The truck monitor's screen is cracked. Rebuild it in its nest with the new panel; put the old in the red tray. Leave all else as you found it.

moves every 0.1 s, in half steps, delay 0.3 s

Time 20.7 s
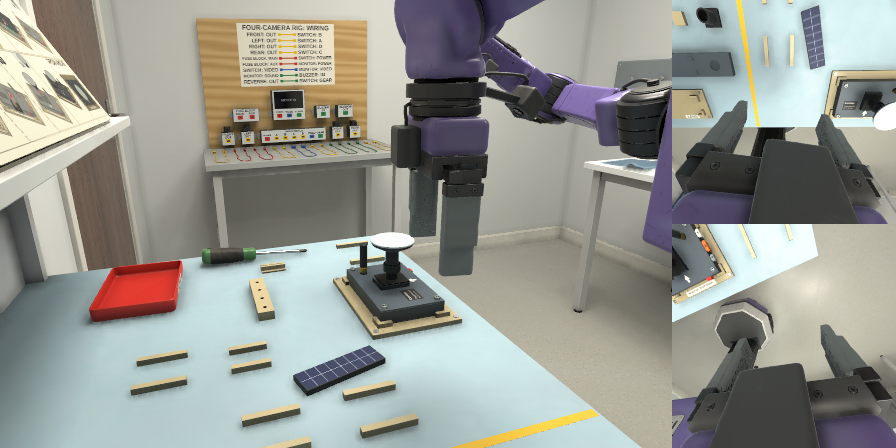C518 R550527464500600500491500600094e619507498 L527536355500600500491500600094e591455307

hold
R500494500 L500494500
R500482500e500482500 L500482500e500482500
R500464500e500464500 L500464500e500464500
R501446498e498450499 L501446498e500448500
R501436498e494448500 L502438499e502446499
R501440498e494450500 L501440498e502448499
R500446500e498452499 L500446500e500450500
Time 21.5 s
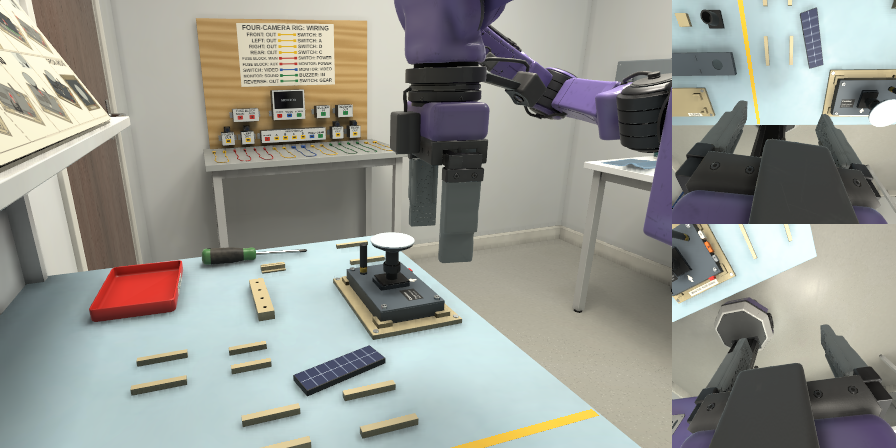C518 R550523464500600500491500600094e619504498 L526532355500600500491500600094e591453307

R500452500e502450501 L500452500e500450500
R500458500e506448500 L500460500e498452501
R500474500e508458500 L500474500e496464501
Re506476500
hold
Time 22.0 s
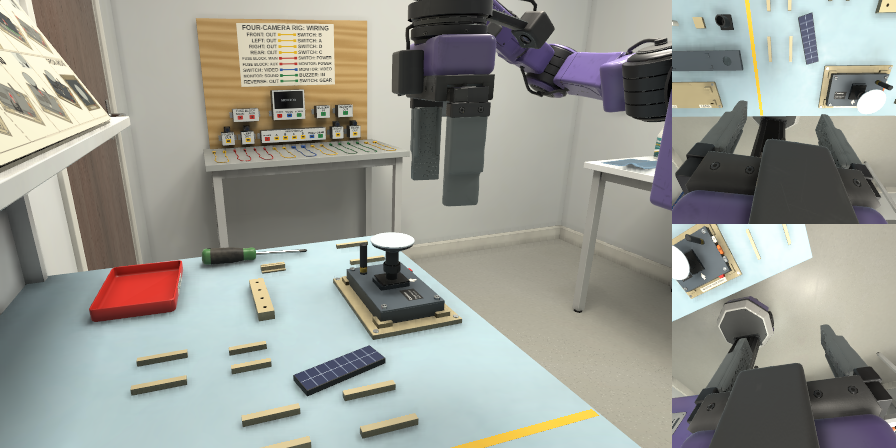C518 R550509464500600500491500600094e618490498 L527518355500600500491500600094e591439307

hold
hold
hold
R493522475 L485514479500492500460
R484546447 L468528455500482500460
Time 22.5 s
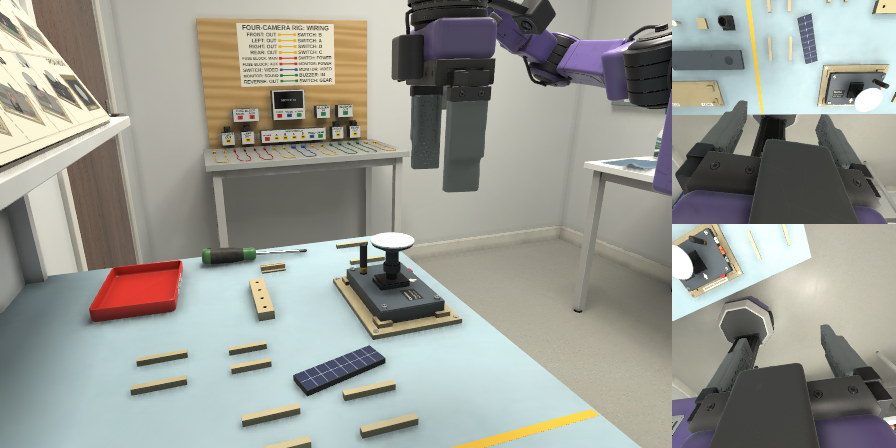C518 R550508464500600500491500600094e619487498 L526517355500600500491500600094e591436307

R475570422 L449546433500472500460
R471578410 L440552422500468500470
R470584405 L439556417500466500500
R473582408 L439554417500464500500
R477570422 L439554417499464502500
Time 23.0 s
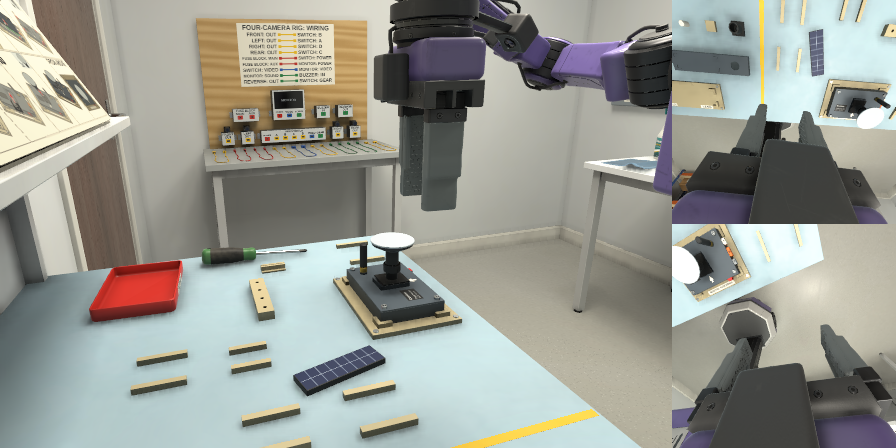C518 R547516455500600500491500600094e615489498 L521522347500600500479500598030e588438306

R483554439 L437554418499464502500
R490532464 L439554419499466502500
L444552423499468502500
L453544434499472502500
L463534449499478502500
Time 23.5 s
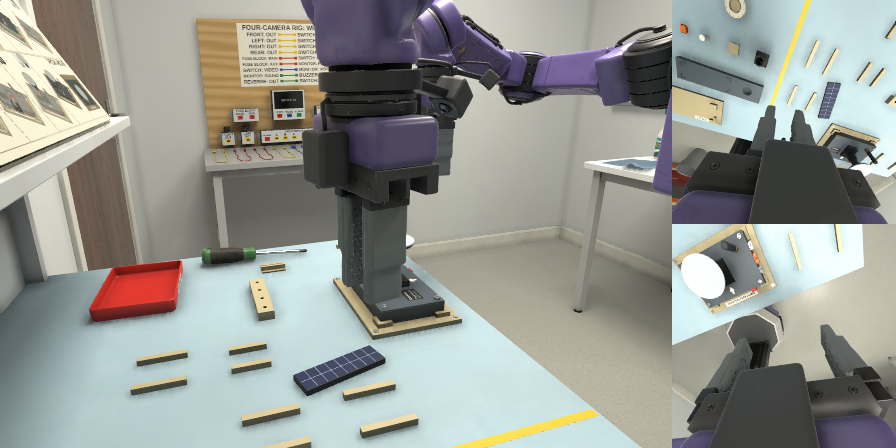C518 R542532437500600500491500600094e601495494 L507535328500600500453500588024e580447302

L478518470499486502500
R500500500
hold
L500498500500500500500
hold
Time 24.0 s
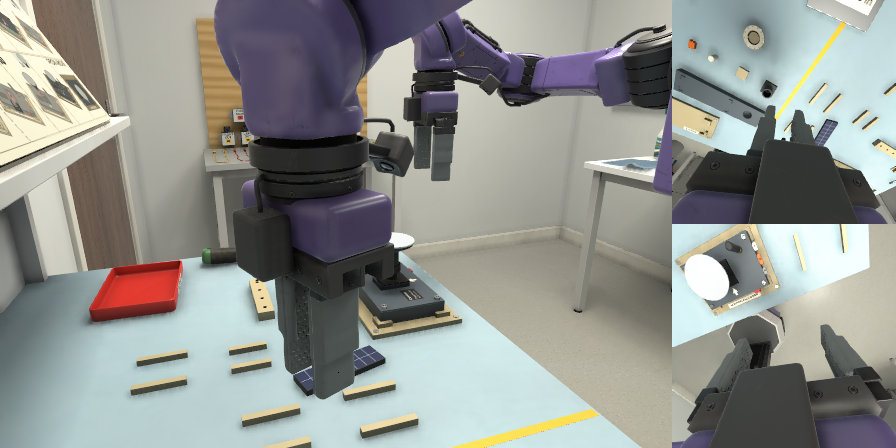C518 R542533436500600500491500600094e600496494 L498543316500600500438500579024e574456299

hold
B499500499
B494500493
L502500501 B485500482
L503498503 B474501467
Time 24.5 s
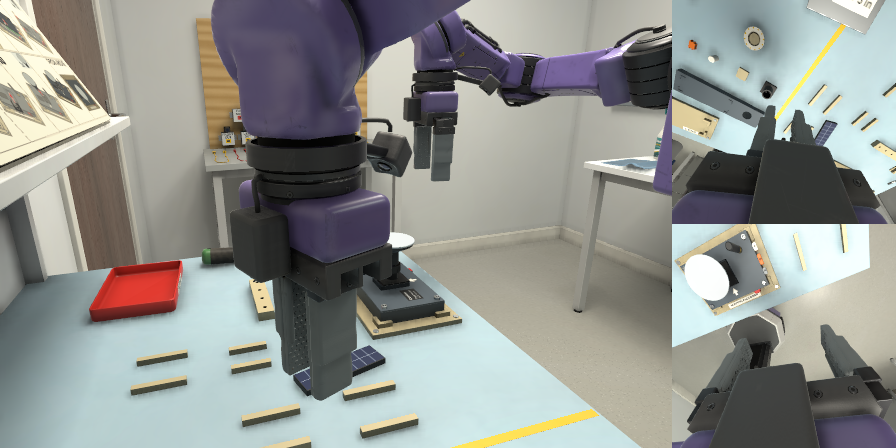C518 R542533436500600500491500600094e600496494 L497543316500600500438500578024e574457299

R507496504 B463502453
R509496505 L507494506 B453502442
B445503435
L504496501 B439504427
R504498499 B436505422
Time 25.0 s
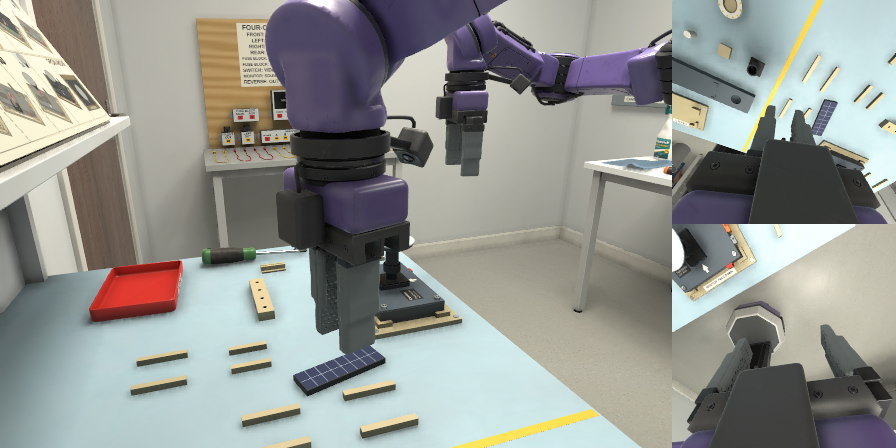C518 R566533450500600500504500600094e632496499 L507544336500600500448500586024e580457310

B435505422
B436505423
B438504427
B443504433
B450503441
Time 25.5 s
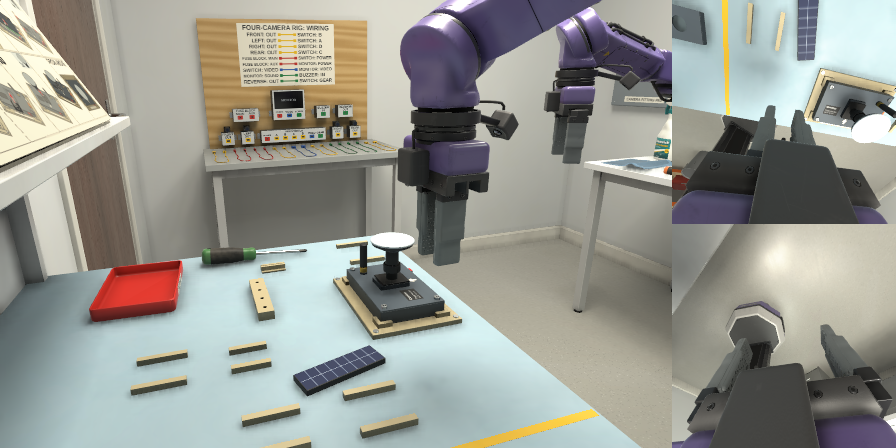C518 R619533467500600500528500596094e688496499 L534543372500600500471500596024e596457326

R494500498 B459502451
L496504499 B469501464
B481501476
L492504498 B492501488
R492502500 L492504498 B504501492
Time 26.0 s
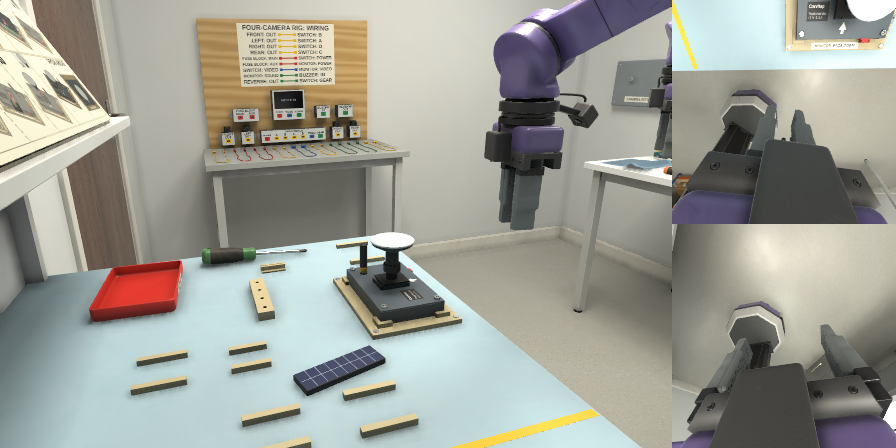C518 R668533470499600500548500588094e745496486 L564542395500600500492500600024e616457338

B516500485
B529500472
R498502506 L498504506 B540499459
L500502508 B549498450
B557497441
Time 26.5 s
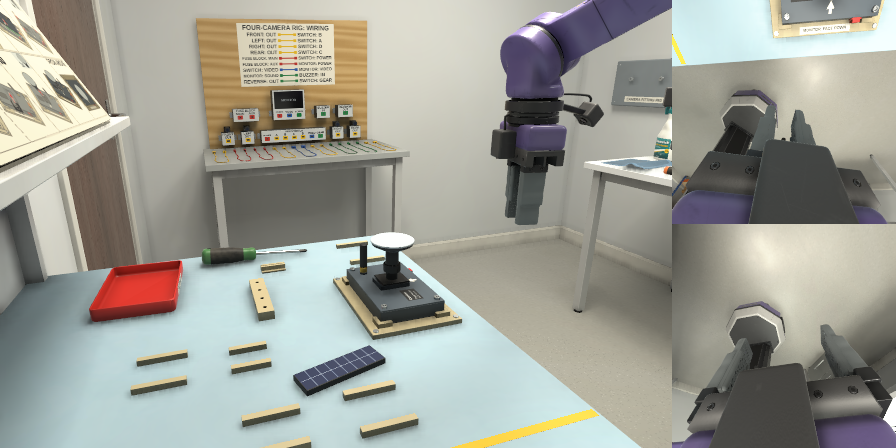C518 R673533472500600501553500585094e754496483 L565543402500600500497500600024e617457342

R501502502 B563497437
L499502502 B568496434
B570496431
B570495431
B568495434
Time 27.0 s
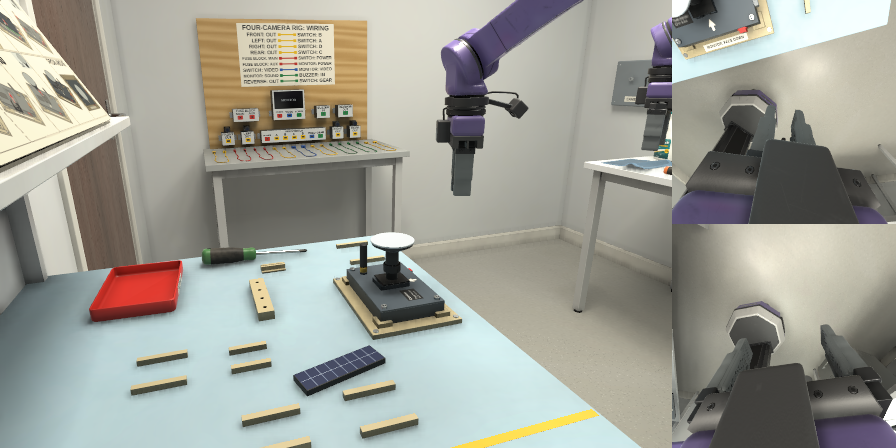C518 R674533495500600500567500574094e756496490 L555543447500600500516500599024e596457375

B564496439
B557497446
B549497453
B540498462
R501498496 L501496496 B529498474
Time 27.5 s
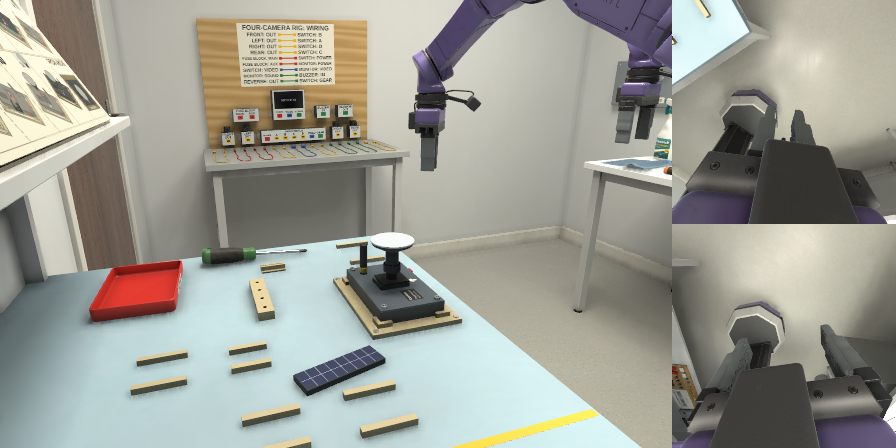C518 R682533525500600500584500555094e760496500 L555544508500600500540500592024e575457432

B517499485
R497496495 L498496493 B507499497
B504499509
B508499521
B515500533
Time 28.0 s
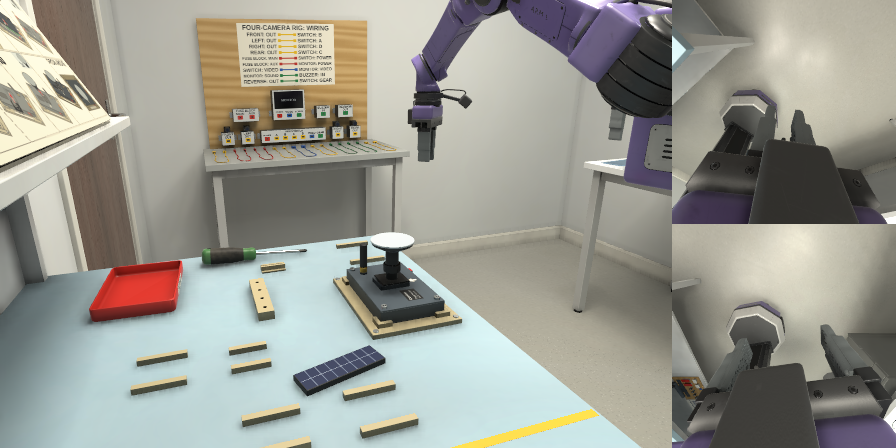C518 R686534535500600500588500547094e762496502 L558544529500600499548500588024e572457452

L494504505 B521500545
R494504507 L493506502 B525500556
B529501565
R497498497 B532502574
L497498497 B535502580
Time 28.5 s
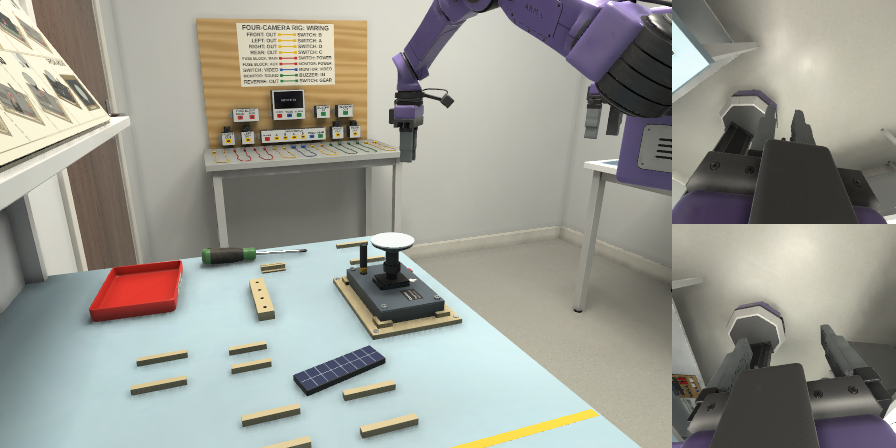C518 R670533542500600500583500556094e751496515 L543543523500600500539500592024e566457449

B537502583
B539503586
R498500499 B539503587
B538503585
B536503580
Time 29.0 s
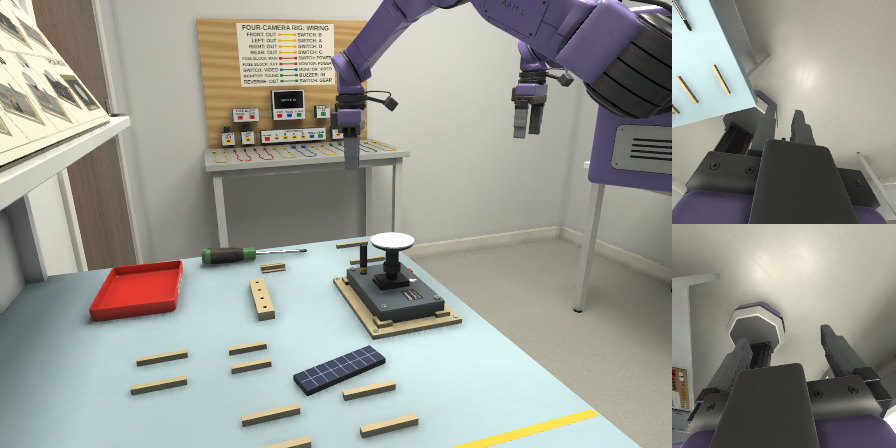C518 R619533555500600500564500577094e701496554 L503543499500600500511500599024e546456434

B533503575
B530502566
B526502556
R504498499 L504498501 B522501546
B516501535
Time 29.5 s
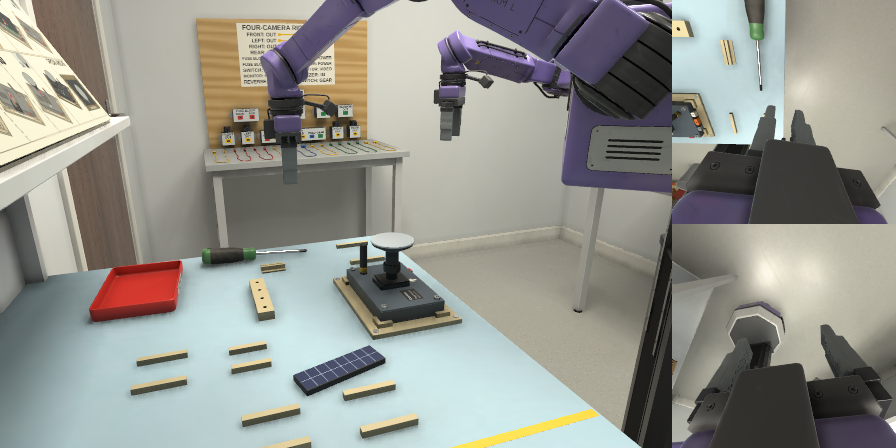C518 R575533553500600500542500591094e659496571 L476543470500600500486500599024e535456419

B511501522
L504498501 B505501510
R506500502 L503498503
hold
hold
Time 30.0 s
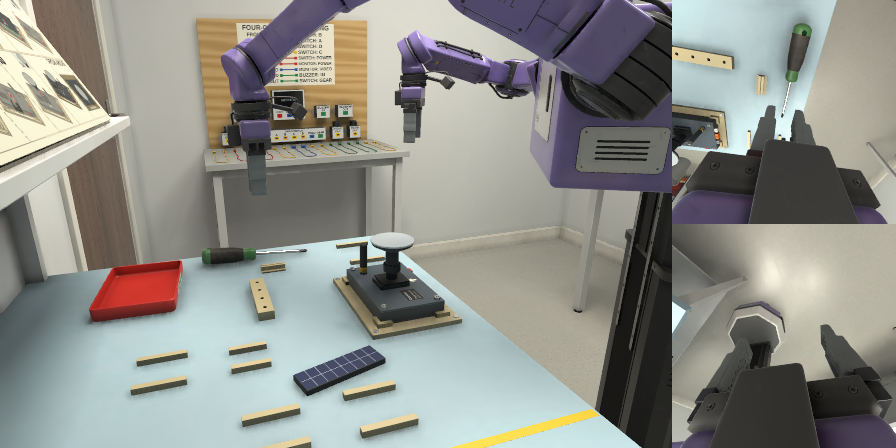C518 R552533547500600500530500595094e629496578 L465543452500600500473500596024e529456408

L500500500
hold
hold
hold
L503518509 B500500500
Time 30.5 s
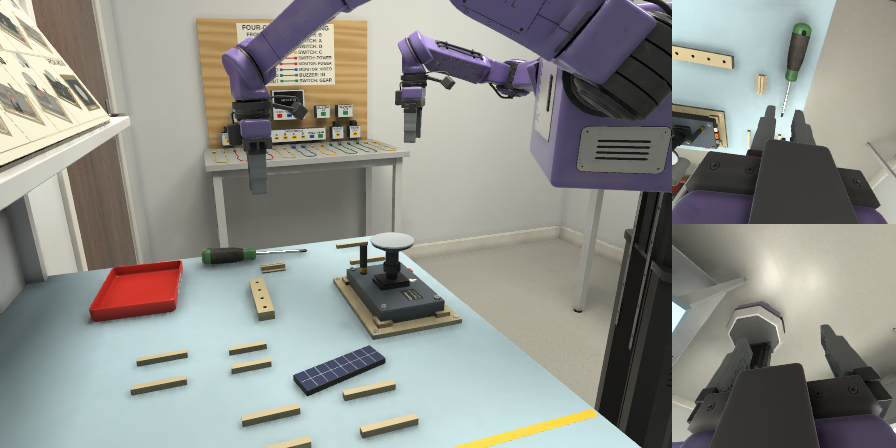C518 R552533547500600500530500595094e629496578 L465543453500600500473500596024e529457408

L504542516500502500500
L502566515
L500576508
L499570502
L502554501
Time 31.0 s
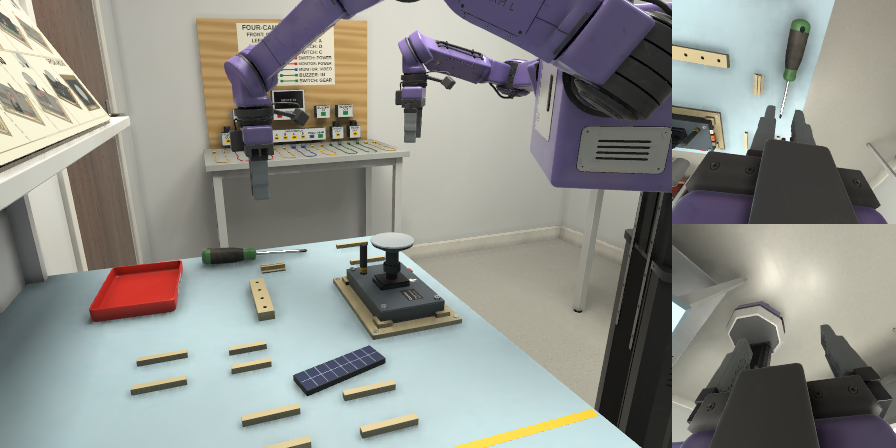C518 R553533547500600500530500595094e629496578 L466548455500600500474500596024e528458409

L500530500
L500512500
hold
hold
hold
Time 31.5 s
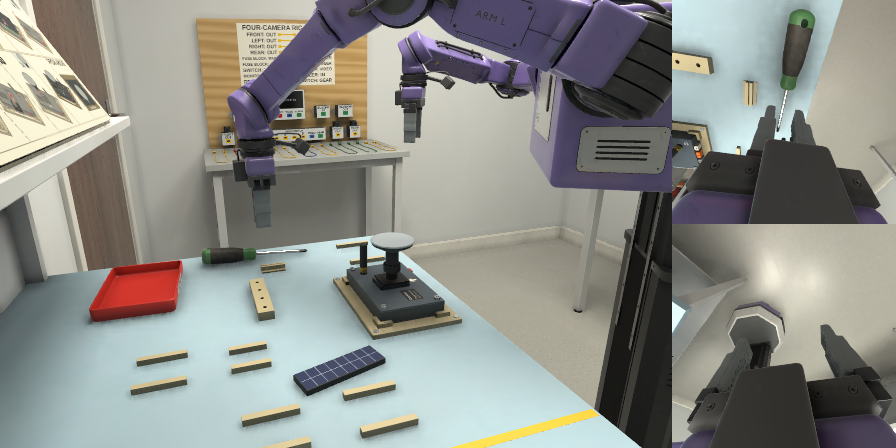C518 R552533547500600500530500595094e629496578 L466560456500600500474500597024e526465412

L502520501
L503542503
L503558503500502500500
L501556502
L502548501
L502540501
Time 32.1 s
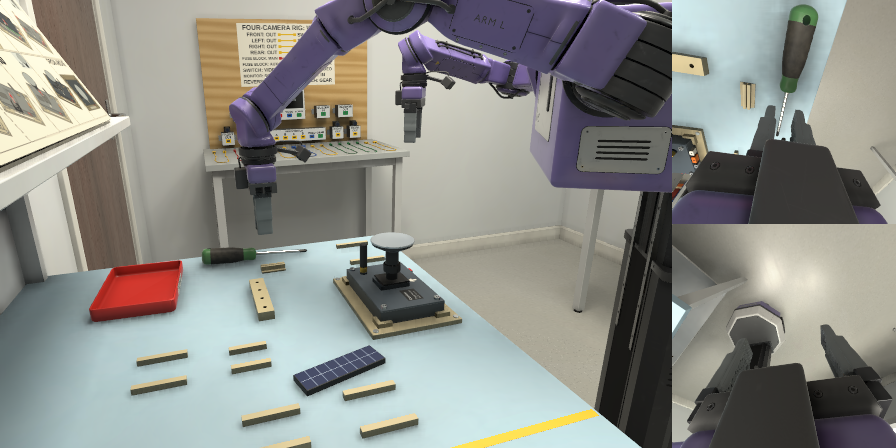C518 R553533547500600500530500595094e629496578 L466566456500600500474500597024e525469413

L500532500
L500528500
L500518500
hold
hold
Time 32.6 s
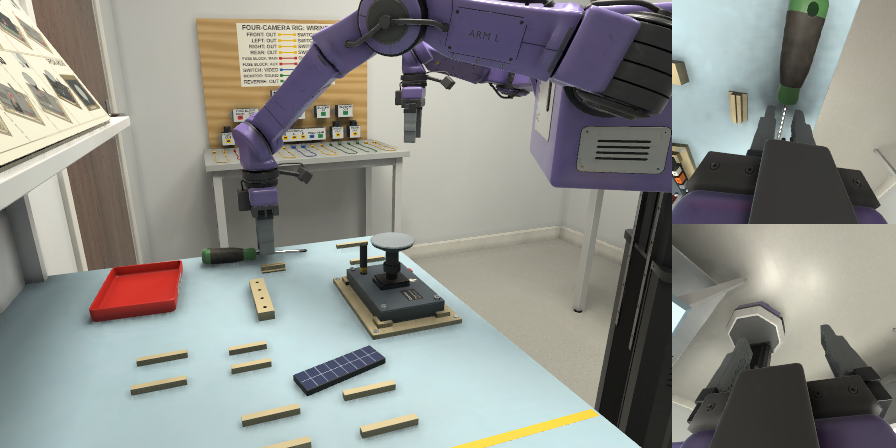C518 R553533547500600500530500595094e629496578 L466575456500600500475500597024e524475415

hold
L500500500500500500476
hold
hold
hold
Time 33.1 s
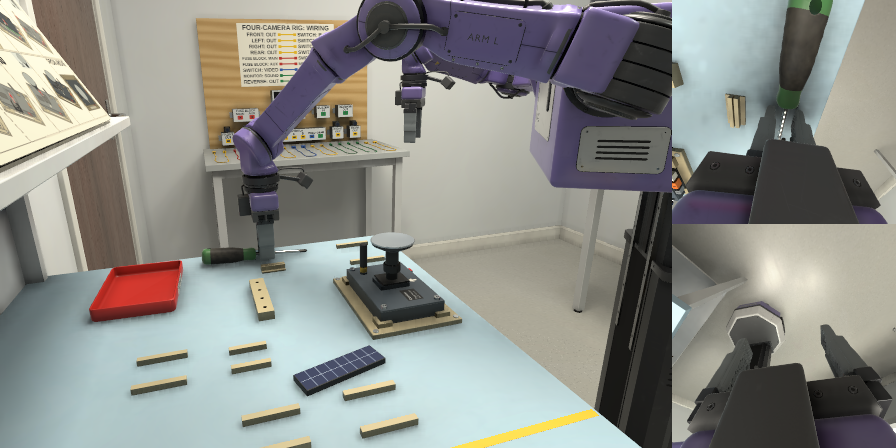C518 R553533547500600500530500595094e629496578 L466576456500600500475500597018e524476415

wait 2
L500478500
L500452500
L500414500
L502392499e517434478
L506378500501506502500
L510384501503512503500
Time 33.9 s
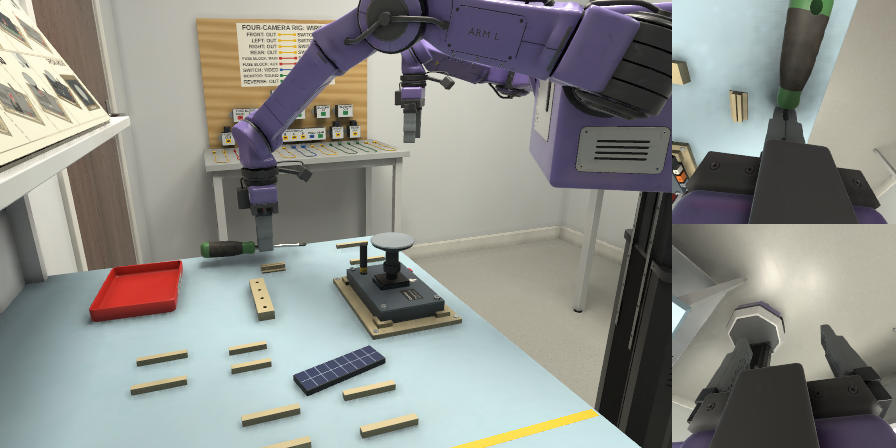C518 R552533547500600500530500595094e629496578 L466571456500600500475500597005e524473415

L518410501507524506500
L526440504510534509500
L532464505513540512500
R499498498499498502460 L533476508513542512500
R493488488498488506460 L534480506513542512500
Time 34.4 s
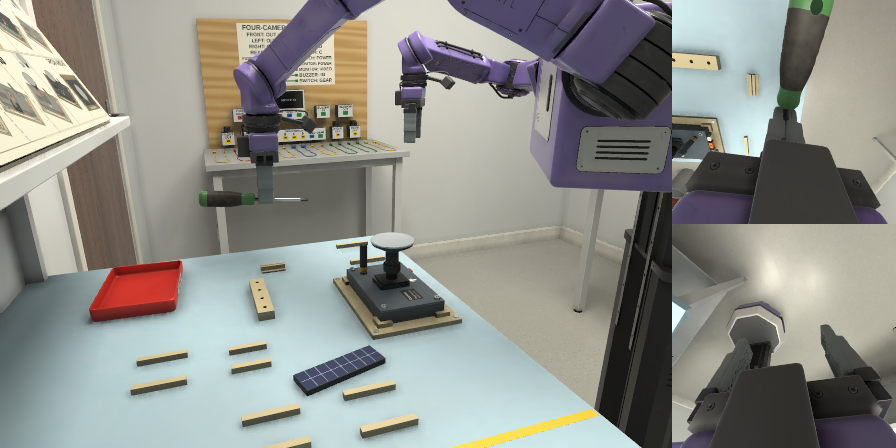C518 R552533547500600500530500595094e629496578 L469547456496600504487495599005e530454407

R486476477494476513465 L534484506513542512500
R478466468491468516500 L534486506513542512500
R475462463490464520500 L534486506514542510500
R474460461490462520500e496488501 L534486506514542510500e501490446
R476460462490460520500e498486501 L532486505513540512500e502494444
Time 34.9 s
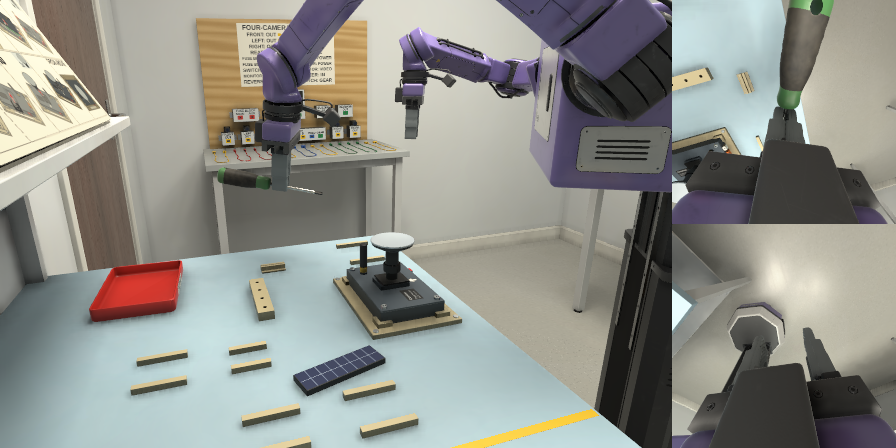C518 R551531545495600498521503598050e629496578 L476543458490598516518486597005e533447400

R477460460488462519500 L534486506513540512500
R477462460488462519500 L536484506513540512500
R476460462487462521500 L536484506513542512500
R476460462489462522500 L536486506513542512500
R476460462489462522500 L536486506513542512500
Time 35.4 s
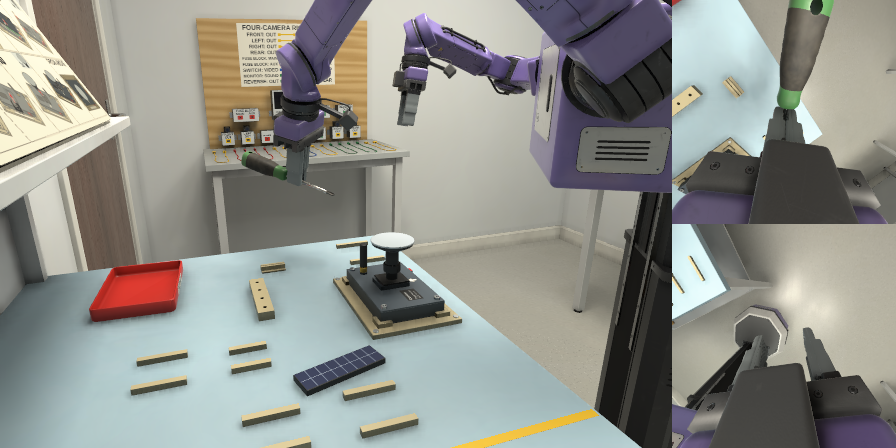C518 R545522536483598486490512599050e627494578 L483540459488595529549480585005e535444388

R477460460490462520500 L536486506513542512500
R479458460490462520500e483494501 L536486505513542512500
R479460460490462520500e485488500 L536486505513540512500e498512466
R479460460490462520500 L536486505514540510500e493528448
R479460460488462519500 L538486505513542512500e491538445
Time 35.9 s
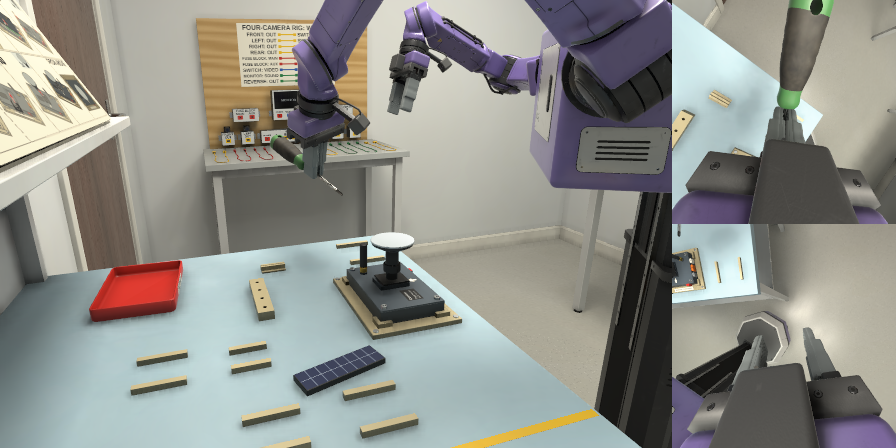C518 R540513527474592472459516590050e624494578 L492537461490590542576479561005e535446376

R480458461488462519500 L536484505513542512500e487546444
R479458460488462519500e473496498 L536484505513542512500e495528467
R480458461489462522500e476490497 L536486505513540512500e494538458
R482460461489462522500 L538486505513540512500
R482460461489462522500 L538486505513540512500
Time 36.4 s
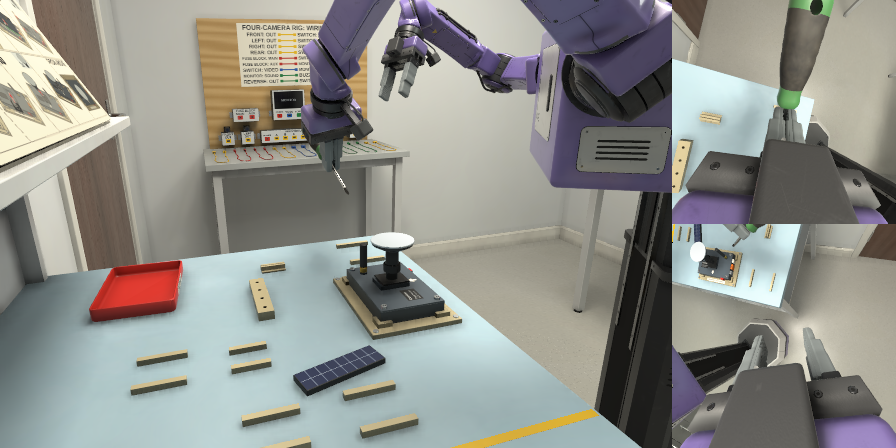C518 R535503518472585456432515572050e619493578 L500533462498585553593483531005e534452364

R482460457490462520500 L538484505514542510500
R478466454490462520500 L540486506514542510500
R478476449490464518500 L539484508514542510500
R477498443492472514500e461506490 L542484515513540512500
R478520441493480510500 L541482523511536512500
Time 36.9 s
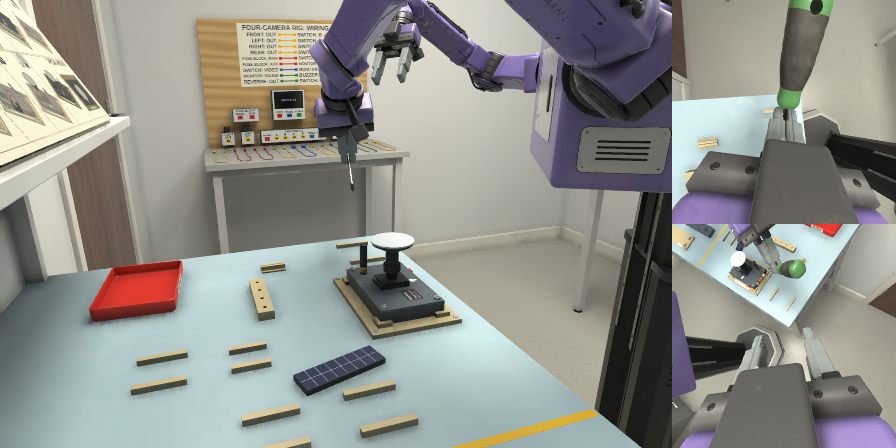C518 R530494508475575439410506544050e610492576 L509530464510579561600492495005e532461355

R483534445 L535484536508526507500
R488538457 L527486542505514504500
R493526475499500502500 L515492534
hold
L501498504500500500500
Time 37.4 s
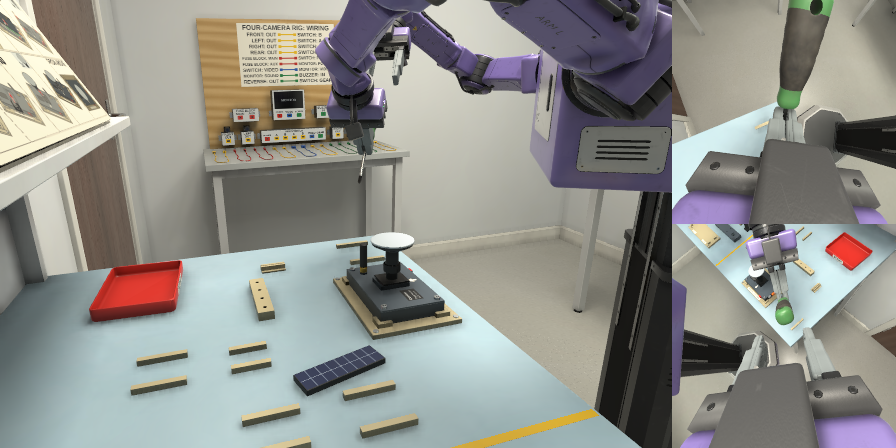C518 R526497496479571433405501530050e602494574 L518526469520575563595500470005e529464357

L501498498
R501500498
B500500501
B500500507
B500500519
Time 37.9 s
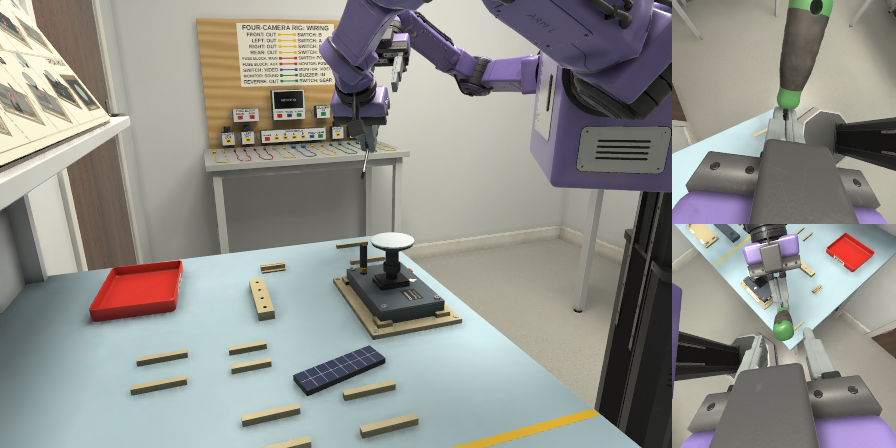C518 R525499494479571432405500530050e601494574 L518526471520575563595500470005e529463358

B500500534
R499500496 B500500548
L499500496 B500500559
R499500496 L499500496 B499500568
B499500574
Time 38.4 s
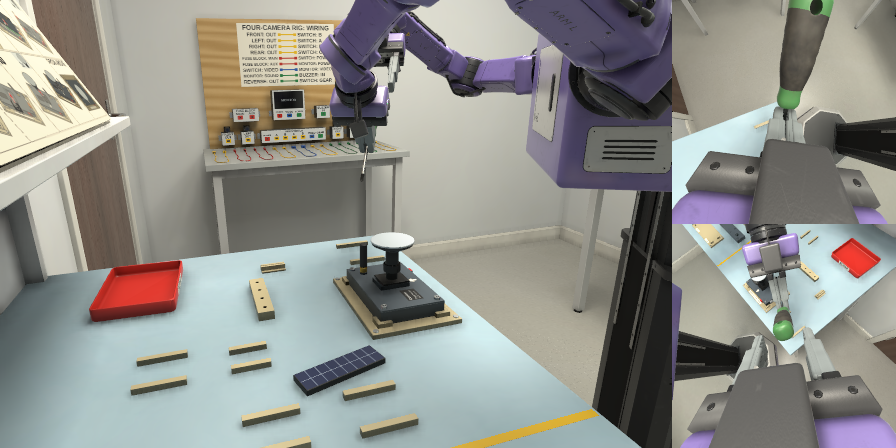C518 R522499488483570431403500524050e595494572 L517526465515575564597500476005e533463354

B500500578
B500500579
R501500498500498500500 B500500577
B499500572
R502498501 B500500564
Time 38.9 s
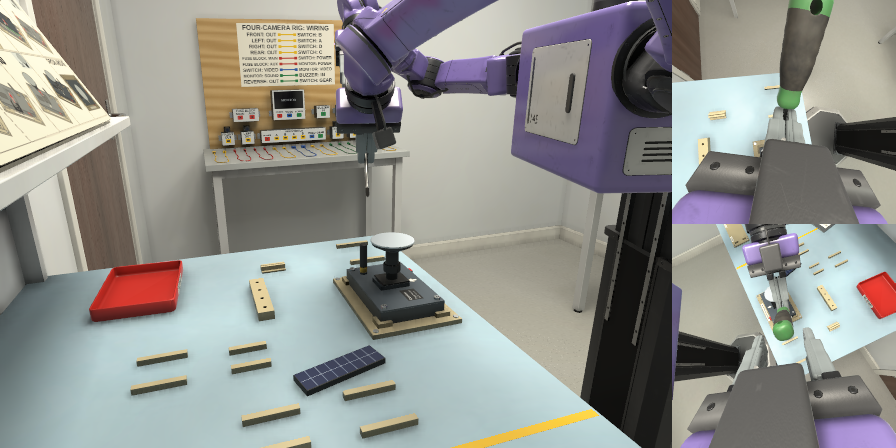C518 R513499457503571429400500496050e557494558 L515526433497575566600500504005e563464330

B500500554
B500500542
B499500529
R499500504500502500500 B500500515
R501500504 L501498504
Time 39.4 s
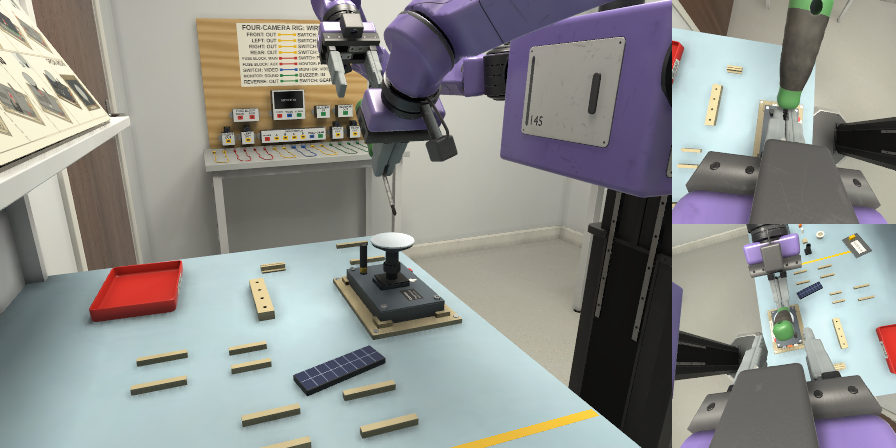C518 R512499434518571432403500474050e536494543 L519526411483575564597500525005e585464321

hold
hold
hold
hold
R506518485
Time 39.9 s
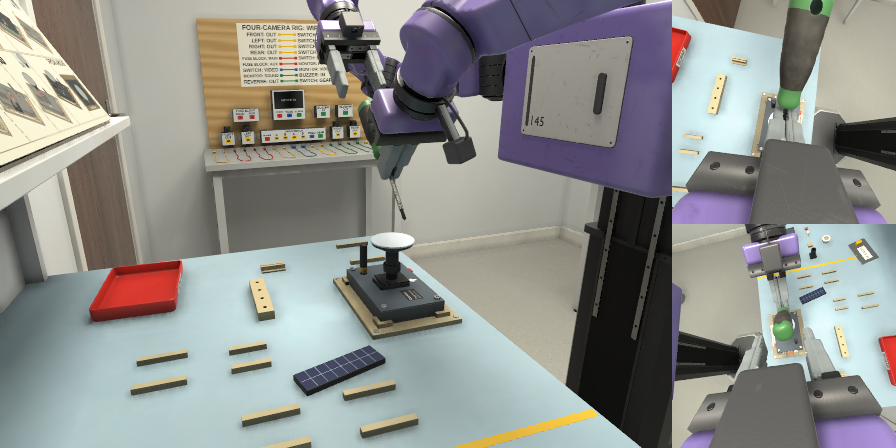C518 R513499430520571432404500471050e531494538 L520526407481575563596500528005e592463319

R511538470498500499500
R516556455
R516558446
R517558443
R517556443e481528465
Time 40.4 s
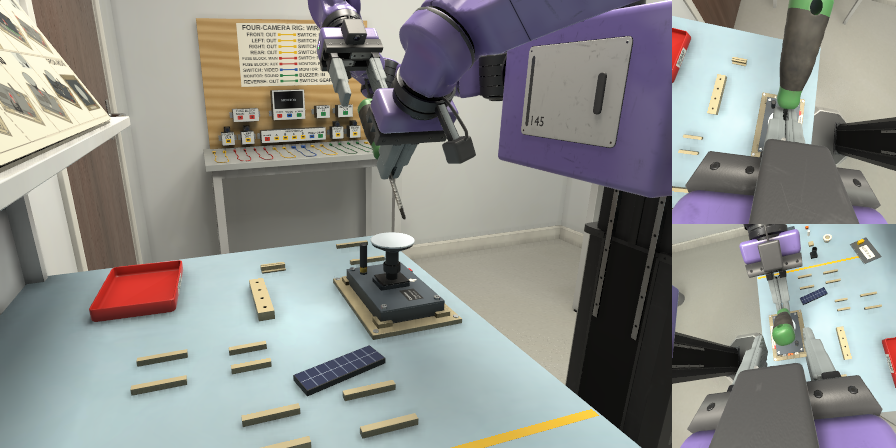C518 R514503427520570432404500471050e531495537 L520526407481575563596500528005e592463319

R514546454e484526468
R510536466
R507524477
R507518483
hold
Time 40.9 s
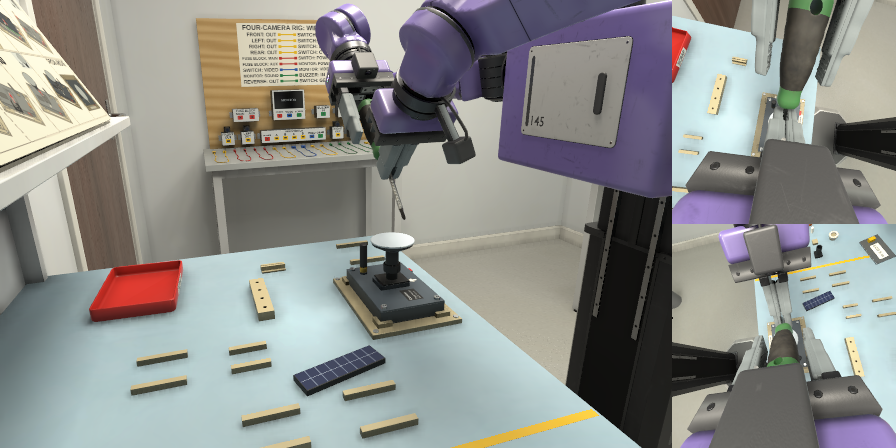C518 R517515415521570432404500471050e527501531 L520526407481575563596500528005e592463319

hold
hold
R501502498500500500460
R501502498500500500460
R501500498500500500460
hold
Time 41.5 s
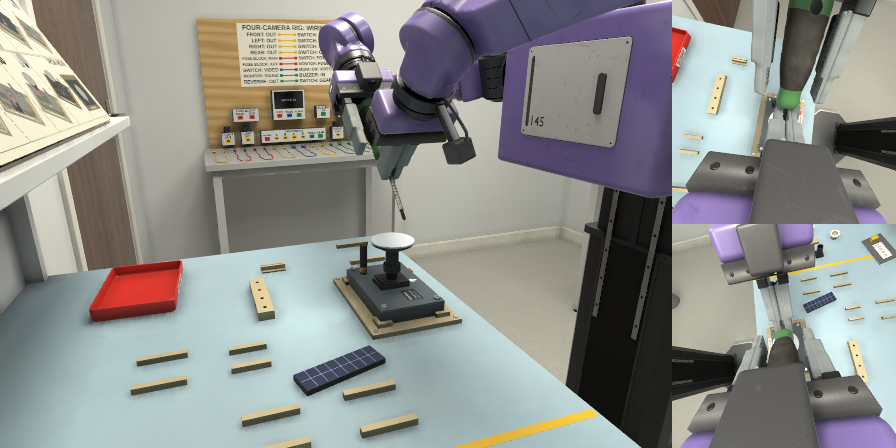C518 R518518412520570432404500472050e526502529 L520526407481575563596500528005e592463319

hold
hold
L499498502500500500519
R501502498
hold
hold
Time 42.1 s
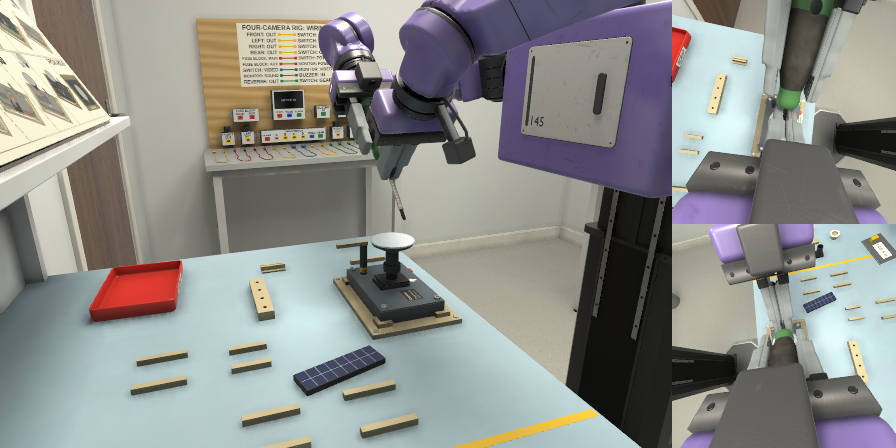C518 R518518412520570432404500472033e526502529 L520526407481575563596500529006e592463319

L505490491
L510468474
L517450451501496498540
L521444435497490495540
L526460428495482490540
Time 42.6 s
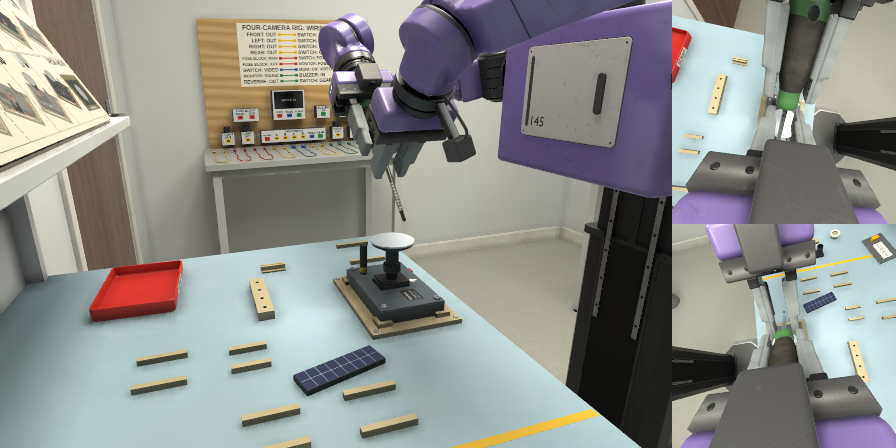C518 R518519412520570432404500472033e526502528 L520524406481575563596500529024e594463318

L524484434492472485520
R503498497506504500500 L524506440491464483500
R509500490515512498500 L523516444489462482500
R518498482523520499500 L524518442489462482500
R524498476530524498500 L524518442489462480500e539494495
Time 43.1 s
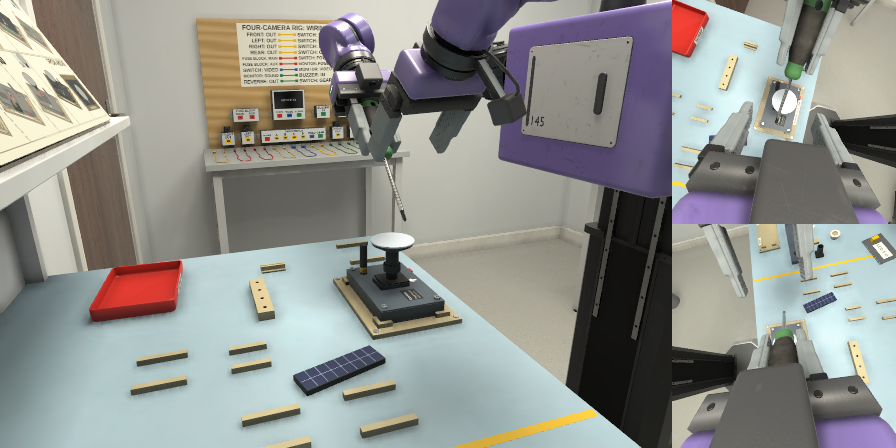C518 R518518412520570432404500472033e526502528 L525516392478578558591496541080e605462314

R524498474532526499500 L525518443489460480500
R524498476534528498500 L524518442489460480500
R523498478532528497500e482444436 L525518445489462482500
R525496478532528497500e485442431 L525518445489462482500e530498497
R526496476532528499500e490442428 L525518445489462482500e527508493
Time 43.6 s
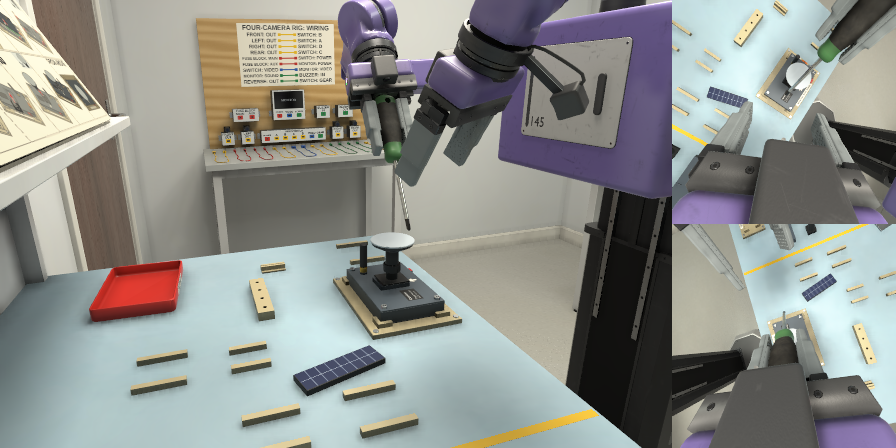C518 R523518408511582445401506488033e522494521 L530520379474586544573488567080e615460313

R526496476532528499500 L525518443491462481500e524518490
R526496476534528500500 L525516443491462481500e522522488
R525496478532528497500 L525516443489462480500e520524487
R525494478532528497500 L527516445489460482500e518524489
R527494479532526497500 L527518445489460482500e516526490
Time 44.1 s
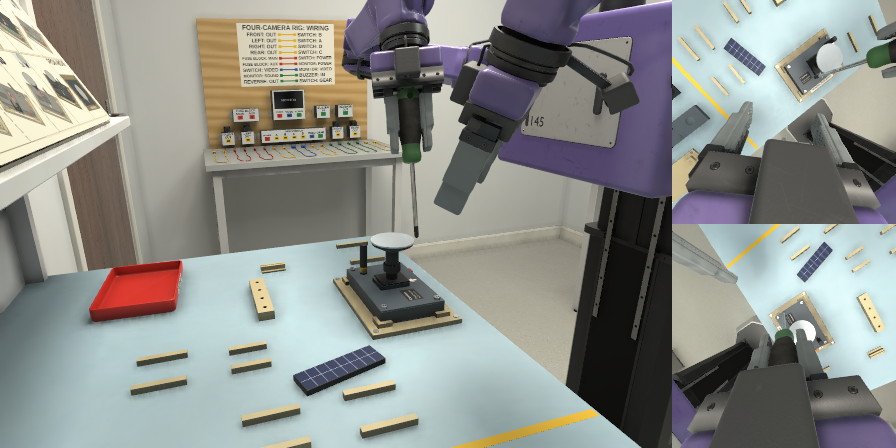C518 R528518402503594466401507512033e519481505 L536524367475592530548485587080e622460312

R527498481532528499500 L527516445489462482500e514526489
R527506481530530498500 L527516443489462480500e511526491
R520522483523534499500 L527516443489462480500e509526490
R514546489513536498500 L529516446489462480500e509524492
R505566497507538498500 L529516446489462482500e509526492
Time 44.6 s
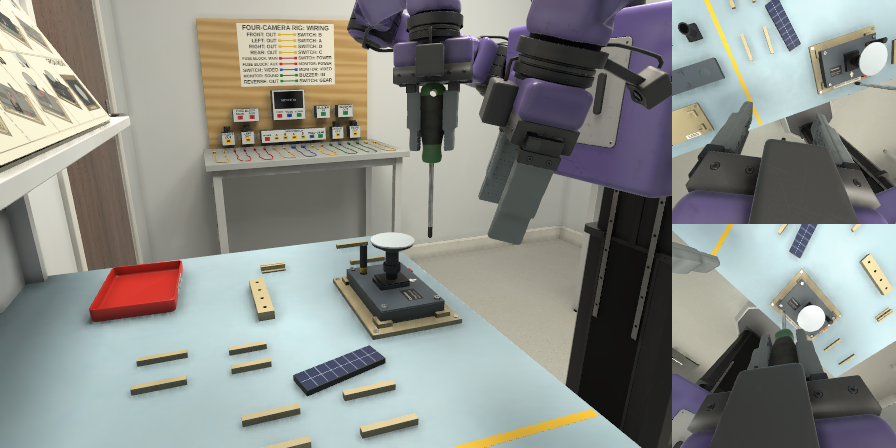C518 R534517398499600491406503535033e522467487 L542528354482597516517487598080e627467309

R502576501501540498500 L526516447489462482500e506524493
R499572502500536500500 L526514449491464483500e504524495
R500562500500530500500 L524514455491468483500e499518496
R500542500500544500500 L519508466493476488500e501510498
R502522501498574499500 L510504482
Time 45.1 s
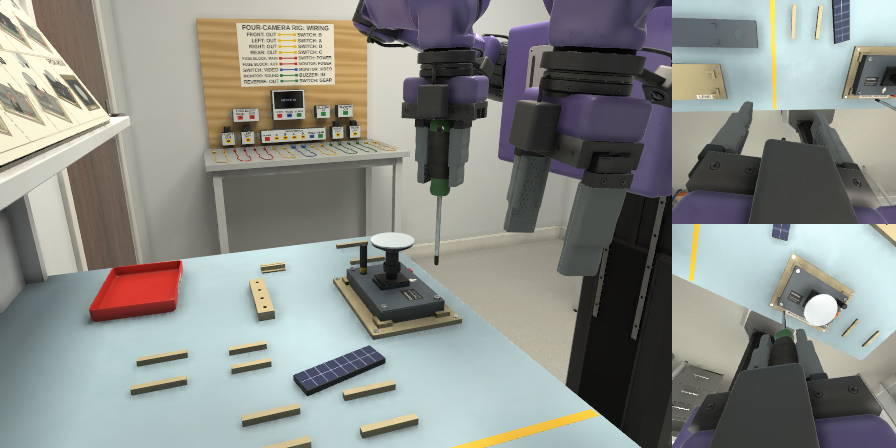C518 R536531396500600500423500563033e524466478 L549532340494600503482496598080e629474307

R501506502498602501500e521458494
R501498502500616500500
R500498500500620500500e529450488
R498498499500620500500
R500498500500620500500e533454487
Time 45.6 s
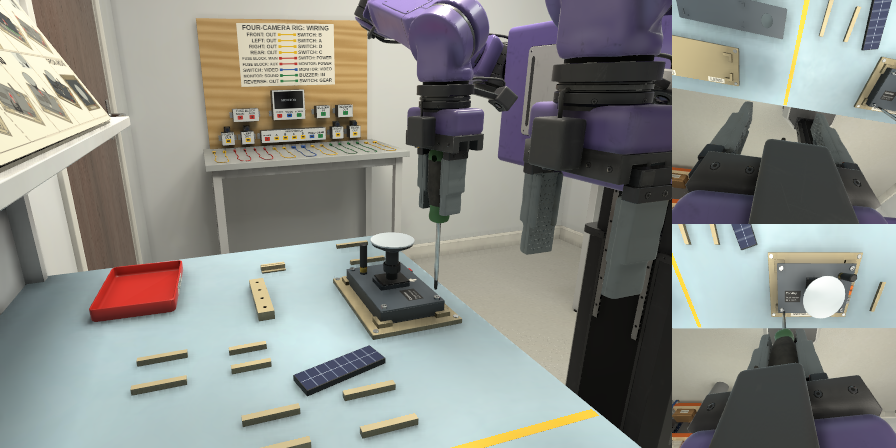C518 R536537396500600500472500596033e527461477 L551533336500600500472500596080e630476306

R500498500500620500500
R502498501500598500500
R500498500500558500500
hold
L500500500
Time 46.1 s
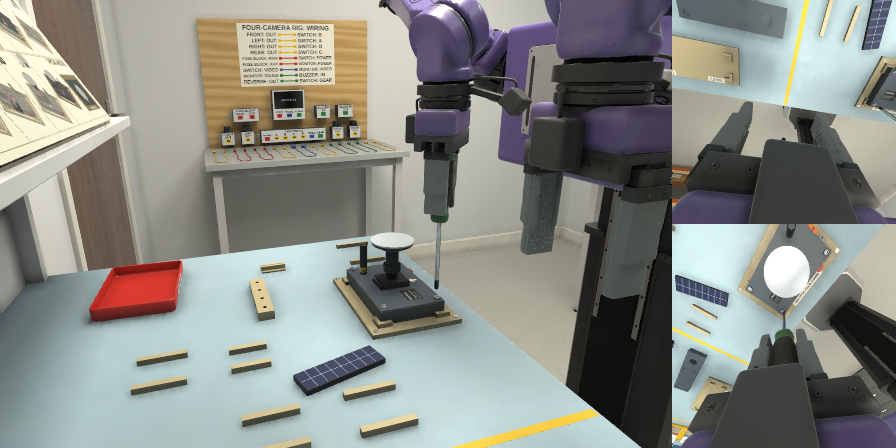C518 R536537396500600500553500585033e533452474 L551533336500600500472500596080e630476306

hold
hold
R504500495e509494490
R505504491499500502500e515490484
R505506491e518488482
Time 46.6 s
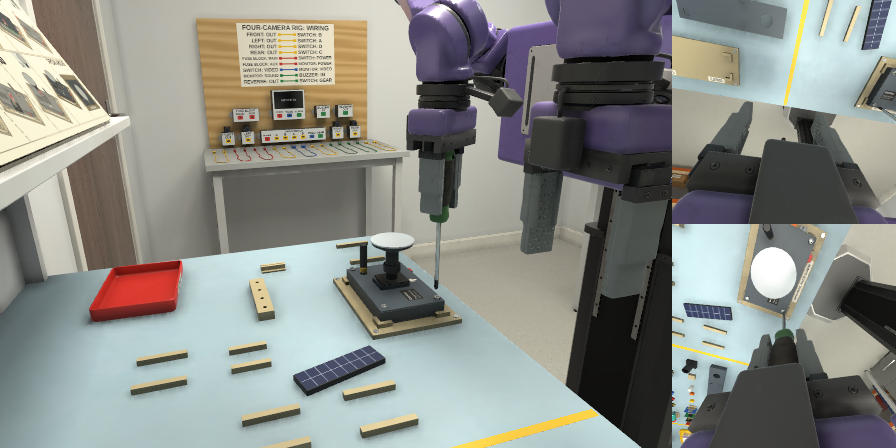C518 R536537396500600500566500575033e537448473 L551533336500600500472500596080e630476306

R503508497e514492488
R502512501
R499514502500492500500
R499512502500454500500
R500506500500408500500e465534512
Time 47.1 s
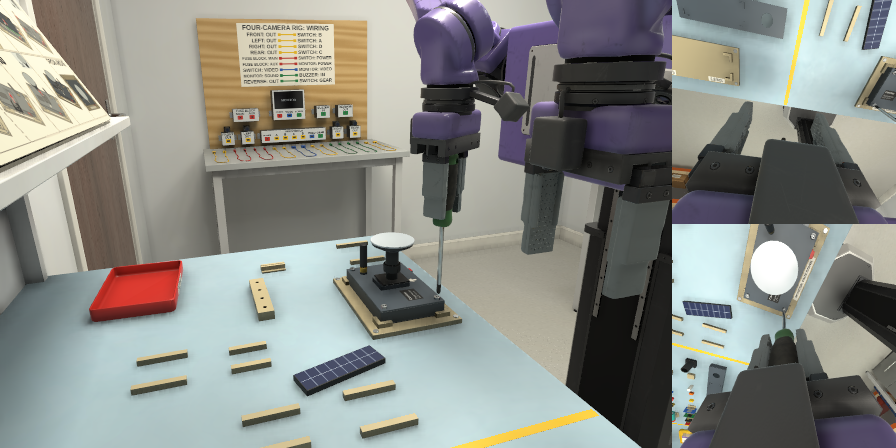C518 R537539394499600500566500575033e540447470 L551533336500600500472500596080e630476306

R500502500500378500500e452548521
R500502500501368498500
R500502500501368498500e452560521
R500502500501366498500
R500500500501366498500e462562516
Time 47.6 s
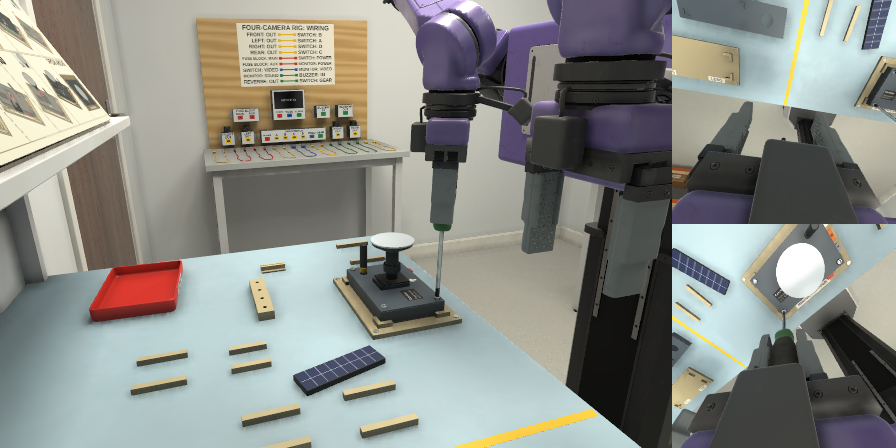C518 R537540395498600500517500599033e535451471 L551533336500600500472500596080e630476306

R500500500501366498500
R500500500500368500500e469562512
R500500500500368500500
R500500500500368500500e476562510
R500500500500368500500
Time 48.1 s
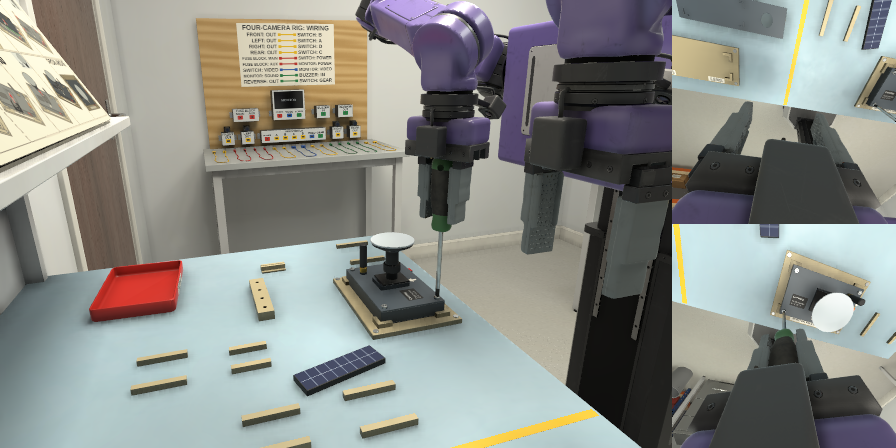C518 R537540394499600500423500564033e526464475 L551533336500600500472500596080e630476306

R500500500500368500500e483560507
R500500500500368500500
R500502500500368500500e488560505
R500502500500366500500
R500500500498366499500e494560500
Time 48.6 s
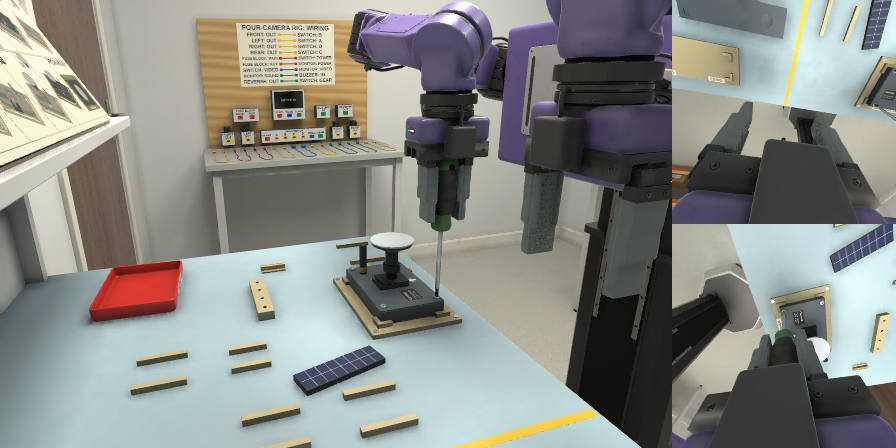C518 R537540395500600500410500456033e521479477 L551533336500600500472500596080e630476306

R500500500498368499500e497560497 Le501504498
R500500500498368499500
R501502498498368499500e501560496
R501502498500368500500
R502502499500368500500e507560492
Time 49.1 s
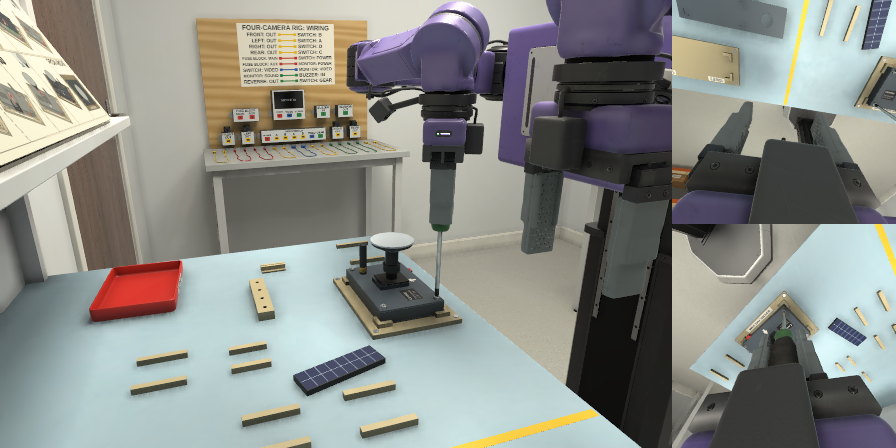C518 R537540395500600500482500402033e520489477 L551533336500600500472500596080e630476306

R502502501498366499500
R502502501498366499500e511560493
R500502500498366499500
R501502498498376499500
R501502498499414498500
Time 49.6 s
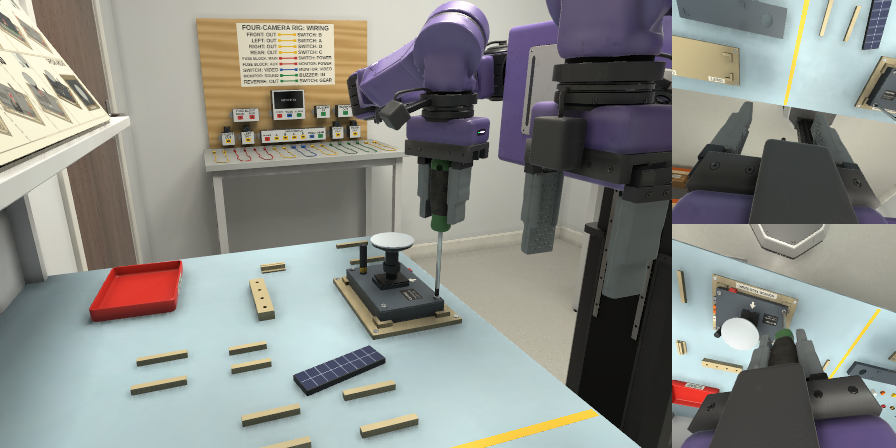C518 R537540395500600501576501435033e521501475 L551533336500600500472500596080e630476306

R501502498498458499500
hold
hold
hold
R502494499498512499500
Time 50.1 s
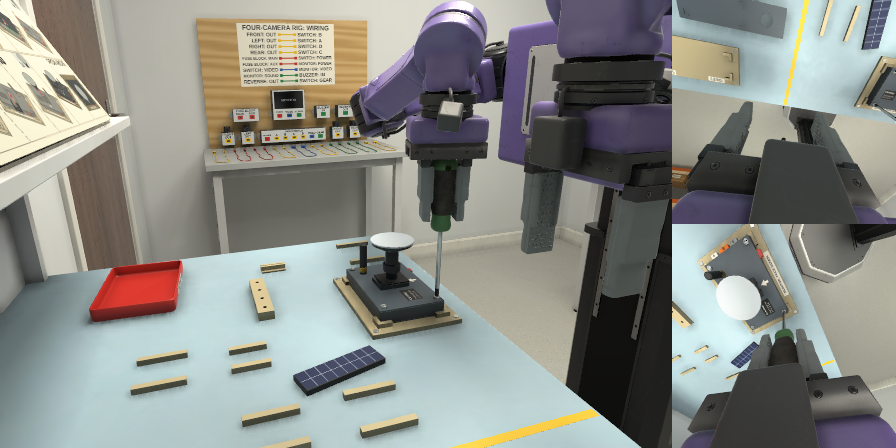C518 R537540395500600501600500500033e522509473 L551533336500600500472500596080e630476306

R502488499498530499500
R502486501498566499500e492468506
R502492501500600500500e489454507
R499496502500622500500e489448507
R500498500500628500500 Le499494502
R500498500498630499500
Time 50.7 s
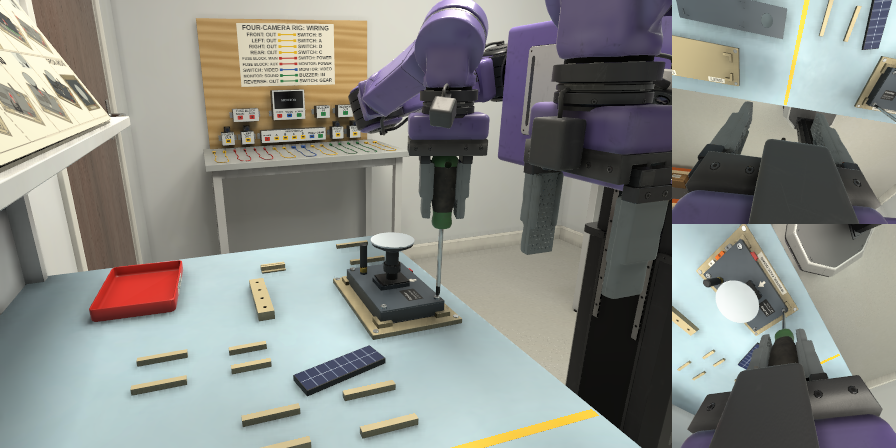C518 R537538394500600500597500474033e521504474 L551533336500600500472500596080e630476306

R500498500498630499500e493448508
R499500502501630498500
R500498500501630498500e500448506
R500498500500630500500e502444507
R500498500500630500500e505446506
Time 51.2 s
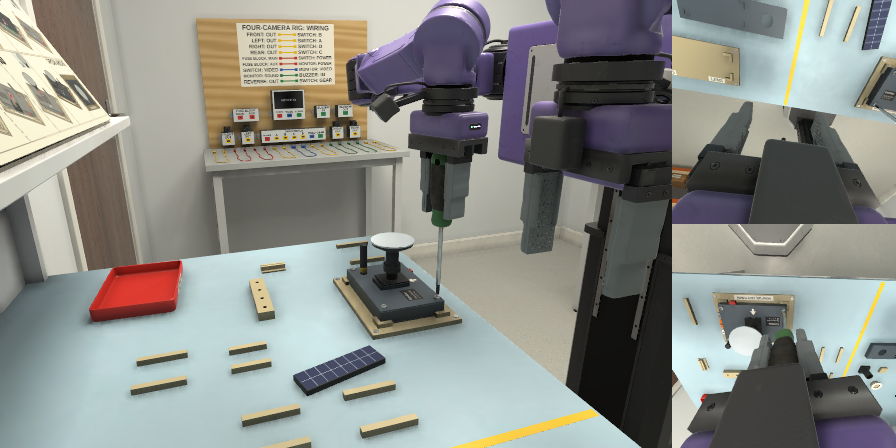C518 R537538394500600500530500404033e520492476 L551533336500600500472500596080e630475307

R500498500500630500500e506448502
R500498500500630500500
R500498500500630500500e511446499
R500500500500630500500
R500500500498630499500e517446499
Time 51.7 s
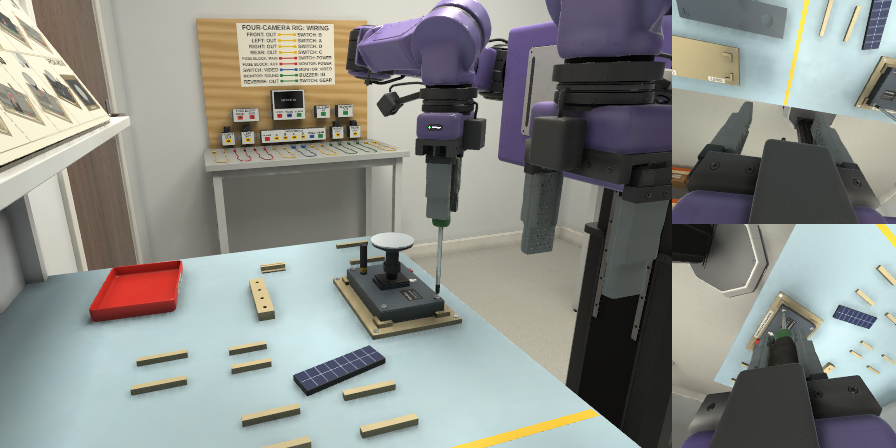C518 R537538394500600499442500419033e520482477 L551533336500600500472500596080e630476307

R500498500498630499500e520444496
R501498502498630499500
R499498502501630498500e526444491
R499498502501630498500e529448488
R500498500501630498500
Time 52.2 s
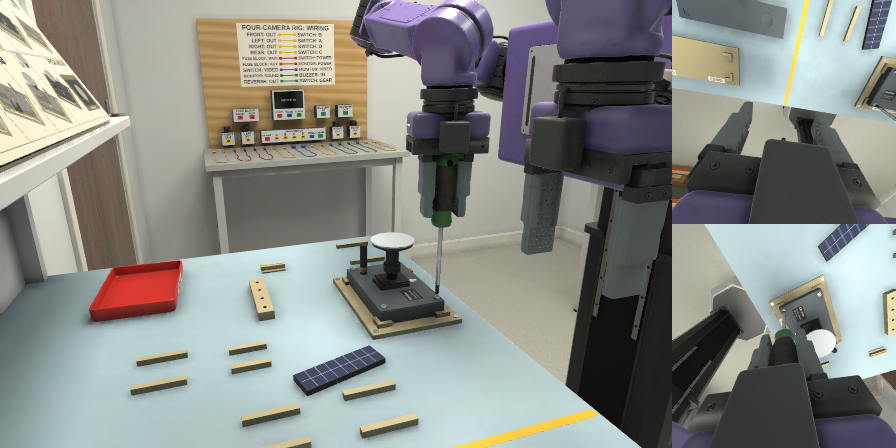C518 R537538394499600499400499508033e524469477 L551533336500600500472500596080e630476307

R500498500500632500500e536446486
R500498500500632500500
R500498500500630500500e541452483
R500500500500622500500
R499508502500584500500
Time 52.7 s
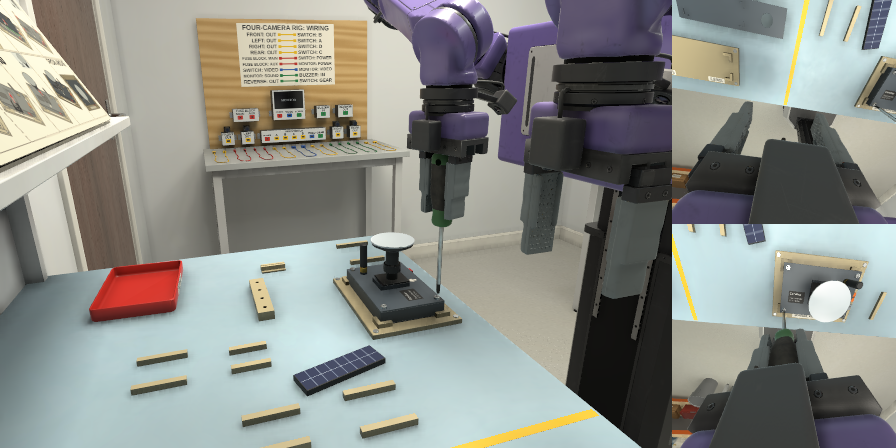C518 R537538395500600500455500589033e531456474 L551533336500600500472500596080e630476307

R499514502499534502500e509494492
R501514502500464500500e480520504
R500506500500410500500e462538514
R500504500501376498500
R500504500501366498500e454558522
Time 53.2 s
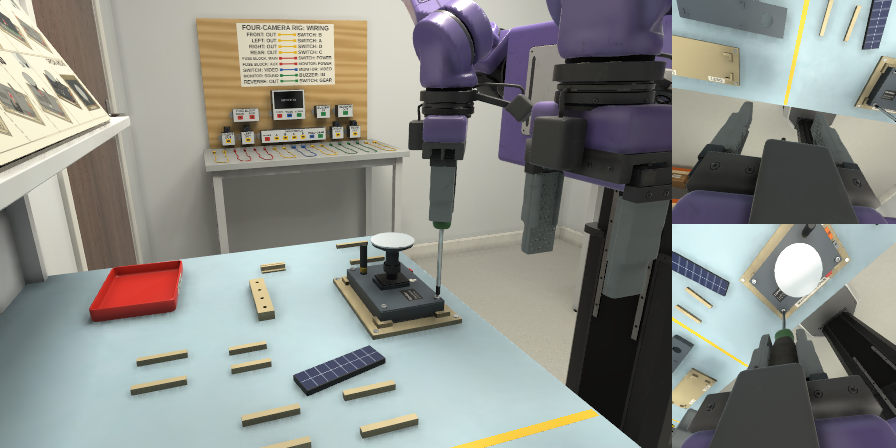C518 R537539394499600500529500596033e537449471 L551533336500600500472500596080e630476307

R500504500501366498500
R500502500500366500500e459564519
R500504500501366498500
R500504500501364498500e464568514
R500504500501364498500
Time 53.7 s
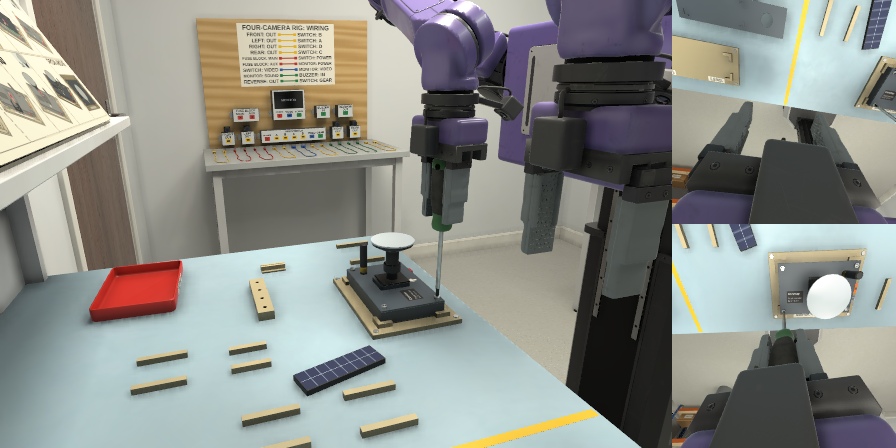C518 R537540394499600500448499586033e530458474 L551533336500600500472500596080e630476306

R500504500499364498500e474564511
R500504500499366498500e479562508
R500504500499366498500e481564507
R500504500498366499500e484564504
R500504500498364499500
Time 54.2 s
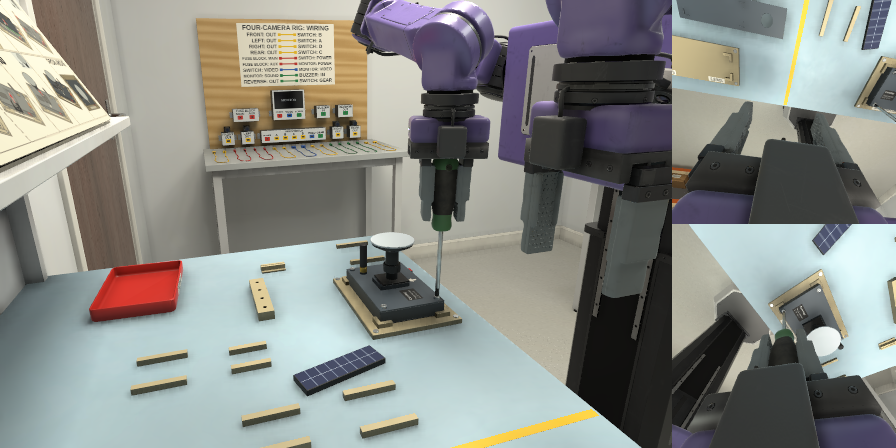C518 R537540394499600500400499498033e523470476 L551533336500600500472500596080e630476306

R500504500498364499500e491560503
R500504500498364499500e493560502
R500504500498366499500e495566496
R500504500498366499500
R500504500499366498500e499562496
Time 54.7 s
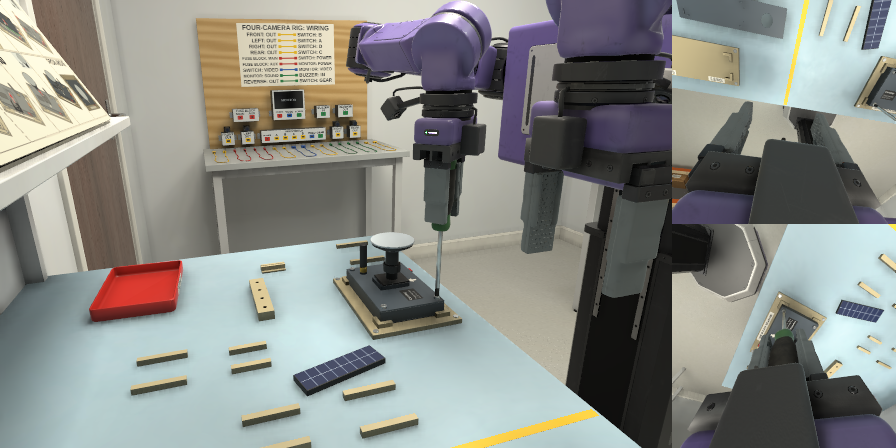C518 R537540395500600500452500412033e520483477 L551533336500600500472500596080e630476306

R500504500501366498500 Le500504500
R501504498500364500500e506566493
R501504498498364499500
R500504500499366498500e510564495
R500504500499374498500
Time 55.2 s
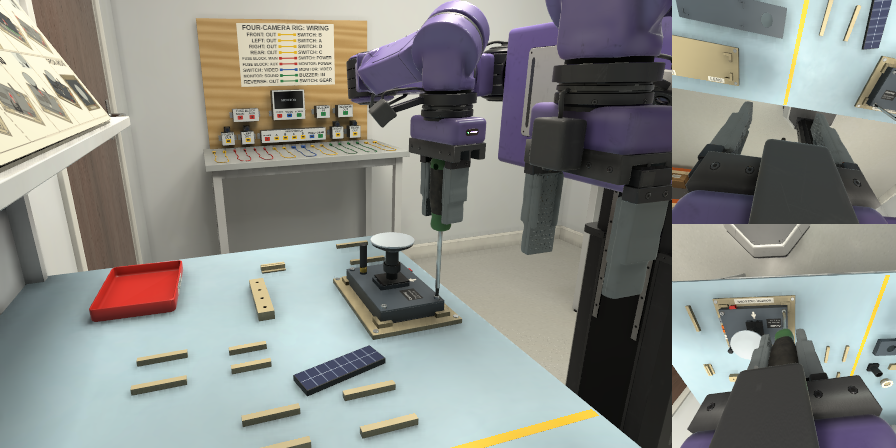C518 R537540395500600501560501420033e520498475 L551533336500600500472500596080e630476307

R500504500499412498500
hold
R500504500498488499500
hold
hold
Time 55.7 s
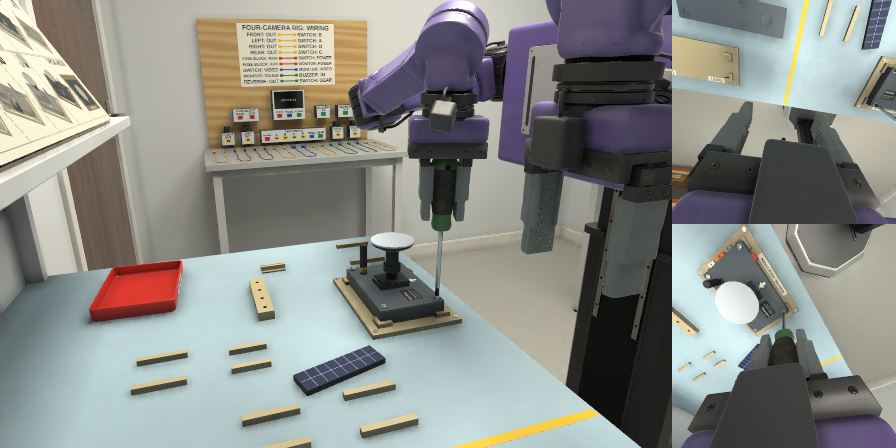C518 R537540395500600501600500497033e522506474 L551533336500600500472500596080e630476306

R501496498501510498500
R501488498499528498500e497488503
R502486501498566499500e494474507
R502490501498600499500e491458510
R499496502500622500500e490448512
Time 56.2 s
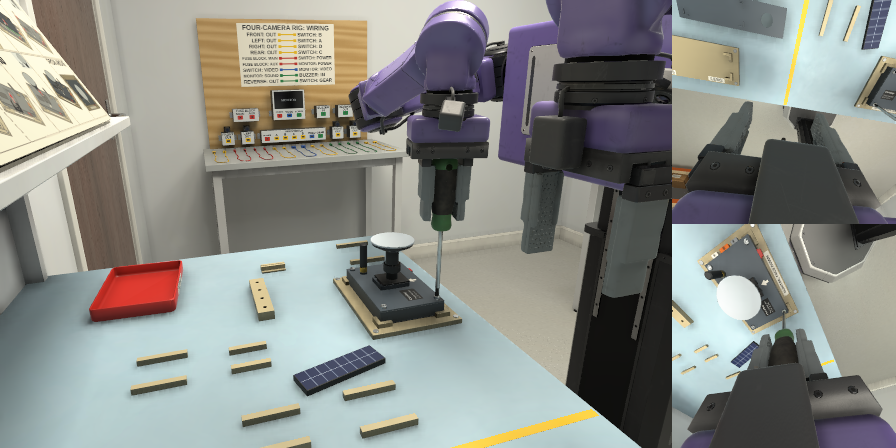C518 R537539395500600501600500496033e522505474 L551533336500600500472500596080e630476306

R498500499500628500500
R498498499500630500500e493444510
R500500500500630500500
R502498501501630498500e500448508
R500498500500630500500e501450502
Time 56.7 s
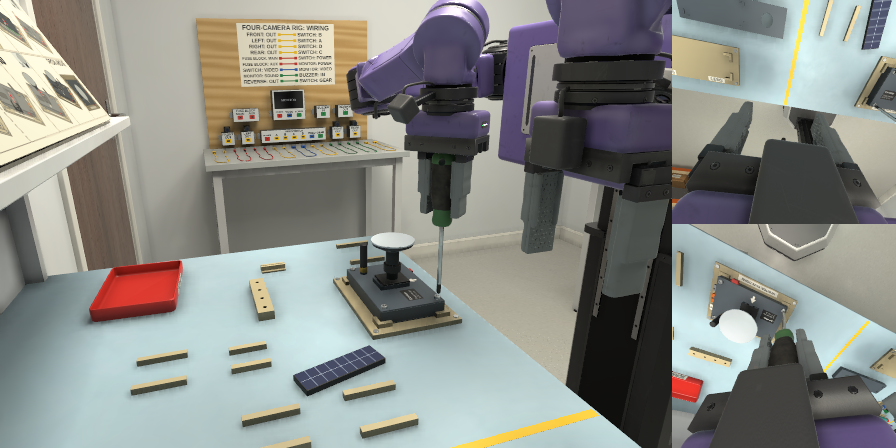C518 R537538394500600500565500424033e520495476 L551533336500600500472500596080e630475306

R500498500500630500500
R499498502500630500500e505444504
R499500502500630500500
R500498500500630500500e511450499
R500498500500630500500
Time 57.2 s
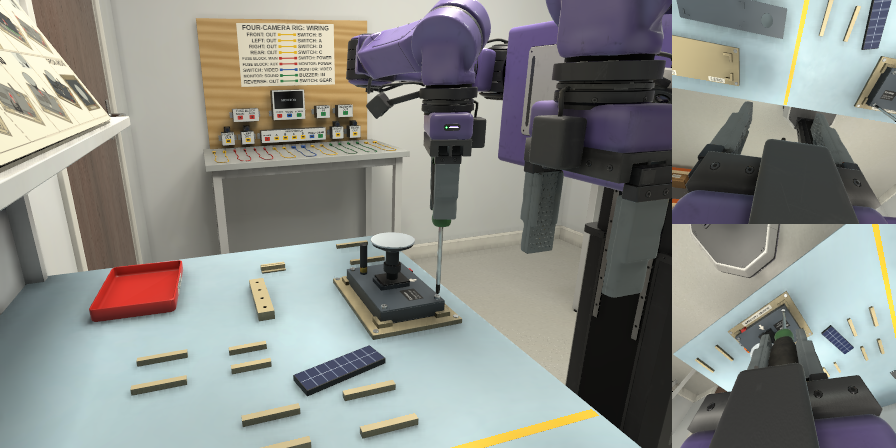C518 R537538394500600500479500402033e520485477 L551533336500600500472500596080e630475306

R500500500499630498500e515448498
R500498500498630499500e520442497
R500498500500630500500e521448494
R499498502500630500500
R500498500500630500500e528444490
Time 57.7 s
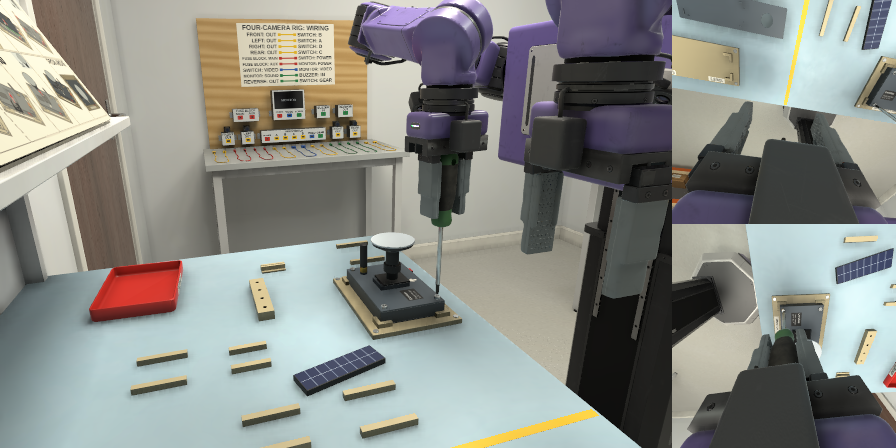C518 R537538394500600499406500467033e522472477 L551533336500600500472500596080e630476306

R500498500498630499500
R500498500500630500500e534448485
R499498502500632500500
R501500502500630500500e541450483
R499500502500630500500
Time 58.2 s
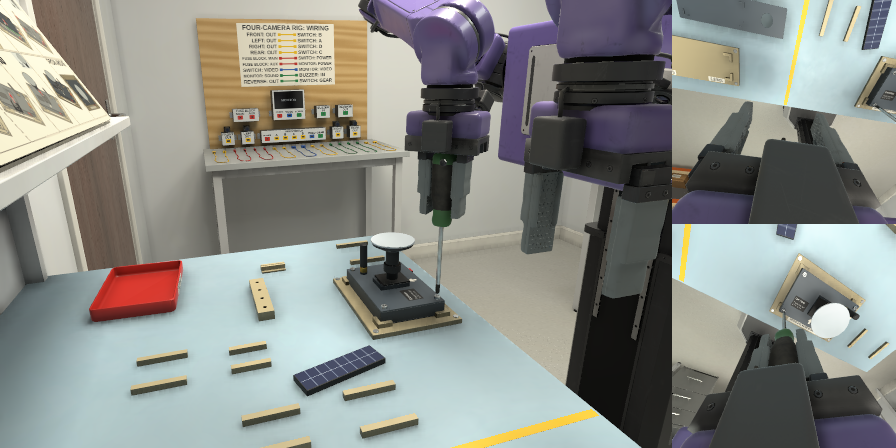C518 R537538394499600499430500571033e530457474 L551533336500600500472500596080e630476306

R500500500498622499500e543458482
R500506500498586499500
R500514500500534500500
R499512502500464500500
R500508500500410500500e462538514
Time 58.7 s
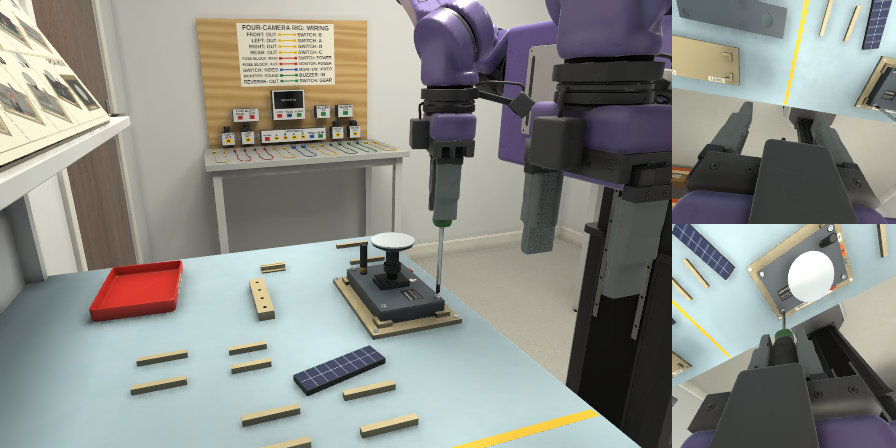C518 R537538395499600500514500599033e538448471 L551533336500600500472500596080e630476306

R500506500500376500500e449552522
R500504500501366498500
R500504500501364498500e452560521
R500504500501364498500
R500504500501364498500e459564517
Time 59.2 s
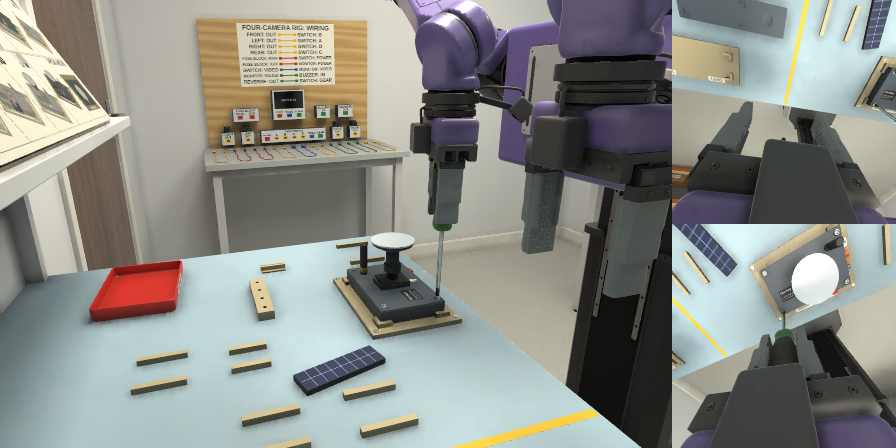C518 R537540394498600500488500599033e535451471 L551533336500600500472500596080e630476306

R500504500501366498500
R500504500501366498500e467568513
R499504502501364498500
R499504502498364499500e474568509
R500504500498364499500
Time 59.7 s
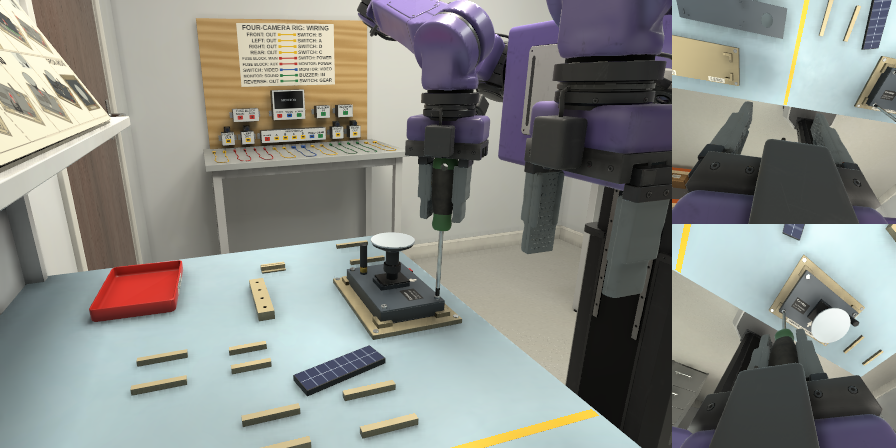C518 R537540394499600500408499539033e526463475 L551533336500600500472500596080e630476306

R500504500500366500500e482566503
R500504500500364500500
R500504500501364498500e488562505
R500504500499364498500
R500504500499366498500e493564502
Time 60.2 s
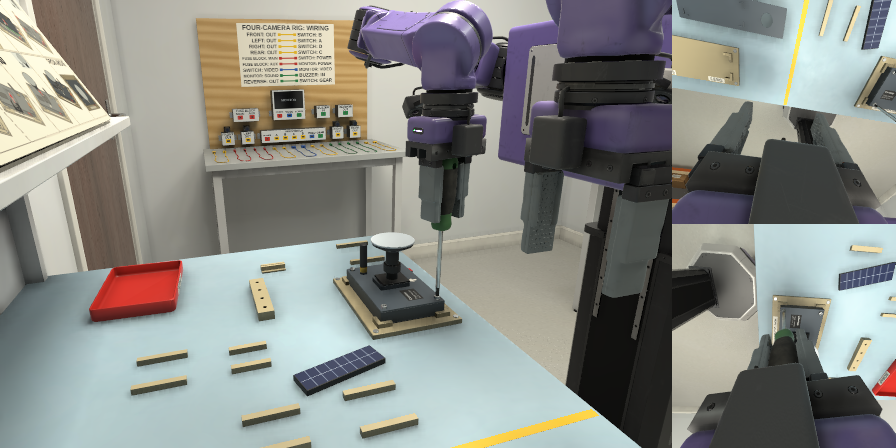C518 R537540395500600499420499440033e521476477 L551533336500600500472500596080e630476306

R500504500498366499500
R500504500498364499500e499568498
R500504500498364499500
R500504500499364498500e504566493
R501504498499364498500
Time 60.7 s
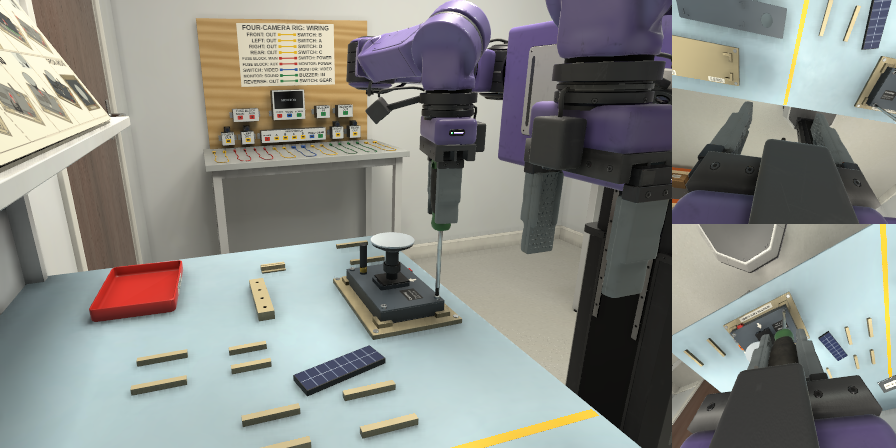C518 R537539395500600500512500401033e520489476 L551533336500600500472500596080e630476306

R501504498499364498500e509562490
R500504500499372498500
R500504500499412498500
R500504500498456499500
hold
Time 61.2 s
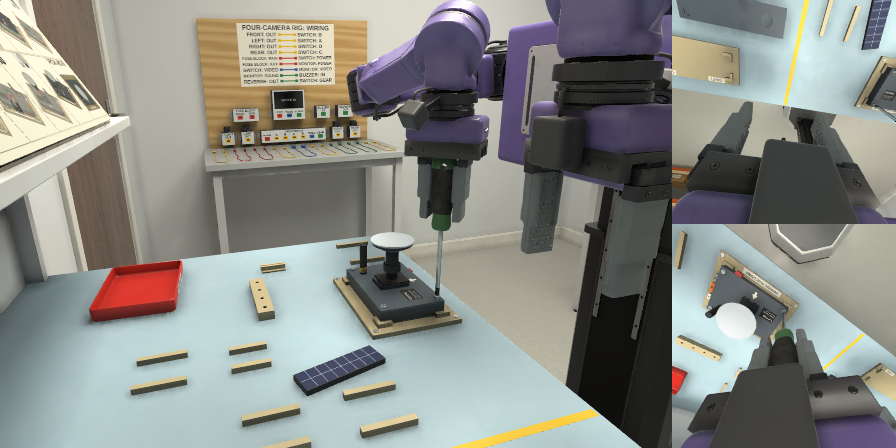C518 R537539395500600501592501461033e521501475 L551533336500600500472500596080e630476306

hold
hold
R501496498499510498500
R501490498499528498500e498488501
R500488500498564499500e494472505
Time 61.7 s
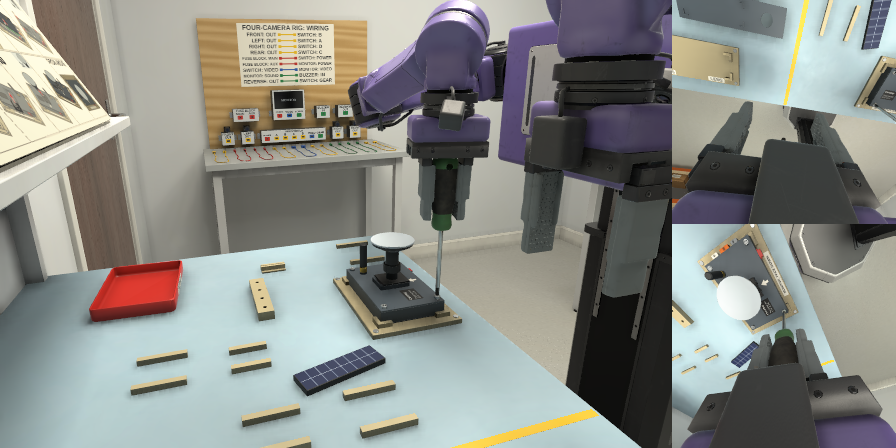C518 R537539395499600501600501499033e521505474 L551533336500600500472500596080e630476306

R500492500500598500500e493462508
R500496500500622500500e493452510
R500498500500628500500
R500498500500630500500e495444509 Le502500501
R499498502500630500500
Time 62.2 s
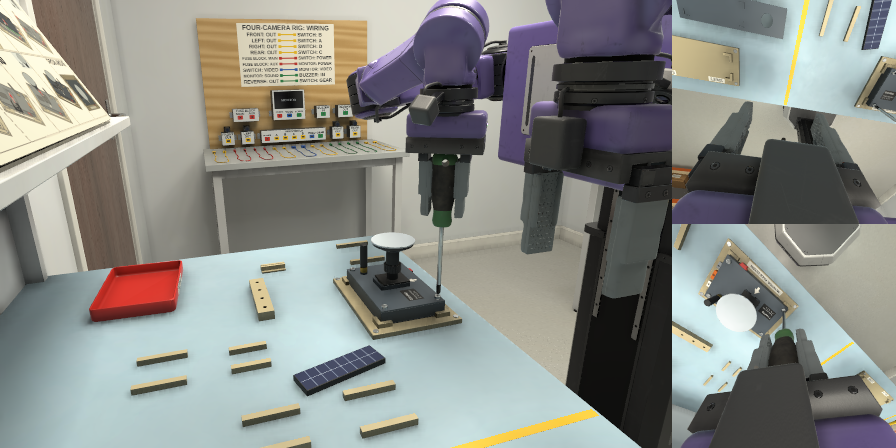C518 R537538395500600501590500457033e520501475 L551533336500600500472500596080e630476306

R500498500500630500500e501450504
R500498500500630500500
R500500500500630500500e505448504
R500498500500630500500
R500498500500630500500e509446505
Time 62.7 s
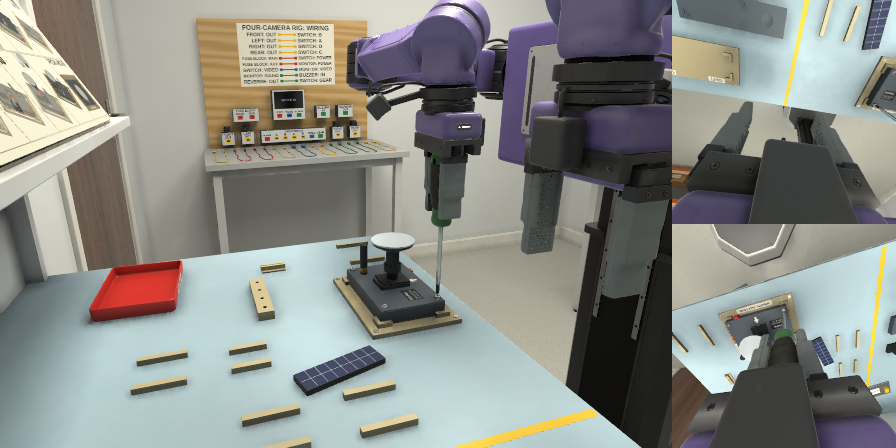C518 R537538394500600500510500400033e520488477 L551533336500600500472500596080e630475307

R500498500500630500500
R499500502500630500500e513450500
R499498502500630500500
R500498500499630498500e520448496
R500498500498630499500e523446492
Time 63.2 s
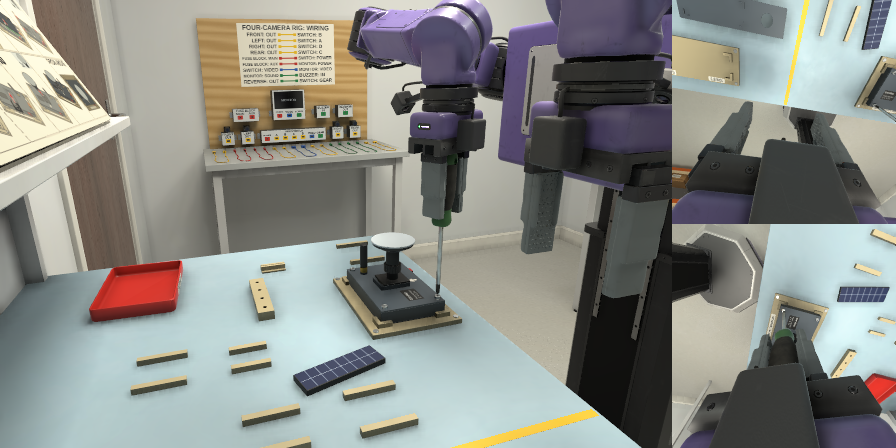C518 R537538394500600499420500440033e522475477 L551533336500600500472500596080e630475307

R500500500500630500500
R500498500500630500500e531444488
R500498500500630500500
R500498500500632500500e535450488
R499498502500630500500
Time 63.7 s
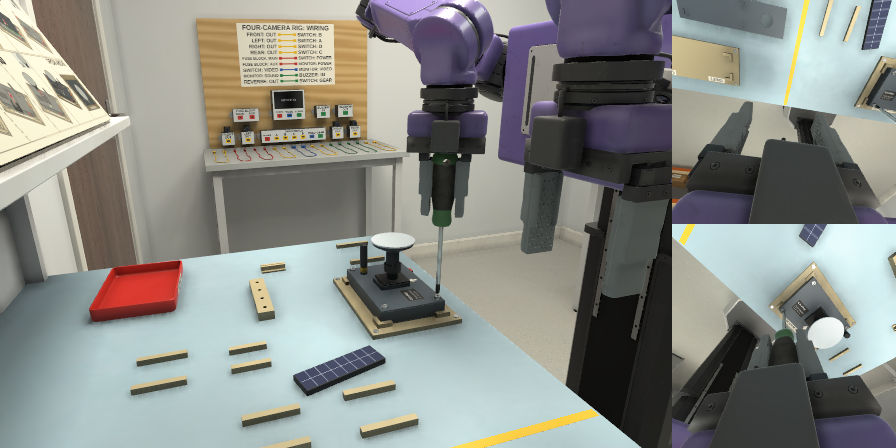C518 R537538394499600499407500537033e526463476 L551533336500600500472500596080e630475307

R499500502500630500500e541452483
R499500502500630500500
R500500500500624500500e546458478
R500506500498586499500
R500512500500534500500
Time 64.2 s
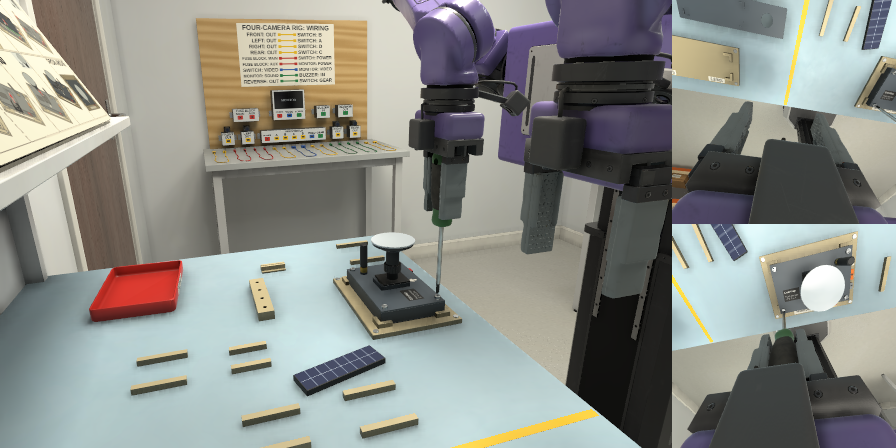C518 R537538395499600500484500599033e535451472 L551533336500600500472500596080e630475307

R502514501500462500500
R500508500500408500500e462534516
R499506502498376499500e447550524
R499504502501368498500
R500504500501366498500e449560522
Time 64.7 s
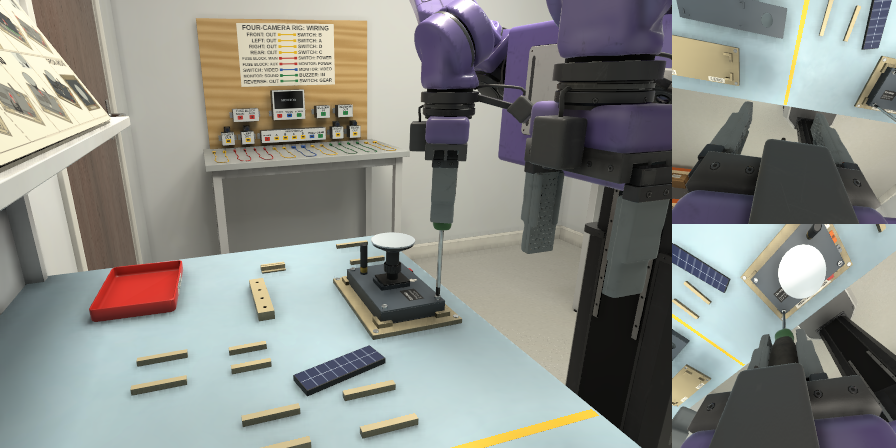C518 R537539394499600500517500599033e541446469 L551533336500600500472500596080e630475307

R500504500501364498500
R500504500501364498500e457564518
R500506500501364498500
R500506500500364500500e467564513
R500506500499364498500
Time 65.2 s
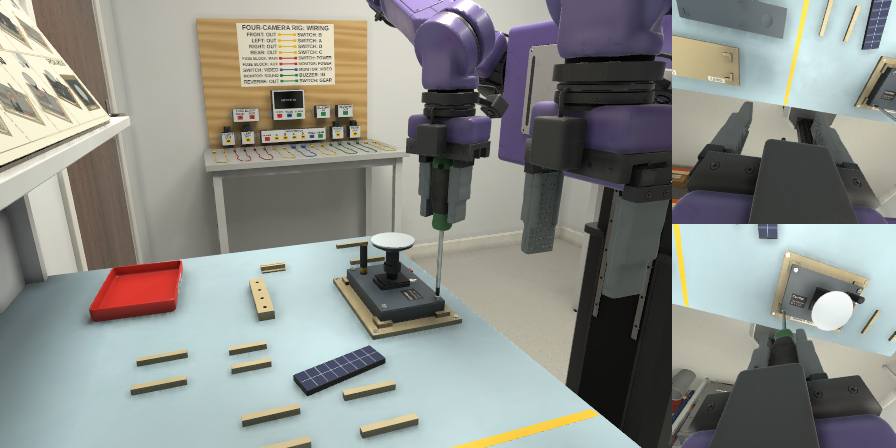C518 R537539394499600500425499566033e530457474 L551533336500600500472500596080e630475307

R499506502499364498500e471568512
R498506499499364498500
R500506500498366499500e479566506
R500506500500366500500
R500506500498364499500e486564504
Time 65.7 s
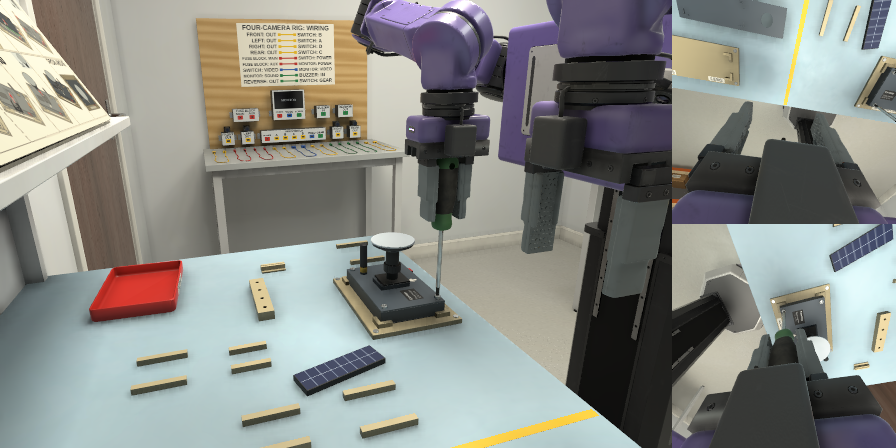C518 R537539395500600499406500467033e524469476 L551533336500600500472500596080e630475307

R498506499499364498500e489564503
R498506499499364498500e491566502
R500506500498364499500e492566498
R500506500498364499500 Le498498499
R500506500498366499500
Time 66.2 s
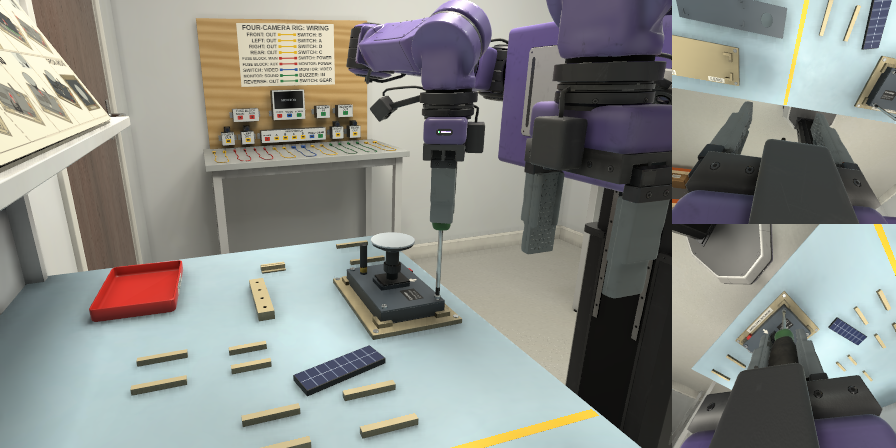C518 R537539395501600500481500402033e520482477 L551533336500600500472500596080e630476307

R500506500499366498500e502560492
R500506500499364498500
R500506500499364498500e507562490
R500506500499372498500
R500506500498412499500
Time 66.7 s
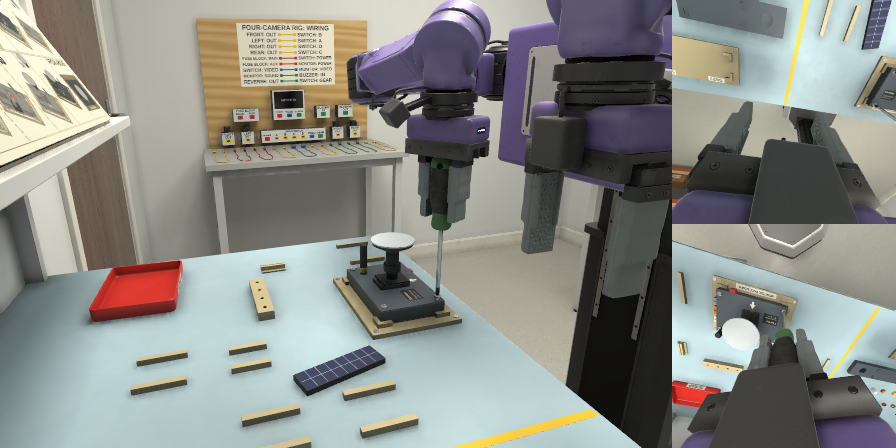C518 R537539395500600501575501434033e520494476 L551533336500600500472500596080e630476307

R500506500499456498500
hold
hold
hold
R500496500498510499500e501500498
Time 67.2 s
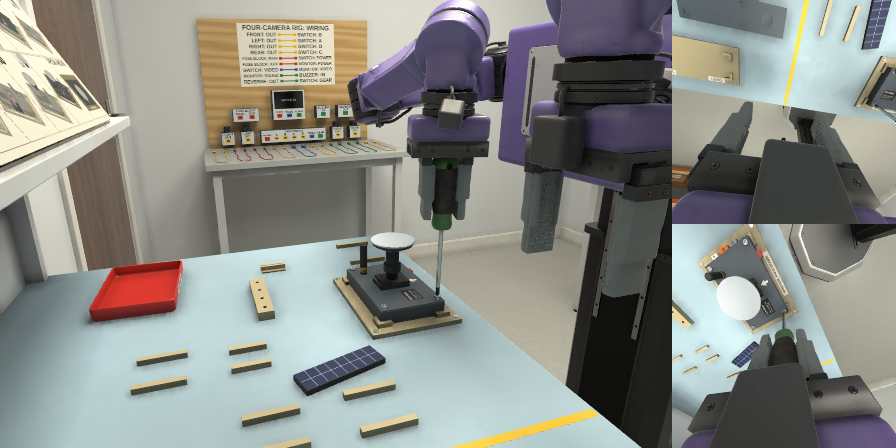C518 R537539395500600501600500499033e521503474 L551533336500600500472500596080e630476307

R500490500498526499500
R500488500498564499500e496474507
R500492500500598500500e494458505
R500496500500622500500e494448505
R500498500500628500500
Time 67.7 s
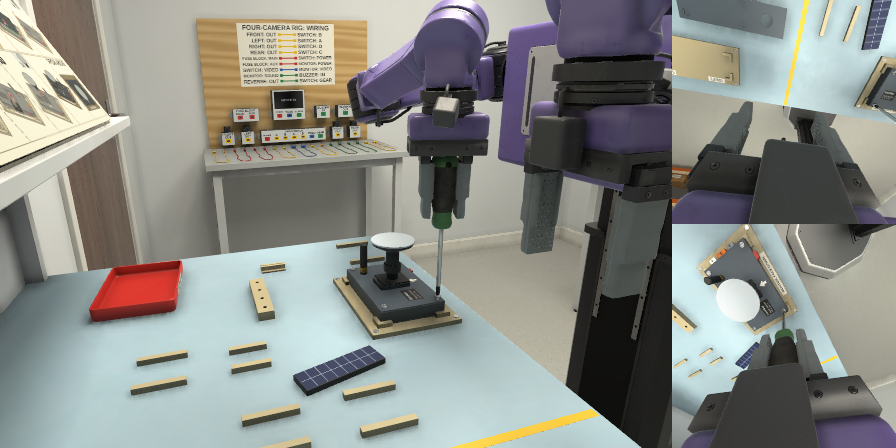C518 R537538395500600500599500489033e521503474 L551533336500600500472500596080e630476307

R500498500500630500500e497444511
R499498502500630500500
R501500502501630498500e502448507
R500498500500630500500e504446507
R500498500500630500500
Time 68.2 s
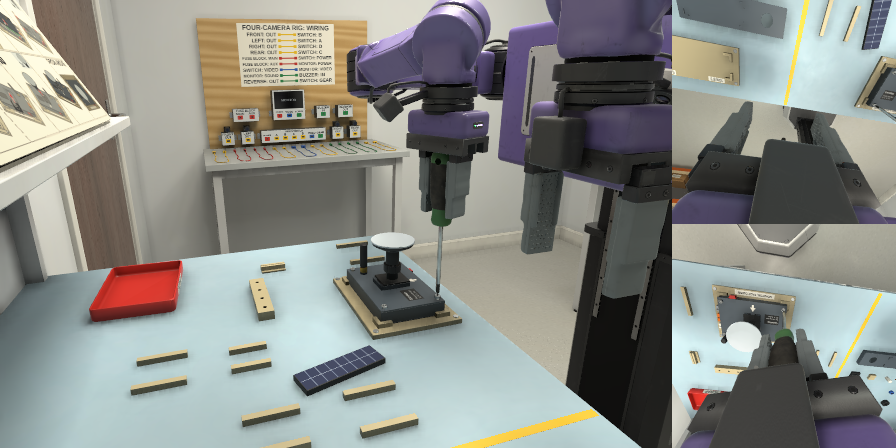C518 R537538394500600500539500408033e520489476 L551533336500600500472500596080e630476307

R500498500500630500500e509448498
R500498500500630500500
R500500500500630500500e513450500
R500498500500630500500
R500498500498630499500e520444496
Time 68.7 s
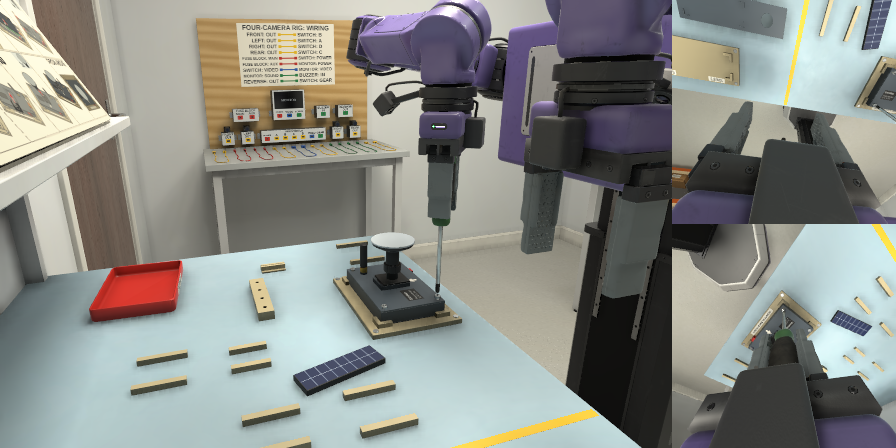C518 R537538395500600500451500413033e521479477 L551533336500600500472500596080e630476307

R500498500500630500500e523444494
R500500500500630500500
R499500502500630500500e528446490
R499498502500630500500
R499498502498630499500e533450487
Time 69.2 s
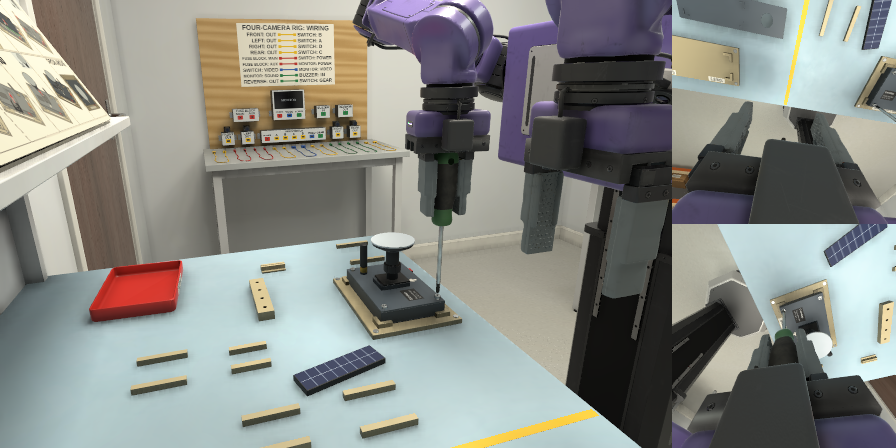C518 R537538394500600499400500497033e525466476 L551533336500600500472500596080e630475307

R500498500500630500500
R500498500500630500500e541452481
R500498500500632500500
R500498500500630500500e547456481
R499500502500622500500
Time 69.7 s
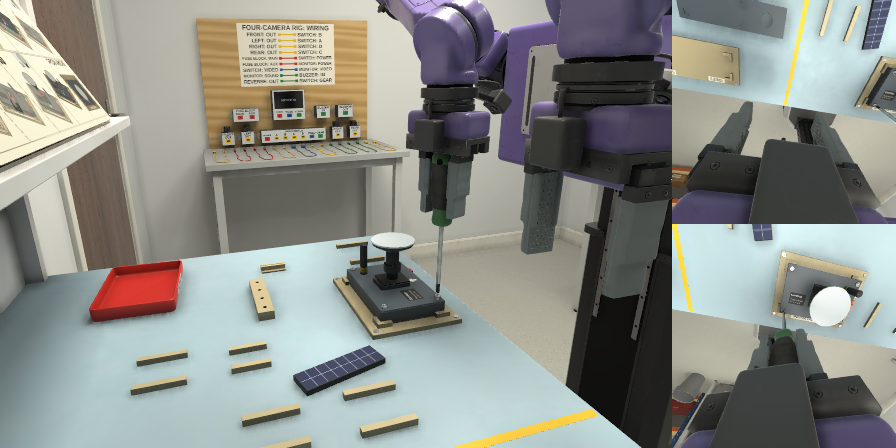C518 R537538395499600500446500584033e532454473 L551533336500600500472500596080e630475307

R500508500498584499500
R499514502500534500500
R500514500500464500500e480518504
R502506501500410500500e457534517
R500506500500376500500
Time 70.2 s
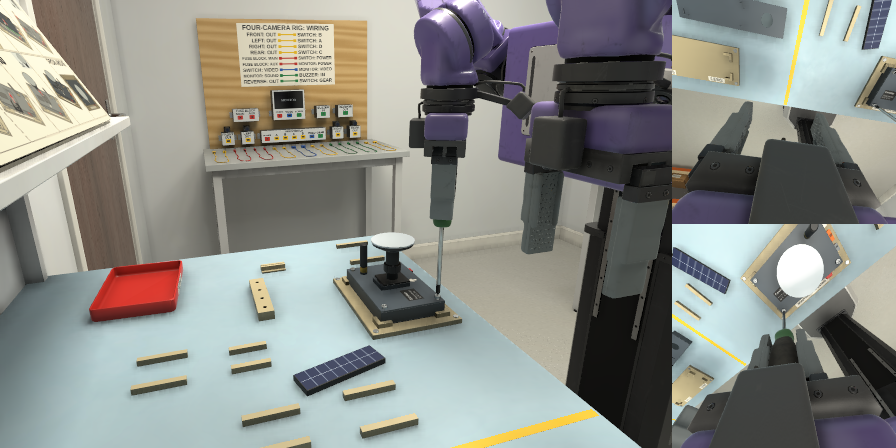C518 R537539394499600500530500595033e543444468 L551533336500600500472500596080e630476307

R499504502501366498500e444552525
R499504502501364498500
R499504502501364498500e449562522
R500504500501366498500
R500504500501366498500e460564515
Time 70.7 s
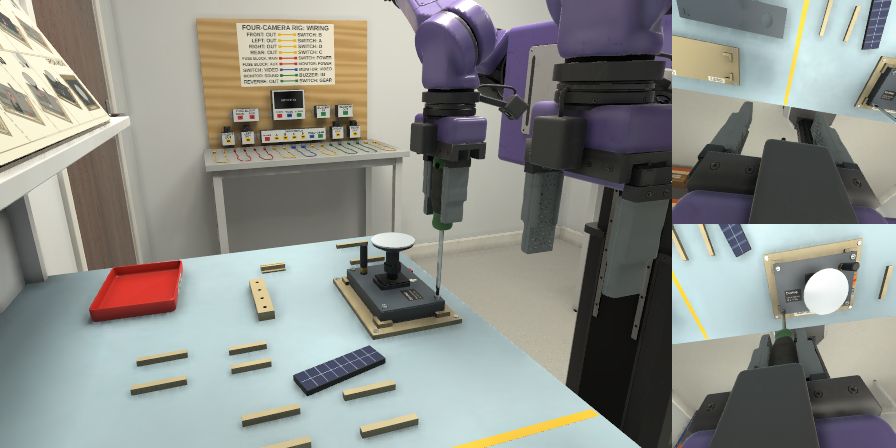C518 R537539394499600500457500590033e536450471 L551533336500600500472500596080e630475306

R500504500501364498500
R500504500500364500500e467566513
R500504500500364500500
R499504502499364498500e474564511
R498504501499364498500e477566508
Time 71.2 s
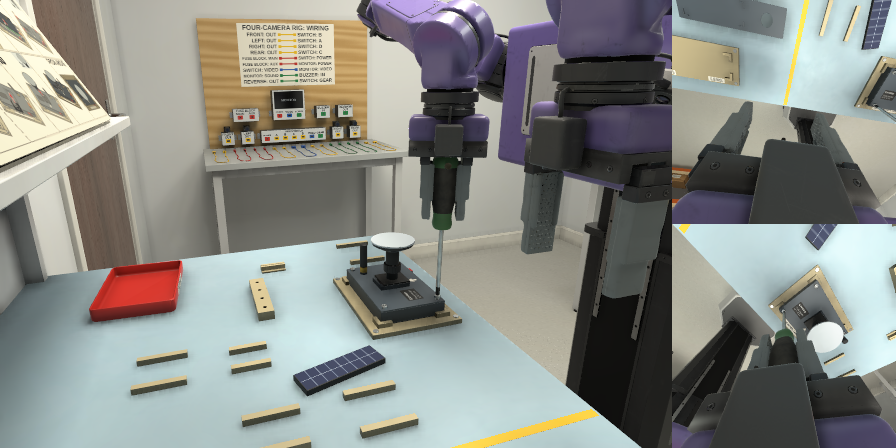C518 R537539394499600500400499509033e527463475 L551533336500600500472500596080e630476306

R498504499499364498500
R500504500500366500500e485564502
R500504500500366500500
R500504500498364499500e490566499
R500504500499364498500
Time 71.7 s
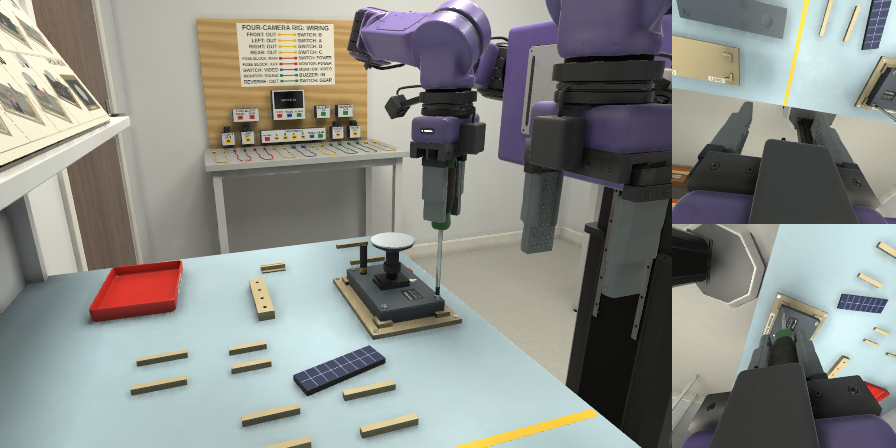C518 R537539395500600500452500412033e521478477 L551533336500600500472500596080e630476307

R500506500499364498500e495566496
R500506500499366498500
R500506500498364499500e501566498
R500506500499364498500
R500506500499364498500e506566495
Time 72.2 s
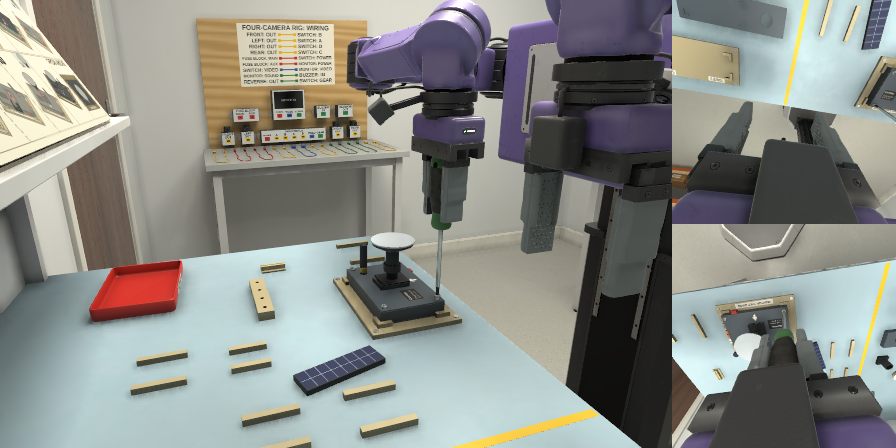C518 R537539395500600501542501409033e520488476 L551533336500600500472500596080e630475306

R500506500499372498500
R500506500499412498500
R500506500499456498500
hold
hold
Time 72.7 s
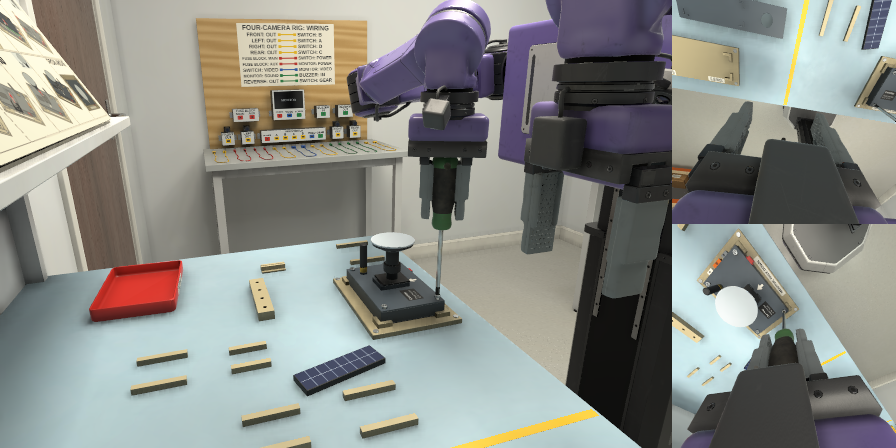C518 R537539395499600501600501494033e521501475 L551533336500600500472500596080e630475306

hold
R500496500498510499500
R500488500498526499500e498488501
R500488500498560499500e496472501
R500492500500590500500e496462505
R500496500500610500500e496452507 Le500498500
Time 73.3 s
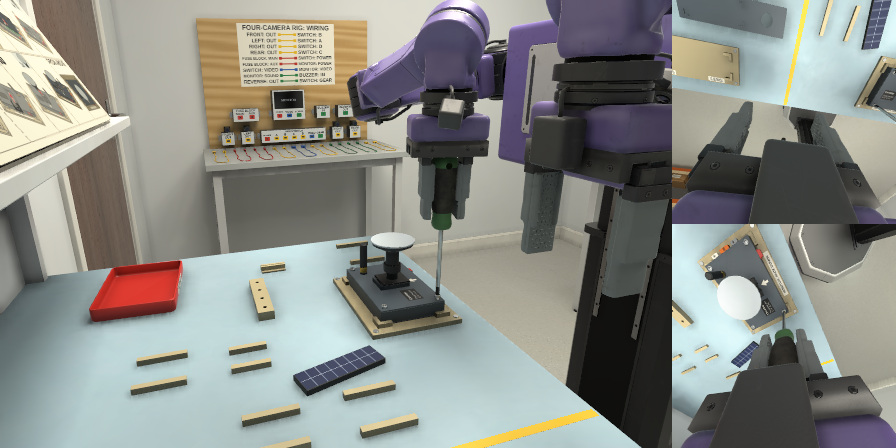C518 R537539395500600501600500495033e520501475 L551533336500600500472500596080e630475306

R500496500500616500500
R499500502500618500500e498454506
R500498500500618500500
R500500500501618498500e502452507
R500500500500618500500e503454503
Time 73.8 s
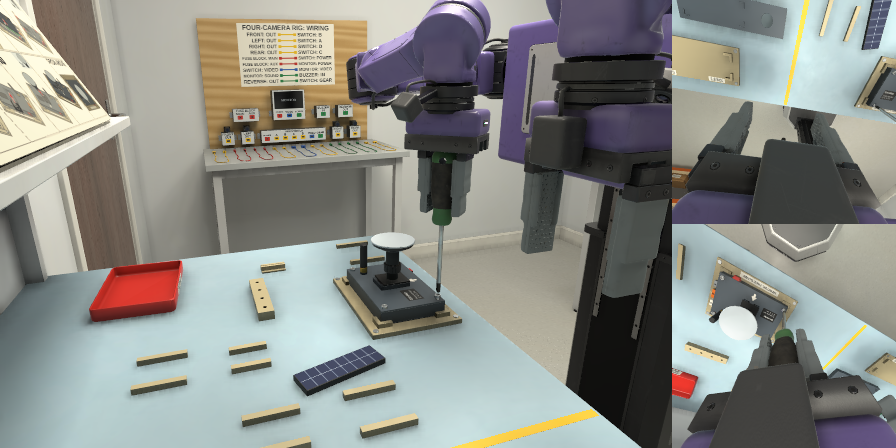C518 R537538395500600500571500429033e520491476 L551533336500600500472500596080e630476307

R500498500500618500500
R500498500500618500500e508450502
R500498500500618500500
R500498500500618500500e512450502
R500498500500618500500
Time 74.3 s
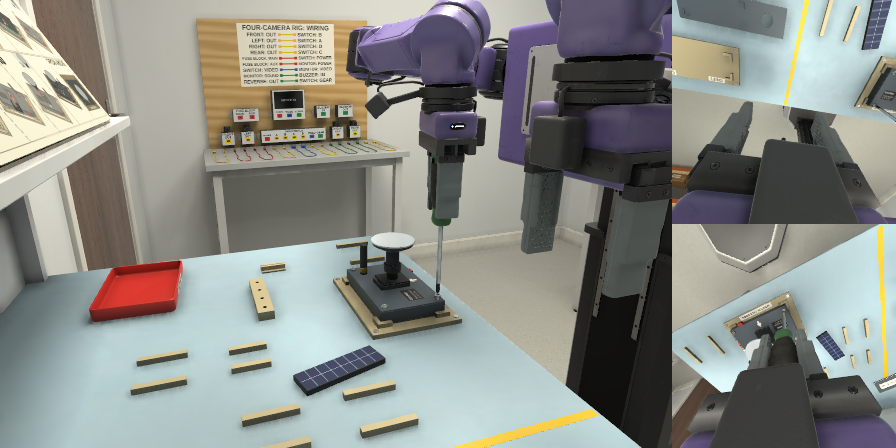C518 R537538394501600500495500400033e520482477 L551533336500600500472500596080e630475307

R502500501500618500500e515454498
R500500500500618500500
R500498500500618500500e520452496
R499498502500618500500
R499500502500612500500e523454492
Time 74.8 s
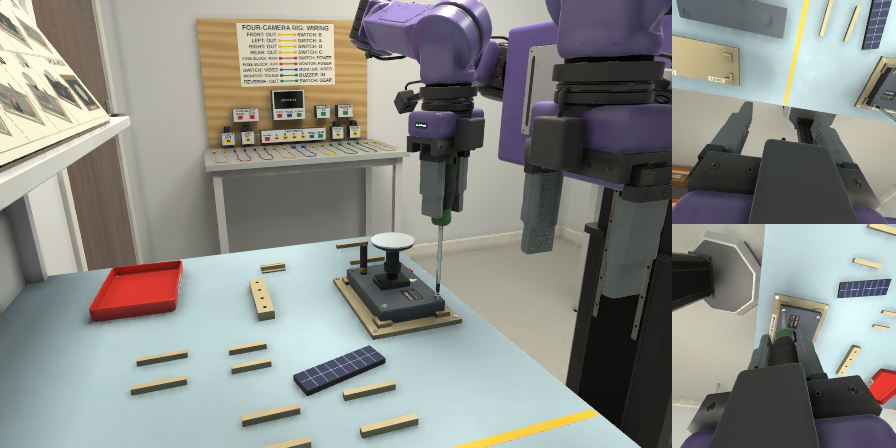C518 R537538394500600499412500453033e524468476 L551533336500600500472500596080e630476307

R500508500500578500500
R500514500498530499500
R500512500498462499500
R499506502500410500500e477544508
R500506500500378500500
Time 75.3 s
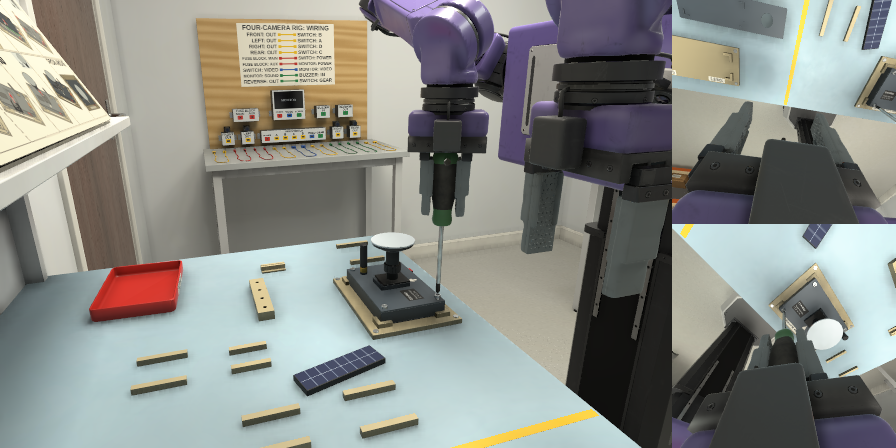C518 R537538395499600500404500527033e528460475 L551533336500600500472500596080e630475307

R500504500500368500500e472564508
R500504500500364500500
R500504500500364500500e477566506
R500504500501364498500
R500504500501366498500e484564506
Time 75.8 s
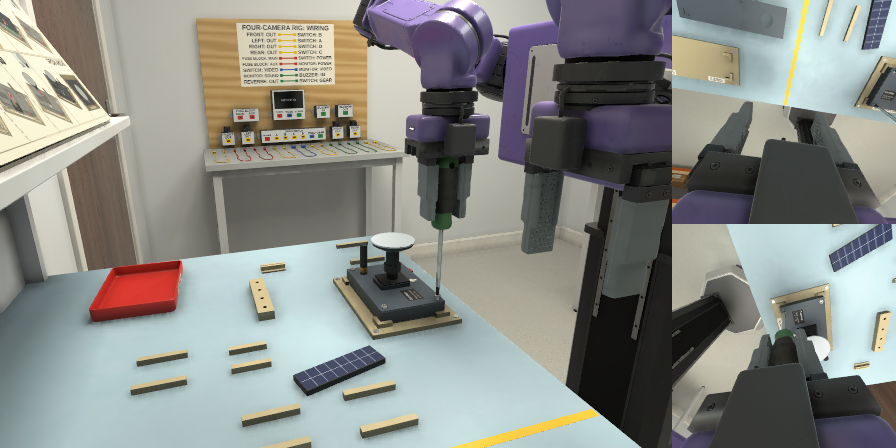C518 R537539394500600499405500468033e524467476 L551533336500600500472500596080e630475307

R500504500499366498500
R499504502498366499500e489566501
R500504500498364499500
R500504500498364499500e495566496
R500504500501364498500
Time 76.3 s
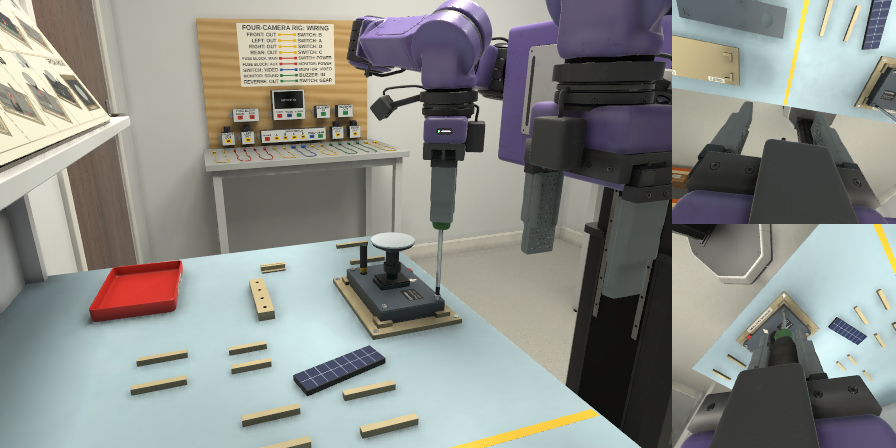C518 R537539395500600500481500402033e521480477 L551533336500600500472500596080e630476307

R500504500501364498500e501564498
R500504500501364498500
R500504500498366499500e506564495
R500504500498366499500
R500504500498366499500e509560490
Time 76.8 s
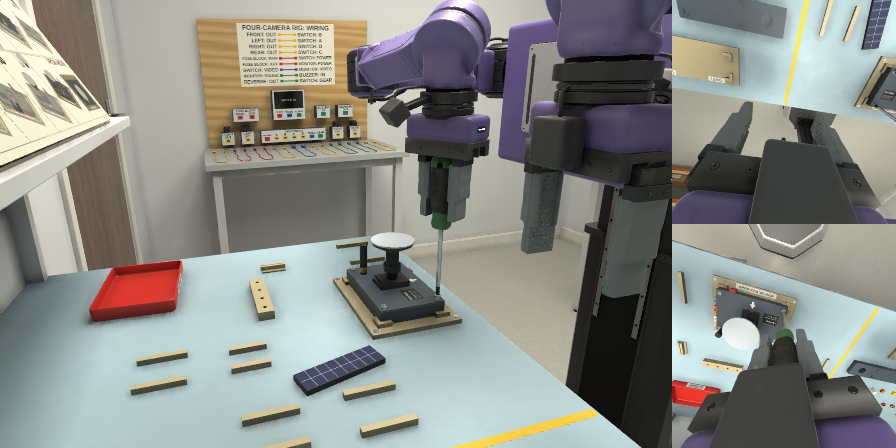C518 R537539395500600501576500434033e520493476 L551533336500600500472500596080e630475306

R500504500501364498500
R500504500501372498500e514558488
R500504500501410498500
hold
hold
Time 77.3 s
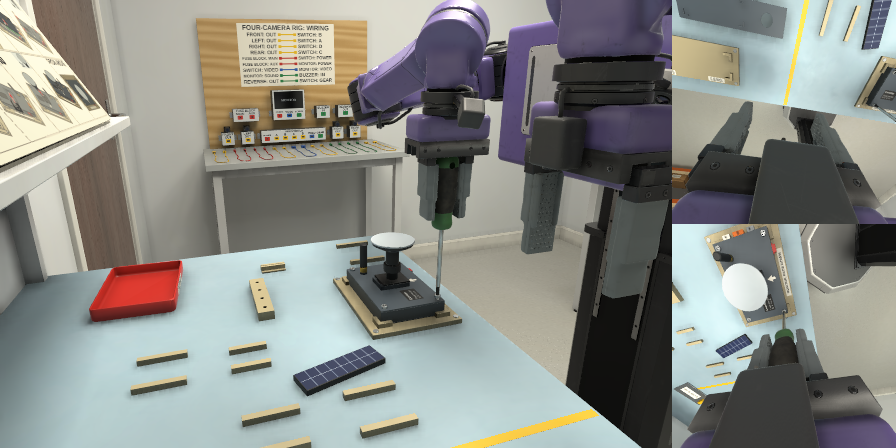C518 R537539395499600501595500532033e521505474 L551533336500600500472500596080e630476307

hold
R500494500500510500500
R498486499500520500500
R488480498500524500500
R472482496500522500500
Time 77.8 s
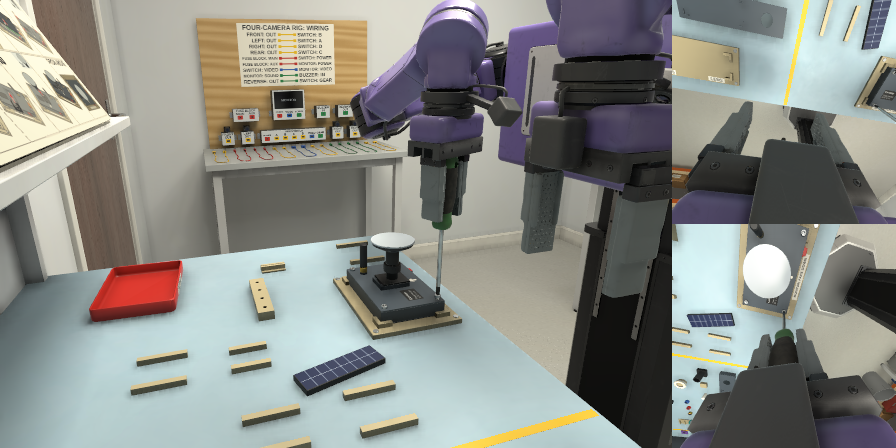C518 R537539395499600501575500566033e523509473 L551533336500600500472500596080e630476307

R452488492500526500500
R437496487500532500500e501496496
R429498487500534500500
R431500486500534500500
R441498489498530501500
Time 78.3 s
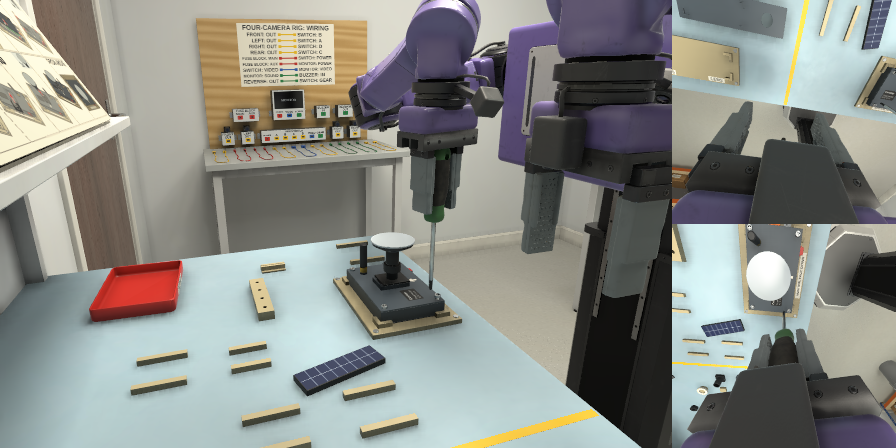C518 R533536394500600501585500552033e522505473 L551533336500600500472500596080e630476307

R455500491498530501500
R473500494499558502500e499486498
R488500498500594500500e495474503
R498498499500620500500e493462510
R501500502500628500500
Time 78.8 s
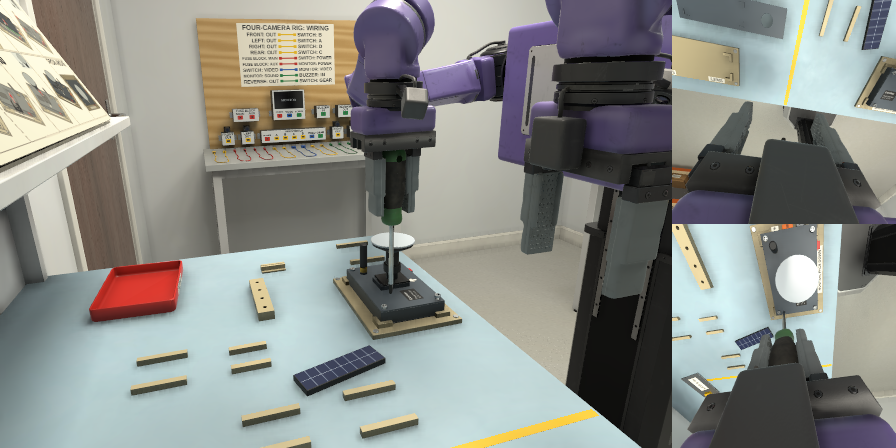C518 R518536391500600501597500526033e522503471 L551533336500600500472500596080e630475307

R502500501500630500500e494456513
R500500500500630500500
R500498500500630500500e498458508
R500498500500628500500
R500500500500628500500e501460504
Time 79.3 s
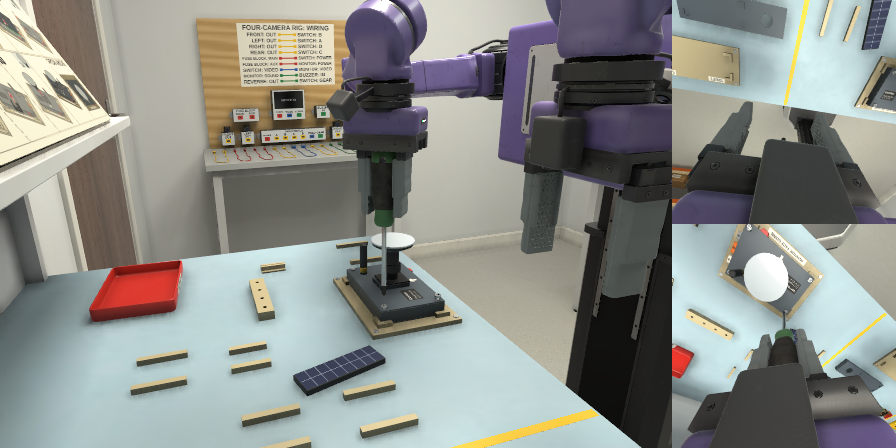C518 R517536391501600501584500446033e521495473 L551533336500600500472500596080e630475307

R500500500500630500500
R500500500500630500500e505454504
R500498500500630500500e506454500
R500498500500628500500
R500498500500630500500e509458497
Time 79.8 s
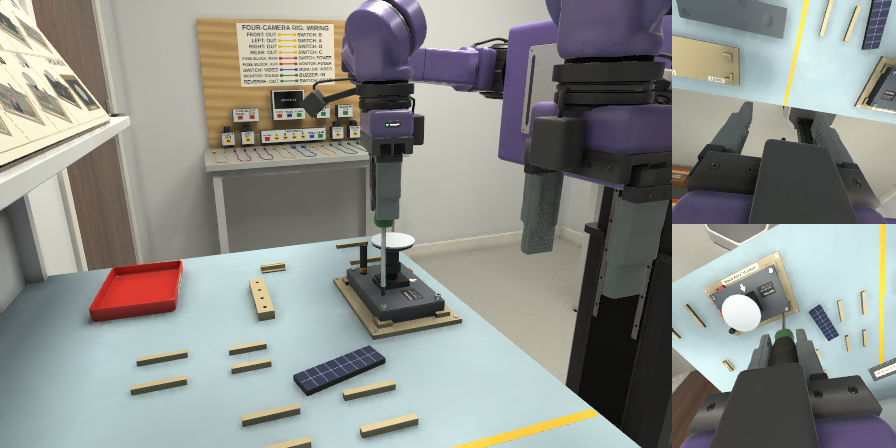C518 R517537390501600500498500400033e520486474 L551533336500600500472500596080e630475307

R499500502500630500500
R500500500500630500500
R500500500500628500500e516454494
R500498500500628500500
R499500502498630499500e519458493
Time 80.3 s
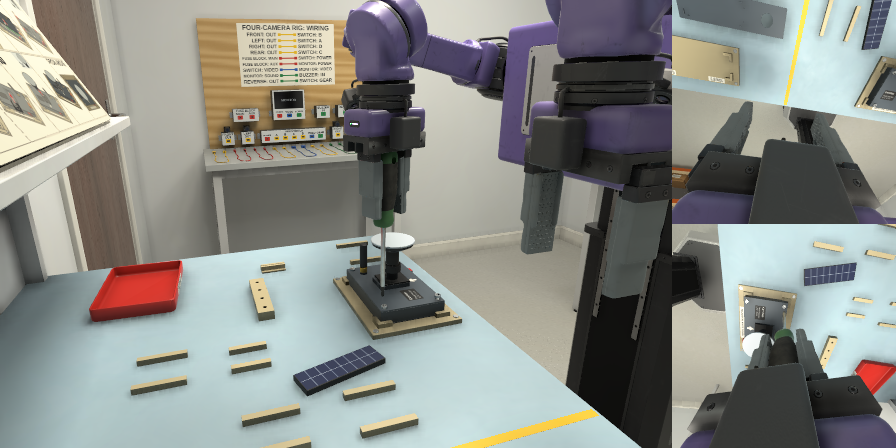C518 R517537390500600499409500459033e523472474 L551533336500600500472500596080e630475307

R499500502498630499500
R501500502498630499500e524456488
R500498500500630500500
R502498501501630498500e529460481
R500500500500628500500
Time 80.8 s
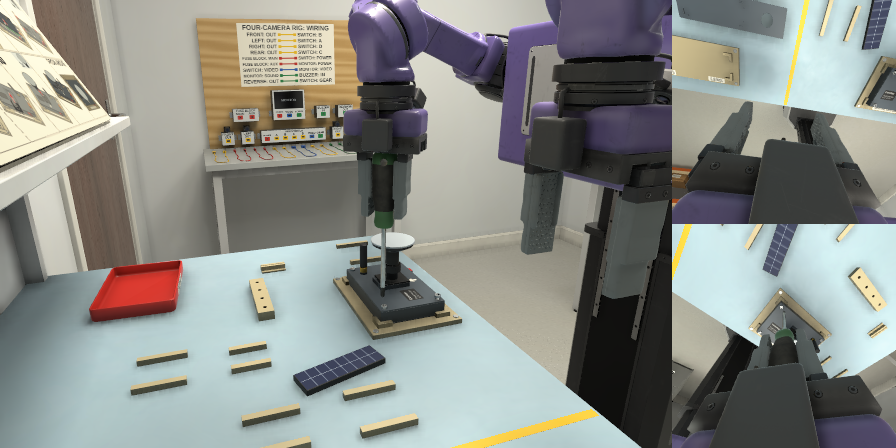C518 R517537390499600499412500547033e527464472 L551533336500600500472500596080e630476307

R500500500500628500500e533464481
R499500502500628500500
R500498500500630500500e538466476
R500500500500622500500
R500500500500584500500
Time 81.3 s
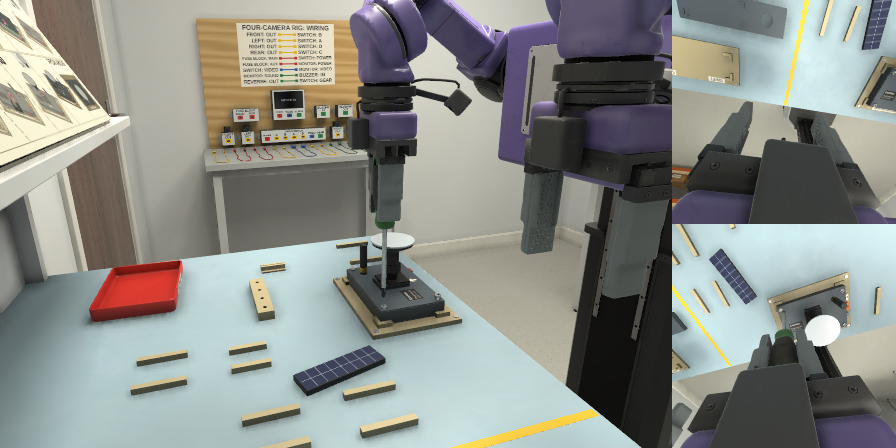C518 R517537390499600500494500600033e534455468 L551533336500600500472500596080e630475307

R499500502500540500500
hold
hold
R500498500500500500500
hold
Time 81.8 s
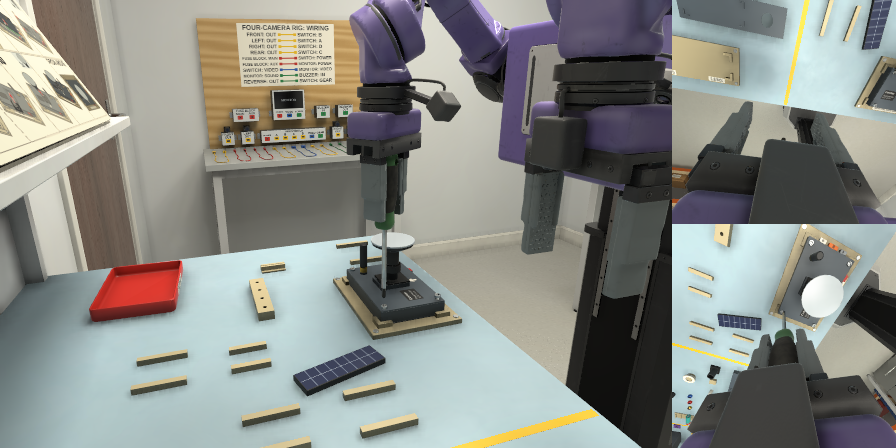C518 R517537390500600501566500576033e541449463 L551533336500600500472500596080e630475307

hold
R502502494
R503504489
R503508489
R502510492498500499500
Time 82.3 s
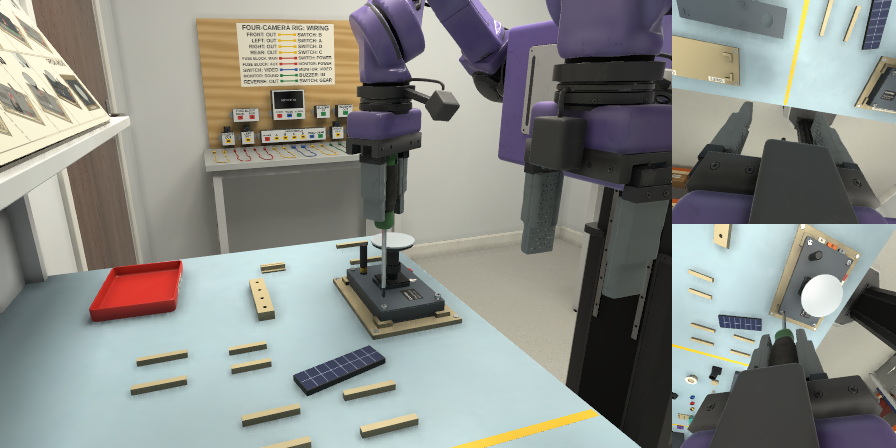C518 R517537390500600501566500575033e541449463 L551533336500600500472500596080e630475307

R501512498
R499514502498494499500
R499510502500454500500e480518511
R499508502500410500500e467528519
R500508500502378501500e458538523
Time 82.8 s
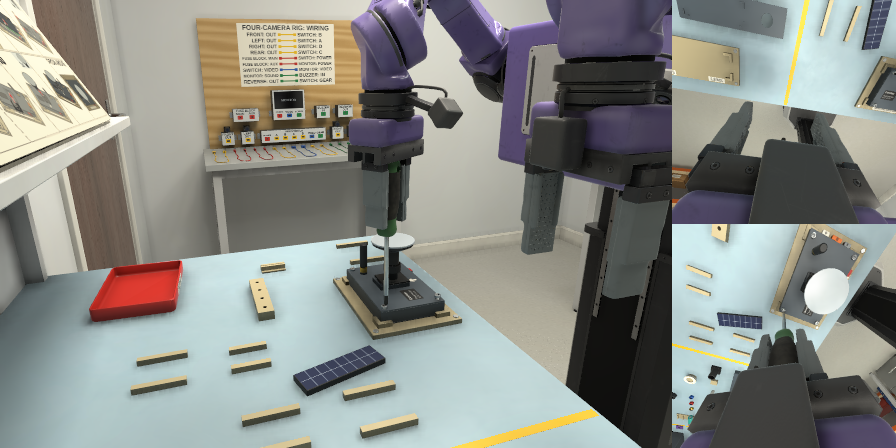C518 R518539389500600500566500575033e541450462 L551533336500600500472500596080e630475307

R498508501500368500500e457540525
R500508500500366500500e460544523
R500504500501366498500e462546522
R502502501500366500500
R500502500501366498500e468546517
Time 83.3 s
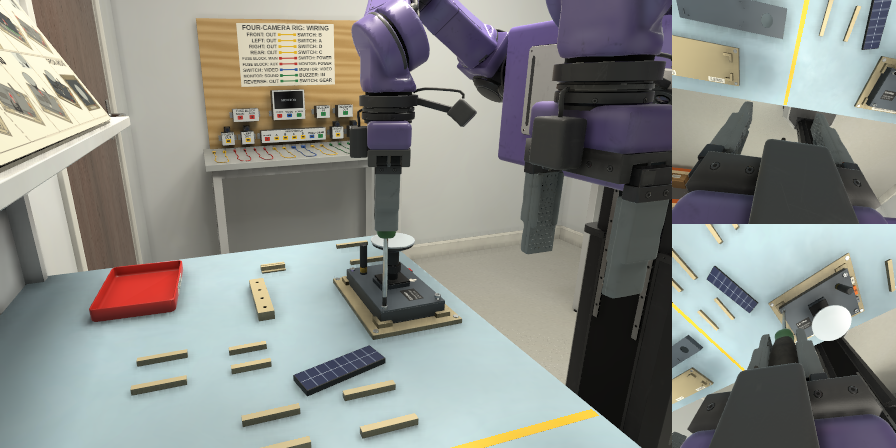C518 R517540389499600500497500600033e535455466 L551533336500600500472500596080e630475307

R500502500501366498500
R500502500501368498500e473552515
R500502500500368500500
R500502500500368500500e478552512
R500502500500366500500
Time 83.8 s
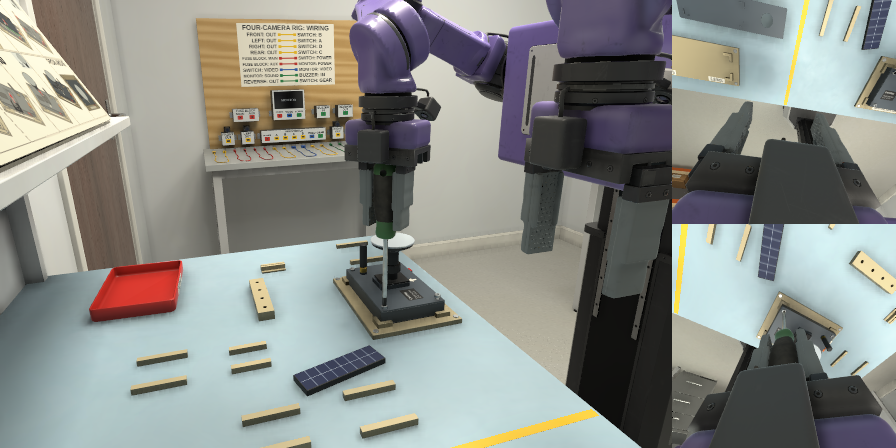C518 R517540389500600500412500547033e528465470 L551533336500600500472500596080e630475307

R500502500500366500500e483552509
R499502502500366500500
R500502500498368499500e487550509
R500502500500368500500
R500502500500368500500e492552500
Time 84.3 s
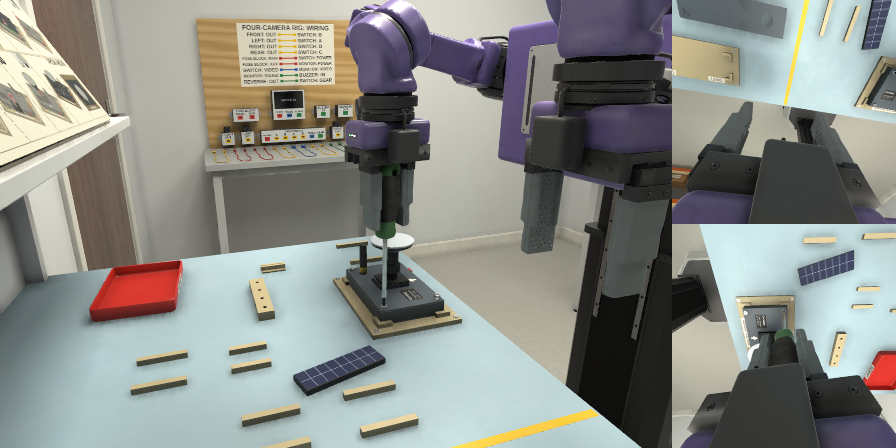C518 R517540389499600500421500439033e522478472 L551533336500600500472500596080e630475307

R500502500500366500500
R500502500499366498500e495550503
R500504500499366498500e496552499
R500504500498368499500
R501504498498368499500e501550496
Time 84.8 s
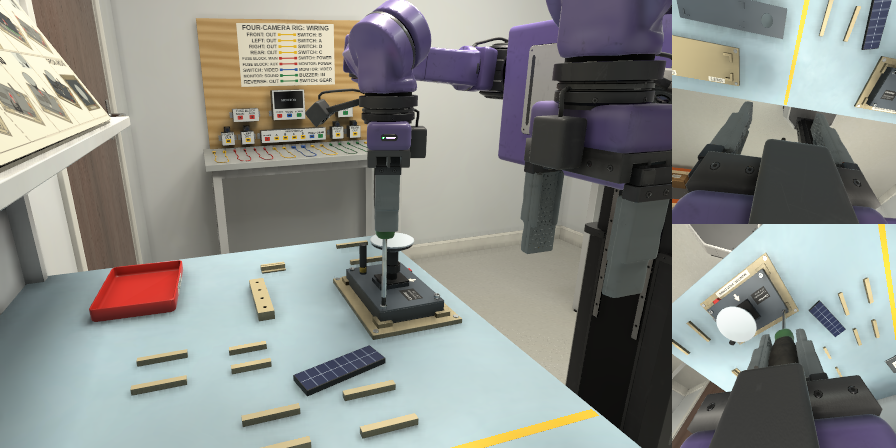C518 R517540389500600501503501400033e521486472 L551533336500600500472500596080e630475307

R501504498498366499500
R501504498500366500500e505548491
R501504498498374499500
R501504498498414499500
R501504498499458498500
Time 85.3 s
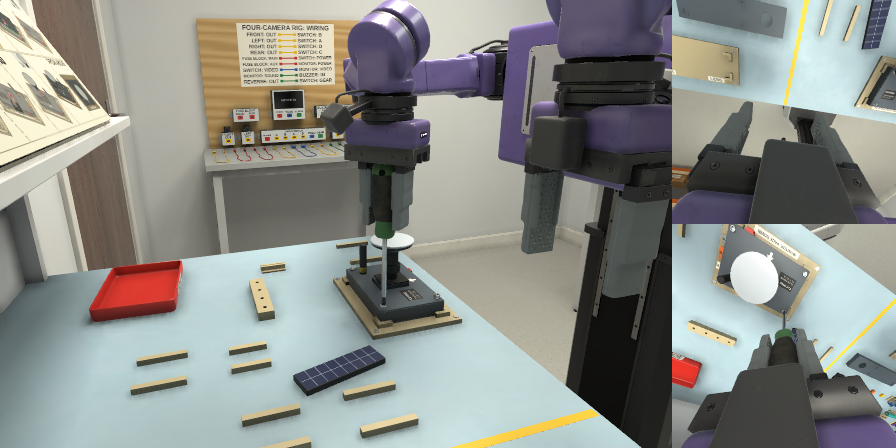C518 R517540389500600501588501452033e521496472 L551533336500600500472500596080e630476307

hold
hold
hold
R502494499498512499500e500502500
R502488499498528499500
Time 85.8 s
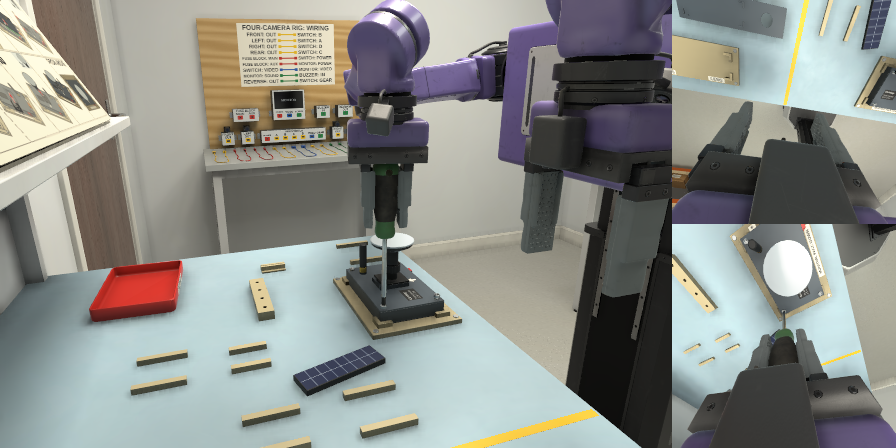C518 R517540389500600501600500499033e522500471 L551533336500600500472500596080e630476307

R502486501498564499500
R500492500500600500500e495462509
R499496502500622500500e495458509
R500498500500630500500
R500498500500630500500e499456504
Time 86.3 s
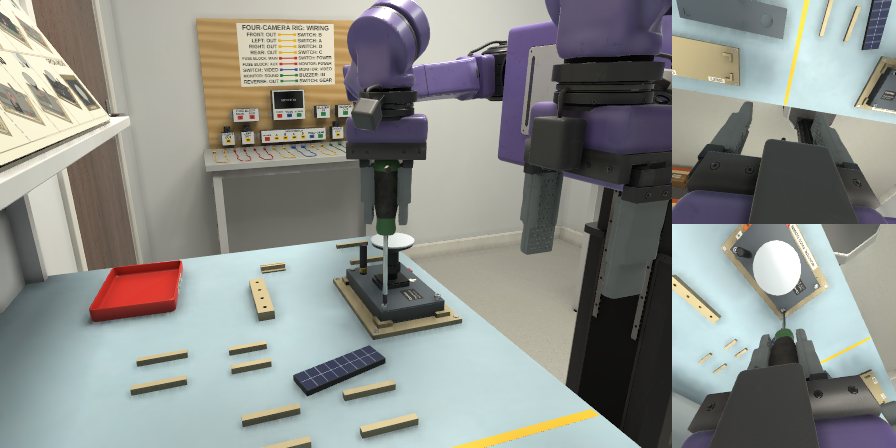C518 R517538389500600500597500475033e521499471 L551533336500600500472500596080e630476307

R500498500500630500500
R500498500498630499500e501460504
R500498500500630500500
R500500500500630500500e506458502
R500498500500630500500
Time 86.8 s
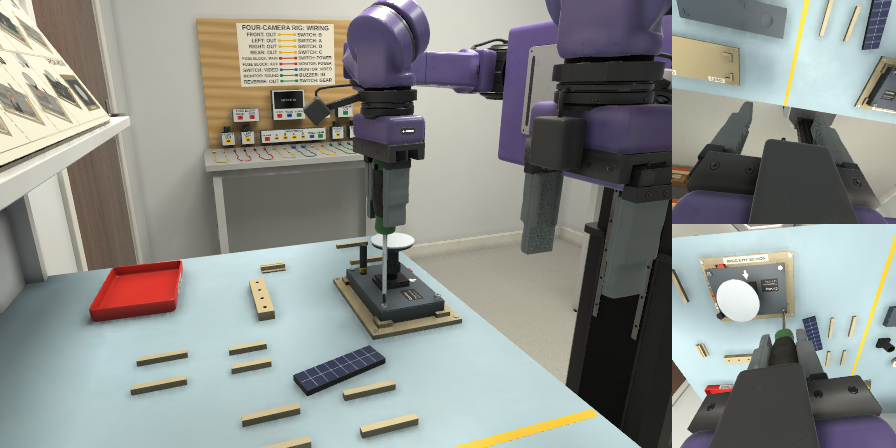C518 R517538389500600500520500402033e521487473 L551533336500600500472500596080e630475307

R502498501500630500500e508458500
R500498500500630500500
R501500502500630500500e512458495
R499500502500630500500
R500498500498630499500e516456494
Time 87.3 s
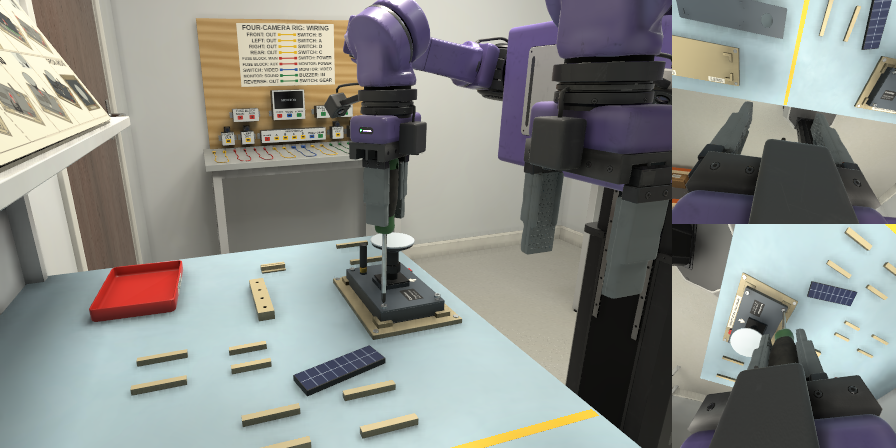C518 R517538389500600500434500425033e522478473 L551533336500600500472500596080e630476307

R500498500498632499500
R500498500500632500500e520458489
R500498500501630498500
R500498500501630498500
R499498502500630500500e529458486
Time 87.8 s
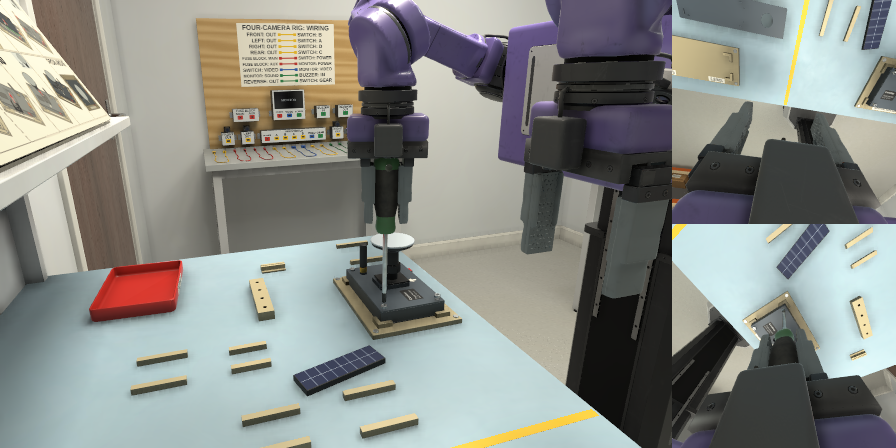C518 R517538389499600500404500528033e527466471 L551533336500600500472500596080e630475307

R500498500500630500500
R502500501500630500500e532462483
R500498500500630500500
R499500502500622500500e533466481
R499506502499584502500
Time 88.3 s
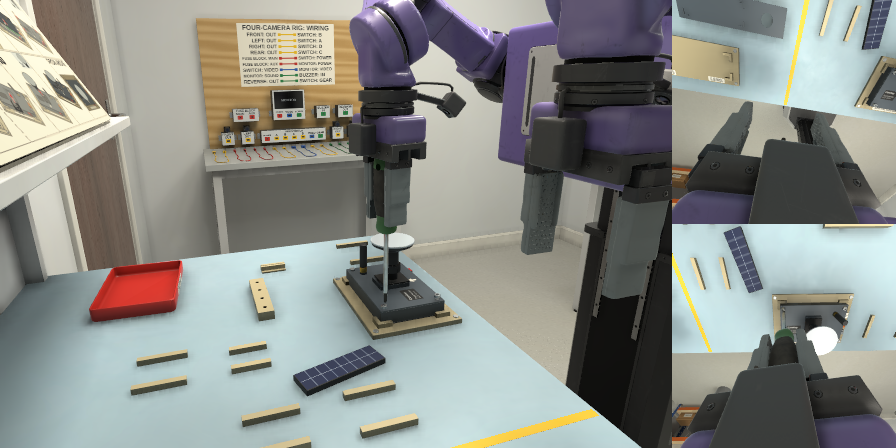C518 R517538389500600500465500593033e532458468 L551533336500600500472500596080e630476307

R500514500499534502500
R500514500500464500500
R500508500500410500500e470530516
R502504501501376498500e459540525
R500504500501366498500
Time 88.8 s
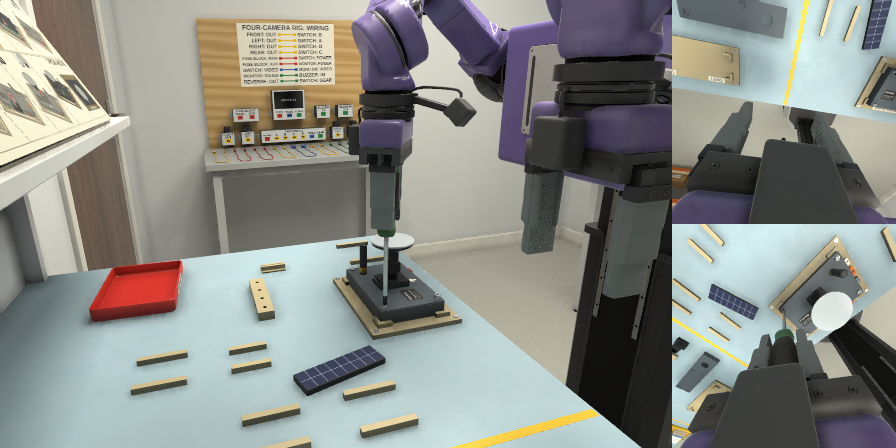C518 R517539389499600500529500596033e538452464 L551533336500600500472500596080e630475307

R499504502501366498500e462546522
R499504502501366498500
R499504502501366498500e467550519
R500504500501364498500
R500504500501364498500e473554515
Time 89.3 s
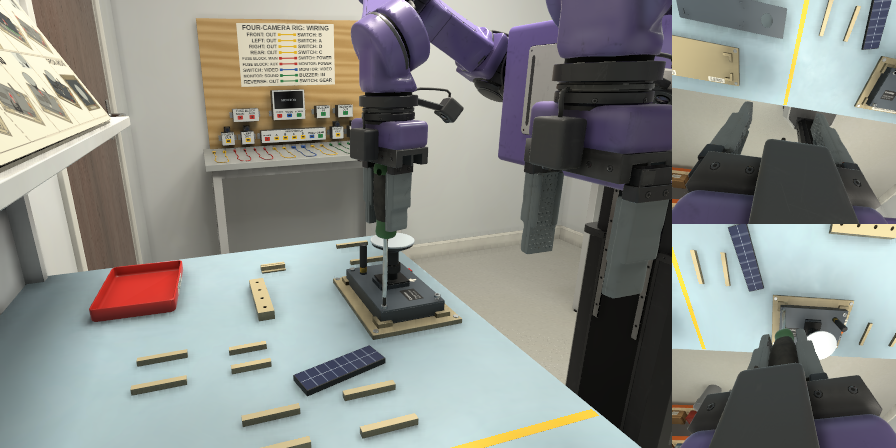C518 R517540389499600500432499573033e530461469 L551533336500600500472500596080e630476307

R500504500500364500500
R499504502500364500500e478554512
R500504500501364498500
R500504500501366498500e483554507
R500504500501366498500
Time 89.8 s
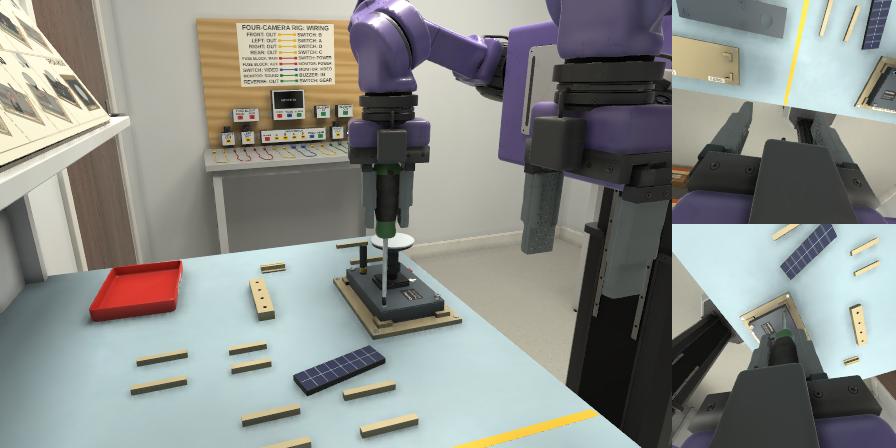C518 R518540389499600500403499477033e524472471 L551533336500600500472500596080e630476307

R499504502498366499500e486552511
R499504502499364498500
R500504500499364498500e491556502
R500504500501364498500
R500504500498366499500e495554496
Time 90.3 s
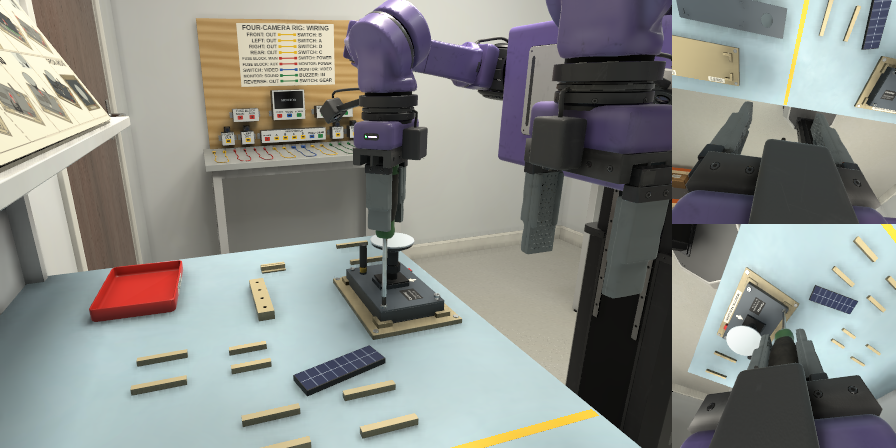C518 R518540389500600500461500408033e522480472 L551533336500600500472500596080e630475307

R500504500498366499500
R500504500499366498500e500554500
R500504500499364498500
R500504500499364498500e503552497
R500504500498372499500
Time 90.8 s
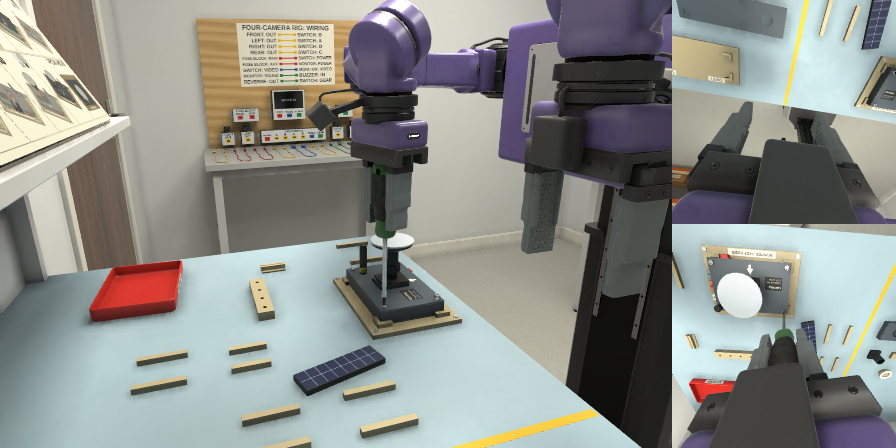C518 R518540389499600501560501420033e521490472 L551533336500600500472500596080e630475306

R501504498498412499500
R501504498499456498500
hold
hold
hold
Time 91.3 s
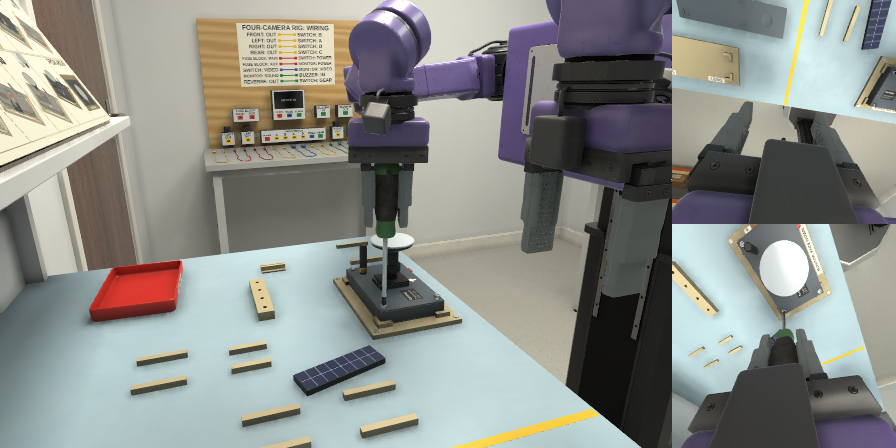C518 R517540389499600501600501497033e521499471 L551533336500600500472500596080e630475307

R502496501498510499500e499504502
R500488500498528499500
R500486500498564499500
R500490500498598499500e495462503
R500496500500622500500e496460505
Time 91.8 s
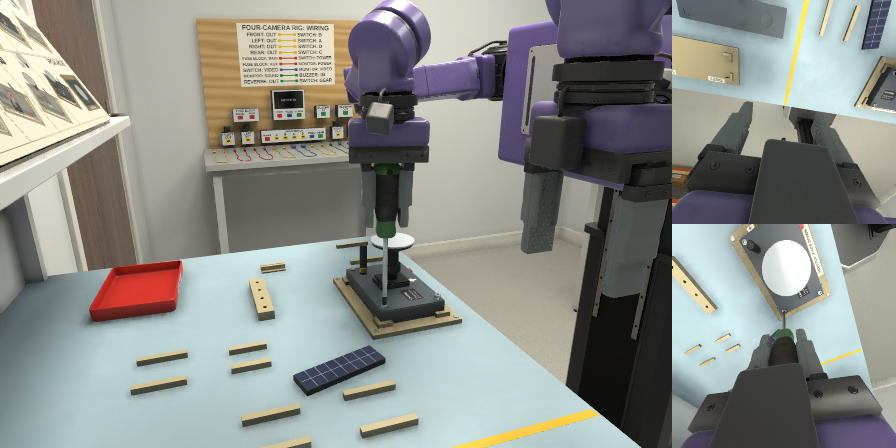C518 R518539389500600500600500493033e522499471 L551533336500600500472500596080e630475307

R500500500500630500500
R500498500500630500500e499456502
R499500502500630500500
R499498502500630500500e503456505
R499498502500630500500
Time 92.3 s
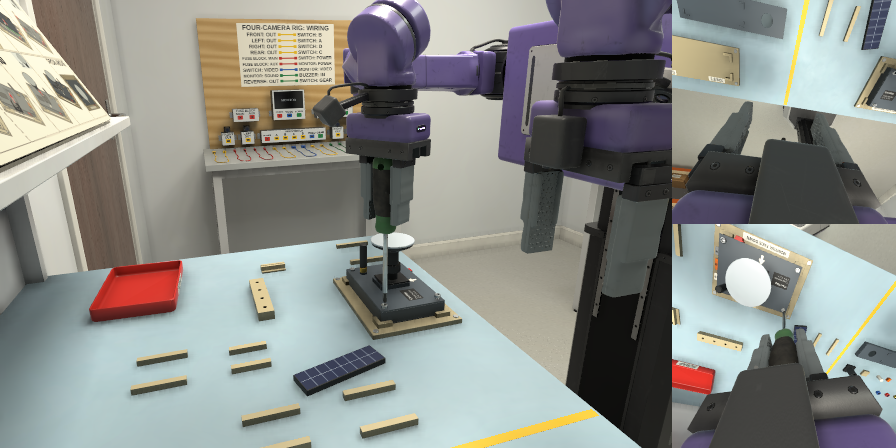C518 R517538389500600500557500418033e521490472 L551533336500600500472500596080e630475307

R500498500500630500500e506458500
R500498500500630500500
R500500500500630500500e509460497
R500498500500630500500
R500498500498630499500e514456496
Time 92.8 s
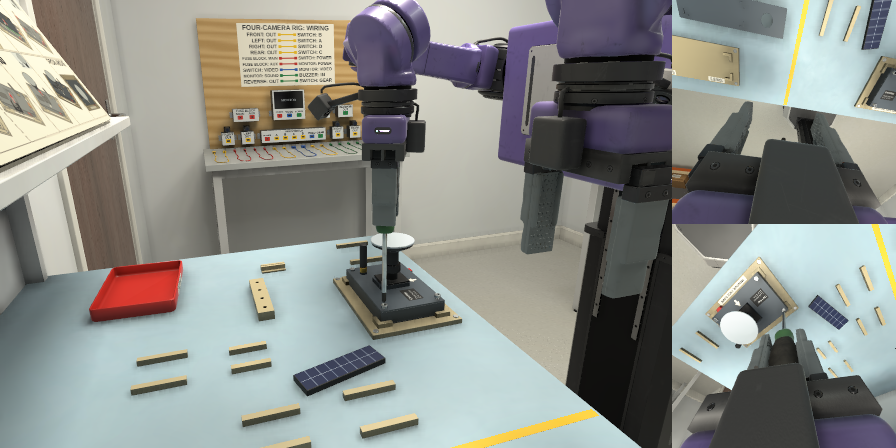C518 R517538389500600500469500405033e522481473 L551533336500600500472500596080e630475307

R500498500498630499500
R500500500500630500500e517458491
R500498500500630500500
R500498500500630500500e522458488
R499498502500630500500
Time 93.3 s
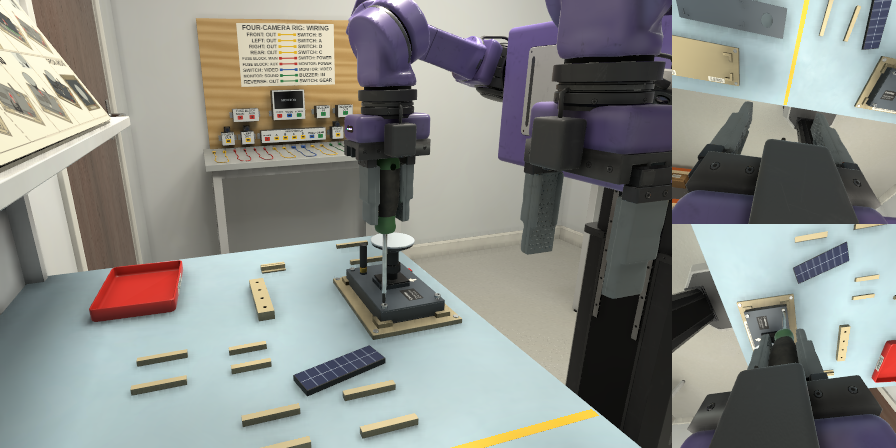C518 R517538389500600499403500477033e524471472 L551533336500600500472500596080e630476307

R501498502501632498500e527458487
R499498502500632500500
R500500500500630500500e530460482
R500500500500630500500
R500498500498630499500e533466481
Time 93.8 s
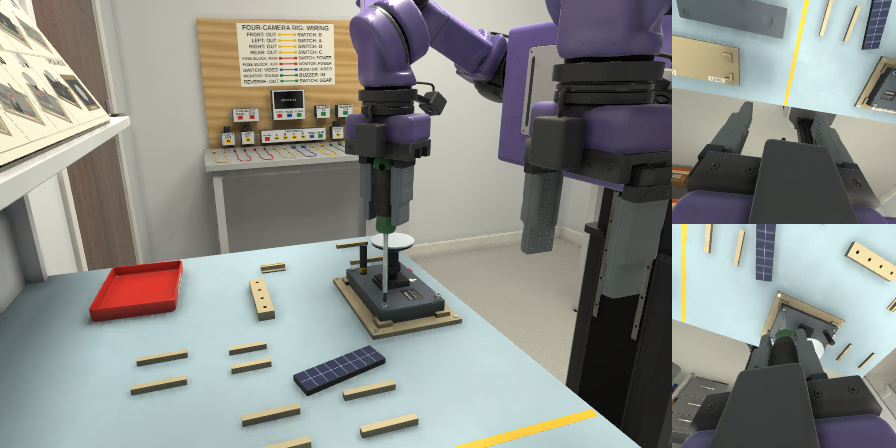C518 R517538389500600500430500572033e530461469 L551533336500600500472500596080e630476307

R499500502500622500500
R502506501500584500500
R500512500500534500500
R500512500499464502500
R500508500500410500500e468528517
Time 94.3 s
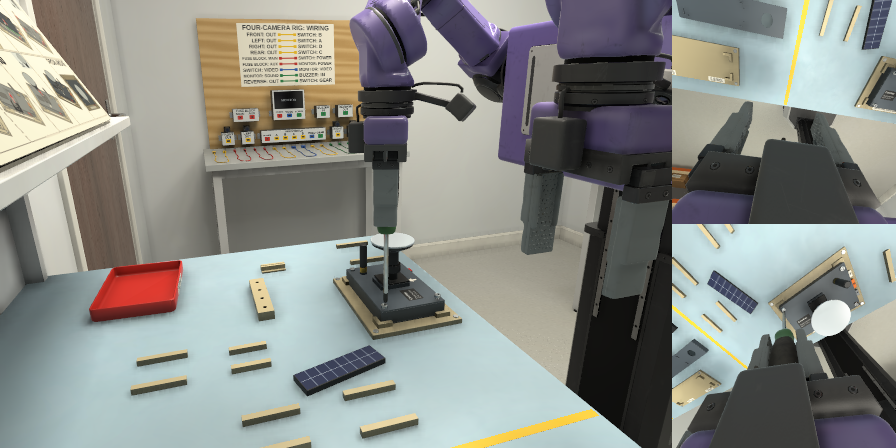C518 R517538389500600500522500598033e538453464 L551533336500600500472500596080e630475307

R502506501500376500500e457540527
R499504502501366498500
R499504502501364498500
R499504502501366498500e463548520
R500504500501366498500
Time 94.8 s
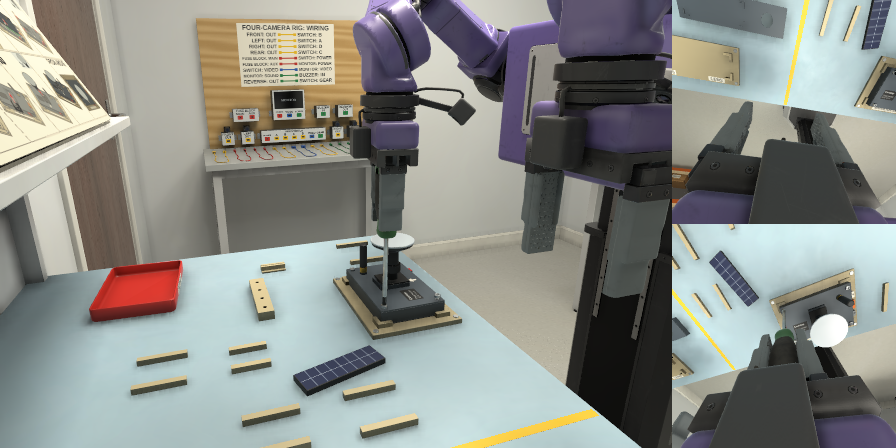C518 R518540389498600500477500597033e535455465 L551533336500600500472500596080e630475307

R500504500501366498500e468552517
R500504500501364498500
R500504500501364498500e475552513
R500504500501364498500
R499504502501366498500e480552513
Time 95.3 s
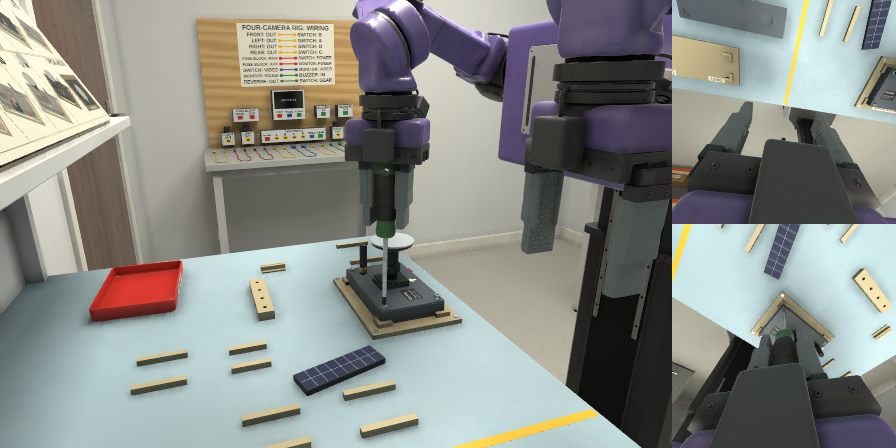C518 R517539389499600500404499529033e528464470 L551533336500600500472500596080e630475307

R499504502498366499500
R499504502498364499500e483554509
R500504500500364500500
R500504500500364500500e489554503
R500504500501366498500
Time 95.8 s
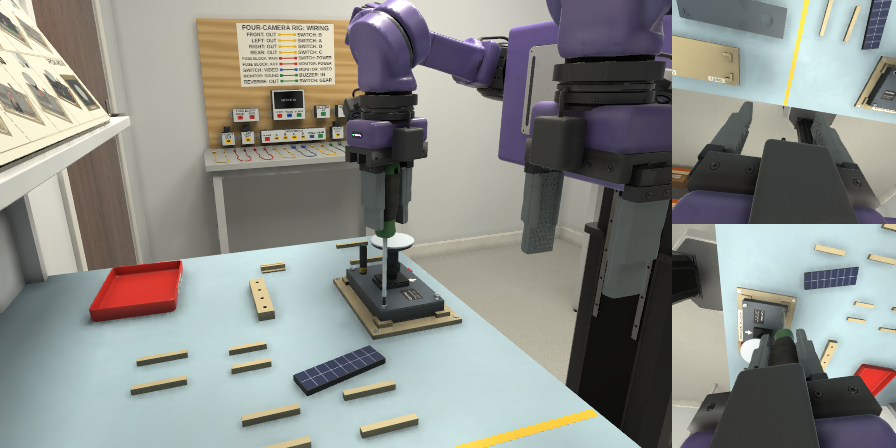C518 R517539389500600500434500425033e523477472 L551533336500600500472500596080e630476307

R500504500499366498500e492556500
R500504500499366498500
R500504500499364498500e497552497
R500504500498364499500
R500504500498364499500e500552500
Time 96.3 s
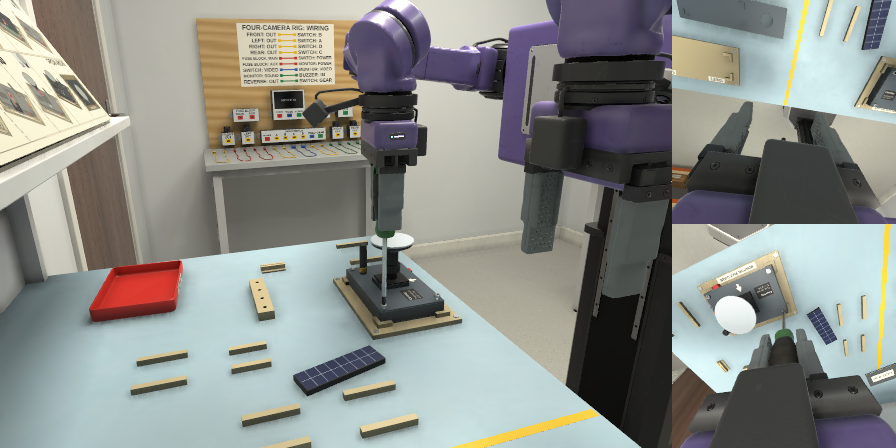C518 R517539389500600501522501403033e521485472 L551533336500600500472500596080e630475307

R500504500498366499500e502554494
R500504500499372498500
R500504500499412498500
R501504498499456498500
hold
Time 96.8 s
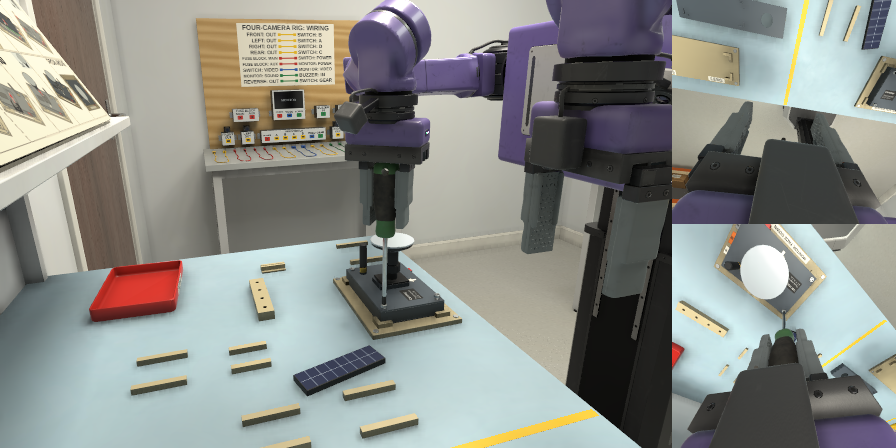C518 R517539389499600501596501471033e521495472 L551533336500600500472500596080e630476307

hold
hold
R500496500498510499500
R500490500498526499500
R500488500498564499500e498480501
R500492500500598500500e498466501
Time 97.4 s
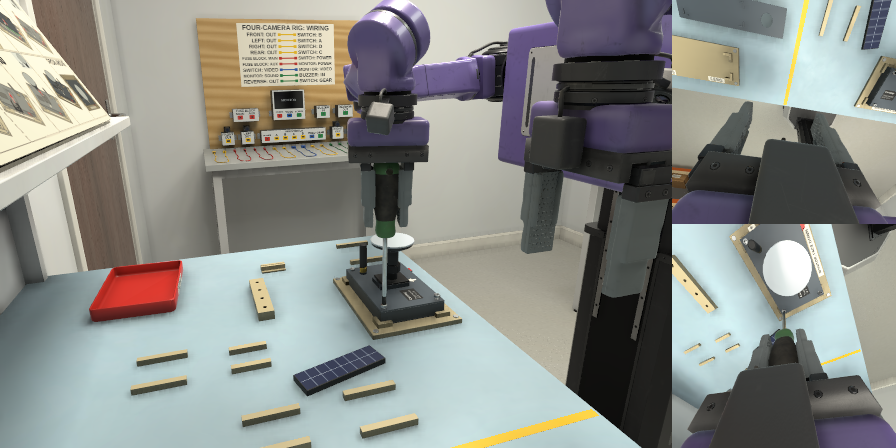C518 R517539389500600501600500499033e521498471 L551533336500600500472500596080e630476307

R502496501500622500500e498462506
R500498500500628500500
R500498500500630500500e500458506
R500498500500630500500
R500500500500632500500e504456501
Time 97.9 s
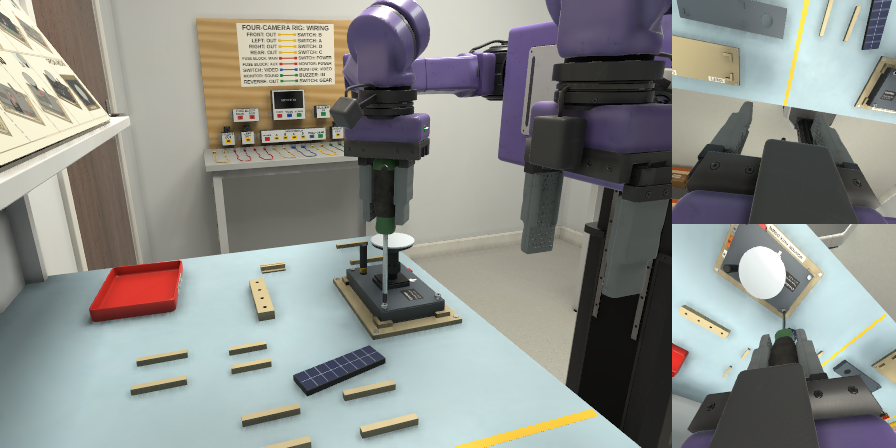C518 R517538389500600500585500448033e521493472 L551533336500600500472500596080e630476307

R500500500500630500500
R499500502500630500500e506458500
R499498502500630500500
R500498500500630500500e511456499
R500498500500630500500
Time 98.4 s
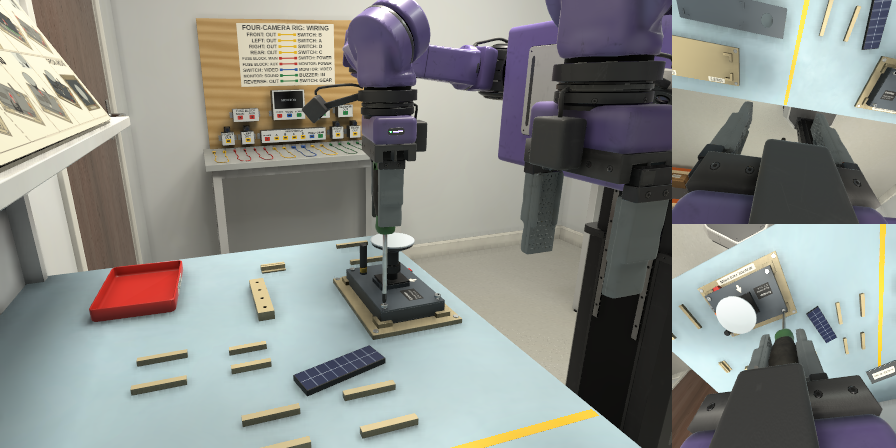C518 R517538389500600500499500400033e521483472 L551533336500600500472500596080e630475307

R502498501500630500500e514456494
R500498500500630500500
R500498500498630499500e517458493
R499498502500630500500
R501500502500630500500e522458488
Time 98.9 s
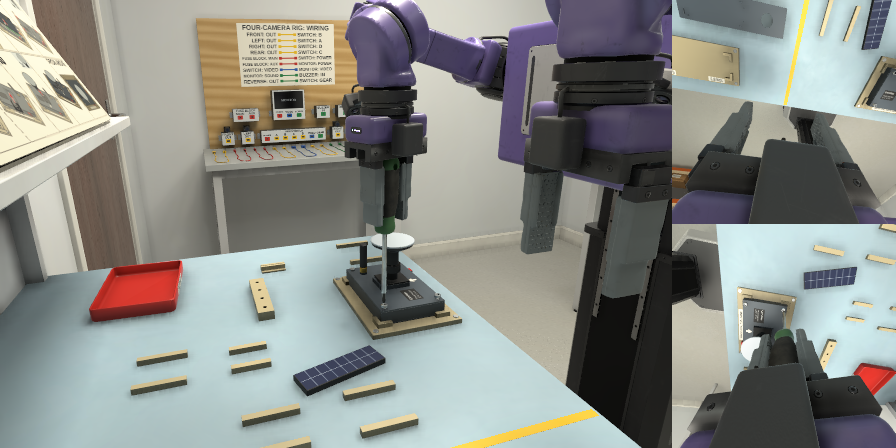C518 R518538389500600500409500458033e525470471 L551533336500600500472500596080e630475307

R500498500500632500500
R500498500500632500500e527460485
R500498500500630500500
R500500500500630500500
R500500500498630499500e535462479
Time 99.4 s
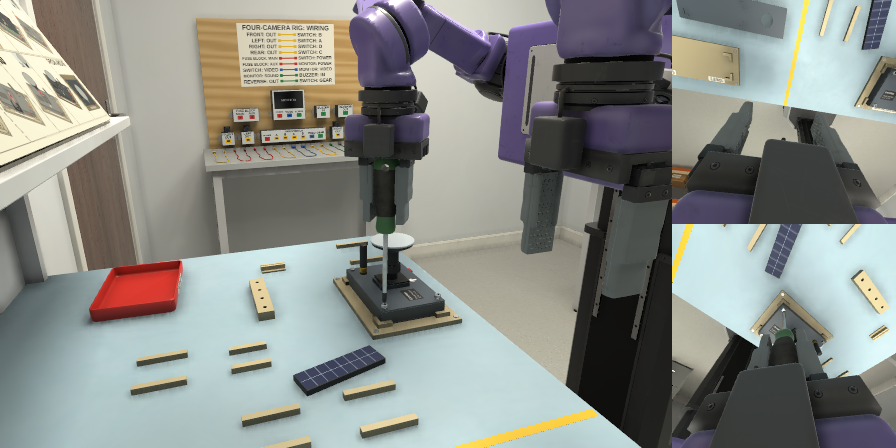C518 R518538389500600500417500556033e531460468 L551533336500600500472500596080e630475307

R500498500500630500500
R499500502500622500500e533472481
R499506502500584500500
R500514500500534500500
R500512500500464500500
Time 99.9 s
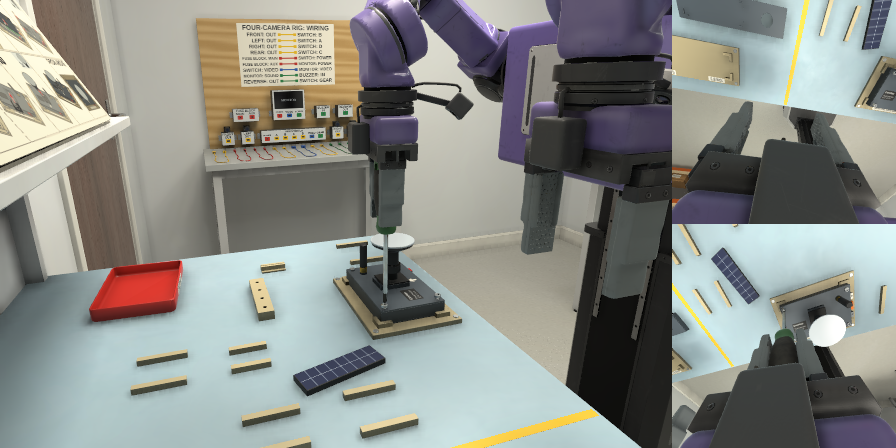C518 R517538389500600500494500600033e537453465 L551533336500600500472500596080e630475307

R502508501500410500500e470526516
R502508501500376500500e459536525
R499506502501366498500e457542527
R499506502501364498500
R499506502501364498500e462548522
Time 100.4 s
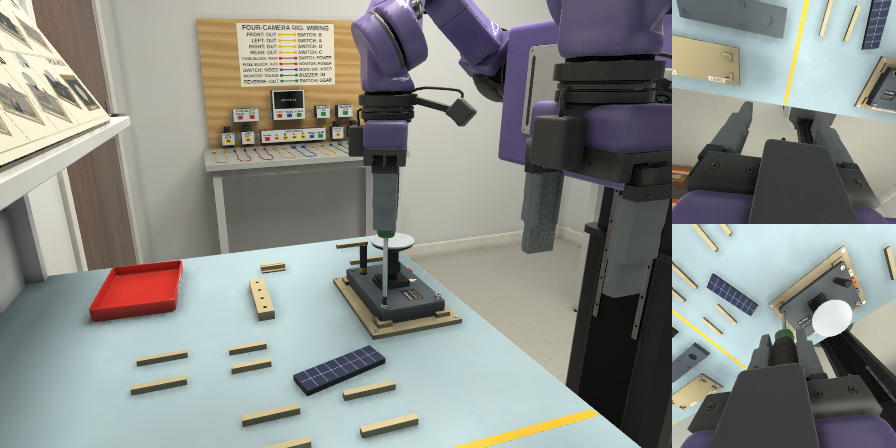C518 R517539389499600500508500600033e538453463 L551533336500600500472500596080e630475307

R500506500501366498500
R500506500501366498500e468552517
R499506502501364498500
R499506502501364498500e471556514
R499506502501364498500
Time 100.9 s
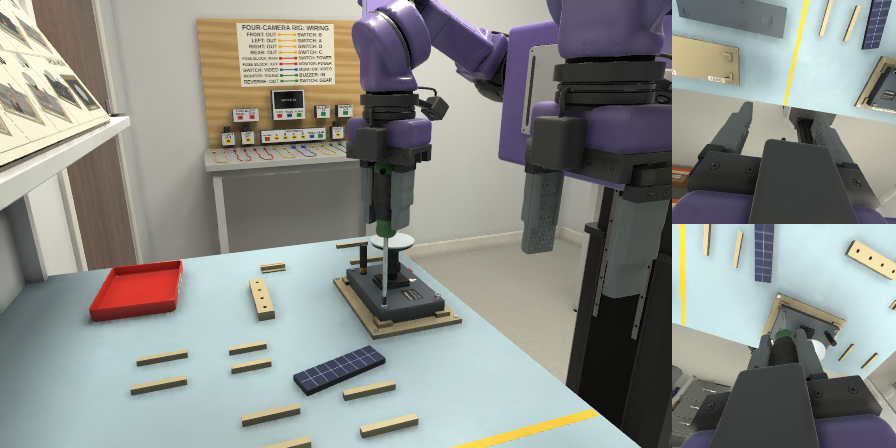C518 R518539389499600500413499549033e529463469 L551533336500600500472500596080e630476307

R499506502501364498500
R499506502501364498500e481554507
R500506500500364500500
R500506500500366500500e485556508
R498506501501366498500
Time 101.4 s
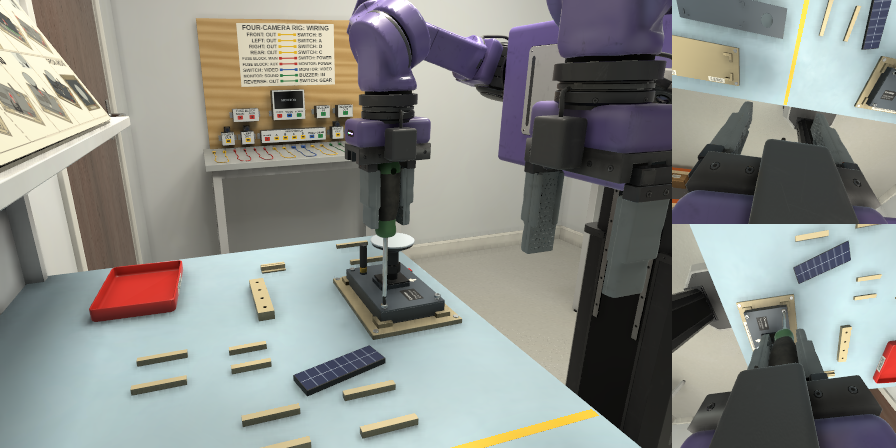C518 R518539389500600500409500458033e524472471 L551533336500600500472500596080e630475307

R498506501501364498500e491552503
R498506501499364498500
R500506500498364499500e493554502
R500506500498366499500
R500506500498364499500e497552497
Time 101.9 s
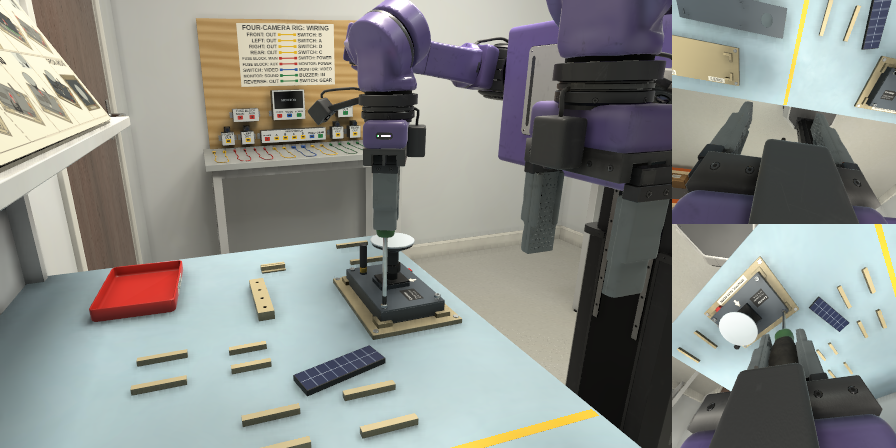C518 R518539389500600500491500400033e522482472 L551533336500600500472500596080e630476307

R498506499501364498500
R498506499501364498500e502554499
R498506499499374498500
R500506500498412499500
R500506500498456499500
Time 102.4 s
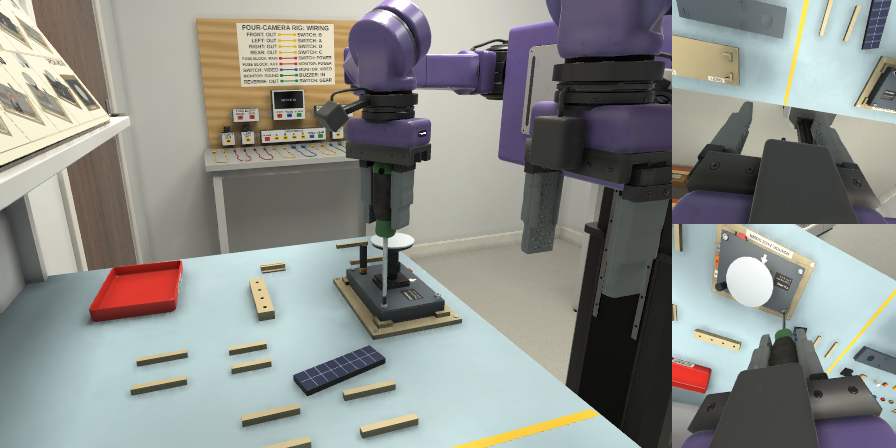C518 R518539389500600501588501452033e521494472 L551533336500600500472500596080e630476307

hold
hold
hold
R500498500499510498500
R500490500499526498500e499494504
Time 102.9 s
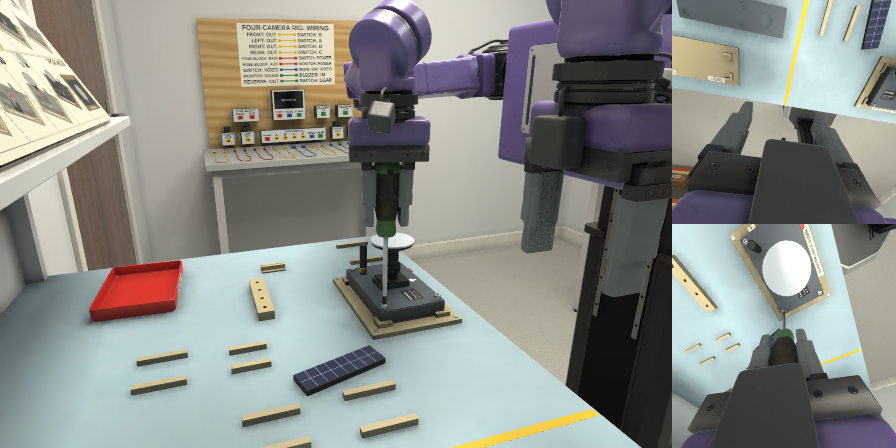C518 R518539389499600500600501499033e521497471 L551533336500600500472500596080e630475307

R500488500499564498500e498480501
R500490500500598500500e497468503
R500496500500622500500e498456508
R500498500500628500500
R499498502500630500500e500454506
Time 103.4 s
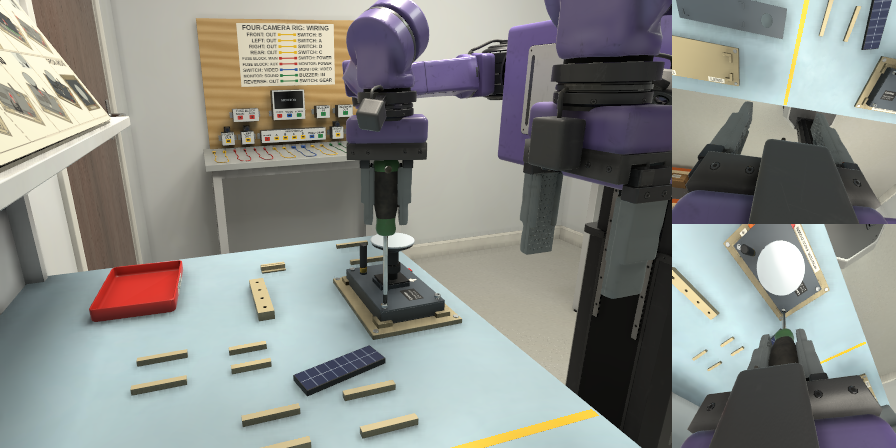C518 R517538389501600500598499483033e521496472 L551533336500600500472500596080e630475307

R499498502500630500500
R500498500500630500500e504458499
R500498500500630500500
R500498500500630500500e509454498
R500498500500630500500e509456497
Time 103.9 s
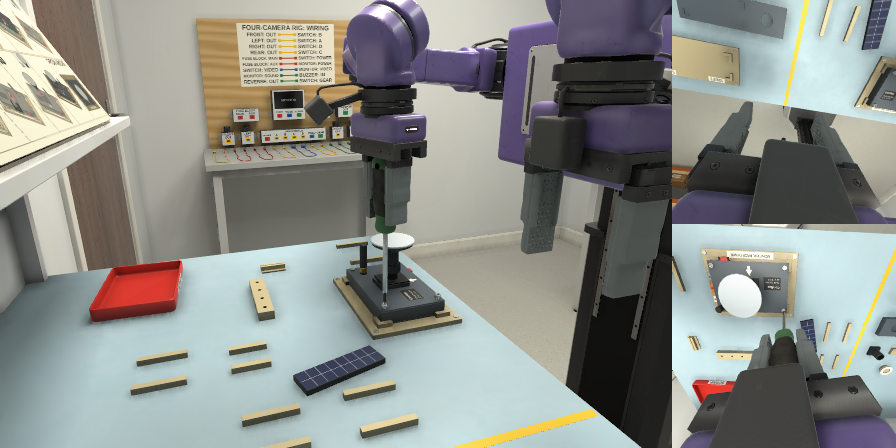C518 R518538389500600500540500408033e521486473 L551533336500600500472500596080e630475307

R500500500500630500500
R500500500500632500500e514456494
R499498502500632500500
R500498500501630498500e517458493
R499498502501630498500
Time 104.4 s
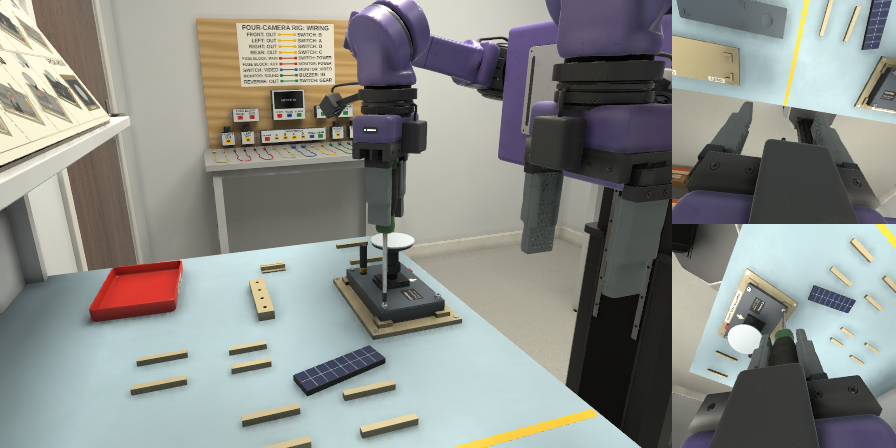C518 R517538389500600500442500418033e523475472 L551533336500600500472500596080e630475307

R500500500500630500500e522458488
R500500500500630500500
R500498500500630500500e527460485
R500498500500630500500
R499498502500630500500e530460482
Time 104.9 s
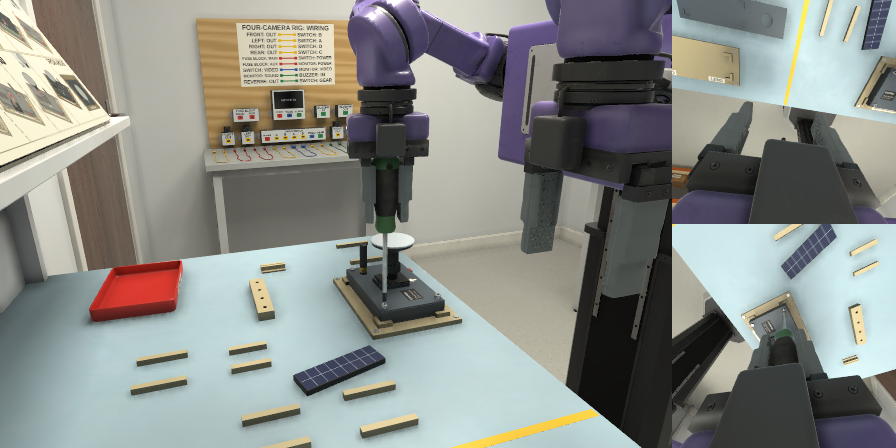C518 R517538389500600500400500508033e527465470 L551533336500600500472500596080e630475307

R499498502500630500500
R499498502500630500500e535464479
R500498500500630500500
R500500500500622500500e536472477
R500506500500584500500
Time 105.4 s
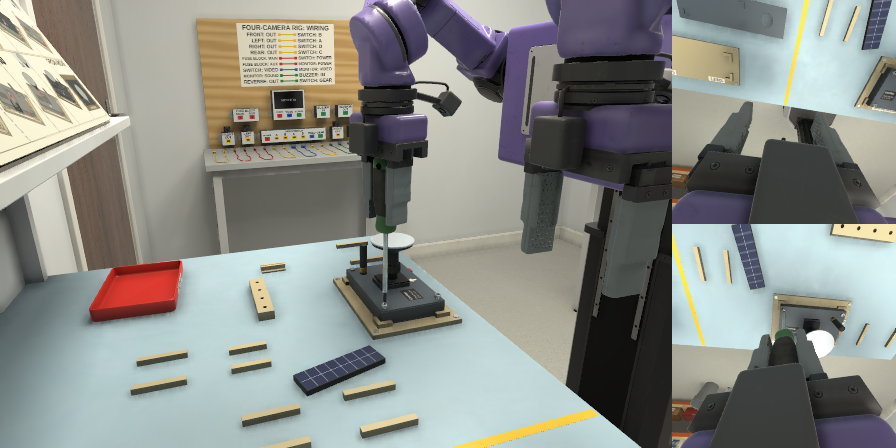C518 R517538389500600500455500589033e534456466 L551533336500600500472500596080e630475307

R500514500500534500500
R502514501500464500500
R502508501500410500500e470524518
R502506501500376500500e457534527
R499506502501368498500
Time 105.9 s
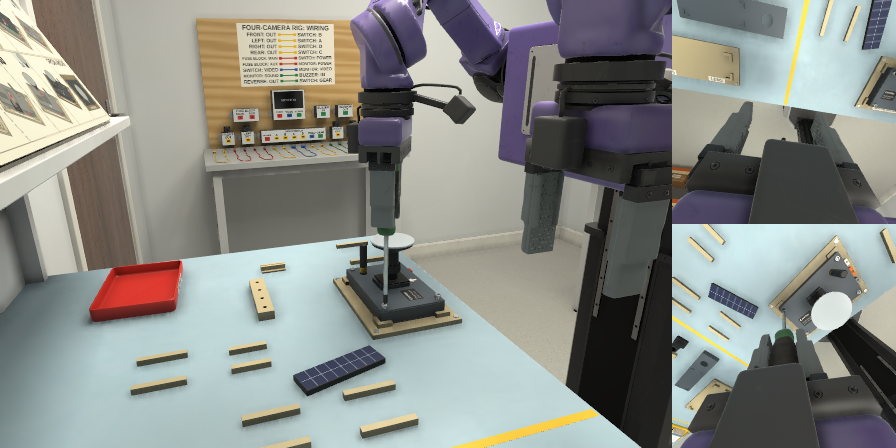C518 R517539389500600500529500596033e541451462 L551533336500600500472500596080e630475307

R499506502501366496500
R499506502501364498500e460548523
R500506500501364498500
R499506502501364498500
R499506502501364498500e468552516
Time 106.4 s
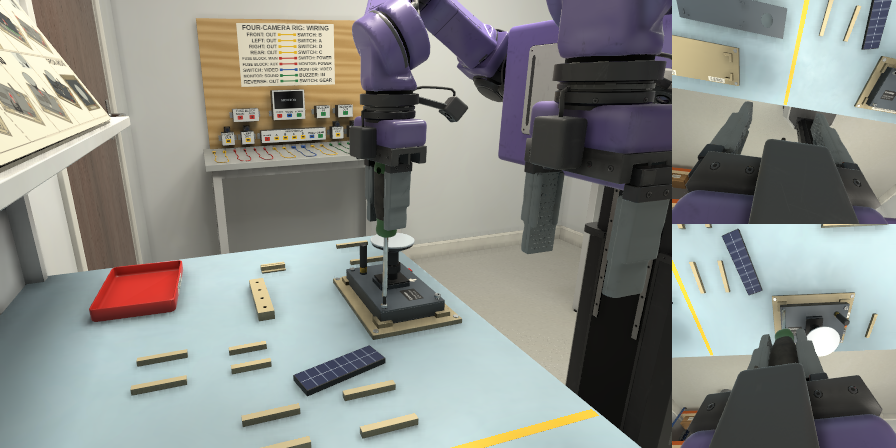C518 R517539389499600500449500586033e534456466 L551533336500600500472500596080e630475306

R499506502501364498500
R499506502501364498500e473554513
R499506502501366498500
R500506500500366500500e480552511
R500506500500364500500
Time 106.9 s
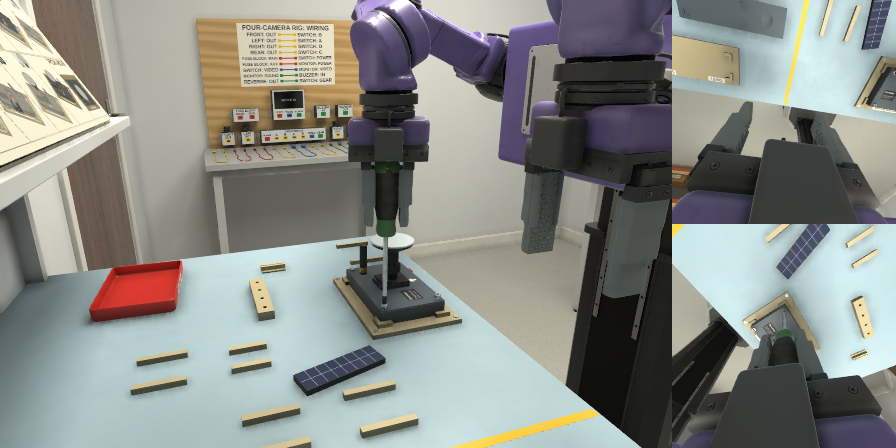C518 R518539389499600500400499498033e527466470 L551533336500600500472500596080e630475307

R500506500501364498500e484558504
R498506501501364498500
R498506501499364498500e488554507
R498506501499364498500e491552503
R500506500498366499500
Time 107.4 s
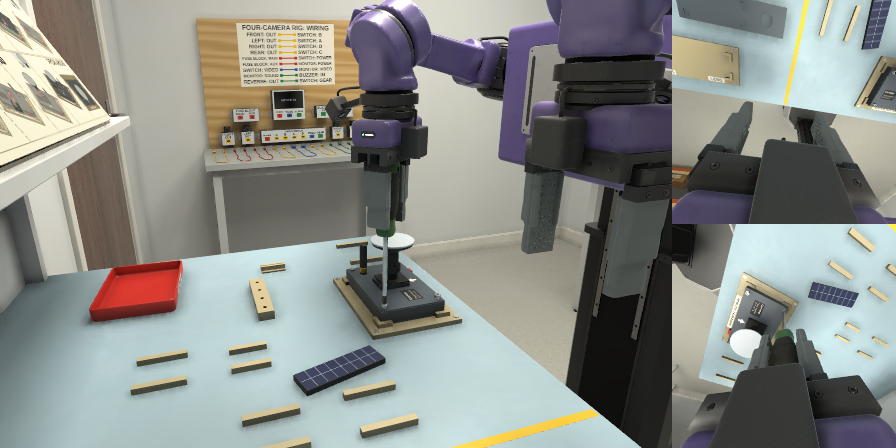C518 R518539389500600500452500412033e523477472 L551533336500600500472500596080e630475307

R500506500498366499500e495550503
R500506500498364499500e496552499
R500506500499364498500
R498506499499364498500e501554498
R500506500499372498500
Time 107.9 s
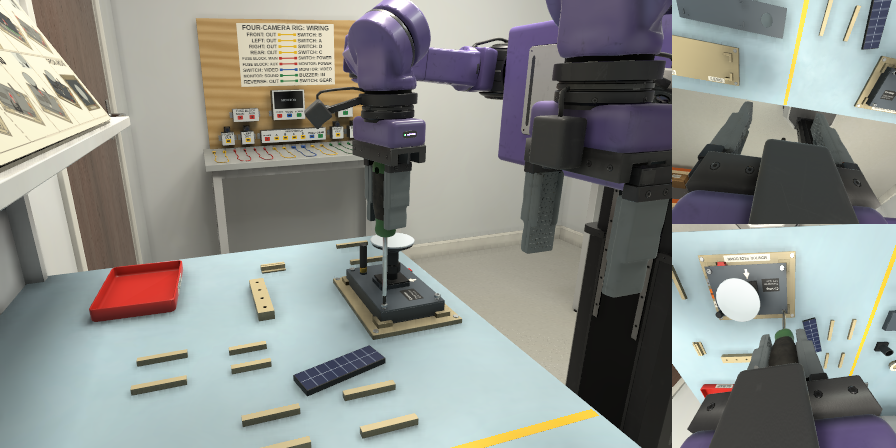C518 R518539389500600500551500414033e521487472 L551533336500600500472500596080e630476307

R500506500498412499500
R500506500498456499500
hold
hold
hold
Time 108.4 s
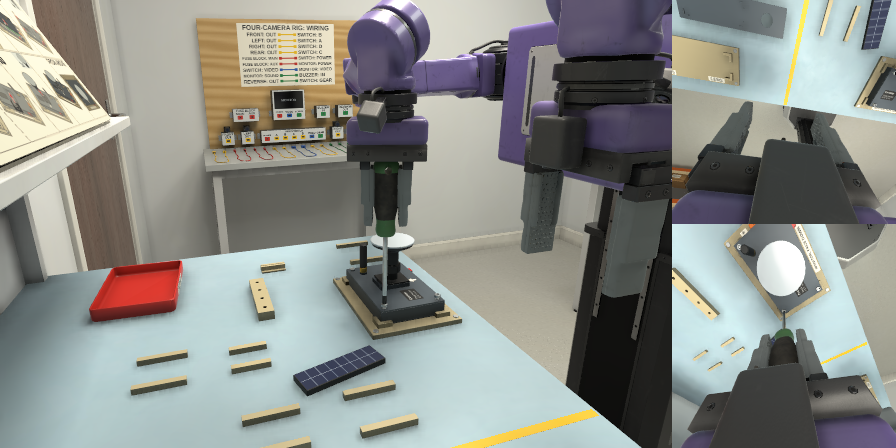C518 R517539389500600500600500494033e521496472 L551533336500600500472500596080e630476307

R501498498501510498500
R501490498501526498500e501492498
R500488500501560498500e499482502
R500490500498590499500e499470504 Le500498500
R499496502499612502500e498462508
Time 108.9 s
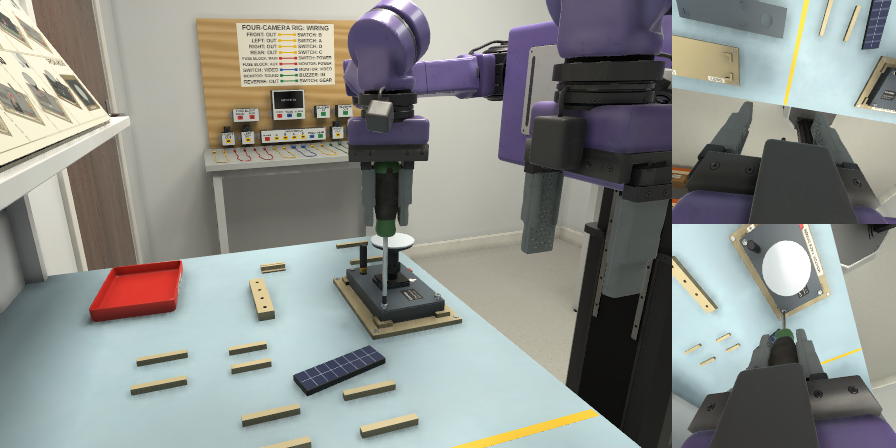C518 R517539389500600501600500493033e521496471 L551533336500600500472500596080e630476307

R499500502500616500500
R500498500500618500500
R500500500500618500500e502458499
R500498500500618500500
R502498501500618500500e506460502
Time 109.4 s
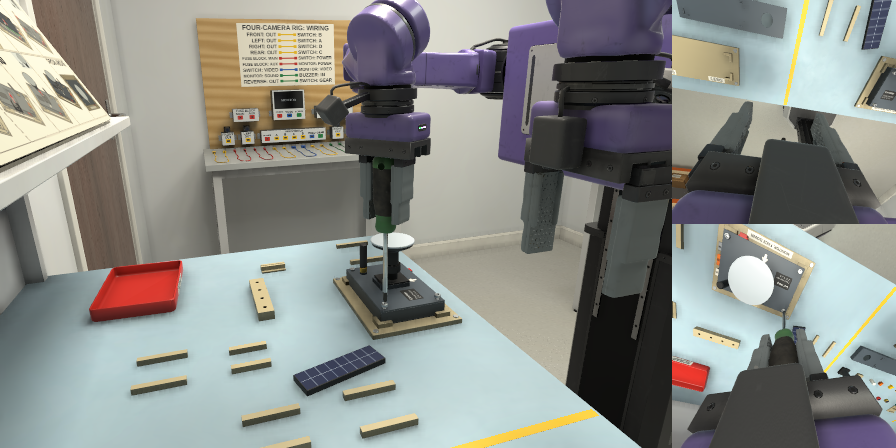C518 R518538389500600500571500429033e521490472 L551533336500600500472500596080e630475307

R499498502500618500500
R499498502500618500500e508460500
R498498499500618500500
R500498500500618500500e512460495
R500500500500618500500
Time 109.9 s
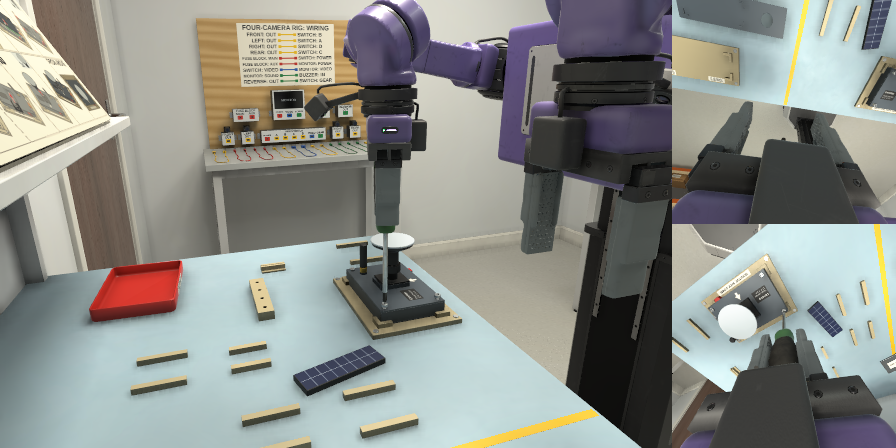C518 R517538389500600500476500403033e522478473 L551533336500600500472500596080e630475307

R500500500500618500500e514462494
R500498500501618498500
R500498500501620498500e517464491
R500498500500620500500
R502500501500612500500
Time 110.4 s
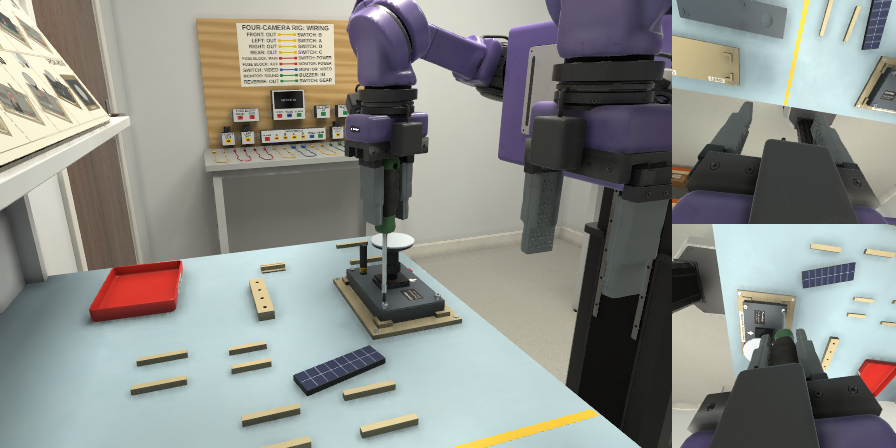C518 R517538389500600500408500461033e525469471 L551533336500600500472500596080e630475307

R499506502500576500500
R499514502500528500500e501500496
R499514502500462500500e486524504
R499508502500410500500e478538510
R500508500500378500500e475548513
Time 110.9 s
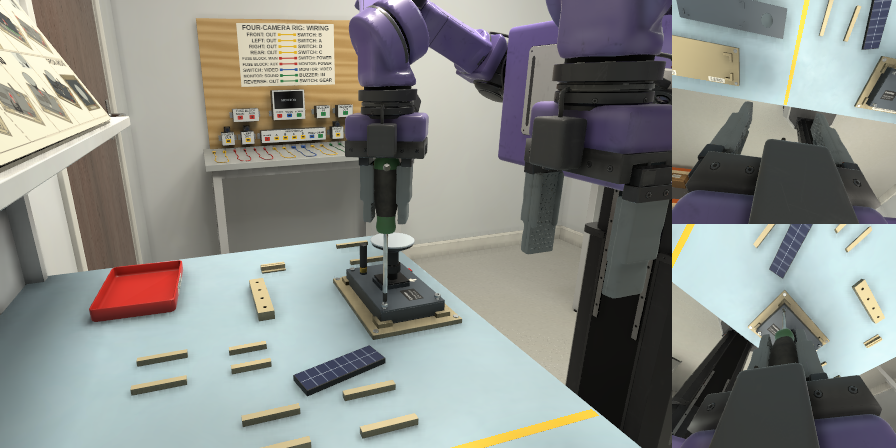C518 R518538389500600500405500530033e529462469 L551533336500600500472500596080e630475307

R500506500500368500500e476550512
R500506500501364498500
R500506500501364498500e481554509
R500506500501364498500
R499506502498364499500
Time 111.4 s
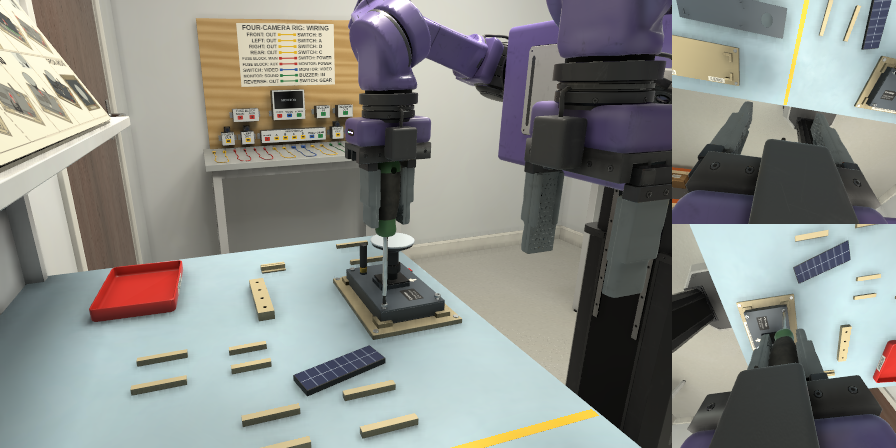C518 R518539389500600500409500458033e526469471 L551533336500600500472500596080e630475307

R499506502499364498500e487550509
R499506502498364499500
R498506499501366498500e492556500
R498506499501366498500
R500506500501366498500e496552501
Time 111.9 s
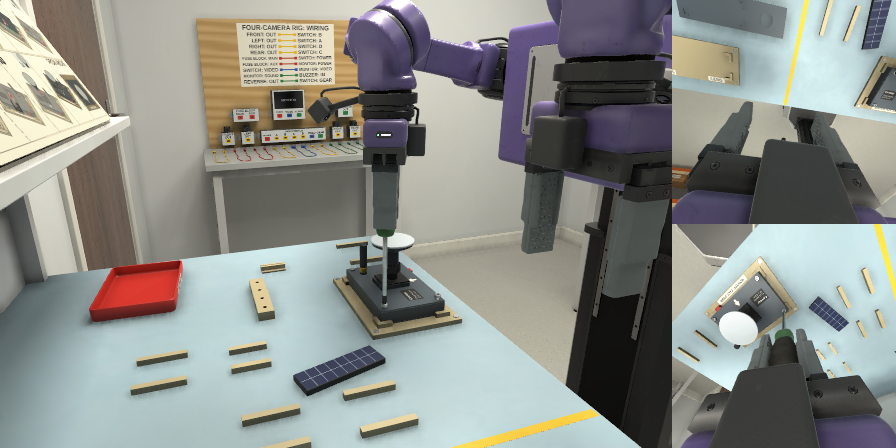C518 R518539389500600500492500400033e522479472 L551533336500600500472500596080e630475307

R500506500498364499500
R500506500498364499500e498554499 Le500498500
R500506500501364498500
R500506500501364498500e504554495
R500506500501364498500
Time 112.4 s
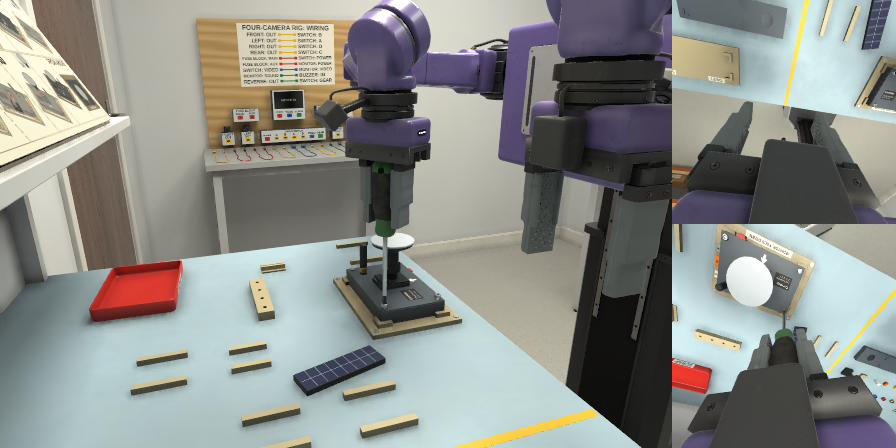C518 R517539389500600500582501442033e521489472 L551533336500600500472500596080e630475307

R500506500501364498500e508556494
R500506500501372498500
R500506500501412498500
R500506500499456498500
hold
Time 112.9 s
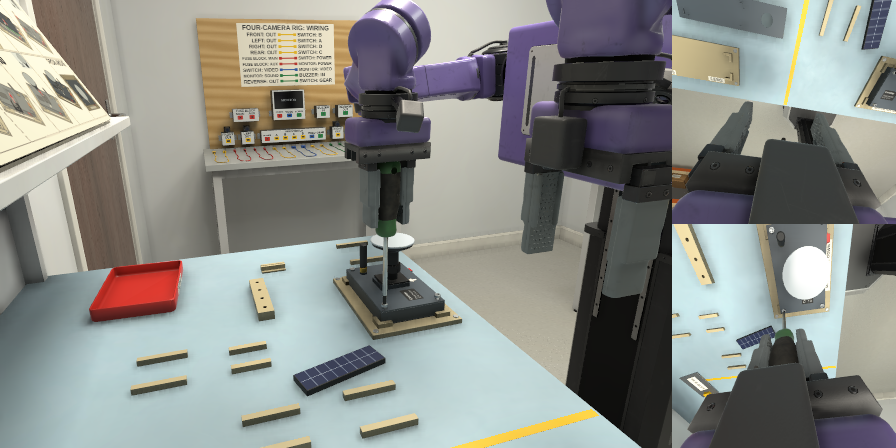C518 R517539389499600501591500542033e522499471 L551533336500600500472500596080e630475307

hold
R500506500
R500504500500500500500
R500494500500510500500
R499486502500520500500
R490480512500524500500
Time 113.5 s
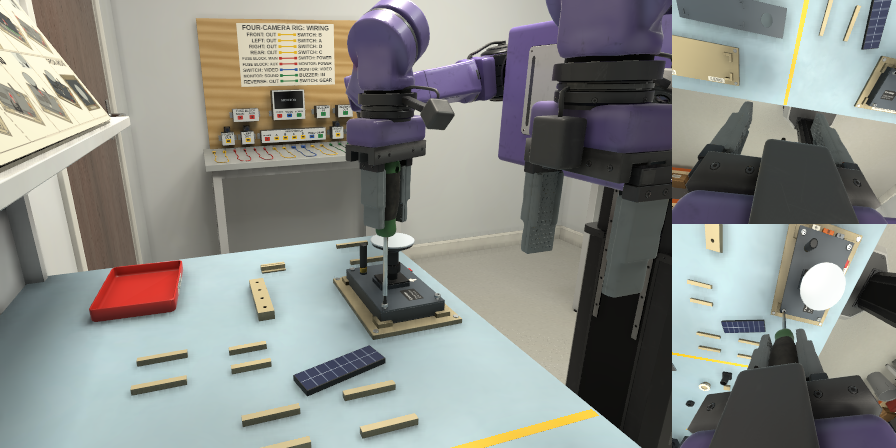C518 R517539389500600500575500566033e522503470 L551533336500600500472500596080e630475307

R479480527500524500500
R464488550500528500500e485490544
R457494567501532498500e484498562
R457500581501538498500e483496578
R464500587500538500500e485494585
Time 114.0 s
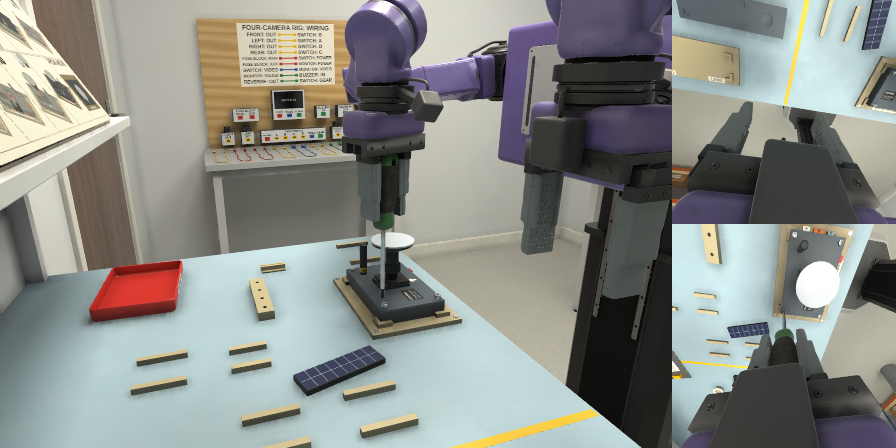C518 R516536390499600500583500556033e521500472 L551533336500600500472500596080e630475307

R473500592500540500500e489494586
R481498590500538500500
R499498581502538499500
R518498566502536499500
R532500545502530499500
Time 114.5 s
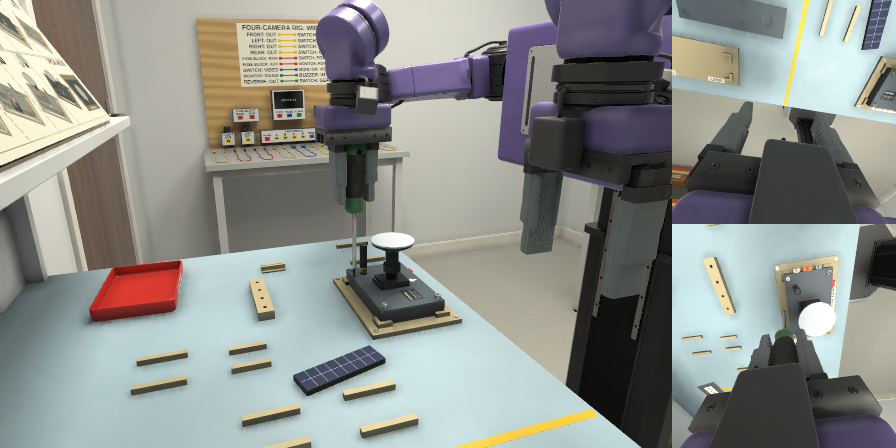C518 R507536408500600500595500530033e518499489 L551533336500600500472500596080e630475307

R535500529500528500500
R525500514500554500500e502482521
R513498506500588500500e499472510
R502500501501614498500e501462504
R501500498501622498500
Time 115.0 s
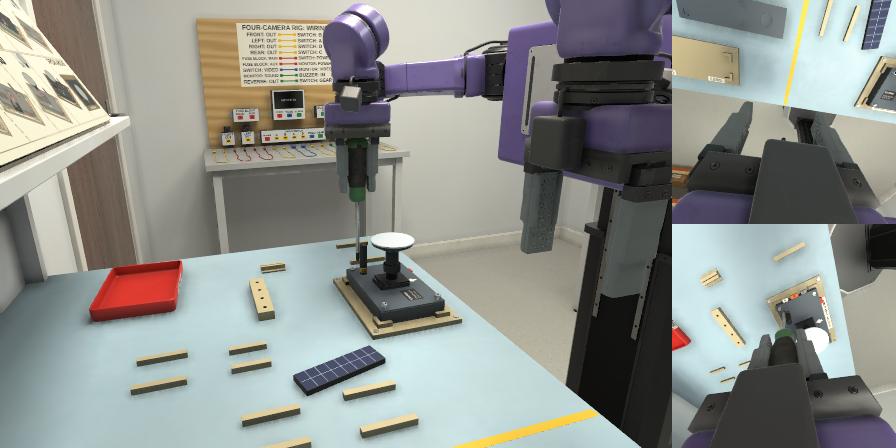C518 R510536422500600500600500504033e518496504 L551533336500600500472500596080e630475307

R501500498500624500500e503456505
R500498500500624500500
R500500500500624500500e504460499
R500500500500624500500
R500500500500624500500e506460500
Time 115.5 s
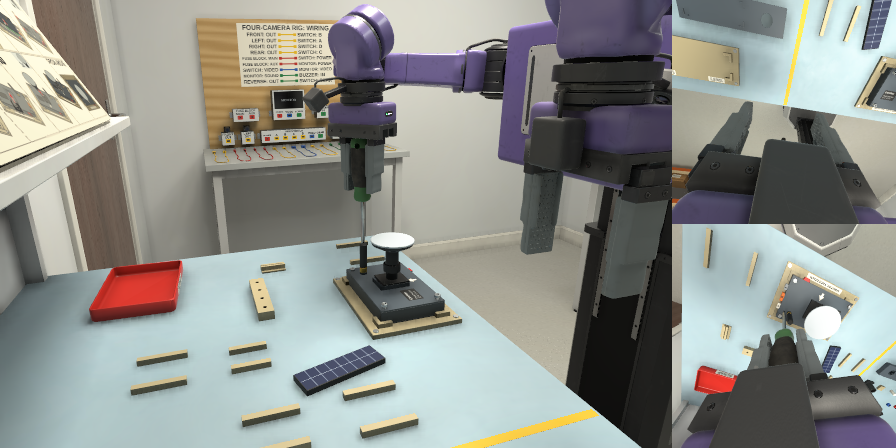C518 R512536422501600500571500429033e518488506 L551533336500600500472500596080e630475307

R500500500500624500500
R502500501500624500500e509460498
R502500501500624500500
R502500501500624500500e510460495
R500500500500624500500
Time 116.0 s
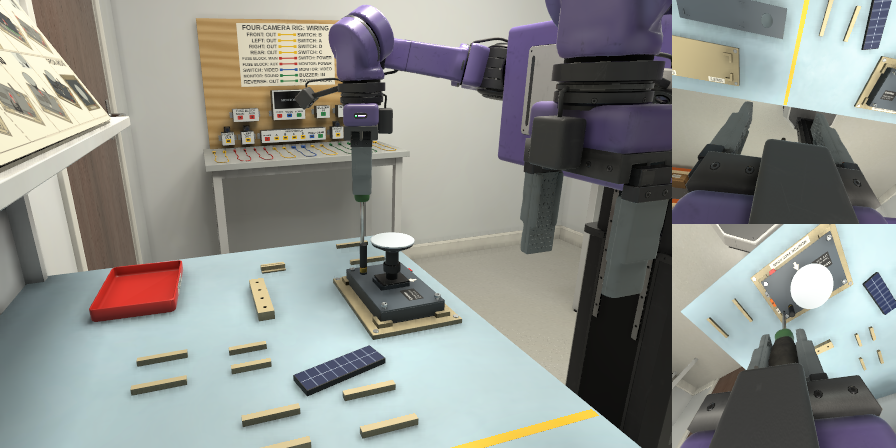C518 R512536422500600500481500402033e519478506 L551533336500600500472500596080e630475307

R499500502501624498500e513458491
R499500502500624500500
R500498500500622500500e516458488
R500498500500622500500
R500500500501624498500e517460484
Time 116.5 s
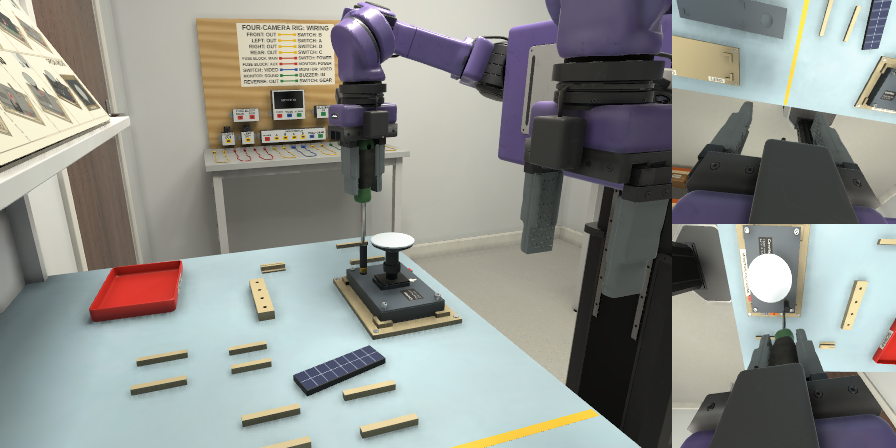C518 R512537422500600500408500461033e522468505 L551533336500600500472500596080e630475307

R500500500500624500500
R500500500500624500500e522458482
R500500500500624500500
R500500500500624500500e526458476
R500500500500624500500
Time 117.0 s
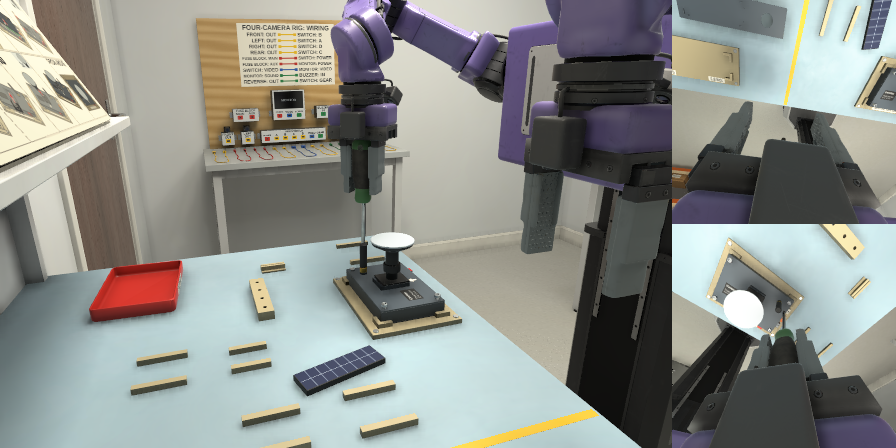C518 R512537422500600500421500562033e527456501 L551533336500600500472500596080e630475307

R500500500500622500500e531456472
R499500502500622500500
R499500502500624500500e537458467
R499500502500618500500
R500498500500580500500
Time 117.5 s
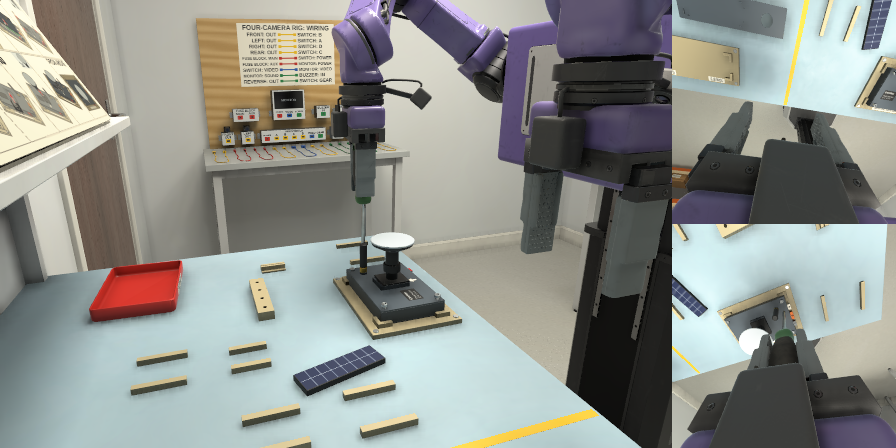C518 R512537422500600500507500600033e534446494 L551533336500600500472500596080e630475307

R500498500500538500500
hold
hold
hold
R485502495e490510497
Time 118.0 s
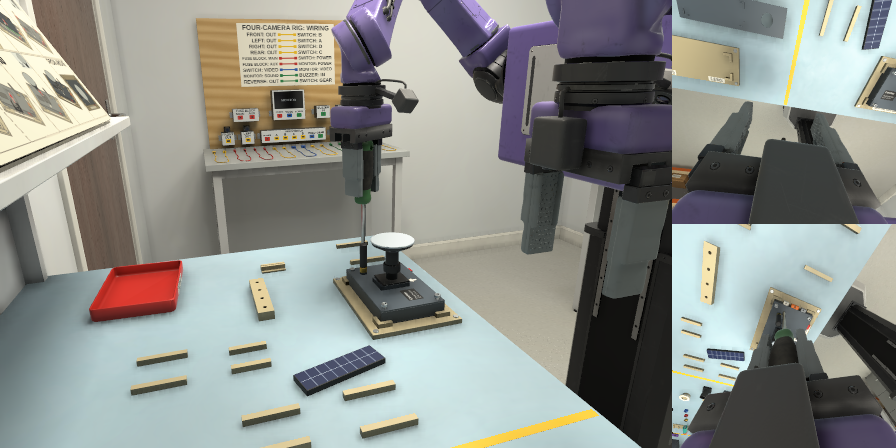C518 R512537422500600500566500575033e540440490 L551533336500600500472500596080e630475307

R469504493e483518493
R471508493e484516491
R482510497499500502500e492510493
R496512499e495504494
R502512501499494502500e494508498
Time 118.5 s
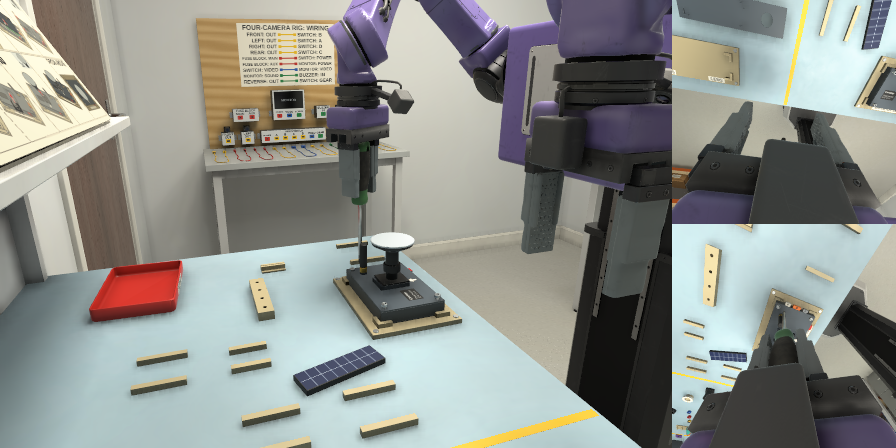C518 R510537422500600500566500575033e538442489 L551533336500600500472500596080e630475307

R502510501500454500500e482518511
R500506500500410500500e469532526
R500506500501378498500
R500506500501368498500e459550538
R499506502499366498500
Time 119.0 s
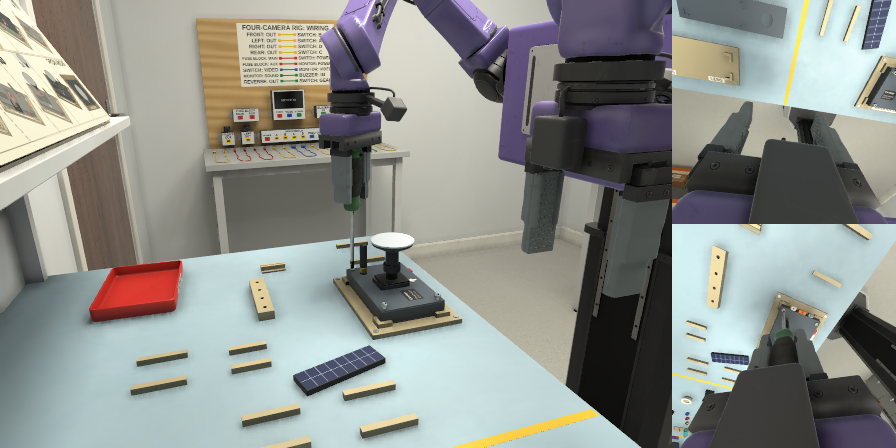C518 R508540421499600500554500584033e535445490 L551533336500600500472500596080e630475307

R499506502499366498500e464556535
R499504502499366498500
R500504500500366500500e472554525
R500504500500366500500
R500504500500366500500e475554520
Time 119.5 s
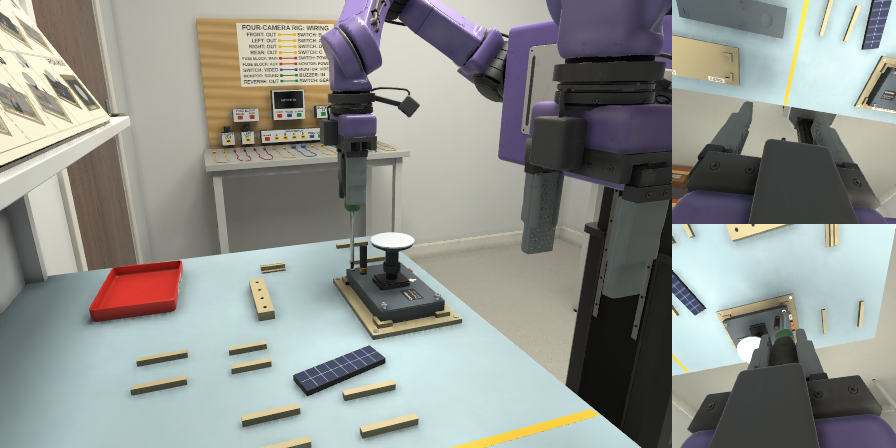C518 R508540421499600500456500590033e527456497 L551533336500600500472500596080e630475307

R500504500501366498500
R500504500501366498500e478554516
R500504500500366500500
R499504502498366499500e483554514
R499504502498366499500
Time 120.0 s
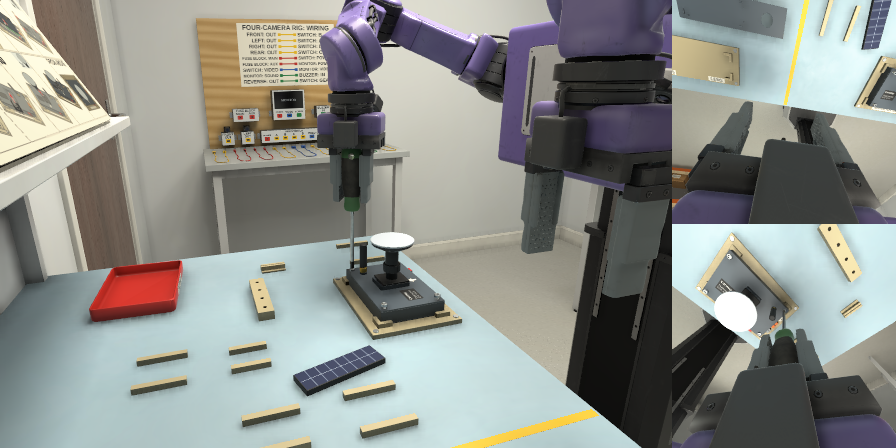C518 R508540421499600500402499518033e523464501 L551533336500600500472500596080e630475307

R500504500498366499500e488550511
R500504500500366500500
R498504499500366500500e490550505
R498504499500366500500
R500504500498366499500e493552504
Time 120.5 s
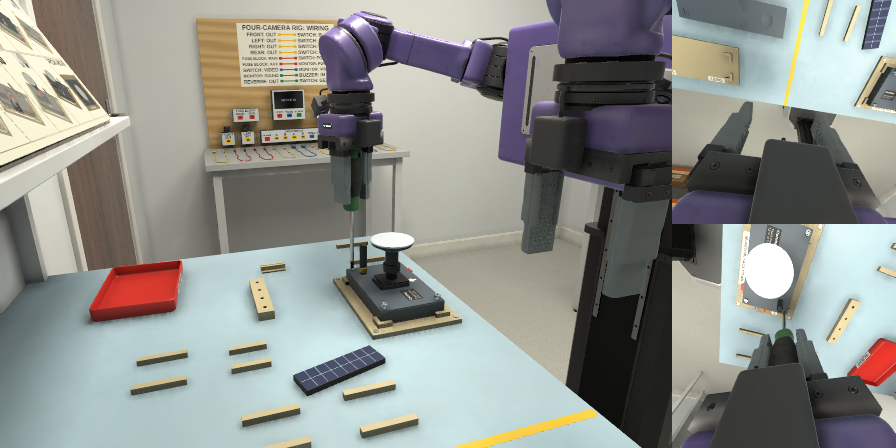C518 R508540421500600500435500424033e520475504 L551533336500600500472500596080e630475307

R500504500498366499500
R500506500498366499500e495554503
R500506500498366499500
R500506500498366499500e496550499
R498506499499366498500
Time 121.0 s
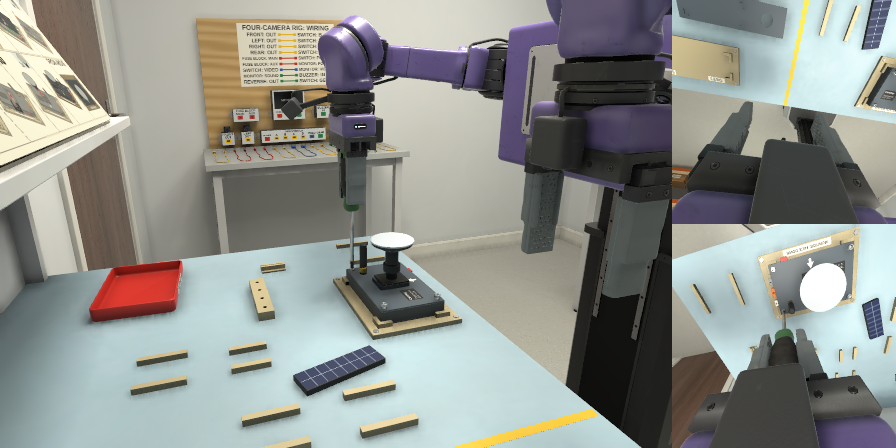C518 R508540421500600501533501406033e518484504 L551533336500600500472500596080e630475307

R498506499499374498500e500548494
R500506500498412499500
hold
R500506500498488499500
hold
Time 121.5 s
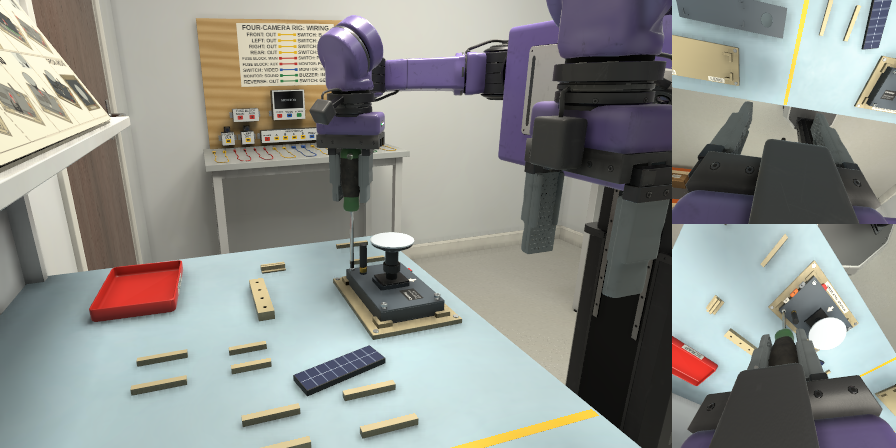C518 R507540421500600501598500480033e518494504 L551533336500600500472500596080e630475307

hold
R501496498500512500500
R501488498500528500500
R501486498498564499500e499476504
R500490500498598499500e501466504
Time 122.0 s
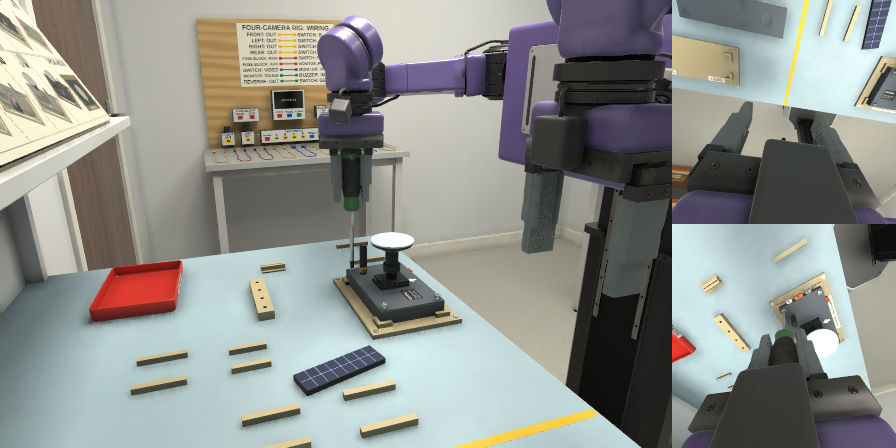C518 R507540421500600501600500499033e518496504 L551533336500600500472500596080e630475307

R502496501500622500500e501458502
R502498501500630500500
R500500500500630500500e504454501
R500498500500630500500
R499500502500630500500e505460497
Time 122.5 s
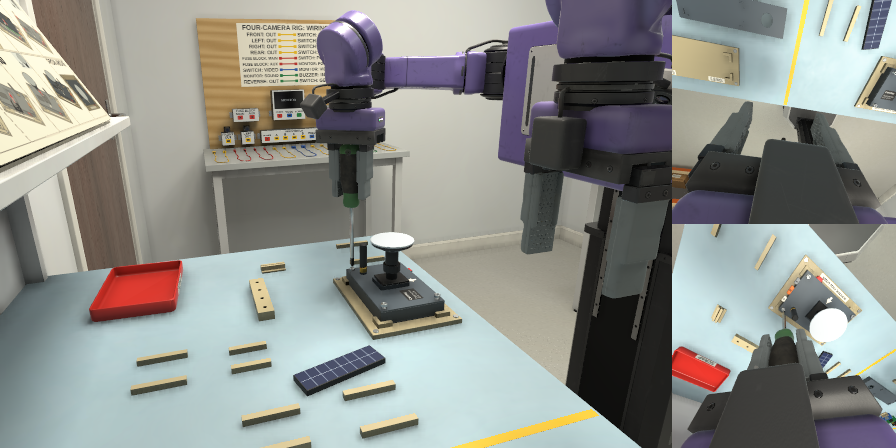C518 R508538421500600500585500448033e518490504 L551533336500600500472500596080e630475307

R499498502500630500500
R500500500500630500500e507462498
R500498500500630500500
R500498500500630500500e510458495
R500498500500630500500
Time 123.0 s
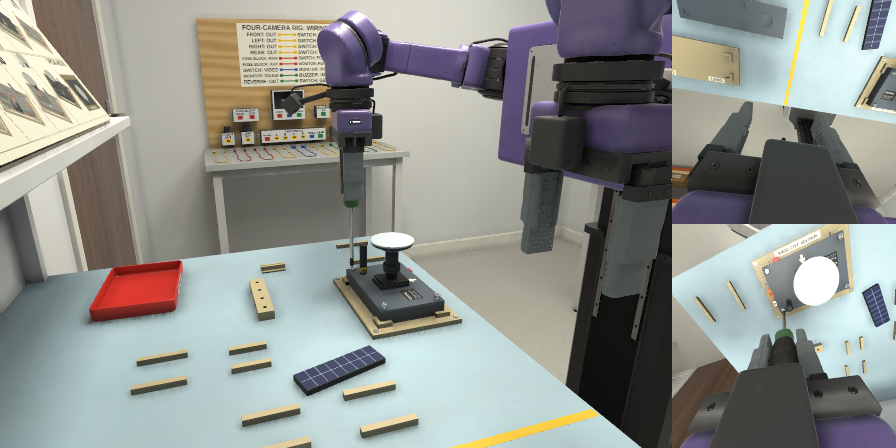C518 R508538421500600500489500401033e519478504 L551533336500600500472500596080e630475307

R502500501500630500500e512458489
R500498500500630500500
R500498500500630500500e514458488
R500498500500630500500
R500500500500630500500e519456485
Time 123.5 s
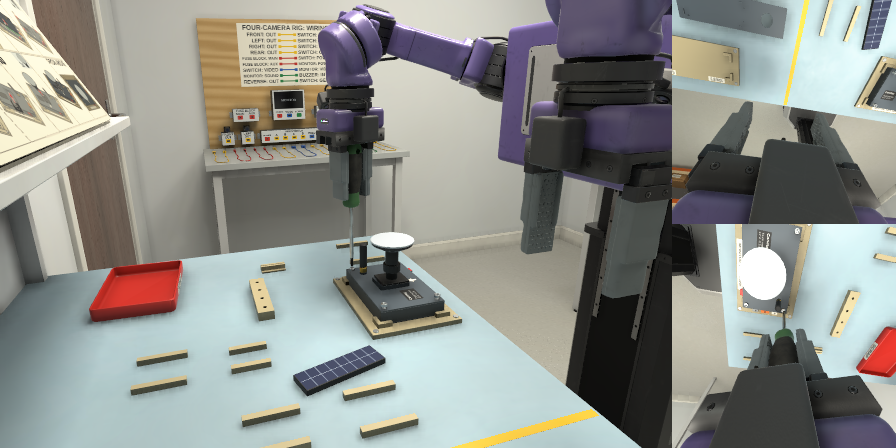C518 R508538421500600500409500458033e522468503 L551533336500600500472500596080e630475307

R500498500500630500500
R500498500500632500500e522456482
R500498500500632500500
R501500502500630500500e526456476
R499500502500630500500
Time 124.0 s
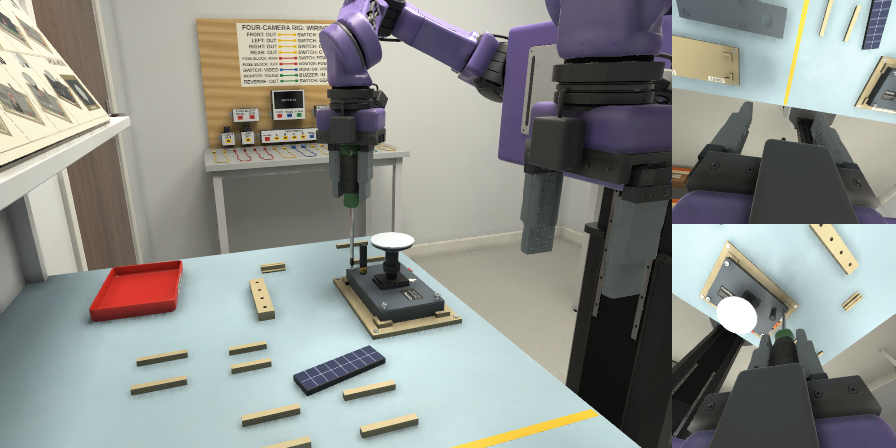C518 R507538421500600500417500555033e527457499 L551533336500600500472500596080e630475307

R502498501500630500500e533456472
R500498500499622502500
R500506500499584502500
R500514500500534500500
R500514500498464499500e482520511
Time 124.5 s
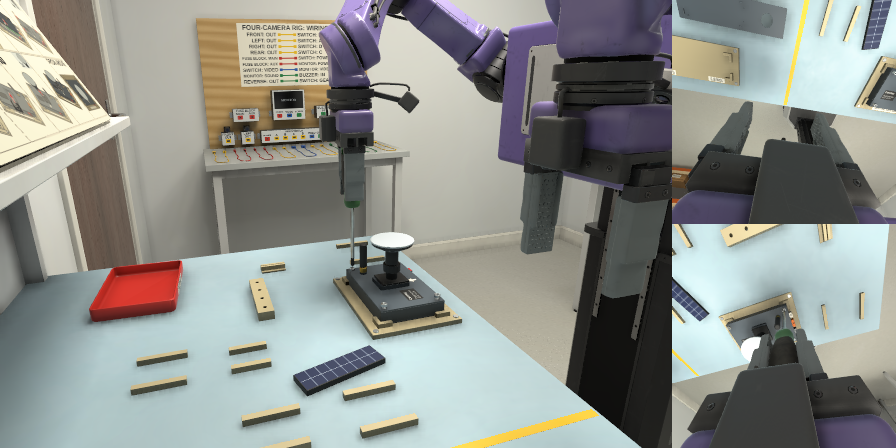C518 R508538421500600500505500600033e534447492 L551533336500600500472500596080e630475307

R500508500500410500500e469536528
R500506500499376498500e462548537
R500504500499366498500
R500504500499364498500e467554534
R500504500500364500500
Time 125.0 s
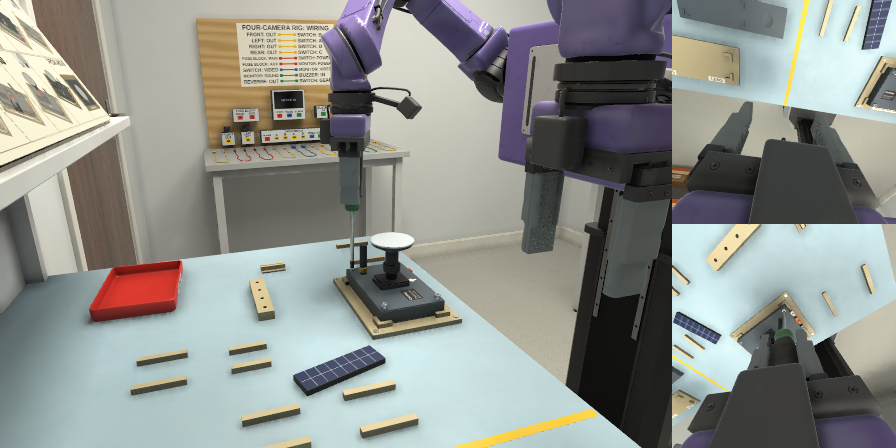C518 R508540421499600501508500600033e533448492 L551533336500600500472500596080e630475307

R500504500500366500500e471556527
R500504500501366498500
R499504502499366498500e475556522
R499504502499364498500
R499504502498364499500e480554519
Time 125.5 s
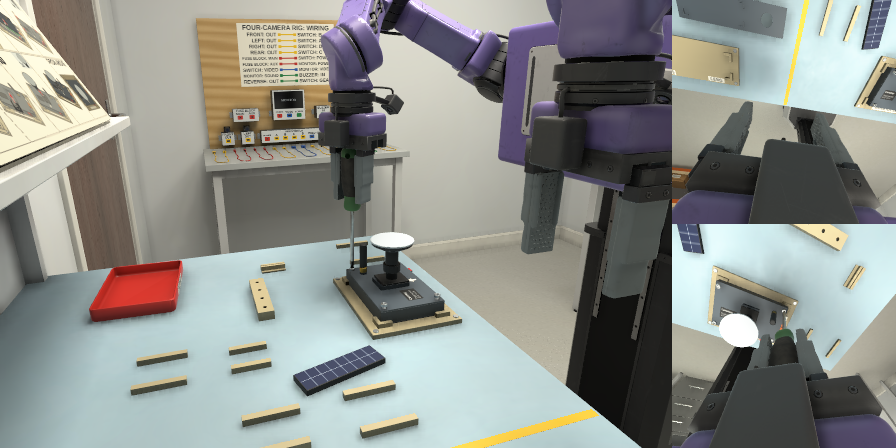C518 R508540421499600500418499557033e526458499 L551533336500600500472500596080e630476307

R500504500500364500500
R500504500500364500500e484554512
R498504499501364498500
R498504499499366498500e487554509
R498504499498366499500
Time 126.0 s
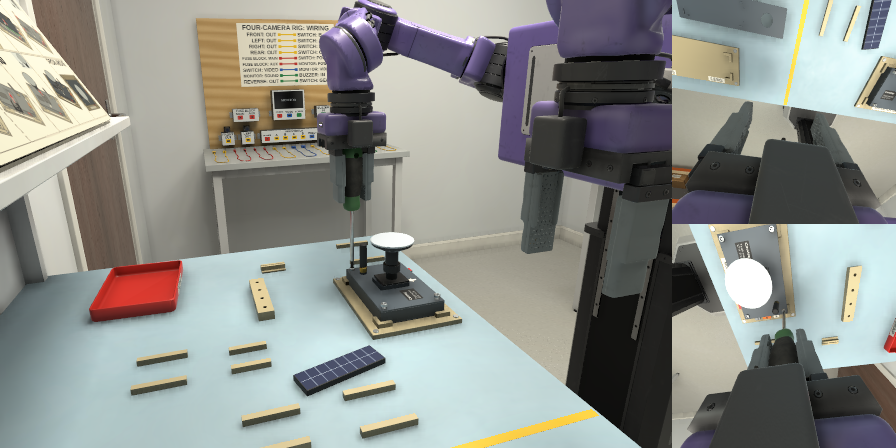C518 R508540421500600500409500458033e521469503 L551533336500600500472500596080e630475307

R500504500498366499500e491552510
R500504500498364499500
R500504500498364499500e493554508
R500504500498364499500
R500504500498364499500e496550501
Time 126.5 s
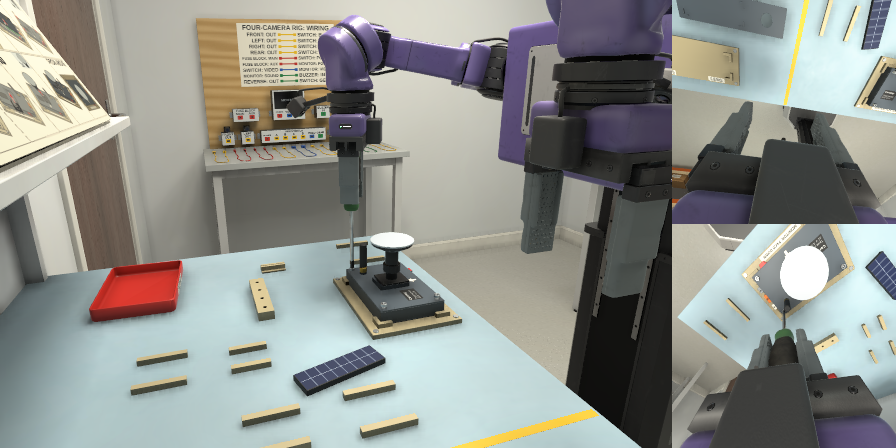C518 R508540421500600501491501400033e519479504 L551533336500600500472500596080e630475307

R498504499499364498500
R498504499499366498500e498552499 Le500500500
R498504499499374498500
R500504500498412499500
R500504500498454499500
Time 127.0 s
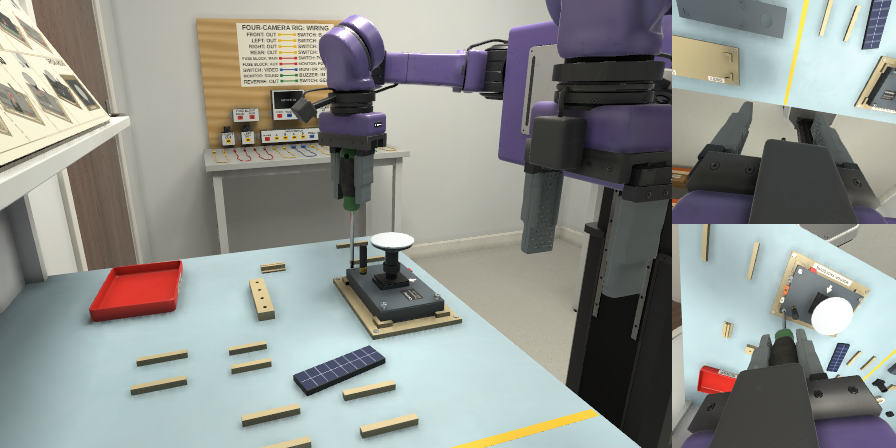C518 R508540421499600501582501443033e518489504 L551533336500600500472500596080e630475307

hold
hold
hold
R500496500498510499500
R500490500498528499500
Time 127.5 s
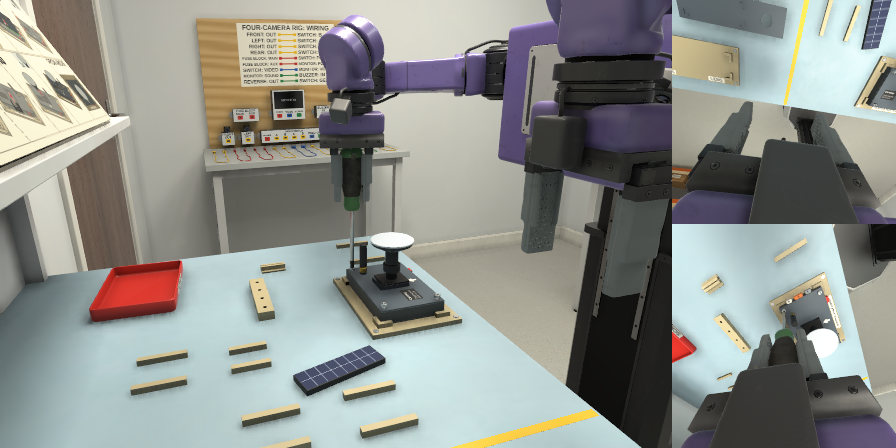C518 R508539421499600501600501499033e518494504 L551533336500600500472500596080e630475307

R500488500498564499500e500480500
R500492500500600500500e501466502
R500496500500622500500e502458501
R500498500500628500500
R500498500500630500500e504456501
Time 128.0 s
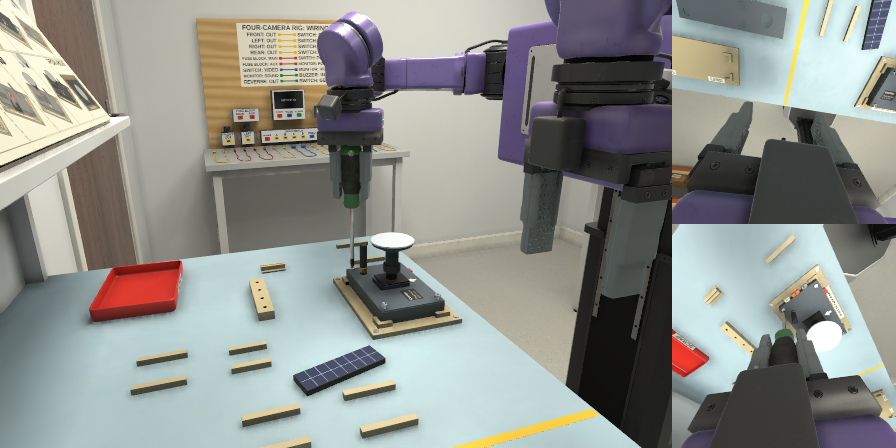C518 R508538421500600500597500475033e518492504 L551533336500600500472500596080e630475307

R499498502500630500500
R500498500500630500500e506462502
R500498500500630500500
R500500500500630500500e507460496
R500498500500630500500
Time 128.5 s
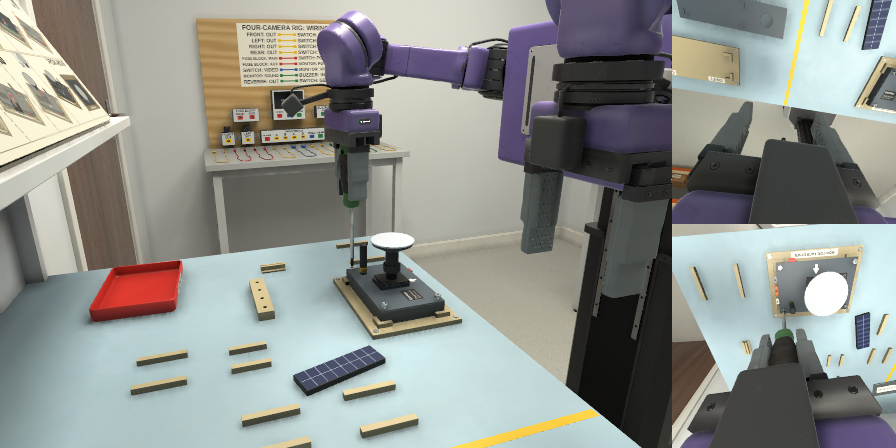C518 R507538421500600500520500402033e519481504 L551533336500600500472500596080e630475307

R500498500500630500500e510458495
R500498500500630500500
R502500501500630500500e513458491
R500498500500630500500
R502498501500632500500e516456488
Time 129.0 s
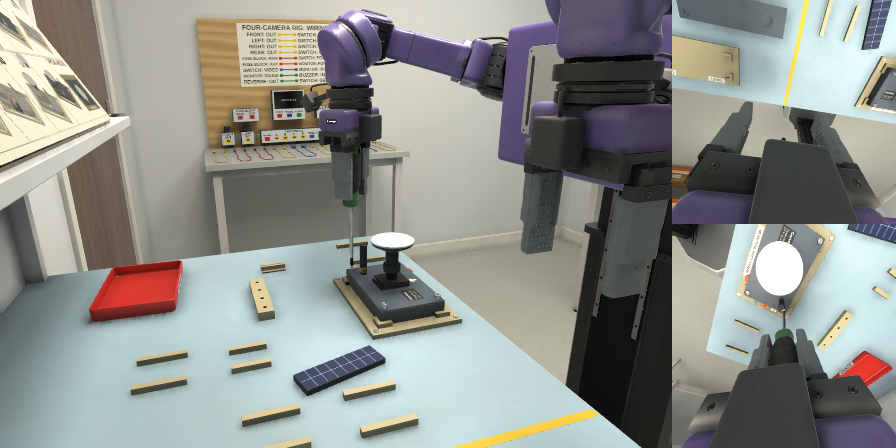C518 R508538421500600500427500432033e521471503 L551533336500600500472500596080e630475307

R500498500500632500500
R500500500500630500500e520456483
R500500500500630500500
R500498500500630500500e525454480
R500498500500630500500
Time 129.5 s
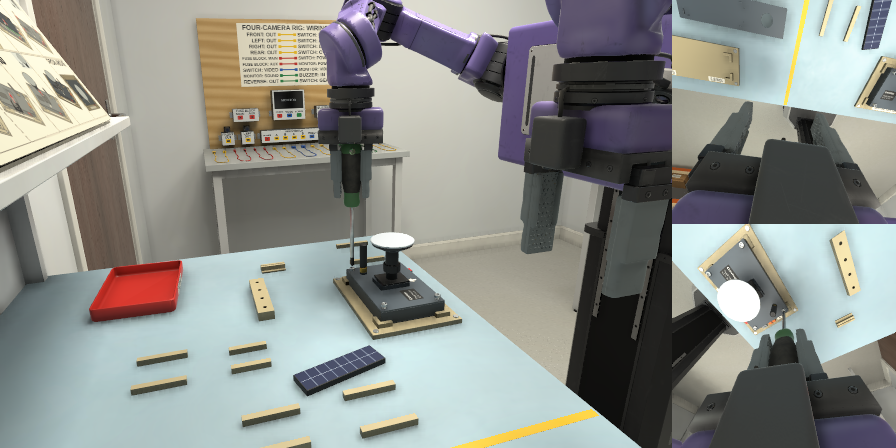C518 R508538421500600500402500518033e524463501 L551533336500600500472500596080e630475307

R500498500500630500500e528456475
R499498502500630500500
R499498502500630500500e534456470
R500500500500622500500
R500508500500584500500
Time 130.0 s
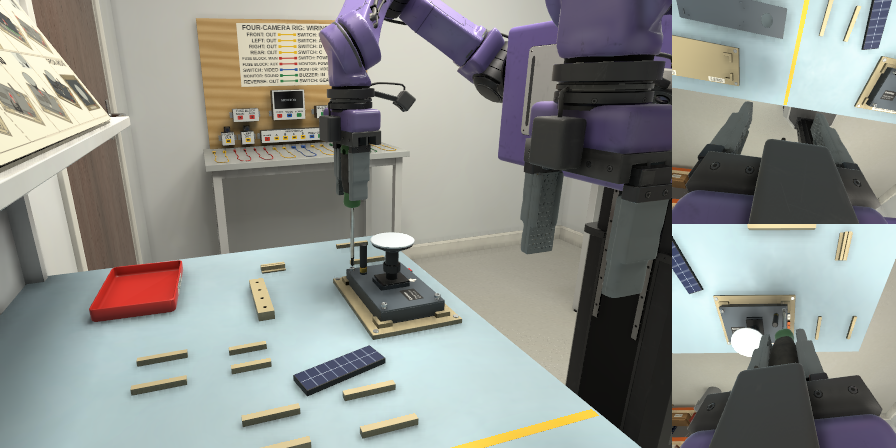C518 R508538421500600500474500597033e531450494 L551533336500600500472500596080e630475307

R500514500500534500500
R500512500500464500500e484518512
R502508501500410500500e468536530
R499506502498376499500e461548539
R499504502499368498500
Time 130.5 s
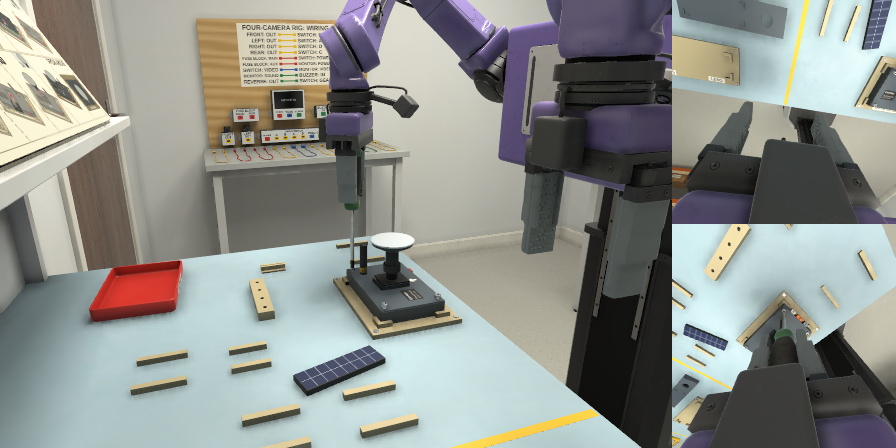C518 R507539421500600501529500596033e536444489 L551533336500600500472500596080e630475307

R499504502499366498500e465552533
R500504500500364500500
R500504500500364500500e469556528
R500504500501364498500
R499504502501366498500e474556524
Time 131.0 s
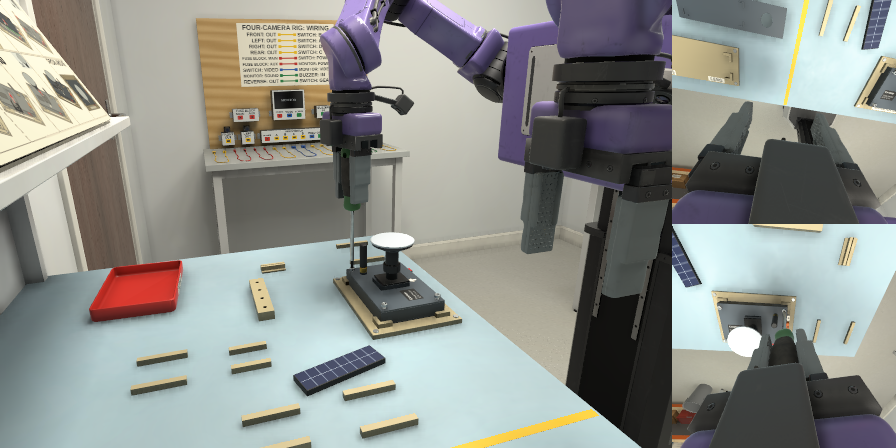C518 R508539421499600500440500580033e529453496 L551533336500600500472500596080e630475307

R499504502499364498500
R499504502498364499500e480554519
R500504500498364499500
R500504500500366500500e482556511
R500504500500366500500
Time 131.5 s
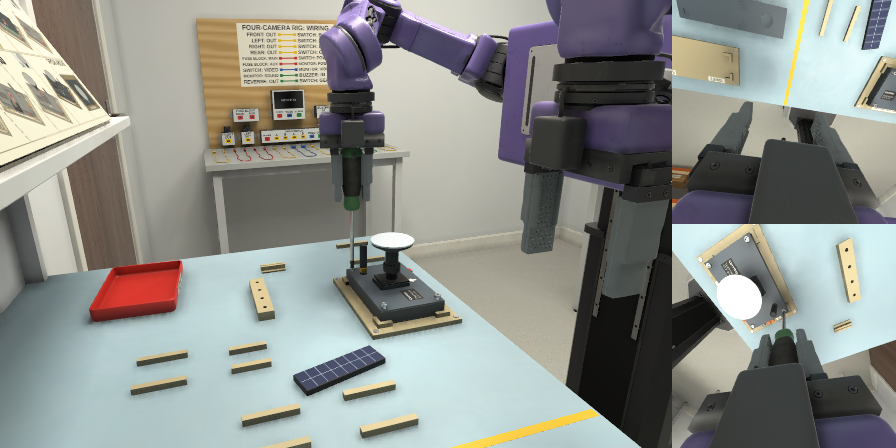C518 R508539421500600500401500487033e523464501 L551533336500600500472500596080e630475307

R498504499500364500500
R498504499499364498500e489550509
R500506500499364498500
R500506500498366499500e491552508
R500506500498364499500
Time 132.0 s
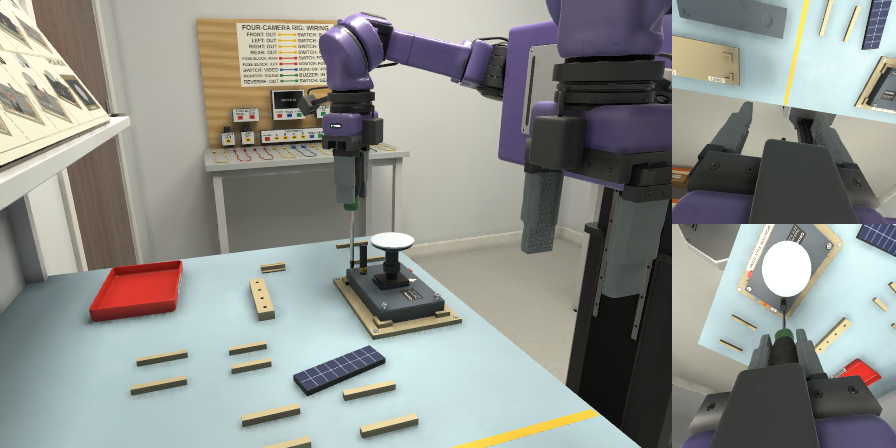C518 R508539421500600501461501408033e520474503 L551533336500600500472500596080e630475307

R500506500498364499500e494554507
R498506499499364498500
R498506499499366498500e496554505
R498506499499366498500
R500506500498372499500e499550502
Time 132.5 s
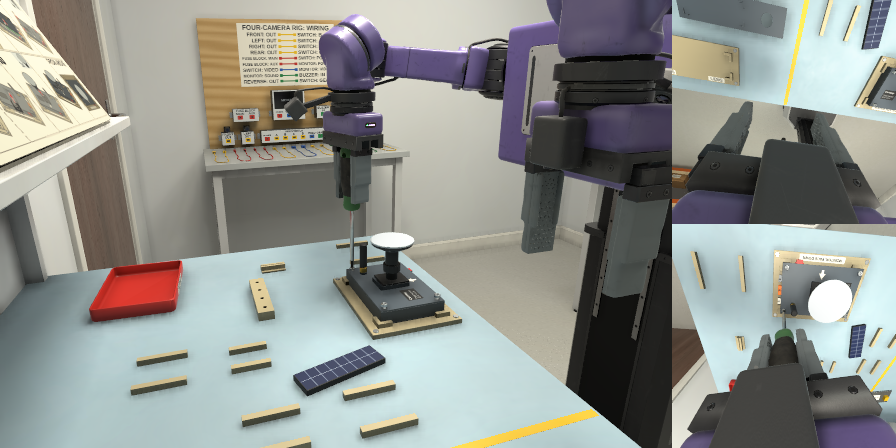C518 R508539421499600501569501427033e518486504 L551533336500600500472500596080e630475307

R500506500498410499500
hold
hold
hold
R500496500498510499500
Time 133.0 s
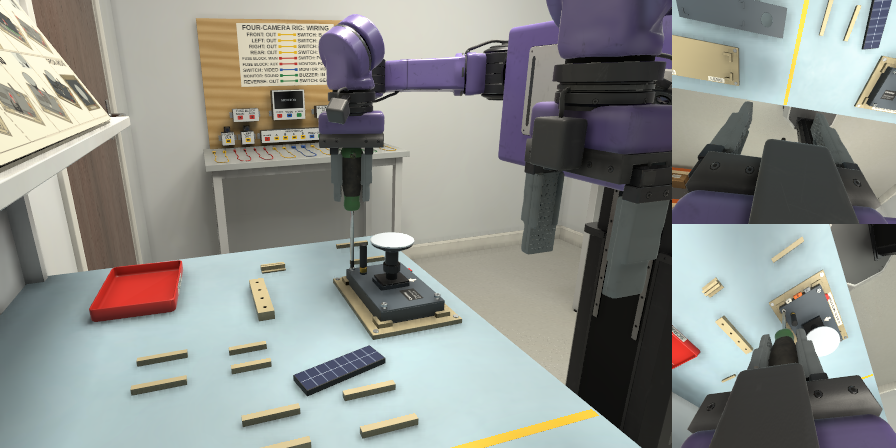C518 R508539421499600501600501497033e518493504 L551533336500600500472500596080e630475307

R500490500498526499500
R500488500498564499500e501476504
R500490500500598500500e501466502
R500496500500622500500e502460501
R500498500500628500500
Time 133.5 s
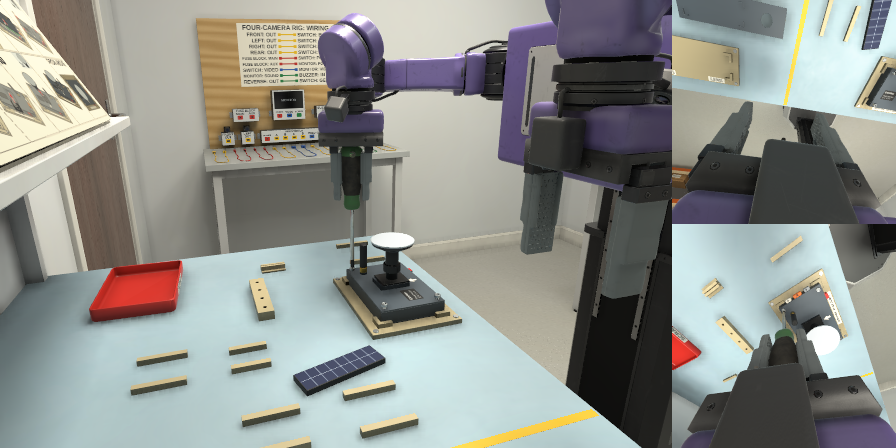C518 R508539421500600500599500489033e518493504 L551533336500600500472500596080e630475307

R500498500500630500500e505454504
R499498502500630500500
R500500500500630500500e507458498
R500500500500630500500
R500500500500630500500e508460494
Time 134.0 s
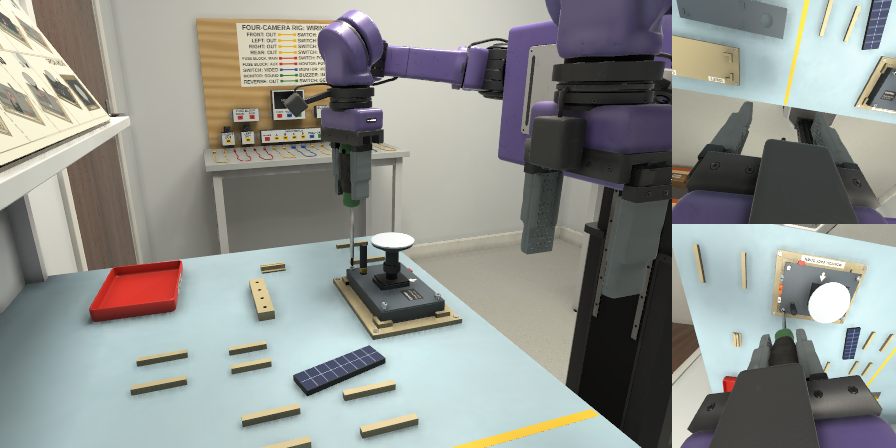C518 R508538421500600500540500408033e519482504 L551533336500600500472500596080e630475307

R500498500500630500500
R500498500500630500500e511458493
R500498500500630500500
R500498500500630500500e513458491
R500498500500630500500
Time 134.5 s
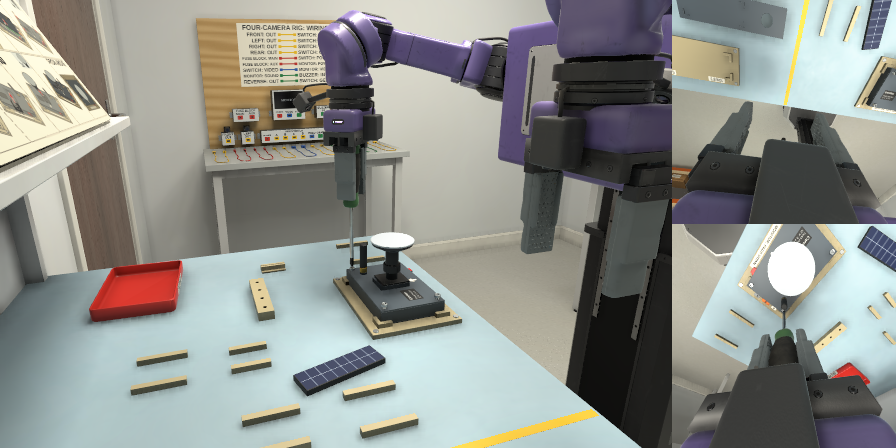C518 R508538421500600500442500418033e521472503 L551533336500600500472500596080e630475307

R502498501500630500500e517456491
R499498502500632500500
R500500500500632500500e522456484
R500500500500630500500
R500500500500630500500e525454478
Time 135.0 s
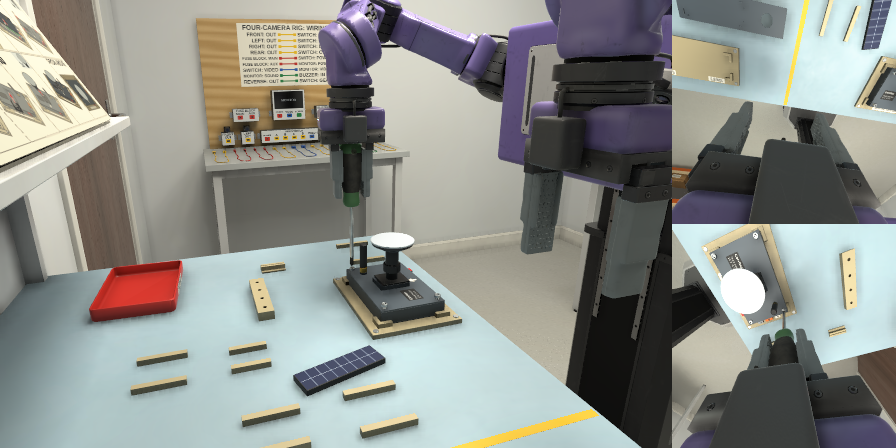C518 R508538421500600500400500497033e523464501 L551533336500600500472500596080e630475307

R500498500500630500500
R500498500500630500500e529454473
R500498500500630500500
R500498500500630500500e534458469
R499500502500622500500
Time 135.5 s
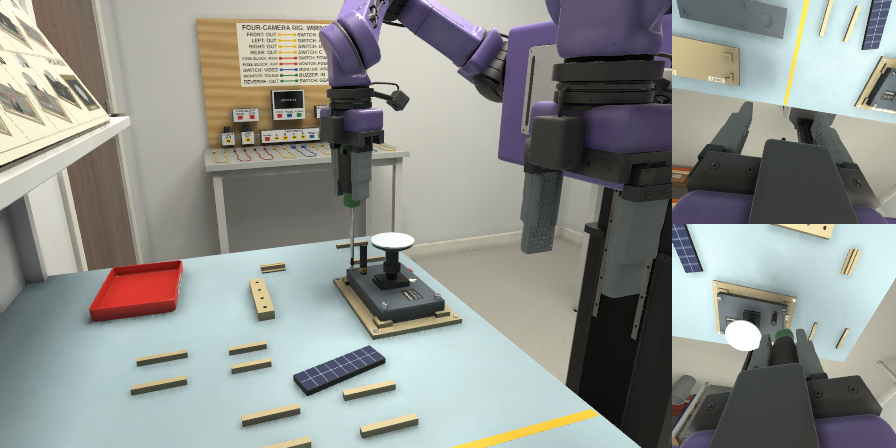C518 R508538421500600500446500584033e529453496 L551533336500600500472500596080e630475307

R499506502499584502500
R499514502499534502500
R502514501500464500500e482518511
R502508501500410500500e467536528
R500506500501376498500e459548538
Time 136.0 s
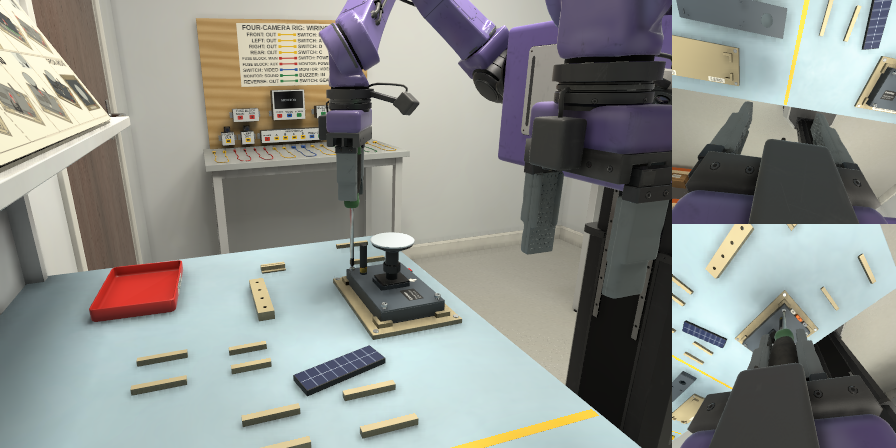C518 R507539421499600500529500596033e537444489 L551533336500600500472500596080e630475307

R498506501501366498500
R498506499501364498500e462554535
R500506500500364500500
R500506500498366499500e468554530
R499506502499366498500
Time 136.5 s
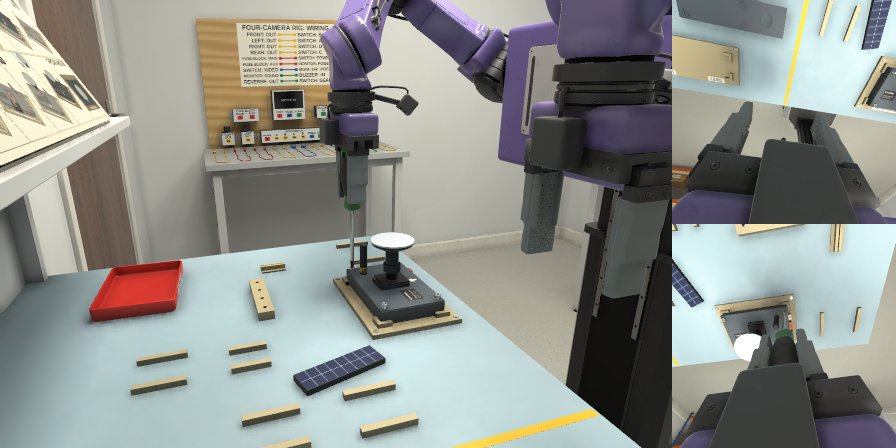C518 R508539421499600500448499585033e530452495 L551533336500600500472500596080e630475307

R498506501499364498500e472558525
R500506500501364498500
R500506500500364500500e478556518
R500506500500364500500
R499506502498364499500e481556513
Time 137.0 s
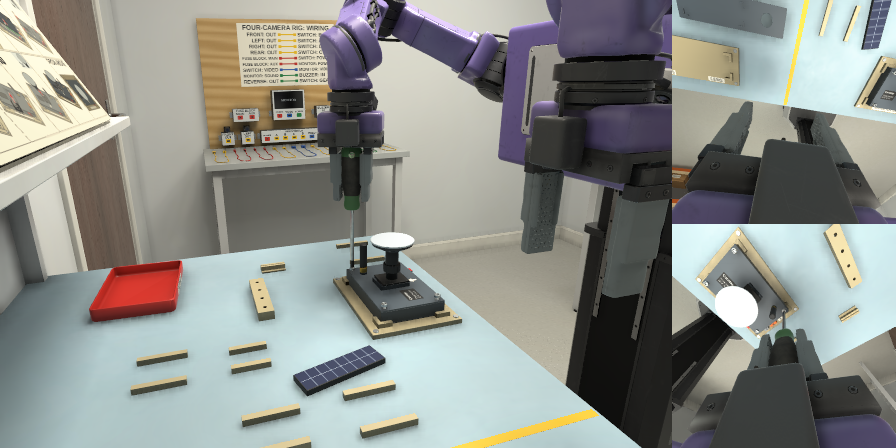C518 R508539421500600500400500508033e525460500 L551533336500600500472500596080e630475307

R498506501499364498500
R498506501499366498500e486554512
R498506499498366499500
R500506500498364499500e489552509
R500506500498364499500
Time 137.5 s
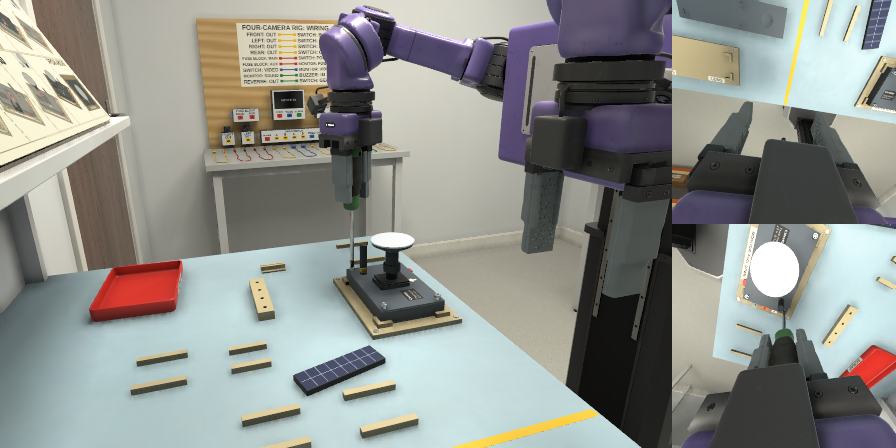C518 R508539421500600501452501412033e520473503 L551533336500600500472500596080e630475307

R498506499498364499500e492550506
R498506499498364499500e493550502
R498506499498364499500e494552505
R500506500498366499500e496552501
R500506500498366499500
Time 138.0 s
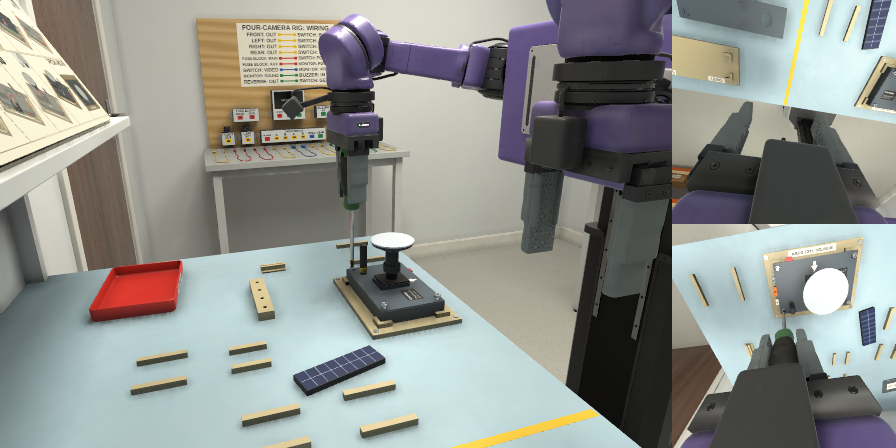C518 R508539421500600501543501410033e519481504 L551533336500600500472500596080e630475307

R498506499499372498500e498550501
R498506499499410498500
hold
R500506500
hold
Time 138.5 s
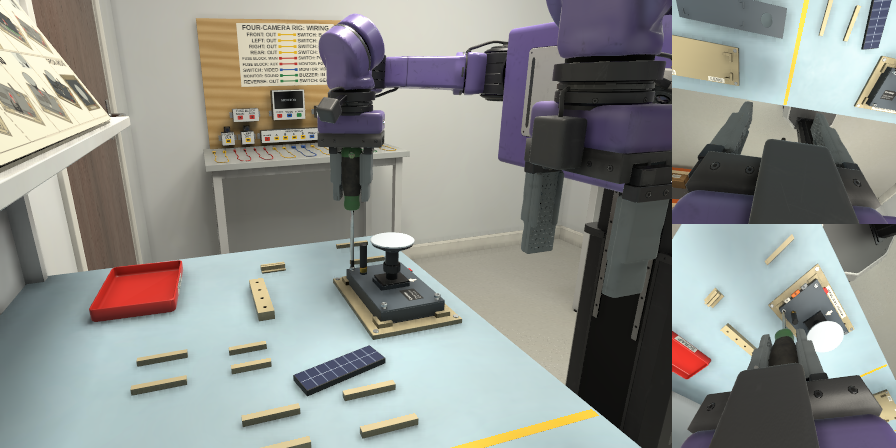C518 R508539421500600501600500494033e518492504 L551533336500600500472500596080e630476307

hold
R500498500500510500500
R500490500498526499500
R500488500498562499500e501478504
R500490500498598499500e501468502
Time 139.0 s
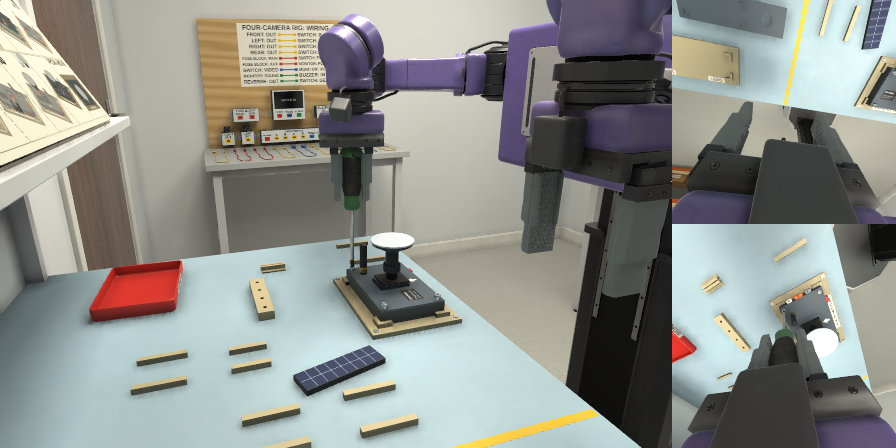C518 R508539421500600501600500499033e518493504 L551533336500600500472500596080e630476307

R500496500500622500500e502458499
R500498500500630500500
R500500500500630500500e505456497
R499498502500630500500
R499498502500630500500e507460498
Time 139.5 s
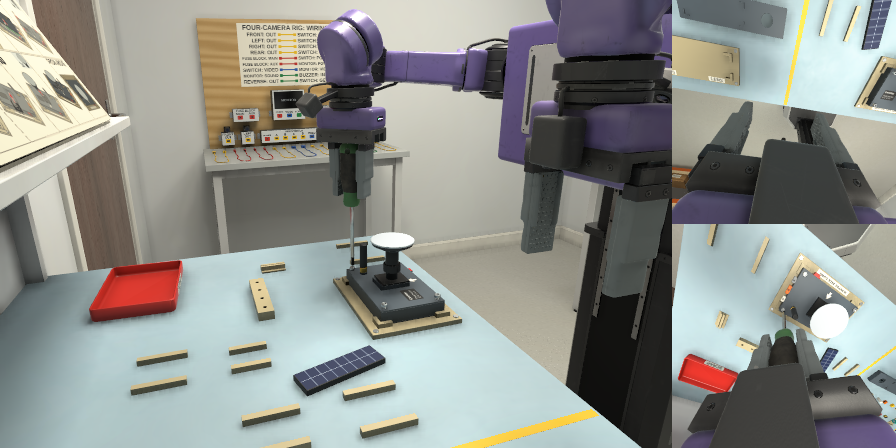C518 R508538421500600500580500439033e518487504 L551533336500600500472500596080e630475307

R500498500500630500500
R500500500500630500500e509458492
R500498500500630500500
R500498500500630500500e511458491
R502498501500630500500
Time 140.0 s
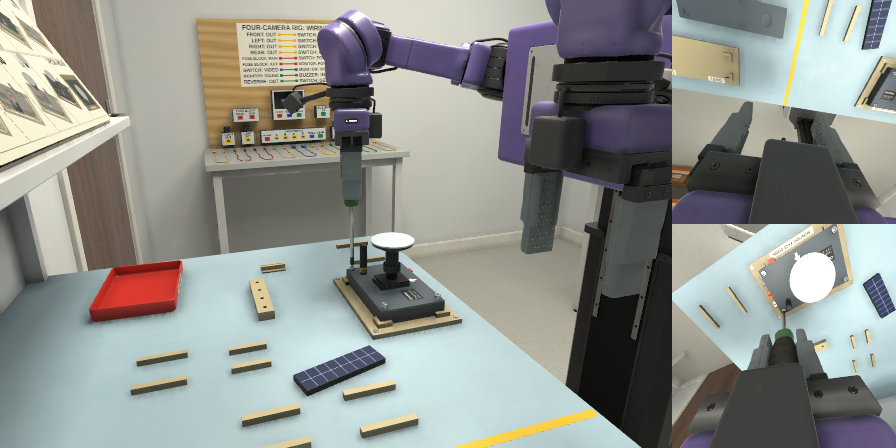C518 R507538421500600500479500402033e520475504 L551533336500600500472500596080e630475307

R500500500500630500500e514458489
R500498500500630500500
R500498500500630500500e517458486
R500498500500632500500
R502500501500630500500
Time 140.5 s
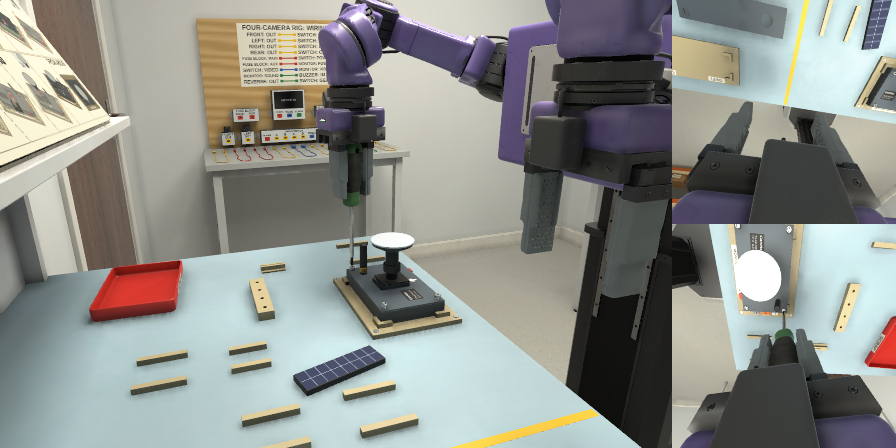C518 R508538421500600500406500467033e523465502 L551533336500600500472500596080e630475307

R500498500500630500500e525452478
R500498500500630500500
R500498500500630500500e528456475
R499500502500630500500
R499500502500630500500e534458470
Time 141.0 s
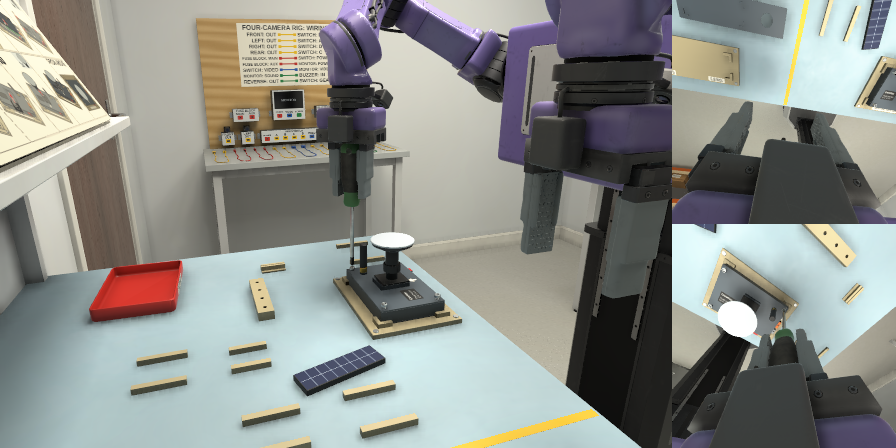C518 R508538421500600500417500555033e527456498 L551533336500600500472500596080e630475307

R500498500500630500500
R500500500500624500500e535462467
R500506500499584502500
R500514500499534502500
R500512500500464500500
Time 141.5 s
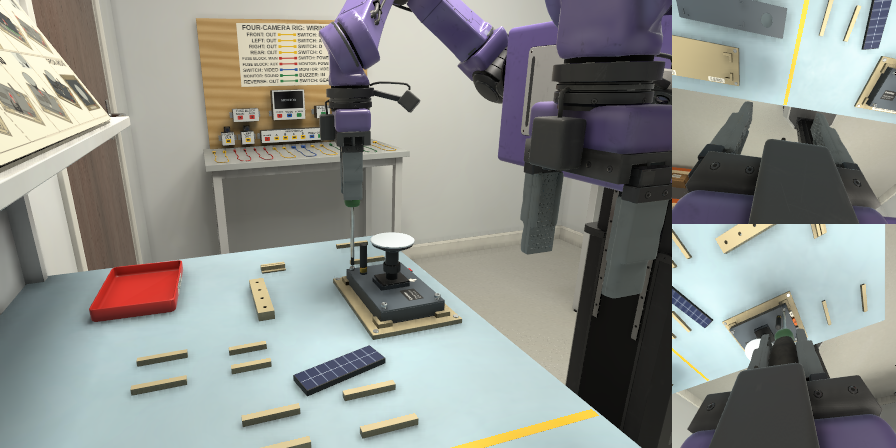C518 R508538421500600500504500600033e535446491 L551533336500600500472500596080e630475307

R499508502500410500500e469532528
R499506502498376499500e459546540
R499506502498366499500
R499506502501366498500e462552537
R500506500500364500500
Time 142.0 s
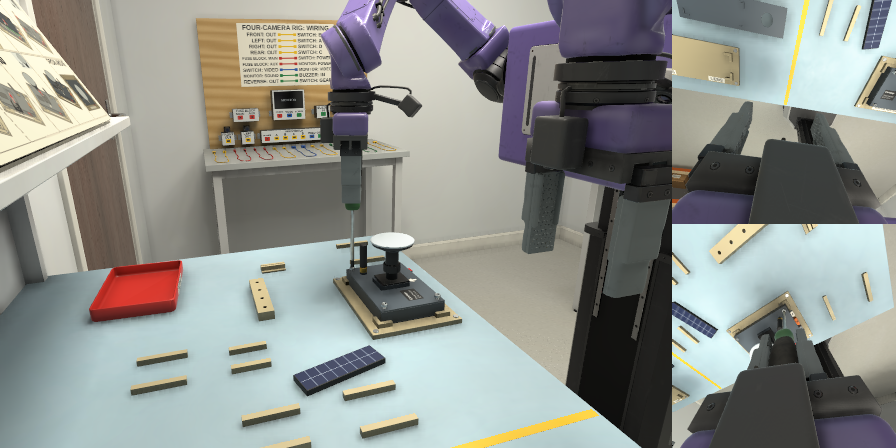C518 R508539421499600500487500599033e534447492 L551533336500600500472500596080e630475307

R500506500500364500500e466556530
R498506499501364498500
R498506501501366498500e472556523
R498506501501366498500
R499506502498364499500e477556522
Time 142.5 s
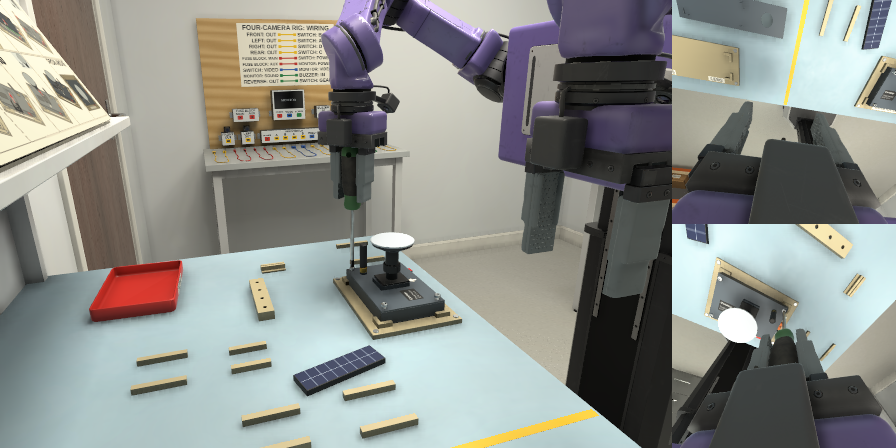C518 R508539421499600500412499548033e528455497 L551533336500600500472500596080e630475307

R500506500500364500500
R500506500500364500500e481554515
R498506499500366500500
R498506501498366499500e483556514
R498506501498364499500
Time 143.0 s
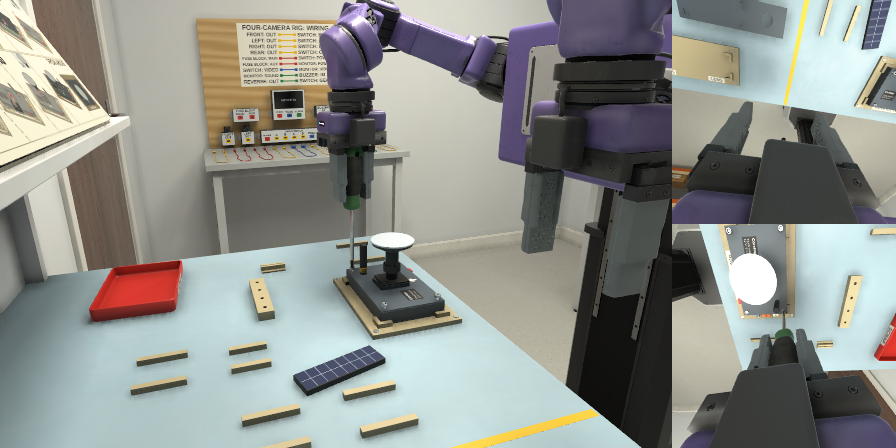C518 R508539421500600500415500448033e523466502 L551533336500600500472500596080e630475307

R499506502498364499500e488552511
R500506500500364500500
R498506499500366500500e491550502
R498506499500364500500
R498506499499364498500e493554502
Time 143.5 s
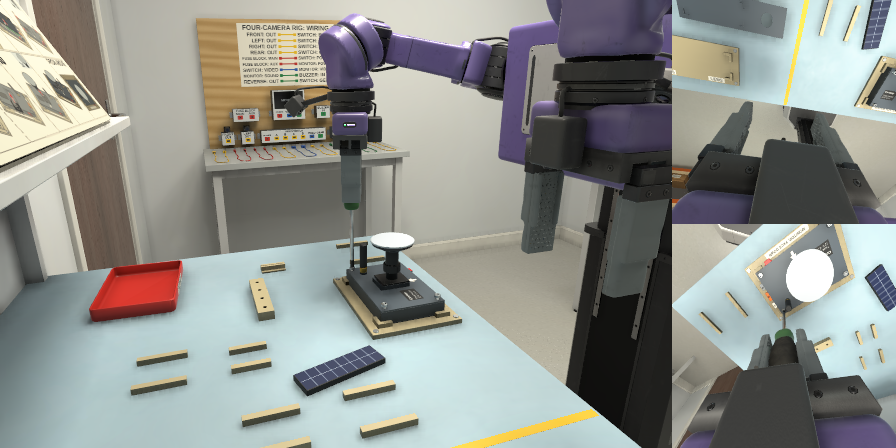C518 R508539421500600500502500400033e519476504 L551533336500600500472500596080e630475307

R499506502498364499500
R500506500498366499500e496556501
R500506500498374499500
R498506499501412498500
R498506499499456498500
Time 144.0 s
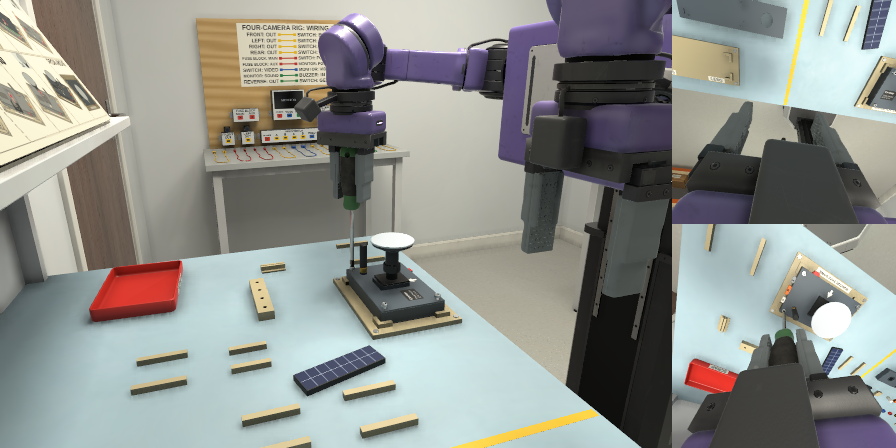C518 R508539421499600501592501461033e518488504 L551533336500600500472500596080e630475307

hold
hold
hold
R500498500500510500500
R500490500500526500500
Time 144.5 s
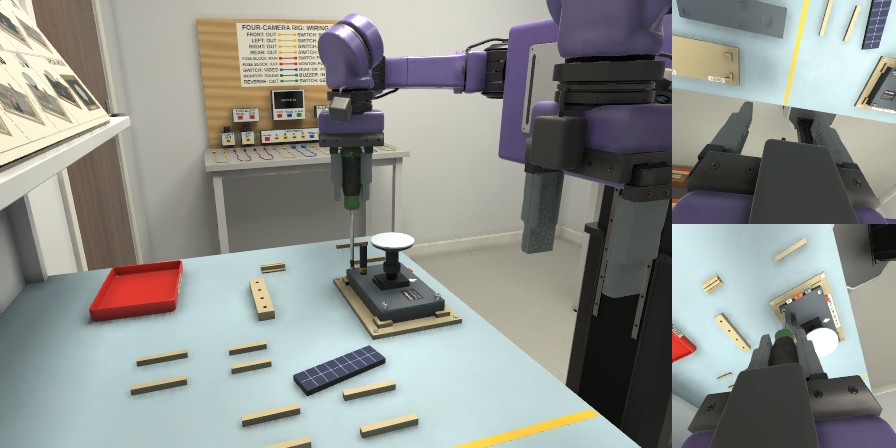C518 R508539421500600501600500499033e518492504 L551533336500600500472500596080e630475307

R500488500498560499500e501476502
R500490500498590499500e502470501
R499496502500610500500e503466503
R499498502500616500500
R500498500500618500500e504460499
R500498500500618500500
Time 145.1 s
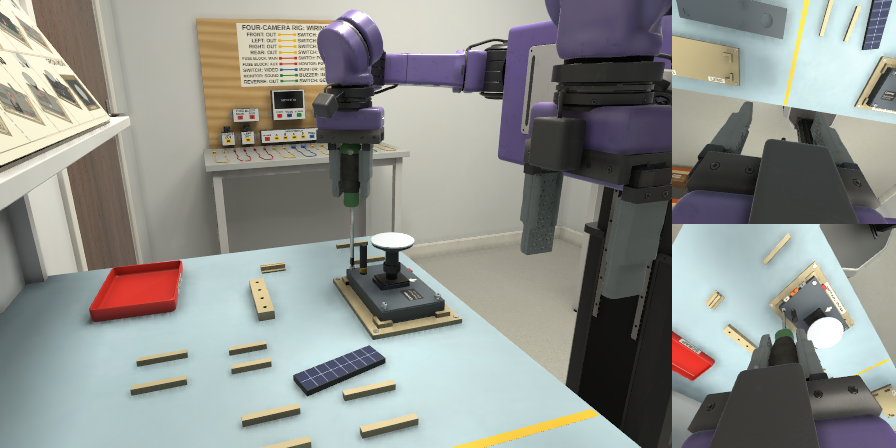C518 R508538421500600500595500468033e518488504 L551533336500600500472500596080e630475307

R500498500500618500500e507460498
R500500500500618500500
R500500500500618500500e507464496
R500498500500618500500
R500498500500618500500e510462495
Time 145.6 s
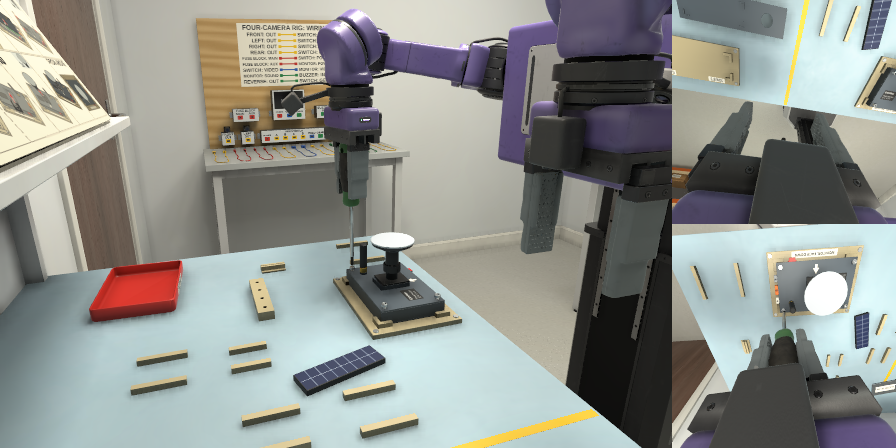C518 R507538421500600500531500405033e519479504 L551533336500600500472500596080e630475307

R500498500500618500500
R500498500500618500500e513462491
R500498500500618500500
R502500501500618500500e514460488
R500498500500618500500
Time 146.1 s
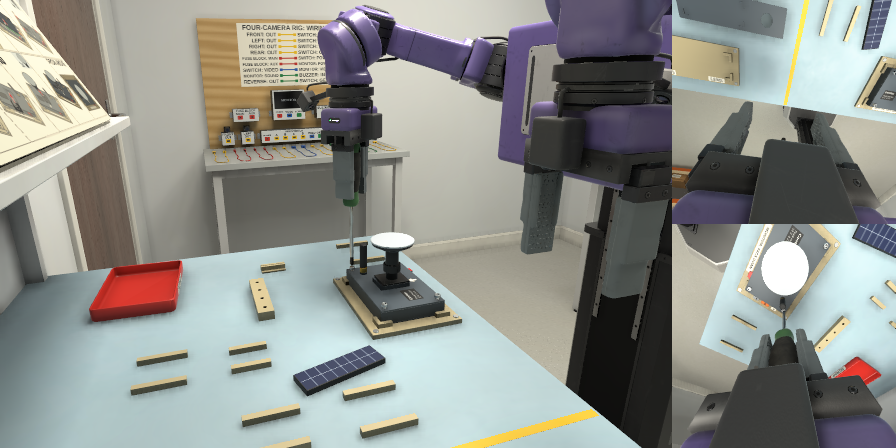C518 R507538421500600500443500418033e521470503 L551533336500600500472500596080e630475307

R502498501500618500500e517458484
R500500500500612500500
R500508500500578500500
R499514502500530500500
R499512502500462500500e489524507
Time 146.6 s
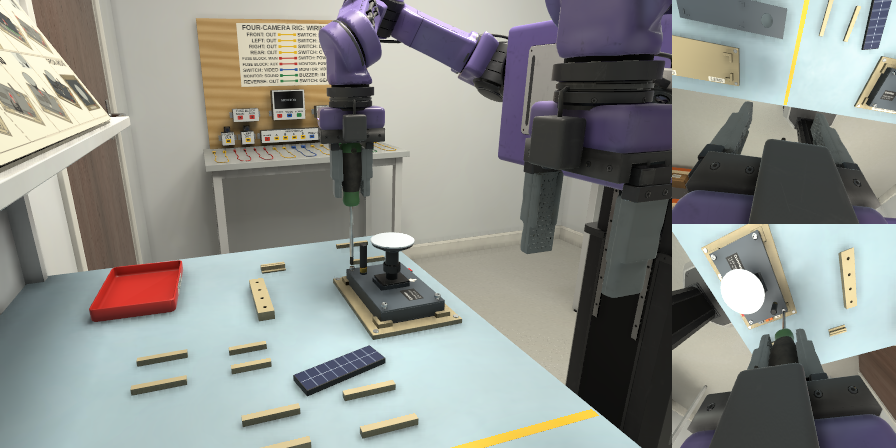C518 R507538421500600500400500497033e525460500 L551533336500600500472500596080e630475307

R500508500500410500500e481542515
R500506500500378500500e478552518
R498504499500368500500
R499506502498364499500e480552517
R499506502498364499500
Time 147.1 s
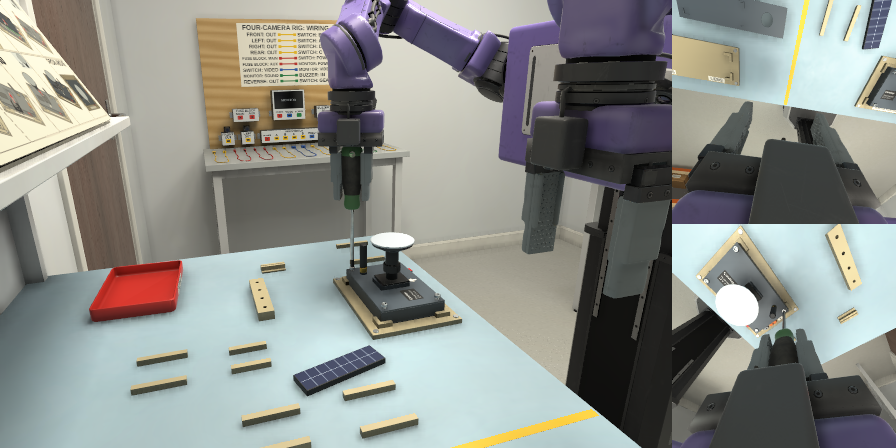C518 R508539421499600500400499507033e525460500 L551533336500600500472500596080e630475307

R500506500498364499500e483552514
R498506499501366498500
R498506499501366498500e486554506
R500506500500366500500
R499506502498364499500e489552507
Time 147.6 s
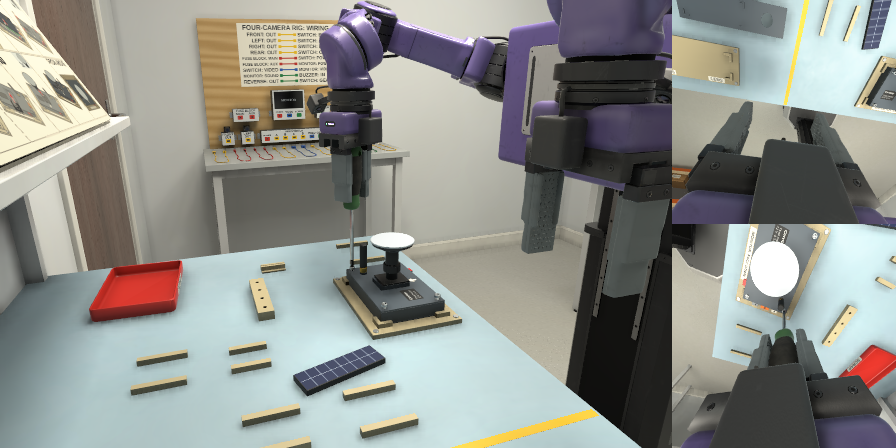C518 R508539421500600500443500418033e521470503 L551533336500600500472500596080e630475307

R499506502498364499500
R498506499499364498500e493552504
R500506500501366498500
R500506500501366498500e495552503
R500506500500366500500
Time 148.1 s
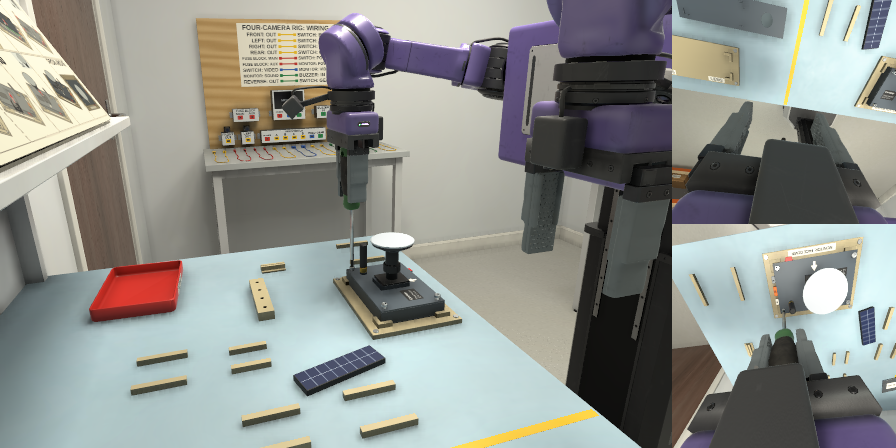C518 R508539421500600500543501410033e519480504 L551533336500600500472500596080e630475307

R499506502498364499500e496552499
R499506502501368498500
R500506500501382498500e500548500
R500506500501398498500e501550496
R502504501501412498500e508596481
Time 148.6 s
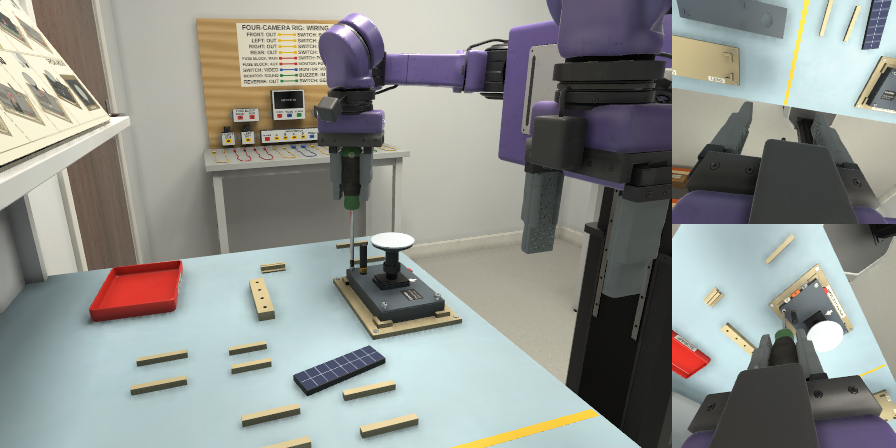C518 R508539421499600501600501491033e518490504 L551533336500600500472500596080e630475307

R500506500500438500500e511598478
R498506501500468500500
hold
hold
hold
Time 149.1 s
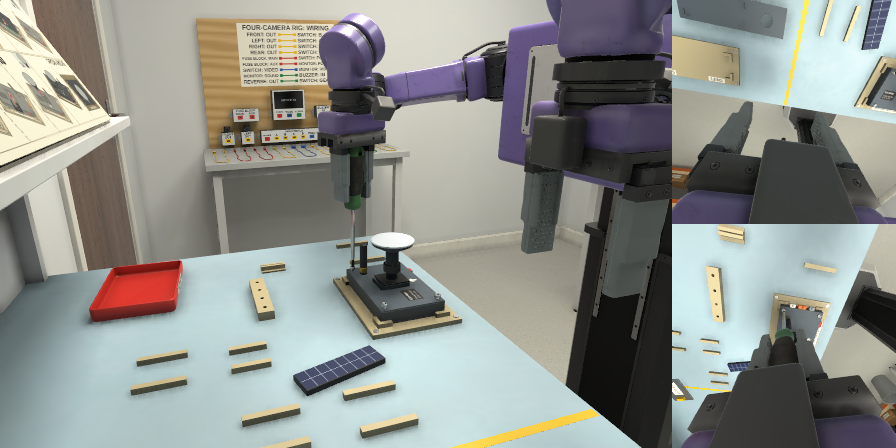C518 R508539421499600501578500563033e518505501 L551533336500600500472500596080e630475307

R498496499498510499500
R500486500498520499500
R510480503500524500500
R523480507500520500500
R542488513500522500500
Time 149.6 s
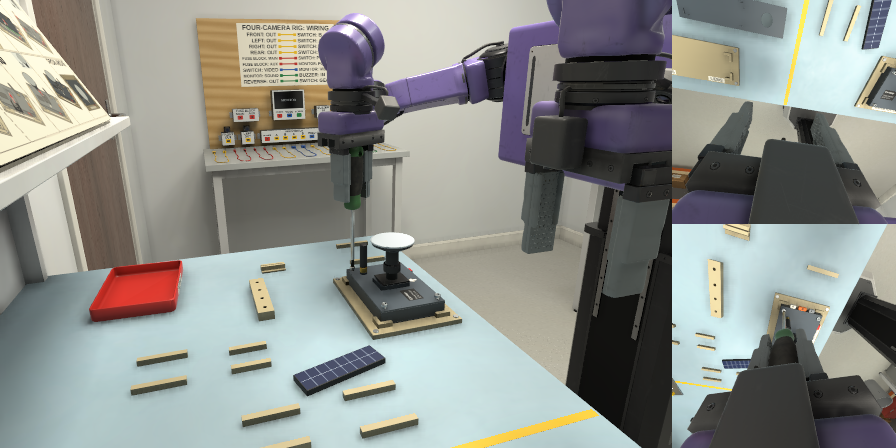C518 R508539421500600500577500564033e519507501 L551533336500600500472500596080e630475307

R556496517500528500500e501486519
R561500518501532498500
R560500516501532498500
R552498514501528498500
R541498510500528500500
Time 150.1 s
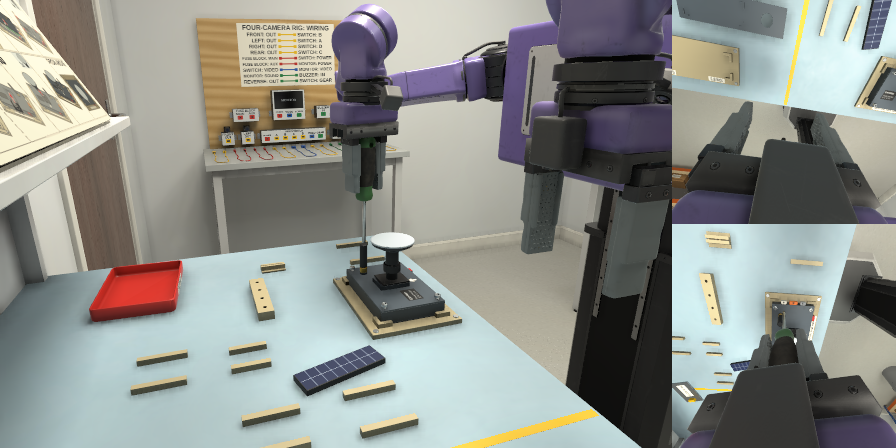C518 R514536423499600500587501550033e518502504 L551533336500600500472500596080e630475307

R525500507500558500500
R510500503500594500500e499466510
R502500501500622500500e499460510
R500500500500628500500
R500500500500630500500
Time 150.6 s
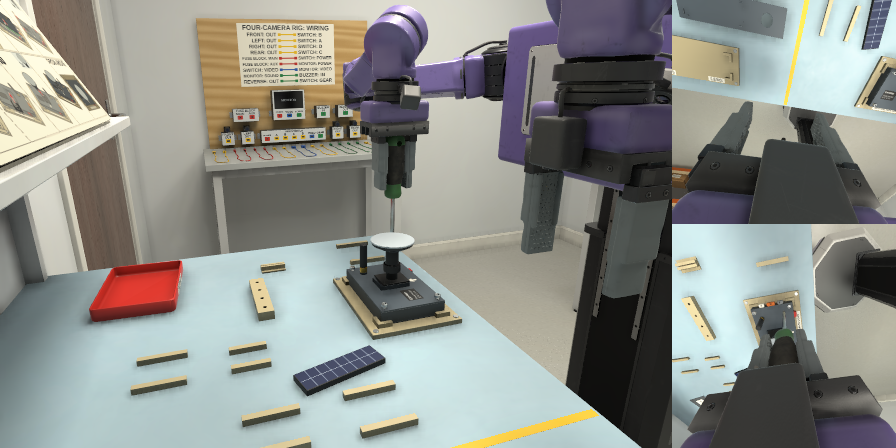C518 R525536426499600500597501524033e518498508 L551533336500600500472500596080e630475307

R500500500498630499500e504452507
R499500502498630499500
R499500502500630500500e505460504
R500500500500630500500
R500500500500630500500e507456496
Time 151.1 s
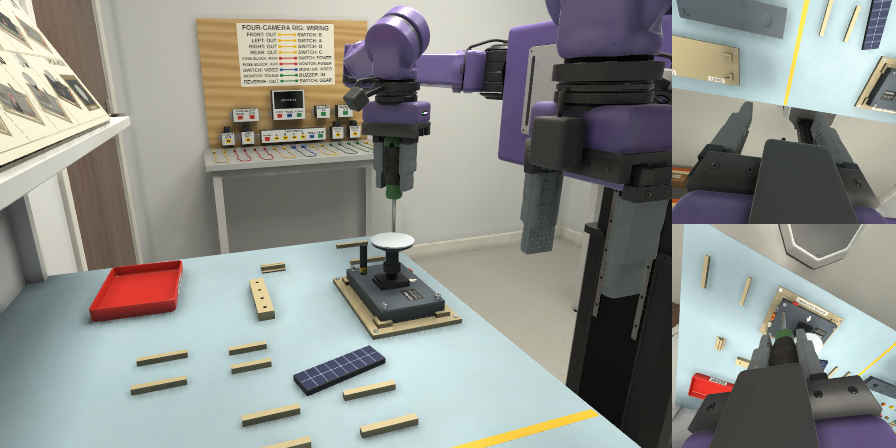C518 R525536426500600500574500432033e519487509 L551533336500600500472500596080e630475307

R500500500500630500500
R500500500500630500500e509456497
R500500500500630500500
R500500500500630500500e512456495
R500500500500630500500
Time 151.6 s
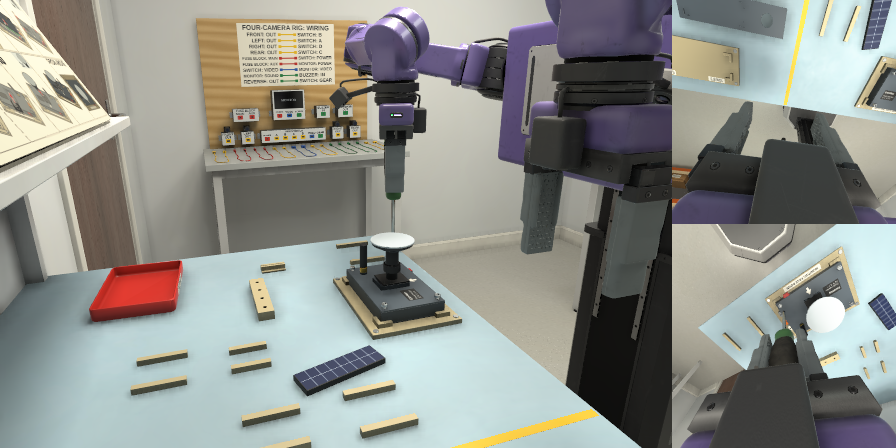C518 R525537426500600500480500402033e520477510 L551533336500600500472500596080e630475307

R502500501500630500500e515454492
R502498501500630500500
R500498500500630500500e519454491
R500500500500630500500
R500500500500632500500e523454486
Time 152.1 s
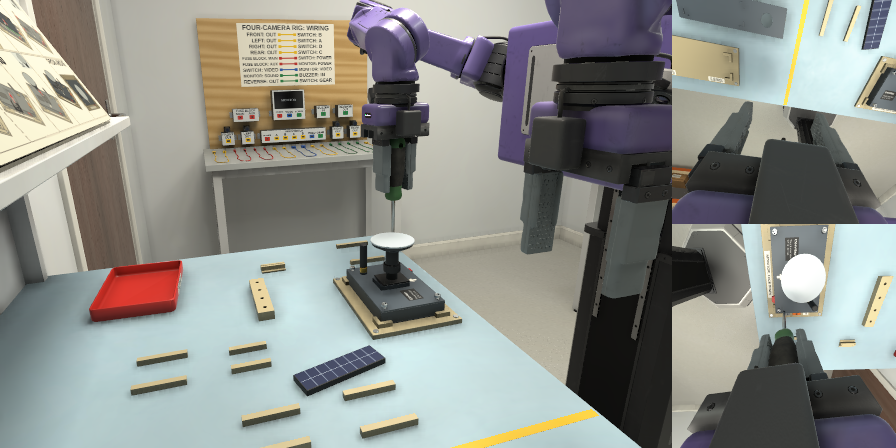C518 R525537426500600500406500466033e523466508 L551533336500600500472500596080e630475307

R500500500500632500500
R500500500498630499500e528450483
R499500502498630499500e531450480
R499500502500630500500
R500500500500630500500e538450472
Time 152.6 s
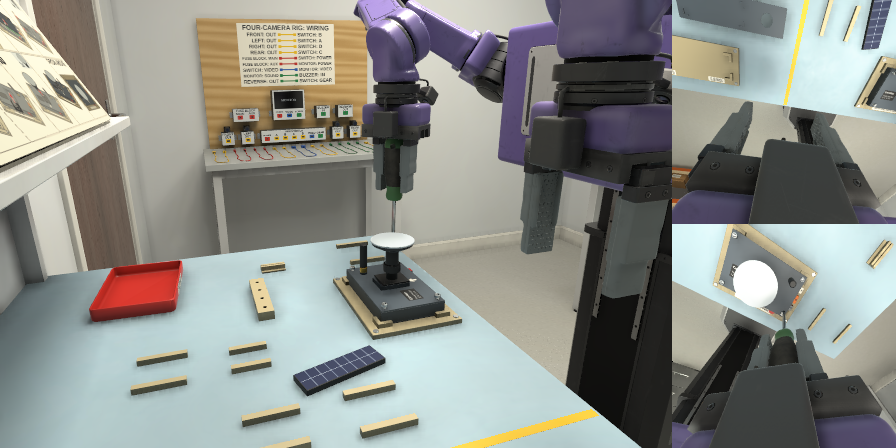C518 R525537426500600500422500563033e528455505 L551533336500600500472500596080e630475307

R500498500500630500500
R500500500500630500500e541452466
R499500502500622500500
R500500500500584500500e528472475
hold
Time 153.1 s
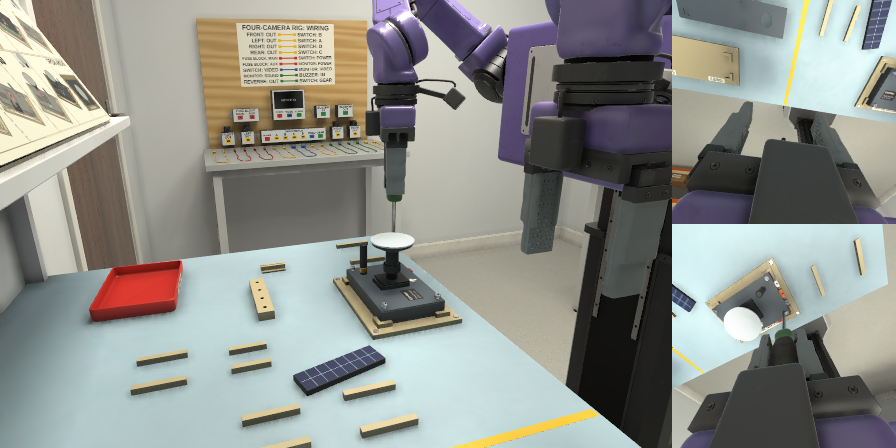C518 R525537426500600500514500599033e536444499 L551533336500600500472500596080e630475307

R500498500500510500500
hold
hold
R511502505
R518504510
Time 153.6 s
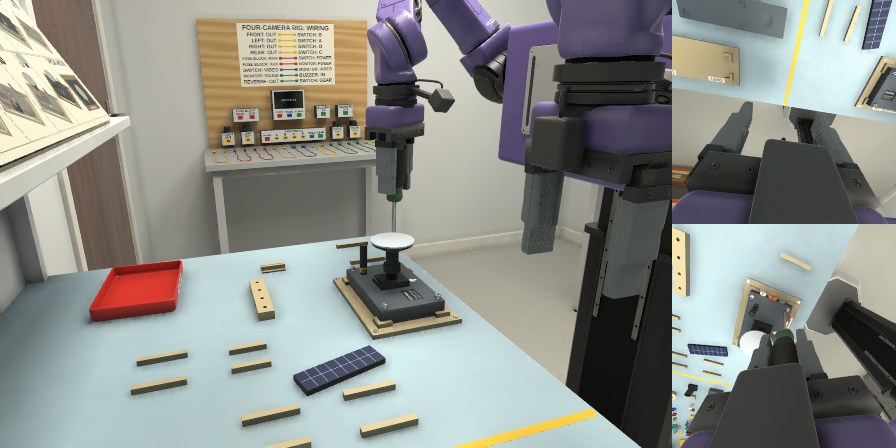C518 R525537426500600500566500575033e542438495 L551533336500600500472500596080e630475307

R516506509
R508508507
R501512502
R500516500500494500500
R500512500500454500500e476522512
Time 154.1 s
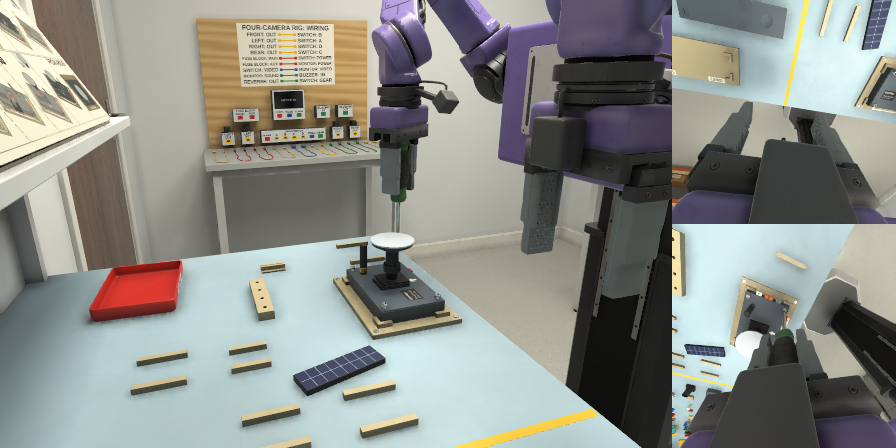C518 R527538427500600500566500575033e543437495 L551533336500600500472500596080e630475307

R502508501500410500500e461538526
R499508502500378500500e451552538
R499508502501368498500e449556537
R498508501501366498500e452560536
R499508502501366498500e457560531
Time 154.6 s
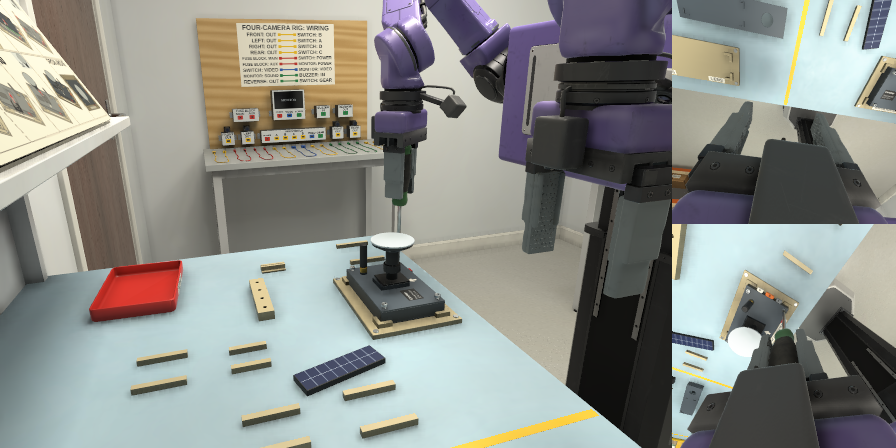C518 R527540427499600500537500593033e538442498 L551533336499600500472500596080e630475307

R500506500501366498500e462560528
R499506502500366500500
R499506502501366498500e468558522
R499506502501366498500
R500506500501366498500e472558517
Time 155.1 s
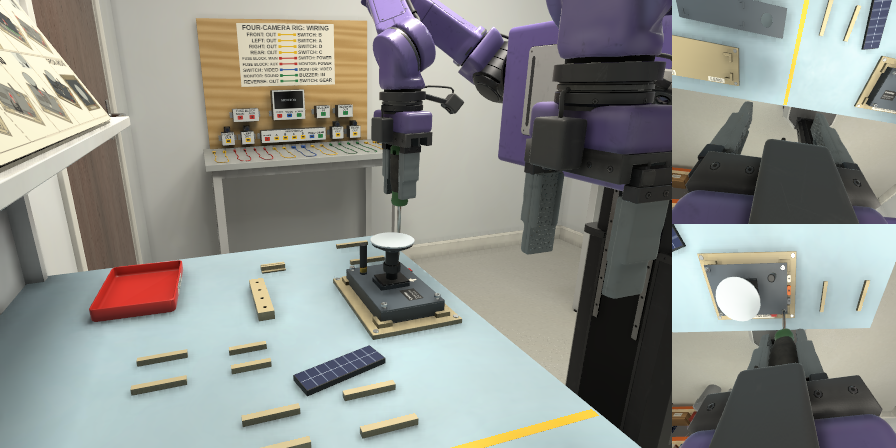C518 R527540427499600500438499579033e529454505 L551533336500600500472500596080e630476307

R500506500500366500500
R500506500500366500500e477556514
R499506502500366500500
R499506502500366500500e482558511
R499506502501366498500
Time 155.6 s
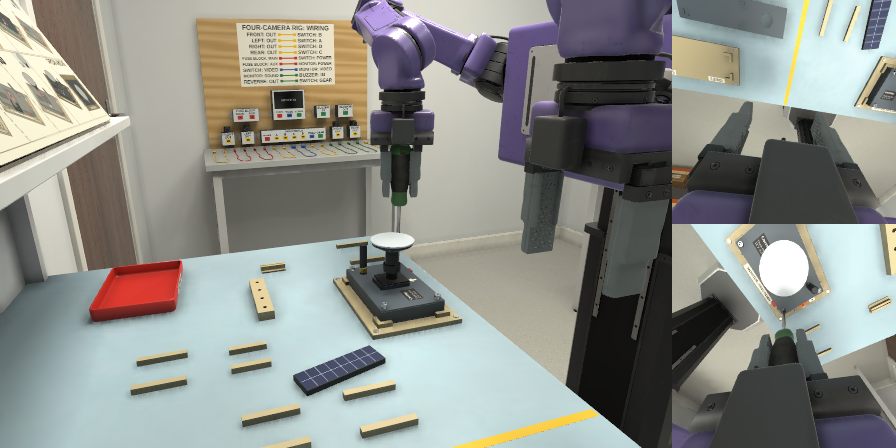C518 R527540427500600500400500497033e525463508 L551533336500600500472500596080e630475307

R500506500500366500500e486556504
R500506500501366498500
R500506500500366500500e489552507
R499506502499366498500
R499506502499366498500e493552502
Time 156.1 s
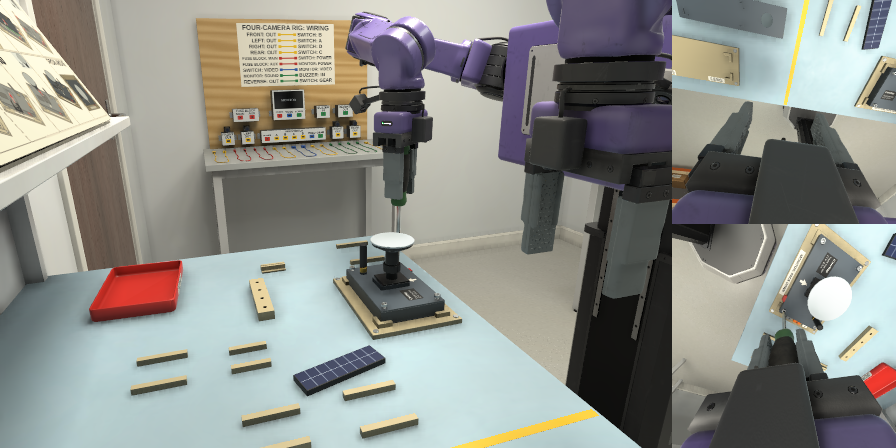C518 R527540427500600500462500407033e521476510 L551533336500600500472500596080e630475307

R500506500501366498500
R500506500500366500500e494558498
R500506500500366500500
R500506500499366498500
R500506500499374498500e499550496
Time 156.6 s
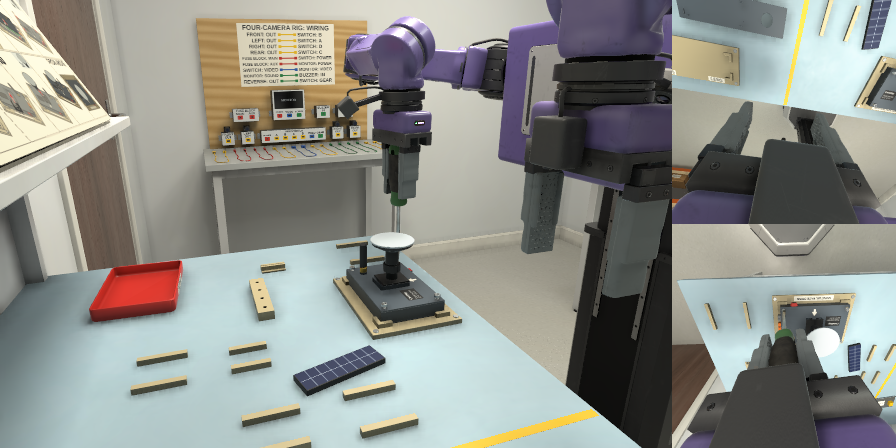C518 R527540427500600501552501415033e519484511 L551533336500600500472500596080e630475307

R500506500501412498500
hold
hold
R499506502498498499500
hold
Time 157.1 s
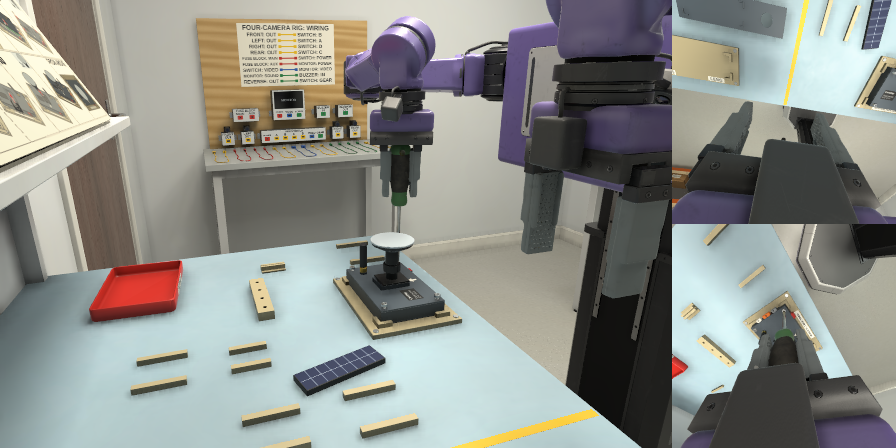C518 R527540427499600501600501494033e519494510 L551533336500600500472500596080e630476307

hold
R500498500501512498500
R500490500500528500500
R500488500500564500500
R500490500500598500500e501460502
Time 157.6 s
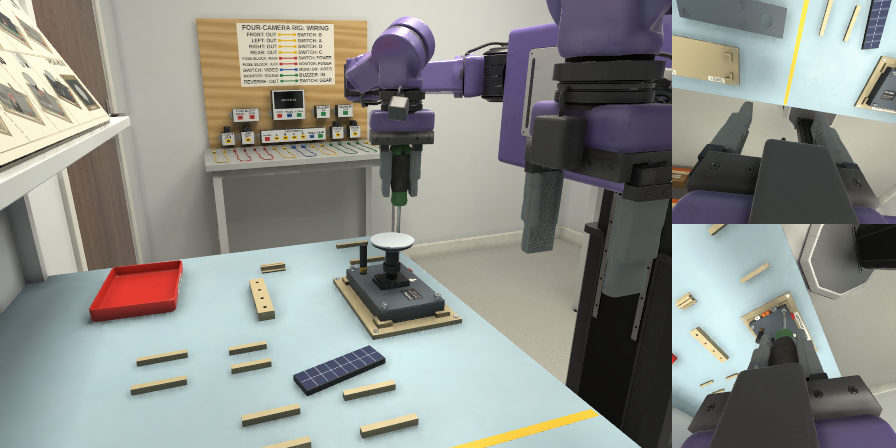C518 R527540427499600500600501499033e519495510 L551533336500600500472500596080e630476307

R502496501500622500500e502460501
R500498500500630500500
R500500500500630500500
R500500500500630500500e506454500
R500498500500630500500
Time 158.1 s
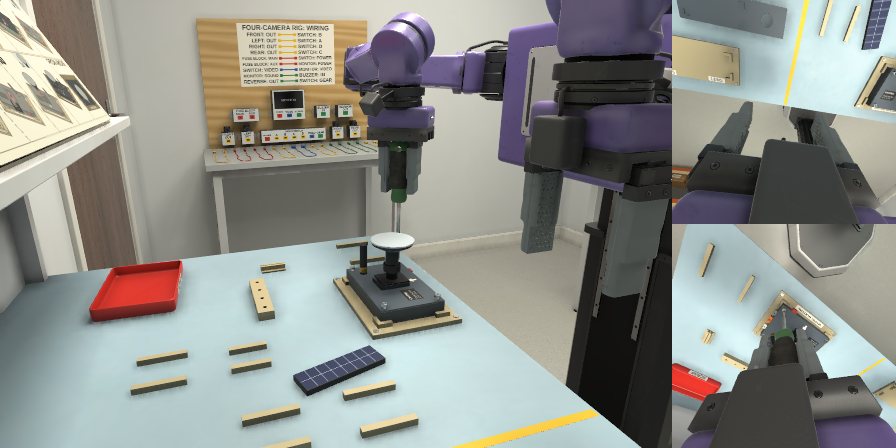C518 R527538427500600500585500448033e519488511 L551533336500600500472500596080e630475307

R500498500500630500500e509458498
R500498500500630500500
R502500501500630500500e511456497
R500498500500630500500
R500498500500630500500e514452496
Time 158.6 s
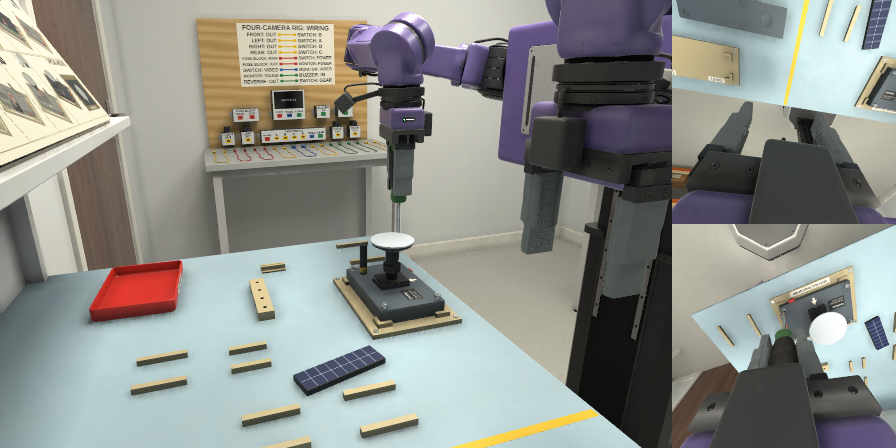C518 R527538427500600500500500400033e520478511 L551533336500600500472500596080e630475307

R500498500500630500500e515452492
R500498500500630500500
R500500500500630500500e518452489
R500498500500630500500
R500500500500630500500e523454486
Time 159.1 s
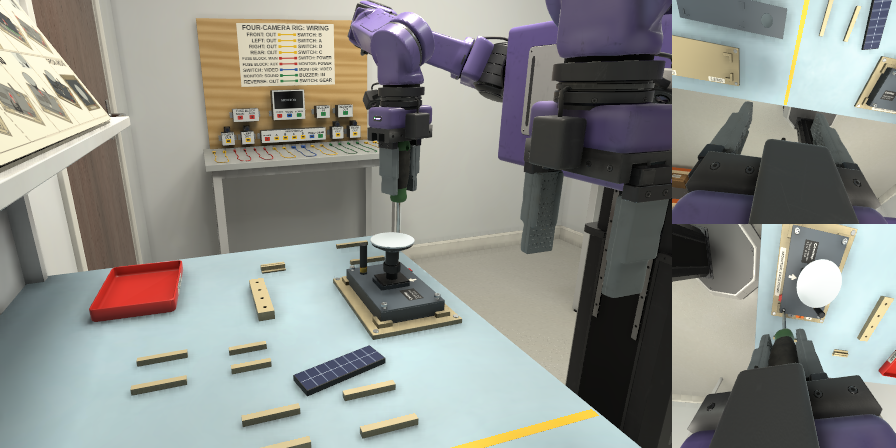C518 R527538427500600500414500448033e523467510 L551533336500600500472500596080e630475307

R500498500500630500500
R500500500500632500500e528452483
R500498500500632500500
R501498502500630500500e532450476
R499498502500630500500
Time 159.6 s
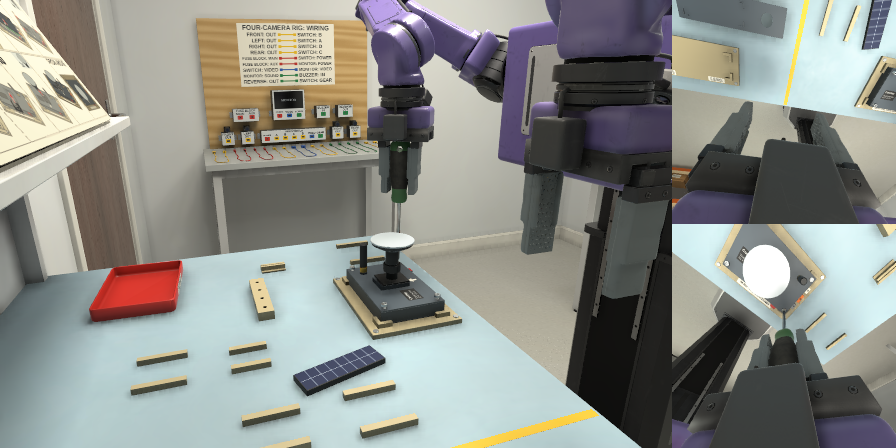C518 R527538427500600500411500546033e528456506 L551533336500600500472500596080e630475307

R502500501500630500500e540450472
R500500500500622500500
R500506500500584500500
R500512500500534500500
R500514500500464500500e479520508
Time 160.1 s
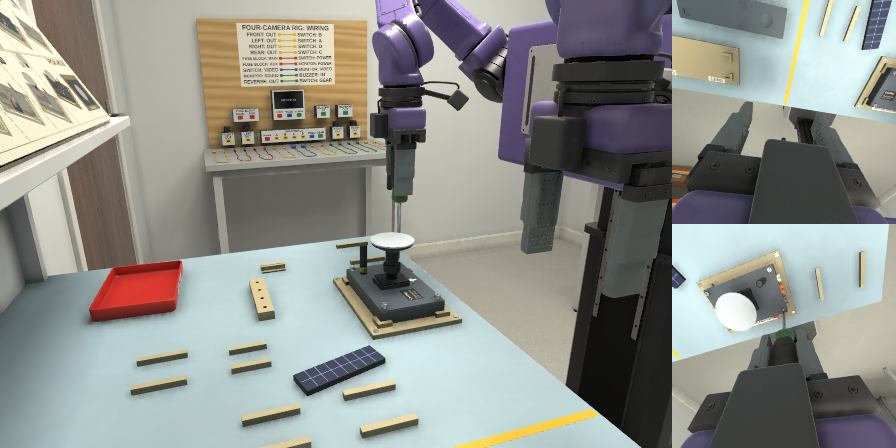C518 R527538427500600500494500600033e536443501 L551533336500600500472500596080e630475307

R499508502500410500500e461540526
R499504502500376500500e454554536
R499506502501366498500
R499506502501364498500e459560532
R500506500501366498500
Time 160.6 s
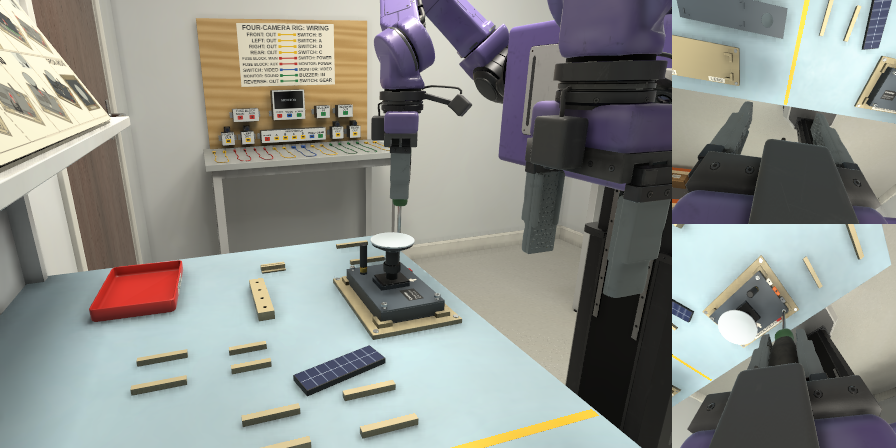C518 R527540427499600500508500600033e537442499 L551533336500600500472500596080e630475307

R499506502500366500500e465560527
R499506502500364500500
R499506502501364498500e470560522
R499506502501364498500
R500506500501364498500e475558513
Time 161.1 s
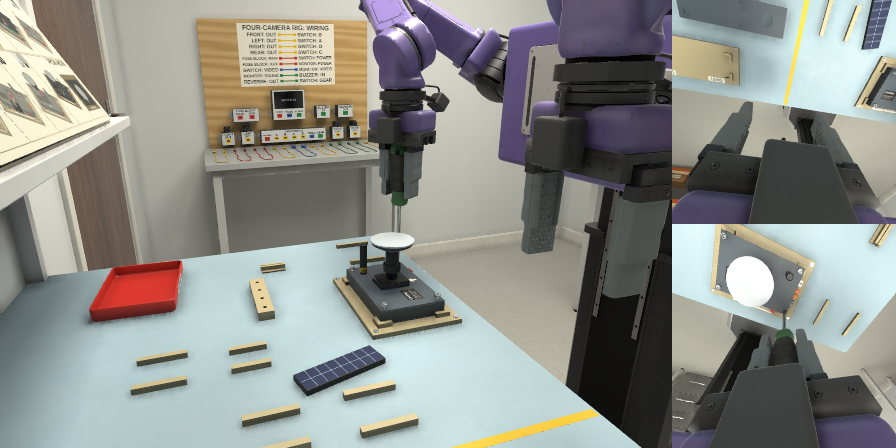C518 R527540427499600500418499557033e529454505 L551533336500600500472500596080e630475307

R500506500500364500500
R500506500500364500500e480558511
R499506502498366499500
R498506501499366498500e485558508
R498506501501364498500
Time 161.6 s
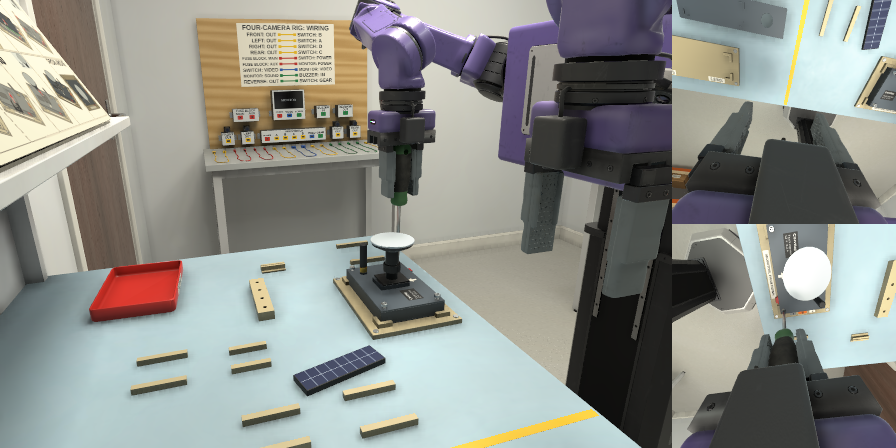C518 R527540427500600500410500457033e524466509 L551533336500600500472500596080e630475307

R500506500500364500500e488554505
R500506500500364500500
R500506500498366499500e491556502
R498506501499364498500
R499506502499364498500e494558500
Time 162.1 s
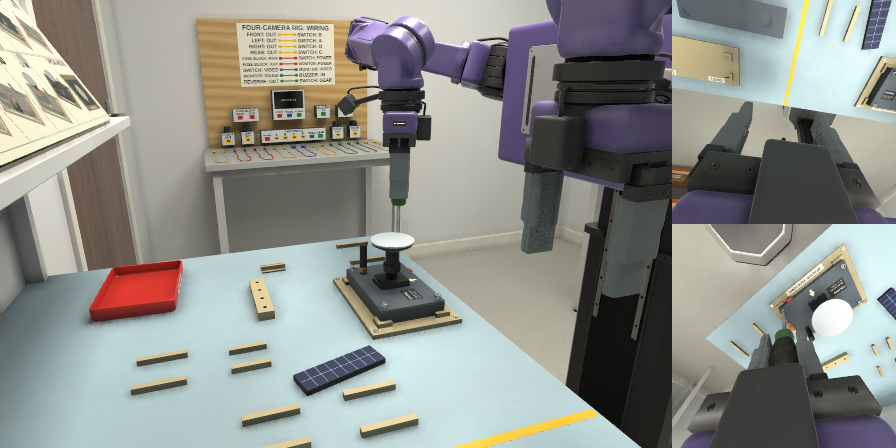C518 R527540427500600501492501400033e521477510 L551533336500600500472500596080e630475307

R500506500499364498500
R500506500500366500500e496556499
R500506500500372500500
R500506500498412499500
R500506500499456498500
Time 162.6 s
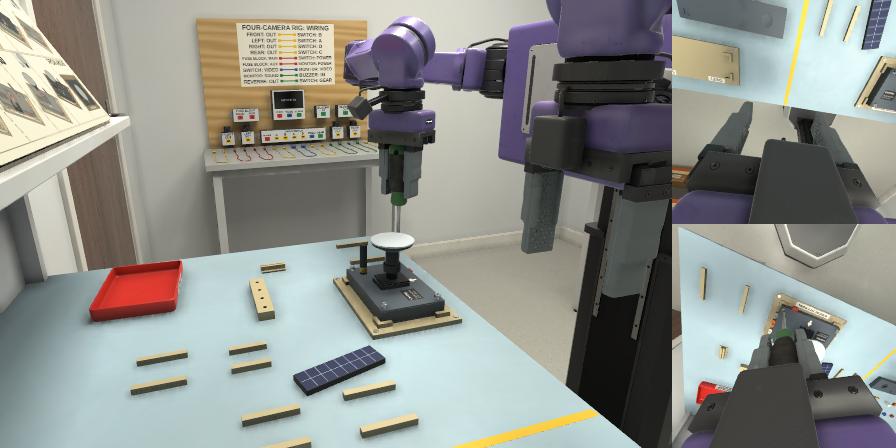C518 R527539427500600501588501452033e519489510 L551533336500600500472500596080e630475307

hold
R500506500
R500506500500498500500
R500504500500500500500
R500496500500510500500
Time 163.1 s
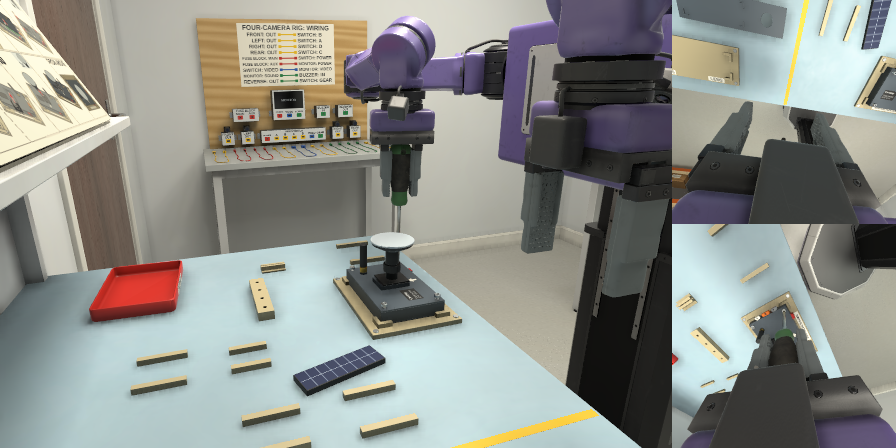C518 R527539427500600500600500499033e519493510 L551533336500600500472500596080e630475307

R500490500498526499500
R500488500498562499500e502472501
R500490500500598500500e502464501
R499496502500622500500e504456501
R500498500500630500500
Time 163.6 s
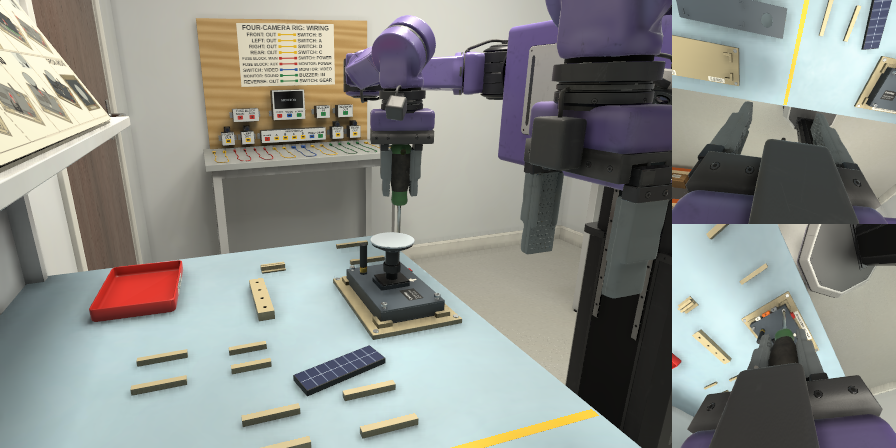C518 R527539427500600500600500493033e519492510 L551533336500600500472500596080e630475307

R500500500500630500500e506454502
R500498500500630500500
R500498500500630500500e508458502
R500498500500630500500
R500500500500630500500e511456499
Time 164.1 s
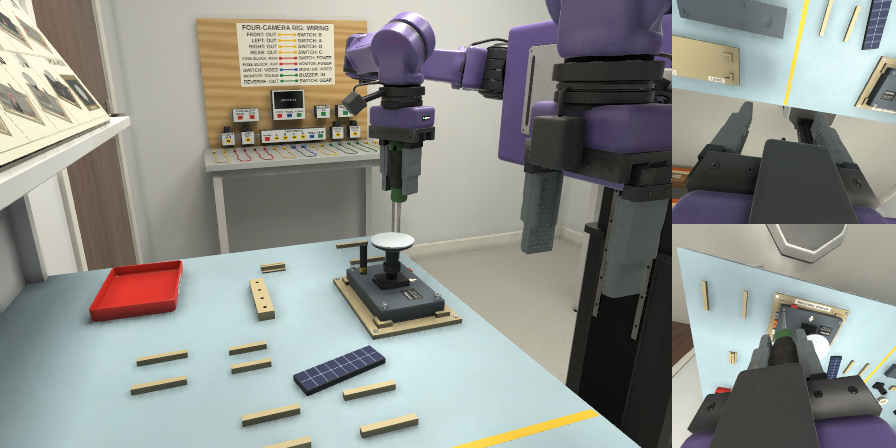C518 R527538427500600500557500418033e520482511 L551533336500600500472500596080e630475307

R500500500500630500500
R500498500500630500500e513454498
R500498500500630500500
R499498502500630500500e517454493
R499500502500630500500
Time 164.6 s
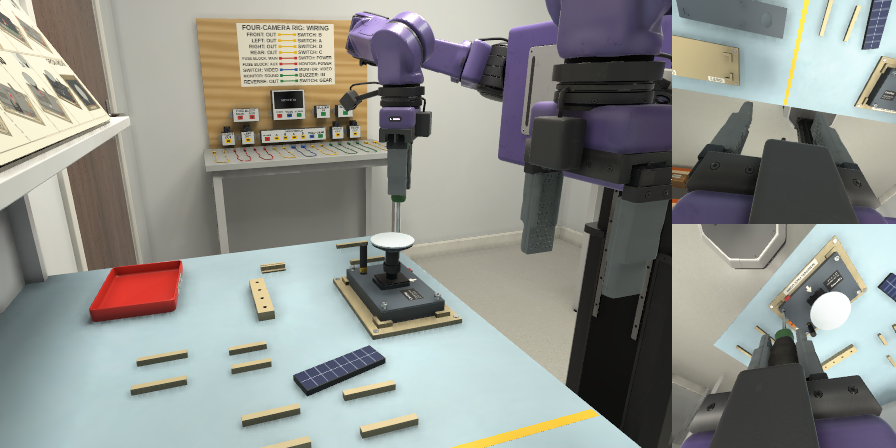C518 R527538427500600500460500408033e522472510 L551533336500600500472500596080e630475307

R500498500500630500500e520454489
R500498500500630500500
R502498501500630500500e524452484
R500500500500630500500
R502500501500630500500e529450479
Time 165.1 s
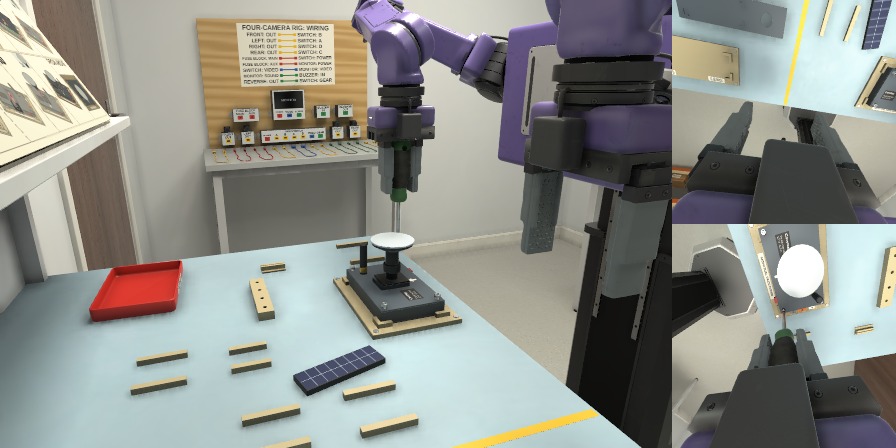C518 R527538427500600500401500487033e526461508 L551533336500600500472500596080e630475307

R500498500500632500500
R500498500500632500500e537450475
R500498500500630500500
R500500500500630500500e541452468
R500500500499622502500
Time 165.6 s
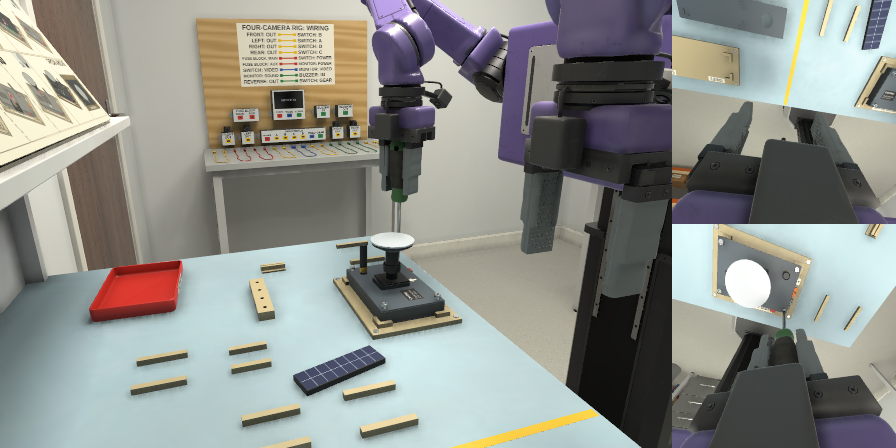C518 R527538427500600500437500578033e532449504 L551533336500600500472500596080e630475307

R499506502499584502500
R499514502500534500500
R500512500500464500500e478522510
R500508500500410500500e458542527
R499506502501376498500e449554537
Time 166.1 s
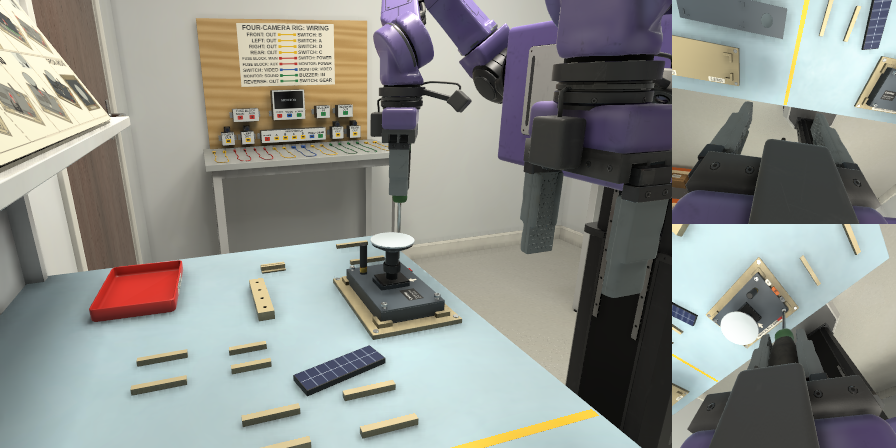C518 R527538427499600500527500596033e542438496 L551533336500600500472500596080e630475307

R499504502501366498500
R499504502501364498500e457558533
R500504500500364500500
R499504502501366498500e462562528
R499504502501366498500
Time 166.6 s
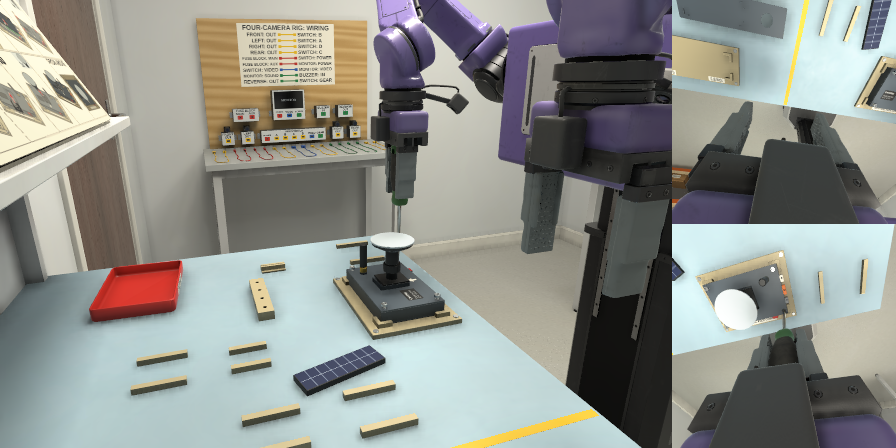C518 R527539427499600500457500590033e533448502 L551533336500600500472500596080e630475307

R499504502501364498500e468562522
R499504502500364500500
R499504502500364500500e475558515
R499504502500366500500
R498504499500364500500e480554513
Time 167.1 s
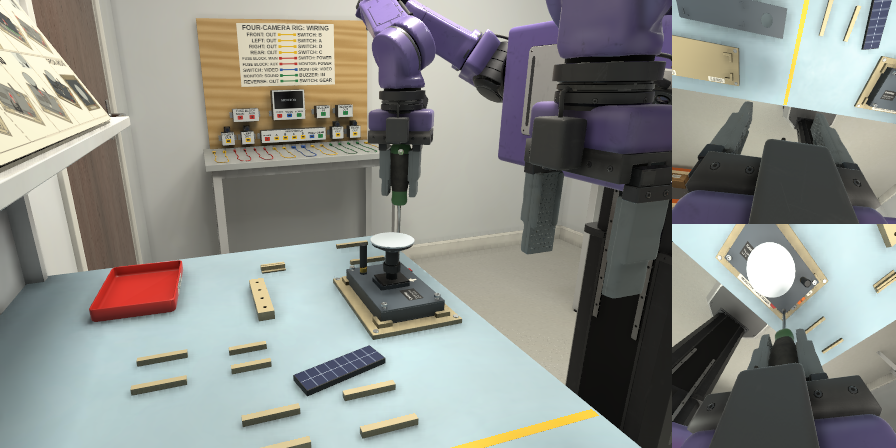C518 R527539427500600500402500519033e527458507 L551533336500600500472500596080e630475307

R498504499500364500500
R498504499500364500500e483558507
R500504500500366500500
R499504502498366499500e488558507
R499504502499366498500
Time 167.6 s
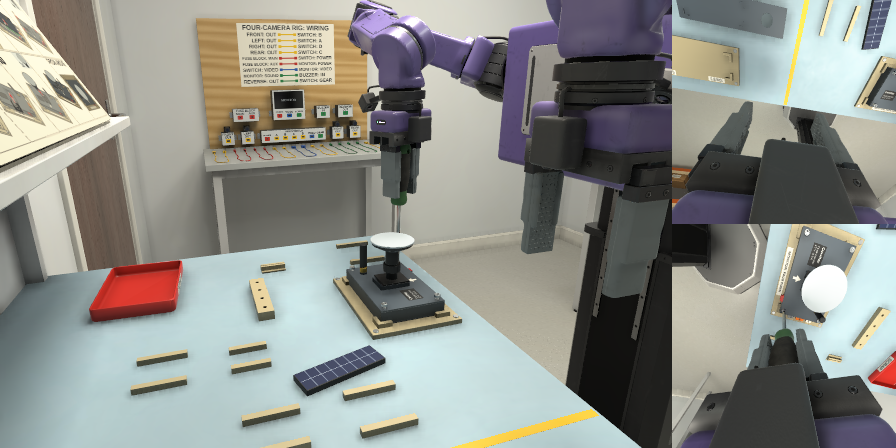C518 R527539427500600500443500418033e522471510 L551533336500600500472500596080e630475307

R498504501499364498500e491554503
R500504500500364500500
R500504500500364500500e493554504
R500504500500364500500
R500506500499364498500e496554499
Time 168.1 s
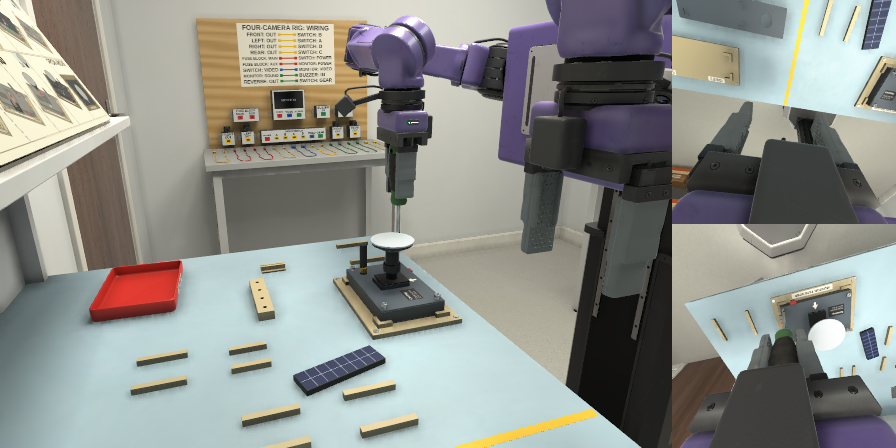C518 R527539427500600501533501405033e520480510 L551533336500600500472500596080e630475307

R500506500499372498500
R500506500499412498500e498540499
R500506500498456499500
hold
hold
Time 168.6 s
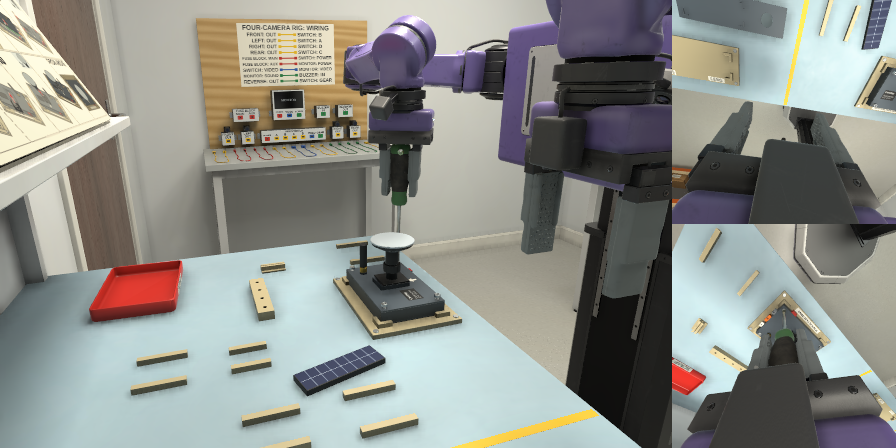C518 R527539427499600501598501480033e519490510 L551533336500600500472500596080e630476307

hold
R500496500501510498500
R500488500501526498500
R500486500500564500500
R500490500500598500500e503460505
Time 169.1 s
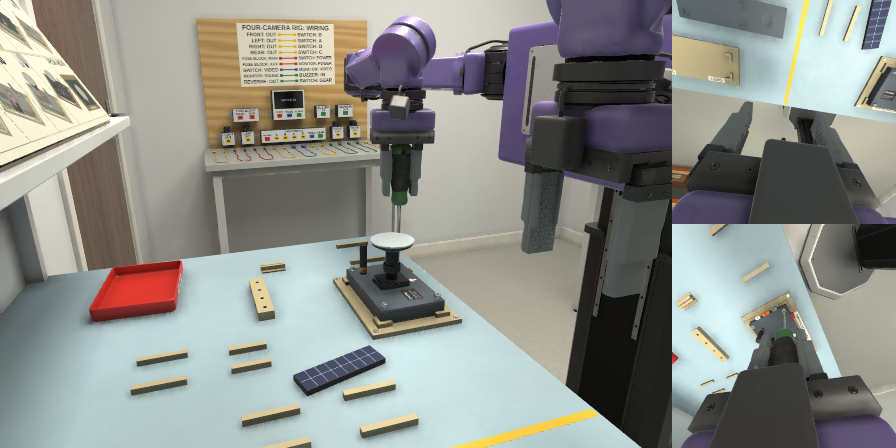C518 R527539427499600500600501498033e519492510 L551533336500600500472500596080e630475307

R500496500500622500500e504460501
R500498500498630499500
R500500500500630500500e506456500
R500500500500630500500
R500498500500630500500e509456498
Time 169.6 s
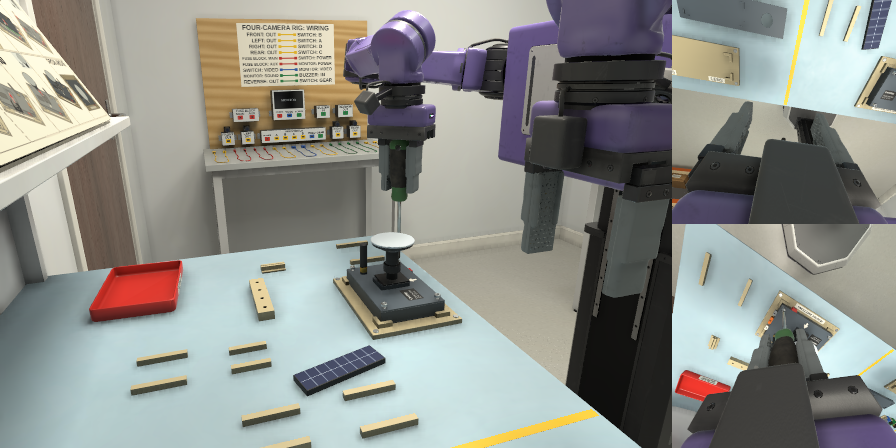C518 R527538427500600500573500432033e519483511 L551533336500600500472500596080e630475307

R500498500499630502500
R500498500500630500500e511454497
R500500500500630500500
R499500502500630500500e514454494
R499500502500630500500
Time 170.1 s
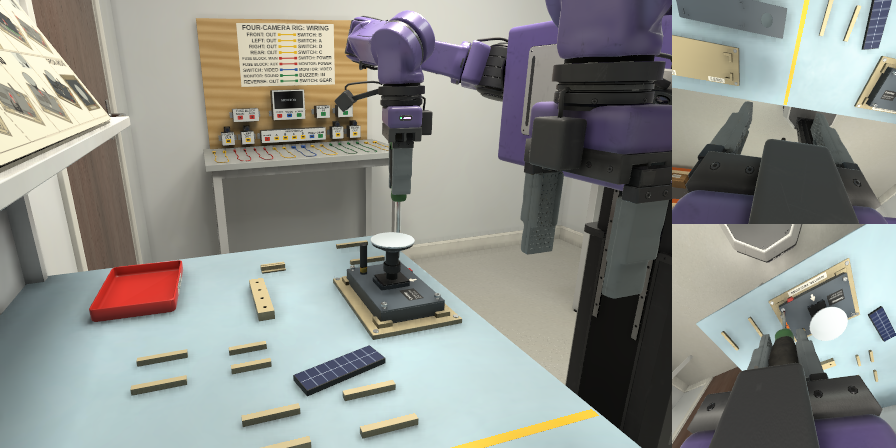C518 R527538427500600500490500401033e521475511 L551533336500600500472500596080e630475307

R500498500500630500500e517454493
R500498500500630500500
R500498500500630500500e520452487
R500498500500630500500
R502498501500630500500e526452483
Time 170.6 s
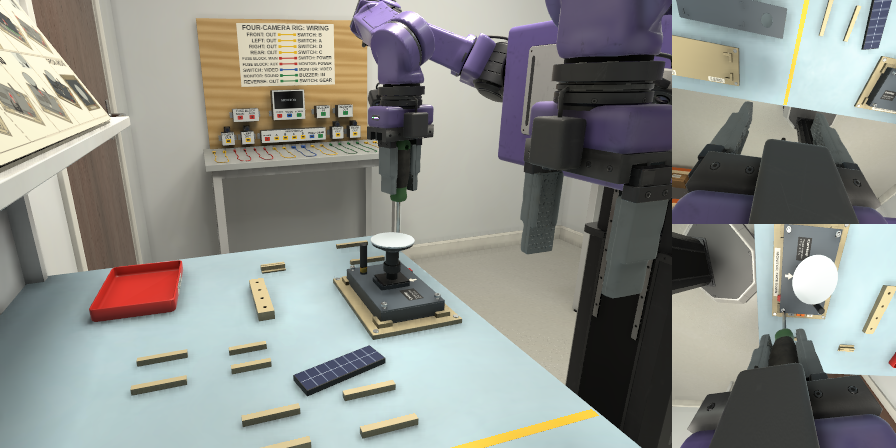C518 R527538427500600500410500457033e525464509 L551533336500600500472500596080e630475307

R500498500500632500500
R500498500500632500500e531450480
R500498500500630500500
R500500500500630500500e537450474
R500500500500630500500
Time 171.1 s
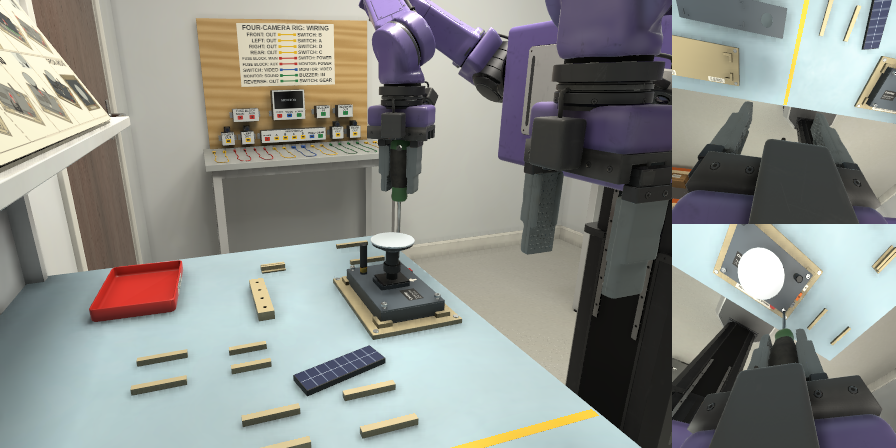C518 R527538427500600500417500555033e530452505 L551533336500600500472500596080e630475307

R500498500499630502500e545452468
R499500502499622502500
R499506502499584502500
R499514502500534500500
R500512500500464500500
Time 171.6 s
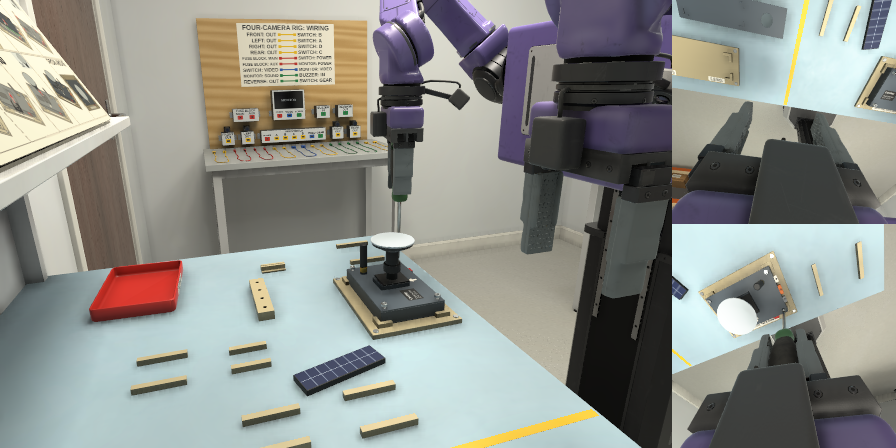C518 R527538427499600500504500600033e539441498 L551533336500600500472500596080e630475307

R500508500500410500500e460538528
R499504502500376500500e449552539
R499504502501366498500
R498504501501364498500e454558536
R499504502501364498500
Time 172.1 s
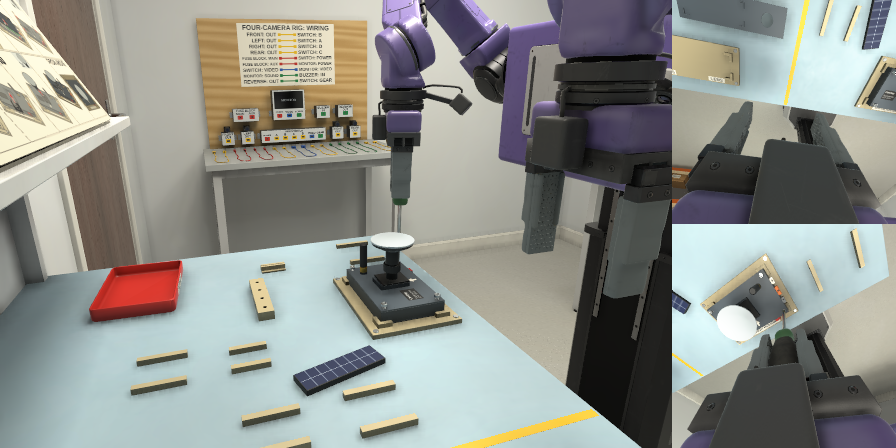C518 R527539427499600500487499599033e538442499 L551533336500600500472500596080e630475307

R499504502500364500500e461560532
R499504502500366500500
R499504502500366500500e466560521
R498504499500366500500
R498504499500364500500e473560515
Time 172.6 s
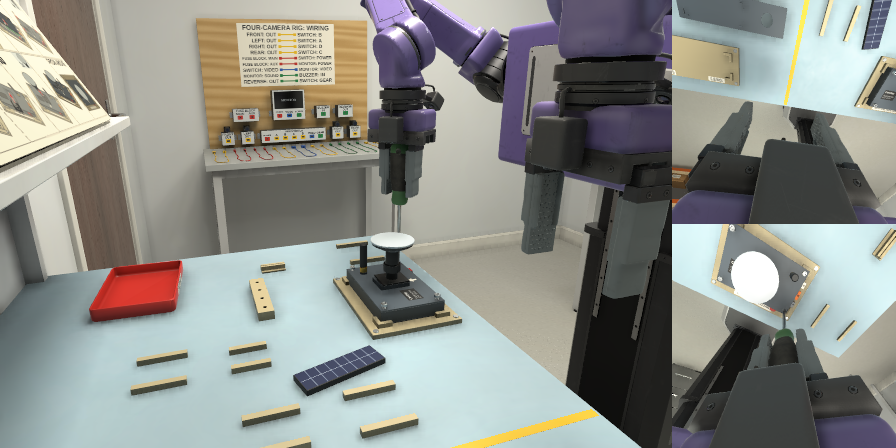C518 R527539427499600500412499548033e531451504 L551533336500600500472500596080e630475307

R498504499500364500500
R498504501500364500500e479558515
R498504501500364500500
R498504501500364500500e482556511
R500504500500366500500
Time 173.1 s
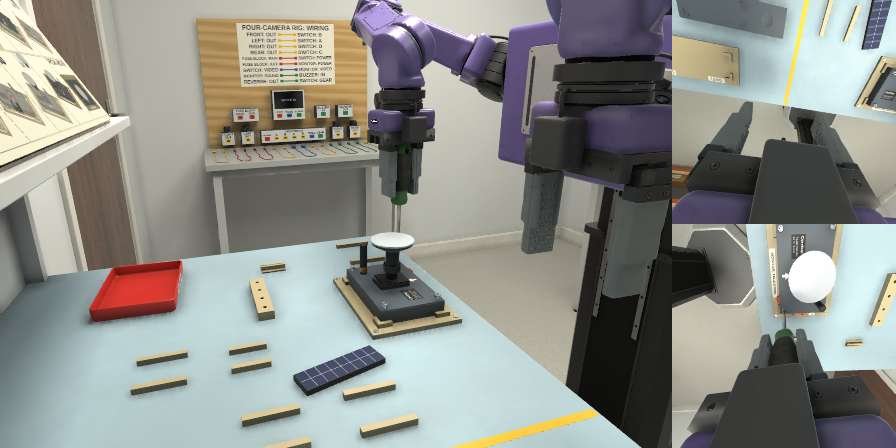C518 R527539427500600500420500439033e524465509 L551533336500600500472500596080e630475307

R500504500498366499500e486556506
R498504501498364499500
R498504501498364499500e490556505
R498504499498364499500
R500504500500366500500e493550504
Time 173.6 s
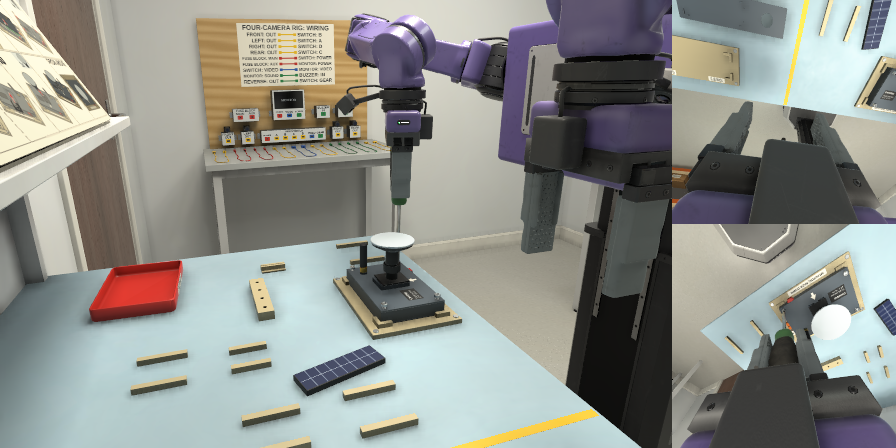C518 R527539427500600501502501400033e521474510 L551533336500600500472500596080e630475307

R500504500500366500500
R500504500500364500500e495554503
R498504499499372498500
R498504499499410498500
hold
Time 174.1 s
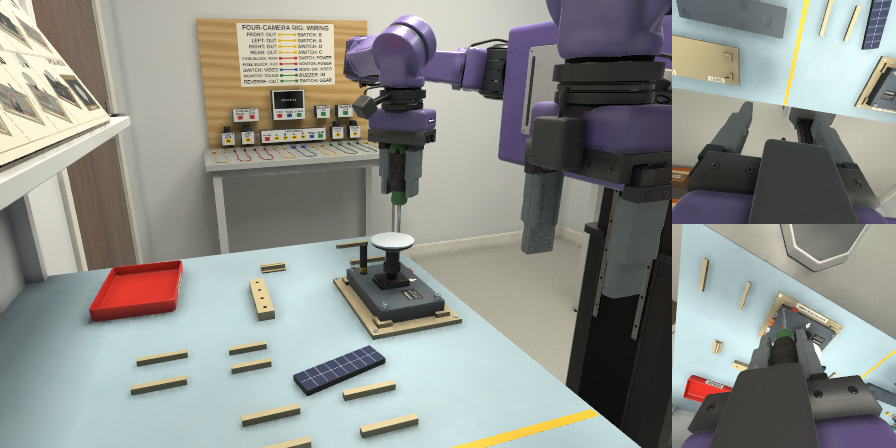C518 R527539427499600501588501452033e519484510 L551533336500600500472500596080e630475307

R500504500
hold
hold
R500496500500510500500
R500488500500526500500
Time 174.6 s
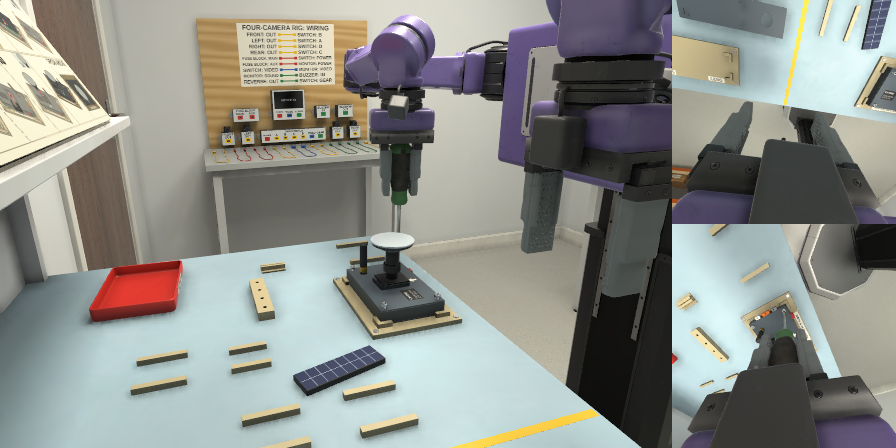C518 R527539427500600501600500499033e519490510 L551533336500600500472500596080e630476307

R500488500498564499500e502478501
R500492500500598500500e503466505
R500498500500622500500e505458506
R500498500500628500500
R500498500500630500500e508454502
R500498500500630500500
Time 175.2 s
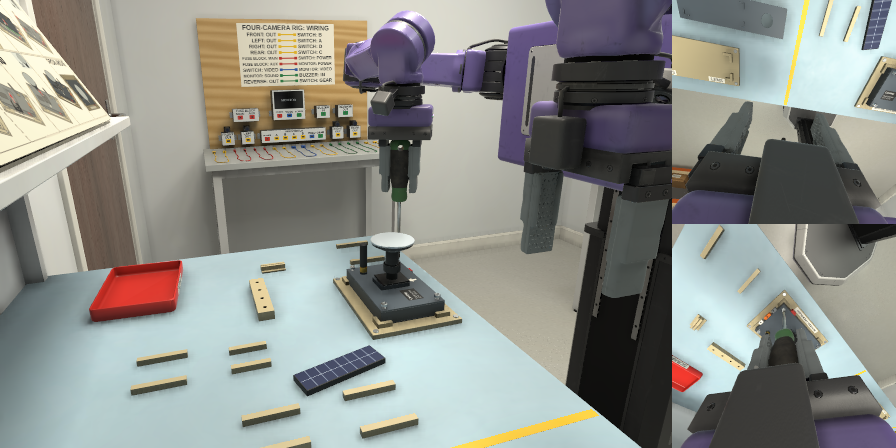C518 R527538427500600500594500466033e519487511 L551533336500600500472500596080e630475307

R499498502500630500500e509458497
R499498502499630502500
R500498500500630500500e512454495
R500500500500630500500
R500500500500630500500e515454492
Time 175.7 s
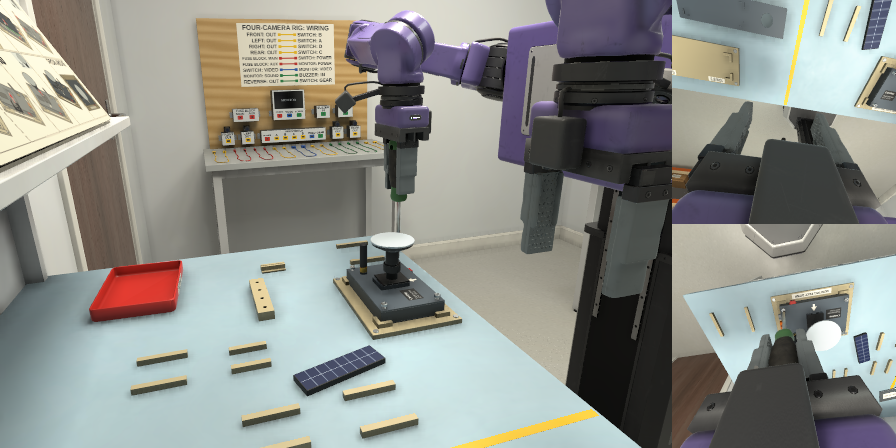C518 R527538427500600500510500401033e521474511 L551533336500600500472500596080e630475307

R500498500500630500500
R502498501500630500500e518454489
R500498500500632500500
R500500500500632500500e523452486
R500498500500630500500
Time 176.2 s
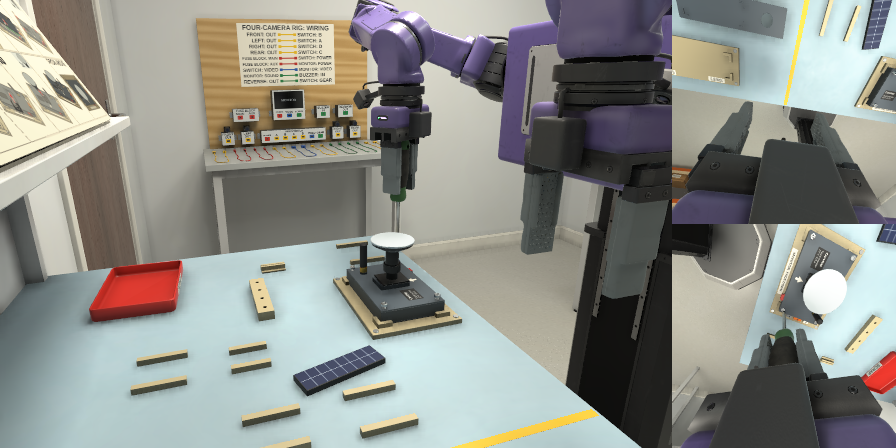C518 R527538427500600500420500440033e525463509 L551533336500600500472500596080e630475307

R500498500500630500500e528452483
R500498500500630500500
R500500500500630500500e532450478
R500498500500630500500
R502498501500630500500e540450472
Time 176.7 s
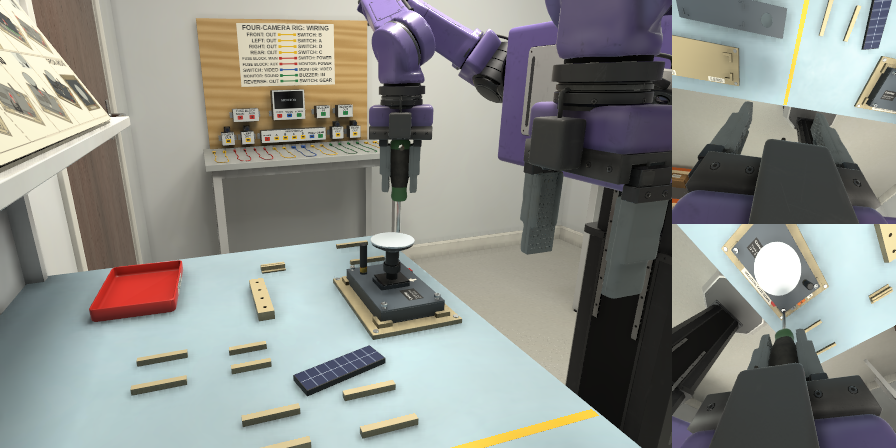C518 R527538427500600500404500527033e530453506 L551533336500600500472500596080e630475307

R500498500500630500500
R499500502500630500500e546452466
R499500502499622502500
R500508500499584502500
R500514500499534502500
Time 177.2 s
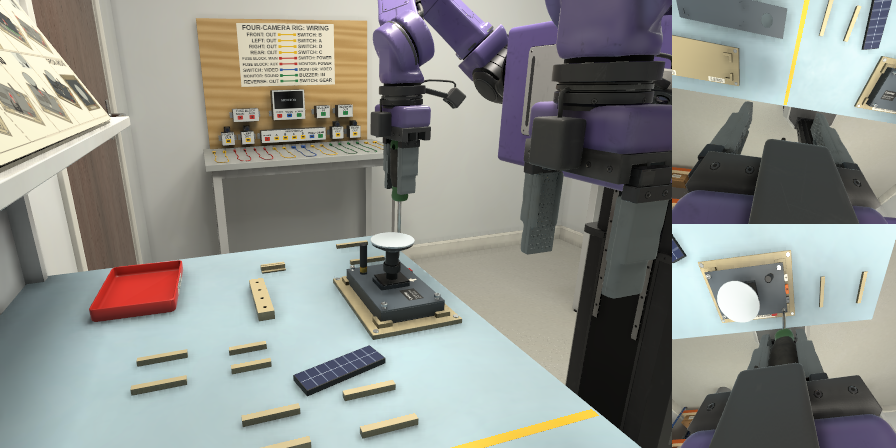C518 R527538427500600500474500596033e538442499 L551533336500600500472500596080e630475307

R500512500500464500500e476520512
R499506502500410500500e457538533
R499506502501376498500
R499504502499366498500e448556541
R499504502501364498500
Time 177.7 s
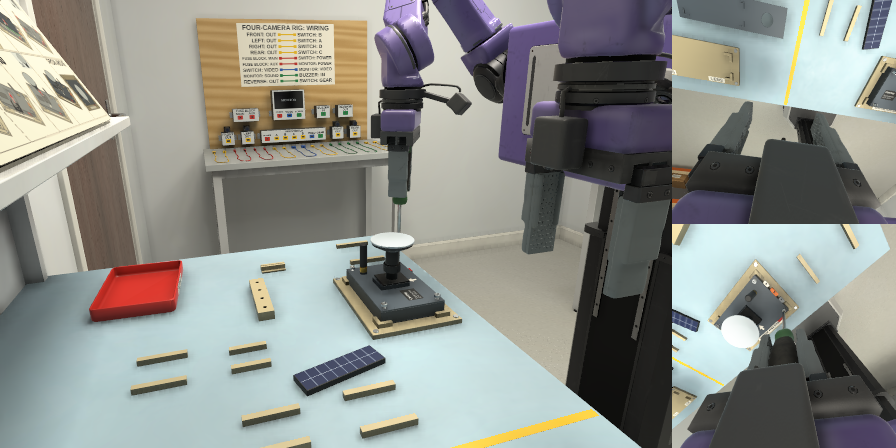C518 R527539427499600501524500597033e544436494 L551533336500600500472500596080e630475307

R500504500501364498500e454560534
R500504500500366500500
R499504502501366498500e460562528
R499504502500364500500
R499504502500364500500e468562522
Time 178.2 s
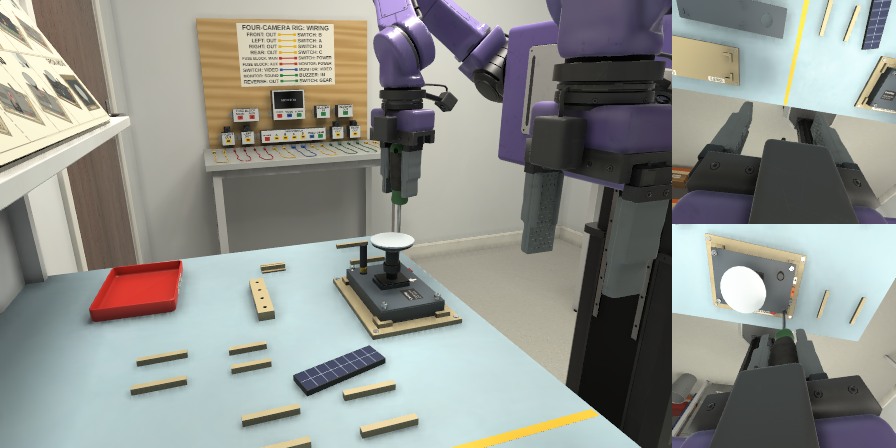C518 R527539427499600500431499573033e533447502 L551533336500600500472500596080e630475307

R499504502500364500500
R498504501501366498500e474560517
R498504499500364500500
R498504499500364500500e478556510
R500504500500364500500
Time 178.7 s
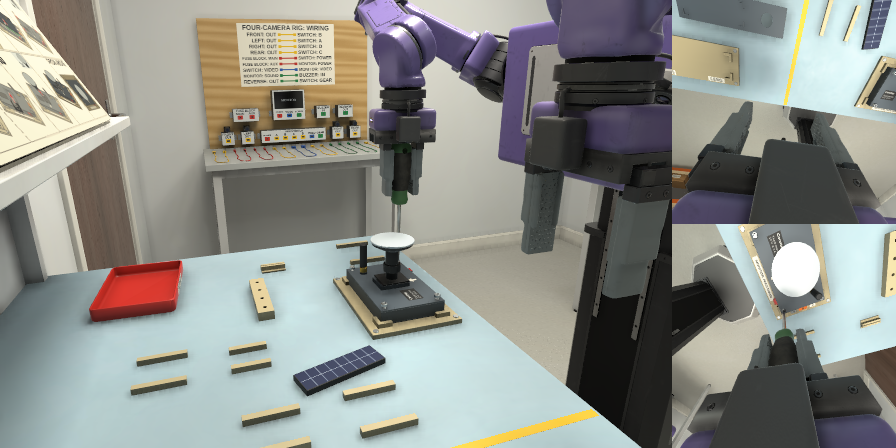C518 R527539427499600500403499477033e526460508 L551533336500600500472500596080e630476307

R498504501498366499500e484556512
R498504501498364499500
R498504501498364499500e488558507
R500504500500364500500
R500504500500366500500e490552505
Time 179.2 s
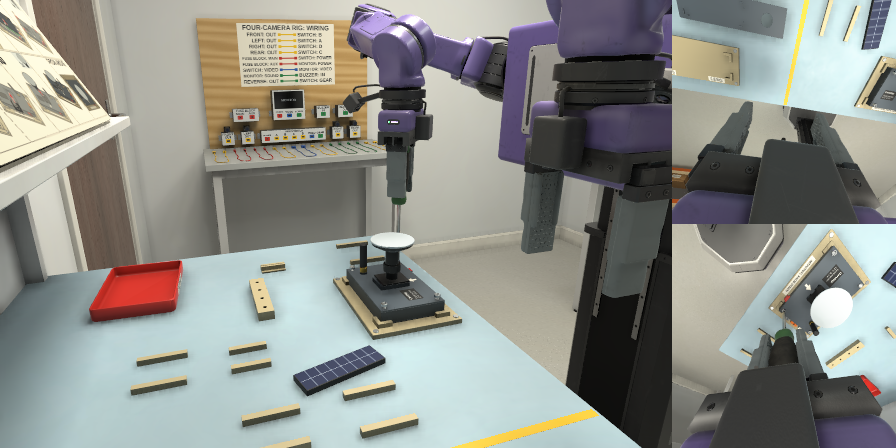C518 R527539427500600501471501404033e522471510 L551533336500600500472500596080e630475307

R500504500500366500500
R498504499498364499500e493554502
R498504499499364498500
R498506499499372498500e496554501
R500506500498412499500
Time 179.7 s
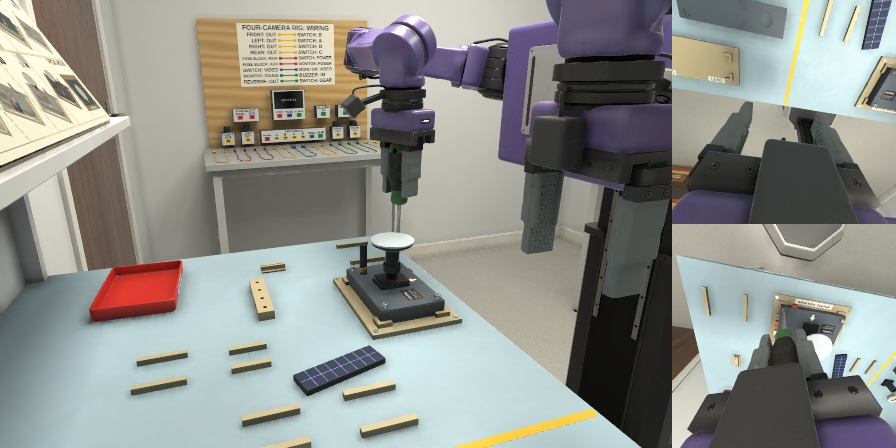C518 R527539427499600501568501427033e520481510 L551533336500600500472500596080e630475307

R500506500498456499500
hold
hold
hold
R500496500500510500500
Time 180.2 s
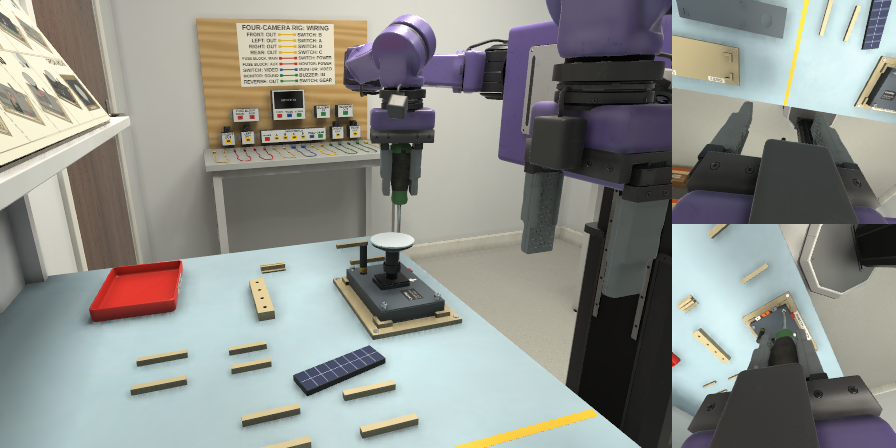C518 R527539427499600501600501498033e519489510 L551533336500600500472500596080e630475307

R500488500500526500500
R500486500500560500500e502474501
R500490500498590499500e504468501
R500496500498610499500e505462504
R499500502500616500500
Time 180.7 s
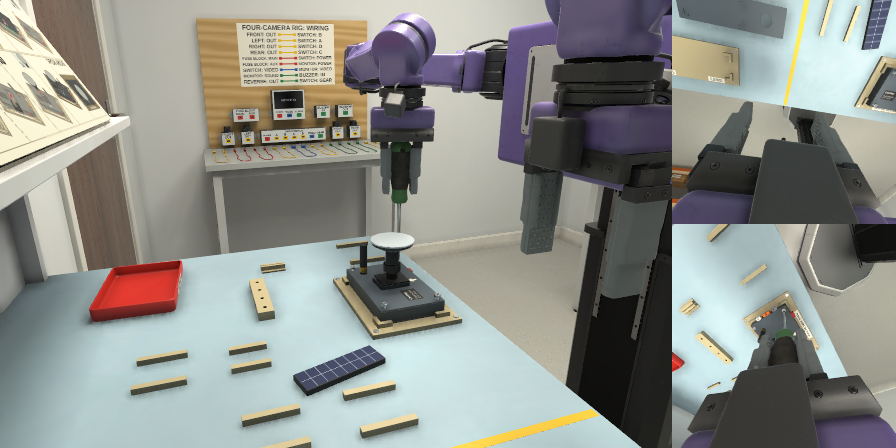C518 R527538427499600501599501489033e519488510 L551533336500600500472500596080e630475307

R499500502500618500500e508454500
R500498500500618500500
R500498500500618500500e509462498
R500498500500618500500
R500500500500618500500e509462497
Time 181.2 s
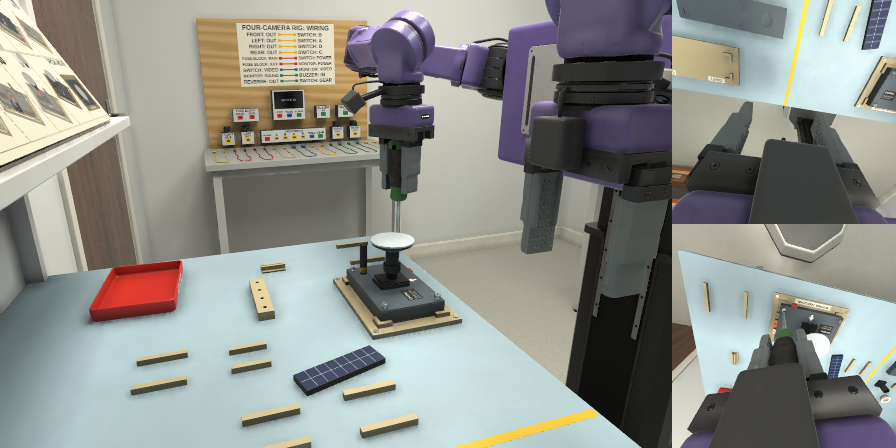C518 R527538427500600500556500417033e520479511 L551533336500600500472500596080e630475307

R500498500500618500500
R500498500500618500500e512458493
R500498500500618500500
R502500501500618500500e517458493
R500500500500618500500
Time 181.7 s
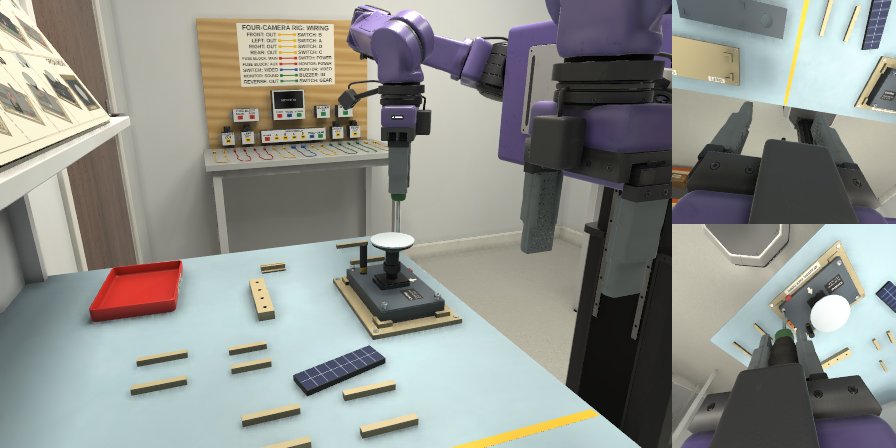C518 R527537427500600500459500409033e523468510 L551533336500600500472500596080e630475307

R500498500500618500500e520456489
R500498500500618500500
R500498500500618500500e523456486
R500500500500612500500
R500506500500578500500
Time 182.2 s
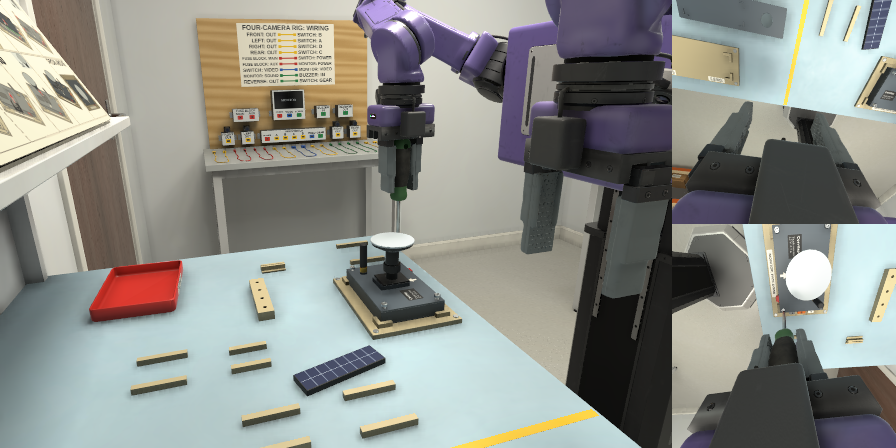C518 R527537427500600500405500470033e526460508 L551533336500600500472500596080e630475307

R499514502500530500500
R501514502500462500500e484524506
R500508500500410500500e475544515
R500504500500378500500e471554519
R498504499500368500500
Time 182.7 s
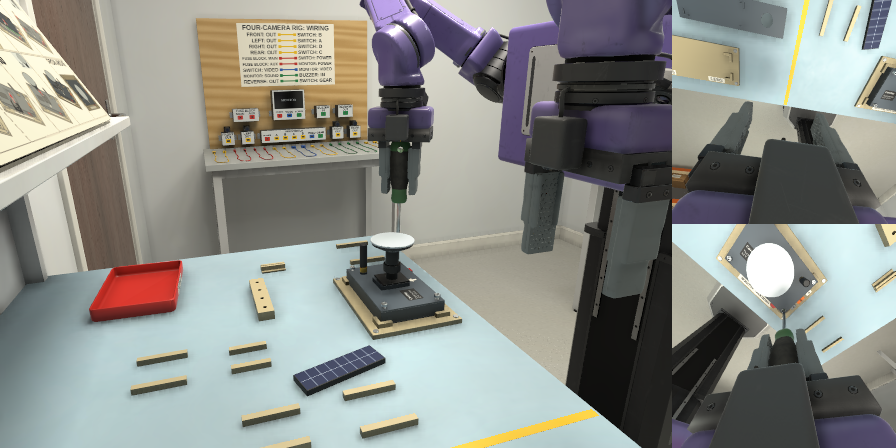C518 R527539427500600500403500523033e530453505 L551533336500600500472500596080e630475307

R500504500500364500500e476554516
R500504500500364500500
R499504502498364499500e479558515
R498504501499366498500
R498504501499366498500e483558509
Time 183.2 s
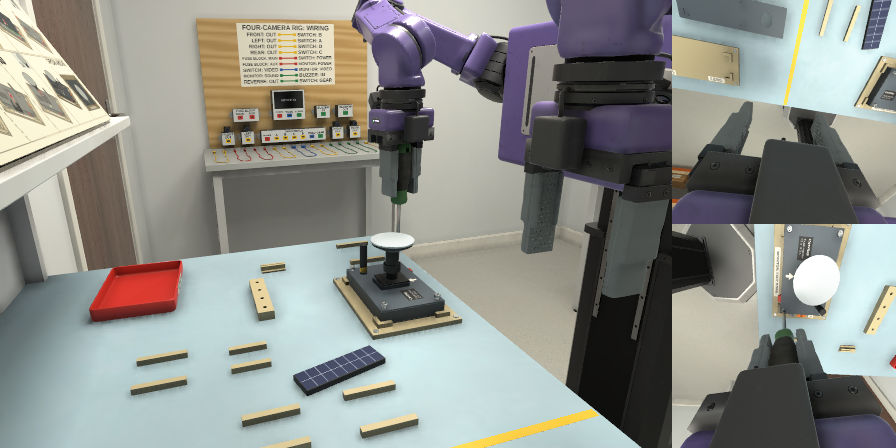C518 R527539427500600501427500431033e524464508 L551533336500600500472500596080e630476307

R500504500500366500500
R500504500500364500500e487552509
R500504500498364499500
R498504499498364499500e490556505
R500504500498366499500
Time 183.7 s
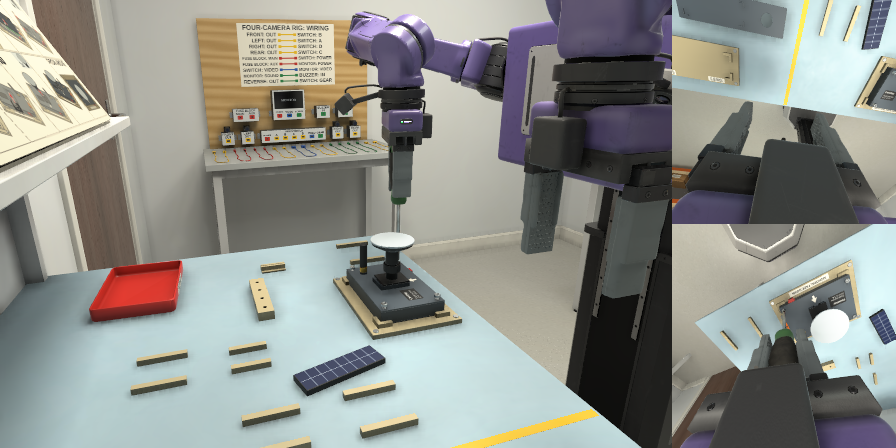C518 R527539427500600501512501401033e521473510 L551533336500600500472500596080e630475307

R500504500500366500500e492556500
R500504500500366500500
R500504500501364498500
R500504500501364498500e496554499
R500504500501364498500
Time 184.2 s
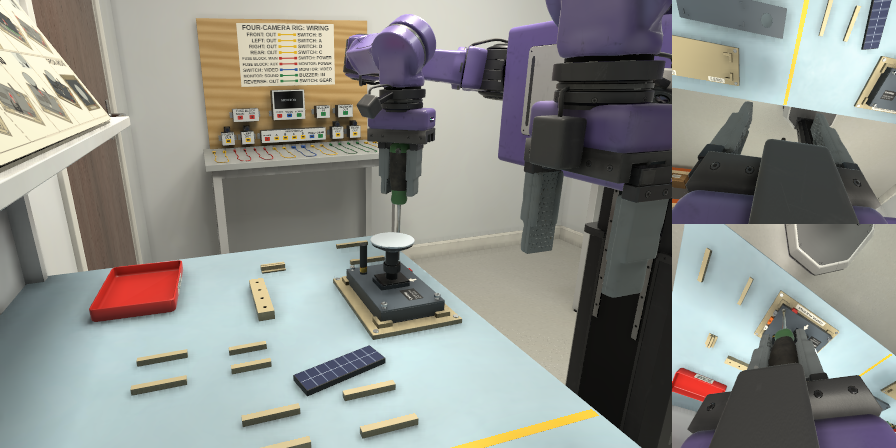C518 R527539427499600501596501471033e519486510 L551533336500600500472500596080e630475307

R500504500500372500500
R500504500500412500500
R499504502500456500500
hold
hold
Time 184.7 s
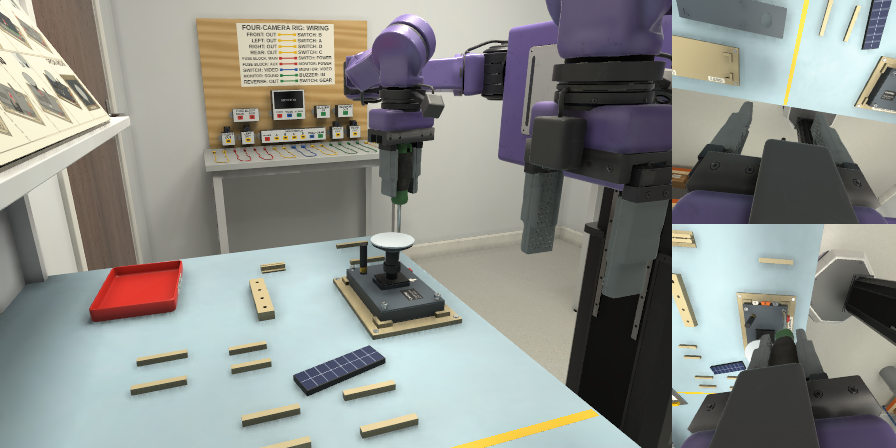C518 R527539427499600500578501562033e519495510 L551533336500600500472500596080e630475307

hold
R500494500501510498500
R498484501501520498500e499488502
R495462511500522500500e500476508
R492448527500520500500
R485452556500526500500
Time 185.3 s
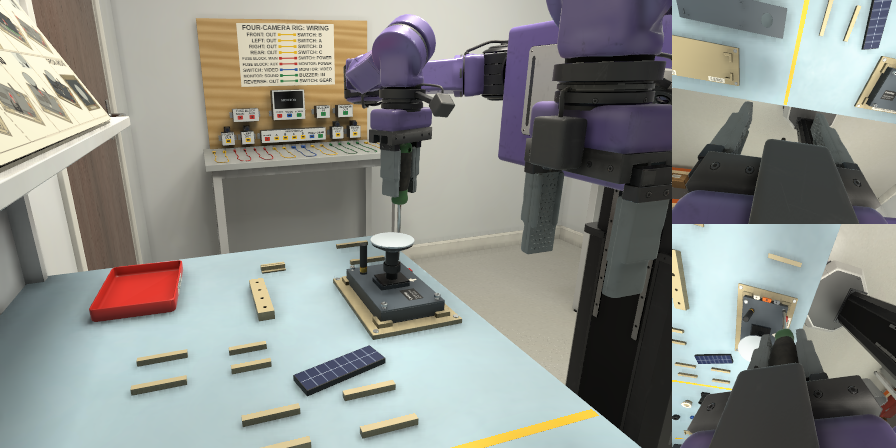C518 R527539427499600500576500565033e519495510 L551533336500600500472500596080e630475307

R479468585500536500500
R473482605500544500500
R471486610500546500500 L498500508
R471486610502546499500e554494598 L487504536
R472484608502546499500 L473506569
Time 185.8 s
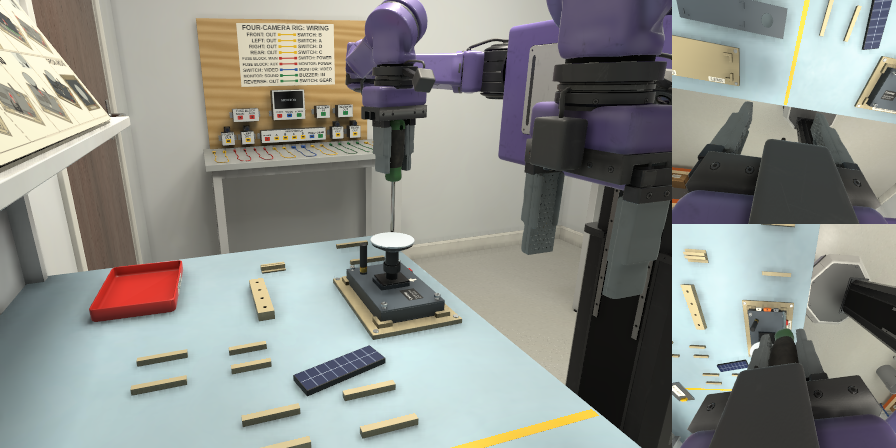C518 R525530436500600500588500548033e521489519 L551533336500600500472500596080e630475307

R472484608502546501500 L459510601e412424530
R469486612500546500500 L452510617e396424542
R471486612500546500500 L450512627500500500500e390434548
R469486610502546499500 L451512627e389444559
R472484608502546501500 L451512627e388456567
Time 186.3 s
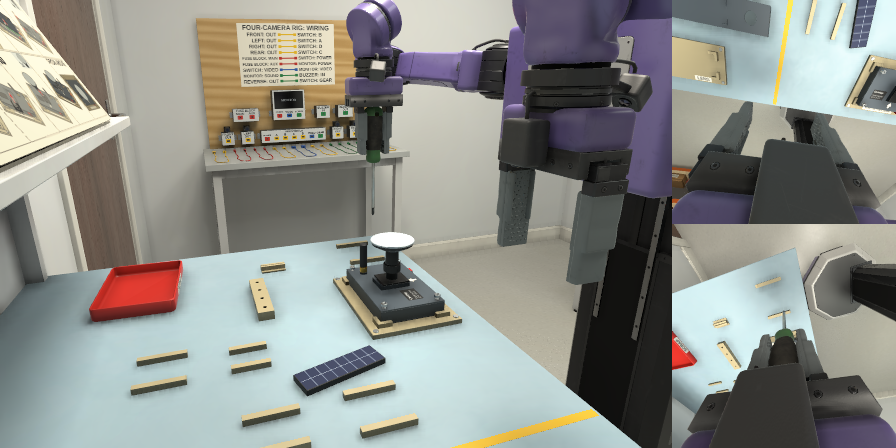C518 R518527460500600500599500514033e534487541 L547534346500600500472500596080e621466309

R470486608502546501500 L452512626e393466572
R472486608502546501500 L450512627e397474580
R471486610501546498500 L450512627e403482586
R471486610500546500500 L450512627e409492590
R472484607500546500500 L453512622e419500591
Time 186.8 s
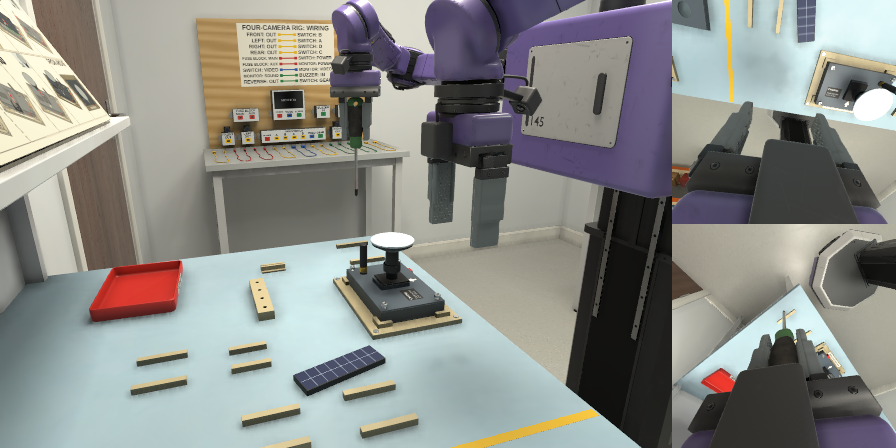C518 R512523485499600500598501478033e551488556 L536537374501600499472501596080e595454323

R476486595502540501500 L459510609e432504582
R479488577502534501500 L467508588e448508568
R488492548502520501500 L478504554
R494496521
hold
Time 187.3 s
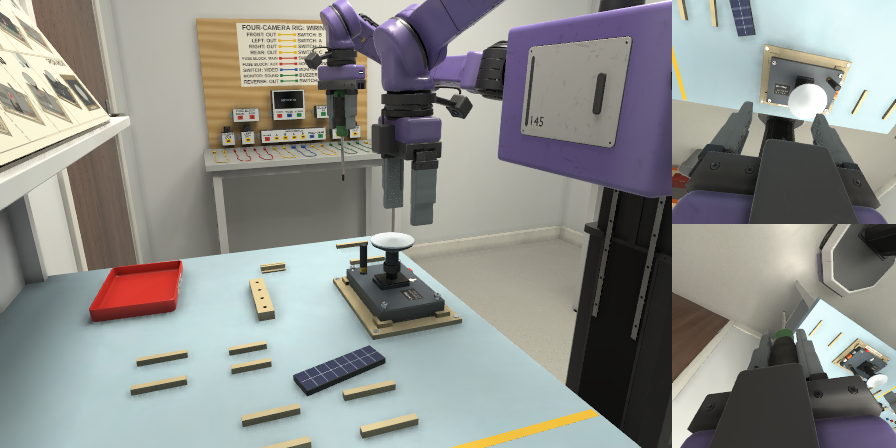C518 R505520509500600499584500445033e564491563 L525540401501600499472501596080e575452343

hold
hold
L500526500
L500552500500498500500
L501564498
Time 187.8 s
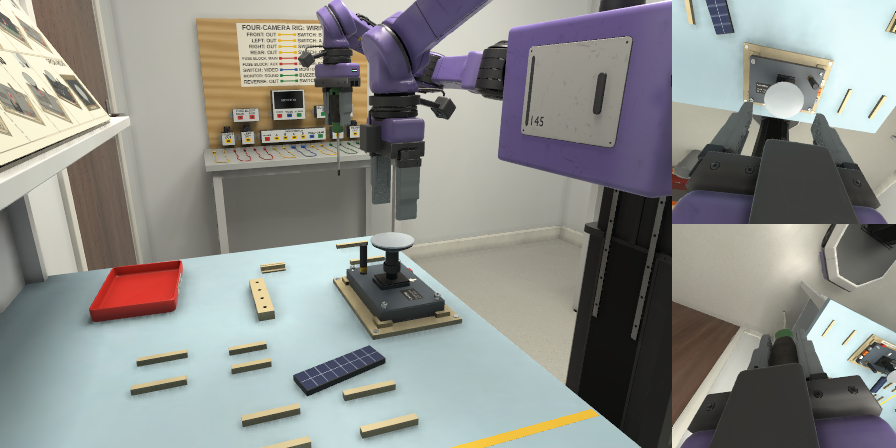C518 R503519515500600500579501438033e566491564 L522540408500600500472500596080e571452349

L501554498
R501500498500502500500 L501542498e485522500
L502534501
R502500501 L502522501
hold
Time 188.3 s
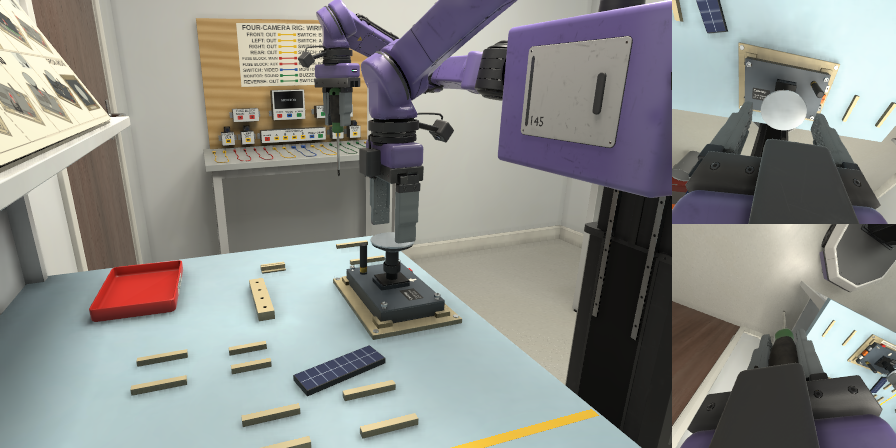C518 R503520515500600500579500438033e566491564 L522550408500600500471500596080e568456350

L500502500
hold
L500500500502500501496
hold
L500500500500500500496
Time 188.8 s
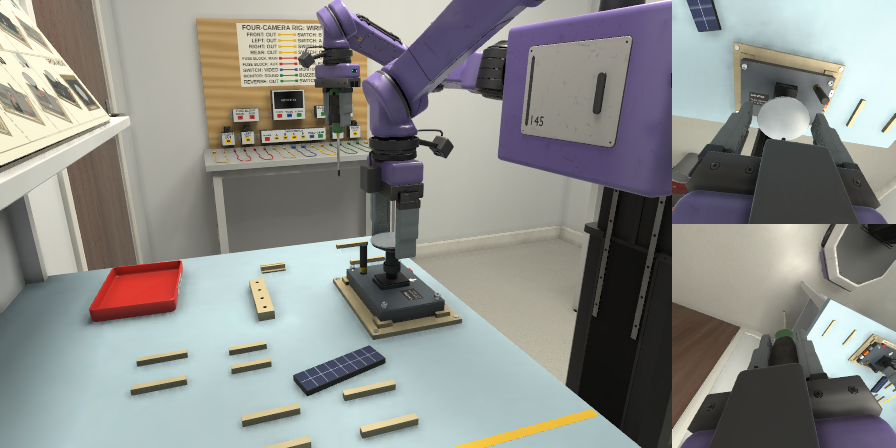C518 R504520515500600500578500438033e566491564 L522555408500600500471500596080e567458350

L501500498500500500496
L500498500500500500496
L500498500500500500496
L500500500500500500496
L501500498500500500496
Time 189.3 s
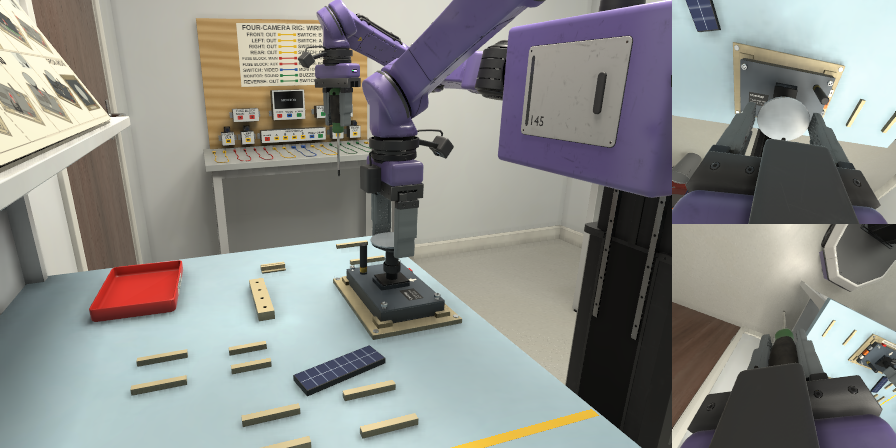C518 R503520515500600500578500438033e566491564 L522555408500600500471500596070e567458350

L501500498500500500496
hold
L500500500500500500496
L500500500500500500496
L500500500500500500505
hold
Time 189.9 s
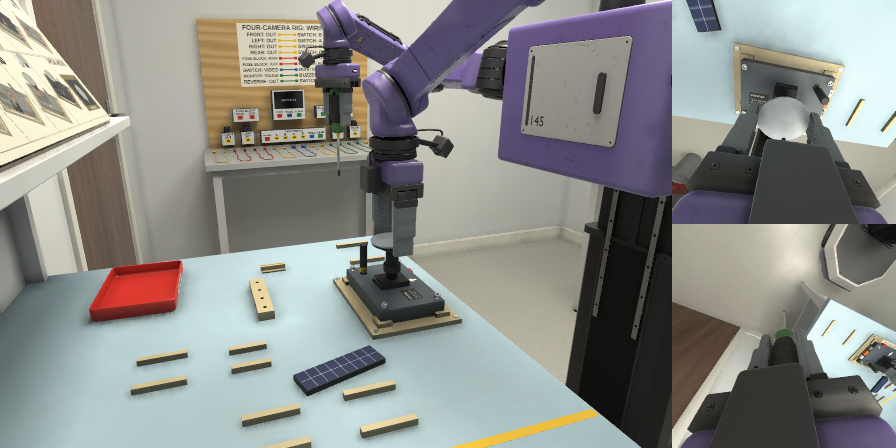C518 R504520515500600500578500438033e566491564 L522555408500600500471500596065e567458350

hold
L500492500
L500482500
L500468500
L502462501
L502468501
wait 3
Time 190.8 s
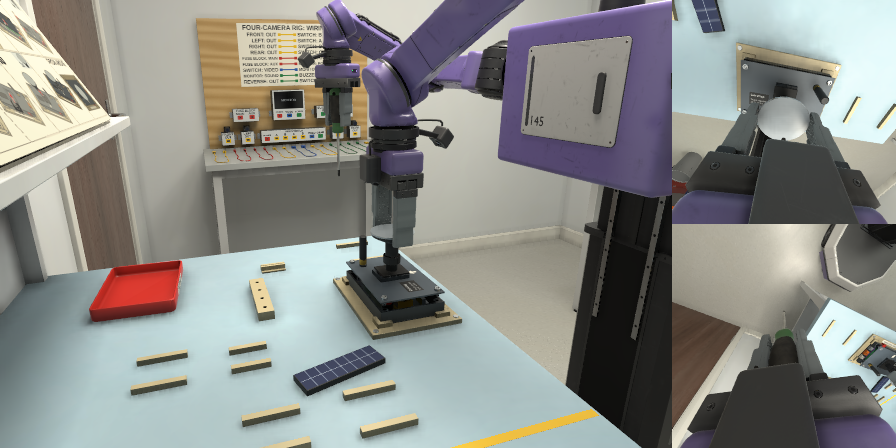C518 R503520515500600500578500438033e566491564 L522550408500600500471500596065e568456350

Le498508493
Le494528477
Le489552461
Le487570454
Le486580456
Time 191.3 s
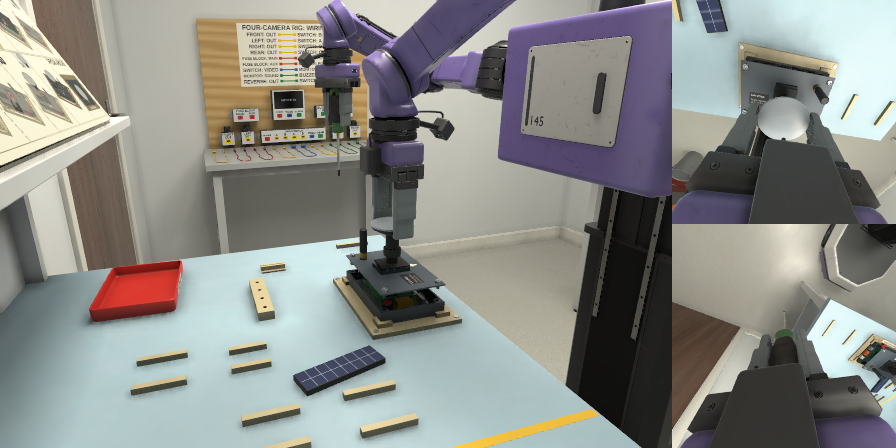C518 R503520515500600500578500438033e566491564 L522548408500600500471500596065e569455349

Le489582461
L499500502e490578472
L496500528e480556503
L489500557e470528539
L483498593e459504575
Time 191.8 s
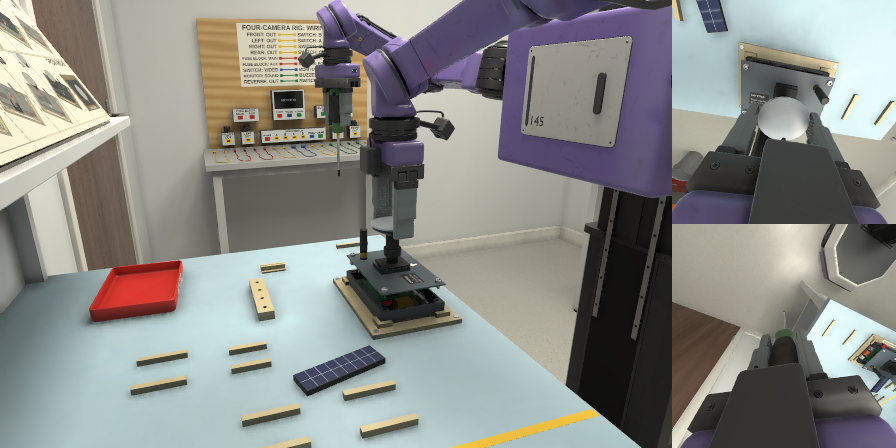C518 R503520515500600500578500438033e566491564 L522548408500600500471500596065e566470340

L479500611e454504597
L478498623e457506608
L480498623e464508612
L480498623e474508613
L478500621e482514616
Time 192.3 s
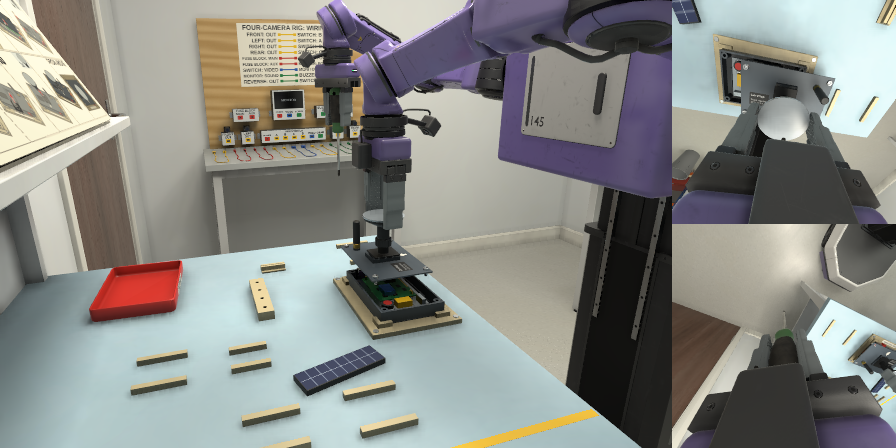C518 R503520515500600500578501438033e566491564 L519548422501600500471500596065e559477350

L478508616e487534615
L481520607e496538605
L488540574e499542575
R501498498 L495554538
L497552510
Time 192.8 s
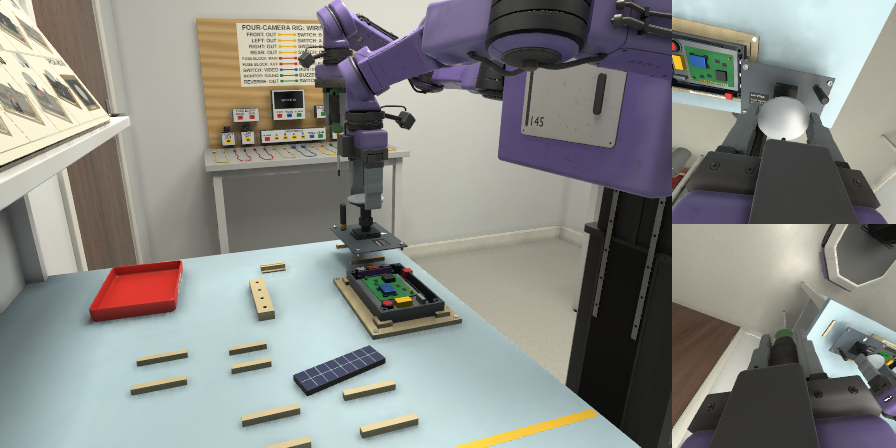C518 R503520515500600500578501438033e566491564 L514548449501600500471501596065e553480376

L498538499
L499520498
L502508501500502500515
hold
hold
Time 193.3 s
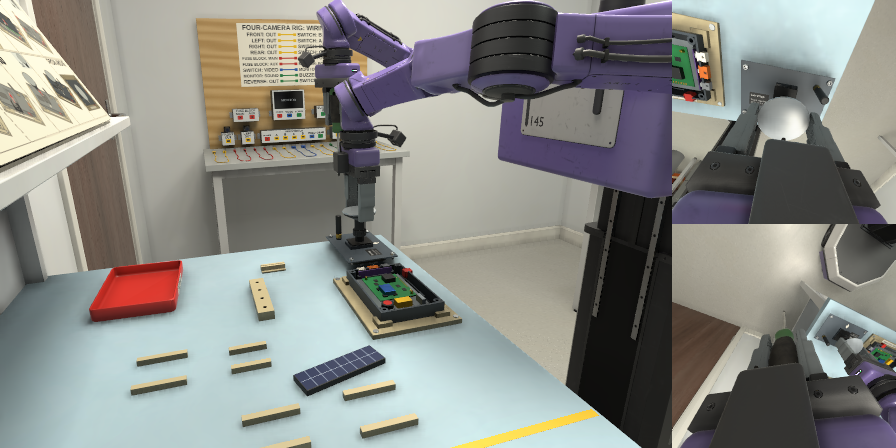C518 R503519515500600500578500438033e566491564 L512558459500600500471500596065e553488387

hold
hold
hold
L501478498
L501458496500502500500
L506450481500512500500e500476473
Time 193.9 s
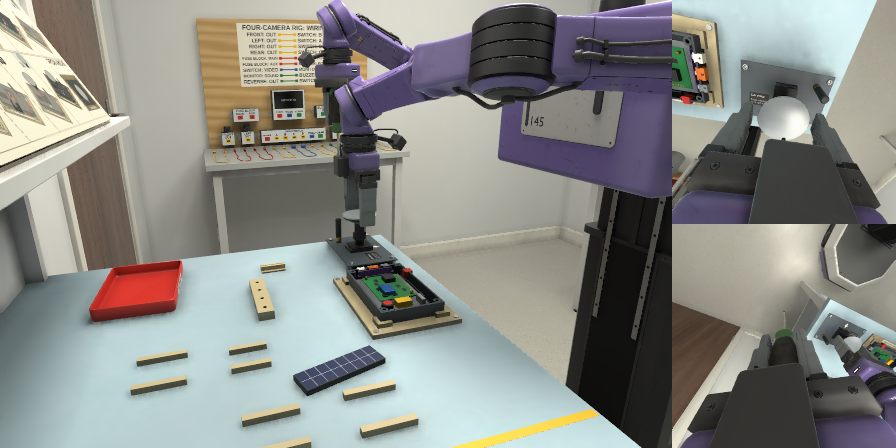C518 R503520515500600500578500438033e566491564 L513559459500600500472500596080e553488387

L511464464500526500500e497486455
L517482449500536500500e496498438
L519492443500540500500
L520500441500542500500
L520500441498544499500
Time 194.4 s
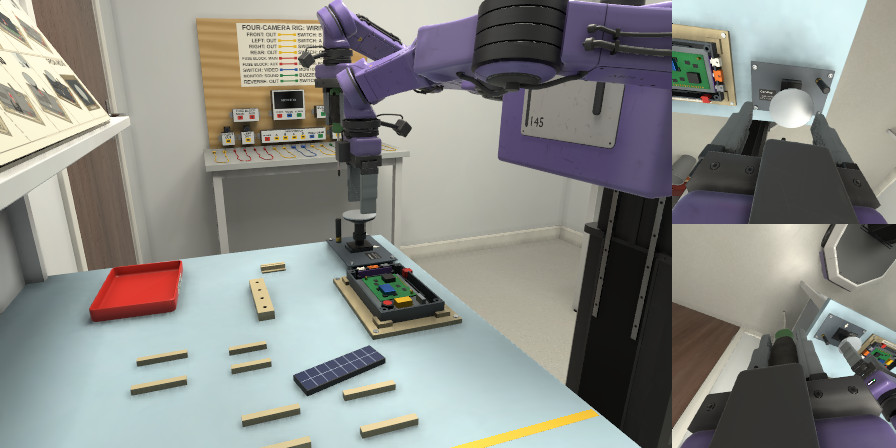C518 R503520515500600500578500438033e566491564 L514552455500600500482500598080e553485383

L520502441498544499500e507508435
L520502441498544499496e508512438
L518506441501542498500e511516436
L518506441501544498496e511518443
L520510441499544498500e516516440
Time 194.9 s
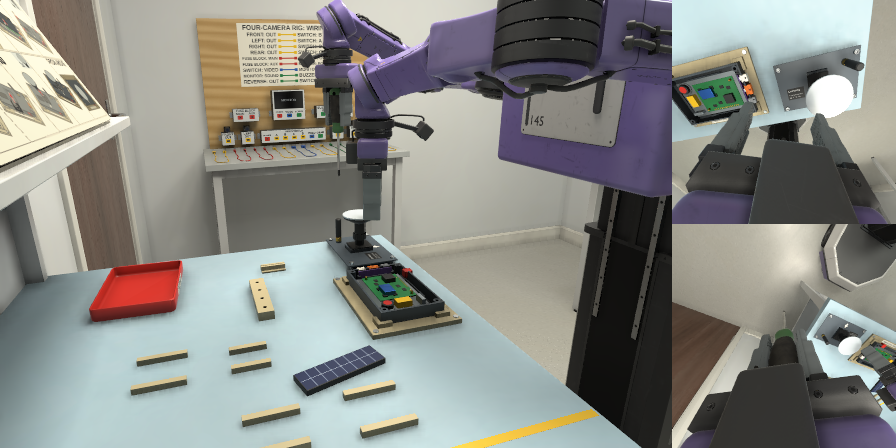C518 R503520515500600500578500438033e566491564 L518551442499600500515500599080e553485368

L519510443498544499496e517518443
L519512443498542499500e519522443
L519512443500542500496
L520514441500542500500
L520514441500544500496
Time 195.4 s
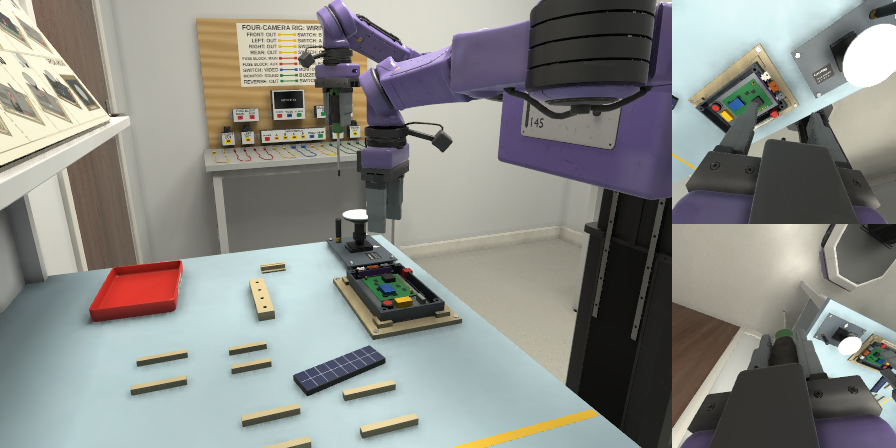C518 R503519515500600500578500438033e566491564 L523553427500600500551500586068e557490351

L519514443498544499500e528524450
L519514443498542499496
L519514443498542499500
L519514443500542500496
L519514443500542500500
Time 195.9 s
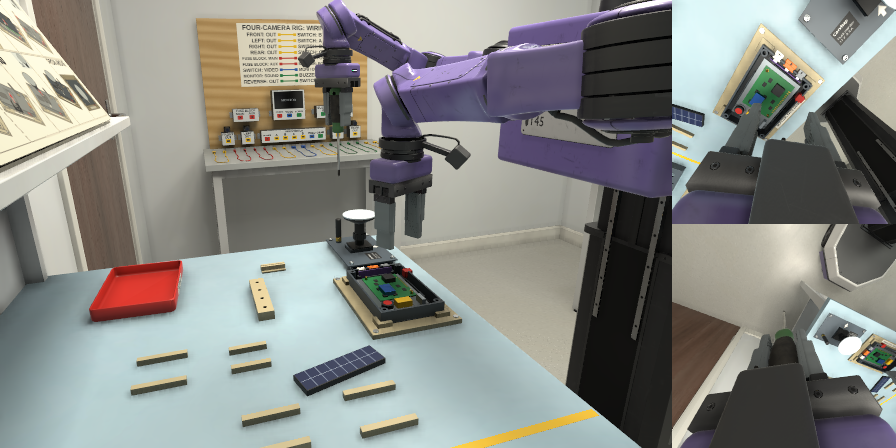C518 R503519515500600500578500438033e566491564 L527556416500600500575500567056e562494341

L517514444500542500496e538524455
L516512453498536499500
L511508462498528499496
L507504477500516500500
L503502490500508500496
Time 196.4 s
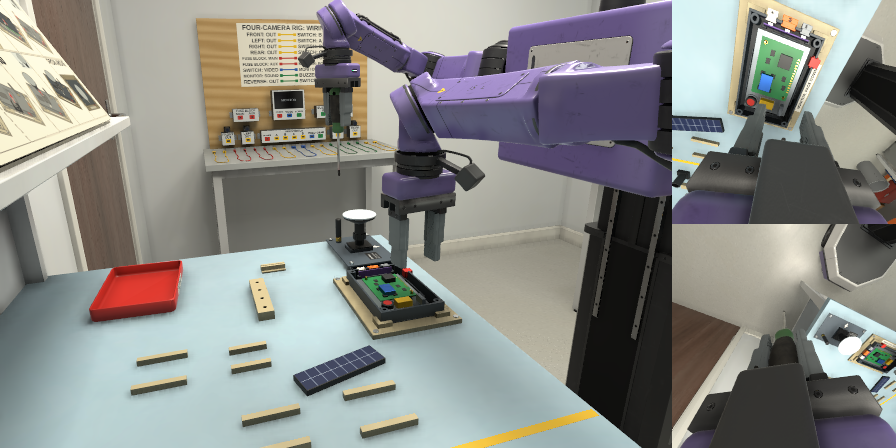C518 R504520515500600500578500438033e566491564 L531560403500600501592500539048e570498330

hold
L502500501498500499496
hold
L500500500500500500496
hold
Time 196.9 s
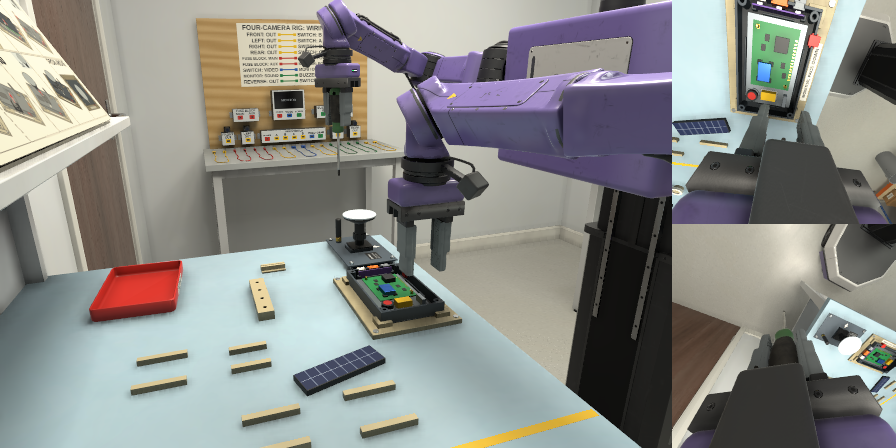C518 R503520515500600500578500438033e566491564 L532560399500600500596500529036e574500326

hold
L500522500500500500478
L499544502e501530504
L501556502
L500550500
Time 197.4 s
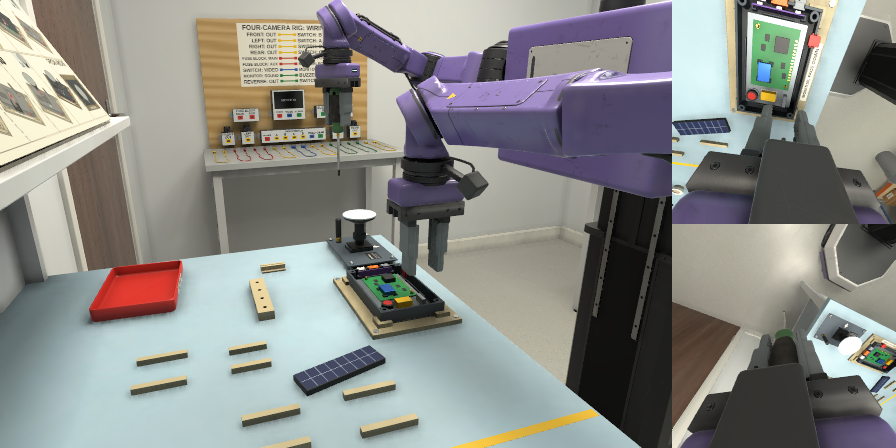C518 R503519515500600500578500438033e566491564 L532561399500600500596500529017e574500326

L500540500
L502532501
L502518501
hold
L498506499501500498490
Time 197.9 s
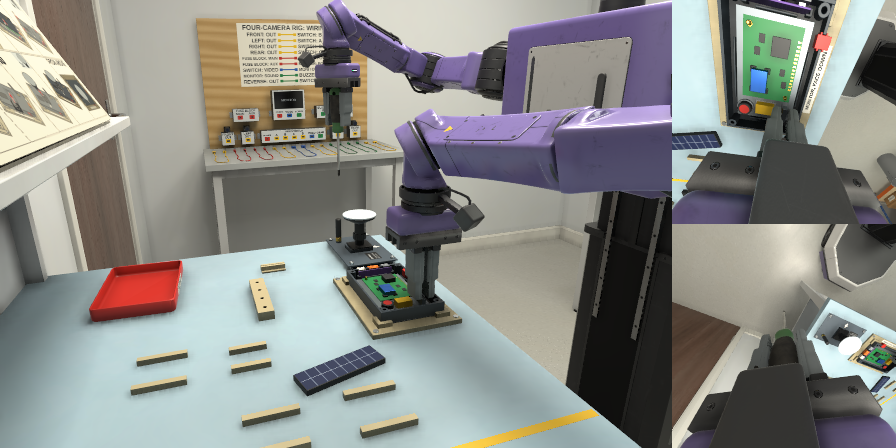C518 R503519515500600500578500438033e566491564 L532571399500600500596500529009e574506327

hold
hold
hold
hold
L500500500
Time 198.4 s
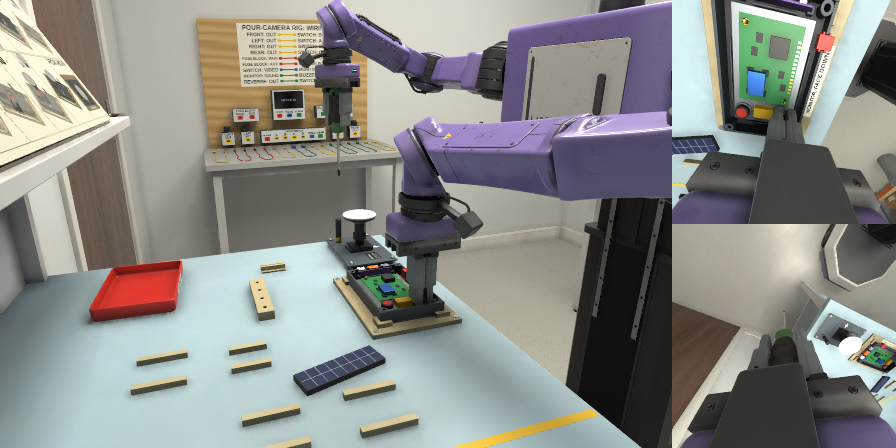C518 R503520515500600500578500438033e566491564 L532573399500600500596500529005e574507327

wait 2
L500492500
L500482500
L500466500e501488496
L500458500
L501468498
L502484499
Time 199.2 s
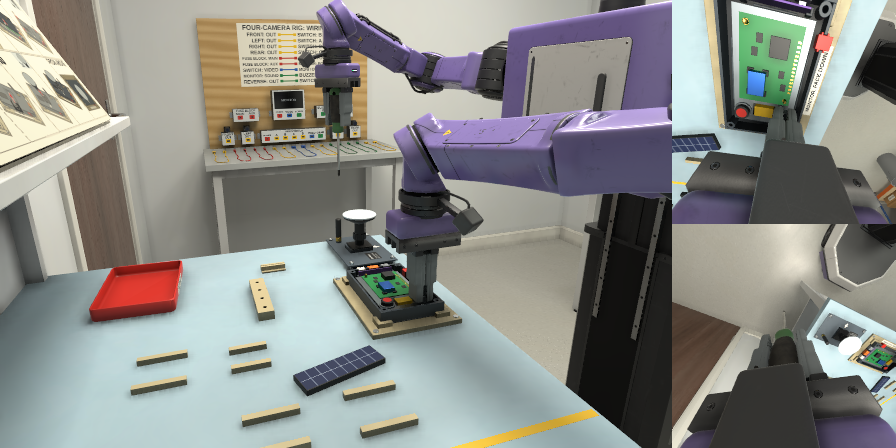C518 R503520515500600500578500438033e566491564 L532571399500600500596500529005e574506327

hold
hold
hold
L469500491
L439500482e491504510
L406498472501500502500e484506518
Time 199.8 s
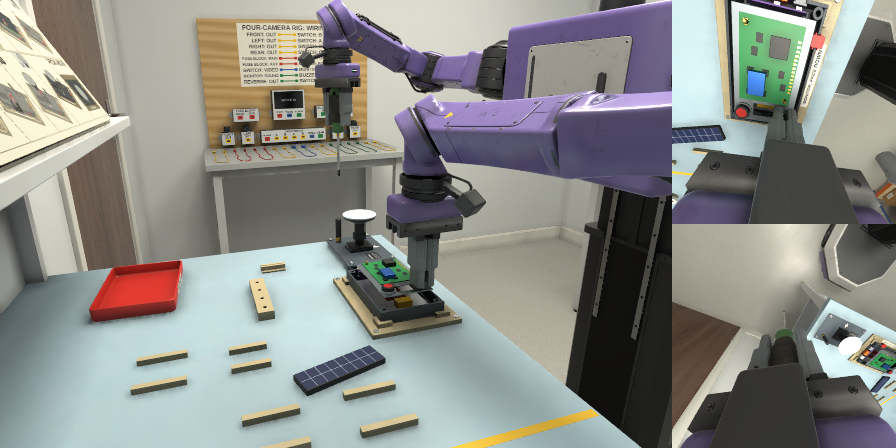C518 R503520515500600500578500438033e566491564 L532566399501600500596500529005e574503327

L391500467e477512529
L384504463e473508534
L391514467499500502500e468512543
L423534477e480520534
L460552488e491530522
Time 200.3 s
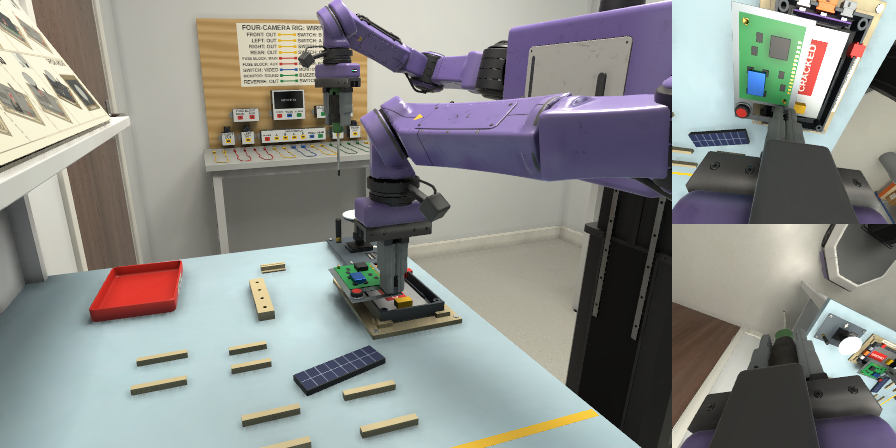C518 R503520515500600500578501438033e566491564 L518566395500600500596499528005e571504330

L487552496
L496538499
L500518500
L500508500500500500510
L502502501500500500509
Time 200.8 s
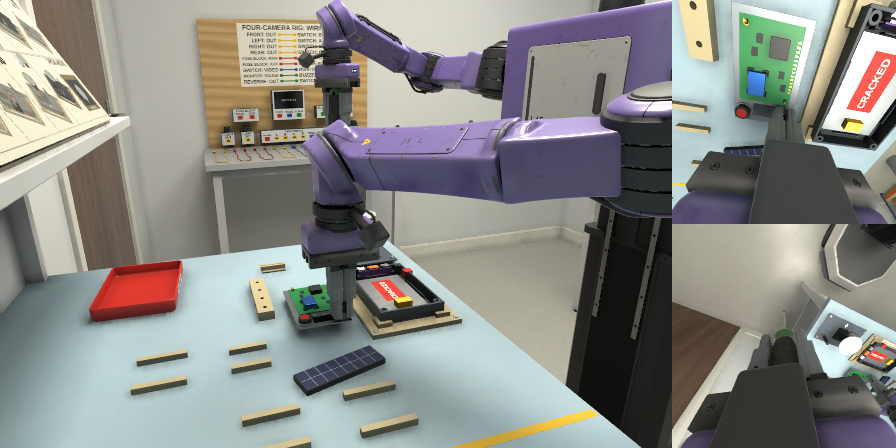C518 R503520515500600500578500438033e566491564 L502574390500600500596500529005e567509337

hold
hold
hold
hold
L500476500
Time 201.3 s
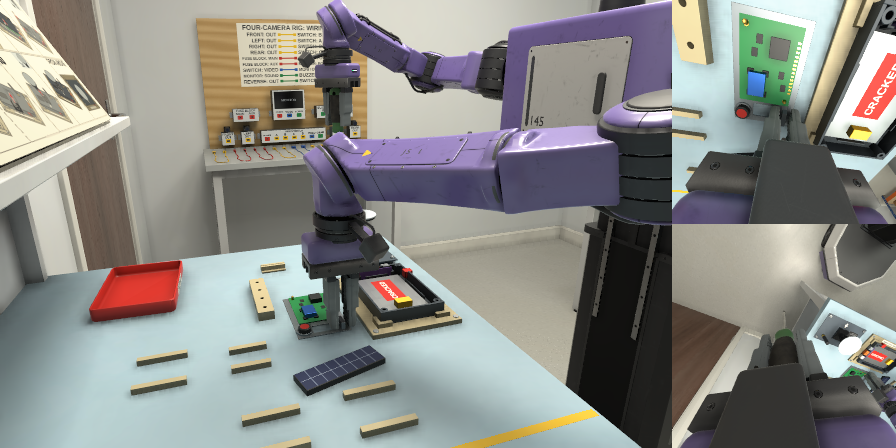C518 R503520515500600500578500438033e566491564 L502576390500600500596500528014e567510337

L502454501499502502520
L508444500494512505500e498474491
L520456504488524507500e503484490
L526474504483534507500
L529484507481538509500
L529492507481540509500
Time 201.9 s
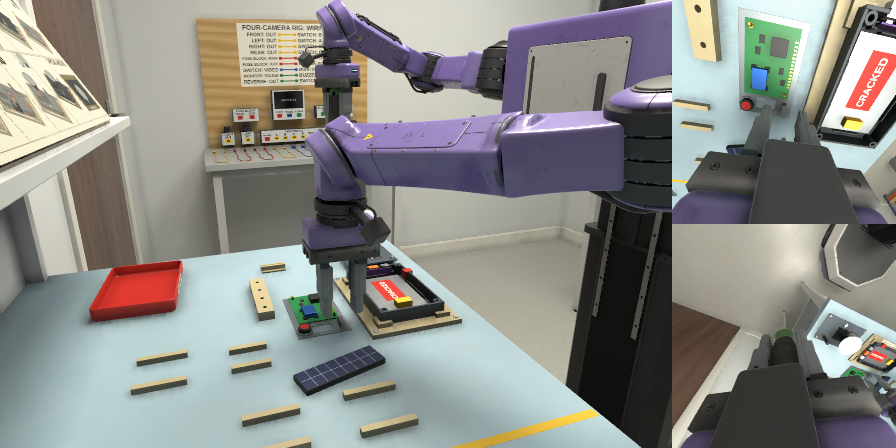C518 R503520515500600500578500438033e566491564 L503569390498600498597502524034e567506335

L531494507480540511500
L531494507480540511500
L531494507480540511500e507502492
L531494507481540509500
L531494509481540509500
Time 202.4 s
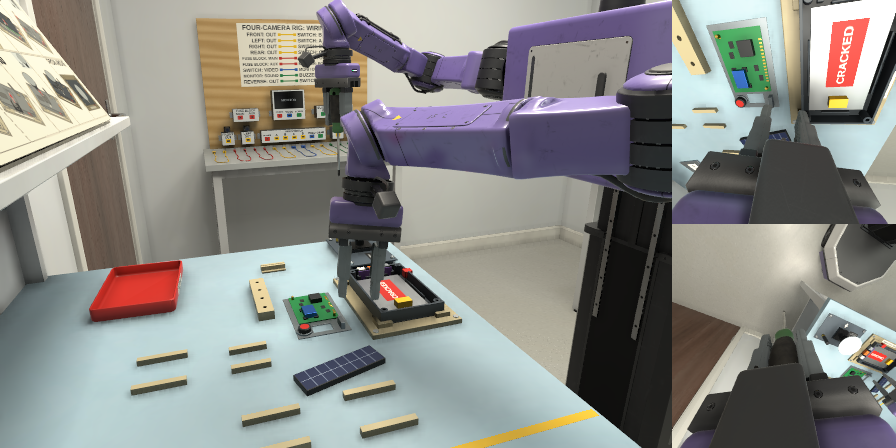C518 R503520515500600500578500438033e566491564 L510566392488598485599511494034e568503333

L529492509480542511500
L529494509480542511500
L529494509480540511500e507502492
L531494509481540509500
L531492509481540509500
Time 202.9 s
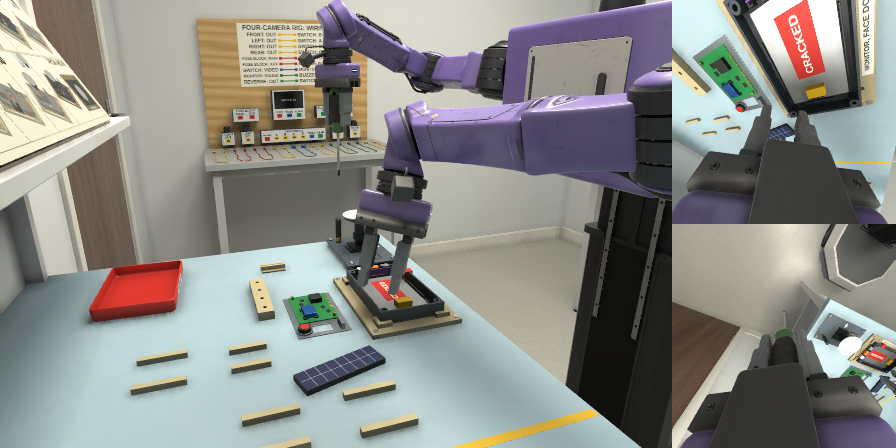C518 R503520515500600500578500438033e566491564 L516565393475594477592516464034e569503332

L530494511480540511500
L530492511480540511500e504500495
L530492513480540511500e504504495
L530492511480540511500e507506492
L530494511480540511500
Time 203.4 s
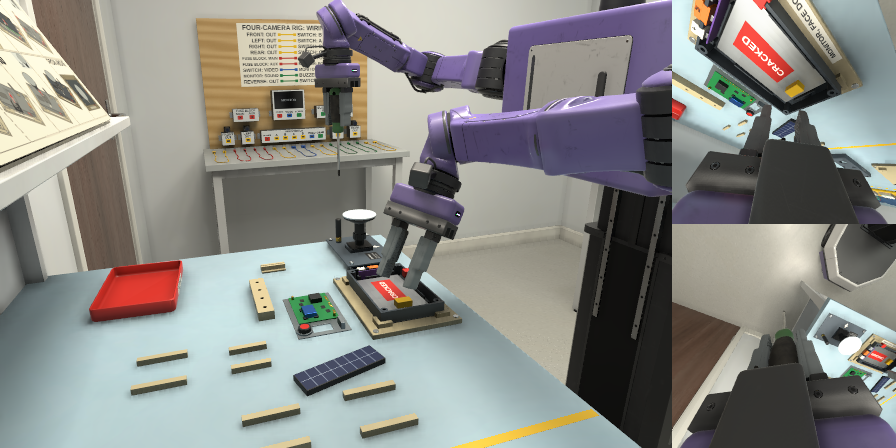C518 R503520515500600500578500438033e566491564 L523563396460588474574514434034e570503331

L530494511480540511500
L530492513481540509500
L526492512483536509500e506502495
L522494511485530508500
L515498506490520505500
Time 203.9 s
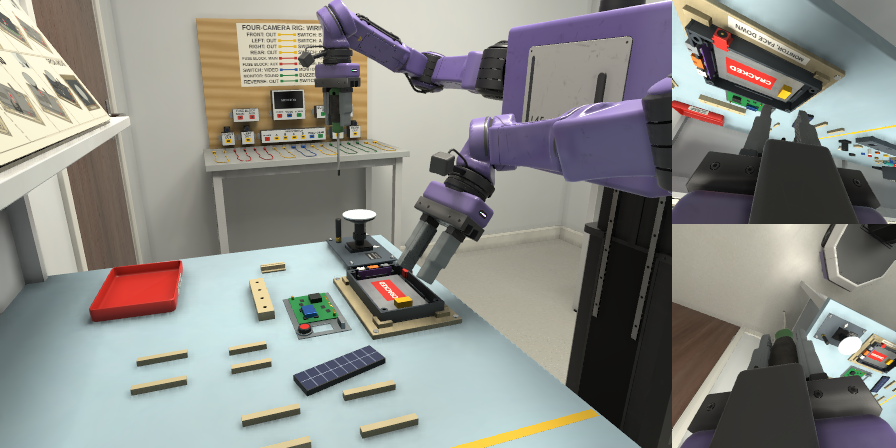C518 R503519515500600500578500438033e566491564 L529562398444579476548508413034e571503330

hold
hold
L500500500
hold
L498502499500500500492
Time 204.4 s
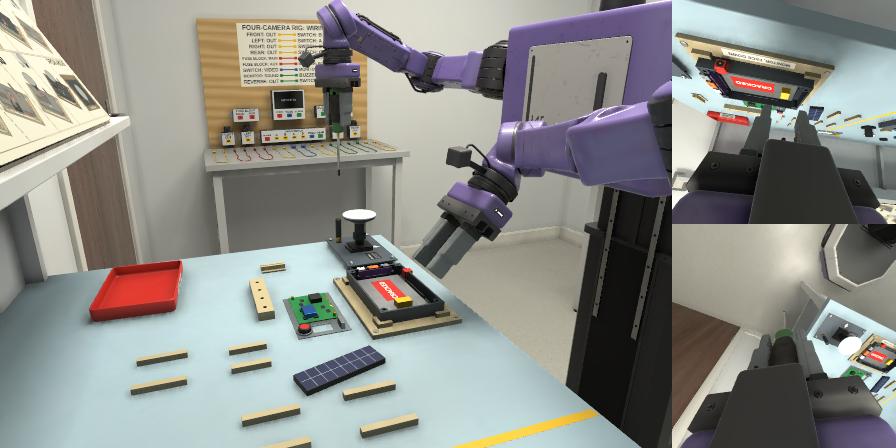C518 R504519515500600500578500438033e566491564 L534560400435574481529500404034e572503329

L487516496
L476530491
L468540488
L466538488e507518496
L473532492e504516499
L479526494
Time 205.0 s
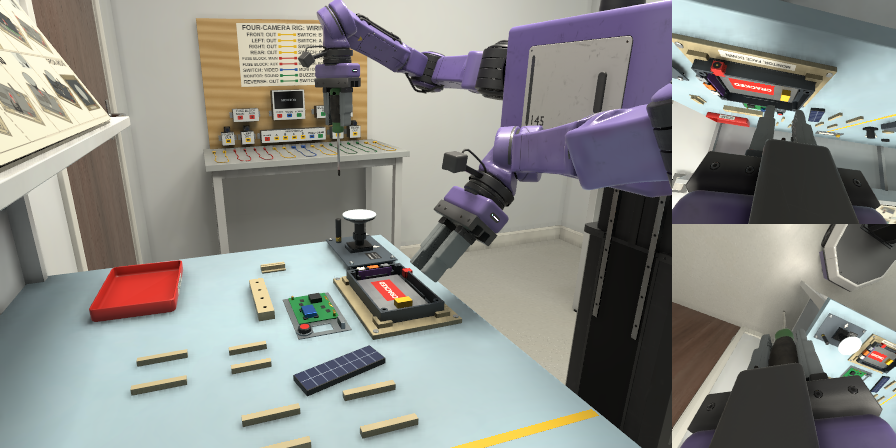C518 R504520515500600500578500438033e566491564 L531564400436574481529500404026e572504329

L483520495
L483518495
L490512497
hold
hold
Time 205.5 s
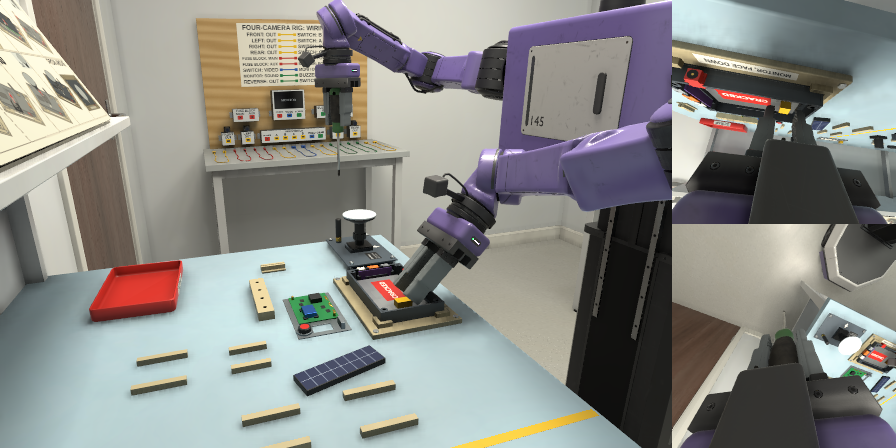C518 R503519515500600500578500438033e566491564 L525570398436574481529500404026e572506329

hold
L498504499502500499474
hold
L499506502502500499500
hold
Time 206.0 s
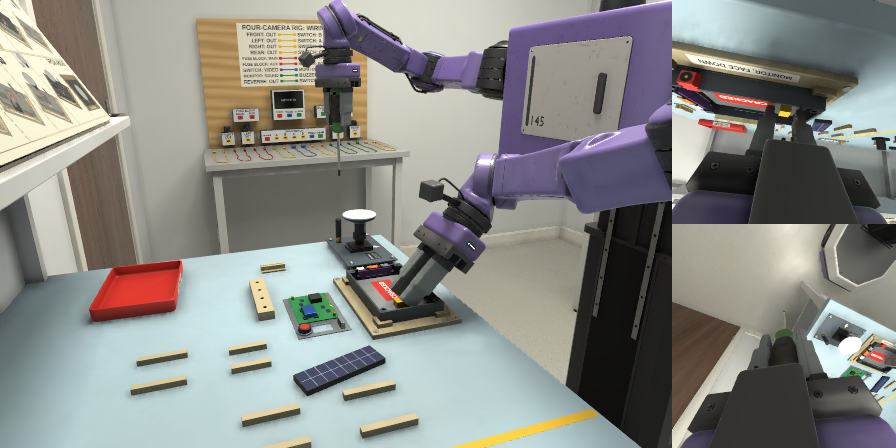C518 R504519515500600500578500438033e566491564 L524571398435574481529500404026e572506329

hold
hold
L498498499
L498492499
L498480499
L500468500e502486494
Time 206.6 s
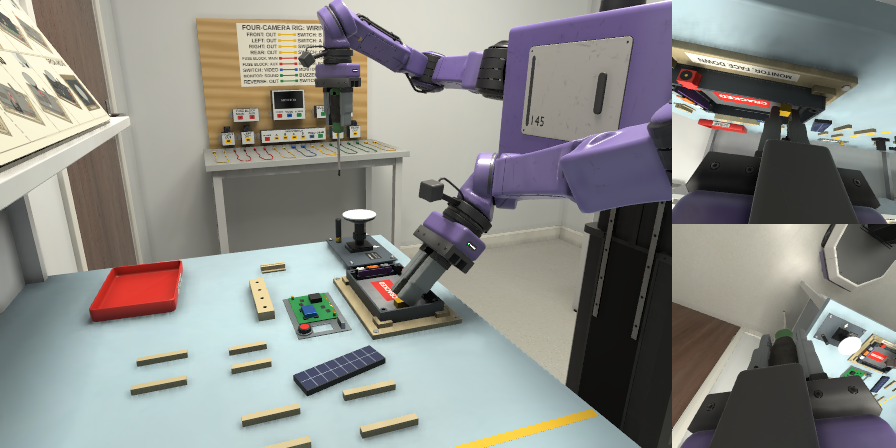C518 R504519515500600500578501438033e566491564 L524571397436574481529500404013e572506329

L500458500e502484492
L502460501e502484492
L500470500e501488496
hold
hold
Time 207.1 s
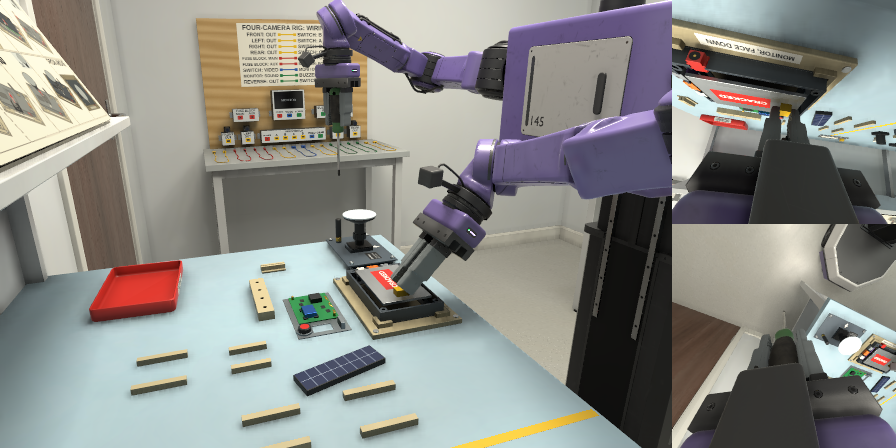C518 R504520515500600500578500438033e566491564 L524565398436574481528500404013e573504328

hold
L478500470500494500500
L454498438500490500500
L431498410500484500500e537486461
L423496400500484500500e538488463
L421496395499482502500e534492470
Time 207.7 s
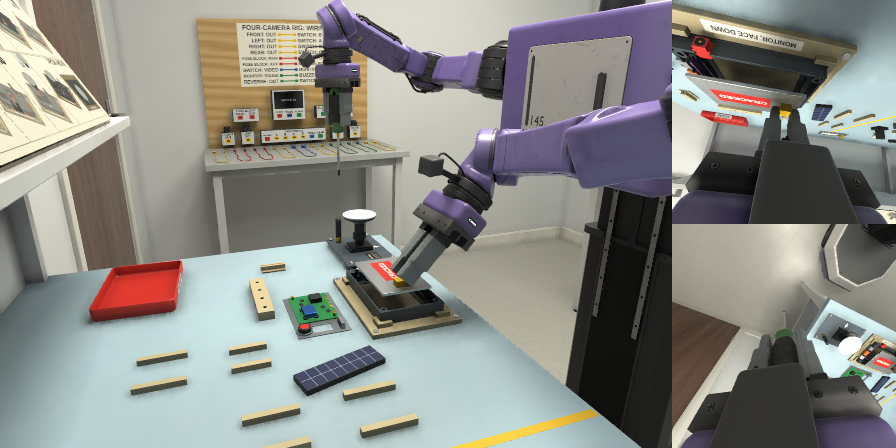C518 R504520515500600500578500438033e566491564 L522563395436574480530500405013e574501325

L419494394499482502500e528492477
L421496395499482502500
L420496397502482501500
L420496397502482501500
L421496395500482500500e498496501
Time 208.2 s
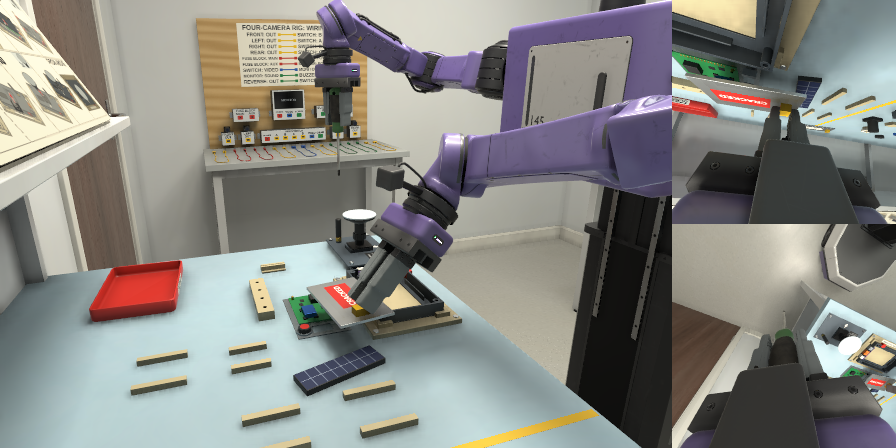C518 R503519515500600500578500438033e566491564 L506562375439574472542500409013e580499320

L421496395499482502500e494504505
L420496397499482502500e489506509
L420496397499482502500e478506518
L423496402499482502500
L433496411499484502500
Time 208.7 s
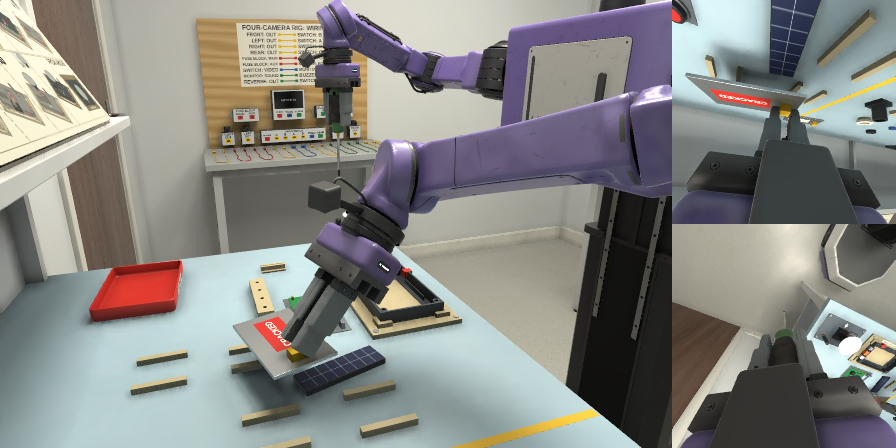C518 R503520515500600500578500438033e566491564 L488561351444575464554500416013e581498319

L446496430499488502500
L467496457
hold
hold
hold
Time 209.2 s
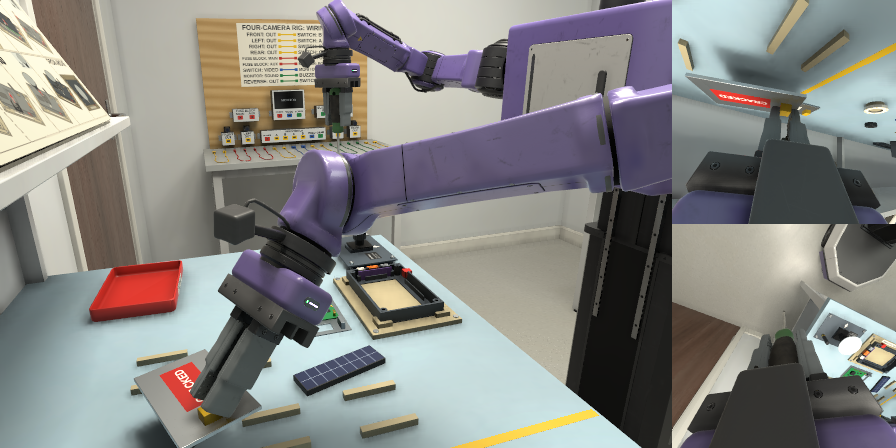C518 R503520515500600500578500438033e566490564 L472561329449574457565500424013e576498324

L500500500500498500500
hold
hold
hold
B500500492
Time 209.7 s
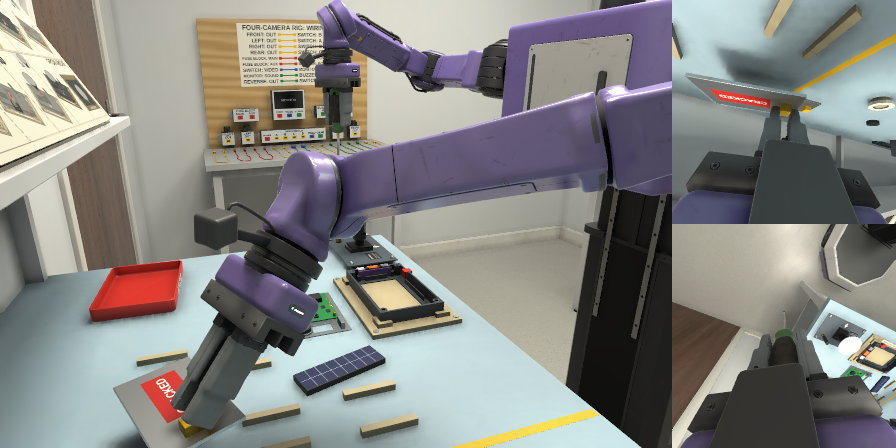C518 R504519515500600500578500438033e566490564 L470561327449574456566500425013e575498325

B500500479
R501500502 L499498504 B500500462
L498498506 B500500448
R503500505 B500500437
L501498504 B500500429
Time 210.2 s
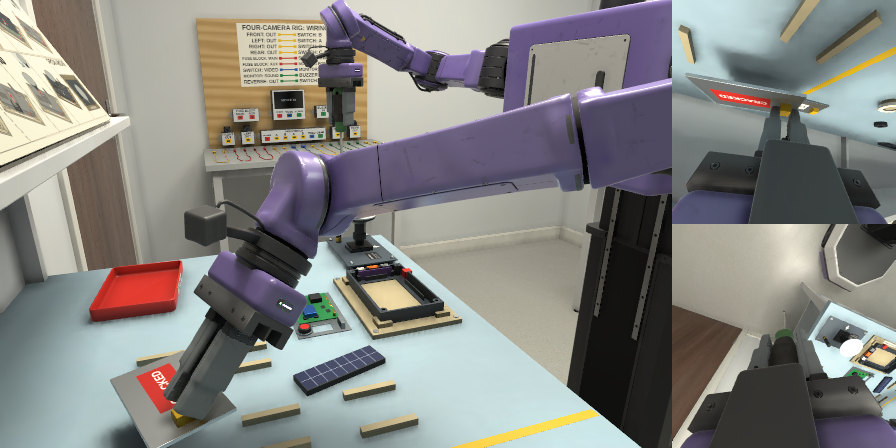C518 R506519519500600501576501435033e569490565 L466561332448574458563500423013e572498326

R504498501 L501498502500502500500 B500500425
R502498501 B500500425
B500500429
L500500500 B500500436
B500500445
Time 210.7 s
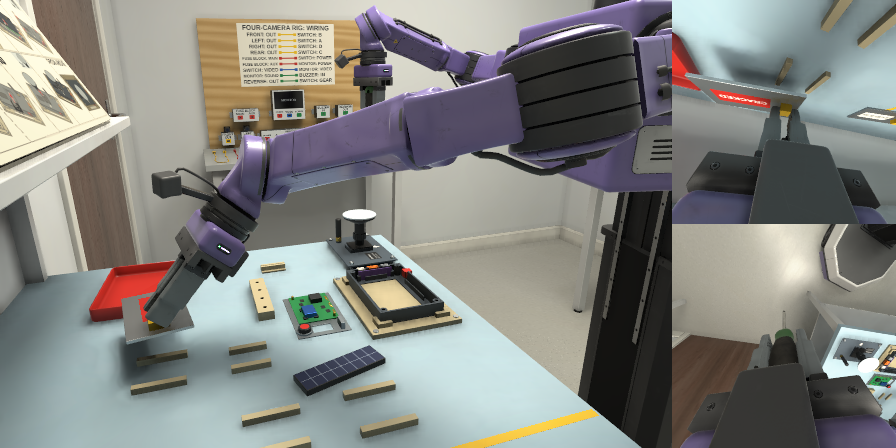C518 R529520545500600500558500419033e599490574 L445561374439574471543500410013e547498341

B500500459
R499498498 L501500496 B500500474
L500500494
R495498494 L500500492
hold
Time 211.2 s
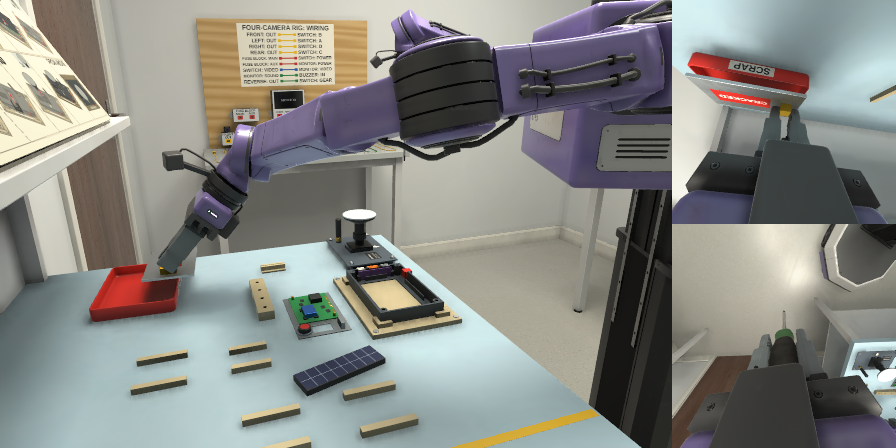C518 R552520563500600500540500409033e630490577 L435561412435574484523500403013e526498361

R499500498
L500498500500498500500
hold
hold
L500500500
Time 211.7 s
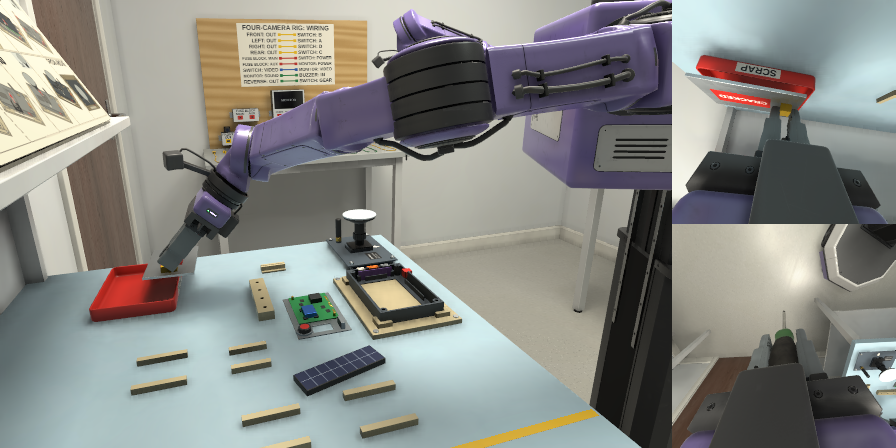C518 R551519562500600500540500408033e630490577 L435561411435574485523500403013e526498361

hold
hold
L496500499
L478504496
L455510489
L436520485
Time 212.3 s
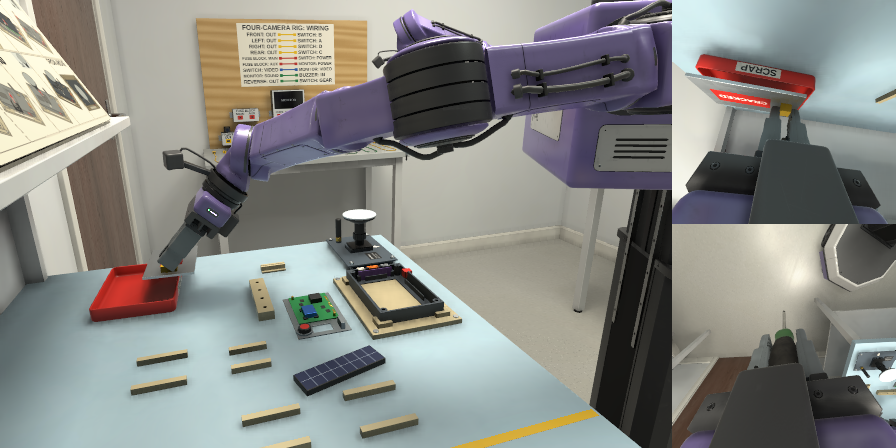C518 R551520562500600500540500408033e630490577 L435561412435574484524500403013e526498361

L430530483498500501500
L449540489
L475544494
L494538498e499526518
L502528499e503522505
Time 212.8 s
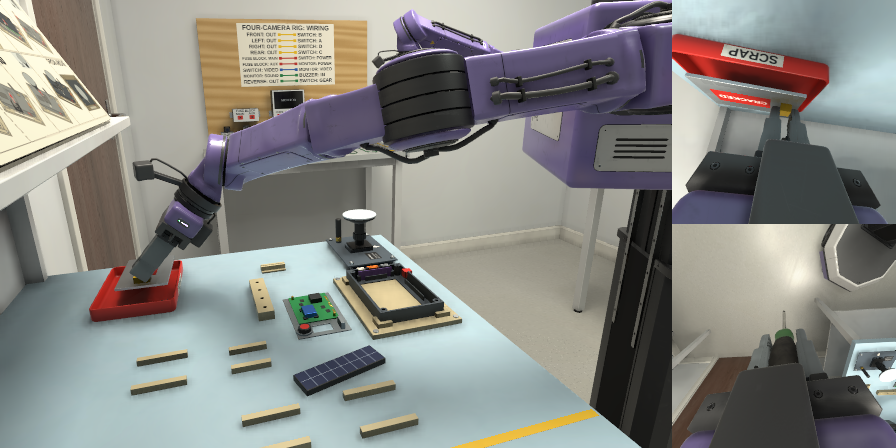C518 R551520562500600500540501408033e630490577 L423565409435574483524499403013e524500369

L502514499e502512501
hold
L500500500
L500500500500500500519
hold
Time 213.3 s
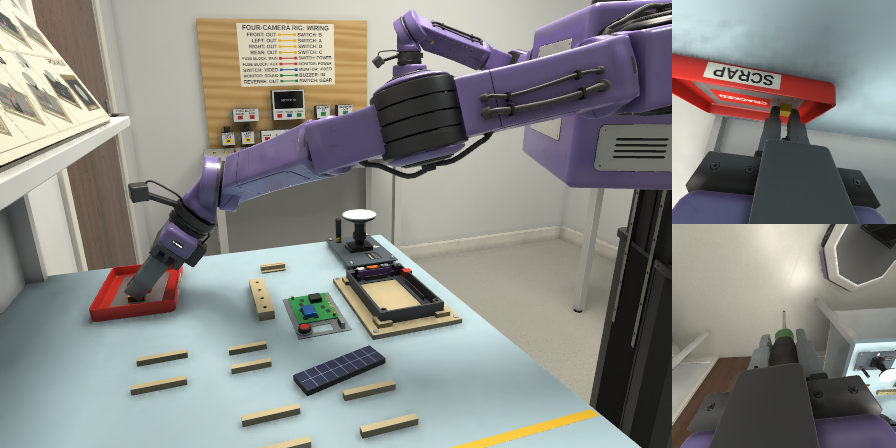C518 R551520562500600500540500408033e630490577 L421572408435574483524499403013e524505374

hold
hold
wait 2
L513484504
L527468506500500500506
L541454504
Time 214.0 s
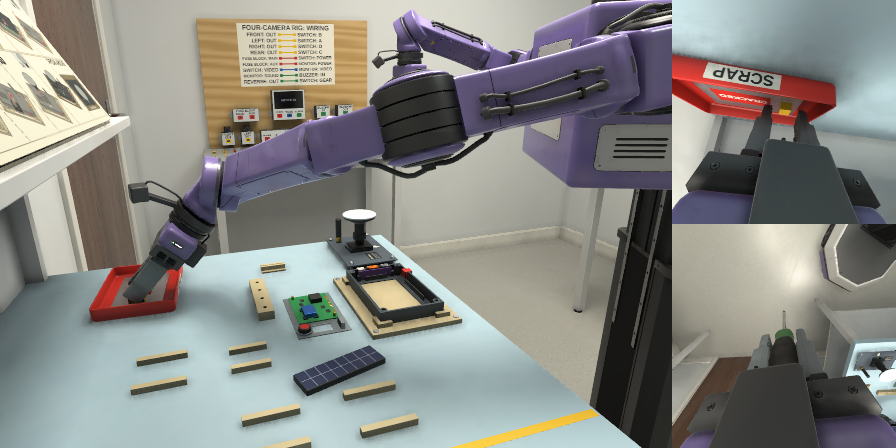C518 R551520562500600500540500408033e630490577 L421572408435574483524499403032e524505374

L549454496500502500500
L551464469501510502500e522476413
L553478441501518504500e540484387
L551488421500522506500
L547492420500522506500
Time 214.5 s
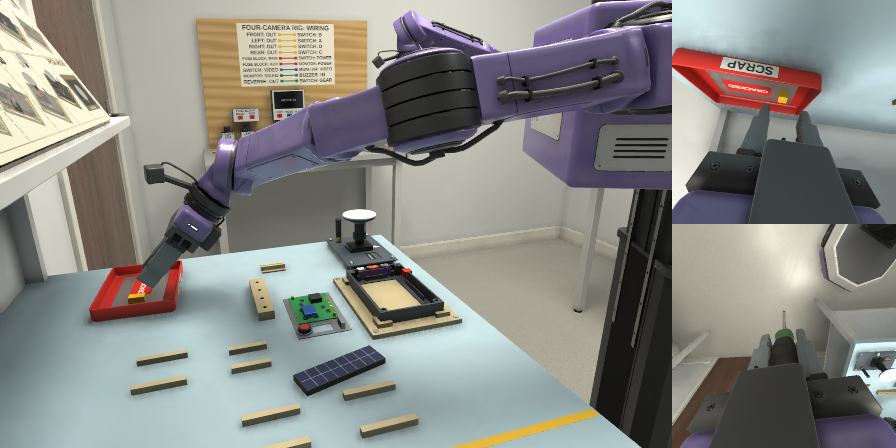C518 R551520562500600500540500408033e630490577 L430564408434573485522499402038e526499362

L539496432500518506500
L530498448501514504500
L519498472499510502500
hold
hold
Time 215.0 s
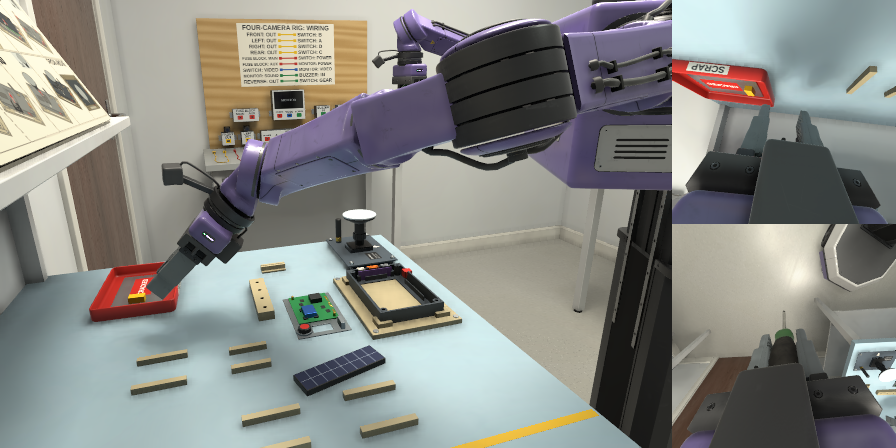C518 R551519562500600500540500408033e630490577 L440562392428570495507500400038e537497340

hold
hold
B500500501
B500500508
B500500521
L499502496 B500500538
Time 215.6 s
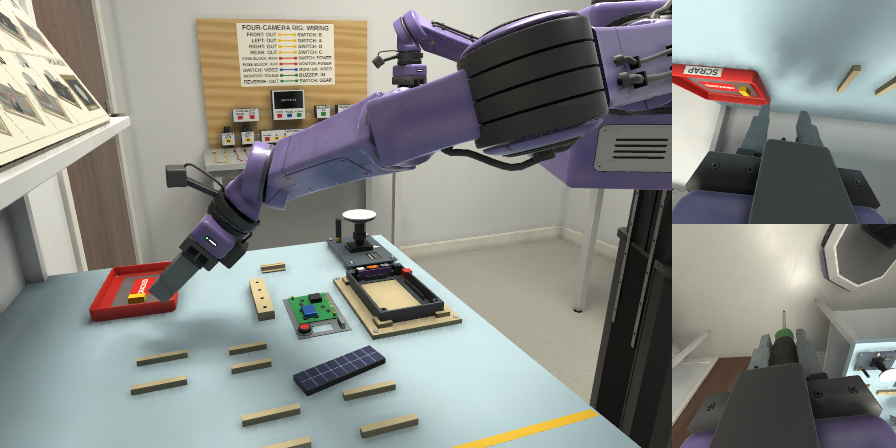C518 R551520562500600500540500408033e630490577 L441562391428570497505500400038e539497338

R497498495 L500502494 B500500552
R497498495 B500500564
L501500496 B500500571
B500500575
R500500500 L502500499500498500500 B500500575
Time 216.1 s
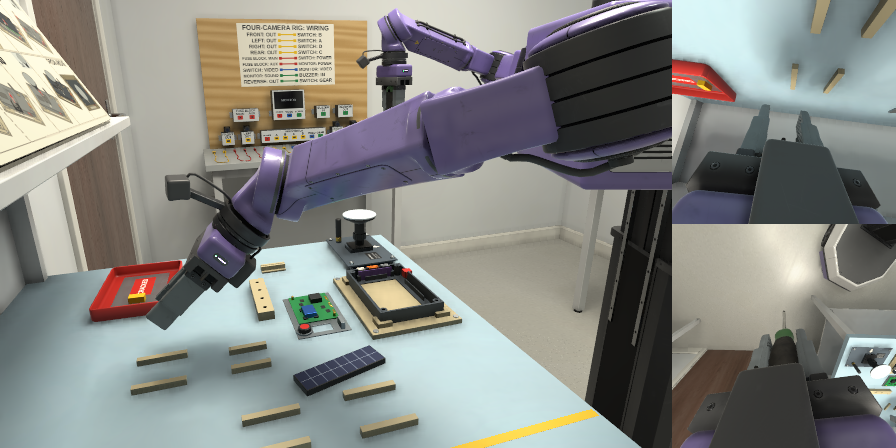C518 R538520553500600500551500414033e617490577 L448562369429570488516500401038e549497331

B500500572
B500500565
B500500554
L499498502 B500500541
R501498502 L499498504 B500500526
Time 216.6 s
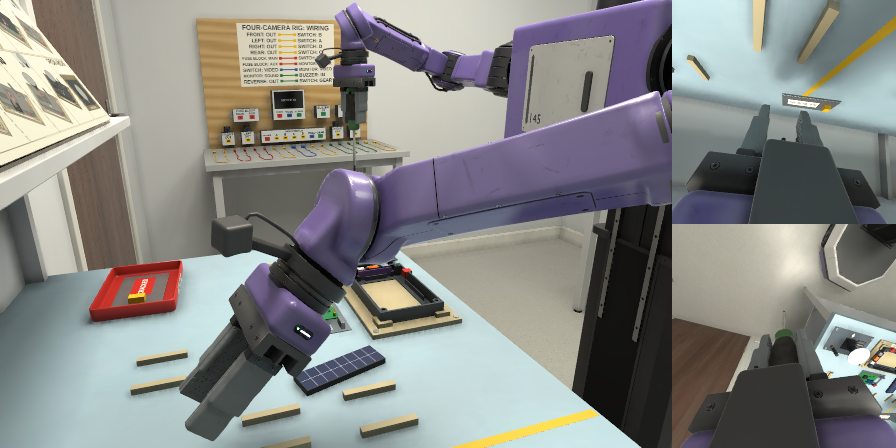C518 R511520526500600500571500430033e582490570 L473562326435570470542500409038e580497315

hold
R503500505 L496498505500502500500
hold
R501500502
hold
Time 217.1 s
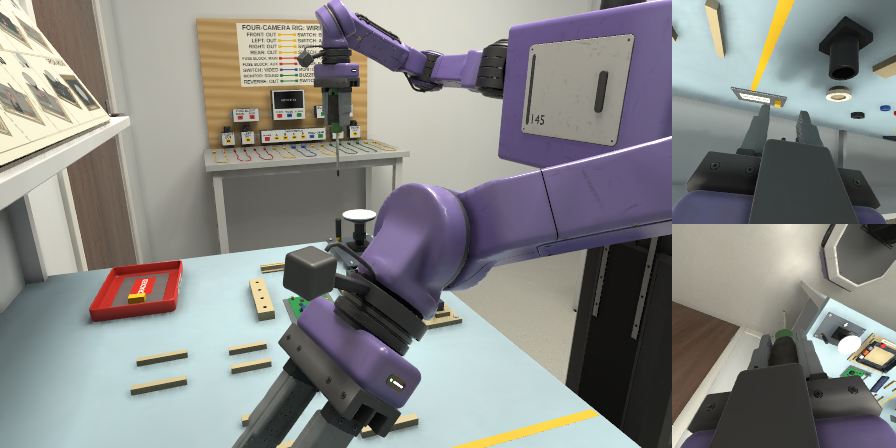C518 R503519514500600500578501438033e565490564 L486562310439570463552500414038e597497310

hold
hold
hold
L475502486500500500496
L450504471
L425506457
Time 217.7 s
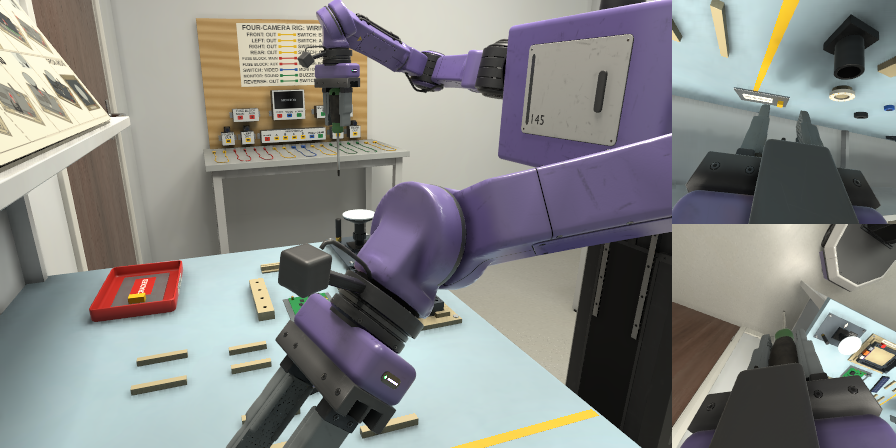C518 R503520514500600500578500438033e566490564 L485562311438570464551500414038e596496310

L418508454
L423504458e437516542
L439502467499502502500
L466500480
hold
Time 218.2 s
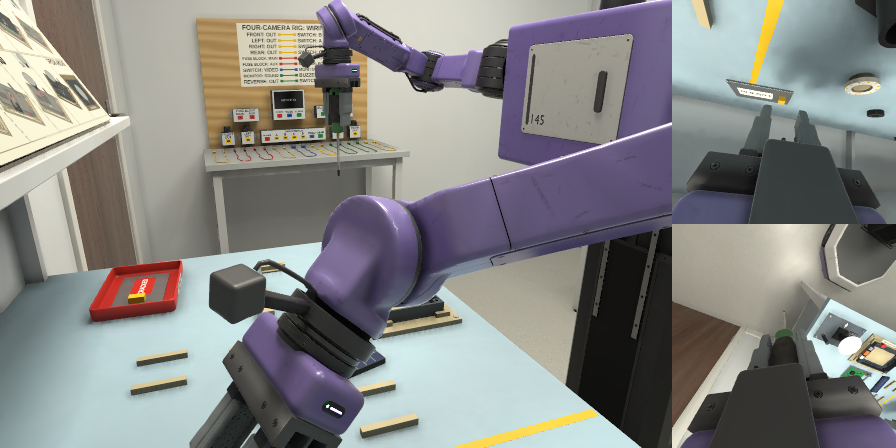C518 R503520514500600500578501438033e566490564 L472563304439570464551500414034e584498317

hold
L500500500
hold
L496504499500500500494
L481518488
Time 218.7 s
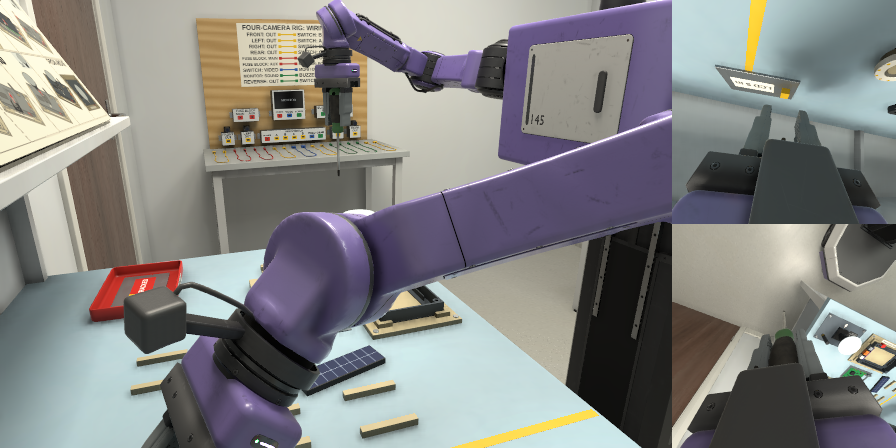C518 R503520514500600500578500438033e566490564 L466563300438570464550500413034e580499320

L465536479
L459544477
L464538481
L472530483
L479524487
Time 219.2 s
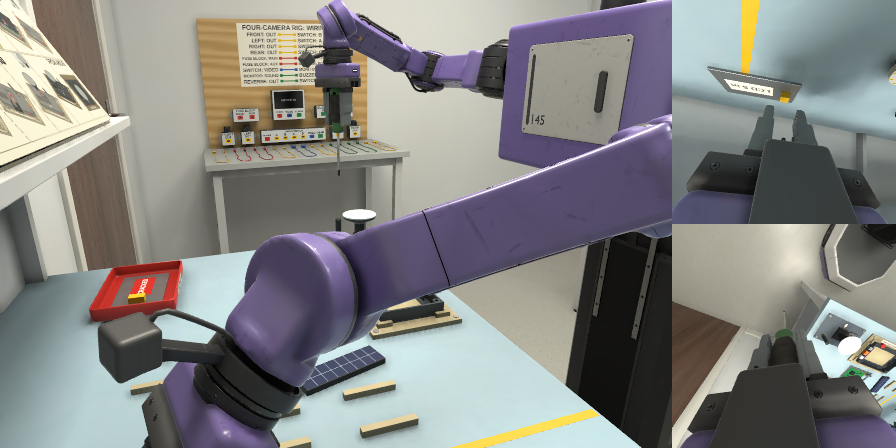C518 R503519514499600500578501438033e566490564 L462567298438570464550500413028e577501323

L486514492
L493506496
hold
hold
hold
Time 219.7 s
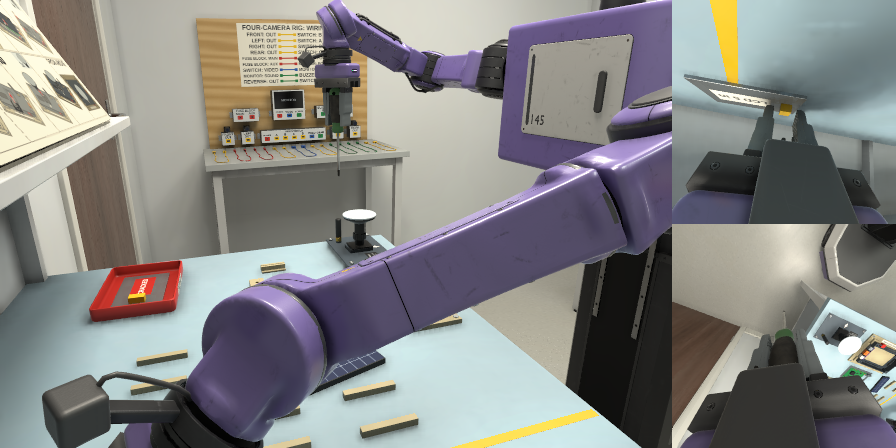C518 R503520514500600500578500438033e566490564 L457573295438570464550500413028e568508335

L500500500500498500472
L500500500
hold
hold
hold
hold
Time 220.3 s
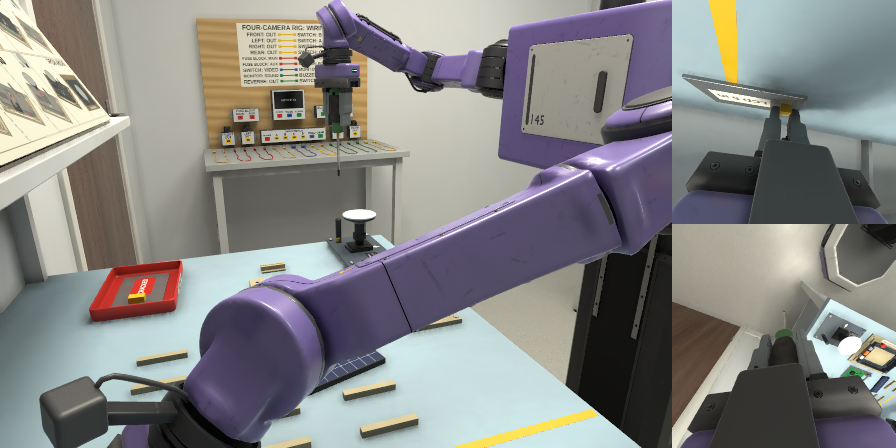C518 R503520514500600500578500438033e566490564 L457573295438570464551500414013e568509336

L503482503
L509466513500502500500
L525448537500504500500e543454433
L543444565500506500500e563450423
L559450589500506500500e568454426
L566464601500508500500e563462442
L568482606500508500500e555476456
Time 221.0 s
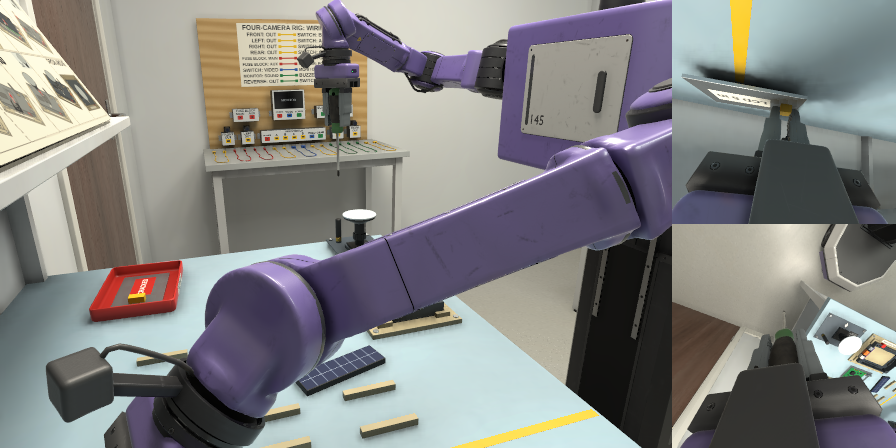C518 R503520514500600500578500438033e566490564 L458569297438570464550500413013e571504330

L570494609500508500500e543488467
L570502609502506499500e537496475
L570502609502506499500e526498483
L570502609501506498500e520498487
L572502609500508500500e515504492
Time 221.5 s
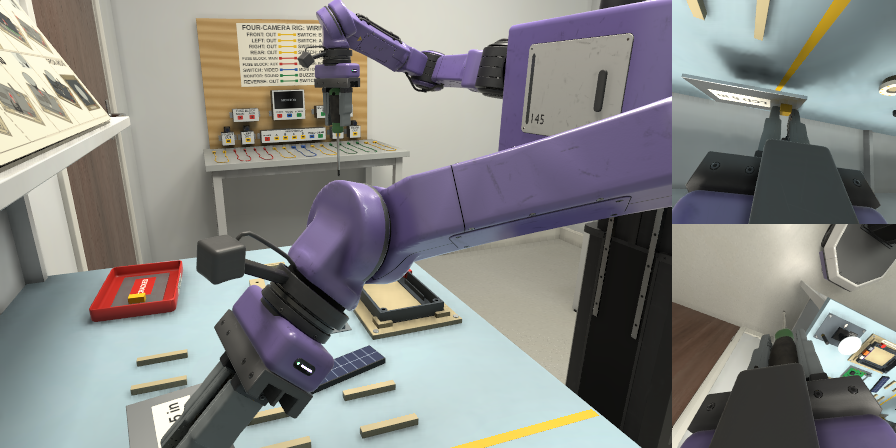C518 R503520514500600500578500438033e566491564 L474562321435569467545500410013e586496316

L570502609500508500500e510506495
L570502609500508500500e499508502
L570504609500508500500e492508506
L571504611e485506508
L572504609501506498500e476512516
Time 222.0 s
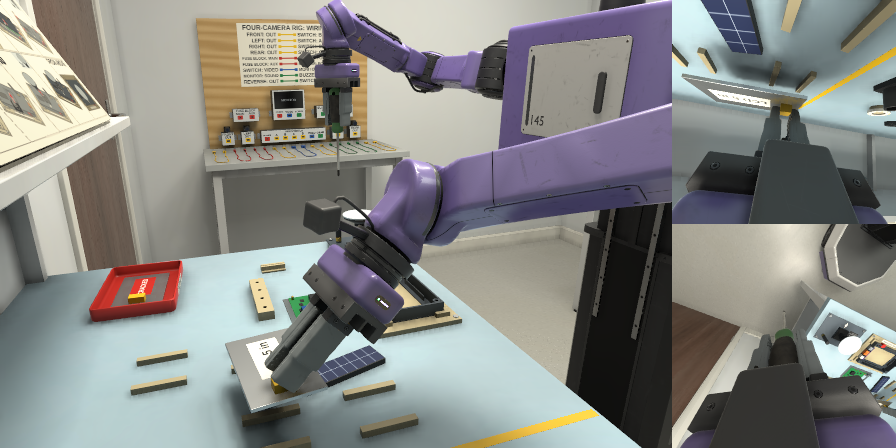C518 R503520514500600500578500438033e566491564 L490562346434569471540500408013e590497314

L569502610501508498500e471516521
L570502609500508500500e465518525
L572502609500508500500e459520532
L572504607500506500500e453524540
L567502605500506500500e449526545
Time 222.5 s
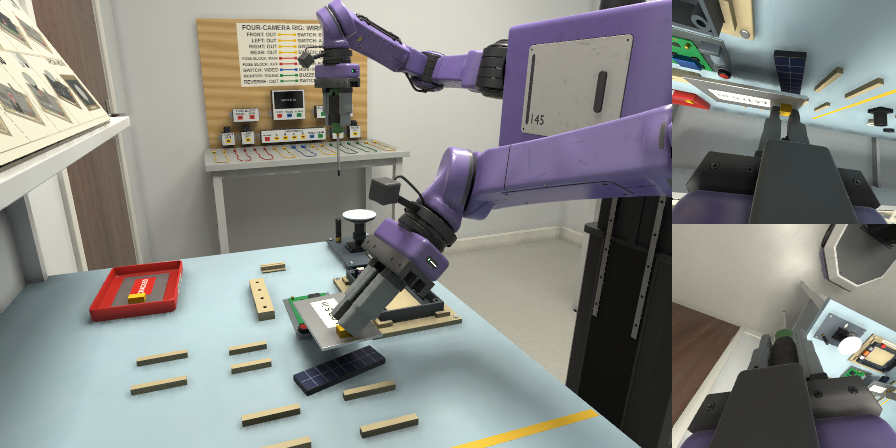C518 R503520514500600500578500438033e566490564 L506562370432569475534500406013e585500317

L559502595500506500500e450524548
L550500578500506500500e460522542
L532500547
hold
L503500503
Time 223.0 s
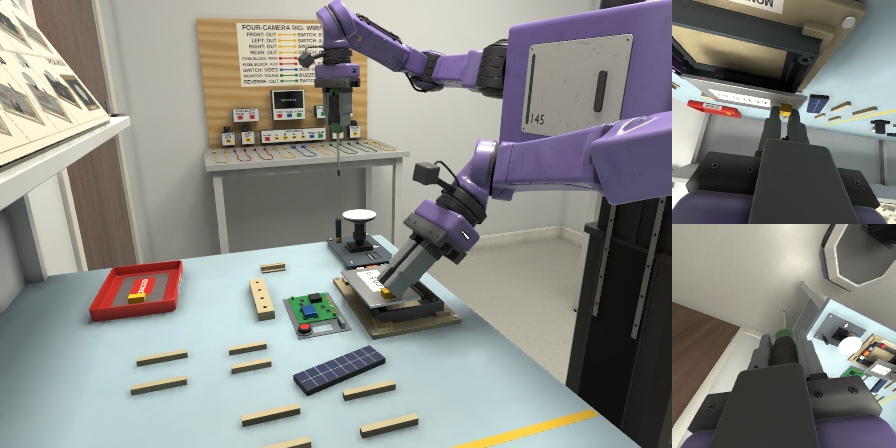C518 R503520514500600500578500438033e566490564 L519563391431569478530500405013e576504324

hold
L500500500
hold
L500504500
L502510501
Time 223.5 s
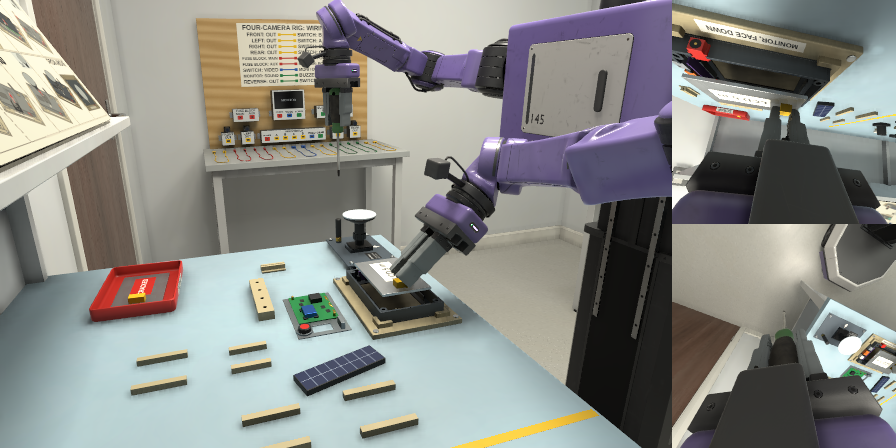C518 R503520514500600500578500438033e566490564 L523563398431569479529500404013e573506328

L502514499
L502514499
L501512498498500499500
L500512500
L502512501
L502514501
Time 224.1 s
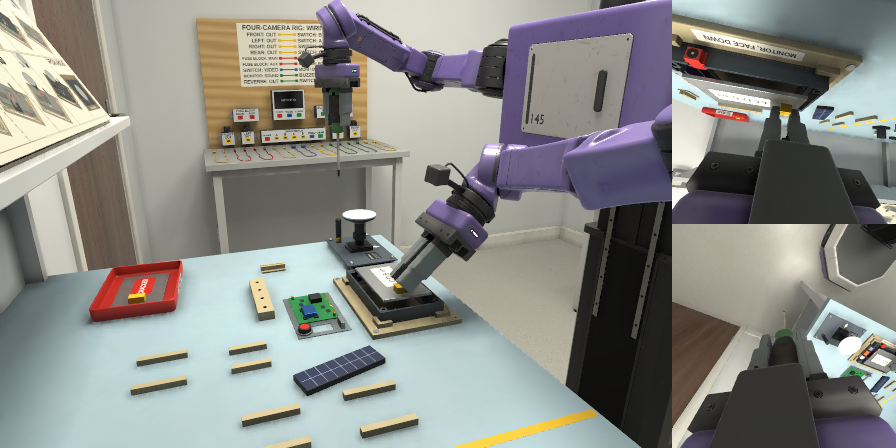C518 R503520514500600500578500438033e566490564 L524565397431569479529500404013e573507328

L502514501
L500512500
L500512500e502510501
L500512500e502510501
L500512500e501510502
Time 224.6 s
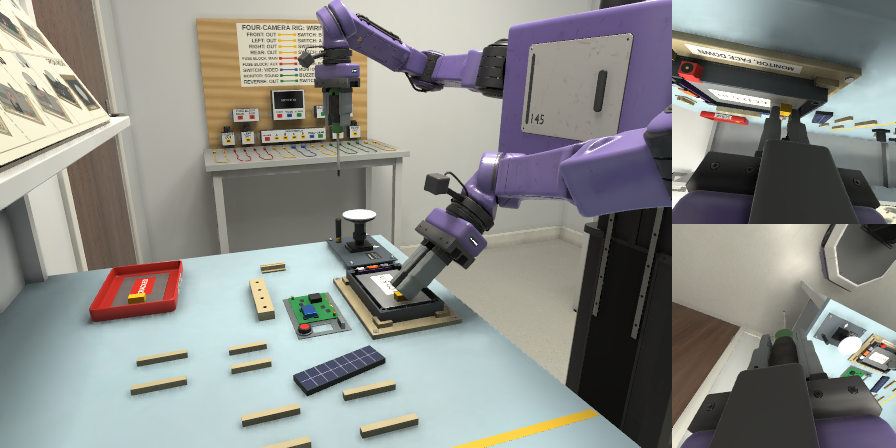C518 R503520514500600500578500438033e566490564 L524569398431569479529499404013e573508329

hold
hold
L502502501
hold
hold
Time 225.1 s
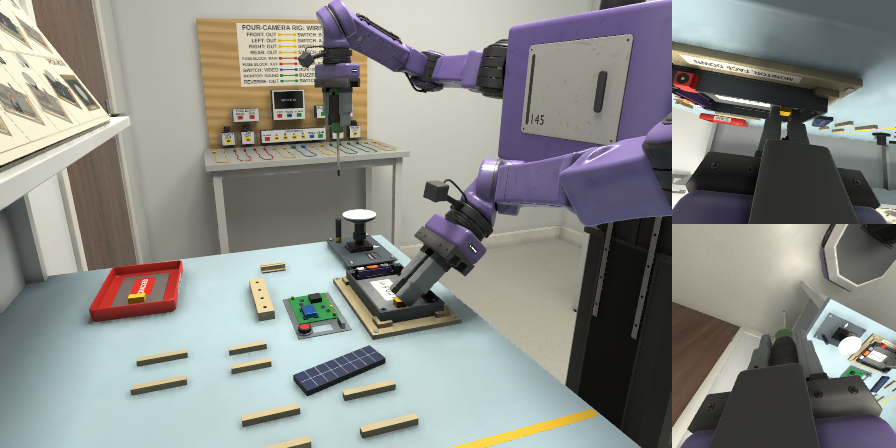C518 R503520514500600500578500438033e566490564 L524571397431569479529499404013e573509329

L500500500500500500511
hold
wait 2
L501502498
hold
L502498499
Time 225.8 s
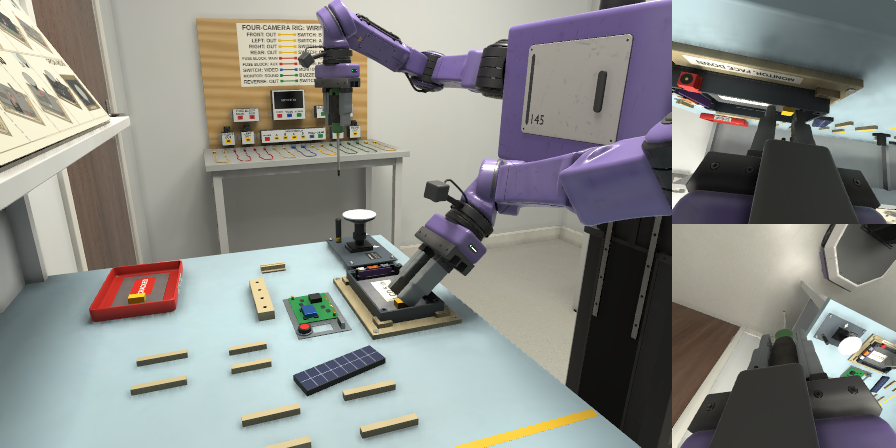C518 R503520515500600500578500438033e566490564 L524571398431569479529500404023e573509329

L504486499
L510470501
L514456502e502488494
L515450505e501488496
L515450505e499484498
L511458503e498486499
L508476502
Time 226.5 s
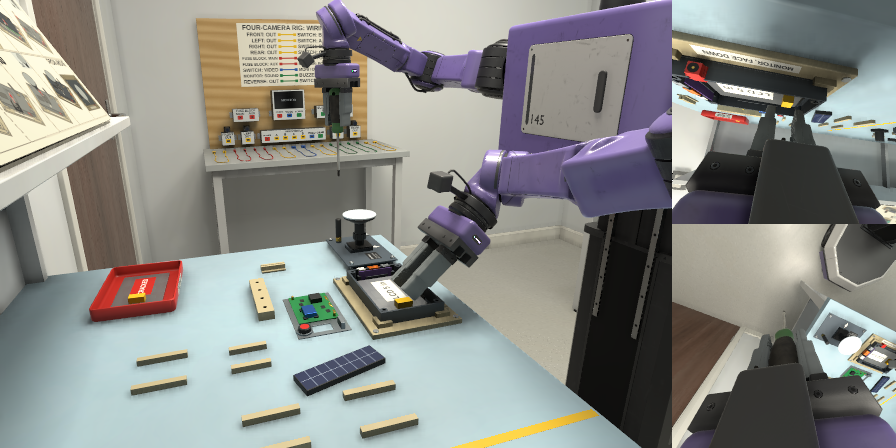C518 R503520514500600500578500438033e566490564 L525566398431569479529500404024e573508329

hold
hold
hold
L493502496505488497506
L486504492512476493500
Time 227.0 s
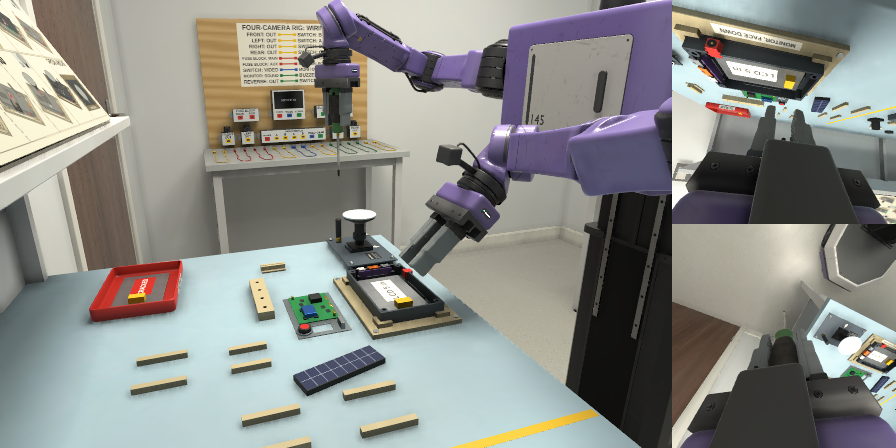C518 R503520514500600500578500438033e566490564 L528559399431569479529500404024e573505328

L480504490517468491500
L480504490520464489500e493504508
L478504489520464489500e495508509
L480506490520462489500
L478506489518464489500
L478504489520464489500
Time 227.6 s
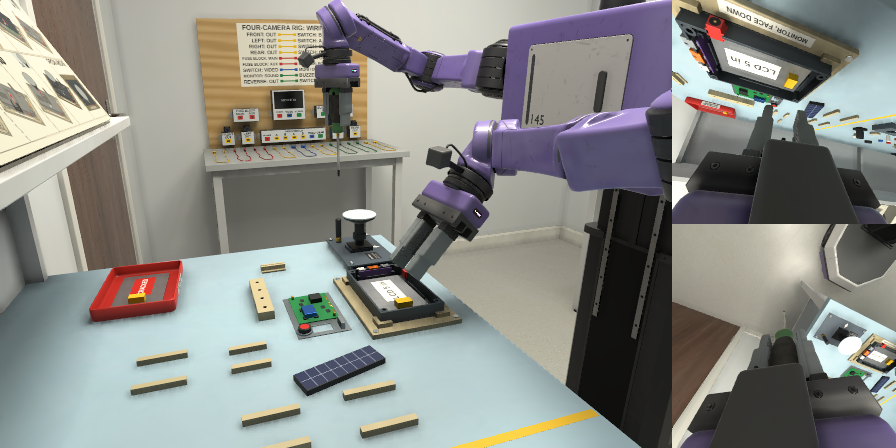C518 R503520514500600500578500438033e566490564 L524560397440576473548507413030e571506330

L478504489520464489500
L480504490519462491500e493500508
L479504492519462491500e493502508
L479504492520464489500e496504507
L479504492520464489500e496500505
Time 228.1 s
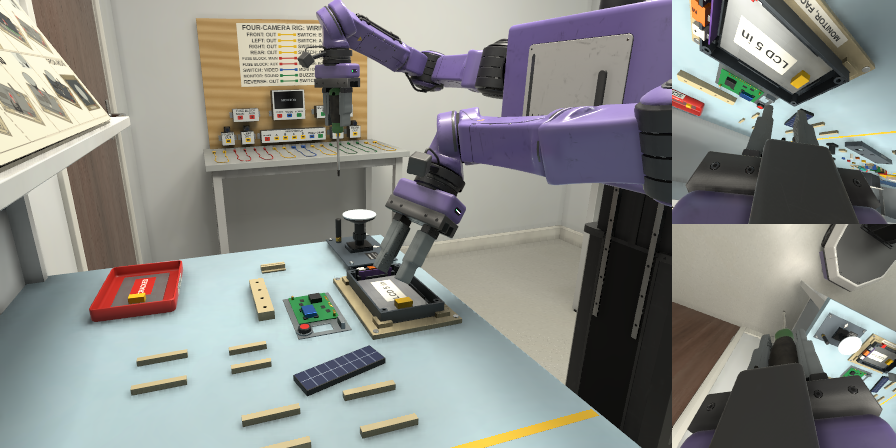C518 R503520514500600500578500438033e566490564 L519561395455584471572514432030e570505332

L479506492520464489500e496500505
L479506492520462489500e493500508
L479504494520464489500e497500503
L479504494520464489500e497500503
L479502494519464491500e496502505
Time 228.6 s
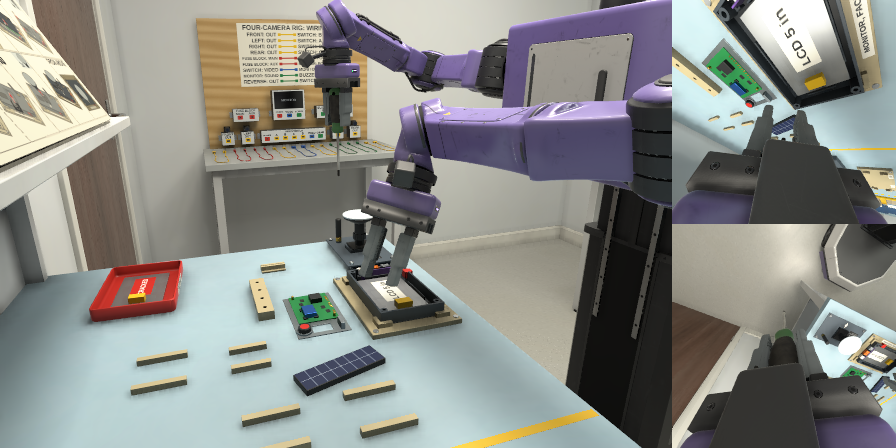C518 R503520514500600500578500438033e566490564 L515562393471592473589516458030e569506333

L479504494519462491500
L479504494520462489500
L479504494520464489500
L478504496520464489500
L478502496519464491500e498508506
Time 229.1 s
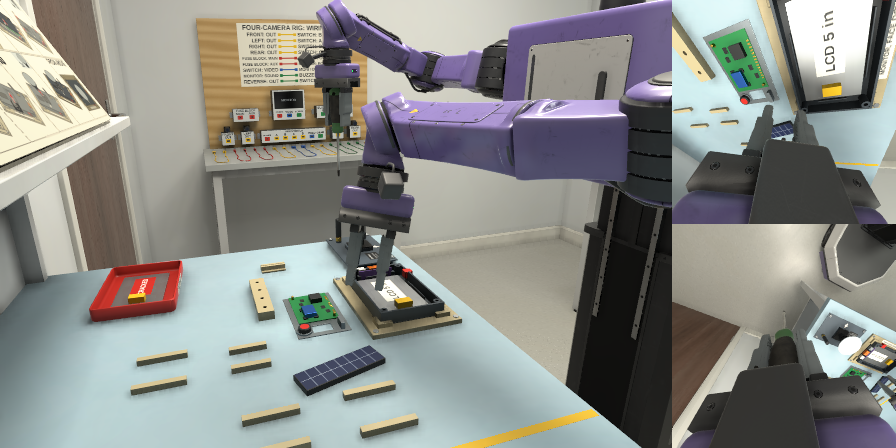C518 R503520514500600500578500438033e566491564 L510563391485597481598513488030e568506334

L476502495519464491500
L478502496517466491500
L482502497515472492500
L489500497510482495500
L496500499
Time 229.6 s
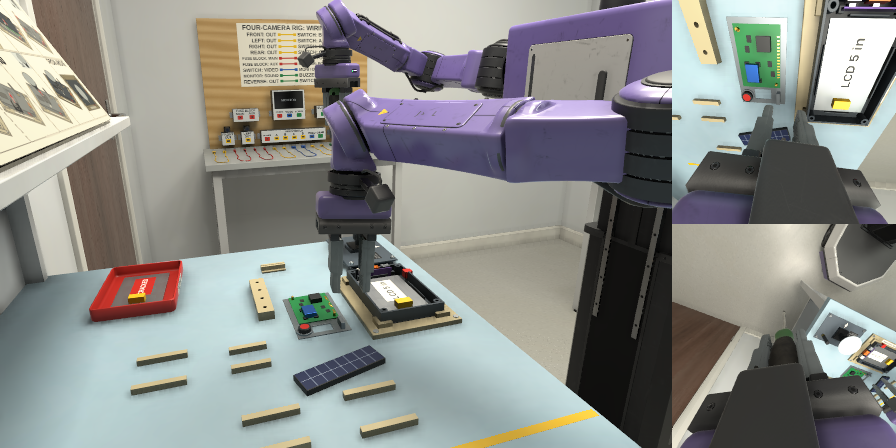C518 R503520514500600500578500438033e566490564 L505564390496600493599505515030e567506336

hold
hold
hold
L501524498499500502480
L501544498e506526502
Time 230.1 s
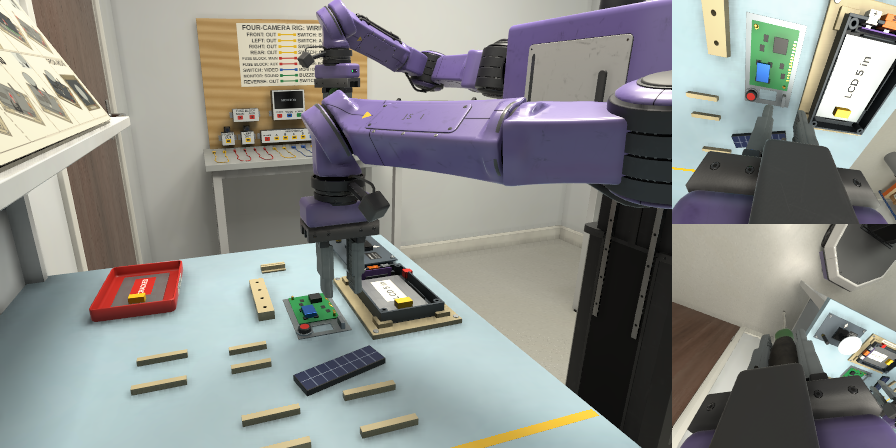C518 R503520514500600500578500438033e566490564 L503564390501600500596499528030e567506336

L501556498e505532506
L500548500e505528506
L500540500e503520505
L500532500e503516505
L500518500
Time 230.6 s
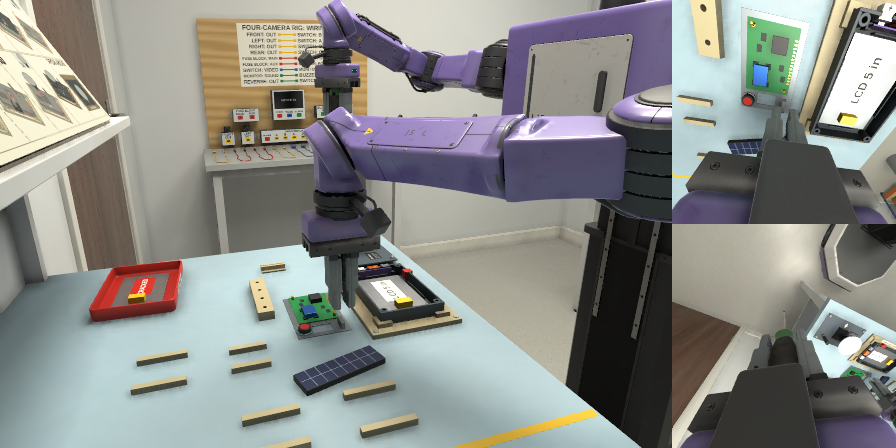C518 R503520514500600500578500438033e566490564 L503570390500600499596500528009e567510337

L500508500
hold
hold
L501498498500500500490
hold
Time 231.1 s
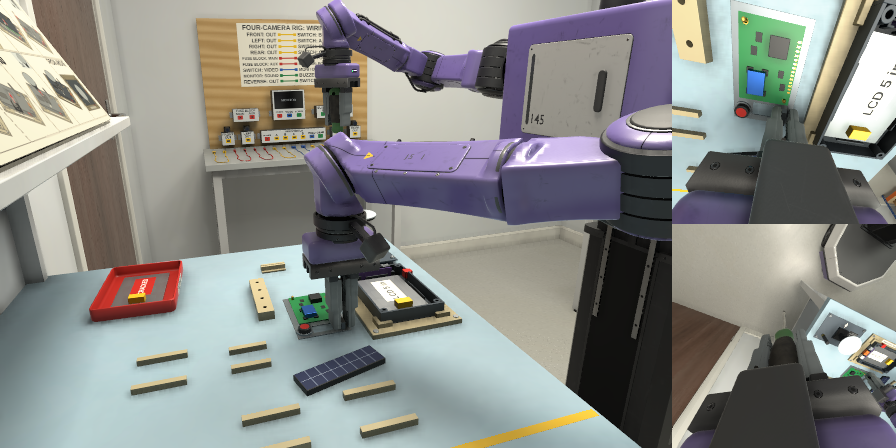C518 R503520514500600500578500438033e566490564 L503577390500600500596500528009e568513338

L500500500
hold
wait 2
L500482500
L502464501
L508444502
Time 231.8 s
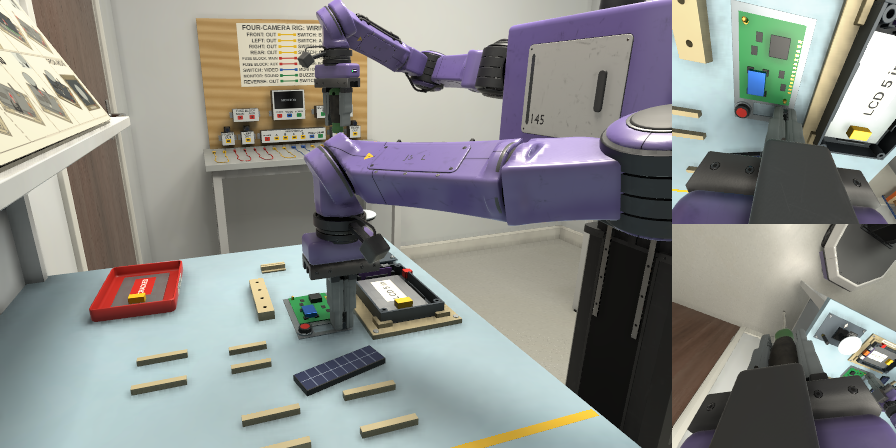C518 R503520514500600500578500438033e566490564 L503577390500600500596500528005e568513338

L521440506e503474484
L556456517e517486472
L592478527e528496462
L616498532e533496458
L619502534e529496465
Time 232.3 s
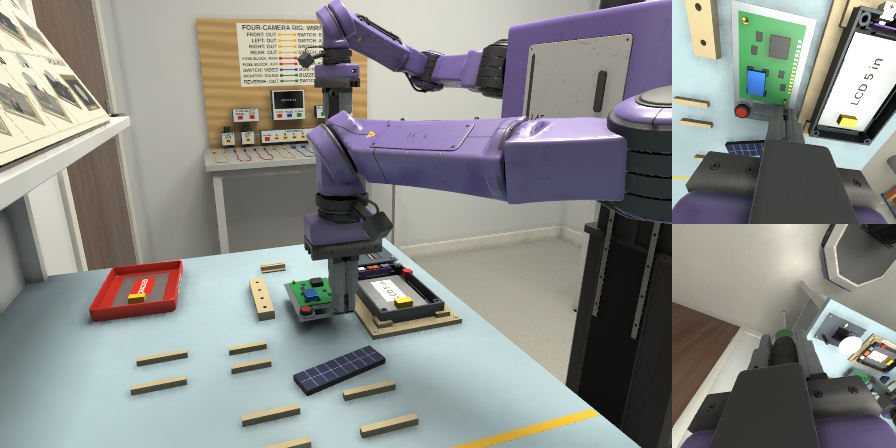C518 R503520514500600500578500438033e566490564 L504569390500600499596501528005e568509336

L602502530e522496475
L580502526e515500484
L548502514e509500490
hold
hold
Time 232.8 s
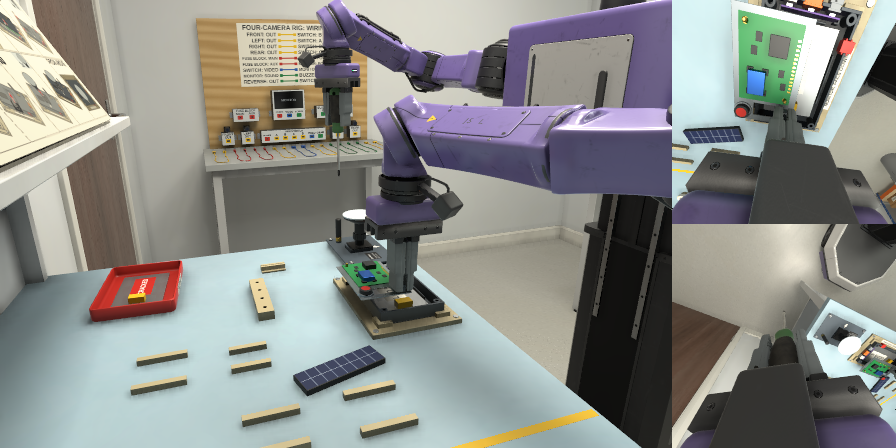C518 R503520514500600500578500438033e566490564 L526566397499600499596501528005e574508328

hold
hold
L500504500
L500510500
L502514501
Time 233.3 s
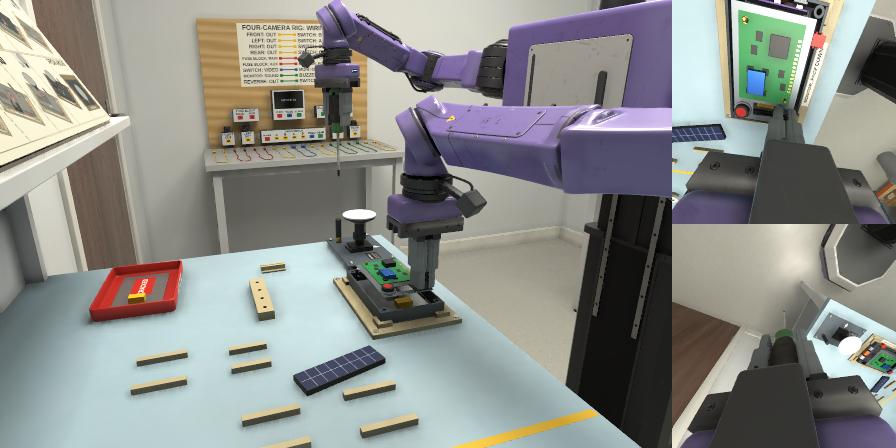C518 R503520514500600500578500438033e566490564 L532566399500600499596500528005e575508327

L502514501502500501500
L502512501
L501512498
L500512500
L500514500
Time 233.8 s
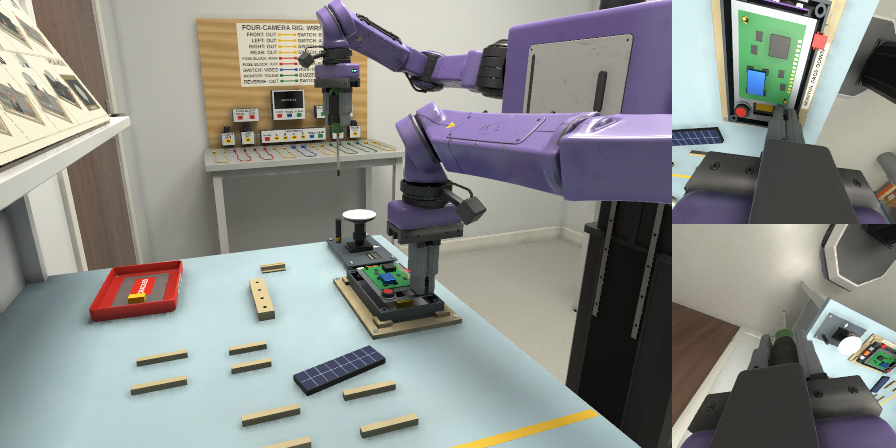C518 R503520514500600500578500438033e566490564 L532569399500600500596500528005e575509327

L502514501
L500514500
L500512500
L500510500
hold
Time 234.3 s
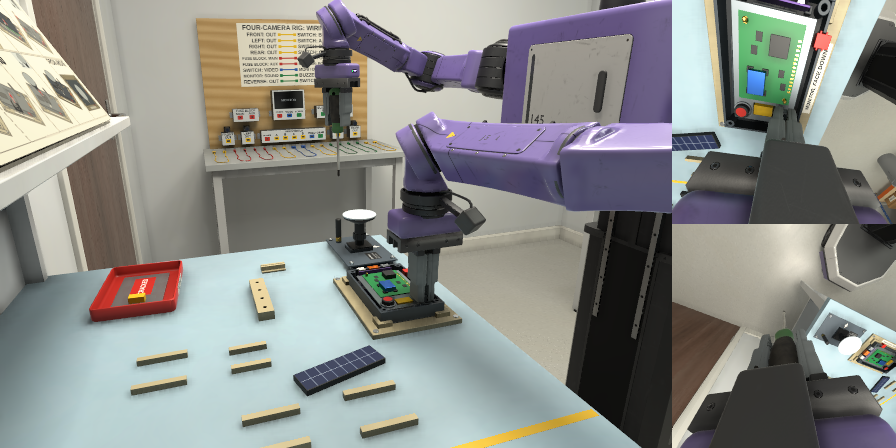C518 R503520514500600500578500438033e566490564 L532572399500600500596500528005e576510327

hold
L500500500
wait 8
L500500500500500500510
L500500500500500500505
hold
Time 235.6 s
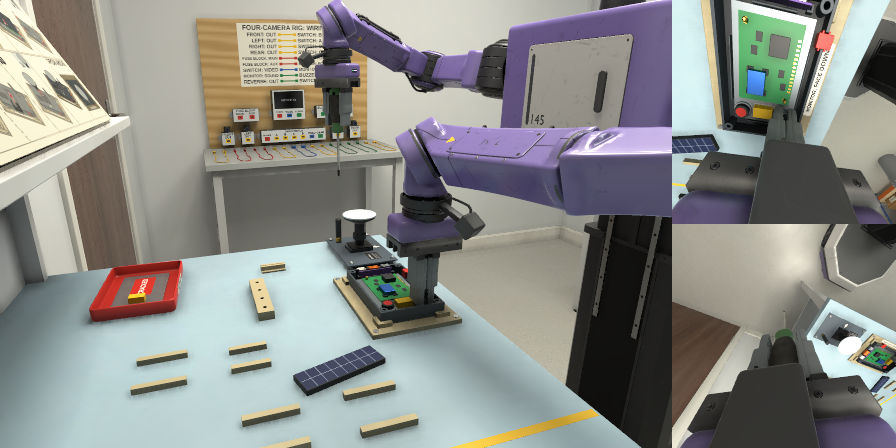C518 R503520514500600500578500438033e566490564 L532573399500600500596500528005e576511327

hold
hold
hold
L500496500
L500482500
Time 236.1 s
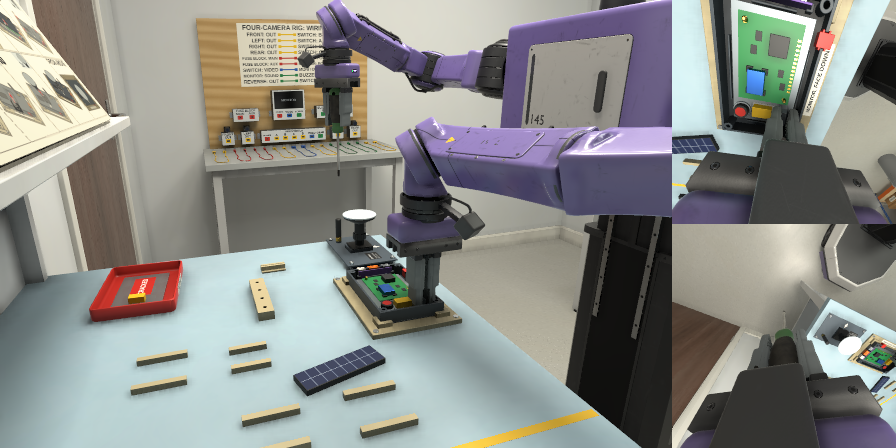C518 R503520514500600500578500438033e566490564 L532573399500600500596500528009e576511327

L502466499
L502456499
L502454499
L500454500e497478497
L500460500e496480499
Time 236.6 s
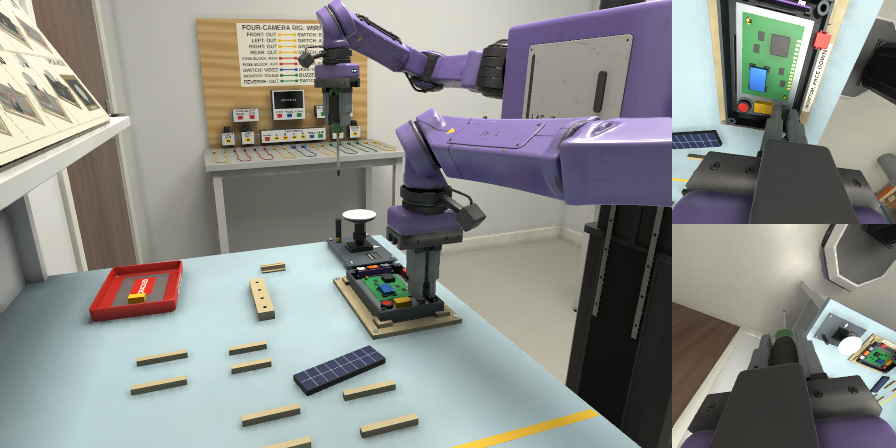C518 R503520514500600500578500438033e566490564 L532569399500600500596500529009e575509327

L500476500e498490499
hold
L500498500
hold
hold
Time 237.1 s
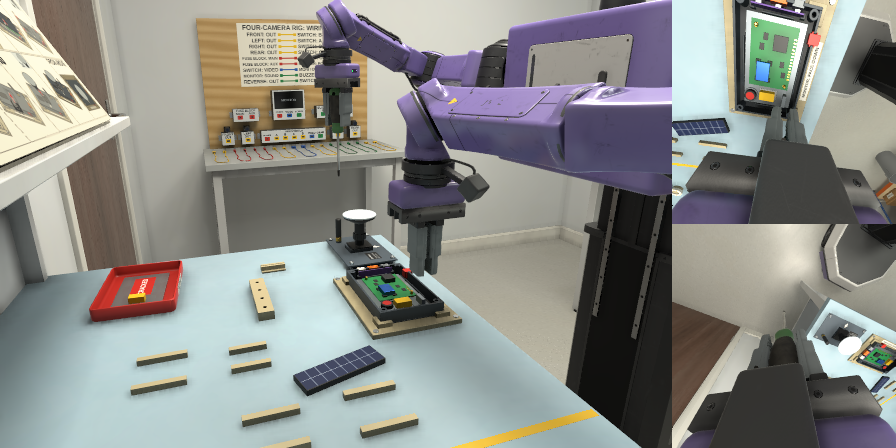C518 R503520514500600500578500438033e566490564 L532561399500600500596500528009e575504326

L495494515500488500540
L490488533500476500540
L486482548500464500540
L481480555500458500531e460480544
L481480557500456500500e461482547
L481478557500456500500e462482549
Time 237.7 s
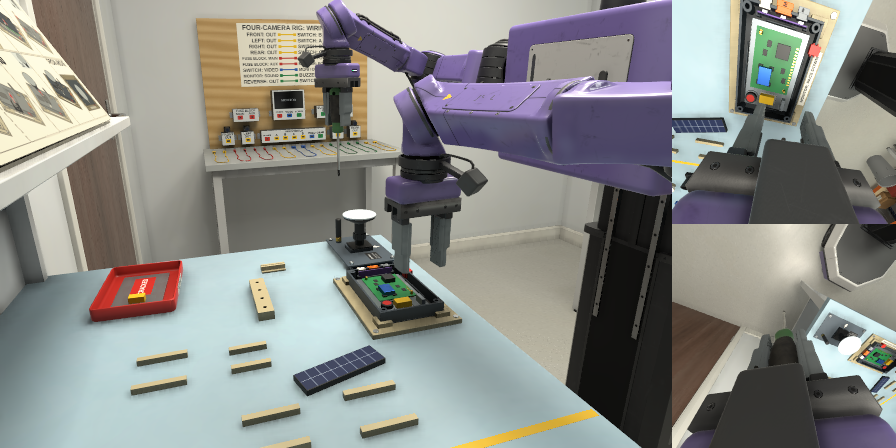C518 R503520514500600500578501438033e566490564 L531559403500600500592500540068e571501329

L483478556500456500500
L483478556500456500500
L483480557502456501500
L481480557502458501500e472474552
L481480557501458502500e474480553
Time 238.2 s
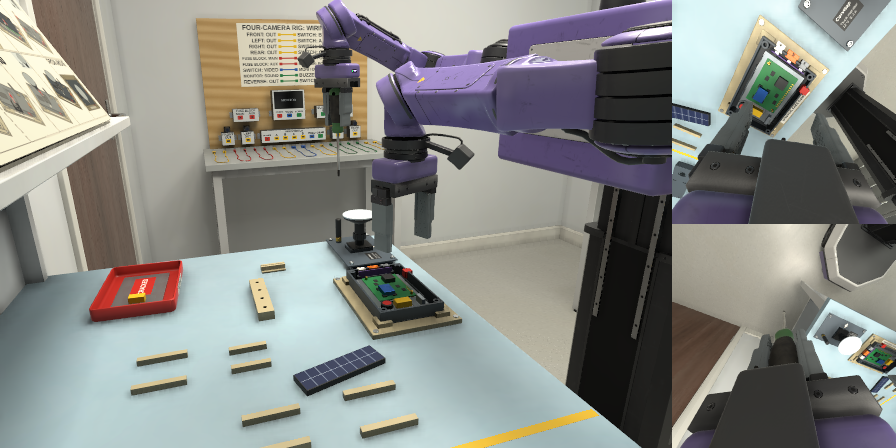C518 R503520514500600500578501438033e566490564 L527555415500600500575500566080e564497338

L481480557499456502500e478478554
L483482557500456500500e478478558
L482484559500456500500e483476556
Re500500500 L482486559502456501500e485478558
L480488559501456502500e487480559
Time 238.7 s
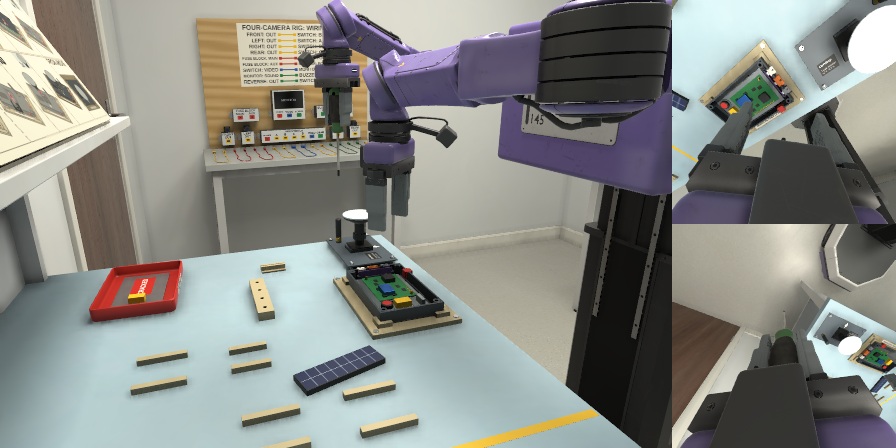C518 R503520514500600500578500438033e566490564 L523551428500600500548500588080e557491350

L480490559502456501500e488482561
L480494559500458500500e491486564
L480494559500458500500e493490567
L482494559499458502500
L482492559501456502500
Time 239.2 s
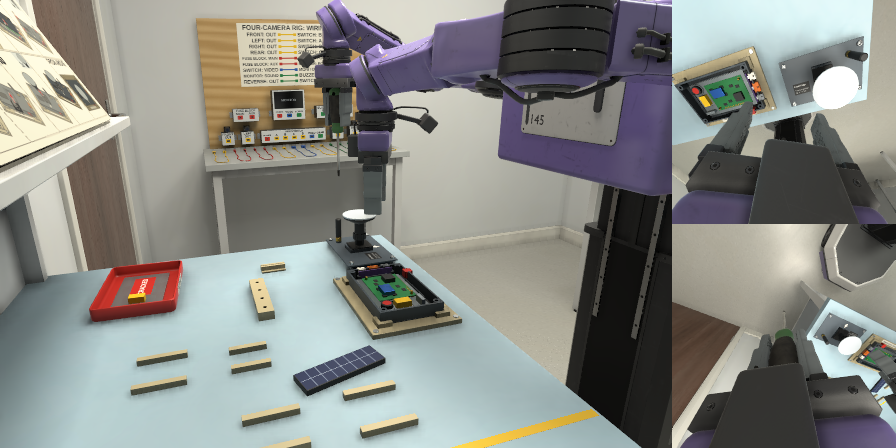C518 R503520514500600500578500438033e566490564 L518548441500600500515500599080e554486364

L483494557501458502500
L484494547502464501500
L487496538502472501500
L491496522
Le499508510
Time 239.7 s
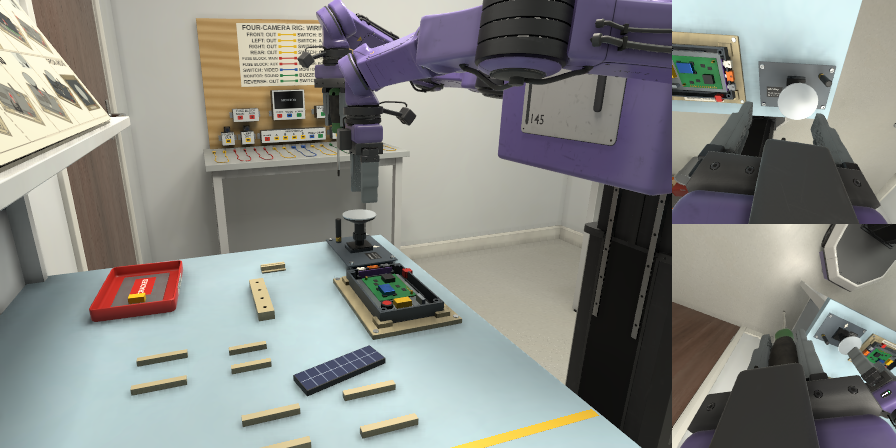C518 R503520514500600500578500438033e566490564 L514547455500600499481501598080e553483380

L500500500500498500500
hold
L500500500
hold
L502504501
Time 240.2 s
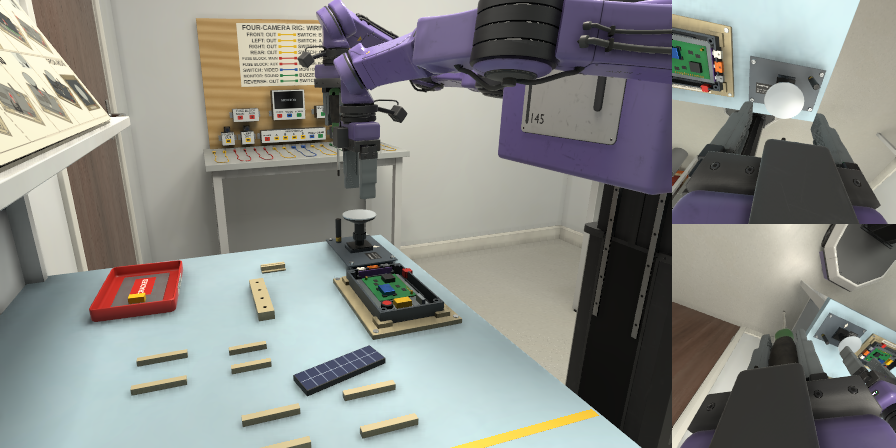C518 R503520514500600500578500438033e566490564 L513546459500600500471500596080e553483386

L500526500
L500550500
L500558500
L500550500
L500540500e499524502
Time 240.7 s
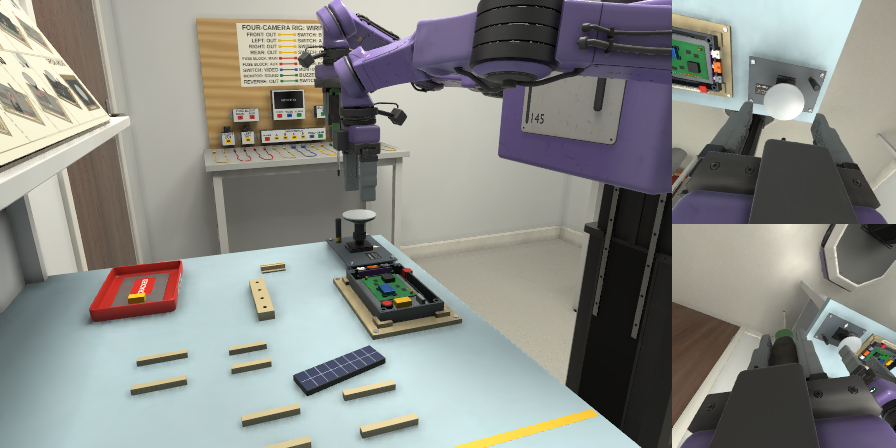C518 R503520514500600500578500438033e566490564 L513549459500600500471500596080e553484386

L500534500e500524500
L500522500
hold
hold
hold
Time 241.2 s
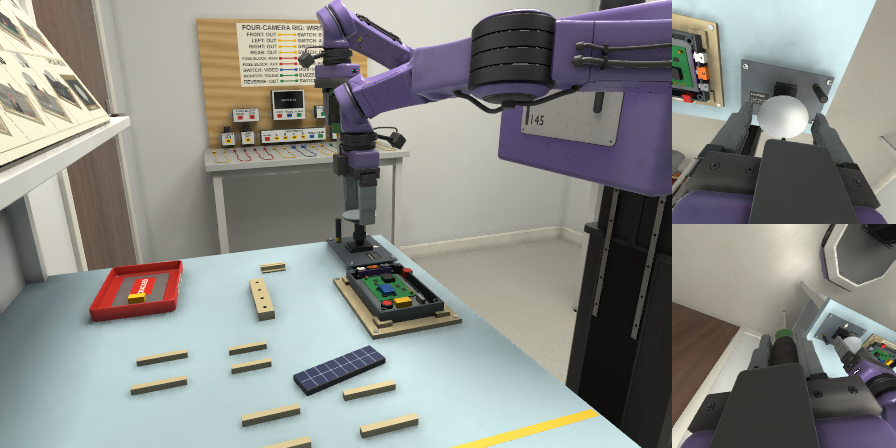C518 R503520514500600500578500438033e566490564 L513560459500600500471500596080e553490387

L501500498499500502496
hold
L501500498500500500496
hold
L502498501500500500496
hold
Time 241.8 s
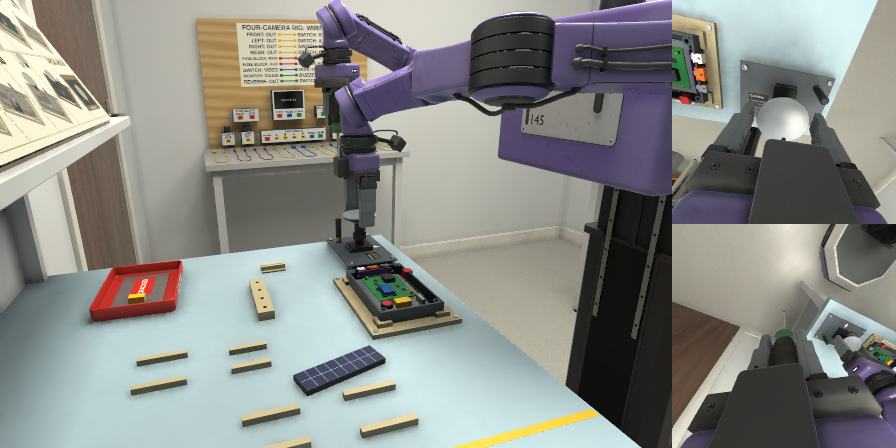C518 R503520514500600500578500438033e566490564 L512560459500600500471500596073e553490387

L500500500500500500496
hold
L500500500500500500496
hold
L500500500500500500496
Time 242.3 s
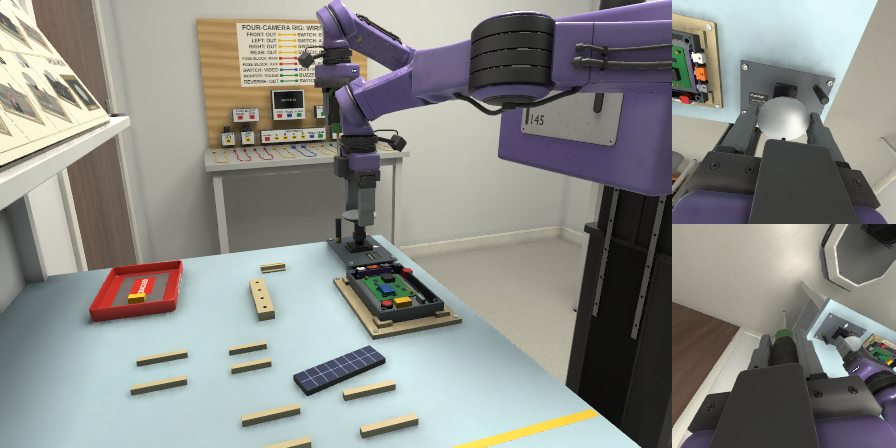C518 R503520514500600500578500438033e566490564 L513560459500600500471500596066e553490387

L501500498500500500505
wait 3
L500484500
L501468498
L502450492
L505446476e498472470
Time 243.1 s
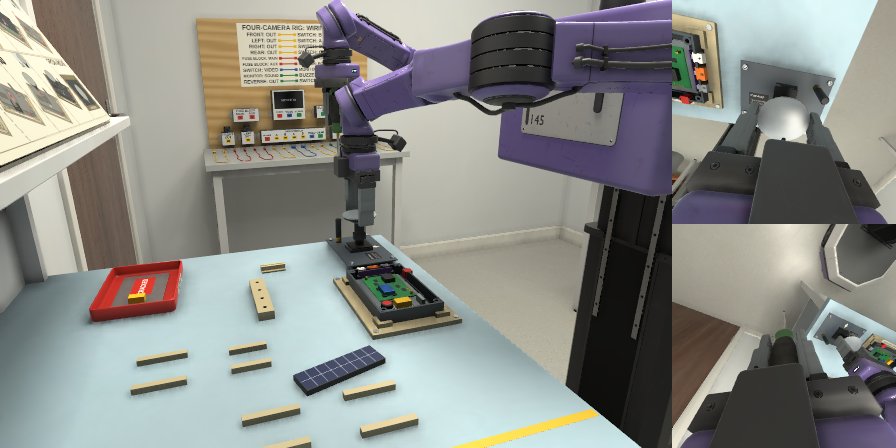C518 R503520514500600500578500438033e566490564 L513560459500600500471500596065e553490387

L511458443e496478436
L517480409e500482402
L522494385e506486383
L523500375e515488381
L524500378e525488382
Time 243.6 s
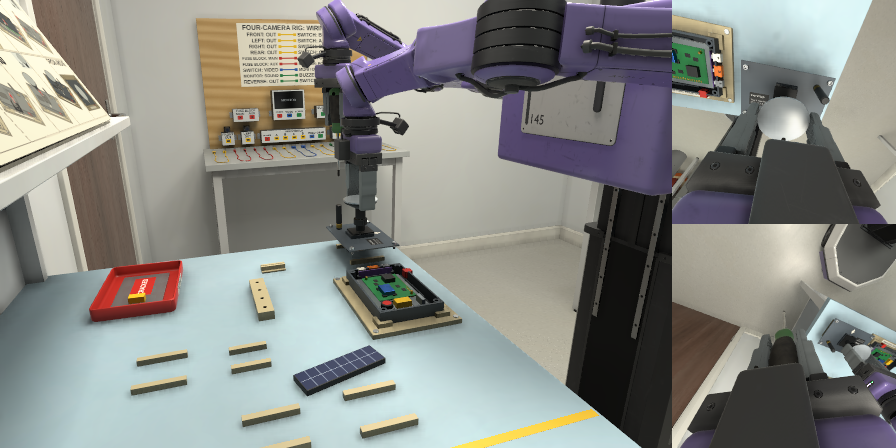C518 R503520515500600500578500438033e566490564 L514550453499600500471500596065e553484376

L524502378e531494388
L523500382e538494394
L522502385e541498404
L520502404e541496420
L516502425e535500438
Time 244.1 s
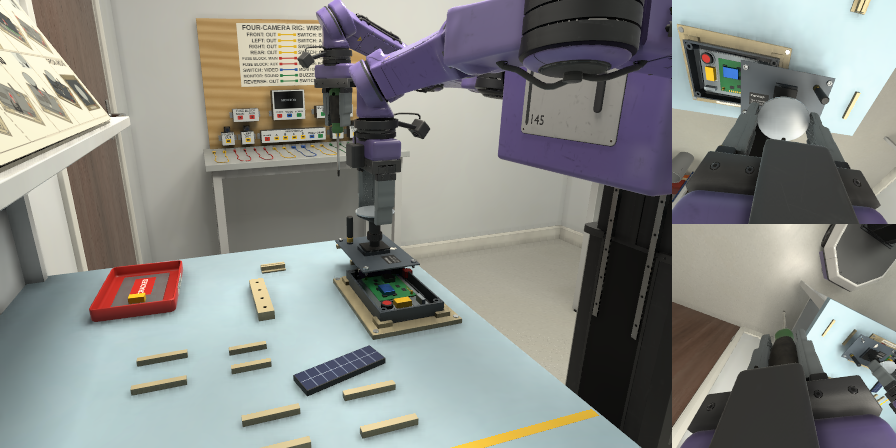C518 R503520515500600500578500438033e566490564 L519550426499600500471500596065e558482350

L509500455
L504500480
hold
hold
hold
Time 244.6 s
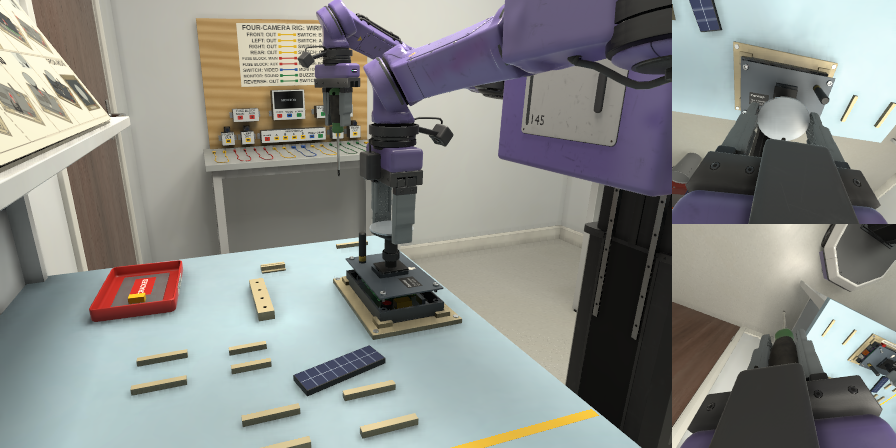C518 R503520514500600500578500438033e566490564 L522550408500600500471500596065e565482337

L501504498500502500500
L501510498
hold
L500506500
L498504499
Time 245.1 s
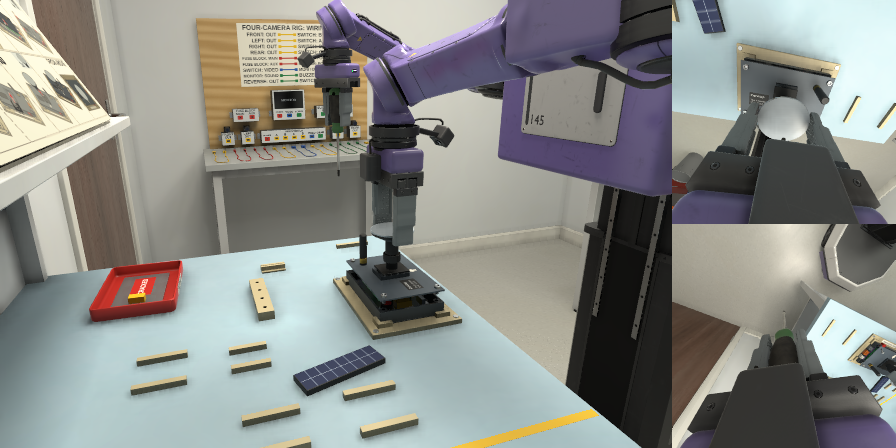C518 R503520514500600500578500438033e566490564 L522551408500600500472500596065e565482337

L496504499
L499502498
L503500497
L507500498
L508500500
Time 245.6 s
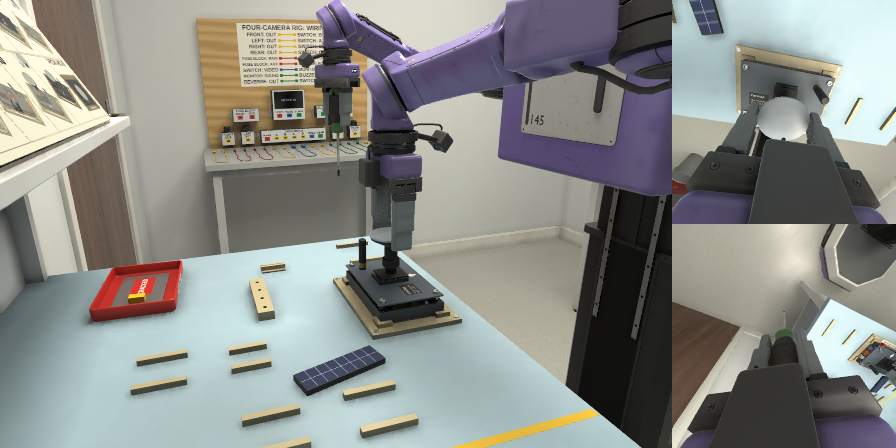C518 R503520514500600500578500438033e566490564 L522553408500600500472500596065e565483337

L505500504
L500500506
L494500505
L494500500
L497500497
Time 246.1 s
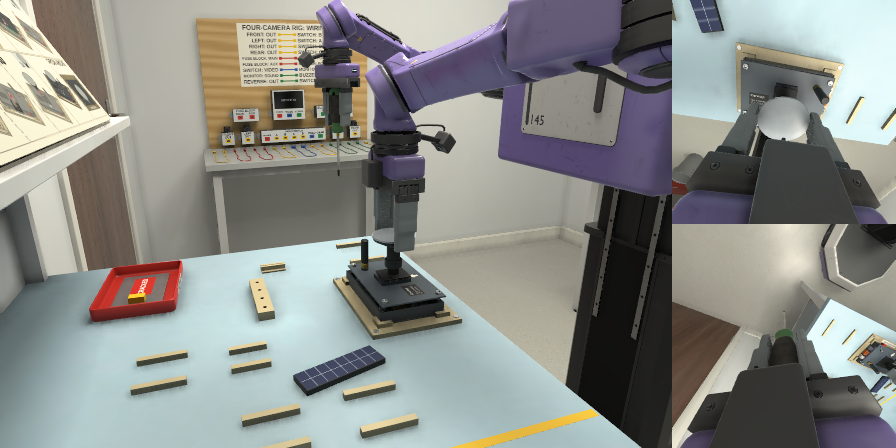C518 R503520514500600500578500438033e566490564 L523553408500600500472500596065e565483337

L500498494
L504498495
L505498497
L506500502
L503500503
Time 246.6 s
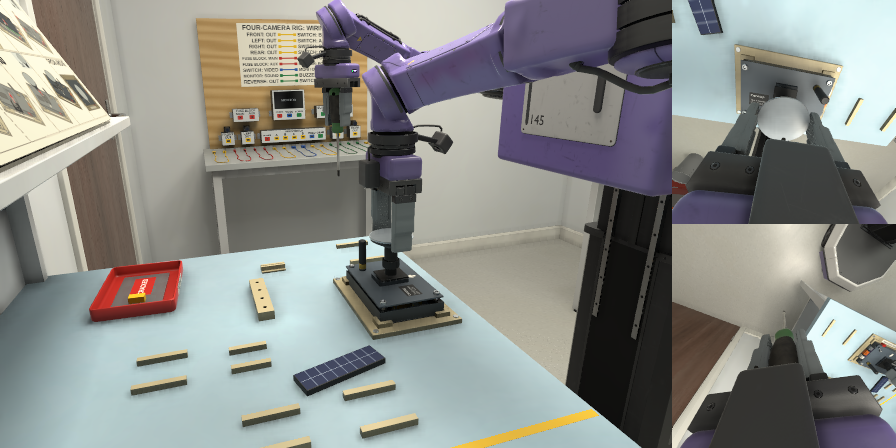C518 R503520514500600500578500438033e566490564 L522553408500600500472500596065e565483338

L501500504
L497500503
L496500501
L497500497
L499498496e501508496
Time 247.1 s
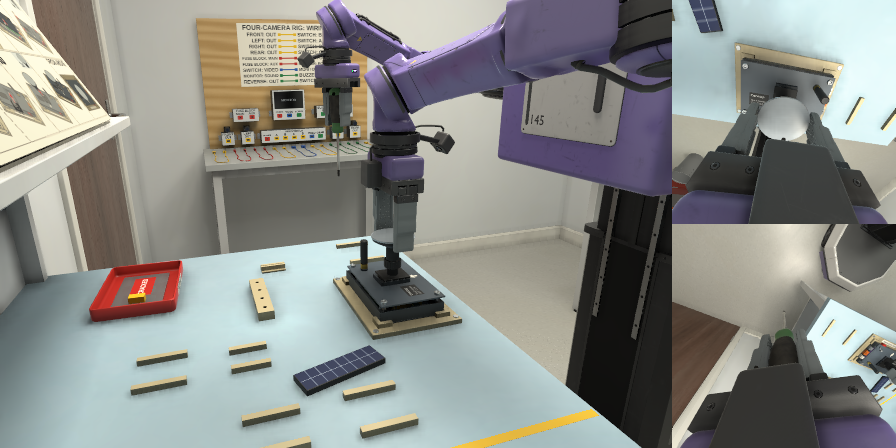C518 R503520514500600500578500438033e566490564 L522553408500600499472500596065e565482337

L502498494
L505500497
L506500502
L503500505
hold
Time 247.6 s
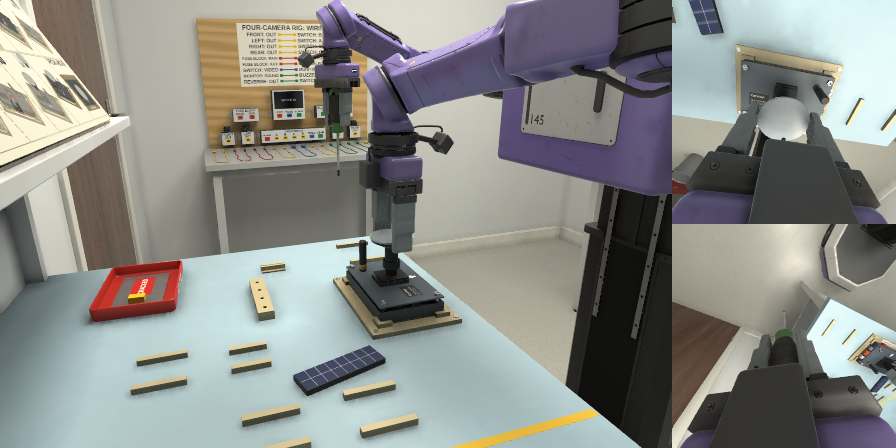C518 R503520514500600500578500438033e566490564 L522553408500600500472500596065e565483337

L497498503
L496498501
L497500497
L499500496
L503500497
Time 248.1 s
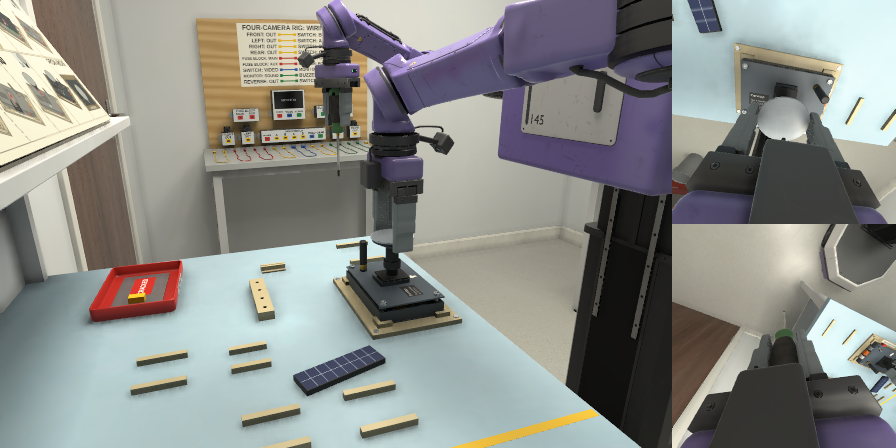C518 R503520514500600500578500438033e566490564 L522553408500600500472500596065e565483337

hold
L504500499
L504500501
L501500502
L497498503
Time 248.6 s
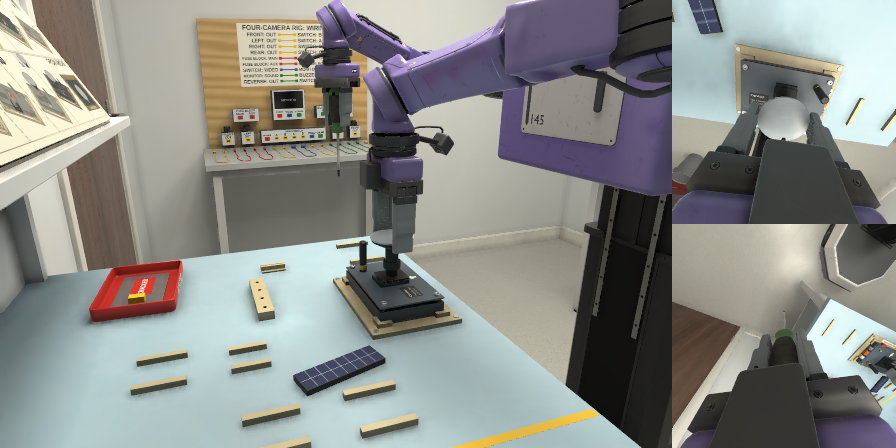C518 R503520514500600500578500438033e566490564 L522553408500600500472500596065e565483337

L498500501
L501502498
L501506498
L501506498
hold
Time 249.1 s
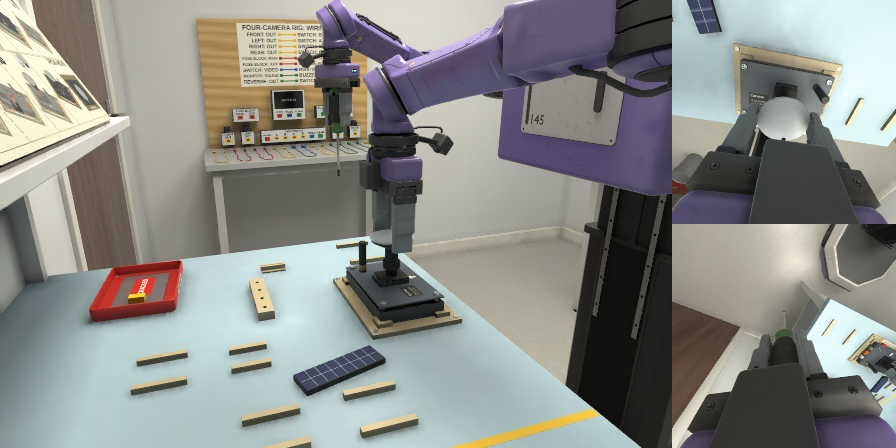C518 R503520514500600500578500438033e566490564 L522554408500600499472500596065e565483338

L500502500
L500502500
hold
hold
hold
L497502497500500500515
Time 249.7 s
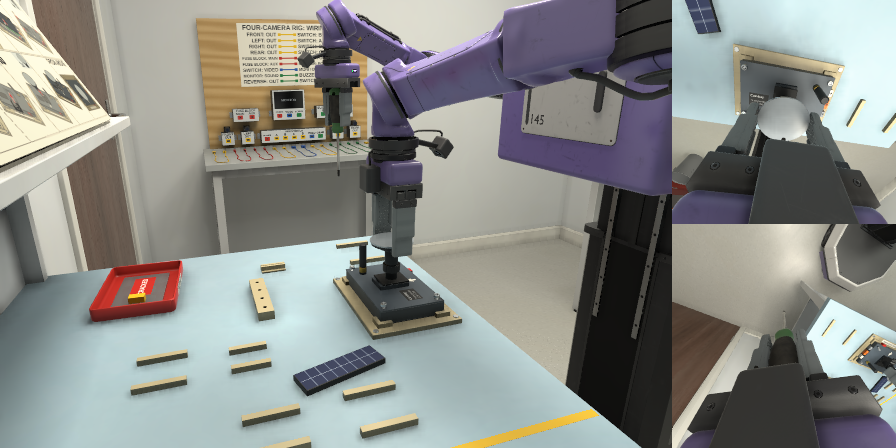C518 R503520514500600500578500438033e566490564 L522555408500600500472500596065e565484338

hold
hold
hold
hold
hold
L500494500500500500514
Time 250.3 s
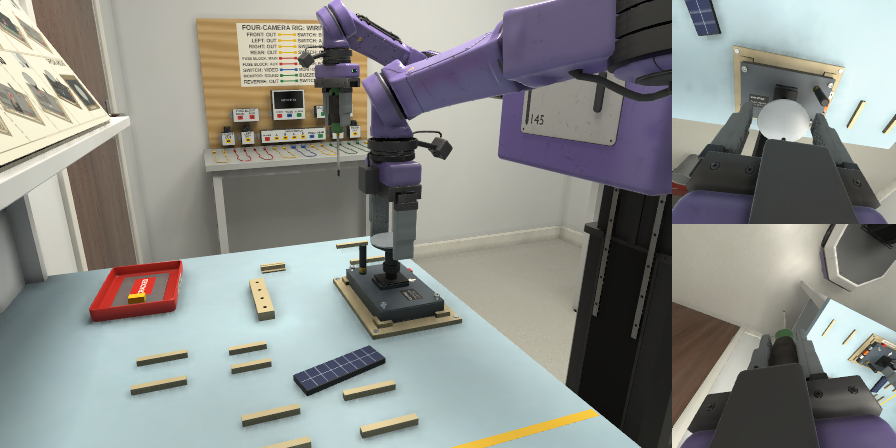C518 R503520514500600500578500438033e566490564 L522555408500600500472500596080e565484338

L502470501e502490499
L506444502
L504426501
L504428501
L502452501
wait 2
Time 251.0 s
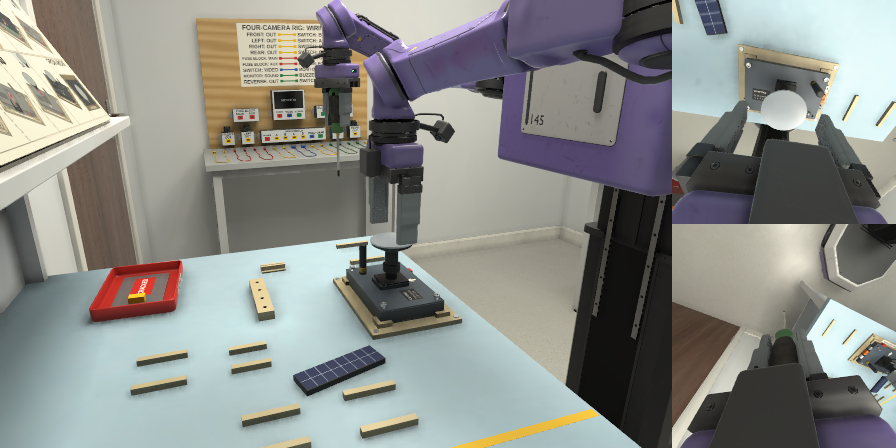C518 R503520514500600500578500438033e566490564 L522545408499600500472500596094e566478337

hold
hold
L502502507500486500496e497504503
L502506513500474500500
L504508520500462500496
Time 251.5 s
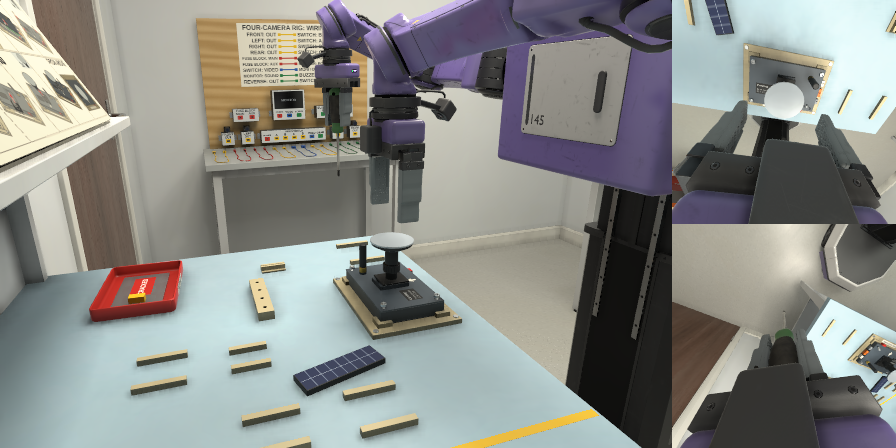C518 R503520514500600500578500438033e566490564 L522541408500600500472500596094e566476337

L504508522502460501500
L505508525502458501496e492486519
L504508522500458500500e493488517
L506510523500458500496e490494520
L504510522500458500500
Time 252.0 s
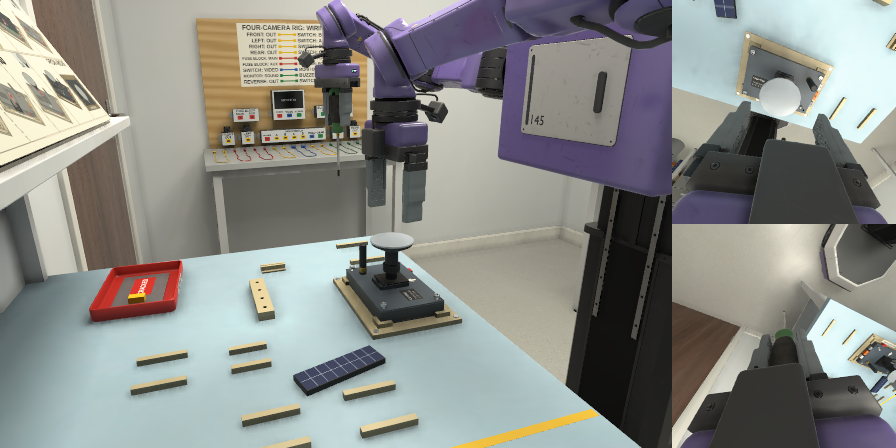C518 R503520514500600500578500438033e566491564 L523542411500600500454500589086e565474340

L506510523502458501496
L504508522500458500500
L506508523500458500496
L506510523500458500500e494490521
L504516520502462501496
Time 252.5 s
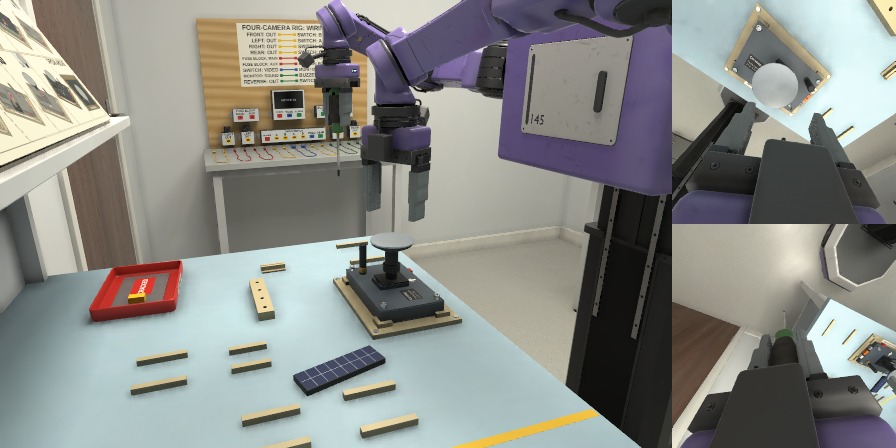C518 R503520514500600500578500438033e566490564 L524545416500600500427500569074e563472344

L503524518502466501500
L503540509500480500496
L503554505500490500500e486526511
L502562501500498500496e486538504
L500564500
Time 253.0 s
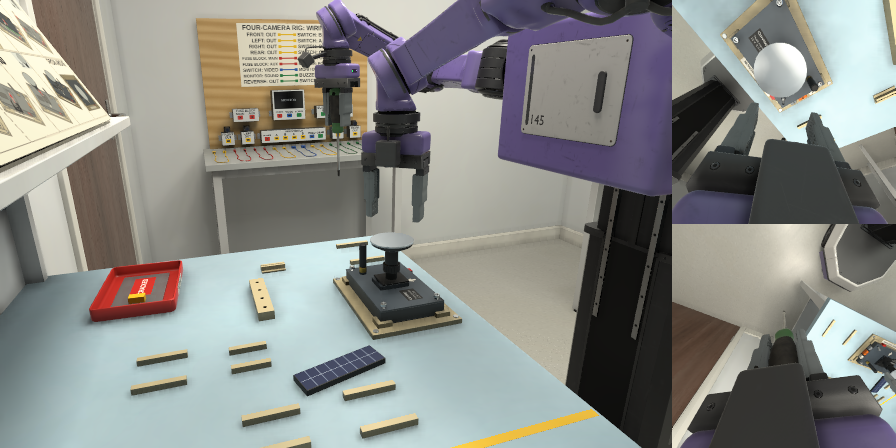C518 R503520515500600500578500438033e566490564 L525548421500600500410500543066e562470349

L500562500502500501496
L500556500
L500536500500500500496
hold
L501502498500502500496
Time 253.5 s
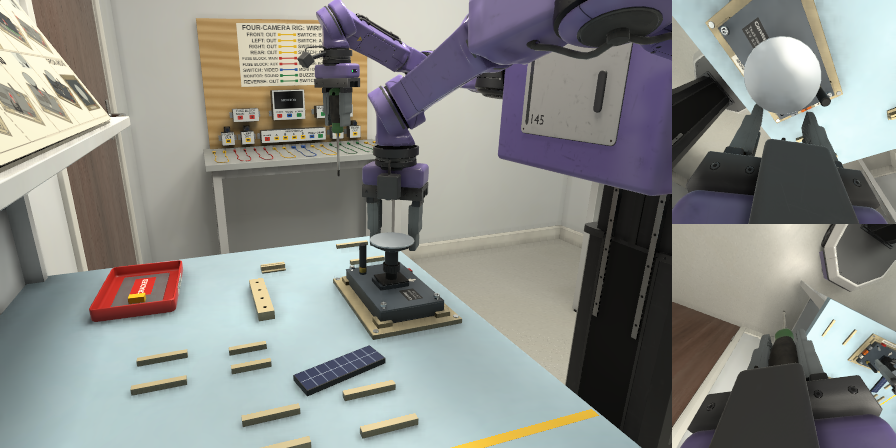C518 R503520514500600500578500438033e566490564 L525562422500600500408500538054e559477351

hold
L502500501500500500496
hold
L500500500500500500496
hold
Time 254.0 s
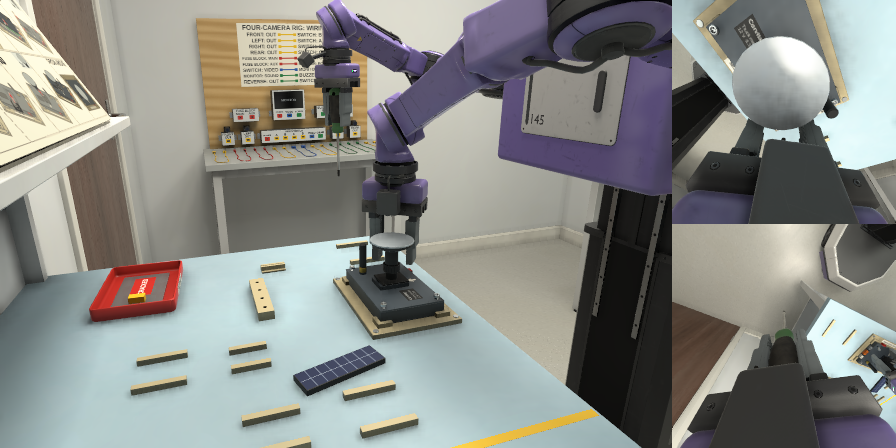C518 R503520514500600500578500438033e566490564 L525566422500600500408500539046e558478352

L500498500500500500496
hold
L500500500500500500496
hold
L501500498500500500496
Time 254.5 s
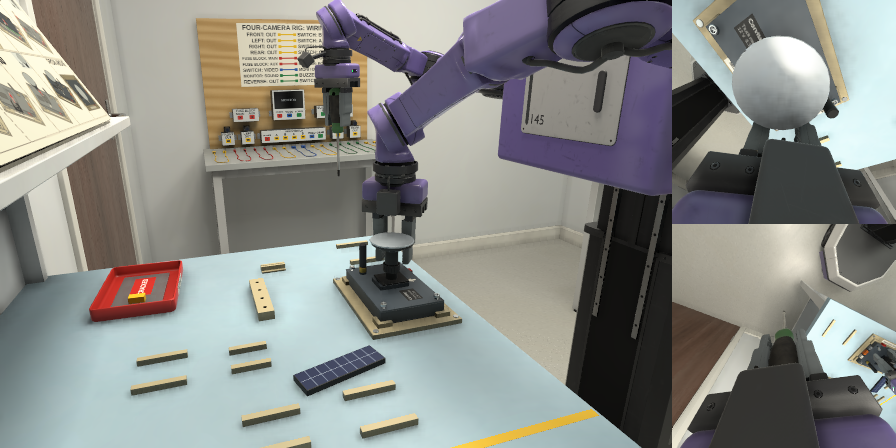C518 R503520514500600500578500438033e566490564 L525566422500600500408500539034e558478352

hold
L502500501500500500496
L500500500
L500500500500500500496
hold
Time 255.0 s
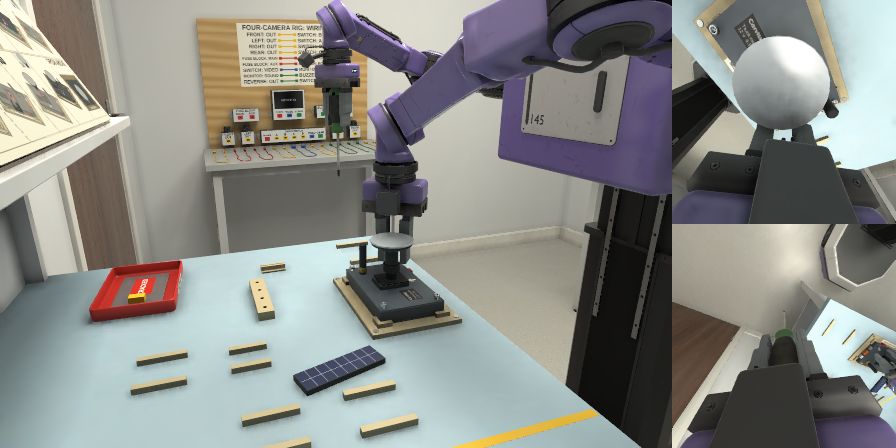C518 R503520514500600500578500438033e566490564 L525566422500600500408500539026e558478352

L500500500500498500497
L500504500499494502500e502504494
L502508499499488502500
L502512499500486500500
L501514498500488500500
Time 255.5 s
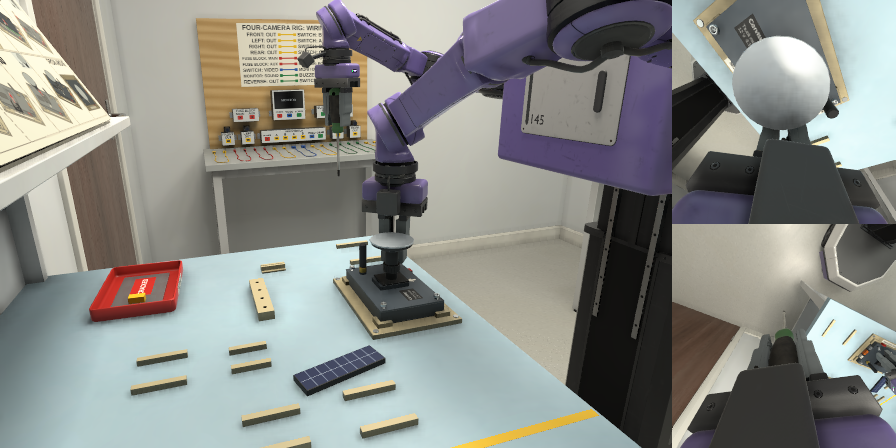C518 R503520514500600500578500438033e566490564 L525566422501600500408501539015e558478352

L500514500
L500514500
L500510500
hold
hold
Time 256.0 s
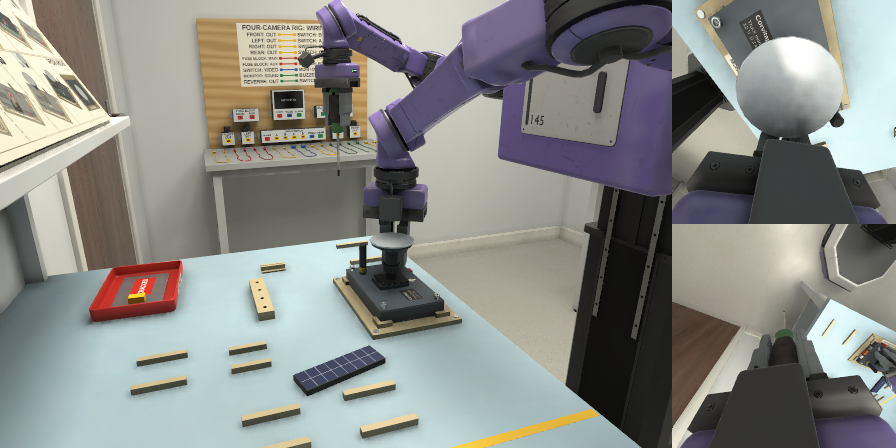C518 R503520514500600500578500438033e566491564 L525568422500600500405500531015e558479352

hold
L501500498500500500497
hold
L500500500500500500497
hold
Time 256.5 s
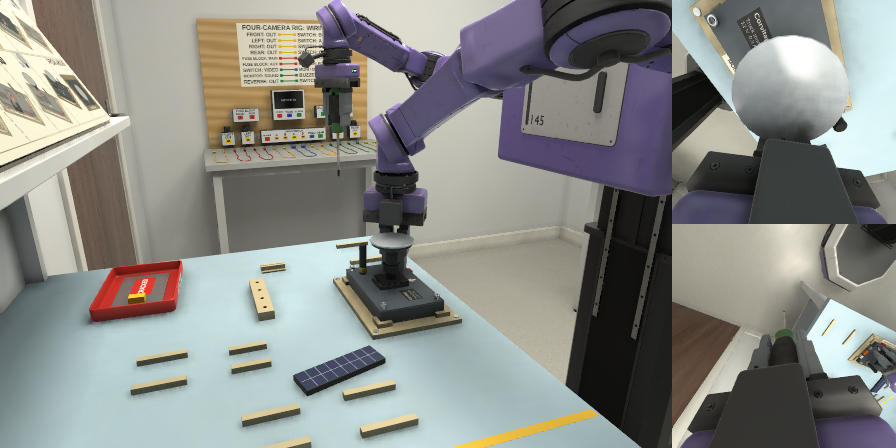C518 R503520514500600500578500438033e566491564 L525570422500600500405500531014e558480353

L502500501502500501497
hold
hold
hold
L500486500498504501500
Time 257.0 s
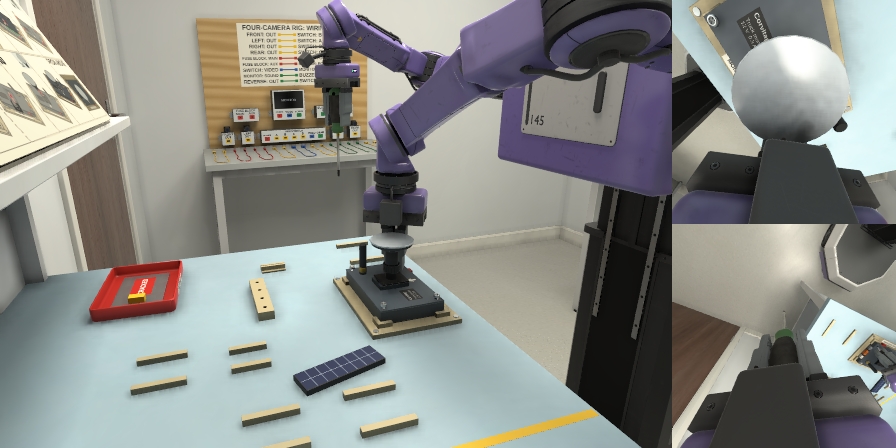C518 R503520515500600500578500438033e566491564 L525570422500600500405500531008e558480353

L499476502495510503500
L499474504491522508500e499484510
L501484504486532511500e498488514
L501492504483538514500e494494519
L501494504483538514500
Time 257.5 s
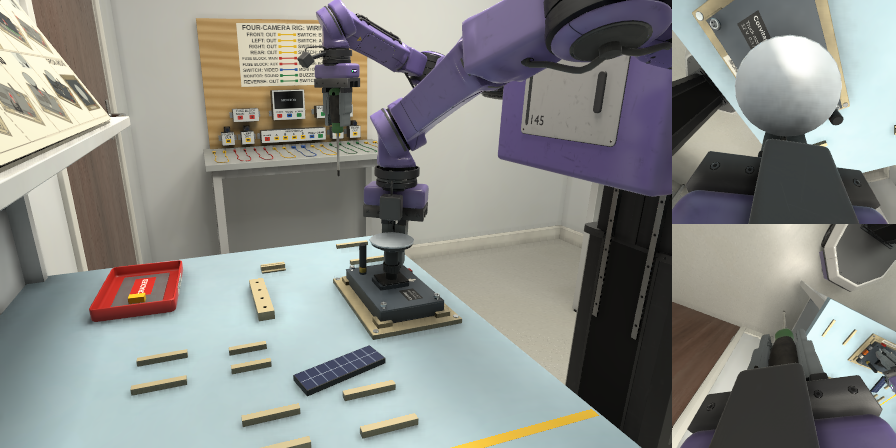C518 R503520514500600500578500438033e566491564 L525567422499600499406499534008e558478353

L500494506483538514500
L500492506483540514500
L500492506483540514500
L498492506483540514500e499490518
L498494506485538514500e498496512
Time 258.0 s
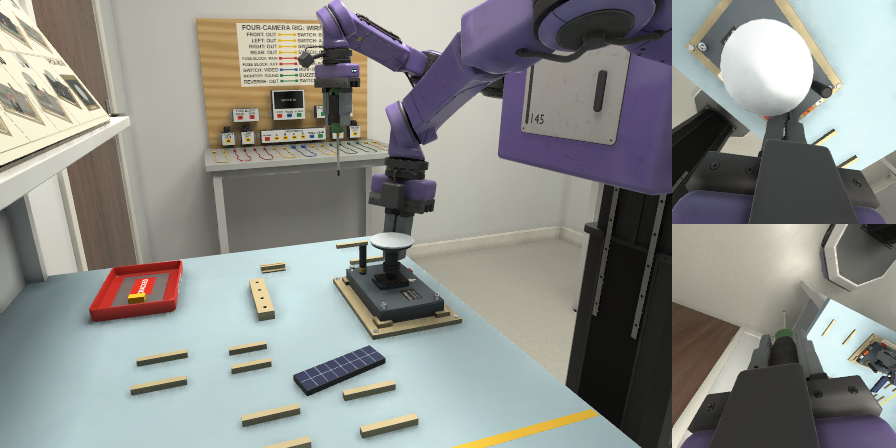C518 R503520514500600500578500438033e566490564 L525565423487598489420496560008e557476356

L498494508485538516500
L498492506486536519500
L498494506485536523500
L499496504488534526500e501492504
L501498504489534528500
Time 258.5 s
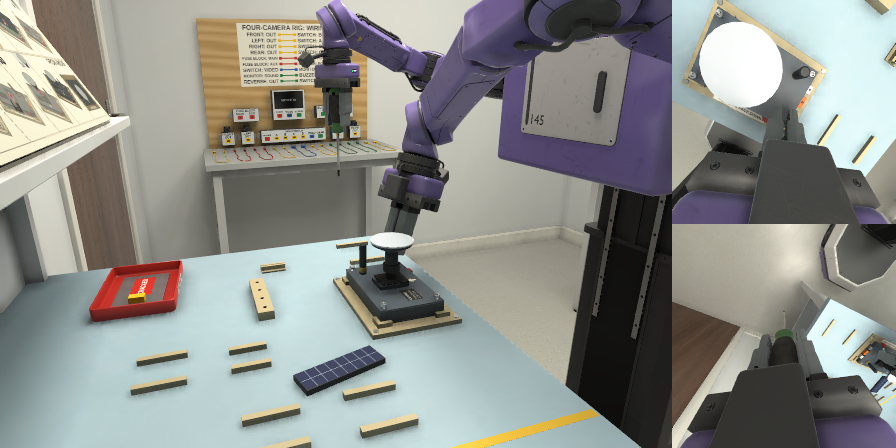C518 R503520514500600500578500438033e566490564 L524563425469593483445497584008e557473361

L499498502491530531500
L499500502493530531500
L499500504494528534500
L501500504496528534500e498504506
L501498504496528534500
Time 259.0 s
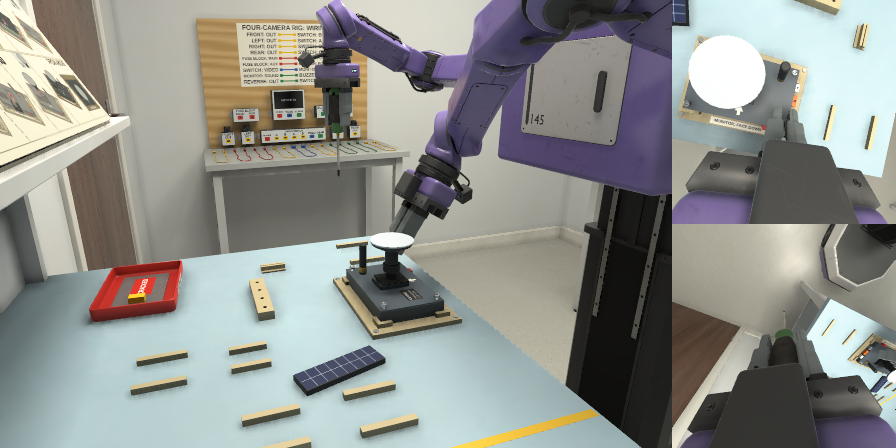C518 R503520514500600500578500438033e566490564 L524563425448584485467496594008e557471363

L501498502496528534500
L501498502494528534500e494516507
L501500504494528536500e490540491
L503498505494528536500e490564470
L503500505496528534500e494572457
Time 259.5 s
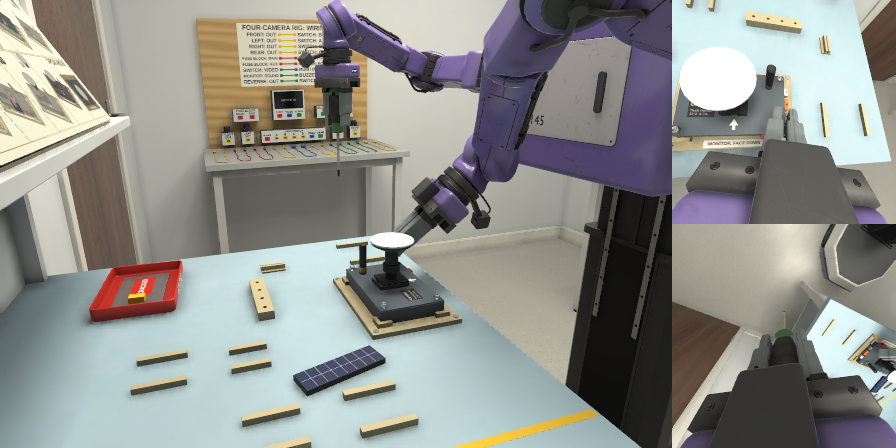C518 R503520514500600500578500438033e566491564 L524563426425566497490494599008e557471365

L503498503497524530500e499564462
L504498501496520526500
L503498503497512518500
hold
hold
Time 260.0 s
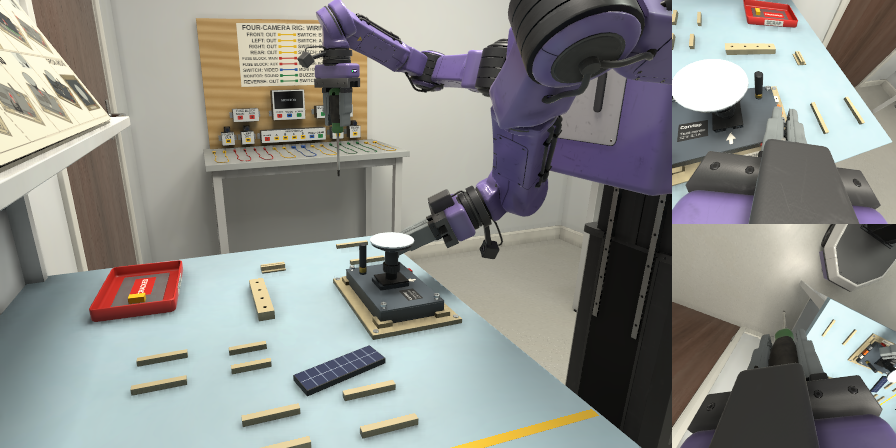C518 R503520514500600500578500438033e566490564 L524562427412545512512498599008e555483359

hold
hold
L501500498
hold
L499500498
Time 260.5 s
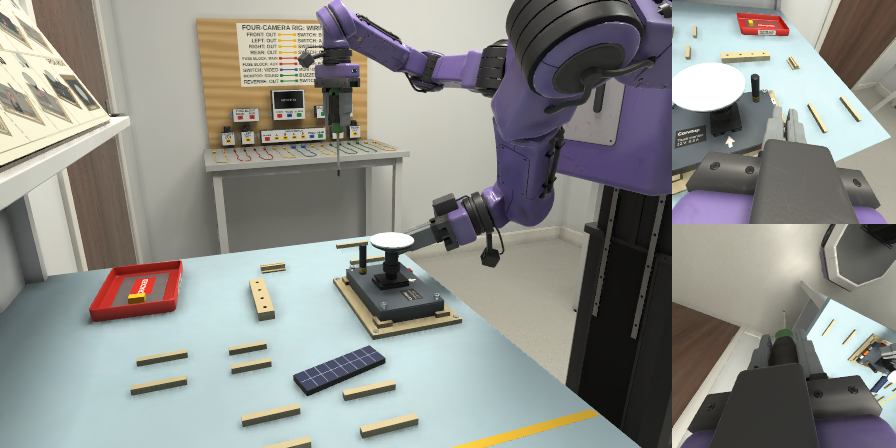C518 R503520514500600500578500438033e566490564 L525562428410540515516500599008e555485359

hold
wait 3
L500504500
L500508500
L500512500
L500512500
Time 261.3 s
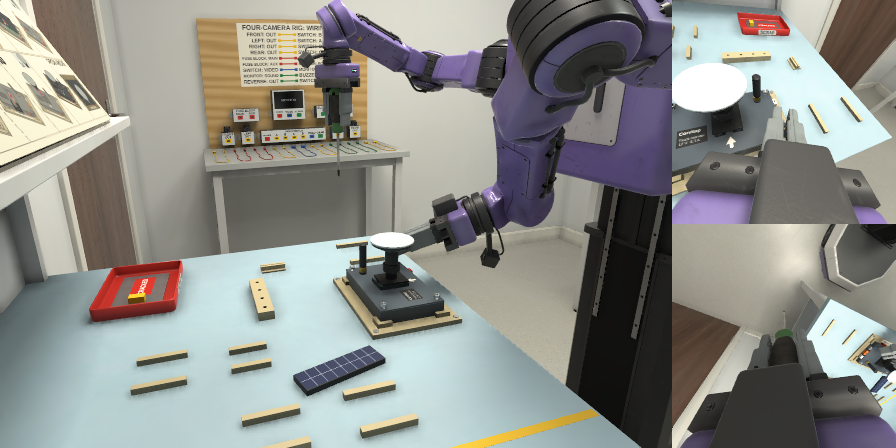C518 R503520514500600500578500438033e566490564 L524562427410541515516500599008e555485359

L500512500
L502510501
L502508499
L502506499
L501504498
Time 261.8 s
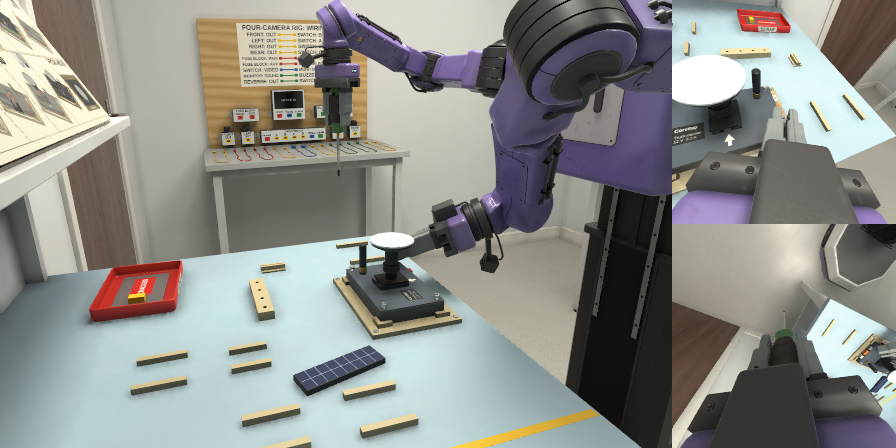C518 R503520514500600500578500438033e566490564 L524565427410541515516500599008e555487359

hold
hold
hold
L501500498500500500508
hold
hold
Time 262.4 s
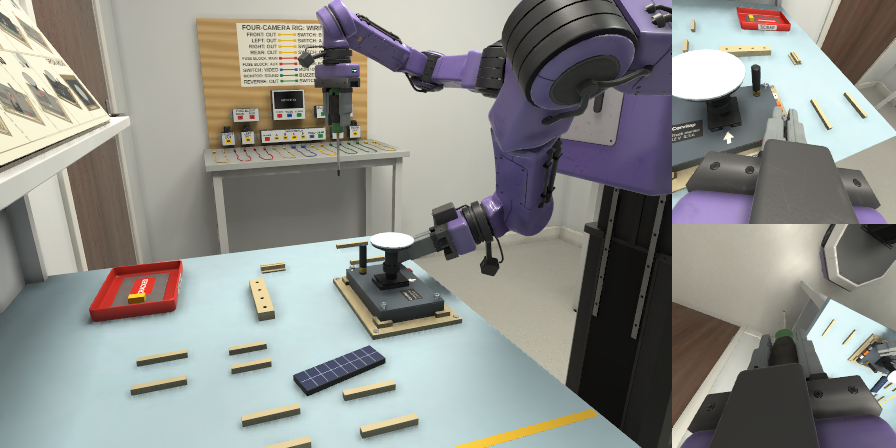C518 R503520515500600500578500438033e566490564 L525566427410541515516500599008e555488360

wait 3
L502494501
L504484499
L509474498499500496500
L516470496498498487500
L522468496498494479500
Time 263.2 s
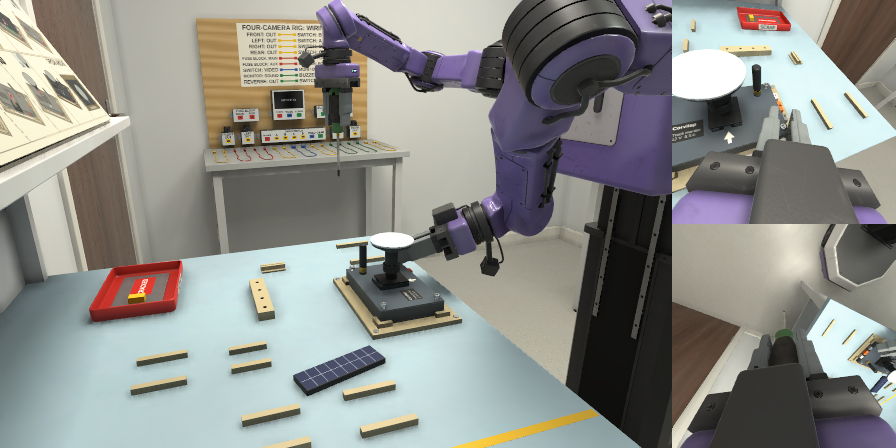C518 R503520514500600500578500438033e566490564 L525565427410541515516500599016e555487359

L529468494497492470500
L529470492497492470500
L527474493495492474500
L520482496497494480500
L511490499
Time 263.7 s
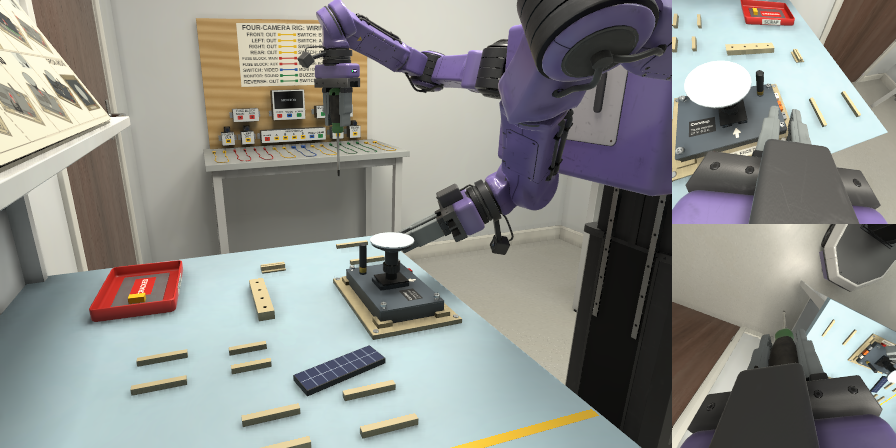C518 R503520514500600500578500438033e566490564 L529560426415551512513500599016e556481356

hold
hold
hold
L499492498498498487500
L499482496497496474500
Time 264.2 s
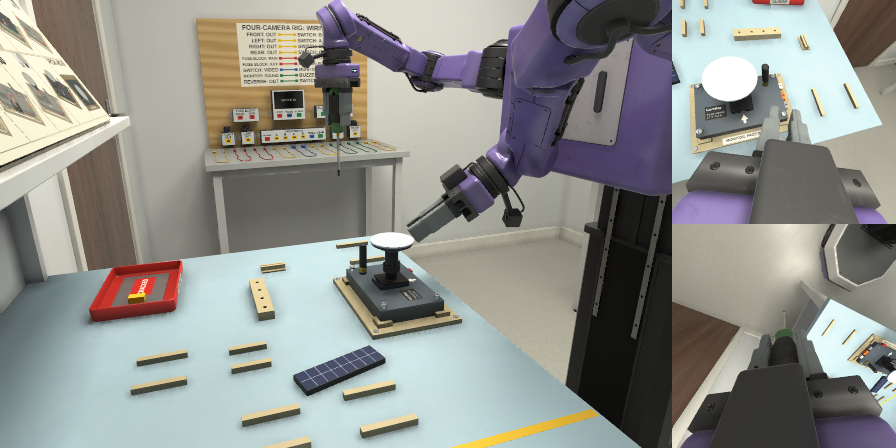C518 R503520514500600500578500438033e566490564 L533556426422562508509500600016e558475353

L500470494498494464500e524466461
L502466492498494458500e527470460
L504464487497492455500
L504462478497492453508
L511462457499490454500
R502498494500498500500 L516464432501488456500e549490427
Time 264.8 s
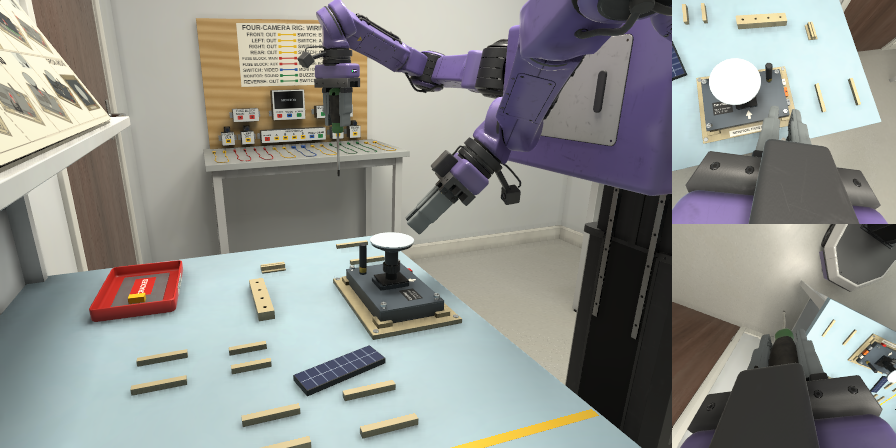C518 R503520514500600500578500438033e566490564 L533552425435576504506500600016e562470348

R508498465500488500500 L522472400502486465500
R517496430500476500500 L524478378502486473500
R524496399500466500500 L526484366502486480500e600514396
R528494385500462500500 L528486364501488482500e609524401
R530496379500460500500 L528488364501488482500e614530413
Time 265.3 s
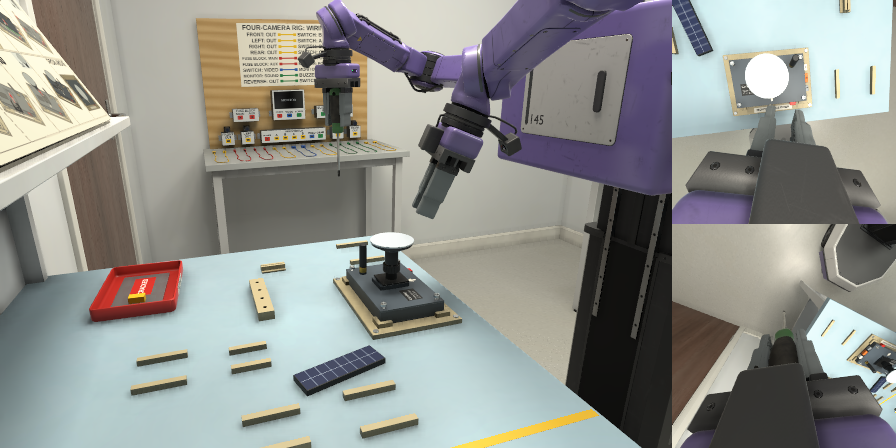C518 R504520513500600500580500439033e566490564 L535543414464593500498499600024e572466335

R530496379500460500500 L526486364499486483500e616530426
R530496379498458499500 L528486364499486481500e616534441
R530496379498458499500 L528486364499486481500e612538452
R528494379498458499500 L528486364499486481500e605540464
R528496379498460499500 L528486364499486481500e595540474
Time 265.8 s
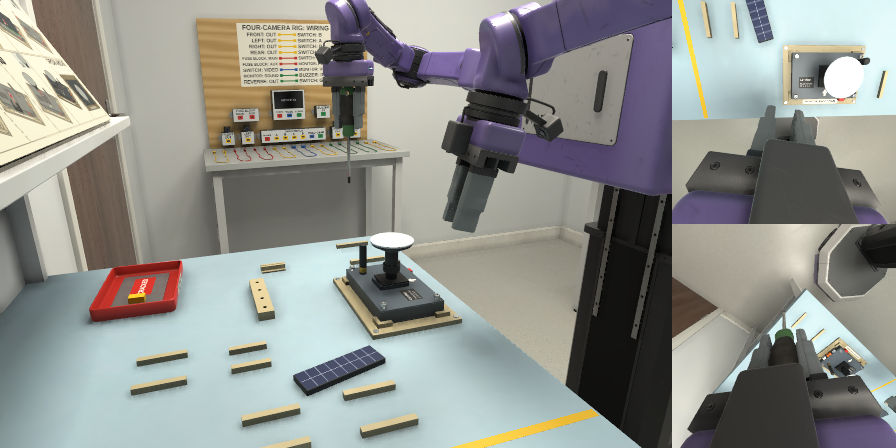C518 R510519488499600501594501465033e552487557 L541539384478598500489497599024e597471314

R528496379498460499500 L527486366499486481500
R528496379498458499500 L526486370499486481500
R528494379500458500500 L524488384498488485500
R528494377498458499500 L520490406500490487500
R528496377498460499500e449498385 L513494441498494491500
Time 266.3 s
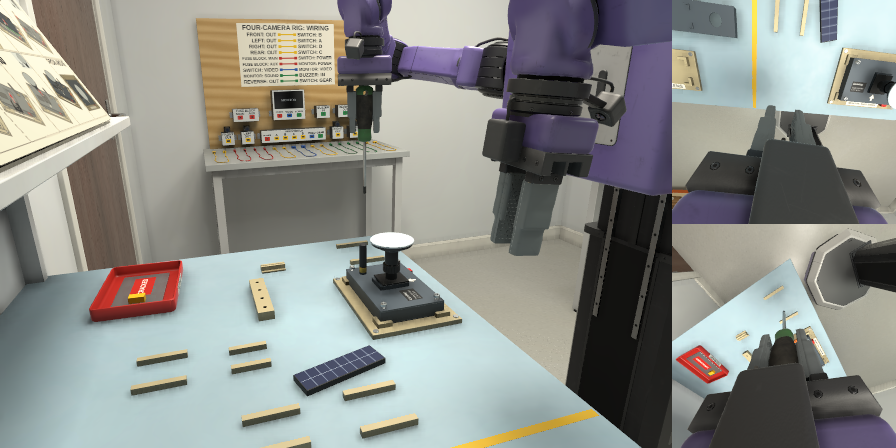C518 R516518461500600500600500496033e534483541 L547536354491600500478498598024e621480305

R529500383498460501500e459508387 L507498471
R521522408498468501500
R514546438498478501500
R505570468498490499500
R502578488
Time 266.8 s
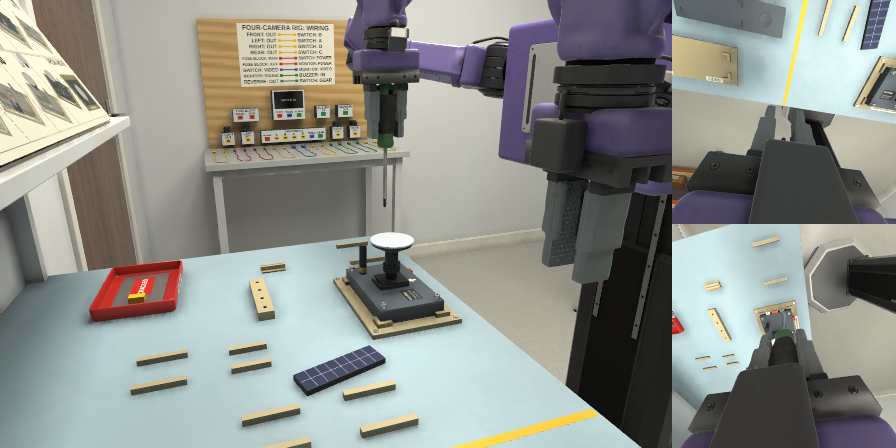C518 R523517431500600501595500532033e520481511 L551534336500600501472499596024e629484305

R498576499
R499564502
R499540502e501534504 L500500500
hold
hold
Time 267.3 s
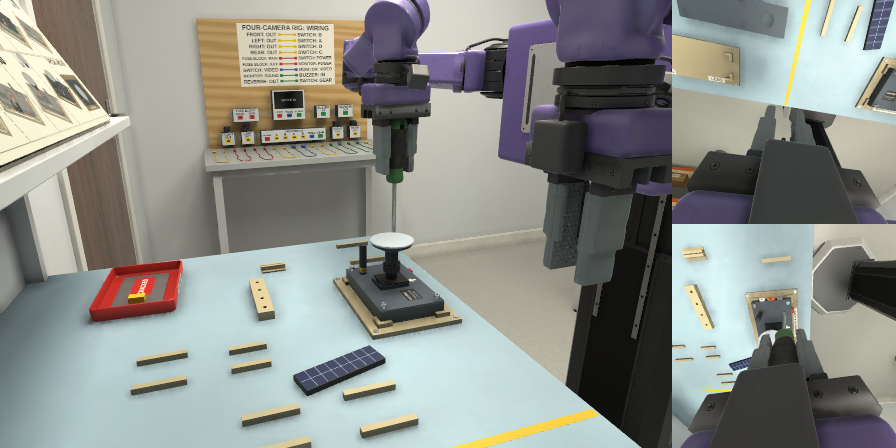C518 R525533425500600500592500538033e518492508 L551534336500600500472500596024e629484305

hold
hold
R500500500
hold
L499500502
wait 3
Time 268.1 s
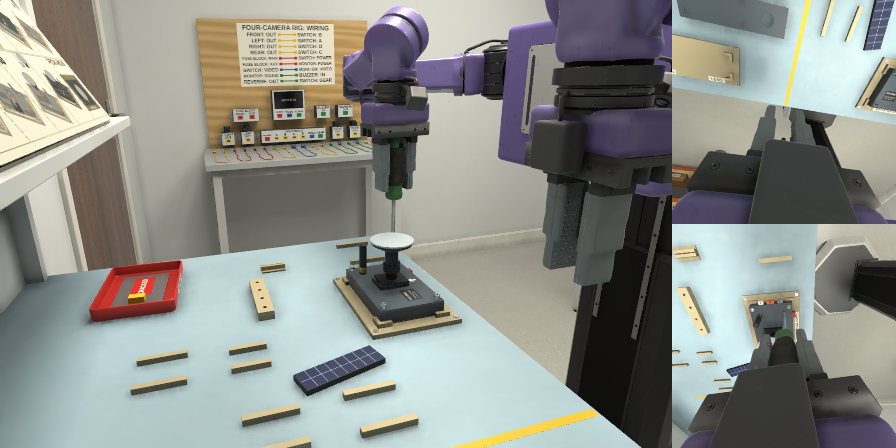C518 R525536425500600500593500538033e518494508 L551534336500600500472500596024e629484305

R510502507
R519504514
R517506513
R508508509
R501512502
R500514500500506500500
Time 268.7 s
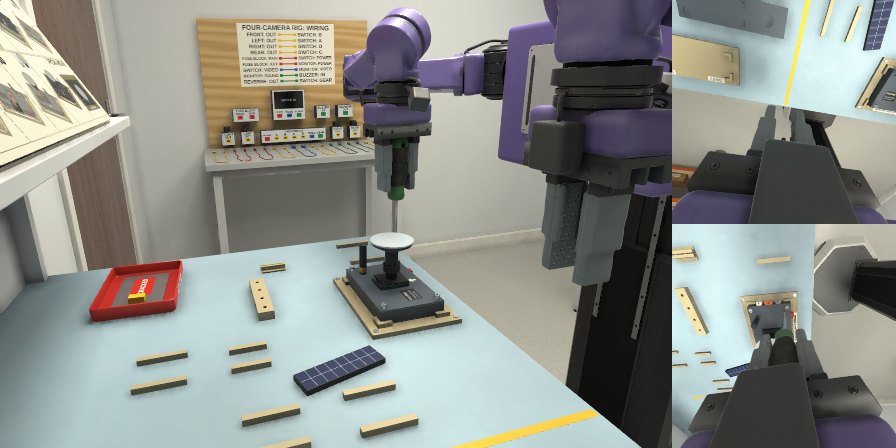C518 R526537426500600500593500538033e518494509 L551534336500600500472500596024e629484305

R501510498500546500500
R502506501500590500500e501476504
R500506500500622500500
R500506500498632499500e503460505
R500506500500634500500
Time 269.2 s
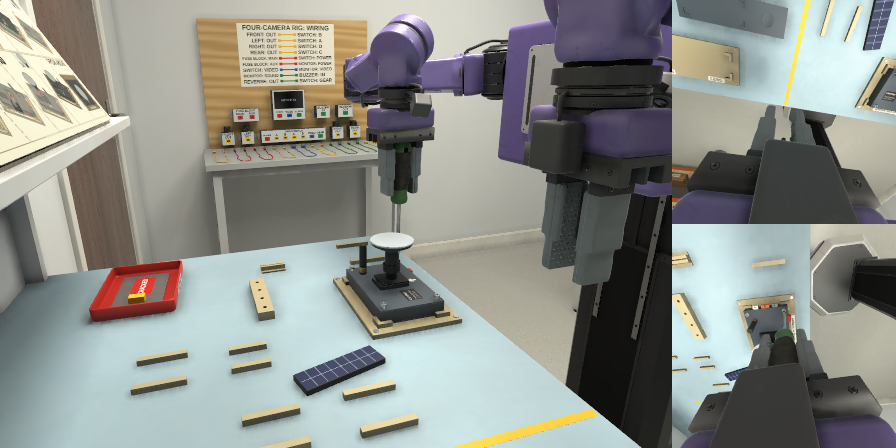C518 R527539427500600500595500531033e519494510 L551534336500600500472500596024e629484305

R500506500500634500500e504460501
R500506500500634500500
R500504500500634500500e505460497
R500504500500634500500
R500504500500634500500e507458496
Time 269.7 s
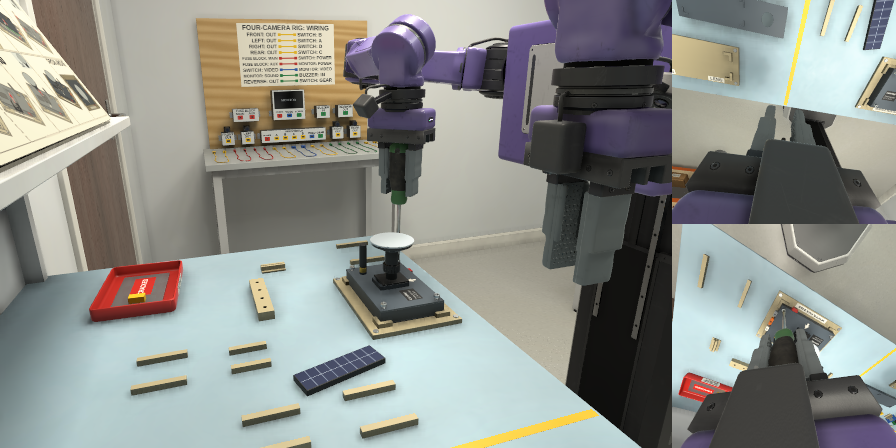C518 R527539427500600500571500429033e519483511 L551534336500600500472500596024e629484305

R500504500500634500500
R500504500500634500500e510458495
R500504500500634500500
R500504500500634500500e513456491
R500504500500634500500
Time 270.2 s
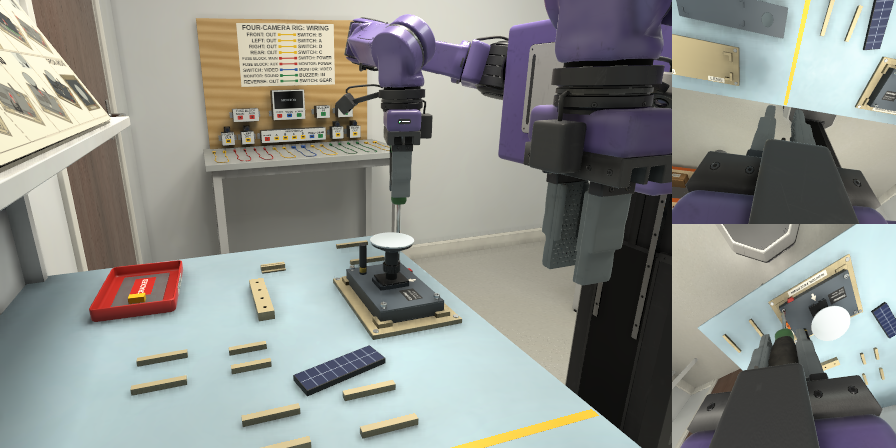C518 R527539427500600500485500401033e521475510 L551534336500600500472500596024e629484305

R500504500500634500500e516454488
R500504500501634498500
R500504500501634498500e520454483
R500504500501634498500
R500504500500634500500e526450483
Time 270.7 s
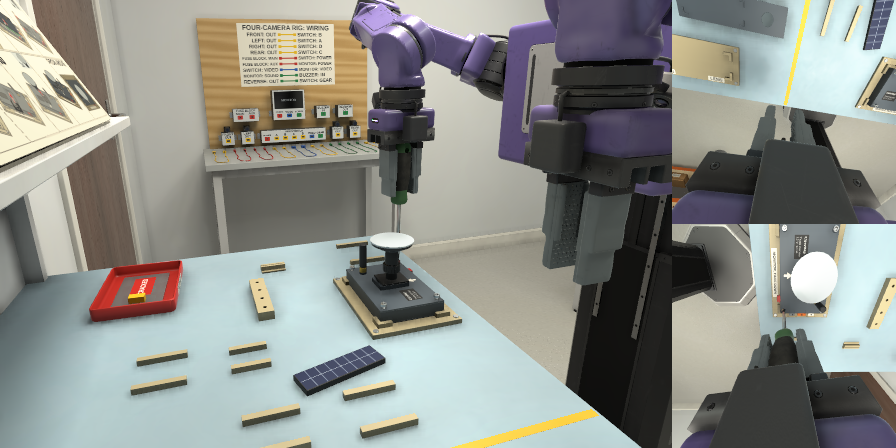C518 R527539427500600500404500473033e525462508 L551534336500600500472500596024e629484305

R500504500500634500500
R500504500500634500500e530450476
R500504500500634500500
R500504500500634500500e536450469
R500504500500634500500
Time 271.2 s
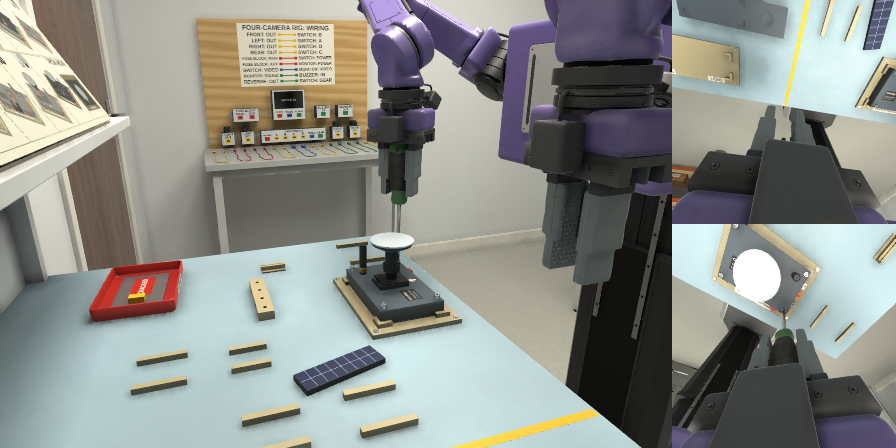C518 R527539427500600500422500562033e530452505 L551534336500600500472500596024e629484305

R500504500500626500500e542454465
R500504500500588500500
R500504500500544500500
hold
hold
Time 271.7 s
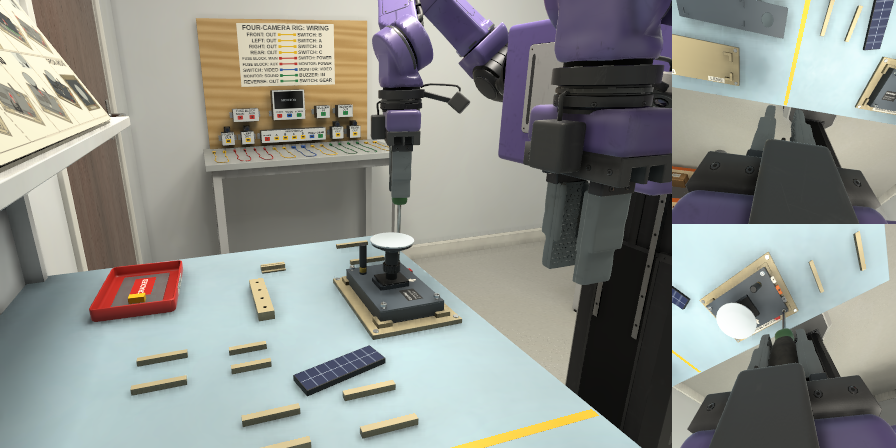C518 R527539427500600500513500599033e539440498 L551534336500600500472500596024e629484305

hold
R500496500500488500500
R500490500500472500500
R500488500500436500500e478524525
R500492500500402500500e463540533
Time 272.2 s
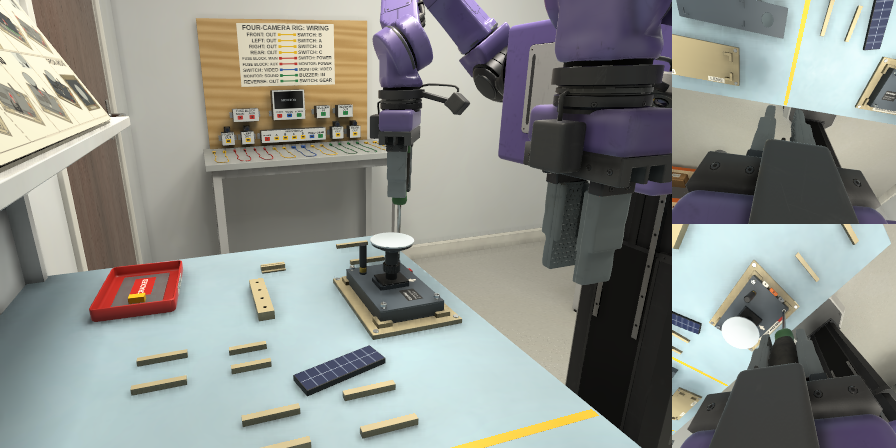C518 R527539427500600500532500595033e541438496 L551534336500600500472500596024e629484305

R501498502500378500500e457552533
R499500502500370500500
R500500500500370500500e461554526
R501500498500370500500
R500500500500370500500e467554519
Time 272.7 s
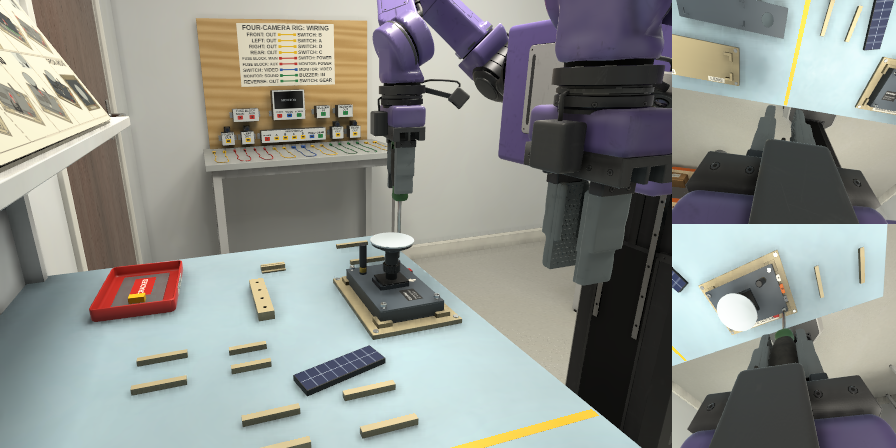C518 R527538427500600500478500598033e535444502 L551534336500600500472500596024e629484305

R499500502500370500500
R500500500500370500500e473556515
R500500500500370500500
R500500500500370500500e478552512
R500500500500370500500
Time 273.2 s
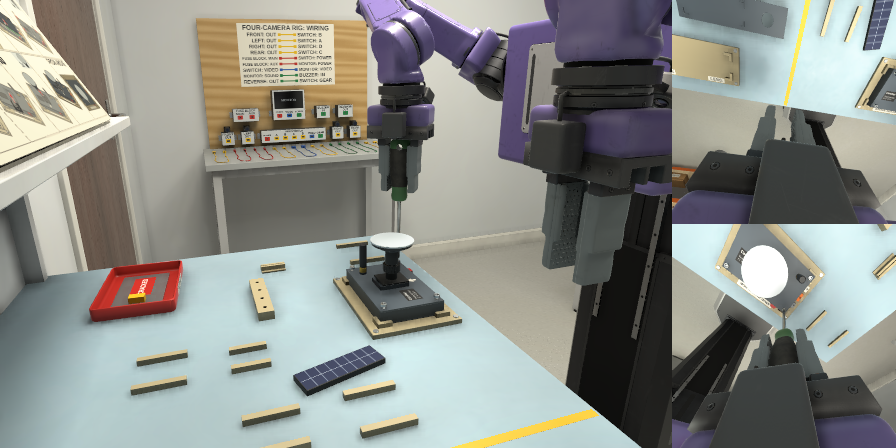C518 R527538427500600500405500532033e528456507 L551534336500600500472500596024e629484305

R500500500500370500500e483548509
R500500500499370502500
R500500500499370502500e486552506
R500500500500370500500
R500500500500370500500e488550505
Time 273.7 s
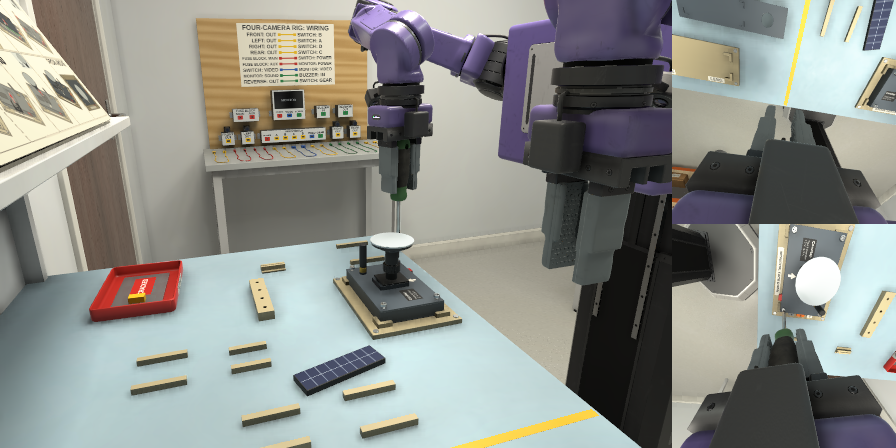C518 R527538427500600500424501435033e523467510 L551534336500600500472500596024e629484305

R500500500500370500500
R502500501500370500500e491550502
R502500501500370500500
R500500500500370500500
R500500500500370500500e495548496
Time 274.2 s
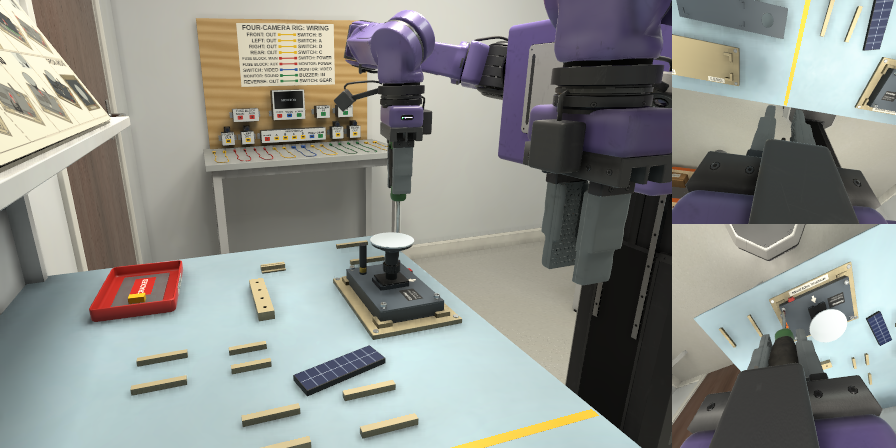C518 R527538427500600500526500403033e520480511 L551534336500600500472500596024e629484305

R500500500500370500500
R500502500500376500500
R500508500500414500500
R500514500500466500500
R500512500500536500500e499502502
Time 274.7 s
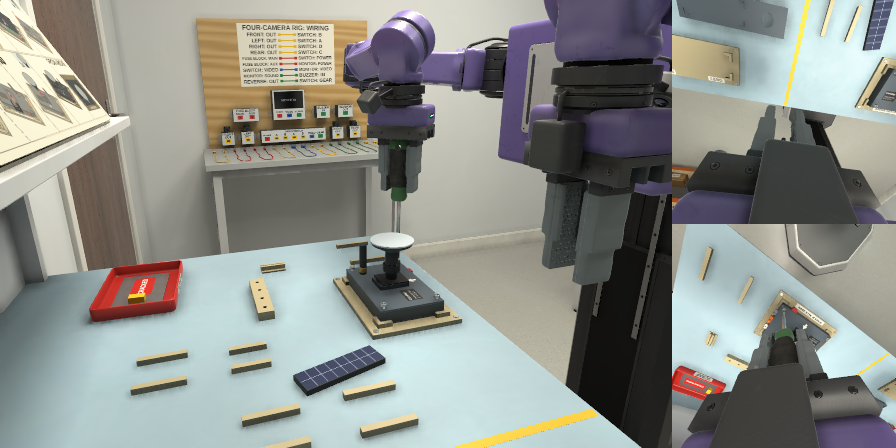C518 R527538427500600500596500472033e519490510 L551534336500600500472500596024e629484305

R500508500500590500500e501480504
R500508500500624500500e501468502
R500506500500634500500e503456505
R500506500500636500500
R500506500500636500500e505454504
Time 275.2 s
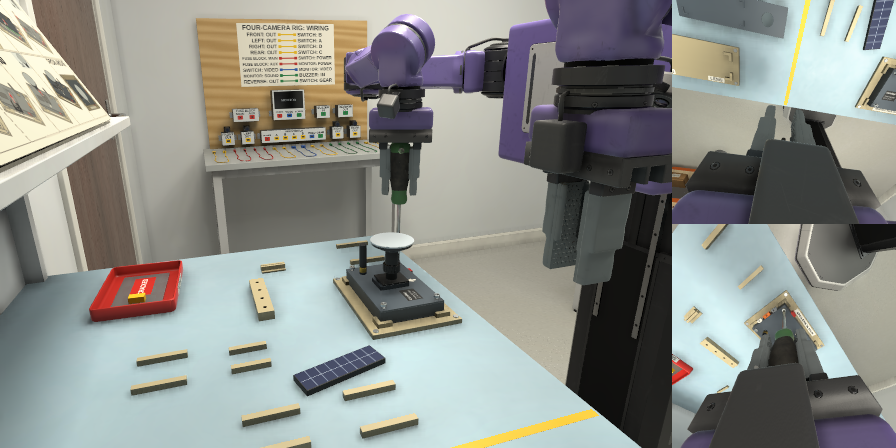C518 R527539427500600500597500475033e519491510 L551534336500600500472500596024e629484305

R500504500500636500500
R500504500500634500500e506460500
R500504500500634500500
R500504500500636500500e509456497
R500504500500636500500
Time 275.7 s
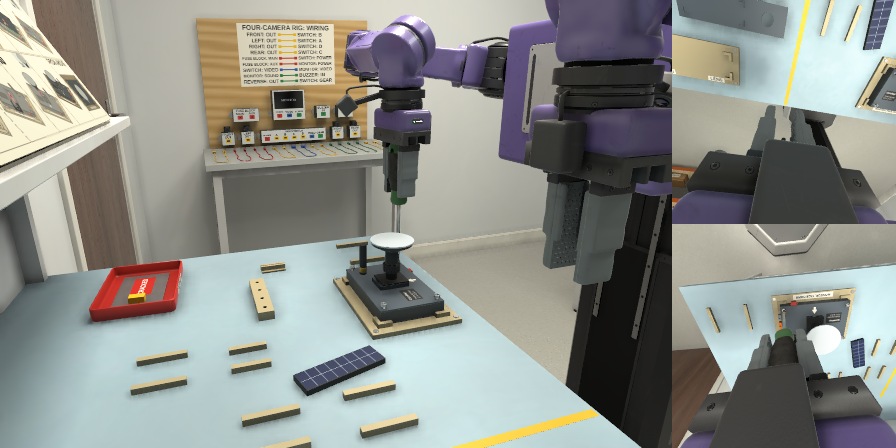C518 R527539427500600500527500404033e520480511 L551534336500600500472500596024e629484305

R500504500500636500500e512456493
R500504500500636500500
R500504500500636500500e514456489
R500504500500636500500
R500504500500636500500e519454487
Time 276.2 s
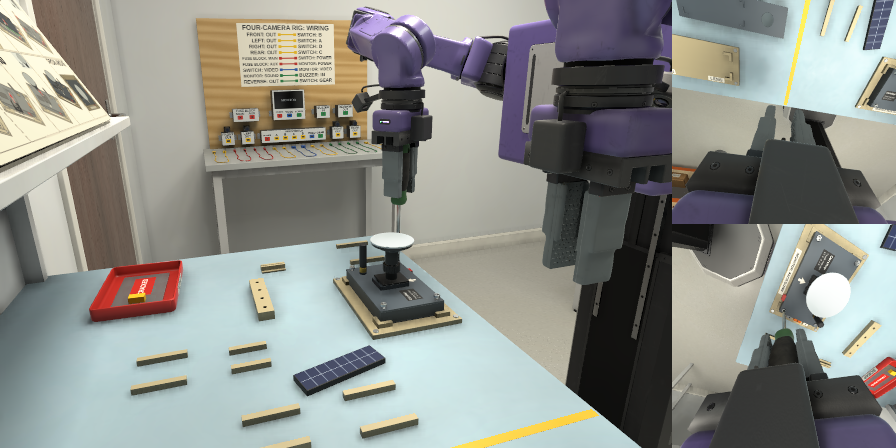C518 R527539427500600500431500428033e522470510 L551534336500600500472500596024e629484305

R500504500500636500500
R500504500500634500500e524452484
R500504500500634500500
R500504500500634500500e527450479
R500504500498636499500
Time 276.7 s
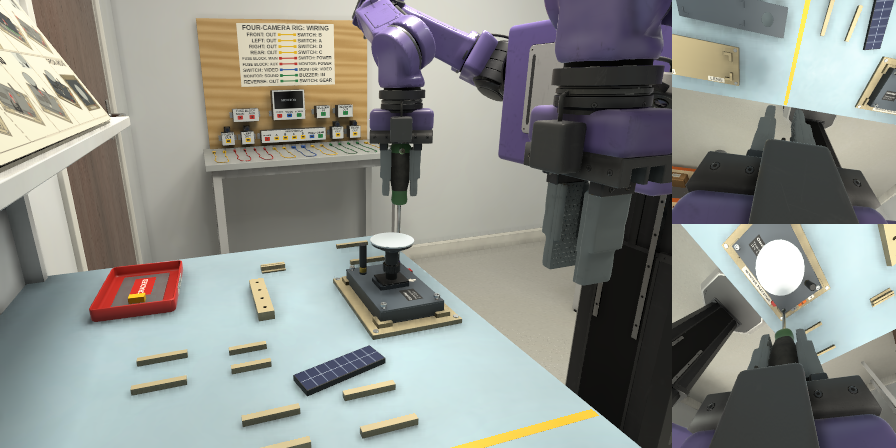C518 R527539427500600500403500525033e526459507 L551534336500600500472500596024e629484305

R500504500500636500500e535450475
R500504500500636500500
R500504500501628498500
R499504502500588500500e528466477
R499504502500544500500
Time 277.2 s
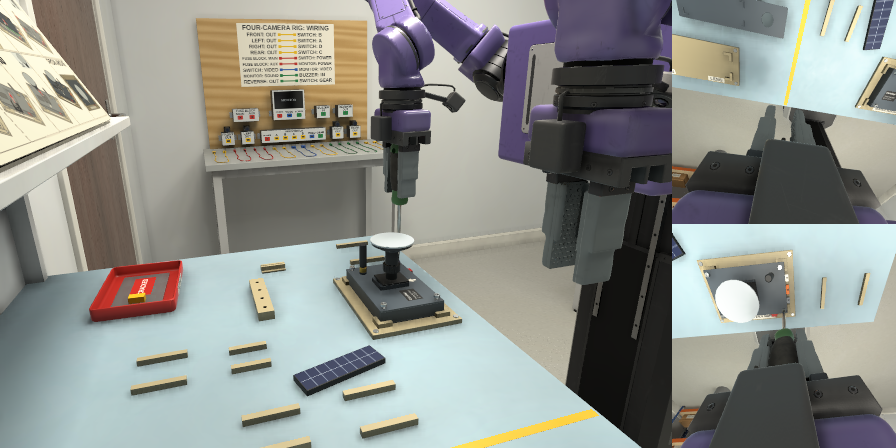C518 R527539427500600500483500599033e535445501 L551534336500600500472500596024e629484305

hold
hold
hold
R500496500500490500500
R500490500500472500500
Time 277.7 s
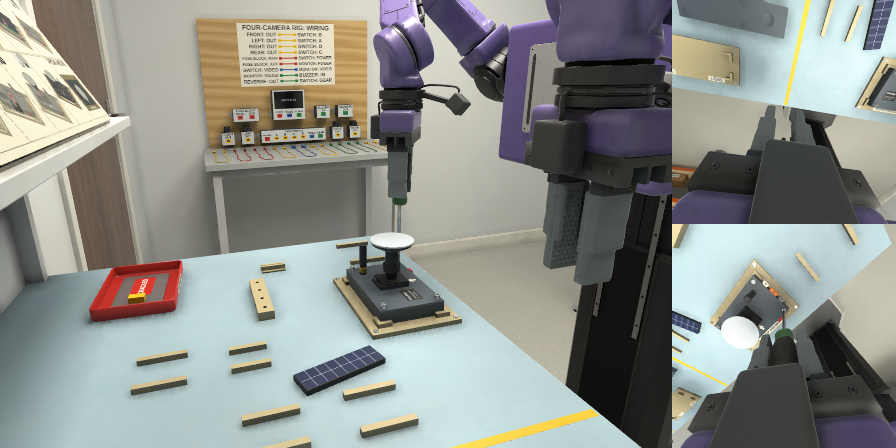C518 R527539427500600500532500595033e538440498 L551534336500600500472500596024e629484305

R500488500500436500500
R500492500500402500500e469538528
R500498500500378500500e460552530
R500500500500370500500
R499500502500370500500e463554525
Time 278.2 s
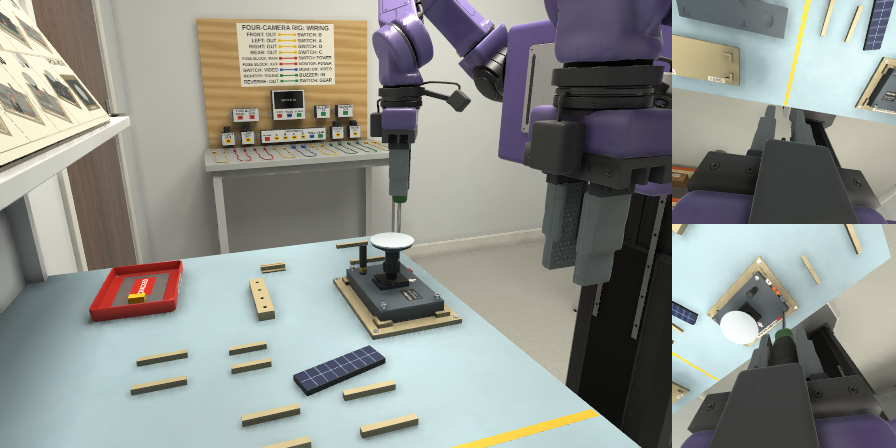C518 R527538427500600500515500599033e537442500 L551534336500600500472500596024e629484305

R500500500500370500500
R500500500500370500500e470554518
R500500500500370500500
R500500500500370500500e477552514
R500500500499370502500
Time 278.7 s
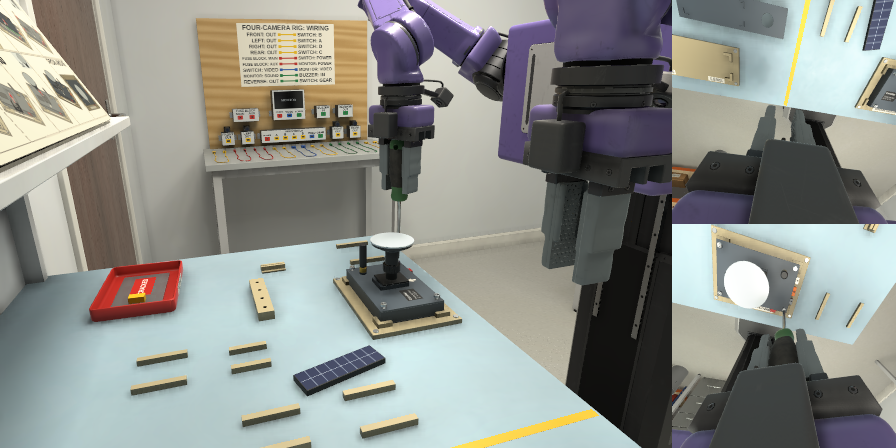C518 R527538427501600500426501567033e529453506 L551534336500600500472500596024e629484305

R500500500500370500500e480550511
R500500500500370500500
R500500500500370500500e483550509
R500500500499370502500
R500500500499370502500e486552506
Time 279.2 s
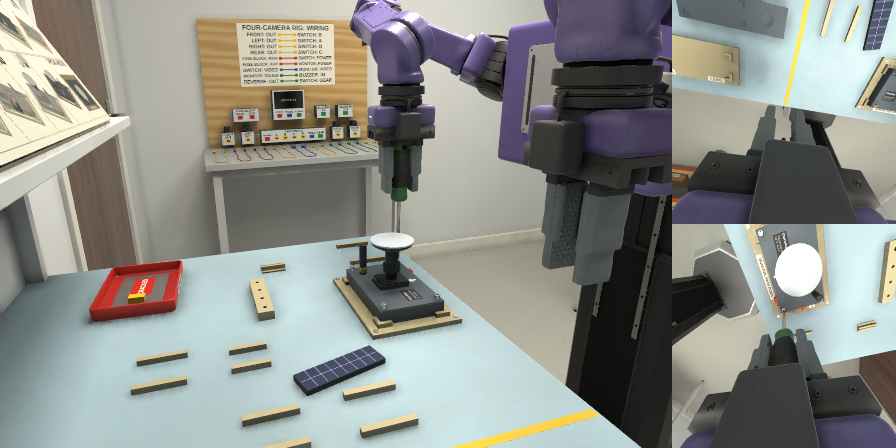C518 R527538427500600500408500462033e523467509 L551534336500600500472500596024e629484305

R499500502500370500500
R502500501500370500500e489552501
R500500500500370500500
R500500500500370500500e493548504
R500500500500370500500
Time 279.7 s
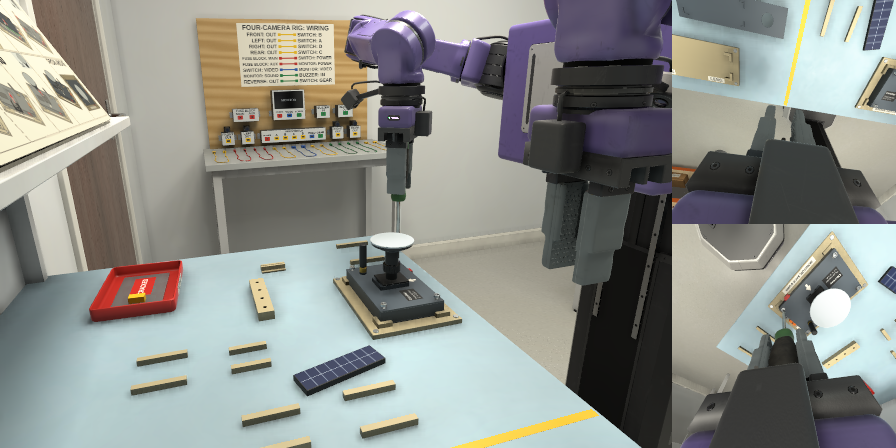C518 R527538427500600500485500401033e520478511 L551534336500600500472500596024e629484305

R500500500500370500500e495550496
R500500500500370500500
R500500500500370500500
R500500500500376500500e499546498
R502508501500414500500
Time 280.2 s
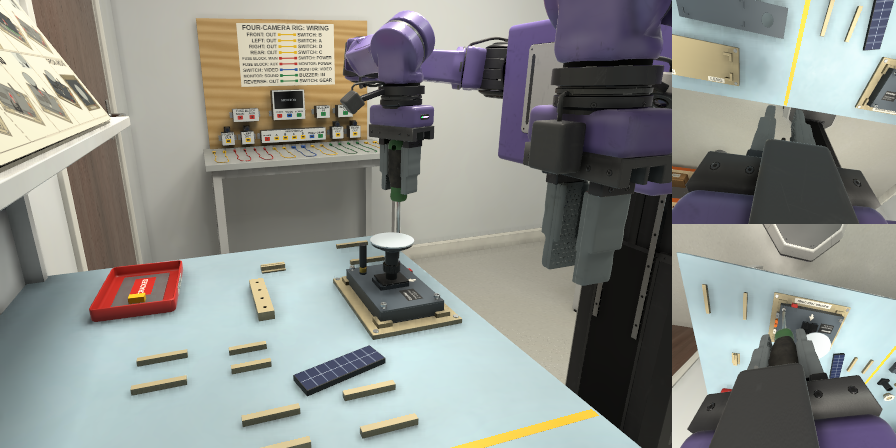C518 R527538427500600500570500428033e519486511 L551534336500600500472500596024e629484305

R502514501500466500500
R500514500500536500500
R500508500500590500500e499476504
R500506500500624500500e501464504
R500506500500634500500
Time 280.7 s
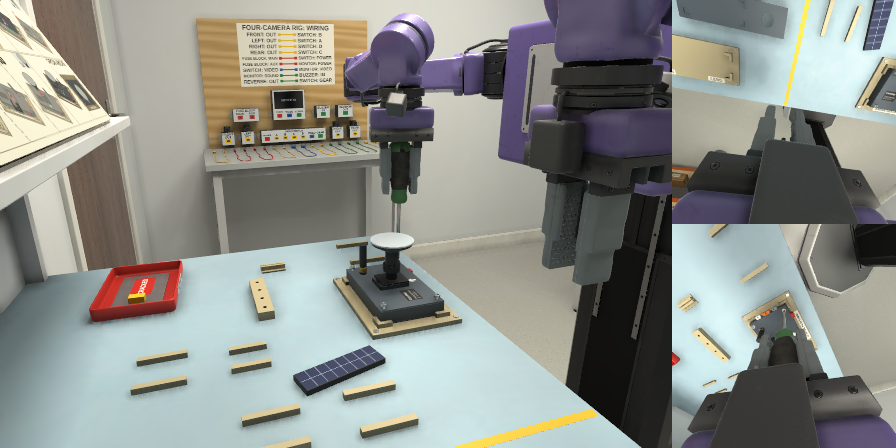C518 R527539427500600500600500498033e519495510 L551534336500600500472500596024e629484305

R500504500500636500500
R500504500500636500500e504454501
R500504500500636500500
R500504500500634500500e506458502
R500504500500634500500
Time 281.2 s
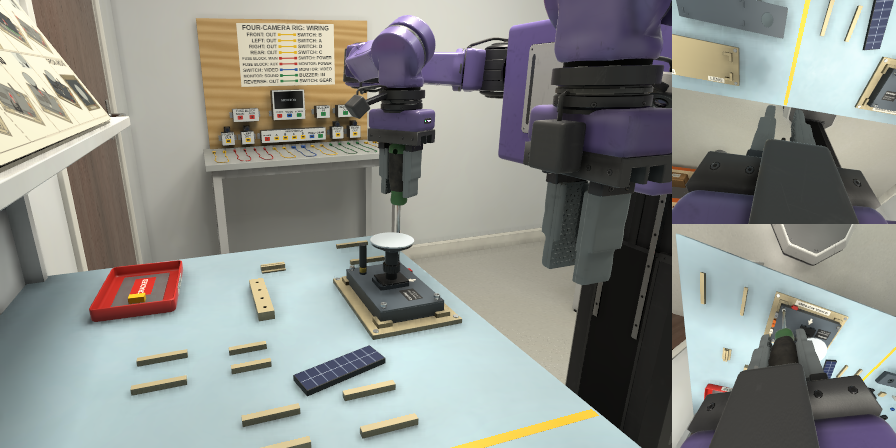C518 R527539427499600500564500423033e519486511 L551534336500600500472500596024e629484305

R500504500500634500500e508458494
R500504500500636500500
R500504500500636500500e510458495
R500504500498636499500
R500504500498636499500e514456494
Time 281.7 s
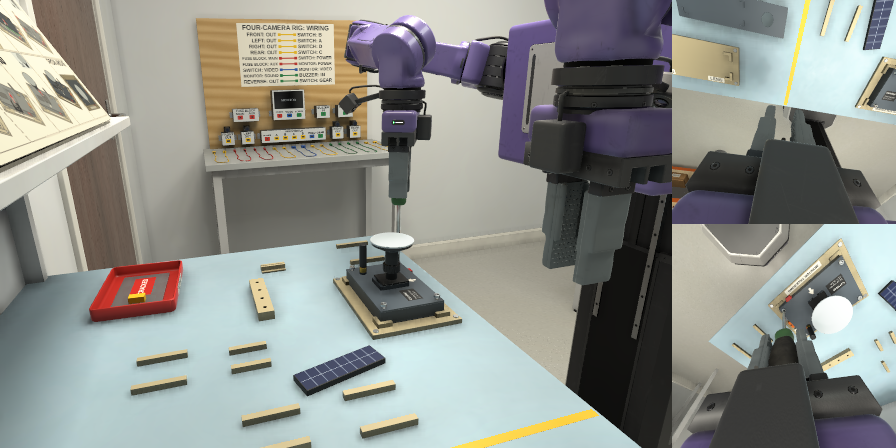C518 R527539427499600500466500406033e520476510 L551534336500600500472500596024e629484305

R500504500498636499500
R500504500501636498500e516456488
R498504499501636498500
R500504500501636498500e521452485
R500504500500634500500
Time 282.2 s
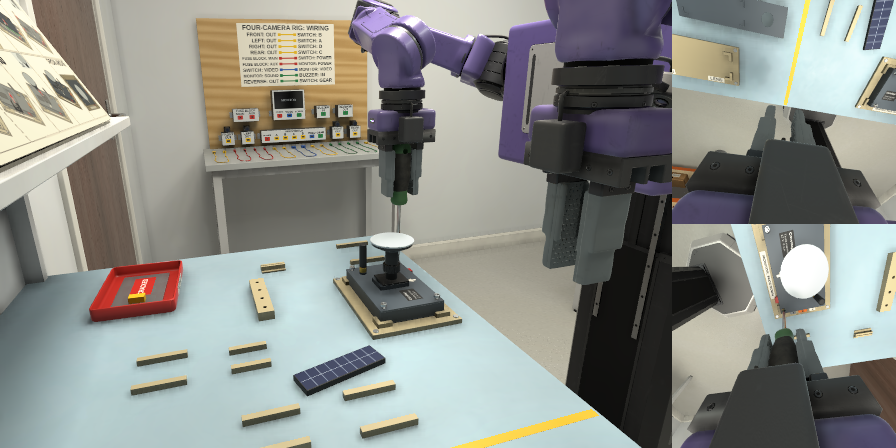C518 R527539427500600500400500493033e524463508 L551534336500600500472500596024e629484305

R500504500500634500500e527450481
R500504500500636500500
R500504500500636500500e530450476
R500504500500636500500
R500504500500628500500e536454471
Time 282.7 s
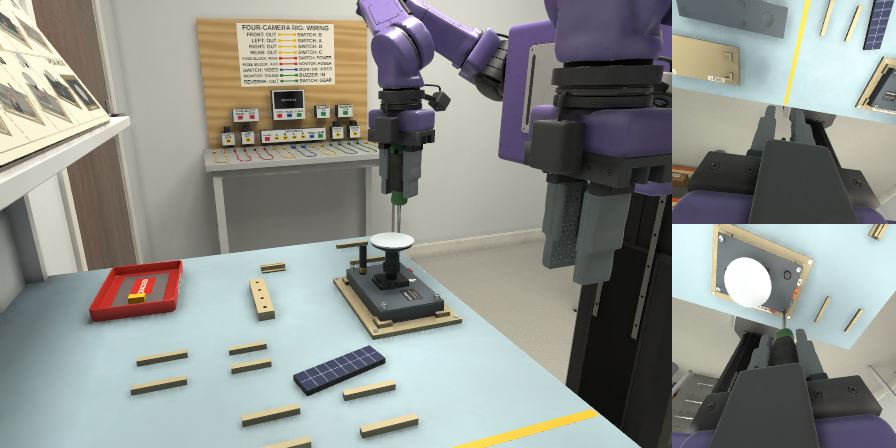C518 R527539427500600500436500576033e529454505 L551534336500600500472500596024e629484305

R500504500500588500500
R500504500500544500500
hold
hold
hold
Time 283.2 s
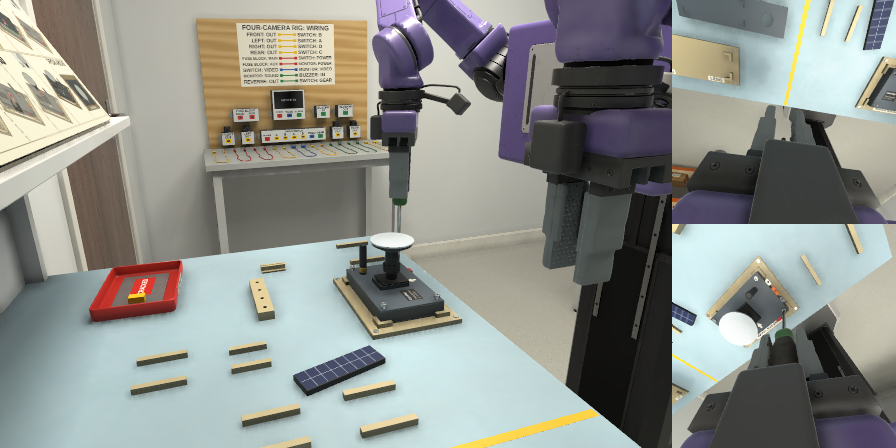C518 R527539427500600500529500596033e537443499 L551534336500600500472500596024e629484305

R499496502500490500500
R500490500500472500500
R500488500500436500500e481522521
R500492500500402500500e467540526
R499498502500378500500e462552528
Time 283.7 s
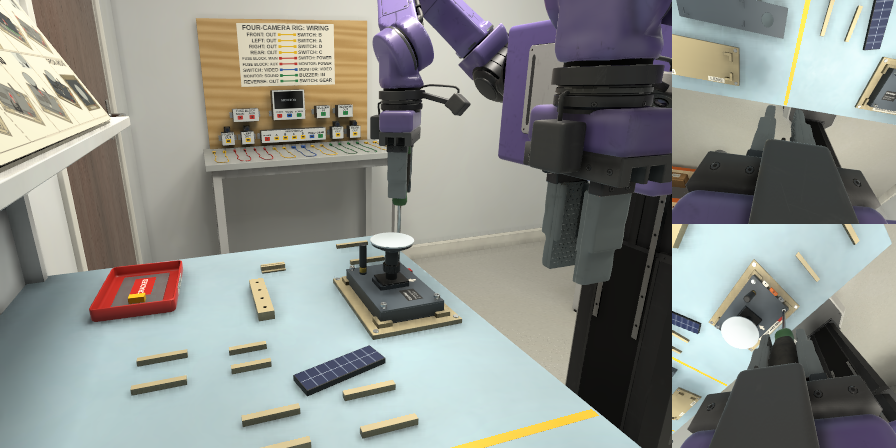C518 R527539427500600500530500595033e537443500 L551534336500600500472500596024e629484305

R498500501500372500500
R498500499500370500500e468552522
R500500500500370500500
R502500501500370500500e472554517
R500500500500370500500
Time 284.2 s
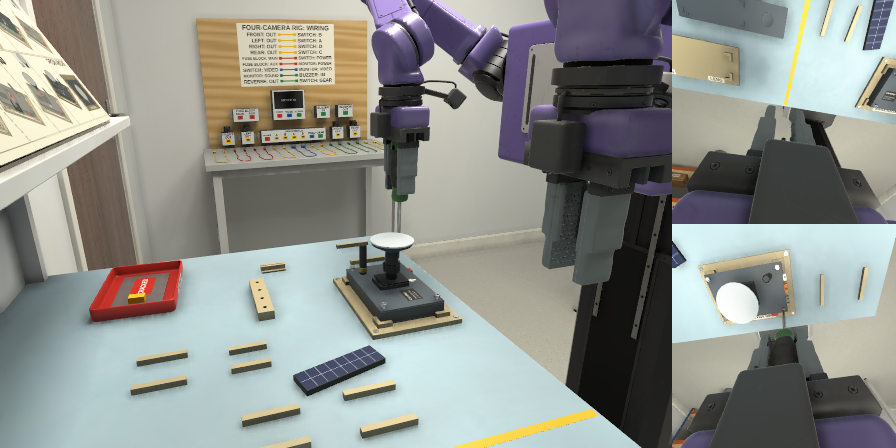C518 R527538427500600500459500591033e531451505 L551534336500600500472500596024e629484305

R500500500500370500500e478552512
R500500500500370500500
R500500500499370502500e481552509
R500500500499370502500
R500500500500370500500e484550504
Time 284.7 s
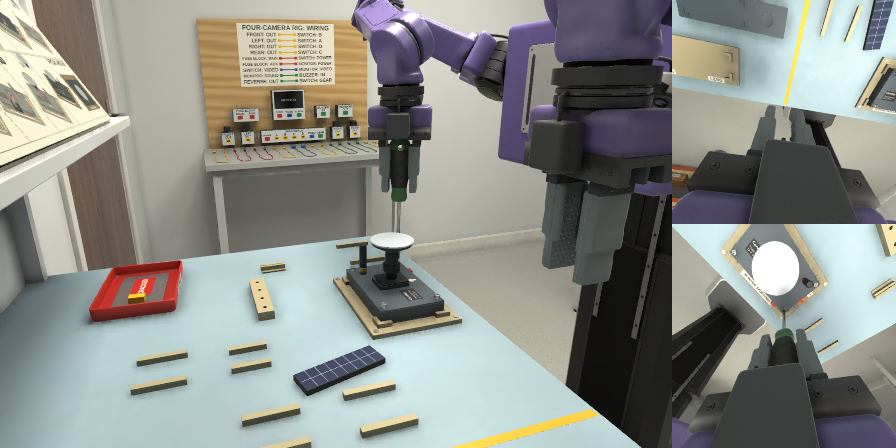C518 R527538427501600500401501512033e525462509 L551534336500600500472500596024e629484305

R500500500500370500500
R500500500500370500500e488550505
R500500500499370502500
R500500500500370500500e491550503
R500500500500370500500
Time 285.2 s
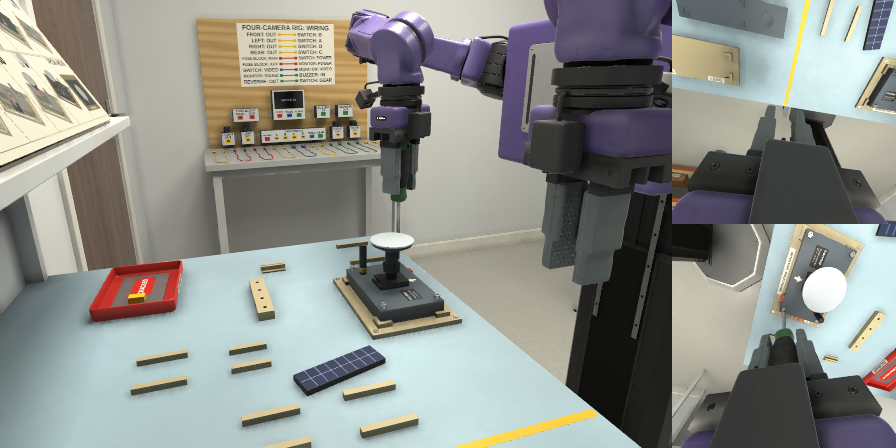C518 R527538427500600500438500421033e521473510 L551534336500600500472500596024e629484305

R500500500500370500500e493550502
R500500500499370502500
R502500501500370500500e496548501
R502500501500370500500
R502500501500368500500e499550498
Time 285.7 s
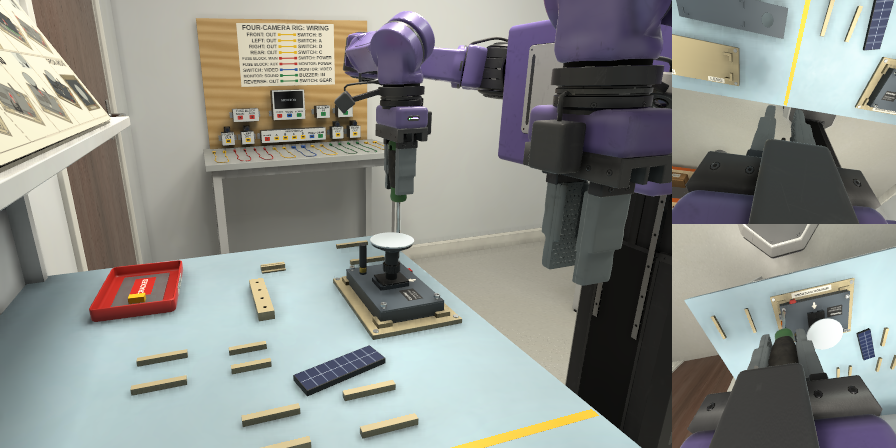C518 R527538427500600500545500410033e519486511 L551534336500600500472500596024e629484305

R500500500500376500500
R500508500500414500500
R500514500500466500500
R500514500500536500500e500500500
R500508500500590500500e499476502
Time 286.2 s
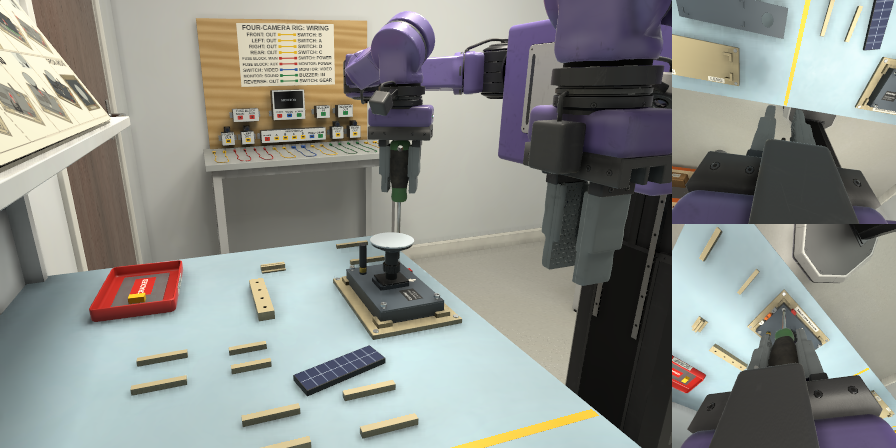C518 R527538427500600500599500489033e519495510 L551534336500600500472500596024e629484305

R500506500500624500500e499466504
R500506500500634500500
R500504500500636500500
R500504500500636500500e503456505
R500504500501636498500
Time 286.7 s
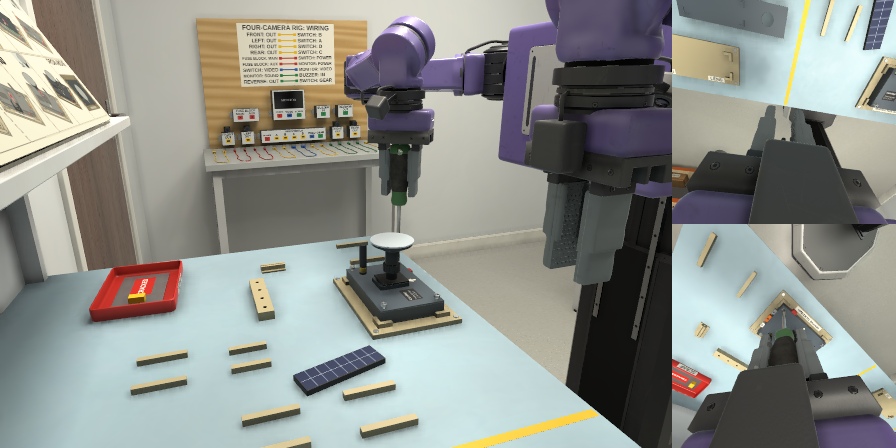C518 R527539427499600500590500456033e519493510 L551534336500600500472500596024e629484305

R500504500501634498500e505460497
R500504500500634500500
R502504501500636500500e507458498
R500504500500636500500
R500504500500636500500e509458497
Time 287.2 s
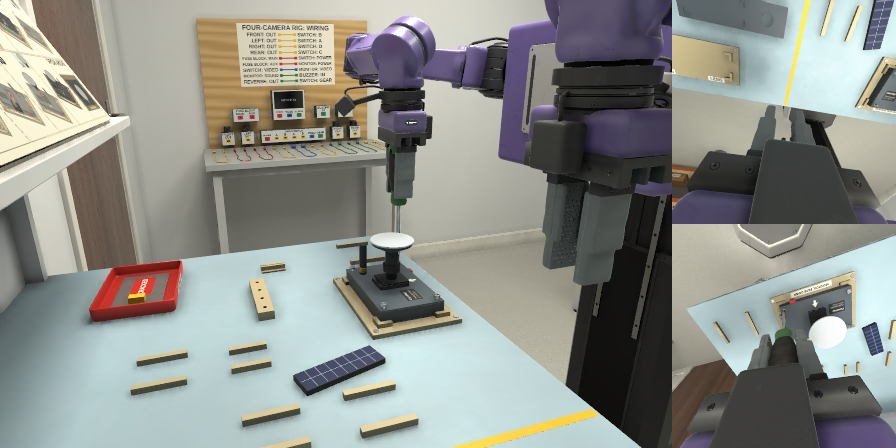C518 R527539427500600500507500400033e519482511 L551534336500600500472500596024e629484305

R500504500499634498500
R500504500498636499500e512458493
R500504500498636499500
R501504498500636500500e516454490
R501504498500634500500
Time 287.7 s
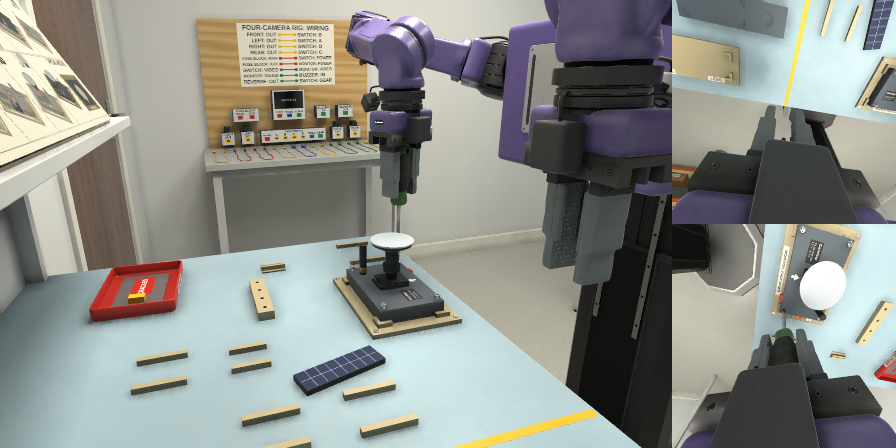C518 R527539427500600500412500453033e522470510 L551534336500600500472500596024e629484305

R499504498500634500500e519452487
R498504499498636499500
R498504499498636499500e523452486
R500504500498636499500
R500504500500634500500e530450478
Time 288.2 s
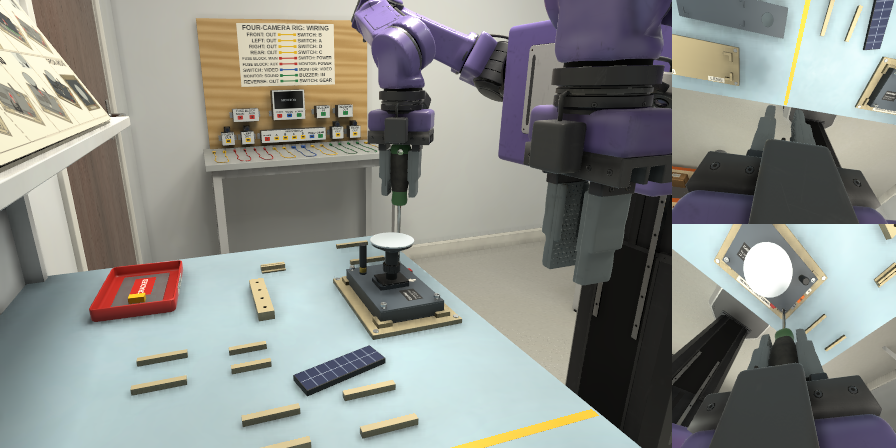C518 R527539427500600500415500553033e526458507 L551534336500600500472500596024e629484305

R500504500500634500500
R500504500500628500500e533452472
R500504500500590500500
hold
hold
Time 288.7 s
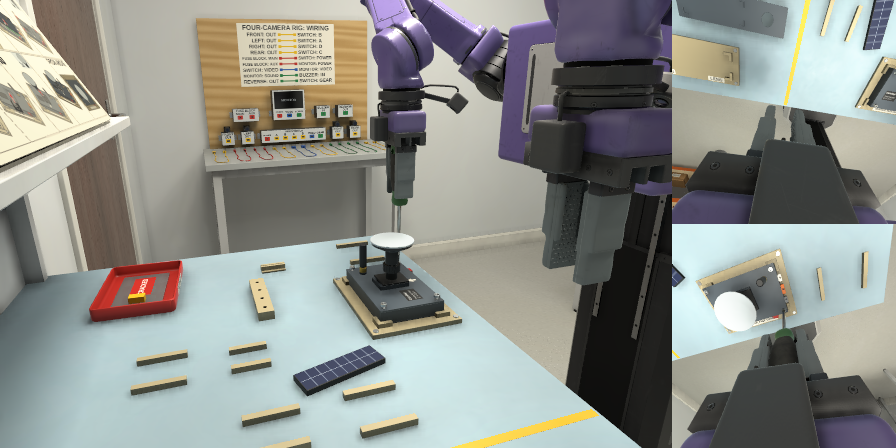C518 R527539427500600500503500600033e534446502 L551534336500600500472500596024e629484305

hold
R498496499500490500500
R500490500500472500500
R500488500500436500500e482524520
R500492500500402500500e472540525
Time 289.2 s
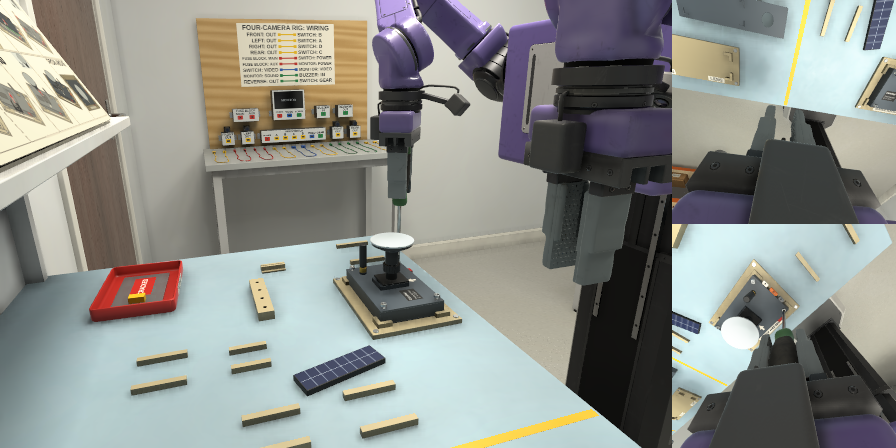C518 R527539427500600499532500595033e535444501 L551534336500600500472500596024e629484305

R499498502500378500500e465552525
R499500502500370500500
R500500500500370500500e471552521
R500500500500370500500
R500500500500370500500e475554515
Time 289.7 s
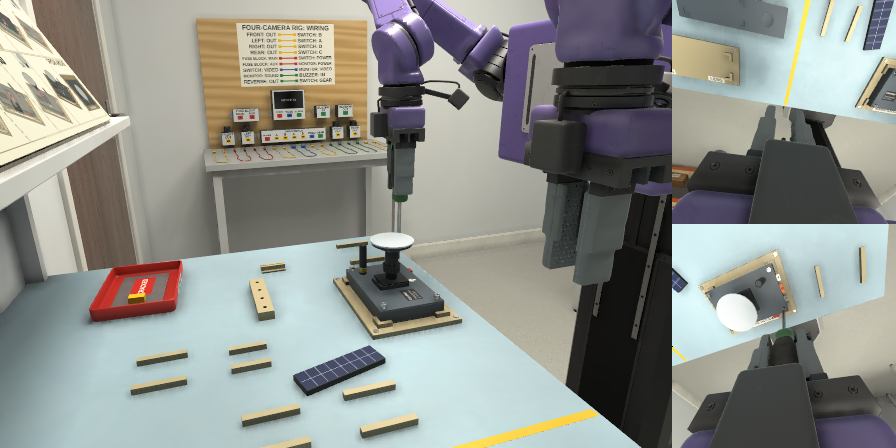C518 R527538427500600500478500598033e531450505 L551534336500600500472500596024e629484305

R500500500499370502500
R500500500500370500500e478552510
R500500500500370500500
R500500500500370500500e483550507
R500500500499370502500
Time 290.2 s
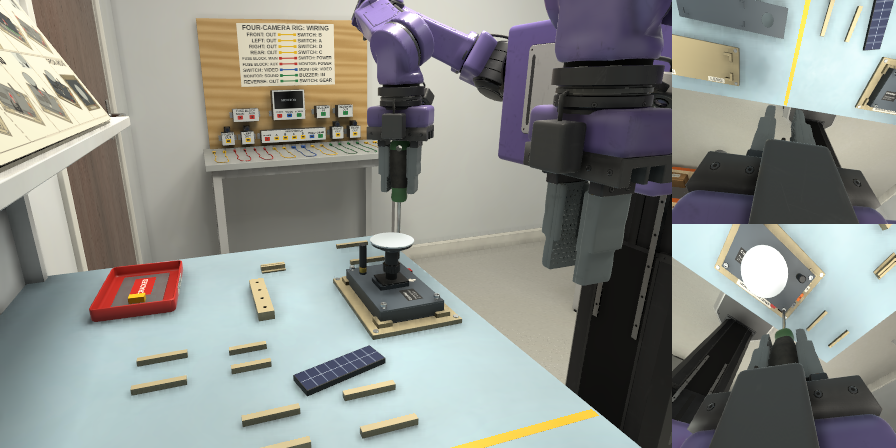C518 R527538427500600500405500532033e525462509 L551534336500600500472500596024e629484305

R500500500499370502500e486550504
R500500500500370500500
R502500501500370500500e489552503
R500500500500370500500
R500500500500370500500e492550500
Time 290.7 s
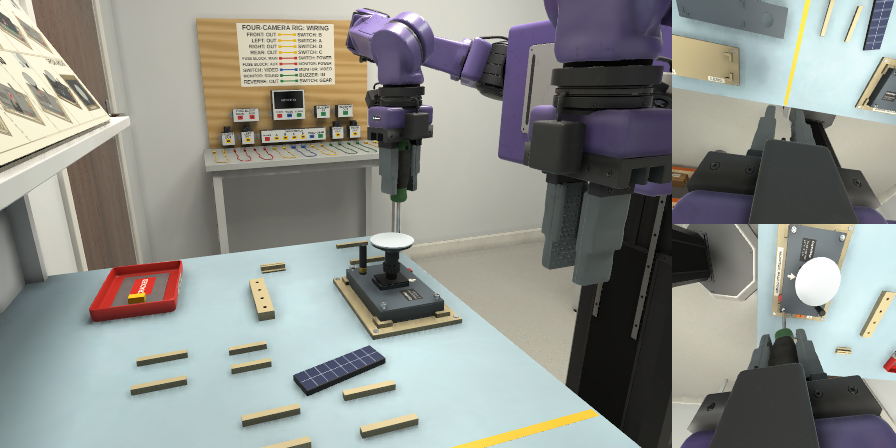C518 R527538427500600500424500436033e521472510 L551534336500600500472500596024e629484305

R500500500500370500500
R500500500500370500500e494548498
R500500500499370502500
R500500500499370502500e496552499
R500500500500370500500
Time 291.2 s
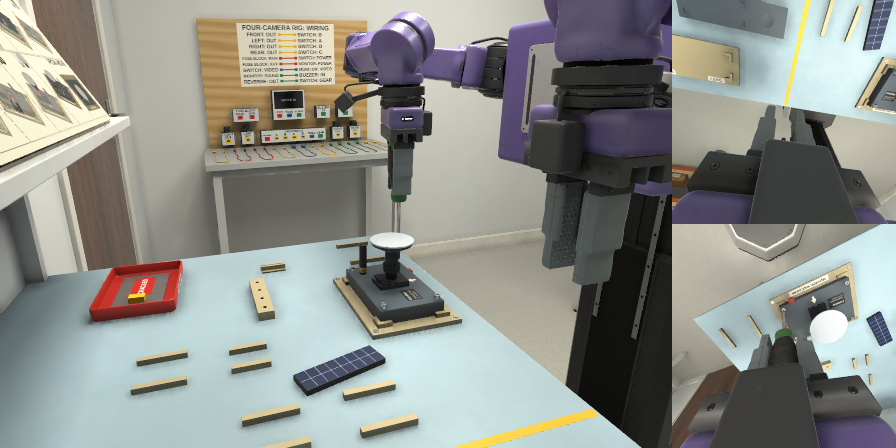C518 R527538427500600500515500401033e519483511 L551534336500600500472500596024e629484305

R502500501500370500500
R500502500500376500500e501544498
R500508500500414500500
R500514500500466500500
R500512500500536500500
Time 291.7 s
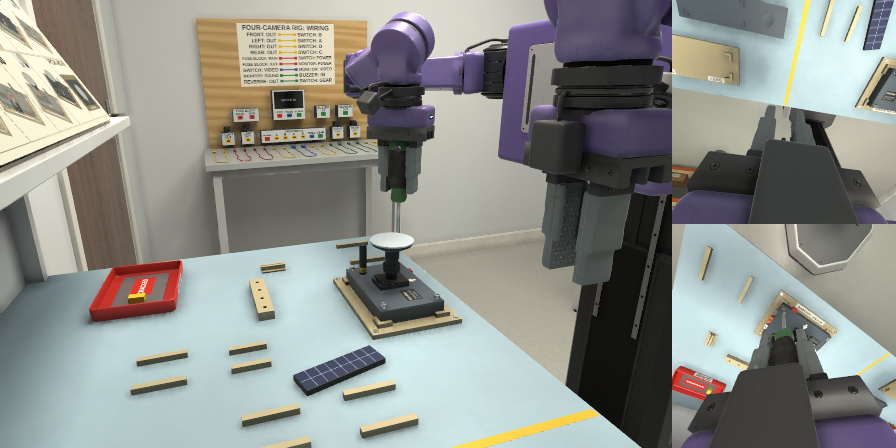C518 R527538427500600500592500462033e519494510 L551534336500600500472500596024e629484305

R502508501500590500500e499478502
R500506500500624500500e499464504
R500506500501634498500
R500504500501634498500e501452504
R500504500500634500500
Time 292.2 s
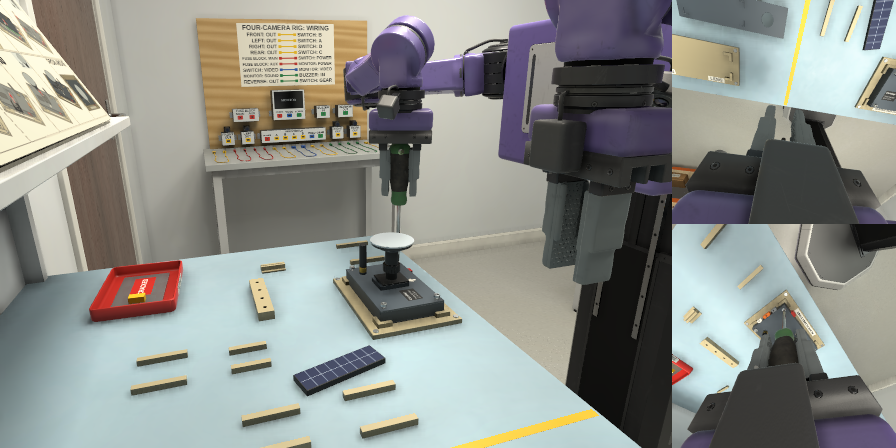C518 R527540427499600499594501465033e519495510 L551534336500600500472500596024e629484305

R502504501500636500500e503456503
R500504500500636500500 L500500500
R500504500501636498500e504460499
R500504500499636498500
R500504500498636499500e507460496
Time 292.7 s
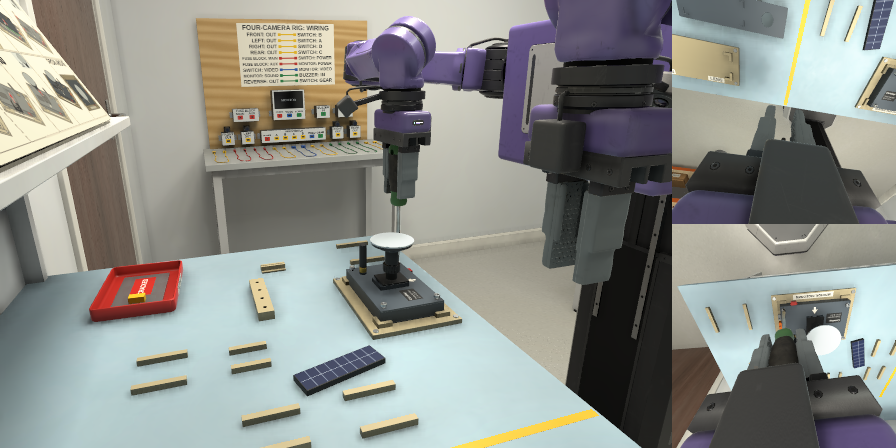C518 R527540427499600500528500404033e519486511 L551534336500600500472500596024e629484305

R502504501500636500500
R500504500500634500500e510458495
R500504500501634498500
R500504500499634498500e512458493
R500504500498636499500
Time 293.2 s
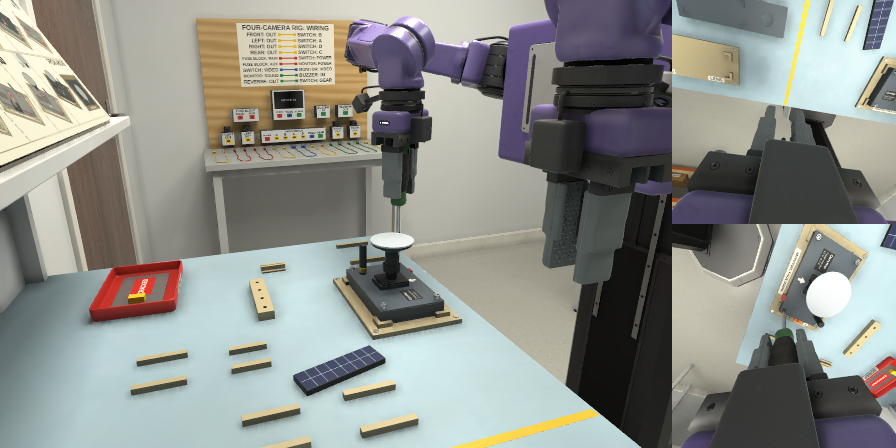C518 R527540427499600500423500436033e521473510 L551534336500600500472500596024e629484305

R500504500500636500500e516456490
R501504498500636500500
R501504498500636500500e519456487
R500504500500636500500
R500504500498636499500e523452486
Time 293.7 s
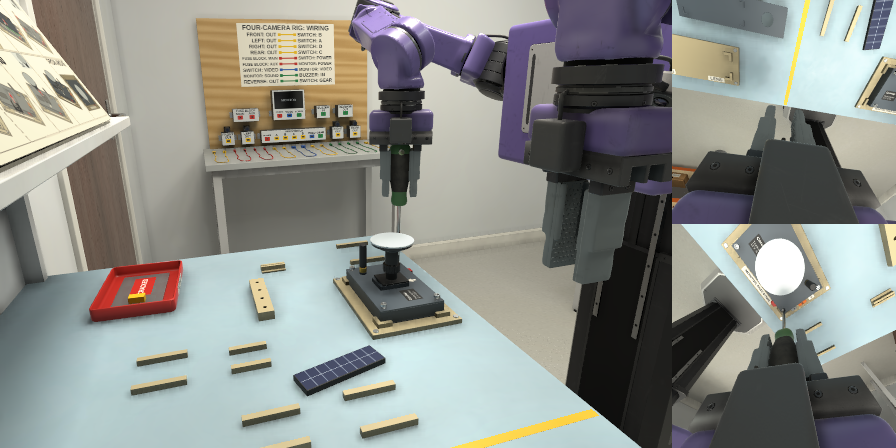C518 R527540427500600500406500534033e525463508 L551534336500600500472500596024e629484305

R498504499498636499500
R498504499500634500500e530450478
R498504499500626500500
R500504500500588500500
R499504502500546500500
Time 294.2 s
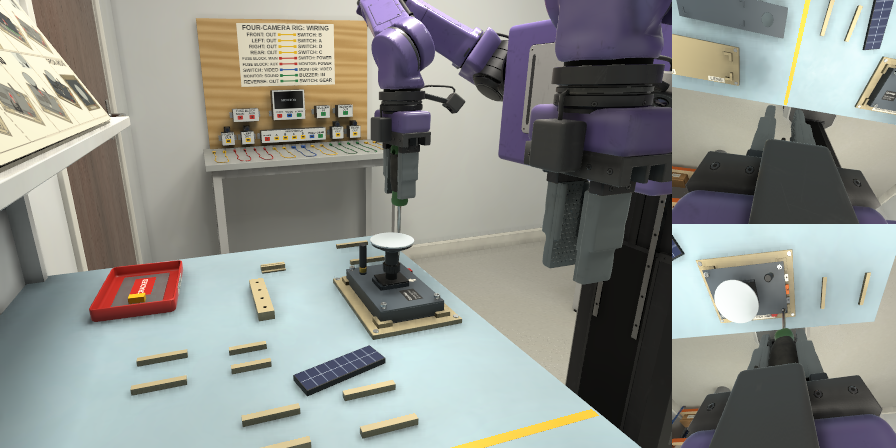C518 R527540427500600500473500596033e529453505 L551534336500600500472500596024e629484305

hold
hold
hold
R500496500500490500500
R500490500500472500500e491510510
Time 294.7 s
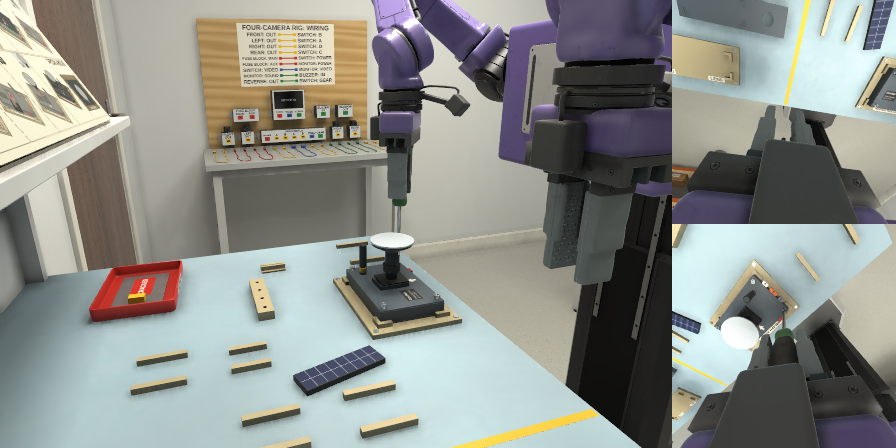C518 R527540427500600500532500595033e534446502 L551534336500600500472500596024e629484305

R500488500500440500500e482524518
R499492502500410500500e475538522
R499498502500390500500e471546521
R500500500500382500500
R500500500500382500500e475548515
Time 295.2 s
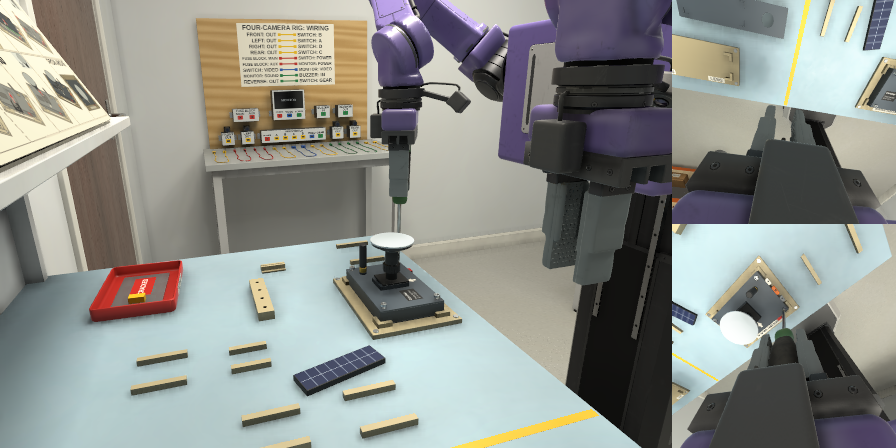C518 R527538427500600500516500599033e532448503 L551534336500600500472500596024e629484305

R500500500500382500500
R500500500500382500500e479548515
R500500500499382502500
R500500500500382500500e480548511
R500500500500382500500
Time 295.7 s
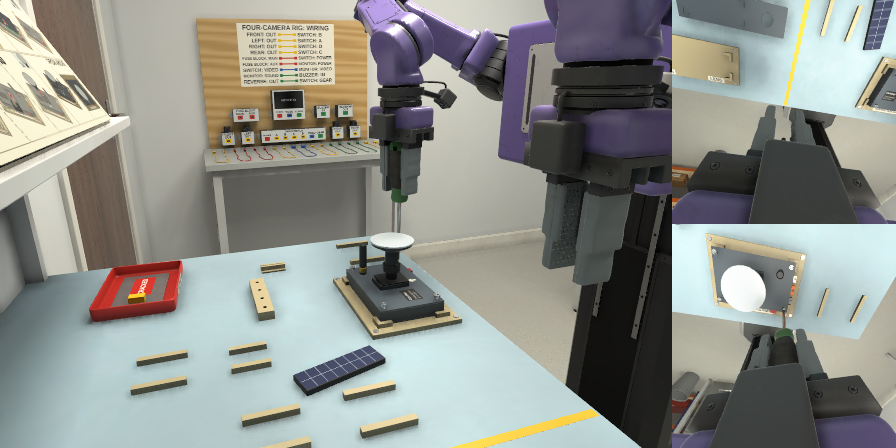C518 R527538427501600500426500568033e526460508 L551534336500600500472500596024e629484305

R500500500500382500500e484548506
R500500500500382500500
R500500500499382502500e488544505
R500500500499382502500
R502500501500382500500e490542505
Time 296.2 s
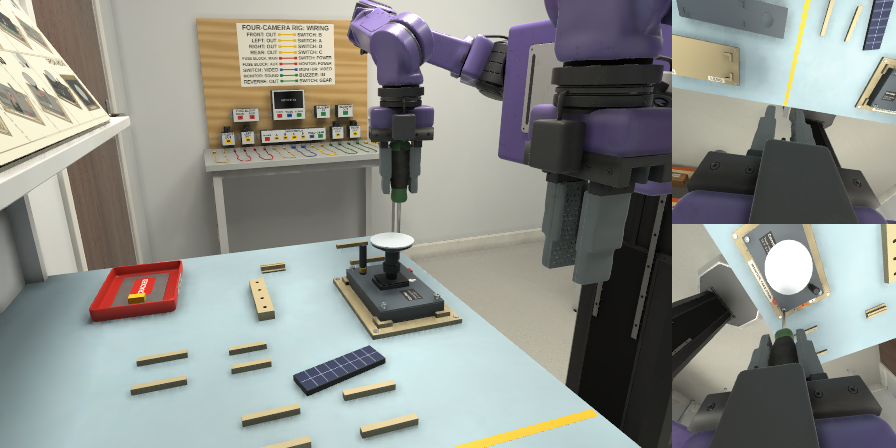C518 R527538427500600500400501490033e522468510 L551534336500600500472500596024e629484305

R500500500500382500500
R500500500500382500500e492546500
R500502500500388500500
R500508500500422500500
R500514500
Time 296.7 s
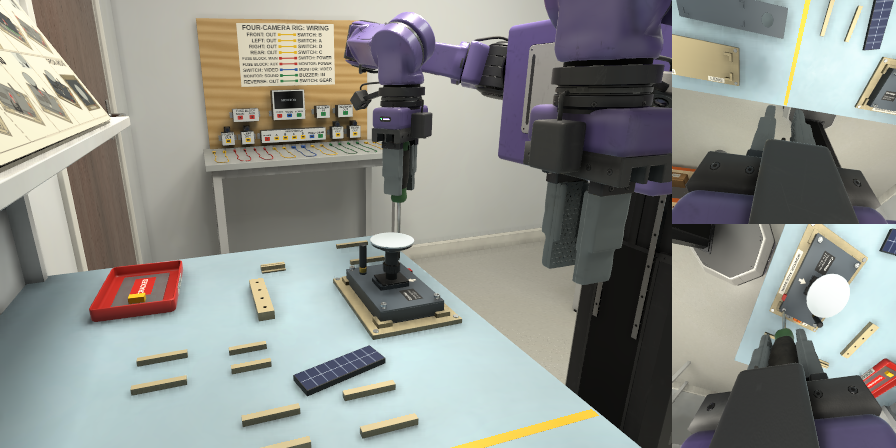C518 R527538427500600500457500410033e520480511 L551534336500600500472500596024e629484305

R500514500
R502508501
hold
hold
hold
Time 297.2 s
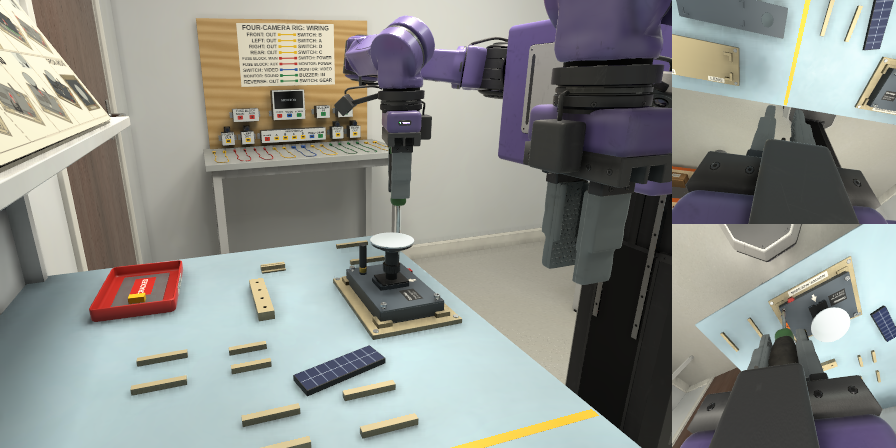C518 R527539427500600500499500400033e519484511 L551534336500600500472500596024e629484305

R500508500500548500500e501492498
R500508500500594500500e503474503
R500508500498628499500e506464500
R500506500499634498500e507462496
R500506500500634500500
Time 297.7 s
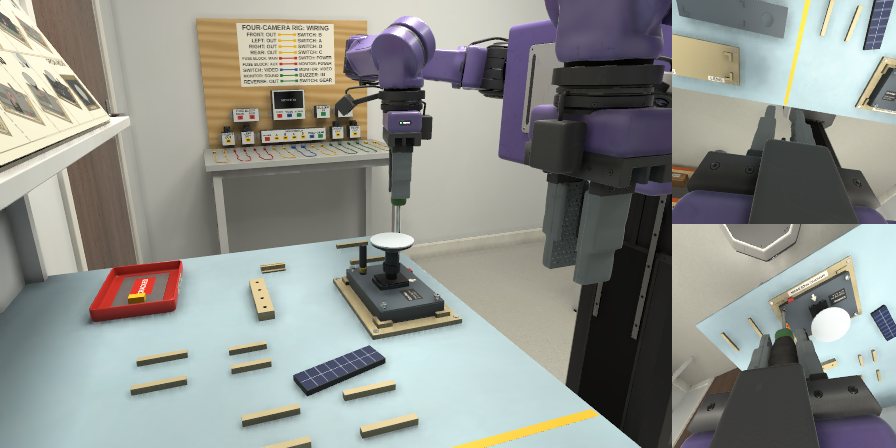C518 R527539427499600500493500400033e519483511 L551534336500600500472500596024e629484305

R500506500500634500500e510454495
R500506500500636500500
R500506500500636500500e512456493
R500506500498636499500
R500506500498636499500e515458492
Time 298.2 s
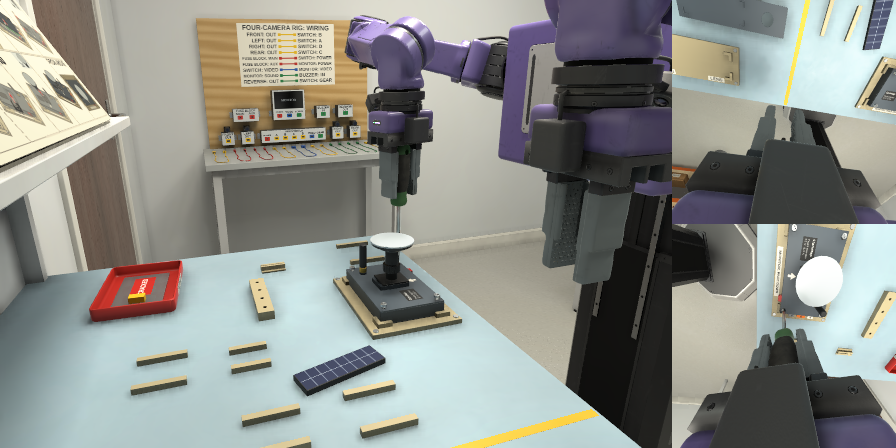C518 R527540427500600500412500453033e521474510 L551534336500600500472500596024e629484305

R500504500500636500500
R498506499501634498500e517454486
R498506499501634498500
R500506500500630500500e521454485
R500504500500606500500
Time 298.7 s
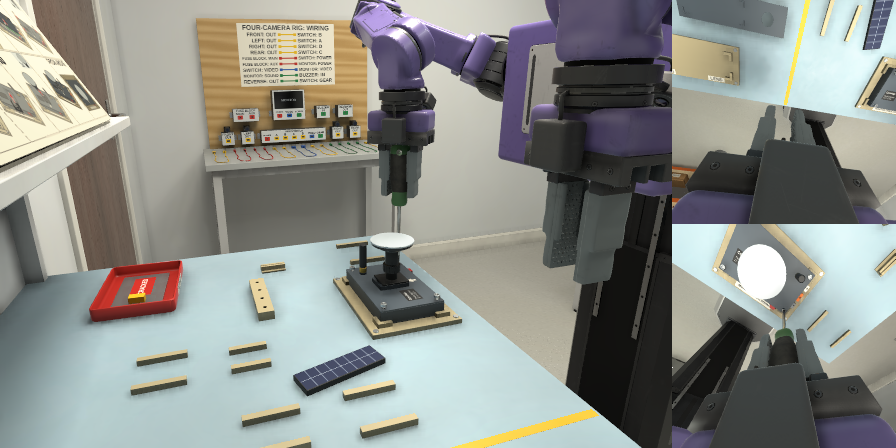C518 R527540427500600500415500553033e525463508 L551534336500600500472500596024e629484305

R498500499500468500500
hold
hold
hold
hold
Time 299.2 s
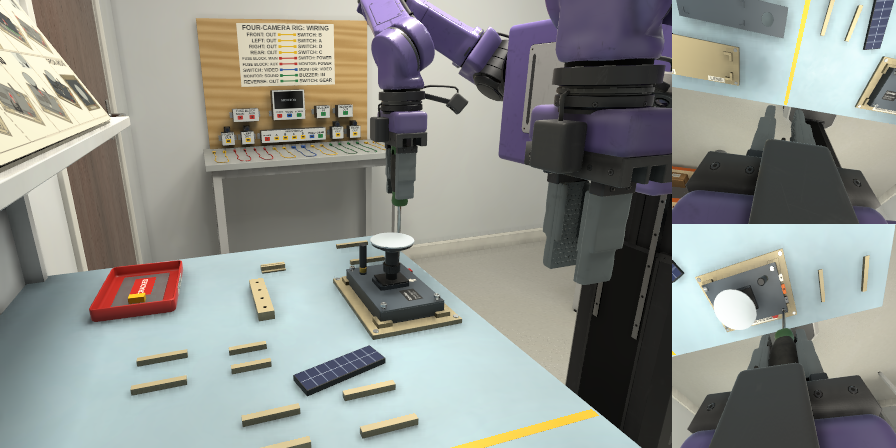C518 R527540427500600500472500596033e528455505 L551534336500600500472500596024e629484305

R502504501499514502500
R502506501499532502500e502492499
R500506500499552502500
R500506500500560500500
R500506500500546500500
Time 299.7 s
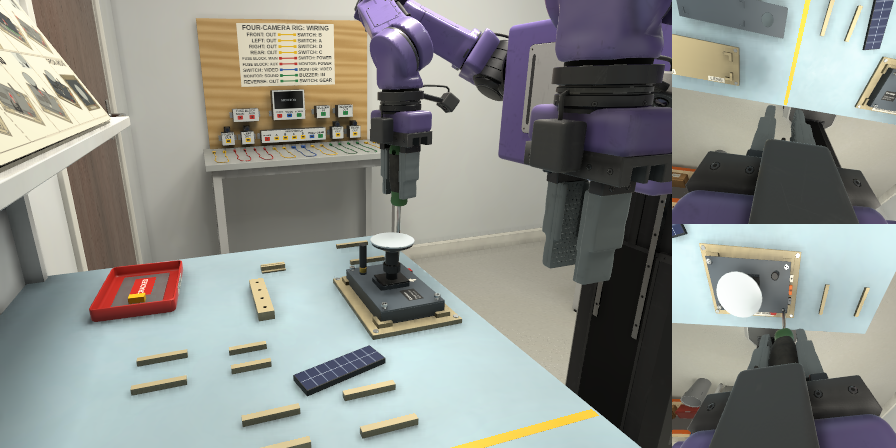C518 R527540427500600500452500588033e527456506 L551534336500600500472500596024e629484305

R500506500500522500500
R500506500500496500500
R498506501498480499500e491516508
R499506502498480499500
hold
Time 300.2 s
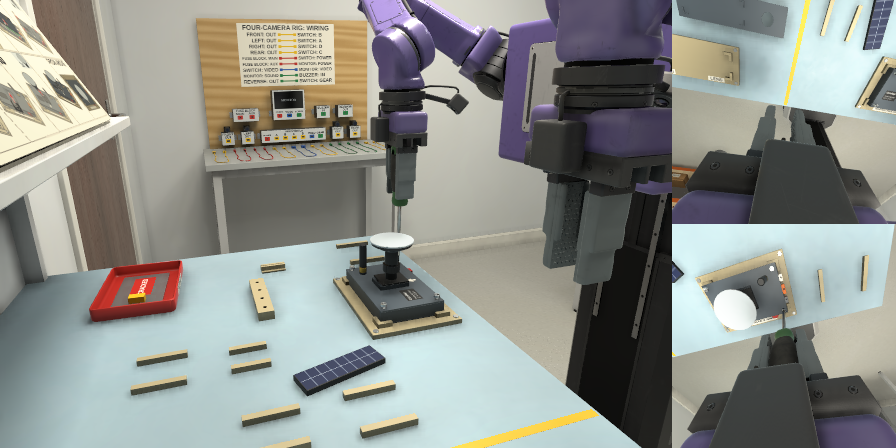C518 R527540427500600500480500598033e529453505 L551534336500600500472500596024e629483305

R500506500
hold
hold
R500496500
R498488499
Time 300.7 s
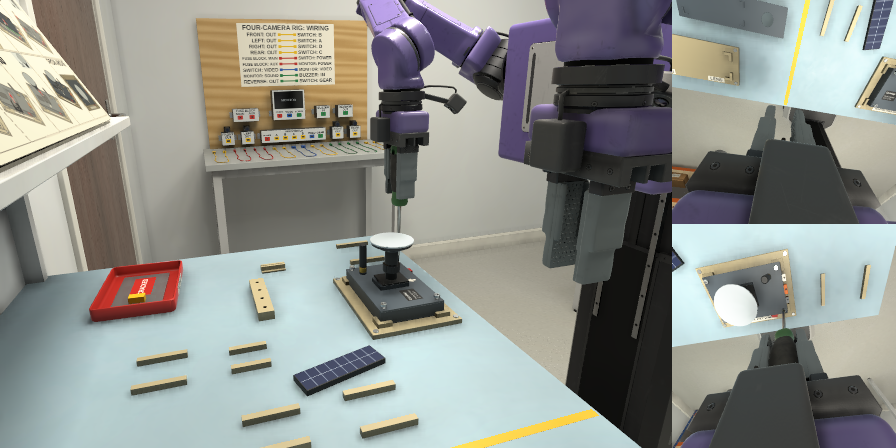C518 R527540427500600499470501596033e528454506 L551534336500600500472500596024e629483305

R490480497500496500500
R479476494500490500500
R459484490500478500500e490516497
R444492485500470500500e483528493
R434498484500468500500e481532488
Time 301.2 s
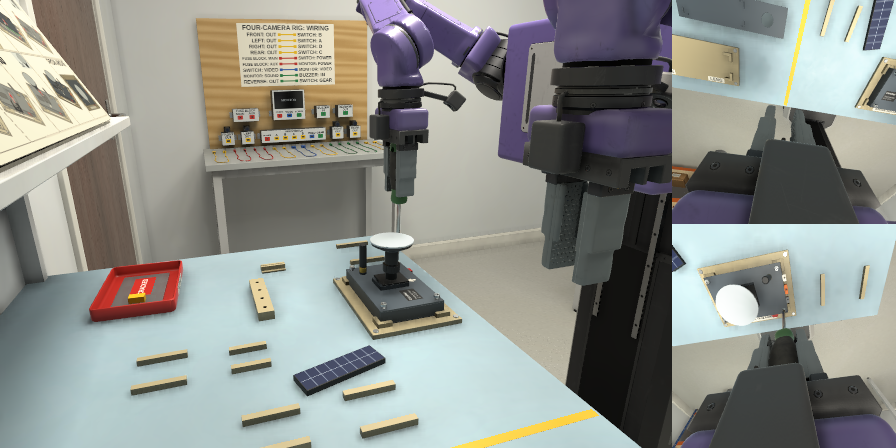C518 R526538427500600500469500595033e529454506 L551534336500600500472500596024e629483305

R436500483500468500500e483528487
R446500486499472502500e486524485
R460500488499470502500
R477498493499442502500
R490500499500406500500e486536506
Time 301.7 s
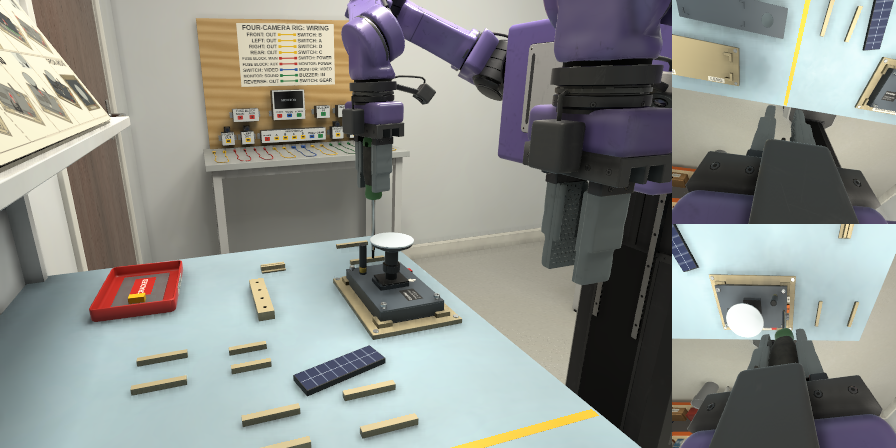C518 R514536424501600500448501586033e525460504 L551534336500600500472500596024e629484305

R496500501500380500500e483546509
R499500502500372500500
R500500500499372502500e485546508
R502500501499372502500
R500502500501370502500e488548507
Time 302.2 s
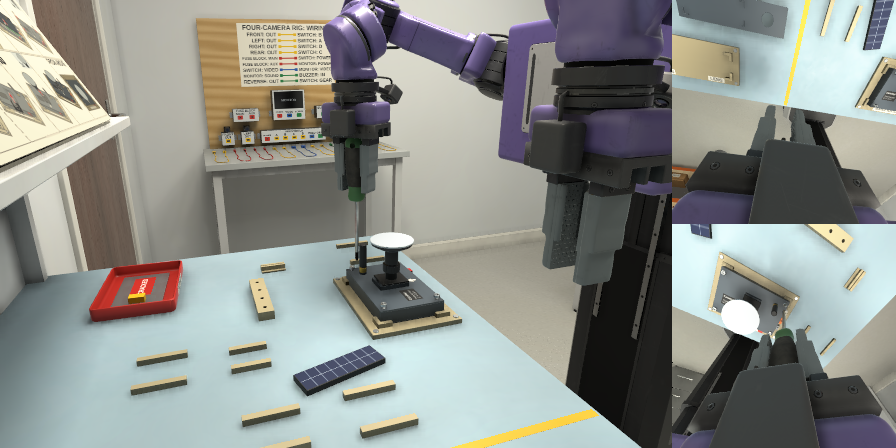C518 R509536422501600500413500548033e522466504 L551534336500600500472500596024e629484305

R500500500502370501500
R500502500502370501500e491546503
R500500500500372500500
R500500500500372500500e493550504
R500500500500372500500
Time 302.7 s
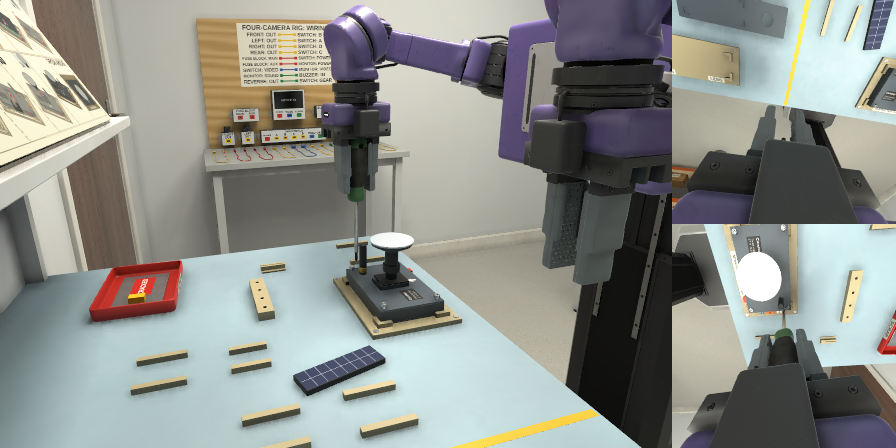C518 R509536423500600500413500451033e520476506 L551534336500600500472500596024e629484305

R500500500500370500500
R500502500499370502500e497542497
R500500500499370502500
R500500500500370500500e499550496
R500498500500370500500
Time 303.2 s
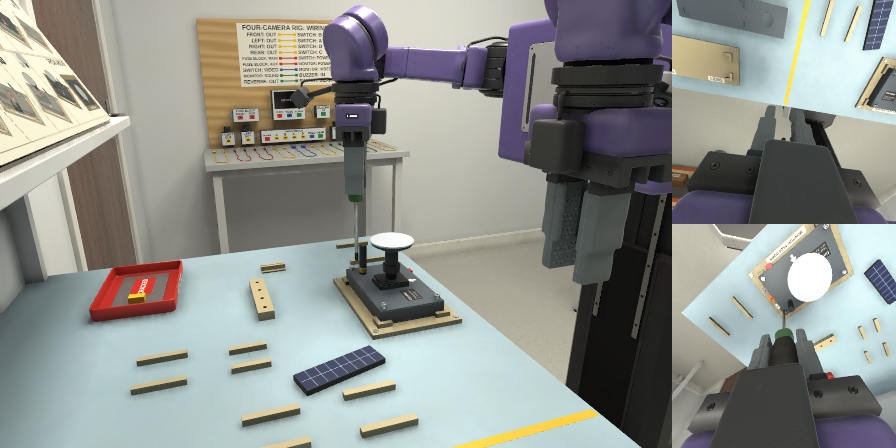C518 R509536423500600500495500400033e518485506 L551534336500600500472500596024e629484305

R502500501502372501500e500548492
R502502501502372501500
R502502501502372501500e503548489
R500502500500370500500
R500500500500378500500
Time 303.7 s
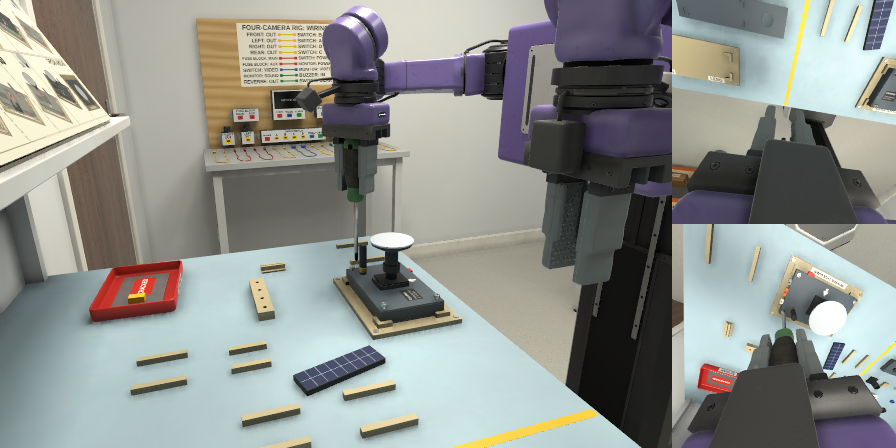C518 R509536422499600499583500444033e518496505 L551534336500600500472500596024e629484305

R500500500500416500500
R501500498500460500500
R500500500500490500500
R500500500
hold
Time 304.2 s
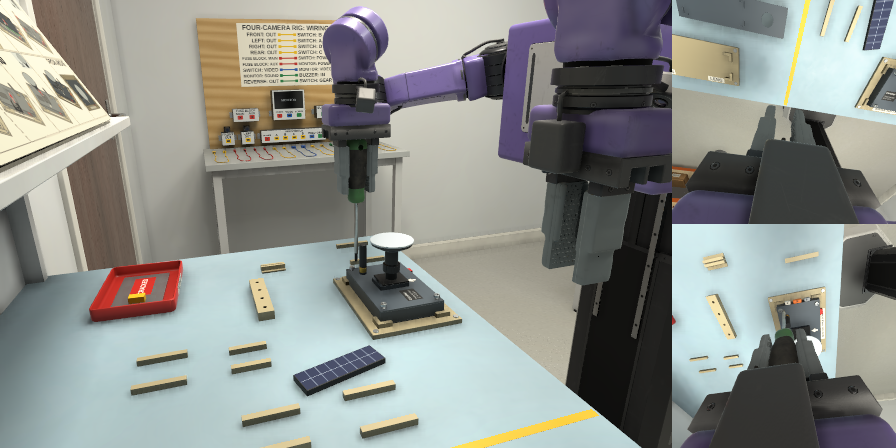C518 R509537422499600499593501536033e519505503 L551534336500600500472500596024e629484305

hold
R493500496e500508492
R488502492
R488506492
R493508496
R498512499
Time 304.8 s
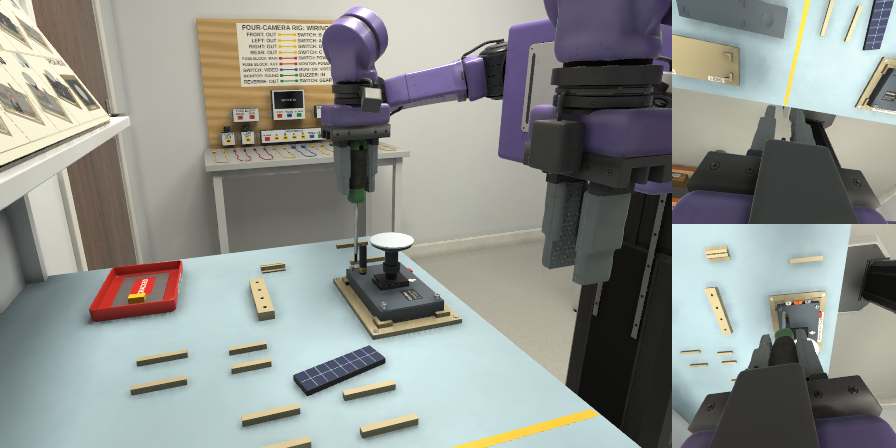C518 R509537422500600499593501538033e519505503 L551534336500600500472500596024e629484305

R502514501500508500500
R502510501500546500500
R500508500500590500500e497476511
R498506499500622500500e495468509
R498506499500632500500
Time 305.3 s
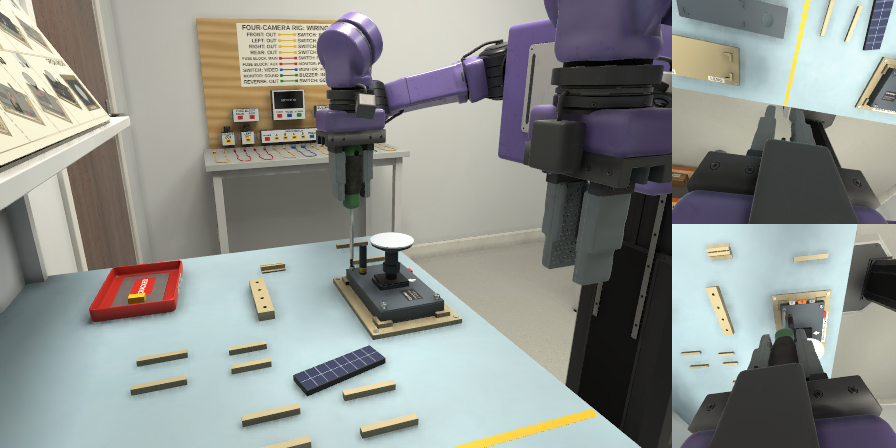C518 R508539421500600499593500537033e519507501 L551534336500600500472500596024e629484305

R500506500500634500500
R499506502498634499500e497460510
R500504500500634500500
R500504500500634500500e498460506
R500504500500634500500
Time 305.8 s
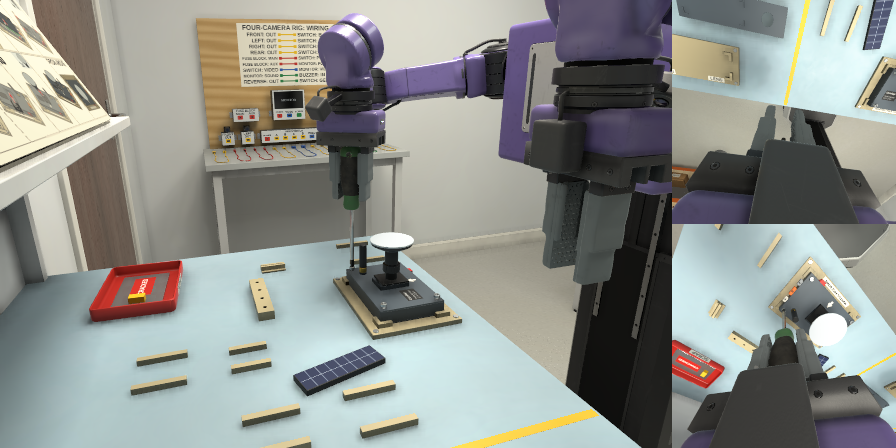C518 R507539421499600500589501454033e518499503 L551534336500600500472500596024e629484305

R500504500498634499500e501466504
R500504500498632499500
R500504500498632499500
R500504500499634498500e504456499
R500504500501634498500e505462497
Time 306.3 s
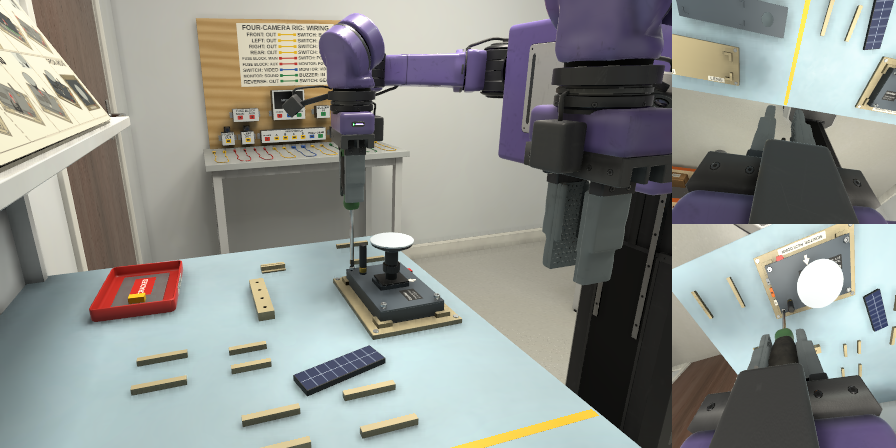C518 R508539421499600500505500400033e518489504 L551534336500600500472500596024e629484305

R501504498501634498500
R500504500500634500500e507460498
R500504500498634499500
R500504500498634499500e508462494
R501504498500634500500
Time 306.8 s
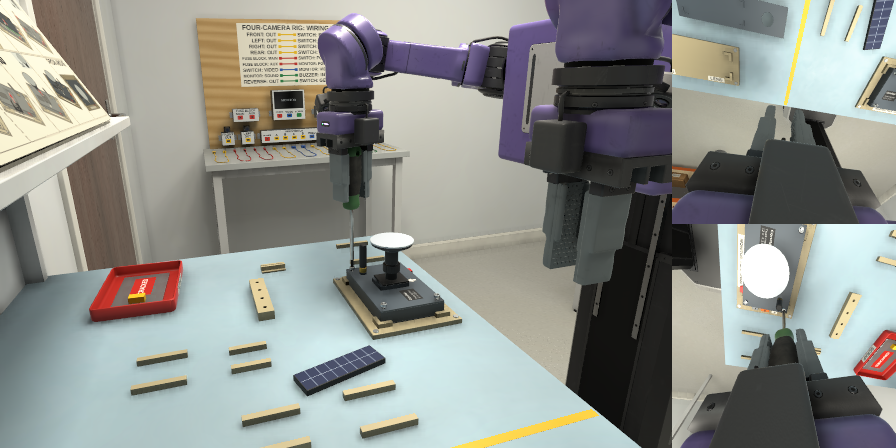C518 R507539421500600501416500445033e519480504 L551534336500600500472500596024e629484305

R501504498500632500500e511460491
R501504498500632500500
R500504500498632499500e513462491
R500504500498634499500
R500504500498634499500e517458486
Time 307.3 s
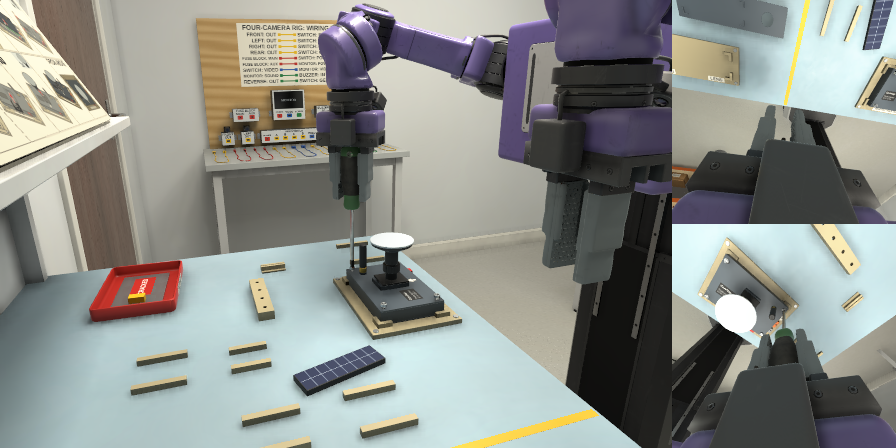C518 R508539421500600500416500554033e522468502 L551534336500600500472500596024e629484305

R500504500500634500500
R500504500500624500500e520460481
R500504500500586500500
R500504500500542500500
hold
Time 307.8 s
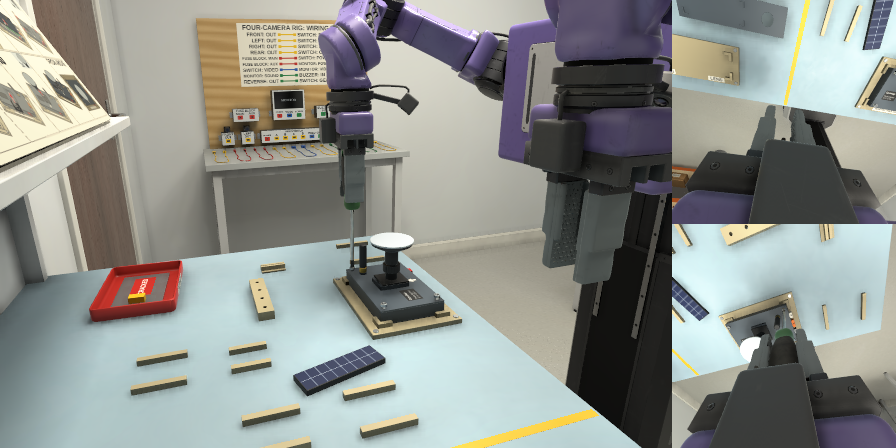C518 R508539421500600499494501600033e525459500 L551534336500600500472500596024e629484305

hold
hold
R500496500500488500500
R500490500500472500500
R500488500500434500500e488520513
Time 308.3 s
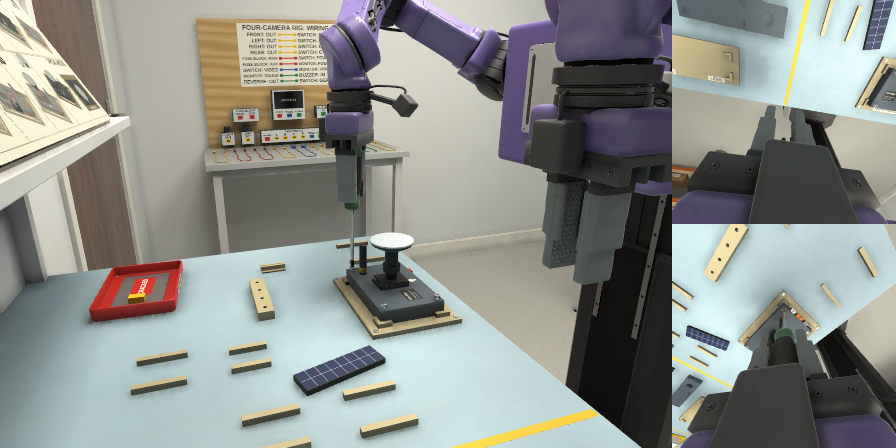C518 R508539421500600499532501595033e527455498 L551534336500600500472500596024e629484305

R500492500500400500500e480536517
R499498502500378500500e478546518
R500500500500370500500
R500500500500370500500e481548513
R500500500501370502500
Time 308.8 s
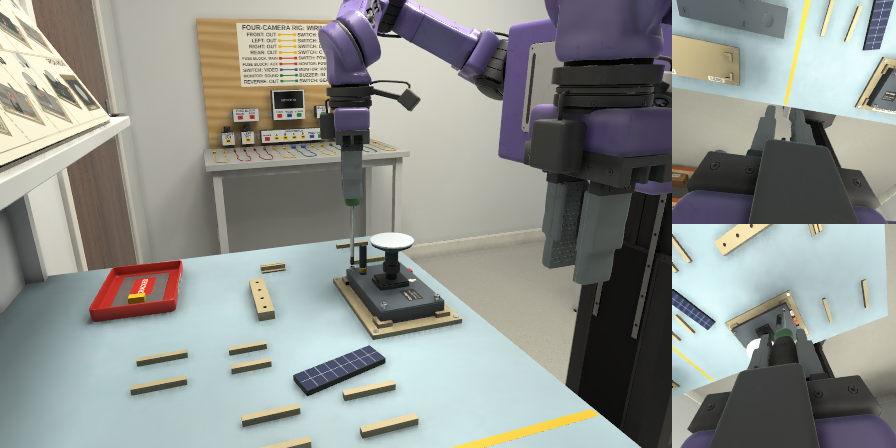C518 R508538421500600499488501599033e525458500 L551534336500600500472500596024e629483305

R499500502499370502500e484548512
R500500500500370500500
R500500500500370500500e488546507
R500500500500370500500
R500500500499370502500e490548505
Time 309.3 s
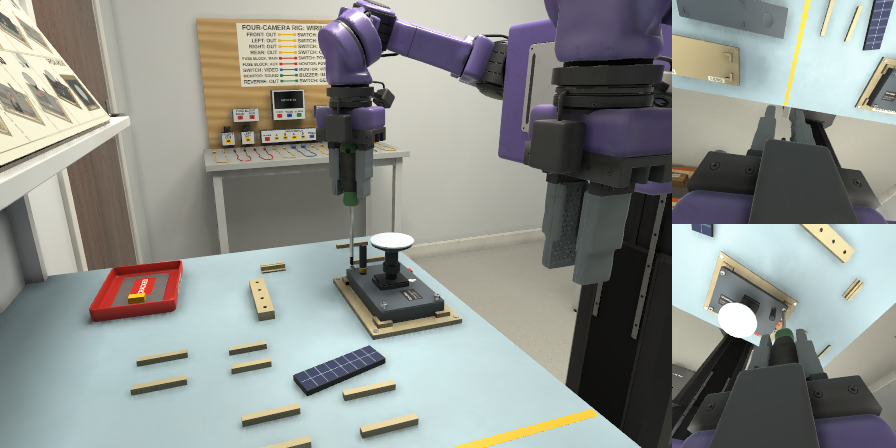C518 R508538421500600500409500542033e521469503 L551534336500600500472500596024e629484305

R500500500499370502500
R500500500501370502500e492546500
R500500500502370501500
R500500500502370501500e494546498
R500500500500370500500
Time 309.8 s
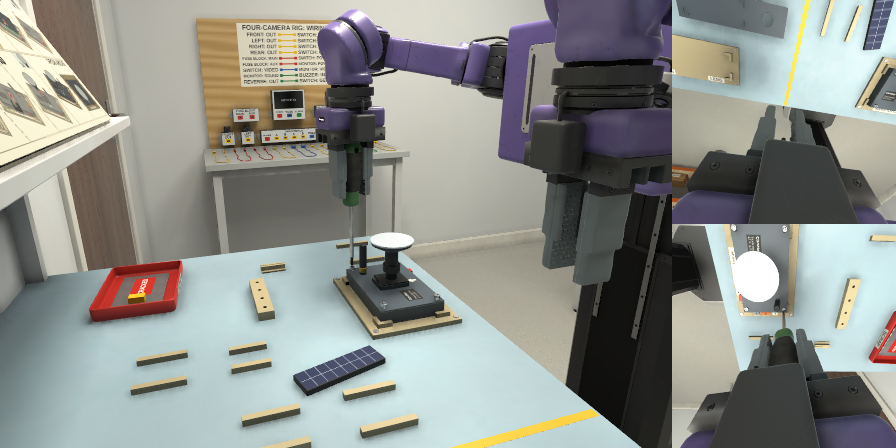C518 R507538421500600500417500444033e519479505 L551534336500600500472500596024e629484305

R502500501500368500500e497550503
R502500501500368500500
R500500500500370500500e499544496
R500500500500370500500
R500500500500370500500e502546494
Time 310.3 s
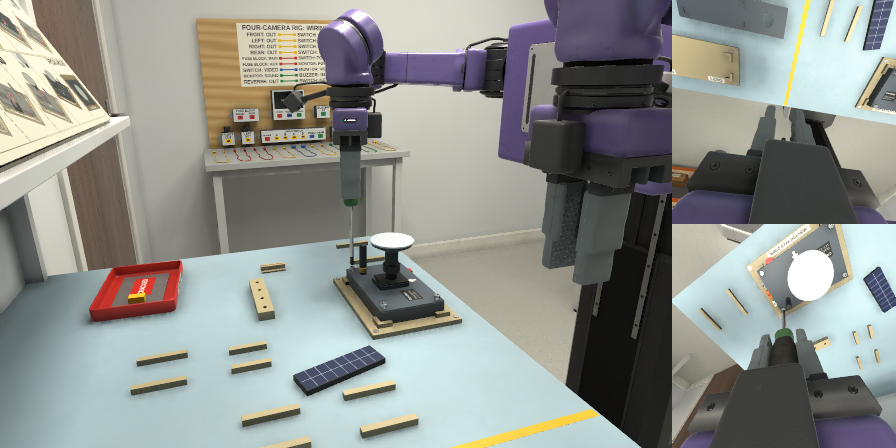C518 R508538421499600500516500401033e518491504 L551534336500600500472500596024e629483305

R500500500500370500500
R500500500500370500500e504550493
R500500500500378500500
R502508501500414500500
R500514500500466500500
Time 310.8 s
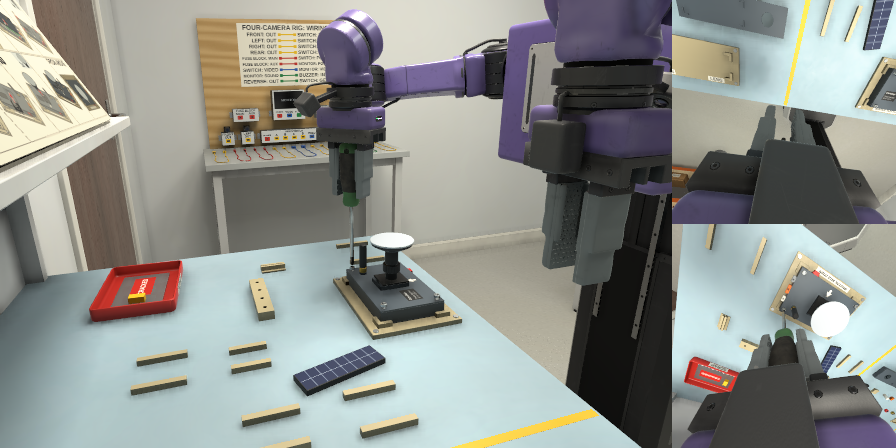C518 R507538421500600500588500453033e518498503 L551534336500600500472500596024e629484305

R500514500500536500500e501502504
R500508500500590500500e498480508
R500506500500624500500e496464507
R500504500500634500500
R500504500501636498500e496456505
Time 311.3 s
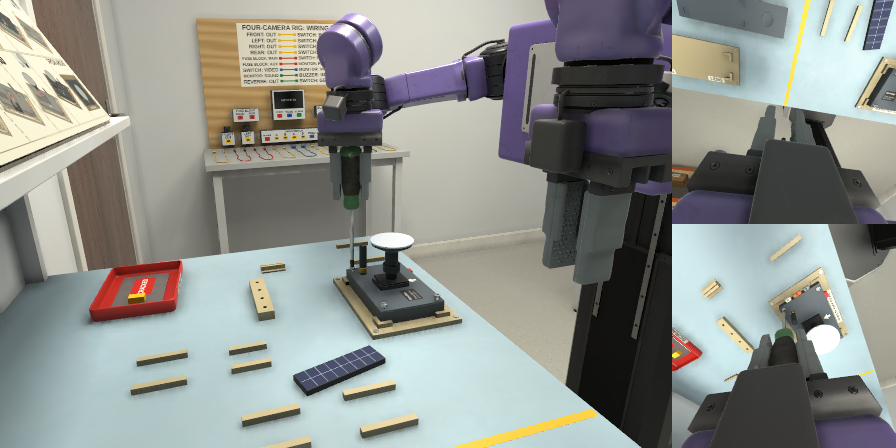C518 R507539421500600499599500484033e518504502 L551534336500600500472500596024e629484305

R500504500500636500500
R500504500500636500500e499462504
R500504500500636500500
R500504500501634498500e501460502
R500504500499634498500
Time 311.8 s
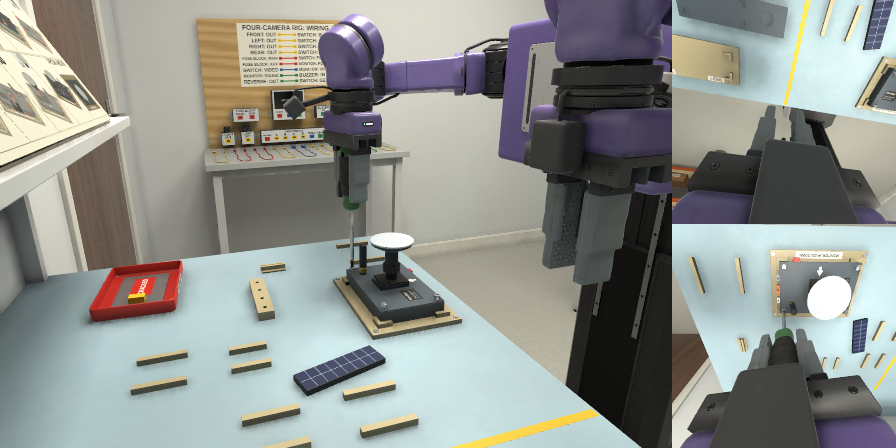C518 R508539421499600500537500407033e518495504 L551534336500600500472500596024e629484305

R500504500499634498500e503462503
R500504500500636500500
R500504500500636500500e504462499
R500504500500636500500
R500504500498634499500e507462498
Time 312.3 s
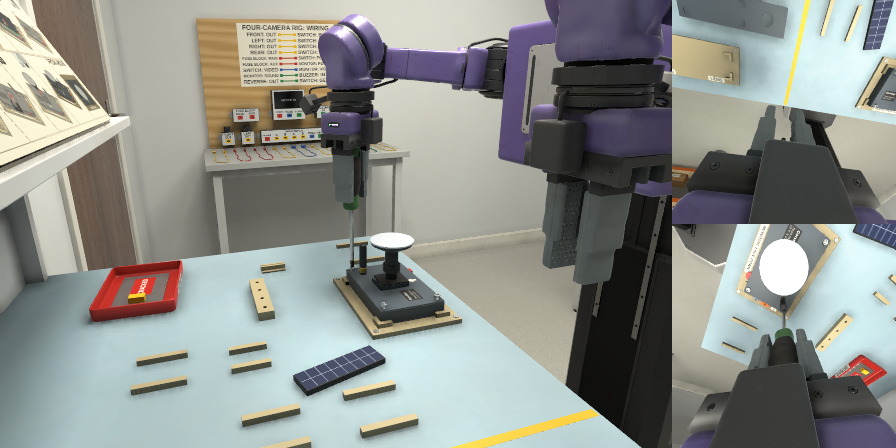C518 R507539421499600500438500421033e518485505 L551534336500600500472500596024e629484305

R500504500498634499500
R500504500498634499500e509460492
R498504499500636500500
R499504498501636498500e511460491
R498504499500636500500
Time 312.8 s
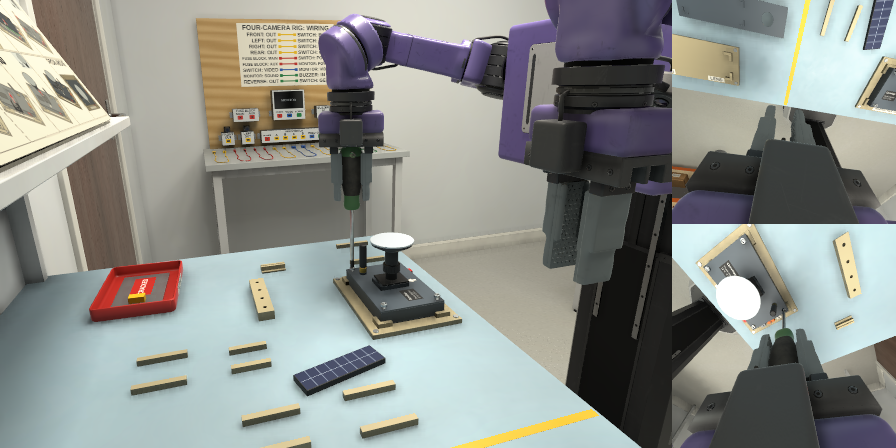C518 R508539422500600500403500524033e520473504 L551534336500600500472500596024e629484305

R500504500500634500500e514460489
R500504500500634500500
R500504500500634500500e517458486
R500504500500628500500
R500504500500588500500
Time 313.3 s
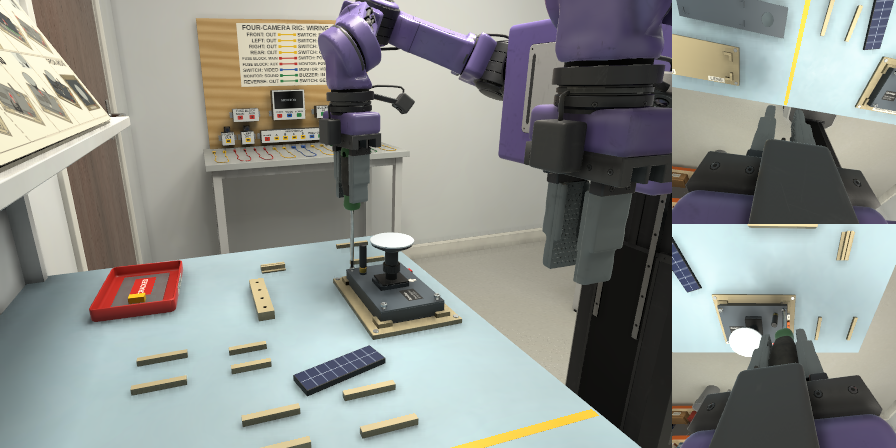C518 R508539421500600500463500593033e522465502 L551534336500600500472500596024e629484305

R500504500500544500500
hold
hold
hold
R499496502500488500500
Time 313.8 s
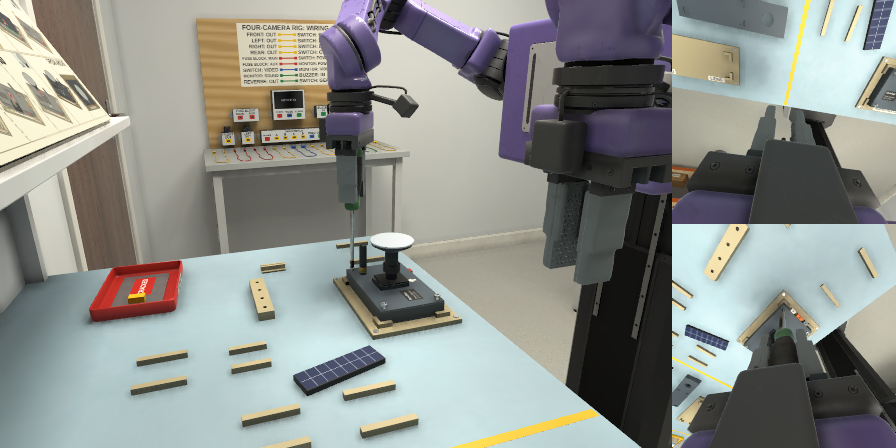C518 R508539421500600500532500595033e526457499 L551534336500600500472500596024e629484305

R499490502500472500500e495512511
R498488501500434500500e489524516
R500492500500402500500e483538516
R500498500500378500500e481544515
R500500500500372500500
R500500500500370500500e484544512
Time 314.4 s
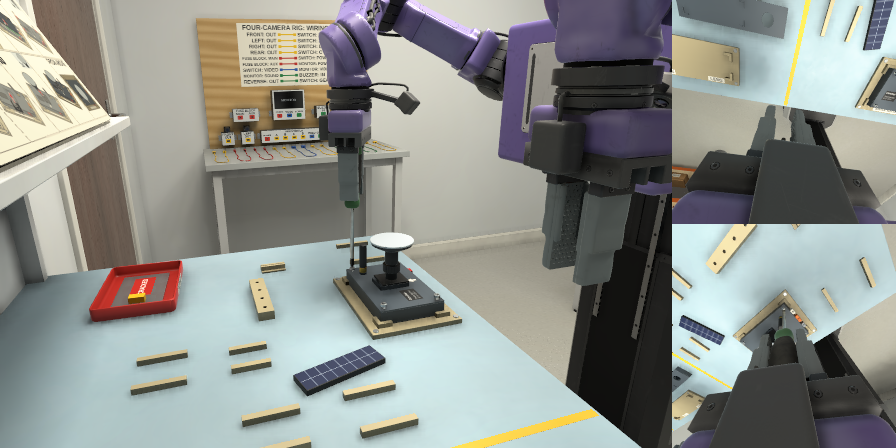C518 R508538421500600500516500599033e525459500 L551534336500600500472500596024e629484305

R500500500500370500500
R500500500500370500500e485548508
R500500500499370502500
R500500500499370502500e488550507
R500500500500370500500
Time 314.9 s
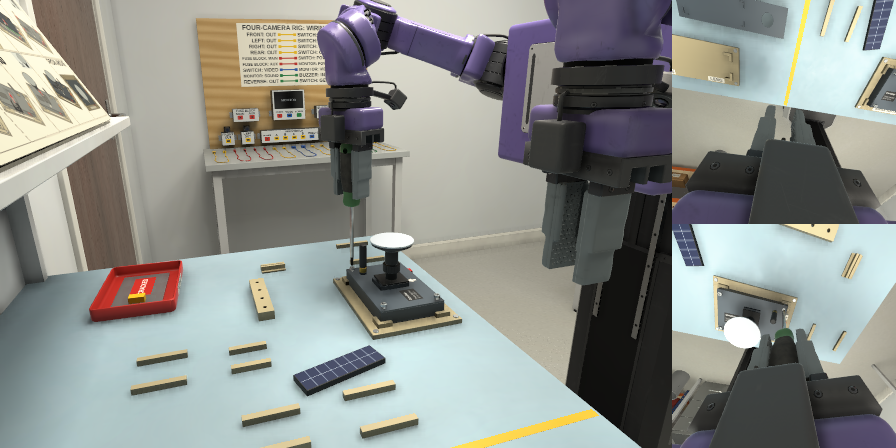C518 R508538421501600500426501567033e521468503 L551534336500600500472500596024e629484305

R500500500502370501500e491544502
R500500500502370501500
R502500501499368502500e494544500
R500500500500368500500
R499500502500370500500e496548501
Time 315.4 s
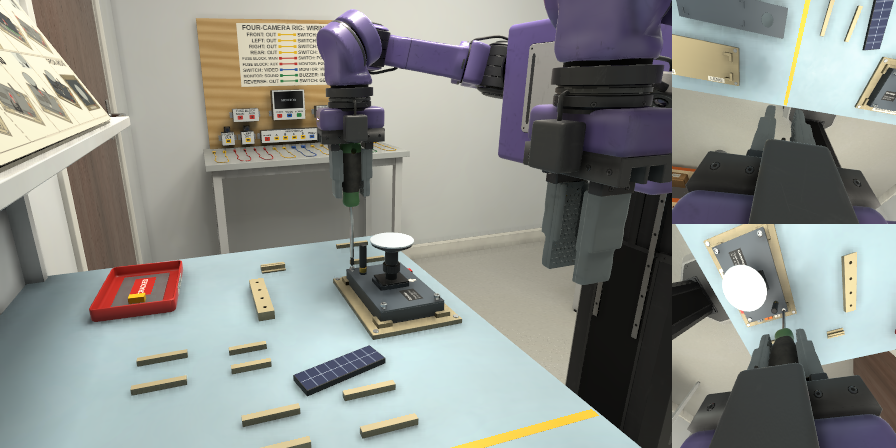C518 R507538421500600500404500472033e519478504 L551534336500600500472500596024e629484305

R500500500500370500500
R502500501500370500500e496546499
R500500500500370500500
R500500500500370500500e501546498
R500500500500370500500
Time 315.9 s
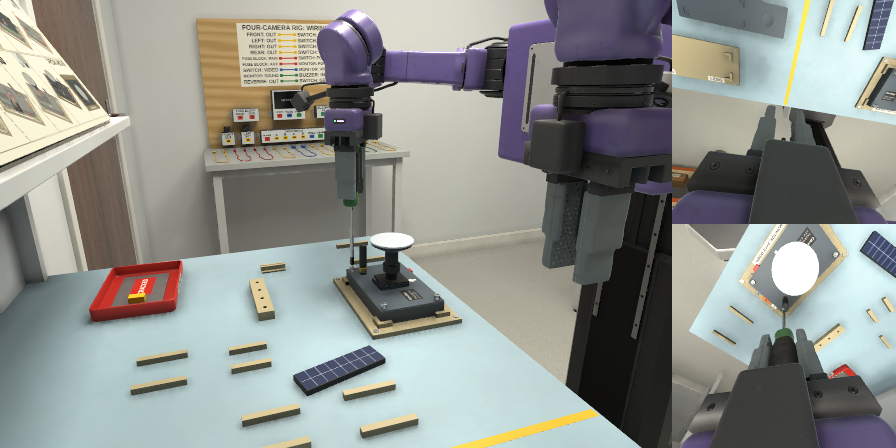C518 R507538421500600500475500403033e518488504 L551534336500600500472500596024e629484305

R500500500500370500500e502546492
R500500500499370502500
R500500500500370500500e505552489
R500500500500376500500
R502508501500414500500
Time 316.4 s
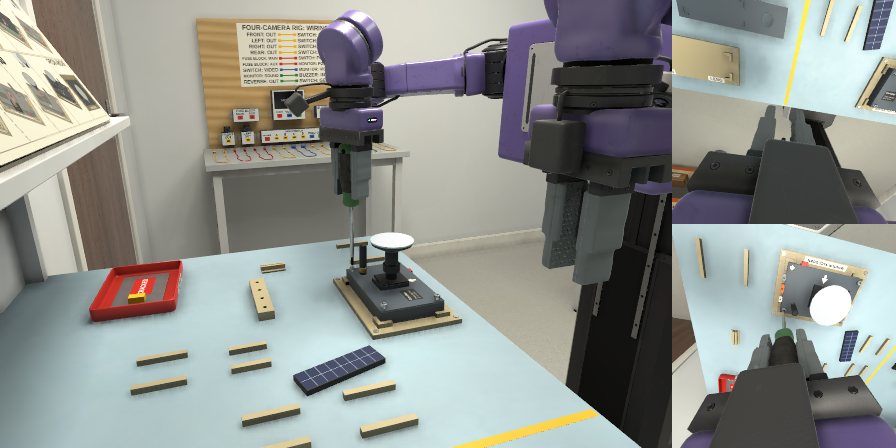C518 R507538421500600500576500436033e518500503 L551534336500600500472500596024e629484305

R500514500500466500500
R502514501500536500500
R500508500500590500500e496478505
R500508500500624500500e495466509
R498506499501634498500e495460509
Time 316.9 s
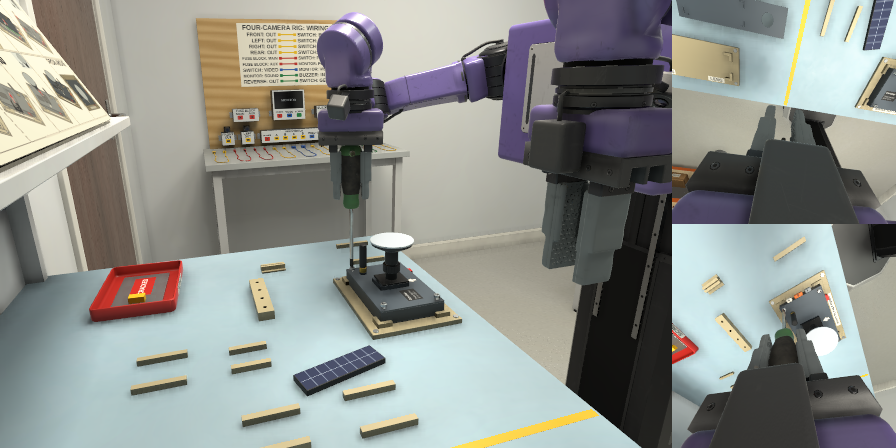C518 R507539421500600499600500496033e519506502 L551534336500600500472500596024e629484305

R498506499501636498500
R500506500500636500500e497458510
R500506500500636500500
R500506500500636500500e498462506
R500506500499636498500
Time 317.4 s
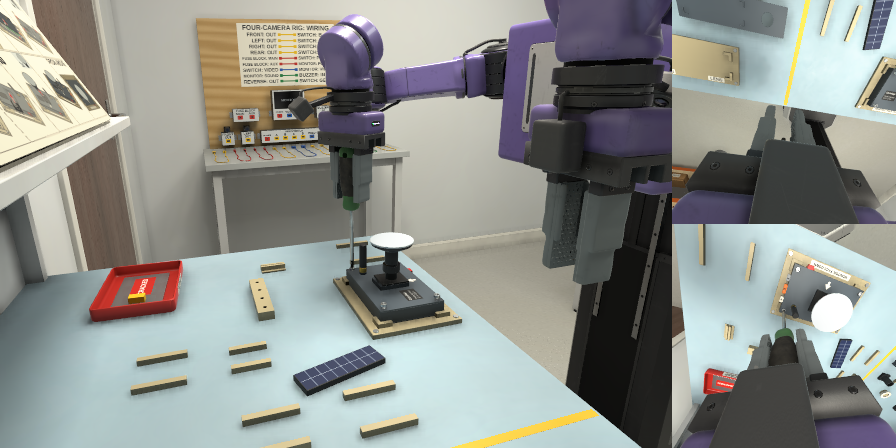C518 R507539421500600500564500423033e518499503 L551534336500600500472500596024e629484305

R500504500498636499500e501460502
R500504500498636499500
R500504500501636498500e502464499
R500504500499636498500
R500504500500636500500e504464499
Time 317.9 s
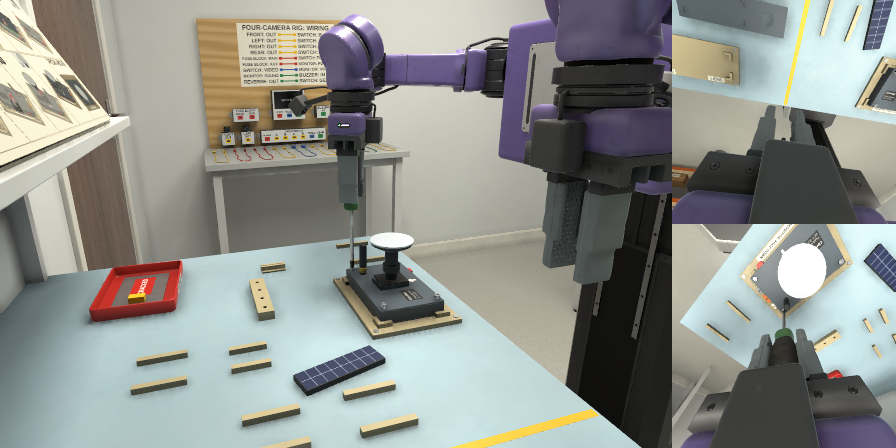C518 R508539421499600500456500410033e518487505 L551534336500600500472500596024e629484305

R500504500498636499500
R500504500500634500500
R498504499498634499500e508458494
R501504498500634500500
R501504498500636500500e510462495
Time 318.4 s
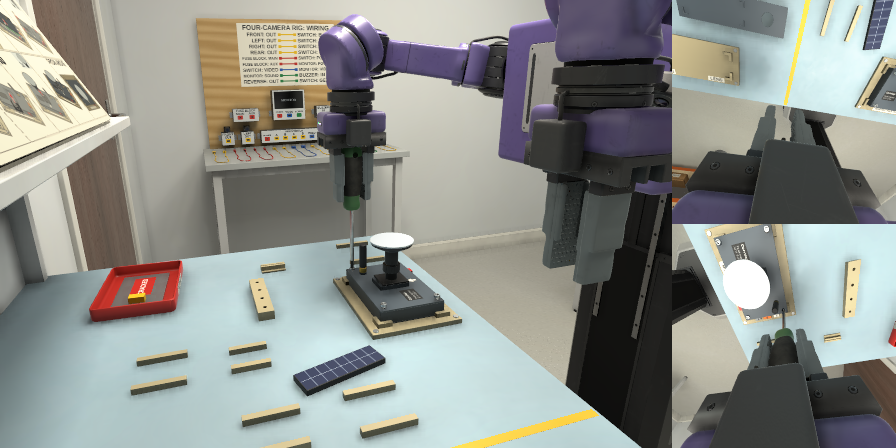C518 R508539422500600500400500494033e519477504 L551534336500600500472500596024e629484305

R500504500498636499500
R498504499498636499500e512460493
R498504499498636499500
R498504499500636500500e517456486
R498504499500628500500
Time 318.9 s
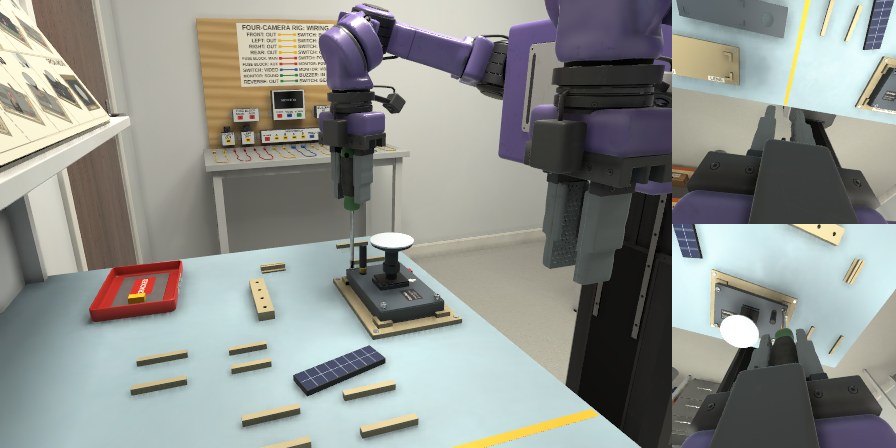C518 R508539421500600500444500583033e522467502 L551534336500600500472500596024e629484305

R500504500500588500500
R500504500500544500500
hold
hold
hold
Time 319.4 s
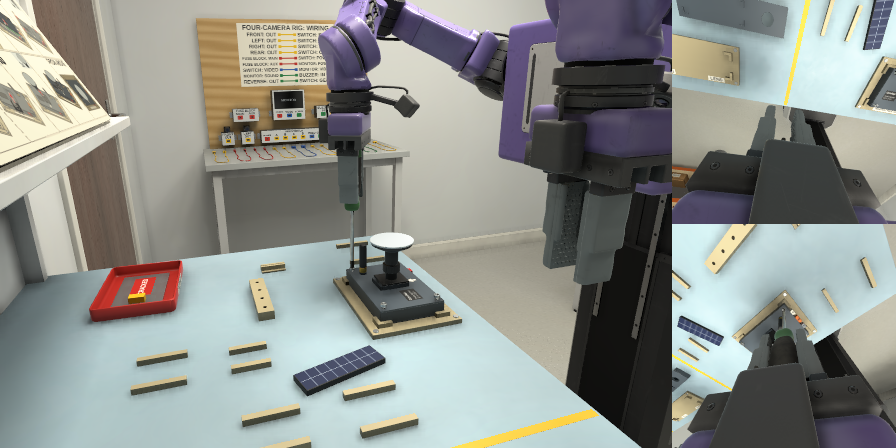C518 R508539421500600500527500596033e525459500 L551534336500600500472500596024e629484305

R500496500500488500500
R500490500500472500500e495510509
R499490502500436500500e490524514
R499492502500402500500e485536516
R499498502500378500500e483544516
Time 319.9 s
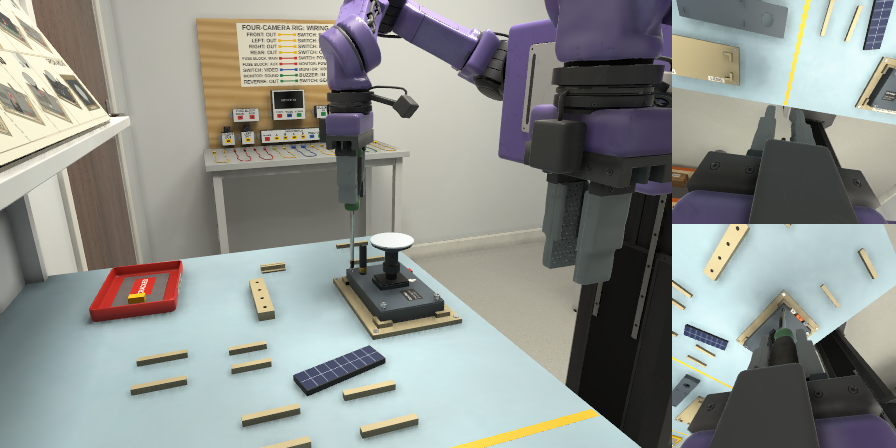C518 R508539421500600500528500596033e525459499 L551534336500600500472500596024e629484305

R500500500500372500500
R500500500500370500500e484546510
R500500500500370500500
R500500500500370500500e487548509
R500500500500370500500
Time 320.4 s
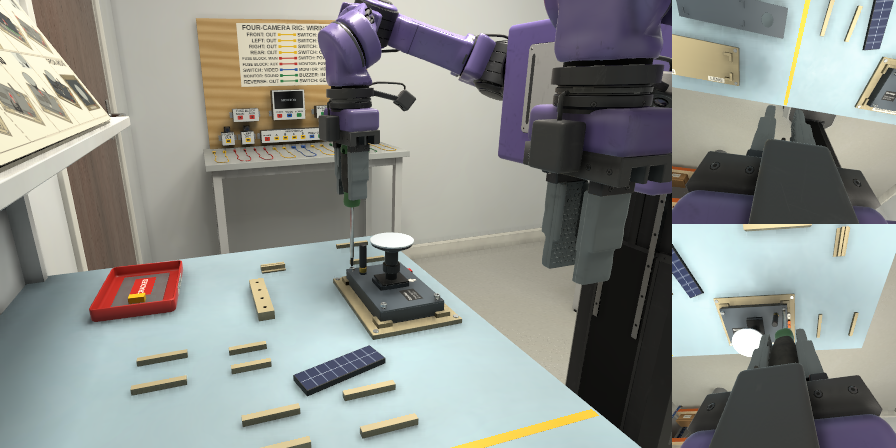C518 R508538421500600500450500587033e522466502 L551534336500600500472500596024e629484305

R500500500500370500500e490544505
R500500500499370502500
R500500500499370502500e492546506
R500500500500370500500
R500500500500370500500e494548500
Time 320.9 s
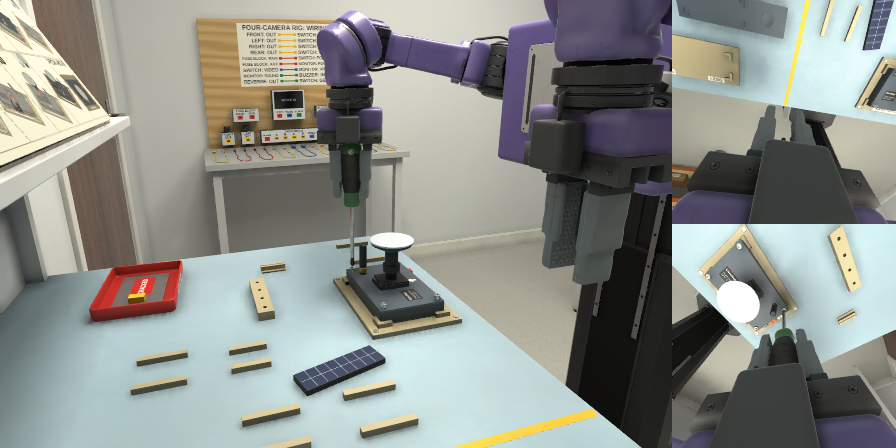C518 R507538421500600500400500502033e519476504 L551534336500600500472500596024e629484305

R500500500500370500500
R500500500499368502500e497544497
R500500500499368502500
R500500500499370502500e499546498 Le498504499
R500498500500370500500
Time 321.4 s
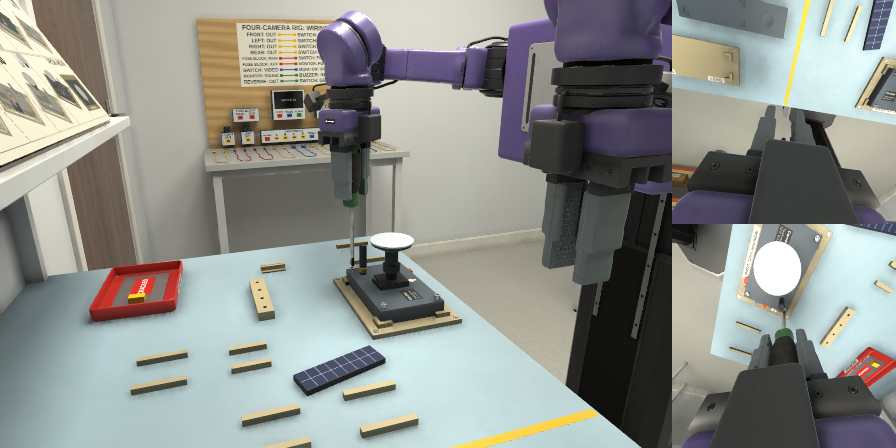C518 R507538421500600500455500411033e518488505 L551534336500600500472500596024e629484305

R500500500502370501500e501548496
R500502500502370501500
R502500501500370500500e504548495
R502498501500370500500
R502500501500370500500e507550492
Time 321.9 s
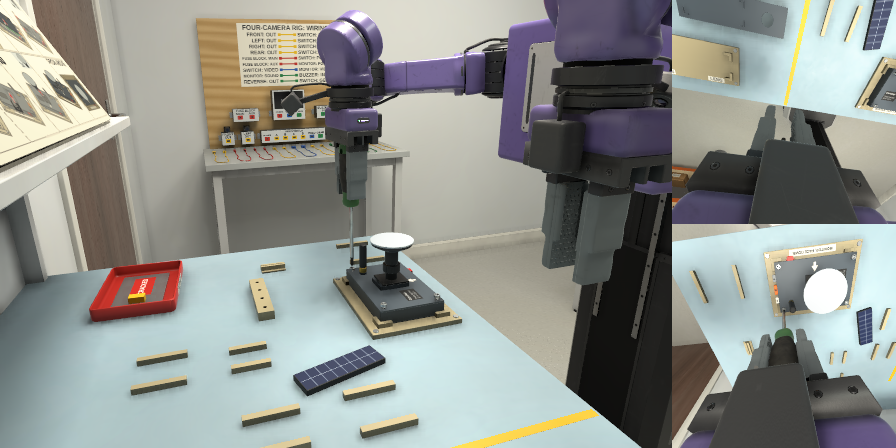C518 R507538421499600500545500410033e518495504 L551534336500600500472500596024e629484305

R500502500499378502500
R500510500500416500500
R500514500500466500500
R500512500500536500500e500500500
R500508500500590500500e496478507
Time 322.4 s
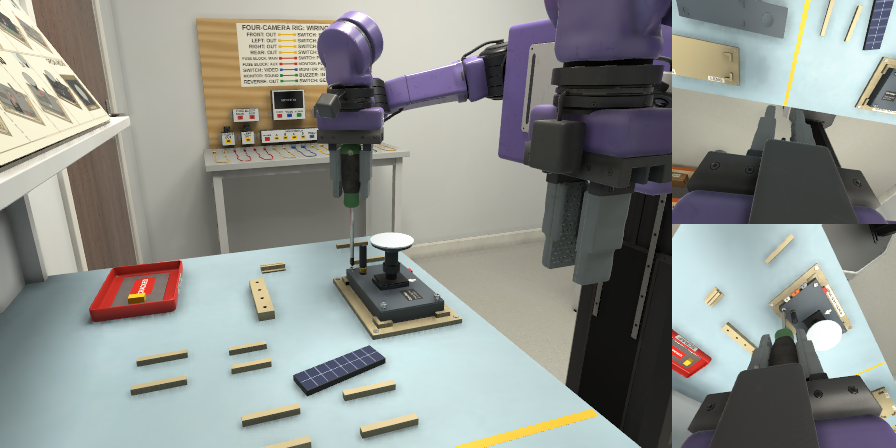C518 R507538421499600499599500488033e519506502 L551534336500600500472500596024e629484305

R500508500500622500500e495466511
R498506499501632498500e494458513
R498506499501636498500
R500506500501636498500e496456507
R500506500500636500500
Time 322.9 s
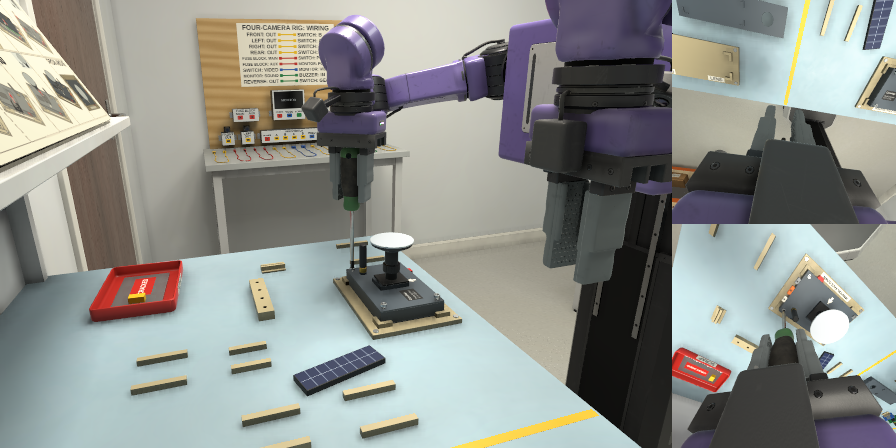C518 R508539421499600499585500447033e519505502 L551534336500600500472500596024e629484305

R500506500500636500500e498460506
R500506500501636498500
R500506500501636498500e501462504
R500506500498636499500
R500506500498636499500e503464505
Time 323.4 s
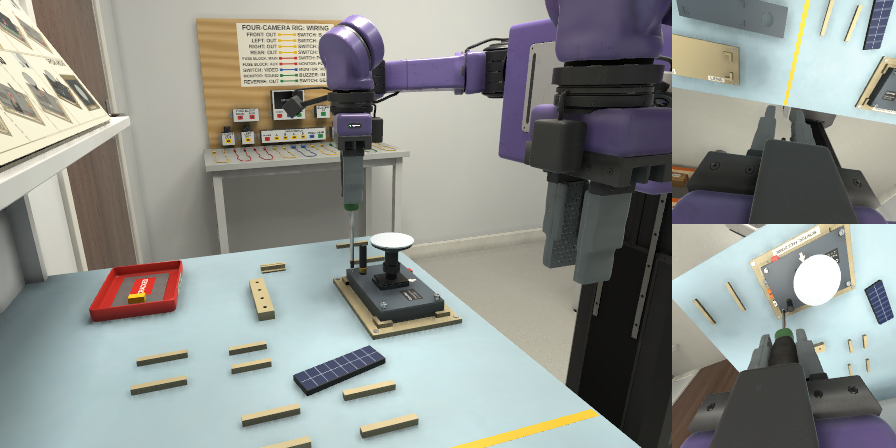C518 R507539421499600500486500401033e518492504 L551534336500600500472500596024e629484305

R500506500498636499500
R500506500499636498500e504464501
R500506500501636498500
R501506498500636500500e505466497
R501506498500636500500
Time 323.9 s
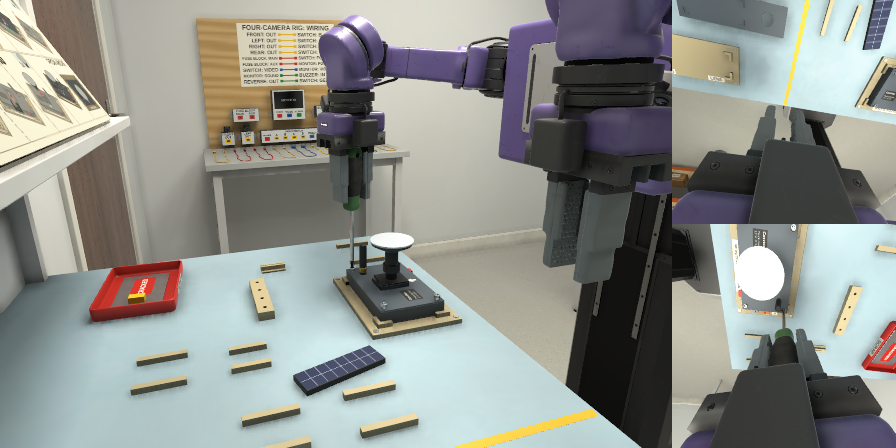C518 R508539421499600500412500453033e518484504 L551534336500600500472500596024e629484305

R500506500498634499500e509460498
R498506499498634499500e510458495
R498506499498636499500
R498506499500636500500e512458493
R498506499498636499500
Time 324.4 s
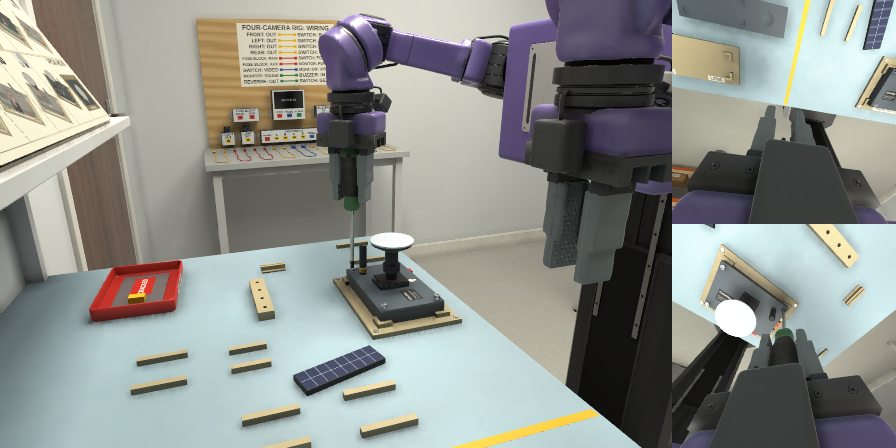C518 R508539421500600500415500553033e519475503 L551534336500600500472500596024e629484305

R500506500500636500500e514460489
R500506500500628500500
R500504500500590500500
hold
R498504499500514500500
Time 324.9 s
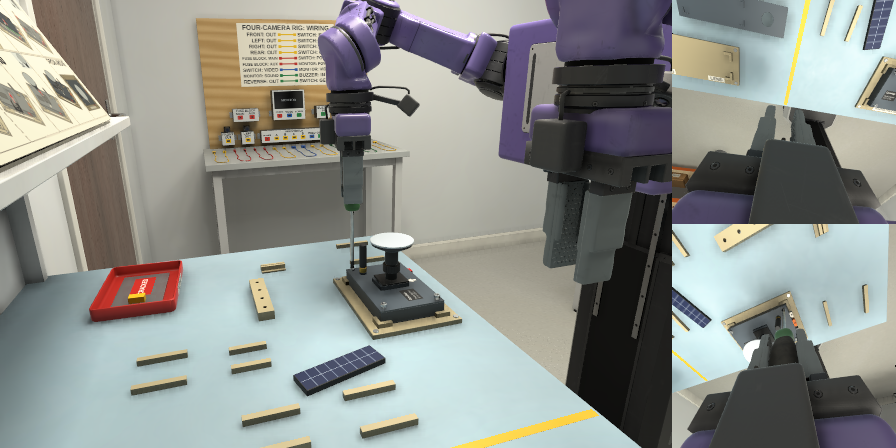C518 R508540421500600500504500600033e523465501 L551534336500600500472500596024e629484305

hold
hold
R499498502498490501500
R499490502499474502500e497512511
R500490500500436500500e491524516
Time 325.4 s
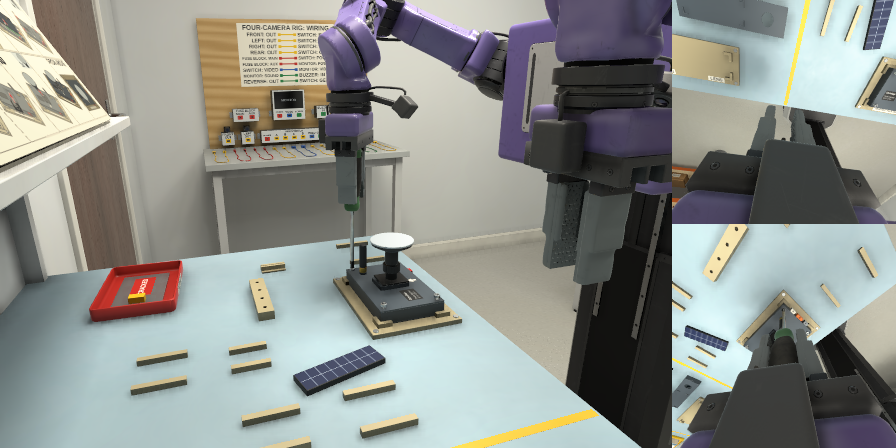C518 R508540421501600500532500595033e524460500 L551534336500600500472500596024e629484305

R498492499500402500500e486536512
R500498500500378500500e484542512
R500500500500372500500
R500500500500370500500e486544511
R500500500500370500500
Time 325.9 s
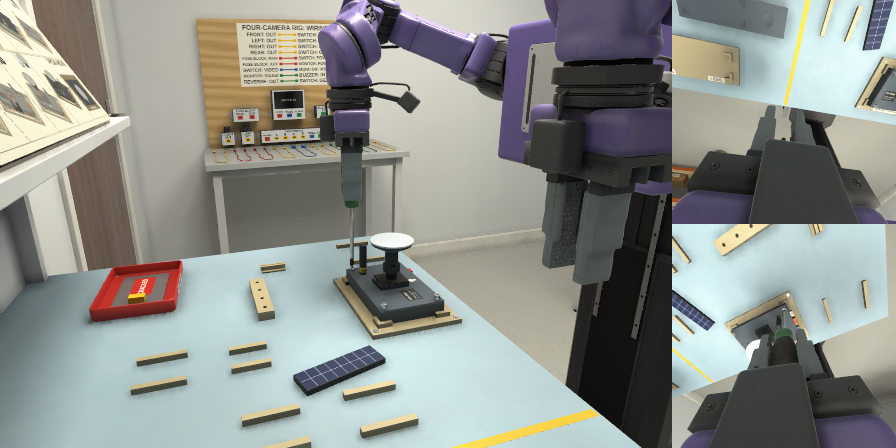C518 R508538421500600500488500599033e523464502 L551534336500600500472500596024e629484305

R499500502500370500500e488548507
R500500500500370500500
R500500500499370502500e491546503
R500500500499370502500
R502500501499370502500e493546502
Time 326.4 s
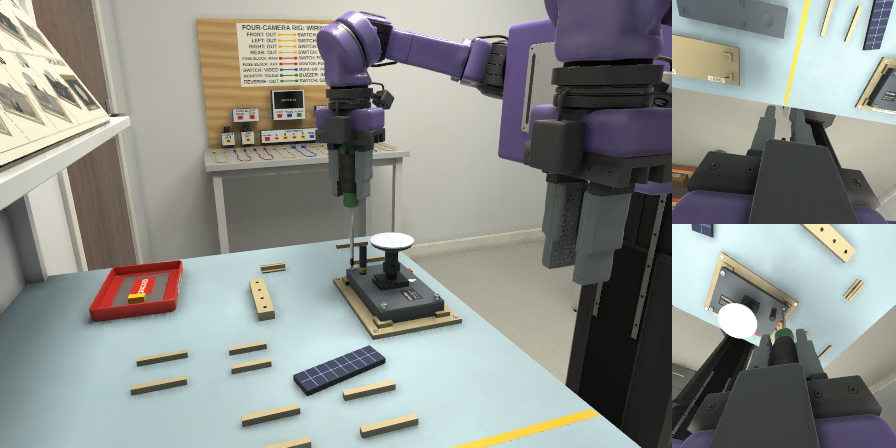C518 R507538421501600500405501532033e519476504 L551534336500600500472500596024e629484305

R500500500502370501500
R500500500502370501500e496544501
R500500500500370500500
R500500500500368500500e498548501
R500500500499368502500
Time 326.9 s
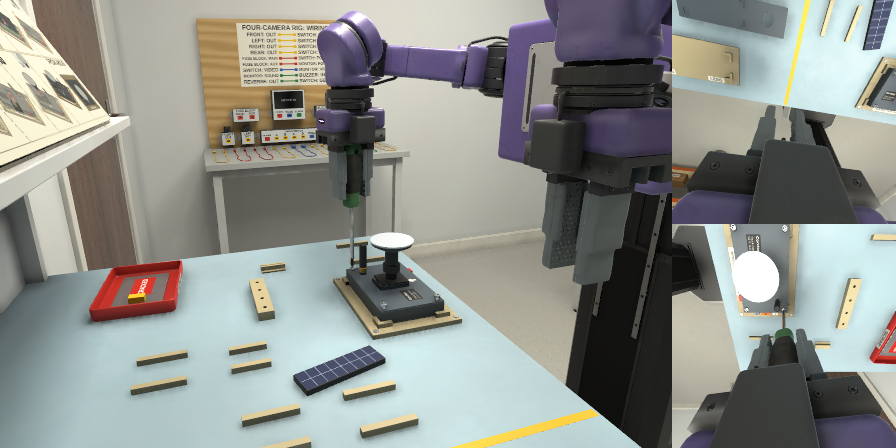C518 R507538421500600501423500436033e518485504 L551534336500600500472500596024e629484305

R500500500499370502500e500550494
R500500500500370500500
R502500501500370500500e502548492
R500500500500370500500
R502500501500370500500e504544493
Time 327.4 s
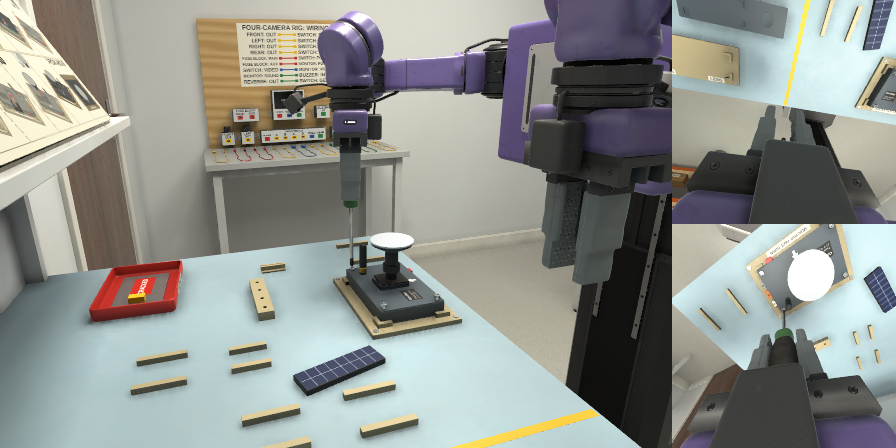C518 R507538421499600500505500400033e518493504 L551534336500600500472500596024e629484305

R500500500500370500500
R502500501500370500500e507548490
R500500500499378502500
R500508500499416502500e504524493
R500514500500466500500e501504502
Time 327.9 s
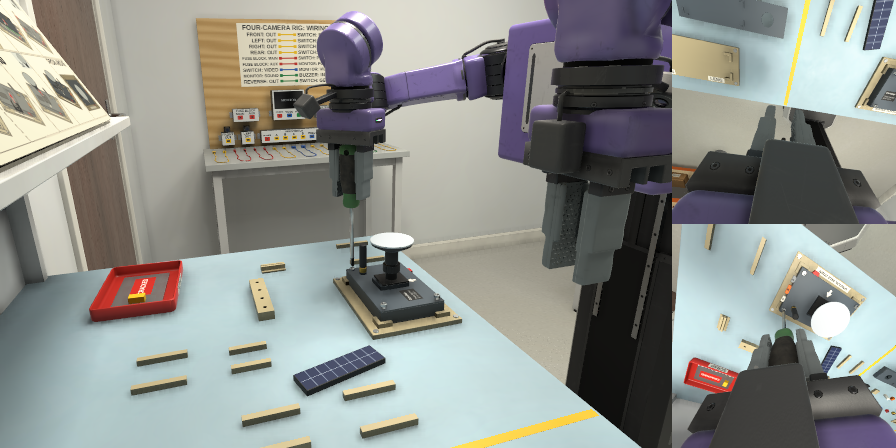C518 R507538421500600500588500452033e518503502 L551534336500600500472500596024e629484305

R500514500500536500500e497482510
R500508500500590500500e495468511
R500508500500624500500e493460508
R498506499501634498500e494458507
R498506501501634498500
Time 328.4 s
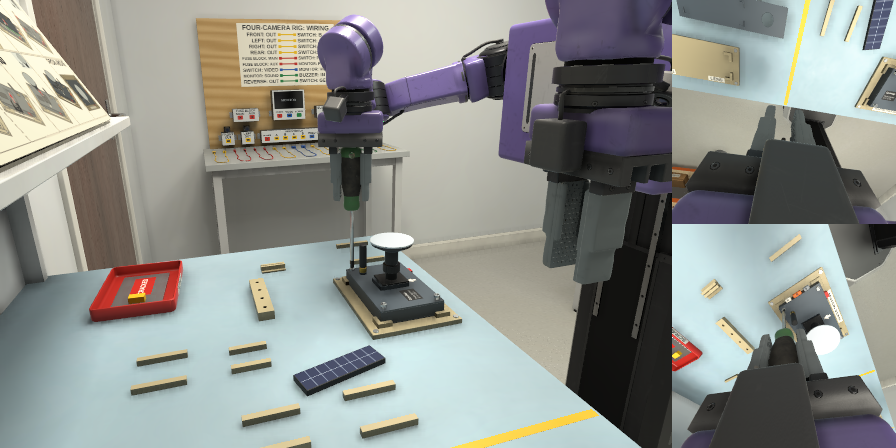C518 R508539421499600499599501483033e519507502 L551534336500600500472500596024e629484305

R499506502501636498500e496460505
R500506500500636500500
R500506500500636500500
R500506500501636498500e499460502
R500506500499636498500
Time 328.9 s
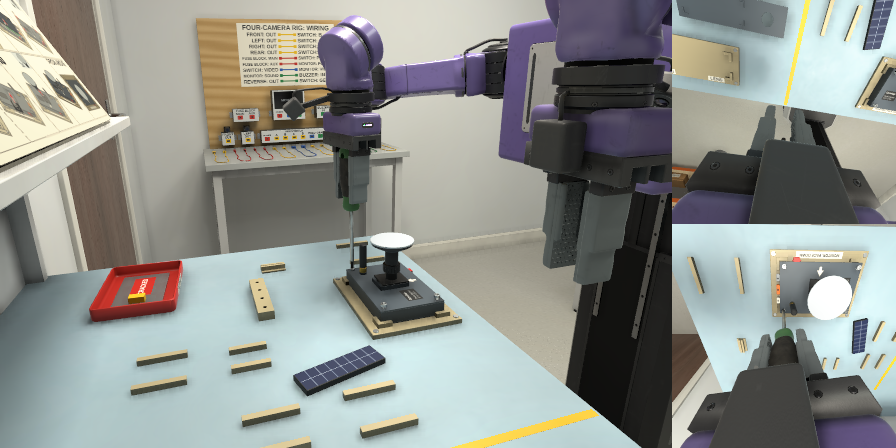C518 R507540421499600500527500404033e518496504 L551534336500600500472500596024e629484305

R500506500501636498500e501466502
R500506500498636499500
R500506500500636500500e504460501
R500506500498636499500
R501506498499636498500e506460495
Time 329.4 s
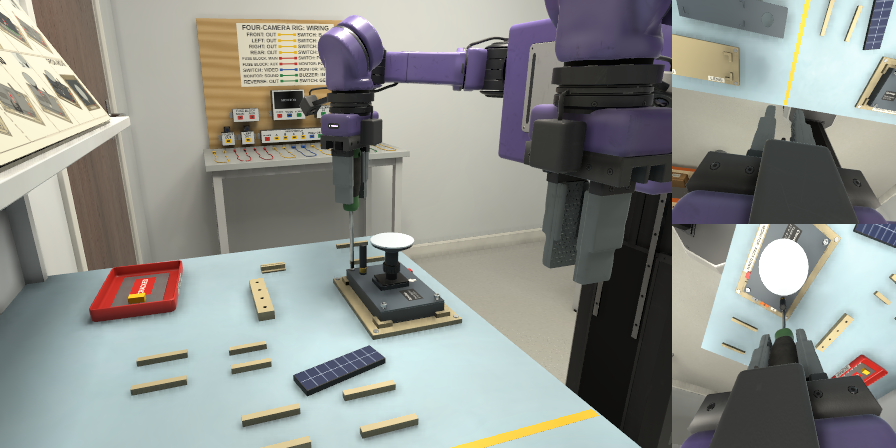C518 R507540421499600500438500421033e518488504 L551534336500600500472500596024e629484305

R501506498499636498500
R501506498500636500500e507462496
R500506500498636499500
R500506500498636499500e509464497
R498506499498636499500
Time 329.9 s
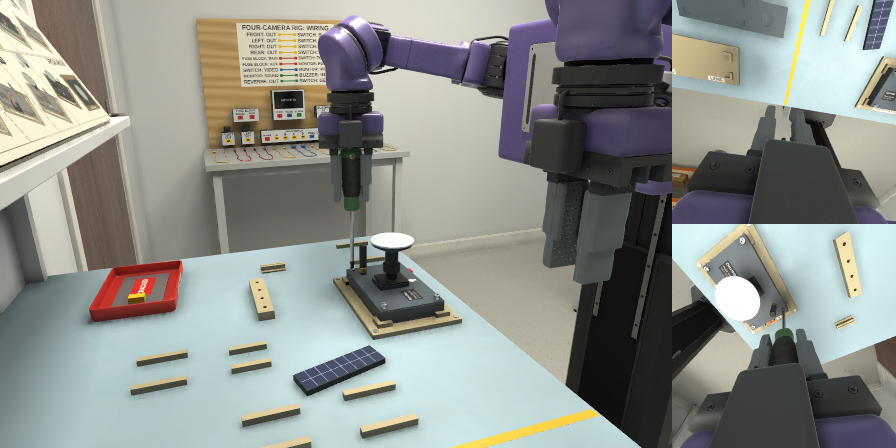C518 R508540421500600500401500514033e519478504 L551534336500600500472500596024e629484305

R499506498500636500500e512460489
R499506498500636500500
R498506499500636500500e514458488
R498506499498628499500
R498506501498588499500
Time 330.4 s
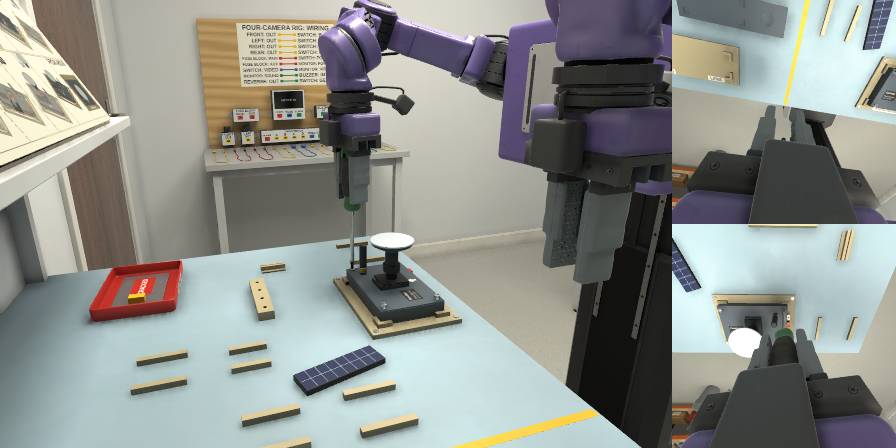C518 R508540421500600500463500593033e521468502 L551534336500600500472500596024e629484305

R498506499499544502500
hold
hold
hold
R498496501500490500500
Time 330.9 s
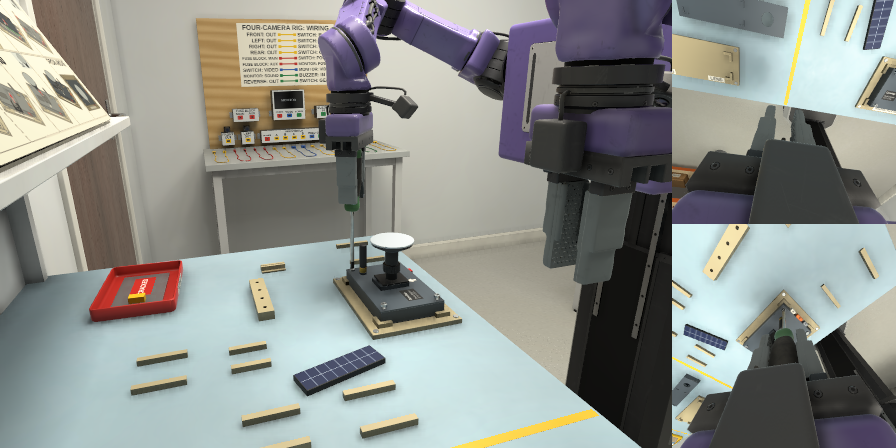C518 R508540421500600500531500595033e524460500 L551534336500600500472500596024e629484305

R498490501500474500500e497510510
R500488500500442500500e492522514
R500492500499412502500e487534515
R502498501500390500500e485538514
R499500502500382500500
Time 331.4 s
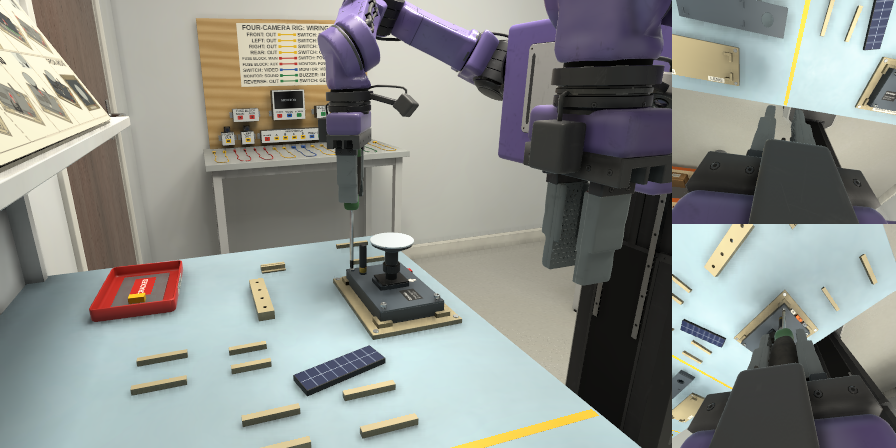C518 R507539421500600500522500598033e524460500 L551534336500600500472500596024e629484305

R499500502500382500500e486540511
R500500500500382500500
R500500500500382500500e488544507
R500500500500382500500
R500500500500382500500e490542505
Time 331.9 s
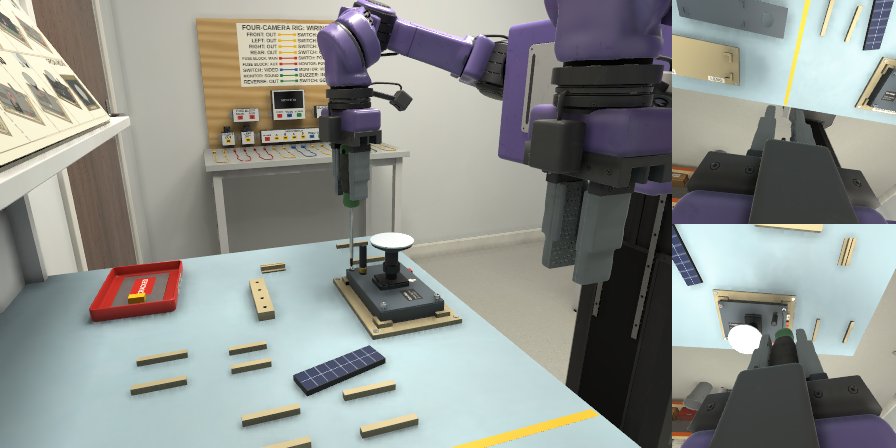C518 R507538421500600500440501580033e521468503 L551534336500600500472500596024e629484305

R500500500499382502500
R500500500499382502500e493540504
R500500500499382502500
R500500500502382501500e494544500
R499500502502382501500
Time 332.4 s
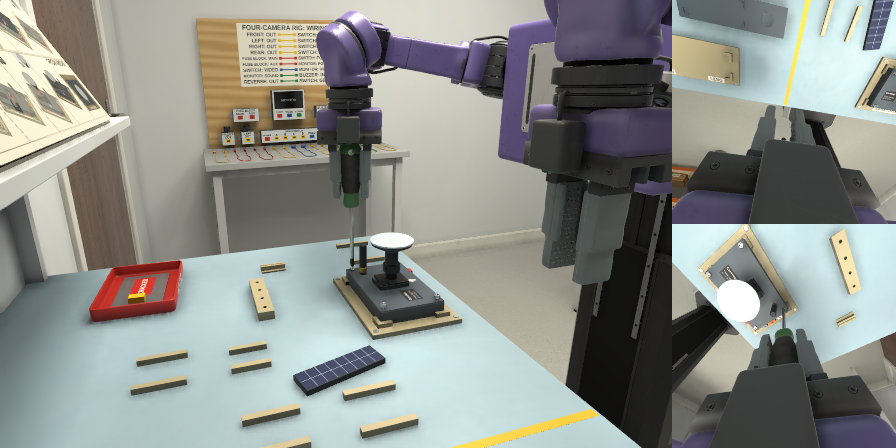C518 R507538421500600500400500500033e519477504 L551534336500600500472500596024e629484305

R500500500500382500500
R500500500500382500500e498540501
R502500501500382500500
R502502501499388502500
R500508500499422502500e500532500
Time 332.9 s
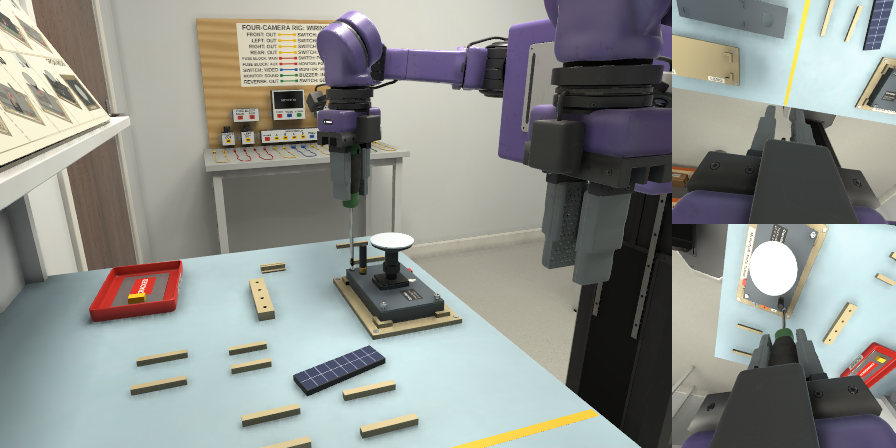C518 R507538421500600500448500415033e518488504 L551534336500600500472500596024e629484305

R500514500 Le502494501
R500512500
hold
R500508500
hold
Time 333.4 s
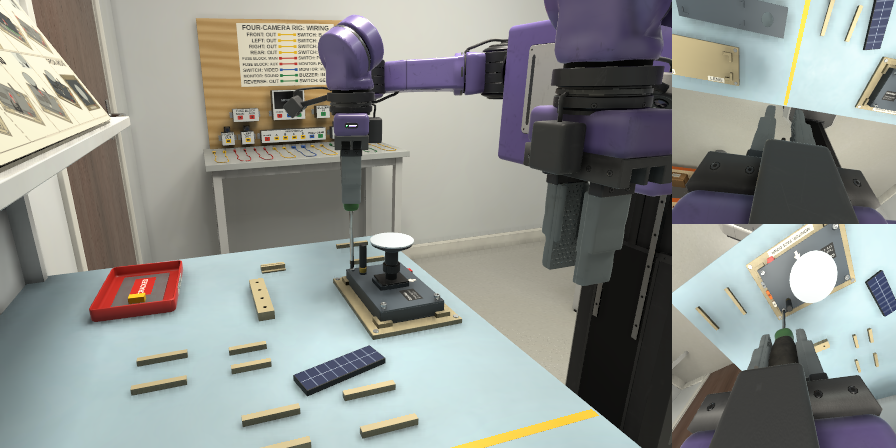C518 R507539421499600500498500400033e518494504 L551534336500600500472500596024e629484305

hold
R500508500501546498500
R500508500499594498500e500476500
R500508500499628498500e501468504
R500506500498634499500e502462501
R500506500500634500500
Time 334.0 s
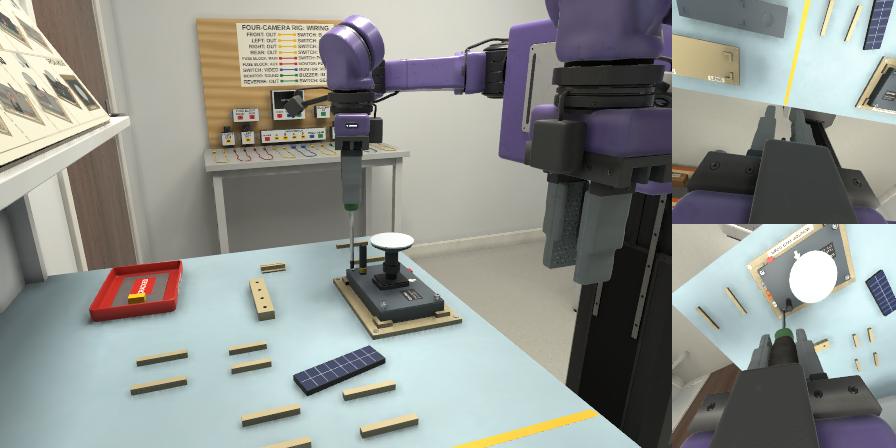C518 R507539421499600500493500400033e518493504 L551534336500600500472500596024e629483305

R500506500500636500500e504460501
R500506500499636498500
R498506499498636499500e504466499
R498506499498636499500
R498500499500486500500e499506502
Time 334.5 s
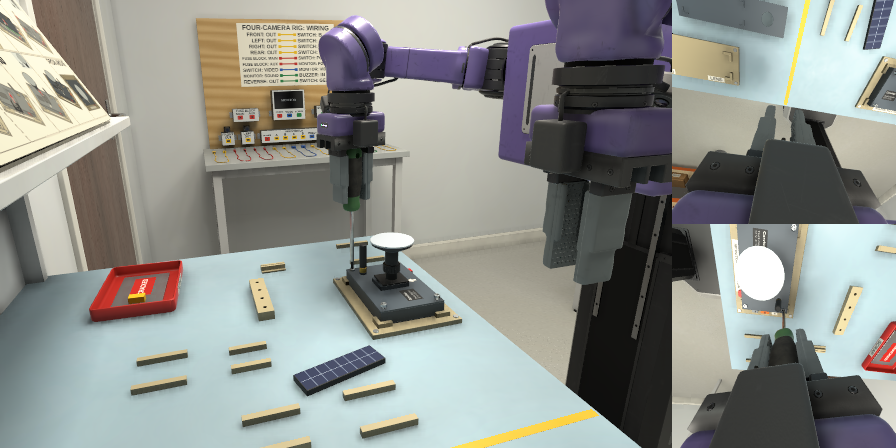C518 R508540421499600501407500463033e518482504 L551534336500600500472500596024e629484305

hold
hold
hold
hold
R500504500499514502500
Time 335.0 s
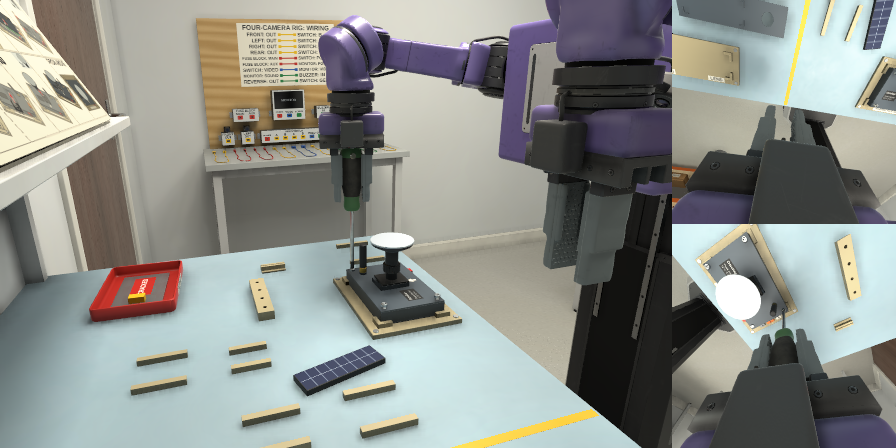C518 R508540421500600501400500492033e519480504 L551534336500600500472500596024e629484305

R500506500499532502500
R500506500500552500500
R500506500500560500500
R498506499500546500500e502490501
R498506499500522500500
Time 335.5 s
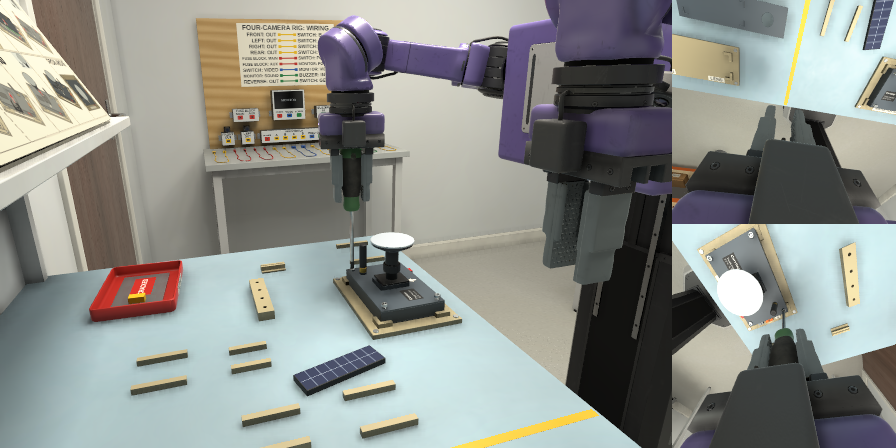C518 R508540421500600500400500494033e519480504 L551534336500600500472500596024e629484305

R498506499500496500500
R498506499500480500500
R500506500500480500500
hold
hold
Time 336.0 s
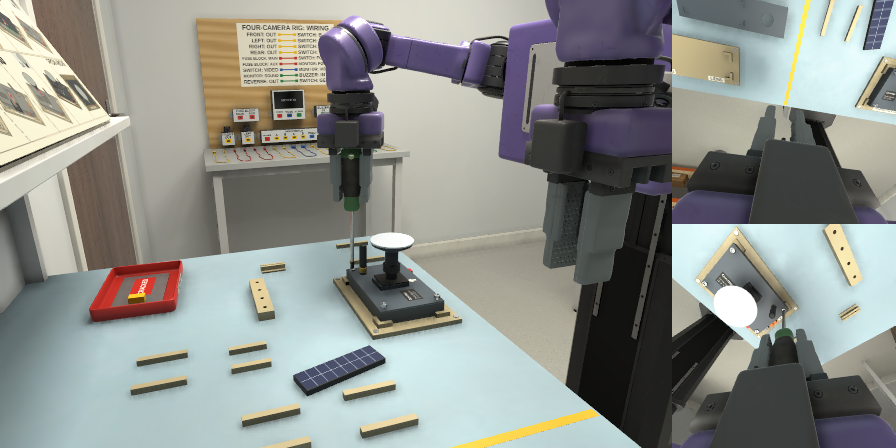C518 R508540421500600500402500520033e519477504 L551534336500600500472500596024e629483305

hold
R500496500
R499488498
R497480482500492500500
R497476460500484500500e497498461
R500484431500470500500e495506434
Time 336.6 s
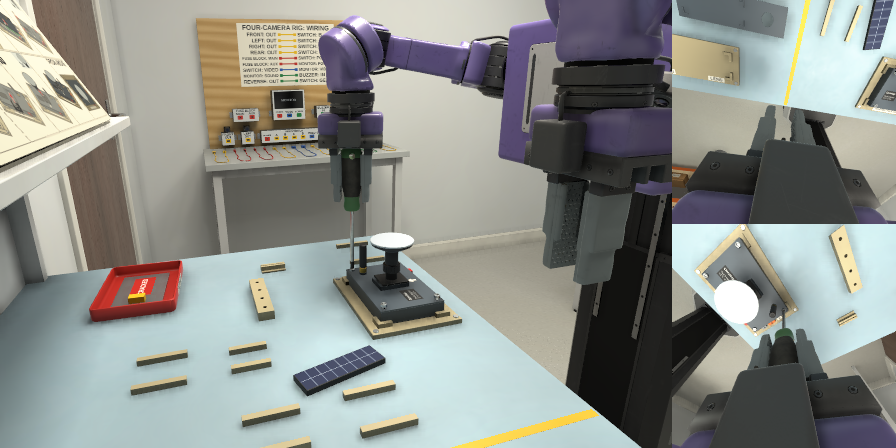C518 R508540421500600500401500511033e519478504 L551534336500600500472500596024e629484305

R504492409500462500500e495516411
R514498396499456502500
R525500395499454502500
R536500402499456502500e513516408
R542500416498458501500
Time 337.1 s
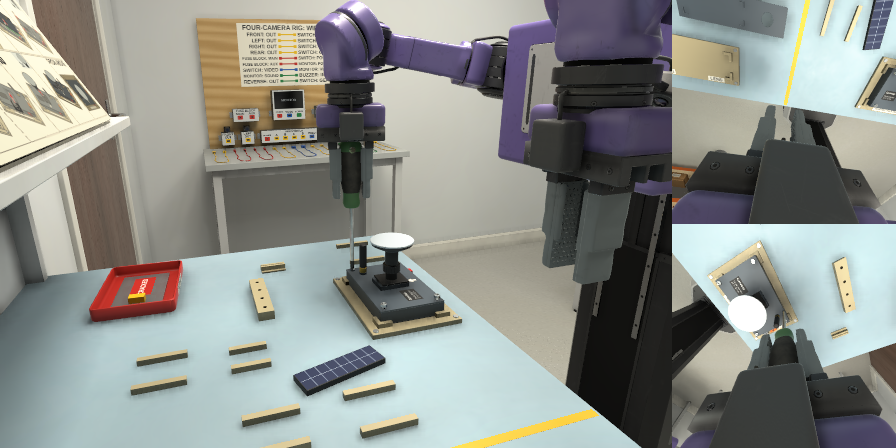C518 R507536409500600501400500492033e518479489 L551534336500600500472500596024e629483305

R543500448498466501500
R540500477498466501500
R528500498500442500500e498518499
R514500502501410498500e496532499
R502500501502386499500e497542497
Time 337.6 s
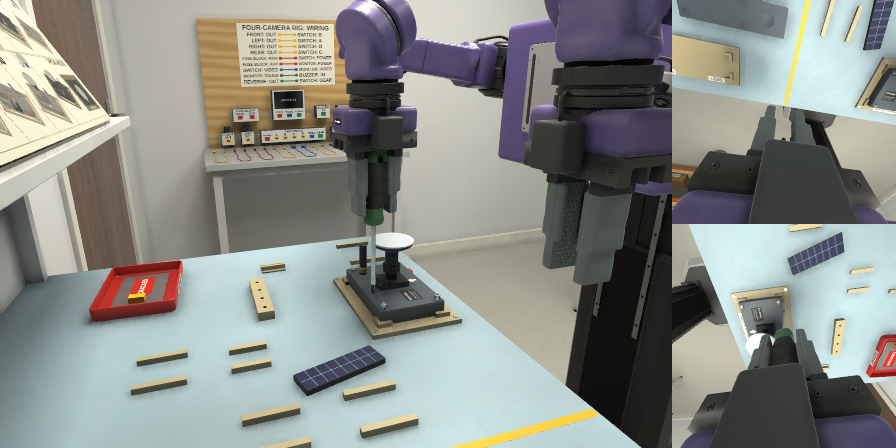C518 R516536390499600501408499461033e521481474 L551534336500600500472500596024e629483305

R498500499502378501500
R501500498499378502500e497546495
R502500501500378500500
R502500501500378500500e502550494
R499502502500378500500
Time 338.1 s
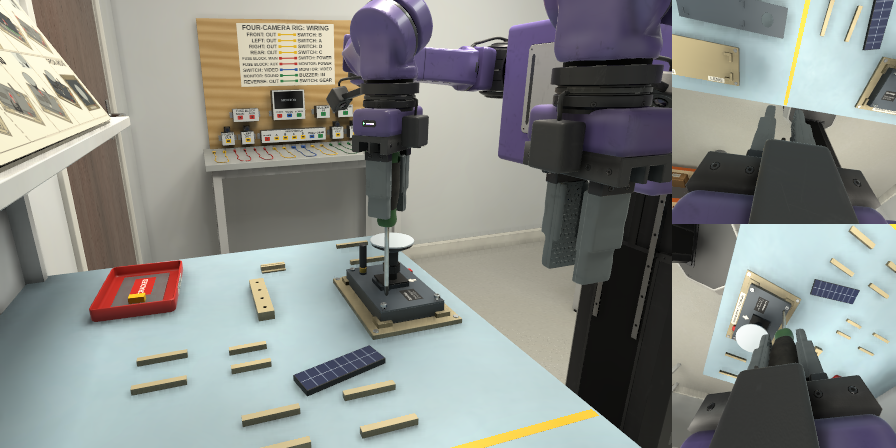C518 R518536390499600501459500409033e520489474 L551534336500600500472500596024e629483305

R500502500500378500500e505546491
R500500500500378500500
R500500500502378501500e509544490
R500500500499378502500
R500500500499376502500
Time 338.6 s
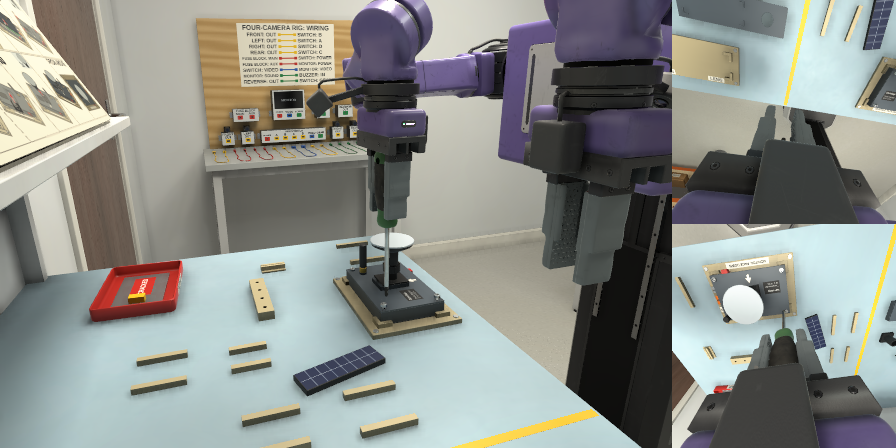C518 R518536390499600500552500414033e521499472 L551534336500600500472500596024e629483305

R500500500500376500500
R500500500502378501500e503508497
R502502501502386501500
R502500501500420500500
hold
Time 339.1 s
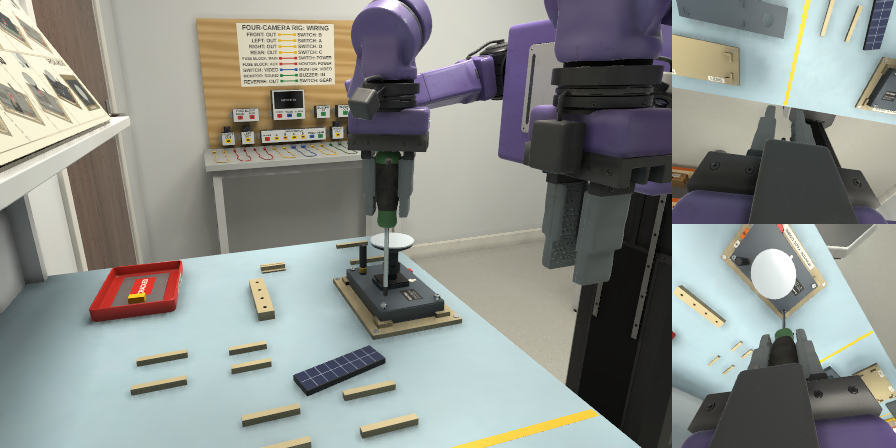C518 R518536390499600499599501485033e523506471 L551534336500600500472500596024e629484305

R500498500500490500500
R500500500
hold
R500500500
R495502494
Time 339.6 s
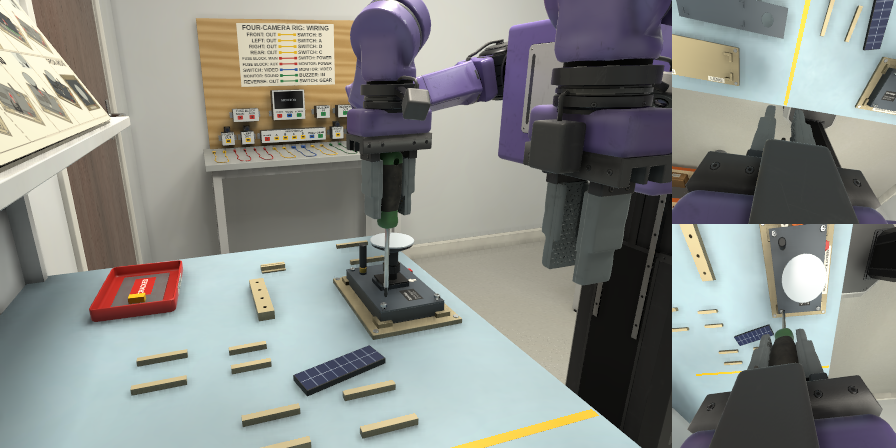C518 R518537390500600499593501538033e523507470 L551534336500600500472500596024e629484305

R493504489
R495506490
R497508495
R498510499
R499514502498508499500
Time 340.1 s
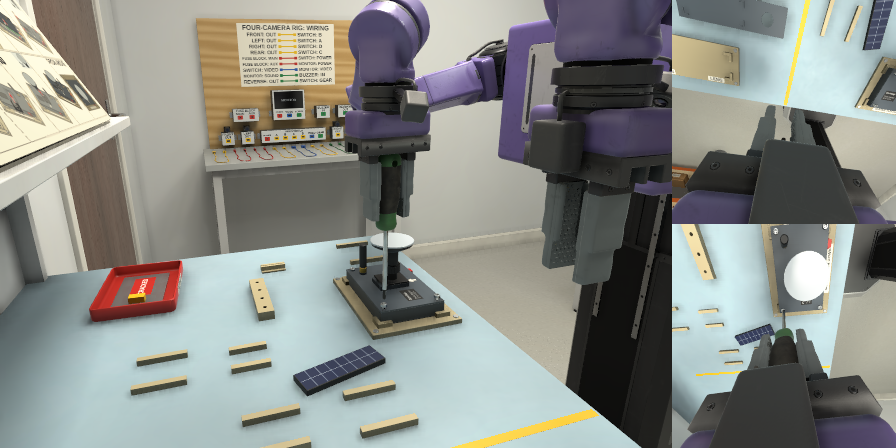C518 R517537389500600499593501538033e523507469 L551534336500600500472500596024e629484305

R499510502498546499500
R498508499500590500500e493480510
R498506499500622500500e489466509
R498506499500632500500e489464507
R498506499500634500500
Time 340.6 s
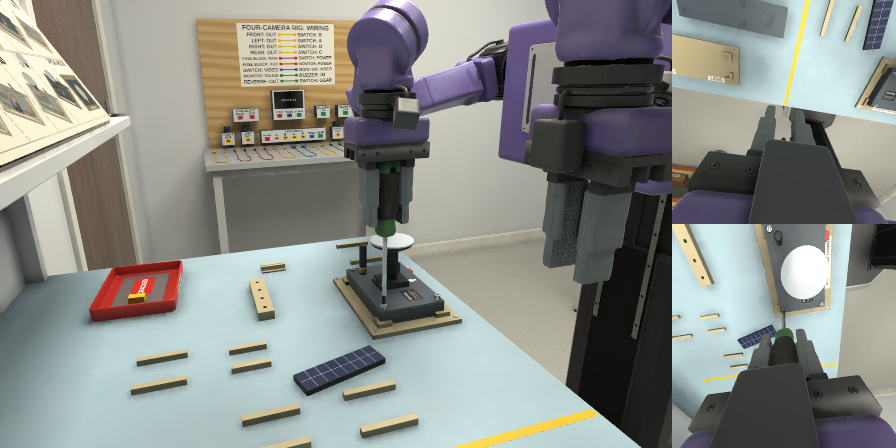C518 R517539389500600498597501523033e524508470 L551534336500600500472500596024e629484305

R498506499500634500500e492458506
R498506499500634500500e494462505
R500506500500634500500
R500506500500634500500e496460505
R500506500500634500500
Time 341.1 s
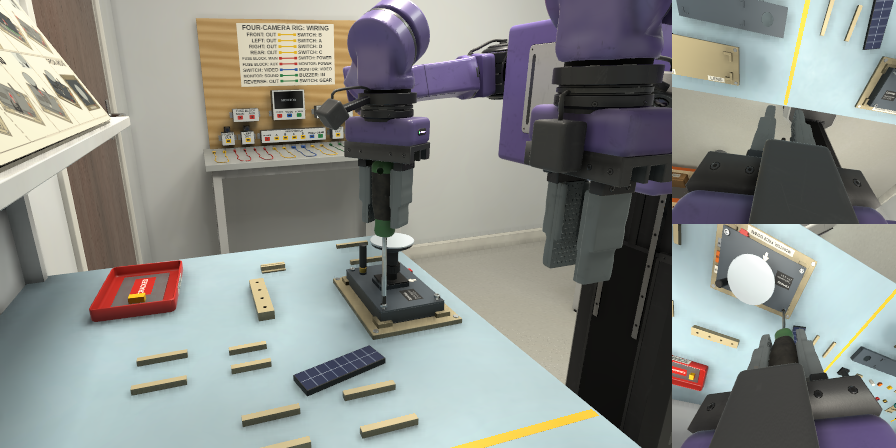C518 R517539389499600499571500429033e521499471 L551534336500600500472500596024e629484305

R500506500500634500500e500462500
R498506499500634500500
R500506500500634500500e503460503
R500506500500634500500
R500506500500634500500e506460500
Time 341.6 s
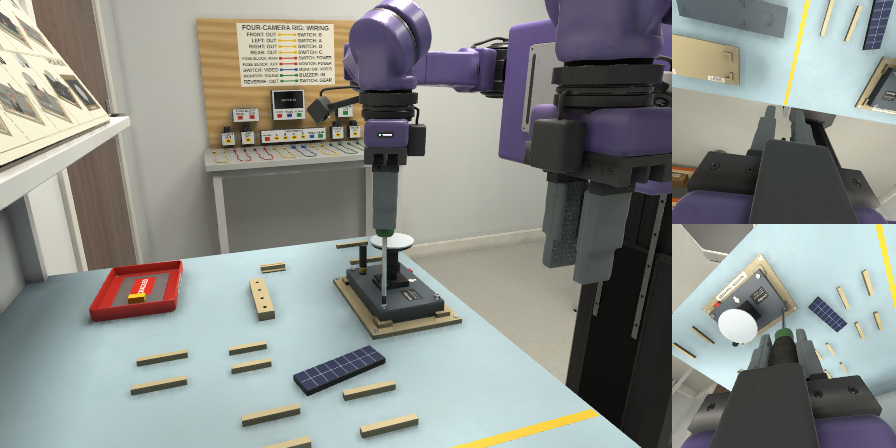C518 R517539389499600500475500403033e521489472 L551534336500600500472500596024e629483305

R500506500500634500500
R500504500500636500500e509460497
R500504500500636500500
R500504500500634500500e512460495
R500504500500634500500
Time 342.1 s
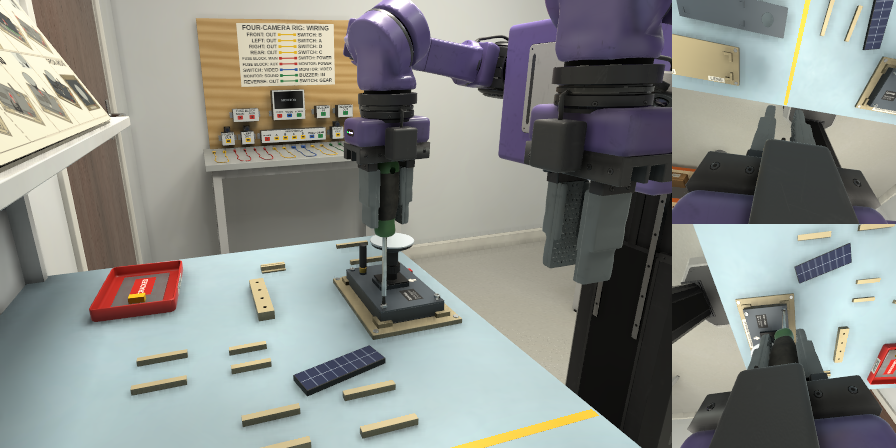C518 R517539389499600501404500473033e522479472 L551534336500600500472500596024e629483305

R500504500499634502500e517458493
R500504500499634502500
R500504500500634500500e522458490
R498504499500634500500
R500504500500634500500e525460487
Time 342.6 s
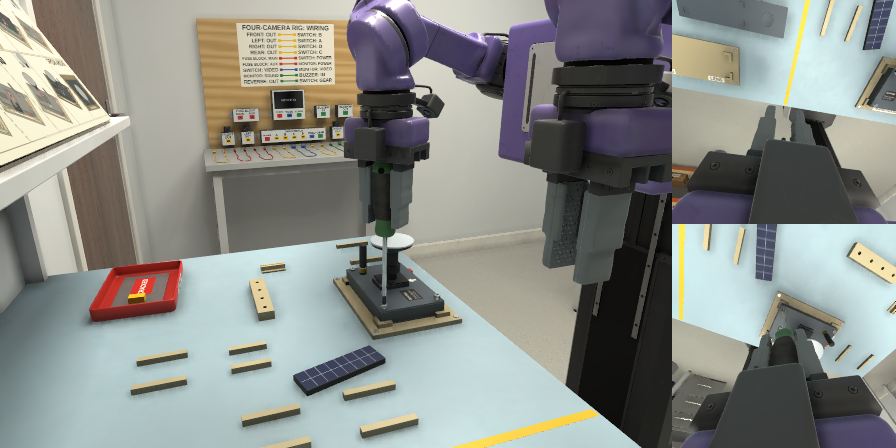C518 R517539389500600501436500577033e526467470 L551534336500600500472500596024e629484305

R500504500499626502500
R500504500499588502500
hold
hold
hold
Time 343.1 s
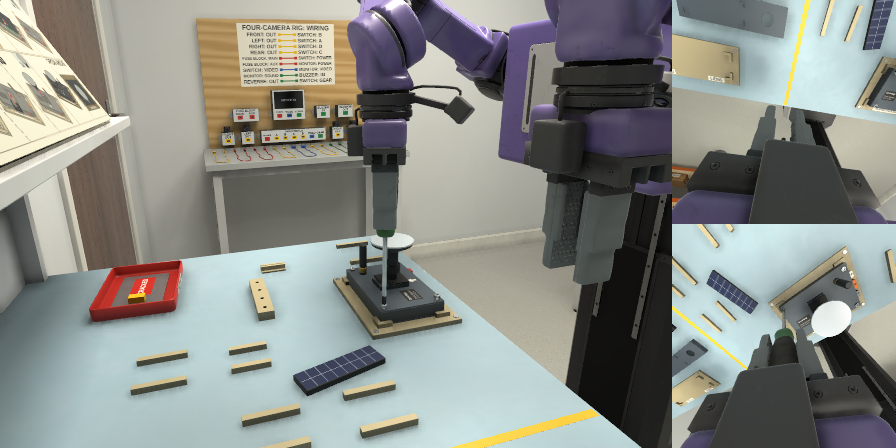C518 R517539389501600500522500598033e531459468 L551534336500600500472500596024e629484305

R498496501500490500500
R499490502500472500500
R500488500500434500500e484518512
R500492500500400500500e475534513
R500498500500378500500e471544514
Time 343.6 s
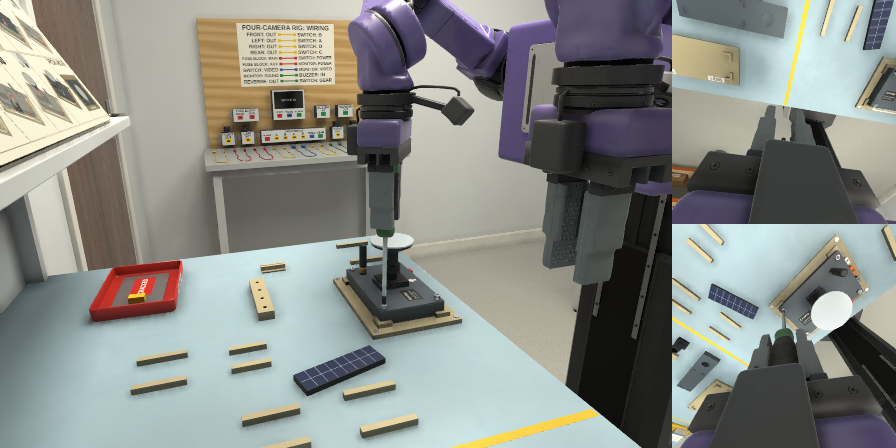C518 R517539389501600500526500597033e532458467 L551534336500600500472500596024e629484305

R499500502500372500500
R500500500502370501500e477546508
R500500500502370501500
R500500500500370500500e481546509
R499500502500370500500e483544509
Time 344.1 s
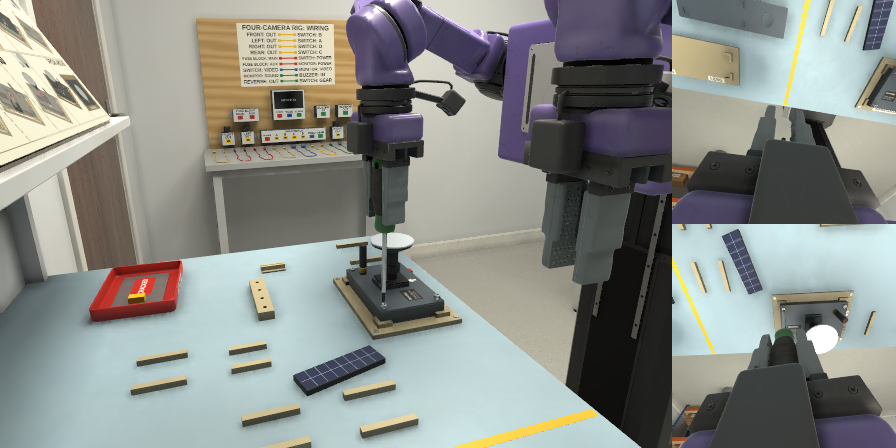C518 R517538389501600500450500586033e527464470 L551534336500600500472500596024e629484305

R500500500500370500500
R500500500500370500500e486546504
R500500500500370500500
R502500501500370500500e490546505
R500500500501370502500e493544502
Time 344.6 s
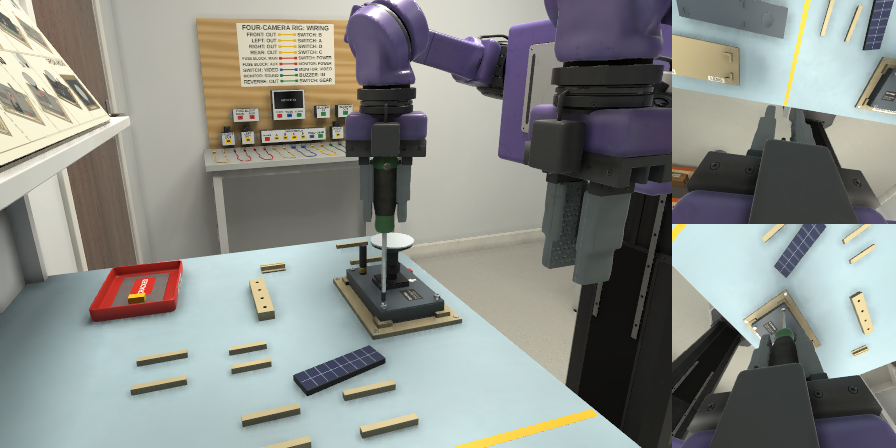C518 R517538389500600501400500502033e523474472 L551534336500600500472500596024e629484305

R500500500501370502500
R500500500500370500500e495548503
R500500500500370500500
R500500500500370500500e498550499
R500500500500370500500
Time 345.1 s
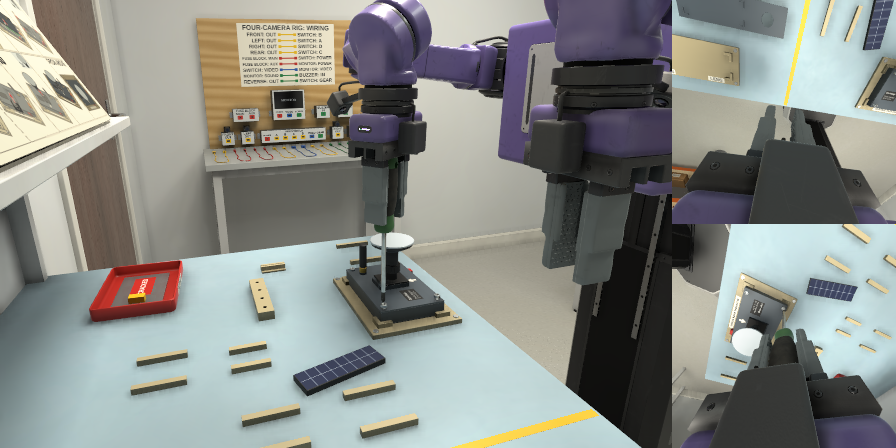C518 R517538389499600501456500410033e521486472 L551534336500600500472500596024e629484305

R500500500502370501500e503548497
R500500500500370500500
R502500501500370500500e507550492
R502500501500368500500
R502500501499368502500e509546490
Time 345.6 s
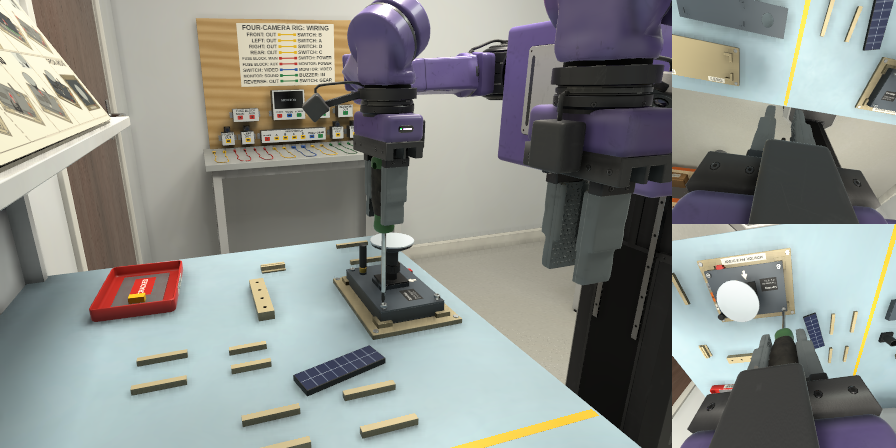C518 R517538389499600500545500410033e521494472 L551534336500600500472500596024e629484305

R500500500499376502500
R500508500500416500500
R500514500502468501500
R500514500500536500500e500502500
R500508500500590500500e494482505
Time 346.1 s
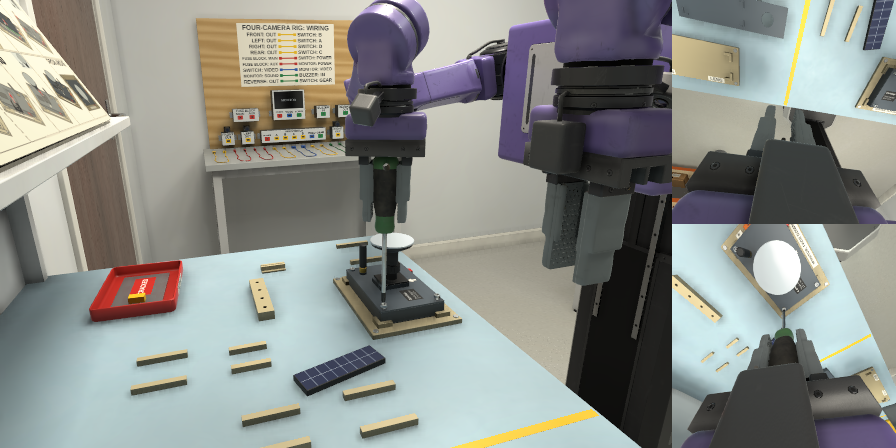C518 R517538389499600499599501489033e523505470 L551534336500600500472500596024e629484305

R498506499500624500500e492472512
R498506499500634500500
R498506499500636500500e491456508
R499506502500636500500e493458510
R499506502500636500500
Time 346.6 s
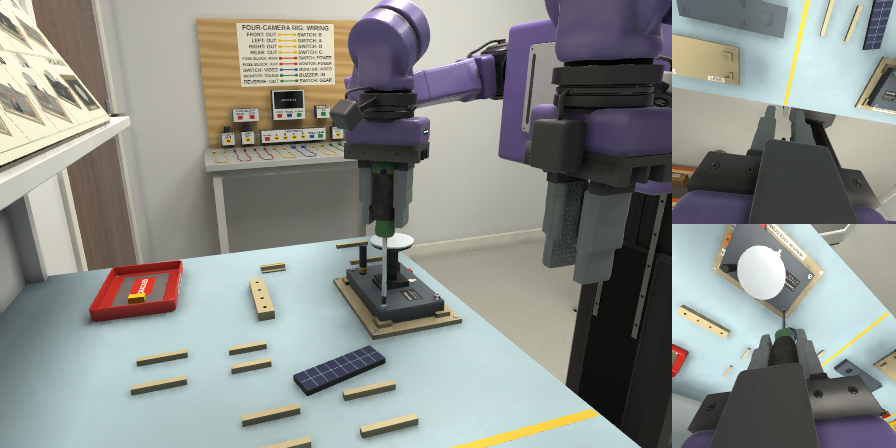C518 R517539389499600499585500447033e522503471 L551534336500600500472500596024e629483305

R499506502500634500500e496460505
R498504499500636500500
R500504500500636500500e501460504
R498504499500636500500
R500504500500636500500e504458501
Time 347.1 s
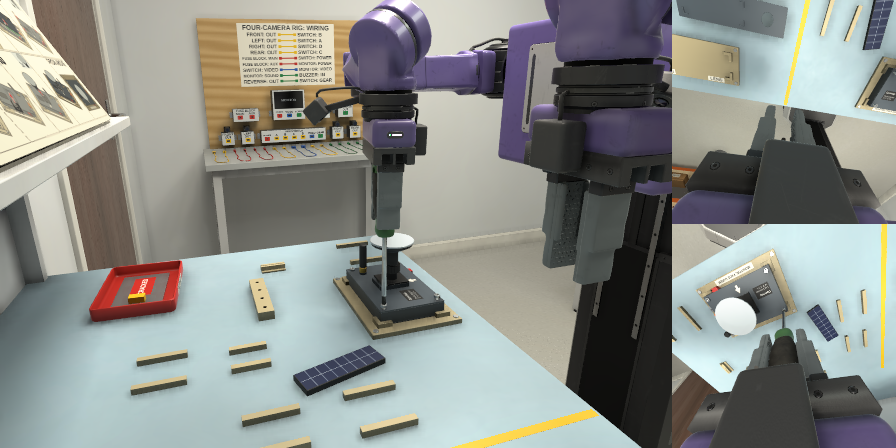C518 R517539389499600500497500400033e521493472 L551534336500600500472500596024e629484305

R498504499500636500500
R500504500500636500500e506460500
R500504500498636499500
R500504500499636502500e509460498
R500504500500636500500
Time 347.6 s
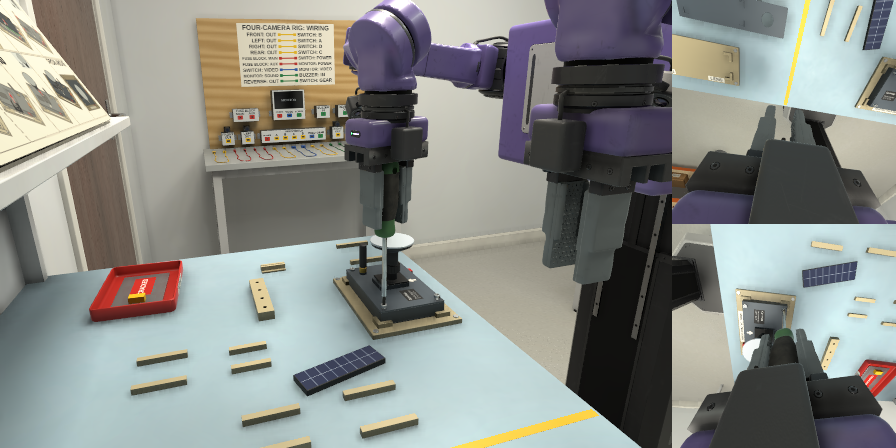C518 R517539389499600501412500453033e521483472 L551534336500600500472500596024e629484305

R500504500500634500500e512462495
R498504499498634499500
R500504500500634500500e517458493
R500504500500636500500
R500504500500636500500e522456490
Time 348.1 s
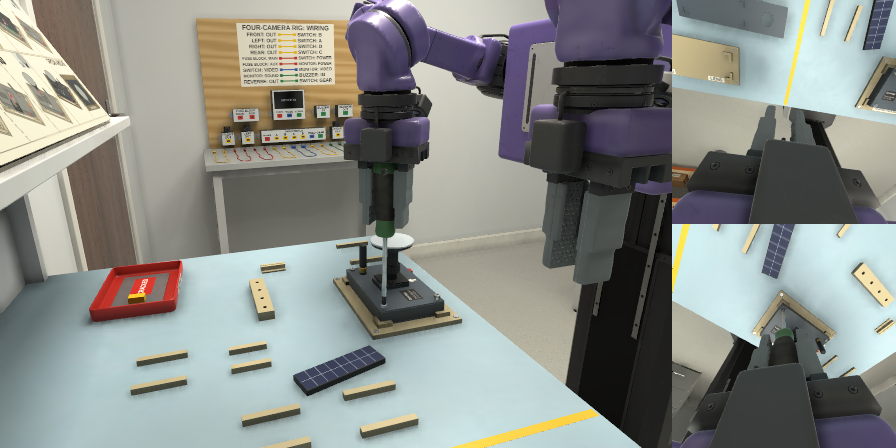C518 R517539389500600501415500553033e524473471 L551534336500600500472500596024e629483305

R500504500500636500500
R500504500500626500500e524462488
R500504500500588500500
hold
R498504499500512500500
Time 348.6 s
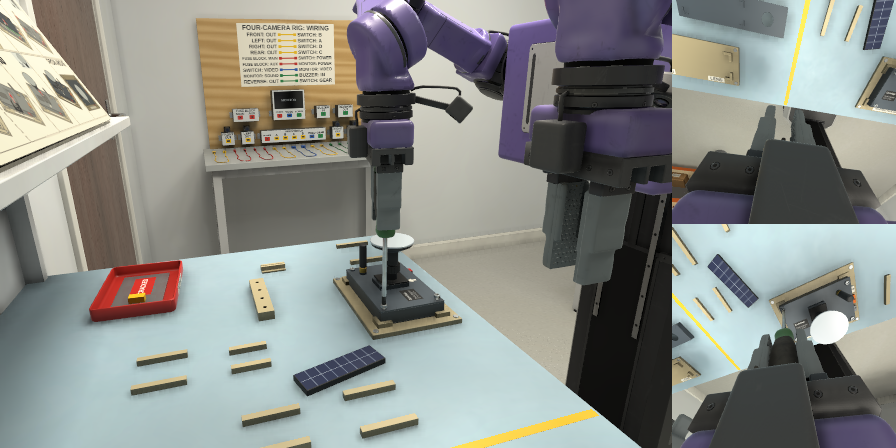C518 R517539389501600500504500600033e528463469 L551534336500600500472500596024e629483305

hold
hold
R499496502499488502500
R499490502499472502500
R499488502500434500500e486518511
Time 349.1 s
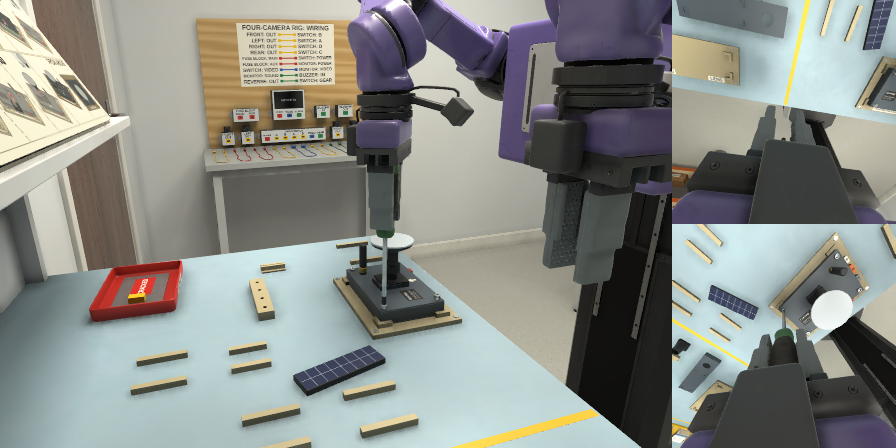C518 R517539389501600500532500595033e531459467 L551534336500600500472500596024e629483305

R500492500500402500500e478534512
R500498500500378500500e473544513
R498500499500372500500
R499500502502370501500e479544508
R500500500502370501500
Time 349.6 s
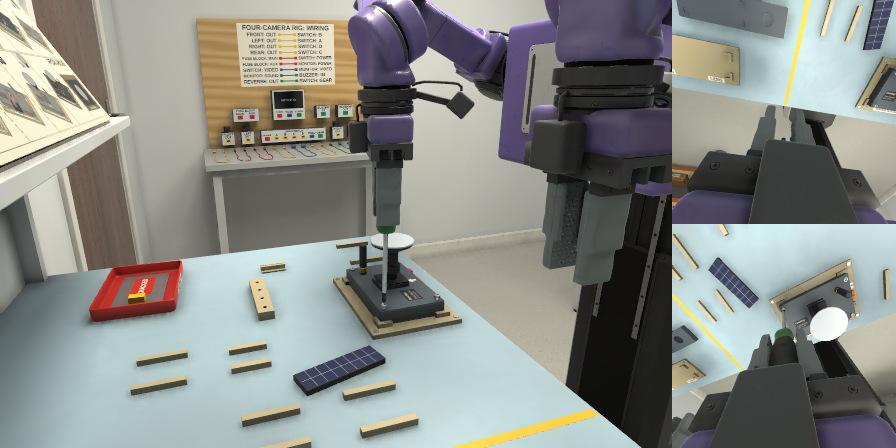C518 R517538389500600500488500599033e529462469 L551534336500600500472500596024e629484305

R500500500502370501500e482550505
R500500500500370500500
R499500502500370500500e485546508
R499500502500370500500e488544505
R500500500502370501500
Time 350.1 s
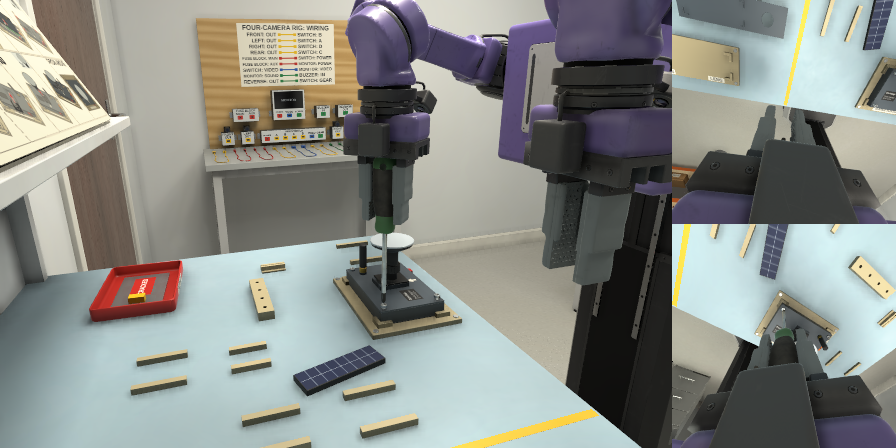C518 R517538389500600501409499542033e524472471 L551534336500600500472500596024e629484305

R500500500502370501500e493546502
R500500500502370501500
R502500501500370500500e494552500
R500500500500370500500
R500500500500368500500e496548499
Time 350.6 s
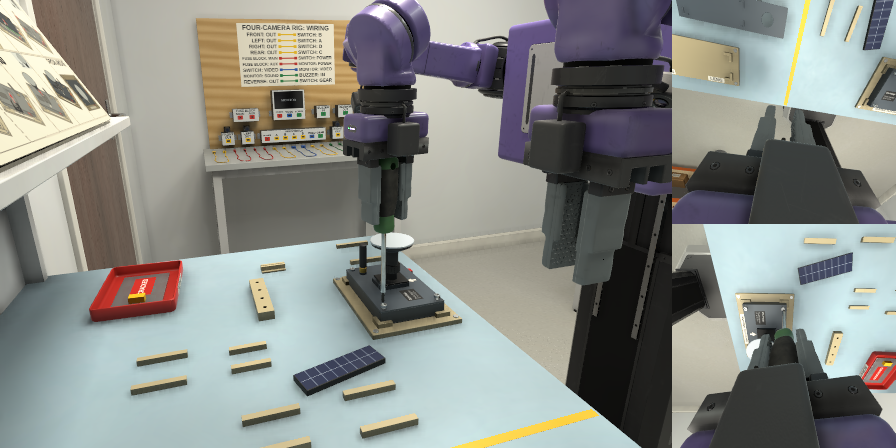C518 R517538389499600501417500444033e521482472 L551534336500600500472500596024e629484305

R500500500500368500500
R501500498500370500500e502546499
R501498498500370500500
R500500500500370500500e506550493
R502500501499370502500
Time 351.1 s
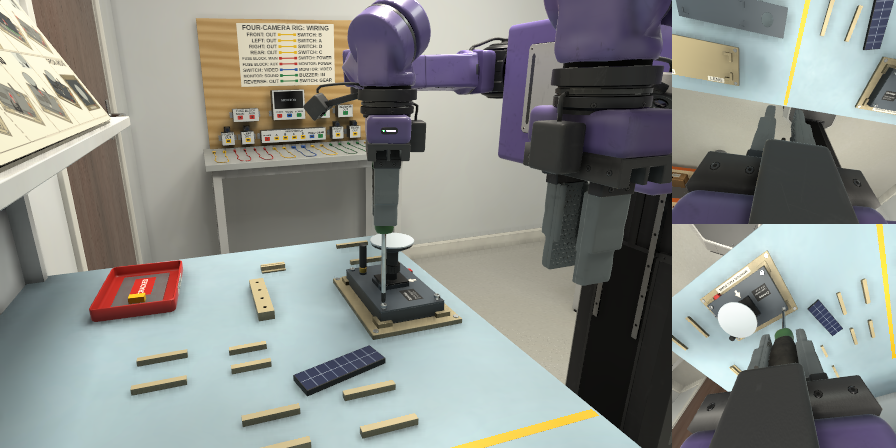C518 R517538389499600500506500400033e521492472 L551534336500600500472500596024e629484305

R502500501499370502500e509548492
R500498500499370502500
R500502500502376501500e513540485
R500508500502414501500
R502516501500466500500
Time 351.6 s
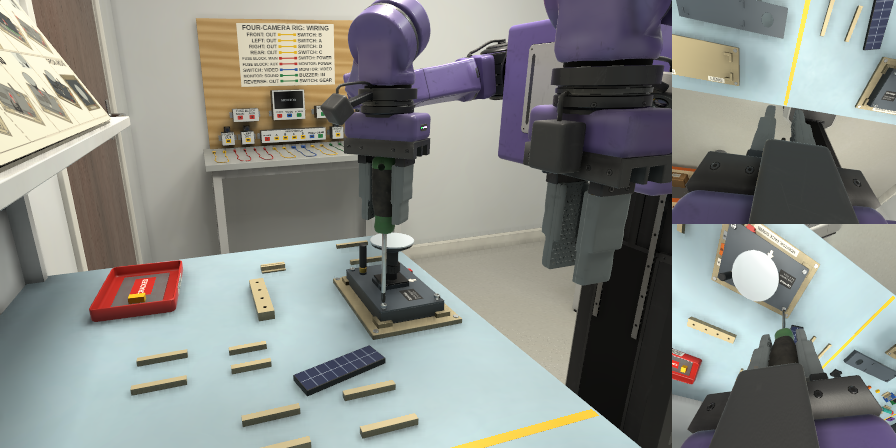C518 R517538389499600499588500453033e522502471 L551534336500600500472500596024e629484305

R499514502500536500500e498502506
R499508502500590500500e493482510
R498508501500624500500e489466509
R498506499500634500500e489460509
R498506499500636500500
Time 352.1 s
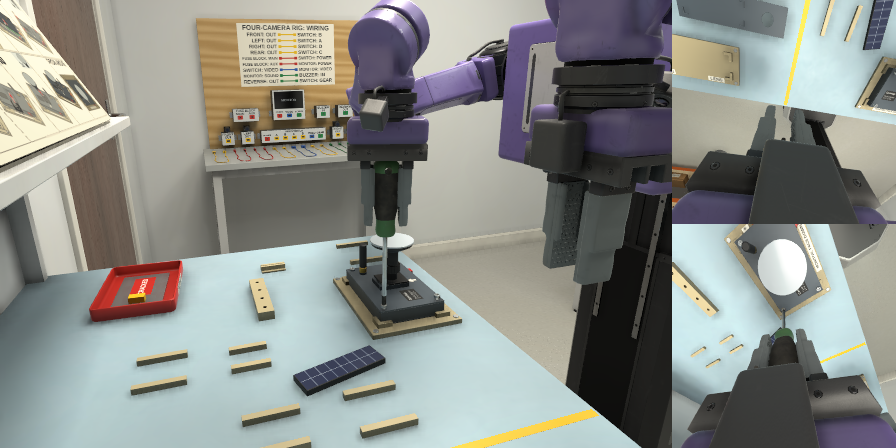C518 R517539389499600499599501484033e524508469 L551534336500600500472500596024e629483305

R500506500500636500500e492456506
R500506500500636500500
R500506500500636500500e496458507
R498506499500636500500e497460503
R498504499498636499500
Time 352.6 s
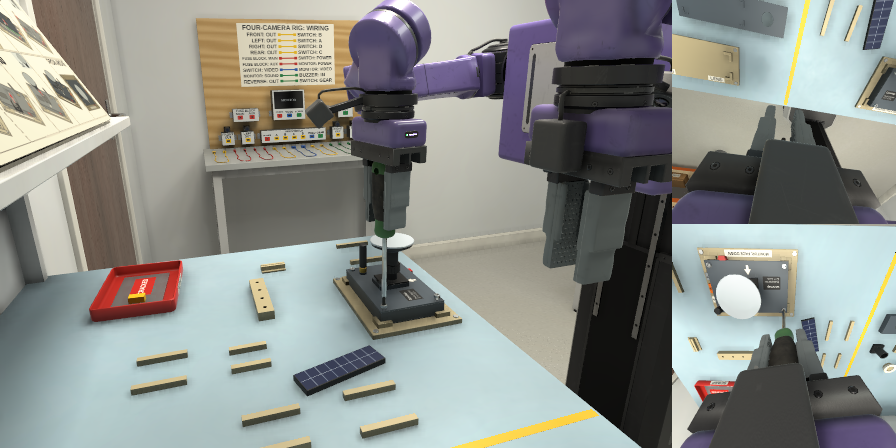C518 R517539389498600500527500404033e521497472 L551534336500600500472500596024e629483305

R498504499498636499500e500460500
R500504500498636499500
R500504500500636500500e504460501
R500504500500636500500
R500504500500636500500e507458498
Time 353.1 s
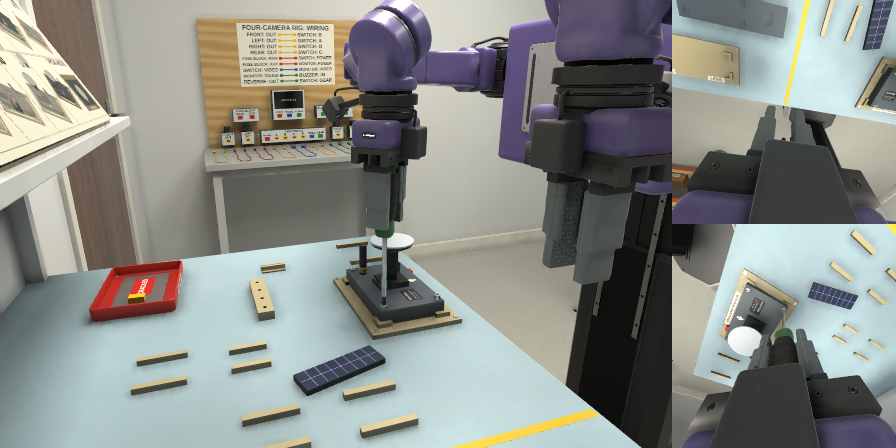C518 R517539389499600501430500428033e521487472 L551534336500600500472500596024e629483305

R500504500498636499500
R500504500498636499500e509458498
R498504499500634500500
R498504499500634500500e512462493
R498504499500634500500
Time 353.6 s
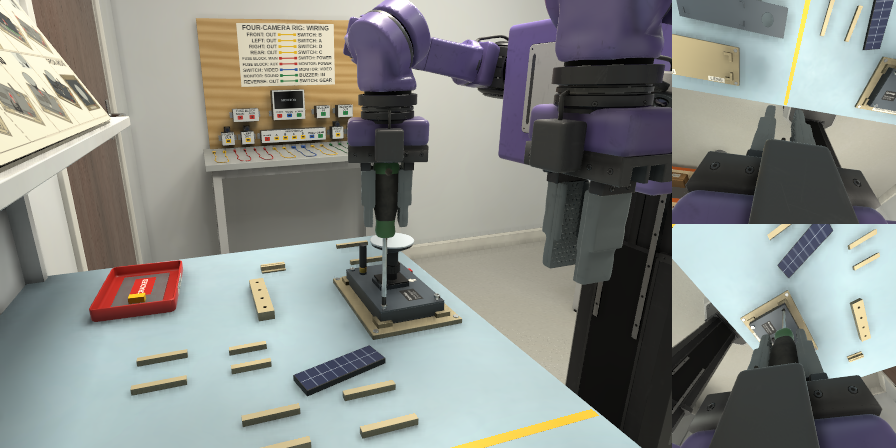C518 R517539389500600501401500514033e522479472 L551534336500600500472500596024e629483305

R500504500499636502500e516458494
R500504500499636502500
R500504500499634502500e522456488
R498504499500626500500
R498504499500588500500
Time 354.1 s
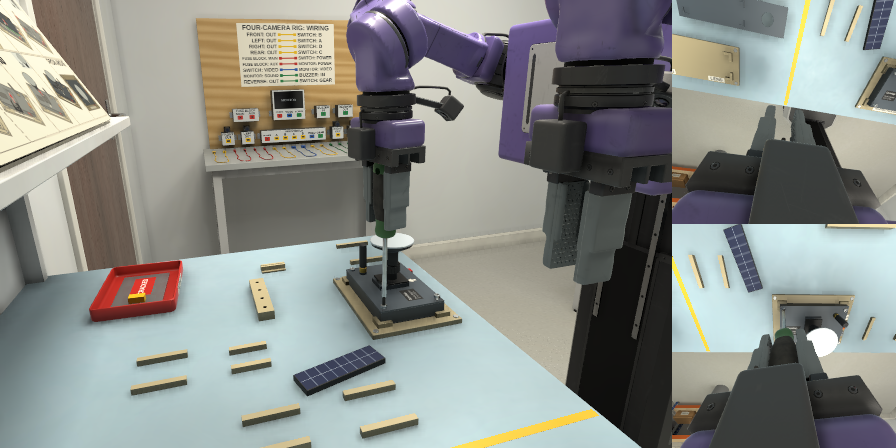C518 R517539389501600500463500593033e525469471 L551534336500600500472500596024e629484305

R498504499500544500500
hold
hold
hold
R498496501500488500500
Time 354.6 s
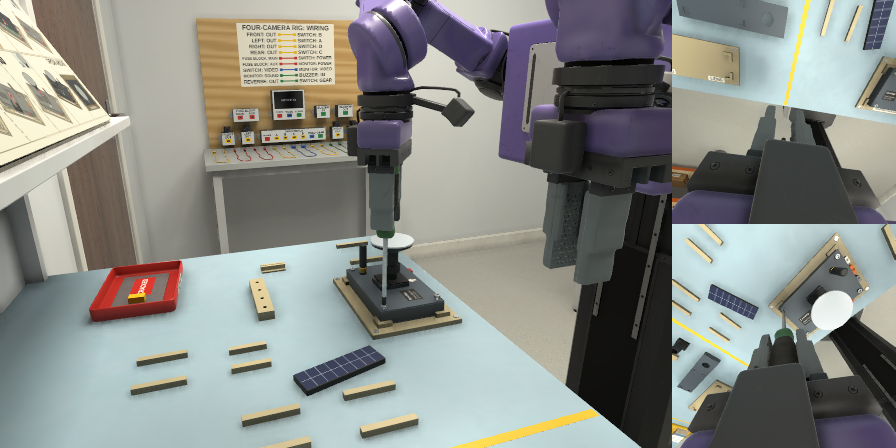C518 R517539389501600500532500595033e530461468 L551534336500600500472500596024e629483305

R498490501500472500500e493508508
R500488500500436500500e484522510
R500492500500402500500e480534511
R499498502500378500500e478540512
R499500502502370501500e480542511
R500500500501370502500
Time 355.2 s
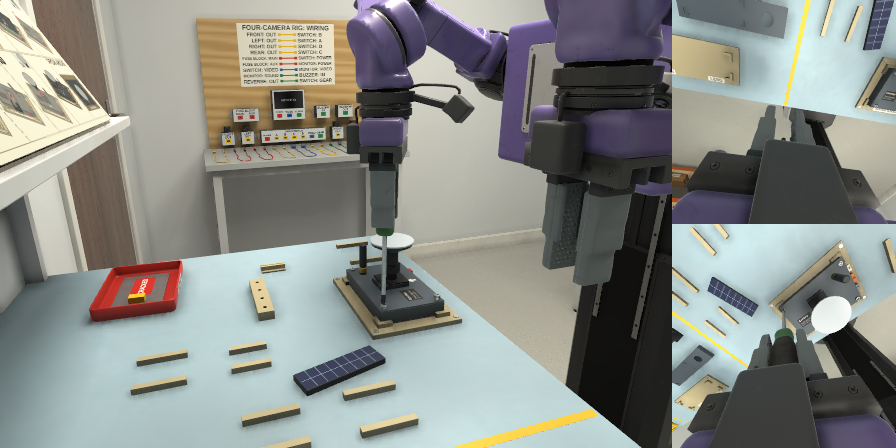C518 R517538389501600500516500599033e529462469 L551534336500600500472500596024e629484305

R500500500500370500500e482548505
R500500500500370500500
R499500502500370500500e484552506
R500500500502370501500
R500500500502370501500e491546503
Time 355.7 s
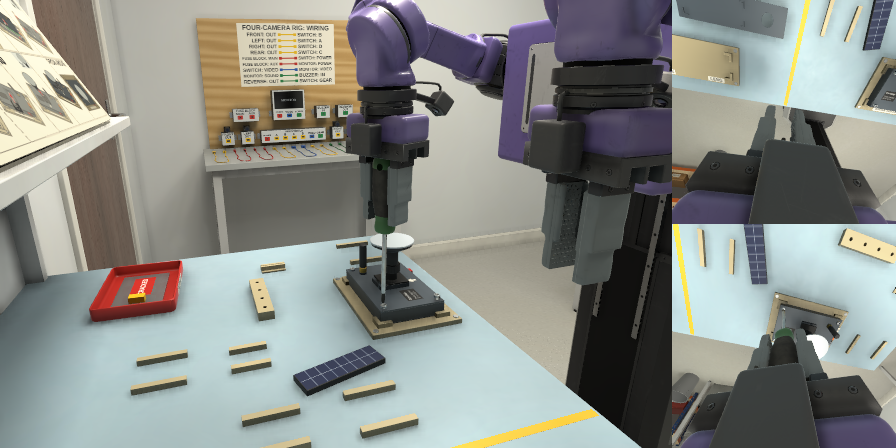C518 R517538389500600501426499567033e524471471 L551534336500600500472500596024e629484305

R500498500500370500500
R500500500500370500500e493544502
R500500500500370500500e495544503
R500500500502370501500e498550501
R500500500500370500500
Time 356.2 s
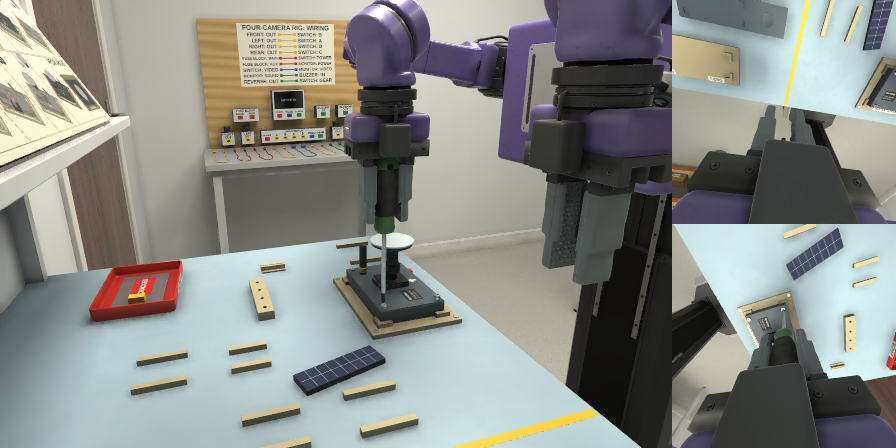C518 R517538389499600501404500472033e521482472 L551534336500600500472500596024e629483305

R500500500500368500500e501546496
R500500500500368500500
R502500501499370502500e503548497
R502500501499370502500
R502500501500370500500e507548490
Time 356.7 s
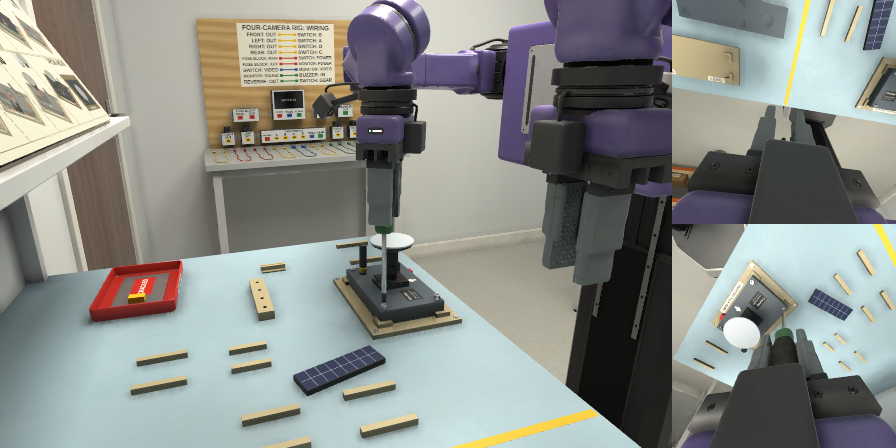C518 R517538389499600500485500401033e521494472 L551534336500600500472500596024e629484305

R500500500502370501500
R500502500502370501500e512546489
R500500500499370502500
R502502501500376500500
R502508501500416500500e504516499
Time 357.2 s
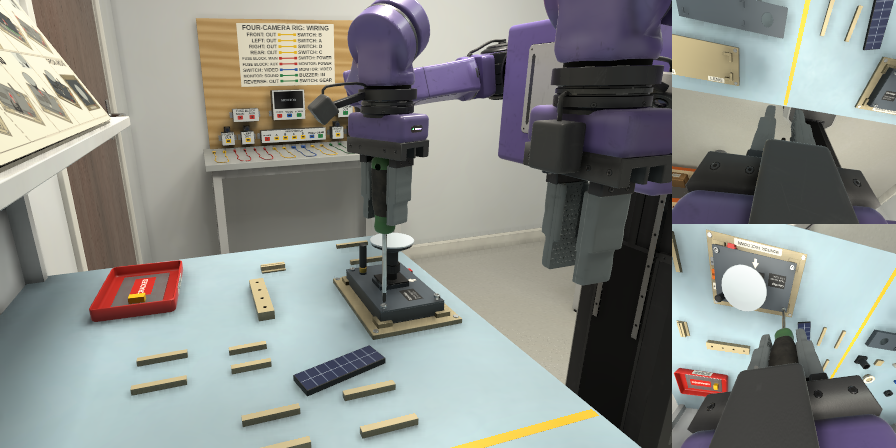C518 R517538389499600499577500436033e522504470 L551534336500600500472500596024e629484305

R500514500500466500500
R498512499500536500500
R498506499500590500500e491474508
R500508500500624500500
R500506500500634500500e490462512
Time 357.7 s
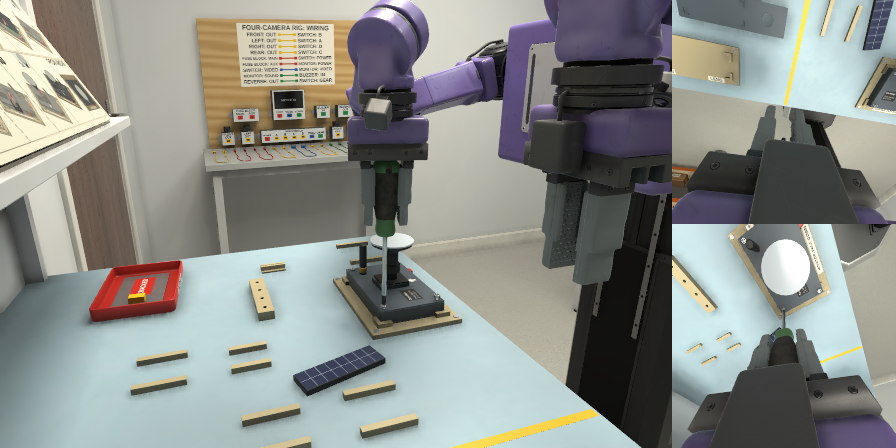C518 R517539389499600499600501497033e524508470 L551534336500600500472500596024e629483305

R500504500500634500500
R500504500500634500500e494460507
R500504500500636500500
R500504500500636500500e497460503
R500504500498636499500
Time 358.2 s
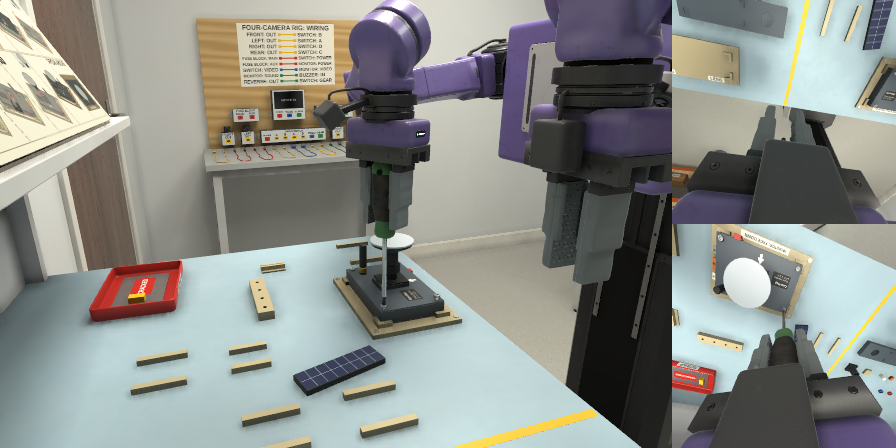C518 R517539389498600499556500417033e521498472 L551534336500600500472500596024e629483305

R500504500498634499500e499462502
R500504500498634499500
R498504499498634499500e502460499
R498504499498636499500
R498504499498636499500e505462497
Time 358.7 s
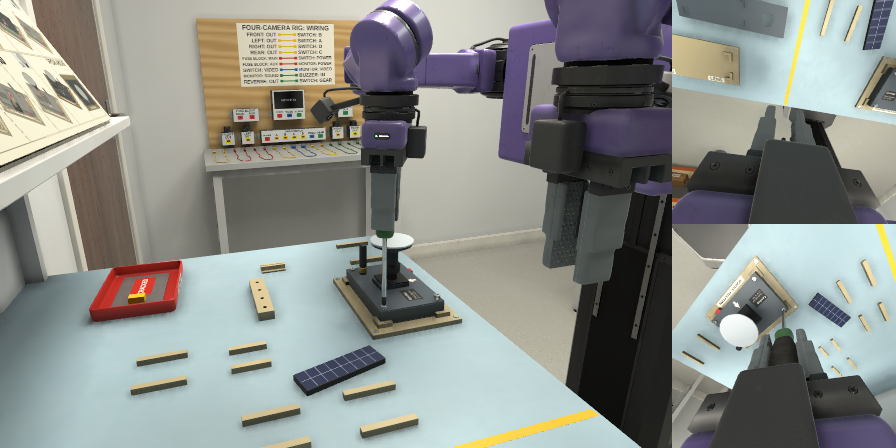C518 R517539389498600500465500406033e521490472 L551534336500600500472500596024e629484305

R500504500500636500500
R500504500500634500500e509460497
R500504500500634500500
R500504500500634500500e512460495
R500504500500634500500
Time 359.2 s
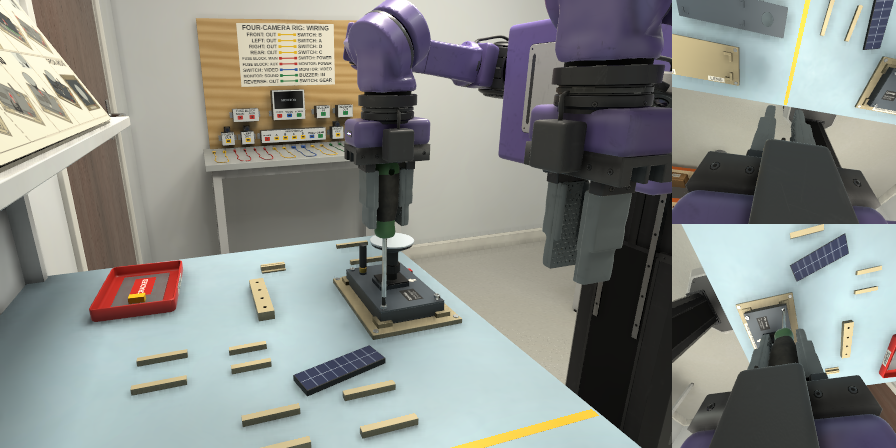C518 R517539389499600501401500484033e522480472 L551534336500600500472500596024e629484305

R498504499500634500500e516458494
R498504499499634502500
R500504500499634502500e520460489
R500504500499634502500
R498504499499626502500e522462488
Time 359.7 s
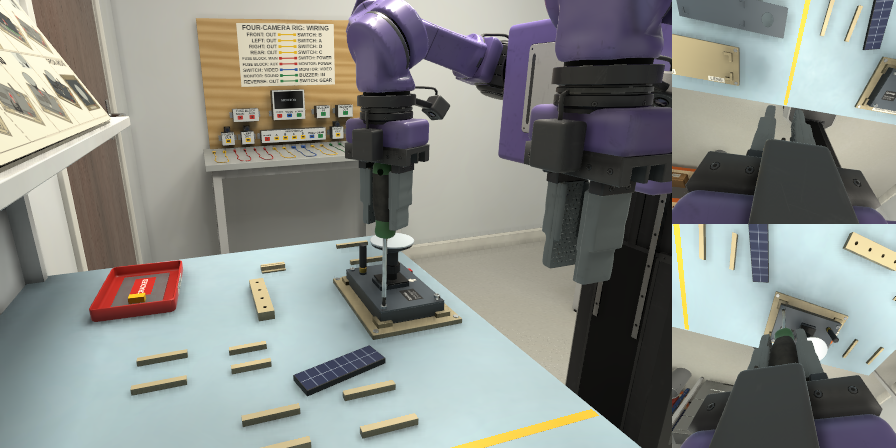C518 R517539389501600501436500577033e525470471 L551534336500600500472500596024e629483305

R498504499500588500500
hold
hold
hold
R498496499499490502500
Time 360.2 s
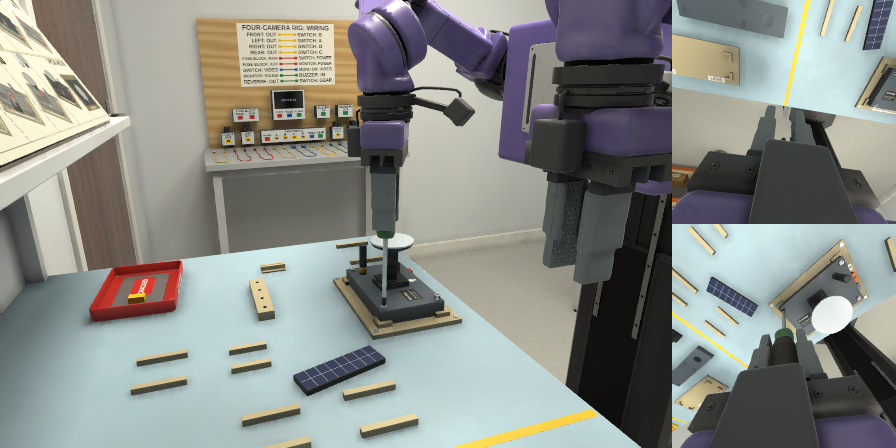C518 R517539389501600500527500596033e530461468 L551534336500600500472500596024e629483305

R498490499499472502500
R498488499500434500500e489516509
R500492500500400500500e480532511
R499498502502378501500e476544512
R499500502502372501500
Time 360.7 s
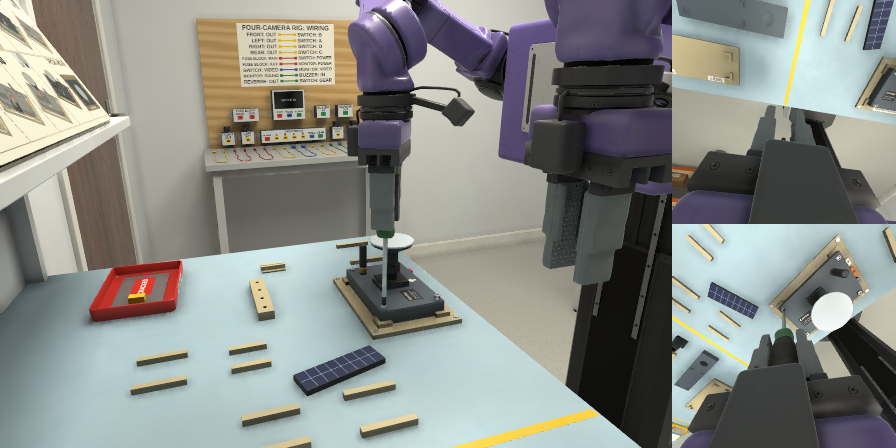C518 R517539389500600500526500597033e530460468 L551534336500600500472500596024e629483305

R499500502502370501500e479546506
R500500500500370500500
R502500501500370500500e483544507
R500500500500370500500e486544506
R500500500500370500500
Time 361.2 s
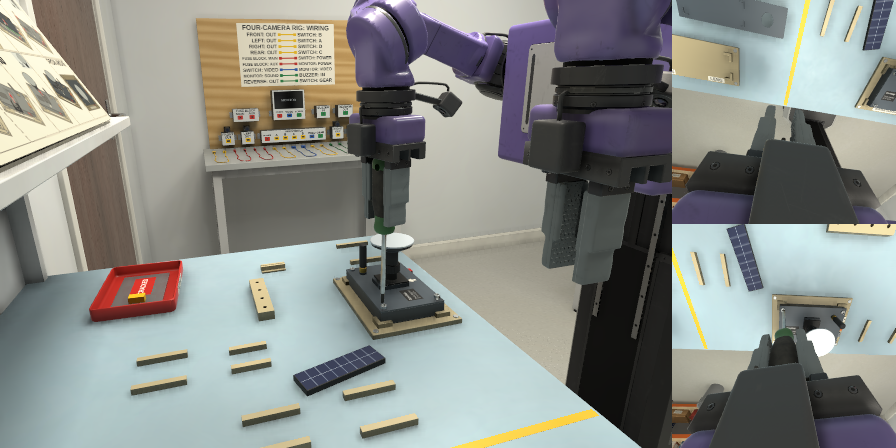C518 R517538389500600501433499575033e524471471 L551534336500600500472500596024e629484305

R500500500502370501500e490546505
R500500500502370501500
R500500500502370501500e493548502
R500498500500370500500
R500500500500370500500e495548503
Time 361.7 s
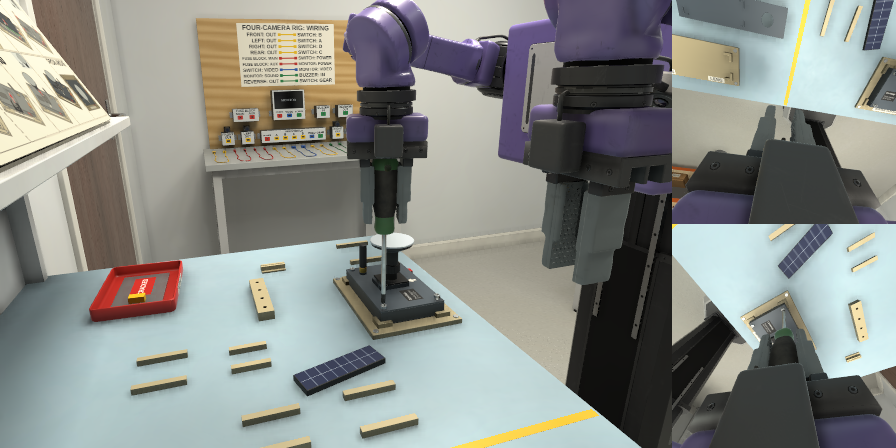C518 R517538389500600501400500492033e522479472 L551534336500600500472500596024e629483305

R500500500500370500500
R500500500500370500500e498548499
R500500500499370502500
R500500500499368502500e502548494
R500498500500370500500
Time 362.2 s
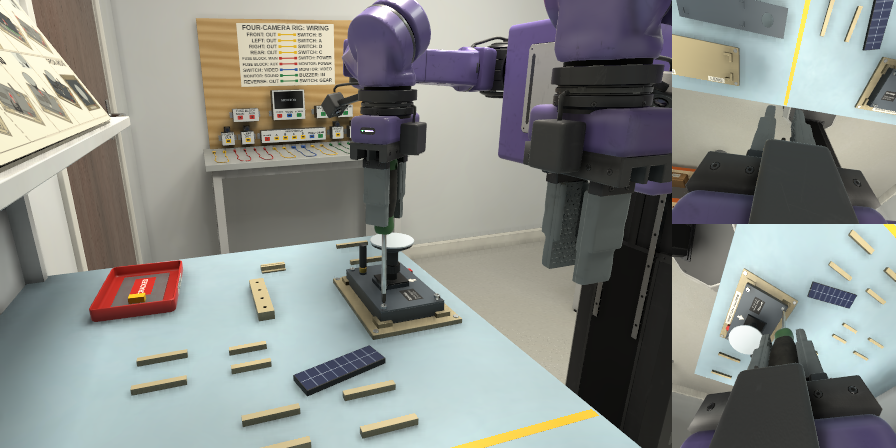C518 R517538389499600500455500411033e521489472 L551534336500600500472500596024e629483305

R502500501502370501500e507548490
R502500501502370501500
R502500501500368500500e511550491
R500500500500370500500
R500502500500378500500
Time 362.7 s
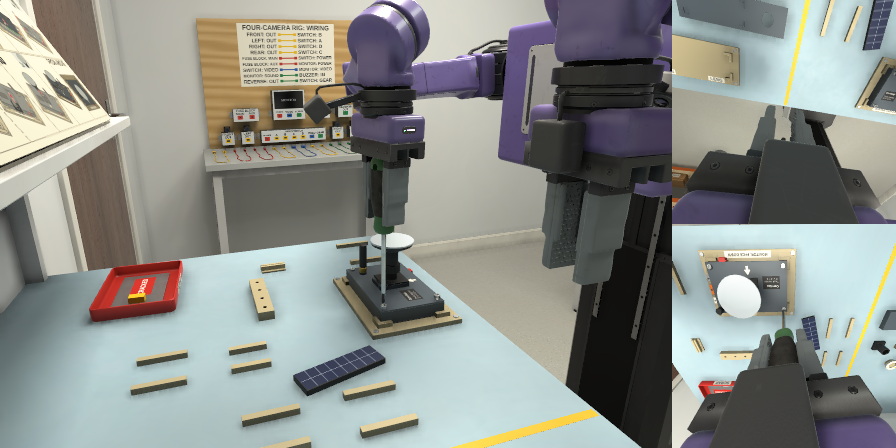C518 R517538389499600499553500415033e521499471 L551534336500600500472500596024e629484305

R500508500499416502500
R500514500500466500500e500504500
R500512500500536500500e493484508
R499508502500590500500e488466511
R499508502500624500500e489462509
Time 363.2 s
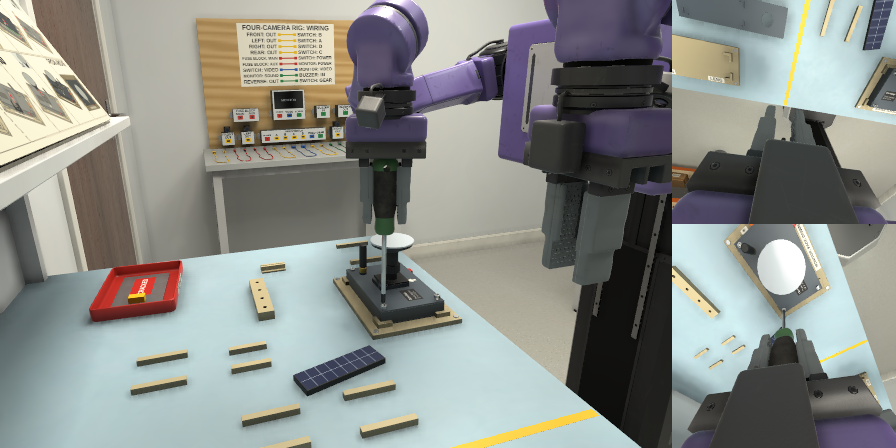C518 R517539389499600499600501496033e524508470 L551534336500600500472500596024e629484305

R498506499500634500500e491462508
R498506499500634500500
R500506500500636500500e494456507
R500506500500636500500
R500506500500636500500e497458503
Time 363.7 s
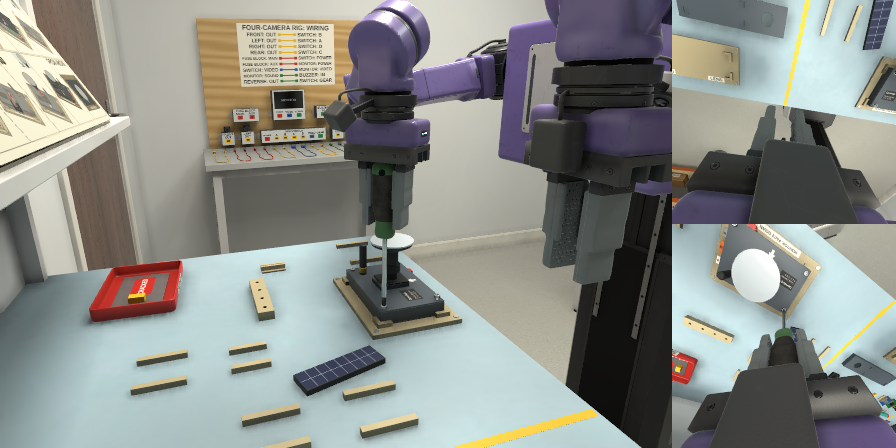C518 R517540389499600499579500438033e522501471 L551534336500600500472500596024e629484305

R498506499500636500500
R500506500498636499500e500462500
R500504500498636499500
R500504500498636499500e503460503
R498504499498636499500
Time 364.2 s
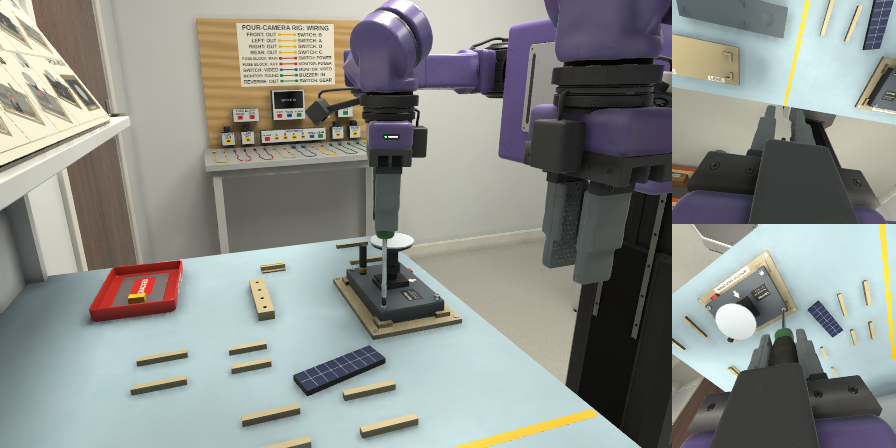C518 R517540389498600500476500403033e521489472 L551534336500600500472500596024e629483305

R498504499498636499500e506460500
R498504499498636499500
R500504500498636499500e507464496
R498504499500636500500
R498504499500634500500e512460493
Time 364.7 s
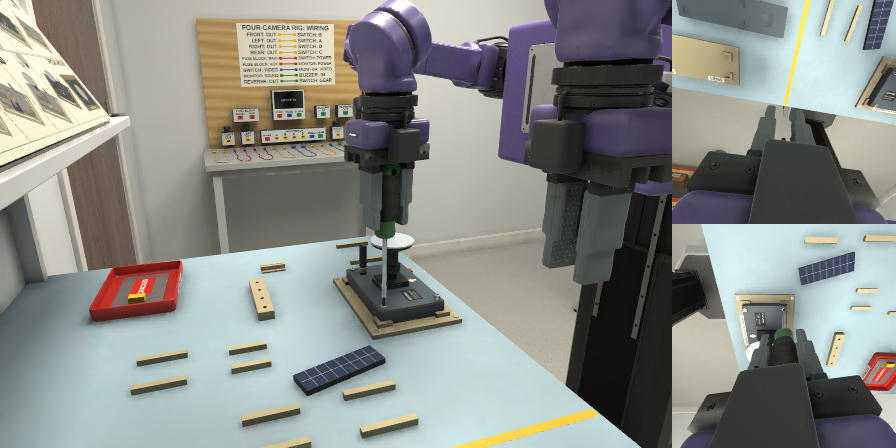C518 R517540389499600501407499463033e522480472 L551534336500600500472500596024e629484305

R498504499500634500500
R500504500499634502500e517458493
R500504500499636502500
R500504500499636502500e522458490
R498504499500634500500
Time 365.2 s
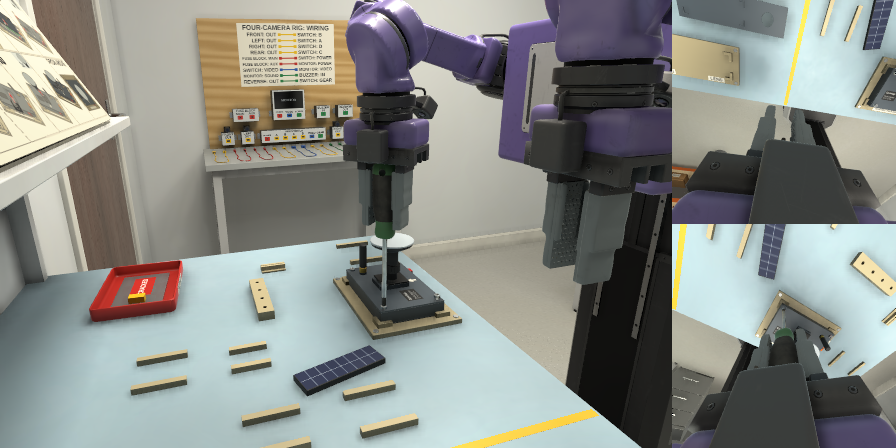C518 R517540389501600501421500562033e524471471 L551534336500600500472500596024e629483305

R498504499500626500500
R498504499500588500500e518474489
R498504499499544502500
hold
R498504501
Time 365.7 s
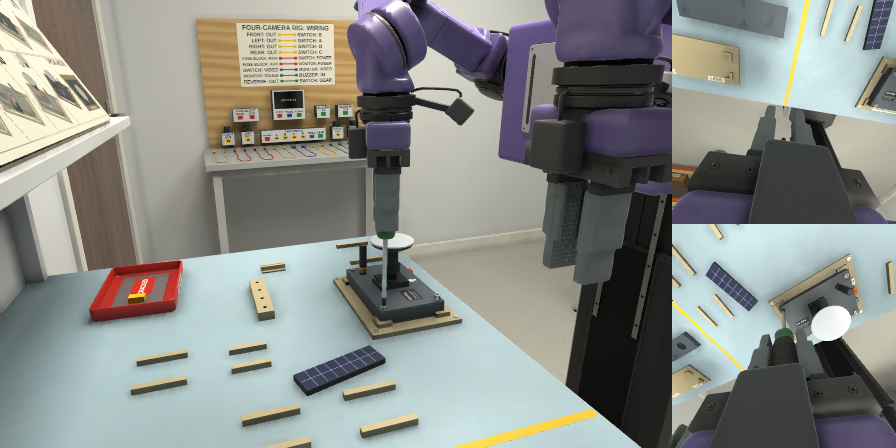C518 R517540389501600500513500599033e530461468 L551534336500600500472500596024e629484305

hold
R498504501500498500500
R498496499500488500500
R498490499500474500500
R498488499499440502500
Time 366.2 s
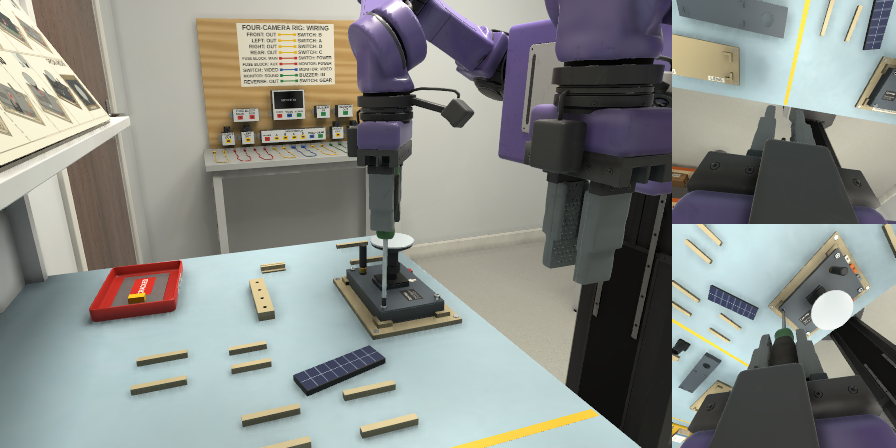C518 R517540389501600499532500595033e531459468 L551534336500600500472500596024e629484305

R499492502499410502500e482524511
R501498502502388501500e476540512
R499500502502382501500
R498500499502382501500e481540509
R498500499500382500500
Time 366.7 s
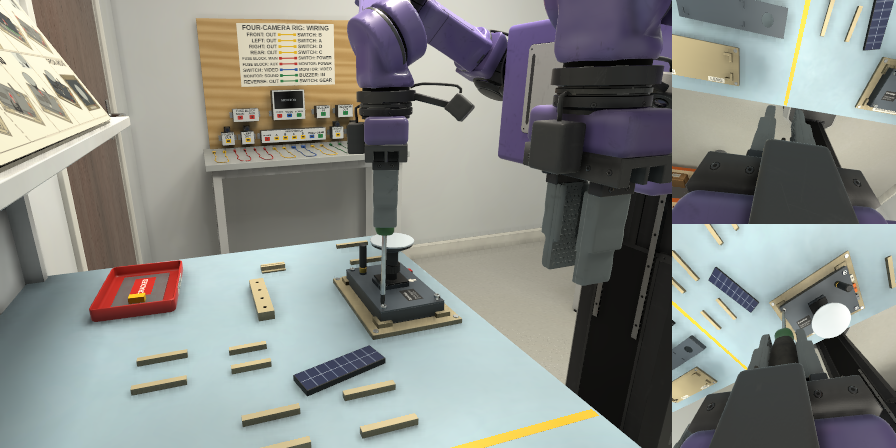C518 R517538389500600500492500600033e528463470 L551534336500600500472500596024e629484305

R500498500500382500500e483540507
R502498501500382500500
R501500502502382501500e486544506
R499500502502382501500
R500502500502382501500e489546503
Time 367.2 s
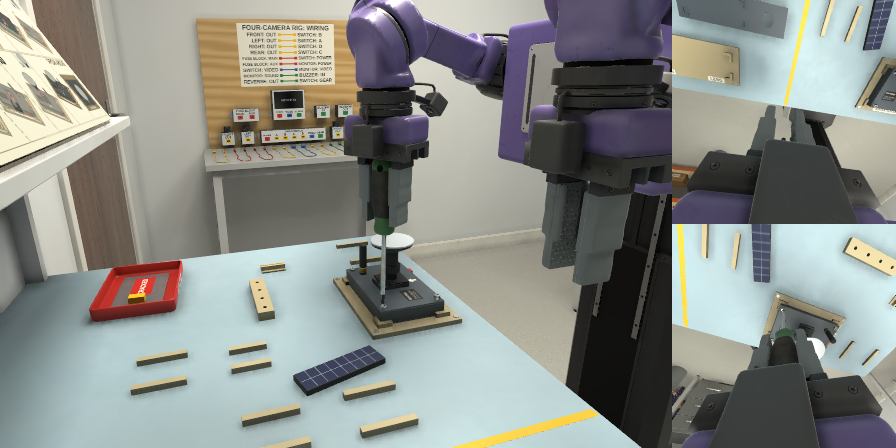C518 R517538389500600500420500560033e525470471 L551534336500600500472500596024e629484305

R501500498500382500500
R500500500500382500500e492544500
R500500500500382500500
R500500500500382500500e495542503
R500500500499382502500
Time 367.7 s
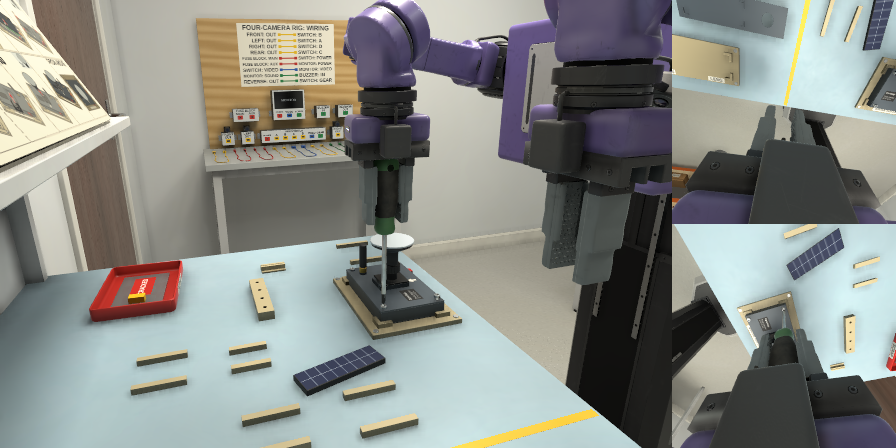C518 R517538389499600501404500472033e522480472 L551534336500600500472500596024e629483305

R500500500499382502500e497544497
R500500500502388501500
R500508500502424501500
R500514500500462500500
R502514501
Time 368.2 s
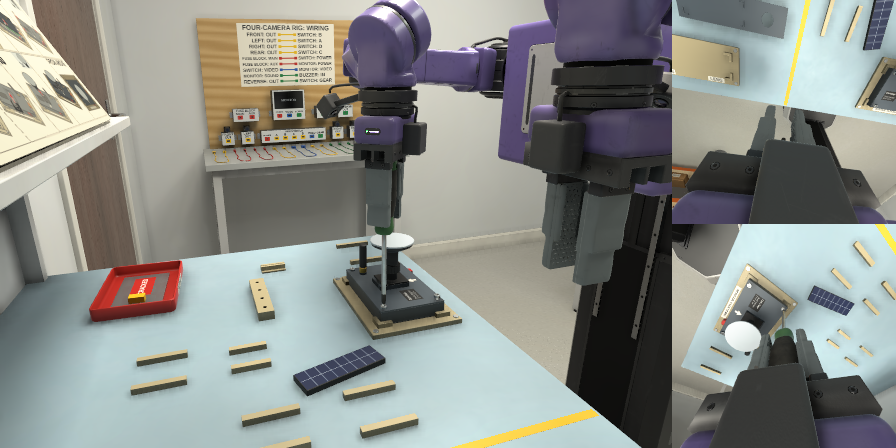C518 R517538389498600500474499403033e521491472 L551534336500600500472500596024e629483305

hold
hold
hold
R498508499500548500500e498494499
R500508500500594500500e501478498
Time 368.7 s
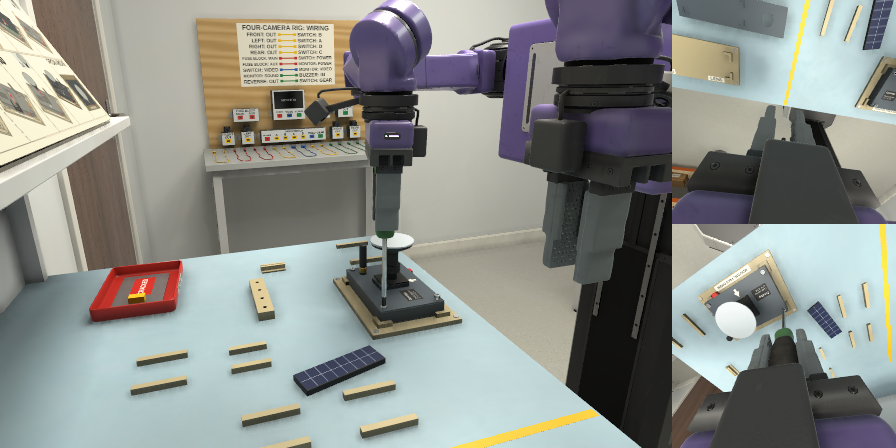C518 R517539389498600500499500400033e521493472 L551534336500600500472500596024e629483305

R500508500498628499500e500468500
R500506500498634499500e501460502
R500506500498636499500
R500506500498636499500e505456497
R498506499500636500500
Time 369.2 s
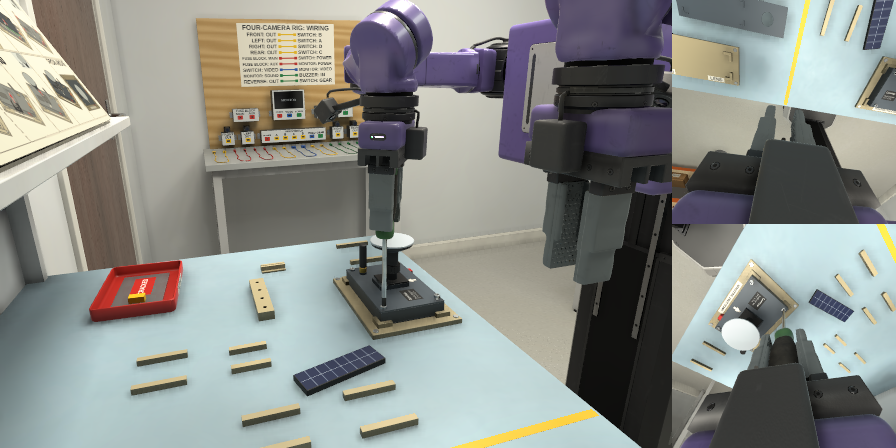C518 R517540389498600500456500410033e521489472 L551534336500600500472500596024e629483305

R498506499498636499500e507460496
R498506499498636499500
R498500499500500500500e500500500
hold
hold
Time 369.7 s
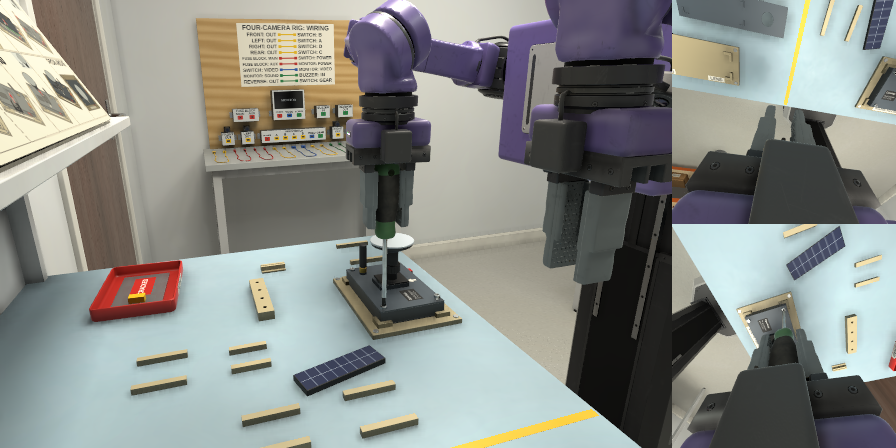C518 R517540389499600501400499493033e522479472 L551534336500600500472500596024e629484305

hold
hold
R500500500499502502500
R500504500499514502500
R498506499498530501500
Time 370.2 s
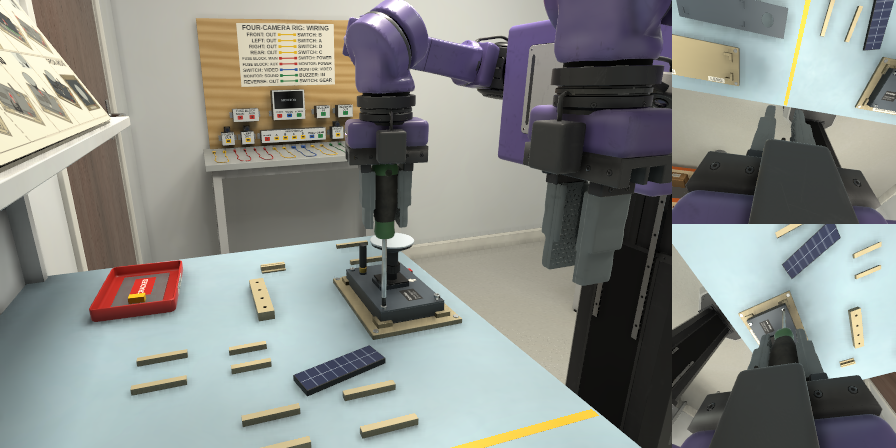C518 R517540389500600501400500493033e522479472 L551534336500600500472500596024e629484305

R498506499498550501500
R498506499498560499500e502488499
R499506498500546500500
R499506498500522500500
R498506499499496502500
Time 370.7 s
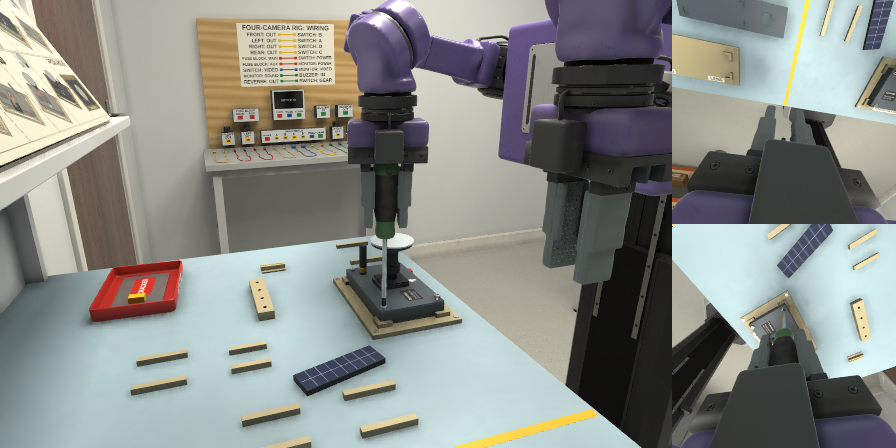C518 R517540389500600501401500513033e523476472 L551534336500600500472500596024e629484305

R498506499498480501500
R498506499498480499500
hold
R498506499500496500500
hold
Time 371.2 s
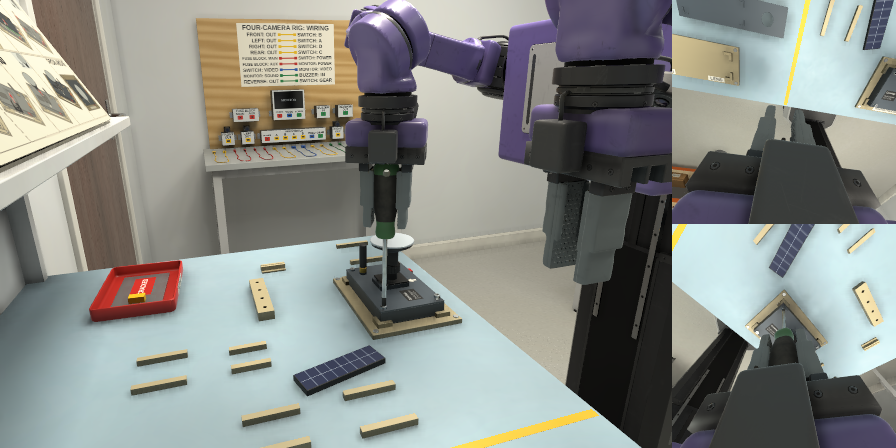C518 R517540389500600501402499520033e523476472 L551534336500600500472500596024e629484305

hold
R500496500
R502488501
R510480503500496500500
R522476509500488500500
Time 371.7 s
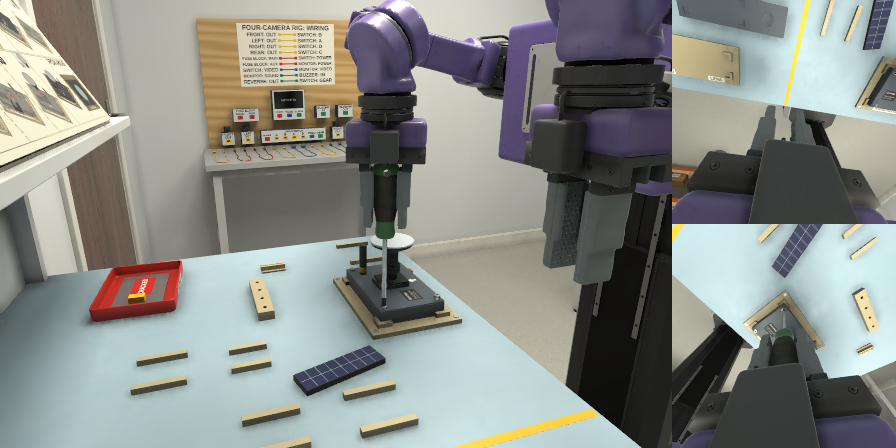C518 R517540389500600501401500517033e523476472 L551534336500600500472500596024e629484305

R543484517500478500500e497492518
R558492524500470500500e494498521
R565498526500466500500e494500521
R563500525500466500500e495498517
R554500520500472500500e496500513
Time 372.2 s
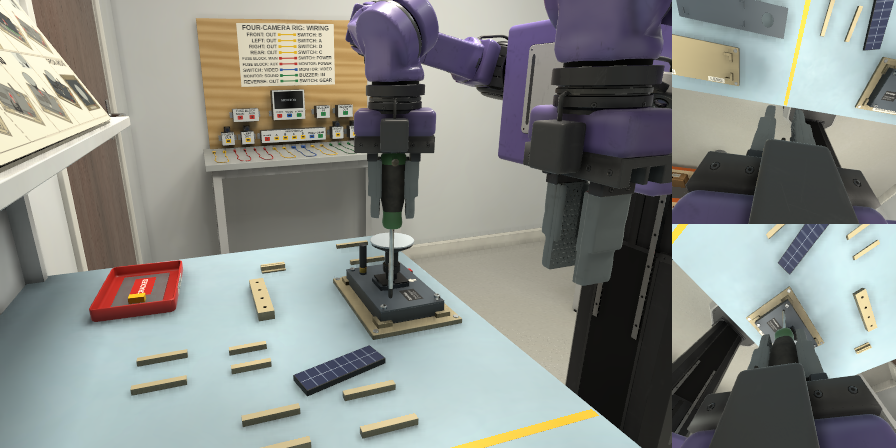C518 R521536390499600501401499510033e523474473 L551534336500600500472500596024e629484305

R543500517502470499500
R526500510502444499500
R511500503502412499500e492536500
R502500501500390500500e489550501
R500502500500384500500
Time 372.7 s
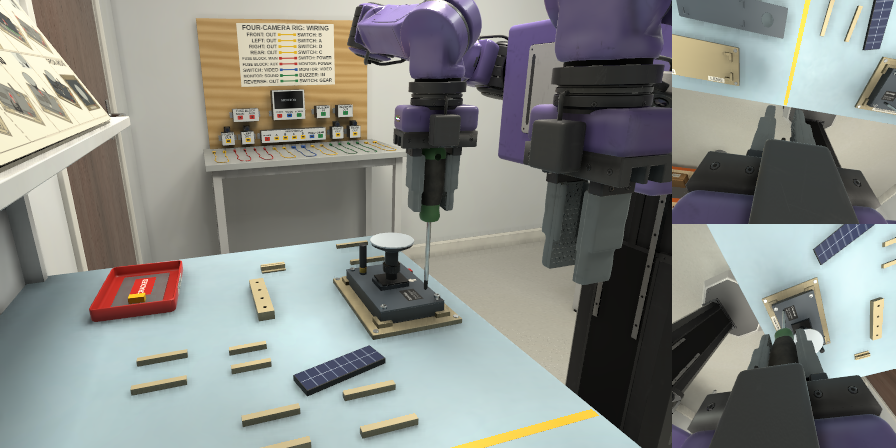C518 R534536395499600500401499486033e522474478 L551534336500600500472500596024e629484305

R500500500499382502500e492552498
R500500500500382500500
R500500500500382500500e496554499
R500502500502382501500
R500502500499380502500e501556498
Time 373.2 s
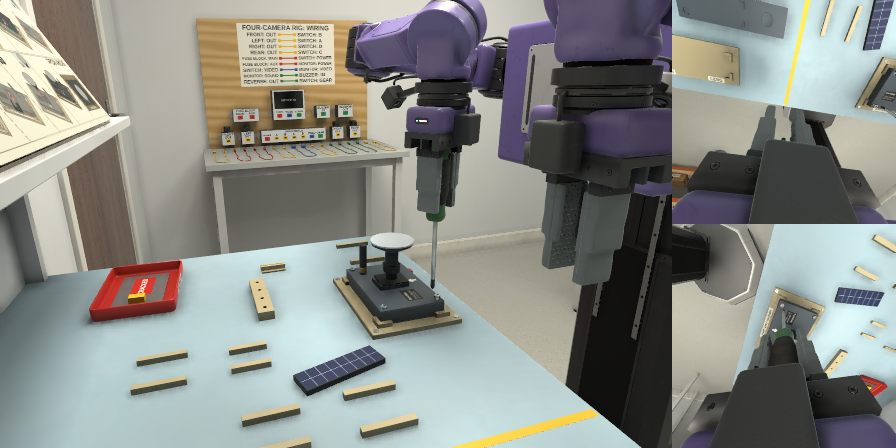C518 R535536396499600500441500419033e520483478 L551534336500600500472500596024e629484305

R500500500499380502500
R500500500499382502500e504554493
R502500501502382501500
R502500501502382501500e509556492
R500500500502382501500
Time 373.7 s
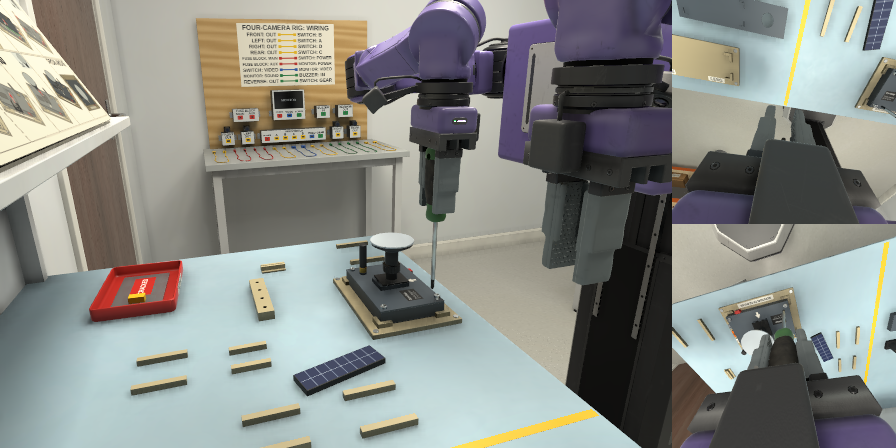C518 R535536396498600499531500405033e519495477 L551534336500600500472500596024e629483305

R500502500500382500500
R500502500500380500500e506524493
R500500500500380500500e502510499
R500498500499388502500e500498500
R500498500500424500500
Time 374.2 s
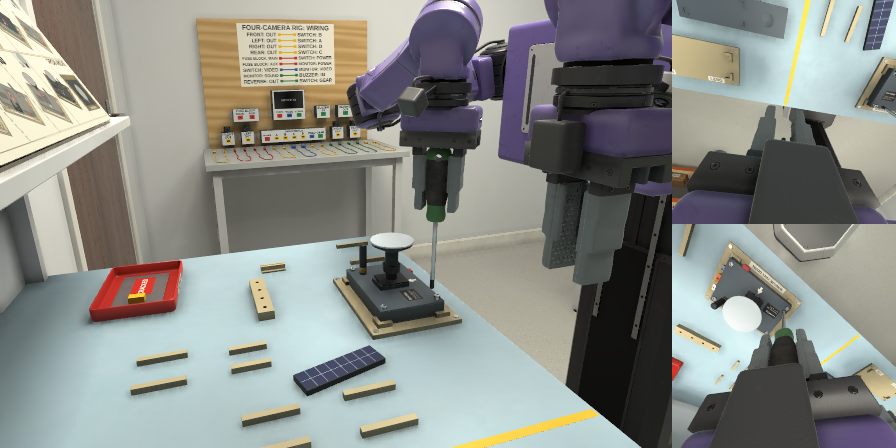C518 R535537395499600499595500468033e521506475 L551534336500600500472500596024e629484305

R502500501500464500500
hold
hold
R500500500500500500500
hold
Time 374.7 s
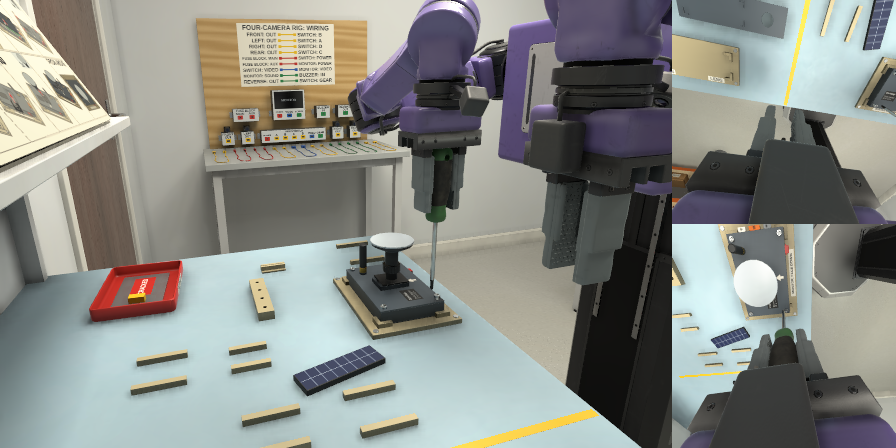C518 R535537395500600498593501537033e522507475 L551534336500600500472500596024e629483305

hold
R505500497
R511504493
R511506493500498500500
R507508496
R502512501
R499514502500508500500
R499510502500546500500
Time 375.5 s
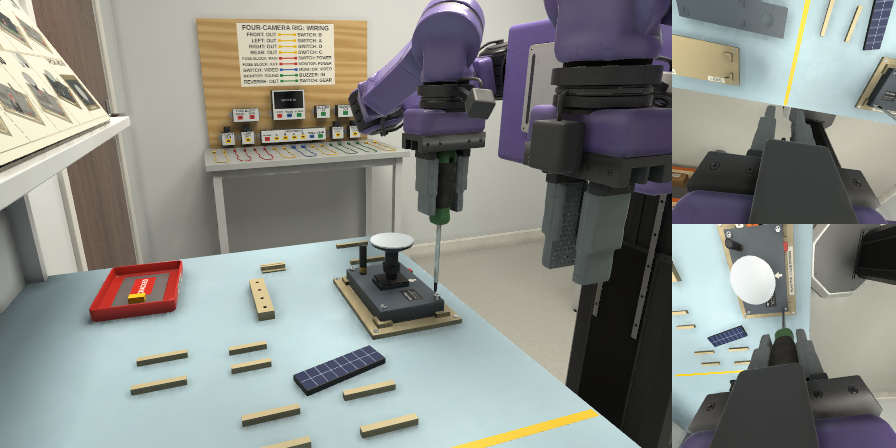C518 R537537394500600498592501538033e522508474 L551534336500600500472500596024e629484305

R498508499500592500500
R498508499500622500500e488456513
R498508499500632500500e489450507
R498508499500634500500e492452506
R498508499500634500500e494448507
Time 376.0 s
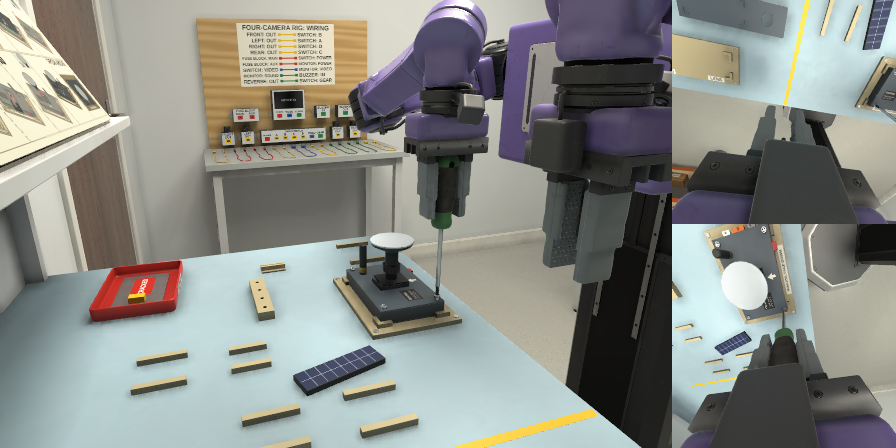C518 R537539395500600498599501515033e521506475 L551534336500600500472500596024e629483305

R498508501500634500500e496450505
R499508502500634500500e499450504
R500506500500634500500e501444504
R500506500500634500500
R500506500500634500500e506442500
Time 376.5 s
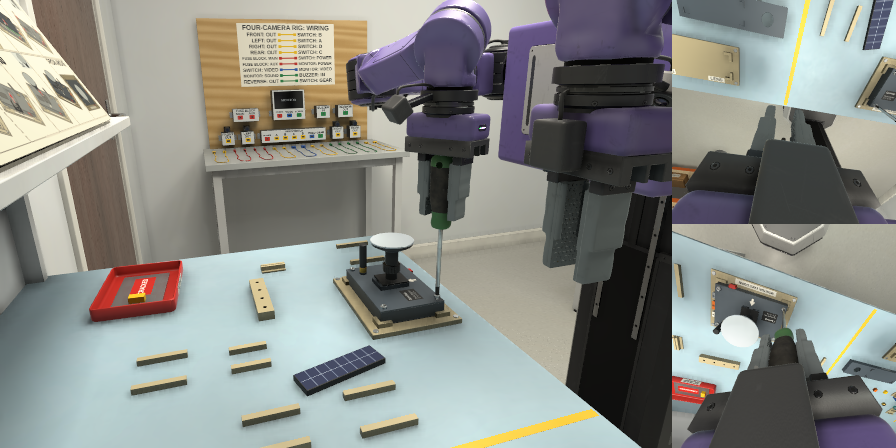C518 R537539394499600499564500423033e519494476 L551534336500600500472500596024e629484305

R500506500500636500500
R500506500500636500500e509450497
R498506499501634498500
R500506500500634500500e514450496
R500506500500634500500
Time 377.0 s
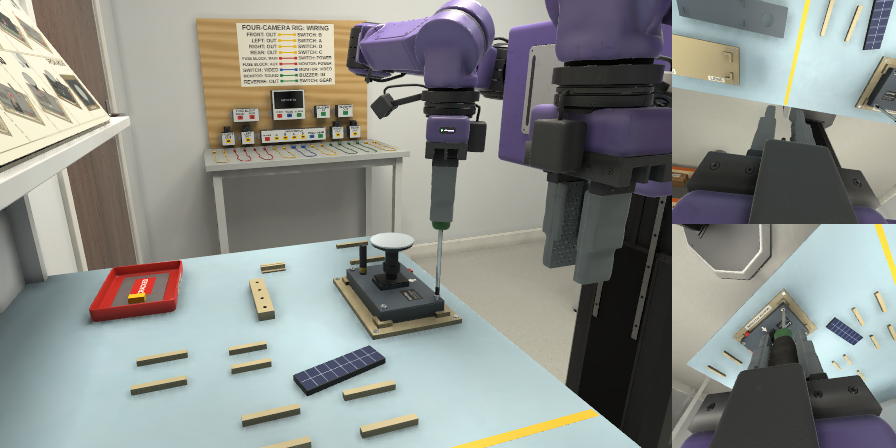C518 R537539395498600500465499406033e520480476 L551534336500600500472500596024e629484305

R500506500500634500500e518450495
R500506500498634499500
R500506500500634500500e523452492
R500506500500634500500
R500506500500634500500e528452490
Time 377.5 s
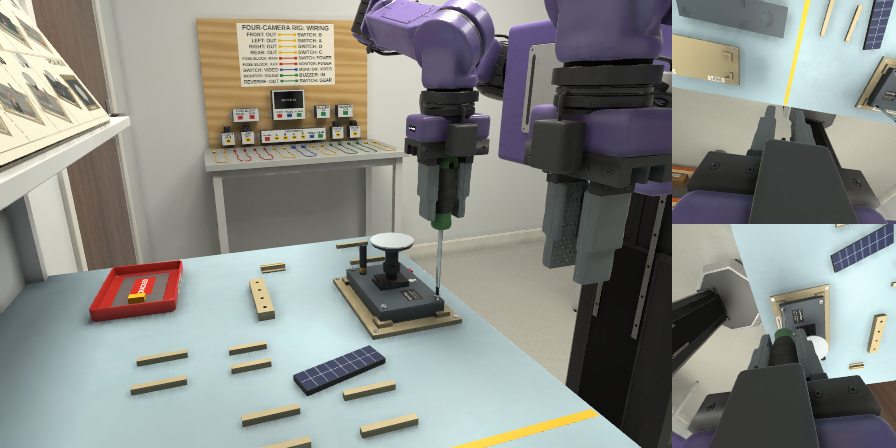C518 R537539395500600501400500494033e525466475 L551534336500600500472500596024e629484305

R500506500500634500500
R500506500500634500500e536450486
R500506500500634500500
R500506500500634500500e545452482
R500506500499626502500
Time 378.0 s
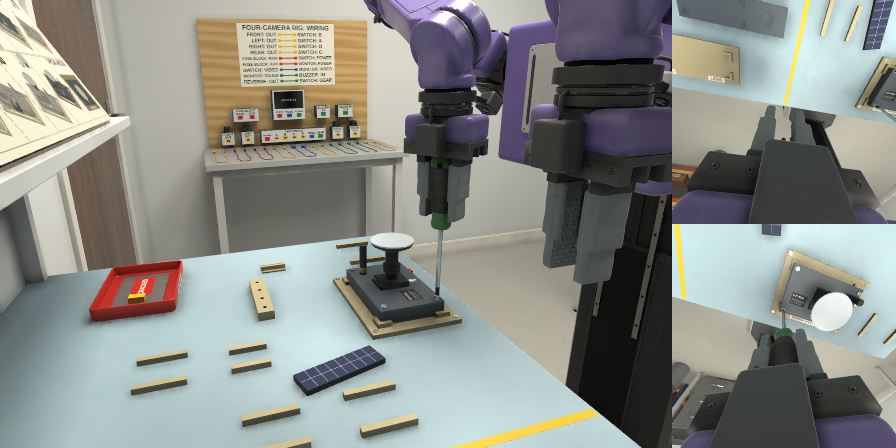C518 R537539395501600501444500583033e532454472 L551534336500600500472500596024e629484305

R500506500499588502500
R500506500499544502500
hold
hold
hold
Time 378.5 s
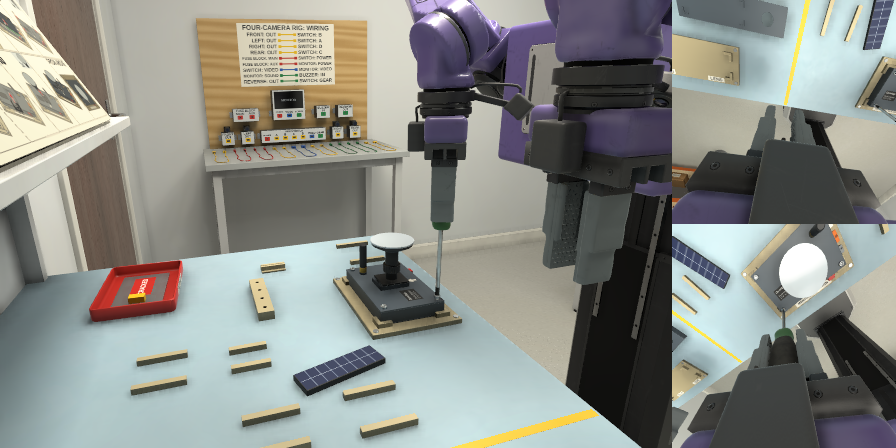C518 R537539395501600499529500596033e541445469 L551534336500600500472500596024e629484305

R498498499500490500500e490506505
R500490500500472500500e484510510
R500488500500436500500e473522515
R499492502500400500500e463534518
R499496502500378500500e457546517
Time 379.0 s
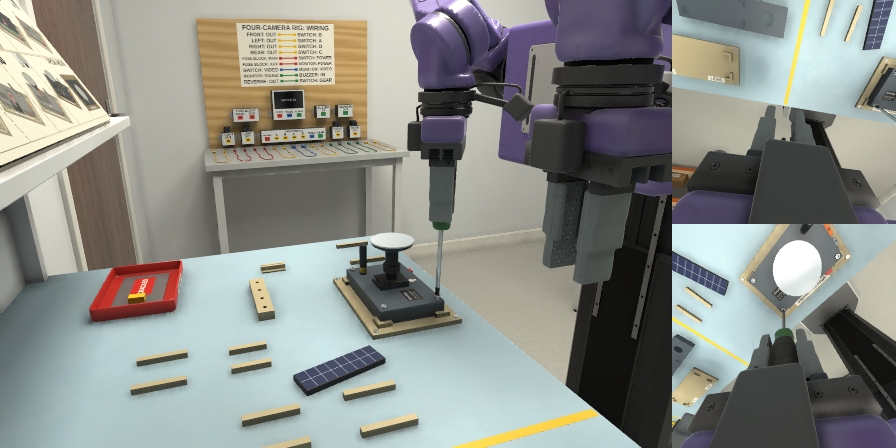C518 R537539395501600499530500595033e541445469 L551534336500600500472500596024e629484305

R499500502500372500500
R500500500500370500500e461552513
R500500500500370500500
R500500500501370502500e466554511
R499500502499370502500
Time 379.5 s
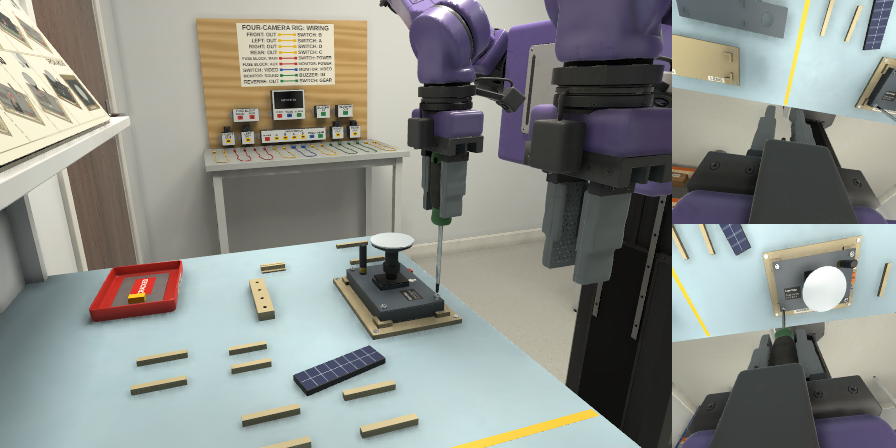C518 R537537395501600500458500591033e533453473 L551534336500600500472500596024e629484305

R500500500500370500500e471558508
R500500500500370500500
R500500500502370501500e478558504
R500500500501370502500
R500500500500370500500e483560501
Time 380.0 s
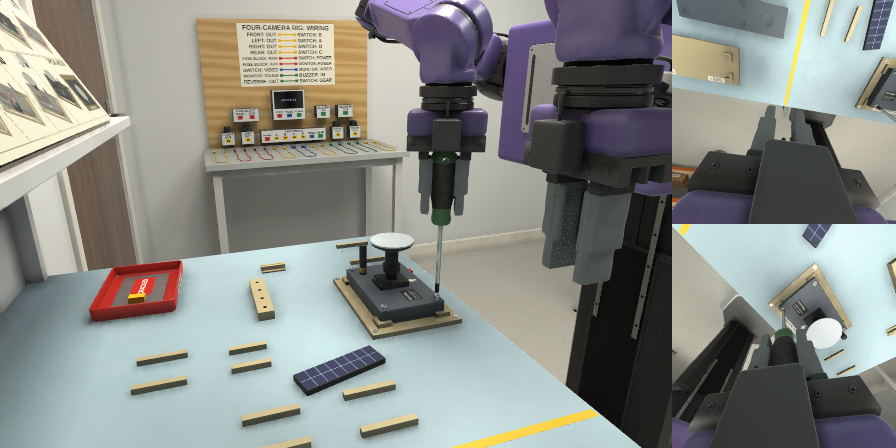C518 R537537395500600501401500511033e525465476 L551534336500600500472500596024e629484305

R500500500500370500500
R500500500500370500500e487560500
R500500500499370502500
R500500500500370500500e493558504
R500500500500370500500
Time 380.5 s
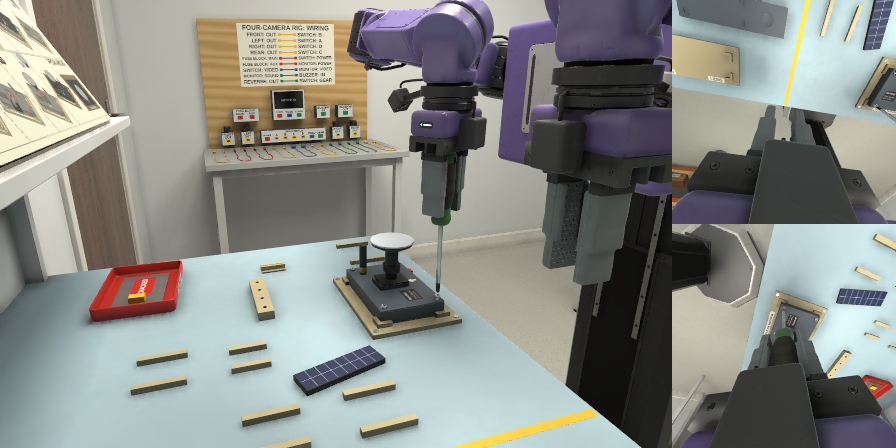C518 R537537395499600501439500421033e521477476 L551534336500600500472500596024e629484305

R500500500500370500500e497558497
R500500500499370502500e500556494
R502500501499370502500e504562495
R502502501500370500500
R500498500500370500500e508556494
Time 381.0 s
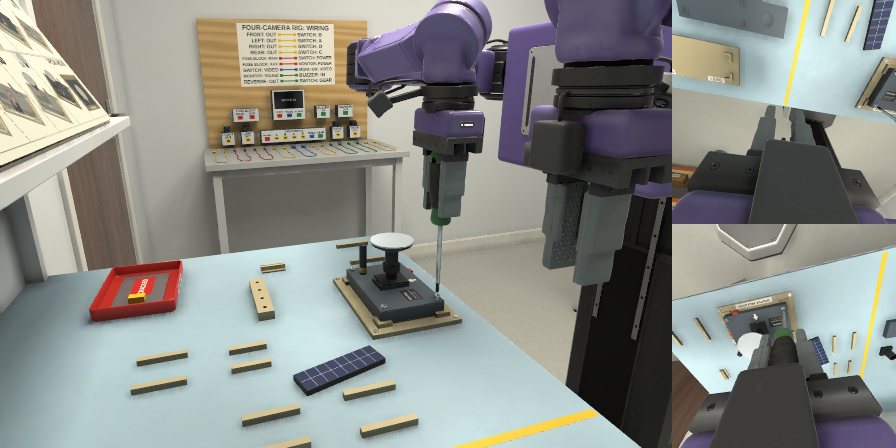C518 R537537394499600499545500411033e519492476 L551534336500600500472500596024e629484305

R500504500500376500500
R500508500500414500500
R500514500500466500500
R500514500500536500500e499500504
R500508500499590502500e494476507
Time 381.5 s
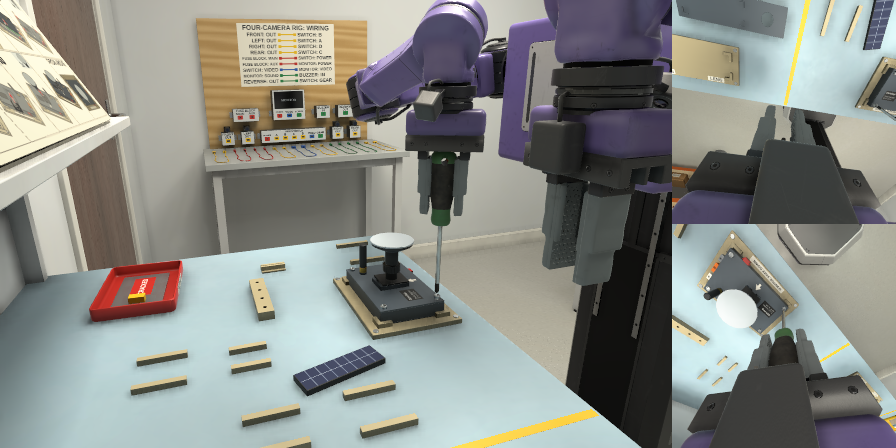C518 R537538395500600498598500481033e521503475 L551534336500600500472500596024e629483305

R500506500500624500500e491458508
R498506499500634500500
R498504499501636498500e493440504
R500504500500636500500e497444503 Le500504500
R500504500500636500500
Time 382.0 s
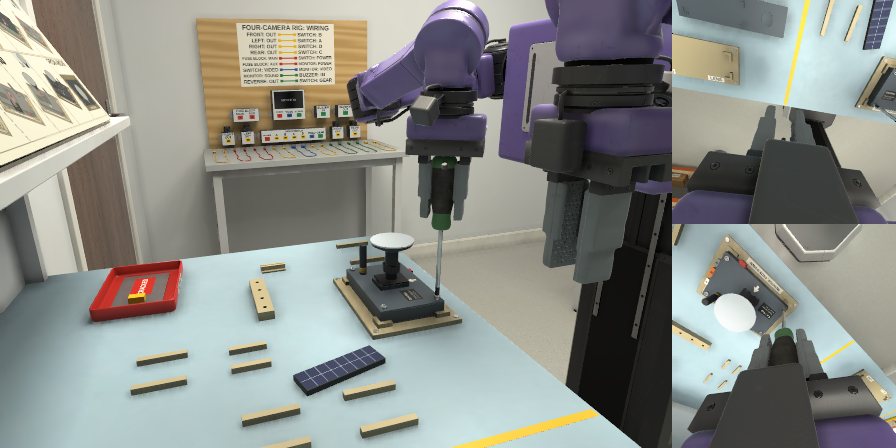C518 R537539395499600498590500457033e520501476 L551534336500600500472500596024e629483305

R500504500500634500500e502442501
R499504502500634500500e504444501
R500504500500634500500
R500504500500634500500e509446498
R500504500501634498500
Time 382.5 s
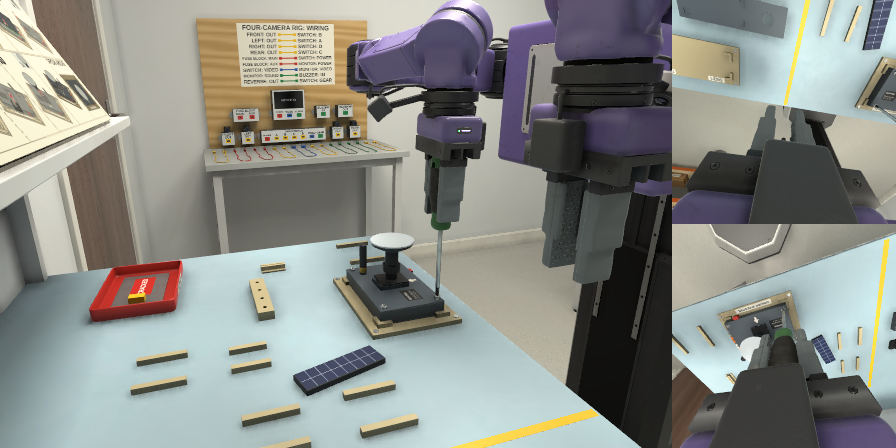C518 R537539395498600500497499400033e520485477 L551534336500600500472500596024e629484305

R500504500500634500500e512450495
R500504500500636500500
R500504500500636500500e516450494
R500504500498634499500
R500504500500634500500e521452494
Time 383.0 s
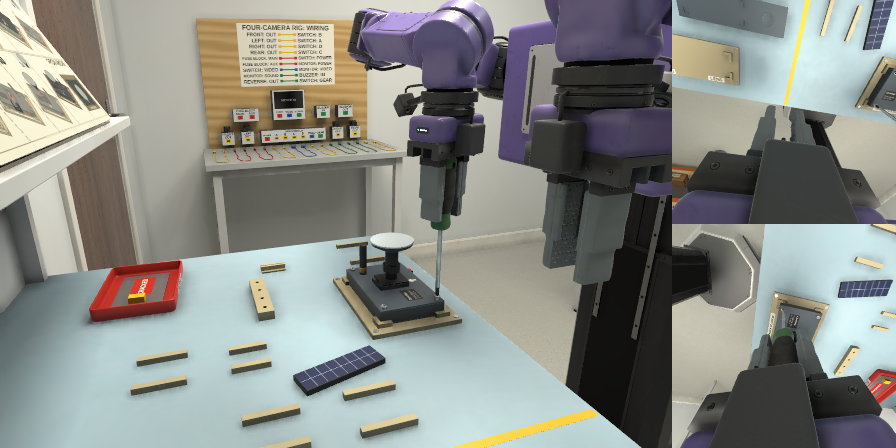C518 R537539395499600501412500453033e522473476 L551534336500600500472500596024e629484305

R500504500500634500500
R500504500500634500500e528448490
R500504500500634500500
R500504500500634500500e536448486
R500504500500634500500
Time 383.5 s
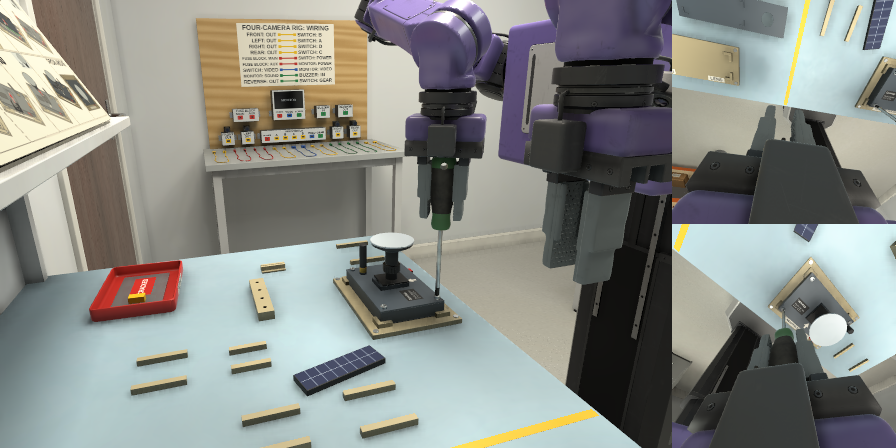C518 R537539395501600501415500553033e528461474 L551534336500600500472500596024e629484305

R500504500499634502500e541450483
R500504500499626502500
R500504500499588502500
R498504499500544500500
hold
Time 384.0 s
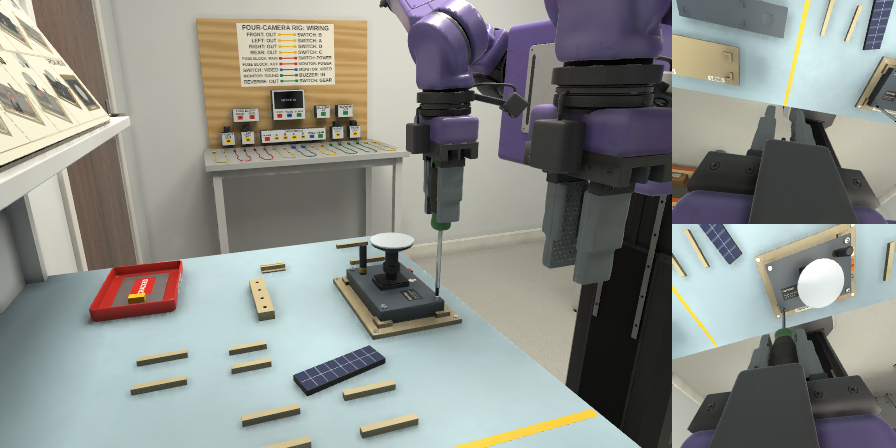C518 R537539395502600500493500600033e534451472 L551534336500600500472500596024e629484305

hold
hold
R500496500499488502500
R500490500499472502500
R500488500501434502500e477522514
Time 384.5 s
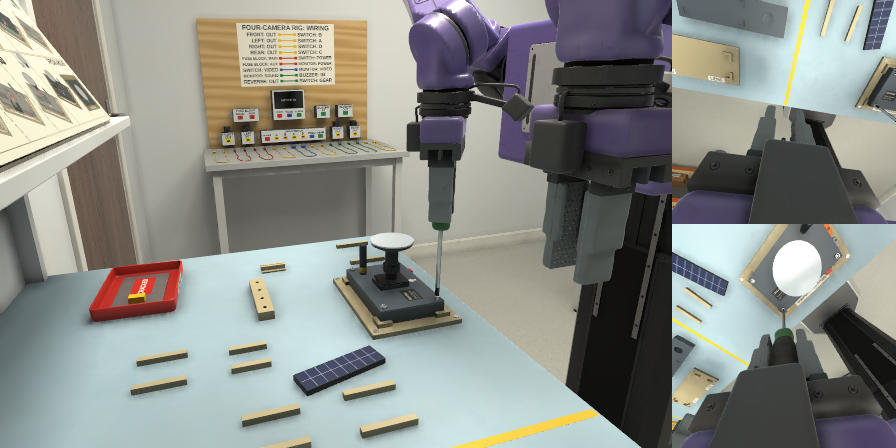C518 R537539395502600499532500595033e538447470 L551534336500600500472500596024e629484305

R500492500500400500500e462540516
R500498500500378500500e456552516
R499500502500372500500
R499500502502370501500e463554512
R500500500502370501500
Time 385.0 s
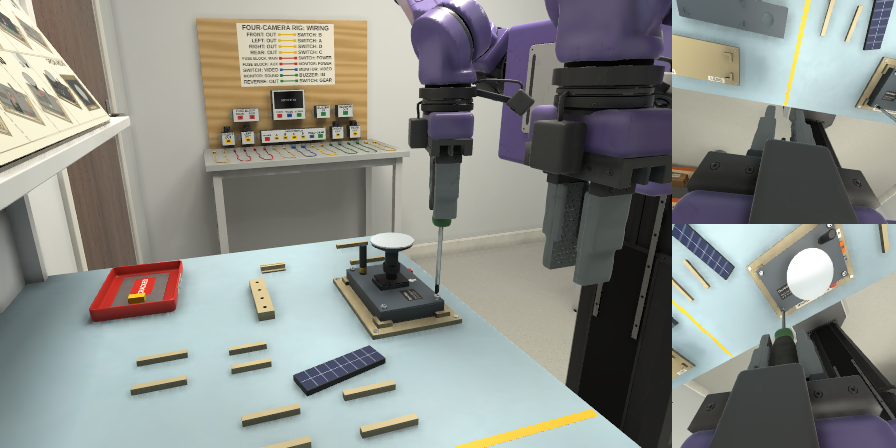C518 R537538394501600500497500600033e535450472 L551534336500600500472500596024e629484305

R500500500500370500500e468556509
R500500500500370500500e472554508
R499500502500370500500
R500500500500370500500e478556504
R500500500500370500500
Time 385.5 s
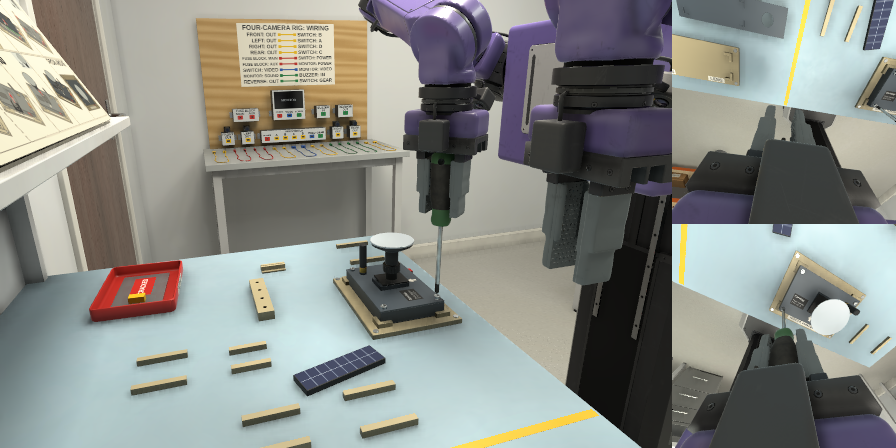C518 R537538394500600501414500550033e527462475 L551534336500600500472500596024e629484305

R500500500499370502500e482558503
R500500500499370502500
R500500500499370502500e487558500
R500500500502370501500e490558499
R500500500502370501500
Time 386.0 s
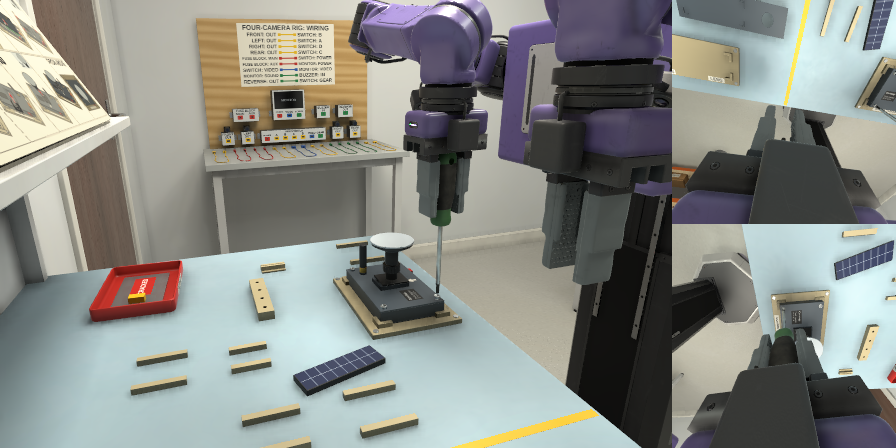C518 R537538395499600501412500452033e522474476 L551534336500600500472500596024e629484305

R500500500500370500500e495560496
R500500500500370500500 Le500502500
R502500501500370500500
R502500501499370502500
R501498498500370500500e504550493
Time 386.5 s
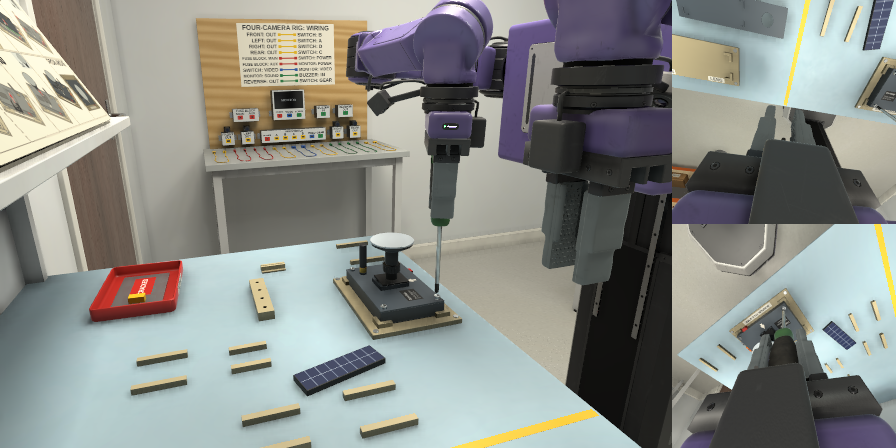C518 R537538394499600500506500400033e519490476 L551534336500600500471500596024e629483305

R500500500500370500500
R500500500500370500500e510558488
R500500500500376500500
R502508501500414500500
R502516501500466500500
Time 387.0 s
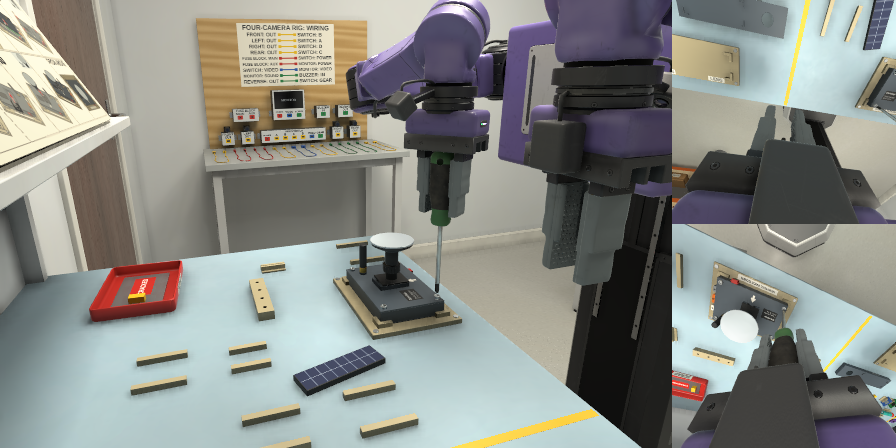C518 R537538394499600499583500444033e520500475 L551534336500600500472500596024e629484305

R500514500500536500500e499500502
R500506500500590500500e494474507
R499506502500624500500
R499506502500634500500e491450510
R498504501500636500500
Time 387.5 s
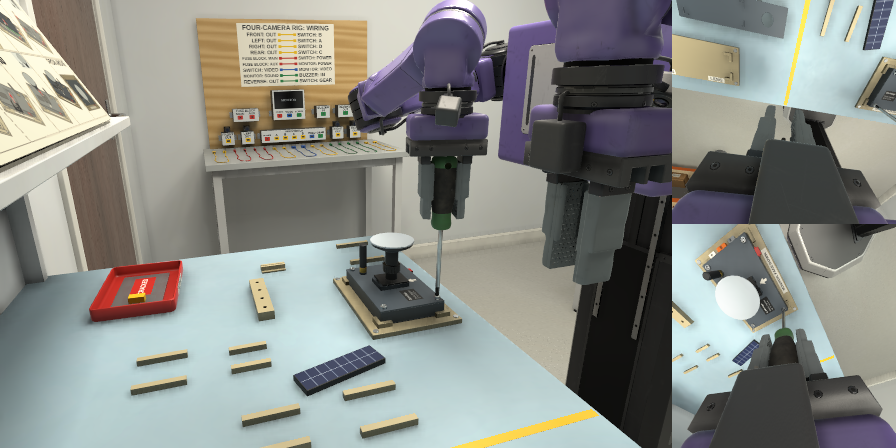C518 R537539394500600498600500492033e521507475 L551534336500600500472500596024e629484305

R500504500502634501500e495446503
R500504500502634501500
R500504500500634500500e500446500
R499504502500636500500
R499504502499636498500e504448501
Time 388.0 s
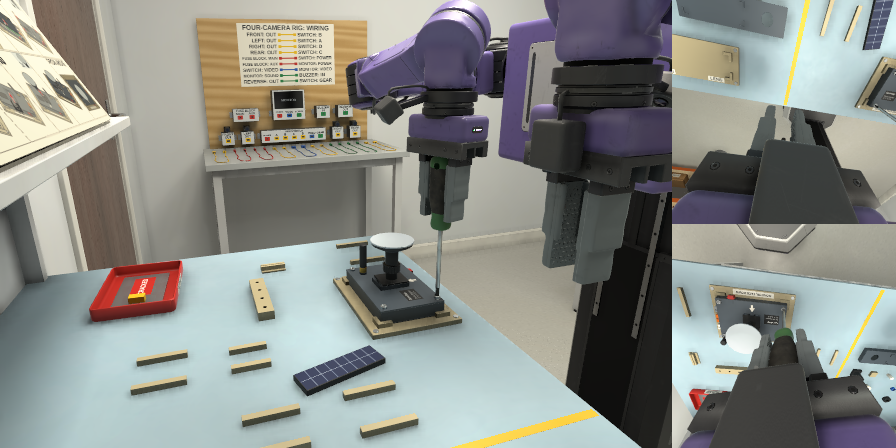C518 R537539395498600499547499412033e520495476 L551534336500600500472500596024e629483305

R500504500501634498500e507446498
R500504500501634498500e509448498
R500504500500634500500e511446497
R500504500500634500500
R500504500500634500500e514450494
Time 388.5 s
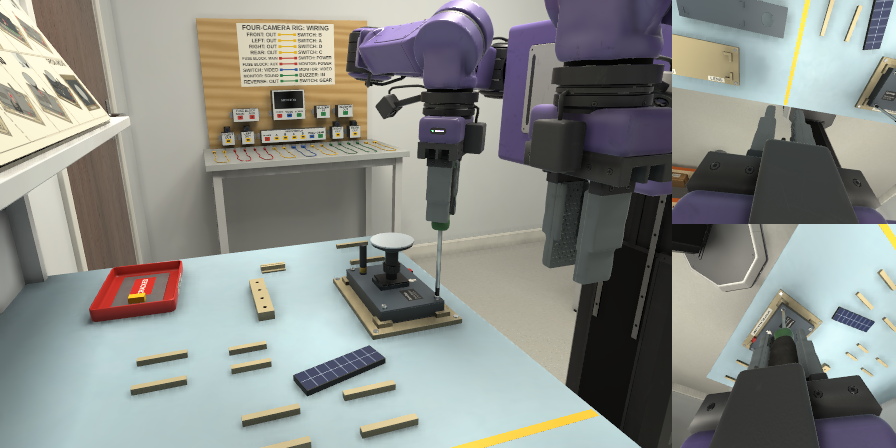C518 R537539395498600500439499421033e521480476 L551534336500600500472500596024e629484305

R500504500500634500500
R500504500500634500500e521446494
R500504500500634500500e523446492
R500504500500634500500
R500504500500634500500e528448490
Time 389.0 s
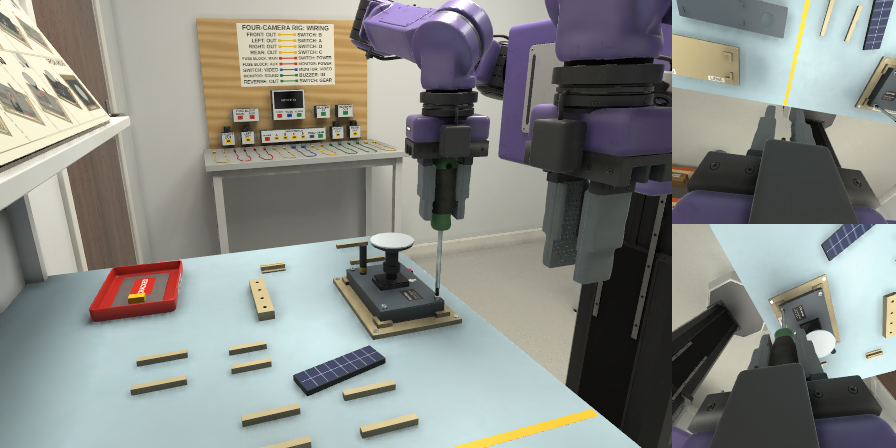C518 R537539395500600501400500503033e523470475 L551534336500600500472500596024e629484305

R500504500500634500500
R500504500500634500500e536450486
R500504500499634502500
R500504500499628502500e541454483
R500504500499588502500
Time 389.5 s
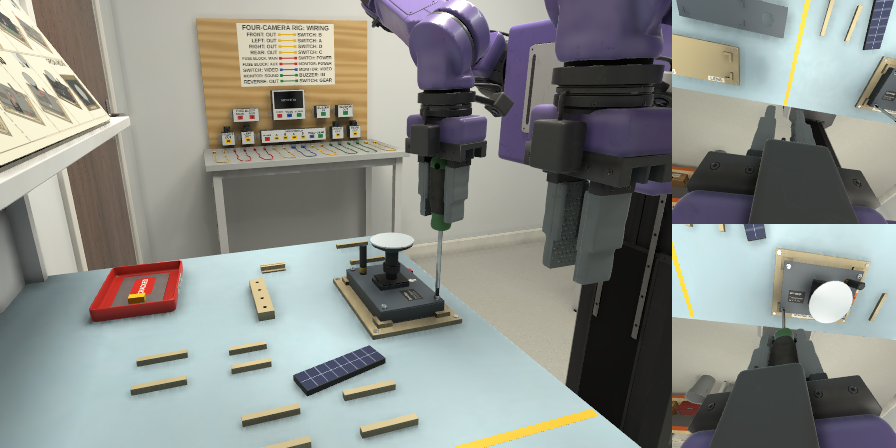C518 R537539395501600501453500588033e529458474 L551534336500600500472500596024e629484305

R498504499500544500500
hold
hold
hold
R500496500499488502500
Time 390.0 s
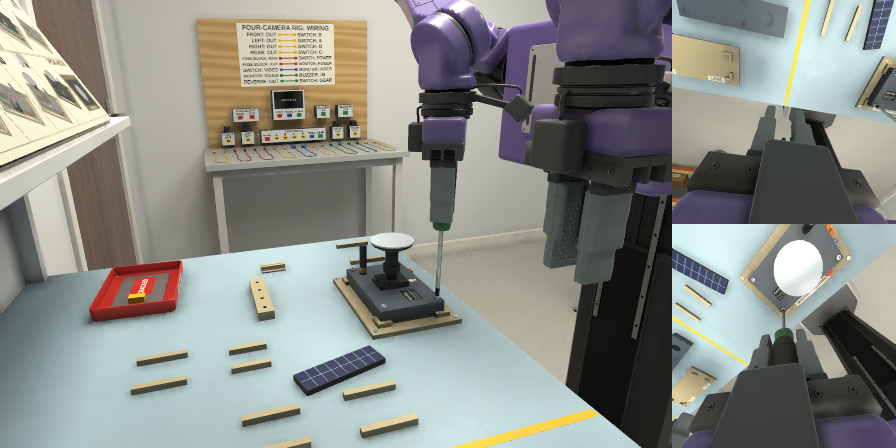C518 R537539395501600499531501595033e536449471 L551534336500600500472500596024e629484305

R500490500499472502500
R498488499502434501500
R500492500500400500500e467538513
R500498500500378500500e458552515
R499500502500372500500
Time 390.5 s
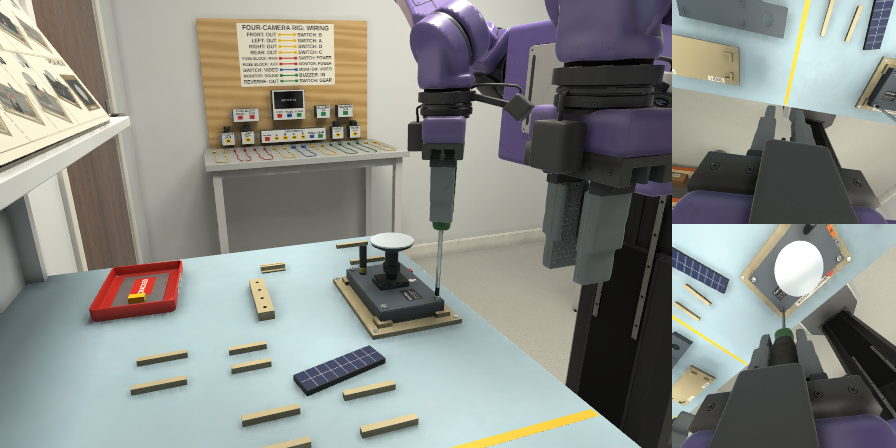C518 R537539395501600499526501597033e536449471 L551534336500600500472500596024e629484305

R499500502502370501500e466554511
R500500500500370500500
R502500501500370500500e471556508
R500500500500370500500
R499500502501370502500e477554506
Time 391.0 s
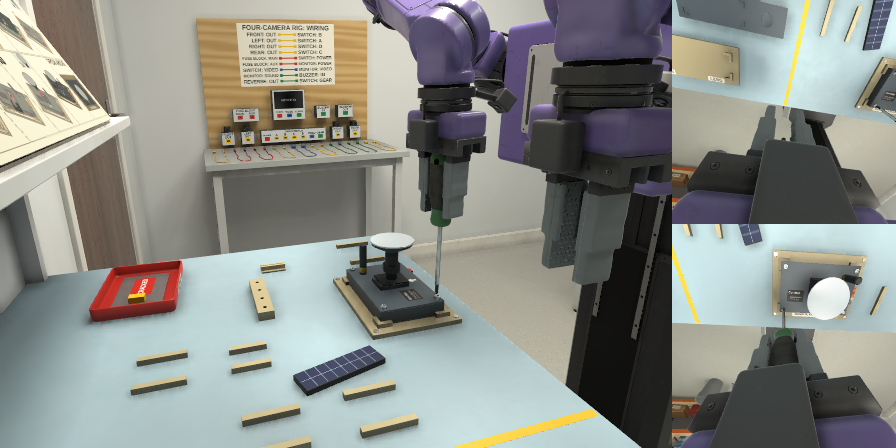C518 R537538395501600501433500574033e527461475 L551534336500600500472500596024e629484305

R500500500499370502500
R500500500500370500500e480562504
R500500500500370500500
R500500500502370501500e487558500
R500500500499370502500
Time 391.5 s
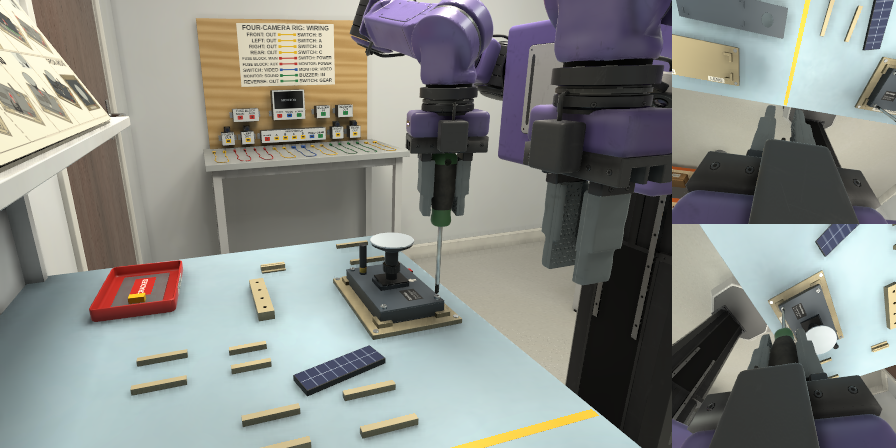C518 R537538395499600501400499491033e523471476 L551534336500600500472500596024e629484305

R500500500500370500500e492560498
R500500500500370500500
R500500500502370501500e497558497
R500500500499370502500
R500500500499368502500e502556494
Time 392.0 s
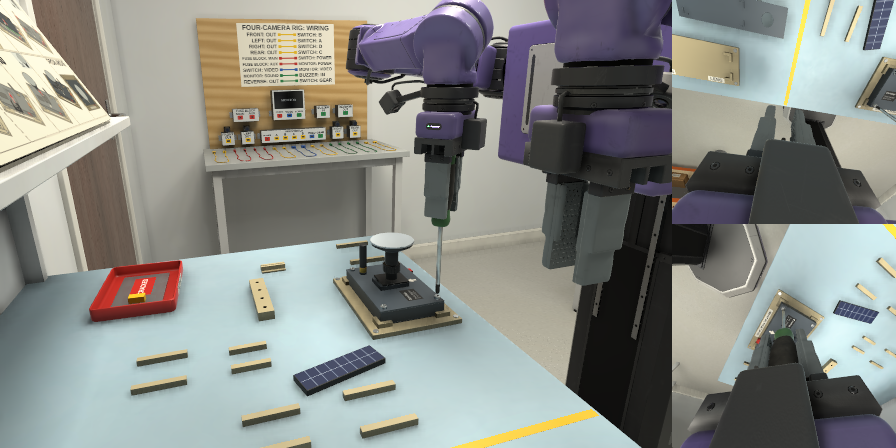C518 R537538395499600500456499410033e520484477 L551534336500600500472500596024e629484305

R500500500500370500500e504556495
R502500501500370500500
R502500501500370500500e509558490
R500500500499370502500
R500502500500376500500e514556488
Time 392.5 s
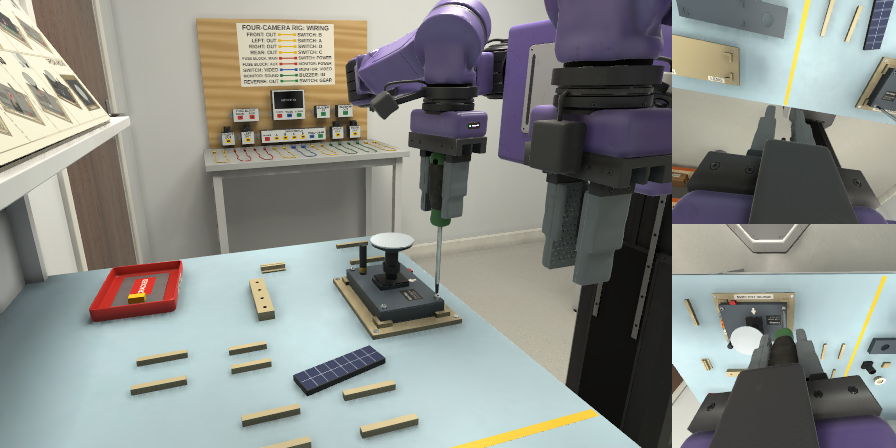C518 R537538395498600499554500416033e520497476 L551534336500600500472500596024e629484305

R500508500500416500500
R502514501500466500500
R500514500499536502500
R500508500500590500500e492472506
R498506499502624501500e489456509
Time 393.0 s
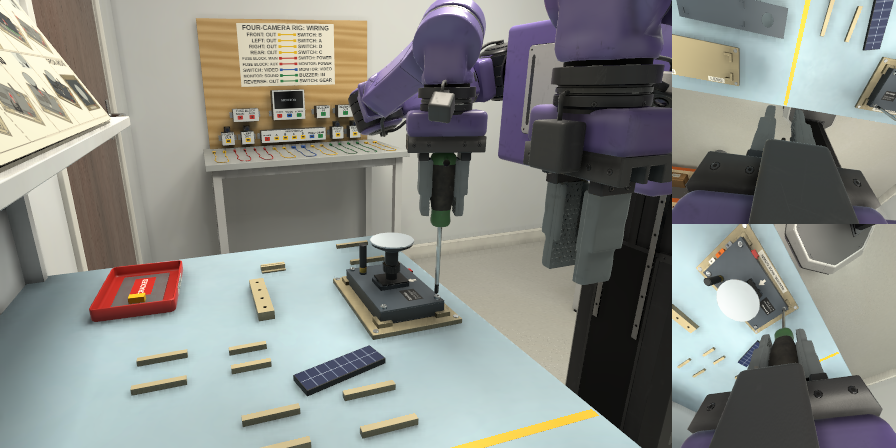C518 R537538394500600498600500495033e522509474 L551534336500600500472500596024e629484305

R498506499502634499500
R498504501500634500500e489442507
R499504502500636500500
R499504502500636500500e495444503
R500504500500636500500
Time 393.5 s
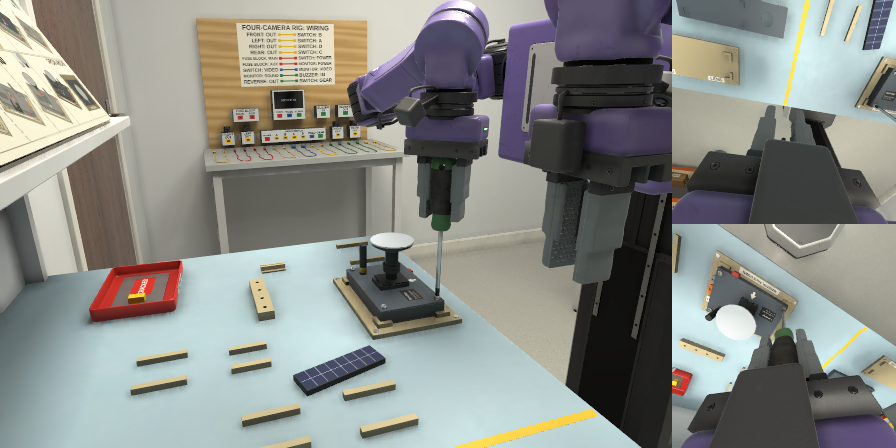C518 R537539394499600499579500439033e521503475 L551534336500600500472500596024e629483305

R500504500500634500500e501450498
R500504500500634500500
R500504500501634498500e504450499
R500504500501636498500
R500504500500636500500e509450497
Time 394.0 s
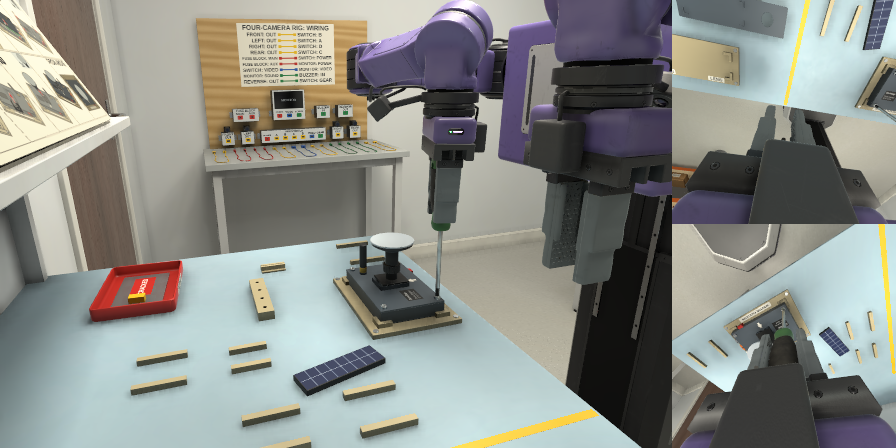C518 R537539395498600500486499401033e519489476 L551534336500600500472500596024e629484305

R500504500500636500500
R500504500500634500500e513448498
R500504500498634499500
R500504500500634500500e518448497
R500504500500634500500
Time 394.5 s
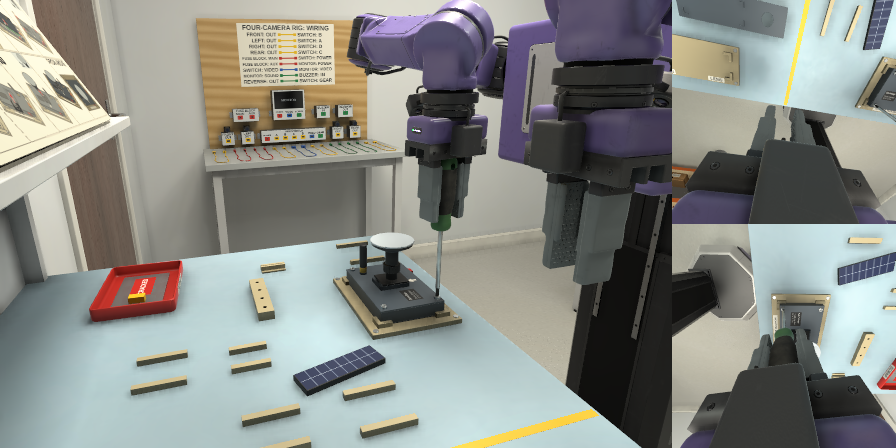C518 R537539395499600502404500473033e522474476 L551534336500600500472500596024e629484305

R500504500500634500500e523450494
R500504500500634500500
R500504500499636502500e528450490
R500504500499636502500
R500504500499634502500e536448486
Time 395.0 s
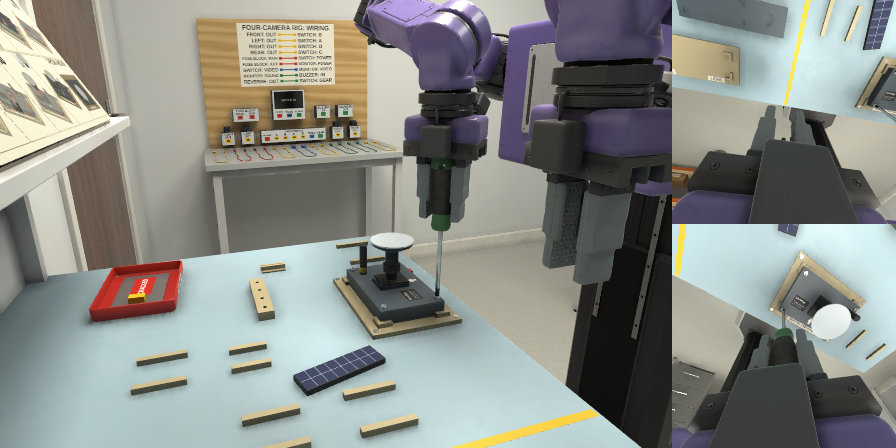C518 R537539395501600501428500569033e527462474 L551534336500600500472500596024e629484305

R498504499500626500500
R498504499500588500500
R498504499500544500500
hold
hold
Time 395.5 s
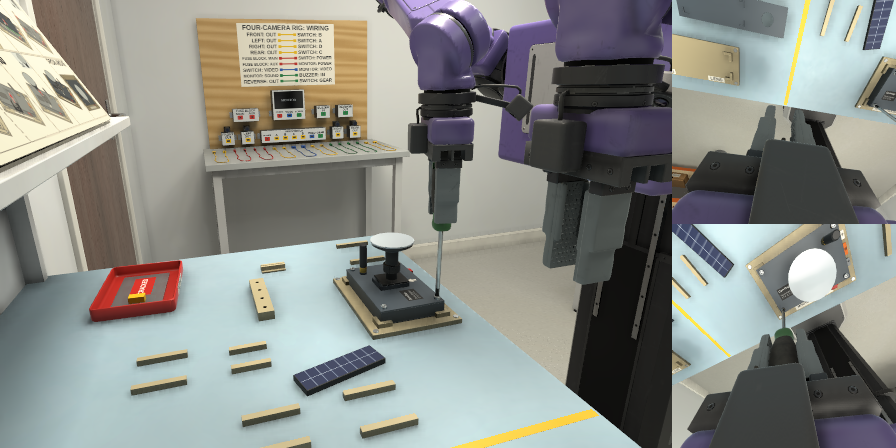C518 R537539395501600500513500599033e533453472 L551534336500600500472500596024e629484305

hold
R498496499499490502500
R498490499499472502500e489510509
R500488500499436502500e477524514
R499492502500400500500e466540515
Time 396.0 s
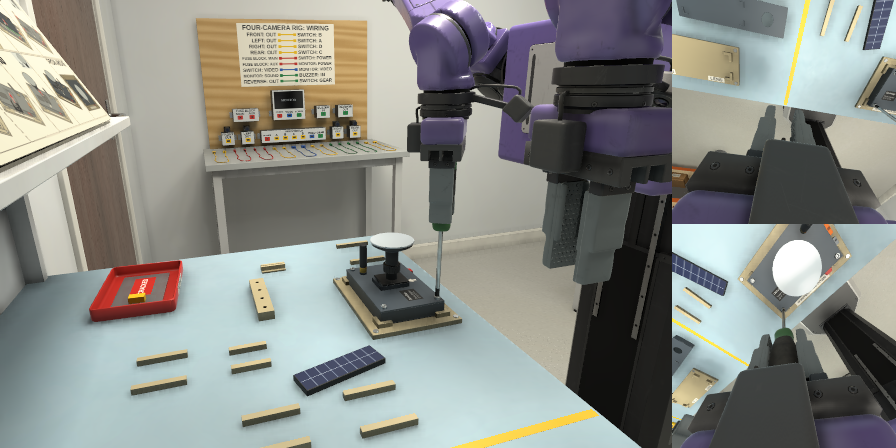C518 R537539394502600499532500595033e535450471 L551534336500600500472500596024e629484305

R499498502500378500500e465548512
R499500502500370500500e466554511
R500500500502370501500
R500500500502370501500e471556506
R500500500502370501500
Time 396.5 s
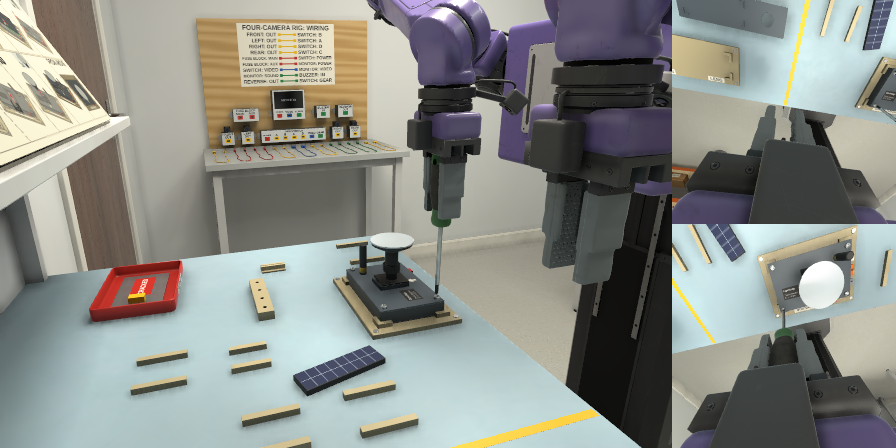C518 R537538395501600500458500591033e529459475 L551534336500600500472500596024e629484305

R500500500500370500500e475558507
R500500500500370500500
R500500500500370500500e482556505
R500500500500370500500e484556504
R500500500500370500500e486556504
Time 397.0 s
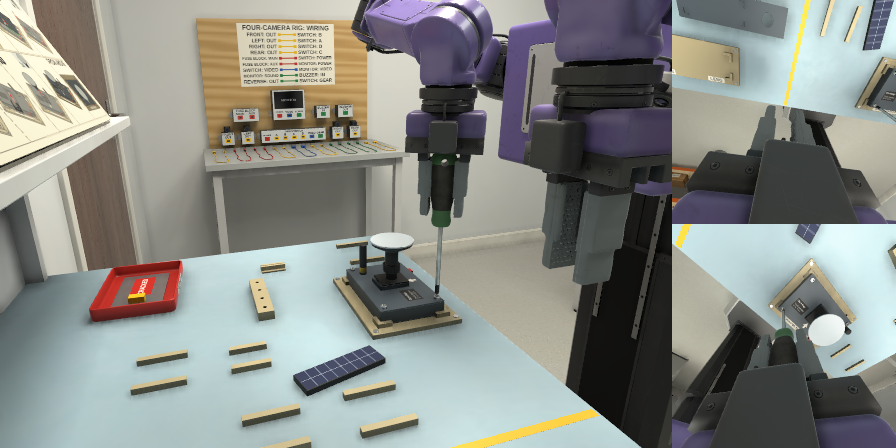C518 R537538395500600501401500511033e523471476 L551534336500600500472500596024e629484305

R500500500500370500500e489556501
R500500500499370502500
R500500500499370502500e493558502
R500500500501370502500
R500500500502370501500e497558497
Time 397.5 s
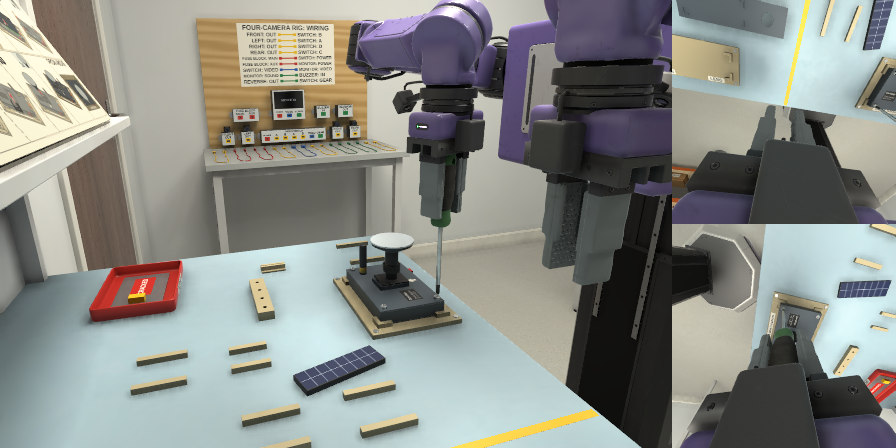C518 R537538395499600501439500421033e520483476 L551534336500600500472500596024e629484305

R500500500502370501500
R500500500500370500500e503562497
R500498500500370500500
R502500501500370500500e508560494
R502502501500370500500
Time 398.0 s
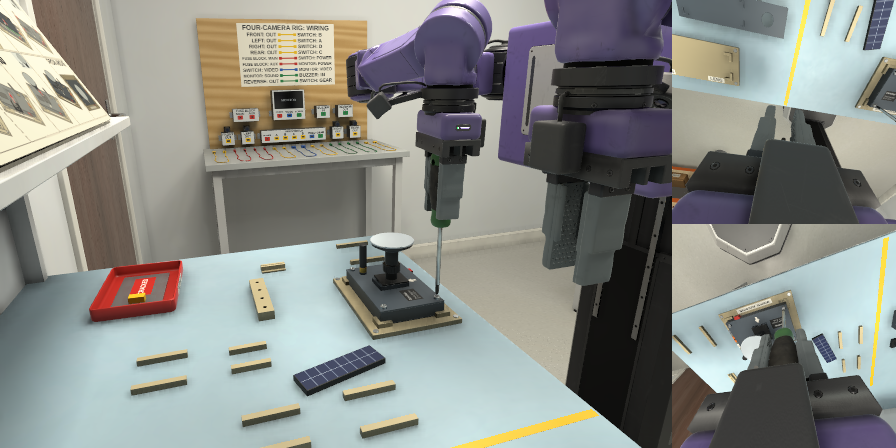C518 R537538395498600500526500403033e520493476 L551534336500600500472500596024e629484305

R502502501500370500500e514558489
R500500500500378500500e511540493
R500508500500414500500e507526498
R500514500500466500500e502508501
R500512500500536500500e496490507
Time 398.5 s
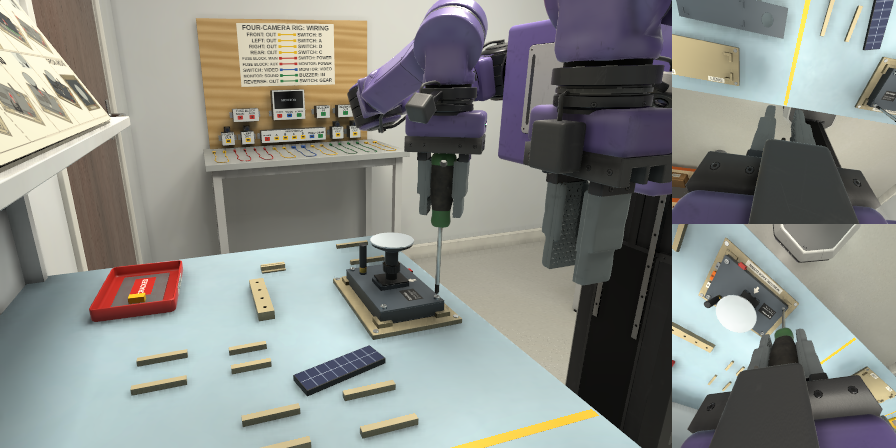C518 R537538394500600499598500481033e522508474 L551534336500600500472500596024e629484305

R500508500500590500500e490464505
R500508500500624500500e488450507
R500506500500634500500e488448511
R499506502500636500500
R499504502500634500500e494448507
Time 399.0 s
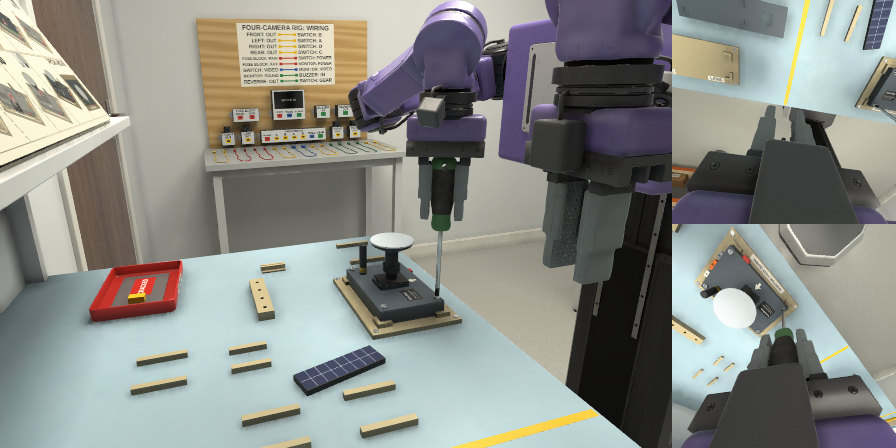C518 R537539394499600498590500456033e521504475 L551534336500600500472500596024e629484305

R500504500501634498500
R500504500501636498500e499444502
R500504500501636498500e501444498 Le498504501
R500504500500636500500
R500504500500636500500e506448495
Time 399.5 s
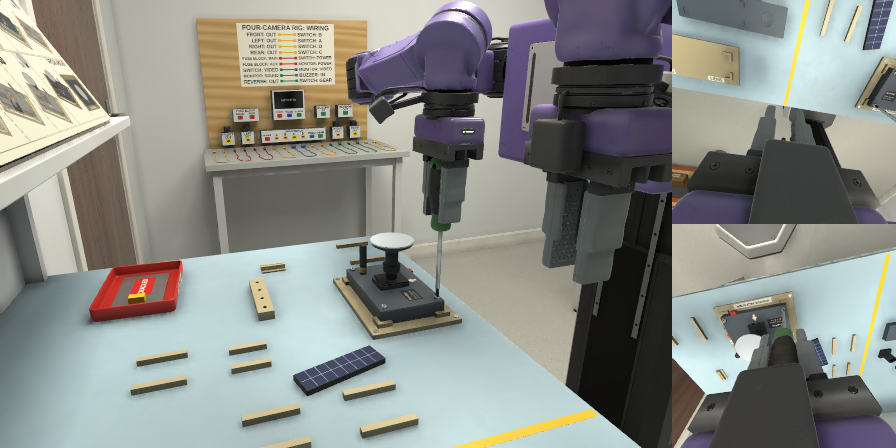C518 R537540395498600499507499400033e519491477 L551534336500600500472500596024e629484305

R500504500500634500500
R500504500500634500500e509450497
R500504500501634498500
R500504500500634500500e513448498
R500504500498634499500
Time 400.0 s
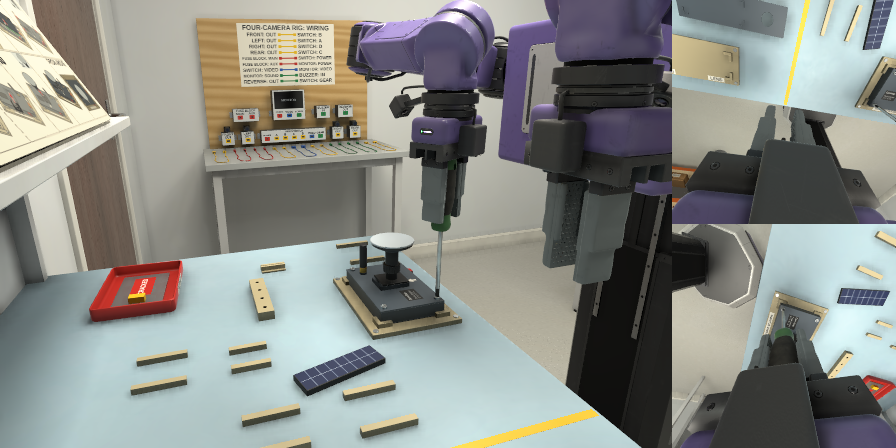C518 R537540395498600501423499436033e520481476 L551534336500600500472500596024e629484305

R500504500500634500500e518450495
R500504500500634500500
R500504500500634500500e523450492
R500504500500634500500
R500504500499634502500e530448490
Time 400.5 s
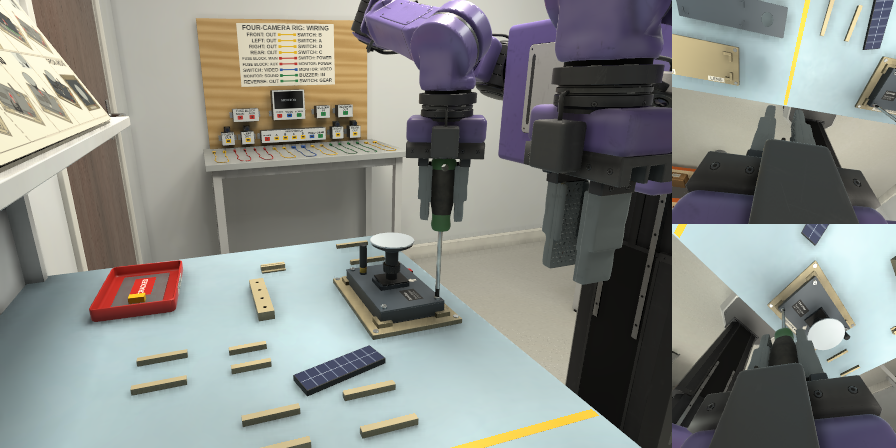C518 R537540395501600501410500544033e525466475 L551534336500600500472500596024e629484305

R500504500499634502500
R500504500499634502500e538448484
R498504499500628500500
R498504499500588500500
R498504499499544502500
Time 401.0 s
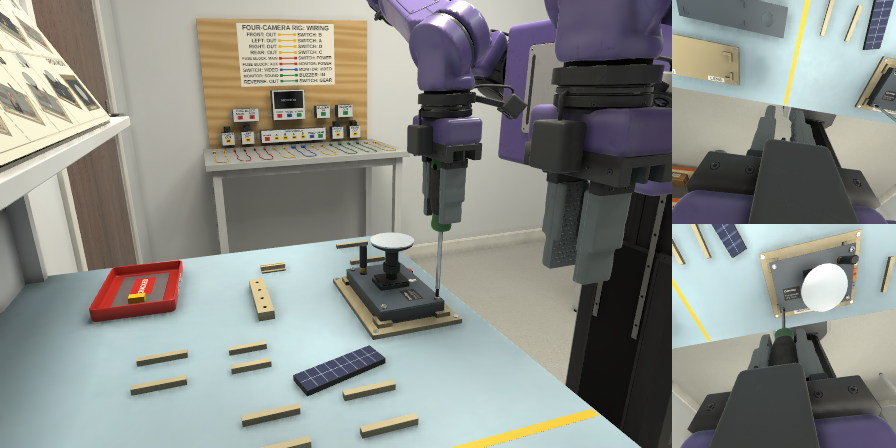C518 R537540395501600500493500600033e532454473 L551534336500600500472500596024e629484305

R500504500
hold
hold
R498496499500488500500
R498490499500472500500e489510509
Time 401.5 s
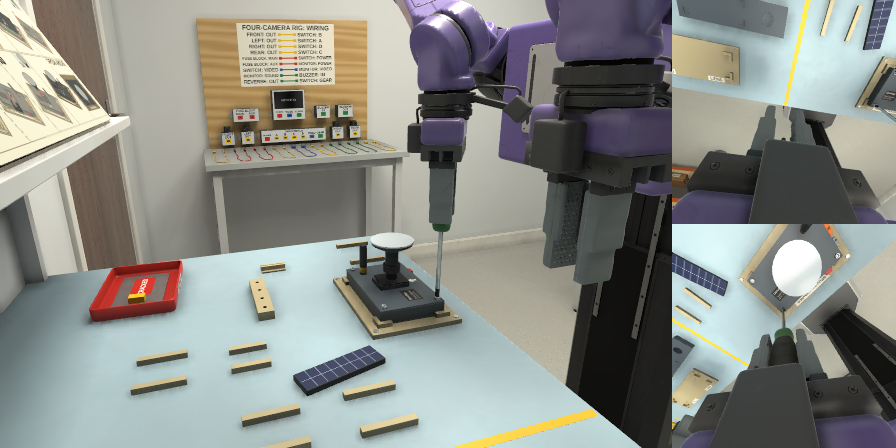C518 R537540395501600499532500595033e536449471 L551534336500600500472500596024e629484305

R498488499500440500500e478524512
R500492500500410500500e468536516
R501498502500388500500e465546512
R499500502500382500500
R499500502500382500500e470548510
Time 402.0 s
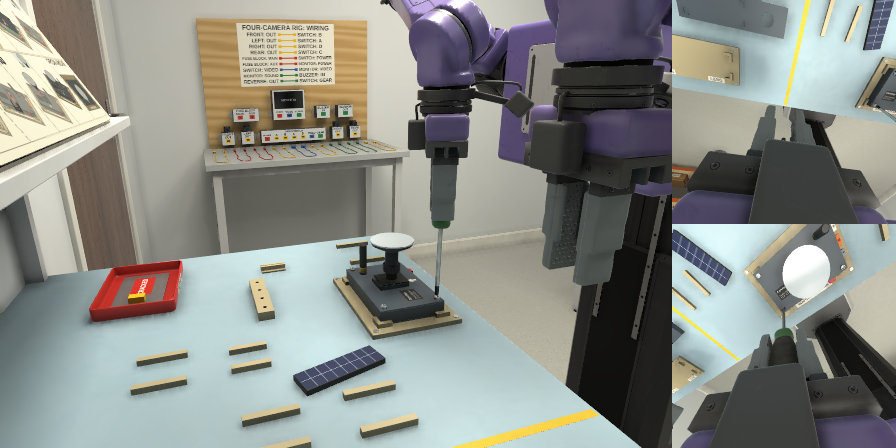C518 R537538394501600500509500600033e534451472 L551534336500600500472500596024e629484305

R500500500499382502500
R500500500499382502500e473552507
R500500500502382501500
R500500500502382501500e478554504
R500500500502382501500
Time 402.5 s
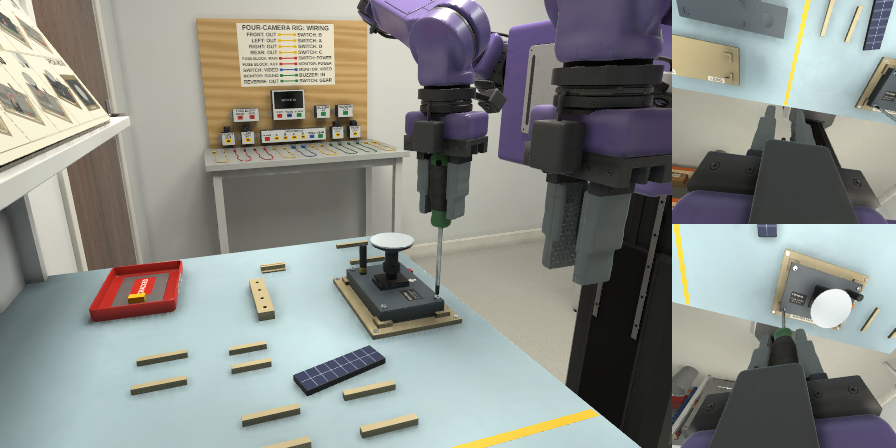C518 R537538395501600500426500567033e527461475 L551534336500600500472500596024e629484305

R500500500500382500500e482552505
R499500502500382500500
R499500502500382500500e486552504
R500500500500382500500
R500500500500382500500e491552503
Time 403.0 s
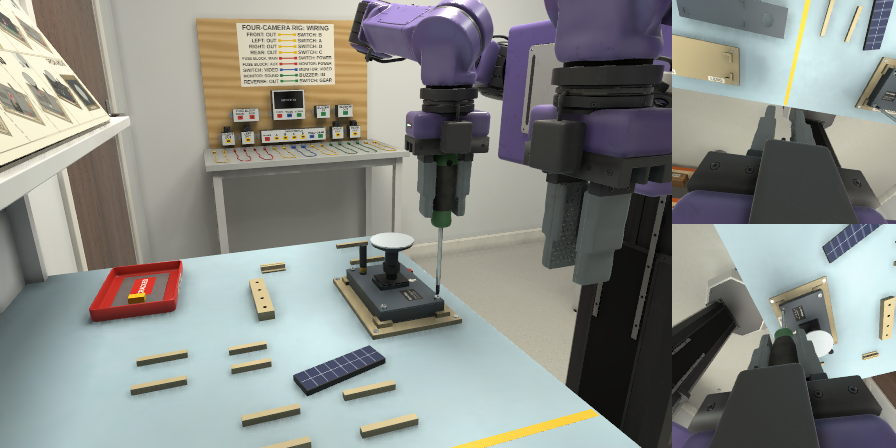C518 R537538394500600501402500480033e522472476 L551534336500600500472500596024e629484305

R500500500500382500500e492554498
R500500500499382502500
R500502500499390502500e497552497
R500510500499424502500
R500516500500462500500
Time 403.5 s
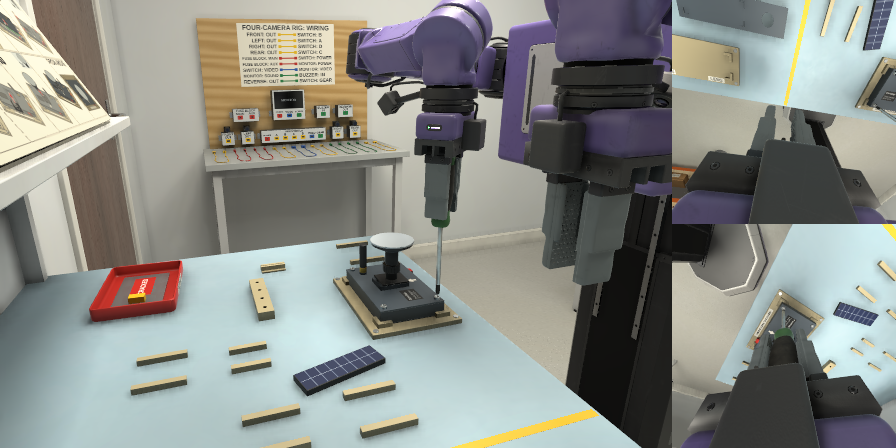C518 R537538394499600500466500406033e520486476 L551534336500600500471500596024e629483305

R500512500
hold
hold
hold
R500508500500548500500
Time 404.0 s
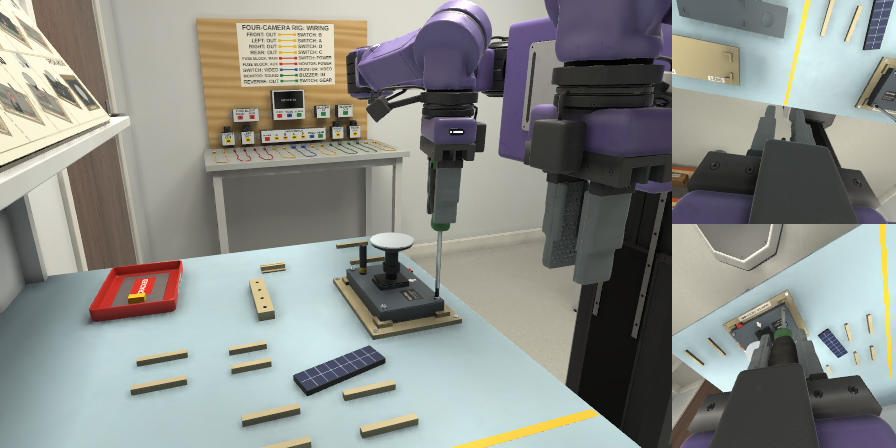C518 R537539395498600500500500400033e519492476 L551534336500600500472500596024e629483305

R500508500500594500500e501460502
R500508500500628500500e502452499
R500506500501634498500e505454497
R500506500501636498500
R500506500500636500500e510442501
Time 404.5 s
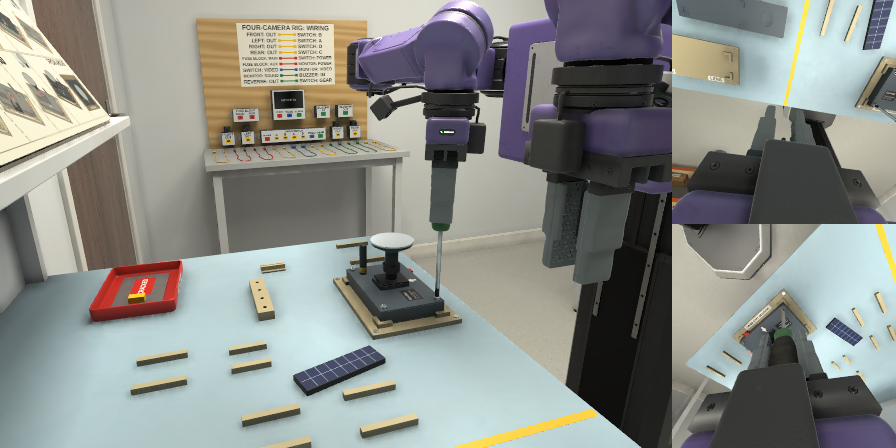C518 R537540395498600500466499406033e520488476 L551534336500600500472500596024e629483305

R502506501500636500500e512448495
R500506500500634500500
R500506500500634500500e516448496
R500504500498636499500
R500504500500636500500e521448494
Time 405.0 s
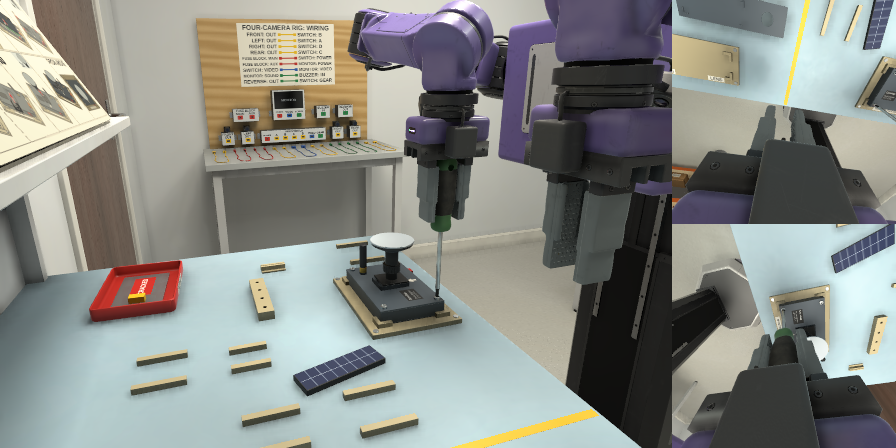C518 R537540395499600501402499482033e521476476 L551534336500600500472500596024e629484305

R500504500500636500500
R500504500500634500500e526450491
R500504500500634500500
R500504500500636500500e533450489
R500506500500632500500
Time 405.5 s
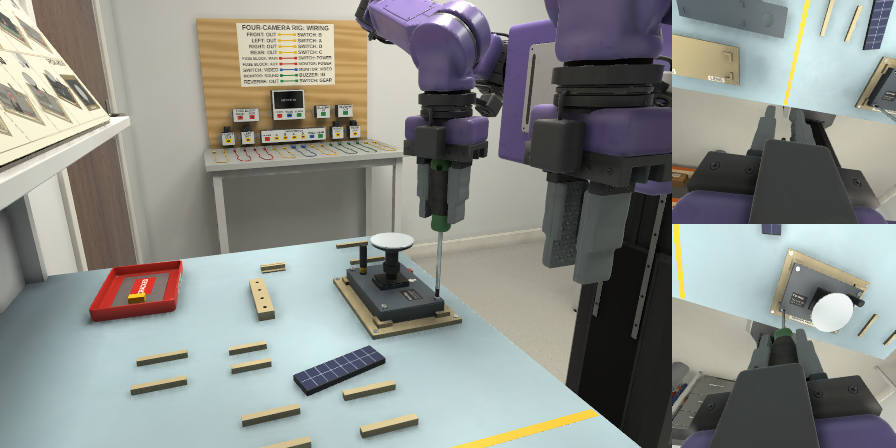C518 R537540395501600501444500583033e527461474 L551534336500600500472500596024e629484305

R500500500500458500500e488518505
hold
hold
hold
hold
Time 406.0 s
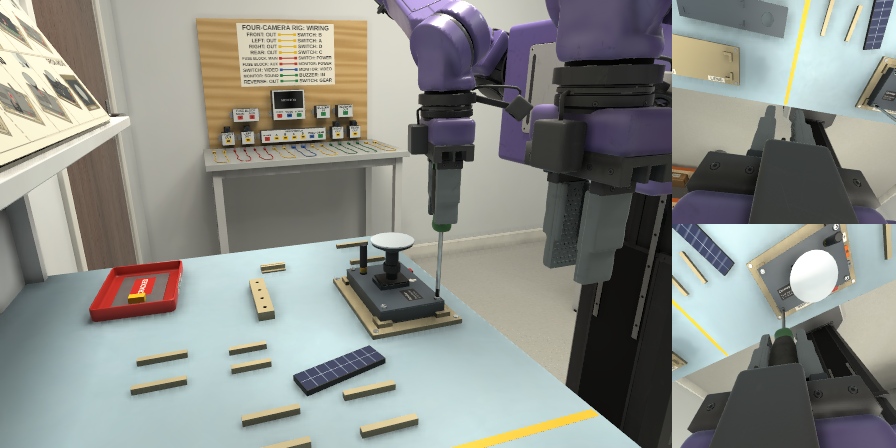C518 R537540395501600501473499596033e530457473 L551534336500600500472500596024e629484305

hold
R499502498499514502500
R496504499498530501500
R496504499498550501500
R498504499498558501500e513478498
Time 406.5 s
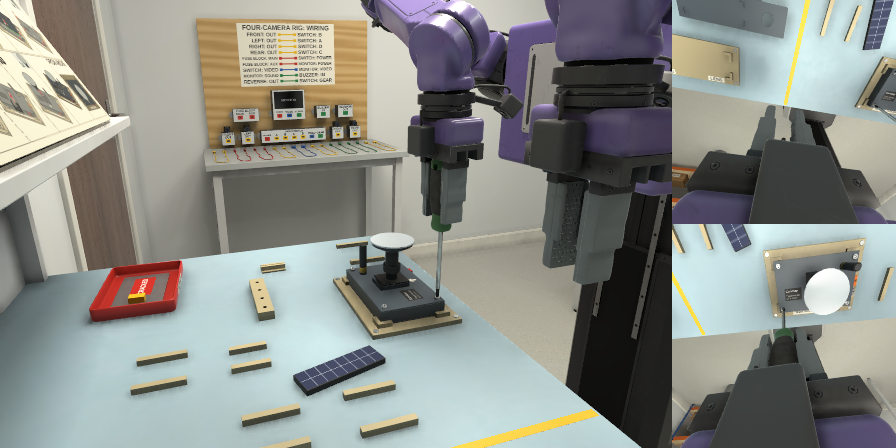C518 R537540395502600501465500594033e529459474 L551534336500600500472500596024e629484305

R498504499499546502500
R498504499499522502500
R498504499499496502500
R498504499499480502500
R498504499499480502500
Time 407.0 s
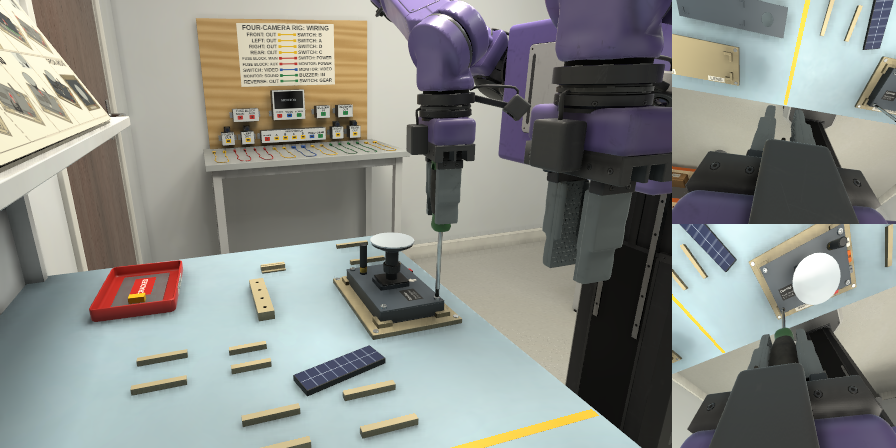C518 R537540395502600500497500600033e531455473 L551534336500600500472500596024e629484305

hold
hold
hold
R498496499498498499500
R498484499498496499500 L498500501500502500500
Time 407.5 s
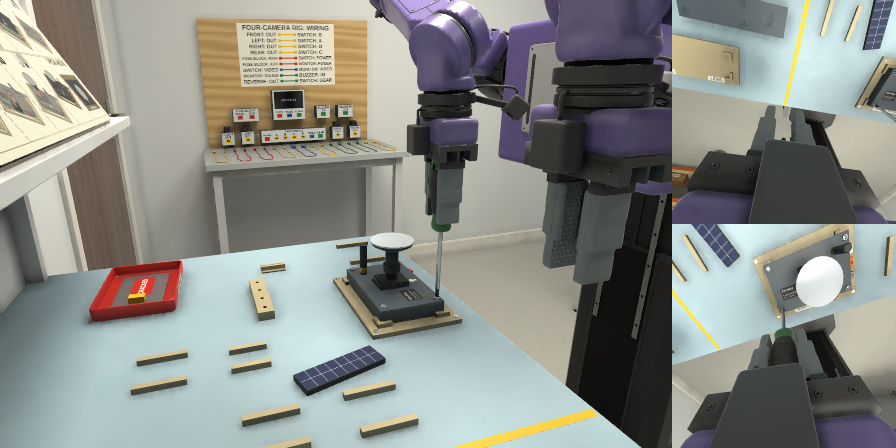C518 R537540395501600500487500599033e531456473 L551534336500600500472500596024e629484305

R498460499500488500500e500492513 L493494510503512505500
R500436500499478502500e503488518 L487486521505524510500
R501418502500468500500 L483478530508532515500
R501410502500462500500 L480476534509536517500
R499418502500466500500 L477474535511538520500
R500436500502466501500e504490507 L477476535511540520500
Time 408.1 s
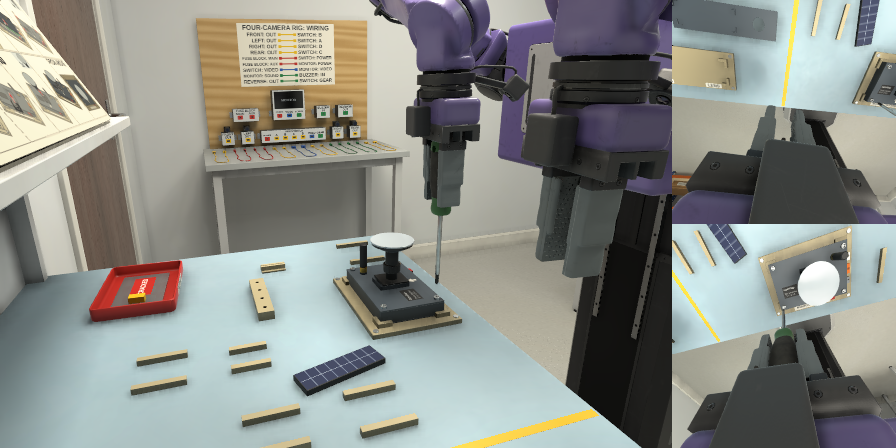C518 R537532394501600500478501597033e531454475 L549532338496600502480497598024e629484305

R500462500502438501500e489514503 L477474535511540520500
R500484500500402500500e473538500 L479476535511538518500
R498496501500376500500e466554500 L478476537511538518500
R498500501498376501500 L478476537509538517500
R489502507491408503500 L478474537509538519500
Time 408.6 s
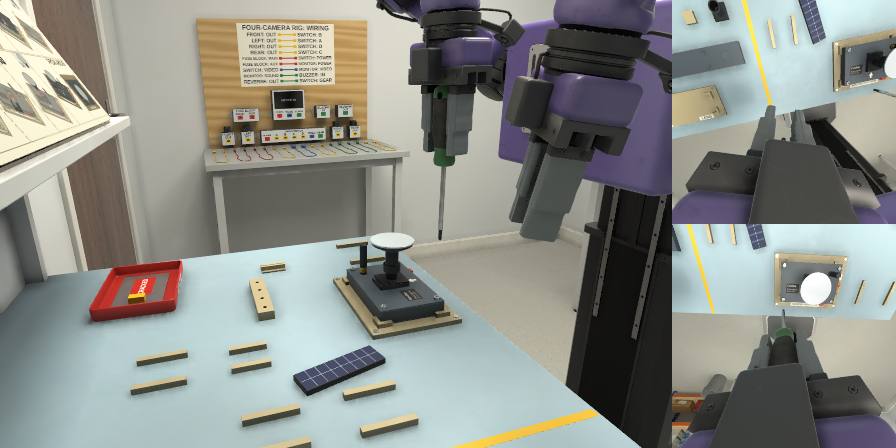C518 R537517395501600501444500583033e532452478 L544527346484598513512489599024e629483305

R483504514480444503500e469546549 L481472536511538520500
R475504522472470502500e466550573 L480474538511540518500
R472504525468476501500 L480474538511540518500
R469502526466478500500 L478474537509538517500
R471504527467476499500 L481474536509538517500
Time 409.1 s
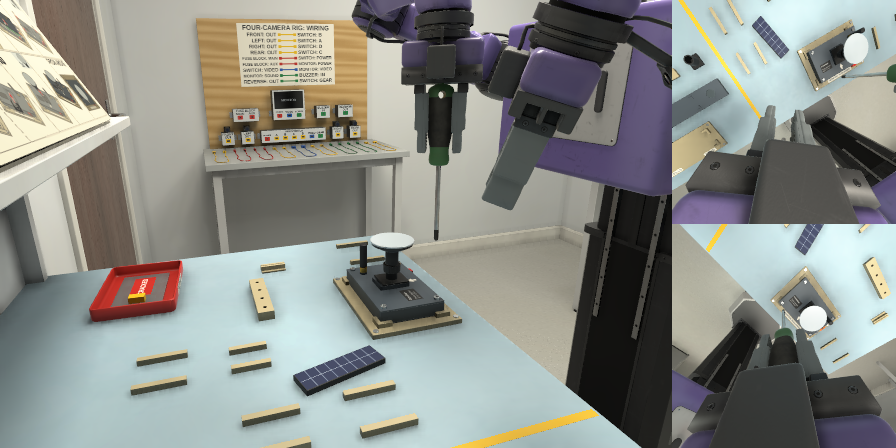C518 R535517396500600493403502524033e525463482 L540521354476593527542485589024e628483305

R474502526467476499500 L483474537511538518500
R474502524467476499500 L483474537511538520500
R474502526467476499500e500570577 L483474537511538520500
R474502526466476500500e505572573 L483474537511538520500
R473502527466476500500 L482474539511540518500
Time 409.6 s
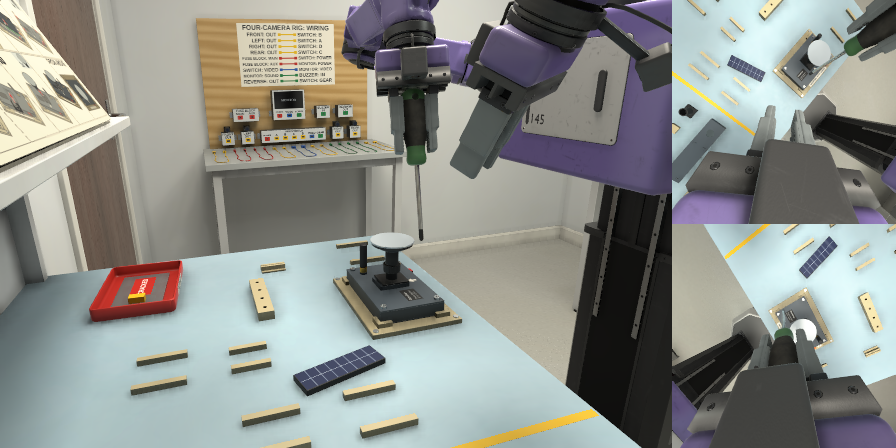C518 R528518402504595468400506504033e519475501 L535515363474587542569487571024e625481305

R474500526466478500500 L481476542509540517500
R474500526467478499500 L478480552509538517500
R474500526466478500500 L477486562509536517500
R476500524471478500500 L474500572508528515500e447496509
R481500521475482501500 L474512580505520510500
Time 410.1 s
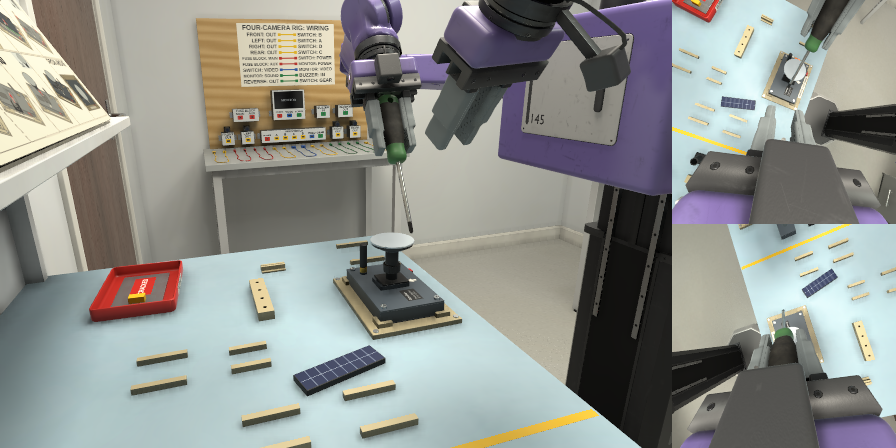C518 R522518408514582444402504482033e522493520 L531509373478579557590495542024e618478306

R488500513484490499500 L475524582
L477528579
L481528570502500501500
L485524556
L492516535
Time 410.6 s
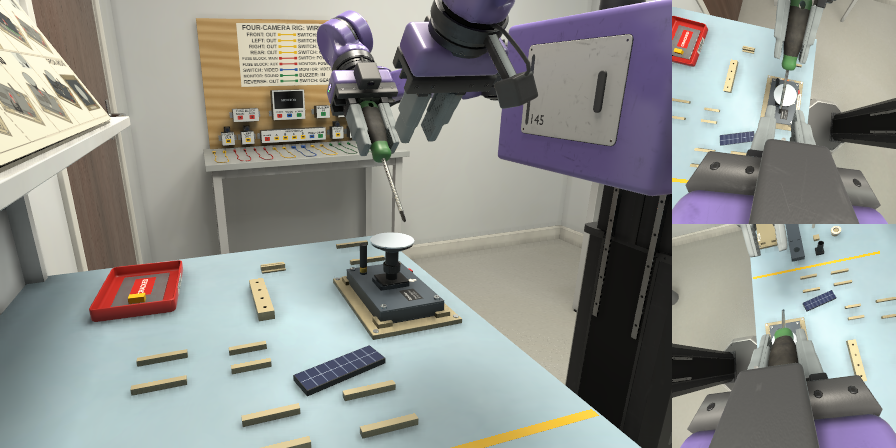C518 R518519412521571433404500470033e525500528 L525511388482576563596500528024e607477308

hold
hold
hold
hold
hold
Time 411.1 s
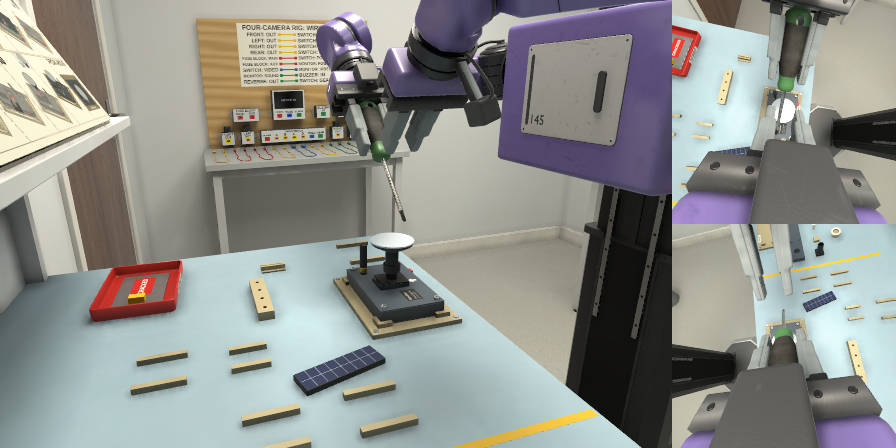C518 R518519412521571433404500471033e525500528 L523515398482575563596500528024e599475311

L493520517
R500498500499498502500 L486538531
L486548540
L487544536498498499500e467510513
L491538531
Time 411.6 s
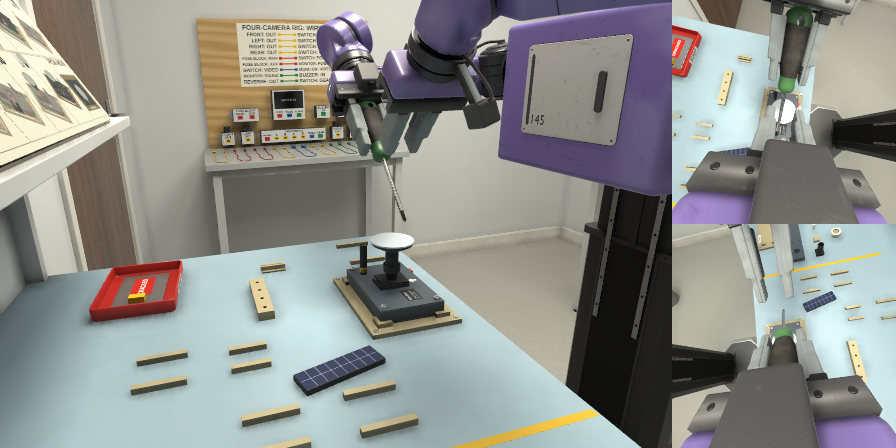C518 R518519412521571433404500470033e525500528 L522517399481575564596500528024e599475311

L493530525
L497518516
hold
L501502502
hold
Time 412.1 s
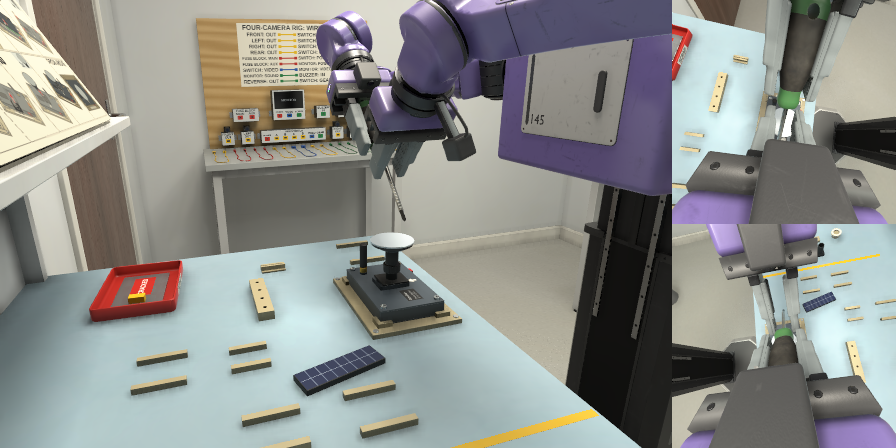C518 R518518412521571433405499470033e525500528 L519526407481576563596500529024e591477315

hold
L500500500500500500476
hold
hold
hold
hold
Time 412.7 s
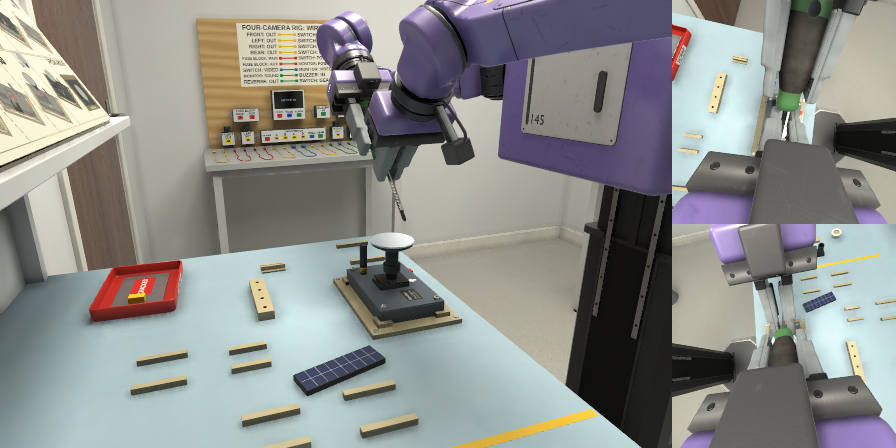C518 R518518412521571433405499470033e525500528 L519526407481576563596500529005e590477315

hold
R500500500500500500518
hold
hold
hold
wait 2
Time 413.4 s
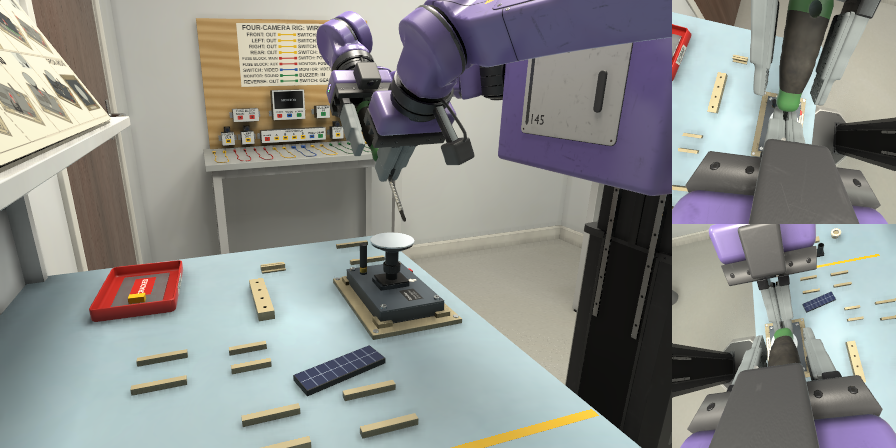C518 R518519412521571433405499470051e525500528 L519526407481576563596500529005e590477315

R497488511
R490466533
R484444554e517482534
R480432567500498500500e520478537
R476428574500500500500e523476540
R475430578502502499500e525468541
R478452575507512496500e530474540 L502502486501498498500
R482482568512524493500e530480540 L506504460501494498500
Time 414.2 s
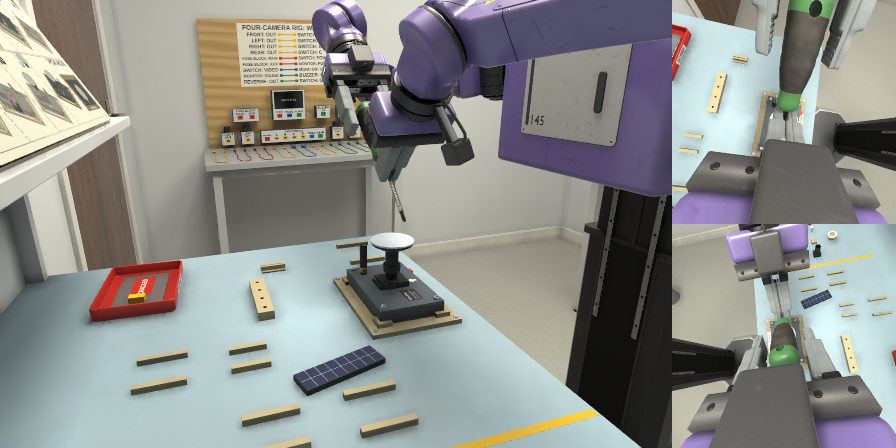C518 R515511420521571433405499470051e528497533 L519527407481576563596500529005e590477315

R487512559517534491500 L504508445500484494500
R490528553520538489500 L496512444497472489500
R491532552520540487500 L484512456496464484500
R490534553522540488500 L477512466495460482500
R490534555522540490500 L473512471495458482500
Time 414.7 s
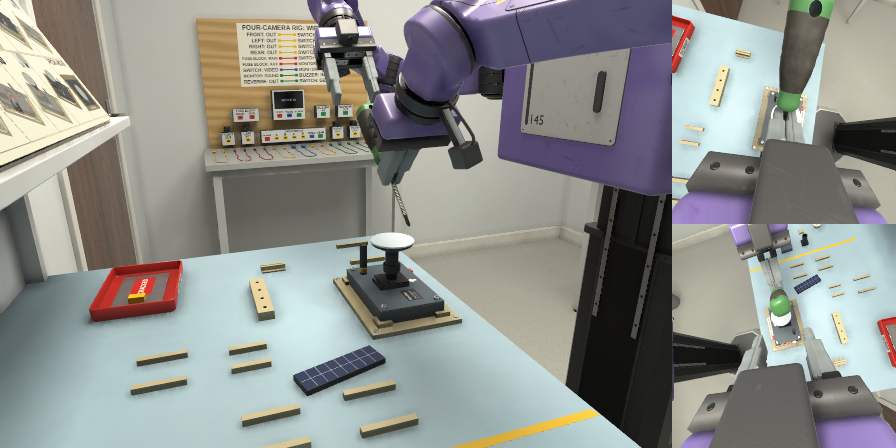C518 R510502436515575435402504482051e535492543 L520527402480576562594498533005e594478313

R492534554522538490500 L475512472495458482500
R493532552520540489500 L476512470494458484500e493482508
R493532552520540489500 L478512470494460484500
R493532552520540489500 L478512470494460484500
R492534554520538489500 L478512470496458484500
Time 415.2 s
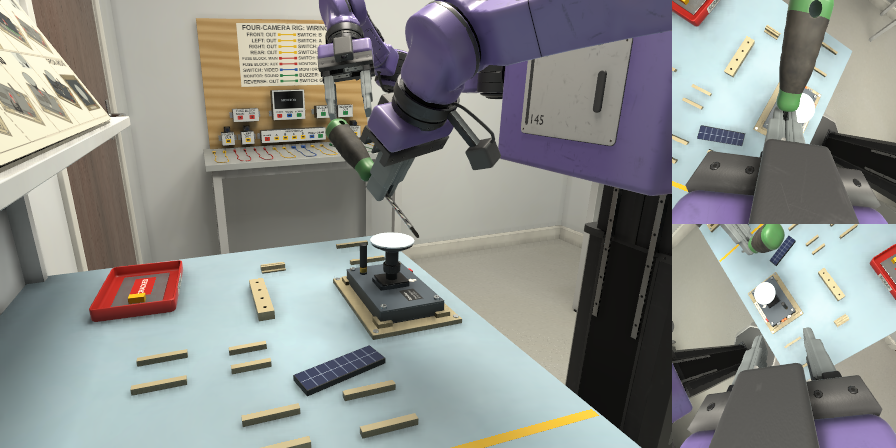C518 R508511449502584446402513518051e543489551 L515530393472581551577487563005e595473314

R494532555520538487500 L478512470496458484500
R494532555522540490500 L478512470495458482500
R494532555522540490500 L478512470495460482500
R495532553522540490500 L478512470495460482500
R494532555520538487500 L478510470496458484500e482480520
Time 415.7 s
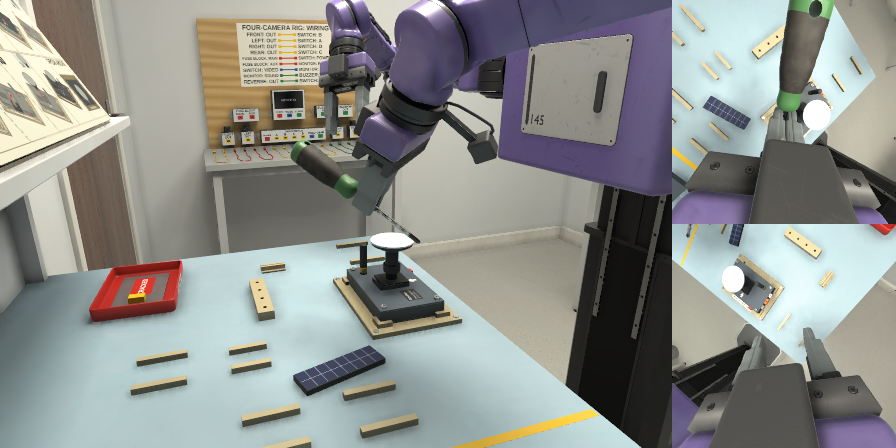C518 R506518461495592461414517549051e548489554 L510534386469587539550481584005e593467317

R496532555520540487500 L479510471494458484500e479482521
R496532555520540489500 L479512471494458484500
R497532553522540490500 L479512471494460484500
R497530553522538490500 L479510471495460482500
R497530553522538490500 L479510471497460482500
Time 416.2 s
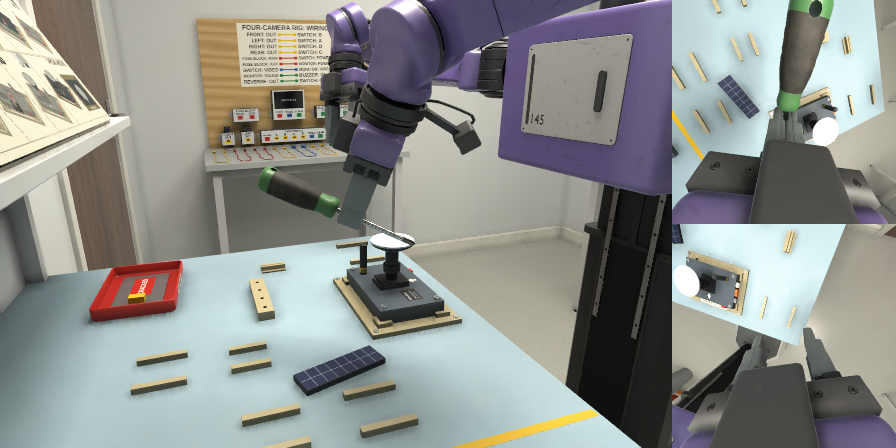C518 R505525472494597476433514573051e550489556 L505536380471592527521479595005e589463321

R497528551520536489500 L481512471497458482500
R498526548517534491500e501508502 L481512471494458484500
R498518535512526493500e500508500 L481510471494458484500
R501510519 L481510471494460484500
L481510471496460484500
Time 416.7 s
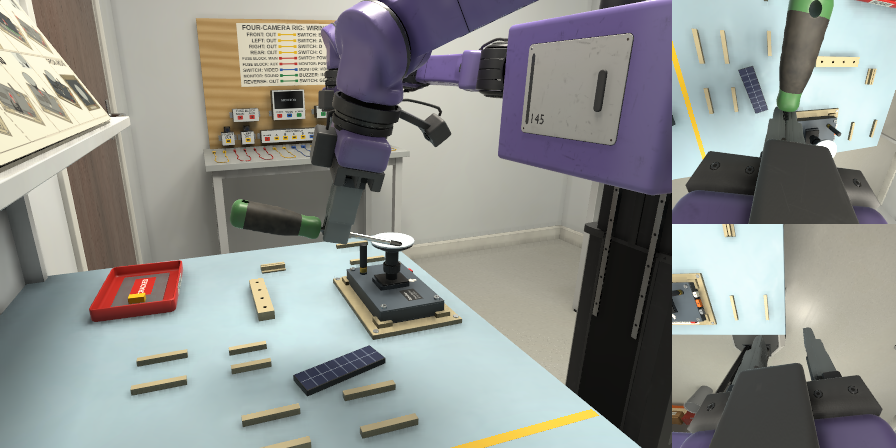C518 R504532484497600494459505591051e552489557 L500539373477596515486481597005e583459327

L481512471495460482500
L481510471495458482500e470508531
L483510474494458484500
L483510474496460484500
L484508476496464486500
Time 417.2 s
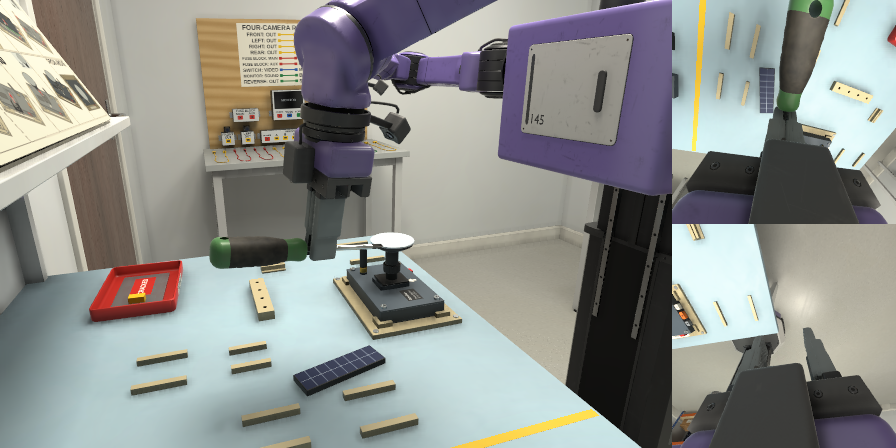C518 R504534489500600499470501595051e552490557 L496541367487599506454489588005e577458335

L489506482497474489500
L494502492497486495500
R500500500
hold
hold
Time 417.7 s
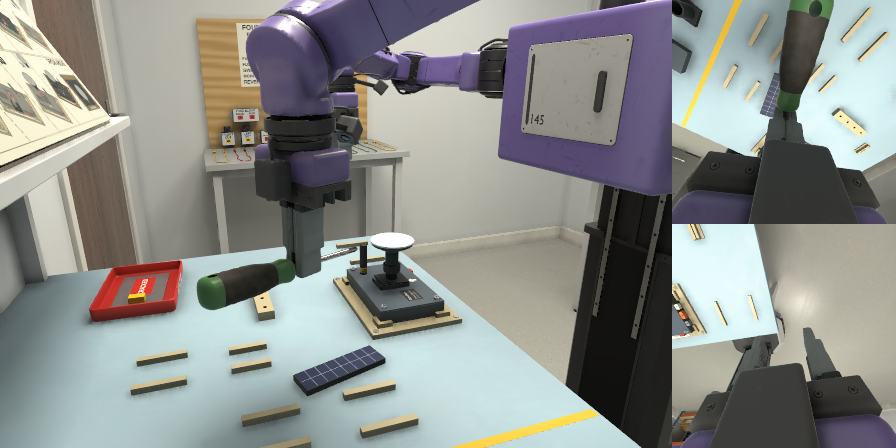C518 R504534489499600499470500595051e552490557 L492544361499600501429499571005e570461342

L501500498
hold
hold
L501500498
hold
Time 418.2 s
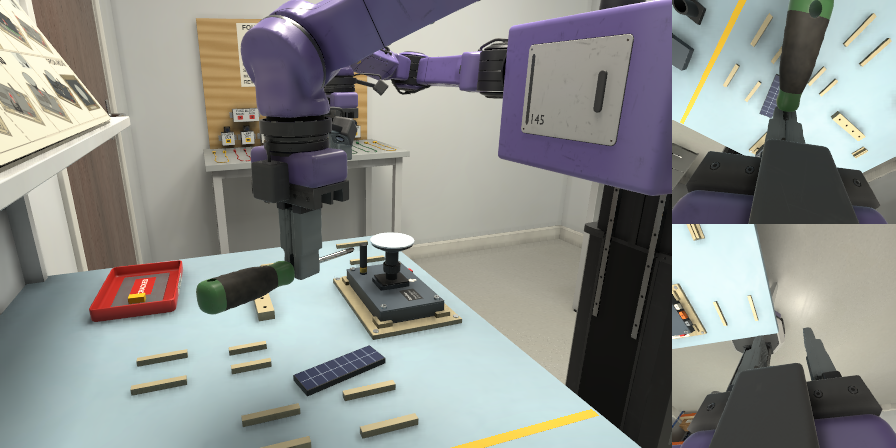C518 R504534489500600499470501595051e552490557 L492544361500600500428500569005e569461342

hold
B500500497
B500500488
B500500474
R501500502 B500500459
R501500504 L499498504 B500500447
L498498506 B500500437
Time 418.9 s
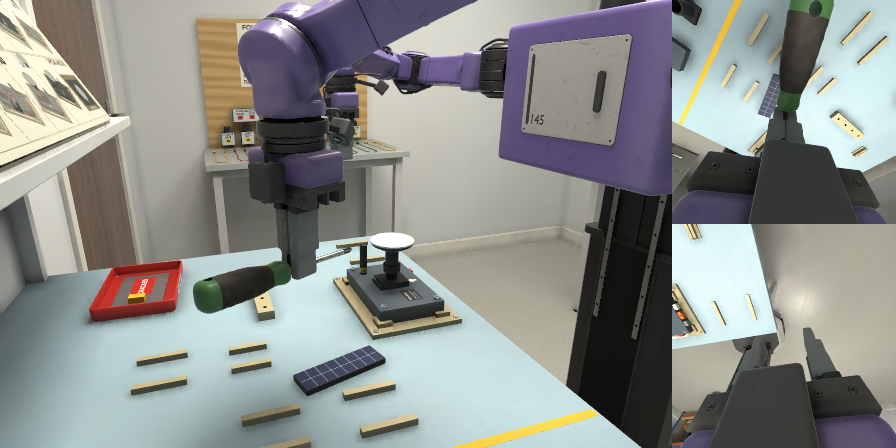C518 R505534491500600499472500596051e553490558 L490544363500600500429499571005e568461342

R501500502 B500500429
B500500424
R503500503 B500500421
B500500421
B500500424
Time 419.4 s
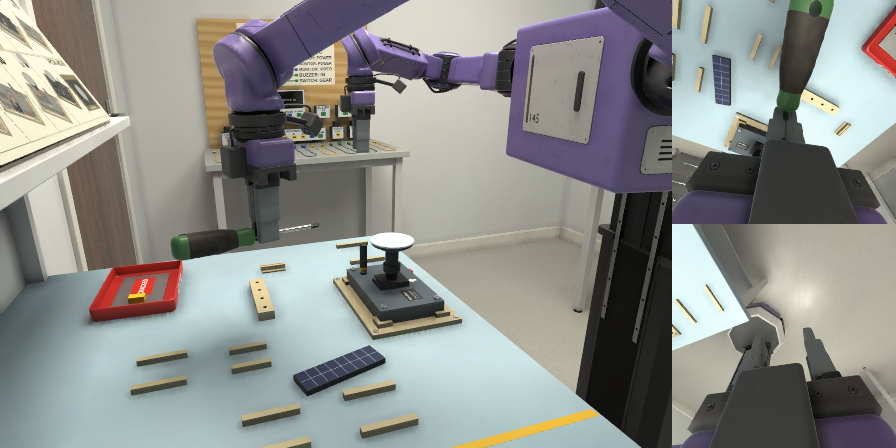C518 R521534518499600499496501600051e585490572 L475544398500600500448500586005e545461360

B500500430
R499498498 B500500437
B500500447
B500500459
R499500498 B500500473
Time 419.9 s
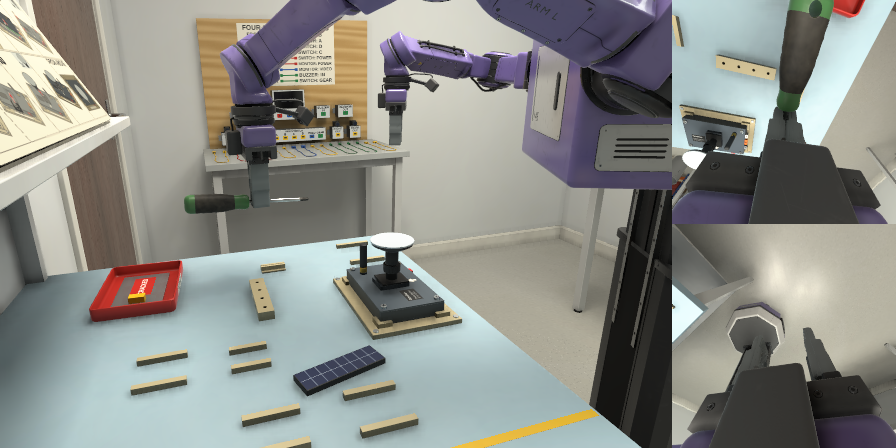C518 R545534543499600499522501598051e621490578 L469544438500600500472500596005e527461383

L499500496 B500500487
R497500495 L500500494
hold
hold
hold
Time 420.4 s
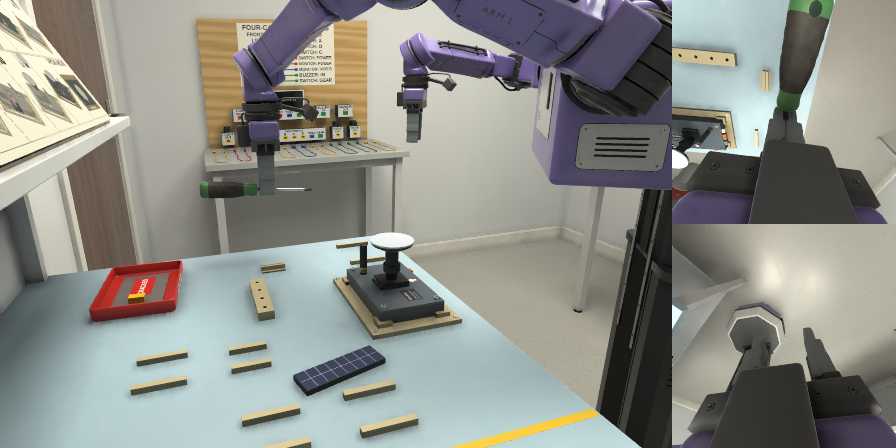C518 R554534549499600500530501595051e632490578 L470544451500600500481500598005e522461392

hold
L489522516500494500500
L479548527500488500500
L479580527498488499500
L489600517
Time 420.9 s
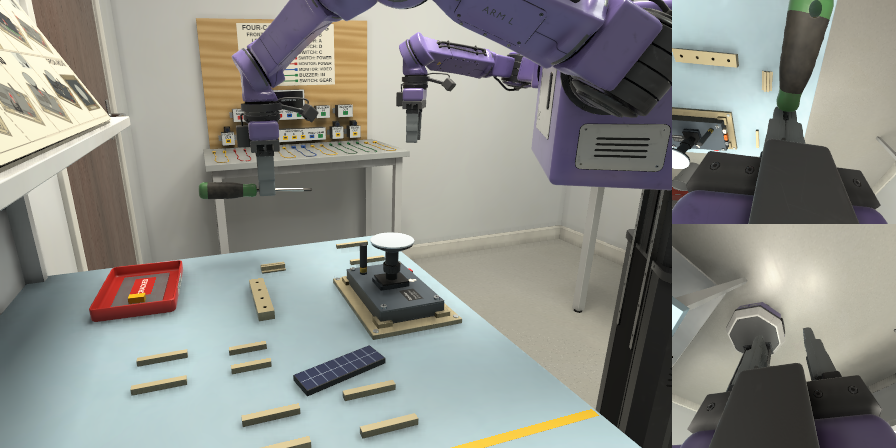C518 R553534549499600500530501595051e632490578 L470544451500600500481500598005e523461391

L498606506e484558520
L500600500
L501584498
L500570500
L500552500
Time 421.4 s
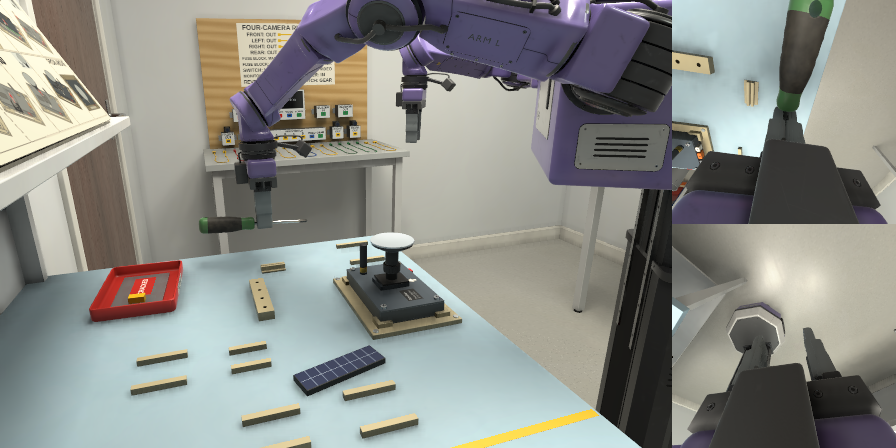C518 R553534549499600500530501595051e632490578 L467565455501600499475501597005e519474400

L500534500
L500516500
L500506500502500501510
L501500498502500501509
hold
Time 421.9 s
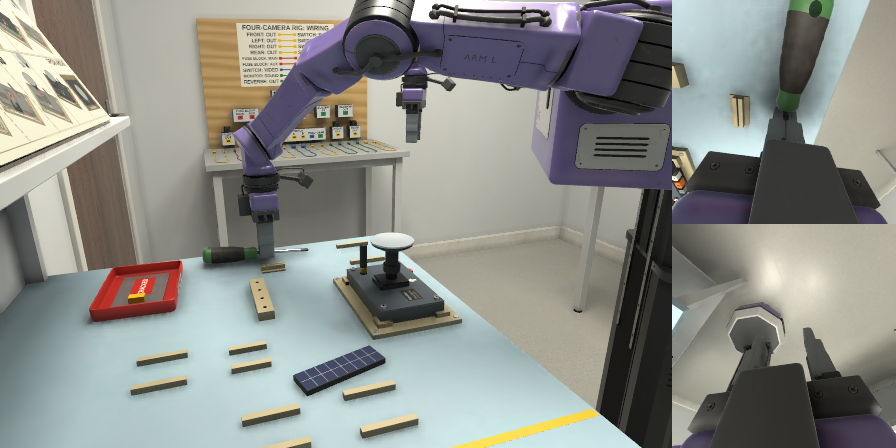C518 R553534549499600500530501595051e632490578 L467577455500600499475501597005e518480402

hold
hold
hold
hold
hold
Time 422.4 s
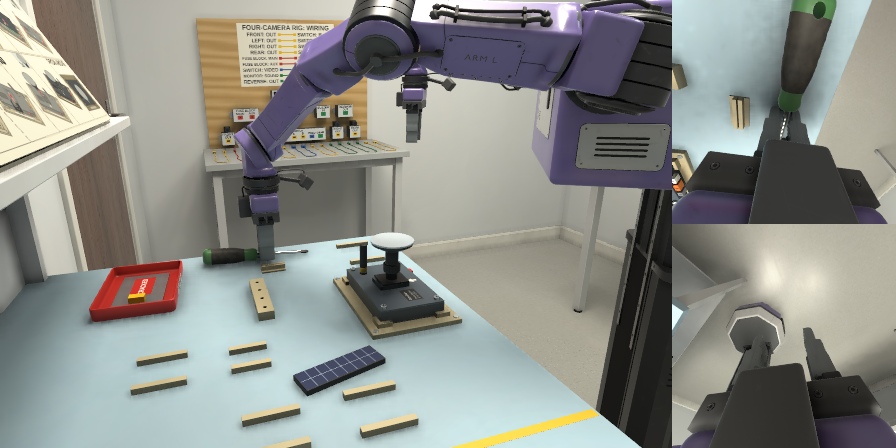C518 R553534549499600500530501595051e632490578 L467577455500600500475500597014e518481402

L501500502
L501500504
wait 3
L501480498500500500510
L501462498
L501444498
L501438498498498499540e504470487
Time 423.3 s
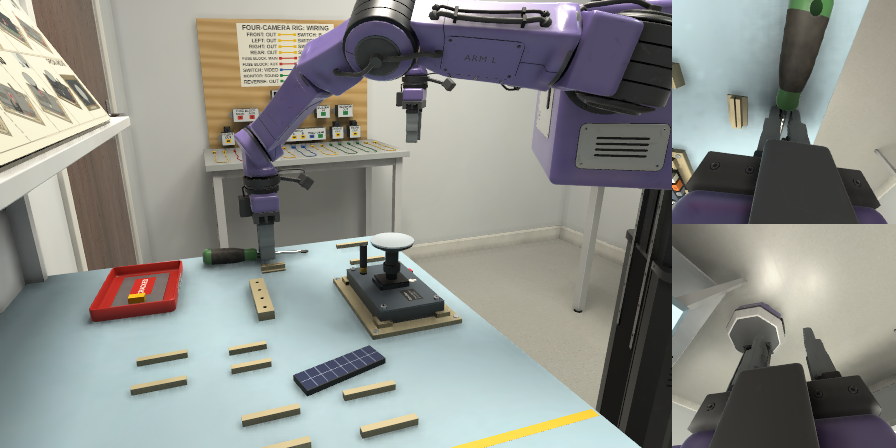C518 R553534549499600500530501595051e632490578 L467577455500600500475500597014e518480402

L500420500498498499540
L500404500498500499516
L500398500500500500500
L502402501
L500422500
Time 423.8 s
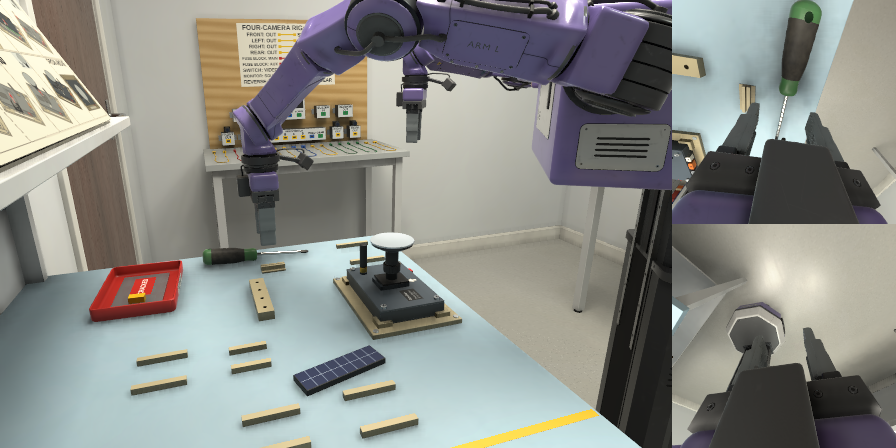C518 R553534549499600500530501595051e632490578 L467565455500600500474500597064e519474400

L500442500
L500470500
hold
L500498500
hold
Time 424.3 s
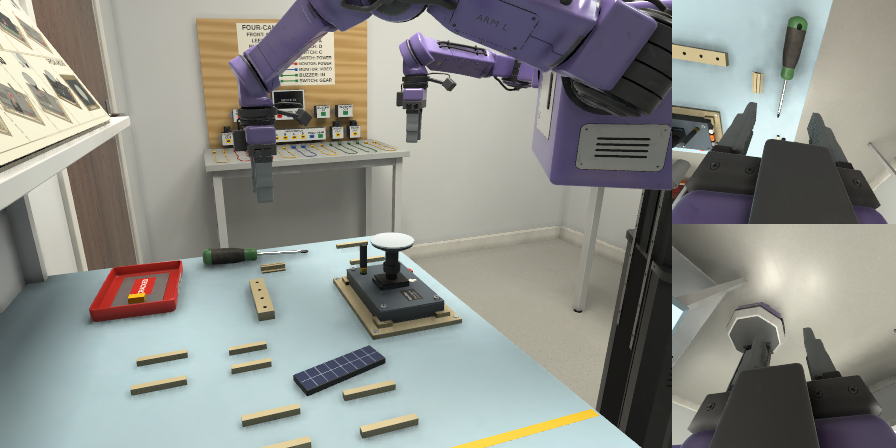C518 R553534549499600500530501595051e632490578 L467544455500600500474500597070e522463397

hold
hold
hold
hold
hold
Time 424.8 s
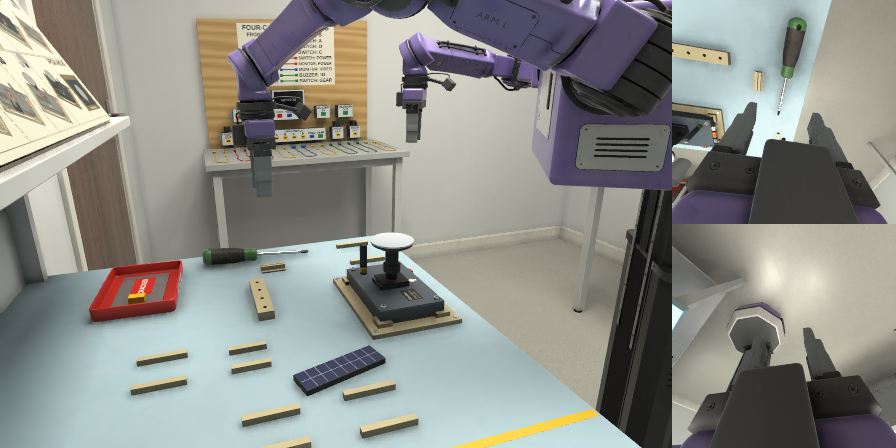C518 R553534549499600500530501595051e632490578 L467544455500600500474500597070e522463398

hold
hold
hold
hold
hold
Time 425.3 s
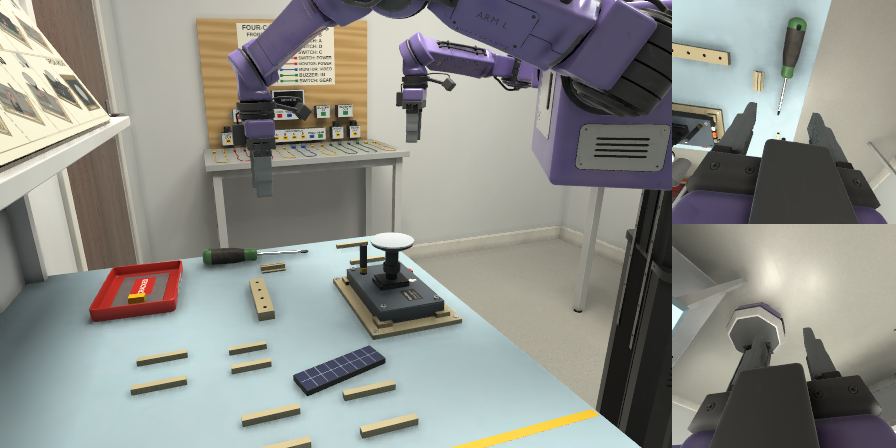C518 R553534549499600500530501595051e632490578 L467544455500600500474500597070e522463398

done
